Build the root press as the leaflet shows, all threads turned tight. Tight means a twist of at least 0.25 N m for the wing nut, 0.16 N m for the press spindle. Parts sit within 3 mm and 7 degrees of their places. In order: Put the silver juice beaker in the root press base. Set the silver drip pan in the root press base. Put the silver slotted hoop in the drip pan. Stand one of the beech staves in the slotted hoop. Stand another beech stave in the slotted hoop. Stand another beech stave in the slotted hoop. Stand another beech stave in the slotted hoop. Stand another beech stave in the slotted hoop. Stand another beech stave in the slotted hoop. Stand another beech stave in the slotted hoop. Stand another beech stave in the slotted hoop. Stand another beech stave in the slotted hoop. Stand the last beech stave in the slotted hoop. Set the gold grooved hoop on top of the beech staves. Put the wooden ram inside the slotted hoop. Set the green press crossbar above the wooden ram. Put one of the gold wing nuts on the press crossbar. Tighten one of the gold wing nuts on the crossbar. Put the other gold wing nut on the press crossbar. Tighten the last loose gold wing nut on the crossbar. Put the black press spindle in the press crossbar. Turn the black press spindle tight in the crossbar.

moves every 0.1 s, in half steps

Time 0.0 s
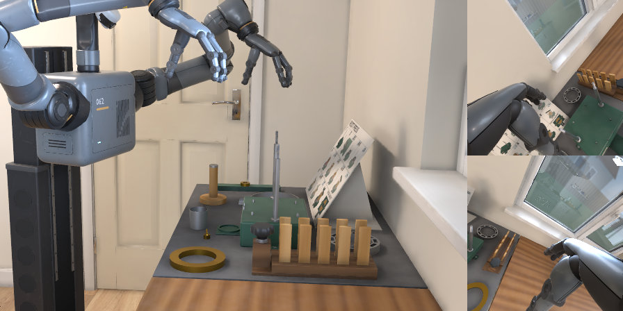C511 R484521554500600500593500464096t517487622i529606624m506607625r482607621e374498564 L526531664501600500406501535096t517513622i529394623m506393625r482393621e489525753

hold
R498500497
R491502484500502500500
R480506467500504497500
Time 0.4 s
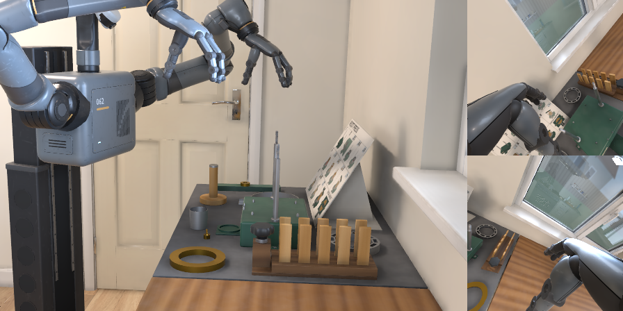C511 R483521552500600500593500464096t517487622i529606624m506607625r482607621e373499563 L526531664501600500406501535096t517513622i529394623m506393625r482393621e489525753

R471512449500506497500e475540471
R466524438502506496500e475552464
R471540442503504498500e479568456
R483554455e494582452
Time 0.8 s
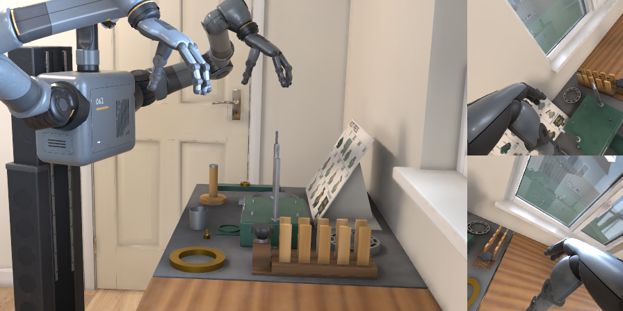C511 R477528540503600502592498460096t517487622i529606623m506607625r482607621e368510555 L526531664501600500406501535096t517513622i529394623m506393625r482393621e489525753

R501562474501496502500e509586453
R518564497501490502500e525586456
R533560517500486503500e542576463
R541552534498484504500e553566470
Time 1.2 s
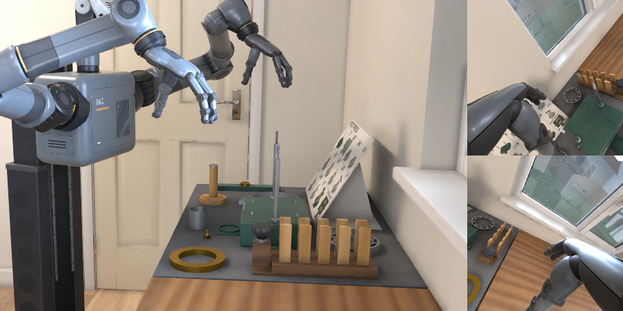C511 R482541541501600503595500468096t517487622i529606623m506607625r482607621e373529546 L526531664501600500406501535096t517513622i529394623m506393625r482393621e489525753

R543538543495484504500e551550479
R535526539496486501500e543534487
R522514529497490500500
R508506514
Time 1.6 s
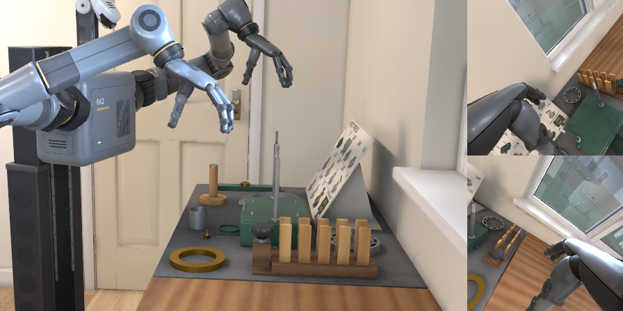C511 R488546548500600500597500477096t517487622i529606623m506607625r482607621e383537542 L527531664501600500406501535096t517513622i529394623m506393625r482393621e489525753

hold
hold
hold
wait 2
Rr501487501
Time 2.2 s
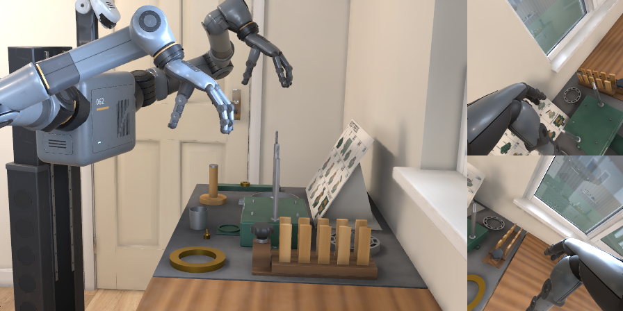C511 R488546548500600500597500477096t517487622i529606623m506607625r482607621e383537542 L526531664501600500406501535096t517513622i529394623m506393625r482393621e489525753

Rr503461495
Rr505439469
Rr504447452
Rr501473452
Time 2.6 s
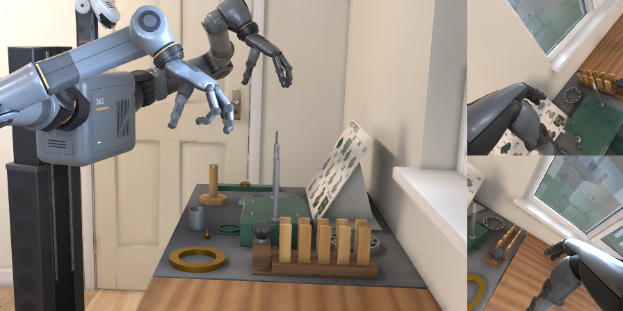C511 R488546548500600500597500477096t517487622i529606623m506607625r487546595e383537542 L526531664501600500406501535096t517513622i529394623m506393625r482393621e489525753

Rr500494472
Rr500500490
Rt500501500i500499500m500499500r500500497
R499504508500494500500t500506502i499494501m500493500 L504506512
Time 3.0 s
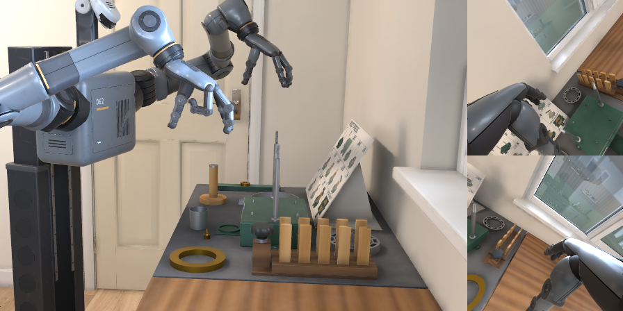C511 R488546548500600500597500477096t517487622i529606624m506607625r487540568e383537542 L526531664501600500406501535096t517513622i529394623m506393625r482393621e489525753

R500512520500486500500t500512502i499491501m500488500 L509514528
R498520534500478500500t500507502m500489500 L515524546500498500500
R498526547500472500500t500504500i499494500m500495500 L520530563
R498530554500466500500t500502499m500497500 L526538573498498501500
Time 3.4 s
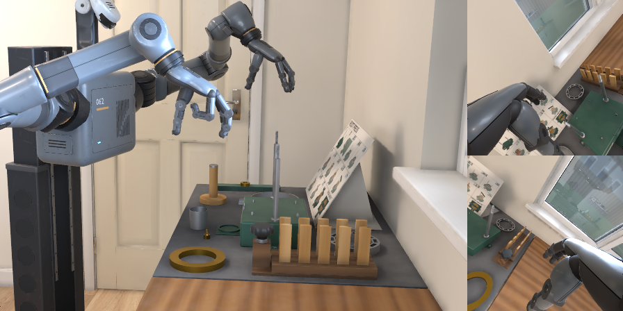C511 R488550553500600500599500489083t517496624i528597625m506596625r487540567e382539542 L529535671501600500406501534096t517513622i529394623m506393625r482393621e483527762

R498532557500464500500m500499500 L528542579
R499536561500462500500t499500500i500499500 L528544584500498500500
R500538563500460500500t500501500 L528544584
R502536562500462500500 L528544584500498500500
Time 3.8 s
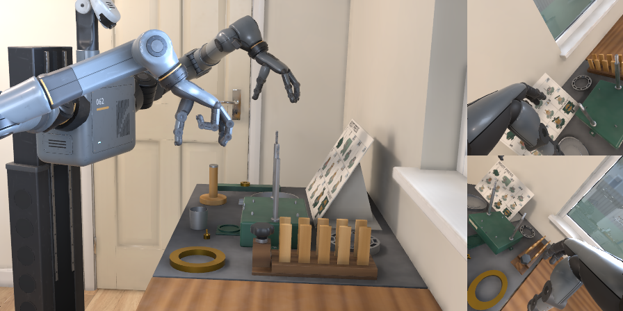C511 R488557567500600500599500517080t517498624i528594625m506594625r487540567e383544542 L535544689501600500406501533096t517513622i529394623m506393625r482393621e468525775

R502536562501462502500 L530544585500496500500
R503538563501462502500 L530544585
R505540566500462500500 L527544582500498500500
R505542569500462500500 L524540575500498500500
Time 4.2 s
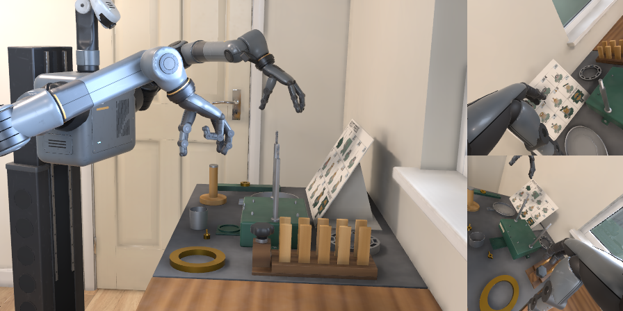C511 R488566582500600500588500548078t517499624i528594625m506594625r487540567e389551542 L542555709501600500405501531096t517513622i529394623m506393625r482393621e453519780

R502544572500462500500 L521534567500498500500
R500546573500462500500 L516526551500498500500
R498548574500462500500 L511518534
R494550575502462499500 L506510518
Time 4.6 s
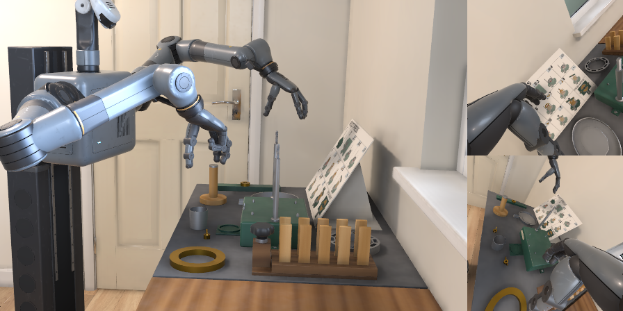C511 R488576598500600499570501571078t517499624i528594625m506594625r487540567e397559543 L545561721500600500405500530096t517513622i529394623m506393625r482393621e448516780

R492550576503462500500
R491548574501462502500
R491548574500462500500
R490550576500462500500
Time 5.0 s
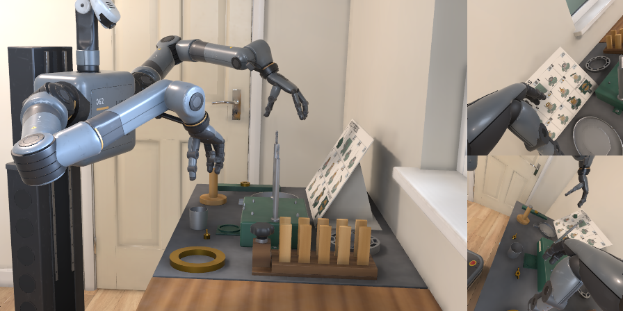C511 R486587615500600500547500588078t517499624i528594625m506594625r487540567e406566546 L546561722500600500405500530096t517513622i529394623m506393625r482393621e447515780

R490550576500462500500
R488550574502462499500
R488550574502462499500
R488550574500462500500
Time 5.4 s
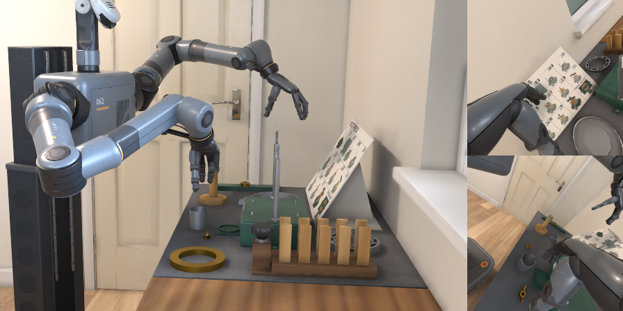C511 R484598632500600500519500598078t517499624i528594625m506594625r487540567e416574552 L546561722500600500405500530096t517513622i529394623m506393625r482393621e447515780

R488550574500462500500
R489550568500464500500
R489548558502470499500
R491540542502480499500
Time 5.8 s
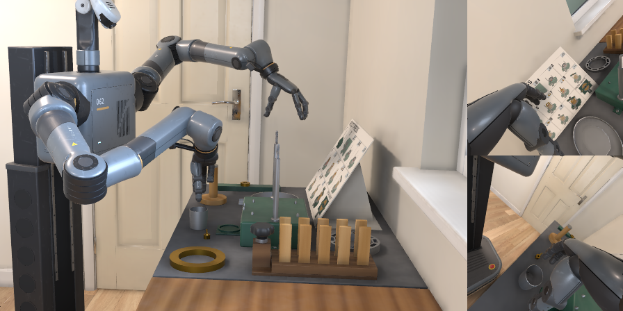C511 R481609646500600499493501600078t517499624i528594625m506594625r487540567e426579560 L546561722500600500405500530096t517513622i529394623m506393625r482393621e447515780

R495534524500488500500
R499522508
hold
hold
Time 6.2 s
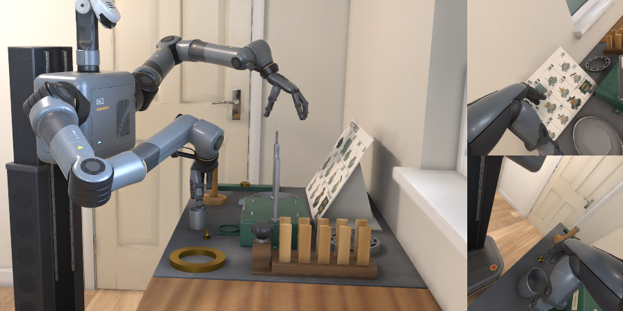C511 R481614650500600499487501599078t517499624i528594625m506594625r487540567e427581562 L546561722500600500405500530096t517513622i529394623m506393625r482393621e447515780

hold
R500516500503500500500t500504500i500496500m500496500
R500534500t500505500i499494500m500495500
R499540498t500505500m500495500
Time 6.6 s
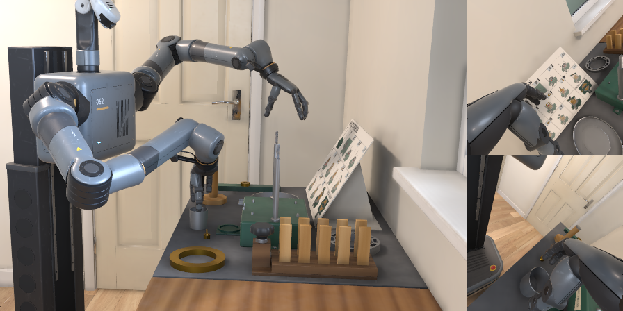C511 R480617650500600500487500599075t517501624i528592625m506593625r487540567e426583562 L546561722500600500405500530096t517513622i529394623m506393625r482393621e447515780

R499534498t500505500i499494500m500495500
R500520500t500505500i499495500m500495500
Rt500505500i499495500m500495500
Rt500505500i499495500m500495500
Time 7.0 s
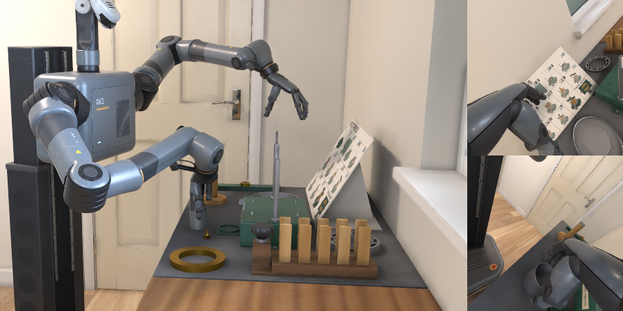C511 R480623650500600501487499599062t517507624i527585625m506586625r487540567e425584563 L546561722500600500405500530096t517513622i529394623m506393625r482393621e447515780

Rt500505500i500495500m500495500
Rt500504500i500495500m500495500
Rt500504500i500495500m500495500
Rt500504500i500495500m500495500
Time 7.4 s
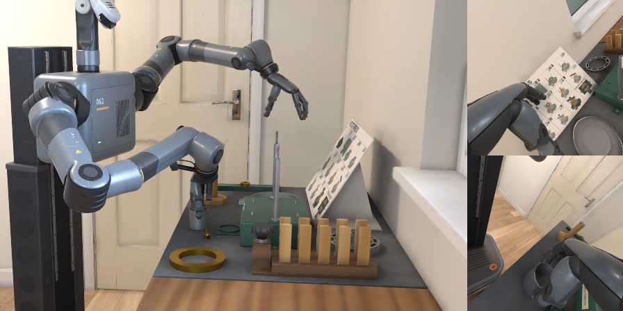C511 R481623650500600501487499599050t517513624i526578625m506580625r487540567e425584563 L546561722500600500405500530096t517513622i529394623m506393625r482393621e447515780

Rt500504500i500495500m500495500
Rt500499500i500501500m500495500
Rt500503500i500499500m500499500
Rt500510499i500496499m500497499r500500498
Rt501517498i499492499m500495498r500500497
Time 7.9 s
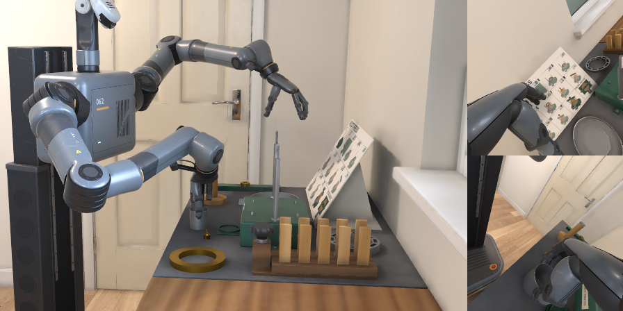C511 R481623650500600501487499599045t517514624i526576624m506577625r487540566e425584563 L546561722500600500405500530096t517513622i529394623m506393625r482393621e447515780

Rt501517498m500493498
R500498500t501517498i499491499m500491498r500500497
R500484500r500500497
R502470499
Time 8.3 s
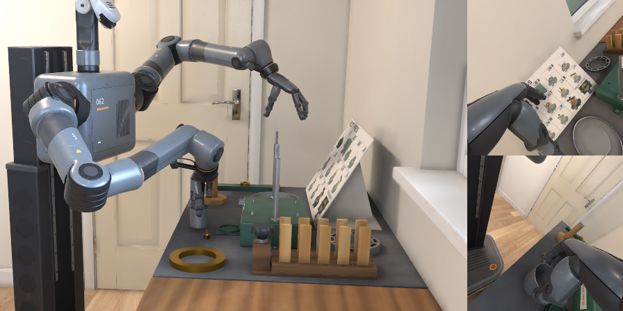C511 R481620650500600501487499599044t517515624i526575625m506576625r487541562e425584563 L546561722500600500405500530096t517513622i529394623m506393625r482393621e447515780

R509460496500504500500r500500497
R520456493500508500500
R540458487500516500500
R558464481500522500500t502517497r500501497
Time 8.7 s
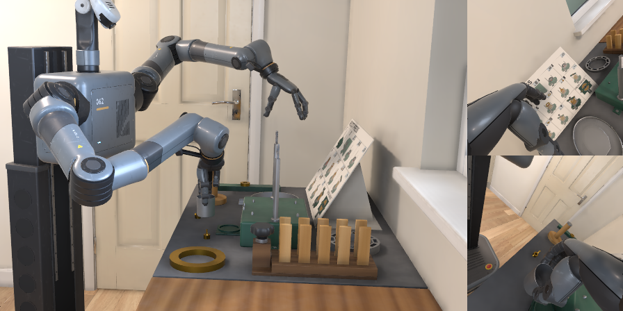C511 R487612647500600500496500600044t517515624i526575625m506576625r487541560e428581562 L546561722500600500405500530096t517513622i529394623m506393625r482393621e447515780

R567478479500524500500
R570494480500522500500
R558510484500518500500
R542520489502514499500r500501499
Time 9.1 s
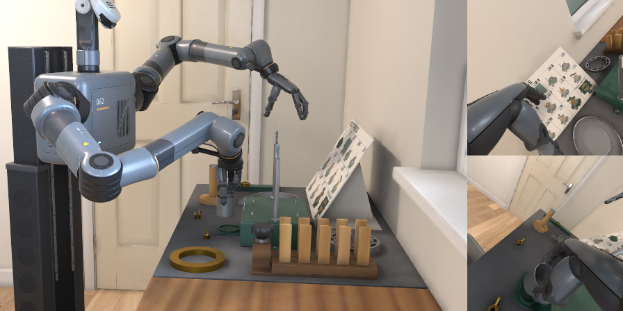C511 R501611643499600501511500599044t517515624i526575625m506576625r487542557e432579564 L546561722500600500405500530096t517513622i529394623m506393625r482393621e447515780

R522526493
R506524498
R500514500
hold
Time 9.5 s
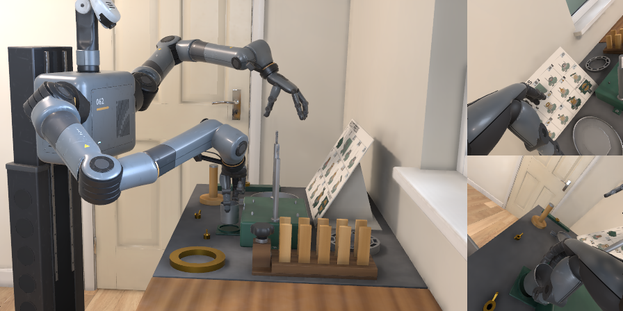C511 R503616643500600501513499599044t517515624i526575625m506576625r486542556e432580565 L546561722500600500405500530096t517513622i529394623m506393625r482393621e447515780

R498500501
hold
hold
hold
R501508502497500502500
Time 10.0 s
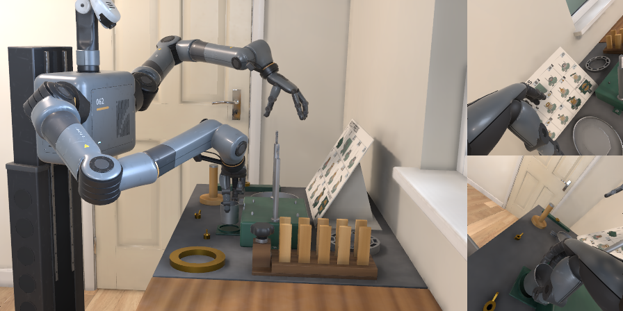C511 R502616643500600501513499599044t517515624i526575625m506576625r486542556e432581565 L546561722500600500405500530096t517513622i529394623m506393625r482393621e447515780

R502516503495500504500
R502520503
R501520502500500503500
R500518503
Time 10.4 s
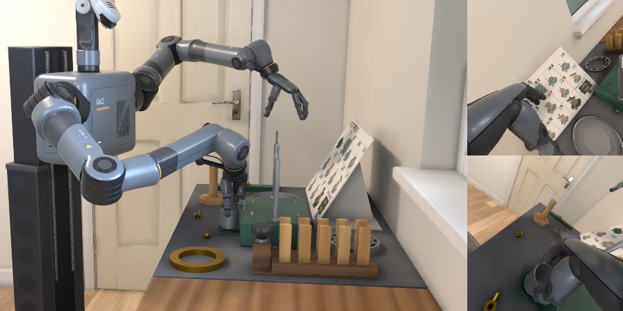C511 R503619644498600499513501599044t517515624i526575625m506576625r486542556e433581567 L546561722500600500405500530096t517513622i529394623m506393625r482393621e447515780

R500514500
R500510500
hold
hold
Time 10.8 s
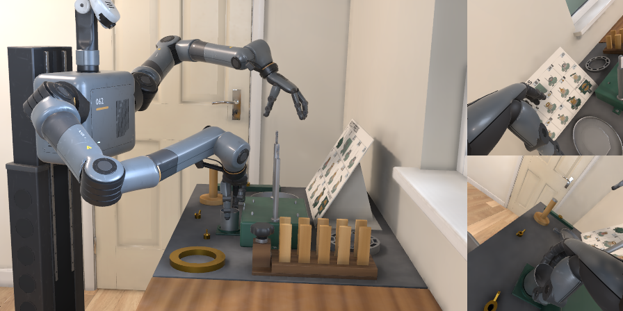C511 R503621644498600499513501599044t517515624i526575625m506576624r486542556e433582567 L545561722501600500405501530096t517513622i529394623m506393625r482393621e447515780

R502504499498502501500
hold
hold
R499498498
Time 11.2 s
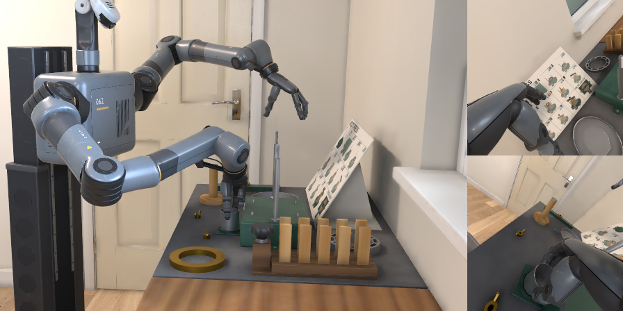C511 R503621644497600499514502599044t517515624i526575625m506576624r486542556e433582567 L546561722500600500405500530096t517513622i529394623m506393625r482393621e447515780

R499490498
R502486499
R500486500
R500490500
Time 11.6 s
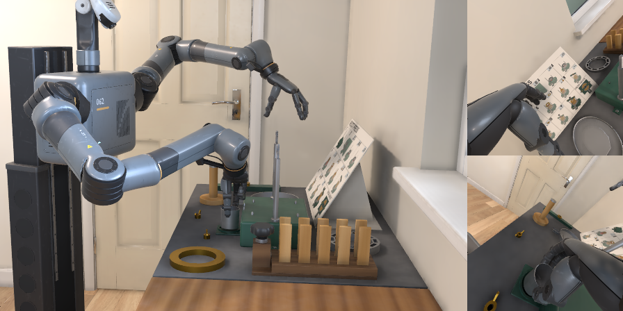C511 R503619644497600499514502599044t517515624i526575625m506576625r486542556e433581567 L546561722500600500405500530096t517513622i529394623m506393625r482393621e447516780

hold
hold
hold
R497502500
R496506498
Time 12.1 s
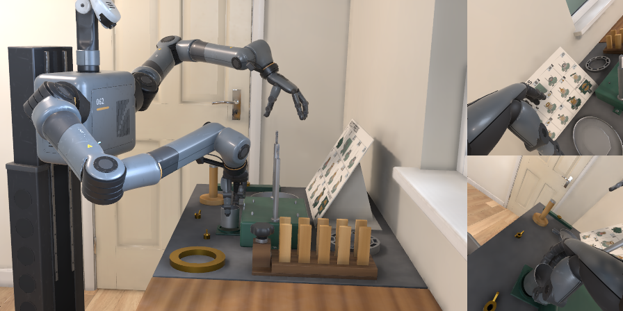C511 R503619644497600499514502599044t517515624i526575625m506576625r486542556e433581567 L546561722500600500405500530096t517513622i529394623m506393625r482393621e447515780

R499510498
R500512500
hold
hold
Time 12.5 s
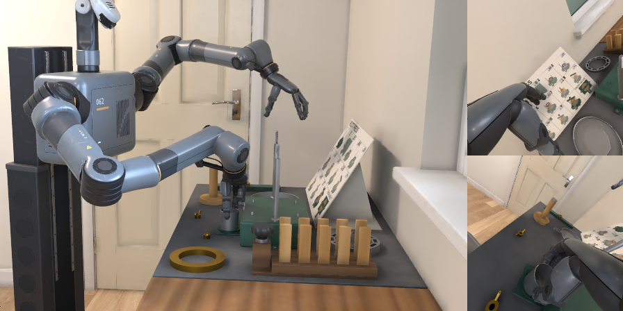C511 R503621643497600499514502599044t517515624i526575625m506576625r486542556e433582567 L546561722500600500405500530096t517513622i529394623m506393625r482393621e447515780

hold
R499502498
R499504498
hold
hold
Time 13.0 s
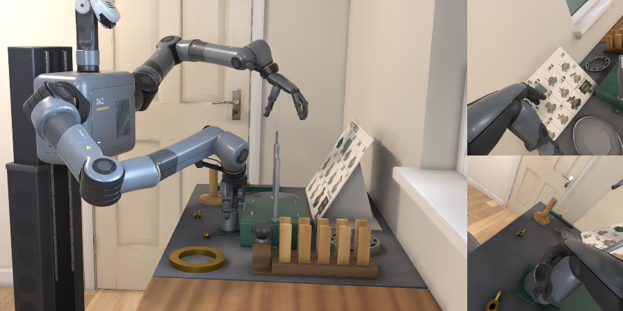C511 R502621643497600499514502599044t517515624i526575625m506576625r486542556e432582567 L546561722500600500405500530096t517513622i529394623m506393625r482393621e447515780

hold
L500486500
R500502500 L500472500
L502464499
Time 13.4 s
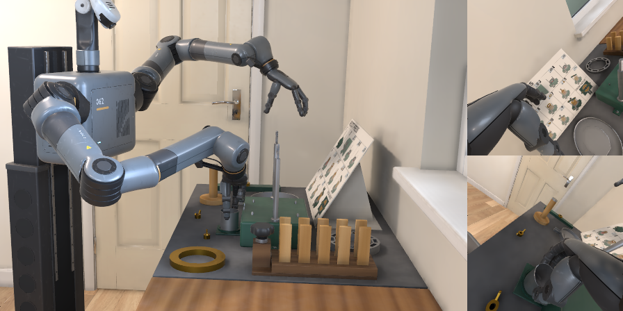C511 R502621643497600499514502599044t517515624i526575625m506576625r486542556e432582567 L546557722500600500405500530096t517513622i529394623m506393625r482393621e447515780

L502462499
L500468500
L500476500
hold
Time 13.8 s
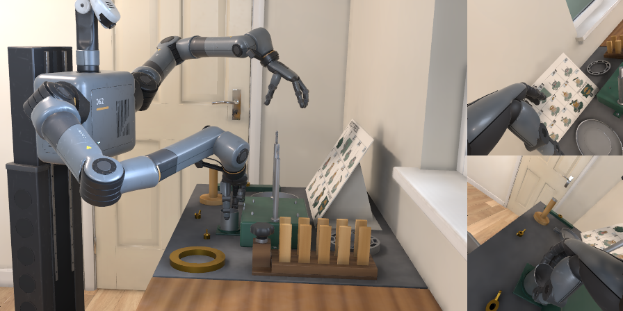C511 R502621643497600499514502599044t517515624i526575625m506576625r486542556e432582567 L546551722501600500405501530096t517513622i529394623m506393625r482393621e448516780

L500496500
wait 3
L501498502
L501496502e505510504
L501492502500498500500e508512504
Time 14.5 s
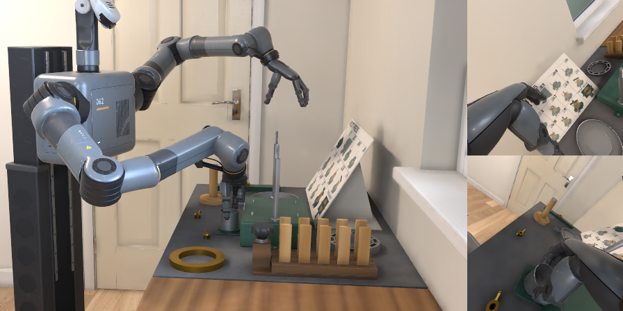C511 R502621643497600499514502599044t517515624i526575625m506576625r486542556e432582567 L546551722500600500405500530096t517513622i529394623m506393625r482393621e449517781

L503490500e507510502
L501490502e506508501
L500488500e507508502
L502488499e507506502
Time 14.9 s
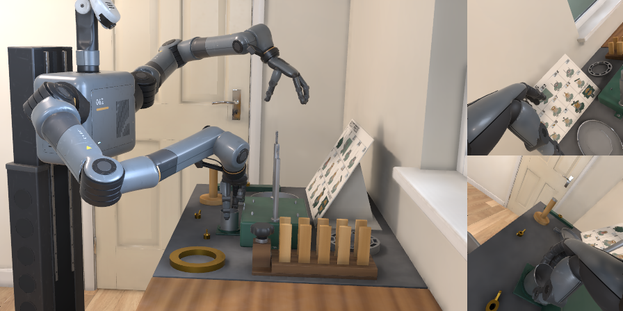C511 R502621643497600499514502599044t517515624i526575625m506576625r486542556e432582567 L546548722500600500404500529096t517513622i529394623m506393625r482393621e450519781

L500488497e507504500
L499492498e506504498
L500492497501502502500
L500494497
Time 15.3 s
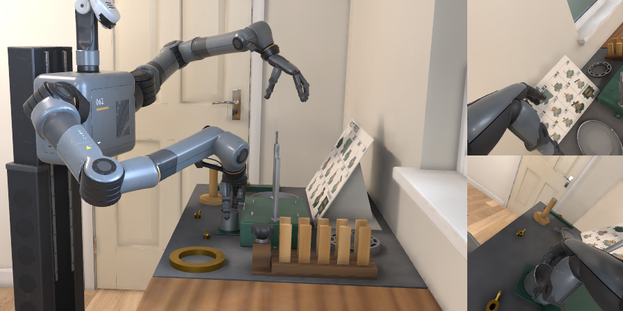C511 R502621643497600499514502599044t517515624i526575625m506576624r486542556e432582567 L546547722500600500404500529096t517513622i529394623m506393625r482393621e451519781

hold
hold
R500500500t502515498i499493499m500493499 L498522497500492500500
R500498500t501507499i500497499m500497499 L496546491500484500500
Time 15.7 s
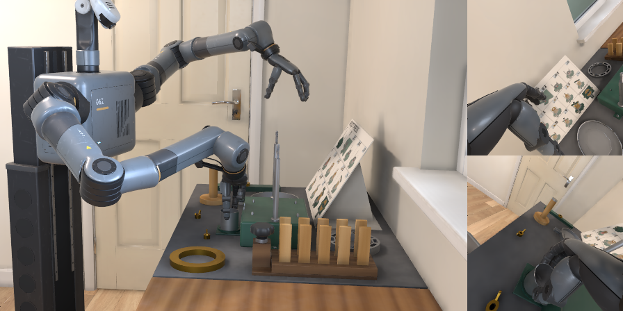C511 R502621643497600499514502599044t517515624i526575625m506576625r486542556e432582567 L546548721500600500404500528096t517513622i529394623m506393625r482393621e451519781

Rt500499500i500501500m500501500 L496570485500476500500
L495586481500470500500
Rt500498500i500502500m500502500 L496600478500466500500
R500496500t500498500i500502500m500502500 L499606478500464500500
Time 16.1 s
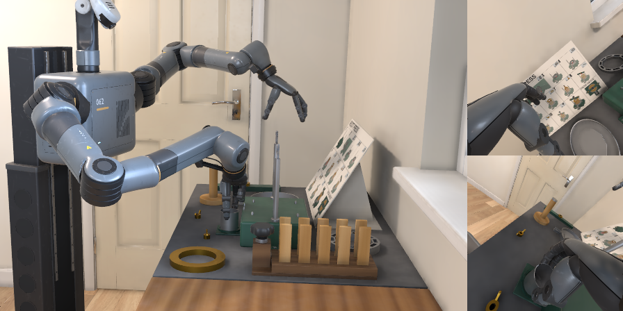C511 R502621643497600499514502599048t517513624i526577625m506578625r486542556e433582567 L545566718500600500400500507096t517513622i529394623m506393625r482393621e453521781

R500484500t500496500i500504500m500504500 L499610478500462500500
R500470500t500492500i501510500m500509500r500499504 L497610482500462500500
R499462496500502500500i501511500m500510500r500498506e504480489 L492610486499464498500e546524485
R496458488501506502500r500498508 L488610487500464497500e550524480
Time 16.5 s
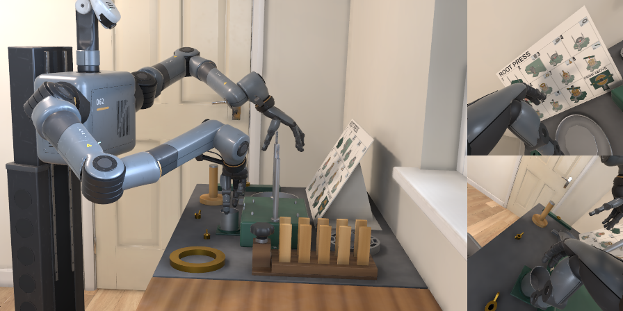C511 R502616643497600499514502599063t517506624i527585625m506586625r487541560e433579566 L544590714500600500402499479096t517513622i529394623m506393625r482393621e462525778

R494458469503514500500 L484606485502464499500e555534476
R491460452502522499500r500500504 L481604485500464500500
R486462435500530500500 L482594486500468500500
R484458426500534500500 L484580489500476500500
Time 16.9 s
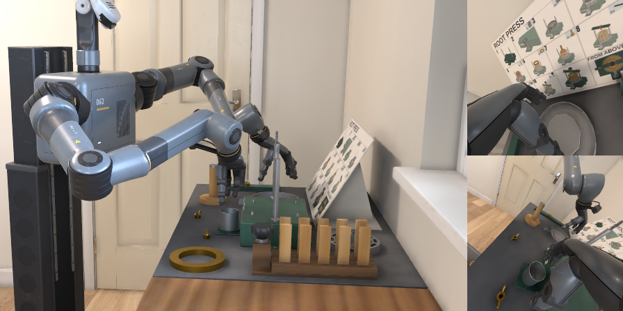C511 R501607633497600500530501595068t517504624i527589625m506589625r487540566e426576559 L541612710500600500411500455096t517513622i529394623m506393625r482393621e474534773

R485456424500536500500r500500501 L491560494500486500500
R484456422500536500500 L493542498500494500500
R484458422498536501500 L497520500
R484460422498536501500
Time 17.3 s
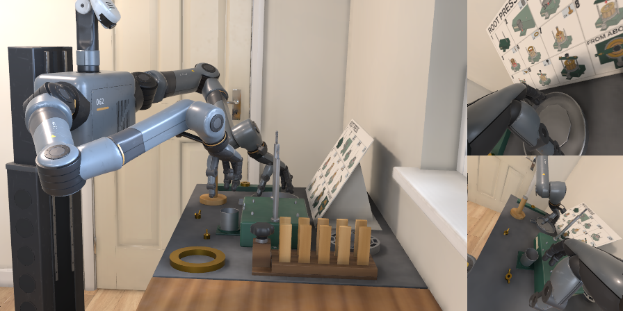C511 R497597616498600501555501584068t517504624i527589625m506589625r487540567e413571550 L540622710500600500414500449096t517513622i529394623m506393625r482393621e477539771

R485460424499536498500
R486458422499538498500
R486458422500538500500
R486460422500536500500
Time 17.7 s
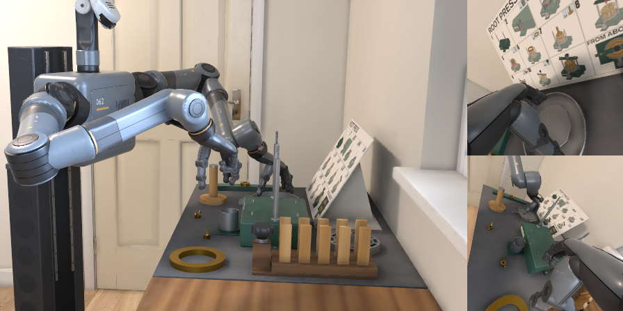C511 R494588599499600501576500565068t517504624i527589625m506589625r487540567e400564544 L540622710500600500414500449096t517513622i529394623m506393625r482393621e477539771

R488462424498536501500
R489462426498536501500
R490460427500536500500
R494462429499536498500
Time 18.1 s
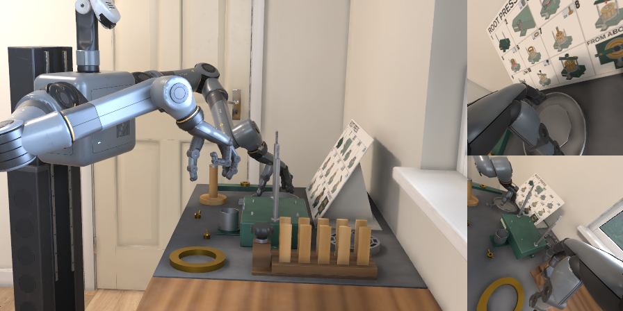C511 R492580583499600501591500542068t517504624i527589625m506589625r487540567e390557542 L540622710500600500414500449096t517513622i529394623m506393625r482393621e477539771

R495464431497538500500
R495464434498538501500
R494464436500536500500e477464500
R492466436499536498500e473462501
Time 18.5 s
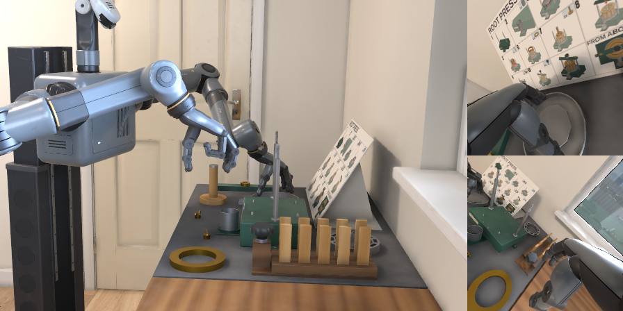C511 R491572570500600501598500518068t517504624i527589625m506589625r487540567e384550542 L540622710500600500414500449096t517513622i529394623m506393625r482393621e477539771

R489466436499536498500
R489466436498536501500
R491470442498532501500
R494474452500526500500
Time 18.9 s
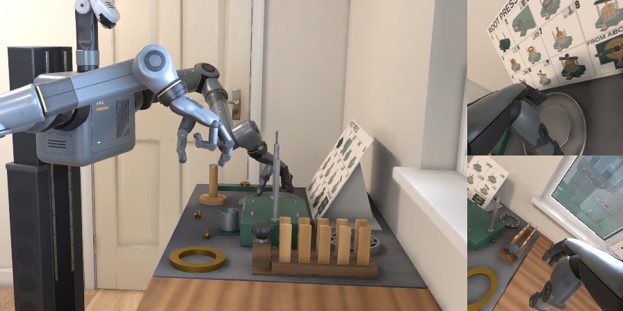C511 R489565556500600501600500491068t517504624i527589625m506589625r487540567e379544542 L540622710500600500414500449096t517513622i529394623m506393625r482393621e477539771

R495480464500520500500
R496486475497514500500
R498492487497508500500
R499498496500502500500
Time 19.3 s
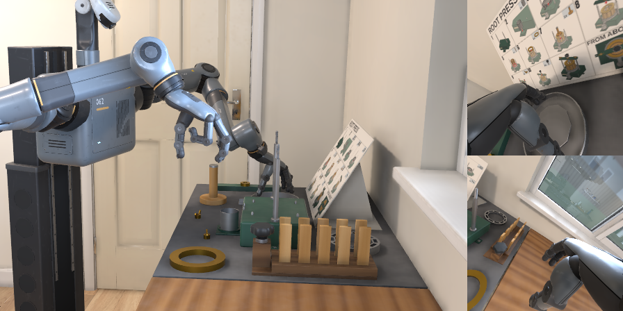C511 R488561548500600500597500477068t517504624i527589625m506589625r487540567e378541542 L540622710500600500414500449096t517513622i529394623m506393625r482393621e477539771

hold
hold
L504510502500498500500
L510522503
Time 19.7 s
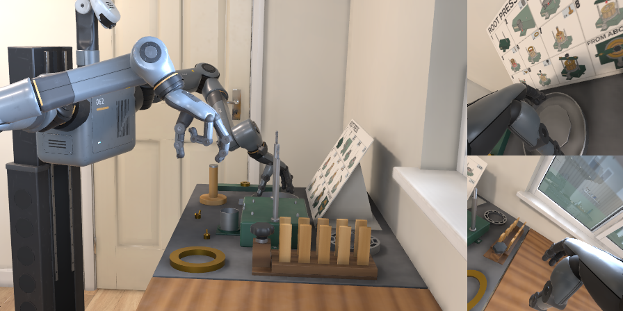C511 R488561548500600500597500477068t517504624i527589625m506589625r487540567e378541542 L540623710500600500414500448096t517513622i529394623m506393625r482393621e478539771

L507526502500498500500
L503526500
L500522500
L500518500
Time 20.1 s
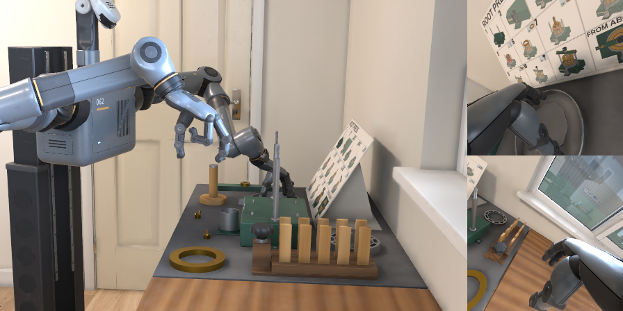C511 R488561548500600500597500477068t517504624i527589625m506589625r487540567e378541542 L541628710500600500415500448096t517513622i529394623m506393625r482393621e479542769

L500512500
hold
hold
L498500501
Lt499506498i501492497m500491499r499490496
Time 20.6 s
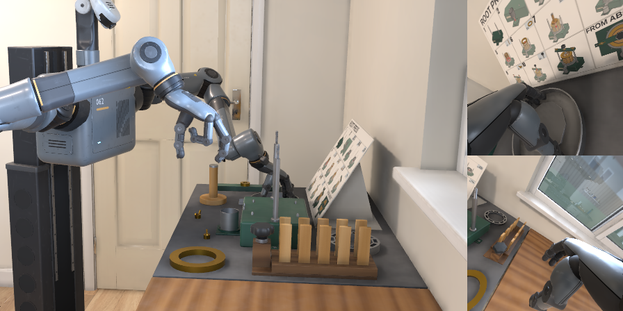C511 R488561548500600500597500477068t517504624i527589625m506589625r487540567e378541542 L541630710500600500415500448096t517513622i529394623m506393625r482393621e479543769

Lt498514493i501495497m500487496r499487495
Lt498517492i501495498m500487496r499487495
Lt499514492i501494497m500487495r499488494
Li501494498m500487495
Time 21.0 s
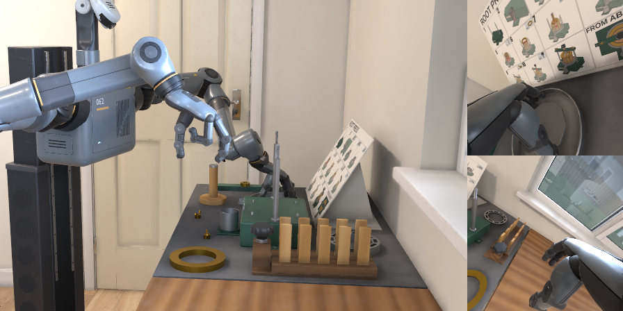C511 R488561548500600500597500477068t517504624i527589625m506589625r487540567e378541542 L541630710500600500415500448096t514517620i530389621m506382622r481386619e479543769

Li501495497m500487494r499488494
Li501495497m500487494r499488493
Lt501515493i501494496m500487494r499488493
Lt502514494i501492495m500487494r499488493
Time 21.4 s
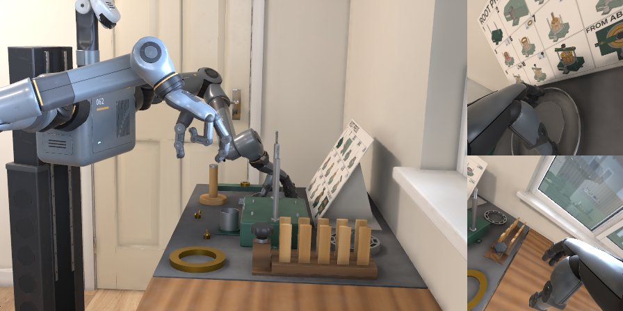C511 R488561548500600500597500477068t517504624i527589625m506589625r487540567e378541542 L541630710500600500415499448096t513515621i530384618m506379621r481383617e479543769

Li501490494r499488493
hold
Lt502518491i501489493m500487493r499488493
Li501489493r499488493
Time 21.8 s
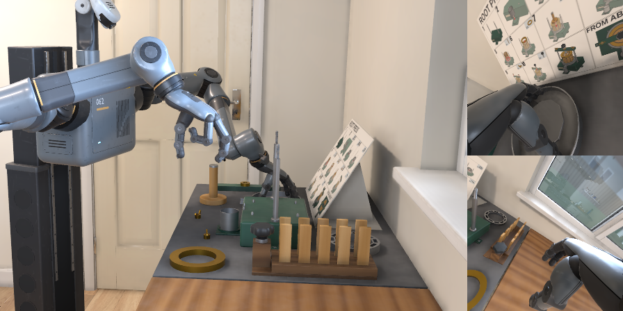C511 R488561548500600500597500477068t517504624i527589625m506589625r487540567e378541542 L541630710499600499415499448096t514511622i531380616m506374620r481379615e479542769

L500498500m500487493
L500488500t501523488i501489492r499488492
L502476499i501492494m500488492r499488492
L503464498i501494495m500488492
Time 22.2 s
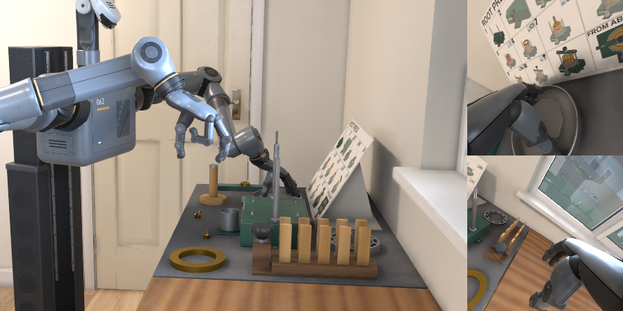C511 R488561548500600500597500477068t517504624i527589625m506589625r487540567e378541542 L541627710500600500415499448096t514507623i531377614m506371619r480377614e479542770

L503456498
L508440494
L514426489e496470501
L521412484e499466496
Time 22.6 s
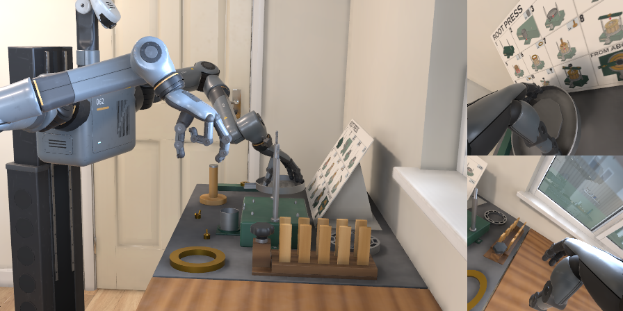C511 R488561548500600500597500477068t517504624i527589625m506589625r487540567e378541542 L543616709500600500415500448096t514507623i531377613m506371618r480376614e478537770

L523404480500502500500e501468492
L525398473
L525396471
L525398466
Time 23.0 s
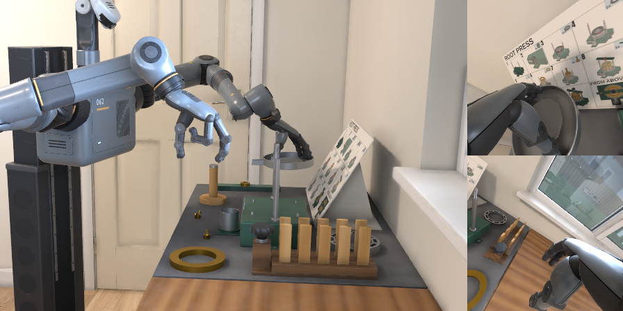C511 R488561548500600500597500477068t517504624i527589625m506589625r487540567e378541542 L549592703500600499415499448096t514507623i531377613m506371618r480376614e479531768

L527400462502502499500
L526404455
L524408449
L522414440e534478449
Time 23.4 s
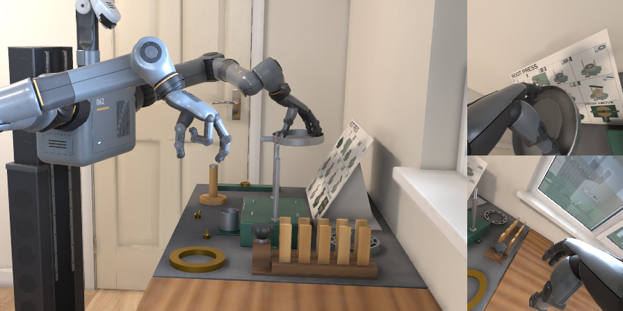C511 R488561548500600500597500477068t517504624i527589625m506589625r487540567e378541542 L554572693500600500414500449096t514507623i531377613m506371618r480376614e485528761

L522420433502502499500
L519428423
L514438416
L510446407
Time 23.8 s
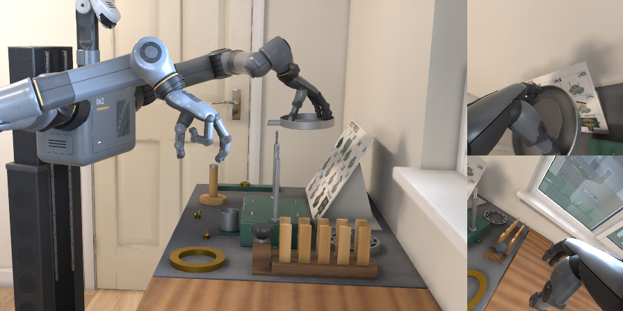C511 R488561548500600500597500477068t517504624i527589625m506589625r487540567e378541542 L558558676500600500414500449096t514507623i531377613m506371618r480376614e493524746

L503454402499502498500e526482412
L495464401e519482413
L483468402502502499500e513486415
L469472406e502476420
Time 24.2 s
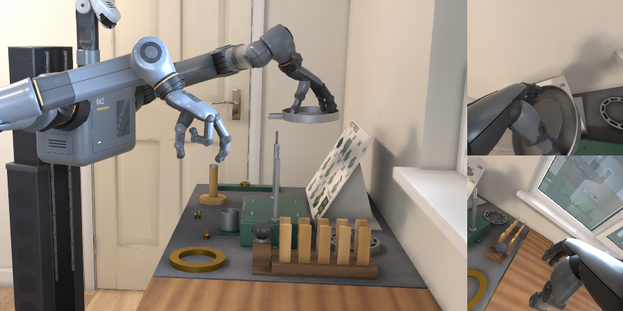C511 R488561548500600500597500477068t517504624i527589625m506589625r487540567e378541542 L556550654499600500413500450096t514507623i531377613m506371618r480376614e498521726

L455476414e492464433
L442492434e486460458
L438514454e484462479
L443548475e491478494
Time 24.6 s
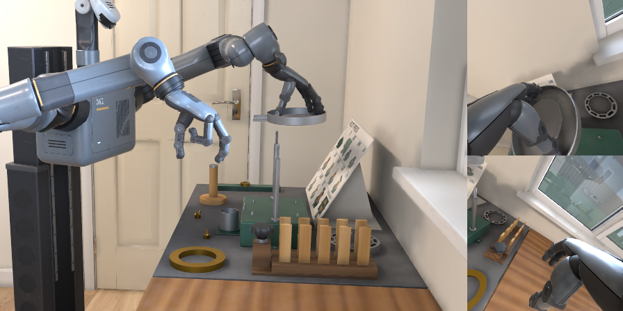C511 R488561548500600500597500477068t517504624i527589625m506589625r487540567e378541542 L544552640500600500413500451096t514507623i531377613m506371618r480376614e496513715

L452574486e502504503
L465592494e511524504
L475602497e512534503
L483602498e513538500
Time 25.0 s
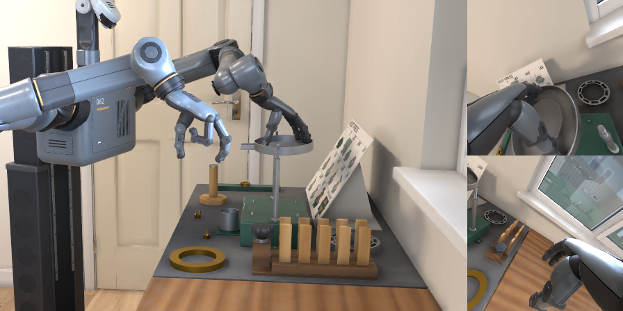C511 R488561548500600500597500477068t517504624i527589625m506589625r487540567e378541542 L537573638500600500413500451096t514507623i531377613m506371618r480376614e497517716

L487600500e513540498
L490598500e512540493
L491598502e511542492
L494586502e508538491
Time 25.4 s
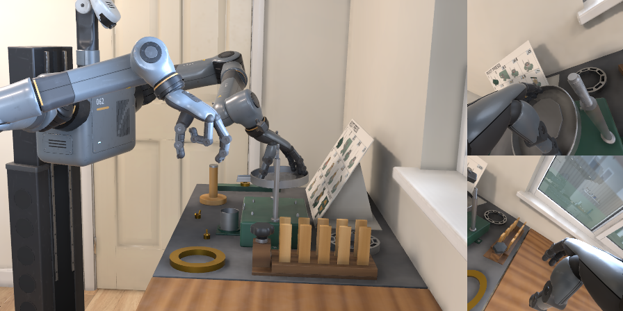C511 R488561548500600500597500477068t517504624i527589625m506589625r487540567e378541542 L536595638500600500413500451096t514507623i531377613m506371618r480376614e500526714

L497572500e507534492
L499552498e504522492
L497536500
L498516501
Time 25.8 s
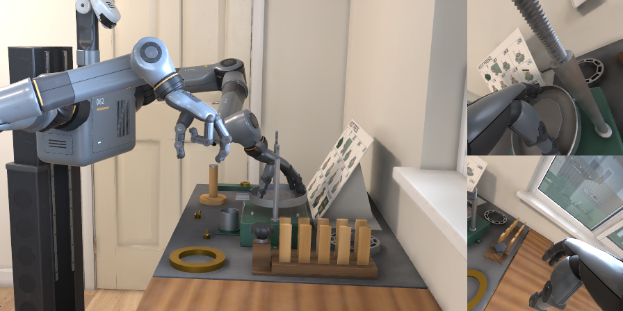C511 R488561548500600500597500477068t517504624i527589625m506589625r487540567e378541542 L536606638500600500413500451096t514507623i531377613m506371618r480376614e501532712

hold
hold
hold
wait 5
L494502499498500504500
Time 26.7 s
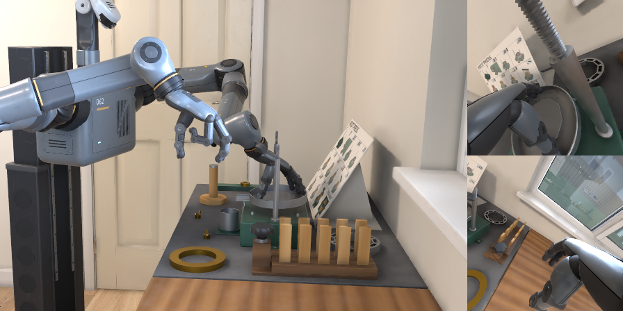C511 R488561548500600500597500477068t517504624i527589625m506589625r487540567e378541542 L536606638500600500413500451096t514507623i531377613m506371618r480376614e501532713

L490510497496498505500
L489516498496498505500
L492518499496498505500
L496516498
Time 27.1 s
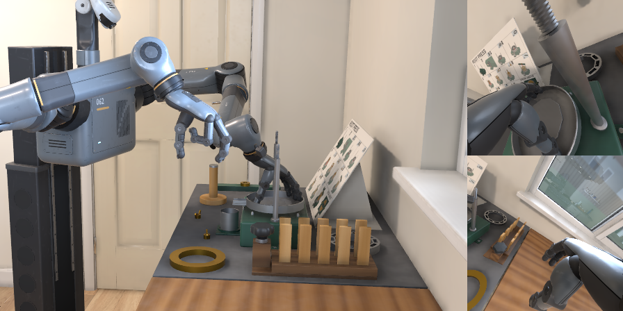C511 R488561548500600500597500477068t517504624i527589625m506589625r487540567e378541542 L534610637496600497414495450096t514507623i531377613m506371618r480376614e501534713

L497516500
L498510501
hold
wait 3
Lt504500500i499505503m500513505r501513506
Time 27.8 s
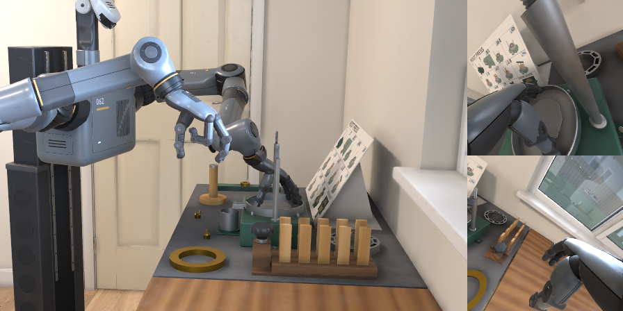C511 R488561548500600500597500477068t517504624i527589625m506589625r487540567e378541542 L534612637496600497414495450096t514507623i531377613m506371618r480376614e501536713

Lt504503499
hold
L499502498t501504498i500502502
L500500500t500507498m500505502
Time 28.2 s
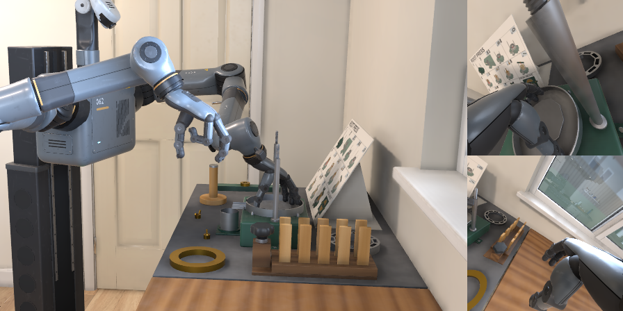C511 R488561548500600500597500477068t517504624i527589625m506589625r487540567e378541542 L534612637496600497414495450096t517509623i530381616m506382623r482389620e501535713

Lt500506498m500507502
L497502500t500504499m500508502
Lt500502499m500508502
Lt500501500m500507502
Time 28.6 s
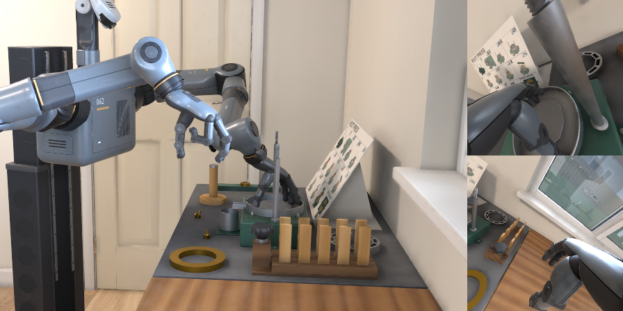C511 R488561548500600500597500477068t517504624i527589625m506589625r487540567e378541542 L534612638496600497414496449096t517510622i530381617m506387624r482389620e501535713

hold
hold
L497490500
L499474498
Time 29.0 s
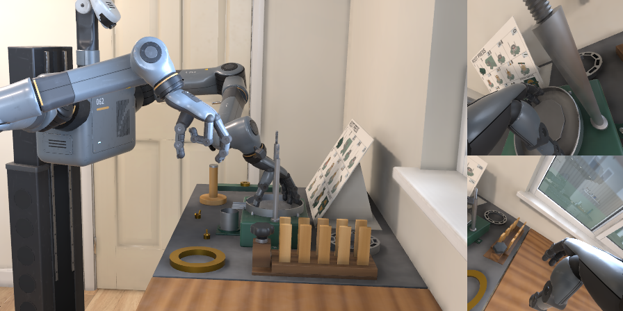C511 R488561548500600500597500477068t517504624i527589625m506589625r487540567e378541542 L534610638496600497414495450096t517509623i530381617m506392625r482389620e501535713

L499452498t501497501
L499438498t501495502e495464506
L501422502t501496501
L501408502t500499500
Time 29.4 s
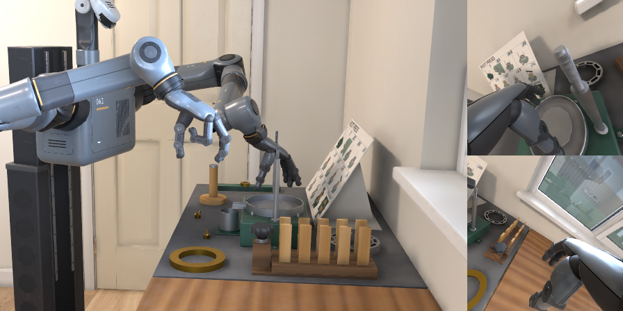C511 R488561548500600500597500477068t517504624i527589625m506589625r487540567e378541543 L534595637496600497414495450096t518506624i530381617m506392625r482389620e500528714

L500402500
L500400500
L500400500e486456505
L500404500e486456501
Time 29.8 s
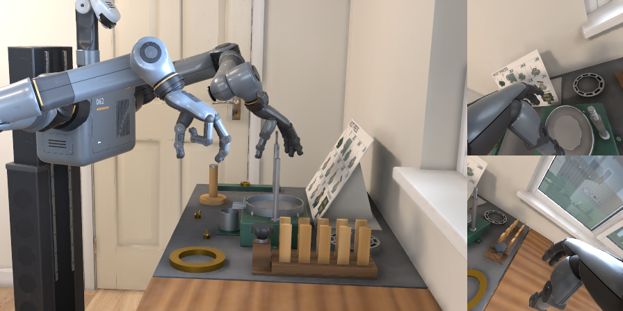C511 R488561548500600500597500477068t517504624i527589625m506589625r487540567e378541543 L534574637496600497414495450096t518507623i530381617m506392625r482389620e498520716

L500416500
L500430500
L501448502
L503464500
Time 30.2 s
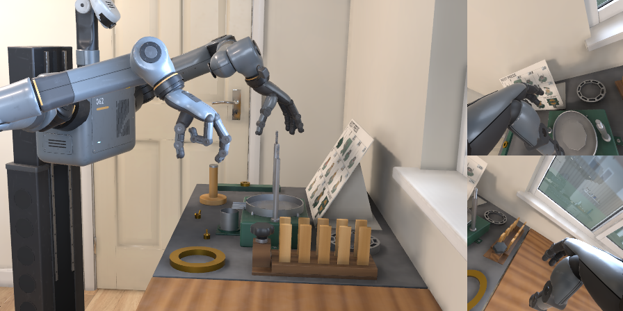C511 R488561548500600500597500477068t517504624i527589625m506589625r487540567e378541542 L534560638496600497414494450096t518507623i530381617m506392625r482389620e496514717

L502484499
hold
hold
hold
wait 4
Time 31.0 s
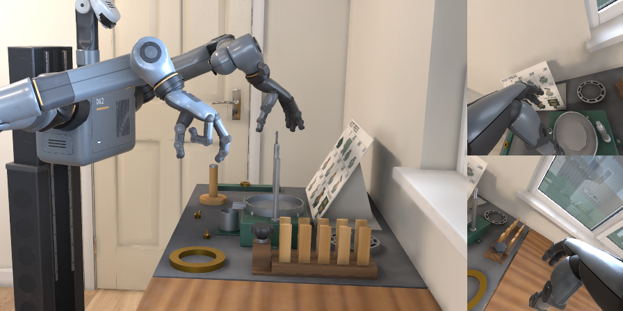C511 R488561548500600500597500477068t517504624i527589625m506589625r487540567e378541542 L534559637496600497414495450096t518507623i530381617m506392625r482389620e496513716

B499500498
B496500491
L498500501 B491500480
R494498499 B487500469
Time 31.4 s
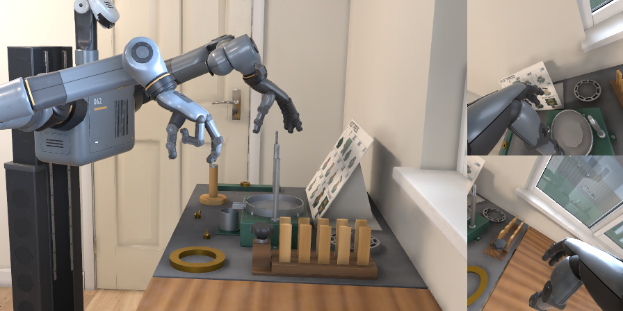C511 R482562546500600500596500474068t517504624i527589625m506589625r487540567e373541543 L531559633495600497412494453096t518507623i530381617m506392625r482389620e495513714

L493498498 B482501459
B478501450
B475501443
R496498501 B472502438
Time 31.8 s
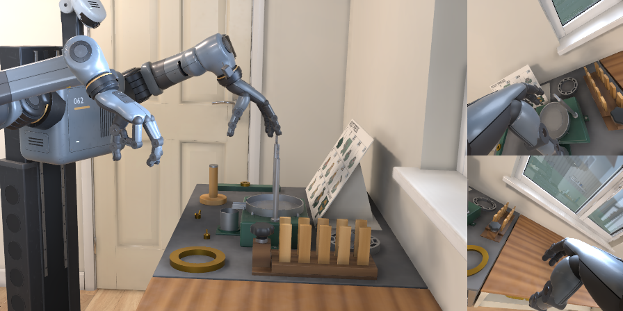C511 R451561537500600500591500459068t517504624i527589625m506589625r487540567e347541551 L513559616495600498406494467096t518507623i530381617m506392625r482389620e491513702

L498498501 B469502431
B467502427
B465503424
R498500501 L498498501 B464503420
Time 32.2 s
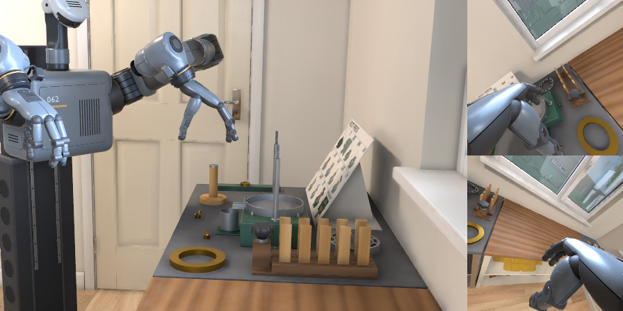C511 R405561533500600500580500440068t517504624i527589625m506589625r487540567e308541569 L483559596495600499401494489096t518507623i530381617m506392625r482389620e482513686

B464503420
B464503422
R501498502 B465503424
B466503426
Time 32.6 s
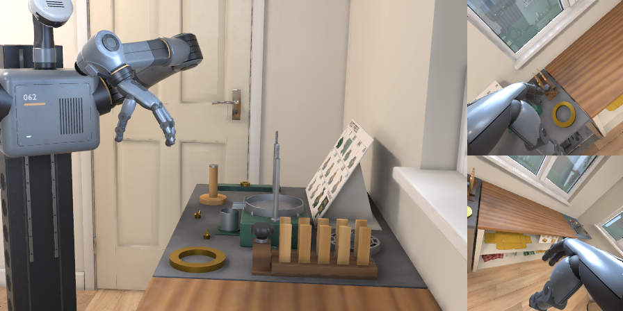C511 R357561540501600500563500422068t517504624i527589625m506589625r487540567e271541600 L448559582495600500401495513096t518507623i530381617m506392625r482389620e468513669

B468502431
B471502438
B474502443
R504500499 L504502499 B477502450
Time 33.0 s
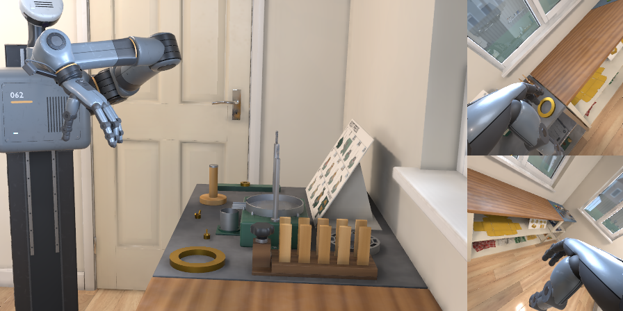C511 R321561554501600500547500412068t517504624i527589625m506589625r487540567e247541630 L419559579495600501405495532096t518507623i530381617m506392625r482389620e455513660

R504500499 L504502499 B481501459
B485501469
R504500499 B490501477
L504502499 B494501486
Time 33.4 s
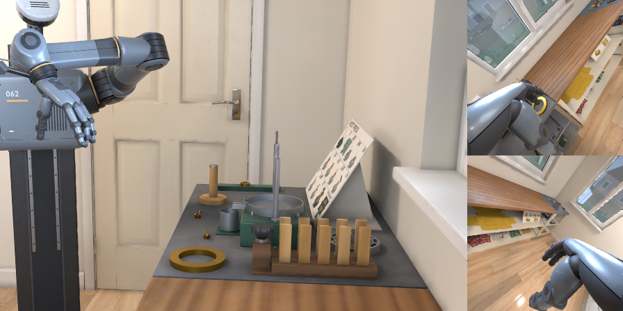C511 R306561563500600500539499408068t517504624i527589625m506589625r487540567e237541647 L405559579495600502408495540096t518507623i530381617m506392625r482389620e447513656

R505502496 L504502499 B499501494
B506501499
B515501499
B524501498
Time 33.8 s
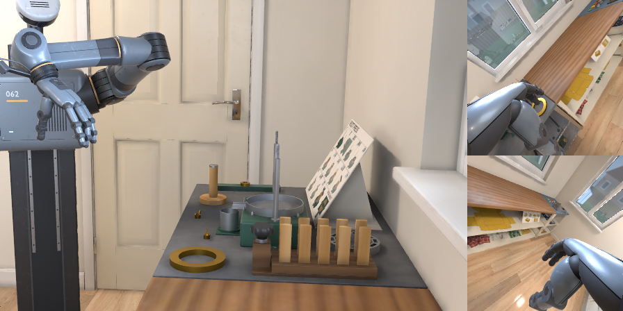C511 R308561561500600499540499408068t517504624i527589625m506589625r487540567e238541645 L407559577495600501408495539096t518507623i530381617m506392625r482389620e448513654

B532500495
B539500494
B545500495
B552500497
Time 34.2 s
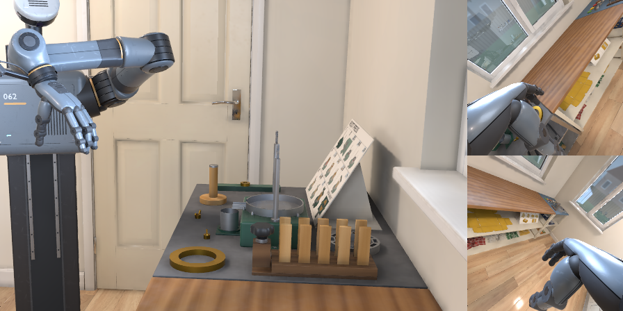C511 R313561542500600500540499408068t517504624i527589625m506589625r487540567e243541629 L412559558495600502408495539096t518507623i530381617m506392625r482389620e452513638

B557500498
B561500498
B564500499
B567500499
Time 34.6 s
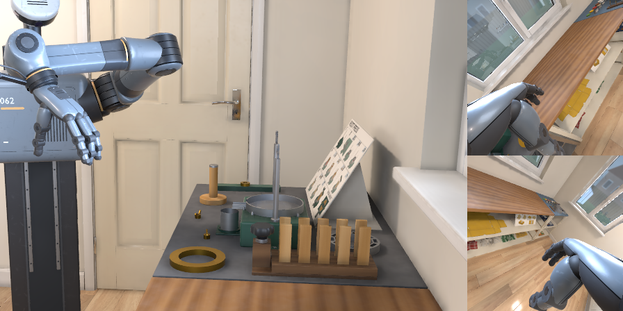C511 R320561519500600500540500408068t517504624i527589625m506589625r487540567e250541604 L419559536495600502408495539096t518507623i530381617m506392625r482389620e460513613

B569499499
L502500499 B569499499
B567499500
B565499501
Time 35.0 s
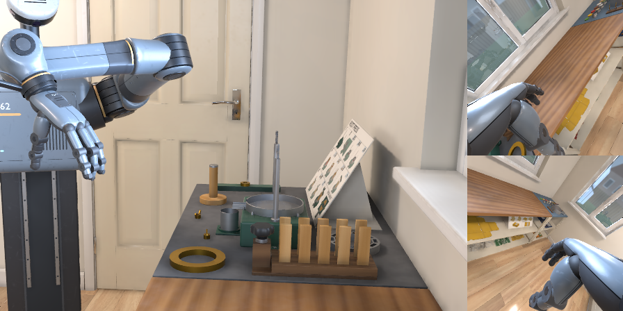C511 R328562490500600500540500408068t517504624i527589625m506589625r487540567e258541575 L427559507495600502408494539096t518507623i530381617m506392625r482389620e468513585

B562500501
B558500502
B553500502
B547500501
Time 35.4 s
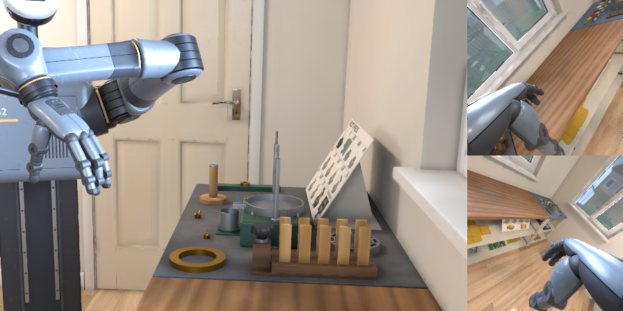C511 R337562463500600500540500408068t517504624i527589625m506589625r487540567e266541550 L436559480495600502408494539096t518507623i530381617m506392625r482389620e475513560

B539500501
B532500501
B525500500
B516500500
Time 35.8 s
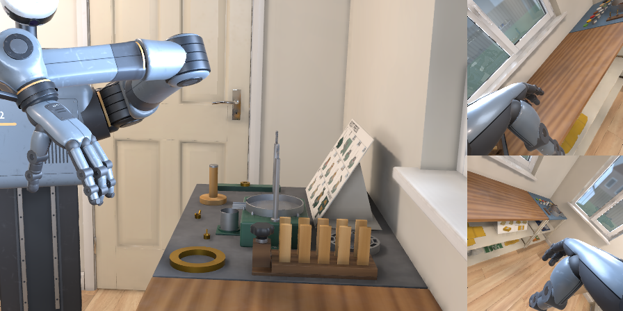C511 R341562450500600500540500408068t517504624i527589625m506589625r487540567e270541536 L440559467495600502408494539096t518507623i530381617m506392625r482389620e479513546

B508500500
B502500504
B500500512
B499500523
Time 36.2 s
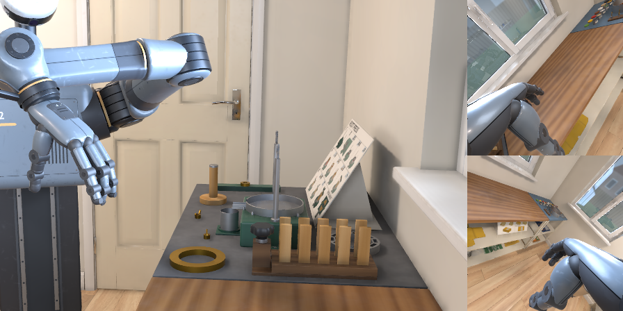C511 R343561449501600500542500409068t517504624i527589625m506589625r487540567e271541533 L442559468495600502407495537096t518507623i530381617m506392625r482389620e480513545

R504500499 B500500533
L506502498 B500500542
R504500499 L506500501 B500500550
B500500556
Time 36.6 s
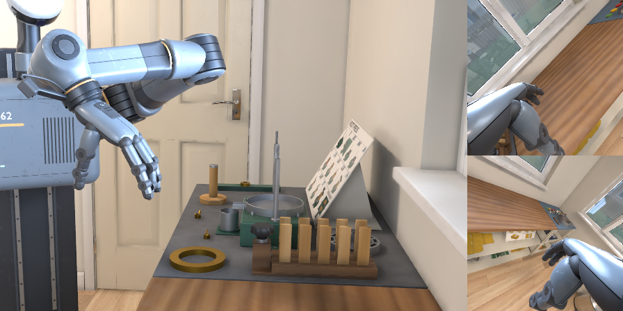C511 R364562445500600500553500415068t517504624i527589625m506589625r487540567e280541521 L460559477495600501403495525096t518507623i530381617m506392625r482389620e487513557

R502498503 B500500562
B500500568
B500500573
L503500500500498500500 B500500577
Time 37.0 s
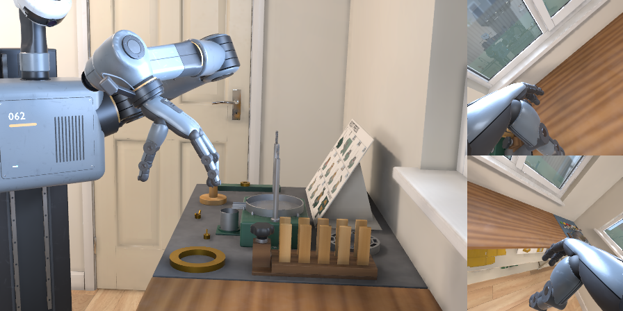C511 R398562445500600500569500428068t517504624i527589625m506589625r487540567e299542502 L484559496495600500400495504096t518507623i530381617m506392625r482389620e494513579

L502500503 B500500580
R501498502 B499500582
B499500582
B500500581
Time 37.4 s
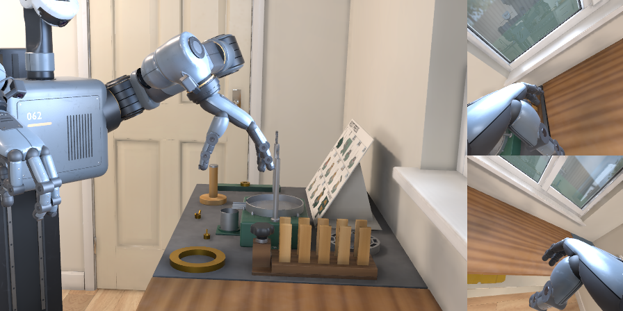C511 R431562452500600500583500445068t517504624i527589625m506589625r487540567e326542485 L505559520495600499402495482096t518507623i530381617m506392625r482389620e497513607

B500500579
B500500576
B500500571
B500500565
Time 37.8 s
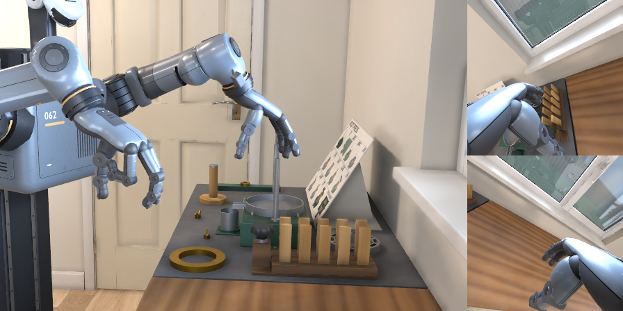C511 R468561470500600500595500467068t517504624i527589625m506589625r487540567e355542475 L522559554495600497409494458096t518507623i530381617m506392625r482389620e493513633

R497498500 B500500559
L498500497 B500500552
B500500543
R499500498 B500500534
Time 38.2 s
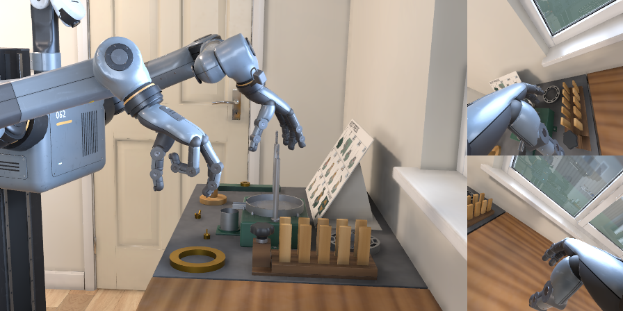C511 R487561484500600500598500482068t517504624i527589625m506589625r487540567e376541473 L528559575496600497417494445096t518507623i530381617m506392625r482389620e487513651

R498500497 B500500524
L499498498 B499500515
R496500498 L498498497500502500500
hold
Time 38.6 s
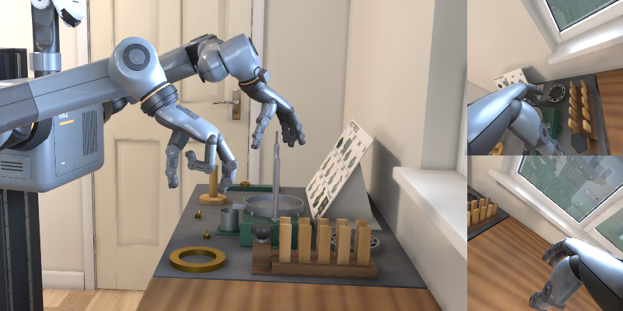C511 R491561488500600500599500486068t517504624i527589625m506589625r487540567e382541473 L529559581496600496419494442096t518507623i530381617m506392625r482389620e484513656

hold
hold
hold
hold
hold
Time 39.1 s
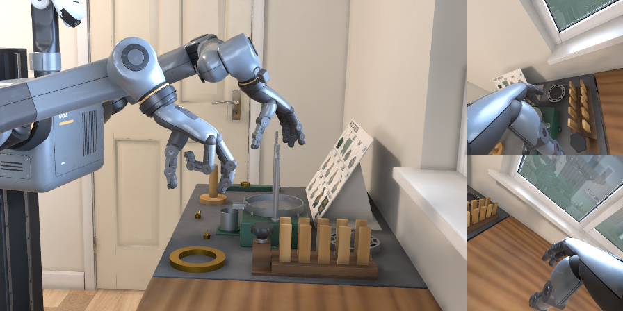C511 R491561488500600500599500485068t517504624i527589625m506589625r487540567e382541473 L528559581496600496418494443096t518507623i530381617m506392625r482389620e484513656

Lt511494500i499505503m500505500r501506501
Lt515487501i499512505m500514501r501512503
Lt516474502i499513505m500514501r501513503
Lt515474500i499513505m500513501r501513502
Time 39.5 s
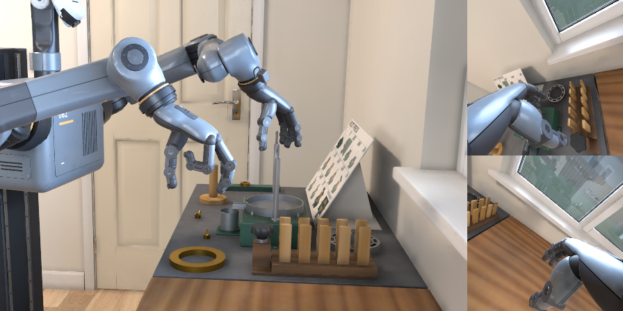C511 R491561488500600500599500485068t517504624i527589625m506589625r487540567e382541473 L528559580496600496418494443074t533490625i529393622m506405626r483401623e484513656

Lt513473498i499513504m500513500r501513502
Lt512472494i499513503m500513499r501513501
Lt509472491i499513502m500513498r501513500
Lt508476490i499513501m500513497r501513500
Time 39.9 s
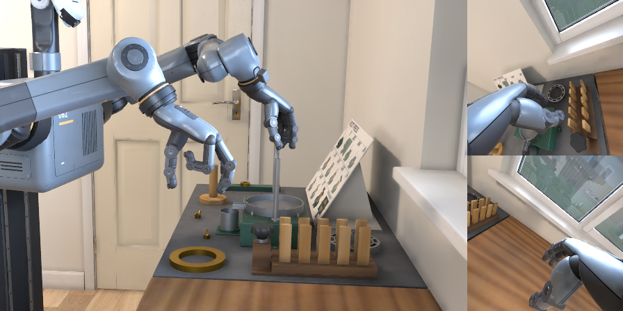C511 R491561488500600500599500485068t517504624i527589625m506589625r487540567e382541473 L528559580496600496418494443025t548457619i528409626m506421625r484417624e484513656

Lt507484491i499513501m500513497r501513499
Lt507491493i499513500m500512496r501513498
Lt505496496i499513499m500512495r501513497
Li499513499m500512495r501512497
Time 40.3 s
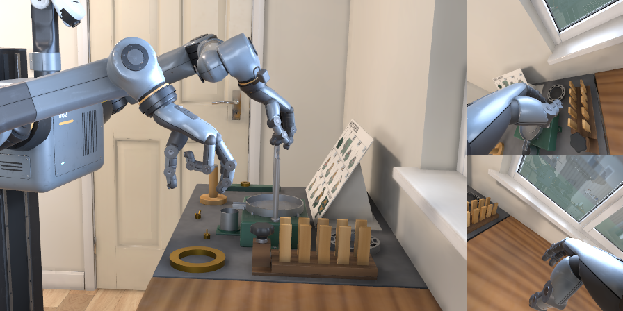C511 R491561488500600500599500485068t517504624i527589625m506589625r487540567e382541473 L528559581496600496418494443000t556445610i526425626m506436620r486433621e484513656

L501502502i498518497m500515492r501516494
L512510509500506500500i498517496m500514491r501515494
L523522517501514502500i499517494m500514490r501514495
L536536531503522500500i499516493m500512489
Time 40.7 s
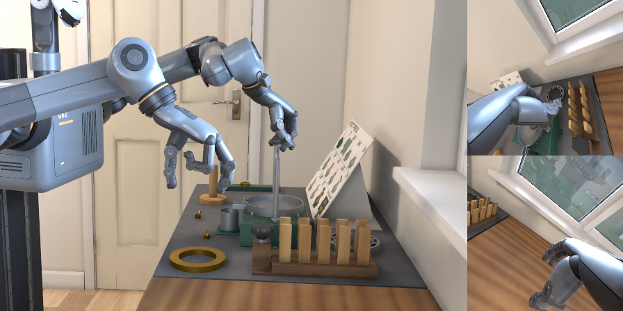C511 R491561488500600500599500485068t517504624i527589625m506589625r487540567e382541473 L532562583495600498415494448000t556444610i524446621m506454609r487451615e484514658

L548544544503528500500i499516492m500511489
L557548555503532500500i499513492m500509489r500502499
L563548560503534500500i499509493m500506492
L567546562503532500500i500505495e493522550
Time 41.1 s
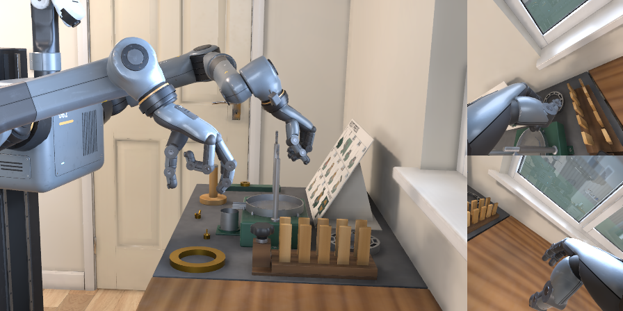C511 R491561488500600500599500485068t517504624i527589625m506589625r487540567e382541473 L545573595494600502405495470000t556444610i523461611m506464597r487454614e484520669

L572542561503532500500i500503495e493518540
L577540555504530499500i500502495
L581540551503530498500i500502495
L583542547502530499500i500502495
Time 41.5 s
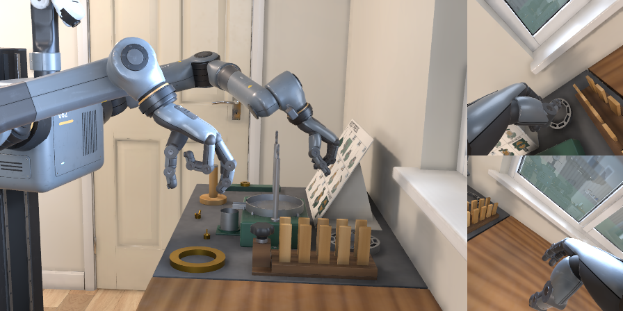C511 R491561488500600500599500485068t517504624i527589625m506589625r487540567e382541473 L559580606495600506401496490000t556444610i523464606m506465596r487454614e484525676

L581544544502530499500i500502495
L579552538503532498500i500502495
L573560533503534498500i500502495
L561572527502536496500e512536486
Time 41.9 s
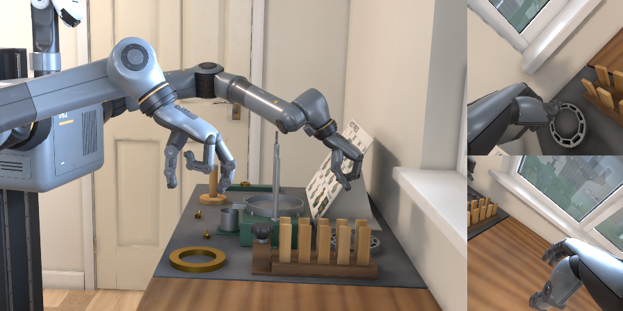C511 R491561488500600500599500485068t517504624i527589625m506589625r487540567e382541473 L578594616498599510402496518000t556444610i523467599m506465596r487454614e485533674

L550582520502536496500
L536590515502534496500
L526594511502532496500
L518588507502528496500
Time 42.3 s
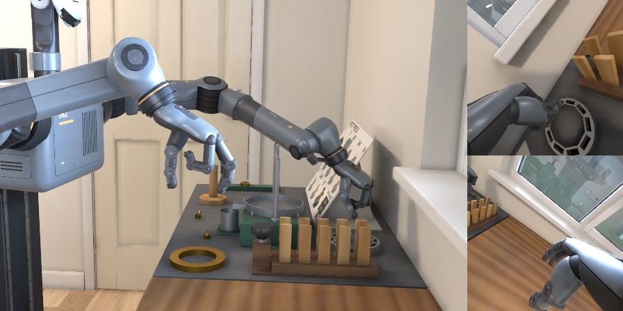C511 R491561488500600500599500485068t517504624i527589625m506589625r487540567e382541473 L586613619503599513409497542000t556444610i523467598m506465596r487454614e488543671

L511576504502522496500
L506554501500514497500
L502536499e502516489
L499518498500502500500e501500492
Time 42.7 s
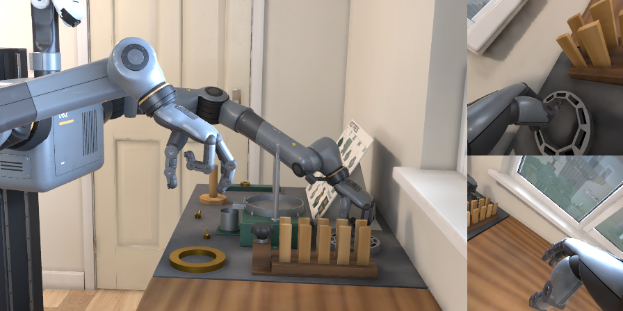C511 R491561488500600500599500485068t517504624i527589625m506589625r487540567e382541473 L587624620505599513413498550000t556444610i523467598m506465596r487454614e488550668

Le500498497
hold
hold
L498510501
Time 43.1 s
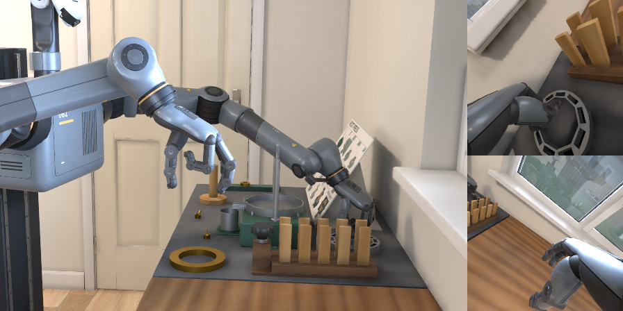C511 R491561488500600500599500485068t517504624i527589625m506589625r487540567e382541473 L587624620505599513413498550000t556444610i523467598m506465596r487454614e488550667

L497522500
L497528500
L498526501
L497522502
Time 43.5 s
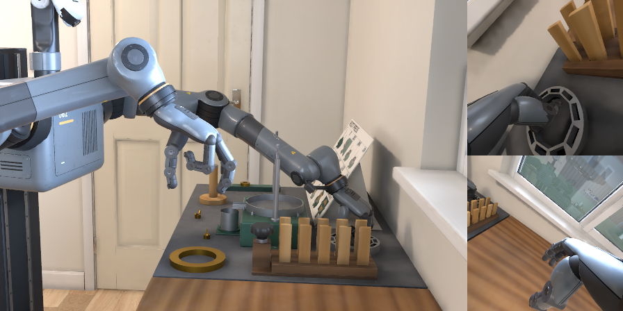C511 R491561488500600500599500485068t517504624i527589625m506589625r487540567e382541473 L587630620505599513413498550000t556444610i523467598m506465596r487454614e488553666

L497520502
L498512501
L500504500
hold
Lr500499501
Lt504499498r500498501
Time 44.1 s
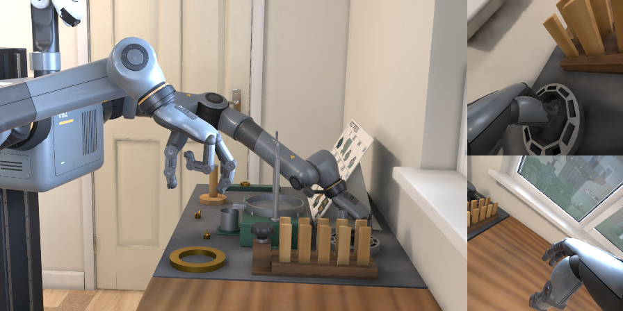C511 R491561488500600500599500485068t517504624i527589625m506589625r487540567e382541473 L586632620505599513413498550000t556444610i523467598m506465596r487454614e488554666

Lt511498494
Lt511498494r500498501
Lt511498494r500498501
Lt510498493
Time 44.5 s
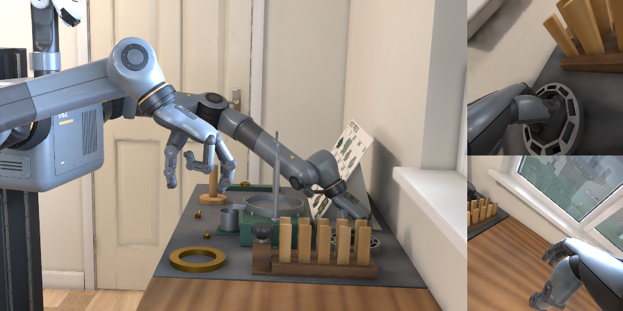C511 R491561488500600500599500485068t517504624i527589625m506589625r487540567e382541473 L586632620505599513413498550000t565442605i523467598m506465596r487454614e488554666

Lt511499494
Lt513503494
Lt516507496
Lt518511496
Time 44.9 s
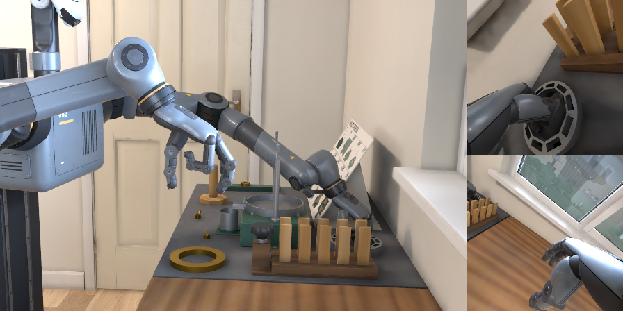C511 R491561488500600500599500485068t517504624i527589625m506589625r487540567e382541473 L586632620506599514413498550000t566438602i523467598m506465596r487453614e488554666

Lt520515497r500501500
hold
hold
L498488501
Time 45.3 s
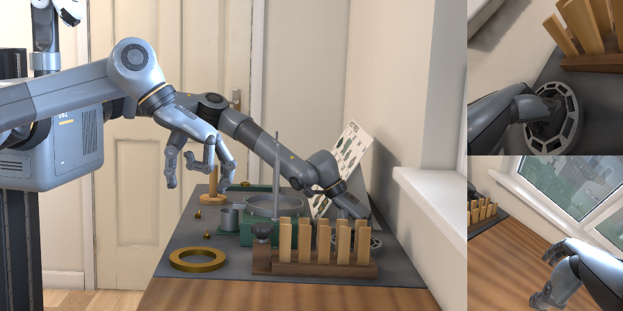C511 R491561488500600500599500485068t517504624i527589625m506589625r487540567e382541473 L586632620506599514413498550000t566440603i523467598m506465596r487453615e488554666

L498476501
L500464500
L497456502
L484444509498498501500
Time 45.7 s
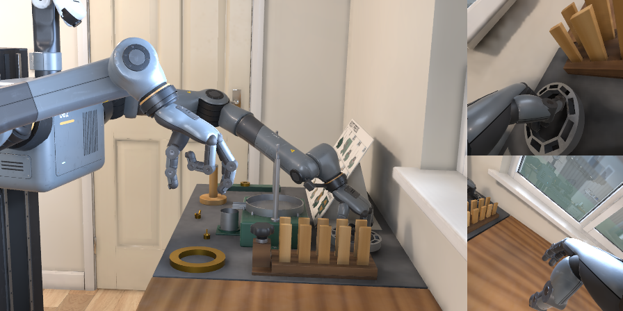C511 R491561488500600500599500485068t517504624i527589625m506589625r487540567e382541473 L586628620505599513413498550000t568444605i523467598m506465596r487452615e488551669

L475434519
Re500500500 L464420532e478444564
L452416539500498500500e470438570
L443418544
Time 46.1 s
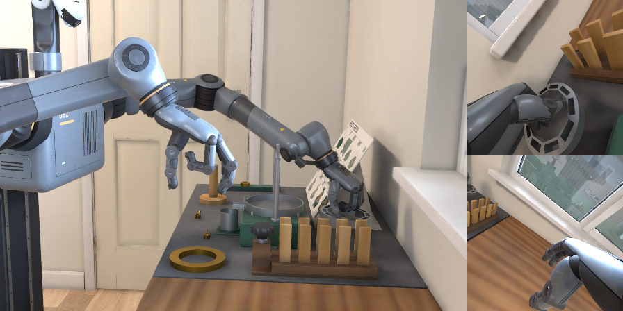C511 R491561488500600500599500485068t517504624i527589625m506589625r487540567e382541473 L580614625505599513413498549000t568444605i523467598m506465596r487452615e483540682

L434430545498498501500
L422448546498496501500
L410470543
L402486539500498503500
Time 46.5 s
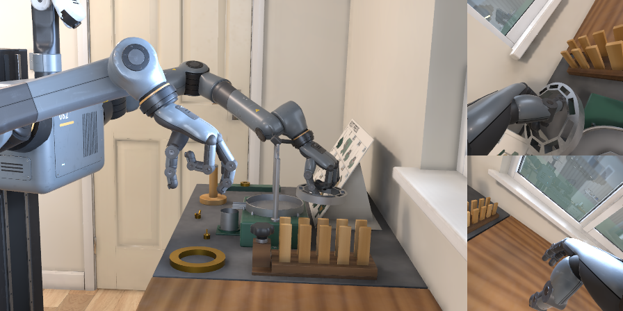C511 R491561488500600500599500485068t517504624i527589625m506589625r487540567e382542473 L563601636505599513412498547000t568444605i523467598m506465596r487452615e471533698

L400494533500498503500
L403498528e436476548
L413502524498498501500
L430506518498498501500
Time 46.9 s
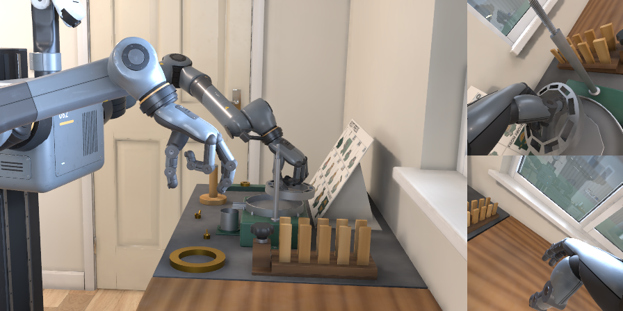C511 R491561488500600500599500485068t517504624i527589625m506589625r487540567e382541473 L543601642505599513411499546000t568444605i523467598m506465596r487452615e457528709

L450514513
L472518506
L488522501
L497512500
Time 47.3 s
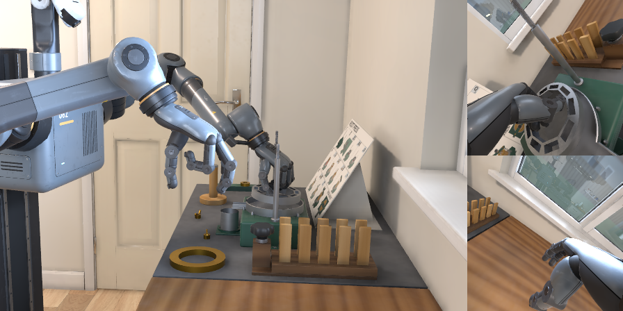C511 R491561488500600500599500485068t517504624i527589625m506589625r487540567e382541473 L536606644504599513411498545000t568444605i523467598m506465596r487452615e453528712

hold
hold
hold
hold
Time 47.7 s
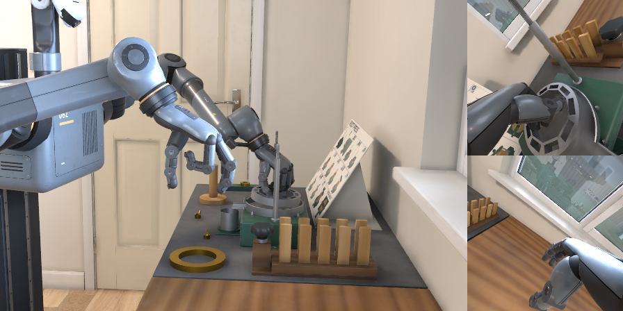C511 R491561488500600500599500485068t517504624i527589625m506589625r487540567e382541473 L536607644504599513411498545000t568444605i523467598m506465596r487452615e453529712

hold
L502494499
hold
L499494498
hold
L497494500
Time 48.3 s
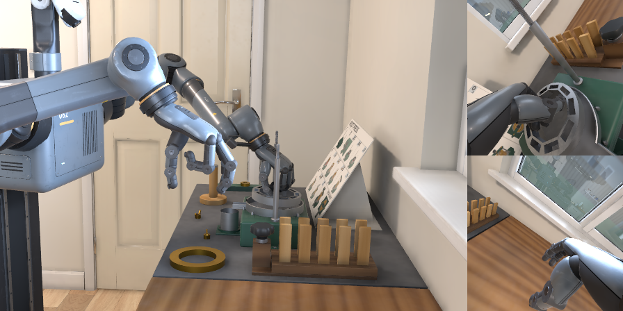C511 R491561488500600500599500485068t517504624i527589625m506589625r487540567e382541473 L536607644504599513411498545000t568444605i523467598m506465596r487452615e453529712

L497498502499498498500
L495506504498498494500
L494514505497500492500
L494516505496500491500
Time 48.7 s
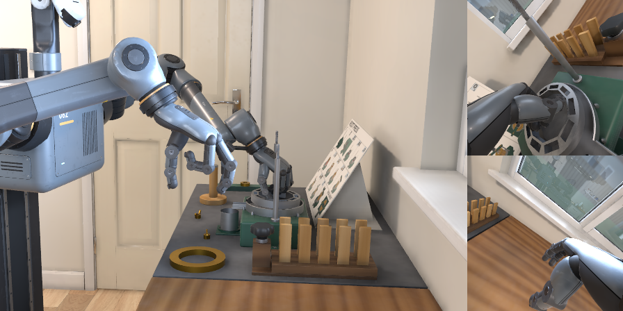C511 R491561488500600500599500485068t517504624i527589625m506589625r487540567e382541473 L535609645508599512411502545000t568444605i523467598m506465596r487452615e452529713

L494514502497500492500
L494516502
L497512500499502498500
L500504500499504498500
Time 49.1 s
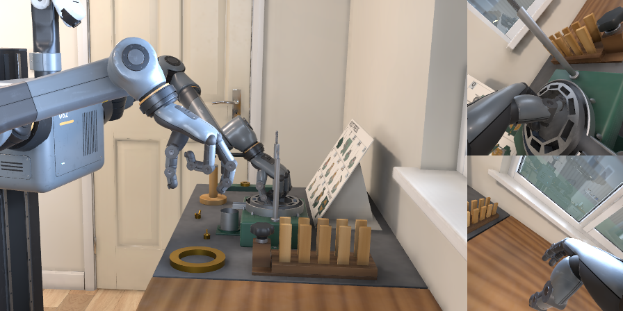C511 R491561488500600500599500485068t517504624i527589625m506589625r487540567e382541473 L535613645511599511411505545000t568444605i523467598m506465596r487452615e452531713

hold
hold
hold
hold
Lt491498503r500503498
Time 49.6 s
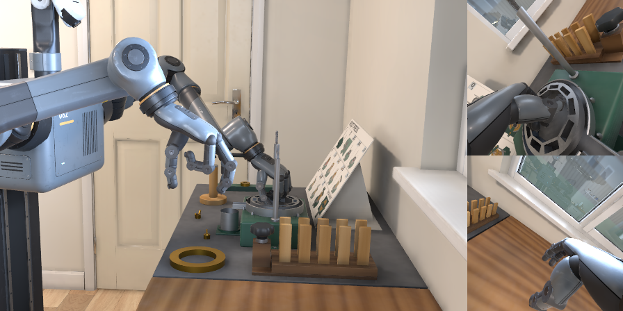C511 R491561488500600500599500485068t517504624i527589625m506589625r487540567e382541473 L535613645511599510411505546000t568445605i523467598m506465596r487452615e452531713

Lt486494502r500505497
Lt486493500r500506496
L498504501t492497500r500503498
Lt499502502r500499501
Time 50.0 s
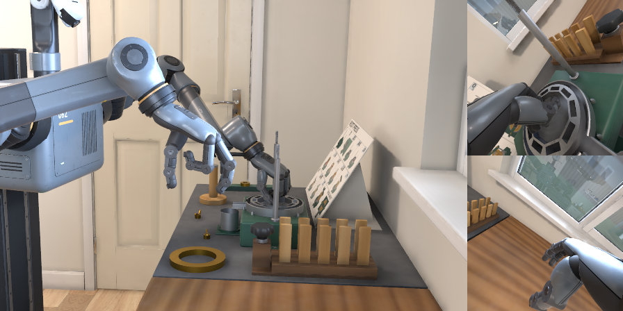C511 R490561488500600500599500485068t517504624i527589625m506589625r487540567e382541473 L535612645512599510411506546000t554439607i523467598m506465596r488457612e452531713

Lt502505504r500497502
Lr500496502
Lr500494503
Lt501502501r499493504
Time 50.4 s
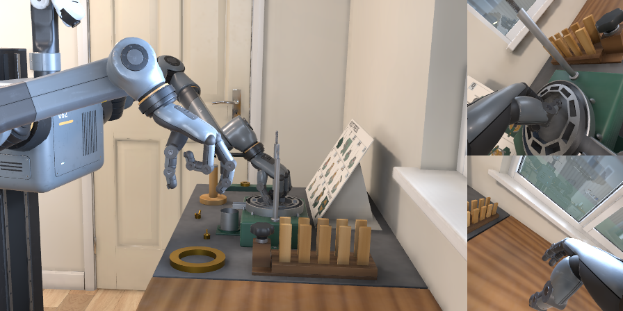C511 R491561488500600500599500485068t517504624i527589625m506589625r487540567e382541473 L535612645511599510411505546000t556443610i523467598m506465596r487453614e452531713

Lt501503501
Lt501504501r500497502
Lt501505501r500502500
L498498501r501507497
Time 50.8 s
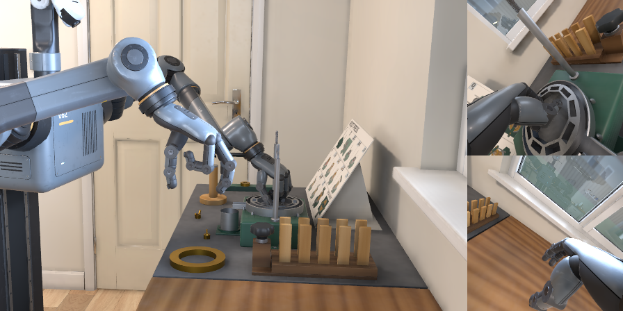C511 R491561488500600500599500485068t517504624i527589625m506589625r487540567e382541473 L535612645511599510411505546000t556445610i523467598m506465596r487449617e452531713

L498490501t501504502r501510494
L500478500t500501501r501511492
L500466500t499498500r500505496
L500458500t499496499r500497501
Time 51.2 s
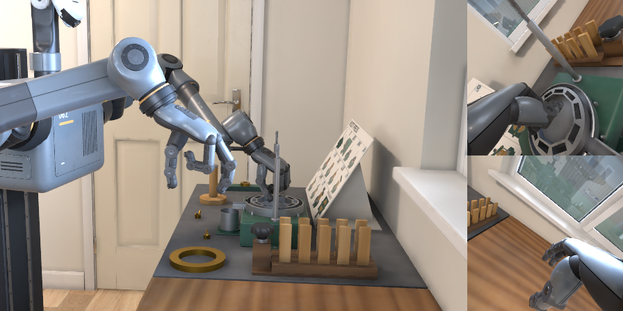C511 R491561488500600500599500485068t517504624i527589625m506589625r487540567e382541473 L535607646511599510411505546000t557447611i523467598m506465596r488461610e450529714

L500462500r500494504
L502472499r500494504
L500486500
hold
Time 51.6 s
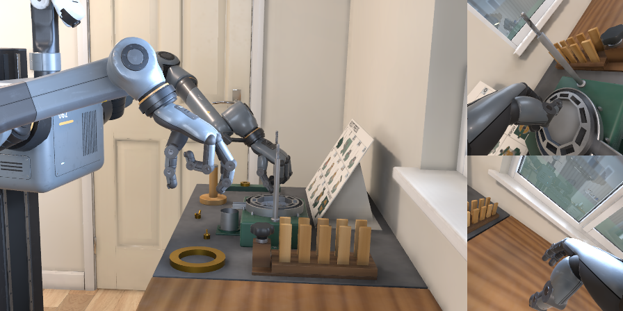C511 R491561488500600500599500485068t517504624i527589625m506589625r487540567e382541473 L535602646511599510411505546000t556444611i523467598m506465596r487454614e448528714

hold
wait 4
L502500499
hold
hold
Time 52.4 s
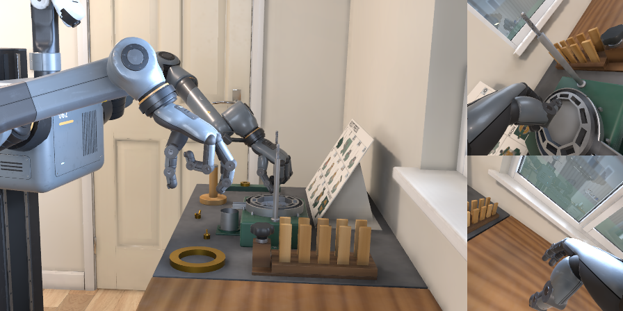C511 R491561488500600500599500485068t517504624i527589625m506589625r487540567e382541473 L535602645511599510411505546000t556444611i523467598m506465596r487454614e449528714

hold
Lt500502501i500498503m500499501
Lt496516508i501485517m500492509r500502497
Lt483541515i503458528m500473523r500509484
Lt469557512i505442524m500446528r500510467
Lt465554504i505447510m500445520r500505463
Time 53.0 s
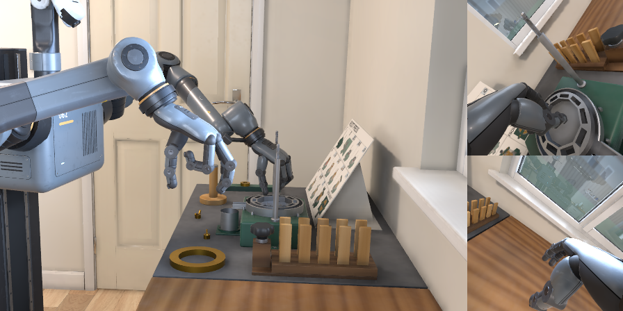C511 R491561488500600500599500485068t517504624i527589625m506589625r487540567e382541473 L535602645511599510411505546027t542478625i526430626m506440618r488463598e449528714

Lt478533498i503464498r499498471
Lt487516496i502483496m500475499r499497486
hold
Lt497502499r500499497
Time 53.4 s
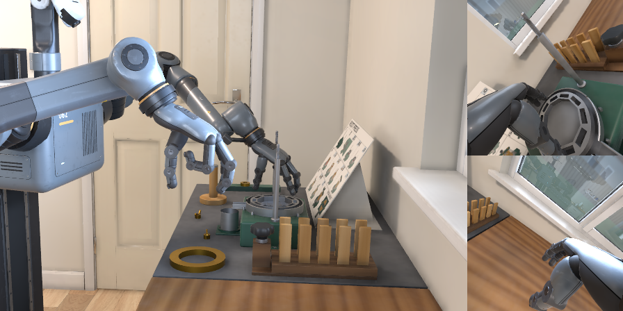C511 R491561488500600500599500485068t517504624i527589625m506589625r487540567e382541473 L535602645511599510411505546096t518512622i529395624m506396625r487461569e449528714

hold
L502498493500504500500t500492502i499505501m500506500r500499498
L507496480500510500500t500486502i499511501m500512500
L515488464502518499500t500483501i499511500m500512500
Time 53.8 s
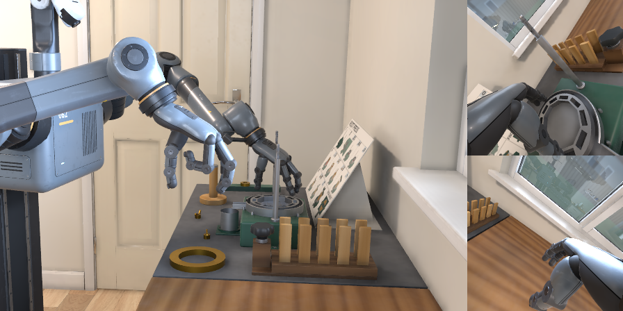C511 R491561488500600500599500485068t517504624i527589625m506589625r487540567e382541473 L536602643512599510413505549090t517506624i528401626m506399625r487460567e450528713

L527478449502526499500t500488500i499509499m500512500
L540466437499532498500t500490500i499507499m500512500
L550456430499536498500t500489500i499511500m500512500e554492462
L553450425500536497500t500485500i499512500m500512500
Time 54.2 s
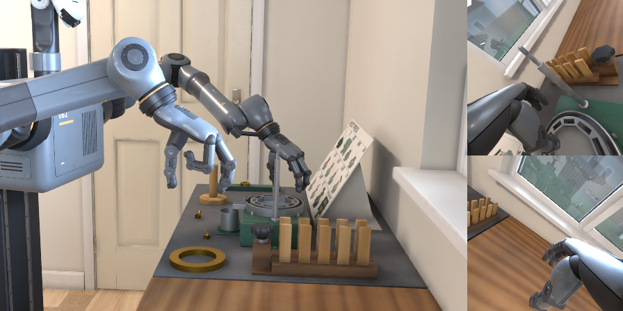C511 R491561488500600500599500485068t517504624i527589625m506589625r487540567e382541473 L544595630514599507427506568061t517491624i527413625m506414625r487460567e460528708

L551450421500536497500i499512500m500512500
L540462420499536498500t500491500i499512500m500512500
L526474415499538498500t500496500m500508500
L512488410500538497500t500495499i500503500m500503499r500500499
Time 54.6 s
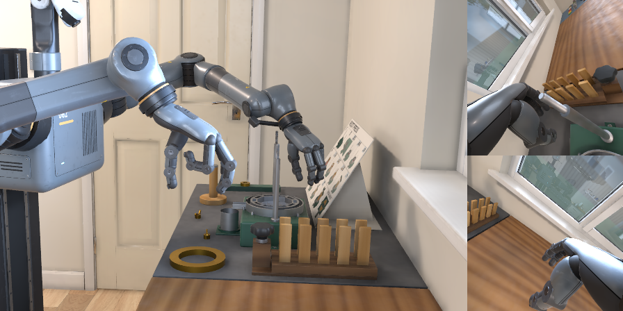C511 R491561488500600500599500485068t517504624i527589625m506589625r487540567e382541473 L553587612517599503448506585034t517479624i526428625m506428625r487460567e472527696

L501502409499536496500t500501500i500502500m500502500r500499500
L491512409498536497500t500497500i500503500m500503500e539512445
L486518412499536498500t500492499i500506499m500505499r500500499
L485522414499536498500t500499500i500502500m500502500r500501500
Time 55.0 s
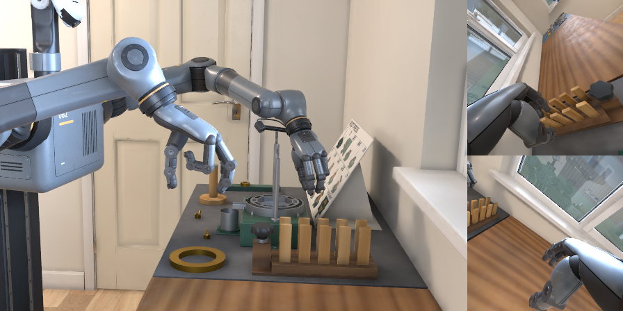C511 R491561488500600500599500485068t517504624i527589625m506589625r487540567e382541473 L552588592518598497474507596027t517475624i526431625m506431624r487459567e481530684

L486528415499536498500t500495499i500503499m500503499
L488530424499534498500t500502501i500499501m500499501r500500501
L488530434499528498500
L491528454497520500500e512522463
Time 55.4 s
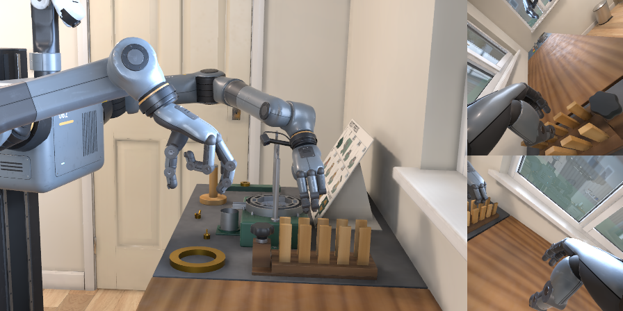C511 R491561488500600500599500485068t517504624i527589625m506589625r487540567e382541473 L549595575517598492498508600025t517474624i525432625m506432625r487460567e487538671

L495528476497512500500t500501500
L497520492
L499510498
hold
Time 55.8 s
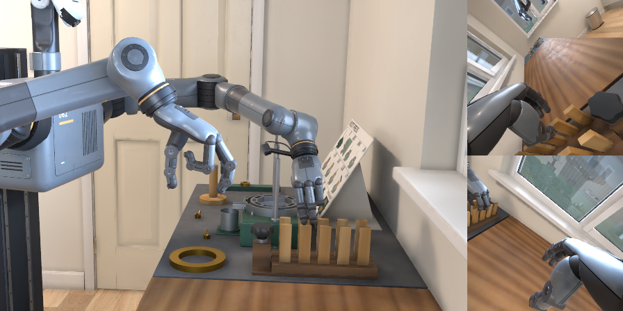C511 R491561488500600500599500485068t517504624i527589625m506589625r487540567e382541473 L548599572517598490504509600026t517474624i525431625m506432625r487460567e488540668

hold
hold
L498514501502502499500t500494500i499507500m500506500
L497530502
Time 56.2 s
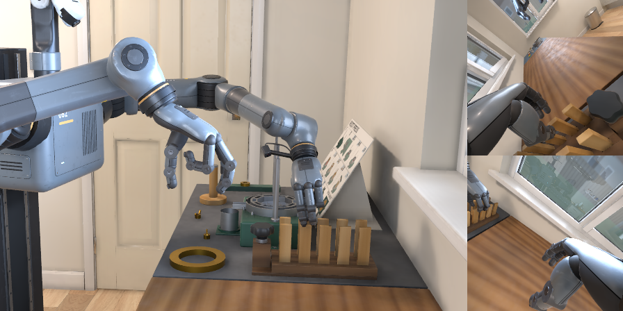C511 R491561488500600500599500485068t517504624i527589625m506589625r487540567e382541473 L548601572518598491505509600021t517472624i525434625m506434625r487460567e488541668

L496534501501502502500i499508499m500506500
L497528500500502500500t500495500i499508499m500506500
L498514501500502500500t500496500i499507500m500506500
L498504501t500495500m500506500
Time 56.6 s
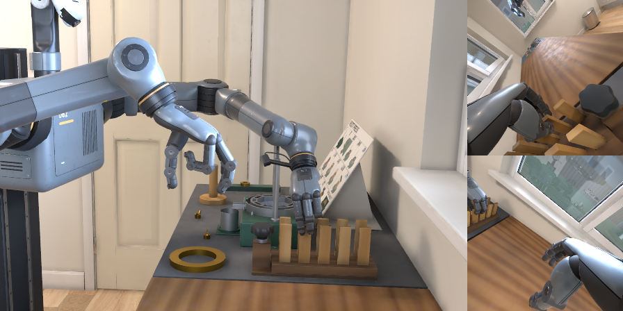C511 R491561488500600500599500485068t517504624i527589625m506589625r487540567e382541473 L548606572517598491506508599008t517467624i524443625m506442625r487460567e488544668

Lt500495500i499506500m500506500
Lt500499499i500503499m500501499
Lt501488496i499507497m500505497r500500498
L500498500t503477491i499511495m500509494r500500497
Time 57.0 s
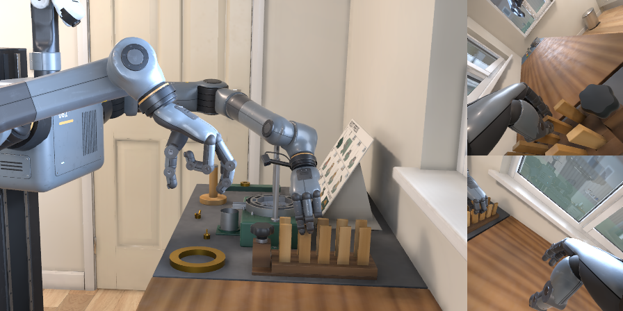C511 R491561488500600500599500485068t517504624i527589625m506589625r487540567e382541473 L548606572517598491506508599005t517466624i524445625m506444625r487460566e488544667

L500484500t504470487i499515493m500513493
L500464500r500500497
L500448500r500500497e496472505
L501436502500498500500r500500497e496464505
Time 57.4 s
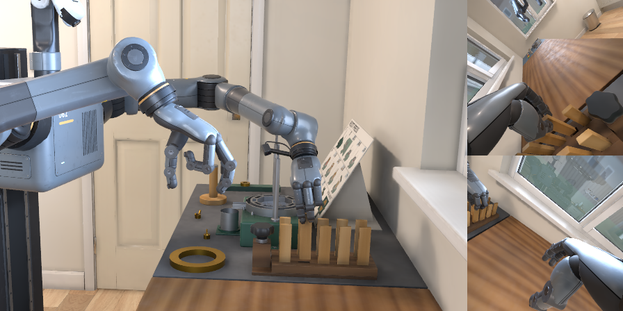C511 R491561488500600500599500485068t517504624i527589625m506589625r487540567e382541473 L548598572517598491506508599003t517464623i524445625m506444624r487460562e488541668

L504418509500494500500t504473488i499516493r500500497e492460513
L508406517500490500500e489456518
L515406534500480500500r500500497
L521416547500470500500
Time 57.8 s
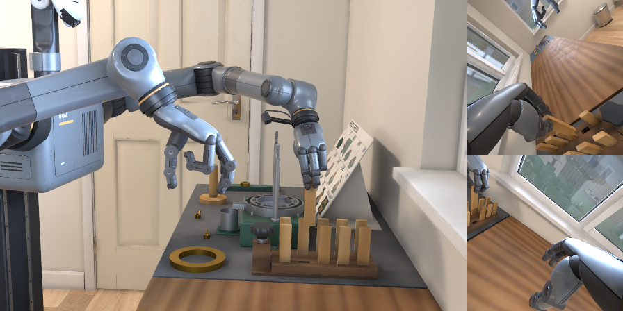C511 R491561488500600500599500485068t517504624i527589625m506589625r487540567e382541473 L550578577518598493494509599003t517464623i524445625m506444624r487460559e486531672

L522438559500464500500
L522456566500464500500r500499499
L516472574500464500500
L509484581501462502500e464474555
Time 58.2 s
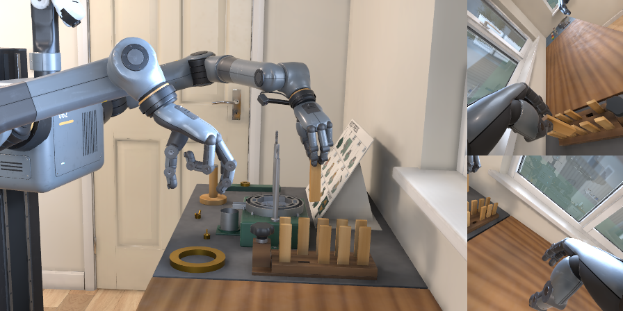C511 R491561488500600500599500485068t517504624i527589625m506589625r487540567e382541473 L554570590520598497470509595003t517464623i524445625m506444624r487459558e480525682

L496498591501462502500r500499499e456480564
L485508599500464500500e446486571
L476520601500464500500
L474522598500464500500
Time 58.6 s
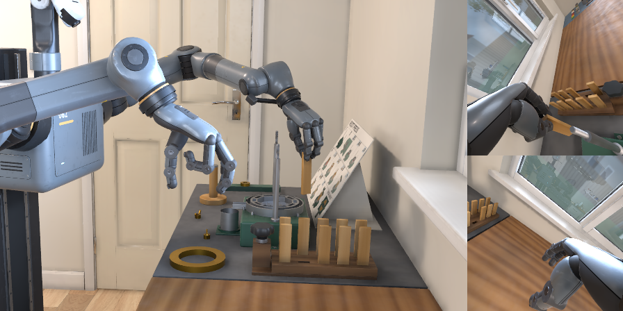C511 R491561488500600500599500485068t517504624i527589625m506589625r487540567e382541473 L551572614519598503442509581003t517464623i524445625m506444624r487458557e469522697

L476526591501464502500
L480528583501466502500
L484528565500472500500
L489528548500478500500
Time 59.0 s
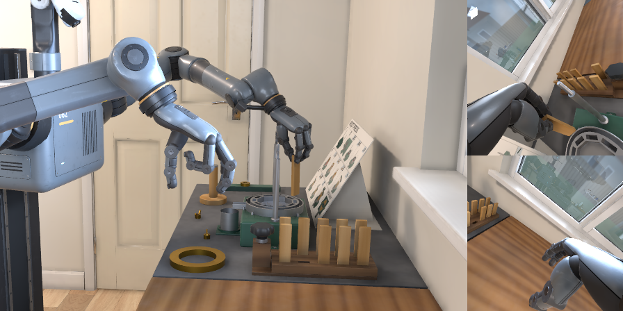C511 R491561488500600500599500485068t517504624i527589625m506589625r487540567e382541473 L546578630518598507425509565003t517464623i524445625m506444624r487458557e458523707

L493530528501488502500
L497528510
L500518500502498499500
hold
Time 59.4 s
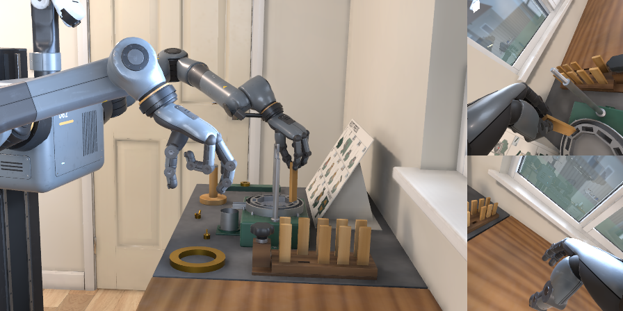C511 R491561488500600500599500485068t517504624i527589625m506589625r487540567e382541473 L546583633518598509422509562003t517464623i524445625m506444624r487458557e457524709

L500500500500500500500
hold
hold
hold
L499504498500498503500
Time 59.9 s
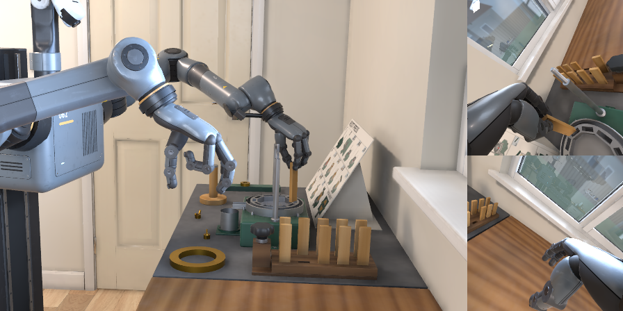C511 R491561488500600500599500485068t517504624i527589625m506589625r487540567e382541473 L546583633518598509422509562003t517464623i524445625m506444624r487458557e457524708

L497510500498496504500
L497514500
L498516501498498501500
L500518500
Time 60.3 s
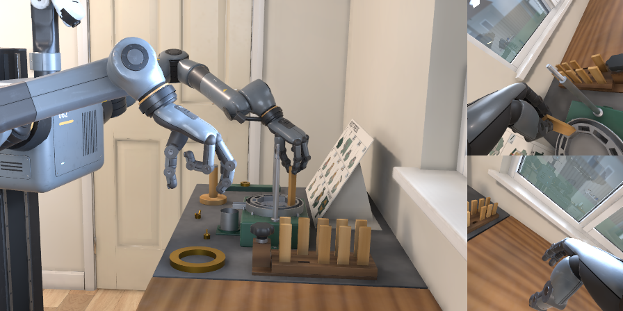C511 R491561488500600500599500485068t517504624i527589625m506589625r487540567e382541473 L546585633516598508421508561003t517464623i524445625m506444624r487458557e457525708

L500522500
L500524500
L500520500
L498510501
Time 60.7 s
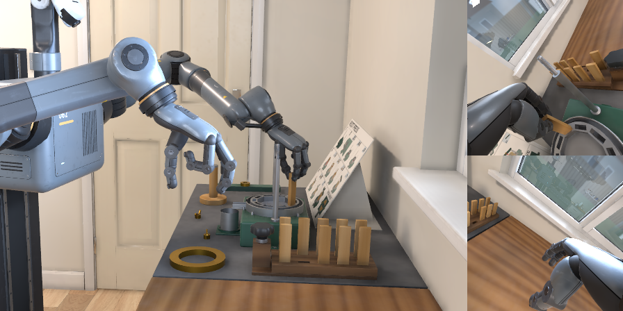C511 R491561488500600500599500485068t517504624i527589625m506589625r487540567e382541473 L546590632516598508421508561003t517464623i524445625m506444624r487458557e458526708

L498504501
hold
hold
L501502502t503479492i499512495m500509496r500499500
L501500502t501493498i500504499m500503499
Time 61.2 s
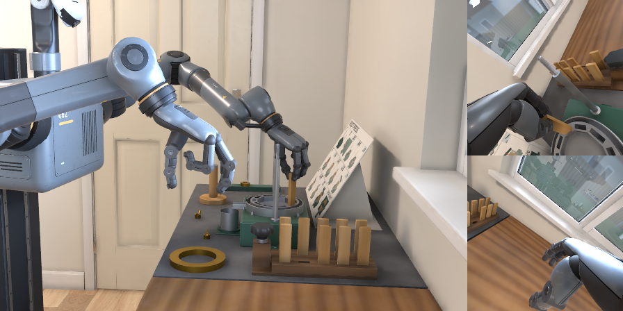C511 R491561488500600500599500485068t517504624i527589625m506589625r487540567e382541473 L546590633516598508421508561003t517464623i524445625m506444624r486458557e458526708

Lt500501500i500499500m500499500r500501500
Lt500501500i500499500m500499500r500501500
L498500501t500501500i500498500m500498500
L498498501t500502500i500498500m500498500
L500486500t500505500i501493500m500494500r500500502
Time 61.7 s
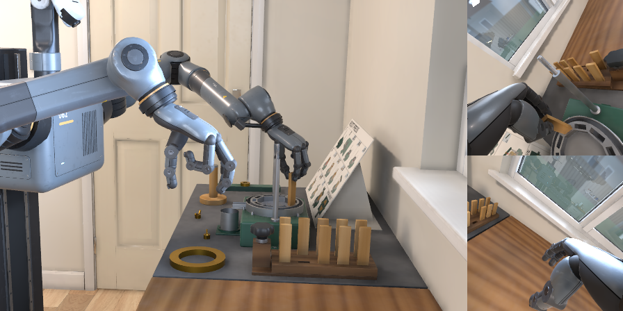C511 R491561488500600500599500485068t517504624i527589625m506589625r487540567e382541473 L546590633516598508421508560008t516467623i524442625m506442625r487458557e458526708

L502472499t500510500i501489500m500490500r500501505
L502462496500502500500t500507500r500502506
L504460489498506501500t500504500m500495500r500501506
L512464476497514502500r500500505e514484485
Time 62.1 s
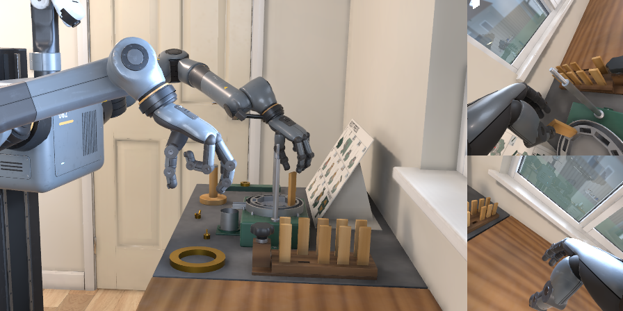C511 R491561488500600500599500485068t517504624i527589625m506589625r487540567e382541473 L546583632516599507422508562026t516475623i525432625m506432625r487460563e458525708

L517470460494522505500i500500499
L522476446493528508500r500500502
L523480437493532508500r500500501
L521486431493534508500
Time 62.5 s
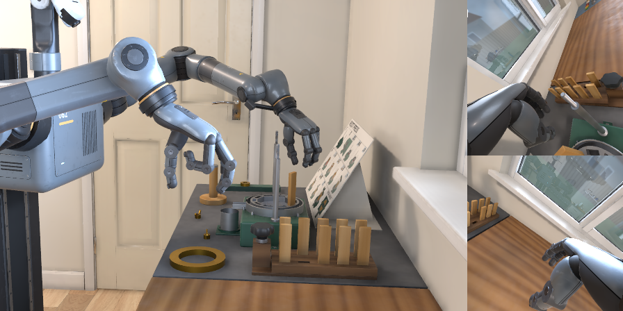C511 R491561488500600500599500485068t517504624i527589625m506589625r487540567e382541473 L550577620511599500436508576026t516475623i525432624m506432625r487460566e465523701

L516498428492534509500
L504512422492534509500
L496522418494534509500
L486534418494534509500
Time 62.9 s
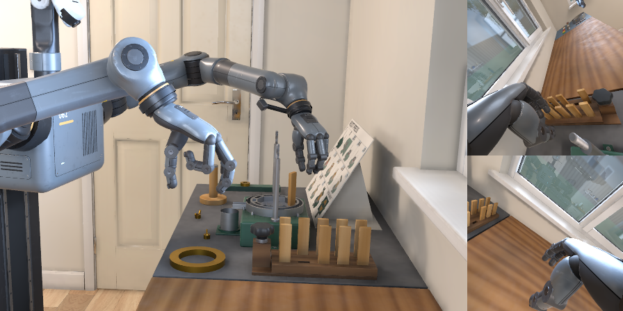C511 R491561488500600500599500485068t517504624i527589625m506589625r487540567e382541473 L551579603503600493457508590026t516475623i525432624m506432625r487460566e476526690

L477540417494532509500e540528444
L469542423496532511500e536526442
L466540425496534511500
L465538431498534511500
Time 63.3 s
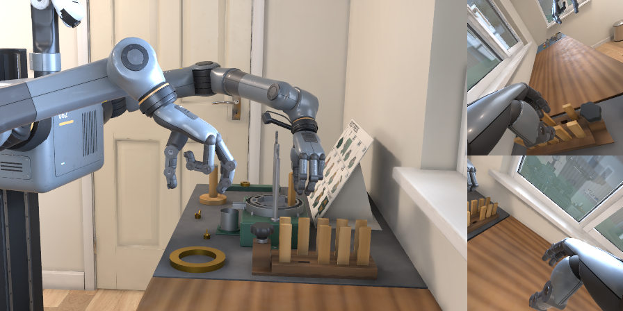C511 R491561488500600500599500485068t517504624i527589625m506589625r487540567e382541473 L546587588494599490477508597026t516475623i525432624m506432625r487460566e484533677

L464536437498532511500
L469534446497528510500
L475532457498522507500
L484528472501514504500
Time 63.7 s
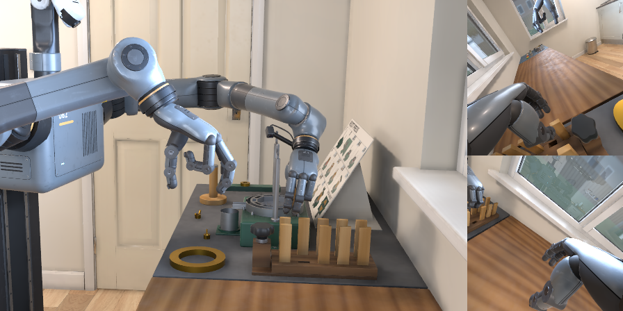C511 R491561488500600500599500485068t517504624i527589625m506589625r487540567e382541473 L538596574483598491501509600026t516475623i525432624m506432625r487460566e489541666

L493526488501506502500
L498516497500502500500
hold
hold
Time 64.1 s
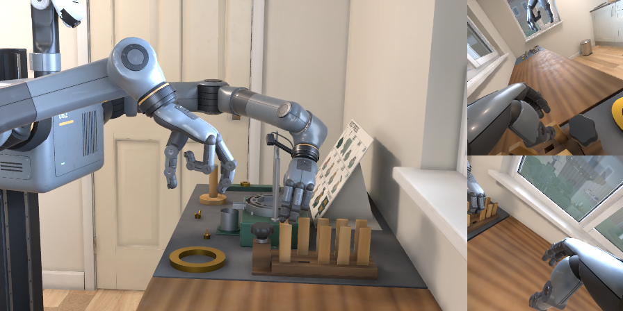C511 R491561488500600500599500485068t517504624i527589625m506589625r487540567e382541473 L537599572482598492504509600026t516475623i525432624m506432625r487460566e489543663

hold
L500514503t500497500i500501500m500503500e502496499
L500530503t500495500i500504500m500505500e502506499
L498534501m500505500
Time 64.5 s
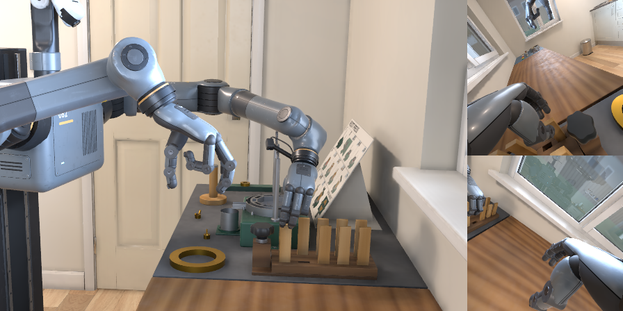C511 R491561488500600500599500485068t517504624i527589625m506589625r487540567e382541473 L537604572482598492504509600021t516472623i525434624m506436625r487460566e489544663

L498530501t500496500i500504500m500505500
L498516501t500496500i500504500m500505500
Lt500496500i500504500m500505500
Lt500496500i500504500m500505500
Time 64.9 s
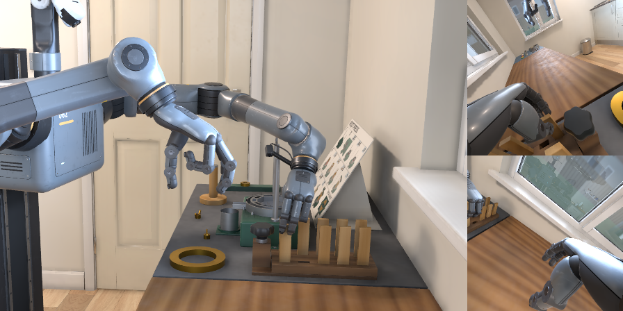C511 R491561488500600500599500485068t517504624i527589625m506589625r487540567e382541473 L537607572482598492504509600011t517467624i525439624m506441625r487460566e489546663

Lt500496500i500504500m500505500
Lt500496500i500504500m500505500
L500496500t500501500i500504500m500501499
L500484500t500501500i500504500m500500499
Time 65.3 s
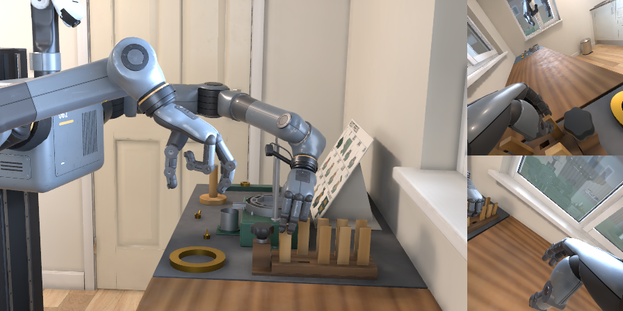C511 R491561488500600500599500485068t517504624i527589625m506589625r487540567e382541473 L537606572482598492504509600007t516467624i524443625m506444625r487460566e489546663

L500468500t501494498i500501499m500504498
L500452500t502481494i500505498m500509497r500500498
L501440502t504472489i499509496m500513494r500500497
L505424506500498500500t504471488i499513495m500514493e498462507
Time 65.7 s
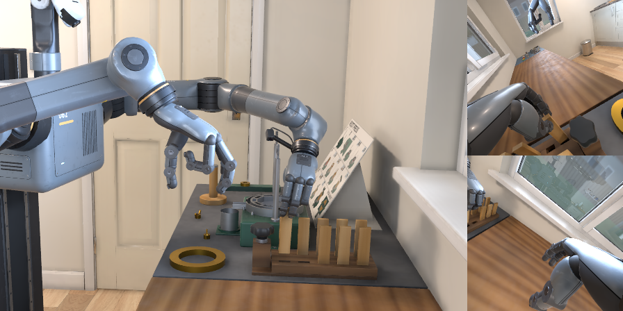C511 R491561488500600500599500485068t517504624i527589625m506589625r487540567e382541473 L537595573482598492504509600003t517464623i524443624m506445625r487460564e489542664

L508412514r500500497e496456508
L513408528500498500500t503473488i499514494r500500497e494458512
L520414543501496502500
L531430564500494500500m500515492r500500497
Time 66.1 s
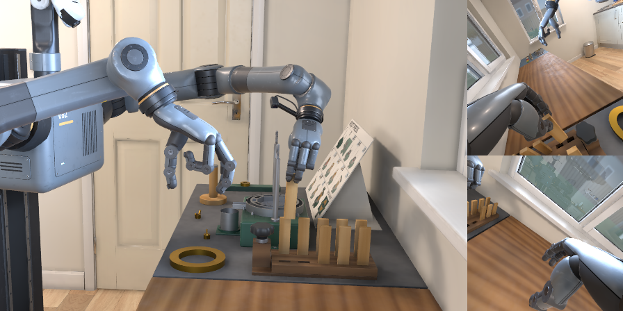C511 R491561488500600500599500485068t517504624i527589625m506589625r487540567e382541473 L540576580483598492501508600003t517463623i524443624m506445625r487460561e488533667

L538456579500490500500
L541490587500486500500
L538520589501484502500r500499498e485504544
L525542589501482502500e480506553
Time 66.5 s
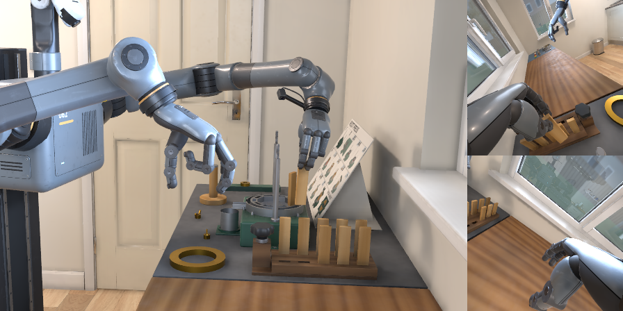C511 R491561488500600500599500485068t517504624i527589625m506589625r487540567e382541473 L548574596483598490492509599003t517463623i524443624m506445625r487459559e485532676

L512548589500480500500e471506565
L491538587500480500500r500499498
L474516588500484500500
L460498580500488500500
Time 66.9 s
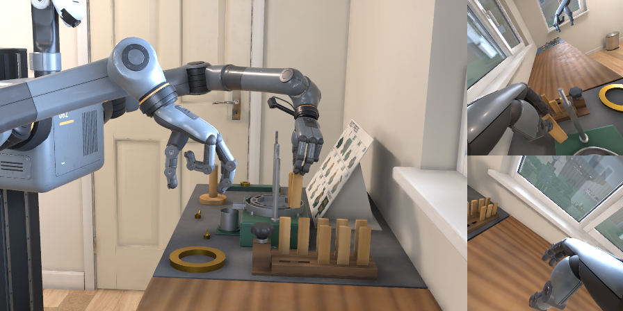C511 R491561488500600500599500485068t517504624i527589625m506589625r487540567e382541473 L546582618485598488477509597003t517463623i524443624m506445625r486458556e476533692

L459488569500492500500
L464490552
L474496535500498503500
L486510518
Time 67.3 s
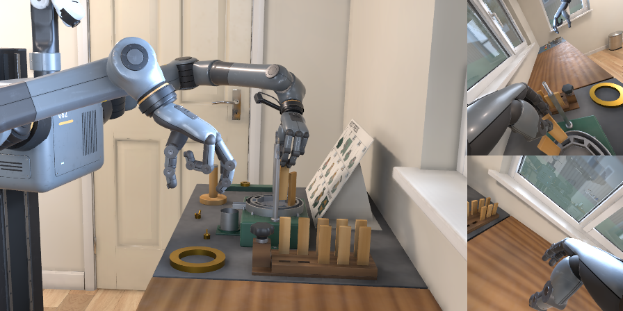C511 R491561488500600500599500485068t517504624i527589625m506589625r487540567e382541473 L539580628485598487474509596003t517463623i524443624m506445625r486458556e467530702

L495520506
L498516501
L500506500
hold
hold
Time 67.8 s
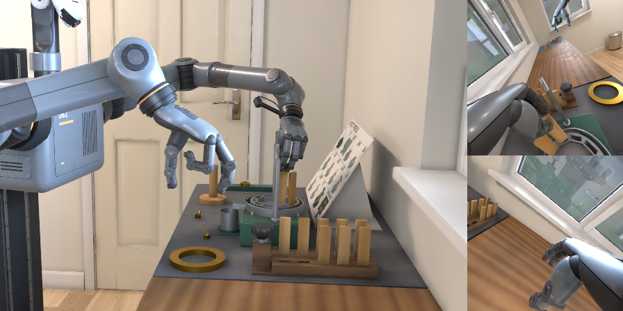C511 R491561488500600500599500485068t517504624i527589625m506589625r487540567e382541473 L539583628485598487474509596003t517463623i524443624m506445625r486458556e466531703

L500500500500504497500
L500502500499506496500
L498502501499508496500
L497502500500508497500
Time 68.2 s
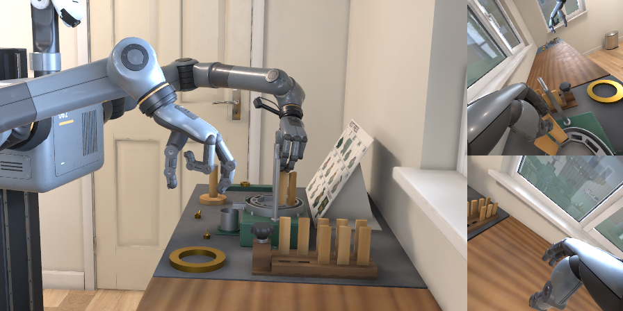C511 R491561488500600500599500485068t517504624i527589625m506589625r487540567e382541473 L539583628486598487477509597003t517463623i524443624m506445625r486458556e466531703

L499502498499508498500
L500502500499508498500
L500506500500506497500
L497510500500504497500t502474489m500516491r500499500e502498499
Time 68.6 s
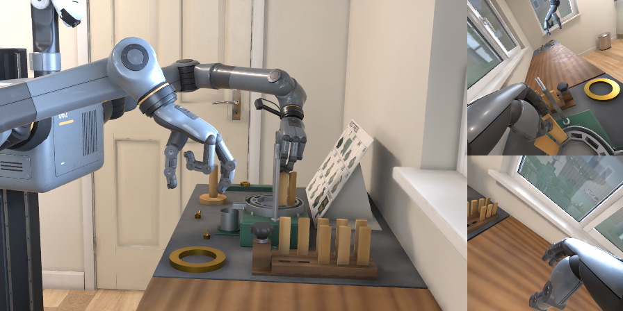C511 R491561488500600500599500485068t517504624i527589625m506589625r487540567e382541473 L539584628488599488483510598003t517463623i524443624m506445625r486458556e467532702

L497516500e502498499
L500520500e502502499
L500526500
L500524500
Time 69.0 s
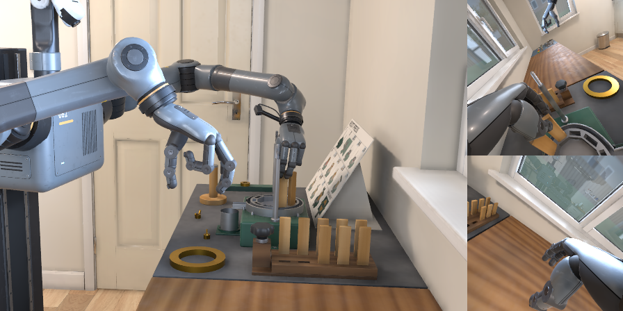C511 R491561488500600500599500485068t517504624i527589625m506589625r487540567e382541473 L538588628488599488484510598003t516463623i524443624m506445625r486457556e468532702

L500514500
hold
L498504501
hold
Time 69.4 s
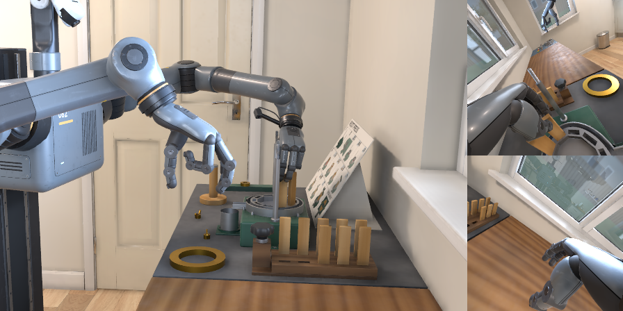C511 R490561488500600500599500485068t517504624i527589625m506589625r487540567e382541473 L538590628488599488484510598003t516463623i524443624m506445625r486457556e468533702

Lt502480492i499510496m500512493
L501502502t501493498i500503499m500504498
L501500502t500501500i500499500m500499500
L500498500t500501500i500499500m500499500
Lt500502500i500498500m500498500
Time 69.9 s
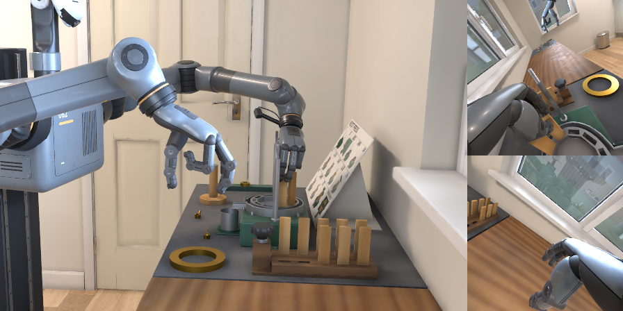C511 R491561488500600500599500485068t517504624i527589625m506589625r487540567e382541473 L538590628488599488484510598007t517466624i525441624m506443625r486457556e468533702

Lt500502500i500498500m500498500
L500496500t500505500i501494500m500493500r500501502
L500484500t500509500i501491500m500489500r500501505
L501470502t500507500i501493500r500501505
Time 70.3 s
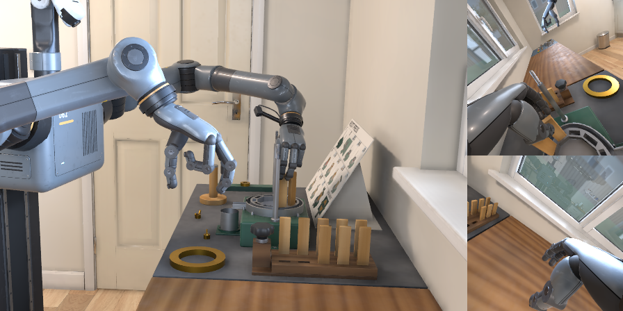C511 R491561488500600500599500485068t517504624i527589625m506589625r487540567e382541473 L538588628488599488484510598021t517472624i525434624m506435625r487458559e468532702

L506464498r500501505
L517464492499502498500r500501505
L540474480500502497500r500501505
L559484465501502494500r500501504
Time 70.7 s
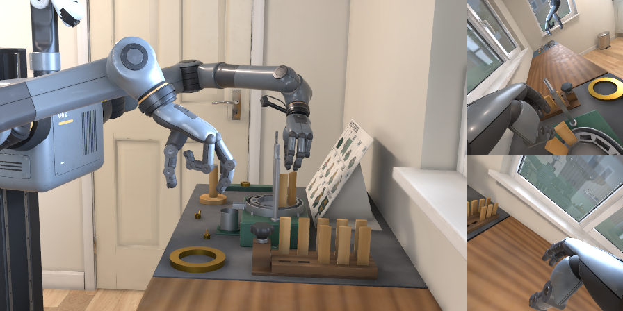C511 R490561488500600500599500485068t517504624i527589625m506589625r487540567e382541473 L543581627489599488485510598026t516474624i525432624m506432625r487459565e470532699

L562496440502504489500e550506440
L554504416504504482500
L532512400505506476500
L511518392504506472500
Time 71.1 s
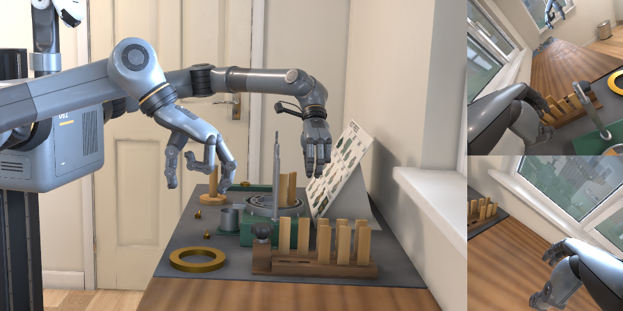C511 R491561488500600500599500485068t517504624i527589625m506589625r487540567e382541473 L554582610500600490490509599026t516475624i525432624m506432625r487460567e480534686

L498524391501508469500e519500465
L496528392501508469500e517496462
L500534394500508467500
L505542398500508467500
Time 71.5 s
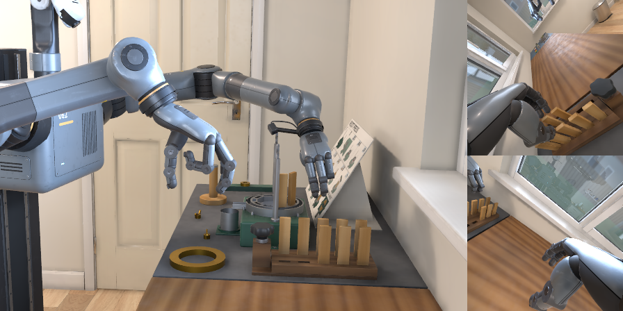C511 R491561488500600500599500485068t517504624i527589625m506589625r487540567e382541473 L556589584524597492498509600026t516475624i525432624m506431625r487460567e485534677

L511546412500508470500
L512546430501508474500
L511542459500504483500
L507534482498502491500
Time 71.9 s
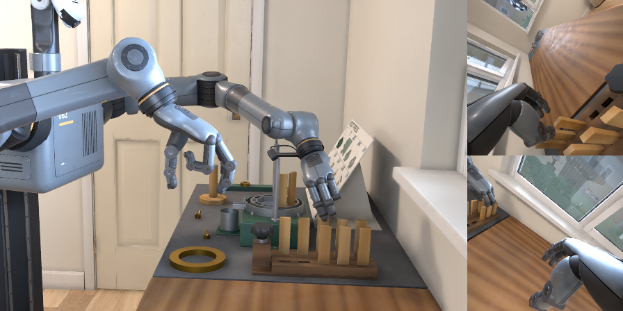C511 R491561488500600500599500485068t517504624i527589625m506589625r487540567e382541473 L559597572538592491504508600026t516475624i525432624m506431625r487460567e488539667

L502520496
L498506501499500498500
hold
hold
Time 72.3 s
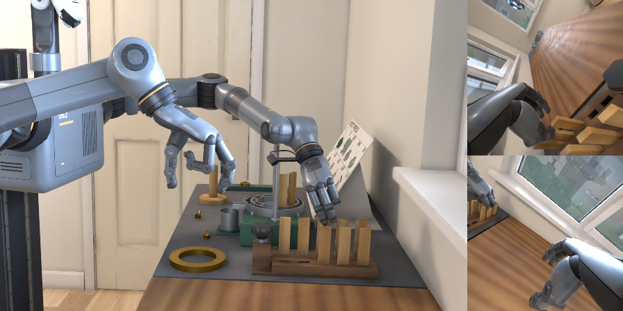C511 R491561488500600500599500485068t517504624i527589625m506589625r487540567e382541473 L559599571539591490504509600026t516475624i525432624m506431625r487460567e488540667

L498516501t500497500i500502500m500504499e500502500
L498532501500502500500t500495500i500504500m500506499e500508497
L497536500t500495500m500506500
L497530500t500495500i500504500m500505500
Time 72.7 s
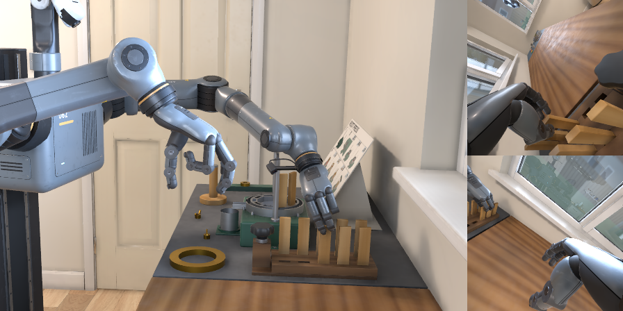C511 R491561488500600500599500485068t517504624i527589625m506589625r487540567e382541473 L559605571539592490505509600018t516471624i525435624m506437624r487460567e489542667

L498516501t500496500i500504500m500504500
Lt500496500i500504500m500505500
Lt500496500i500504500m500505500
Lt500495500i500504500m500505500
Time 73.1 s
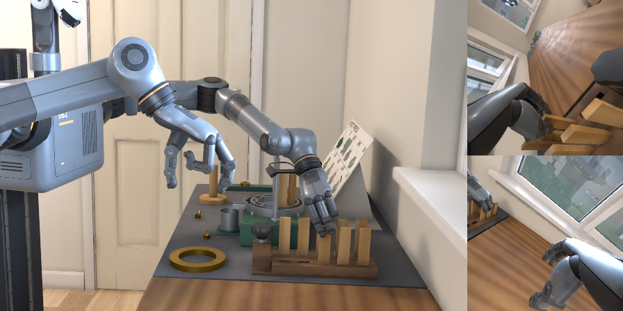C511 R491561488500600500599500485068t517504624i527589625m506589625r487540567e382541473 L559607571539591490505509600008t517466624i525440624m506442625r487460567e489543667

Lt500495500i500504500m500505500
L500498500t500501500i500504500m500500499
L500484500t501497499i500501500m500502499
L500470500t502486496i500504498m500506497r500500498
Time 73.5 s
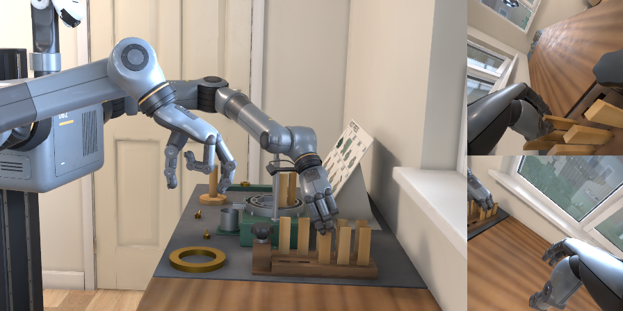C511 R491561488500600500599500485068t517504624i527589625m506589625r487540567e382541473 L559604571539591490505509600007t517466624i524443625m506443625r487460567e489542667

L500454500t503475491i499508496m500511495r500500497
L500442500t504470487i499513495m500514493
L500424500t503472487i499514494r500500497e496466505
L500414500m500515493r500500497e495460504
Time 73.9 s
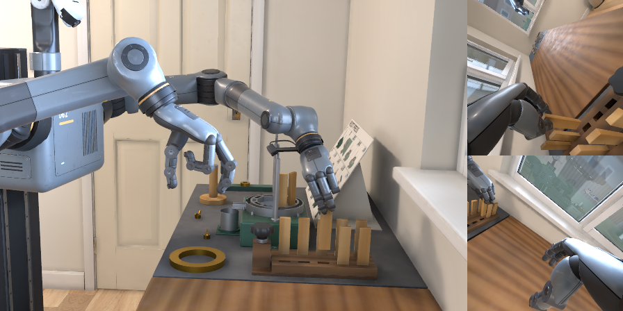C511 R491561488500600500599500485068t517504624i527589625m506589625r487540567e382541473 L559593571539591490505509600003t517462623i524442624m506444625r487460564e488537668

L500404500t503473488e496460501
L500400500r500500497e496464498
L502398499e495464494
L502398499e496464491
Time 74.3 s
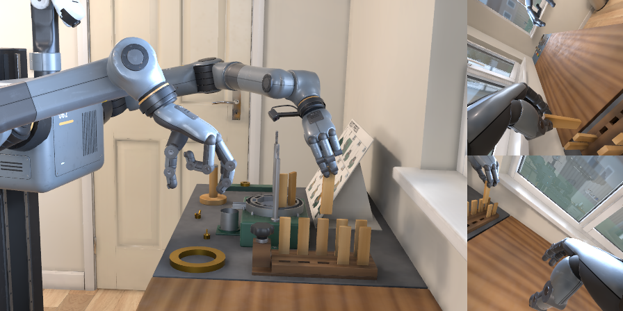C511 R491561488500600500599500485068t517504624i527589625m506589625r487540567e382541473 L559569571539591490505509599003t517463623i524443624m506444625r487460560e487529668

L500398500r500499497e494464489
L500398500e495462484
L500400500e495466481
L500402500e496464475
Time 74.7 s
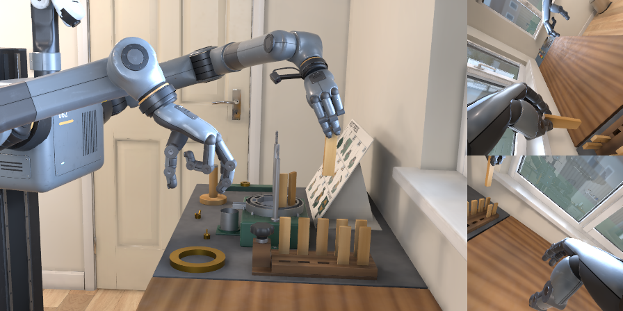C511 R491561488500600500599500485068t517504624i527589625m506589625r487540567e382541473 L559550571539592490505509599003t517463623i524443624m506444625r487459557e485521665

L500416500r500499499
L500428500
L503446500
L500466500
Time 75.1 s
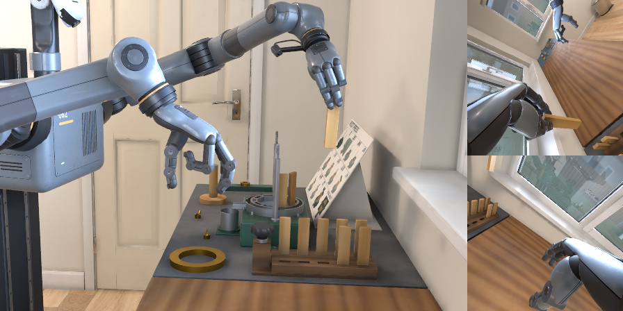C511 R491561488500600500599500485068t517504624i527589625m506589625r487540567e382541473 L559533571539592490505509599003t517463623i524443624m506444625r486458556e484516661

L500484500
hold
hold
hold
B500500503
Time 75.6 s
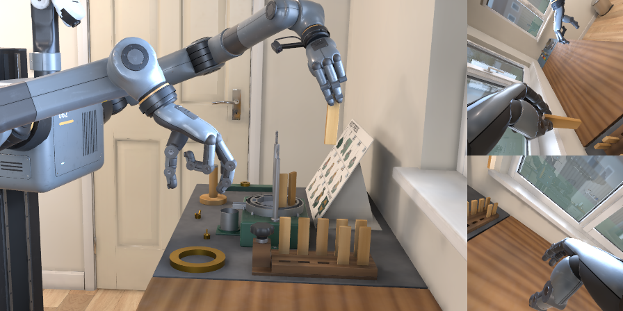C511 R491561488500600500599500485068t517504624i527589625m506589625r487540567e382541473 L559532571539592490505509599003t517463623i524443624m506444625r486458556e484515660

B500500511
B500500524
L501498504 B500500537
R502498506 B500500548
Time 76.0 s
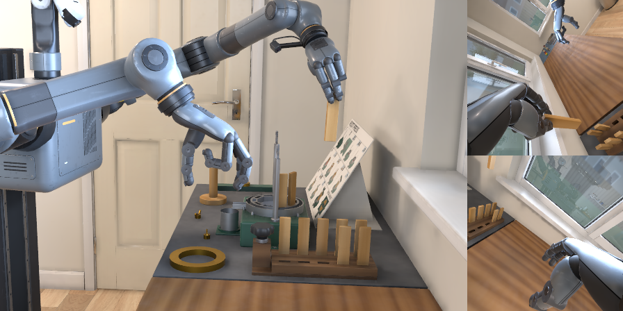C511 R499561496500600500600500493068t517504624i527589625m506589625r487540567e389541473 L561532585540592493497509600003t517463623i524443624m506444625r486458556e481515666

R502498506 L502500506 B500500557
L501500504 B500500564
R501500502 B500500570
B500500575
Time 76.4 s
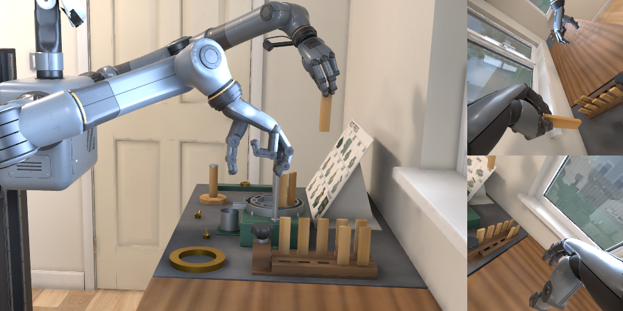C511 R519561522500600500599500513068t517504624i527589625m506589625r487540567e414541477 L561532621540592501478509597003t517463623i524443624m506444625r486458556e468515683

L498500504 B500500578
L498500504 B500500578
B500500577
B500500573
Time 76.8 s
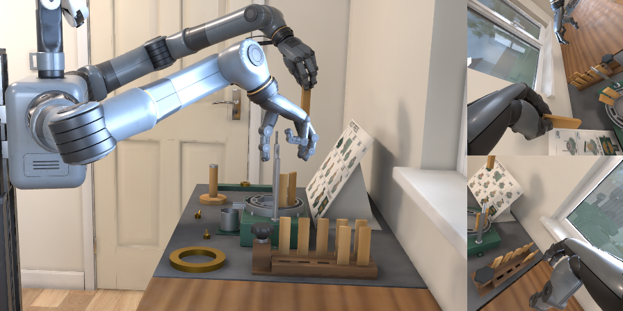C511 R534561556500600500593500536068t517504624i527589625m506589625r487540567e443541488 L552532663539592510456509589003t517463623i524443624m506444625r486458556e446515702

B500500567
B500500559
L500498497 B500500550
B500500540
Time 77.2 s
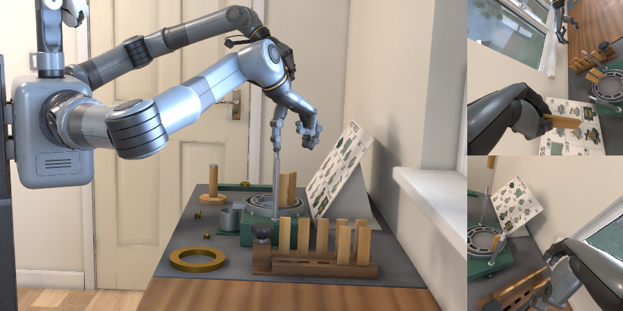C511 R539561581500600500587500550068t517504624i527589625m506589625r487540567e463541501 L541532689537592516442509581003t517463623i524443624m506444625r486458556e428515712

R499500496 B500500529
L501500494 B500500517
R499500496 L502500493 B498500506
B489500500
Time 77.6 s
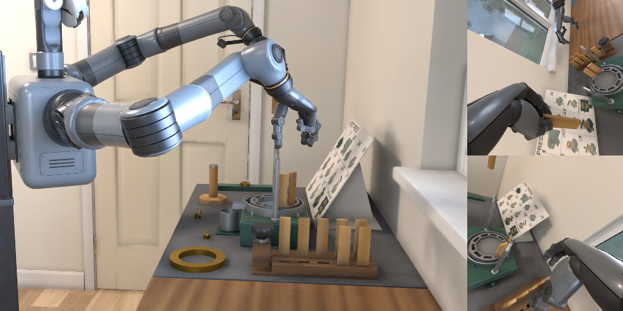C511 R540561590500600500584500555068t517504624i527589625m506589625r487540567e469541506 L535532697536592518438509578003t517463623i524443624m506444625r486458556e421515714

B474500499
B459500499
B449500500
B445500501
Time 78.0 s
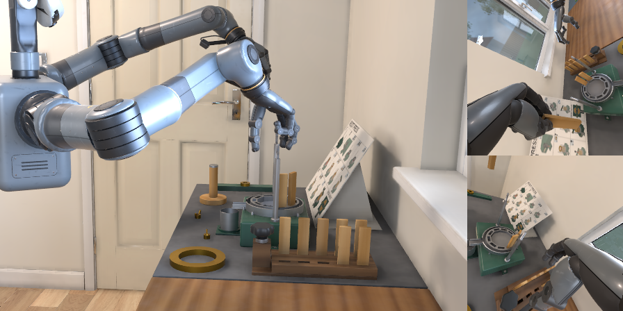C511 R523562581500600500584500555068t517504624i527589625m506589625r487540567e454541499 L519532689536592518438509578003t517463623i524443624m506444625r486458556e407515707

B447500501
B455500501
B467500501
B483500500
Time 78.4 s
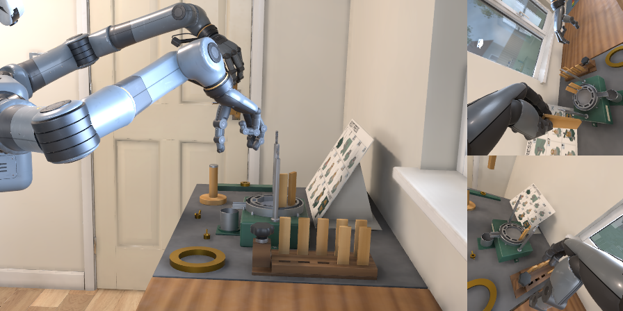C511 R507561573500600501584499555068t517504624i527589625m506589625r487540567e437541490 L502531681536591519438509578003t517463623i524443624m506444625r486458556e389515698

B500500497
Lt503473488m500515492r500499500 B516500487
B531499474
R510506500 B543498462
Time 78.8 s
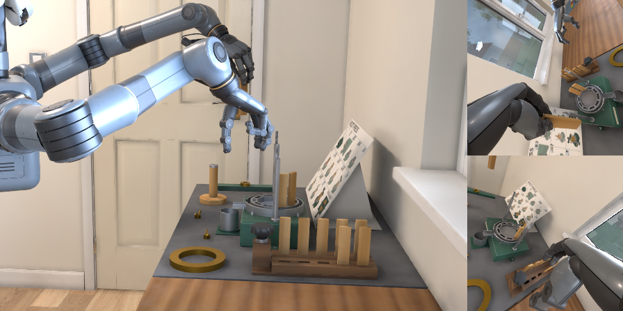C511 R513561570501600500586499551068t517504624i527589625m506589625r487540567e438541490 L514531677537591516442509581003t517463623i524443624m506444625r486457556e398515699

R509506496 L509504496500502503500 B552498456
L506502495 B555498455
B553498456
L497500500 B547498461
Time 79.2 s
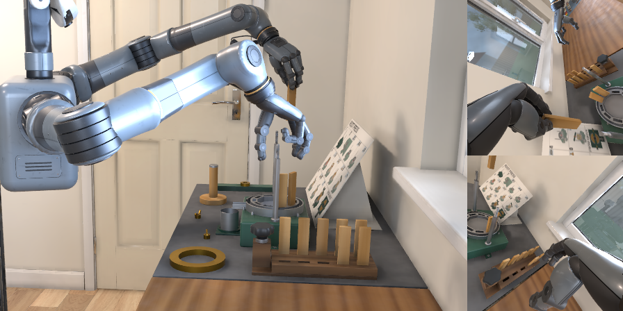C511 R532562556500600500592500538068t517504624i527589625m506589625r487540567e445541487 L548532662538592511454509588003t517463623i524443624m506444625r486457556e434515700

B538499470
B524499481
R494496502 L492494503
hold
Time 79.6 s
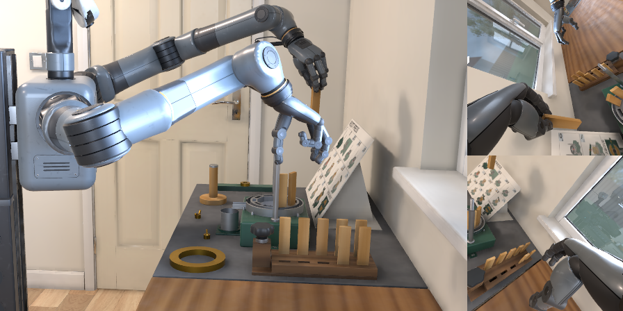C511 R539562550500600500594500534068t517504624i527589625m506589625r487540567e448541486 L560533656538592509458508590003t517463623i524443624m506444625r486457556e452515698

L487492502
hold
L506504501500498500500
hold
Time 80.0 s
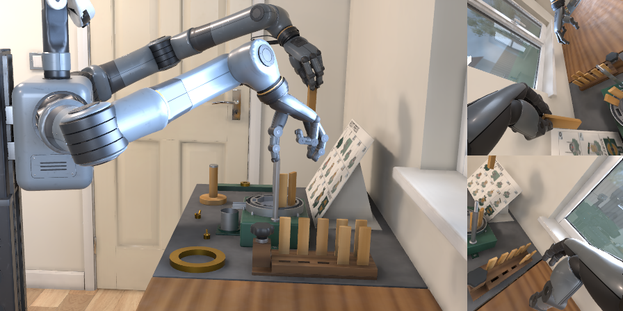C511 R538562551500600500594500534068t517504624i527589625m506589625r487540567e449541486 L558532657538592509457509590003t517463623i524443624m506444625r486457556e450515699

hold
hold
hold
hold
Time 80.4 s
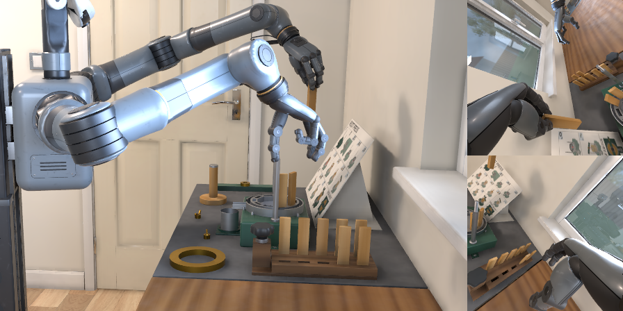C511 R537561551500600500594500534068t517504624i527589625m506589625r487540567e449541486 L558531657539592509457509590003t517463623i524443624m506444625r486457556e451515699

L494516499500502500500
L483532500500504500500
L468548501500504500500
L460562500500506500500
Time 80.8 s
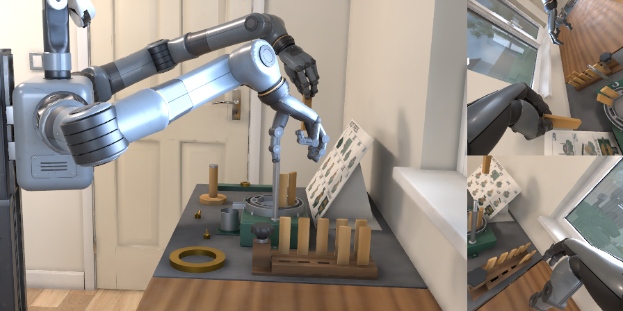C511 R538561550500600500594500534068t517504624i527589625m506589625r487540567e449541486 L553539656539592509460509591003t517463623i524443624m506444625r486457556e448518704

L453578501498510501500
L449588499498512501500e462526546
L448592497500512500500e461522542
L446592495500510500500e463524538
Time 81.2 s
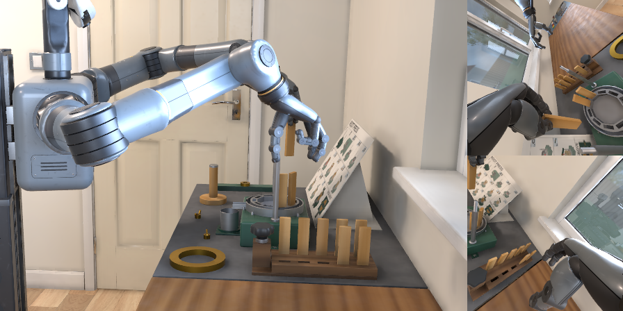C511 R538561551500600500594500534068t517504624i527589625m506589625r487540567e449541486 L544556656540591506466509594003t516463623i524443624m506444625r486457556e439523714

L446590498498510501500e465526534
L449588499498510501500
L457580500498508501500
L469570499501506502500
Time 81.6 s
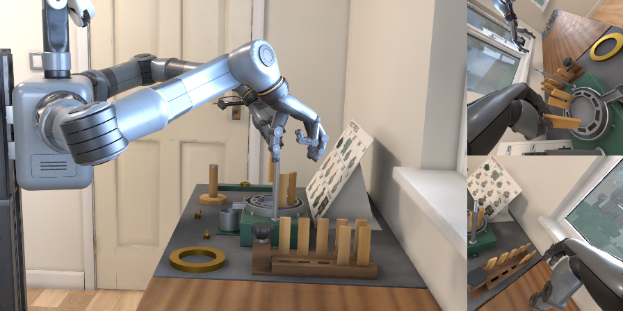C511 R537561551500600500594500534068t517504624i527589625m506589625r487540567e449541486 L533577655540592502473509596003t517463623i524443624m506444625r486457556e432529721

L483552500
L493536500
L499518498
hold
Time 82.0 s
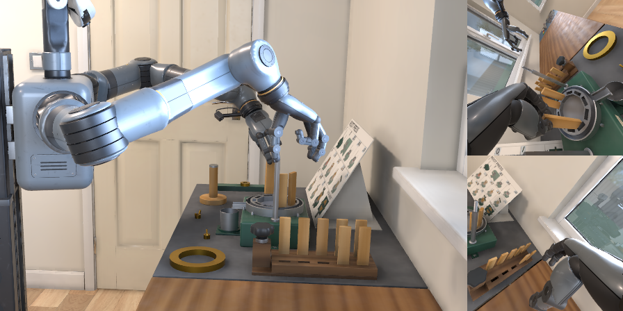C511 R538561551500600500594500534068t517504624i527589625m506589625r487540567e449541486 L531584655540592503474508596003t517463623i524443624m506444625r486457556e432532722

hold
hold
L498500501500504500500
L497502502500508497500
L497504502502508496500
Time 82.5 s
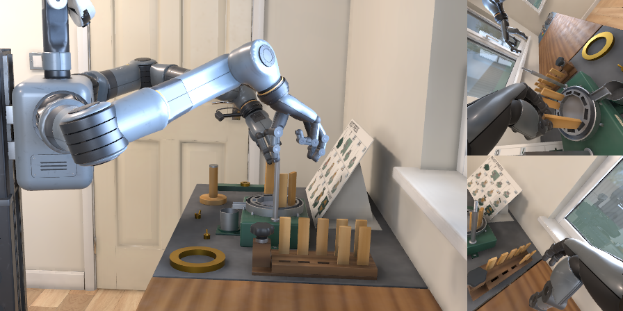C511 R537561551500600500594500534068t517504624i527589625m506589625r487540567e449541486 L531584655540592502476508597003t517463623i524443624m506444625r486457556e431532722

L497504502503508498500
L496504501503506498500
L496508501503506498500
L498516501i499513495m500516491e500502500
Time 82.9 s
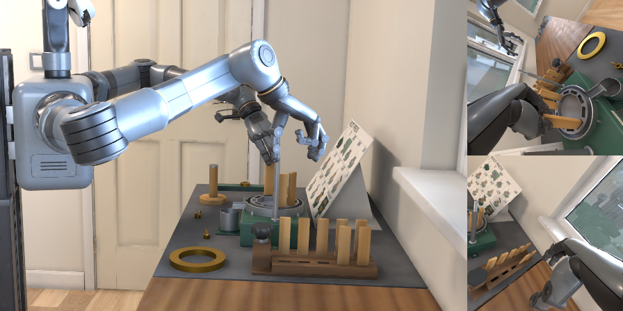C511 R538561551500600500594500534068t517504624i527589625m506589625r487540567e449541486 L530585656542591502481507598003t516463623i524443624m506444625r486457556e431533722

L500522500e502500499
L500524500
L499526498
L499516498
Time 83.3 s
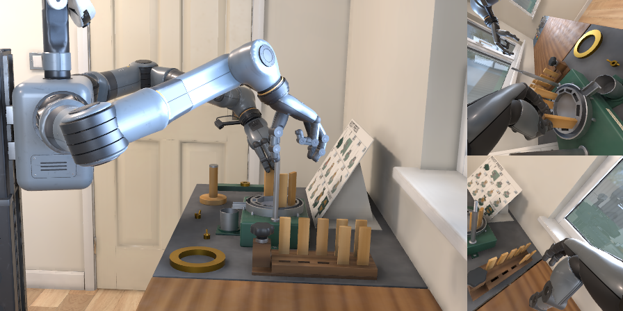C511 R538561551500600500594500534068t517504624i527589625m506589625r487540567e449541486 L530590656542591502482506598003t517463623i524442624m506444625r486457556e432534722

hold
L498504501500500500500
hold
R501502502t500503500i500497500m500497500 Lt502480492i499510496m500512494
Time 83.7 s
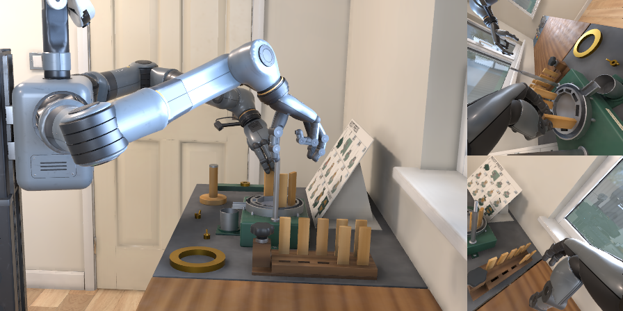C511 R537561551500600500594500534068t517504624i527589625m506589625r487540567e449541486 L530590656543590502483506598003t516463623i524443624m506444625r486457556e432534722

R508508504499492498500t500509500i499492500m500492500 L501502502t500493498i500503499m500504498
R514514509499484498500t500512500i499488500m500488500 L501500502t500501500i500499500m500499500
R524524515498478497500t500512500i499488500m500488500 Lt500501500i500498500
R530532520498470497500t500511500i499488500m500488500 L500500500t500501500i500498500m500498500
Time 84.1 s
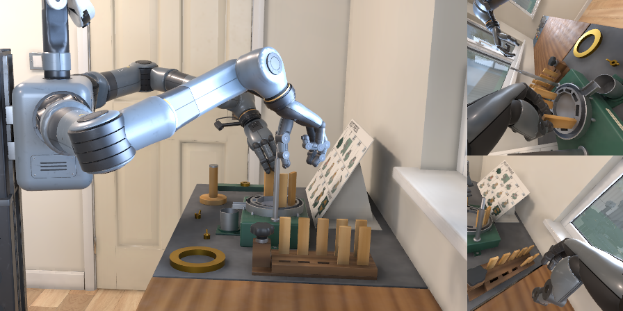C511 R541565553502600499589499546044t517516624i526576625m506577625r487540567e451545487 L530590656543590502483506598007t516465624i525441624m506442625r486457556e432534722

R533536523496466495500t500509500i499493500m500493500 Lt500502500i500498500m500498500
R534538525498464494500t500508500i500495500m500495500 L500496500t500506500i501495500m500493500r500501502
R534540525498462494500t500502500i500496500m500496500 L500484500t501510499i501490500m500490499r500501505
R534540525498462494500t500503500 L500470500i501492500r500501505
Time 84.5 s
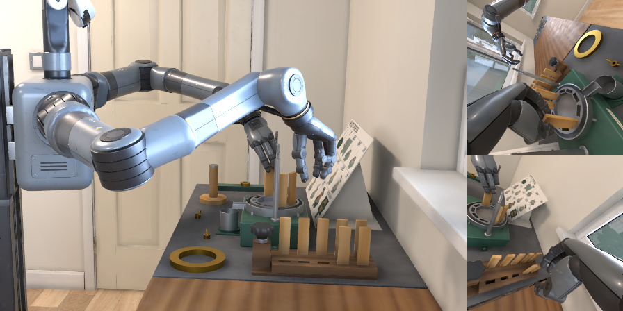C511 R549574558506600498572497569029t517524624i526569625m506569625r487540567e459553491 L530588656543590502483506598021t517472623i525434624m506435625r487458560e432534722

R534540522497462492500t500505499i500496499m500496499r500500499 L498464504500496500500t500505500i500496500r500501505
R536538521498464491500t500501500i500499500m500499500r500500501 L493464508500492503500m500499500r500501505
R534538522500464493500r500500501 L486468515499484506500r500501504
R534538522501462494500t500499500r500500501 L481472525498476507500r500501503
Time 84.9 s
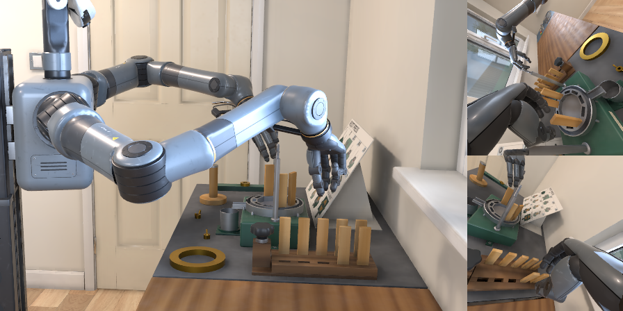C511 R556582563511599499553495585025t517526623i525567625m506567625r487540567e466559498 L529582658541591504476506597027t517475624i525432624m506432624r487459565e429531723

R536536521500462493500i500501500 L476474531499470508500r500501502
R536538521500462493500 L474476535498468511500
R536540521501462492500 L475476537497466510500e462474509
R536540521502464493500 L475478537497464510500
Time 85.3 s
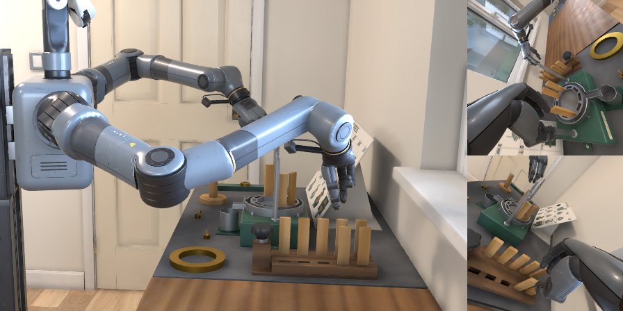C511 R564590568515599503526493596026t517526623i525568625m506568625r487540567e474564507 L523576665533594512453505588027t517475624i525432624m506432624r487460567e421526725

R532538519501468494500 L473476538496464511500
R526536515501472494500 L475478539496466511500
R517534510501482494500 L476480541494466509500
R509528506500490497500 L477480543494464509500
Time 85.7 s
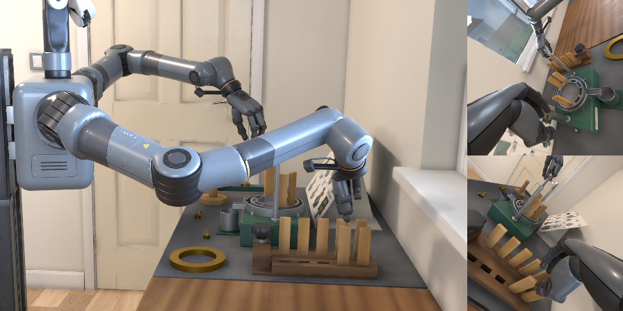C511 R569598571517598508506491599026t517526623i525568625m506568625r487540567e480566517 L517572674522596515431504573027t516475624i525432624m506432624r487460567e412523727

R503518500 L478478544494464509500
L481480545493464508500
L483482550490464507500
L485484556490466507500
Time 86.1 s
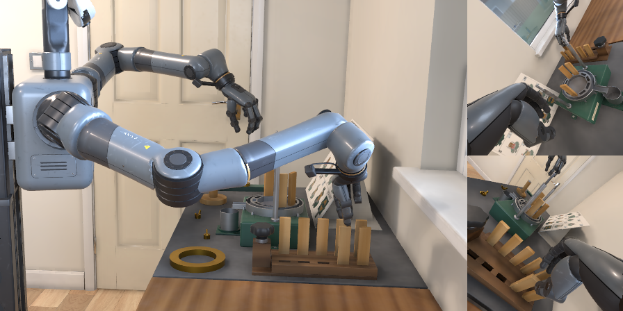C511 R570601571518598508504491600026t517526623i525568625m506568625r487540567e480566518 L513567684512598514414503551027t516475624i525432624m506432624r487460567e405521728

L486488561492466506500
L483490560492464506500
L479488559492464506500
L478488557491464504500
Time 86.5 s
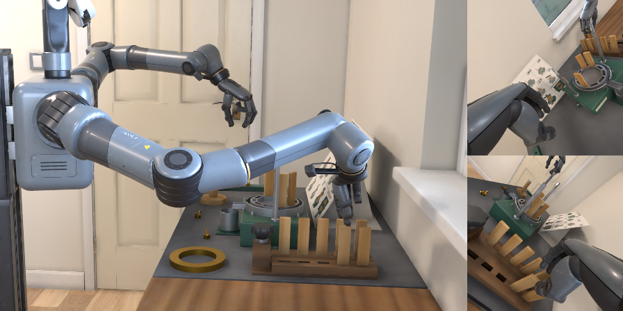C511 R570600571518598508504491600026t517526623i525568625m506568625r487540567e480566518 L508565698504600509403502523027t516475624i525432624m506432624r487460567e398521728

L478488554491466504500
L476488551491466504500
L478490544491470502500
L482492536494474502500
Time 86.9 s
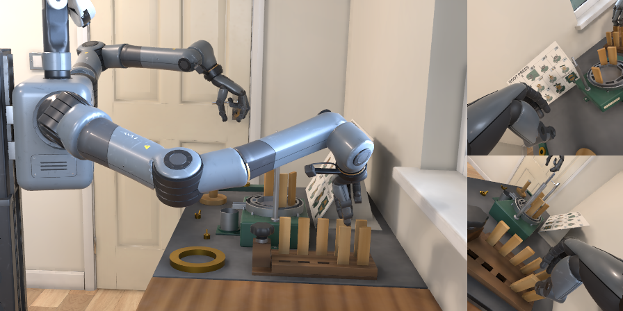C511 R570600571518598508504491600026t517526623i525568625m506568625r487540567e480566518 L503562709501600502400501498027t516475624i525432624m506432624r487460567e390520728

L487492525496480501500
L490494517496488501500
L494498509498494501500
hold
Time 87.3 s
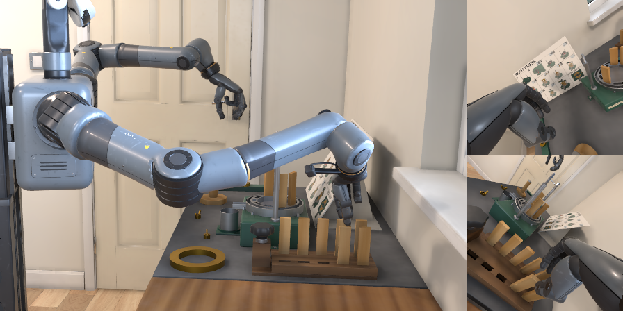C511 R570600571518598508504491600026t517526623i525568625m506568625r487540567e480566517 L501561712500600499401500490027t516475624i525432624m506432624r487460567e388520728

hold
R498516501t500502500i500497500m500497500
R498532501500498500500t500504500i500495500m500495500
R498536501m500495500
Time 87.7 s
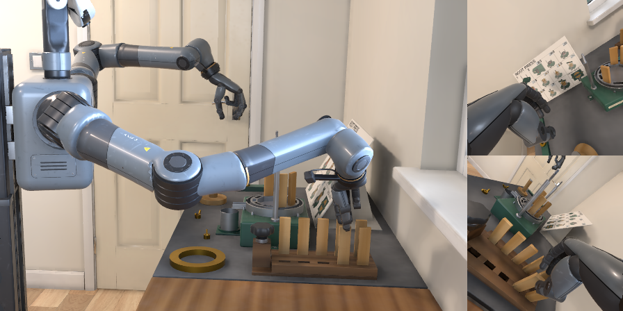C511 R570605571517598508503491600020t517528623i525565625m506564625r487540567e480568518 L501561712500600500400500490027t516475624i525432624m506432624r487460567e388520728

R500530500t500503500i500495500m500495500
R500518500t500503500i500495500m500495500
Rt500503500i500495500m500495500
Rt500503500i500495500m500494500
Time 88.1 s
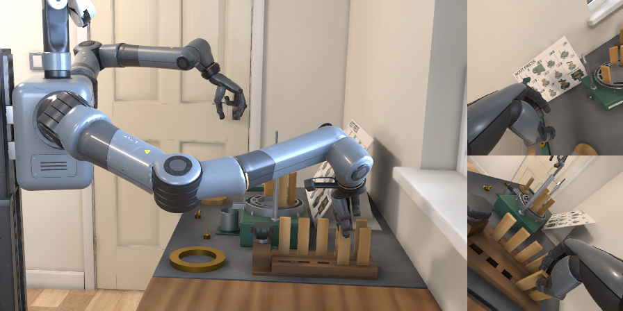C511 R570608572517598508503491600012t517531623i525560625m506559625r487540567e479569518 L501561712500600500400500490027t516475624i525432624m506432624r487460567e388520728

Rt500503500i500495500m500494500
Rt499503501i499495500m500494500
R500496500t499499501i499494500m500499500
R500482500t500505498i500497499m500497498r500500499
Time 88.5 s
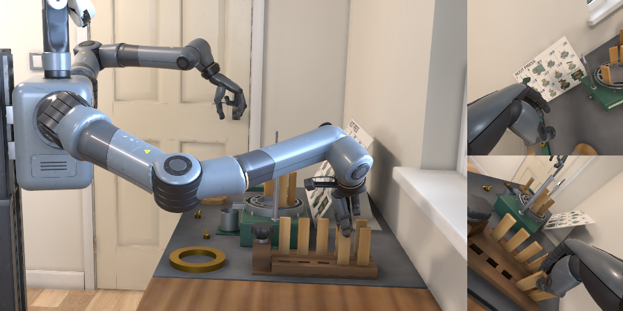C511 R570607572517598508503491600007t517531625i524555625m506555626r487540567e479569518 L501561712500600500400500490027t516475624i525432624m506432624r487460567e388520728

R500466500t502517494i499493497m500493496r500500497
R498448501t504527489i499490495m500488493
R497434502500502500500t504528488i499488494m500487493r500500497
R494418505500510500500i499486494m500486493r500500497e500470483
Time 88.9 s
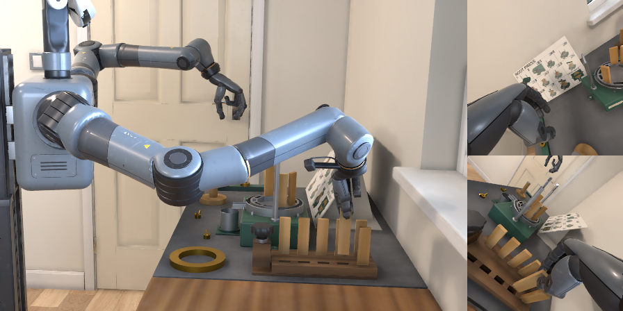C511 R569595572518598508505491599003t517535623i524555625m506554624r487540564e480566517 L501561712500600500400500490027t516475624i525432624m506432624r487460567e388520728

R490410510500520500500t503527489r500500497e496466475
R486420515500530500500r500500497 L500498500
R484438522500536500500r500500497
R485456526500538500500
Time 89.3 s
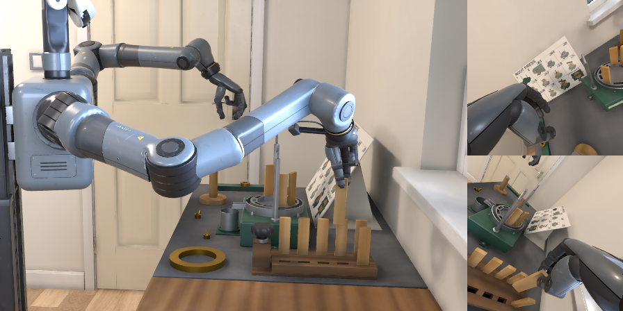C511 R566579576519598503528492596003t517535623i524555625m506554625r487540560e478560512 L501561712500600500400500490027t516475624i525432624m506432624r487460567e388521728

R489468528501538502500r500501497
R491478534501538502500
R493482538500538500500
R497486545500538500500r500501498
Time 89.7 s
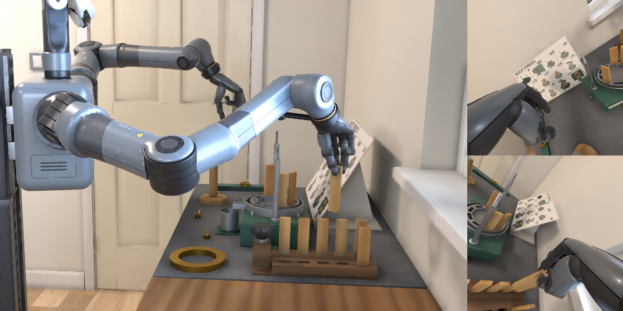C511 R565575583519598497554492584003t517535623i524555625m506554625r487541558e478559511 L501561712500600500400500490027t516475624i525432624m506432624r487460567e388521728

R500490553502536499500
R506494564502538499500
R508498574500538500500
R514500588500538500500
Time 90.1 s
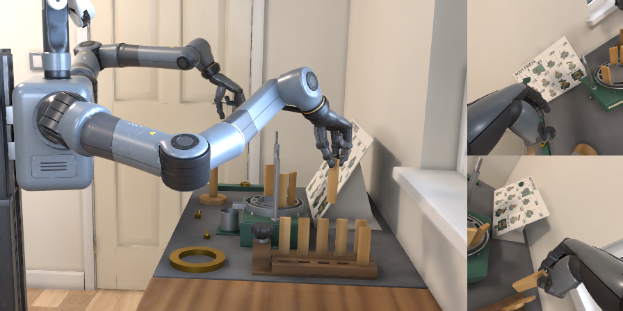C511 R566573597518598493575491565003t517535623i524555625m506554625r486542556e483559519 L501561712500600500400500490027t516475624i525432624m506432624r487460567e388521728

R517504598500538500500
R514510605500538500500
R507512608500538500500
R493512600500536500500
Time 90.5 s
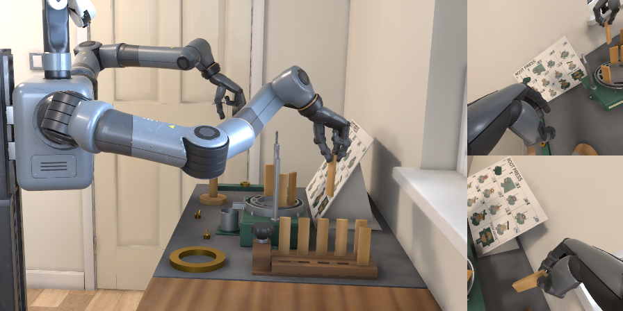C511 R568575620515598488591492542003t517535623i524555625m506554625r486542556e490559541 L501561712500600500400500490027t516475624i525432624m506432624r487460567e388521728

R479512591500536500500
R464512575500538500500
R451512565500538500500
R444512552500536500500
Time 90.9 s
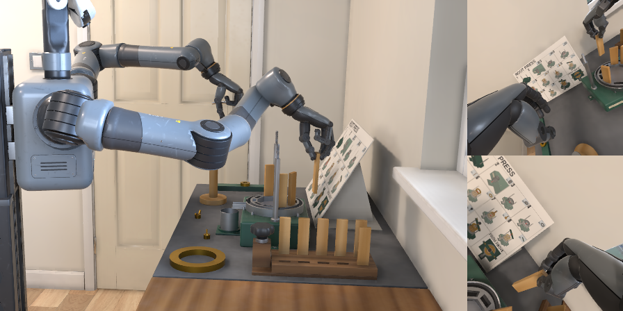C511 R559578636511598484599491515003t517535623i524555625m506554625r486542556e491558559 L501561712500600500400500490027t516475624i525432624m506432624r487460567e388521728

R441512542500534500500e495498549
R449514529500528500500
R459516519500520500500
R476524508498512501500
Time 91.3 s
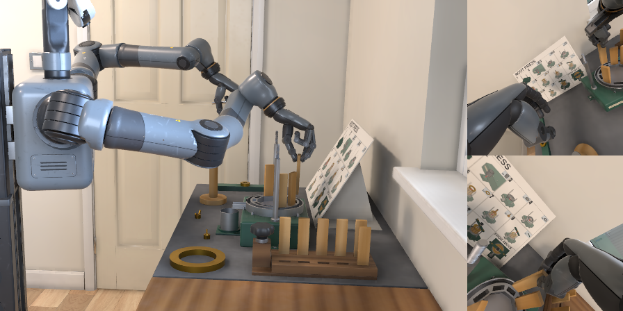C511 R549581642508598483600491496003t517535623i524555625m506554625r486542556e490559567 L501561712500600500400500490027t516475624i525432624m506432624r487460567e388520728

R491526502
R499516498
R500506500
hold
hold
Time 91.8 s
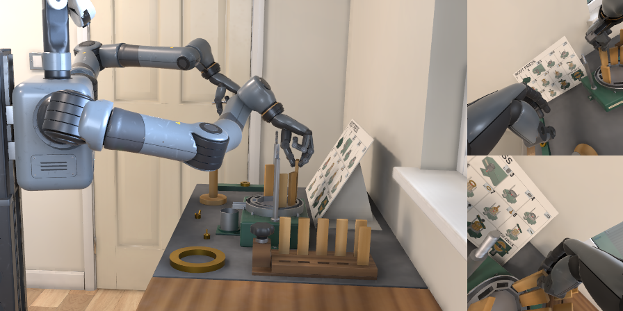C511 R549584642508598482600491495003t517535623i524555625m506554625r486542556e489561568 L501561712500600500400500490027t516475624i525432624m506432624r487460567e388520728

hold
R500500500500496500500
R499502498500494500500
R499504498499492498500
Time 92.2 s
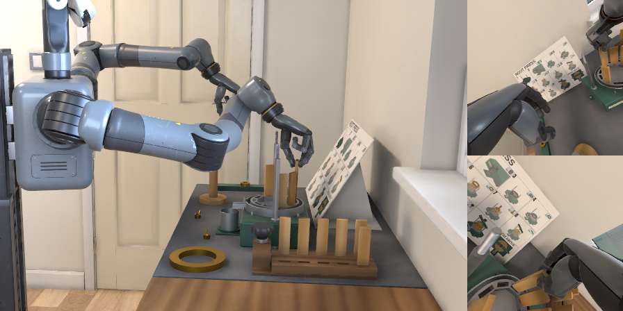C511 R548584641508598482600491498003t517535623i524555625m506554625r486542556e489561567 L501561712500600500400500490027t516475624i525432624m506432624r487460567e388520728

R500504500499492498500
R500506500499494498500
R499510498500496500500
R500518500500496500500
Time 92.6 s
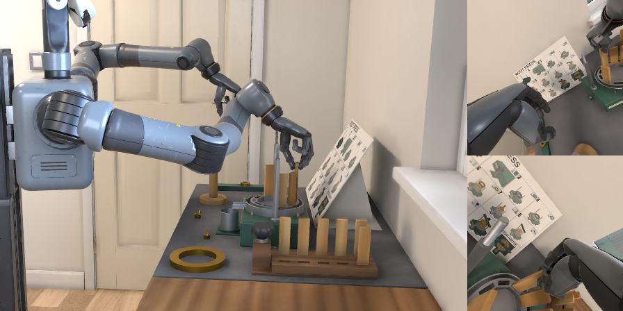C511 R549586641510598482600491503003t517535623i524555625m506554625r486542556e489562565 L501561712500600500400500490027t516475624i525432624m506432624r487460567e388520728

R500522500
R500524500
R498522501
R498514501
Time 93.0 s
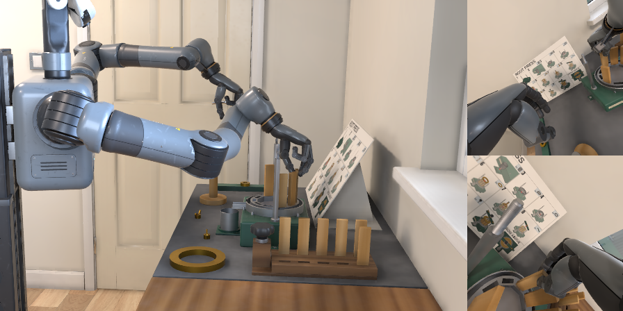C511 R549591642510598482599490503003t517535623i524555625m506554625r486542556e489565565 L501561712500600500400500490027t516475624i525432624m506432624r487460567e388520728

hold
hold
R502502499t502514495i499492497m500493496
R502500499t500499500i500499500m500499500
Ri500501500m500501500
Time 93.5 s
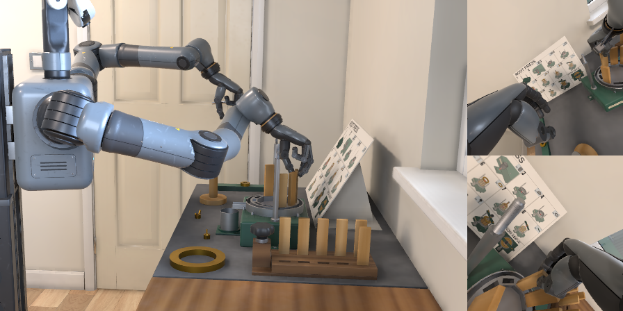C511 R548591642510598482599490503004t517534623i524555625m506554625r486542556e489565565 L501561712500600500400500490027t516475624i525432624m506432624r487460567e388520728

R500498500t500499500i500502500m500502500
Rt500499500i500503500m500503500
R500496500t500498500i500503500m500503500
R499484498t500492500i501509500m500511500r500499504
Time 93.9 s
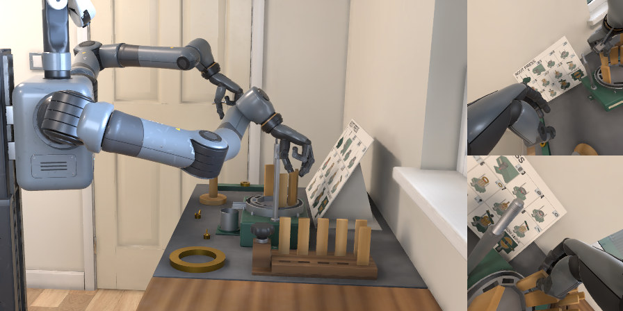C511 R549591642510598482599490503009t517532623i524558625m506557625r486542556e489565565 L501561712500600500400500490027t516475624i525432624m506432624r487460567e388520728

R499470498t500492500i501510500m500511500r500498506
R502464496500498500500t500495500r500497507
R503466490500492500500t500499500r500499506
R505474481500484500500r500500505
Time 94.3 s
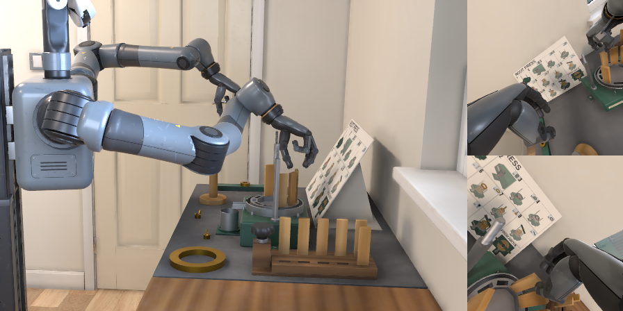C511 R549584641511598482599490506026t517525623i525568625m506568625r487539563e490562564 L501561712500600500400500490027t516475624i525432624m506432624r487460567e388520728

R509480473500476500500
R513484465500470500500e505496441
R515486461500466500500e503496435
R516490458500464500500e498502431
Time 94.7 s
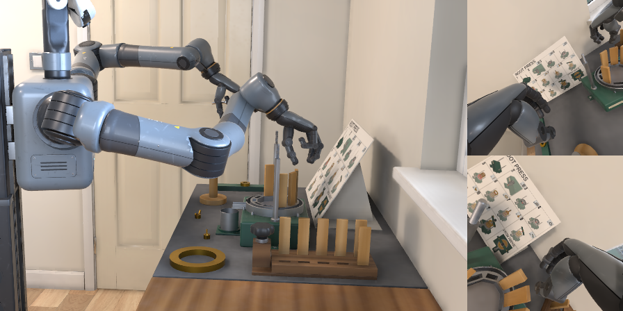C511 R552580634514598484596490527026t517525623i525568625m506568625r487540566e491562552 L501561712500600500400500490027t516475624i525432624m506432624r487460567e388520728

R515492456503462500500
R515494456501462502500
R516498455500464500500
R517506452500464500500
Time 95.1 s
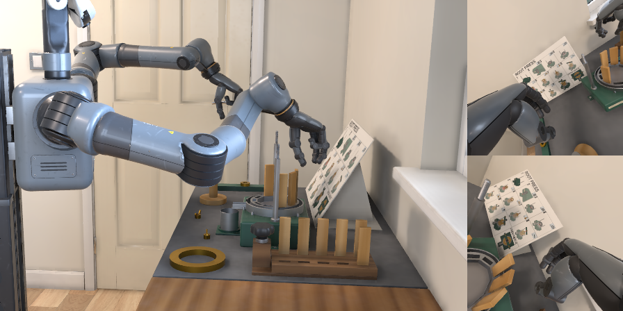C511 R555579625518598489584491553026t517525623i525568625m506568625r487540567e489563538 L501561712500600500400500490027t516475624i525432624m506432624r487460567e388521728

R517514450500462500500
R519524445500462500500
R519534443501464502500
R521538441501464502500
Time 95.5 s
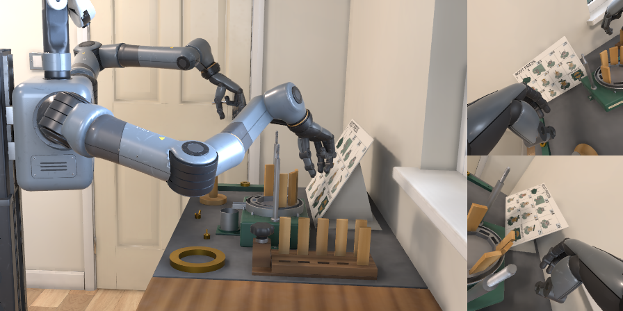C511 R559583615519598494569491572026t517525623i525568625m506568625r487540567e485565526 L501561712500600500400500490027t516475624i525432624m506432624r487460567e388521728

R519534443500464500500
R519528443500464500500
R520524444500462500500
R520522444500462500500
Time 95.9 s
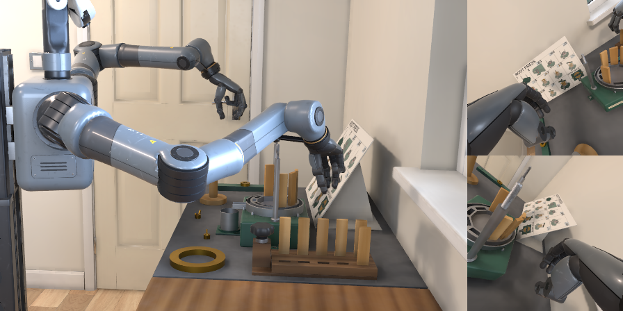C511 R564591601520598501543491590026t517525623i525568625m506568625r487540567e481565519 L501561712500600500400500490027t516475624i525432624m506432624r487460567e388521728

R520520447500462500500
R520520447500464500500
R518520451500464500500
R516520458500468500500
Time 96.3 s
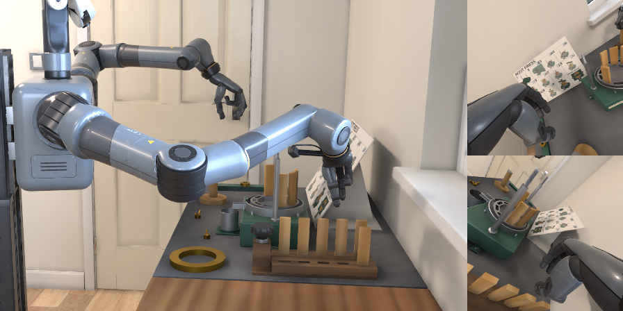C511 R568596590519598506517490598026t517525623i525568625m506568625r487540567e482564519 L501561712500600500400500490027t516475624i525432624m506432624r487460567e388521728

R515520466500476500500
R509522478497484500500
R504520489497492500500
R500514497
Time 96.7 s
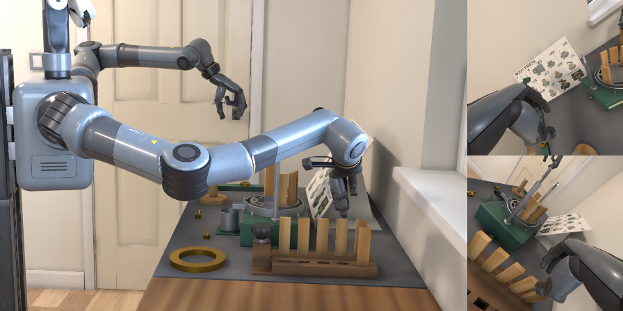C511 R570600585518598508504491600026t517525623i525568625m506568625r487540567e483565522 L501561712500600500400500490027t516475624i525432624m506432624r487460567e388521728

R499506498500500500500e500496497
hold
R500498500
R500502500t500502500i500496499m500496499
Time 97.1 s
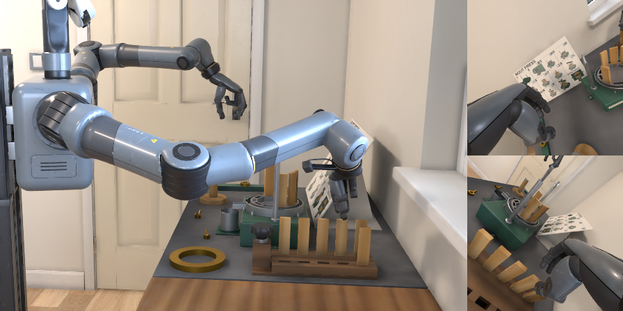C511 R570601585518598508504491600026t517525623i525568625m506568625r487540567e483564521 L501561712500600500400500490027t516475624i525432624m506432624r487460567e388521728

R500514500500498500500t500505500i499494499m500494499
R499526498i499495500
R499530498500498500500t500504500i500496500m500495500
R500526500t500504500i500496500m500496500
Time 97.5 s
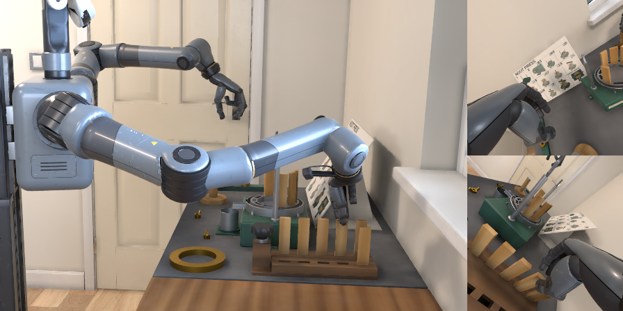C511 R570605584518598508503491600017t517530623i525563624m506562624r487540567e483566522 L501561712500600500400500490027t516475624i525432624m506432624r487460567e388521728

R500516500i500495500m500496500
Rt500504500m500495500
Rt500504500i500496500m500496500
Rt500504500i500495500m500495500
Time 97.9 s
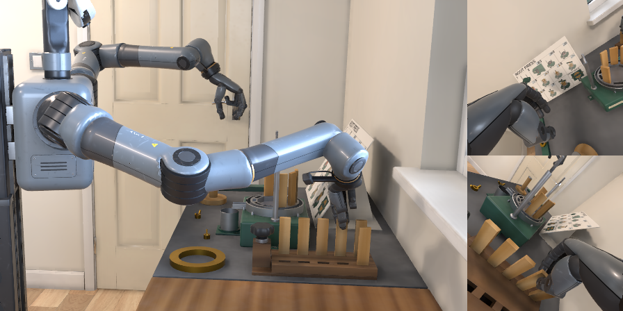C511 R570608584518598508503491600007t517534624i524558625m506557625r487540567e483567522 L501561712500600500400500490027t516475624i525432624m506432624r487460567e388521728

Rt500499500i500495500m500501500
R500496500t500506498i500498499m500497499
R500484500t502517494i500494497m500493496r500500498
R500468500t503528489i499490495m500488494r500500497
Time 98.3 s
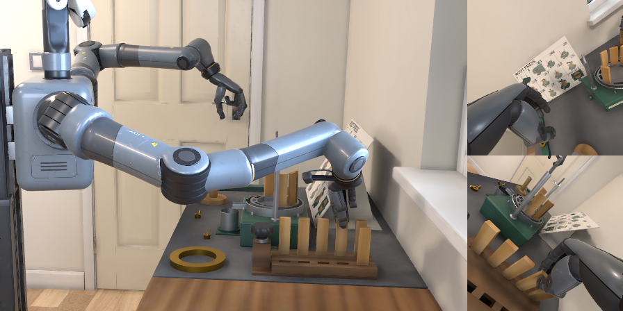C511 R570607584518598508503491600006t517534624i524556625m506556625r487540567e483566522 L501561712500600500400500490027t516475624i525432624m506432624r487460567e388521728

R500456503t503528488i499487494m500487493
R498452511500504500500i499486494r500500497
R495452534500514500500r500500497
R492454556500522500500t504526489
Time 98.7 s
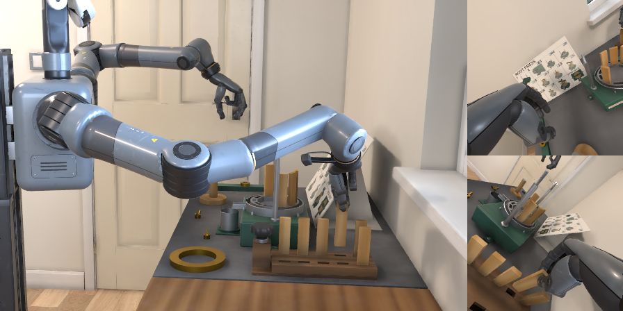C511 R570596588518598508508491599003t517536623i524556624m506556624r487540562e483563522 L501561712500600500400500490027t516475624i525432624m506432624r487460567e388521728

R491456577498530501500m500486493r500500497
R490456593500534500500e513486520
R489462601500536500500e515486529
R489468604500536500500m500487493r500501498e521486544
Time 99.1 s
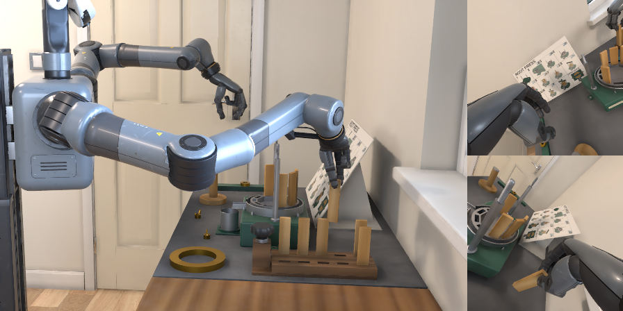C511 R568587606519598502531492595003t517536623i524556624m506555624r487540560e486560526 L501561712500600500400500490027t516475624i525432624m506432624r487460567e388520728

R490474606502534499500
R488478607502534499500
R485482606500534500500r500501498
R483484606500534500500
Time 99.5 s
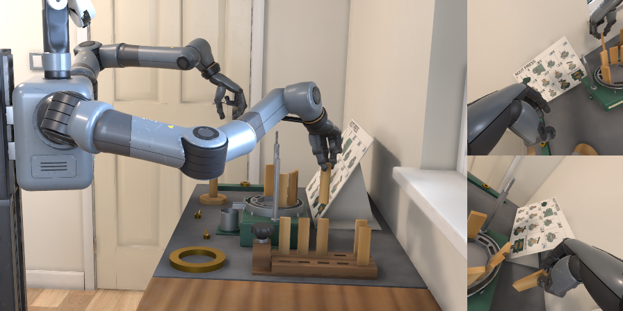C511 R565582629519598497554492584003t517536623i524556624m506555624r487541558e491558541 L501561712500600500400500490027t516475624i525432624m506432624r487460567e388521728

R473486601500536500500
R463486593500536500500
R448490570502536499500
R435494544502534499500
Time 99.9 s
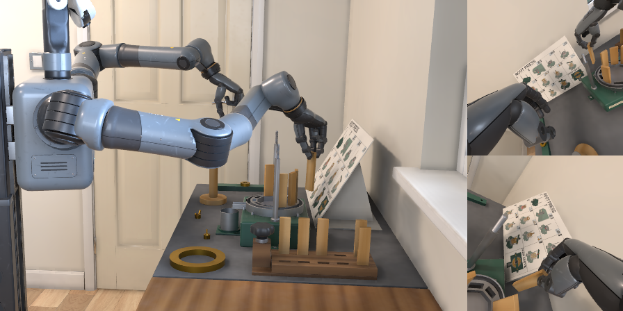C511 R559580648518598493572492569003t517536623i524556624m506555624r487542556e492557557 L501561712500600500400500490027t516475624i525432624m506432624r487460567e388521728

R438504514500526500500
R448514497500518500500
R470524493
R490526497
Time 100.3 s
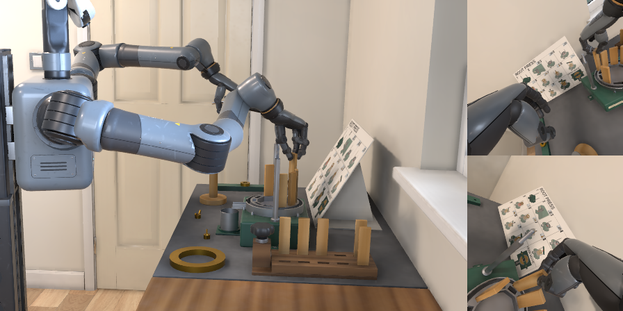C511 R546581650517598490583491555003t517536623i524556624m506555624r487542556e491561557 L501561712500600500400500490027t516475624i525432624m506432624r487460567e388521728

R500518500e500500497
hold
hold
hold
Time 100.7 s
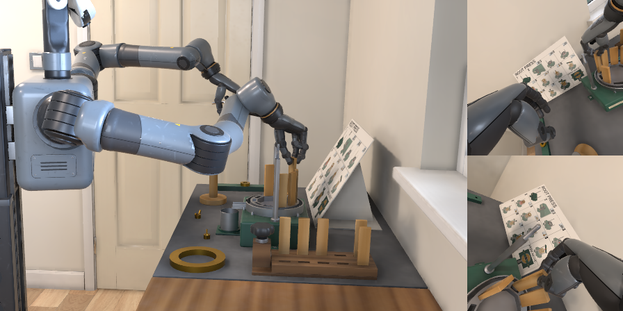C511 R546584650517598490583491555003t517536623i524556624m506555624r487542556e491561557 L501561712500600500400500490027t516475624i525432624m506432624r487460567e388520728

hold
hold
R499502498500498500500
R499506498499494498500
R499510498499494498500
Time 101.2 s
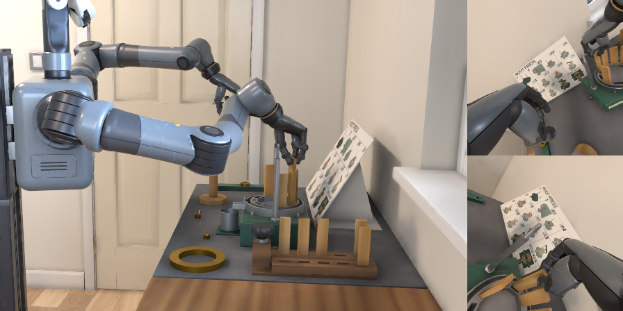C511 R546585650518598490582491557003t517536623i524556624m506555624r487542556e491561556 L501561712500600500400500490027t516475624i525432624m506432624r487460567e388520728

R499512498499494498500
R499516498
R499522498
R499526498
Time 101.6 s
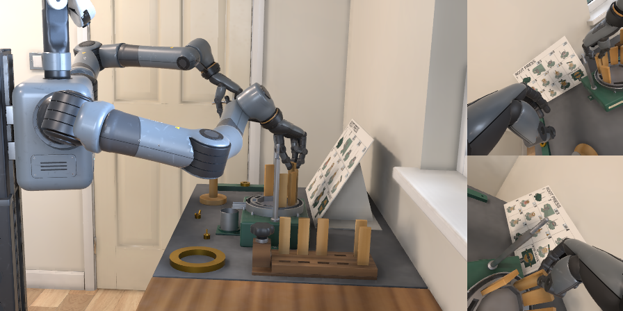C511 R546589650519598490580491559003t517536623i524556624m506555624r487542556e490563555 L501561712500600500400500490027t516475624i525432624m506432624r487460567e388520728

R500524500
R500514500
hold
hold
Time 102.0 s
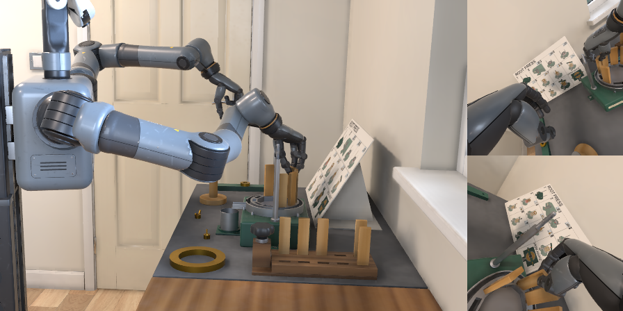C511 R545591650519598490580490559003t517536623i524556624m506555624r487542556e490564555 L501561712500600500400500490027t516475624i525432624m506432624r487460567e388520728

hold
Rt503520493i499489496m500490495r500501500
R500502500t501507498i500496499m500496499
Rt500499500i500501500m500501500r500499500
R502502499t500499500i500501500r500499500
Rt500499500i500502500m500502500
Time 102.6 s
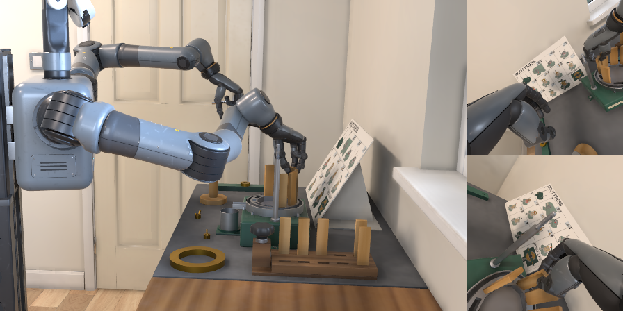C511 R545591650519598490580491559007t517534623i524558625m506557625r487542556e490564555 L501561712500600500400500490027t516475624i525432624m506432624r487460567e388520728

R500498500t500498500i500502500m500502500
R500486500t500495500i501506500m500507500r500500502
R500472500t500490500i501509500m500511500r500499505
R501464494501498502500t500493500m500509500r500499505
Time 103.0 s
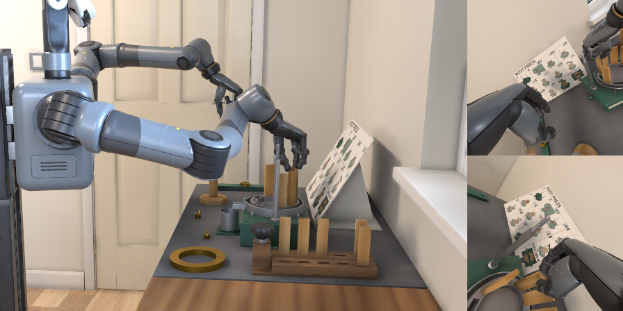C511 R546588650518598490580491559021t517528623i525565625m506565625r487541559e490563555 L501561712500600500400500490027t516475624i525432624m506432624r487460567e388520728

R500464487501496502500r500499506
R505470471504488502500r500500506
R509478453505482504500
R513482435508476507500r500500503
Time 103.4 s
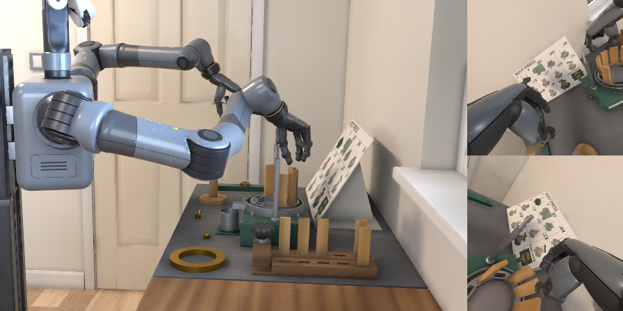C511 R547582643517598495574491567026t517525623i525568625m506568625r487541566e491562548 L501561712500600500400500490027t516475624i525432624m506432624r487460567e388520728

R515484424509470508500e490498420
R516488418508468511500e486492418
R513494418508466511500
R511502419508466511500
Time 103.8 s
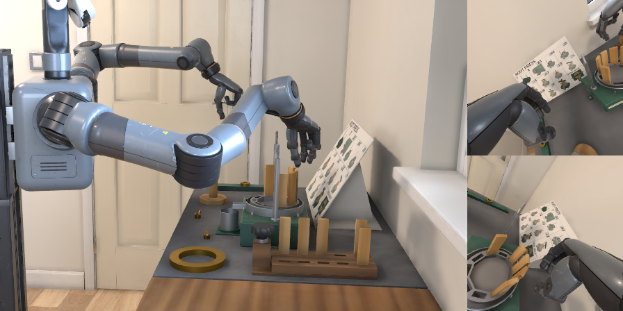C511 R550580625509599505556491582026t517525623i525568625m506568625r487540567e488561531 L501561712500600500400500490027t516475624i525432624m506432624r487460567e388521728

R510510417506468511500
R506524418506468511500
R498536418507466512500
R495542421505466514500
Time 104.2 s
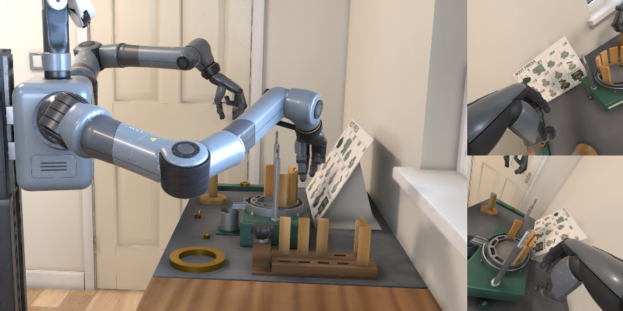C511 R550586607499599511535490593026t517525623i525568625m506568625r487540567e483563520 L501561712500600500400500490027t516475624i525432624m506432624r487460567e388521728

R494542422502466513500
R492540423502468513500
R492538426501468512500
R493536435500472510500
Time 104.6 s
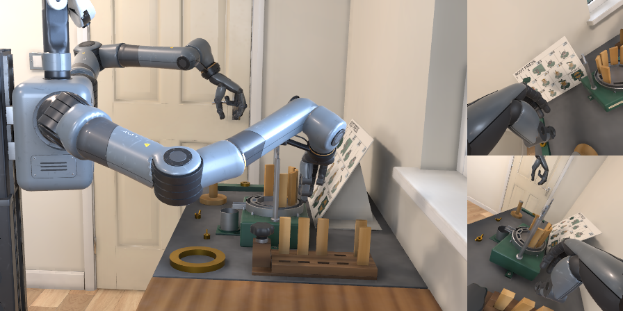C511 R548594591487599511513491599026t517525623i525568625m506568625r487540567e480565516 L501561712500600500400500490027t516475624i525432624m506432624r487460567e388521728

R495532451500478510500
R495530471500486507500
R498526487500494503500
R499516496
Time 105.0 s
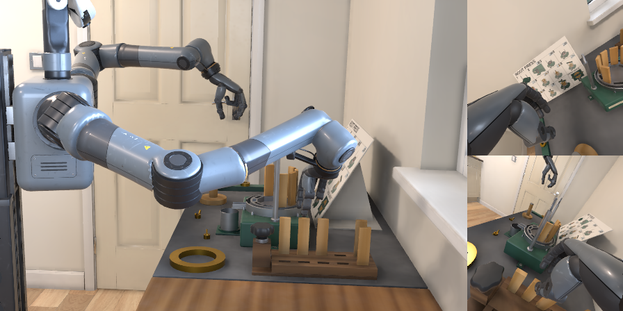C511 R547601585483598510505491599026t517525623i525568625m506568625r487540567e479567517 L501561712500600500400500490027t516475624i525432624m506432624r487460567e388521728

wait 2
R500500500
R500502500t500503500i500497500m500497500
R500510500500506500500t500505500i499495500m500495500
R502518499500512500500i499495500m500495500
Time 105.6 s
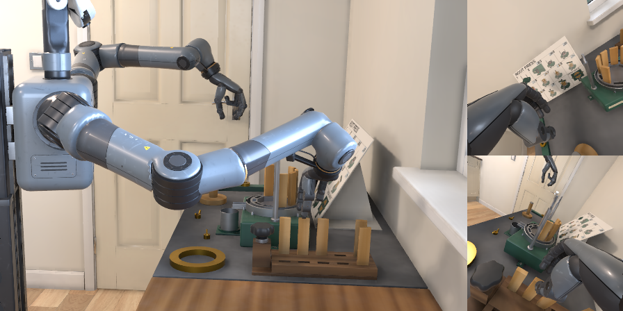C511 R548602585483598510506491599022t517527623i525566625m506566625r487540567e479568516 L501561712500600500400500490027t516475624i525432624m506432624r487460567e388521728

R502522499499516498500t500504500i499494500m500495500
R500524500499516498500t500504500i499494500m500495500
R500522500500514500500t500504500i499494500m500495500
R502518499500512500500t500504500i499494500m500495500
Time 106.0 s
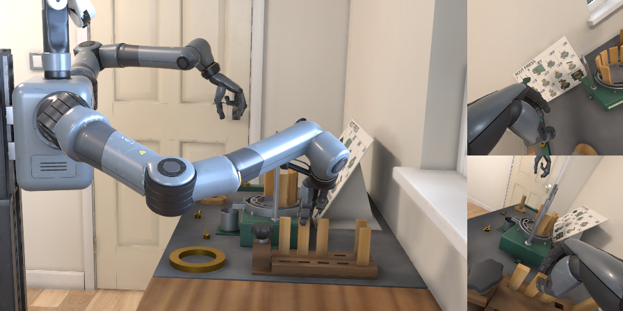C511 R548607585484598511518491598010t517532623i525558625m506560625r487540567e476570514 L501561712500600500400500490027t516475624i525432624m506432624r487460567e388521728

R500510500t500504500i499494500m500495500
Rt500499500i499494500m500497500
R500502500t501510497i500495498m500496498r500500499
R500500500t502521492i499490495m500492495r500500497
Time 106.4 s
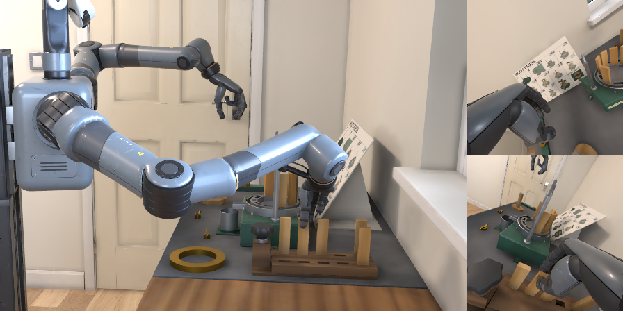C511 R548608585485598512520491598006t517533624i524554626m506556625r487540567e476571513 L501561712500600500400500490027t516475624i525432624m506432624r487460567e388521728

R500484500500502500500t504529487i499488493m500488493
R500466500t504527488i499487493r500500497e506480495
R499454506t504527489i499485494m500487494r500500497
R498450514t504526489m500487493r500500497
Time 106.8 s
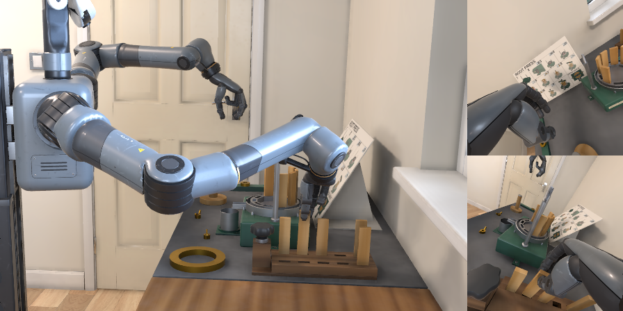C511 R548604585485598512521492597003t516536622i524555625m506556624r487540563e476568512 L501561712500600500400500490027t516475624i525432624m506432624r487460567e388521728

R500446533500502500500r500500497
R500444553498504501500
R500438570500506500500r500500497
R498432580500506500500
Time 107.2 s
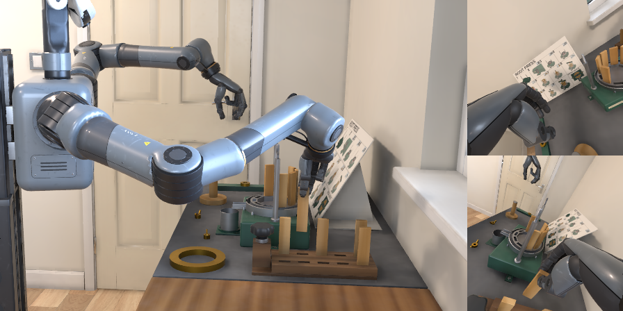C511 R548590596485598512524492597003t516536623i524555625m506556624r487540560e481564517 L501561712500600500400500490027t516475624i525432624m506432624r487460567e388521728

R497428582500506500500
R496428581500508500500i499484492r500501499
R496424578502508499500
R494422575502508499500
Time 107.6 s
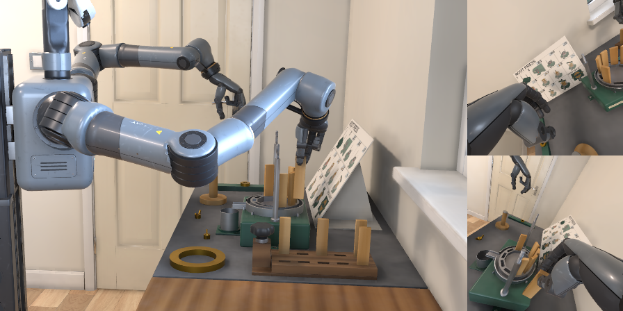C511 R547576612486598512528492596003t516536623i524555625m506556624r487541558e487558527 L501561712500600500400500490027t516475624i525432624m506432624r487460567e388521728

R487424575500506500500i499484493r500501499
R479430579500504500500e519458548
R476444588502504499500
R478462597502504499500
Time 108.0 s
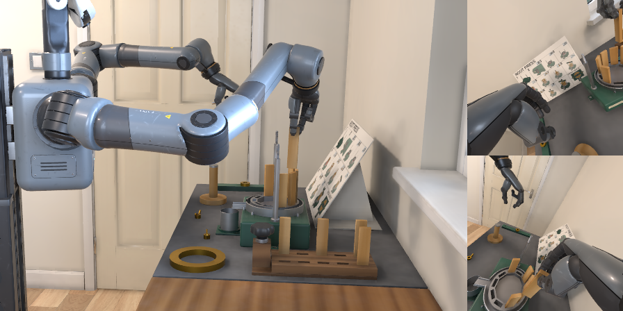C511 R544559631486598513533492594003t517536623i524555625m506556624r487542557e491550539 L501561712500600500400500490027t516475624i525432624m506432624r487460567e388521728

R481484600500504500500
R484504598500504500500
R486534578
R490558556502502499500
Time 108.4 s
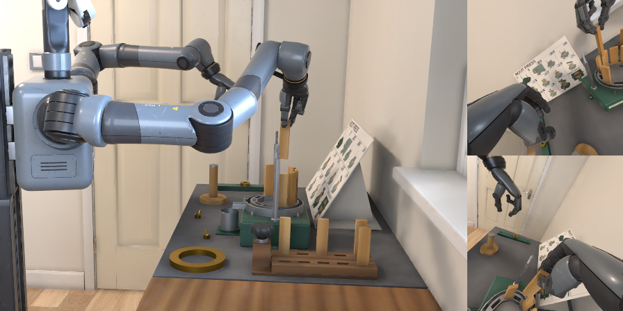C511 R540560652487598513535492593003t517536623i524555625m506556624r487542557e493548553 L501561712500600500400500490027t516475624i525432624m506432624r487460567e388521728

R496566528
R499560508
R498552501
R497548500e497520490
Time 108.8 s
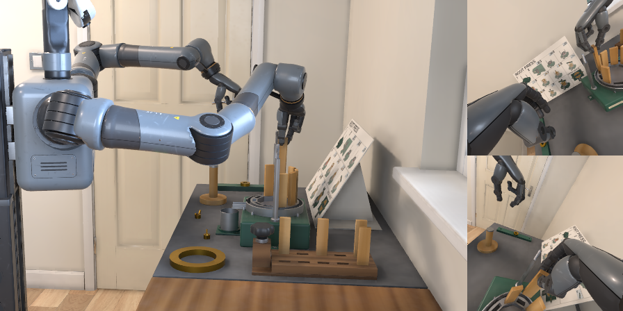C511 R539573656487598514535492593003t517536623i524555625m506556624r487542557e492555554 L501561712500600500400500490027t516475624i525432624m506432624r487460567e388521728

R500544500
R502542499
R500540500
R499534498
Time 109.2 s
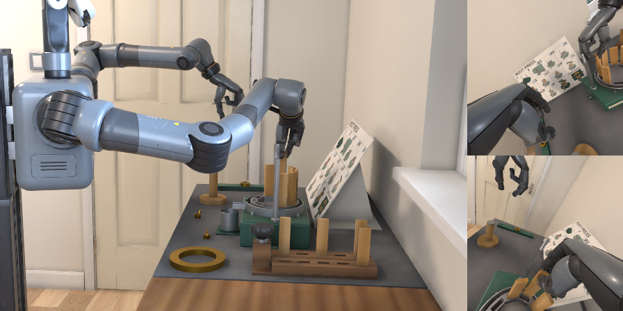C511 R539583656487598514535492593003t517536623i524555625m506556624r487542557e491559552 L501561712500600500400500490027t516475624i525432624m506432624r487460567e388520728

R499518498
hold
hold
R500500500500504500500
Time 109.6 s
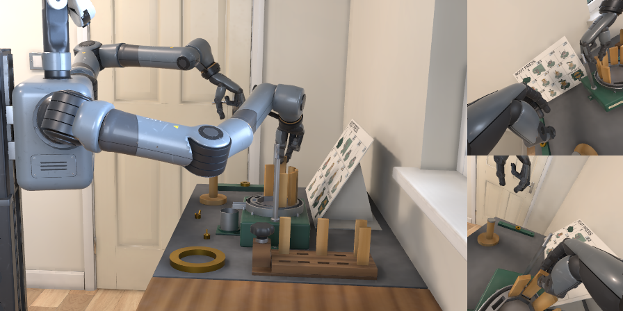C511 R539585655487598514535491593003t517536623i524555625m506556624r487542557e491560552 L501561712500600500400500490027t516475624i525432624m506432624r487460567e388520728

R500502497499508498500
R500506497499508498500
R500510497502506499500
R499516498
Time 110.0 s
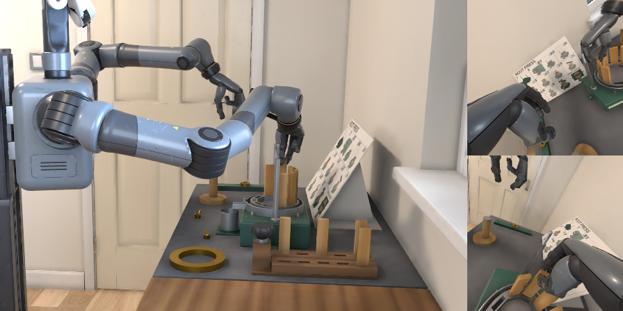C511 R539586655489598515540491591003t517536623i524555625m506556624r487542557e491561550 L501561712500600500400500490027t516475624i525432624m506432624r487460567e388520728

R499522498
R500526500
R500524500
R500514500
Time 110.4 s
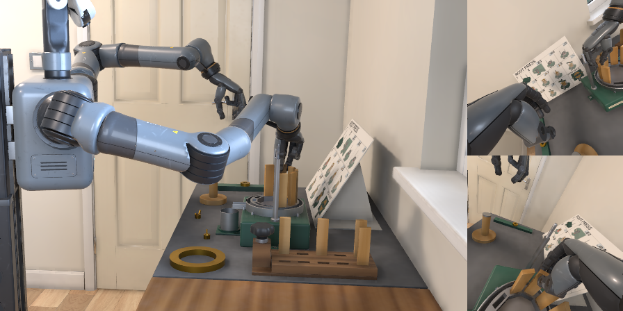C511 R539591655489598515540491591003t517536623i524555625m506556624r487542557e490564550 L501561712500600500400500490027t516475624i525432624m506432624r487460567e388520728

hold
hold
hold
Rt503519493i499487495m500491496r500501500
R502500499t501507498i500496499m500497499r500501500
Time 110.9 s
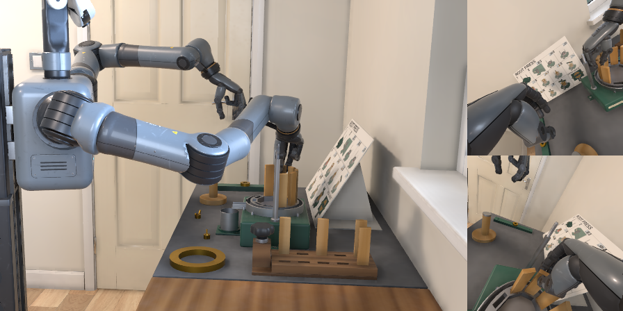C511 R539592655489598515540491591003t517536623i524555625m506556624r487542557e490564550 L501561712500600500400500490027t516475624i525432624m506432624r487460567e388520728

Rt500499500i500501500m500501500r500499500
R500500500t500499500i500501500m500501500r500499500
Rt500498500i500502500m500502500
R500496500t500498500i500502500m500502500
R500484500t500495500i501507500m500506500r500500502
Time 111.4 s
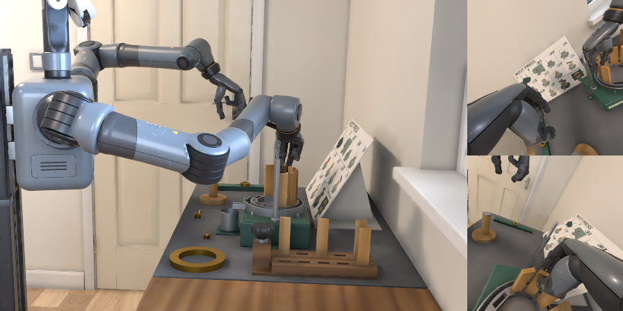C511 R539591655489598515540491591009t517533623i524558625m506559625r487542557e490564550 L501561712500600500400500490027t516475624i525432624m506432624r487460567e388520728

R500470500t500491500i501510499m500509500r500499505
R501466494499500498500t500494500m500508500r500499505
R505466486498500497500r500499506
R514474469498498494500i500502500r500499505
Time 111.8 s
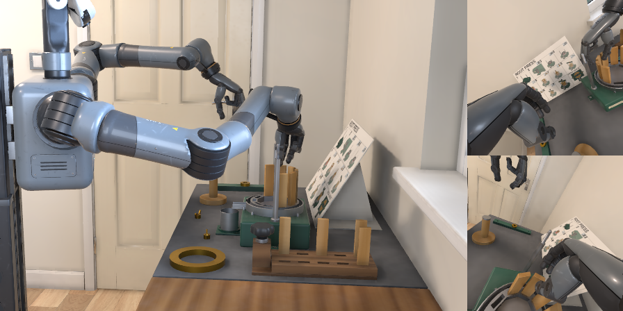C511 R539586654490598514540491591024t517526623i525567624m506567625r487541561e491561549 L501561712500600500400500490027t516475624i525432624m506432624r487460567e388520728

R525482451496494491500r500500504
R534488429494492485500e499484456
R540492414494490482500r500500501
R543496407493490480500r500500501
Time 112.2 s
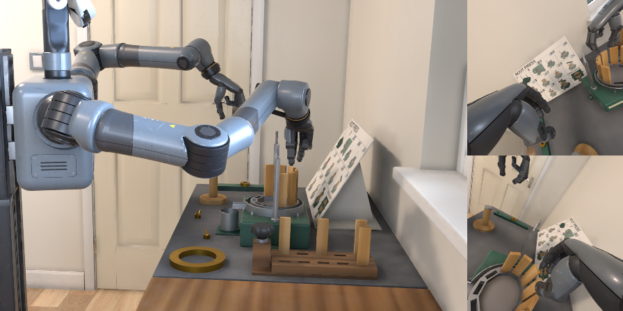C511 R547582639500599510534491594025t517526623i525568624m506568625r487540566e490558540 L501561712500600500400500490027t516475624i525432624m506432624r487460567e388520728

R543500407491490479500
R541506406492488476500
R540516407492488476500
R540524407492488476500
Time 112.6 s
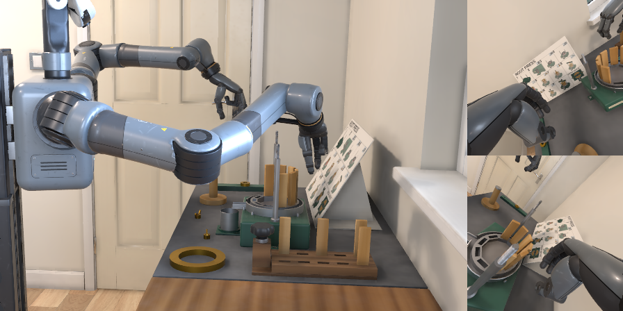C511 R557583619516599505524491597025t517526623i525568624m506568625r487540567e487559528 L501561712500600500400500490027t516475624i525432624m506432624r487460567e388520728

R538530408493488475500
R540532410495490476500e474508449
R543528407495492481500e476502455
R543526407495492481500e479502463
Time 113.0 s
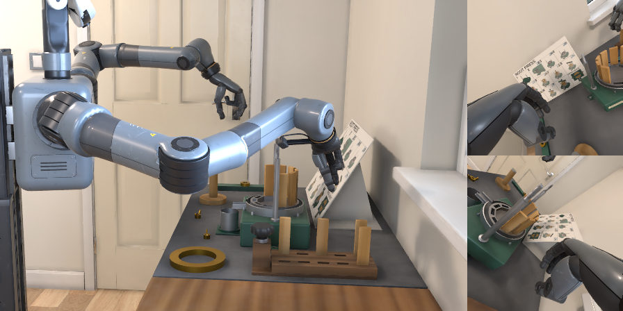C511 R566590599533594503515491598025t517526623i525568624m506568625r487540567e482561518 L501561712500600500400500490027t516475624i525432624m506432624r487460567e388521728

R543526407497492480500
R542526410498492481500
R540526414498492484500
R534526426498492487500
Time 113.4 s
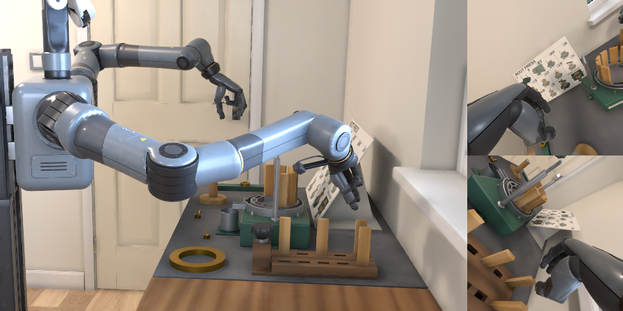C511 R576595579545589504508491599025t517526623i525568624m506568625r487540567e477563512 L501561712500600500400500490027t516475624i525432624m506432624r487460567e388521728

R528524444499494488500
R517524467
R506520485499500496500
R502514496
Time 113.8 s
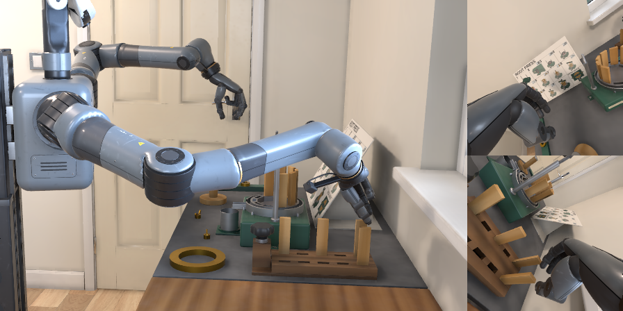C511 R580600571549587505504491600025t517526623i525568624m506568625r487540567e476565511 L501561712500600500400500490027t516475624i525432624m506432624r487460567e388521728

hold
hold
hold
hold
R500516500500498500500t500501500i500498500m500497500
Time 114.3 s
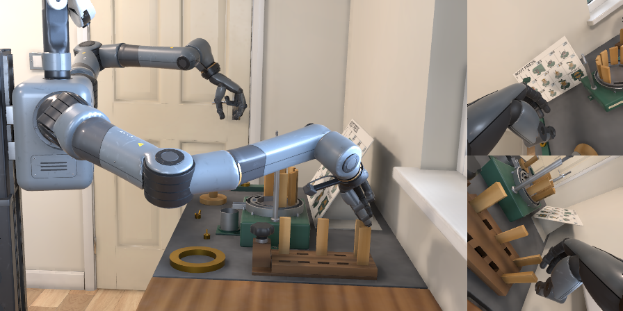C511 R581601571550586505504492600025t517526623i525568624m506568625r487540567e476565511 L501561712500600500400500490027t516475624i525432624m506432624r487460567e388521728

R500530500t500504500i500496500m500495500
R498536501m500495500
R500528500i500496500m500495500
R499518498t500503500i500496500m500495500
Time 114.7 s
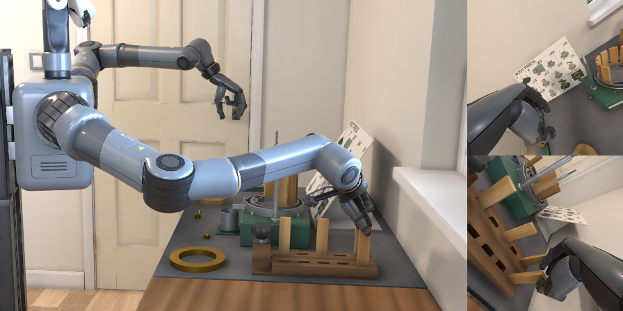C511 R580608571550586505504492600017t517530623i525564624m506563625r487540567e476568512 L501561712500600500400500490027t516475624i525432624m506432624r487460567e388521728

Ri500496500m500495500
Rt500503500i500496500m500495500
Rt500503500i500496500m500495500
Rt500503500i500496500m500495500
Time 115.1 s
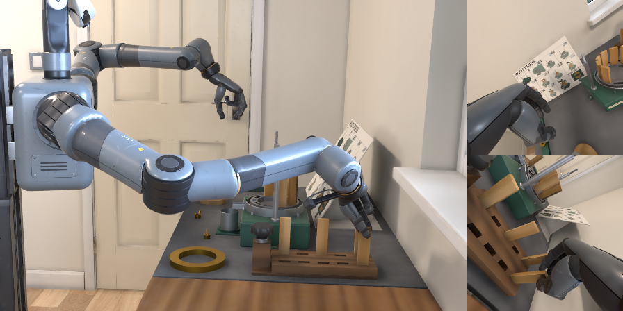C511 R580608571550586505504492600009t517532623i525559624m506557625r487540567e476568512 L501561712500600500400500490027t516475624i525432624m506432624r487460567e388521728

R500496500t500503501i500495500m500495500
R498484501t500498500i500495500m500500499
R498466501i500495500
R500450500t501507498i500498499m500495498e505474494
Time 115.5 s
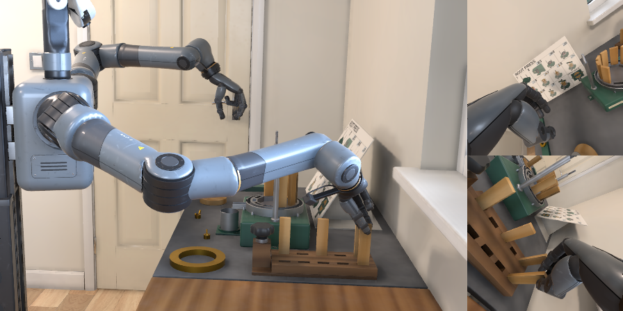C511 R580605571550586505504492600008t517531624i524555625m506555625r487540567e476567511 L501561712500600500400500490027t516475624i525432624m506432624r487460567e388521728

R500438503501498502500t502520494i500495497m500490496r500500498
R498422507t503529489i499491495m500486494r500500497
R495410516t503530488i499487494m500486493
R490408530t503528488i499486494m500486492r500500497
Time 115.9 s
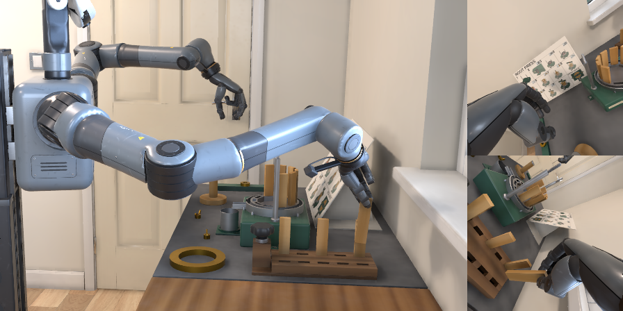C511 R580591572550587506503491600003t517535623i524555624m506553625r487541565e478560511 L501561712500600500400500490027t516475624i525432624m506432624r487460567e388521728

R484410545r500500497
R473424561m500485492
R463438573r500500497
R452452579500502500500e505480504
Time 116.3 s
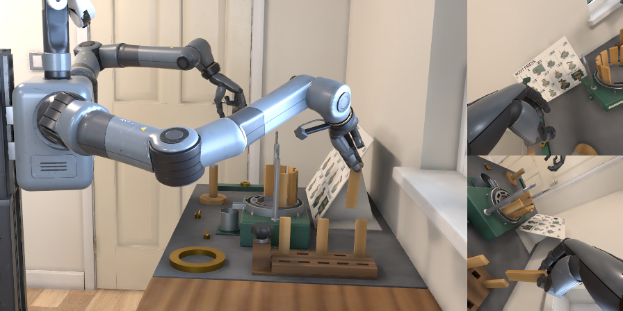C511 R574572585550587506503491600003t517535623i524555624m506553625r487541561e480555513 L501561712500600500400500490027t516475624i525432624m506432624r487460567e388521728

R442462579
R435466577r500501497
R430470573
R428472570500502500500
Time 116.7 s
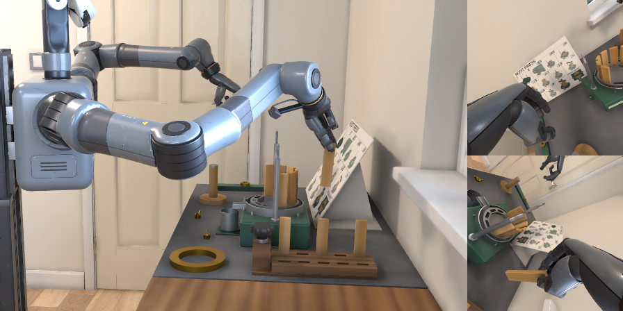C511 R563565600550586505504492600003t517535623i524555624m506553625r487541558e481552513 L501561712500600500400500490027t516475624i525432624m506432624r487460567e388521728

R424476568
R421480565500502500500t502527489m500485491r500501499
R418480564503504500500
R417486563501506502500
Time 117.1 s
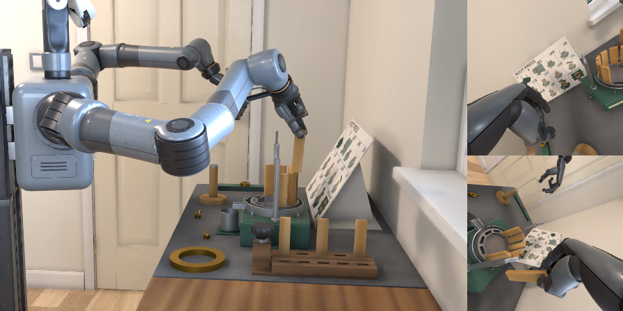C511 R546560614550586504506491599003t517535623i524555624m506553625r487542557e482551516 L501561712500600500400500490027t516475624i525432624m506432624r487460567e388521728

R416492558500506500500
R419504552500508500500
R426520541500512500500
R447540523501518502500
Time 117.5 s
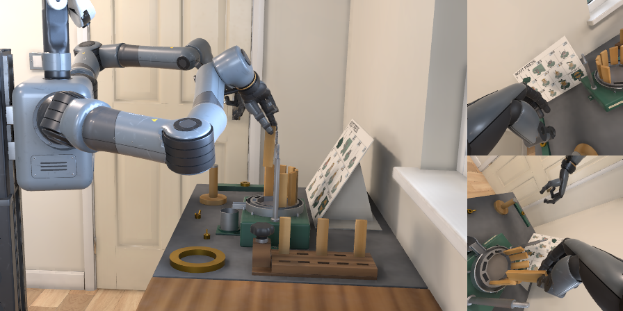C511 R526560627551586501513491599003t517535623i524555624m506553625r486542556e485552521 L501561712500600500400500490027t516475624i525432624m506432624r487460567e388521728

R470560503501520502500
R494576485500522500500
R512580476500522500500
R519570478498518501500
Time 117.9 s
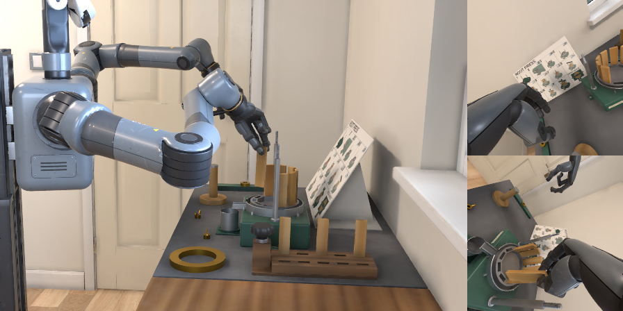C511 R523575625550586493529491595003t517535623i524555624m506553625r486542556e483560519 L501561712500600500400500490027t516475624i525432624m506432624r487460567e388521728

R520554487498512501500e492518493
R519534505500506500500
R516520521
R512512529500502500500
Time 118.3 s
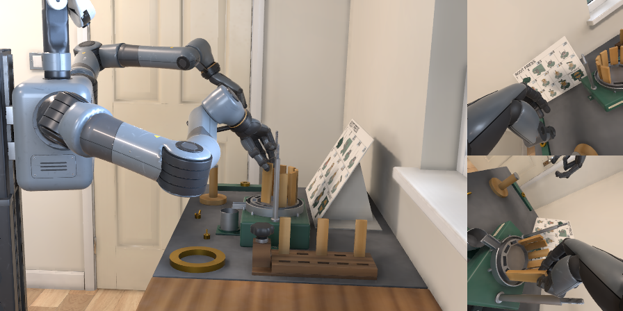C511 R527584626549587490535491593003t517535623i524555624m506553625r486542556e483563521 L501561712500600500400500490027t516475624i525432624m506432624r487460567e388521728

R511508527
R506504515
hold
hold
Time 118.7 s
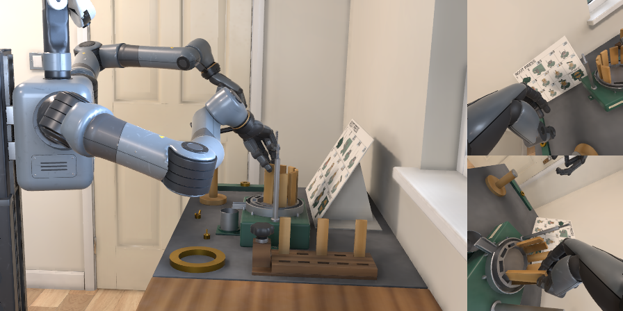C511 R529585629549587489536492593003t517535623i524555624m506553625r486542556e484564524 L501561712500600500400500490027t516475624i525432624m506432624r487460567e388521728

hold
hold
R498502501498498497500
R496504501498496494500
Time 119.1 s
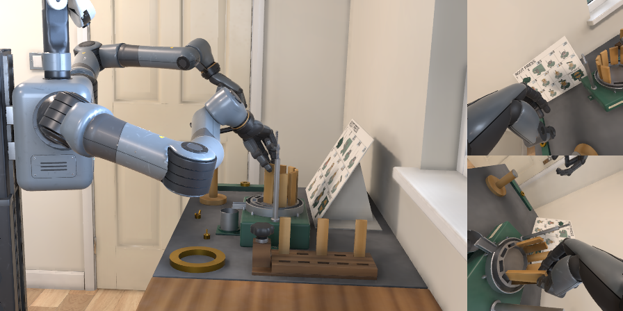C511 R529585629549586489535491593003t517535623i524555624m506553625r486542556e484564524 L501561712500600500400500490027t516475624i525432624m506432624r487460567e388521728

R496504501497494492500m500484491
R497504500495494494500
R497504500496496495500
R496504501496496495500
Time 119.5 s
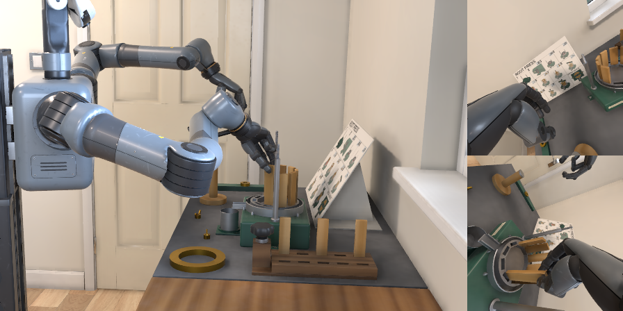C511 R528586629554583489531493595003t517535623i524555624m506553625r486542556e484564524 L501561712500600500400500490027t516475624i525432624m506432624r487460567e388521728

R496504501495496494500
R494504499497496492500
R496506498498496494500
R497512500498496497500
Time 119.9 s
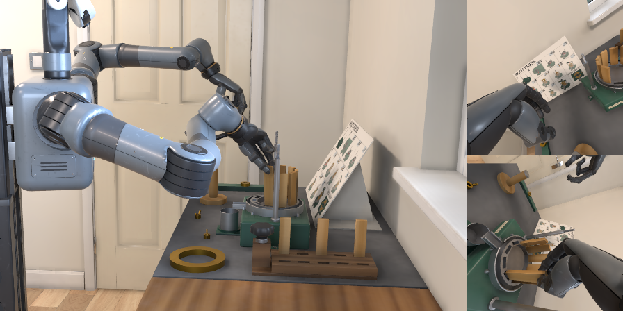C511 R527586629558581489528493596003t517535623i524555624m506553625r486542556e484565523 L501561712500600500400500490027t516475624i525432624m506432624r487460567e388521728

R500520500
R500530500
R502540499
R504538499
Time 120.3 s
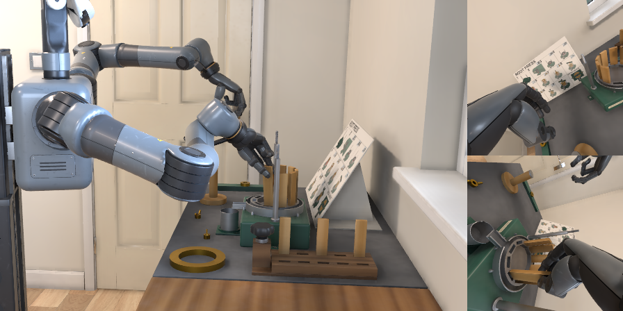C511 R527590629560580489527494596003t515535623i524555624m506553625r486542556e483567523 L501561712500600500400500490027t516475624i525432624m506432624r487460567e388521728

R502524499
R499514498
hold
hold
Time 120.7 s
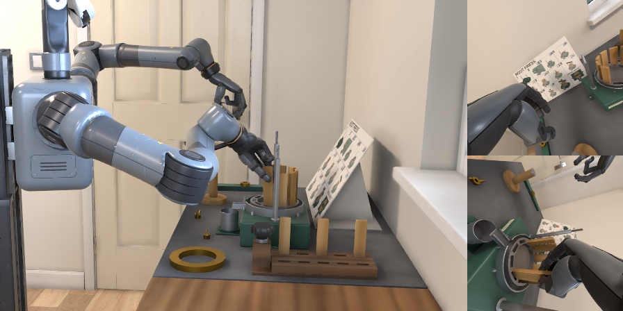C511 R527592629559580489527494596003t514535623i524555624m506553625r486542556e482568523 L501561712500600500400500490027t516475624i525432624m506432624r487460567e388521728

R500498500t506527489i499487495m500483490
R500492500
R500490500
R500494500
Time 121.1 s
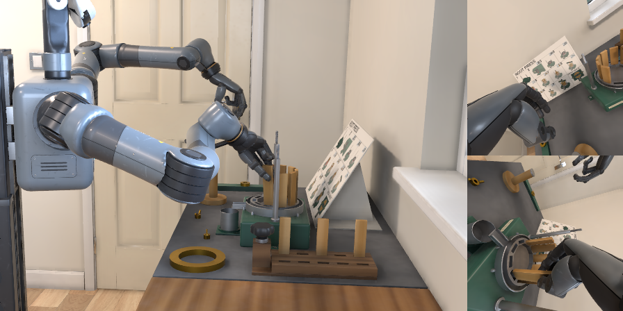C511 R527591629559580489527494596003t515534623i524555624m506553625r486542556e483567523 L501561712500600500400500490027t516475624i525432624m506432624r487460567e388521728

hold
hold
hold
R501502502497500500500
R501504502494500502500
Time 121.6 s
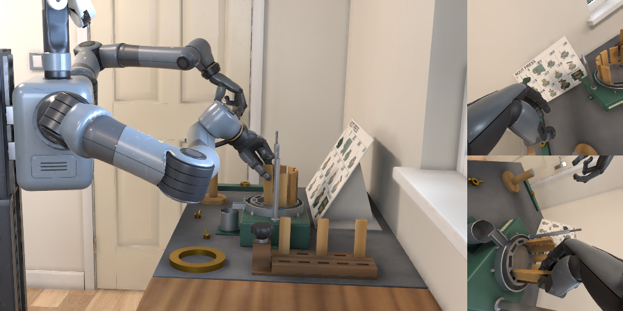C511 R527591629559580488527495596003t515534623i524555624m506553625r486542556e483567523 L501561712500600500400500490027t516475624i525432624m506432624r487460567e388521728

R501506502494500502500
R501510502496500501500
R500518500t506527489
R499526498498500501500
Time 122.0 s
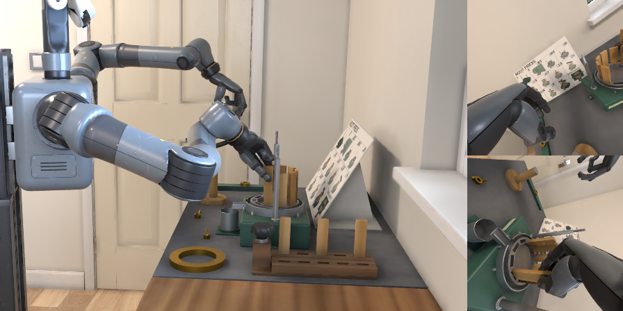C511 R527592630559580486527498596003t515534623i524555624m506553624r486542556e484567525 L501561712500600500400500490027t516475624i525432624m506432624r487460567e388521728

R499536498
R502544499t506529488m500486493
hold
R500514500
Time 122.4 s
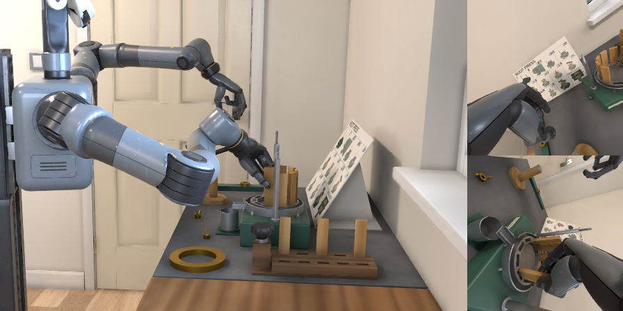C511 R527596630559580485527498596003t517534624i524554624m506552624r486543556e483569525 L501561712500600500400500490027t516475624i525432624m506432624r487460567e388521728

hold
hold
R502506499t503529487m500488493
R502500499500500500500
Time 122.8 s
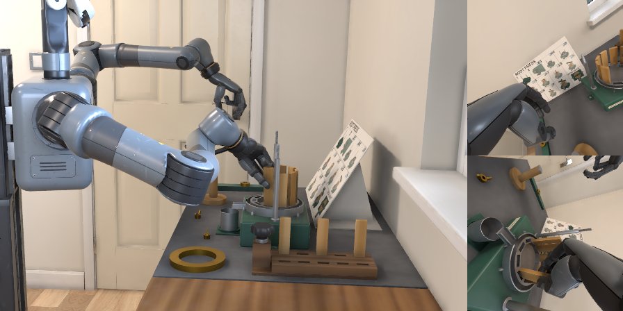C511 R527596630558580485527498596003t516534624i524555624m506552624r486543556e483568525 L501561712500600500400500490027t516475624i525432624m506432624r487460567e388521728

R501494502
R498492501
R498492501
R499496498t502529488i499487494m500487493
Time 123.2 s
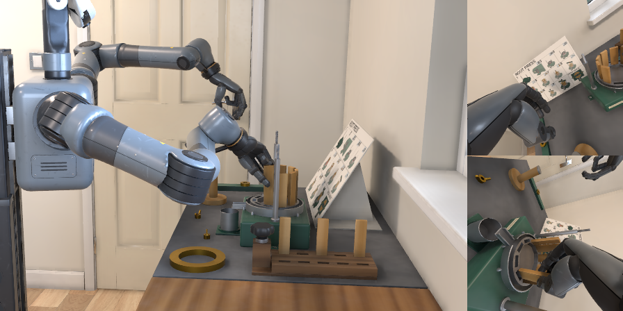C511 R527595630559580485527498596003t516534623i524555624m506552624r486543556e483568525 L501561712500600500400500490027t516475624i525432624m506432624r487460567e388521728

hold
hold
hold
R501500502496500501500
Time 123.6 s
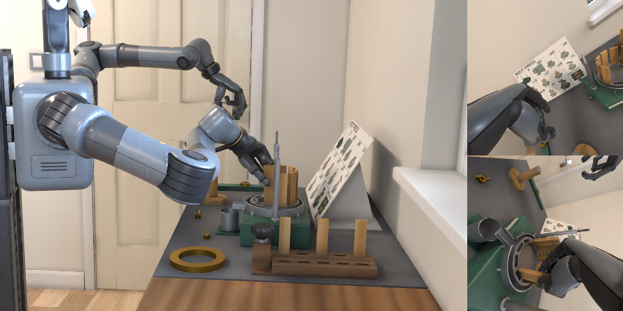C511 R527595630559580485527498596003t516534623i524555624m506552624r486543556e483568525 L501561712500600500400500490027t516475624i525432624m506432624r487460567e388521728

R501500502494500502500
R500500503492500503500
R500500503492502503500
R501500502492502503500
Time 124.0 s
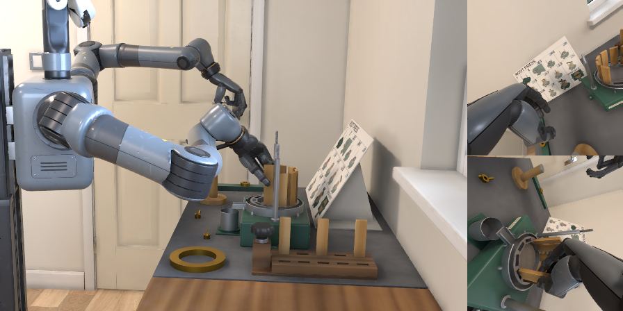C511 R527595630557580481527503596003t516534623i524555624m506552624r486543556e485567527 L501561712500600500400500490027t516475624i525432624m506432624r487460567e388521728

R501500502494500502500
R501500502494500502500e507486510
R500500503494502502500t501529488
hold
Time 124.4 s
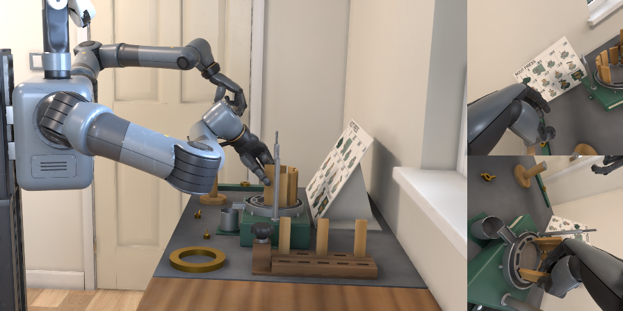C511 R527595630556580476528509596003t516534623i524555624m506552624r486543556e486564530 L501561712500600500400500490027t516475624i525432624m506432624r487460567e388520728

R500502500498500501500
hold
hold
hold
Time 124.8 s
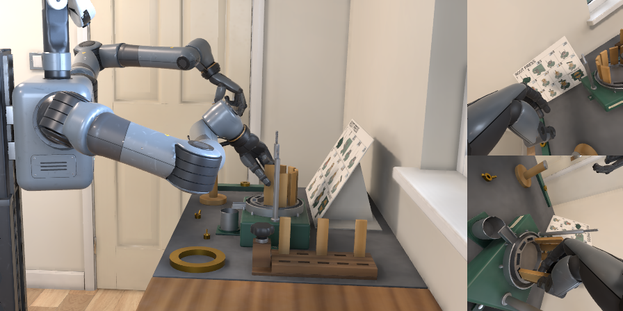C511 R527595630555580476528510596003t515534624i524555624m506552625r486543556e486564530 L501561712500600500400500490027t516475624i525432624m506432624r487460567e388520728

R498500501500502500500
R498500501501504502500
R498504501
R500510500
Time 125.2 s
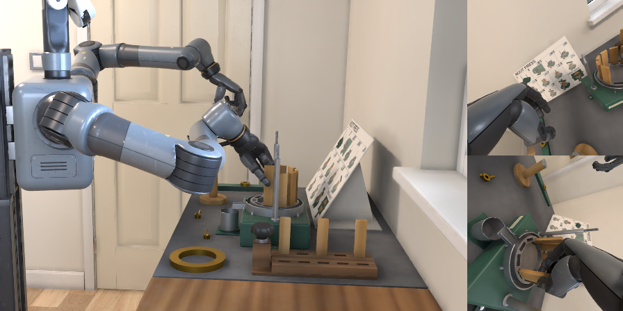C511 R527596630554580475529510595003t515534624i524555624m506552625r486543556e486565530 L501561712500600500400500490027t516475624i525432624m506432624r487460567e388520728

R500516500
R499520498
R499522498
R500522500
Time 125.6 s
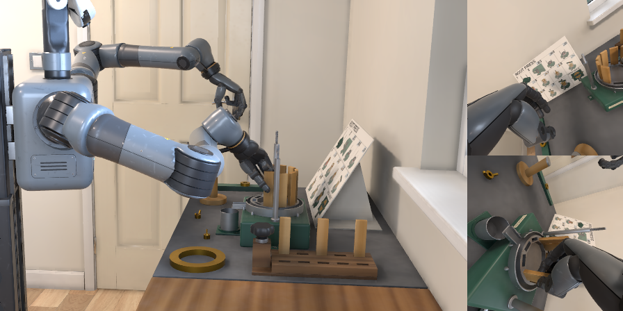C511 R527600630554580475529509595003t515534624i524555624m506552625r486543556e486567530 L501561712500600500400500490027t516475624i525432624m506432624r487460567e388520728

R500514500
hold
hold
R500502500t500515495i500494497m500493496
R500500500t501500500i500499500m500499500
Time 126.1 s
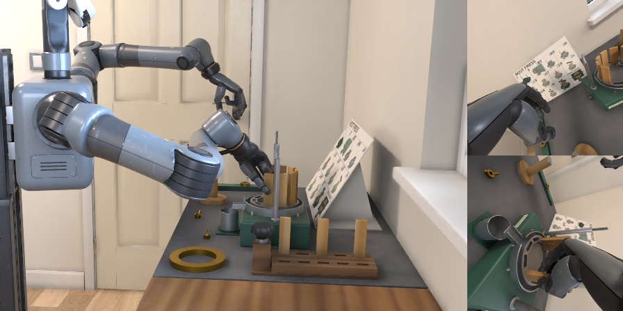C511 R527601630554580475529509595004t515533624i524555624m506553625r486543556e485567530 L501561712500600500400500490027t516475624i525432624m506432624r487460567e388520728

R500498500t500499500i500501500m500501500
Rt500499500i500502500m500502500
Rt500499500i500502500m500502500
R500496500t500498500i500503500m500503500
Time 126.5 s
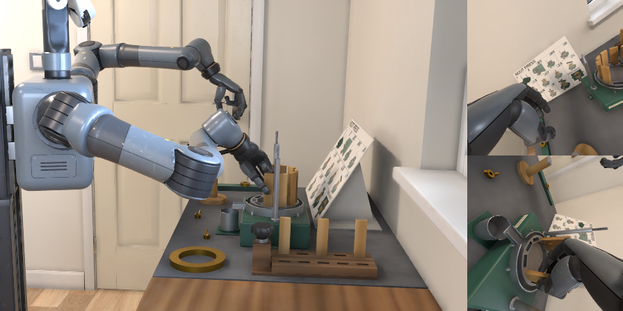C511 R527601630554580475529510595009t516531624i524557624m506555625r486543556e486567530 L501561712500600500400500490027t516475624i525432624m506432624r487460567e388520728

R500484500t500493499i501508500m500511499r500499504
R500468500t501492499i501510500m500513499r500498506
R499456498t501496500m500510500r500498508
R499448498i500505500
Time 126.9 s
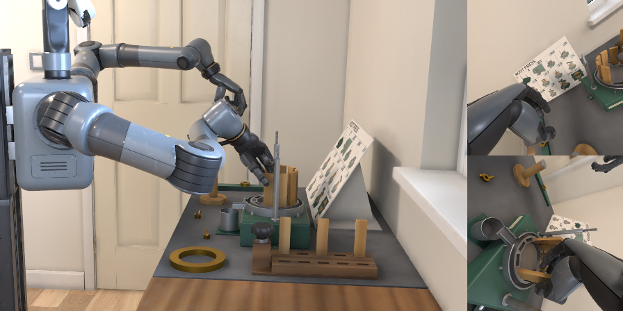C511 R527594630554580475529509595026t516524623i525566624m506567624r487540563e486565530 L501561712500600500400500490027t516475624i525432624m506432624r487460567e388520728

R500446500r500500504
R500442500m500501500r500500503
R500436500r500500502
R506426498
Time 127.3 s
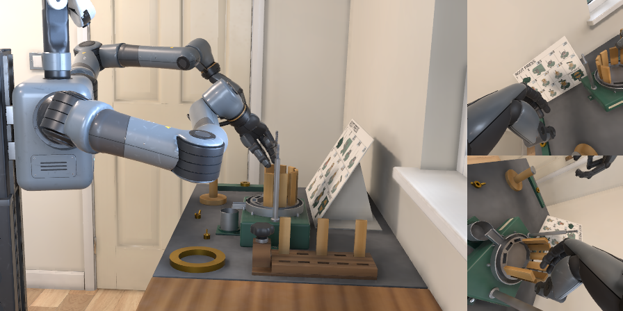C511 R527580630554580475529509595026t516525624i525568624m506568624r487540567e488559531 L501561712500600500400500490027t516475624i525432624m506432624r487460567e388520728

R517414492502500503500
R530410487505498506500e506452498
R549434475506496511500
R565466463508492514500
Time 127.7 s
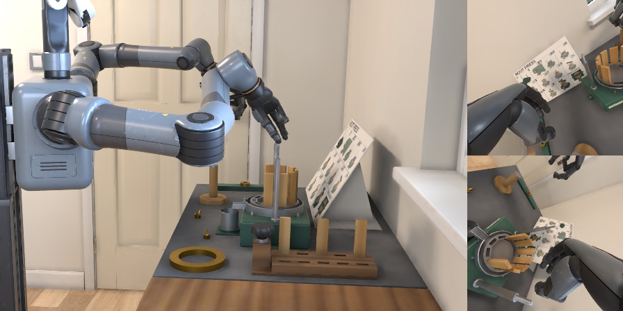C511 R534565628551583478528508596027t516525624i525568624m506568624r487540567e489550531 L501561712500600500400500490027t516475624i525432624m506432624r487460567e388521728

R574502449513490520500
R573530434515490524500
R561548421515488526500
R546558415513488528500
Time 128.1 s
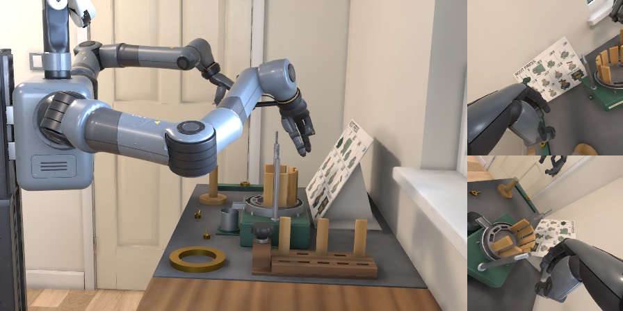C511 R549572612534594492517502598027t516525624i525568624m506568624r487540567e486553522 L501561712500600500400500490027t516475624i525432624m506432624r487460567e388521728

R532562413513488528500
R525566413515488529500
R526568418515488529500
R529570423511488527500
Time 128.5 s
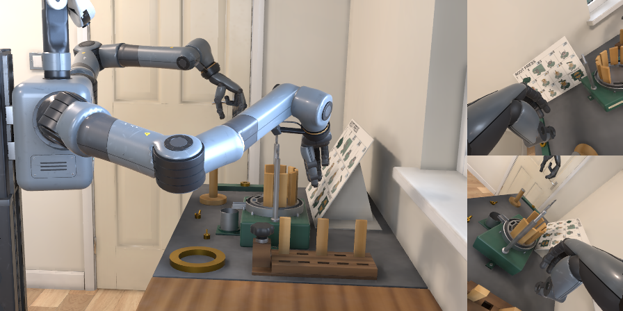C511 R554585596516599503510495599027t516525624i525568624m506568624r487540567e481559515 L501561712500600500400500490027t516475624i525432624m506432624r487460567e388521728

R528570434508488524500
R523562450506492521500
R514548472502496513500
R506536488501498504500
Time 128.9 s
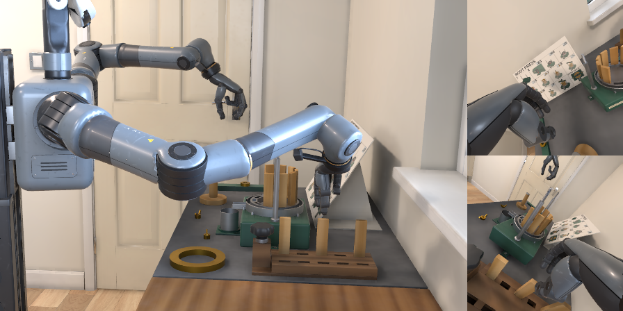C511 R559599585500600509504491599027t516525624i525568624m506568624r487540567e481563518 L501561712500600500400500490027t516475624i525432624m506432624r487460567e388521728

R502520496
R500506497
hold
hold
Re502488496
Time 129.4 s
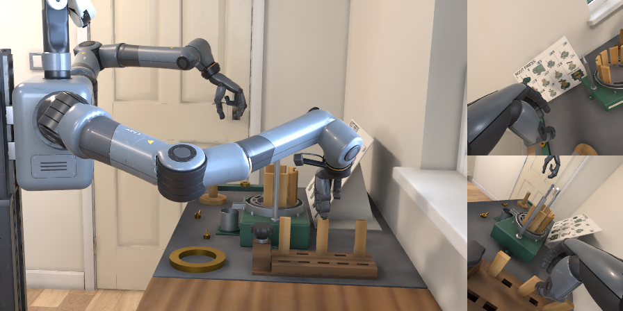C511 R559601585501600509504491600027t516525624i525568624m506568624r487540567e481564518 L501561712500600500400500490027t516475624i525432624m506432624r487460567e388521728

Re503472490
R498498501e507458490
Re503452488
Re505450494
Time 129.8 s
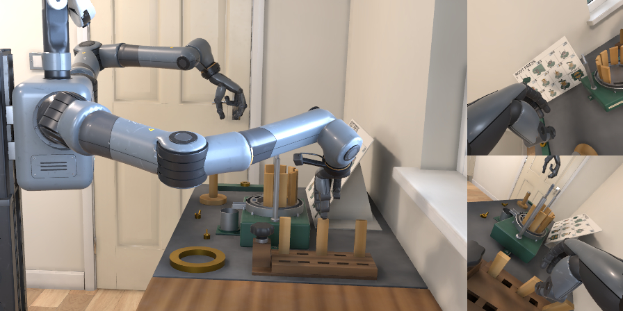C511 R559601585501600508504492600027t516525624i525568624m506568624r487540567e482556516 L501561712500600500400500490027t516475624i525432624m506432624r487460567e388520728

Re504452495
Re507438500
R502498499500500500500e506444501
Re509444508
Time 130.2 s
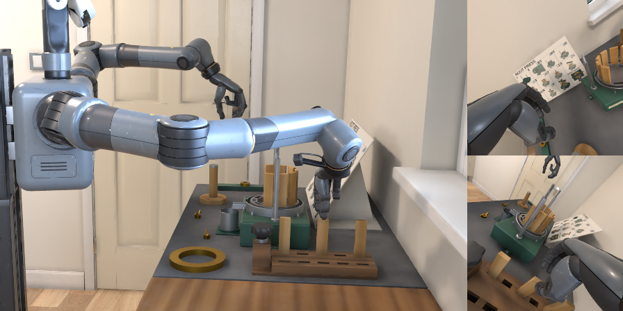C511 R558602585500600509504491600027t516525624i525568624m506568624r487540567e483547516 L501561712500600500400500490027t516475624i525432624m506432624r487460567e388521728

Re507448510
Re504462509
hold
hold
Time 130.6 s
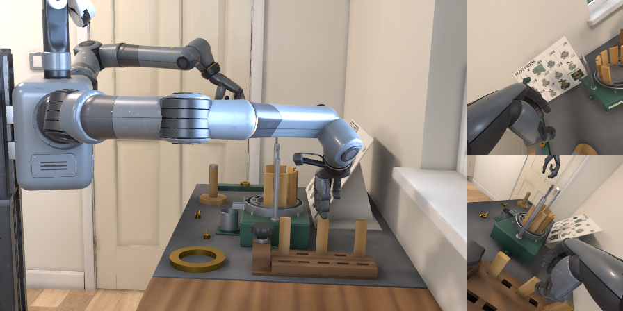C511 R559601585500600508504492600027t516525624i525568624m506568624r487540567e483539517 L501561712500600500400500490027t516475624i525432624m506432624r487460567e388520728

hold
R500514500t500503499i500499500m500498500
R500528500501498502500t500506499i500497500m500495500
R502532499501496502500t500506500
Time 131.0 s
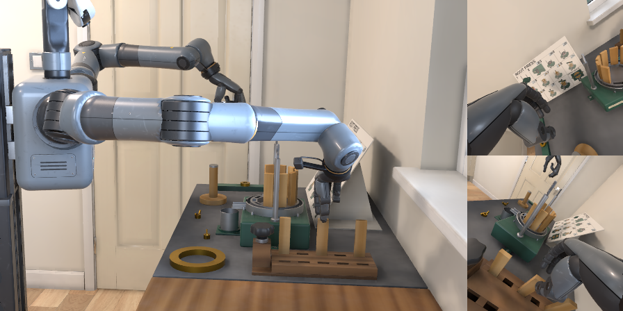C511 R559604585500600509503491600023t516527623i525567624m506567624r487540567e484540518 L501561712500600500400500490027t516475624i525432624m506432624r487460567e388520728

R502528499i500497500m500495500
R500516500t500503500i500497500m500495500
Rt500504500i500497500m500495500
R500500500t500504500i500497500m500495500
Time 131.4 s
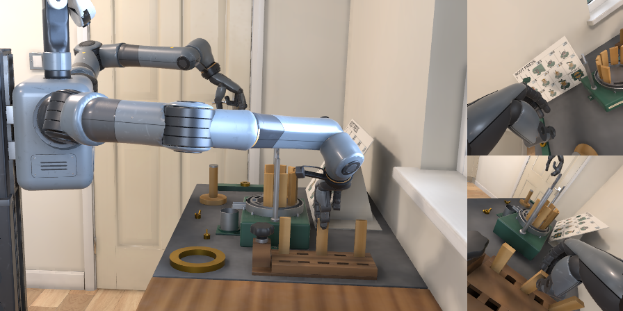C511 R559608585500600509502491600013t517532623i525563624m506560625r487540567e484542519 L501561712500600500400500490027t516475624i525432624m506432624r487460567e388520728

Rt500504500i500497500m500495500
Rt500504500i500496500m500495500
R500498500t500499500m500500499
R499482498i500496501m500501500
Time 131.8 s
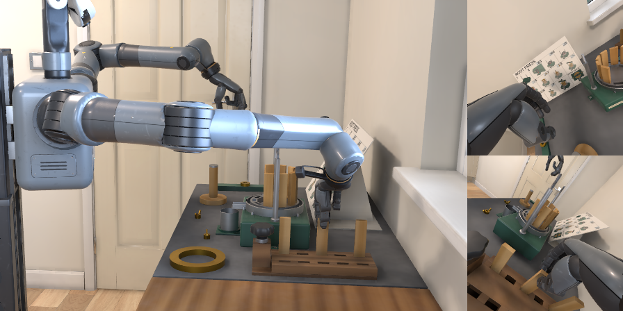C511 R559608585500600509502491600007t516534624i525559624m506557625r487540567e484542519 L501561712500600500400500490027t516475624i525432624m506432624r487460567e388520728

R500466500i500496500
R500458500500502500500i500495500e494476495
R498460504500506500500t500502500m500499500e496472495
R497464510500514500500t502513496i500495498m500494497r500500499e490476487
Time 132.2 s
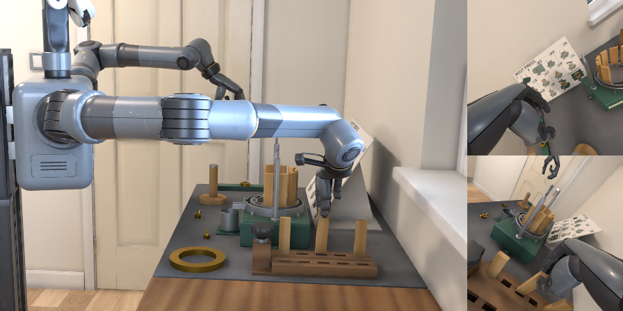C511 R559600585500600509505491599008t516533624i524555625m506558625r487540567e484538518 L501561712500600500400500490027t516475624i525432624m506432624r487460567e388520728

R496470515500522500500t503523492i499491496m500489495r500500497e487476482
R495472519500530500500t504530487i499487494m500487493
R496470521500536500500t504527488i499486494r500500497
R495470524500538500500t503527488i499485494r500500497
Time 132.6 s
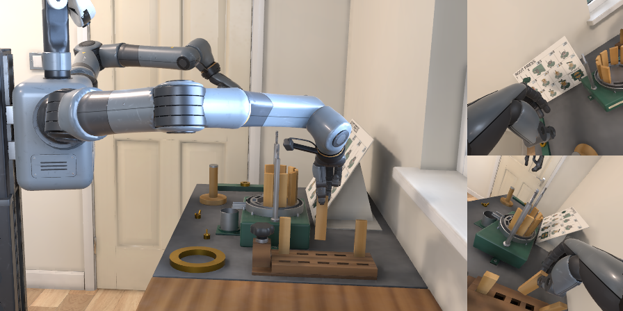C511 R558593589502600509526491596003t517536623i524556625m506556624r487540564e480532514 L501561712500600500400500490027t516475624i525432624m506432624r487460567e388520728

R492470526500538500500r500500497
R492470526500536500500r500500497
R492470526500538500500
R492470526500538500500r500501497e488456504
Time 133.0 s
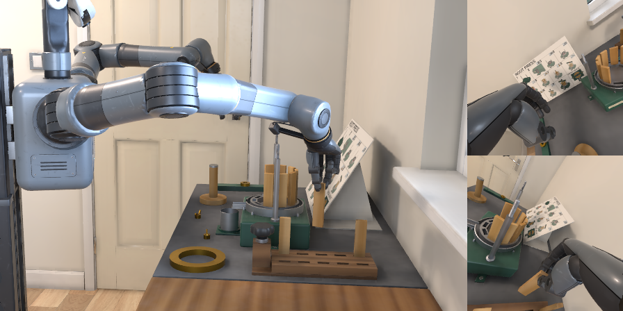C511 R557587594504600507552491585003t516536623i524556625m506556624r487540560e477524512 L501561712500600500400500490027t516475624i525432624m506432624r487460567e388520728

R491470524501538502500e488456507
R491470527501538502500
R491470527500538500500r500501498
R491468527500538500500
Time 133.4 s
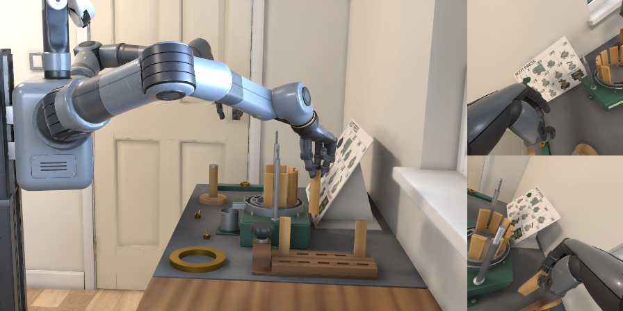C511 R555580600506600506573491568003t516536623i524556625m506556624r487541558e475516514 L501561712500600500400500490027t516475624i525432624m506432624r487460567e388521728

R488468527500538500500
R486466528500540500500
R486464531500540500500
R483462533500538500500
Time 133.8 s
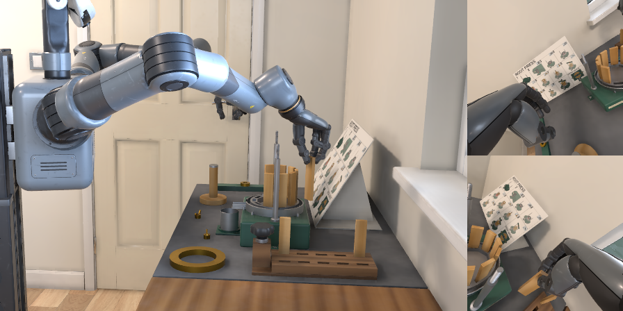C511 R553574605508600504588491547003t516536623i524556625m506556624r487542557e476512518 L501561712500600500400500490027t516475624i525432624m506432624r487460567e388520728

R478460534501538502500
R472456536501538502500e504468542
R466452541500536500500
R458450547498536501500
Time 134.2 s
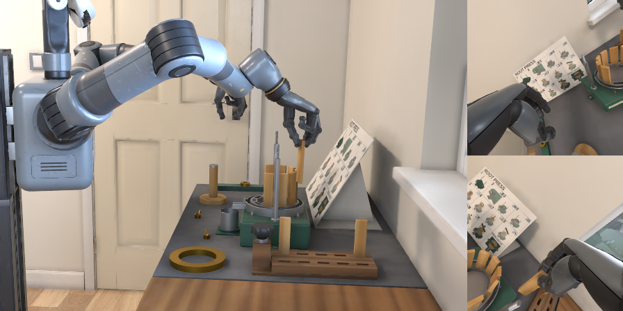C511 R547564614509600502598491517003t516536623i524556625m506556624r487542557e477506526 L501561712500600500400500490027t516475624i525432624m506432624r487460567e388521728

R451452555498538501500
R445466560498538501500
R441482565500538500500e503470583
R447506565500536500500e503478590
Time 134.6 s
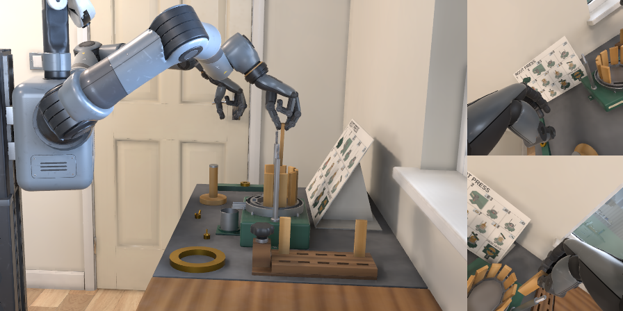C511 R537556624508600500599492492003t516536623i524556625m506556624r487542557e478500542 L501561712500600500400500490027t516475624i525432624m506432624r487460567e388521728

R456526564498536501500
R466544561498538501500
R474556558500538500500
R478564554500538500500
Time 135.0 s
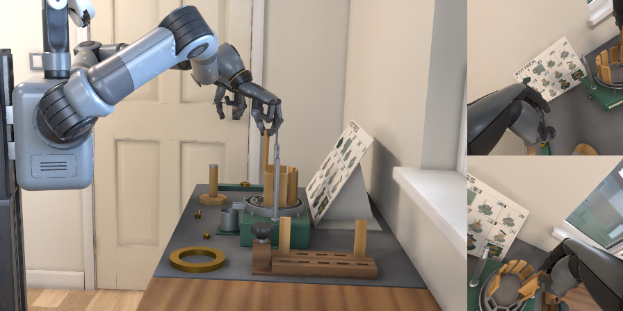C511 R527564640508600497592491461003t516536623i524556625m506556624r487542557e480501563 L501561712500600500400500490027t516475624i525432624m506432624r487460567e388520728

R481568552500536500500
R484568545500532500500e497540585
R487564535500526500500e495538569
R493550523501516502500e499532541
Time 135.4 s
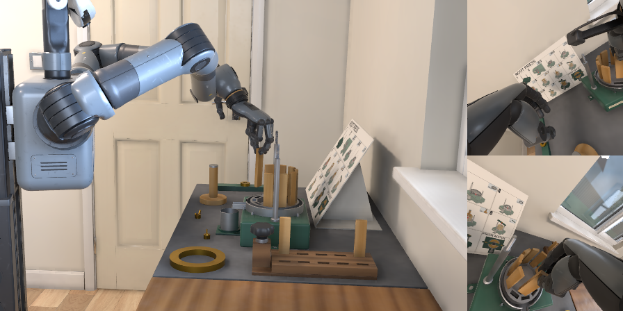C511 R524577649507600495581491442003t516536623i524556625m506556624r487542557e479509581 L501561712500600500400500490027t516475624i525432624m506432624r487460567e388520728

R498536507
R502518499
R500506497
hold
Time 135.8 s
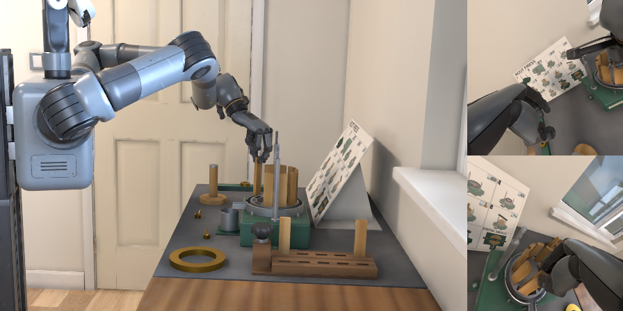C511 R523584650506600495578492438003t516536623i524556625m506556624r487542557e480512583 L501561712500600500400500490027t516475624i525432624m506432624r487460567e388520728

hold
hold
hold
R503500500499502498500
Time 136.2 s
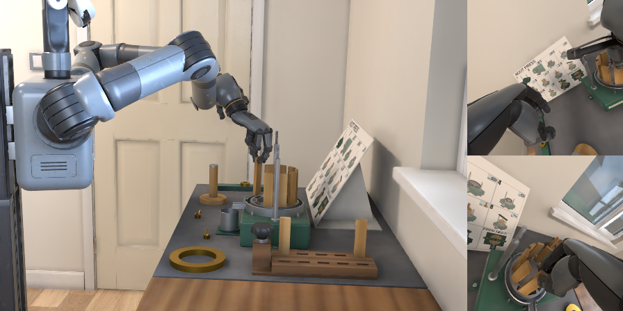C511 R523584651506600495578492438003t516536623i524556625m506556624r487542557e480512583 L501561712500600500400500490027t516475624i525432624m506432624r487460567e388520728

R503502500499506496500t504526489i499484493m500488495r500501500
R501508502499504496500
R501514502498502497500
R502518499
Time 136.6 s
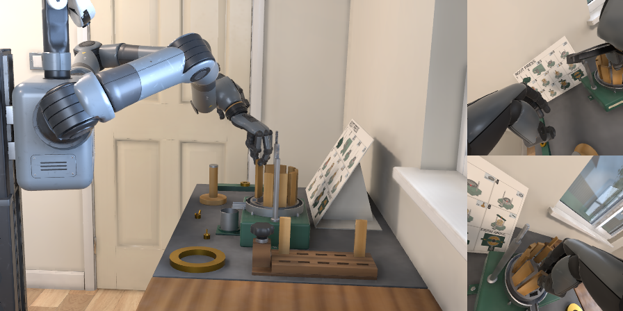C511 R524586651509599494576489436003t516536623i524555625m506556625r486543556e479514585 L501561712500600500400500490027t516475624i525432624m506432624r487460567e388520728

R499522498
R499532498
R501538502
R504526502i499486494m500487493
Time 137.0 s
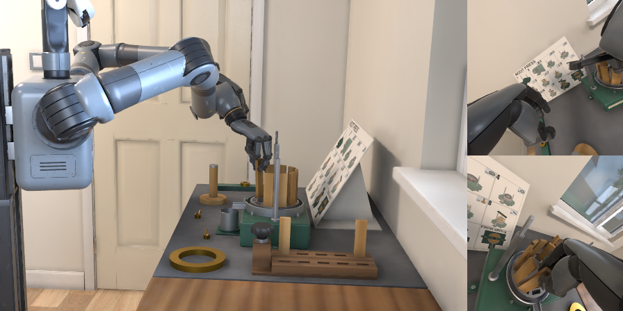C511 R524590651509599493576489436003t515537623i524555625m506556625r486543556e480516585 L501561712500600500400500490027t516475624i525432624m506432624r487460567e388520728

hold
R499504498
hold
hold
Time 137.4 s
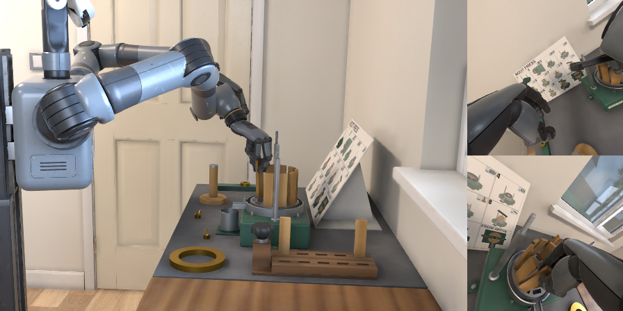C511 R524590651509599494576489436003t515537623i524556625m506556625r486543556e480516586 L501561712500600500400500490027t516475624i525432624m506432624r487460567e388520728

R502498499
R500494500
R500494500
hold
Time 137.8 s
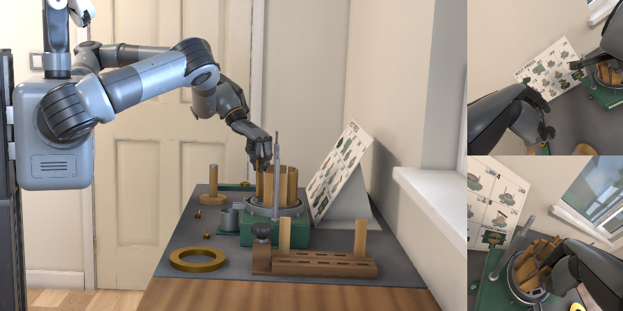C511 R524590651509599493576489436003t515536623i524556625m506556625r486543556e480516585 L501561712500600500400500490027t516475624i525432624m506432624r487460567e388520728

hold
hold
R502498499500500503500
R500498497496502505500t506527489
R500498497495502504500
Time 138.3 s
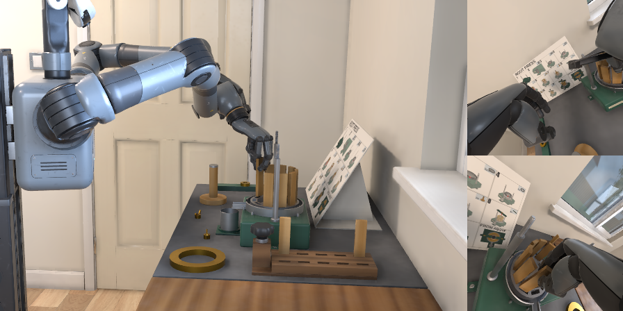C511 R524589650507599492576490436003t515536623i524556625m506556625r486543556e480516586 L501561712500600500400500490027t516475624i525432624m506432624r487460567e388520728

R499498498495500504500
hold
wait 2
R498500501500498500500
R498502501500496500500
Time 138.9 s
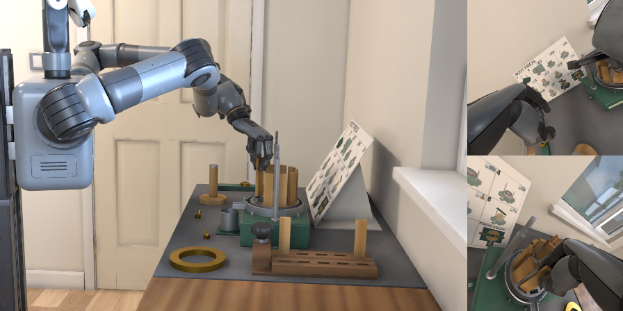C511 R524589650505599490576490436003t516537623i524556625m506556625r486543556e480517586 L501561712500600500400500490027t516475624i525432624m506432624r487460567e388520728

R500506500501496502500
R499510498
R499514498
R500520500e498504504
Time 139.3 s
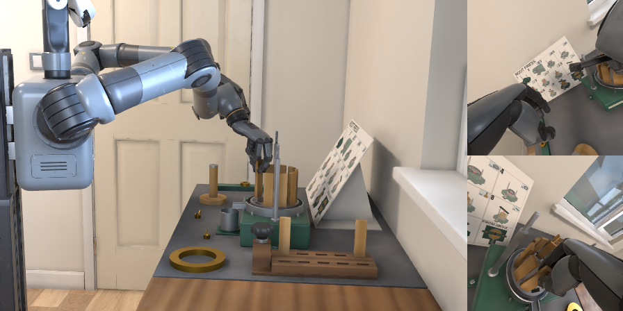C511 R523591650505599491577490438003t516537623i524556625m506556625r486543556e480517586 L501561712500600500400500490027t516475624i525432624m506432624r487460567e388520728

R500524500
R500522500
R500514500
hold
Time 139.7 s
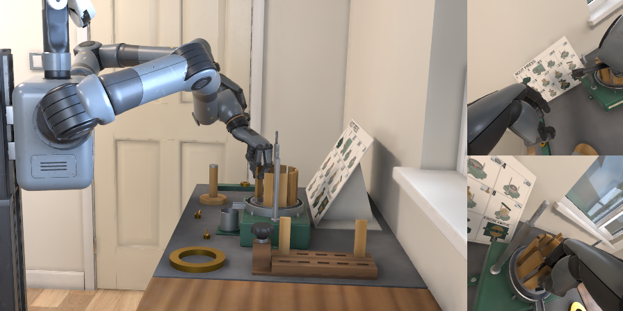C511 R524595650505599491577490438003t516537623i524556625m506556625r486543556e480519587 L501561712500600500400500490027t516475624i525432624m506432624r487460567e388520728

hold
hold
R500502500
R499500498
hold
hold
R500500500
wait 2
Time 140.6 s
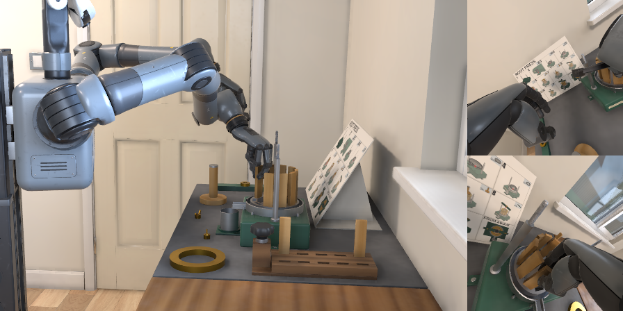C511 R523595650505599491577490437003t516537623i524556625m506556625r486543556e480519587 L501561712500600500400500490027t516475624i525432624m506432624r487460567e388521728

R500494500497498500500
R500490503496496498500
R500492503497498500500
hold
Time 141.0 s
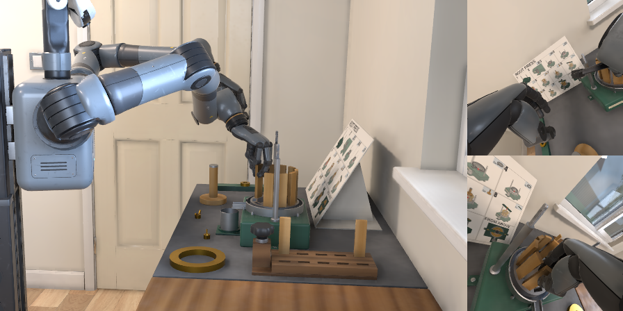C511 R523594651506599489578489439003t516537623i524556625m506556625r486543556e480518587 L501561712500600500400500490027t516475624i525432624m506432624r487460567e388521728

hold
hold
R500500500499500498500
R498500501496500498500
R498498501496500498500
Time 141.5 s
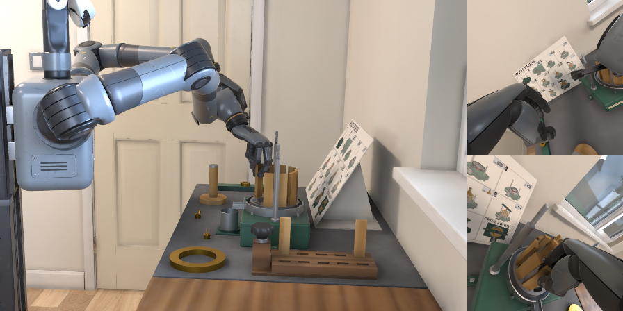C511 R523594651506599488578488439003t516537623i524556625m506556625r486543556e480519588 L501561712500600500400500490027t516475624i525432624m506432624r487460567e388521728

R498498501496502498500
R498498501496502498500
R498500501
R498504501498500497500
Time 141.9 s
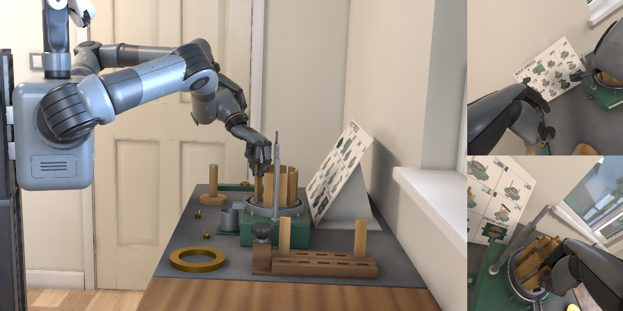C511 R523594651507599485578485439003t516537623i524556625m506556625r486543556e479519590 L501561712500600500400500490027t516475624i525432624m506432624r487460567e388521728

R500508500
R500514500
R500520500
R500524500
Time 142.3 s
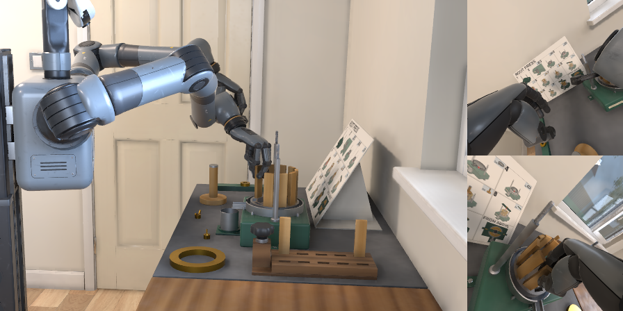C511 R523595651509598484577483439003t516537623i524556625m506556625r486543556e479521591 L501561712500600500400500490027t516475624i525432624m506432624r487460567e388520728

R500534500498500501500
hold
R504516502t504526488
hold
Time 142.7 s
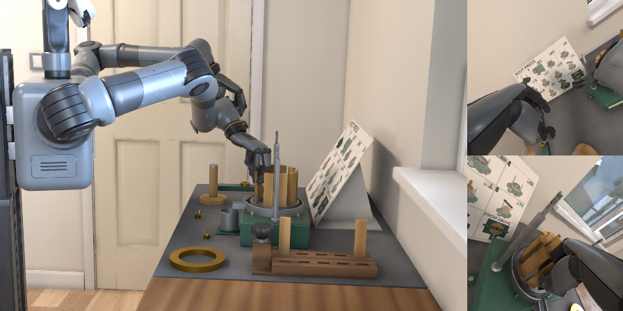C511 R523599651508598484577483439003t516537623i524556625m506556625r486543556e479523592 L501561712500600500400500490027t516475624i525432624m506432624r487460567e388521728

hold
hold
Re511520492
Re521538481
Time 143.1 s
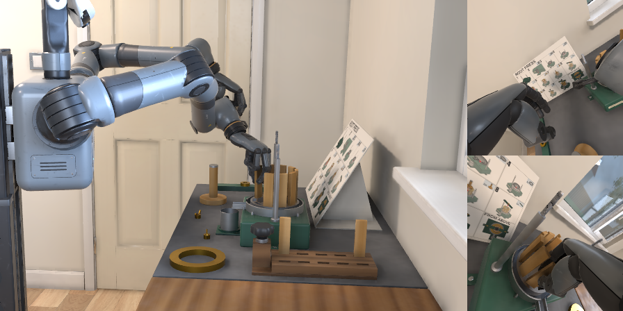C511 R523599651509598484577483439003t516537623i524556625m506556625r486543556e480524591 L501561712500600500400500490027t516475624i525432624m506432624r487460567e388521728

Re524550479
Re523560480
Re518560481
R502506499
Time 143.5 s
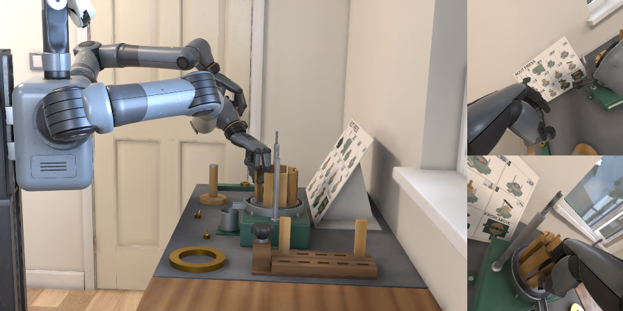C511 R523599651508598484577483439003t516537623i524556625m506556625r486543556e484535587 L501561712500600500400500490027t516475624i525432624m506432624r487460567e388521728

Re504516495
hold
hold
hold
R500502500t503521491i499488495m500490494
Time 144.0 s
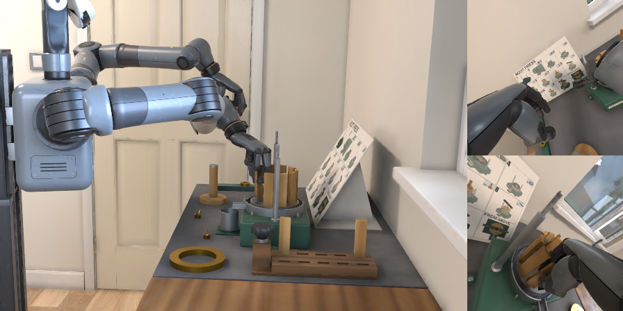C511 R523599651508598484577483439003t516537623i524556625m506556625r486543556e485537586 L501561712500600500400500490027t516475624i525432624m506432624r487460567e388521728

Rt501508497i500495498m500496498e498490501
R500502500t500499500i500501500m500501500
Rt500499500m500501500e496486505
Rt500499500i500502500m500502500
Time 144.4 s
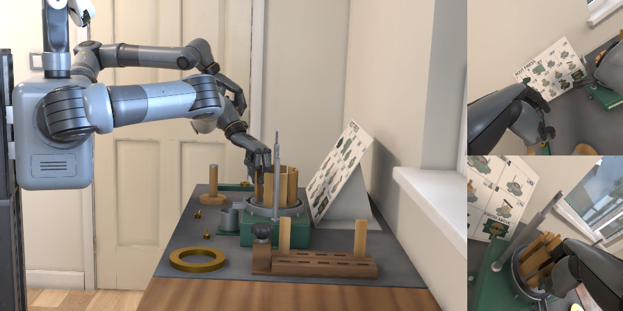C511 R523599651508598484577483439007t515535623i524558625m506558625r486543556e484535587 L501561712500600500400500490027t516475624i525432624m506432624r487460567e388520728

R500496500t500498500i500502500m500502500e495480504
R500484500t500495500i501506500m500506500r500500501e494470505
R500468500t501490500i501511500m500510500r500499505e492464503
R499456498t501493501i501509500m500508500e493462500
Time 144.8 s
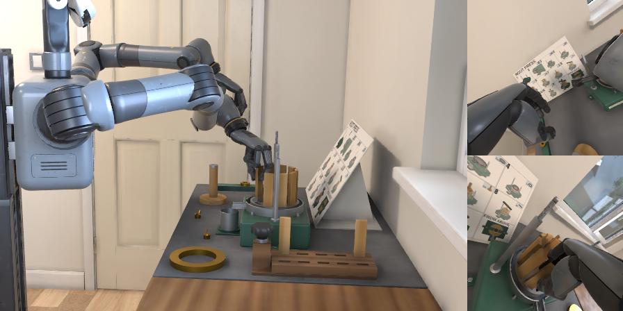C511 R523596651508598484577483439017t516530623i525563625m506563625r486543558e483529588 L501561712500600500400500490027t516475624i525432624m506432624r487460567e388520728

R499446498r500499505e495466496
R500444500i500501500r500499505e495472494
R500448500e496476491
R501458492500492500500r500499504e501474479
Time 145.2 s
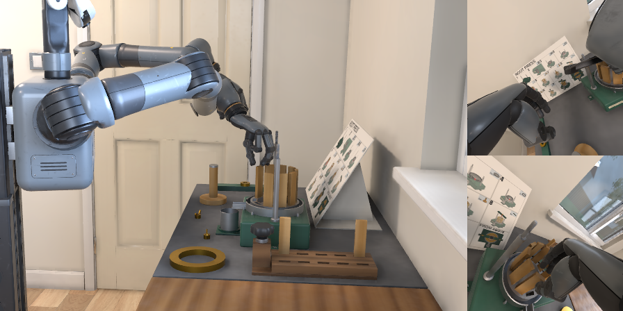C511 R523586651508598484577484439026t516526624i525568625m506568625r487541564e482523586 L501561712500600500400500490027t516475624i525432624m506432624r487460567e388521728

R502466483500482500500r500499502e508470461
R503470475503474500500
R504468469503468500500
R505468466501464502500
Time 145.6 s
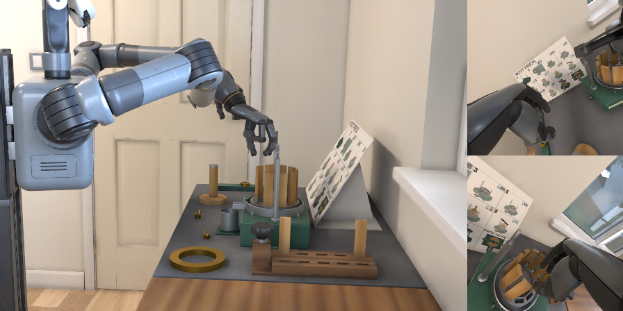C511 R524577647511599487587484454026t516526624i525568625m506568625r487540566e485516575 L501561712500600500400500490027t516475624i525432624m506432624r487460567e388521728

R506468465501462502500
R505470464503462500500
R507472462503462500500e498476418
R507474462501462502500
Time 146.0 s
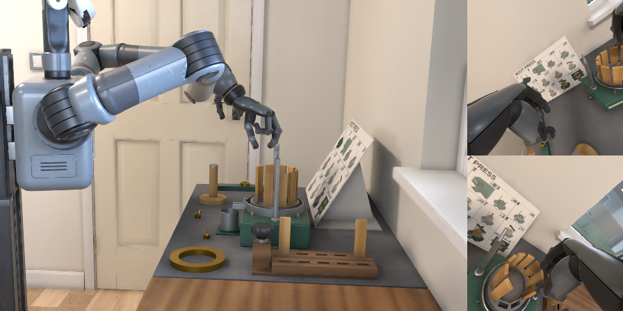C511 R525571639513599492597485480026t516526624i525568625m506568625r487540566e486511557 L501561712500600500400500490027t516475624i525432624m506432624r487460567e388521728

R508474461501462502500
R508474461501464502500
R510474460501464502500
R511476459501462502500
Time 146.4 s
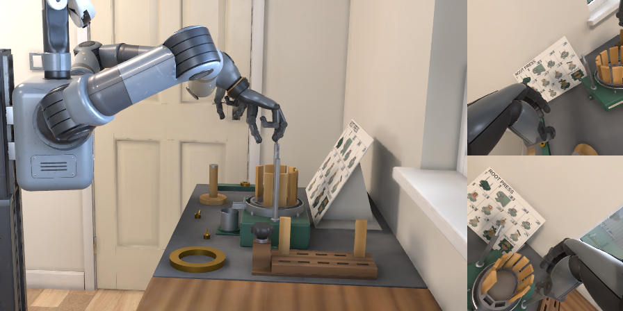C511 R527565631514599496599486508026t516526624i525568625m506568625r487540566e484510539 L501561712500600500400500490027t516475624i525432624m506432624r487460567e388521728

R512476456501462502500
R514478452501462502500e470502420
R517482450501462502500
R519488445501462502500
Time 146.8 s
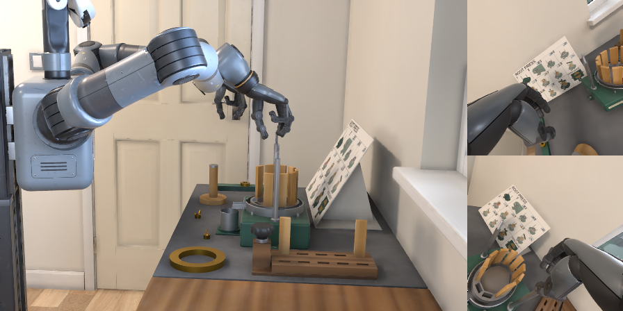C511 R530561621513599501592487536026t516526624i525568625m506568625r487540566e478511522 L501561712500600500400500490027t516475624i525432624m506432624r487460567e388521728

R521496441501462502500
R523508437501464502500
R521520439501464502500
R518534444500462503500
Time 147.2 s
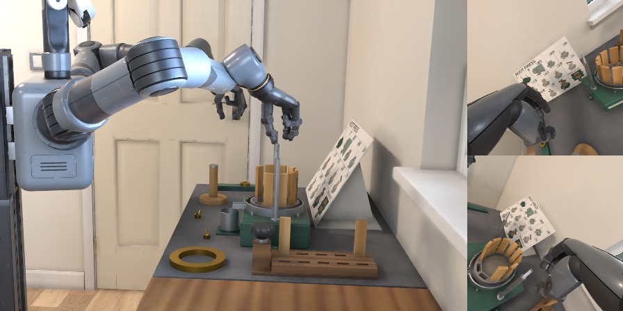C511 R534562610512599505581488558026t516526624i525568625m506568625r487540566e470515508 L501561712500600500400500490027t516475624i525432624m506432624r487460567e388521728

R515544451500462503500
R512548456500462503500
R508550461498462501500e488510484
R503554465500462500500
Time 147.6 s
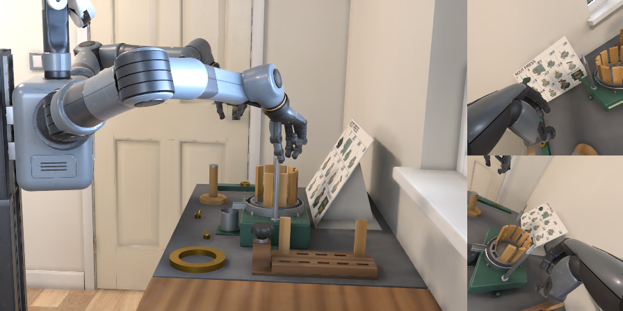C511 R537573598507599508558490580026t516526624i525568625m506568625r487540566e466519502 L501561712500600500400500490027t516475624i525432624m506432624r487460567e388521728

R500554467500462500500
R500556467498460501500
R500558470498460501500
R499560473500462503500
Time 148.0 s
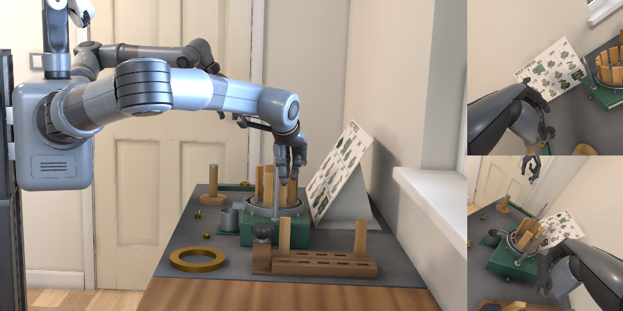C511 R537585591504599509533490594026t516526624i525568625m506568625r487540566e467524501 L501561712500600500400500490027t516475624i525432624m506432624r487460567e388521728

R499560473498462501500
R497554477498466501500
R498550481498472501500
R499542488498480501500
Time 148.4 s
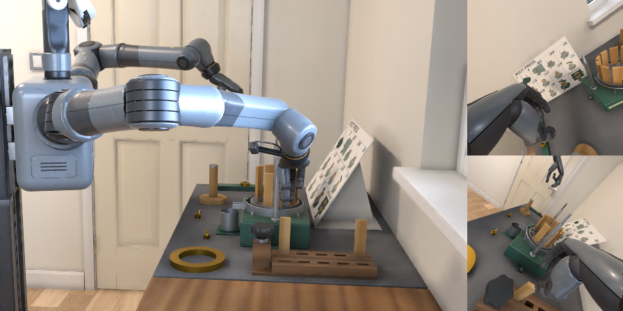C511 R537597586501600509509491599026t516526624i525568625m506568625r487540566e471531502 L501561712500600500400500490027t516475624i525432624m506432624r487460567e388521728

R500534493498490501500e512510509
R500518497500496500500
hold
hold
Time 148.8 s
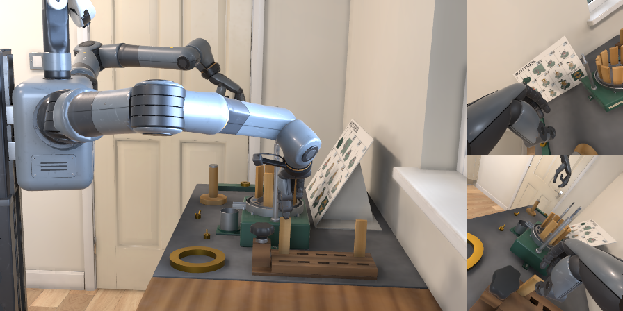C511 R537602585500600509504491600026t516526624i525568625m506568625r487540566e472532503 L501561712500600500400500490027t516475624i525432624m506432624r487460567e388521728

hold
Re496508495
Re500528493
Re496544488
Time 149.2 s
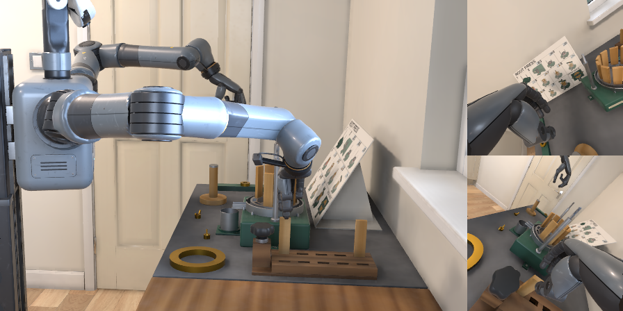C511 R537602585500600509504491600026t516526624i525568625m506568625r487540566e472535503 L501561712500600500400500490027t516475624i525432624m506432624r487460567e388520728

Re493548488
R499500498499500498500e494552489
R500500500e495554494 Le500500500
Re496558498
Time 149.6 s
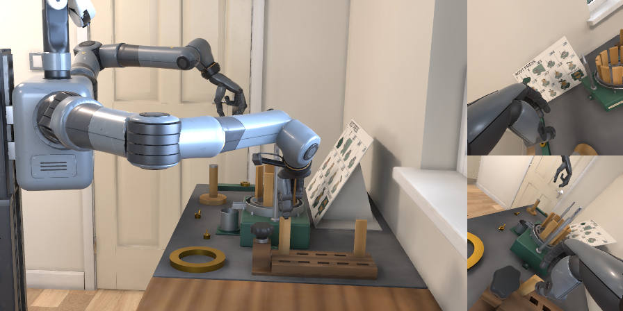C511 R537602585500600509504491600026t516526624i525568625m506568625r487540566e471546501 L501561712500600500400500490027t516475624i525432624m506432624r487460567e388520728

Re496560501
Re496564505
Re494570509
R499500498e494574515
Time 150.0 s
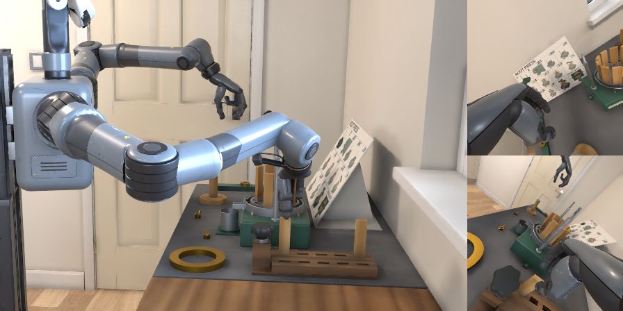C511 R537602586500600509504491600026t516526624i525568625m506568625r487540566e470560501 L501561712500600500400500490027t516475624i525432624m506432624r487460567e388521728

Re493574520
Re495574529
Re495574536
R502500499e495574544
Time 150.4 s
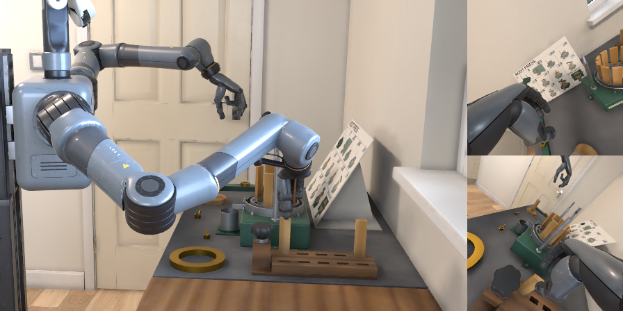C511 R537602585500600509504491600026t516526624i525568625m506568625r487540566e468576507 L501561712500600500400500490027t516475624i525432624m506432624r487460567e388520728

Re495572554
R500500500e496556548
Re499526526
hold
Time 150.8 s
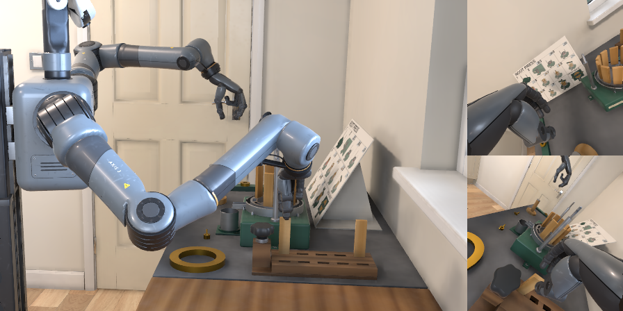C511 R537602585500600509504491600026t516526624i525568625m506568625r487540566e467588516 L501561712500600500400500490027t516475624i525432624m506432624r487460567e388521728

hold
R500500500
Rt501503500i500498500m500499500
R500510503t501507500i499494500m500495500
R500524503
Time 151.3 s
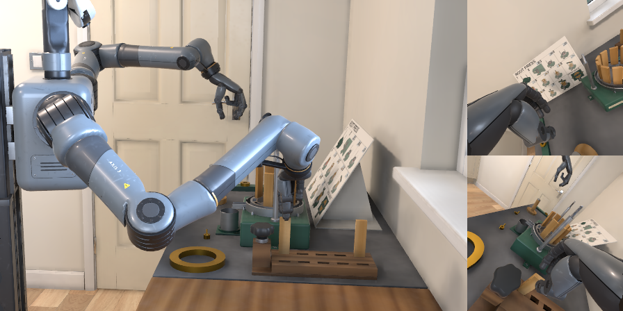C511 R537603586500600509504491600019t517530624i525565625m506565625r487540566e467588516 L501561712500600500400500490027t516475624i525432624m506432624r487460567e388521728

R500530503t500506500i499494500m500495500
R500528503t500505500i499494500m500495500
R500518503t500505500i499494500m500495500
Rt500506500i499493500m500495500
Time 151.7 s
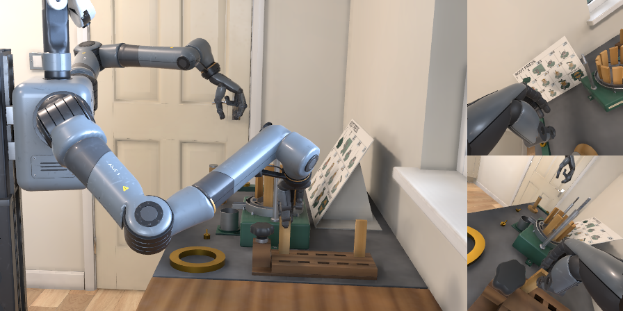C511 R537608586500600509504491600008t517535624i525559625m506560625r487540566e466590516 L501561712500600500400500490027t516475624i525432624m506432624r487460567e388521728

R498500501t500502500m500494500
Rt500503499i500496499m500499499
Rt501515495i499492497m500495497r500500499
Rt503526490i499488495m500491495r500500497
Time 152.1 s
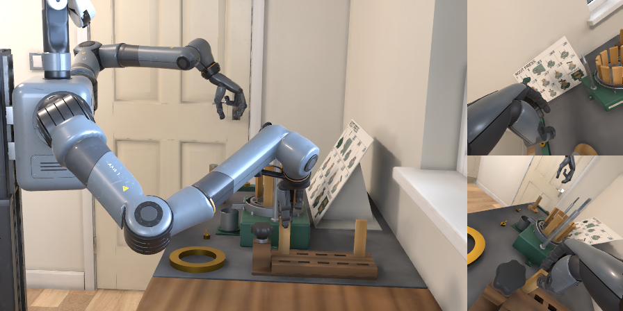C511 R537608586500600509504491600005t517535624i524556625m506558625r487540566e466590516 L501561712500600500400500490027t516475624i525432624m506432624r487460567e388521728

R500488500t504531486i499485493m500487493
R500470500i499484493r500500497
R498456501i499483493r500500497
R492450503500504500500m500487494
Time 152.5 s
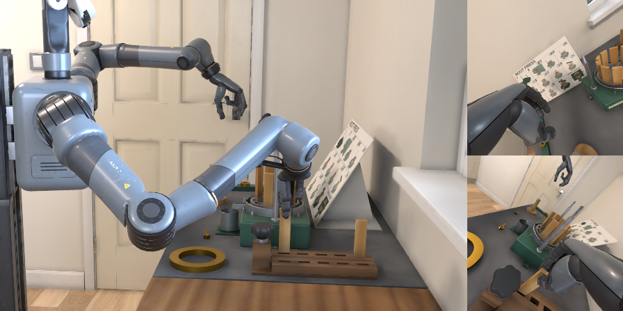C511 R536601586500600509504491600003t516538624i524557625m506558624r487540562e467588516 L501561712500600500400500490027t516475624i525432624m506432624r487460567e388521728

R480444510500512500500r500500497
R467440520500522500500
R456440528500530500500r500500497
R451440535500536500500
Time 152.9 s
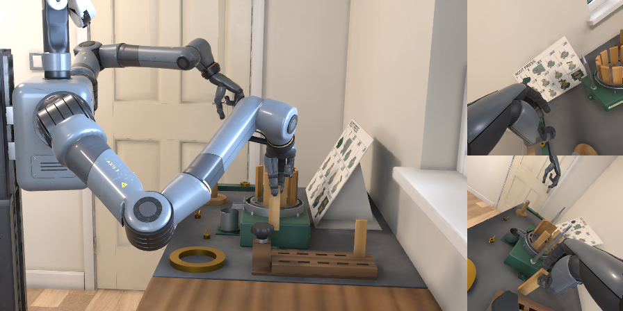C511 R529588591502600508522491597003t516538624i524557625m506558624r487540559e466587514 L501561712500600500400500490027t516475624i525432624m506432624r487460567e388521728

R450442543500538500500
R451444552500538500500t505529487r500501499
R456454564501538502500
R464468575501536502500e531494541
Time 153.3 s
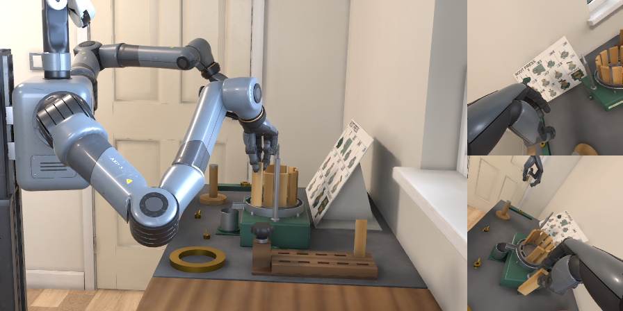C511 R519577603504600507549491587003t516538624i524557625m506558624r487541558e469586515 L501561712500600500400500490027t516475624i525432624m506432624r487460567e388521728

R473484581501536502500r500501499
R483498580500536500500
R492512576500538500500
R498518570502538499500
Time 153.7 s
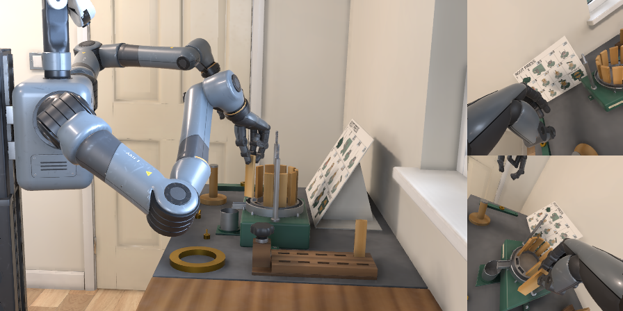C511 R516577618506600506568492572003t516538624i524557625m506558624r487542557e476584527 L501561712500600500400500490027t516475624i525432624m506432624r487460567e388520728

R503522560502534499500
R507522555500530500500
R517520545501520502500
R525516533500510500500
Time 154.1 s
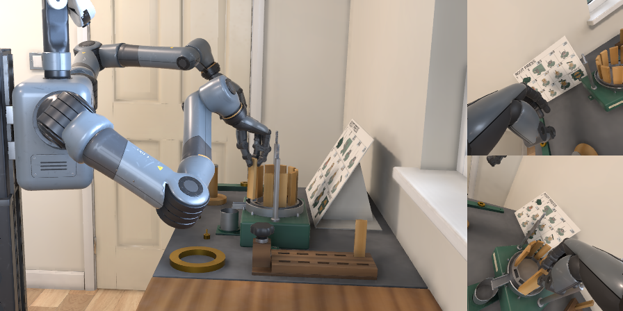C511 R518582631507600505583492555003t516538624i524557625m506558624r487542557e480584538 L501561712500600500400500490027t516475624i525432624m506432624r487460567e388520728

R530514523500504500500
R528510517
R518506511
hold
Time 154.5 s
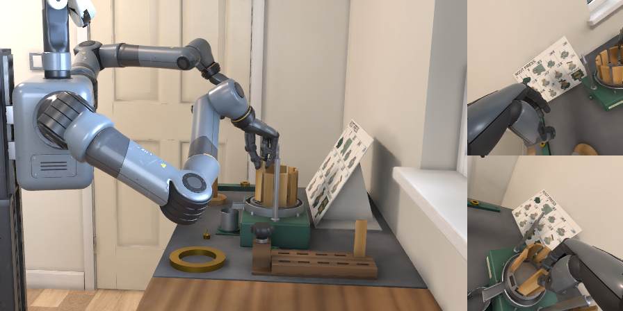C511 R523584635507600504584492554003t516538624i524557625m506558624r487542557e481583542 L501561712500600500400500490027t516475624i525432624m506432624r487460567e388520728

R500500500502500499500
hold
hold
hold
R496502501502502499500
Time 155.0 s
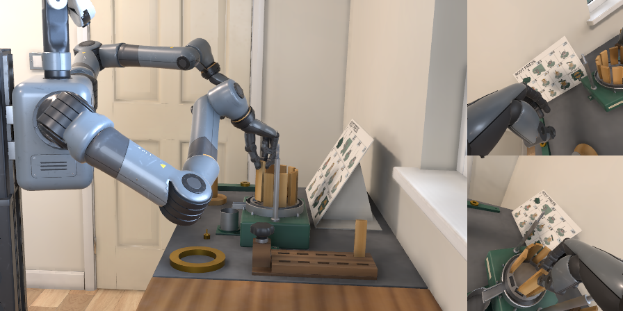C511 R523584635507600505583491554003t516538624i524557625m506558624r487542557e481583541 L501561712500600500400500490027t516475624i525432624m506432624r487460567e388520728

R492506499502504496500
R492510499502504496500
R496514498503504498500
R497518500t506529487r500501500
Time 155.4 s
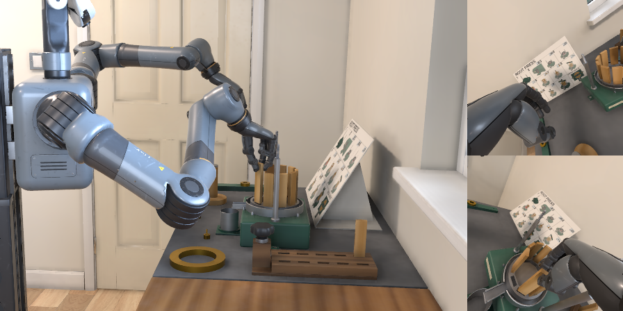C511 R522586635510599507585488552003t516538624i524557625m506558624r487542557e479585540 L501561712500600500400500490027t516475624i525432624m506432624r487460567e388520728

R499524498
R500524500
R500522500
R500514500
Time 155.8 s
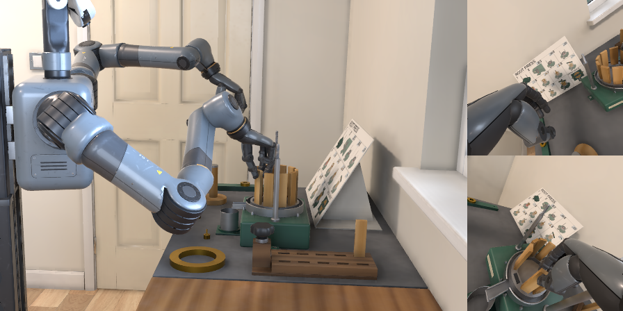C511 R522591635510599507585488551003t517537624i524557625m506557624r486543557e478587539 L501561712500600500400500490027t516475624i525432624m506432624r487460567e388520728

hold
hold
hold
R500500500t503515495i499491497m500493497
Rt500499500i500499500m500499500
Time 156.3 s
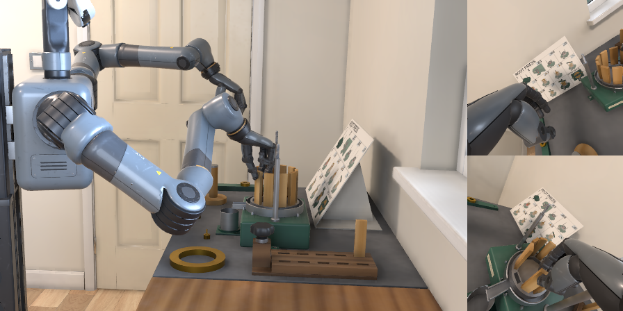C511 R522591634510599507585488551004t517537624i524557626m506557624r486543557e478588539 L501561712500600500400500490027t516475624i525432624m506432624r487460567e388520728

R500498500i500501500m500501500
Rt500499500i500502500m500502500
Rt500499500i500502500m500503500
R500498500t500498500i500503500m500503500
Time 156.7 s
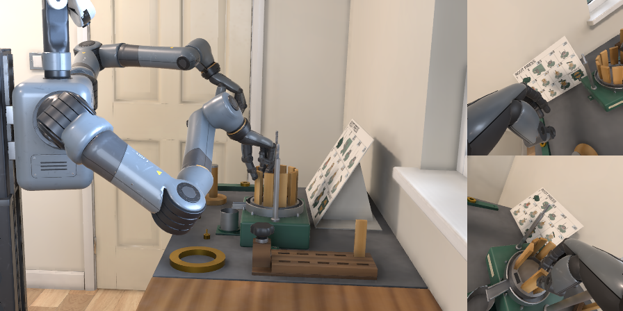C511 R522591635510599507585488551008t517535624i525559626m506560625r486543557e478587539 L501561712500600500400500490027t516475624i525432624m506432624r487460567e388520728

R500484500t500492499i501508499m500508500r500499504
R500470500t500491499i501509499m500509500r500499505
R506458498499498498500m500506500r500499505
R517452500497494500500t500496500r500499505
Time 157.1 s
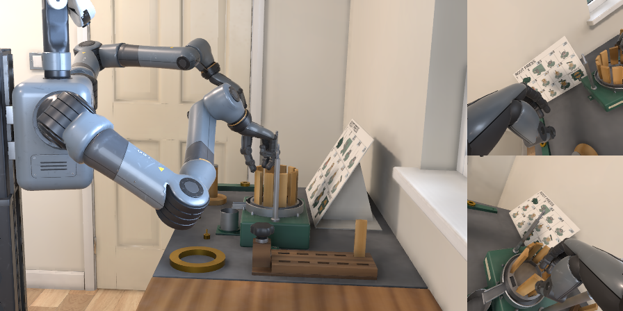C511 R523584634510599506584488553026t517526623i525568625m506568625r487542562e480585540 L501561712500600500400500490027t516475624i525432624m506432624r487460567e388520728

R545458496495486496500i500501500r500499505
R572468493492478496500r500499504
R590480487491474494500
R598488481491470492500
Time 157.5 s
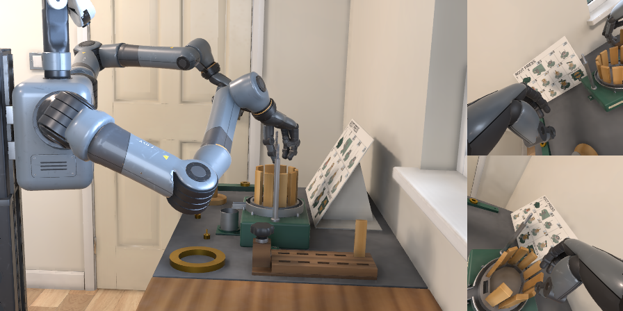C511 R539578632513599502574490567027t517525623i525569625m506568625r487541566e484577541 L501561712500600500400500490027t516475624i525432624m506432624r487460567e388520728

R597496469490466490500
R590504457490466487500
R577512439490466487500
R563518424492466489500
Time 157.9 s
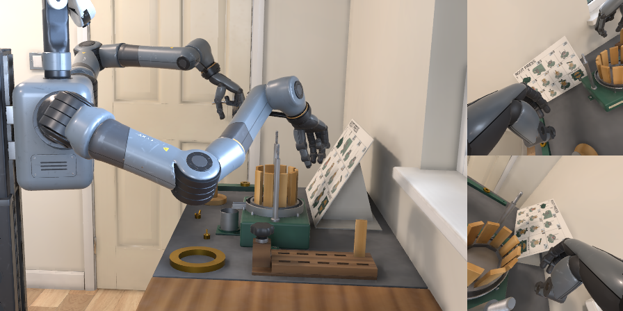C511 R558580622520598498553491584027t517525624i525569625m506568625r487541566e486571538 L501561712500600500400500490027t516475624i525432624m506432624r487460567e388520728

R552526413493468488500
R545532408495468486500
R545536411495468486500
R548540414493468488500
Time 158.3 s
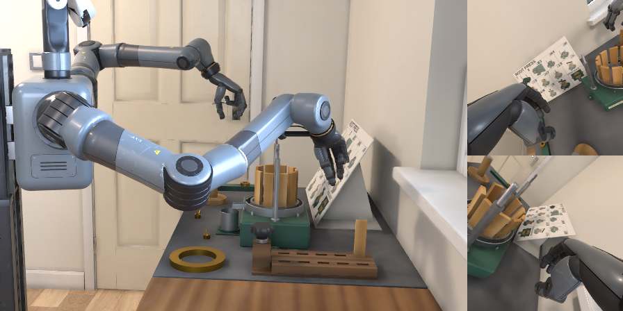C511 R569587603530595500530490595027t517525624i525569625m506568625r487541566e483571528 L501561712500600500400500490027t516475624i525432624m506432624r487460567e388520728

R550542417495468486500
R551544421495470486500
R544542436496474488500
R535538451497478490500
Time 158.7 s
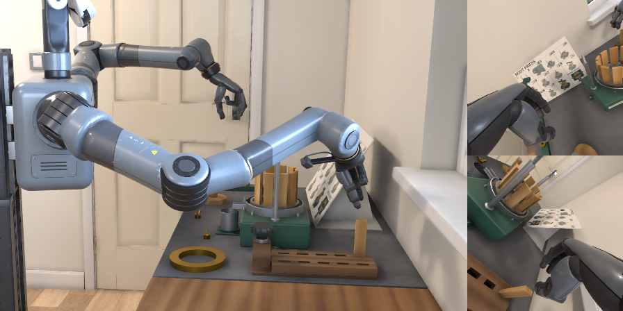C511 R579596587538593505509491599027t517525624i525569625m506568625r487541566e482570525 L501561712500600500400500490027t516475624i525432624m506432624r487460567e388520728

R521532471498486494500
R509526486
R502516496499498498500
hold
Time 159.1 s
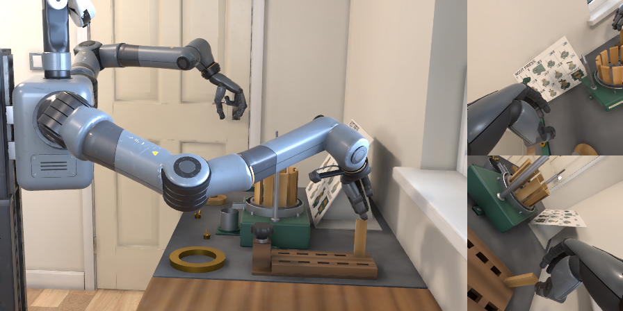C511 R581601584539592506504492600027t517525624i525569625m506568625r487541566e483571526 L501561712500600500400500490027t516475624i525432624m506432624r487460567e388520728

hold
hold
Re502486489
Re503466478
R500498500e503454475
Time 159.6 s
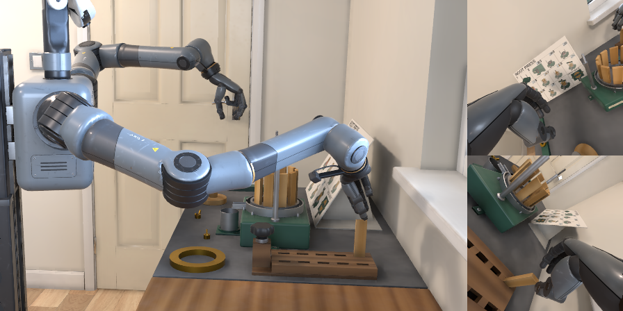C511 R581601584539592506504492600027t517525624i525569625m506568625r487541566e483568524 L501561712500600500400500490027t516475624i525432624m506432624r487460567e388520728

Re505448476
R498500501e507450482
Re505450486
Re507450492
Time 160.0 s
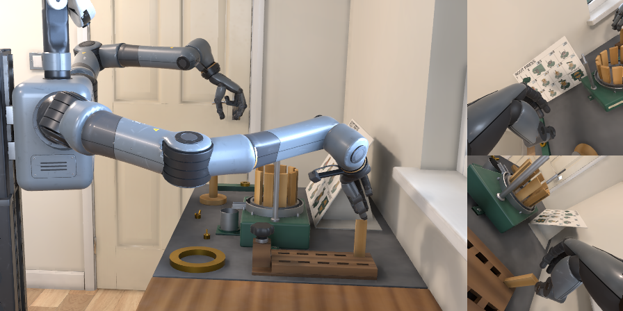C511 R581601585539592506504492600027t517525624i525569625m506568625r487541566e484557520 L501561712500600500400500490027t516475624i525432624m506432624r487460567e388520728

Re502448493
Re503452498
Re504456502
Re505456506 Le502498499
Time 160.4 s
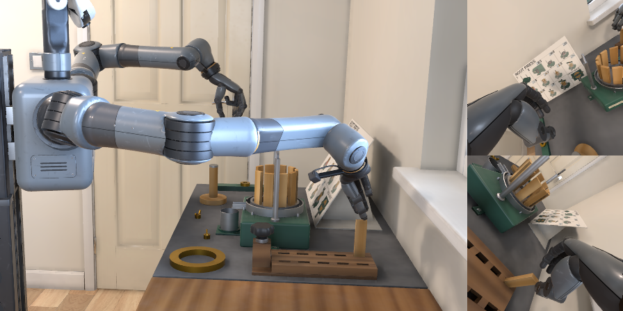C511 R581601584540592506504492600027t517525624i525569625m506568625r487541566e485546520 L501561712500600500400500490027t516475624i525432624m506432624r487460567e388521728

Re504458509
hold
hold
R498502501501500502500
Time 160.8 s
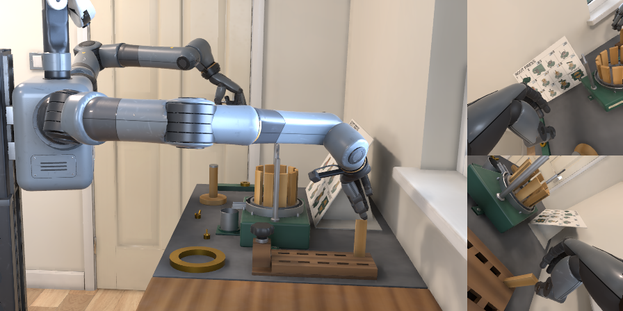C511 R581601584540592506504492600027t517525624i525569625m506568625r487541566e485541521 L501561712500600500400500490027t516475624i525432624m506432624r487460567e388520727

hold
hold
R500514500t500504500i500495500m500495500
R500530497500498500500t500505500
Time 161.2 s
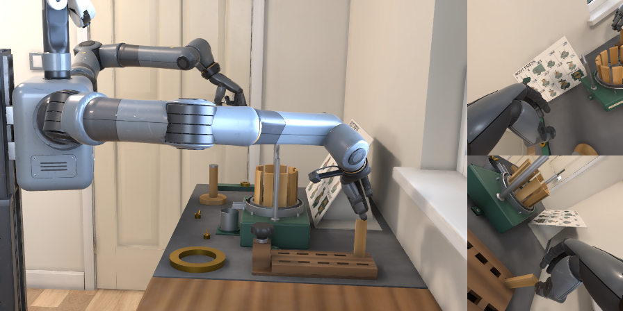C511 R581602584539592506504492600025t517526624i525568625m506567625r487541566e485542521 L501561712500600500400500490027t516475624i525432624m506432624r487460567e388520727

R499536496i499494500m500495500
R500530497t500504500i499494500m500494500e504508505
R500516500t500504500i499494500m500495500
R500502500502500499500t500504500i499494500m500494500
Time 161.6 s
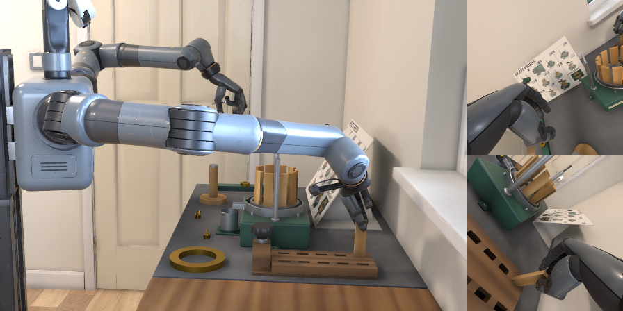C511 R581608584539592507503491600012t517531624i525560625m506560625r487541566e486544522 L501561712500600500400500490027t516475624i525432624m506432624r487460567e388520727

Rt500504500i499494500m500494500
Rt500504500i499494500m500494500
R500500500t500499500i499494500m500497500
R500498500t501511496i500494497m500496497r500500499
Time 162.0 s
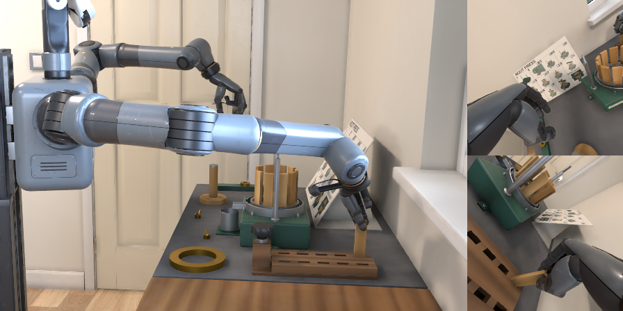C511 R581608584539592507503491600006t517532624i524555626m506555626r487541566e486544521 L501561712500600500400500490027t516475624i525432624m506432624r487460567e388520727

R500484500t502522492i499490495m500492495r500500497
R498466501t504531487i499488493m500488493
R496452501500502500500t504528488i499487494r500500497
R487446500500506500500i499485493m500487493r500500497
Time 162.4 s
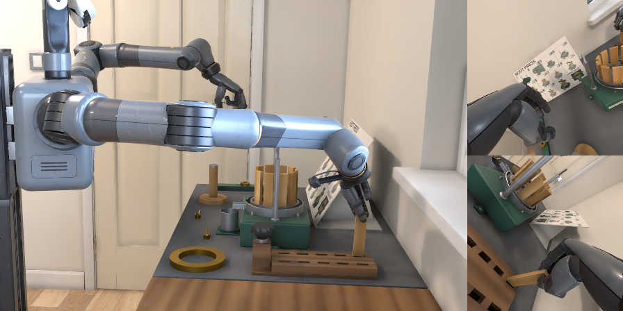C511 R581602584539592507504491600003t517536623i524555625m506555624r487541563e485542520 L501561712500600500400500490027t516475624i525432624m506432624r487460567e388520727

R472438499500516500500
R457432500498526501500r500500497e462426456
R444428502500534500500
R439426506500536500500r500500497
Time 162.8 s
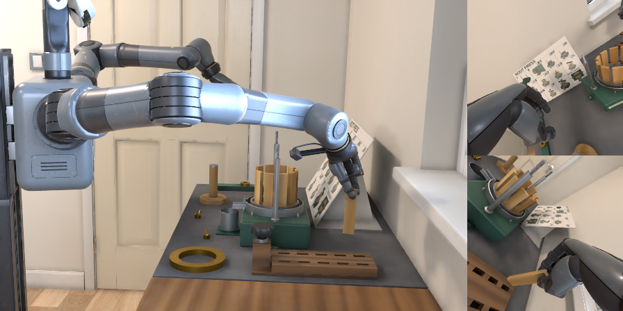C511 R573588583540592499522491597003t517536623i524555625m506555624r487541560e478527511 L501561712500600500400500490027t516475624i525432624m506432624r487460567e388520728

R434430512501536502500
R434430515501538502500
R432434519501538502500r500501498
R431434525500538500500
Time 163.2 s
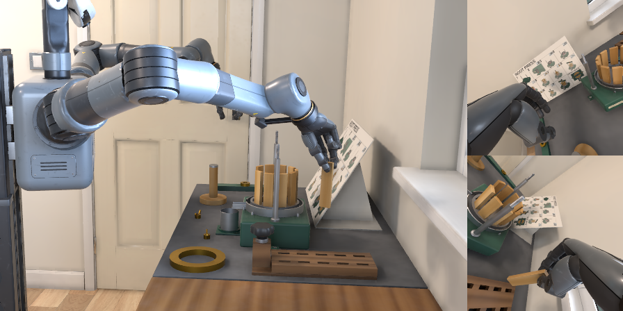C511 R558572586538592489547491588003t517536623i524555625m506555624r487541558e468518505 L501561712500600500400500490027t516475624i525432624m506432624r487460567e388520727

R428436534500538500500
R427440543501538502500t504526489r500502499
R424448552500536503500
R424454558498536501500
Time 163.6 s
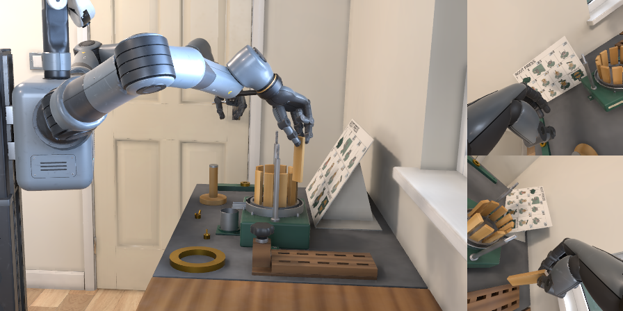C511 R542559594534592479570491571003t517536623i524555625m506555624r486543556e467513506 L501561712500600500400500490027t516475624i525432624m506432624r487460567e388520728

R425462567500534500500e524460555
R426472574501534502500
R426484578500534503500
R432496582498534501500
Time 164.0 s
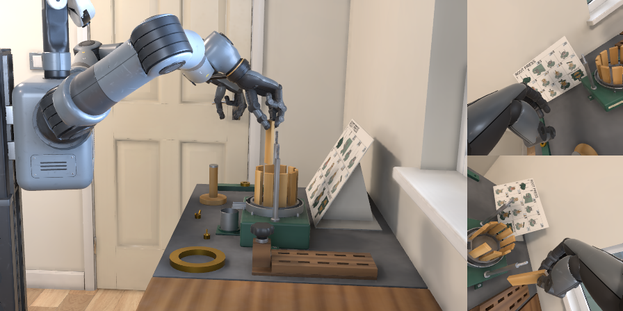C511 R527553607528592472584491554003t517536623i524555625m506555624r486543556e473504521 L501561712500600500400500490027t516475624i525432624m506432624r487460567e388520728

R438514584498534501500e531468614
R444530585500536500500e526476623 L500500500
R453548581500536500500e523492626
R464564578501536502500e520510625
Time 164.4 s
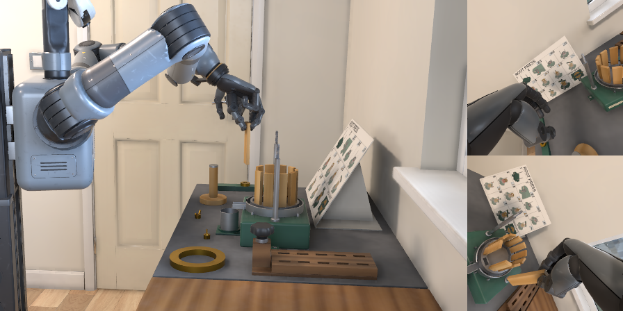C511 R513559627518592464596491526003t517536623i524555625m506555624r486543556e479500547 L501561712500600500400500490027t516475624i525432624m506432624r487460567e388520727

R478576570501536502500
R492584562500534500500
R507582550500528500500
R521572537500520500500
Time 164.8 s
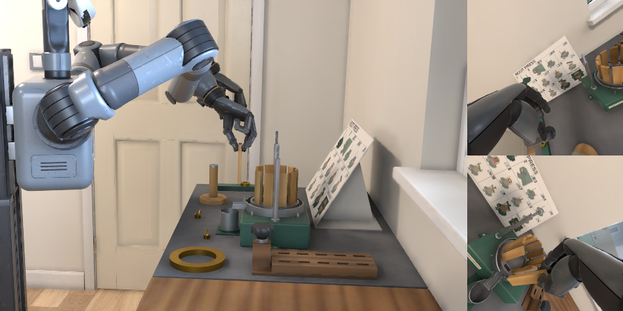C511 R510576641509592461600491501003t517536623i524555625m506555624r486543556e482508570 L501561712500600500400500490027t516475624i525432624m506432624r487460567e388520727

R532548519500512500500
R539526505e504518515
R539514498e504510502
R530510497502500499500e503506498
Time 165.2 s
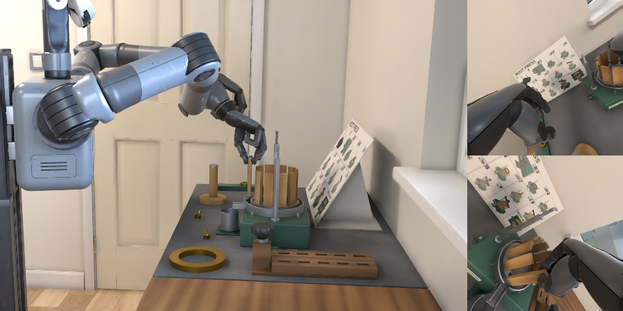C511 R518584643506591460600491496003t517536623i524555625m506555624r486543556e483513576 L501561712500600500400500490027t516475624i525432624m506432624r487460567e388520727

R518506497
hold
R500498500
hold
hold
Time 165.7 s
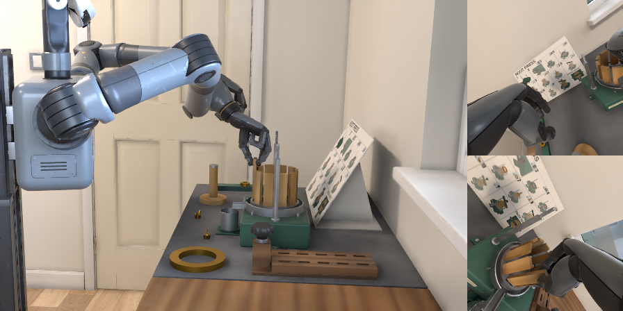C511 R520585643507592460599491496003t517536623i524555625m506555624r486543556e483514576 L501561712500600500400500490027t516475624i525432624m506432624r487460567e388520727

hold
R502500499501498502500
R502500499501496502500
R500498497498494501500
R500498497498494501500
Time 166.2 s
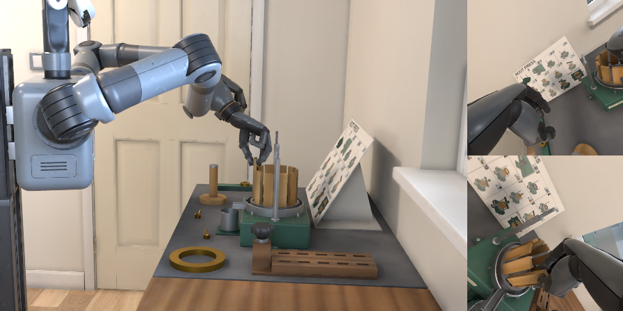C511 R521584643507592460600492498003t517536623i524555625m506555624r486543556e484514575 L501561712500600500400500490027t516475624i525432624m506432624r487460567e388520727

R502500499501494502500
R502502499501494502500
R502500499
hold
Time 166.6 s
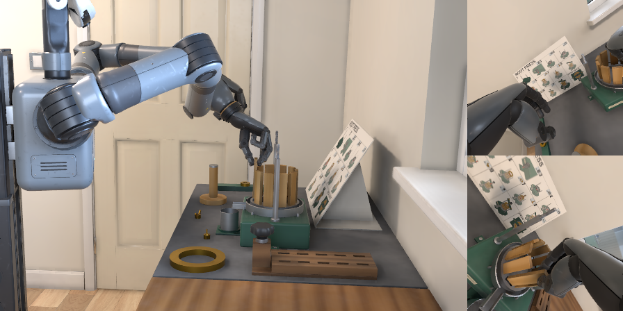C511 R521584643508592461600493502003t517536623i524555625m506555624r486543556e484513573 L501561712500600500400500490027t516475624i525432624m506432624r487460567e388520727

hold
hold
R498502501496500498500
R495504504495500496500
R494508505495498496500
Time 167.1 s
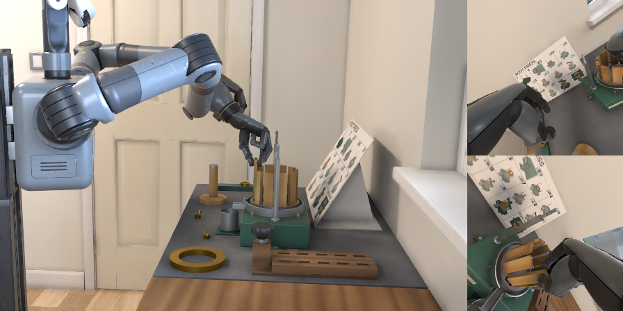C511 R521585643509591459600492502003t517536623i524555625m506555624r486543556e484514575 L501561712500600500400500490027t516475624i525432624m506432624r487460567e388520727

R495510504495498496500
R498518501
R500524500
R500526500
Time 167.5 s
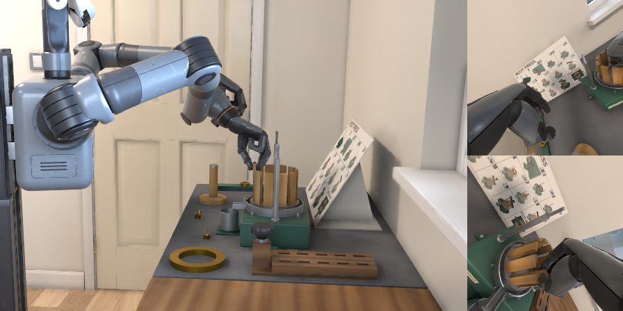C511 R520588643510590457599490503003t517536623i524555625m506555624r486543556e484516577 L501561712500600500400500490027t516475624i525432624m506432624r487460567e388520727

R500522500
R499512498
R499504498
hold
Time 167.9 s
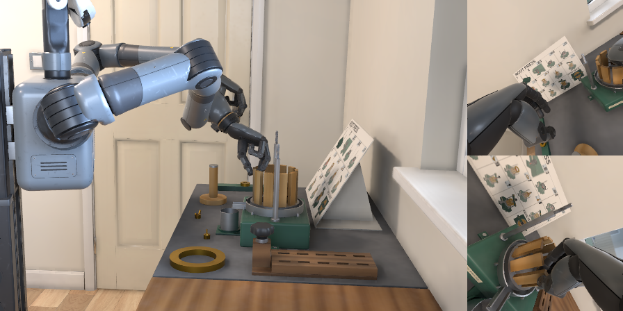C511 R520592643511590457599490503003t517536623i524555625m506555624r486543556e484517577 L501561712500600500400500490027t516475624i525432624m506432624r487460567e388520727

hold
R500504500
R500506500
hold
R500506500
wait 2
R500504500t503520492i499488495m500490495
R500502500t501507498i500496499m500497499
Rt500499500i500501500m500501500
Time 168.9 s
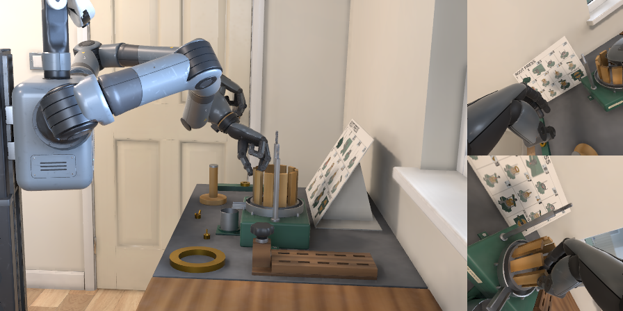C511 R520592643511590457599490503004t517535623i524555625m506555624r486543556e484517577 L501561712500600500400500490027t516475624i525432624m506432624r487460567e388520727

Rt500499500i500501500
R499502498t500499500i500502500m500502500
R499498498t500498500i500502500m500502500
R500484500t500495500i501507500m500507500r500499502
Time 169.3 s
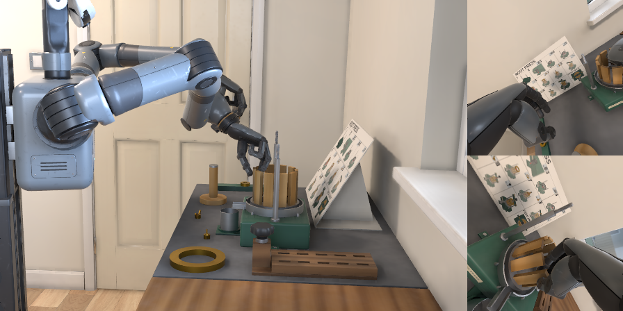C511 R520592643510590457599490503008t517533623i524558625m506558625r486543556e484517577 L501561712500600500400500490027t516475624i525432624m506432624r487460567e388520727

R500468500t500490500i501511500m500511500r500498506
R500448500t500493500i501509500m500509500r500497506e491472494
R500438500t500497500r500498507e488466491
R498444501r500499505
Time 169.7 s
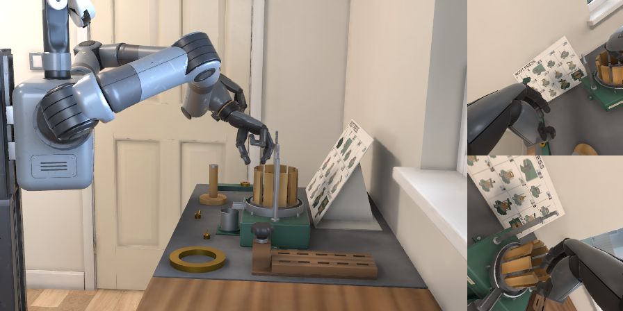C511 R520582643510590457599490503026t516525623i525568625m506567625r487540562e483512575 L501561712500600500400500490027t516475624i525432624m506432624r487460567e388520727

R498460501r500500504
R500480500
R502494499
hold
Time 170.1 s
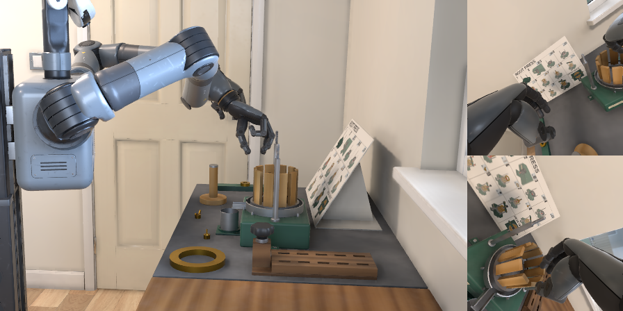C511 R520576643510590457599490503026t517526623i525568625m506568625r487540566e482510575 L501561712500600500400500490027t516475624i525432624m506432624r487460567e388520727

hold
hold
R498498501 L500498500
R500488500e498488501 L500488500e500490500
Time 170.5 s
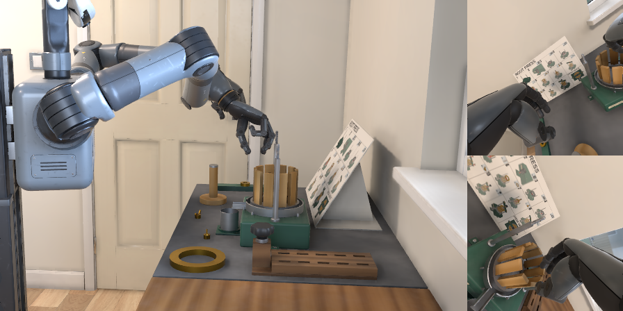C511 R520576643510590457599490503026t517526623i525568625m506568625r487540566e482510575 L501561712500600500400500490027t516475624i525432624m506432624r487460567e388520727

R500476500e498474501 L500474500e500474500
R499462498e500462500 L499462498e500462500
R499454498e500456500 L499454498e500458500
R499448498e499454498 L499448498e500456500
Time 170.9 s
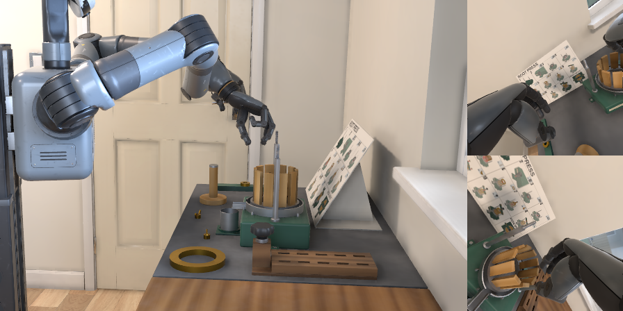C511 R520569643510590457599490503026t517526623i525568625m506568625r487540566e482502575 L501553712500600500400500490027t516475624i525432624m506432624r487460567e388513727

R500452500e499456498 L500452500e500458500
R500458500e500460500 L500458500e500460500
R500460500e500460500 L500462500e500460500
R500460500e500460500 L500460500e500460500
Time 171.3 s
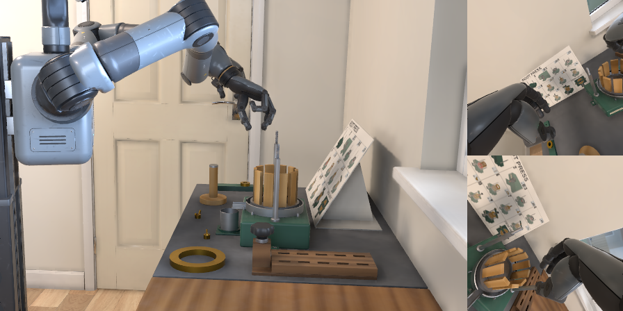C511 R520559644510590457599490503026t517526623i525568625m506568625r487540566e482493574 L501543712500600500400500490027t516475624i525432624m506432624r487460567e388504727

R500460500e500460500 L499460498e500460500
R500460500e500460500 L499460498e500460500
R500460500e500460500 L500460500e500460500
R499460498e500460500 L500460500e500460500
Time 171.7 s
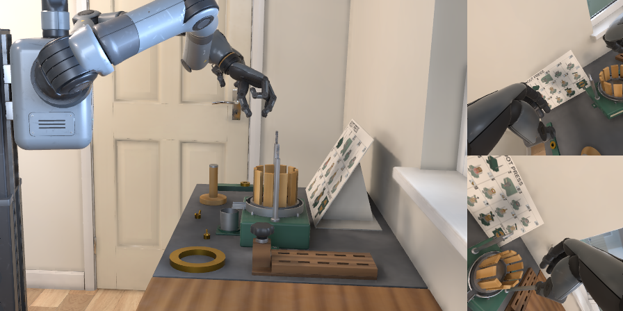C511 R520550644510590457599490503026t517526623i525568625m506568625r487540566e482484574 L501535712500600500400500490027t516475624i525432624m506432624r487460567e388495727

R499462498e500460500 L500460500e500460500
R500462500e500462500 L500462500e500460500
R500464500e501462502 L499464498e500462500
R500470500e501464502 L499470498e498462501
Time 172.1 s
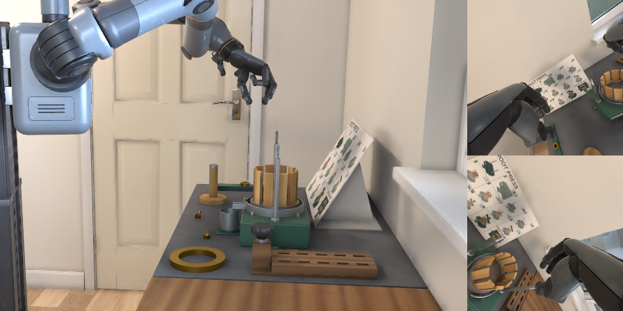C511 R520541643510590457599490503026t517526623i525568625m506568625r487540566e482476574 L501526712500600500400500490027t516475624i525432624m506432624r487460567e388487727

R500482500e501474502 L500482500e498470501
R500494500
hold
hold
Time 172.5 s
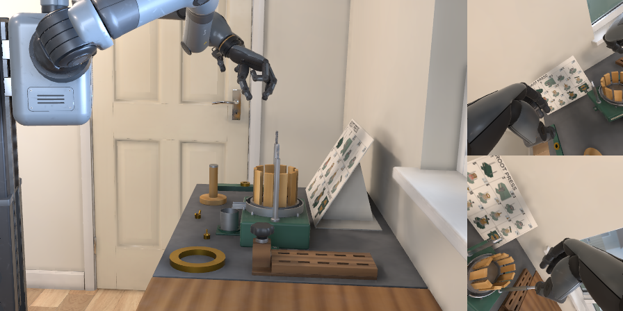C511 R520539643510590457599490503026t517526623i525568625m506568625r487540566e482473575 L501524712500600500400500490027t516475624i525432624m506432624r487460567e388483727

hold
hold
Rt512508501i499495500m500494501r500498503
Rt513515499i499488497m500489496r500501506
Rt512516498m500489496r500501506
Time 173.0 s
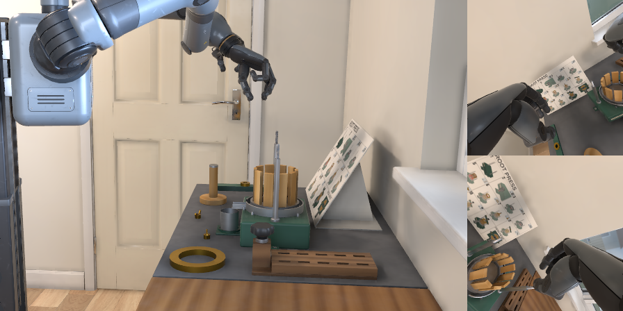C511 R520539643510590457599490503020t522529624i525566625m506565625r487539568e482473575 L501524712500600500400500490027t516475624i525432624m506432624r487460567e388483727

Rt511516495i499489496m500489495r500502507
Rt510510496i499489495m500490494r500502506
Rt510506497i499489495m500490494r500502506
Rt509503498i499489495m500490494r500501505
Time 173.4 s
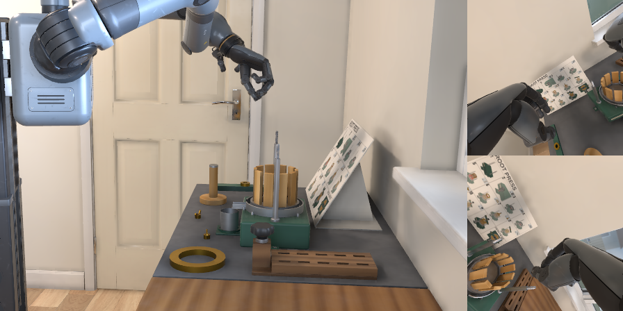C511 R520539644510590457599490503000t538545620i524550619m506549617r487542577e482473575 L501524712500600500400500490027t516475624i525432624m506432624r487460567e388483727

Rt509502497i499490494m500491493r500500504
Rt509501497m500492493r500500504
Rt509501497i500496496m500495494r500500504
Ri500497497m500497495r500500504
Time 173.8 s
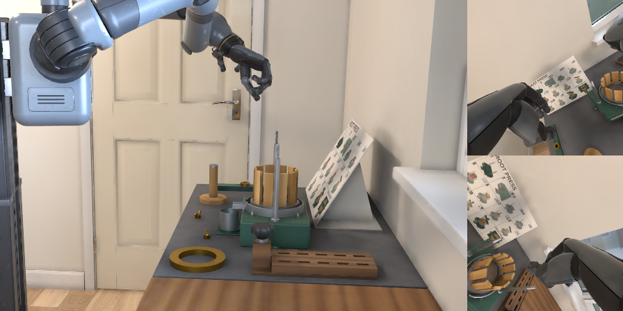C511 R520539644510590457599490503000t549548617i523540613m506539609r487542582e482473575 L501524712500600500400500490027t516475624i525432624m506432624r487460567e388483727

Ri500498497m500498496r500499503
R499500498t501500500i500498497m500498496r500499503
R494510492501494502500i500498497m500499496r500499503
R490522483503486500500i500498497m500499496r500500503
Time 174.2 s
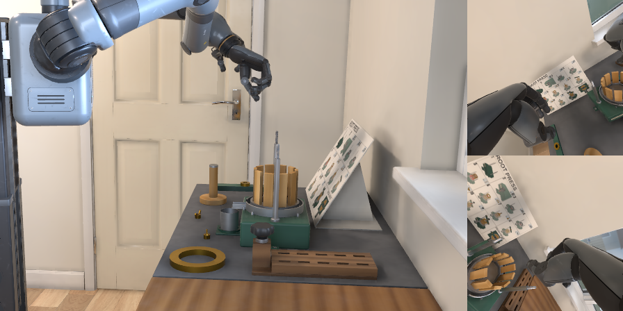C511 R520540643511590458599490505000t552548616i523537609m506537604r487541586e482472574 L501524712500600500400500490027t516475624i525432624m506432624r487460567e388483727

R488538471506478501500i500498497r500500503
R486552465506472501500i500499497m500500498r500500503
R483566460505468504500i500499497r500500503
R484576459505466504500t500502499i500499497r500500503e516518435
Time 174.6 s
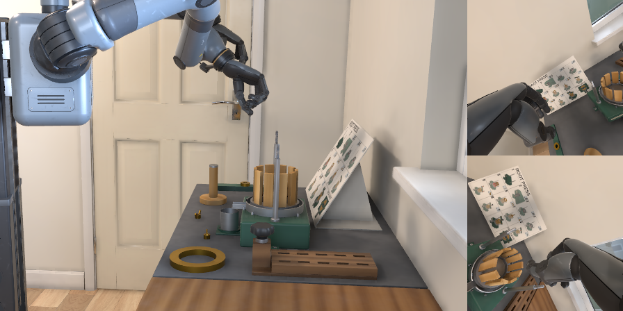C511 R517549638517591463597491521000t552548616i523536606m506537601r487541590e486474562 L501524712500600500400500490027t516475624i525432624m506432624r487460567e388483727

R486584458506464505500i500499497r500500503e513522438
R486586458506464505500r500500503
R489586458506466505500t499501499r500500503
R490586457506466505500r500500503
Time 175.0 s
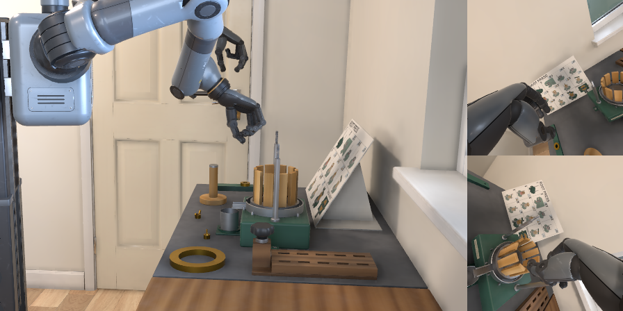C511 R514570628523594473587493549000t552550615i523534603m506537600r487541594e489481548 L501524712500600500400500490027t516475624i525432624m506432624r487460567e388483727

R491586459506464505500r500500503e505542441
R493582460505464506500r500501503
R491574459504464505500r500501503
R490568457504464505500r500501503
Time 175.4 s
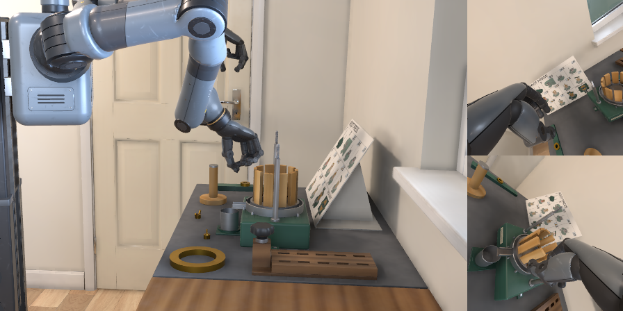C511 R512588619525595483571494570000t551550614i523534603m506537600r487542598e489491535 L501524712500600500400500490027t516475624i525432624m506432624r487460567e388483727

R486562455505464506500r500501503
R481558455503466508500r500501503e484528442
R477552453502466506500r500501503
R471546452502464506500r500501503
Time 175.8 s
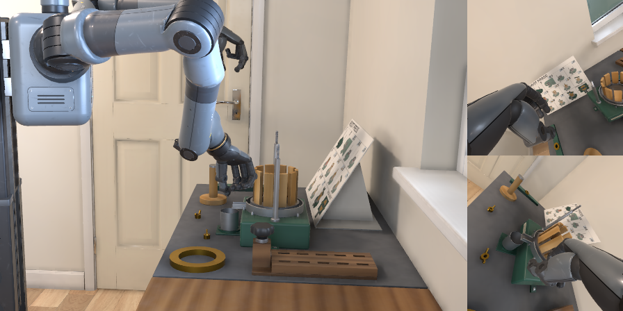C511 R508599611524597490553496585000t551550614i523534603m506537600r487543601e486498522 L501524712500600500400500490027t516475624i525432624m506432624r487460567e388483727

R464544449502464509500r500501503
R460544447502464509500r500501503
R457542447500464507500r500501503
R456540445500464507500r500501503
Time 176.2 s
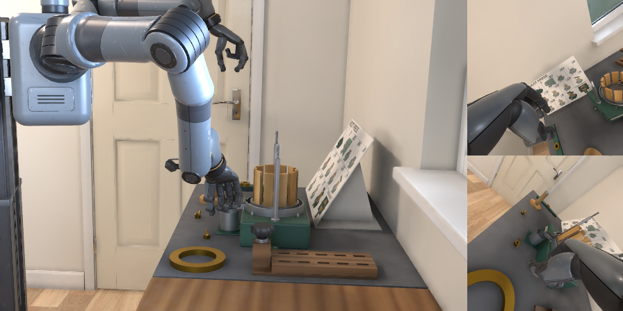C511 R500609600520598497528497596000t551550614i523534603m506537600r487544605e479504510 L501524712500600500400500490027t516475624i525432624m506432624r487460567e388483727

R455540447500466507500t501498501r500501503
R456540448498466507500t501498502r500501503
R458536454498470507500r500502503
R465534464499476506500r500502503
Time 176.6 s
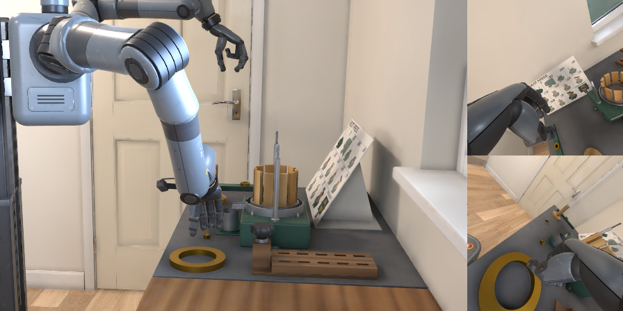C511 R489619587515599501500499600000t552548616i523534603m506537600r487546610e470511500 L501524712500600500400500490027t516475624i525432624m506432624r487460567e388483727

R477530477500486503500r500502503
R492526489498494501500r500502503
R498516497r500502503
Rr500502503
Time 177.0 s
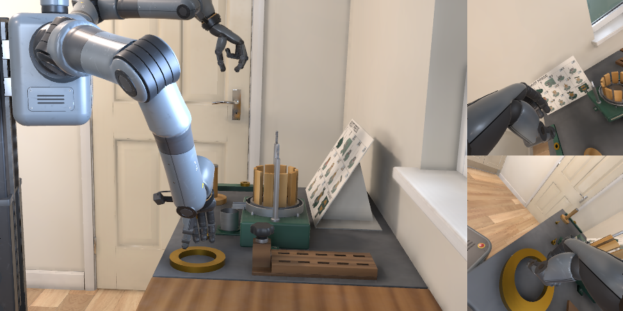C511 R485624584513599502493499600000t552548616i523534603m506537600r487548613e468515498 L501524712500600500400500490027t516475624i525432624m506432624r487460567e388483727

Rr500502503
Rr500502503
R500500500r500502503
R501512502r500503503
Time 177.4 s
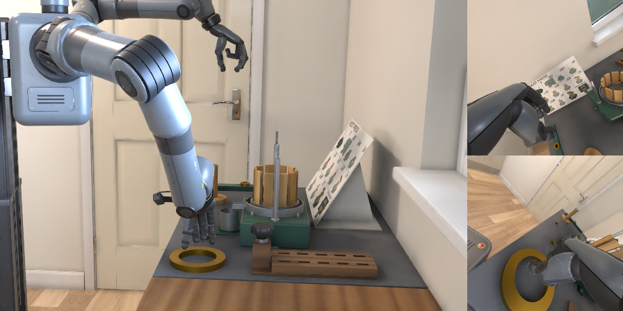C511 R485624584513599501493500600000t552548616i523534603m506537600r487551617e468515498 L501524712500600500400500490027t516475624i525432624m506432624r487460567e388483727

R501524502r500503503
R500530500r500503503
R500528500
R500526500
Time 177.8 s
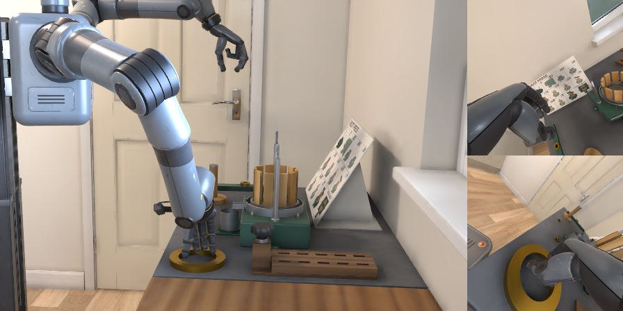C511 R485631584513599501493499600000t552548616i523534603m506537600r487555621e468521499 L501524712500600500400500490027t516475624i525432624m506432624r487460567e388483727

R500524500
R500514500
hold
Rt500499500
Rt500498500
Rt504497499
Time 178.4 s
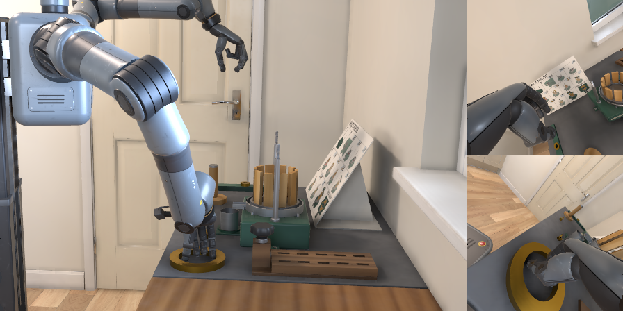C511 R486633584513599502493499600000t552548616i523534603m506537600r487555621e467523499 L501524712500600500400500490027t516475624i525432624m506432624r487460567e388483727

Rt509497497
Rt509497498
Rt509498498
Rt508503497
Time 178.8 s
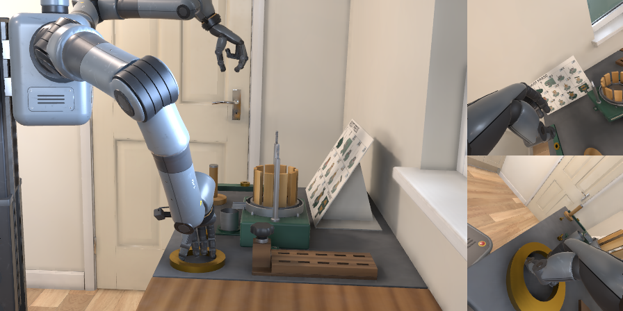C511 R486633584513599501493499600000t562546613i523534603m506537600r487555621e467524499 L501524712500600500400500490027t516475624i525432624m506432624r487460567e388483727

Rt507506496
Rt506507495
Rt507504496r500502500
R500500500501500502500t509499497r500504500
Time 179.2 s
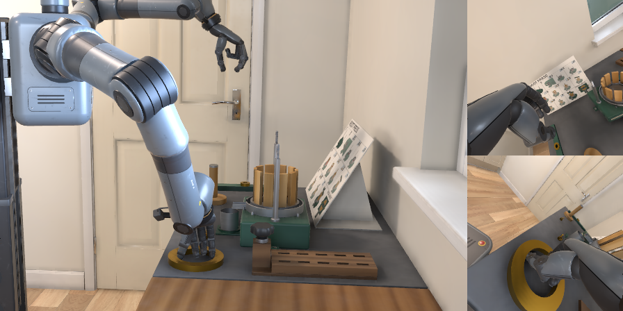C511 R485633585514599502493499600000t564555609i523534603m506537600r487554620e467524499 L501524712500600500400500490027t516475624i525432624m506432624r487460567e388483727

Rt511492498r500506500
Rt513484498r499507501
Rr499509503
Rt513484498r499508503
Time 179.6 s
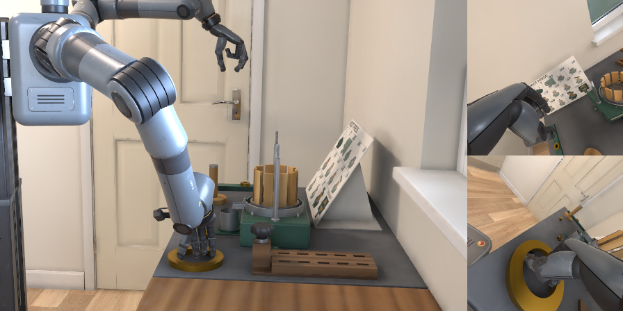C511 R486633584514599502493499600000t565550610i523534603m506537600r487553618e466524499 L501524712500600500400500490027t516475624i525432624m506432624r487460567e388483727

hold
R500504500
R500506500r500501502
R502508499r500500502
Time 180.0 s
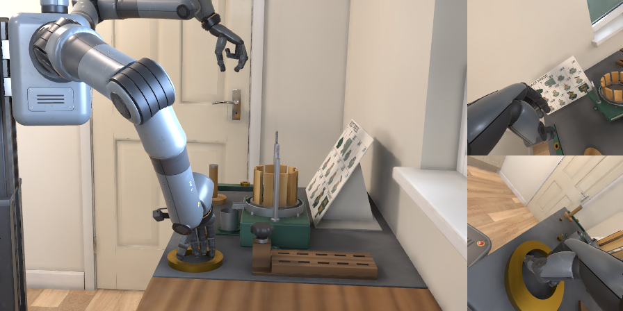C511 R485633585514599503493498600000t565547611i523534603m506537600r487552618e466525499 L501524712500600500400500490027t516475624i525432624m506432624r487460567e388483727

Rr500499502
Rr500503503
Rr499508504
R502496496r499511505
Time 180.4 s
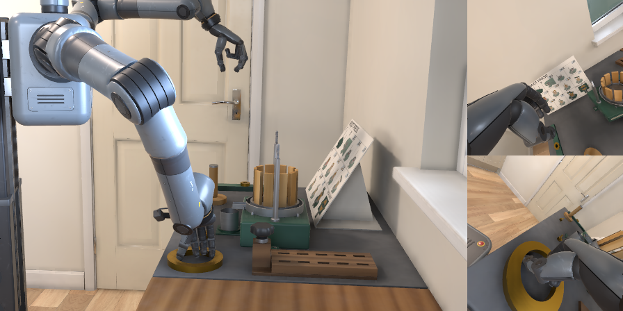C511 R485633585514599502493499600000t566546611i523534603m506537600r487548618e466525499 L501524712500600500400500490027t516475624i525432624m506432624r487460567e388483727

R500484497
R502472503
R507460510500502500500
R516448521500508500500
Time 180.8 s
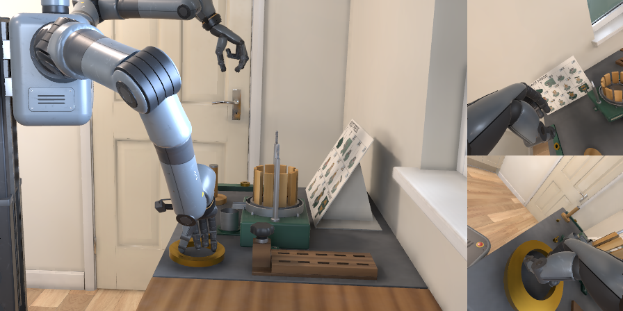C511 R486628585514599502493499600000t565546611i523534603m506537600r487552620e468520499 L501524712500600500400500490027t516475624i525432624m506432624r487460567e388483727

R525438533501516502500
R537430545501522502500
R541424554498524501500
R542420559498526501500
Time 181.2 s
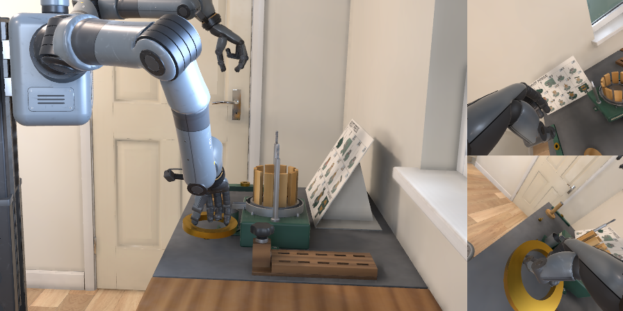C511 R495612596513599499511499599000t565546611i523534603m506537600r487552620e476506507 L501524712500600500400500490027t516475624i525432624m506432624r487460567e388483727

R540420560500526500500e537418562
R537420565500526500500e532420569
R532420566500528500500e524420575
R525420569500528500500e516420578
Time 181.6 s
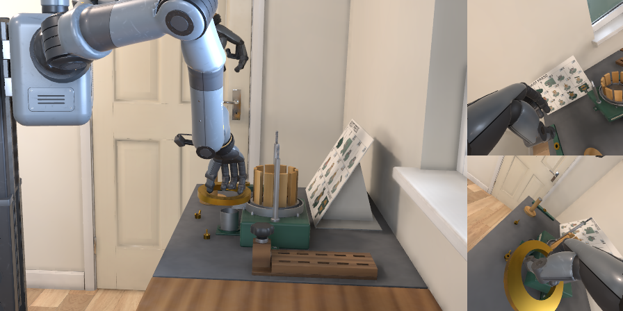C511 R503596609512599497531499595000t565547611i523534603m506537600r487552620e483489521 L501524712500600500400500490027t516475624i525432624m506432624r487460567e388483727

R518420574502528499500e508420577
R512422579502528499500e504438575
R509430578500530500500e502458569
R520446573500532500500
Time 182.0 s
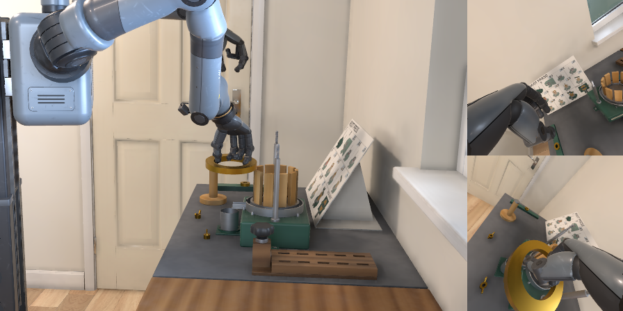C511 R506581626511599494552499586000t565547611i523534603m506537600r487552620e485476537 L501524712500600500400500490027t516475624i525432624m506432624r487460567e388483727

R537460562500534500500
R563476550500534500500
R582488538502534499500
R591498527502534499500e513526538
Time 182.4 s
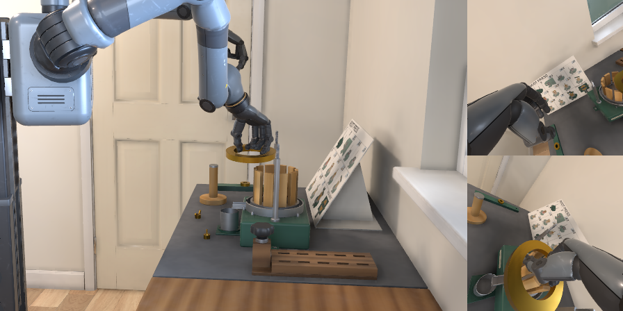C511 R521577636510599491572499569000t565547611i523534603m506537600r487552620e485472552 L501524712500600500400500490027t516475624i525432624m506432624r487460567e388483727

R589504518500530500500e514532535
R573510510500522500500e510526533
R550512507502516499500e508522524
R527518502e508522514
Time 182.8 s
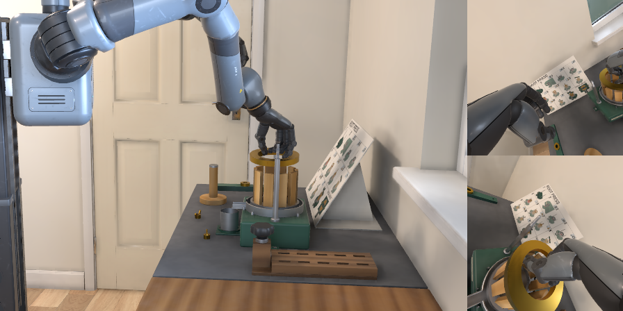C511 R534580638507599489582500557000t565547611i523534603m506537600r487553620e487478559 L501524712500600500400500490027t516475624i525432624m506432624r487460567e388483727

R508520501502502499500e508520507
R500512500
hold
R499496498
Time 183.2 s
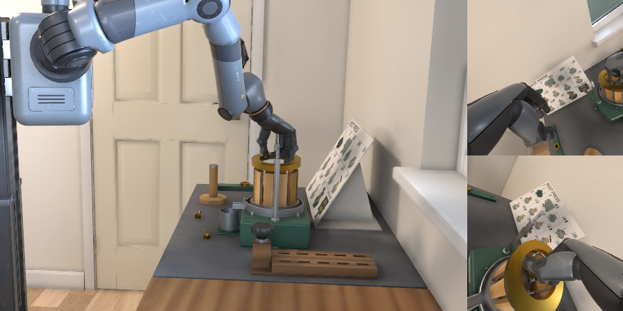C511 R535583639508599490582499557000t565547611i523534603m506537600r487553620e488480560 L501524712500600500400500490027t516475624i525432624m506432624r487460567e388483727

hold
hold
hold
R500500500497500500500
R501504502494500502500e500504510
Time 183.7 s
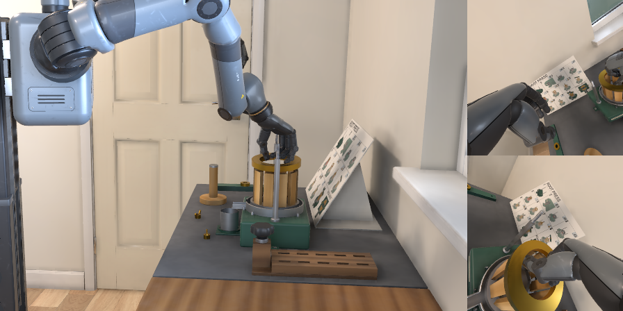C511 R535584638508599488582500557000t565547611i523534603m506537600r487553620e488481560 L501524712500600500400500490027t516475624i525432624m506432624r487460567e388483727

R500504503492500503500e503510510
R498504501492500503500e503510510
R498508501494500502500
R498514501496500501500
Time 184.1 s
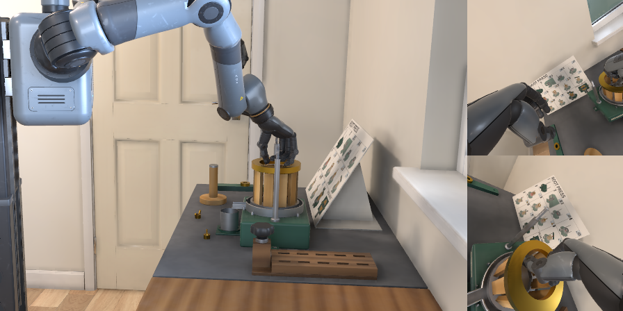C511 R535586639506598483582505556000t565547611i523534603m506537600r487553620e489483563 L501524712500600500400500490027t516475624i525432624m506432624r487460567e388483727

R500518500
R500518500
R498512501
hold
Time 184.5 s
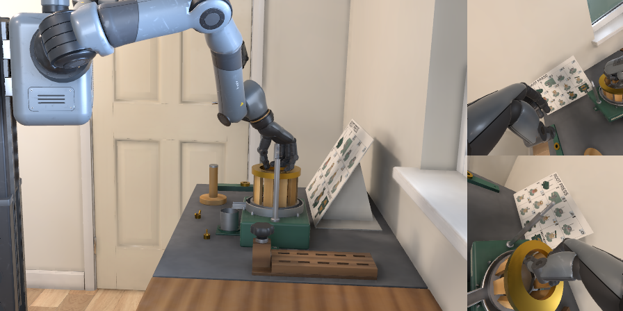C511 R535590639506598482582505556000t565547611i523534603m506537600r487552620e489486564 L501524712500600500400500490027t516475624i525432624m506432624r487460567e388483727

hold
R499498498t496503502r500504501
Rt496506501r499507502
Rt496508501r499508502
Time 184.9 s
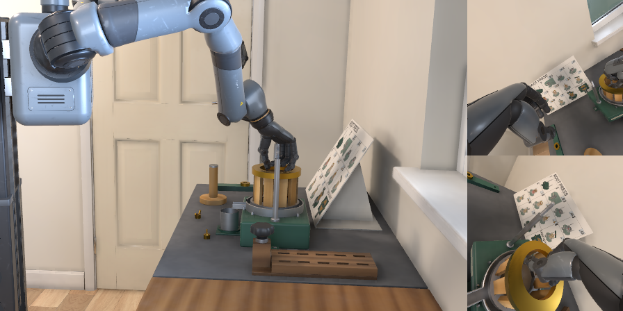C511 R535589639506598482582505556000t563548612i523534603m506537600r487555621e489486564 L501524712500600500400500490027t516475624i525432624m506432624r487460567e388483727

Rt497506500r499508502
R499504498t499499500r500505501
Rt500496500r500499500
Rr500494499
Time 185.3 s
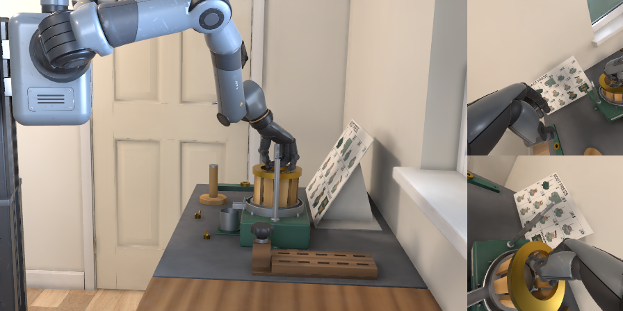C511 R535590639506598482582505556000t560551612i523534603m506537600r486559622e489486564 L501524712500600500400500490027t516475624i525432624m506432624r487460567e388483727

Rt501493501
Rt500493502
Rt499498501r500498499
Rt499501500r500498499
Rt499503500
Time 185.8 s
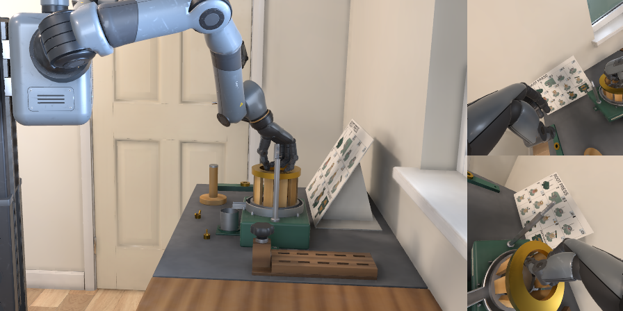C511 R535590639506598482582505556000t560547613i523534603m506537600r487554620e490486564 L501524712500600500400500490027t516475624i525432624m506432624r487460567e388483727

R500498500 L500502500t500503500i500497500m500497500
R500484500 L496520501499506498500t500508500i501491500m500491500
R502468499 L488542501500514497500t500510500i501490500m500489500
R501458494 L483564500500522497500i501492500
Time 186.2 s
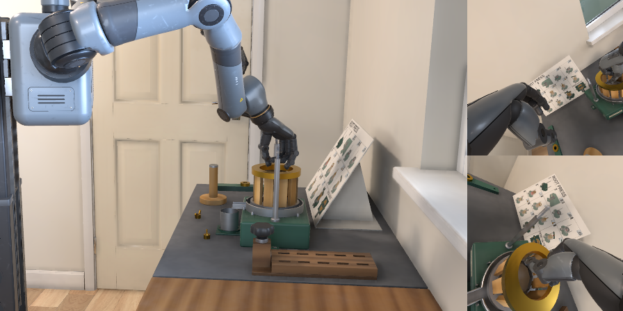C511 R535587639506598482582505556000t560548613i523534603m506537600r487553620e489484563 L500529712501600500400501495040t516481624i526425624m506425624r487460567e386483727

R504454485501502502500e490464483 L478580501500530497500
R509452463502504503500e487460467 L477594503499534496500
R516448442504506502500e486460445 L477600503499536496500
R520446424506510501500 L481602502499536496500
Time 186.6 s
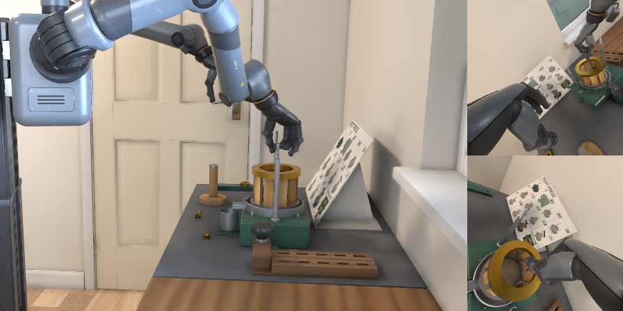C511 R538574630504599485584505554000t560548613i523534603m506537600r487553620e487476555 L495551713503600499403504523048t516485624i526421624m506421624r487460567e383485727

R524444412508512501500e485478404 L484604502499536496500
R523450405508512501500e480486397 L484602505499536496500
R519456400508514501500e473496395 L483602508498536497500
R511470396510514503500e467510394 L483602510498536497500
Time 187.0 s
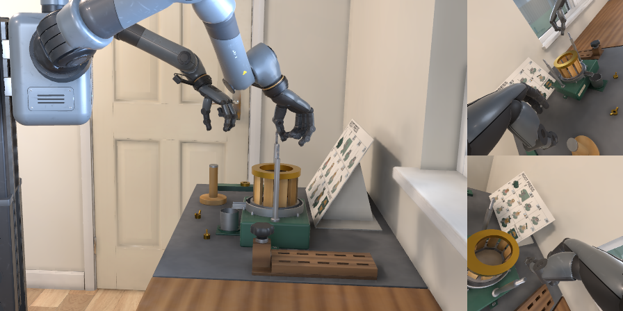C511 R542564609502600492589502545000t560548613i523534603m506537600r487553620e482472533 L492574714505600496413506548048t516485624i526421624m506421624r487460567e389488729

R505482394510514503500e460514397 L483600510499536496500
R498494391508512501500e453524398 L486590508500532497500
R489500390506510501500e446528403 L489576506500526497500
R485502391504508502500e440528410 L492554503500516497500
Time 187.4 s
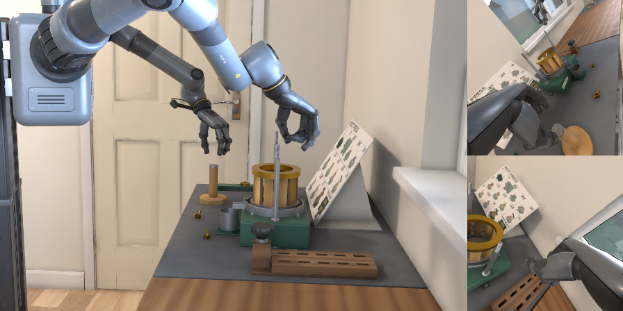C511 R541563585501600498593500537000t560548613i523534603m506537600r487553620e472477511 L489593715507600494425509566048t516485624i526421624m506421624r487460567e398494731

R485502391504506502500e433526418 L494538502500508500500
R483500392503504500500e427520430 L498518501
R484496396 L500504500
R489494406500502500500
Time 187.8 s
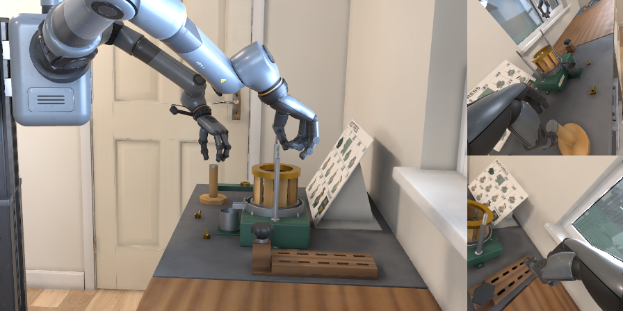C511 R538563565501600500594500535000t560548613i523534603m506537600r487553620e456482495 L489596716506600494427509567048t516485624i526421624m506421624r487460567e401497731

R491494419501504502500
R495494441
R500494460
R501496482
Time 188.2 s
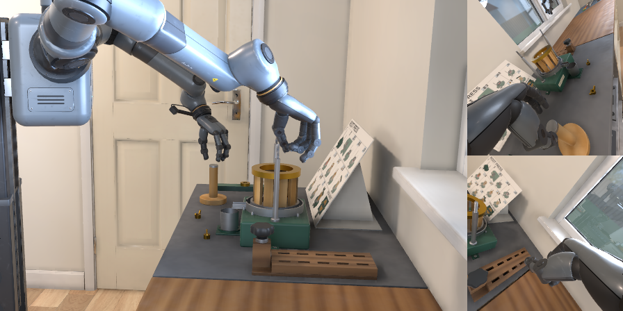C511 R537561551500600500594500534000t560548613i523534603m506537600r487553620e446484489 L489596716506600494427508567048t516485624i526421624m506421624r487460567e401497731

hold
R500500500
L500500500
L500502500t500496500i500503500m500502500
L502518503t500494500i500505500m500505500
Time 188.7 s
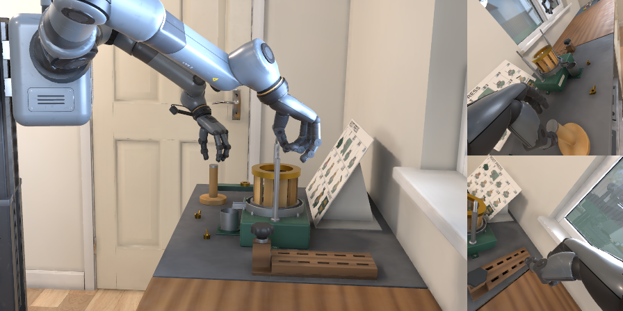C511 R537561550500600500594500534000t560548613i523534603m506537600r487553620e446484489 L489596716506600494427509567047t516485624i526421624m506421624r487460567e401497731

L505534506499502498500t500494500
L505538506t500495500i500504500m500505500
L502534503500500500500t500496500i500504500m500504500
L500520500t500496500i500504500m500504500
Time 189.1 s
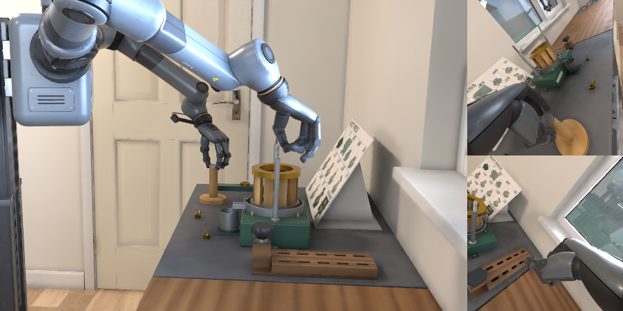C511 R537561551500600500594500534000t560548613i523534603m506537600r487553620e446484489 L490604717507600494427509568035t516478624i526427624m506427624r487460567e404501731

Lt500496500i500504500m500504500
Lt500496500i500504500m500504500
Lt500495500i500504500m500504500
Lt500495500i500504500m500504500
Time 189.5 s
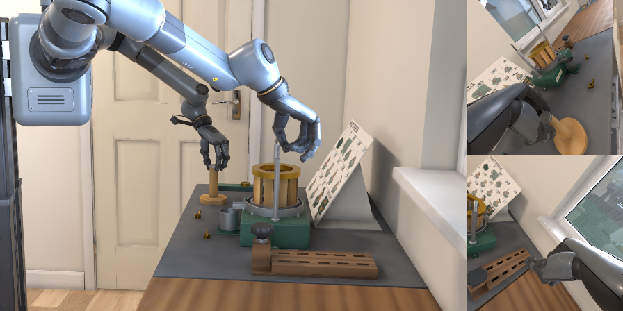C511 R537561550500600500594500534000t560548613i523534603m506537600r487553620e446484489 L490604717507600494427509568026t516474624i525432624m506432624r487460567e404502731

Lt500498500i500504500m500504500
Lt500501499i500499500m500504500
Lt500498499i500501500m500499500
Lt502481495i499508498m500506498r500500499
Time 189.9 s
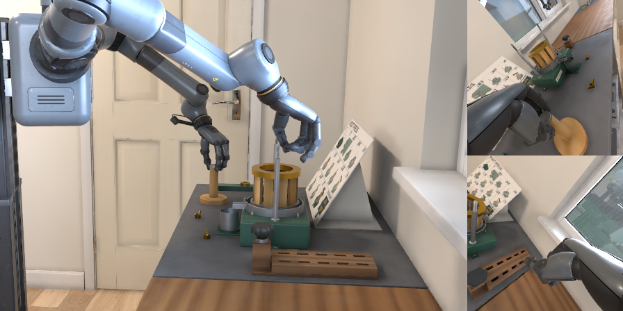C511 R537561550500600500594500534000t560548613i523534603m506537600r487553620e446484489 L490604717507600494427509568024t516474624i525432625m506435625r487460567e404502731

Lt504468489i499515496m500512495r500500497
Lt503472490i499513496m500512495
L500496500t504471489i499516495m500514494r500500497
L500482500r500500497
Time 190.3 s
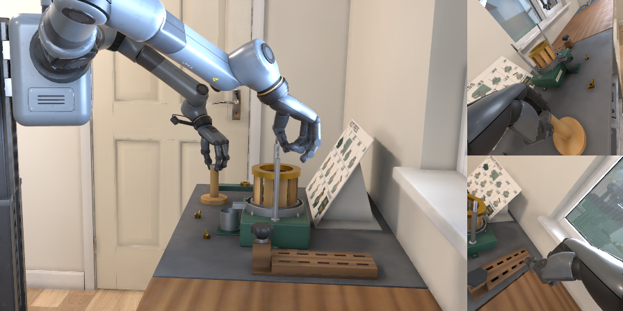C511 R537561551500600500594500534000t560548613i523534603m506537600r487553620e446484489 L490604717507600494427509568019t516470623i525433625m506435624r487460563e404502731

L502466499r500500497
L507458490500498500500r500500497e493474498
L512454476500496500500t505469487i499517494r500500497
L526448458500494500500t505466484i498519493m500516492
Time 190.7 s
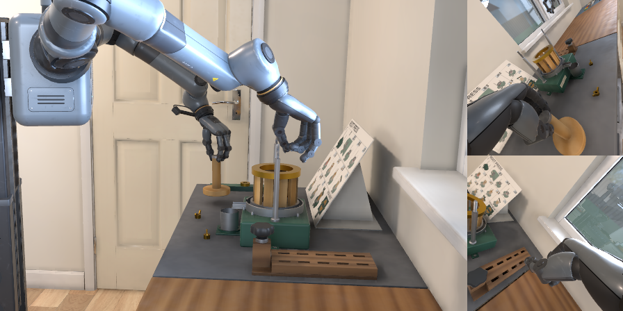C511 R537561551500600500594500534000t560548613i523534603m506537600r487553620e446484489 L492595713507600494426509566019t516470623i525433624m506435624r487460560e402497731

L535444441500492500500t506462481i498521492m500518491r500499498
L540438430500490500500t507461481i498522492m500519491r500499498
L542432426500490500500
L542430423500490500500r500499499
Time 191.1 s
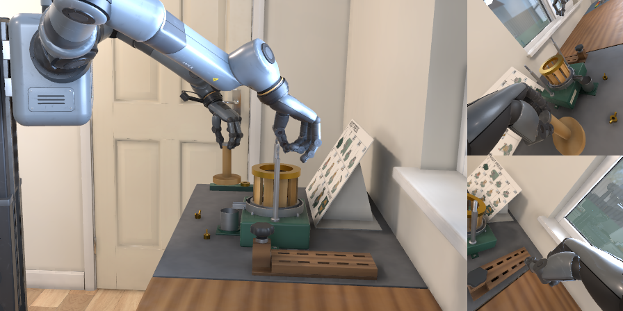C511 R537561550500600500594500534000t560548613i523534603m506537600r487553620e446484489 L501581698507600495421509561018t516469623i525434624m506435624r487459557e404492730

L540428424497490500500e523472490
L537426427497488500500
L536424428500488500500t507461480r500499499
L533426427500490500500
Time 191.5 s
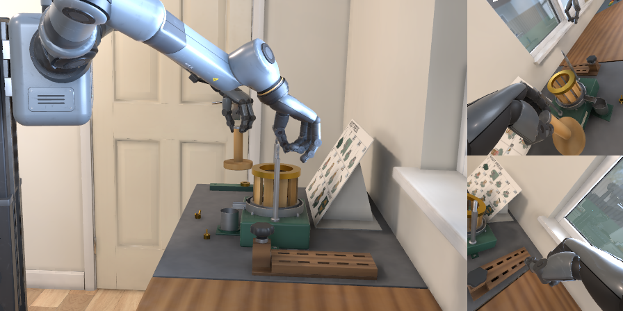C511 R537561550500600500594500534000t560548613i523534603m506537600r487553620e446484489 L508567684507600495417509555018t516469623i525434624m506435624r487458557e408486728

L534428426500490500500
L541438421500490500500
L550450417499490498500
L558464414497488500500e575490470
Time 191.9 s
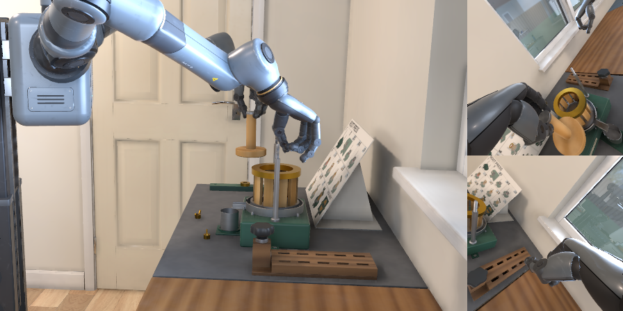C511 R537561551500600500594500534000t560548613i523534603m506537600r487553620e446484489 L519553665508600495413509548018t516469623i525433624m506435624r486457556e418483725

L562476413498488501500e584490462
L562486416500488500500e585498456
L556494422500490497500e575504456
L546500438499492498500
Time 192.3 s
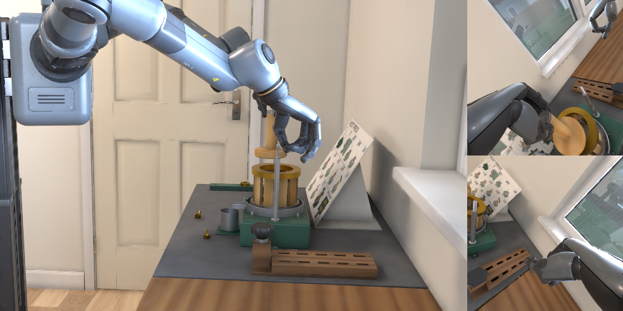C511 R537562550500600500594500534000t560548613i523534603m506537600r487553620e446484489 L530550648508600496409509542018t516469623i525433624m506435624r486457556e436482715

L533508457499494498500
L517518480
L505522494
L500514500
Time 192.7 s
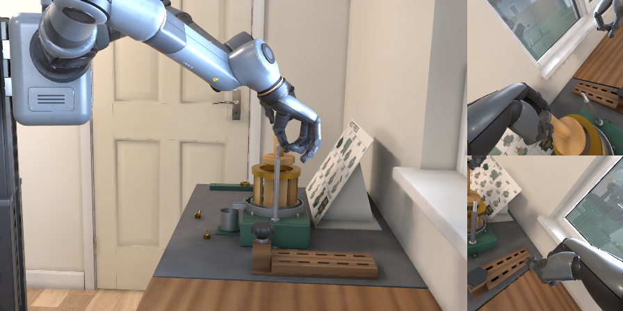C511 R537561550500600500594500534000t560548613i523534603m506537600r487553620e446484489 L535554642508600496408509539018t516469623i525433624m506435624r486457556e442485711

L498506501500500500500
hold
hold
hold
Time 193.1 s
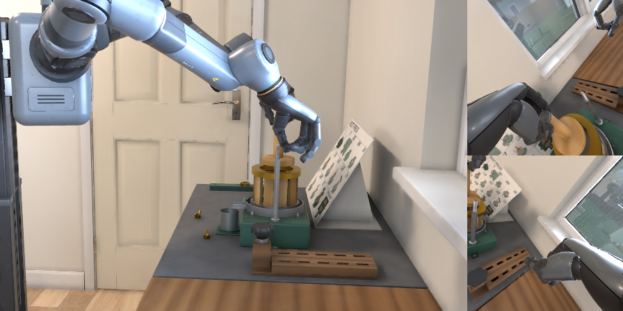C511 R537561550500600500594500534000t560548613i523534603m506537600r487553620e446484489 L535554642508600496408509539018t516469623i525433624m506435624r486457556e443485711

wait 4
L498498501
hold
hold
hold
L498506497
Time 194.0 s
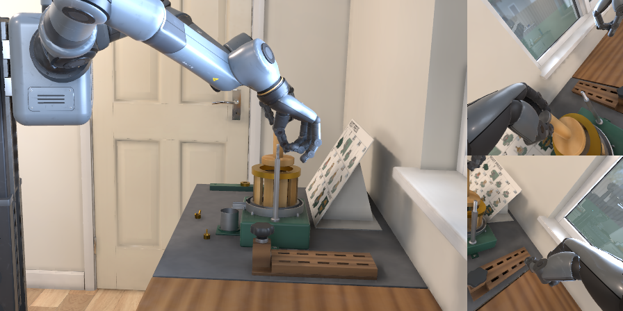C511 R537561550500600500594500534000t560548613i523534603m506537600r487553620e446484489 L535554643508600496408509539018t516469623i525433624m506435624r486457556e442485712

L496514495500500503500
L498518497
L500516500t508462481m500520490
L498514501
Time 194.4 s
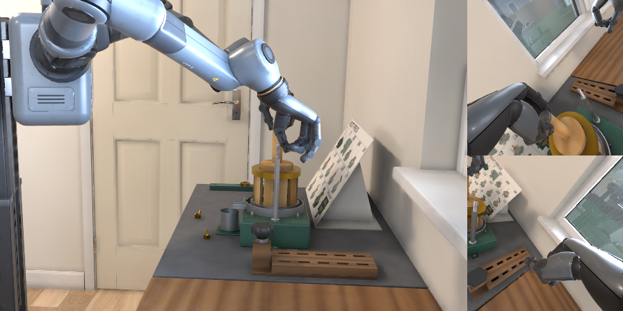C511 R537561550500600500594500534000t560548613i523534603m506537600r487553620e446484489 L535558642507600495408508539018t516469623i525433624m506435624r486457556e443487711

L498512501
hold
hold
hold
L500508500
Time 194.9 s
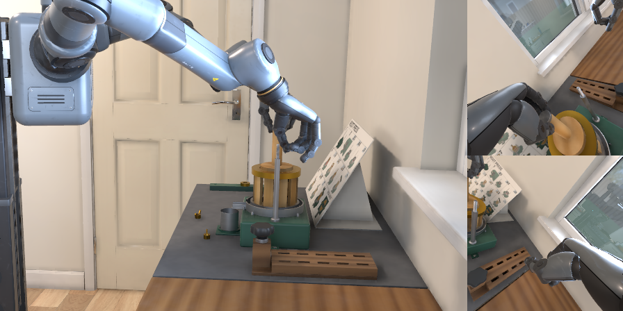C511 R537561550500600500594500534000t560548613i523534603m506537600r487553620e446484489 L535560642507600495408508539018t517469623i525433624m506436624r486457556e444488711

L500518503
L500528503
L500534500
L500548500e510528497
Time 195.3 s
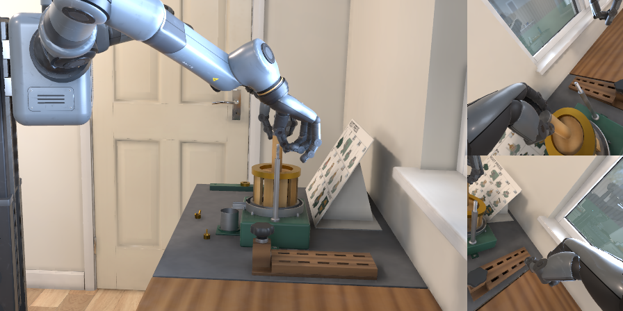C511 R537561550500600500594500534000t560548613i523534603m506537600r487553620e446484489 L535566642507600495408508539018t517469623i525433624m506436624r486457556e445492712

L499558498e512534496
L497560500e510536497
L498552501
L498540501
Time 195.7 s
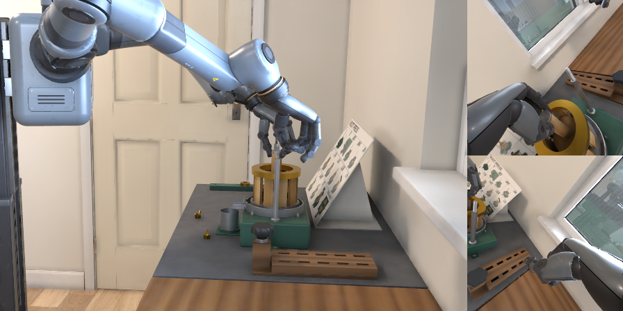C511 R537561550500600500594500534000t560548613i523534603m506537600r487553620e446484489 L535578642507600496408508539018t517469623i525433624m506436624r486457556e447499711

L498530501
L499524498500500497500t505462481i498523491
L499522498
L500512500
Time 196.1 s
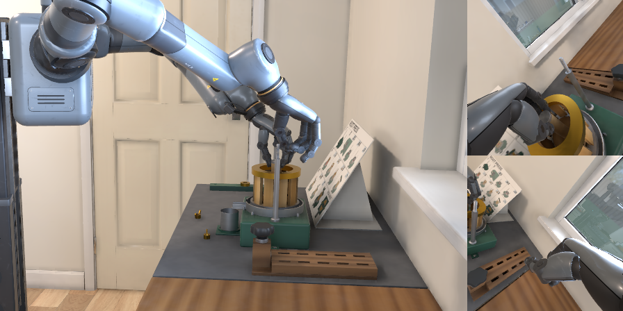C511 R537561550500600500594500534000t560548613i523534603m506537600r487553620e446484489 L535584642508600496408509539018t517469623i525433624m506436624r486457556e447505711

hold
hold
L498500501t503479493i499512497m500510496
L500498500t501500500i500501500m500501500
L500498500t500501500i500499500m500499500
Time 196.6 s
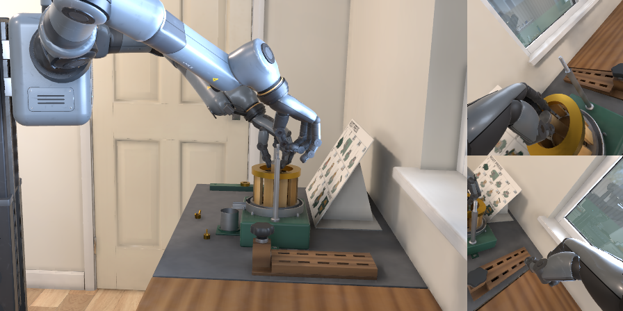C511 R537561550500600500594500534000t560548613i523534603m506537600r487553620e446484489 L535584642508600496408509539020t517470623i525433625m506435624r486457556e447504711

Lt500501500i500498500m500498500
Lt500501500i500498500m500498500
L500496500t500502500i500498500m500498500
L500482500t500510500i501492500m500491500r500501504
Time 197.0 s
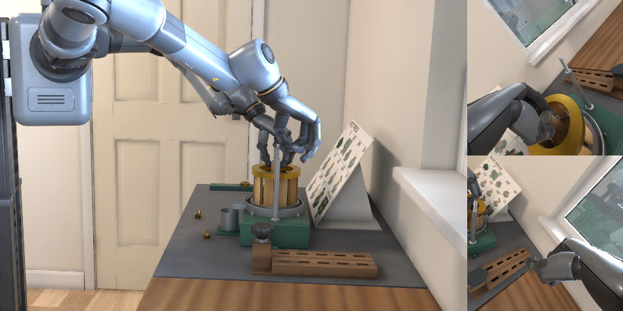C511 R537561550500600500594500534000t560548613i523534603m506537600r487553620e446484489 L535584642508600496408509539025t517472624i526430625m506432625r486457556e447504711

L498468501t500513500i501488500m500487500r500501505
L496460505500496500500i501491500m500490500r500500506
L490458510501492502500t500505500i500497500m500496500r500501506
L480456523501484502500i500502500r500501505e475472519
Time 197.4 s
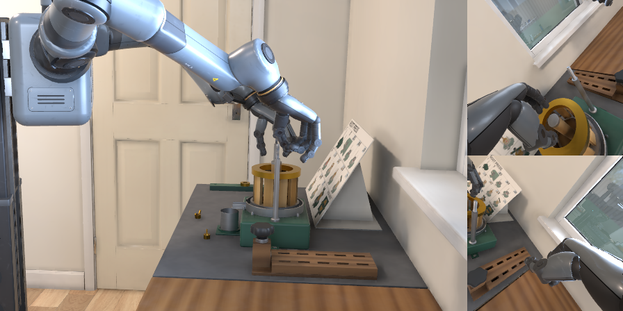C511 R537561550500600500594500534000t560548613i523534603m506537600r487553620e446484489 L533575644508600497407509535047t517484624i527420625m506421625r487459564e445499713

L471458535500476500500m500501500e463476528
L463460548500468500500r500501502e456478531
L461462555500464500500e451480532
L462468559500462500500e452484529
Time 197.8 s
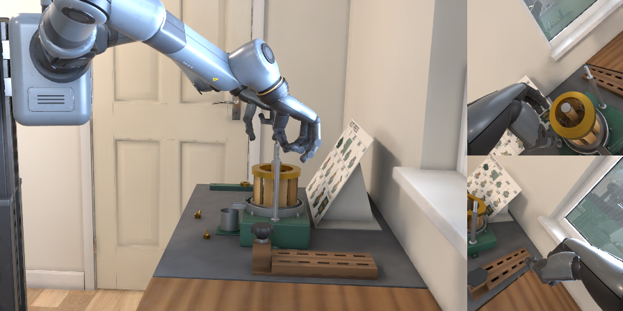C511 R537561550500600500594500534000t560548613i523534603m506537600r487553620e446484489 L526567653509600498401509514046t517484624i526422625m506422625r487460566e436495719

L464474558501462502500e455484524
L466482561501462502500e459484519
L470488563501464502500e460490517
L474496565500464500500e464494515
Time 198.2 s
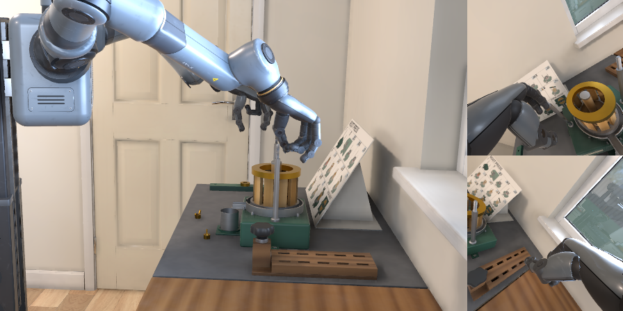C511 R537561550500600500594500534000t560548613i523534603m506537600r487553620e446484489 L519563667509600500401509486046t517484624i526422625m506422625r487460566e426492724

L475506569501462502500e470500513
L480516573503462500500e477504510
L487526575503462500500
L491536577500462500500
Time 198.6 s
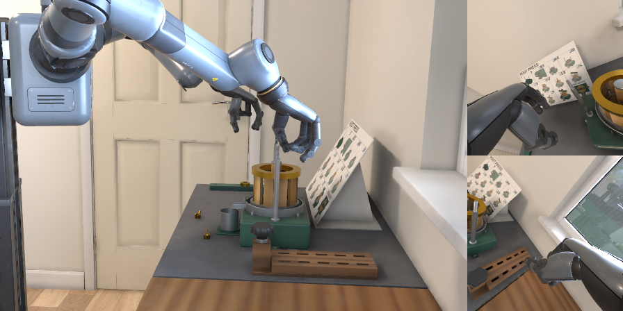C511 R537561550500600500594500534000t560548613i523534603m506537600r487553620e446484489 L514567685509600504411510456046t517484624i526422625m506422625r487460566e420493726

L493544580500462500500
L497552585503462500500
L500556586503464500500
L502562586500464500500e512522499
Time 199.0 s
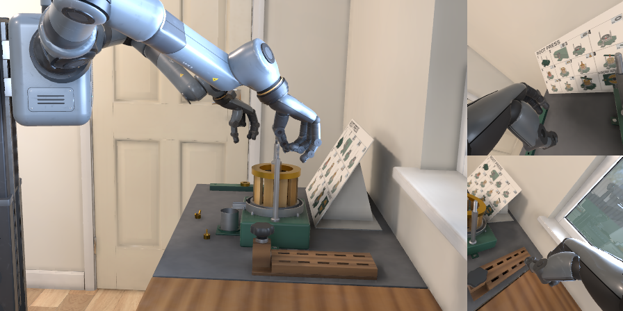C511 R537561550500600500594500534000t560548613i523534603m506537600r487553620e446484489 L513576701507600506425510435046t517484624i526422625m506422625r487460566e419497728

L505564586500462500500e518522497
L505566586503462500500e524528495
Re499504498 L504564585503464500500e522532493
L505564586502464499500e524534492
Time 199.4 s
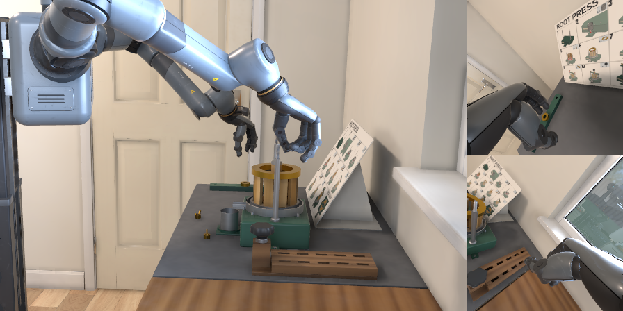C511 R537562550500600500594500534000t560548613i523534603m506537600r487553620e446484489 L515593722505600508449510415046t517484624i526422625m506422625r487460566e424503727

L505562586502462499500e527538489
L505560586502462499500e529536485
L505560586500462500500
L507560585502464499500
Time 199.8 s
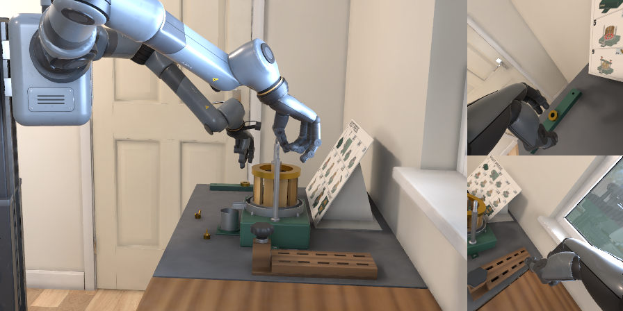C511 R537561550500600500594500534000t560548613i523534603m506537600r487553620e446484489 L516606741502600509475510404046t517484624i526422625m506422625r487460566e430511724

L506558581503464500500
L504554572503468500500
L504548558502474499500
L502540536502484499500
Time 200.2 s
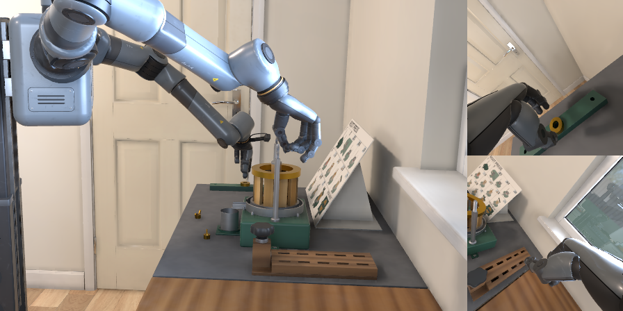C511 R537561551500600500594500534000t560548613i523534603m506537600r487553620e446484489 L516618756500599510497510401046t517484624i526422625m506422625r487460566e437523717

L500530517502492499500
L499516506
hold
L500500500
hold
Lt500503500i500498500m500498500
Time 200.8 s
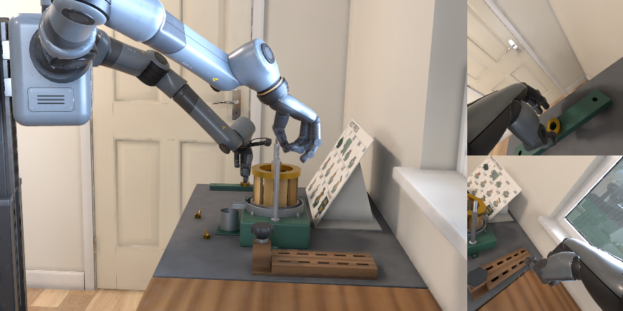C511 R537561550500600500594500534000t560548613i523534603m506537600r487553620e446484489 L516621757500599511499511401046t517484624i526422625m506422625r487460566e439527715

Lt500506500i501494500m500494500
hold
hold
hold
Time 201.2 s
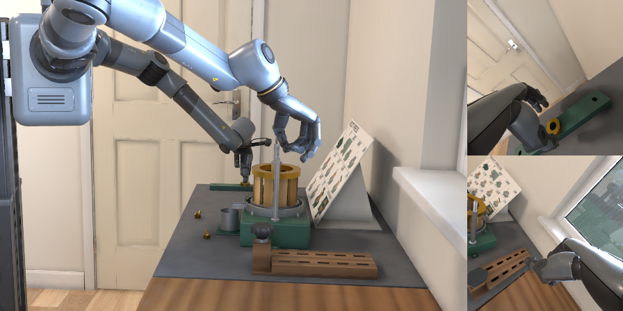C511 R537561550500600500594500534000t560548613i523534603m506537600r487553620e446484489 L516621757500599511499511401056t517489624i527417625m506417625r487460566e439527715

hold
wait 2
L502510499t500494500i500504500m500505500
L502522499
L502530496t500494500i500504500m500505500e514518482
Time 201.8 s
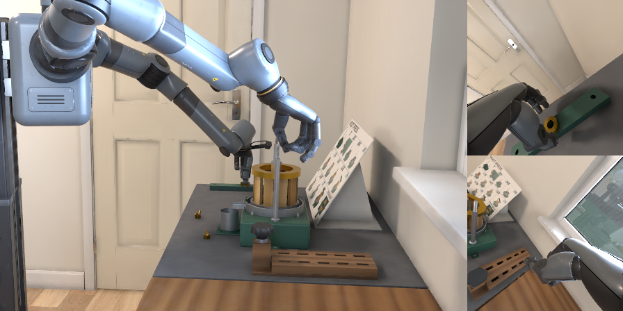C511 R537561550500600500594500534000t560548613i523534603m506537600r487553620e446484489 L516624757500599511499511401049t517485624i527419625m506420625r487460566e440529713

L503528498t500496500i500505500m500505500
L503524498t500496500i500505500m500505500
L502522499498500501500i499506500m500505500
L500514497t500496500i499506500m500505500
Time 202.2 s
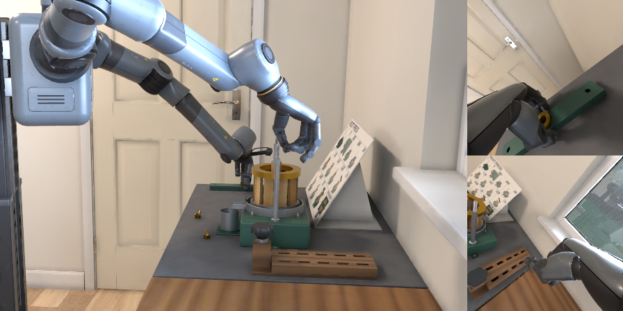C511 R537561550500600500594500534000t560548613i523534603m506537600r487553620e446484489 L517629757499599510499510401039t517481624i526425625m506426625r487460566e442533710

Lt500496500i499506500m500505500
Lt500496500i499506500m500505500
Lt500496500i499507500m500502500
Lt501492499i500505499m500504499
Lt502476493i499512496m500511496r500499498
Lt504461485i498519493m500518492r500500497
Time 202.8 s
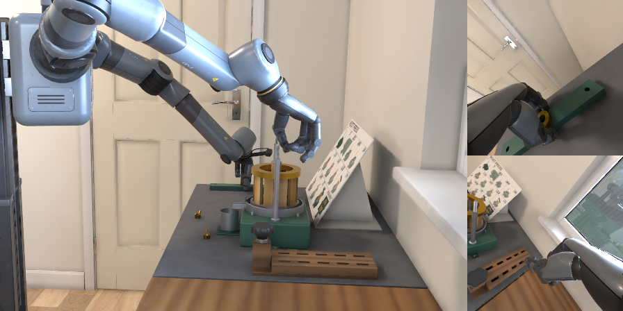C511 R537561551500600500594500534000t560548613i523534603m506537600r487553620e446484489 L517630757499599510499510401032t517479624i526430625m506429625r487460566e442534709

L500496500t505458482i498522492m500520491
L500482503t505458482i498524492m500522491r500500497
L500466500502502499500t505459482r500500497
L504448492502506499500m500521491
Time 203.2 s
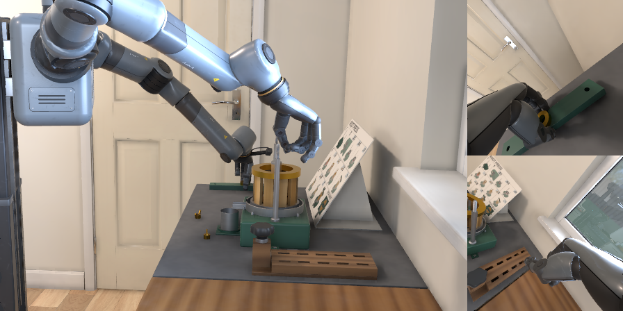C511 R537562551500600500594500534000t560548613i523534603m506537600r487553620e446484489 L517628757499599510499510401029t516477624i526431625m506431624r487460562e441532711

L506438478500510500500r500500497
R496498495 L511422459500518500500
L516416442500528500500e478432534
L521414431499534498500t506458481r500499498e477432530
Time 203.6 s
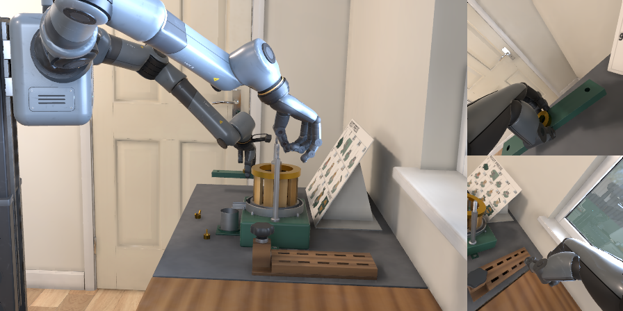C511 R537561551500600500594500534000t560548613i523534603m506537600r487553620e446484489 L519614749501599510485510402029t516477624i526431625m506431625r487460559e437520718

L521418429499534498500e480442523
L523416427500536500500e480448517
L522418426498536501500r500499498e485452514
L523416425498536501500e486456508
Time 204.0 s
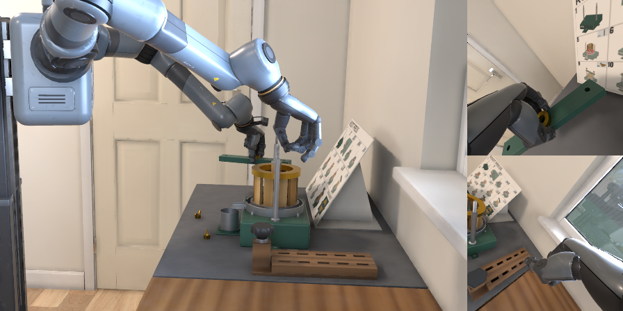C511 R537561551500600500594500534000t560548613i523534603m506537600r487553620e446484489 L525598734504599509460510409029t516477624i526431625m506430625r487458558e433509722

L523420425500536500500e488462507
L526418425499536498500e494464502
L526418425499536498500e499464498
L526420428500534500500e500468497
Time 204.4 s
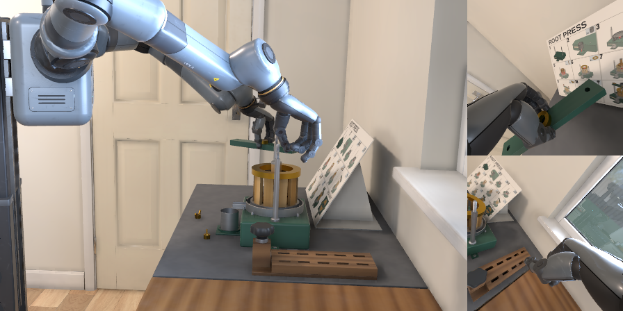C511 R537561551500600500594500534000t560548613i523534603m506537600r487553620e446484489 L531582718507599508437510423029t516477624i526431625m506430625r487458556e431502723

L527422427500534500500e504470495
L528422424500534500500e507472492
L527424419497534500500e510472490
L524428419499534498500e513474488
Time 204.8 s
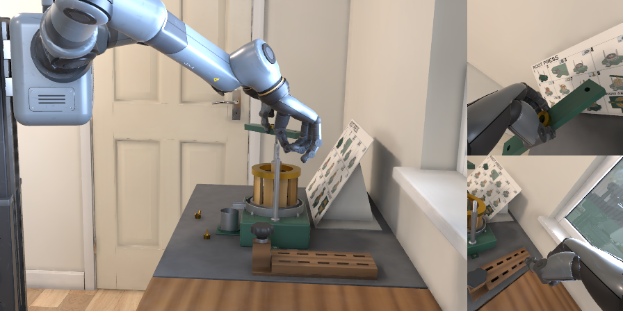C511 R537561551500600500594500534000t560548613i523534603m506537600r487553620e446484489 L537567702508600506419510442029t516477624i526431625m506430625r487458556e433496721

L522434413500534500500e516476485
L515444408500534500500e520480483
L507454404500534500500t507458481r500499500e520482483
L498464398500532500500e520486483
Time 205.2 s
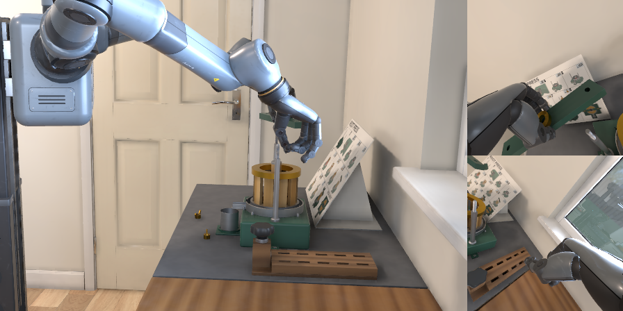C511 R537562551500600500594500534000t560548613i523534603m506537600r487553620e446484489 L541558685509600504408510462029t516477624i526431625m506430625r487458556e437492718

L494468396499532498500e523488480
L487480394499532498500e521490481
L483484398499530498500e523494480
L479492403500530500500e523498480
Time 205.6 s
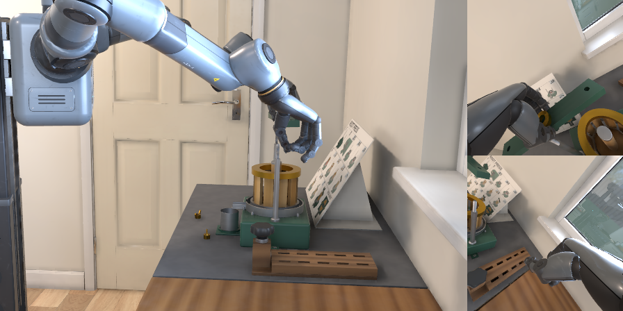C511 R537561551500600500594500534000t560548613i523534603m506537600r487553620e446484489 L540554662510599502402510485029t516477624i526431625m506431625r486457556e441490714

L482494410500528500500e523500480
L484500429500520500500e521502481
L487504450500514500500e514506489
L491512474499508498500e510508493
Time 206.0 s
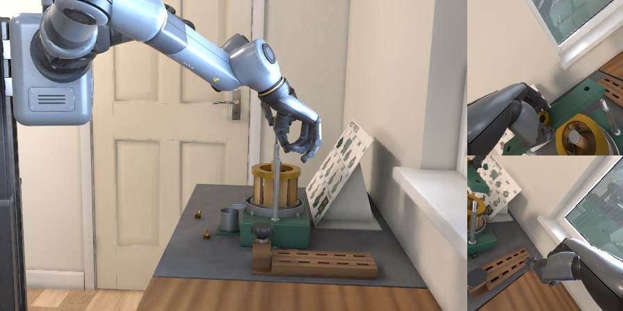C511 R537561550500600500594500534000t560548613i523534603m506537600r487553620e446484489 L537555643510600500401510504029t516477624i526431625m506431625r486457556e446491710

L494514492e505508496
L496508501e502506499
Le500500500
L497492500500500500500
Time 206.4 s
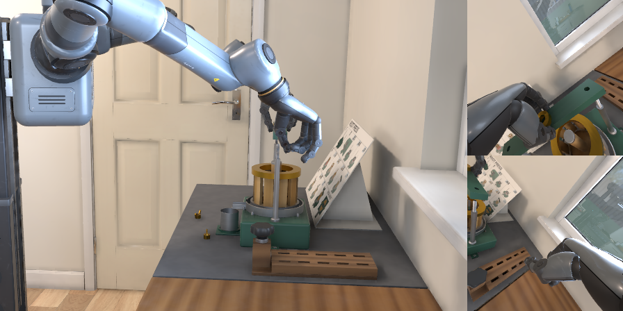C511 R537561551500600500594500534000t560548613i523534603m506537600r487553620e446484489 L537559642510599499401510505029t516477624i526431625m506431625r486457556e447493710

hold
hold
L497490500
hold
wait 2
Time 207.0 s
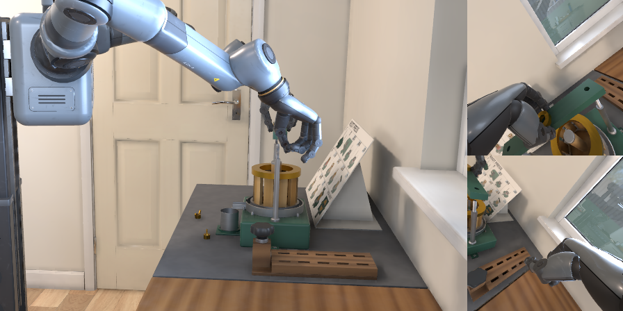C511 R537562551500600500594500534000t560548613i523534603m506537600r487553620e446484489 L537559642510599499401510505029t516477624i526431625m506431625r486457556e447493710

L496488498
hold
hold
hold
L493498498504500502500
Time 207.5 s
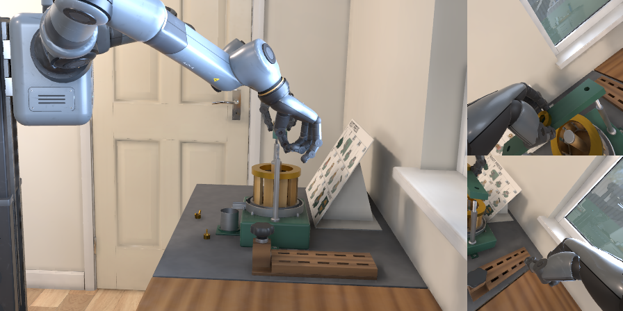C511 R537561551500600500594500534000t560548613i523534603m506537600r487553620e446484489 L536558642510599499401510505029t516477624i526431625m506431625r486457556e447493710

L491504494506498505500
L492506493505498504500
L495506494504498502500
L495508496
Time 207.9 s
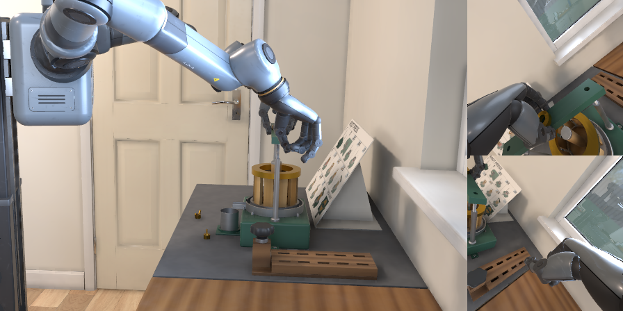C511 R537562551500600500594500534000t560548613i523534603m506537600r487553620e446484489 L535561641507600503400507504029t516477624i526431625m506431625r486457556e449493708

L496506498
L497502500
hold
hold
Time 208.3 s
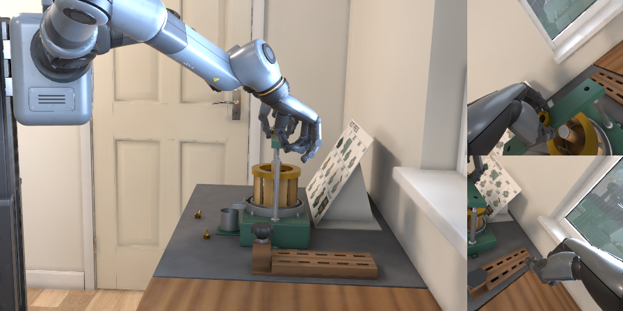C511 R537561551500600500594500534000t560548613i523534603m506537600r487553620e446484489 L535563641507600503400507504029t516477624i526431625m506431625r486457556e449494708

hold
hold
L496500501
L496512501
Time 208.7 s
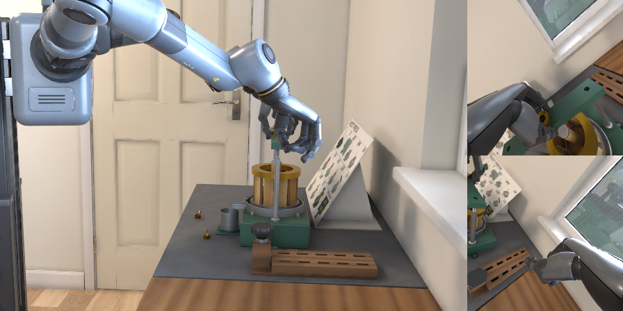C511 R537561551500600500594500534000t560548613i523534603m506537600r487553620e446484489 L535565641507600503400507504029t516477624i526431625m506431625r486457556e449495708

L497520500502502499500
L497518500e505510496
L498514497e503506498
L496510498e502504499
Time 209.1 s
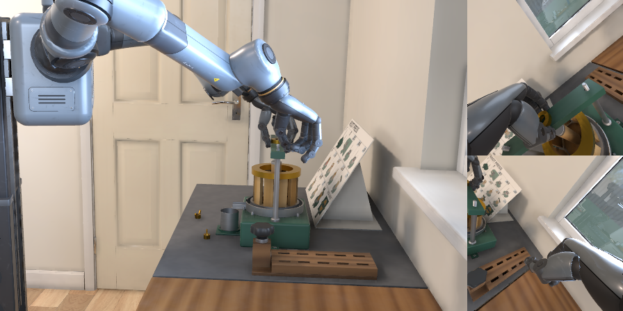C511 R537562551500600500594500534000t560548613i523534603m506537600r487553620e446484489 L535570641508600504400507505029t516477624i526431625m506431625r486457556e450498708

L497502500e502506499
L497494500
hold
hold
Rt489494506i501514515m500517519r501489489
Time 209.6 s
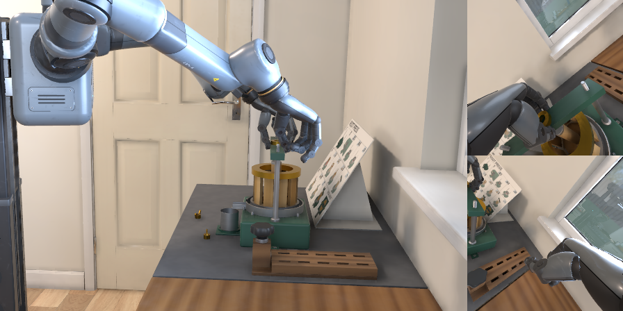C511 R537561551500600500594500534000t560548613i523534603m506537600r487553620e446484489 L535571641508600504400508505029t516477624i526431625m506431624r486457556e450499708

Rt461478510i502530520m500530523r501482462
Rt464472510i503539519m500529518r500489452
Rt473472505i503531508m500531508r499497462
Rt488476501i502520503m500525503
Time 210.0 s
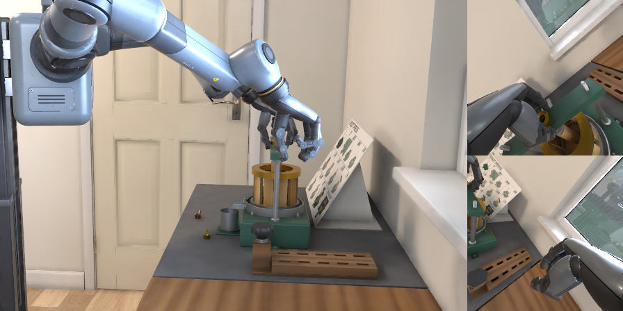C511 R537561551500600500594500534030t524523624i526571624m506568623r487538573e446484489 L535571641508600504400507505029t516477624i526431625m506431624r486457556e450499708

Rt493479500i502519501m500519503
Rt496482500i502518501m500520501r500502497
Rt498483499i502519500m500519499
Rt499485498i501515499m500519499
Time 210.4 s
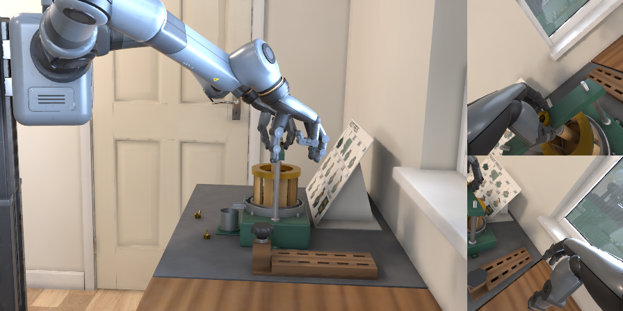C511 R537561551500600500594500534074t518501624i528591625m506592626r487539568e446484489 L535571641508600504400507505029t516477624i526431625m506431624r486457556e450499708

Rt499489498
Rt500493498
Ri500503499
Ri500503499
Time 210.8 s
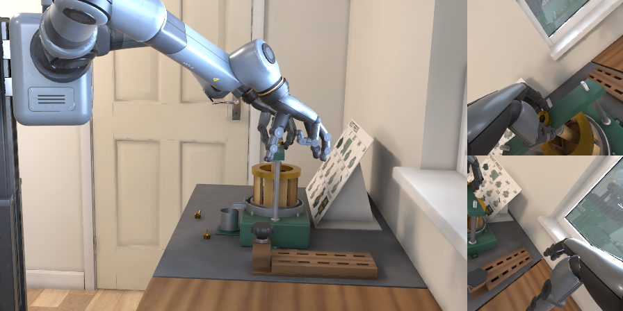C511 R537561551500600500594500534096t517488622i529603624m506607625r487540567e446484489 L535571641508600504400507505029t516477624i526431625m506431624r486457556e450499708

Rt500499500
hold
hold
hold
R491508514502502499500t500503501i499493501m500497500 L498498501t505467489i499517495m500516494
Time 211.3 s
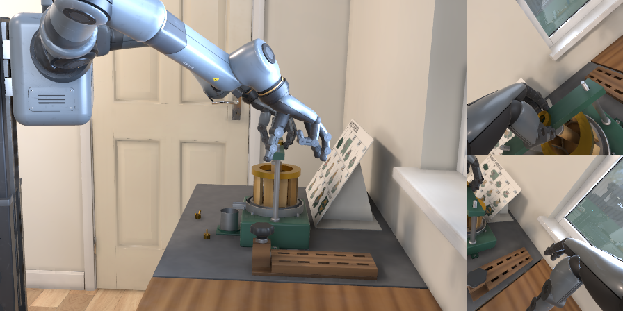C511 R537561551500600500594500534096t517487622i529606623m506607625r487540567e446484489 L535571641508600504400507505029t516477624i526431625m506431624r486457556e450499708

R483522530502506499500t500508502i499487501m500492500 L498496501t502488498i500506499m500506499
R479536549500510500500t500511502i499485501m500488500 Lt500501500i500499500m500499500
R482546562498512501500t500511501i499487500m500488500 L500496500t500501500i500499500m500499500
R484556575500514500500t500512500i499487500m500488500 Lt500501500i500498500m500498500
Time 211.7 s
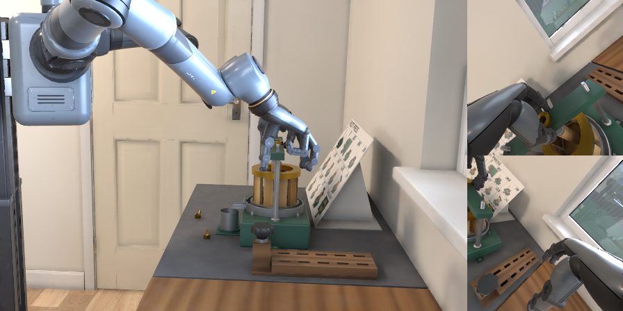C511 R534569560500600500596500527079t517497624i528590625m506596625r487540567e453485492 L535570641508600504400508505034t517480624i526429625m506429625r486457556e450499708

R486560581500516500500t500510500i499488500m500488500 L497496500t500501500i500498500m500498500
R480560580500520500500t499511500i499488500m500488500 L497486500t500505499i501495500m500495500r500501502e499486498
R473558581502520499500t499512500i500495500m500488500 L500474500t500509499i501490499m500490499r500501505e496478501
R462554579502520499500t500510500i500495500m500488500 L501464504i501490500m500490500r500501505e492476503
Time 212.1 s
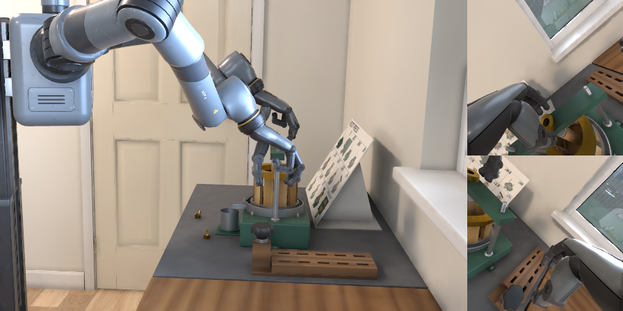C511 R528583580500600500599500512049t516512624i526576625m506580625r487540567e469490502 L535566641508600504400508505047t516486623i526422625m506422625r487458559e450496708

R452550576500520500500t500510500i500497500m500495500 L499460508498504501500i501494500m500494500r500501505
R447546575500520500500t500503500m500495500e561534567 L502468519498512501500r500501505
R444546575500518500500t500503500m500498500e556536570 L504478532498520501500r500501504
R443546574500518500500i500498500e551542577 L508486547500528503500r500501504
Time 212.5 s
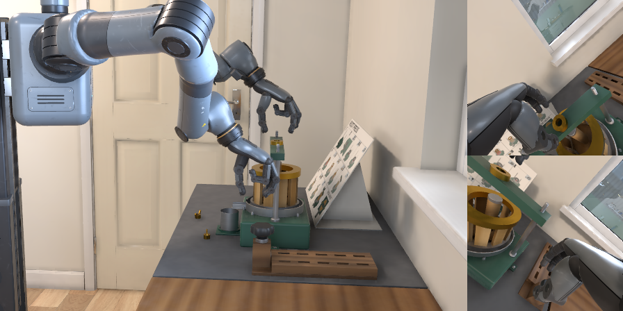C511 R518592594500600500600500500039t517518624i526574625m506574625r487540567e482498516 L536560645507600502401507513054t516489623i527418625m506418625r487459565e446492711

R440546570500516500500t501510498i500494499m500495498r500500498e544546577 L510488556499534506500
R439546569500514500500t500503500i500499500m500499500r500500499e538554579 L509488558498536504500t500499501
R438546567500514500500t500501500i500501500m500501500r500499500e528556584 L508490560500536503500
R439548569500512500500r500500501e521558587 L508490560501536504500
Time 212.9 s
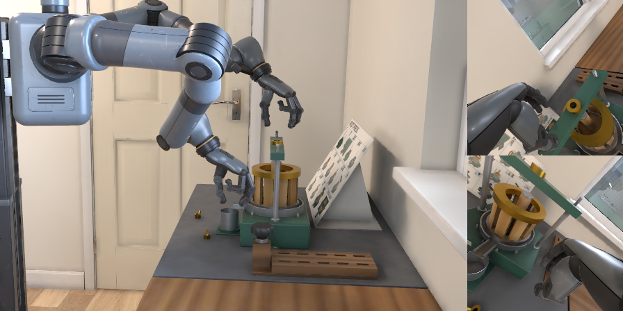C511 R503604611501600500599499487034t517522624i526572624m506572624r487540566e490509534 L537558659504600501409504541054t516489624i527418625m506418625r487460567e440488715

R441550568500510500500t500498500 L508488560501536504500
R443554564501510502500 L505488559500536503500
R445558560501510502500 L500486560501536504500
R456558548500508500500e488558567 L498486554501532504500
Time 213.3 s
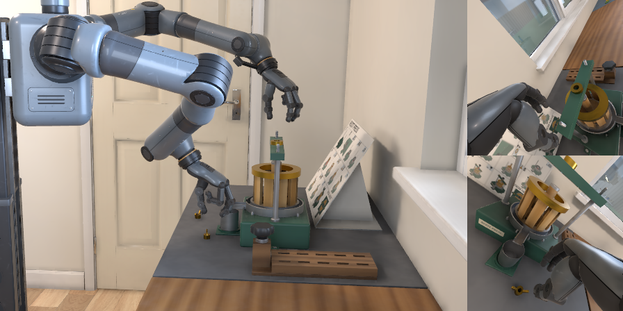C511 R491616625500600500598500479036t517521624i526573624m506573624r487540567e491524551 L538555672501600500423501564054t516488624i527418625m506418625r487460567e437489717

R470556533e486546551 L499488546500528503500
R485546516e489532528 L503492533501522502500
R494534505e492520513 L503494520501514502500
R499518498 L502498509501508502500
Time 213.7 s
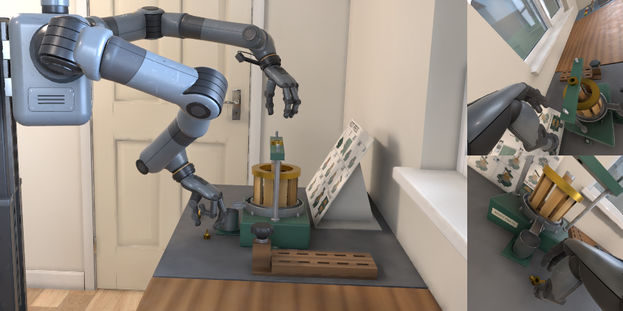C511 R488625628500600500598500478036t517521624i526573624m506573624r487540567e489531559 L538553679500600500432500574053t516488624i527418625m506418625r487460567e438493717

hold
hold
hold
hold
hold
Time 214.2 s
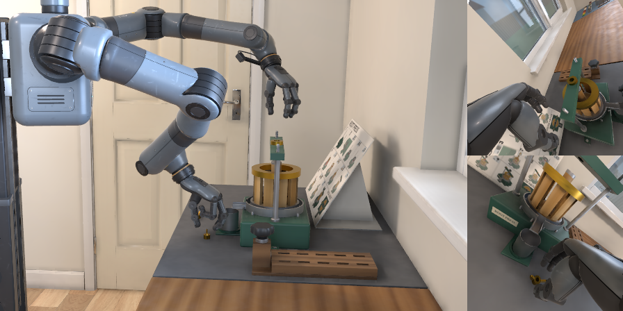C511 R488625628500600500598500479036t517521624i526573624m506573624r487540567e488532559 L538554679500600500433500574053t516488624i527418625m506418625r487460567e438493717

L502500499
L502502499
hold
hold
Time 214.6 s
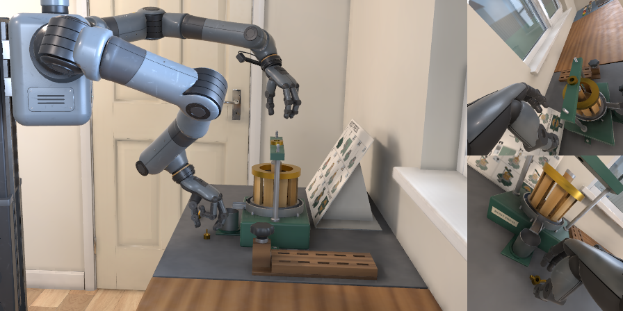C511 R488625628500600500598500479036t517521624i526573624m506573624r487540567e488532559 L539554679500600500433500574053t516488624i527418625m506418625r487460567e439493717

hold
R500510500
R500520500
R500524500
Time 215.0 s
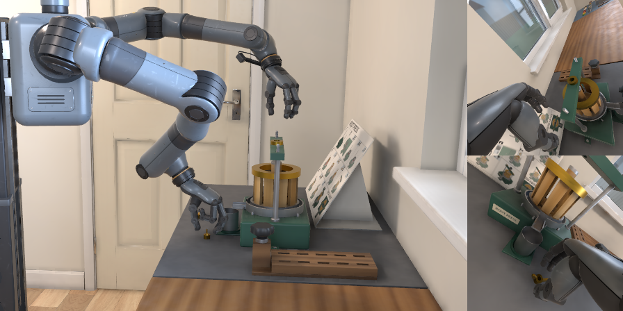C511 R488628628500600500598500479036t517521624i526573624m506573624r487540567e488533560 L539554679500600500433500574053t516488624i527418625m506418625r487460567e439493717

R502522499500502500500
R500522500
R500518500
R500510500
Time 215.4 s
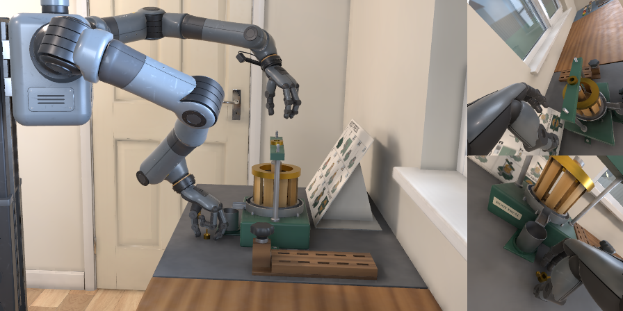C511 R488632628500600500598500478036t517521623i526573624m506573624r487540567e487536560 L539554679500600500433500574053t516488624i527418625m506418625r487460567e439493717

hold
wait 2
Rt500505500i500496500m500495500
hold
hold
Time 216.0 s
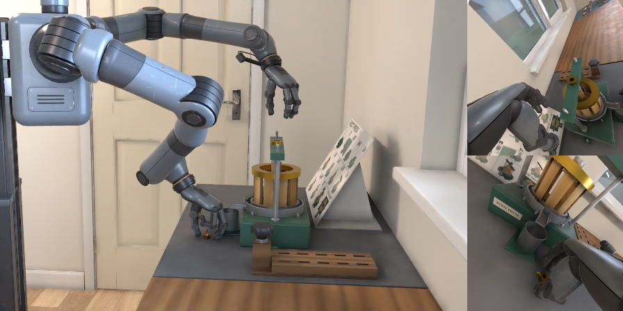C511 R488632628500600500598500478032t516522624i526570624m506570624r487540567e487536560 L538554679500600500433500574053t516488624i527418625m506418625r487460567e439493717

Rt500505500i500496500m500495500
Rt500505500i500496500m500495500
Ri500496500
Rt501506500i500496500m500495500
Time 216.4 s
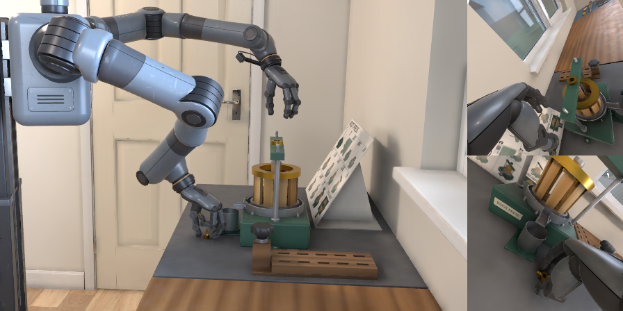C511 R488632628500600501598500478025t516524624i525566624m506565624r487540567e487536560 L538554679500600500433500574053t516488624i527418625m506418625r487460567e439493717

Rt501506500i500496500m500495500
Rt501507499i500496500m500495500
Rt500507499i500496500m500495500
Rt500507499i500496500m500495500
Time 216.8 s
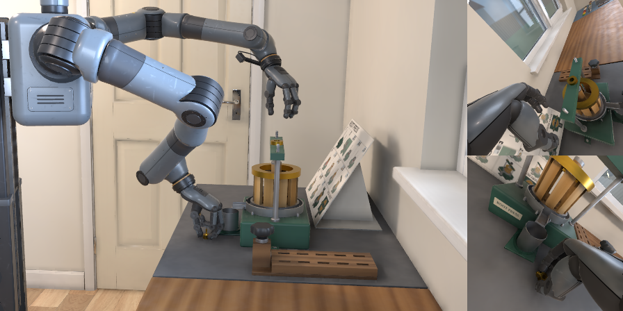C511 R488632628500600501598500478015t517529624i525561624m506559625r487540567e487536560 L538554679500600500433500574053t516488624i527418625m506418625r487460567e439493717

Ri500495500m500495500
Rt500501500i500495500m500500499
Ri500495500m500501500
Rt500502500i500498500m500499500
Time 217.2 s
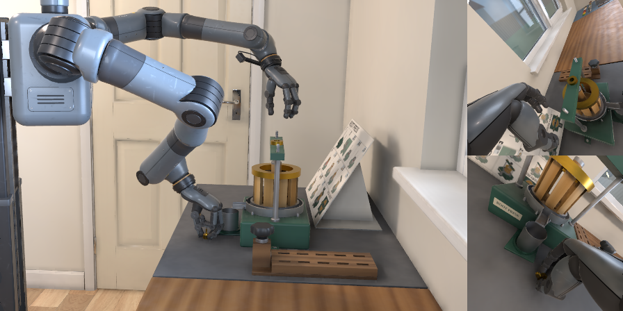C511 R488632628500600500598500478012t516529624i524557625m506558625r487540567e487536560 L538554679500600500433500574053t516488624i527418625m506418625r487460567e439493717

Rt501513497i500496498m500493498r500500499
Rt503524492i499491496m500488495r500500497
Rt504531488i499487494m500486493
Rr500500497
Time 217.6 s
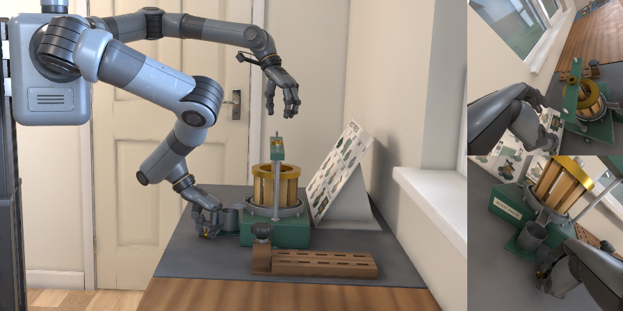C511 R488632628500600500598500478008t517532623i524556624m506556625r487540564e487536560 L538554679500600500433500574053t516488624i527418625m506418625r487460567e439493717

Ri499486494m500486492r500500497
Rr500500497
Rr500500497
hold
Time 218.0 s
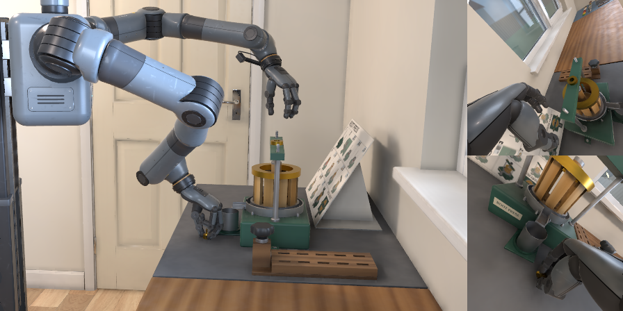C511 R488632628500600500598500478007t517532623i524555624m506556625r487540561e487536560 L539554679500600500433500574053t516488624i527418625m506418625r487460567e439493717

Rm500486493r500500497
hold
hold
Rr500501498
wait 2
Rt503528489r500502499
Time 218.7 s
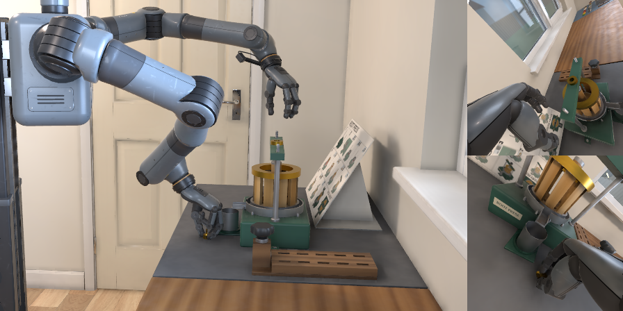C511 R488632628500600500598500478007t517532623i524555624m506556625r486542556e487536560 L538554679500600500433500574053t516488624i527418625m506418625r487460567e439493717

hold
hold
R502496499
R502486499
R502474499e508480497
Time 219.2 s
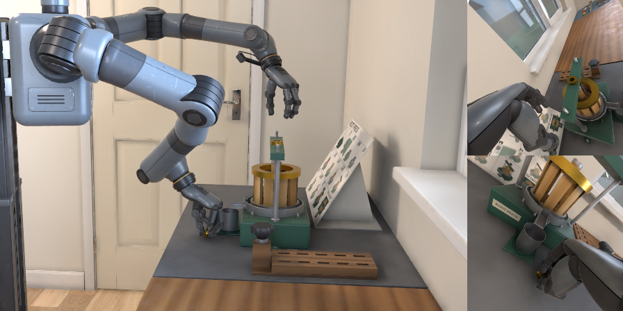C511 R488630628500600500597500478007t517532623i524555624m506556625r486543556e487535560 L539554679500600500433500574053t516488624i527418625m506418625r487460567e439493717

R500466500500498500500e510474497
R507456500500494500500e513468490
R518446497500490500500e515458481
R528430497500486500500
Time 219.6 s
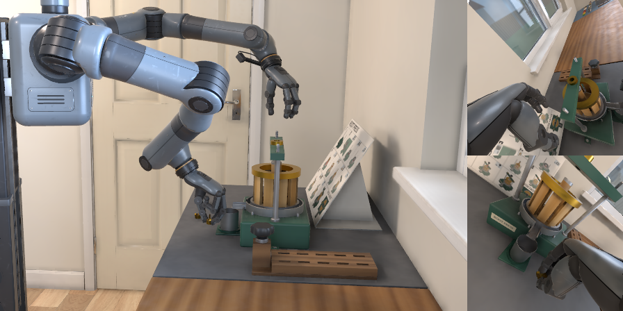C511 R491620628500600500599500483007t516532623i524555624m506556625r486543556e490528557 L539554679500600500433500574053t516488624i527418625m506418625r487460567e439493717

R532416496500480500500
R533406500500478500500e514426462
R530402503500478500500e509424466
R528402504498478501500e505426466
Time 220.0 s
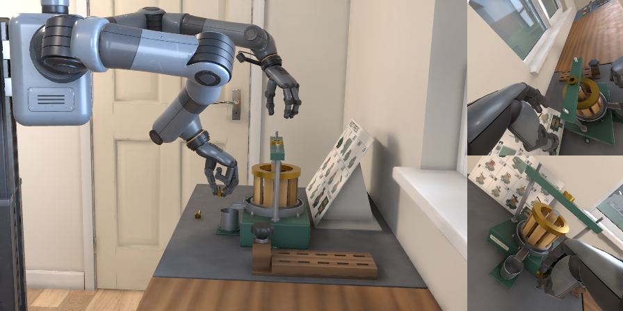C511 R497602628500600500600500497007t516532623i524555624m506556625r486543556e493513549 L539554679500600500433500574053t516488624i527418625m506418625r487460567e439493717

R530402503500478500500e498426461 Le500500500
R534404499500480500500e493432458
R542408493500482500500e488436454
R552414486500484500500e484442452
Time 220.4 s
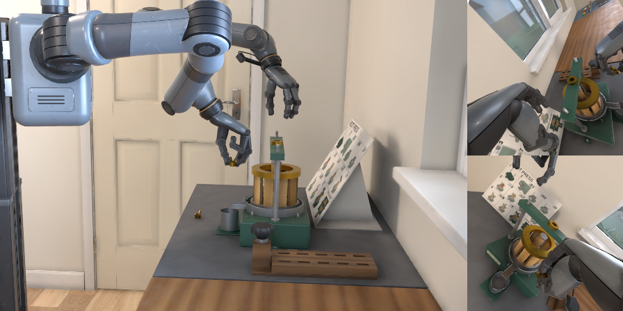C511 R506579627500600500599500514007t516532623i524555624m506556625r486543556e491498540 L539554679500600500433500574053t516488624i527418625m506418625r487460567e439493717

R561420478500484500500e479446446
R567430472500486500500
R571436468500488500500
R572444466500490500500
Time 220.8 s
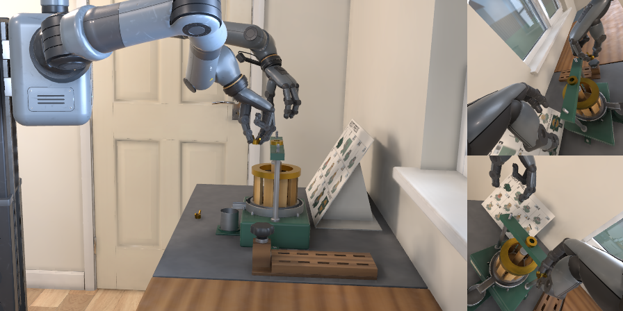C511 R521564621500600500597500524007t516532623i524555624m506556625r486543556e486488529 L539554679500600500433500574053t516488624i527418625m506418625r487460567e439493717

R567454466500490500500
R558466471500492500500
R546480478m500485492
R529498485500498500500
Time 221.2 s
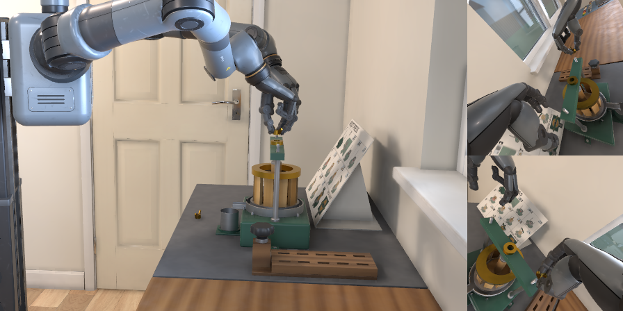C511 R532558616500600500596500528007t516532623i524555624m506556625r486543556e483486523 L539554678500600500433500574053t516488624i527418625m506418625r487460567e439493717

R512516493e500500500
R502520499e502502503
hold
hold
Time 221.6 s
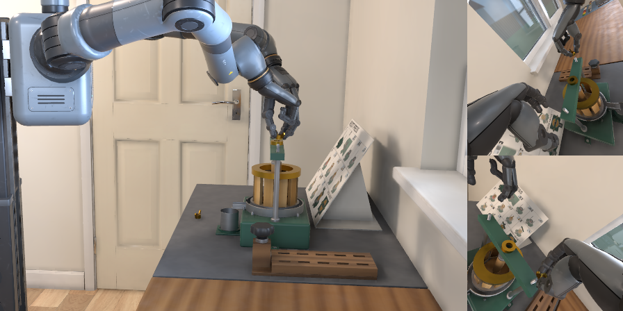C511 R534561615500600500596500529007t516532623i524555624m506556625r486543556e483486523 L539554679500600500433500574053t516488624i527418625m506418625r487460567e439493717

hold
R498506501498500497500
R498512504496500495500
R496516505496500495500
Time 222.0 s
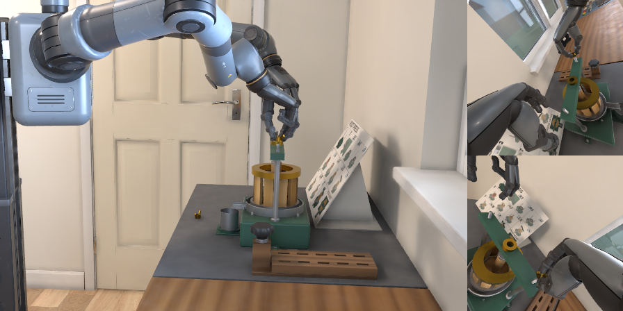C511 R533562615501600499596499529007t516532623i524555624m506556625r486543556e484487524 L539554679500600500433500574053t516488624i527418625m506418625r487460567e439493717

R498514504496500495500
R498514501
R500512500
hold
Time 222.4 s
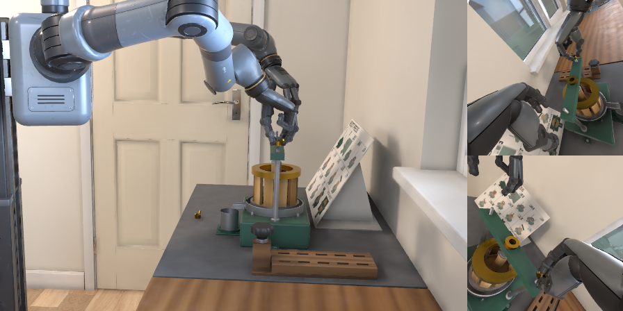C511 R533565616503600497596498529007t516532623i524555624m506556625r486543556e485489525 L539554679500600500433500574053t516488624i527418625m506418625r487460567e439493717

hold
hold
R500506500
R500512500
R500516500
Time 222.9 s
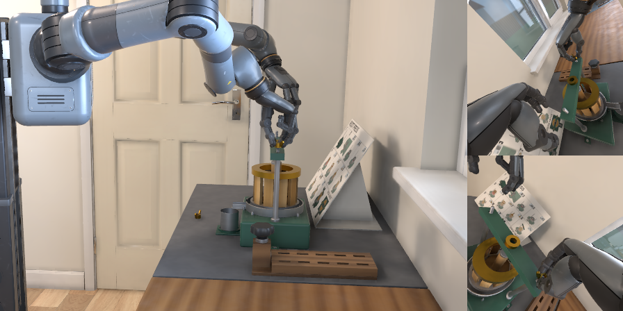C511 R533566616503600497596498529007t516532623i524555624m506556625r486543556e485489526 L539554679500600500433500574053t516488624i527418625m506418625r487460567e439493717

R500512500
R499506498
hold
R502504499
hold
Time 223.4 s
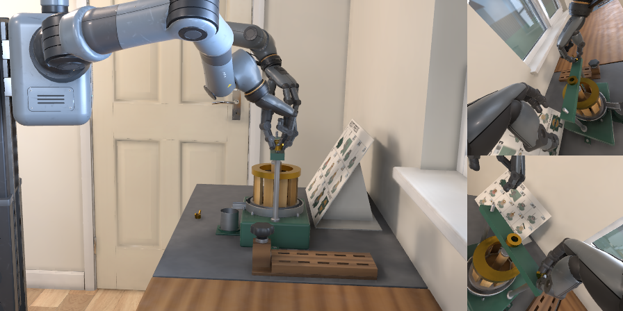C511 R533568616504600497596497529007t516532623i524555624m506556625r486543556e486490526 L538554679500600500433500574053t516488624i527418625m506418625r487460567e439493717

Rt502522492i499490496m500488494
R502504499498500501500t501507498i500497499m500496498
Rt500499500i500501500m500501500
Rt500499500i500501500
Rt500499500i500502500m500502500
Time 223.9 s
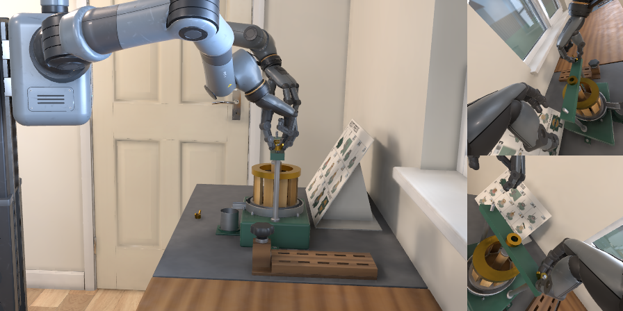C511 R533568616503600497596498529011t517529624i524557624m506557625r486543556e486490526 L539554679500600500433500574053t516488624i527418625m506418625r487460567e439493717

Rt500499500i500502500m500503500
Rt500496500i501507500m500508500r500499502
Rt500490500i501515500m500513500r500499505
Rt500485500i502518500m500516500r500499505
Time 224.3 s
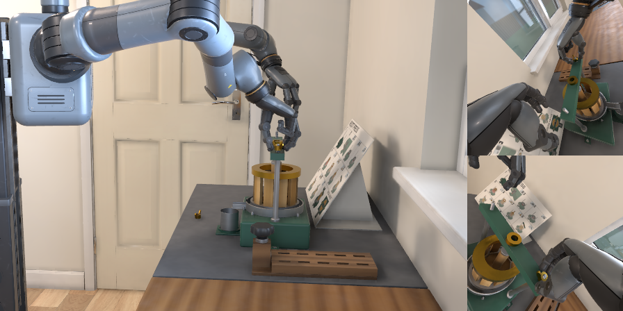C511 R533568616503600496596498529027t517523624i525567624m506567625r487542559e486490526 L539554679500600500433500574053t516488624i527418625m506418625r487460567e439493717

Rt500485500i502518500m500517500r500499505
Rt500491500i501511500r500499505
Rr500499505
Rr500499504
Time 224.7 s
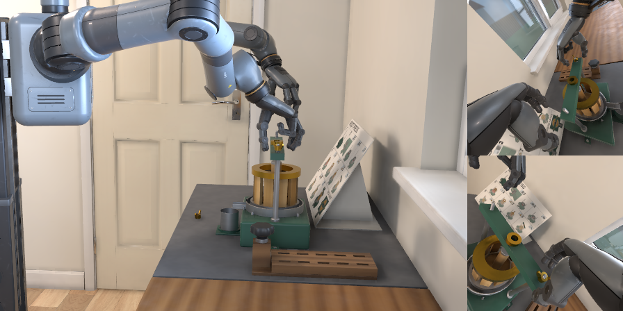C511 R533568616503600496596498529052t516512624i527581624m506581625r487541564e486490526 L539554679500600500433500574053t516488624i527418625m506418625r487460567e439493717

hold
hold
R500498500
R500496500
hold
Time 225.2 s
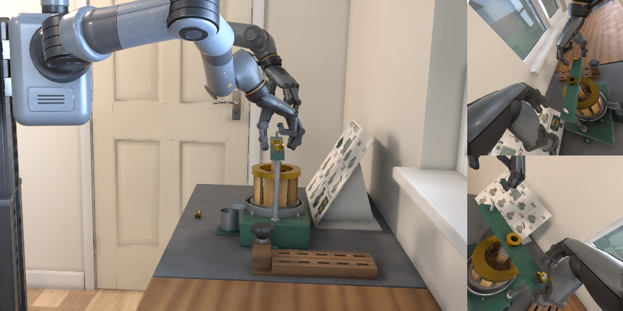C511 R533568616503600497596498529053t516512624i527581624m506581625r487540567e486490526 L539554679500600500433500574053t516488624i527418625m506418625r487460567e439493717

hold
hold
R507496500
R514494502
R518494507t500501500
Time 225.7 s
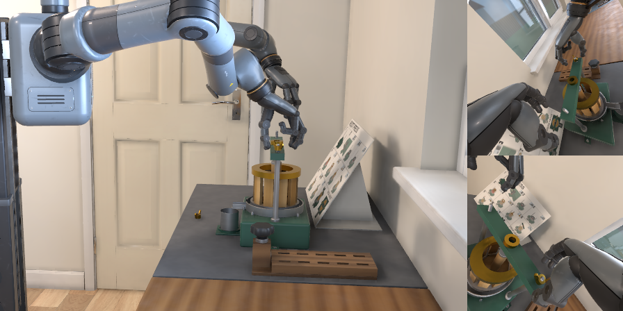C511 R535567616503600496596498529053t516512624i527581624m506581625r487540567e486490526 L539554679500600500433500574053t516488624i527418625m506418625r487460567e439493717

R517498512
R510500523
R509500531
R516498531e510498530
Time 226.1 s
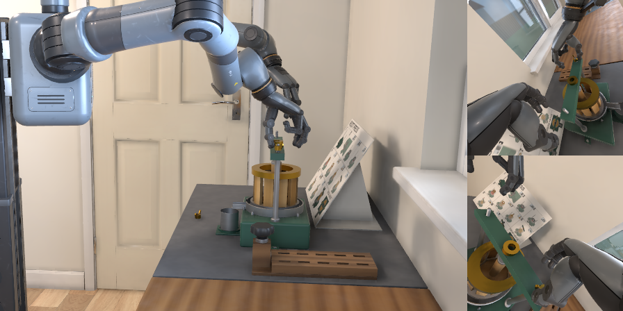C511 R538567620503600496596498529053t516511624i527581624m506581625r487540567e488491531 L539554678500600500433500574053t516488624i527418625m506418625r487460567e439493717

R528498524t501501500e508498527
R536498511t502503500e505502516
R539500495t502505500e502502506
R534500479t501506499
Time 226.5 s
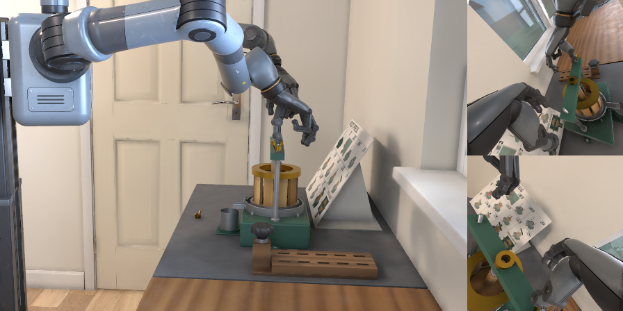C511 R544567623503600496596498529056t517509624i527581624m506581625r487540567e489491535 L538554679500600500433500574053t516488624i527418625m506418625r487460567e439493717

R523502467t500507499
R508502461
R494500459t498503500
R481502465
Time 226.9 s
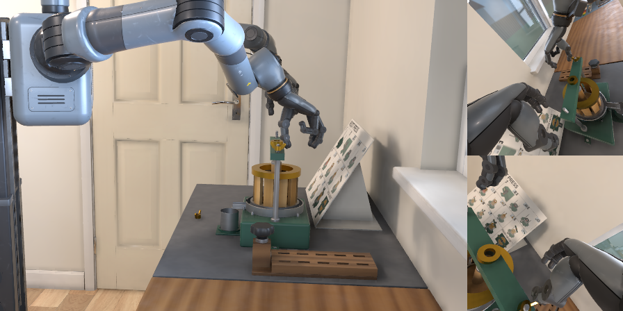C511 R547567617503600497596498529049t519516623i527581624m506581625r487540567e487491530 L539554679500600500433500574053t516488624i527418625m506418625r487460567e439493717

R469502476t497499500
R463502491t497496500
R462502503t497494501
R466502518t498492501
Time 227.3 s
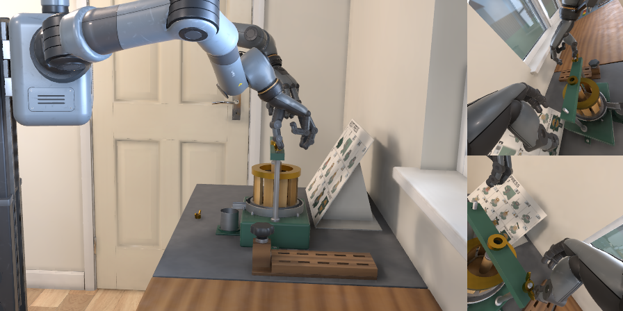C511 R540567613503600496596498529046t516519623i527581624m506581625r487540567e486490525 L539554679500600500433500574053t516488624i527418625m506418625r487460567e439493717

R473502531t499491501e507496520
R487502540t501493500e511496532
R501500542t502495500
R516498538t503497500 L498500504
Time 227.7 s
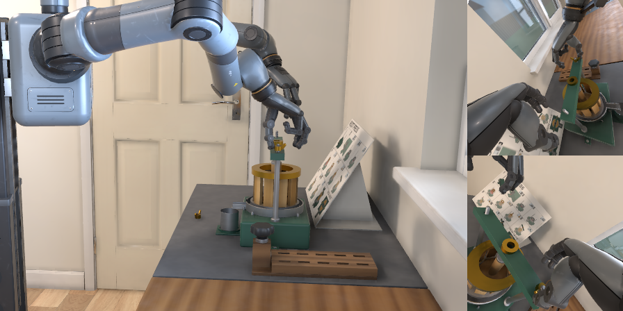C511 R537568618503600496596498529055t513510624i527581624m506581625r487540567e487490530 L539554678500600500433500574053t516488624i527418625m506418625r487460567e439493717

R529498531t504501500
R536498515t505504500
R539498498t504507500
R534498482t503508500
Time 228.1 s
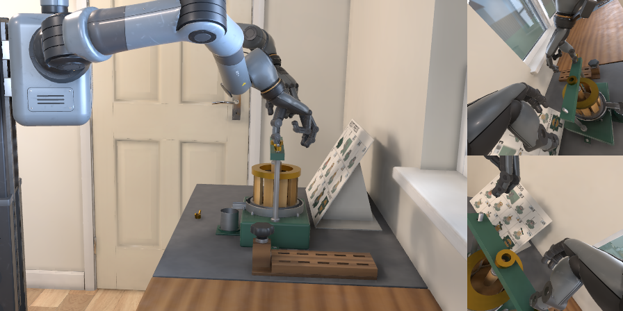C511 R543567623503600496596498529060t517505623i527581624m506581625r487540567e489492535 L538554679500600500433500574053t516488624i527418625m506418625r487460567e438493717

R526498468t501509500 L503500498
R511500462t499508500
R497500460t498506500e487490467
R481502465t496504500
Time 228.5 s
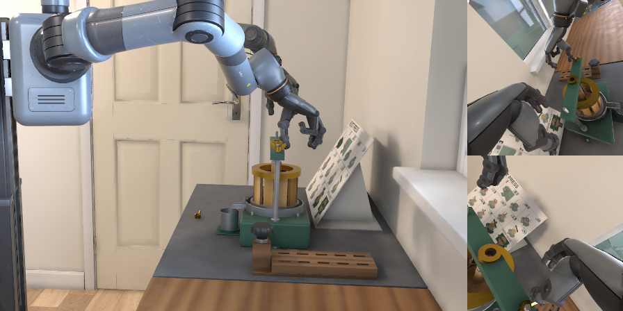C511 R547567616503600497596498529049t521515623i527581624m506581625r487540567e487491530 L539554679500600500433500574053t516488624i527418625m506418625r487460567e439493717

R471502475t496501500
R463504488t495498500
R461502502t496495500
R465502517t496493500
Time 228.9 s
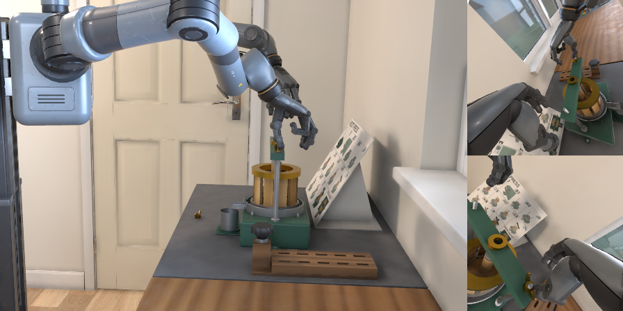C511 R540567613503600496596498529044t516521623i527581624m506581625r487540567e486490525 L539554679500600500433500574053t516488624i527418625m506418625r487460567e439493717

R472504529t498491501
R485502539t501490501
R500502543t503492501e513502538
R516500541t505496500e512500536 L498500504
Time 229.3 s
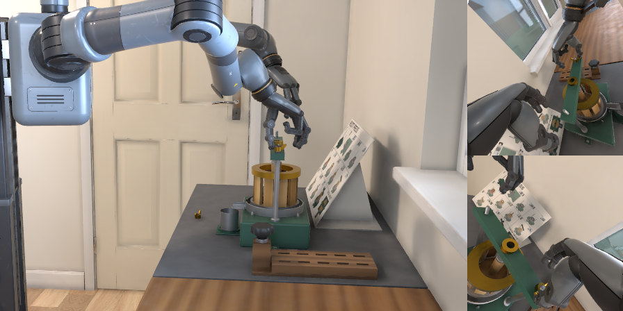C511 R538568619503600496596498529056t511509623i527581624m506581625r487540567e488491530 L539554678500600500433500574053t516488624i527418625m506418625r487460567e439493717

R529500531t506499500e510502530 L499500506
R536498515t507503500e507502522
R539498498t505507500 L500502500
R533498480t503509500
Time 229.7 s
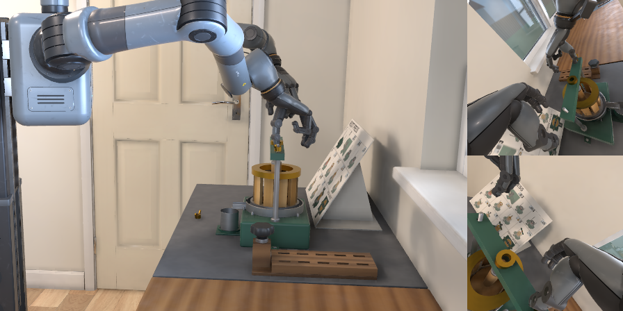C511 R543568623503600496596498529061t518504623i527581624m506581625r487540567e489491535 L538554679500600500433500574053t516488624i527418625m506418625r487460567e438493717

R523500467t501510500 L502500496
R510500460t499509500
R497500460t497507500
R481502465
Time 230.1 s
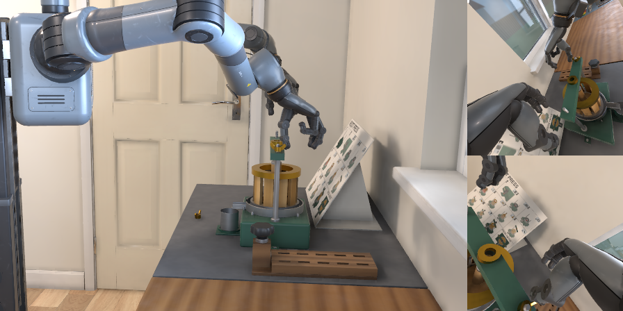C511 R547567616503600497596498529049t521516623i527581624m506581625r487540567e487491530 L539554679500600500433500574053t516488624i527418625m506418625r487460567e439493717

R468504474t495500500
R462504489
R461504502t495495500e496494495
R468504517t496493500
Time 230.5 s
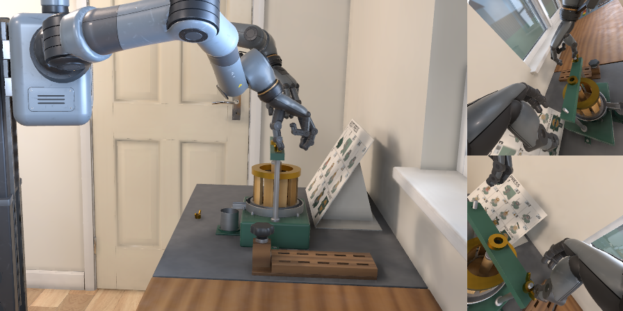C511 R540567613503600497596498529044t516521623i527581624m506581625r487540567e486490526 L539554679500600500433500574053t516488624i527418625m506418625r487460567e439493717

R473502531t498490501
R485502539t501490501
R498502544t504492501
R515500539t506496500 L499500506
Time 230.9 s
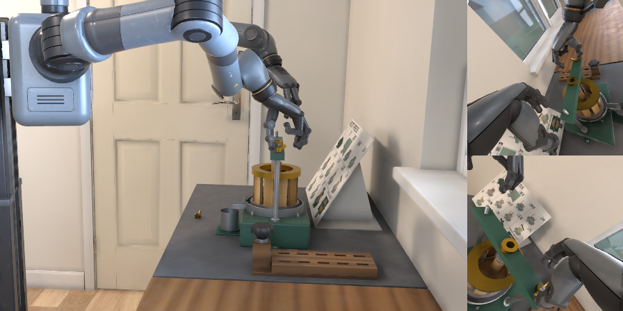C511 R538568619503600496596498529056t511508623i527581624m506581625r487540567e488491530 L539554678500600500433500574053t516488624i527418625m506418625r487460567e439493717

R527500532t507500500
R536500515t506504500
R538500497t505507500e502496509
R531500479t502509500e497496492
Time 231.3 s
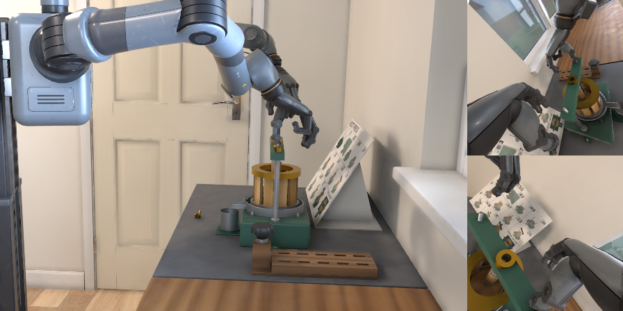C511 R543568623503600496596498529060t518505623i527581624m506581625r487540567e489492535 L538554679500600500433500574053t516488624i527418625m506418625r487460567e439493717

R523498467t501510500e493498478 L500500497
R510500460t499509500e491498472
R495500461t497507500
R481502465t496504500 L500500497
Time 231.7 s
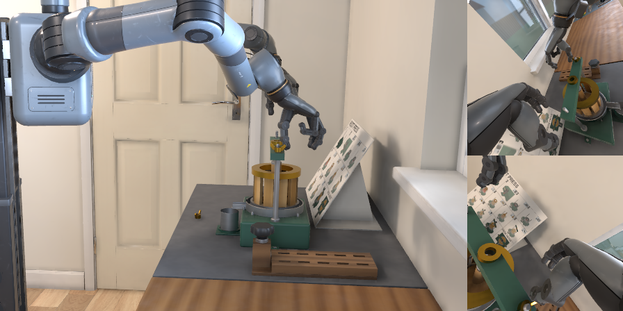C511 R547568616503600497596498529049t521516623i527581624m506581625r487540567e488491530 L539554679500600500433500574053t516488624i527418625m506418625r487460567e439493717

R469502473t495501500
R462504489t495497500
R461504505t496495501
R466504518t497492501
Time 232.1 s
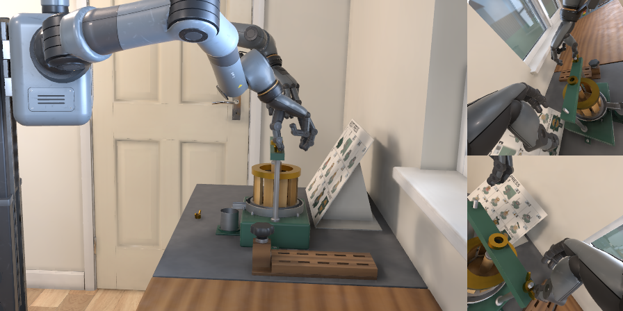C511 R540568613503600497596498529044t516520623i527581624m506581625r487540567e486491525 L539554679500600500433500574053t516488624i527418625m506418625r487460567e439493717

R475502529t498491501
R487500540t501491500
R500500543t503494500e513500538
R515498536t505497500e511498534 L498500504
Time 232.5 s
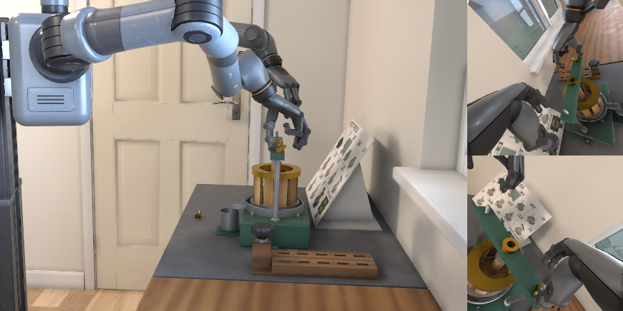C511 R538568619503600496596498529056t512509624i527581624m506581625r487540567e488491530 L539554678500600500433500574053t516488624i527418625m506418625r487460567e439493717

R525498526t506500500e508500524
R519496515t506504500 L500500503
Rt506509500
R505498504t505511500
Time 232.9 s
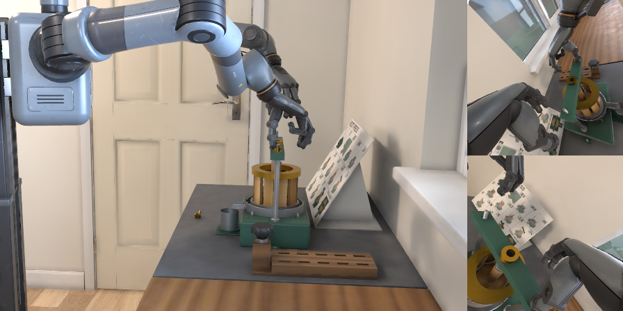C511 R541568622503600496596498529061t516504623i527581624m506581625r487540567e489491534 L538554679500600500433500574053t516488624i527418625m506418625r487460567e439493717

Rt504512500
Rt503513500
R504498502t502514500 L502502499
Rt502514500
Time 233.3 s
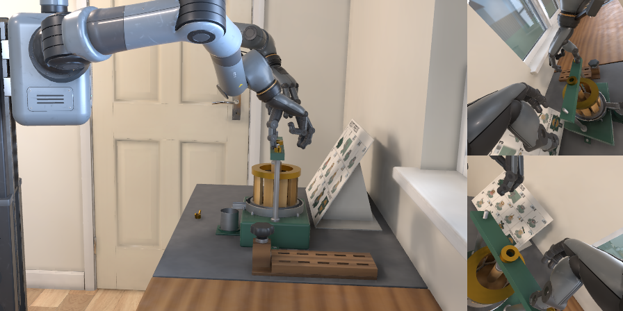C511 R540568622503600496596498529058t518507623i527581624m506581625r487540567e489491534 L538554679500600500433500574053t516488624i527418625m506418625r487460567e439493717

R507498502t502514500
R512498503t501514500
R515498504t501515499
R517498502
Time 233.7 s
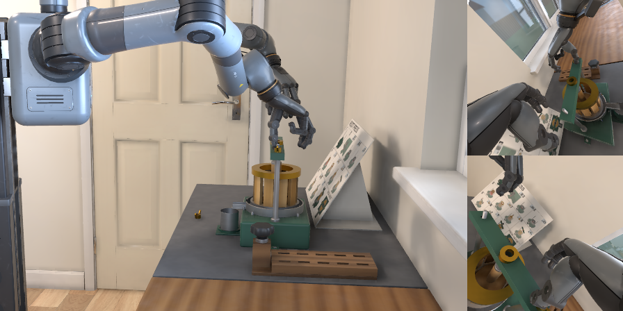C511 R541568622503600496596498529056t518508624i527581624m506581625r487540567e489492534 L538554678500600500433500574053t516488624i527418625m506418625r487460567e439493717

R517498500t501516499
Rt500517499
Rt500518498
R511498502t499518498
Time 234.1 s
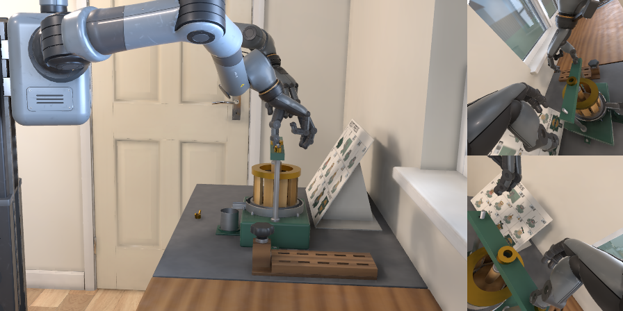C511 R542568622503600496596499529056t519509624i527581624m506581625r487540567e489492534 L538554679500600500433500574053t516488624i527418625m506418625r487460567e439493717

Rt499519498
Rt499519498
Rt499519498
R513498500t499520498
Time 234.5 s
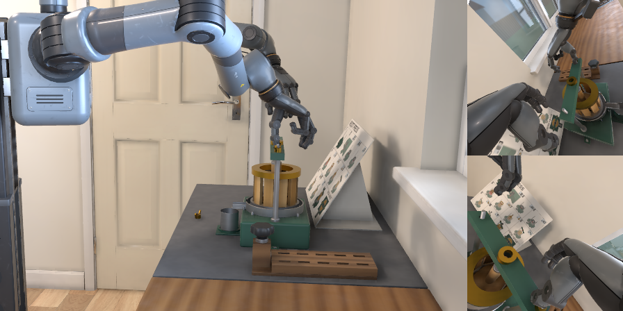C511 R542568622503600496596499529055t518510624i527581624m506581625r487540567e489492534 L538554679500600500433500574053t516488624i527418625m506418625r487460567e439493717

R514498499
R516498498t499520498
R519498498t499520498
R520498497t499521497
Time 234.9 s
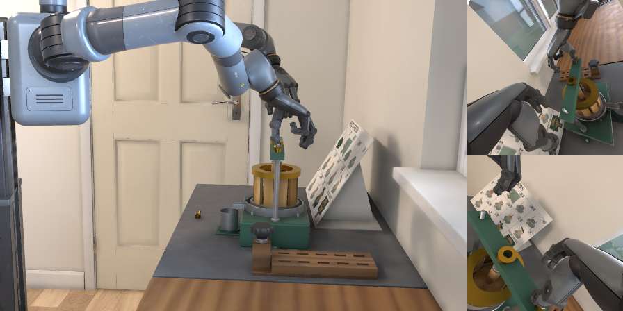C511 R542568622503600496596499529055t518510624i527581624m506581625r487540567e489492534 L538553679500600500433500574053t516488624i527418625m506418625r487460567e439493717

R518498497502500499500
hold
Rt498522497
Rt498522497
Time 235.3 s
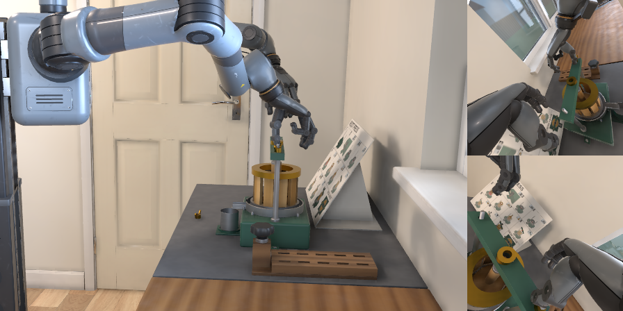C511 R542568622502600497596499529054t518511624i527581624m506581625r487540567e489492534 L538553679500600500433500574053t516488624i527418625m506418625r487460567e439493717

Rt498523497
hold
R514498499 L500508500500498500500t500496500i500505500m500505500
R508498501t498523496 L484520499500496500500
R502496503t498523496 L464530502501494502500i500505500m500505500
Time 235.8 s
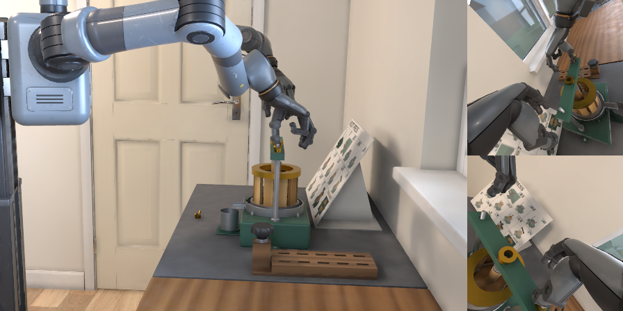C511 R541568622502600497596499529051t517514623i527581624m506581625r487540567e489492534 L535556678500600500432500573046t516485624i526422625m506422625r487460567e437493718

R497494502 L442536506501492502500t500496500i500505500m500505500
R496486501 L427544510498490501500t500496500m500504500e439488532
R500472500t499515497 L420554508498490501500t500496500i500503500
R503460498500498500500t498510498 L424564502500492500500t501495499i500503499m500503499r500500499
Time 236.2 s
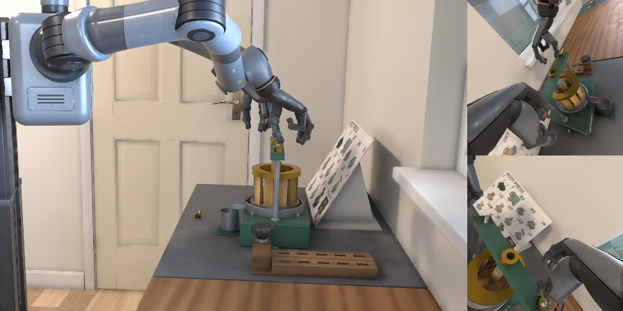C511 R540565623503600497596498529034t516530621i527581624m506581625r487540567e489491533 L519566680500600500426500568038t517481624i526426625m506427625r487460567e424491725

R502454489500494500500t498500500 L430576498500494500500t500499500i500501500m500501500r500500499
R494456479500488500500t501485503e483472470 L437584493500494500500t500499500r500500499
R487464467501478502500t501482503e475474454 L439584489500494500500r500500501
R485472456502470503500t501485502e468480441 L438584487498496501500r500500501
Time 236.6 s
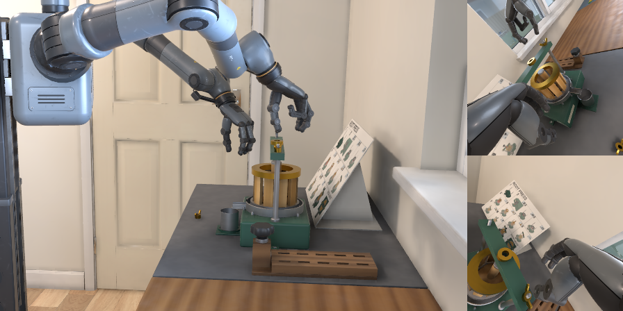C511 R539557619503600498593498538044t516520623i527581624m506581625r487540567e485486526 L507582679500600501424500565036t517480624i526427625m506427625r487460566e417494728

R483480448502464503500 L436582486498496501500
R487486447501464502500 L436580486500494500500
R491494452501468502500 L434578482500494500500
R493498460501474502500 L434578482500496500500
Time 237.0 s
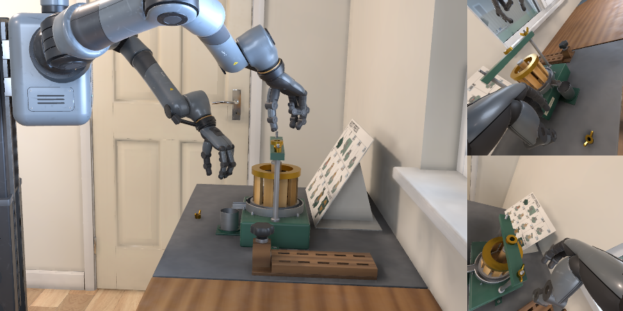C511 R536554606502600500578499562052t516513624i527581624m506581625r487540567e477484513 L491602675499600500421499561036t517480624i526427625m506427625r487460567e412503730

R492498473501482502500 L438580484499494498500
R495498484501490502500 L445578487
L458572491500496500500
L475562494
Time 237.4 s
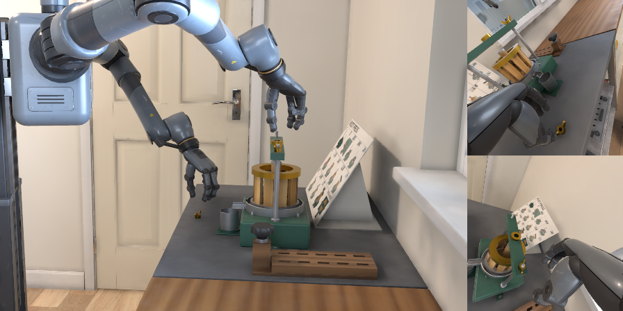C511 R535554604501600501574499567052t516513624i527581624m506581625r487540567e474483509 L481618673499600500419499558036t517480624i526427625m506427625r487460567e405517731

L489548496
L497530500
L500512500
hold
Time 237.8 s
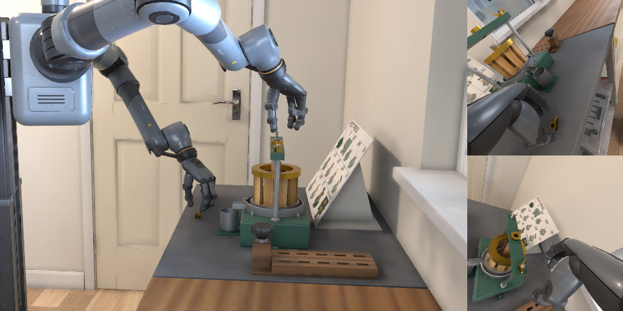C511 R535554604501600501574499567052t516513624i527581624m506581625r487540567e474483509 L480624672499600500419500558036t517480624i526427625m506427625r487460567e404523731

hold
L500510503
L500520503
L501526502502502499500
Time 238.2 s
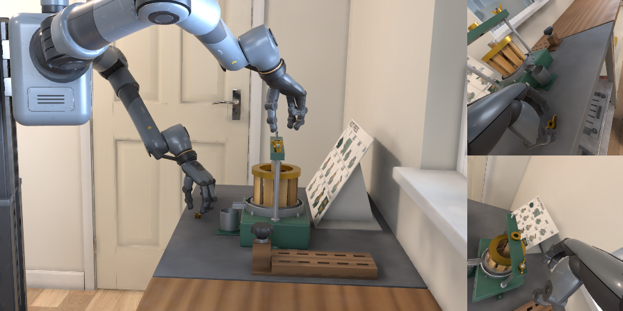C511 R535554604501600501574499567052t516513624i527581624m506581625r487540567e474483509 L480626673499600500419499558036t517480624i526427625m506427625r487460567e404525730

L501524502
L500522503
L498518501499500498500
L500512500
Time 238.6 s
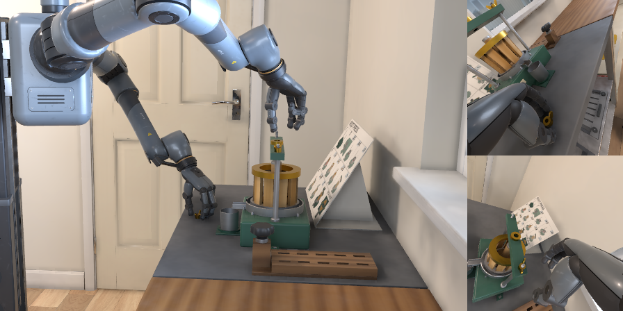C511 R535554604501600501574499567052t516513624i527581624m506581625r487540567e474483509 L480631673500600500419500559036t517480624i526427625m506427625r487460567e404529729

L500504500
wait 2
Lt500494500i499505500m500505500
hold
Li499506500m500505500
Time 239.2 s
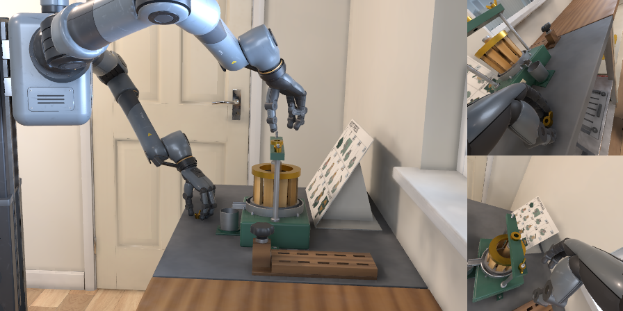C511 R535554604501600501574499567052t516513624i527581624m506581625r487540567e474483509 L480631673500600500419500559031t517478624i526431625m506431625r487460567e404529729

Lt500493500i499506500m500506500
Li499506500m500505500
Lt500493500i499506500m500506500
Lt500492499i499506500m500506500
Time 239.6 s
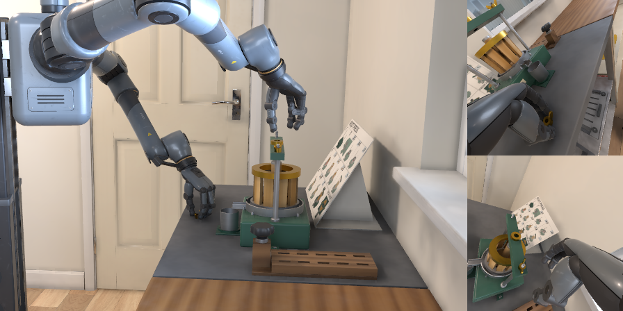C511 R535554604501600501574499567052t516513624i527581624m506581625r487540567e474483509 L480631673500600500419500559020t516474624i525437625m506437625r487460567e404529729

Lt500492499i499506500m500506500
Lt501492499i499506499m500506499
Lt501498500i500503500m500506500
Lt501497499i500502499m500501499
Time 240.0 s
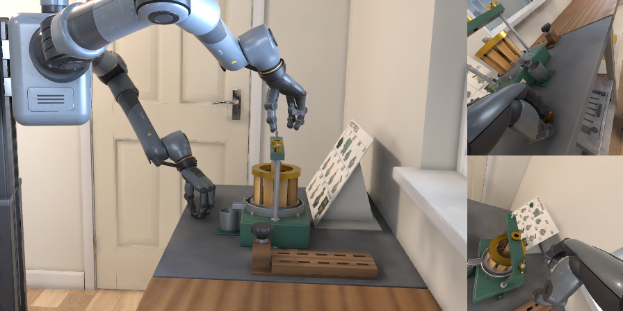C511 R535554604501600501574499567052t516513624i527581624m506581625r487540567e474483509 L480631673500600500419500559011t516470624i524442625m506443625r487460567e404529729

Lt502487496i499507497m500504497r500500499
Lt503476492i499512496m500508495r500500497
Lt504469488i499515494m500512494
Li499516494r500500497
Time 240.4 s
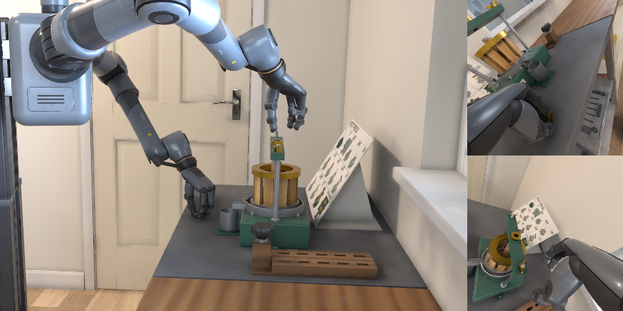C511 R535554604501600501574499567052t516513624i527581624m506581625r487540567e474483509 L480631673500600500419500559008t516467624i524443625m506444624r487460565e404529729

Lm500512494r500500497
Lr500500497
Lr500500497
hold
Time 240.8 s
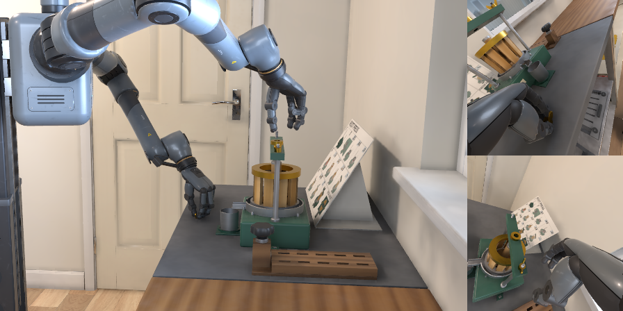C511 R535554604501600501574499567052t516513624i527581624m506581625r487540567e474483509 L480631673501600500419500559007t516467623i524443625m506444624r487460561e404529729

Lr500500497
hold
hold
Lr500499498
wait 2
Li499516493r500498499
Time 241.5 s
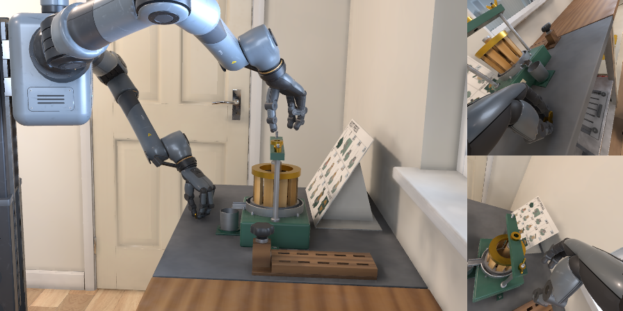C511 R535554604501600501574499567052t516513624i527581624m506581625r487540567e474483509 L480631673501600500419500559007t516467623i524443625m506444624r487459557e404529729

L500496500
L500484500
L501472502
L503466500
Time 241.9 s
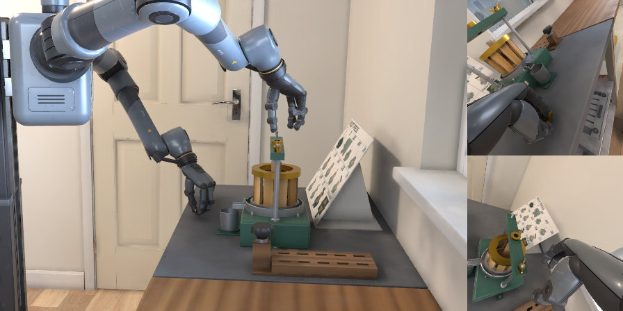C511 R535554604501600500574499567052t516513624i527581624m506581625r487540567e474483509 L480627673500600500419500559007t516467623i524443625m506444624r486457556e403527730

L513456498
L528444494500498500500
L542432493501496502500
L551422491501494502500e537446499
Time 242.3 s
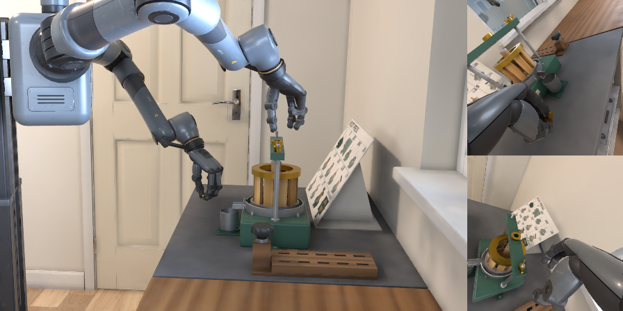C511 R535554604501600500574499567052t516513624i527581624m506581625r487540567e474483509 L487614672500600500418500557007t516467623i524443625m506444624r486457556e407519731

L554414492500494500500e532444499
L552408493500494500500e524444499
Re500500500 L545404493500492500500e518446497
L539402495500490500500
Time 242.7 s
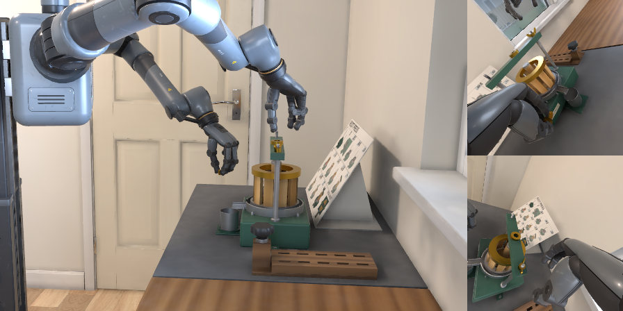C511 R535554604501600500574499567052t516513624i527581624m506581625r487540567e474483509 L497596671501600500415500553007t516467623i524443625m506444624r486457556e412506730

L539404495500490500500
L548406497500490500500
L556412495500492500500
L569420495501492502500
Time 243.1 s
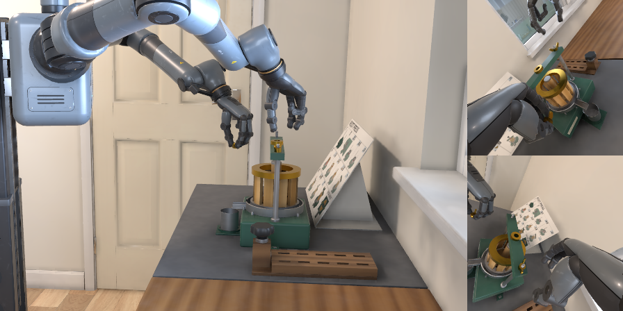C511 R535554604501600500574499567052t516513624i527581624m506581625r487540567e474483509 L507576670501600500412501547007t516467623i524443625m506444624r486457556e415498729

L576428495503492500500
L584434494502492499500e555480476
L584442494500492500500
L581450494500494500500
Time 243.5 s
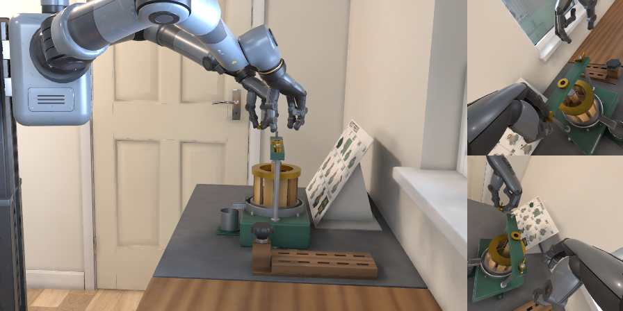C511 R535554604501600500574499567052t516513624i527581624m506581625r487540567e474484509 L527560668499600500409499541007t516467623i524443625m506444624r486457556e427494724

L569464495502494499500
L553478497
L534494499
L516512501499498498500
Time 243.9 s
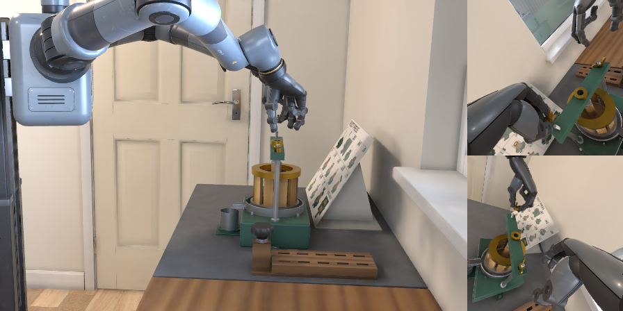C511 R535554604501600500574499567052t516513624i527581624m506581625r487540567e474484509 L537556668500600501408500539007t516467623i524443625m506444624r486457556e436494719

L503518500
hold
L500502500
hold
hold
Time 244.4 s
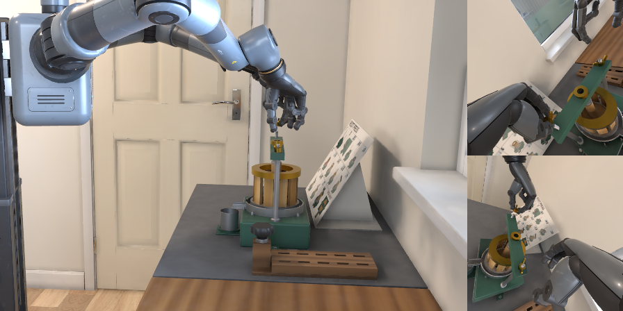C511 R535554604501600501574499567052t516513624i527581624m506581625r487540567e474484509 L537559668500600500408500539007t516467623i524443625m506444624r486457556e436495719

hold
L497506502498500501500
L497514502496500501500
L497516502496500501500
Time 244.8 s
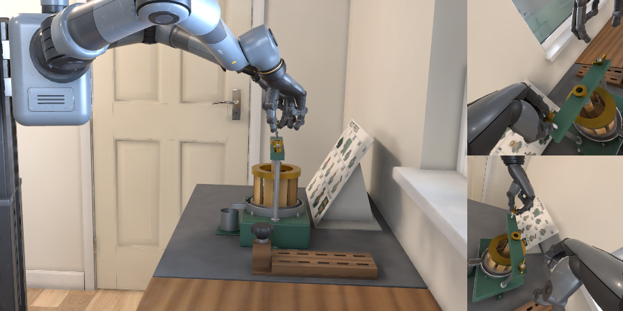C511 R535554604501600501574499567052t516513624i527581624m506581625r487540567e474484509 L537560668500600498408500539007t516467623i524443625m506444624r486457556e436496719

L497514502
L498512501498500501500
L499512498
hold
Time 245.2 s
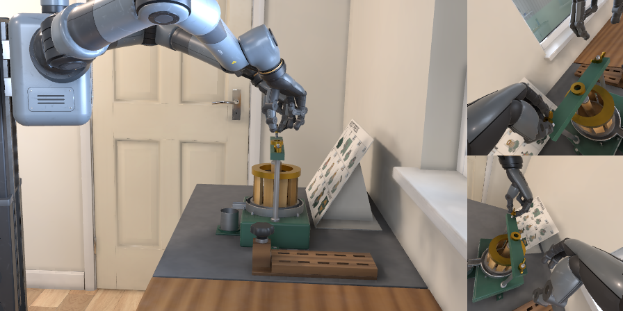C511 R535554604501600501574499567052t516513624i527581624m506581625r487540567e474484509 L536564668499600497408500539007t516467623i524443625m506444624r486457556e436497719

hold
hold
L500506500
L500512500
L500514500e503498498
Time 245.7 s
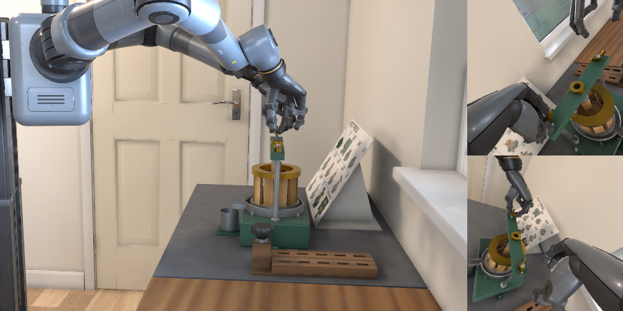C511 R535554604501600501574499567052t516513624i527581624m506581625r487540567e474484509 L536565668499600497408500539007t516467623i524443625m506444624r486457556e436498719

L500512500
hold
Lt506471488i499516493m500511495
L500504500
hold
Lt504478492i499512495m500508496
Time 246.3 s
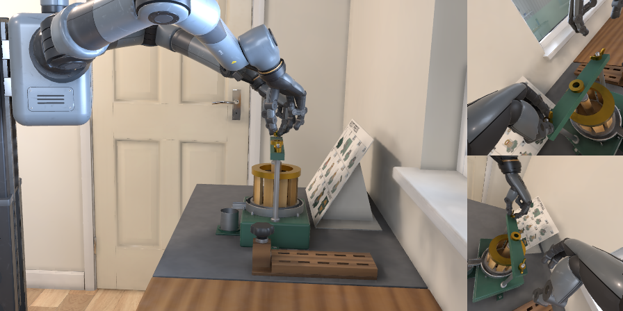C511 R535554604501600501574499567052t516513624i527581624m506581625r487540567e474483509 L536566668499600497408501539009t516468624i524442625m506443624r486457556e437498719

Lt501492498i500504499m500503499
Lt500501500i500499500m500499500
Lt500501500i500499500
Lt500502500i500498500m500498500
Lt500502500i500498500m500498500
Lt500505500i501493500m500493500r500501502
Lt501509499i501486499m500487500r500501505
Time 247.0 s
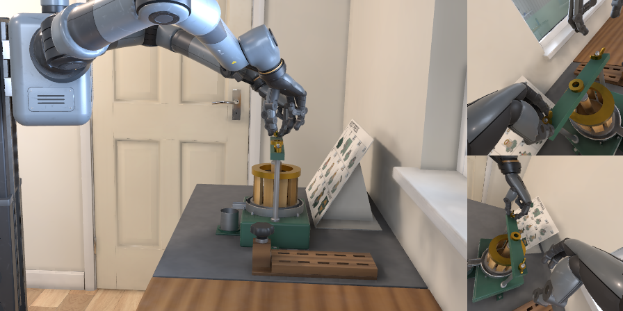C511 R535554604501600501574499567052t516513624i527581624m506581625r487540567e474484509 L537567668499600497408500539015t516472624i525439625m506440624r486457557e437498719

Lt501513499i502484499m500484500r500501505
Lt501514500i502484500m500483500r500501505
Lr500501505
Lt500505500r500501505
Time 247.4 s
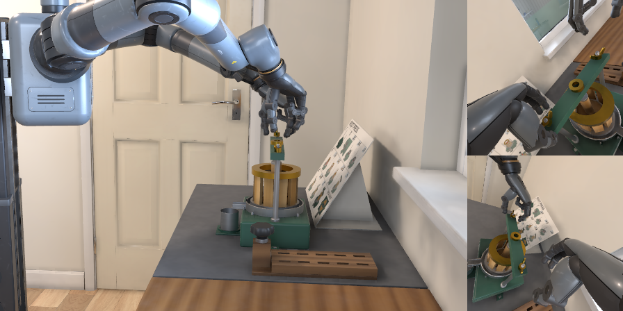C511 R535554604501600501574499567052t516513624i527581624m506581625r487540567e474483509 L536567668499600497408500539046t517485623i526422624m506423624r487459562e437498719

hold
hold
hold
L500498500
L500496500
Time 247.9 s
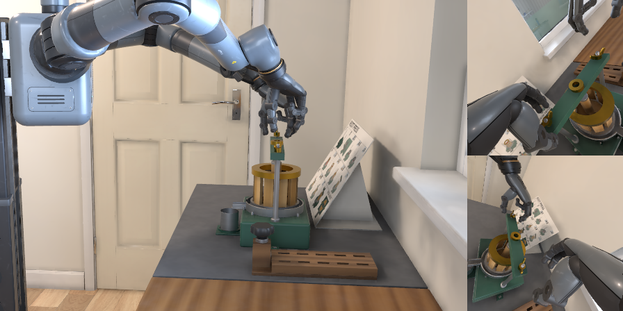C511 R535554604501600501574499567052t516513624i527581624m506581625r487540567e474483509 L537567668499600497408500539052t517487623i527419625m506419624r487459566e437498719

hold
hold
hold
L506498498
L515496496
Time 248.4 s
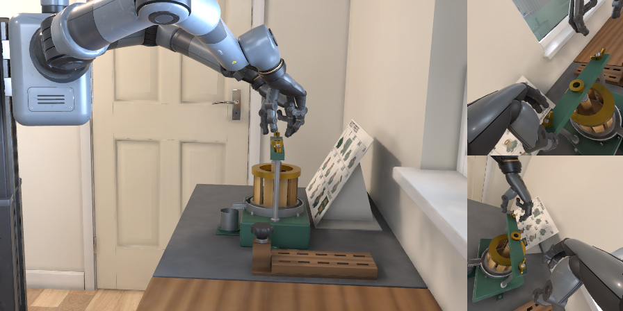C511 R535554604501600501574499567052t516513624i527581624m506581625r487540567e474483509 L537566668499600497408500539052t517487623i527419625m506419624r487459566e437498719

L520496497
L522498499
L523500507
L526500521
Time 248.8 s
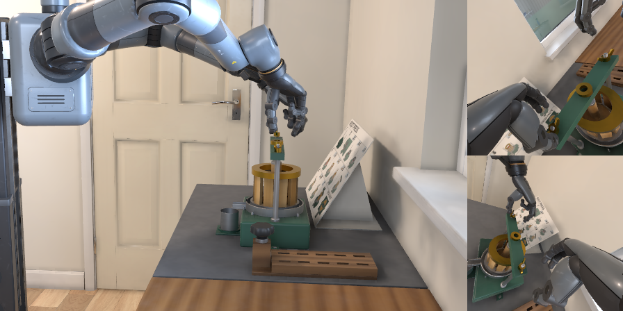C511 R535554604501600501574499567052t516513624i527581624m506581625r487540567e474483509 L541566668499600497408500539052t517487623i527419625m506419624r487459566e440499717

L531500514
L536500501
R502500499 L535500483t499497500
L528500471t499496500
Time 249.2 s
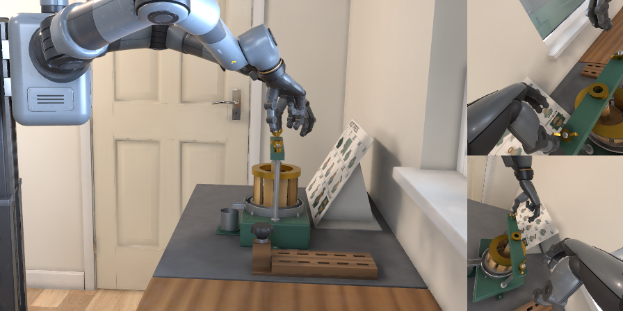C511 R535553604501600500574499567052t516513624i527581624m506581625r487540567e474483509 L548566669499600497408500539055t517491623i527419625m506419624r487459566e445501713

L515500464t500495501
L498500461t501494501
L481500465t502494501e502490499
L469500473
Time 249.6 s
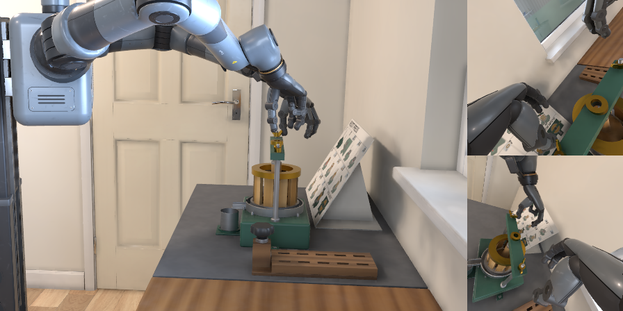C511 R535554604501600500574499567052t516513624i527581624m506581625r487540567e474483509 L549566661499600497408500539051t515486624i527419625m506419624r487459566e447500711

L462500486t503498500
L460502500
L465502517t503503499
L473502528t502505500
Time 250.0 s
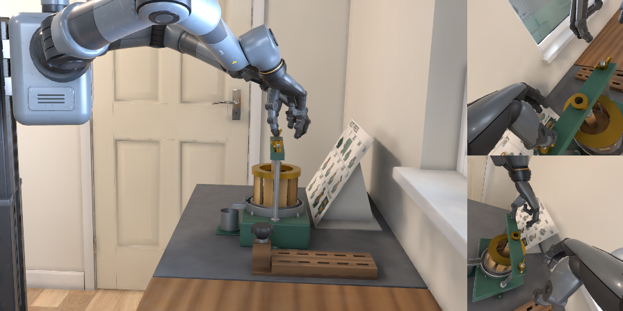C511 R535554603501600501574499567052t516513624i527581624m506581625r487540567e474483509 L543566660499600497408500539046t517481624i527419625m506419624r487459566e443499715

L486500538t501507500
R500500503 L499500541t499508500
R500500503 L516502538t498508500
L529502531t496506500
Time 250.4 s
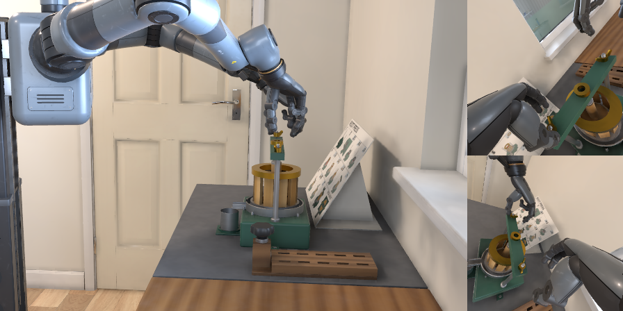C511 R535554603501600501574499567052t516513624i527581624m506581625r487540567e474483509 L541566668499600497408500539052t521487624i527419625m506419624r487459566e440499717

L538500517
L541498501t495500500e527502477
R502500499 L538498484e528498474
R500500497 L528498471t497495499
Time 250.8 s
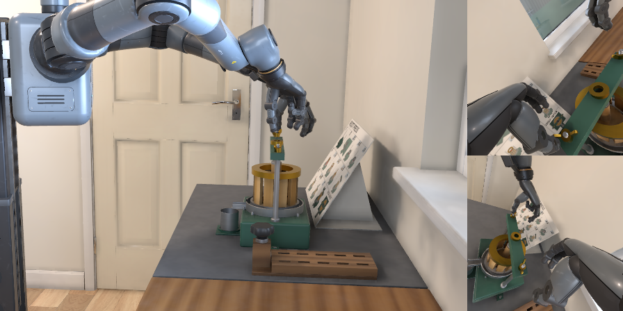C511 R535554604501600500574499567052t516513624i527581624m506581625r487540567e474483510 L548566669499600497408500538058t516494624i527419625m506419624r487459566e445500713

L512500463t499494499
L498500461t500492500
L483500465t502493500
L471500472t504493500
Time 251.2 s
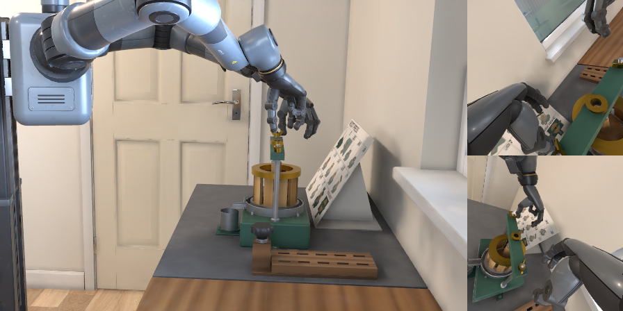C511 R535554604501600500574499567052t516513624i527581624m506581625r487540567e474483509 L549566662499600497408500539053t512489623i527419625m506419624r487459566e447500711

L464500485t505495500
L459500496t505498501
L462502513t505501501
L471502527t504504501
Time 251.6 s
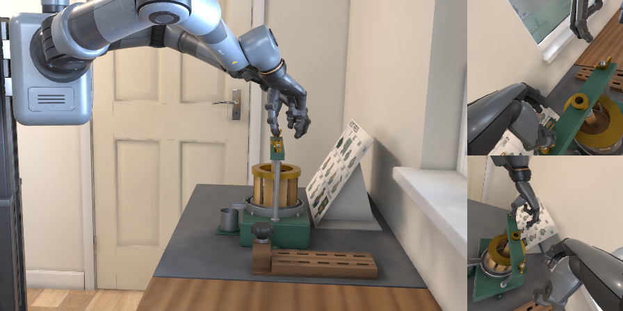C511 R535554603501600501574499567052t516513624i527581624m506581625r487540567e474483509 L543566660499600497408500539045t516481623i527419625m506419624r487459566e443499715

L485502536t502506501
L499502541t500507501
R500500503 L515502539t498508500
L529502531t496507500e513500490
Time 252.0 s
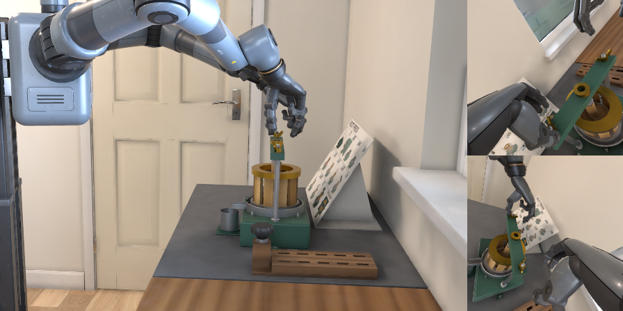C511 R535554603501600501574499567052t516513624i527581624m506581625r487540567e474483509 L541566668499600497408500539051t522487624i527419625m506419624r487459566e440499717

L536502518t495504500
L541500504t495501500
L538500487t495498500
R502500499 L528500471t496495499
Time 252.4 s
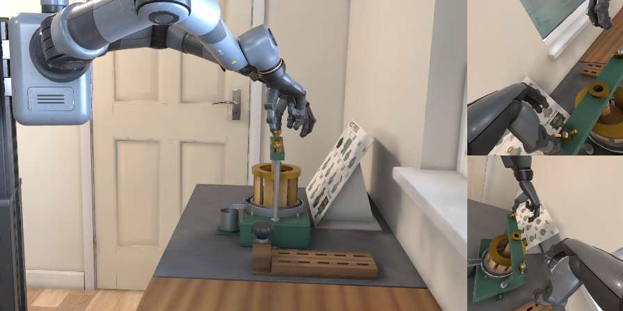C511 R535554604501600500574499567052t516513624i527581624m506581625r487540567e474483510 L548566669499600497408500538058t516494624i527419625m506419624r487459566e445500713

L514498462t498494499
L500498460t500493499
L483500465t502493500
L471500472t504494500
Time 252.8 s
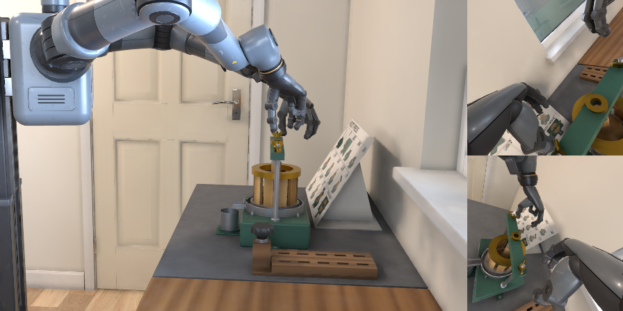C511 R535554604501600500574499567052t516513624i527581624m506581625r487540567e474483510 L550566662499600497408500539054t512490623i527419625m506419624r487459566e447500711

L464500485t505495501e484488515
L460500497t506497501e479488519
L462502513t505500501e474492522
L469504526t504504501e470492523
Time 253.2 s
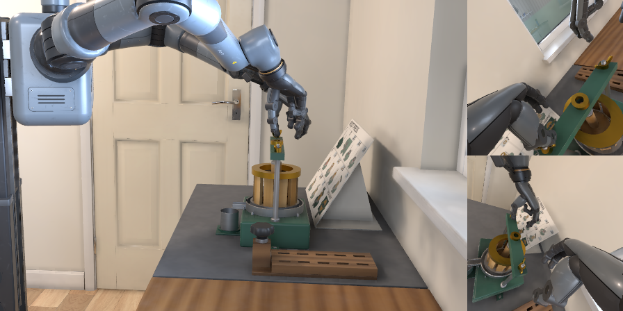C511 R535554604501600501574499567052t516513624i527581624m506581625r487540567e474483509 L543566660499600497408500539045t516481623i527419625m506419624r487459566e443498714

L485502536t502506500e479494516
L499502541t500507500e487498510
L515502539t498508500e497502502
L528502534t496506500
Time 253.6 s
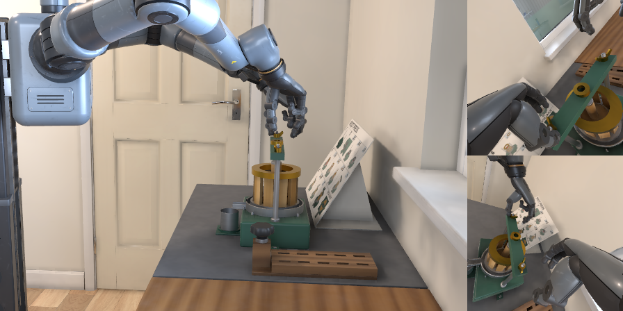C511 R535553603501600501574499567052t516513624i527581624m506581625r487540567e474484509 L541566667499600497408500539051t522487624i527419625m506419624r487459566e440497716

L537500519t495504500
L541500504t494501500
L536500485t495498500
L528500471t496495500
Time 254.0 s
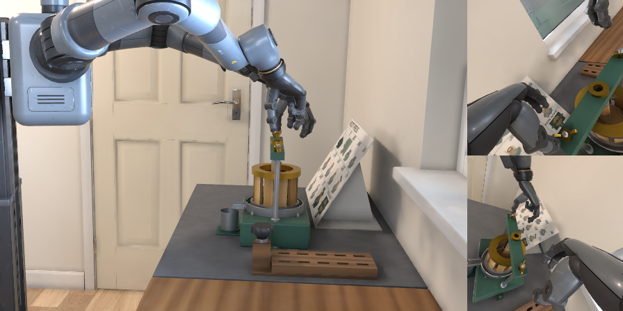C511 R535554604501600500574499567052t516513624i527581624m506581625r487540567e474484509 L548567669498600497408500538058t516494624i527419625m506419624r487459566e445499713

L514498462t499494500
L500498460t500492500
L483500465t502492500
L471500472t504493500
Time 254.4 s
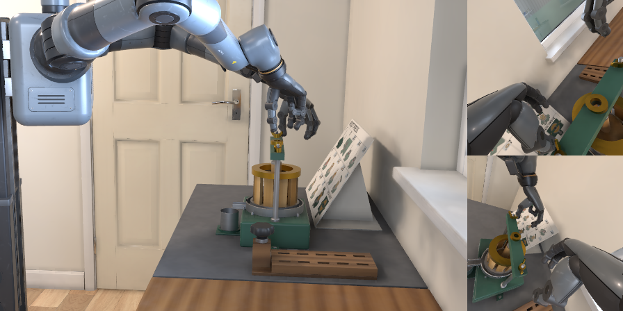C511 R535554604501600500574499567052t516513624i527581624m506581625r487540567e474484510 L550567662499600497408500539054t512490623i527419625m506419624r487459566e448500710

L464500485t505495500
L460502497t505498500
L462502516t505501500
L471502527t504504500e473488521
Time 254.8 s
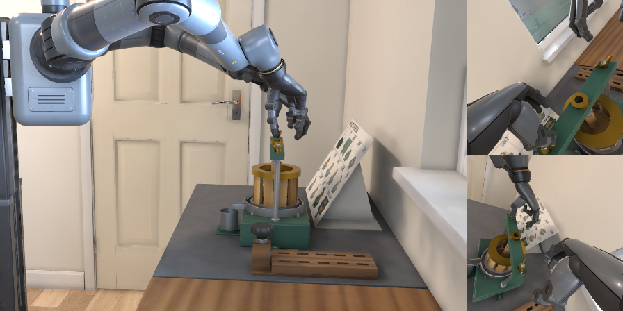C511 R535554603501600501574499567052t516513624i527581624m506581625r487540567e474484509 L543566660499600497408500539045t516481623i527419625m506419624r487459566e443498715

L485502536t502506501
L499502541t500508501
L515502539t498508501
L527502532t496507500
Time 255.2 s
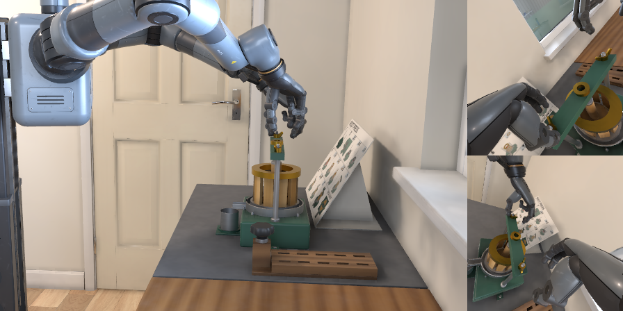C511 R535553603501600501574499567052t516513624i527581624m506581625r487540567e474484509 L541567668499600497408500539051t522487624i527419625m506419624r487459566e440498716

L535500516t495504500
L536500501t495501499
L524498495t495498500
L511498494t496495500
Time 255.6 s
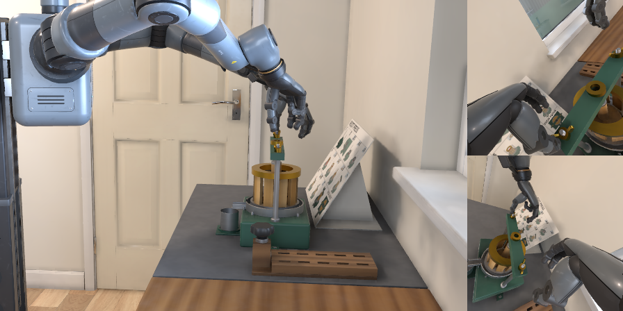C511 R535554604501600500574499567052t516513624i527581624m506581625r487540567e474484509 L547567669498600497408500538059t517495623i527419625m506419624r487459566e444499714

Lt497493500
Lt499491500
L503498500t500490500
Lt500490500
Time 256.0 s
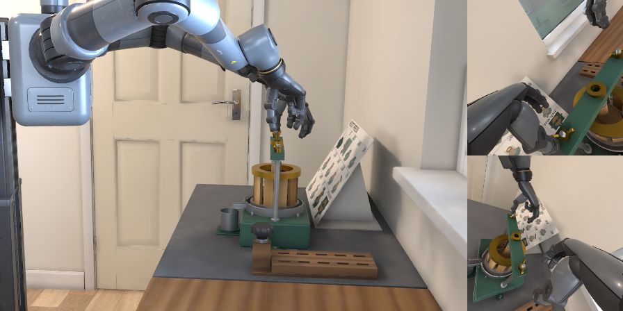C511 R535553604501600500574499567052t516513624i527581624m506581625r487540567e474484509 L547567669499600497408500538057t515493624i527419625m506419624r487459566e444499713

Lt500490499
L506498498t501489499
L509498496
L511498492t501490499
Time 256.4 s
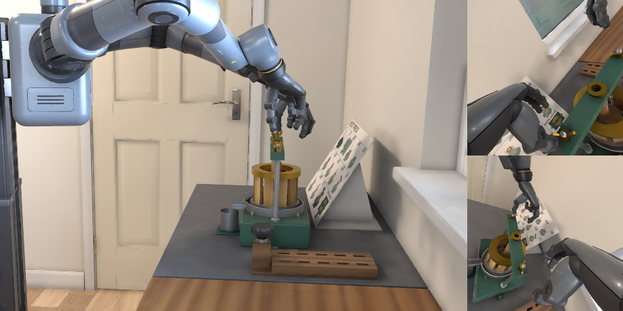C511 R535553604501600500574499567052t516513624i527581624m506581625r487540567e474484509 L547567669498600497408500538054t515490623i527419625m506419624r487459566e445499713

L512498489t501489500
Lt502488500
L508496491
Lt503486499
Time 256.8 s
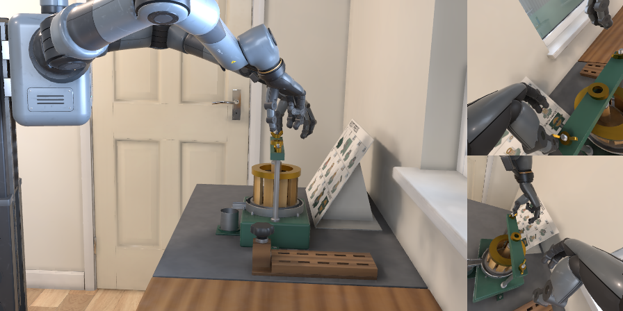C511 R535553604501600500574499567052t516513624i527581624m506581625r487540567e474484509 L548567669498600497408500538056t515491623i527419625m506419624r487459566e445500712

hold
Lt503485499
Lt503484499
hold
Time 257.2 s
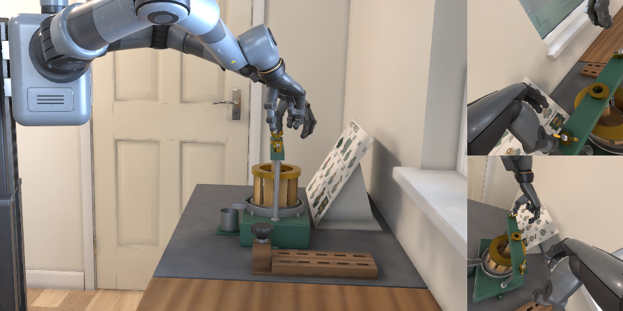C511 R535553604501600500574499567052t516513624i527581624m506581625r487540567e474484509 L548567669498600497408500538055t516491623i527419625m506419624r487459566e445500712

Lt503483499
L507498490
L509498488t504483499
L510498487t504483499
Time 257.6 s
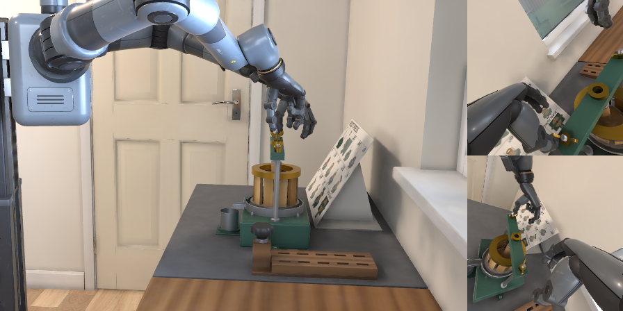C511 R535553604501600500574499567052t516513624i527581624m506581625r487540567e474484509 L548567668498600497408500539054t516490624i527419625m506419624r487459566e446500712

L509498486t504482498
hold
L509498488t505481498
Lt505481498
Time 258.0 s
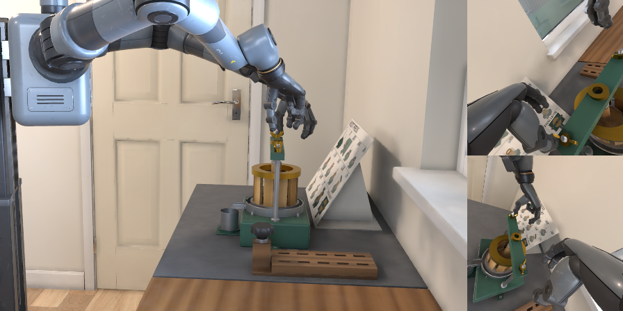C511 R535553604501600500574499567052t516513624i527581624m506581625r487540567e474484509 L548567668498600497408499539054t516490623i527419625m506419624r487459566e446500712

Lt505481498
Lt505480498
hold
R502506493500502500500t501495500i500505500m500504500 L507496490
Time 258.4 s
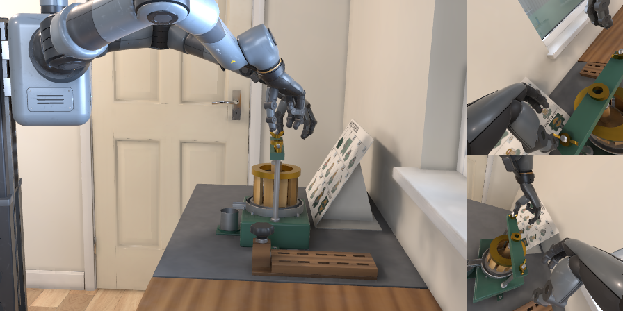C511 R535553604501600500574499567052t516513624i527581624m506582625r487540567e474484509 L548567668498600497408499539054t516489623i527419625m506419624r487459566e446500712

R502516489498510501500t501489500i501510500m500510500 L503496498t506479498
R498528481500520503500t500490500m500509500 L500496503
R496536478501526502500 L495494504
R493542475500532500500e500514493 L496486501
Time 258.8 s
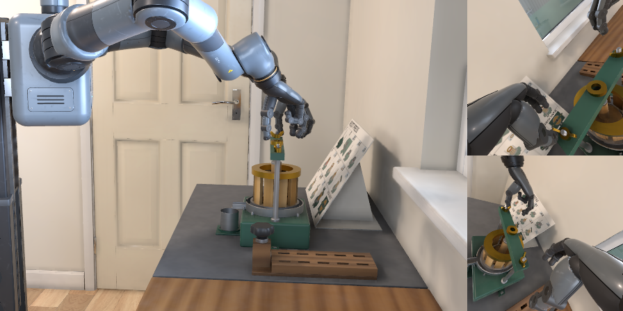C511 R534559600500600500584500554071t517503624i528591625m506591625r487540567e474486508 L547567670498600497408500539045t519481624i527419625m506419624r487459566e444500713

R489548473500536500500e502516496 L499470498t502487498
R489550473502536499500 L500460497t502491498
R489552473500536500500 L493456498t502494499e492476503
R488550474500538500500 L476468508500504500500t499507501
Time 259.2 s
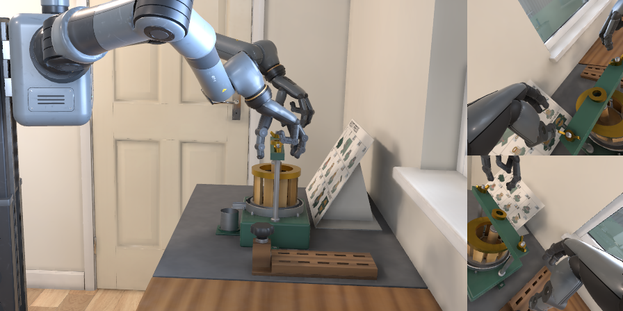C511 R532570594500600500596500529072t517502624i528591624m506591625r487540567e474490507 L546559670499600497408500539036t521472622i527419625m506419624r487459566e442496715

R487548477500538500500 L454482522502510499500t497514502
R487544480500538500500 L432498536502514499500t497514501
R487542480500536500500 L415510547500518500500t498510500
R486542478500536500500 L408524547500522500500
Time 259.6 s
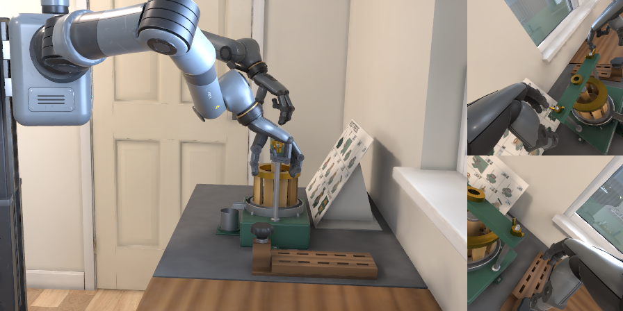C511 R529579590501600500600499505072t517502624i528591624m506591625r487540567e476496508 L533559677500600498412501548050t518485623i527419625m506419624r487459566e430494722

R487544477500538500500 L411540542501524502500t499502500
R489544476500538500500e515520516 L419548536503524500500e440500523
R489544473498538501500 L429546529502524499500e448498517
R491544474498538501500 L441536522500520500500
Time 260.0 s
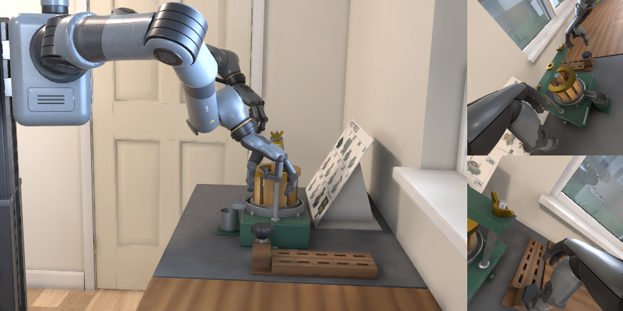C511 R526590584500600500596500473072t517502624i528591624m506591625r487540567e479501511 L513569686501600500423501564052t517488623i527419625m506419624r487459566e416494728

R489546476500538500500 L455522517500514500500
R489546478500534500500 L473510511501508502500
R491542482500530500500 L490504503
R495538486500522500500
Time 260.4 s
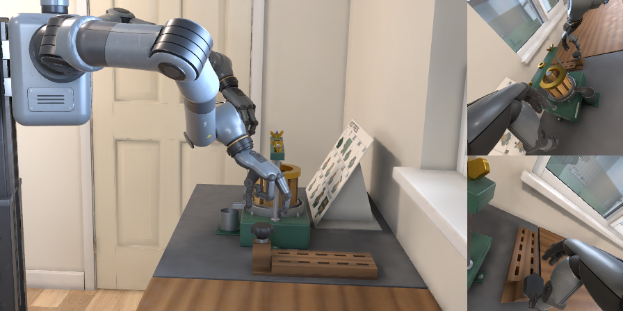C511 R524599580501600500587500450072t517502624i528591624m506591625r487540567e482508514 L508571688500600500427500568052t517488623i527419625m506419624r487459566e411494729

R497534492500514500500
R498524497
R499510498
hold
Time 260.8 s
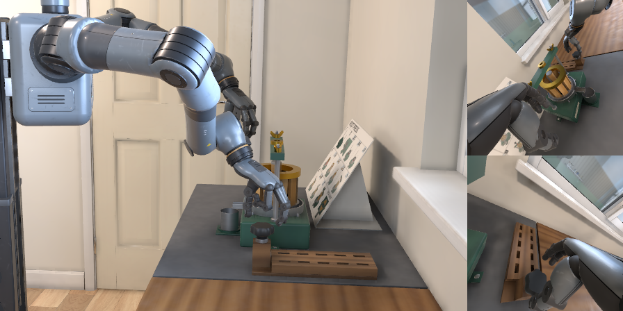C511 R524603579501600500584500446072t517502624i528591624m506591625r487540567e482511515 L509571688500600500427500568052t517488623i527419625m506419624r487459566e412494729

hold
hold
R498514501t500505500i499494500m500495500
R496528501e506510511
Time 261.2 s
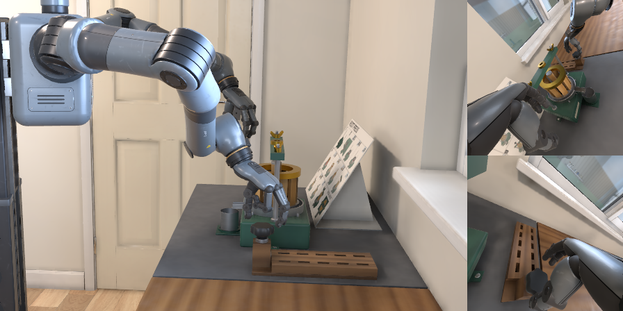C511 R524605579501600500585500447068t517504624i527588625m506589625r487540567e482512515 L509571688500600500427500568052t517488623i527419625m506419624r487459566e412494729

R496532501498500501500t500505500i499494500m500495500
R497526500t500505500i499494500m500495500
R496516501t500504500i499495500m500495500
Rt500504500i499495500m500495500
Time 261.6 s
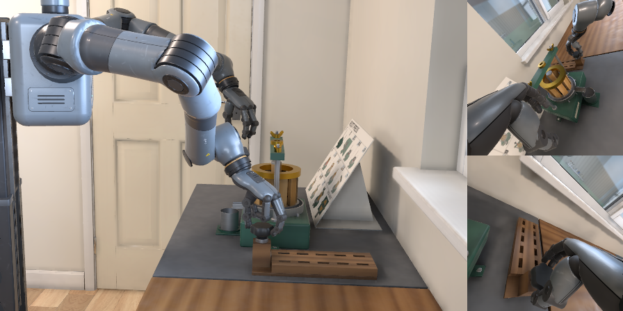C511 R523610579500600500585500447056t517510624i527581625m506583625r487540567e483514517 L509571688500600500427500568052t517488623i527419625m506419624r487459566e412494729

Rt500504500i500495500m500495500
Rt500504500i500495500m500495500
Rt500504500i500495500m500495500
Rt500499500i500501500m500494500
Rt501508500i500497500m500496499
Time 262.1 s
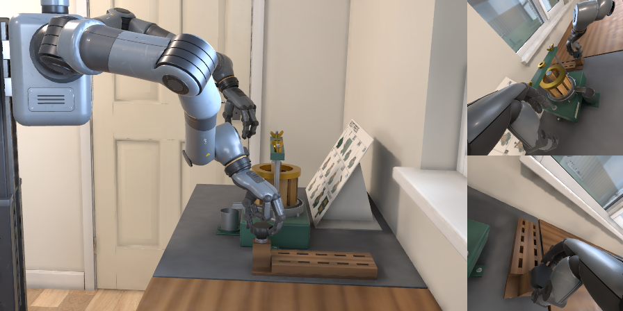C511 R523610579500600500585500447049t517512624i526577625m506577625r487540567e483514517 L509571688500600500427500568052t517488623i527419625m506419624r487459566e412494729

R500500500t502525496i499489498m500490497r500500498
Rt503541489i498480496m500483494r500500497
Rt504544486i498479495m500480493
Rt504544485i498477494m500477492r500500497
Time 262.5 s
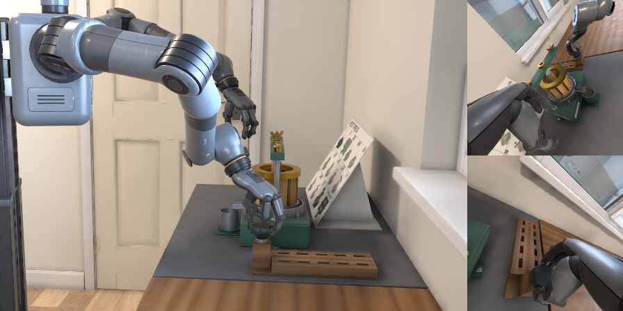C511 R523610579500600500585500447045t516515623i526576625m506577625r487540564e483514518 L509571688500600500427500568052t517488623i527419625m506419624r487459566e412494729

R500496500t505544485i498476494r500500497
R500484500
R500466500t506544485r500500497
R500452500
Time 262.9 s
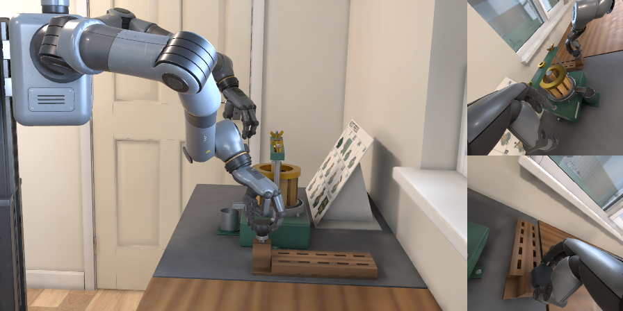C511 R523608579500600500585500447044t515515624i526576625m506577625r487540561e483513516 L509571688500600500427500568052t517488623i527419625m506419624r487459566e412494729

R498444501
R498442501i498477494r500501497e496464488
R502444503500498500500
R511442512500488500500
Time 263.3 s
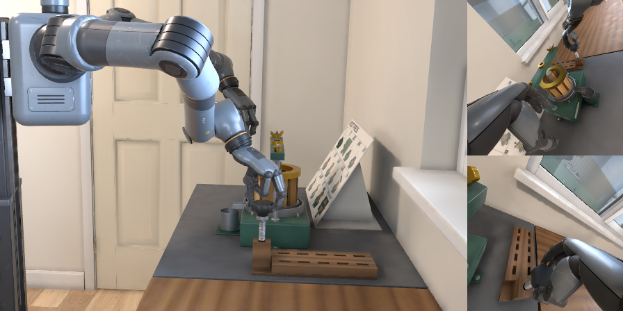C511 R523595580500600500585500447044t515515624i526576625m506577625r487541558e482506514 L509571688500600500427500568052t517488623i527419625m506419624r487459566e412494729

R524440522500480500500
R533432533500472500500t507544485r500502499
R540426540500466500500
R543424543500464500500e500460510
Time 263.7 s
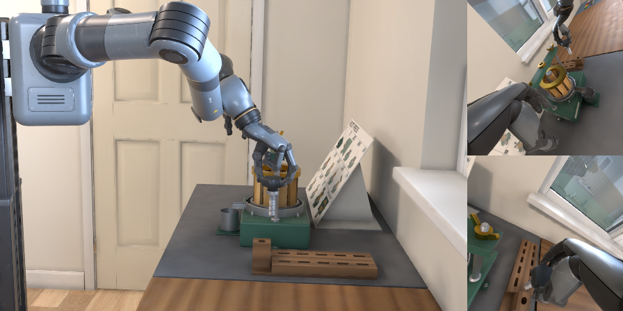C511 R530580586500600500594500465044t516515624i526576625m506576625r486543556e481499513 L509571688500600500427500568052t517488623i527419625m506419624r487459566e412494729

R544422545500464500500
R545420546500464500500
R546420548500464500500
R543422553500464500500
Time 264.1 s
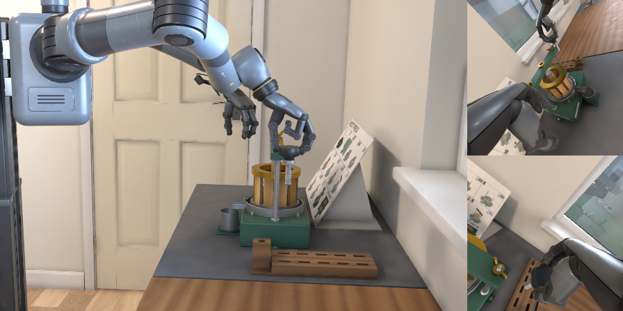C511 R540564596500600499600500492044t516515624i526576625m506576625r486543556e481492516 L509571688500600500427500568052t517488623i527419625m506419624r487459566e412494729

R535426556500464500500e508470527
R523434560502462499500
R508446564502462499500
R496458564500464500500
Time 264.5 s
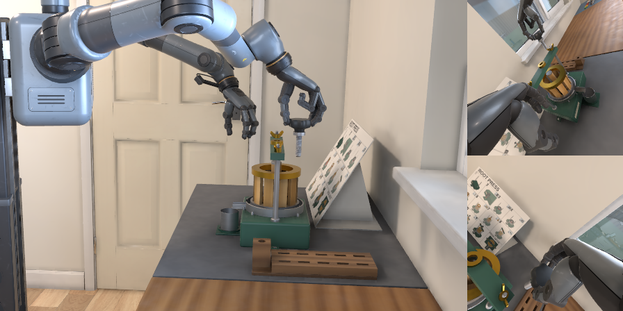C511 R545550609500600500598500520044t516515624i526576625m506576625r486543556e483487522 L509571688500600500427500568052t517488623i527419625m506419624r487459566e412494729

R487466565500464500500
R484474565502464499500
R480478566502464499500e509490528
R475480567500464500500
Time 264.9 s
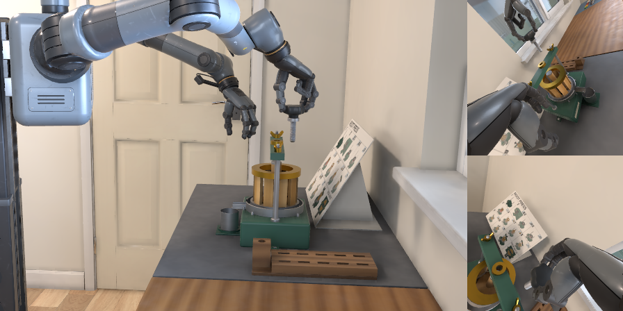C511 R542544624500600500589500545044t516515624i526576625m506576625r486543556e485485528 L509571688500600501427500568052t517488623i527419625m506419624r487459566e412494729

R472482566500464500500
R473488561502466499500
R475492554502468499500
R480498543501474502500
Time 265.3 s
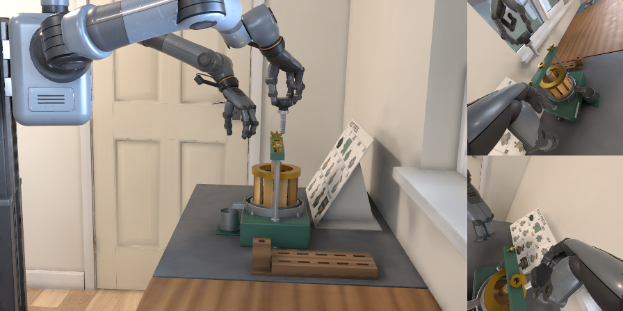C511 R536541637500600500574500567044t516515624i526576625m506576625r486543556e488485535 L509571688500600500427500568052t517488623i527419625m506419624r487459566e412494729

R484504532501482502500
R490514517500490500500
R495520506e502504506
R500516500e500500500
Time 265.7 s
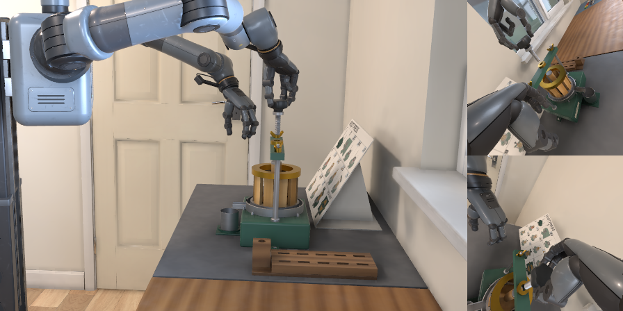C511 R534544642500600499568501573044t516515624i526576625m506576625r486543556e489487538 L509571688500600500427500568052t517488623i527419625m506419624r487459566e412494729

hold
Rt507544484
hold
hold
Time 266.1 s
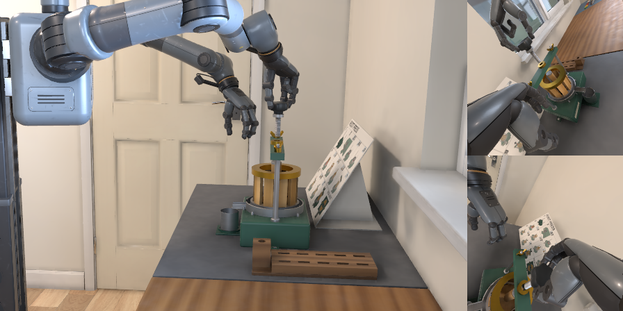C511 R534545642500600500568500573044t517515624i526576625m506576625r486543556e489487538 L509571688500600500427500568052t517488623i527419625m506419624r487459566e412494729

R497506500
R497514500
R500518500
R500516500
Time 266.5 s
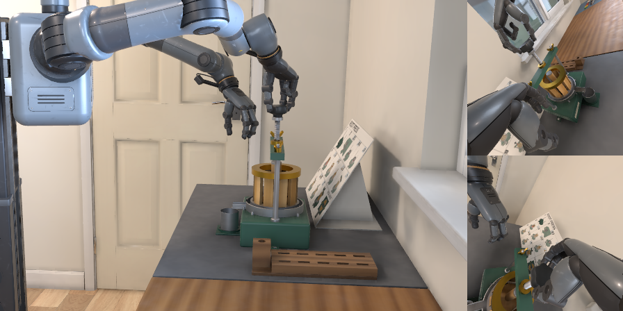C511 R534547642500600500568500573044t517515624i526576625m506576625r486543556e489488538 L509571688500600500427500568052t517488623i527419625m506419624r487459566e412494729

R500514500
R498512501501500502500
hold
R499500498
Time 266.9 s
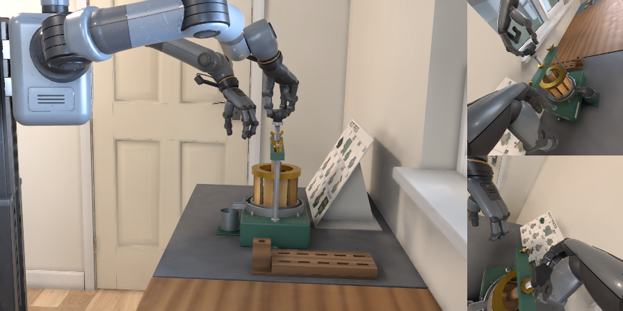C511 R534550642499600500568501573044t517515624i526576625m506576625r486543556e489489538 L509571688500600500427500568052t517488623i527419625m506419624r487459566e412494729

hold
hold
R500510500
R500522500
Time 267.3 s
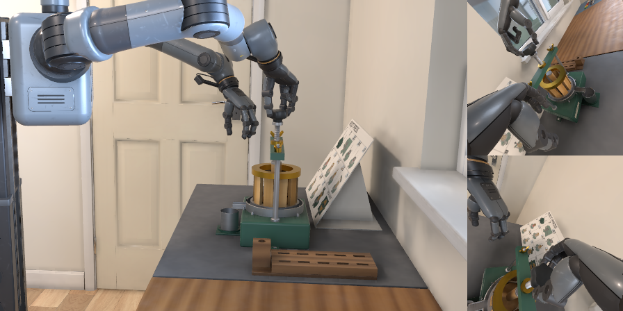C511 R534551642499600500568501573044t517515624i526576625m506576625r486543556e489490538 L509571688500600500427500568052t517488623i527419625m506419624r487459566e412494729

R500528500
R500526500
R500526500
R500520500
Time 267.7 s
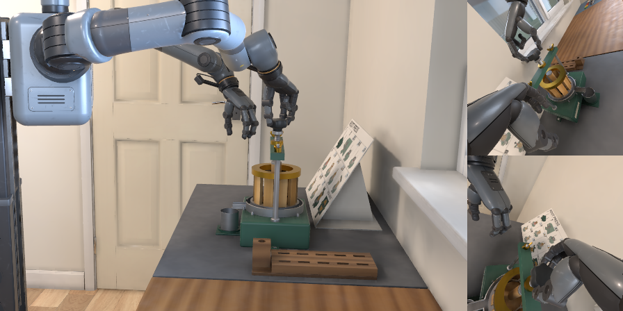C511 R534557642499600500568501573044t517515624i526576625m506576625r486543556e490493538 L509571688500600500427500568052t517488623i527419625m506419624r487459566e412494729

R500510500
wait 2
R500504500t503534491i499482496m500483495
Rt501512499i500494500m500494499 L500500500
Rt500499500i500501500m500501500
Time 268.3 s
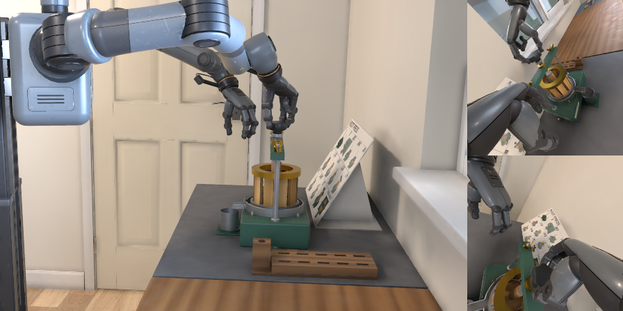C511 R534558642499600500568500573046t517514624i526576625m506576625r486543556e490494538 L508571688500600500427500568052t517488623i527419625m506419624r487459566e412494729

Rt500499500i500501500m500501500
Rt500499500i500502500m500502500
Rt500499500i500502500m500502500
Rt500495500i501506500m500505500r500499502
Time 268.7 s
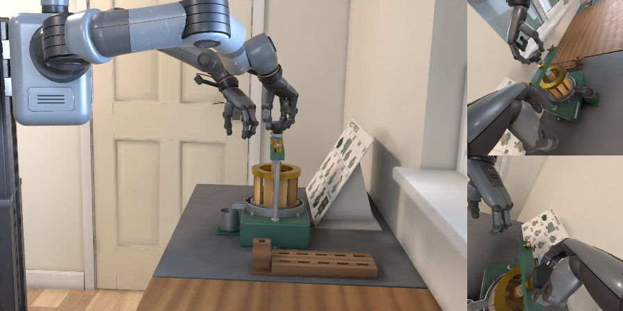C511 R534559642499600500568501573050t517512624i526578625m506579625r486543556e490494538 L508571688500600500427500568052t517488623i527419625m506419624r487459566e412494729

Rt500491500i501510500m500511500r500499505
Rt500488500i501515500m500514500r500499505
Rt500489500i501513500m500513500r500499505
Rt500494500i501507500m500507500r500499505
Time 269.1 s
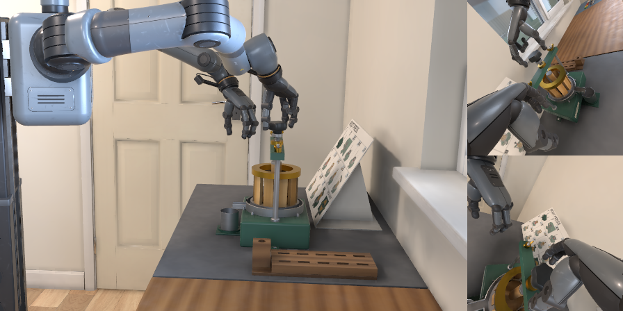C511 R534559642499600500568501573079t517499624i528594625m506594625r487542562e490494538 L508571688500600500427500568052t517488623i527419625m506419624r487459566e412494729

Rr500499504
R501498502r500499504
R509500508
R518500517
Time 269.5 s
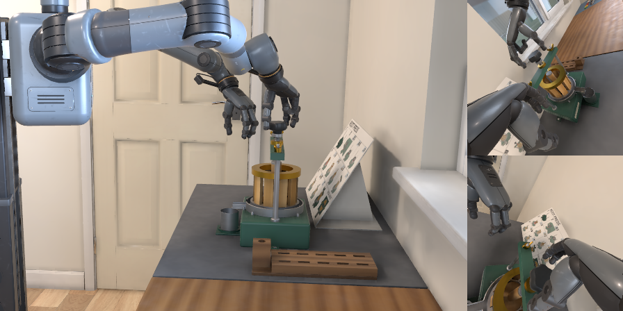C511 R535559643499600500568501573081t517498624i528595625m506595625r487540567e491494539 L508571688500600501427500568052t517488623i527419625m506419624r487459566e412494729

R520502523e505498529
R515500524
R502498529t500503500
R492498536t500507501
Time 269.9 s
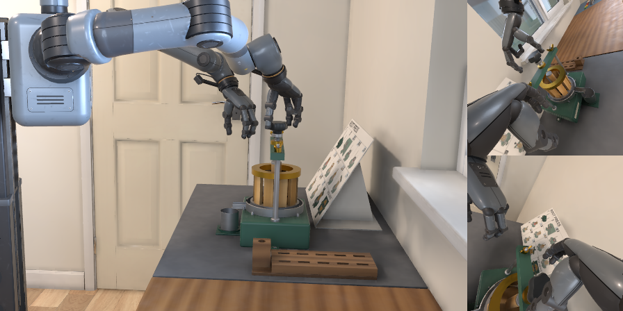C511 R537559648499600500568501573088t517491622i528595625m506595625r487540567e491494545 L508571687500600501427500568052t517488623i527419625m506419624r487459566e412494729

R497498542t501511502
R511498544t500512502
R525498539t498512502 L502504506
R535500526t496511501 L501502502
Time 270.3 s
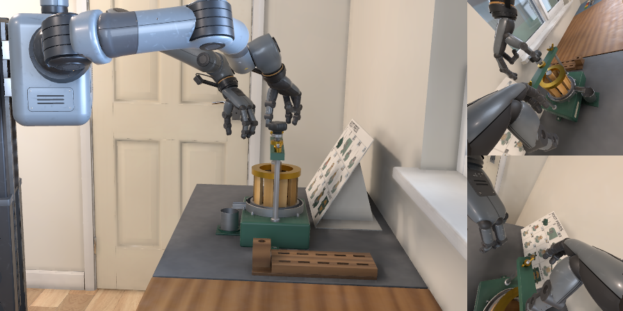C511 R538559657499600500568501573079t520500624i528595625m506595625r487540567e492496553 L508571688500600500427500568052t517488623i527419625m506419624r487459566e411494729

R540500510t496508501 L502500496
R540500497t496504500
R538500487t496500500
R534500479t496497499
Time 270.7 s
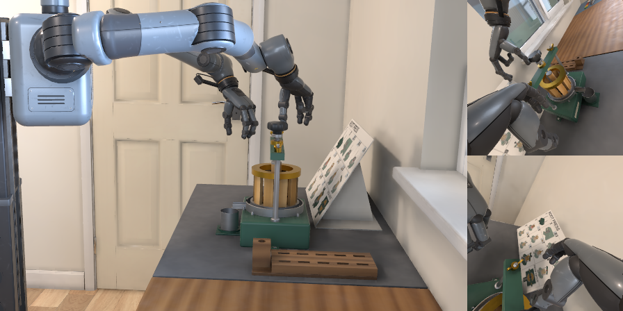C511 R547559657499600500568501573072t517506625i528595625m506595625r487540567e492497557 L508571688500600500427500568052t517488623i527419625m506419624r487459566e411494729

R525500473t498495499e500496487
R516500465t498494499e500492477
R504500462t500494499
R493502460t500492499
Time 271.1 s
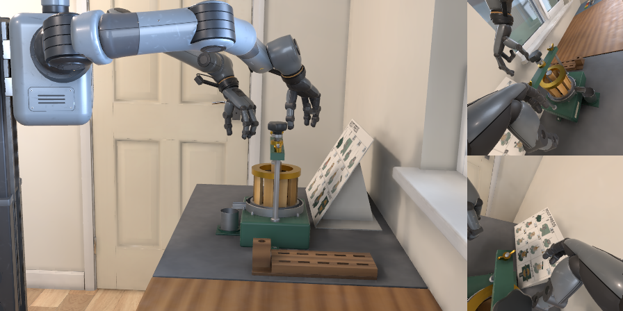C511 R550559651499600500568501573074t514505624i528595625m506595625r487540567e492497552 L509571688500600500427500568052t517488623i527419625m506419624r487459566e411494729

R478502464t501491499
R468500471t502491499
R461500485
R456500498t504495500
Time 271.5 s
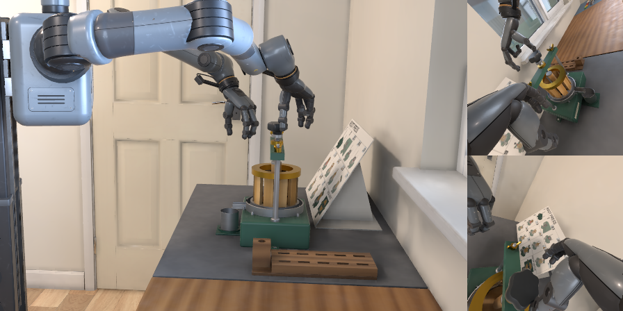C511 R545559644500600500568500573082t513497623i528595625m506595625r487540567e492496544 L509571687500600500427500568052t517488623i527419625m506419624r487459566e412494729

R457500513t505497500
R464500525t506500501 L498500504
R471500535t506504501
R480500540t505507502e503494530
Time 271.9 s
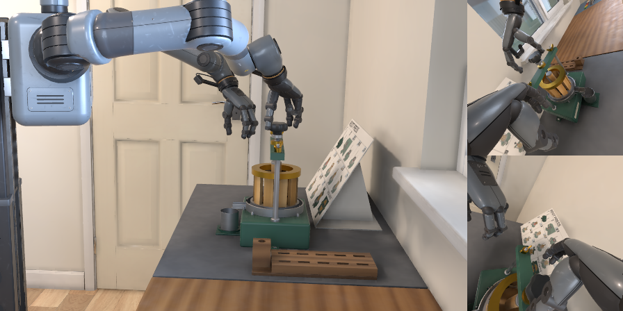C511 R537559647499600500568500573090t517489622i528595625m506595625r487540567e492496544 L508571687500600501427500568052t517488623i527419625m506419624r487459566e411494729

R495500544t503510502
R508500544t501511502
R521500537t499512502 L503502500
R531500524t497511501 L503500498
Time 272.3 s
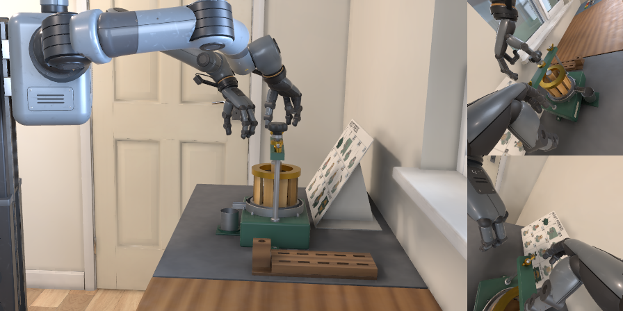C511 R538560656499600500568501573082t522497624i528595625m506595625r487540567e492496553 L508571688500600500427500568052t517488623i527419625m506419624r487459566e411494729

R538500511
R540500503t495505500
R538500491t494502500
R535502481t494499500
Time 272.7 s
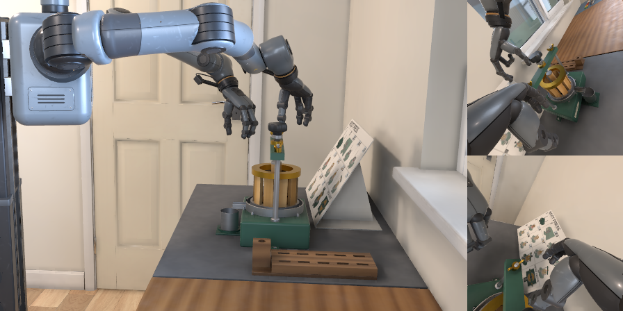C511 R546560657499600500568501573073t519505624i528595625m506595625r487540567e492498557 L508571688500600500427500568052t517488623i527419625m506419624r487459566e411494729

R527502469t495497500
R518500464t496495499
R504500462t498493499
R491500462t499492499e498488464
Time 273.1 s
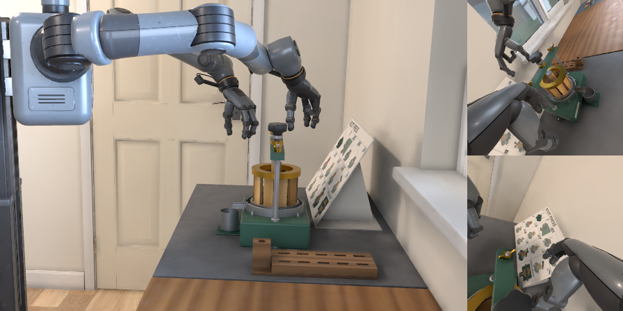C511 R550560649499600500568501573074t514505624i528595625m506595625r487540567e493498552 L509571688500600500427500568052t517488623i527419625m506419624r487459566e411494729

R479500466t501491499
R468500474t502492499
R462500486t503493499
R459498499t504495499 L498500501
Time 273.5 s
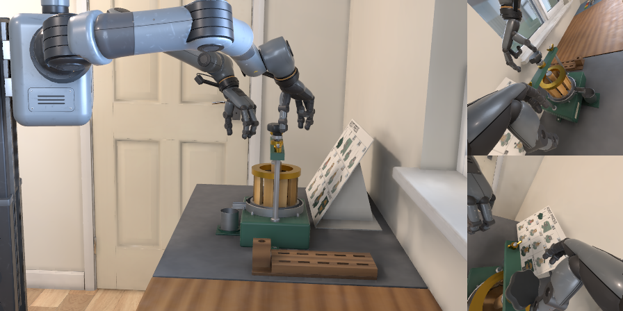C511 R544560644499600500568500573083t512496623i528595625m506595625r487540567e492496544 L509571687500600501427500568052t517488623i527419625m506419624r487459566e412494729

R458498511t506497500
R461500525t506500501
R469500536t506502501 L498500504
R480500543t505506501
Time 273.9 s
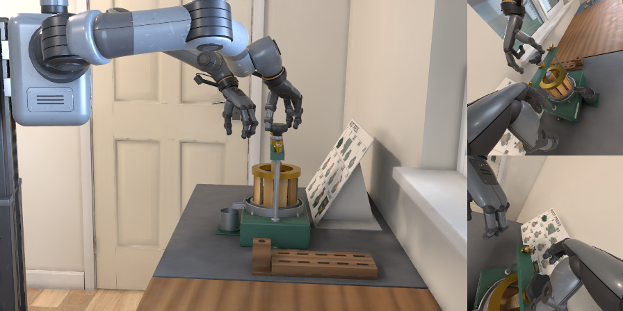C511 R537560647499600500568500574089t516490622i528595625m506595625r487540567e492496544 L508571687500600501427500568052t517488623i527419625m506419624r487459566e411494729

R495500544t504509502
R510500543t501510502
R524500535t499509501 L503502500
R531500524t497509501e502500539 L503500498
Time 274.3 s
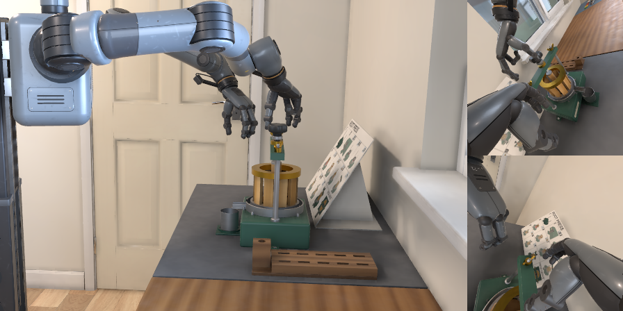C511 R538560656499600500568501573082t522496623i528595625m506595625r487540567e492497552 L508571688500600500427500568052t517488623i527419625m506419624r487459566e411494729

R537500512t496507501 L502500496
R541498504t494504500
R541500491t494501500
R537500479t494499500
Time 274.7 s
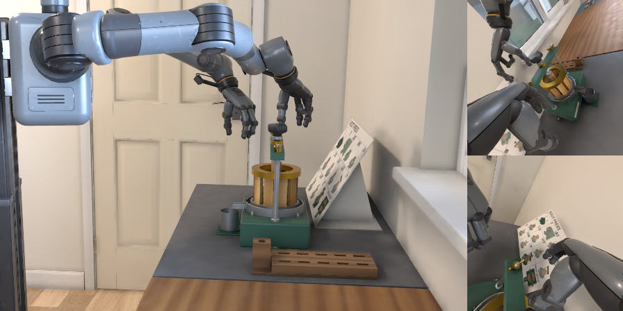C511 R545560658499600500568501573074t519505624i528595625m506595625r487540567e492498557 L508571688500600500427500568052t517488623i527419625m506419624r487459566e411494729

R527502469t495496500
R518500464t496495499
R505500461t497493499
R491500462t499492498
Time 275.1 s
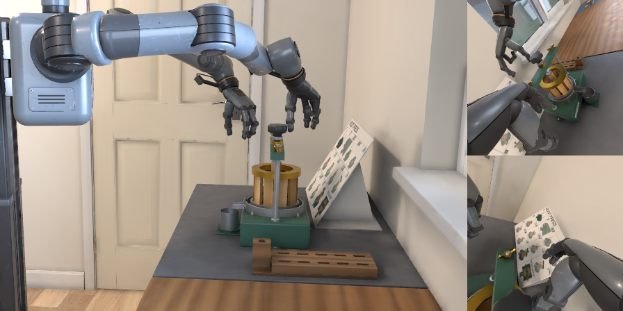C511 R550561649499600500568501573075t513504624i528595625m506595625r487540567e493498552 L509571688500600500427500568052t517488623i527419625m506419624r487459566e411494729

R479500466t500492499
R469500473t502492499e496488465
R464500485t503493499e496486475
R459498499t504495499
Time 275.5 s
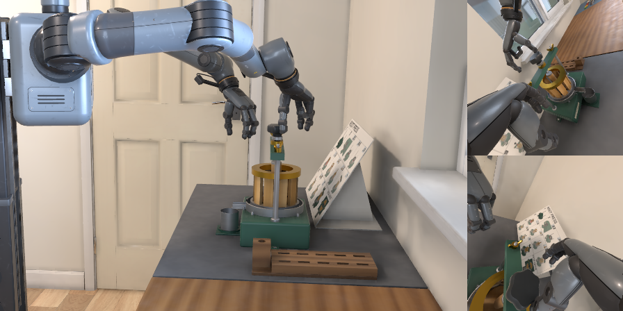C511 R544561644499600500568500573083t512495623i528595625m506595625r487540567e492496544 L509571687500600500427500568052t517488623i527419625m506419624r487459566e412494729

R460498513t505498500
R463498523t506500500 L498500504
R471498535t506503501
R481498542t506505501 L500500503
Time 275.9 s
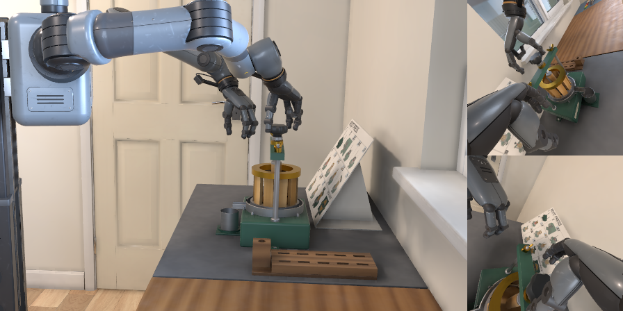C511 R536561648499600500568501574087t518491622i528595625m506595625r487540567e492496544 L508571687500600501427500568052t517488623i527419625m506419624r487459566e411494729

R497498545t504507502
R510500543t501509501
R522502536t499508501
R532500526t497508501 L503502498
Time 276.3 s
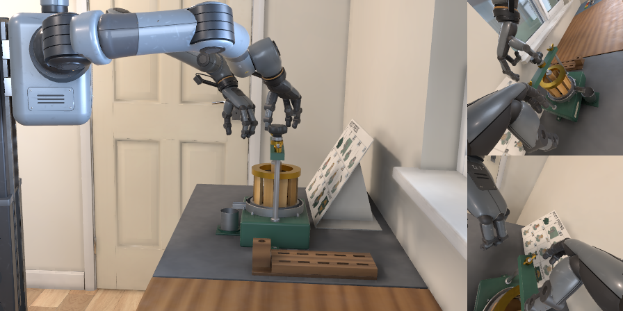C511 R537561656499600500568501573082t522497623i528595625m506595625r487540567e492497552 L508571688500600500427500568052t517488623i527419625m506419624r487459566e411494729

R538500514t496506501
R541500501t495505501
R540500490t494502500e499498508
R537500479t494499500
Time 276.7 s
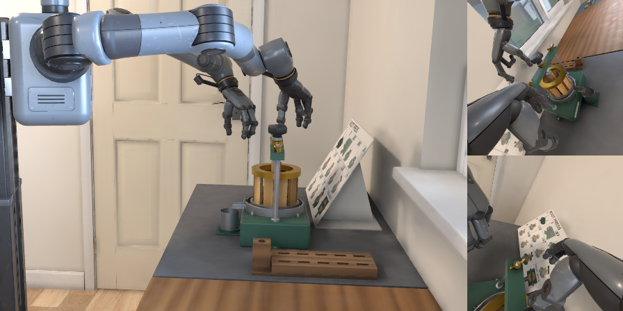C511 R546561657499600500568501573074t519505624i528595625m506595625r487540567e493498557 L508571688500600500427500568052t517488623i527419625m506419624r487459566e411494729

R530500470t495497499 L500498497
R519502463t496495499
R504500459t497494499
R494500462t498492499
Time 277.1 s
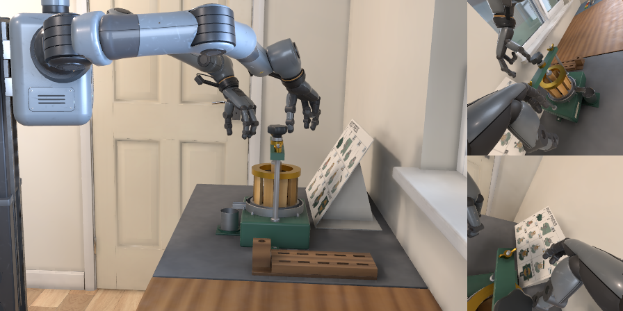C511 R550561651499600500568501573073t514505624i528595625m506595625r487540567e493498552 L509571688500600500427500568052t517488623i527419625m506419624r487459566e411494729

R492500476t500491499
Rt501492499
Rt503493499
L498500504
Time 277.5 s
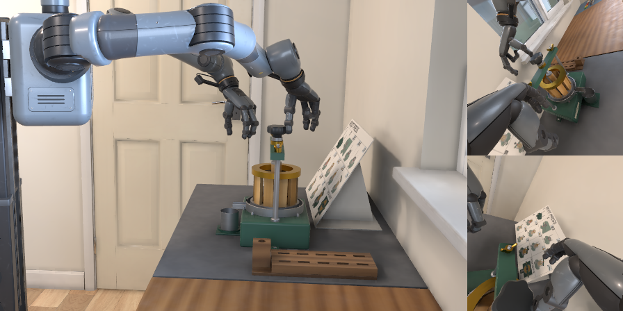C511 R549562647499600500568500573080t513498623i528595625m506595625r487540567e492498549 L509571687500600500427500568052t517488623i527419625m506419624r487459566e412494729

R497498502t504495499
R493498500t505496500
R483498490t506497500
R472498483
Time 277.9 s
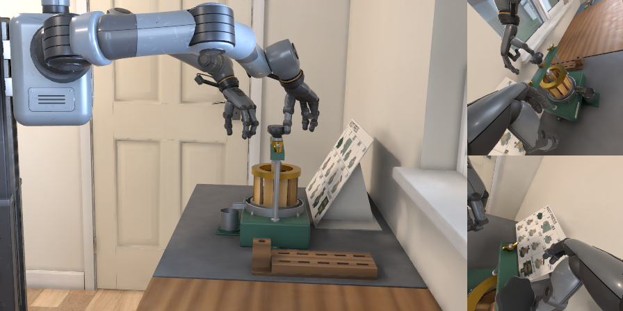C511 R548562646499600500568501574082t514496623i528595625m506595625r487540567e492498548 L509571688500600500427500568052t517488623i527419625m506419624r487459566e411494729

R462498486t507498500
R456498498t507500500
R457498513t507502500
R464498525t507504501e500488510
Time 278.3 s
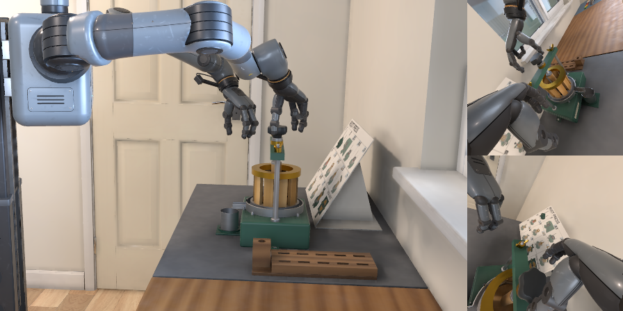C511 R540562644499600500568500574086t516493622i528595625m506595625r487540567e492497543 L508571687500600501427500568052t517488623i527419625m506419624r487459566e411494729

R472498536t506505501e503494523
R484496542t505507501e504500532
R496498531t502509501
Rt499510501
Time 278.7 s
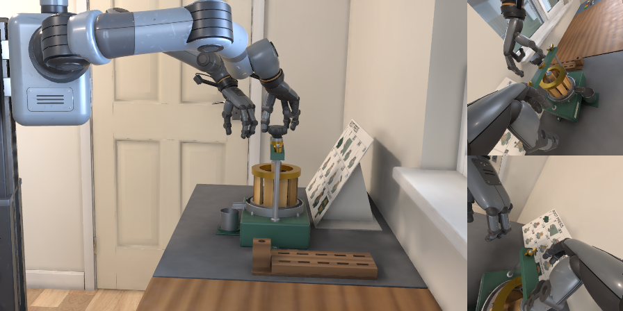C511 R536562651499600500568501574083t523495623i528595625m506595625r487540567e492496547 L508571688500600500427500568052t517488623i527419625m506419624r487459566e411494729

Rt497509501
R508498497t496508501 L503500498
Rt494508501
Rt493508501
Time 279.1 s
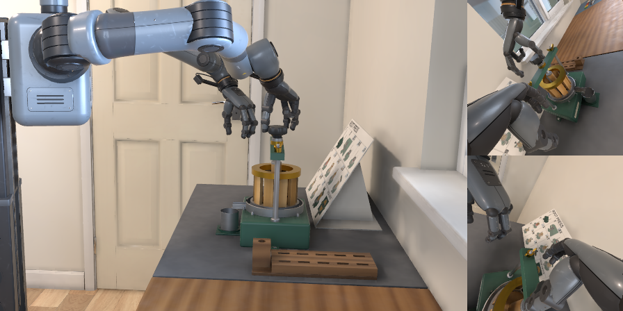C511 R536562651499600500568501573081t522497623i528595625m506595625r487540567e492497547 L508571688500600500427500568052t517488623i527419625m506419624r487459566e411494729

R508500497t493506501i500498500m500498500
R506498491499500498500t495504501i500496500m500496500
R504498482t495503500
R505498476t495501500i500496500m500496500
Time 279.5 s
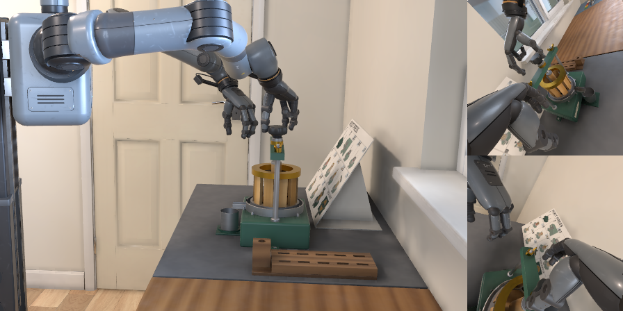C511 R535561650500600500568500573076t522500624i528592625m506592625r487540567e492496546 L508571688500600500427500568052t517488623i527419625m506419624r487459566e411494729

R505498474t495499500i500496500m500495500
R503496475t495499500i500496500
R499496478i500496500m500495500 L500500497
R495498484t499500500i500496500m500495500
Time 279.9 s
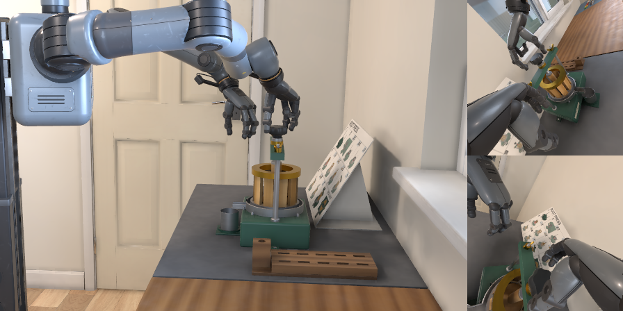C511 R535561644500600500568500573072t517498624i527587625m506586625r487540567e491496541 L509571687500600500427500568052t517488623i527419625m506419624r487459566e412494729

R495498486t500499500i500496500m500495500
R497498492502500499500i500496500m500495500
Ri500496500m500494500 L498500501
Rt500499500i500496500m500494500
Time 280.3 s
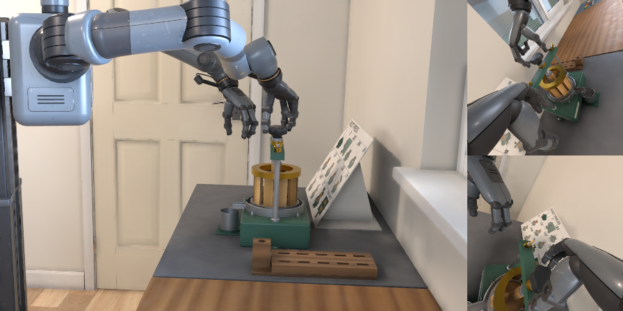C511 R535561643500600501568499573067t517497624i527582625m506579625r487540567e491496539 L508571688500600500427500568052t517488623i527419625m506419624r487459566e411494729

R500500500i500495500m500494500
Ri500495500m500494500
R499500498i500495500m500494500 L502500499
Ri499495500m500497500
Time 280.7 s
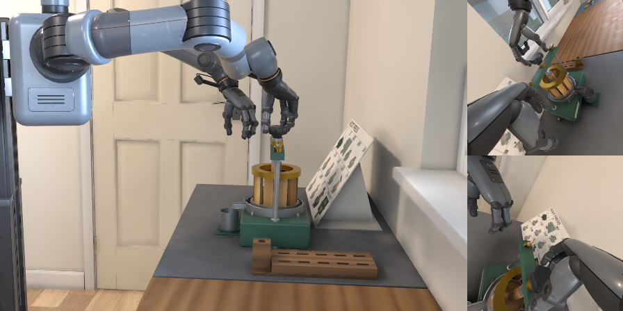C511 R535561643500600501568499573062t517496624i526576625m506574626r487540567e491496539 L509571688500600500427500568052t517488623i527419625m506419624r487459566e411494729

Ri499494500m500499499
Ri499494500
Rt500503501i500498500m500496499
Rt500513502i500494499m500492498r500500498
Rt501524501i499489497m500487496r500500497
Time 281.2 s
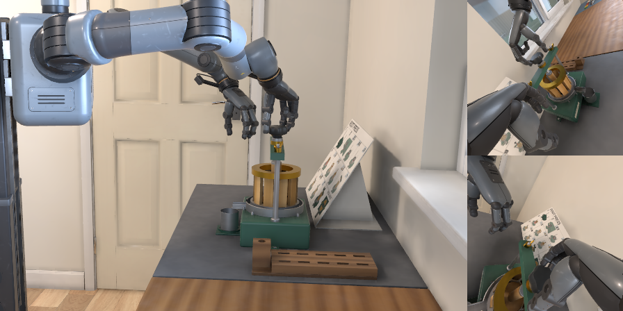C511 R535561643500600501568499573057t517500625i526573625m506573625r487540567e491496539 L509571688500600500427500568052t517488623i527419625m506419624r487459566e412494729

Rt501529499i499486496m500485495
Rr500500497
R496498498500502500500t501522498i499487497m500486495r500500497
R499498498500514500500
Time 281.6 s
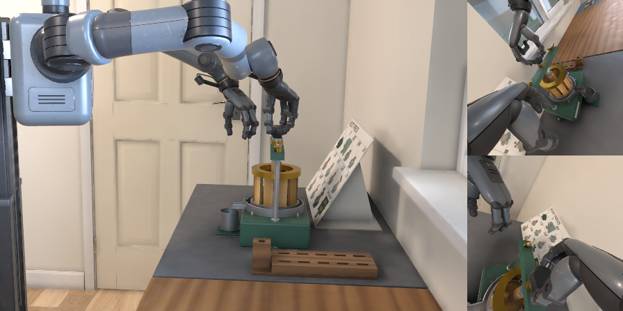C511 R535561643500600500569500573046t516509625i526571624m506571624r487540563e491496539 L509571688500600500427500568052t517488623i527419625m506419624r487459566e412494729

R499498498500526500500t502521498r500500497
R499498498500532500500 L497498500
R499498498500534500500e502494516
R499498496500536500500t505522498r500501497
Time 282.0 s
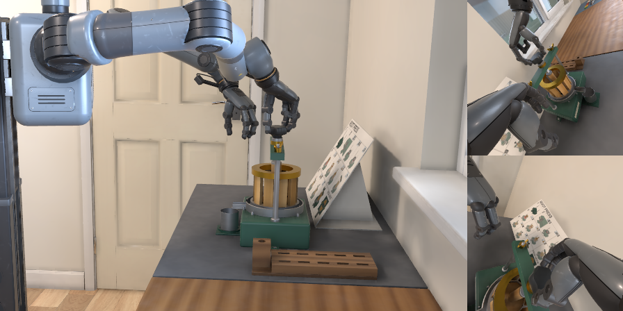C511 R535561643500600500580500559046t514508625i526570624m506571624r487540560e491496541 L509571688500600500427500568052t517488623i527419625m506419624r487459566e411494729

R498498497500536500500
R498498497500536500500
R498498497498536501500t507522498r500501499
R498498497498536501500
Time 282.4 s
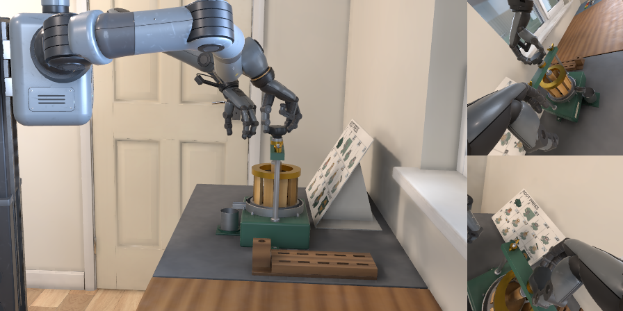C511 R535561643500600501593499537046t513508625i526570624m506571624r487541557e492496545 L509571688500600500427500568052t517488623i527419625m506419624r487459566e411494729

R498498497500534500500
R496496498500522500500t510522499r500501499
hold
Rt514522499
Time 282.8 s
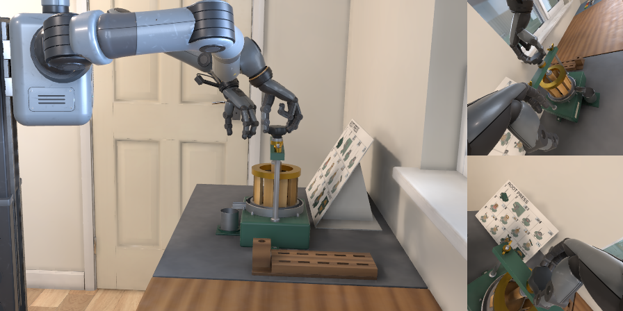C511 R536561642500600500598500521045t511508624i526570624m506570624r486543556e492496548 L509571688500600500427500568052t517488623i527419625m506419624r487459566e411494729

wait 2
Rt507511500i499494499m500493498
Rt499500500i500499500m500500501
Rt499499500i500501500m500501500
Rt500499500i500501500m500502500
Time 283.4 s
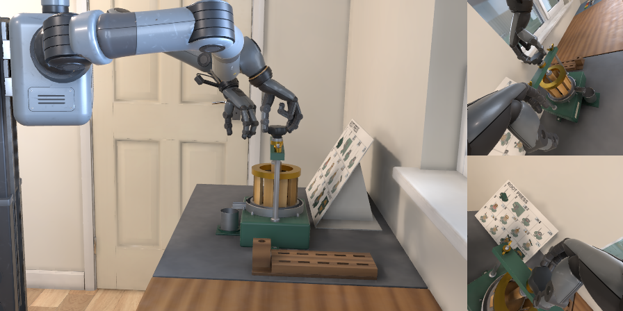C511 R536561642500600500598500520049t510507624i526572625m506573625r486543556e492496548 L509571688500600500427500568052t517488623i527419625m506419624r487459566e411494729

Rt500498500i500502500m500502499
Rt500497500i500502499m500502499
Rt502493500i501509500m500509500r500498504
Rt504494500i502517500m500516500r500497506
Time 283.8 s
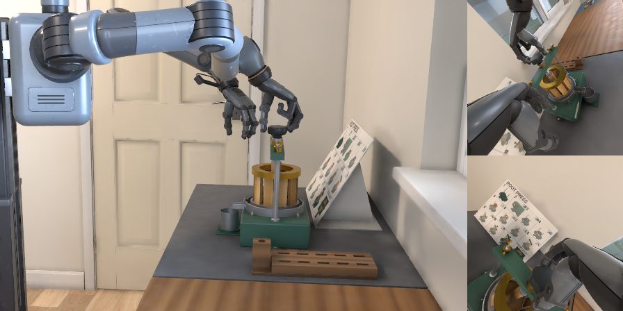C511 R535561642500600500598500520060t511502624i526578624m506579624r487542558e492496548 L508571688500600500427500568052t517488623i527419625m506419624r487459566e411494729

Rt505496499i501514500m500513500r500498508
Rt504500500i501507500m500507500
Rt502502499m500501500r500500505
R500500500t501503500i500499500
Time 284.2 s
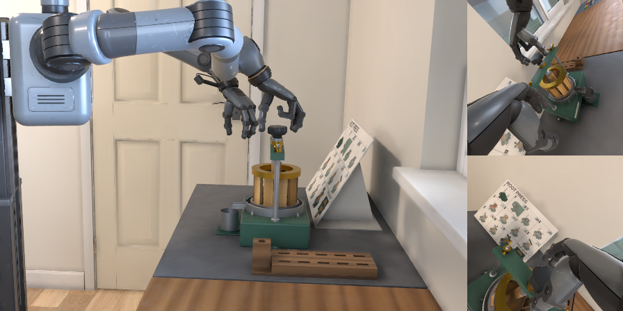C511 R535561642500600500598500519071t516501624i527589625m506589624r487540565e492496548 L508571688500600500427500568052t517488623i527419625m506419624r487459566e411494729

Rt501504500m500499500
Rt501504500
R500492500
R500476500
R500466497e496478495
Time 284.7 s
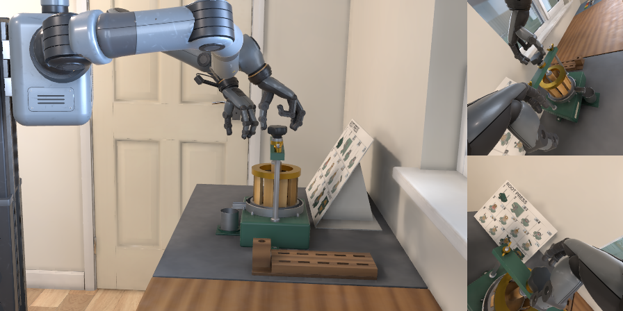C511 R535558643500600500598500519066t517506624i527588625m506588624r487540567e492495548 L508571688500600500427500568052t517488623i527419625m506419624r487459566e411494729

R500464493
R499470478
R499478456
R501488432500498500500
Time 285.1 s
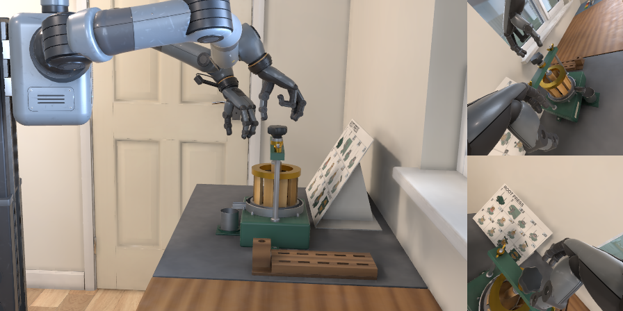C511 R535552638500600500598500519066t517506624i527588625m506588624r487540567e491492543 L508571688500600500427500568052t517488623i527419625m506419624r487459566e411494729

R503492408500496500500e478488414
R501496396e469488406
R501496392500496500500e460492405
R502498390e452494403
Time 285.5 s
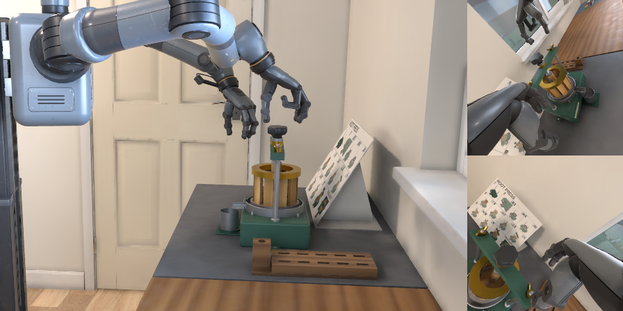C511 R536551616501600500598499522066t517506624i527588625m506588624r487540567e484490523 L508571687500600500427500568052t517488623i527419625m506419624r487459566e411494729

R504498389498496501500e445492411
R502500390498496501500e440492418
R502500390500496500500e434494422
R505498391500494500500e430494430
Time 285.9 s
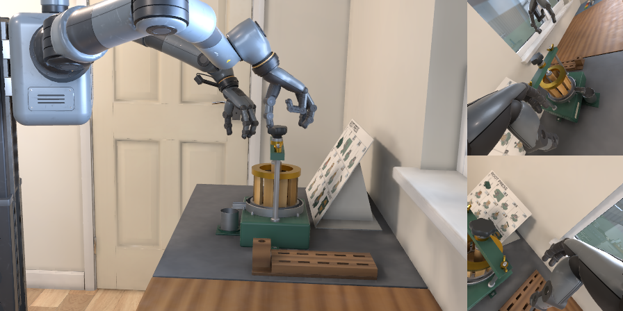C511 R536551592501600500597499525066t517506624i527588625m506588624r487540567e471488504 L509571688500600500427500568052t517488623i527419625m506419624r487459566e411494729

R507496390498494501500e427492440
R505494391498494501500
R501492392500492500500
R498494398500492500500
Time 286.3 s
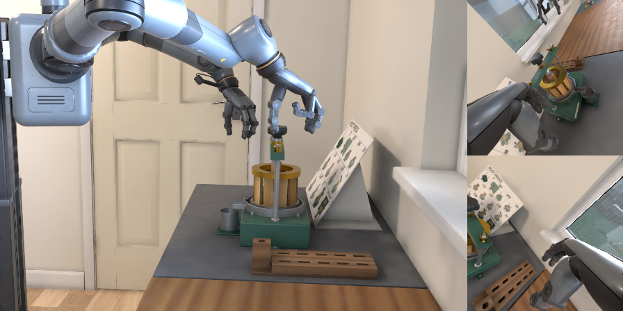C511 R537550568500600500595499530066t517506624i527588625m506588624r487540567e454487492 L508571688500600500427500568052t517488623i527419625m506419624r487459566e411494729

R498496411
R498498428498498501500
R500498450498498501500
R501498472500498500500
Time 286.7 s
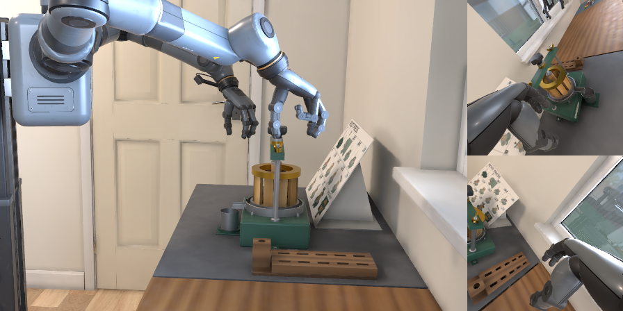C511 R537549552500600500594500533066t517506624i527588625m506588624r487540567e444486487 L508571687500600500427500568052t517488623i527419625m506419624r487459566e411494729

R502500489
hold
hold
hold
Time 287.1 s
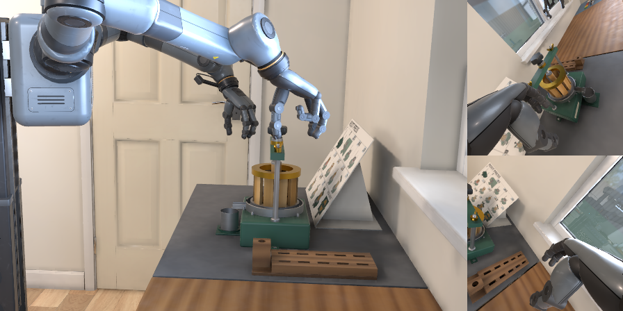C511 R537549551500600500594500534066t517506624i527588625m506588624r487540567e443486487 L508571688500600500427500568052t517488623i527419625m506419624r487459566e411494729

hold
hold
hold
hold
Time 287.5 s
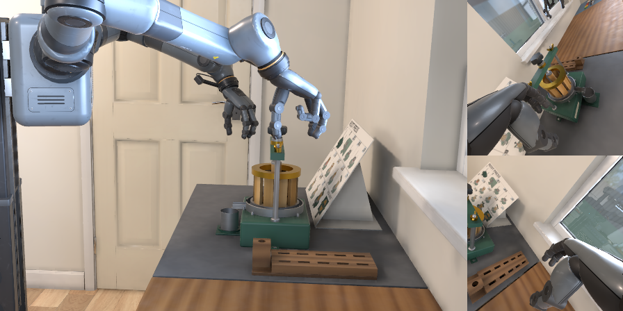C511 R537549551500600500594500533066t517506624i527588625m506588624r487540567e443486487 L508571688500600500427500568052t517488623i527419625m506419624r487459566e411494729

hold
hold
hold
hold
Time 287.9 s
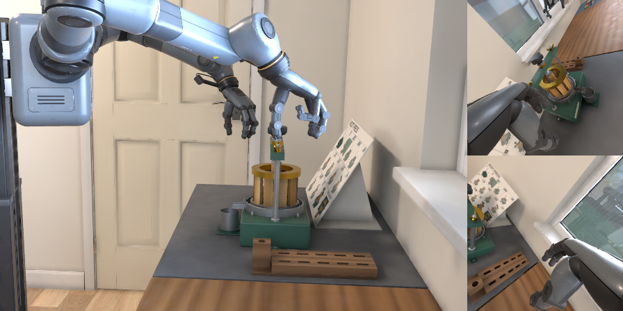C511 R537549551500600500594500533066t517506624i527588625m506588624r487540567e443486487 L508571688500600500427500568052t517488623i527419625m506419624r487459566e411494729

done
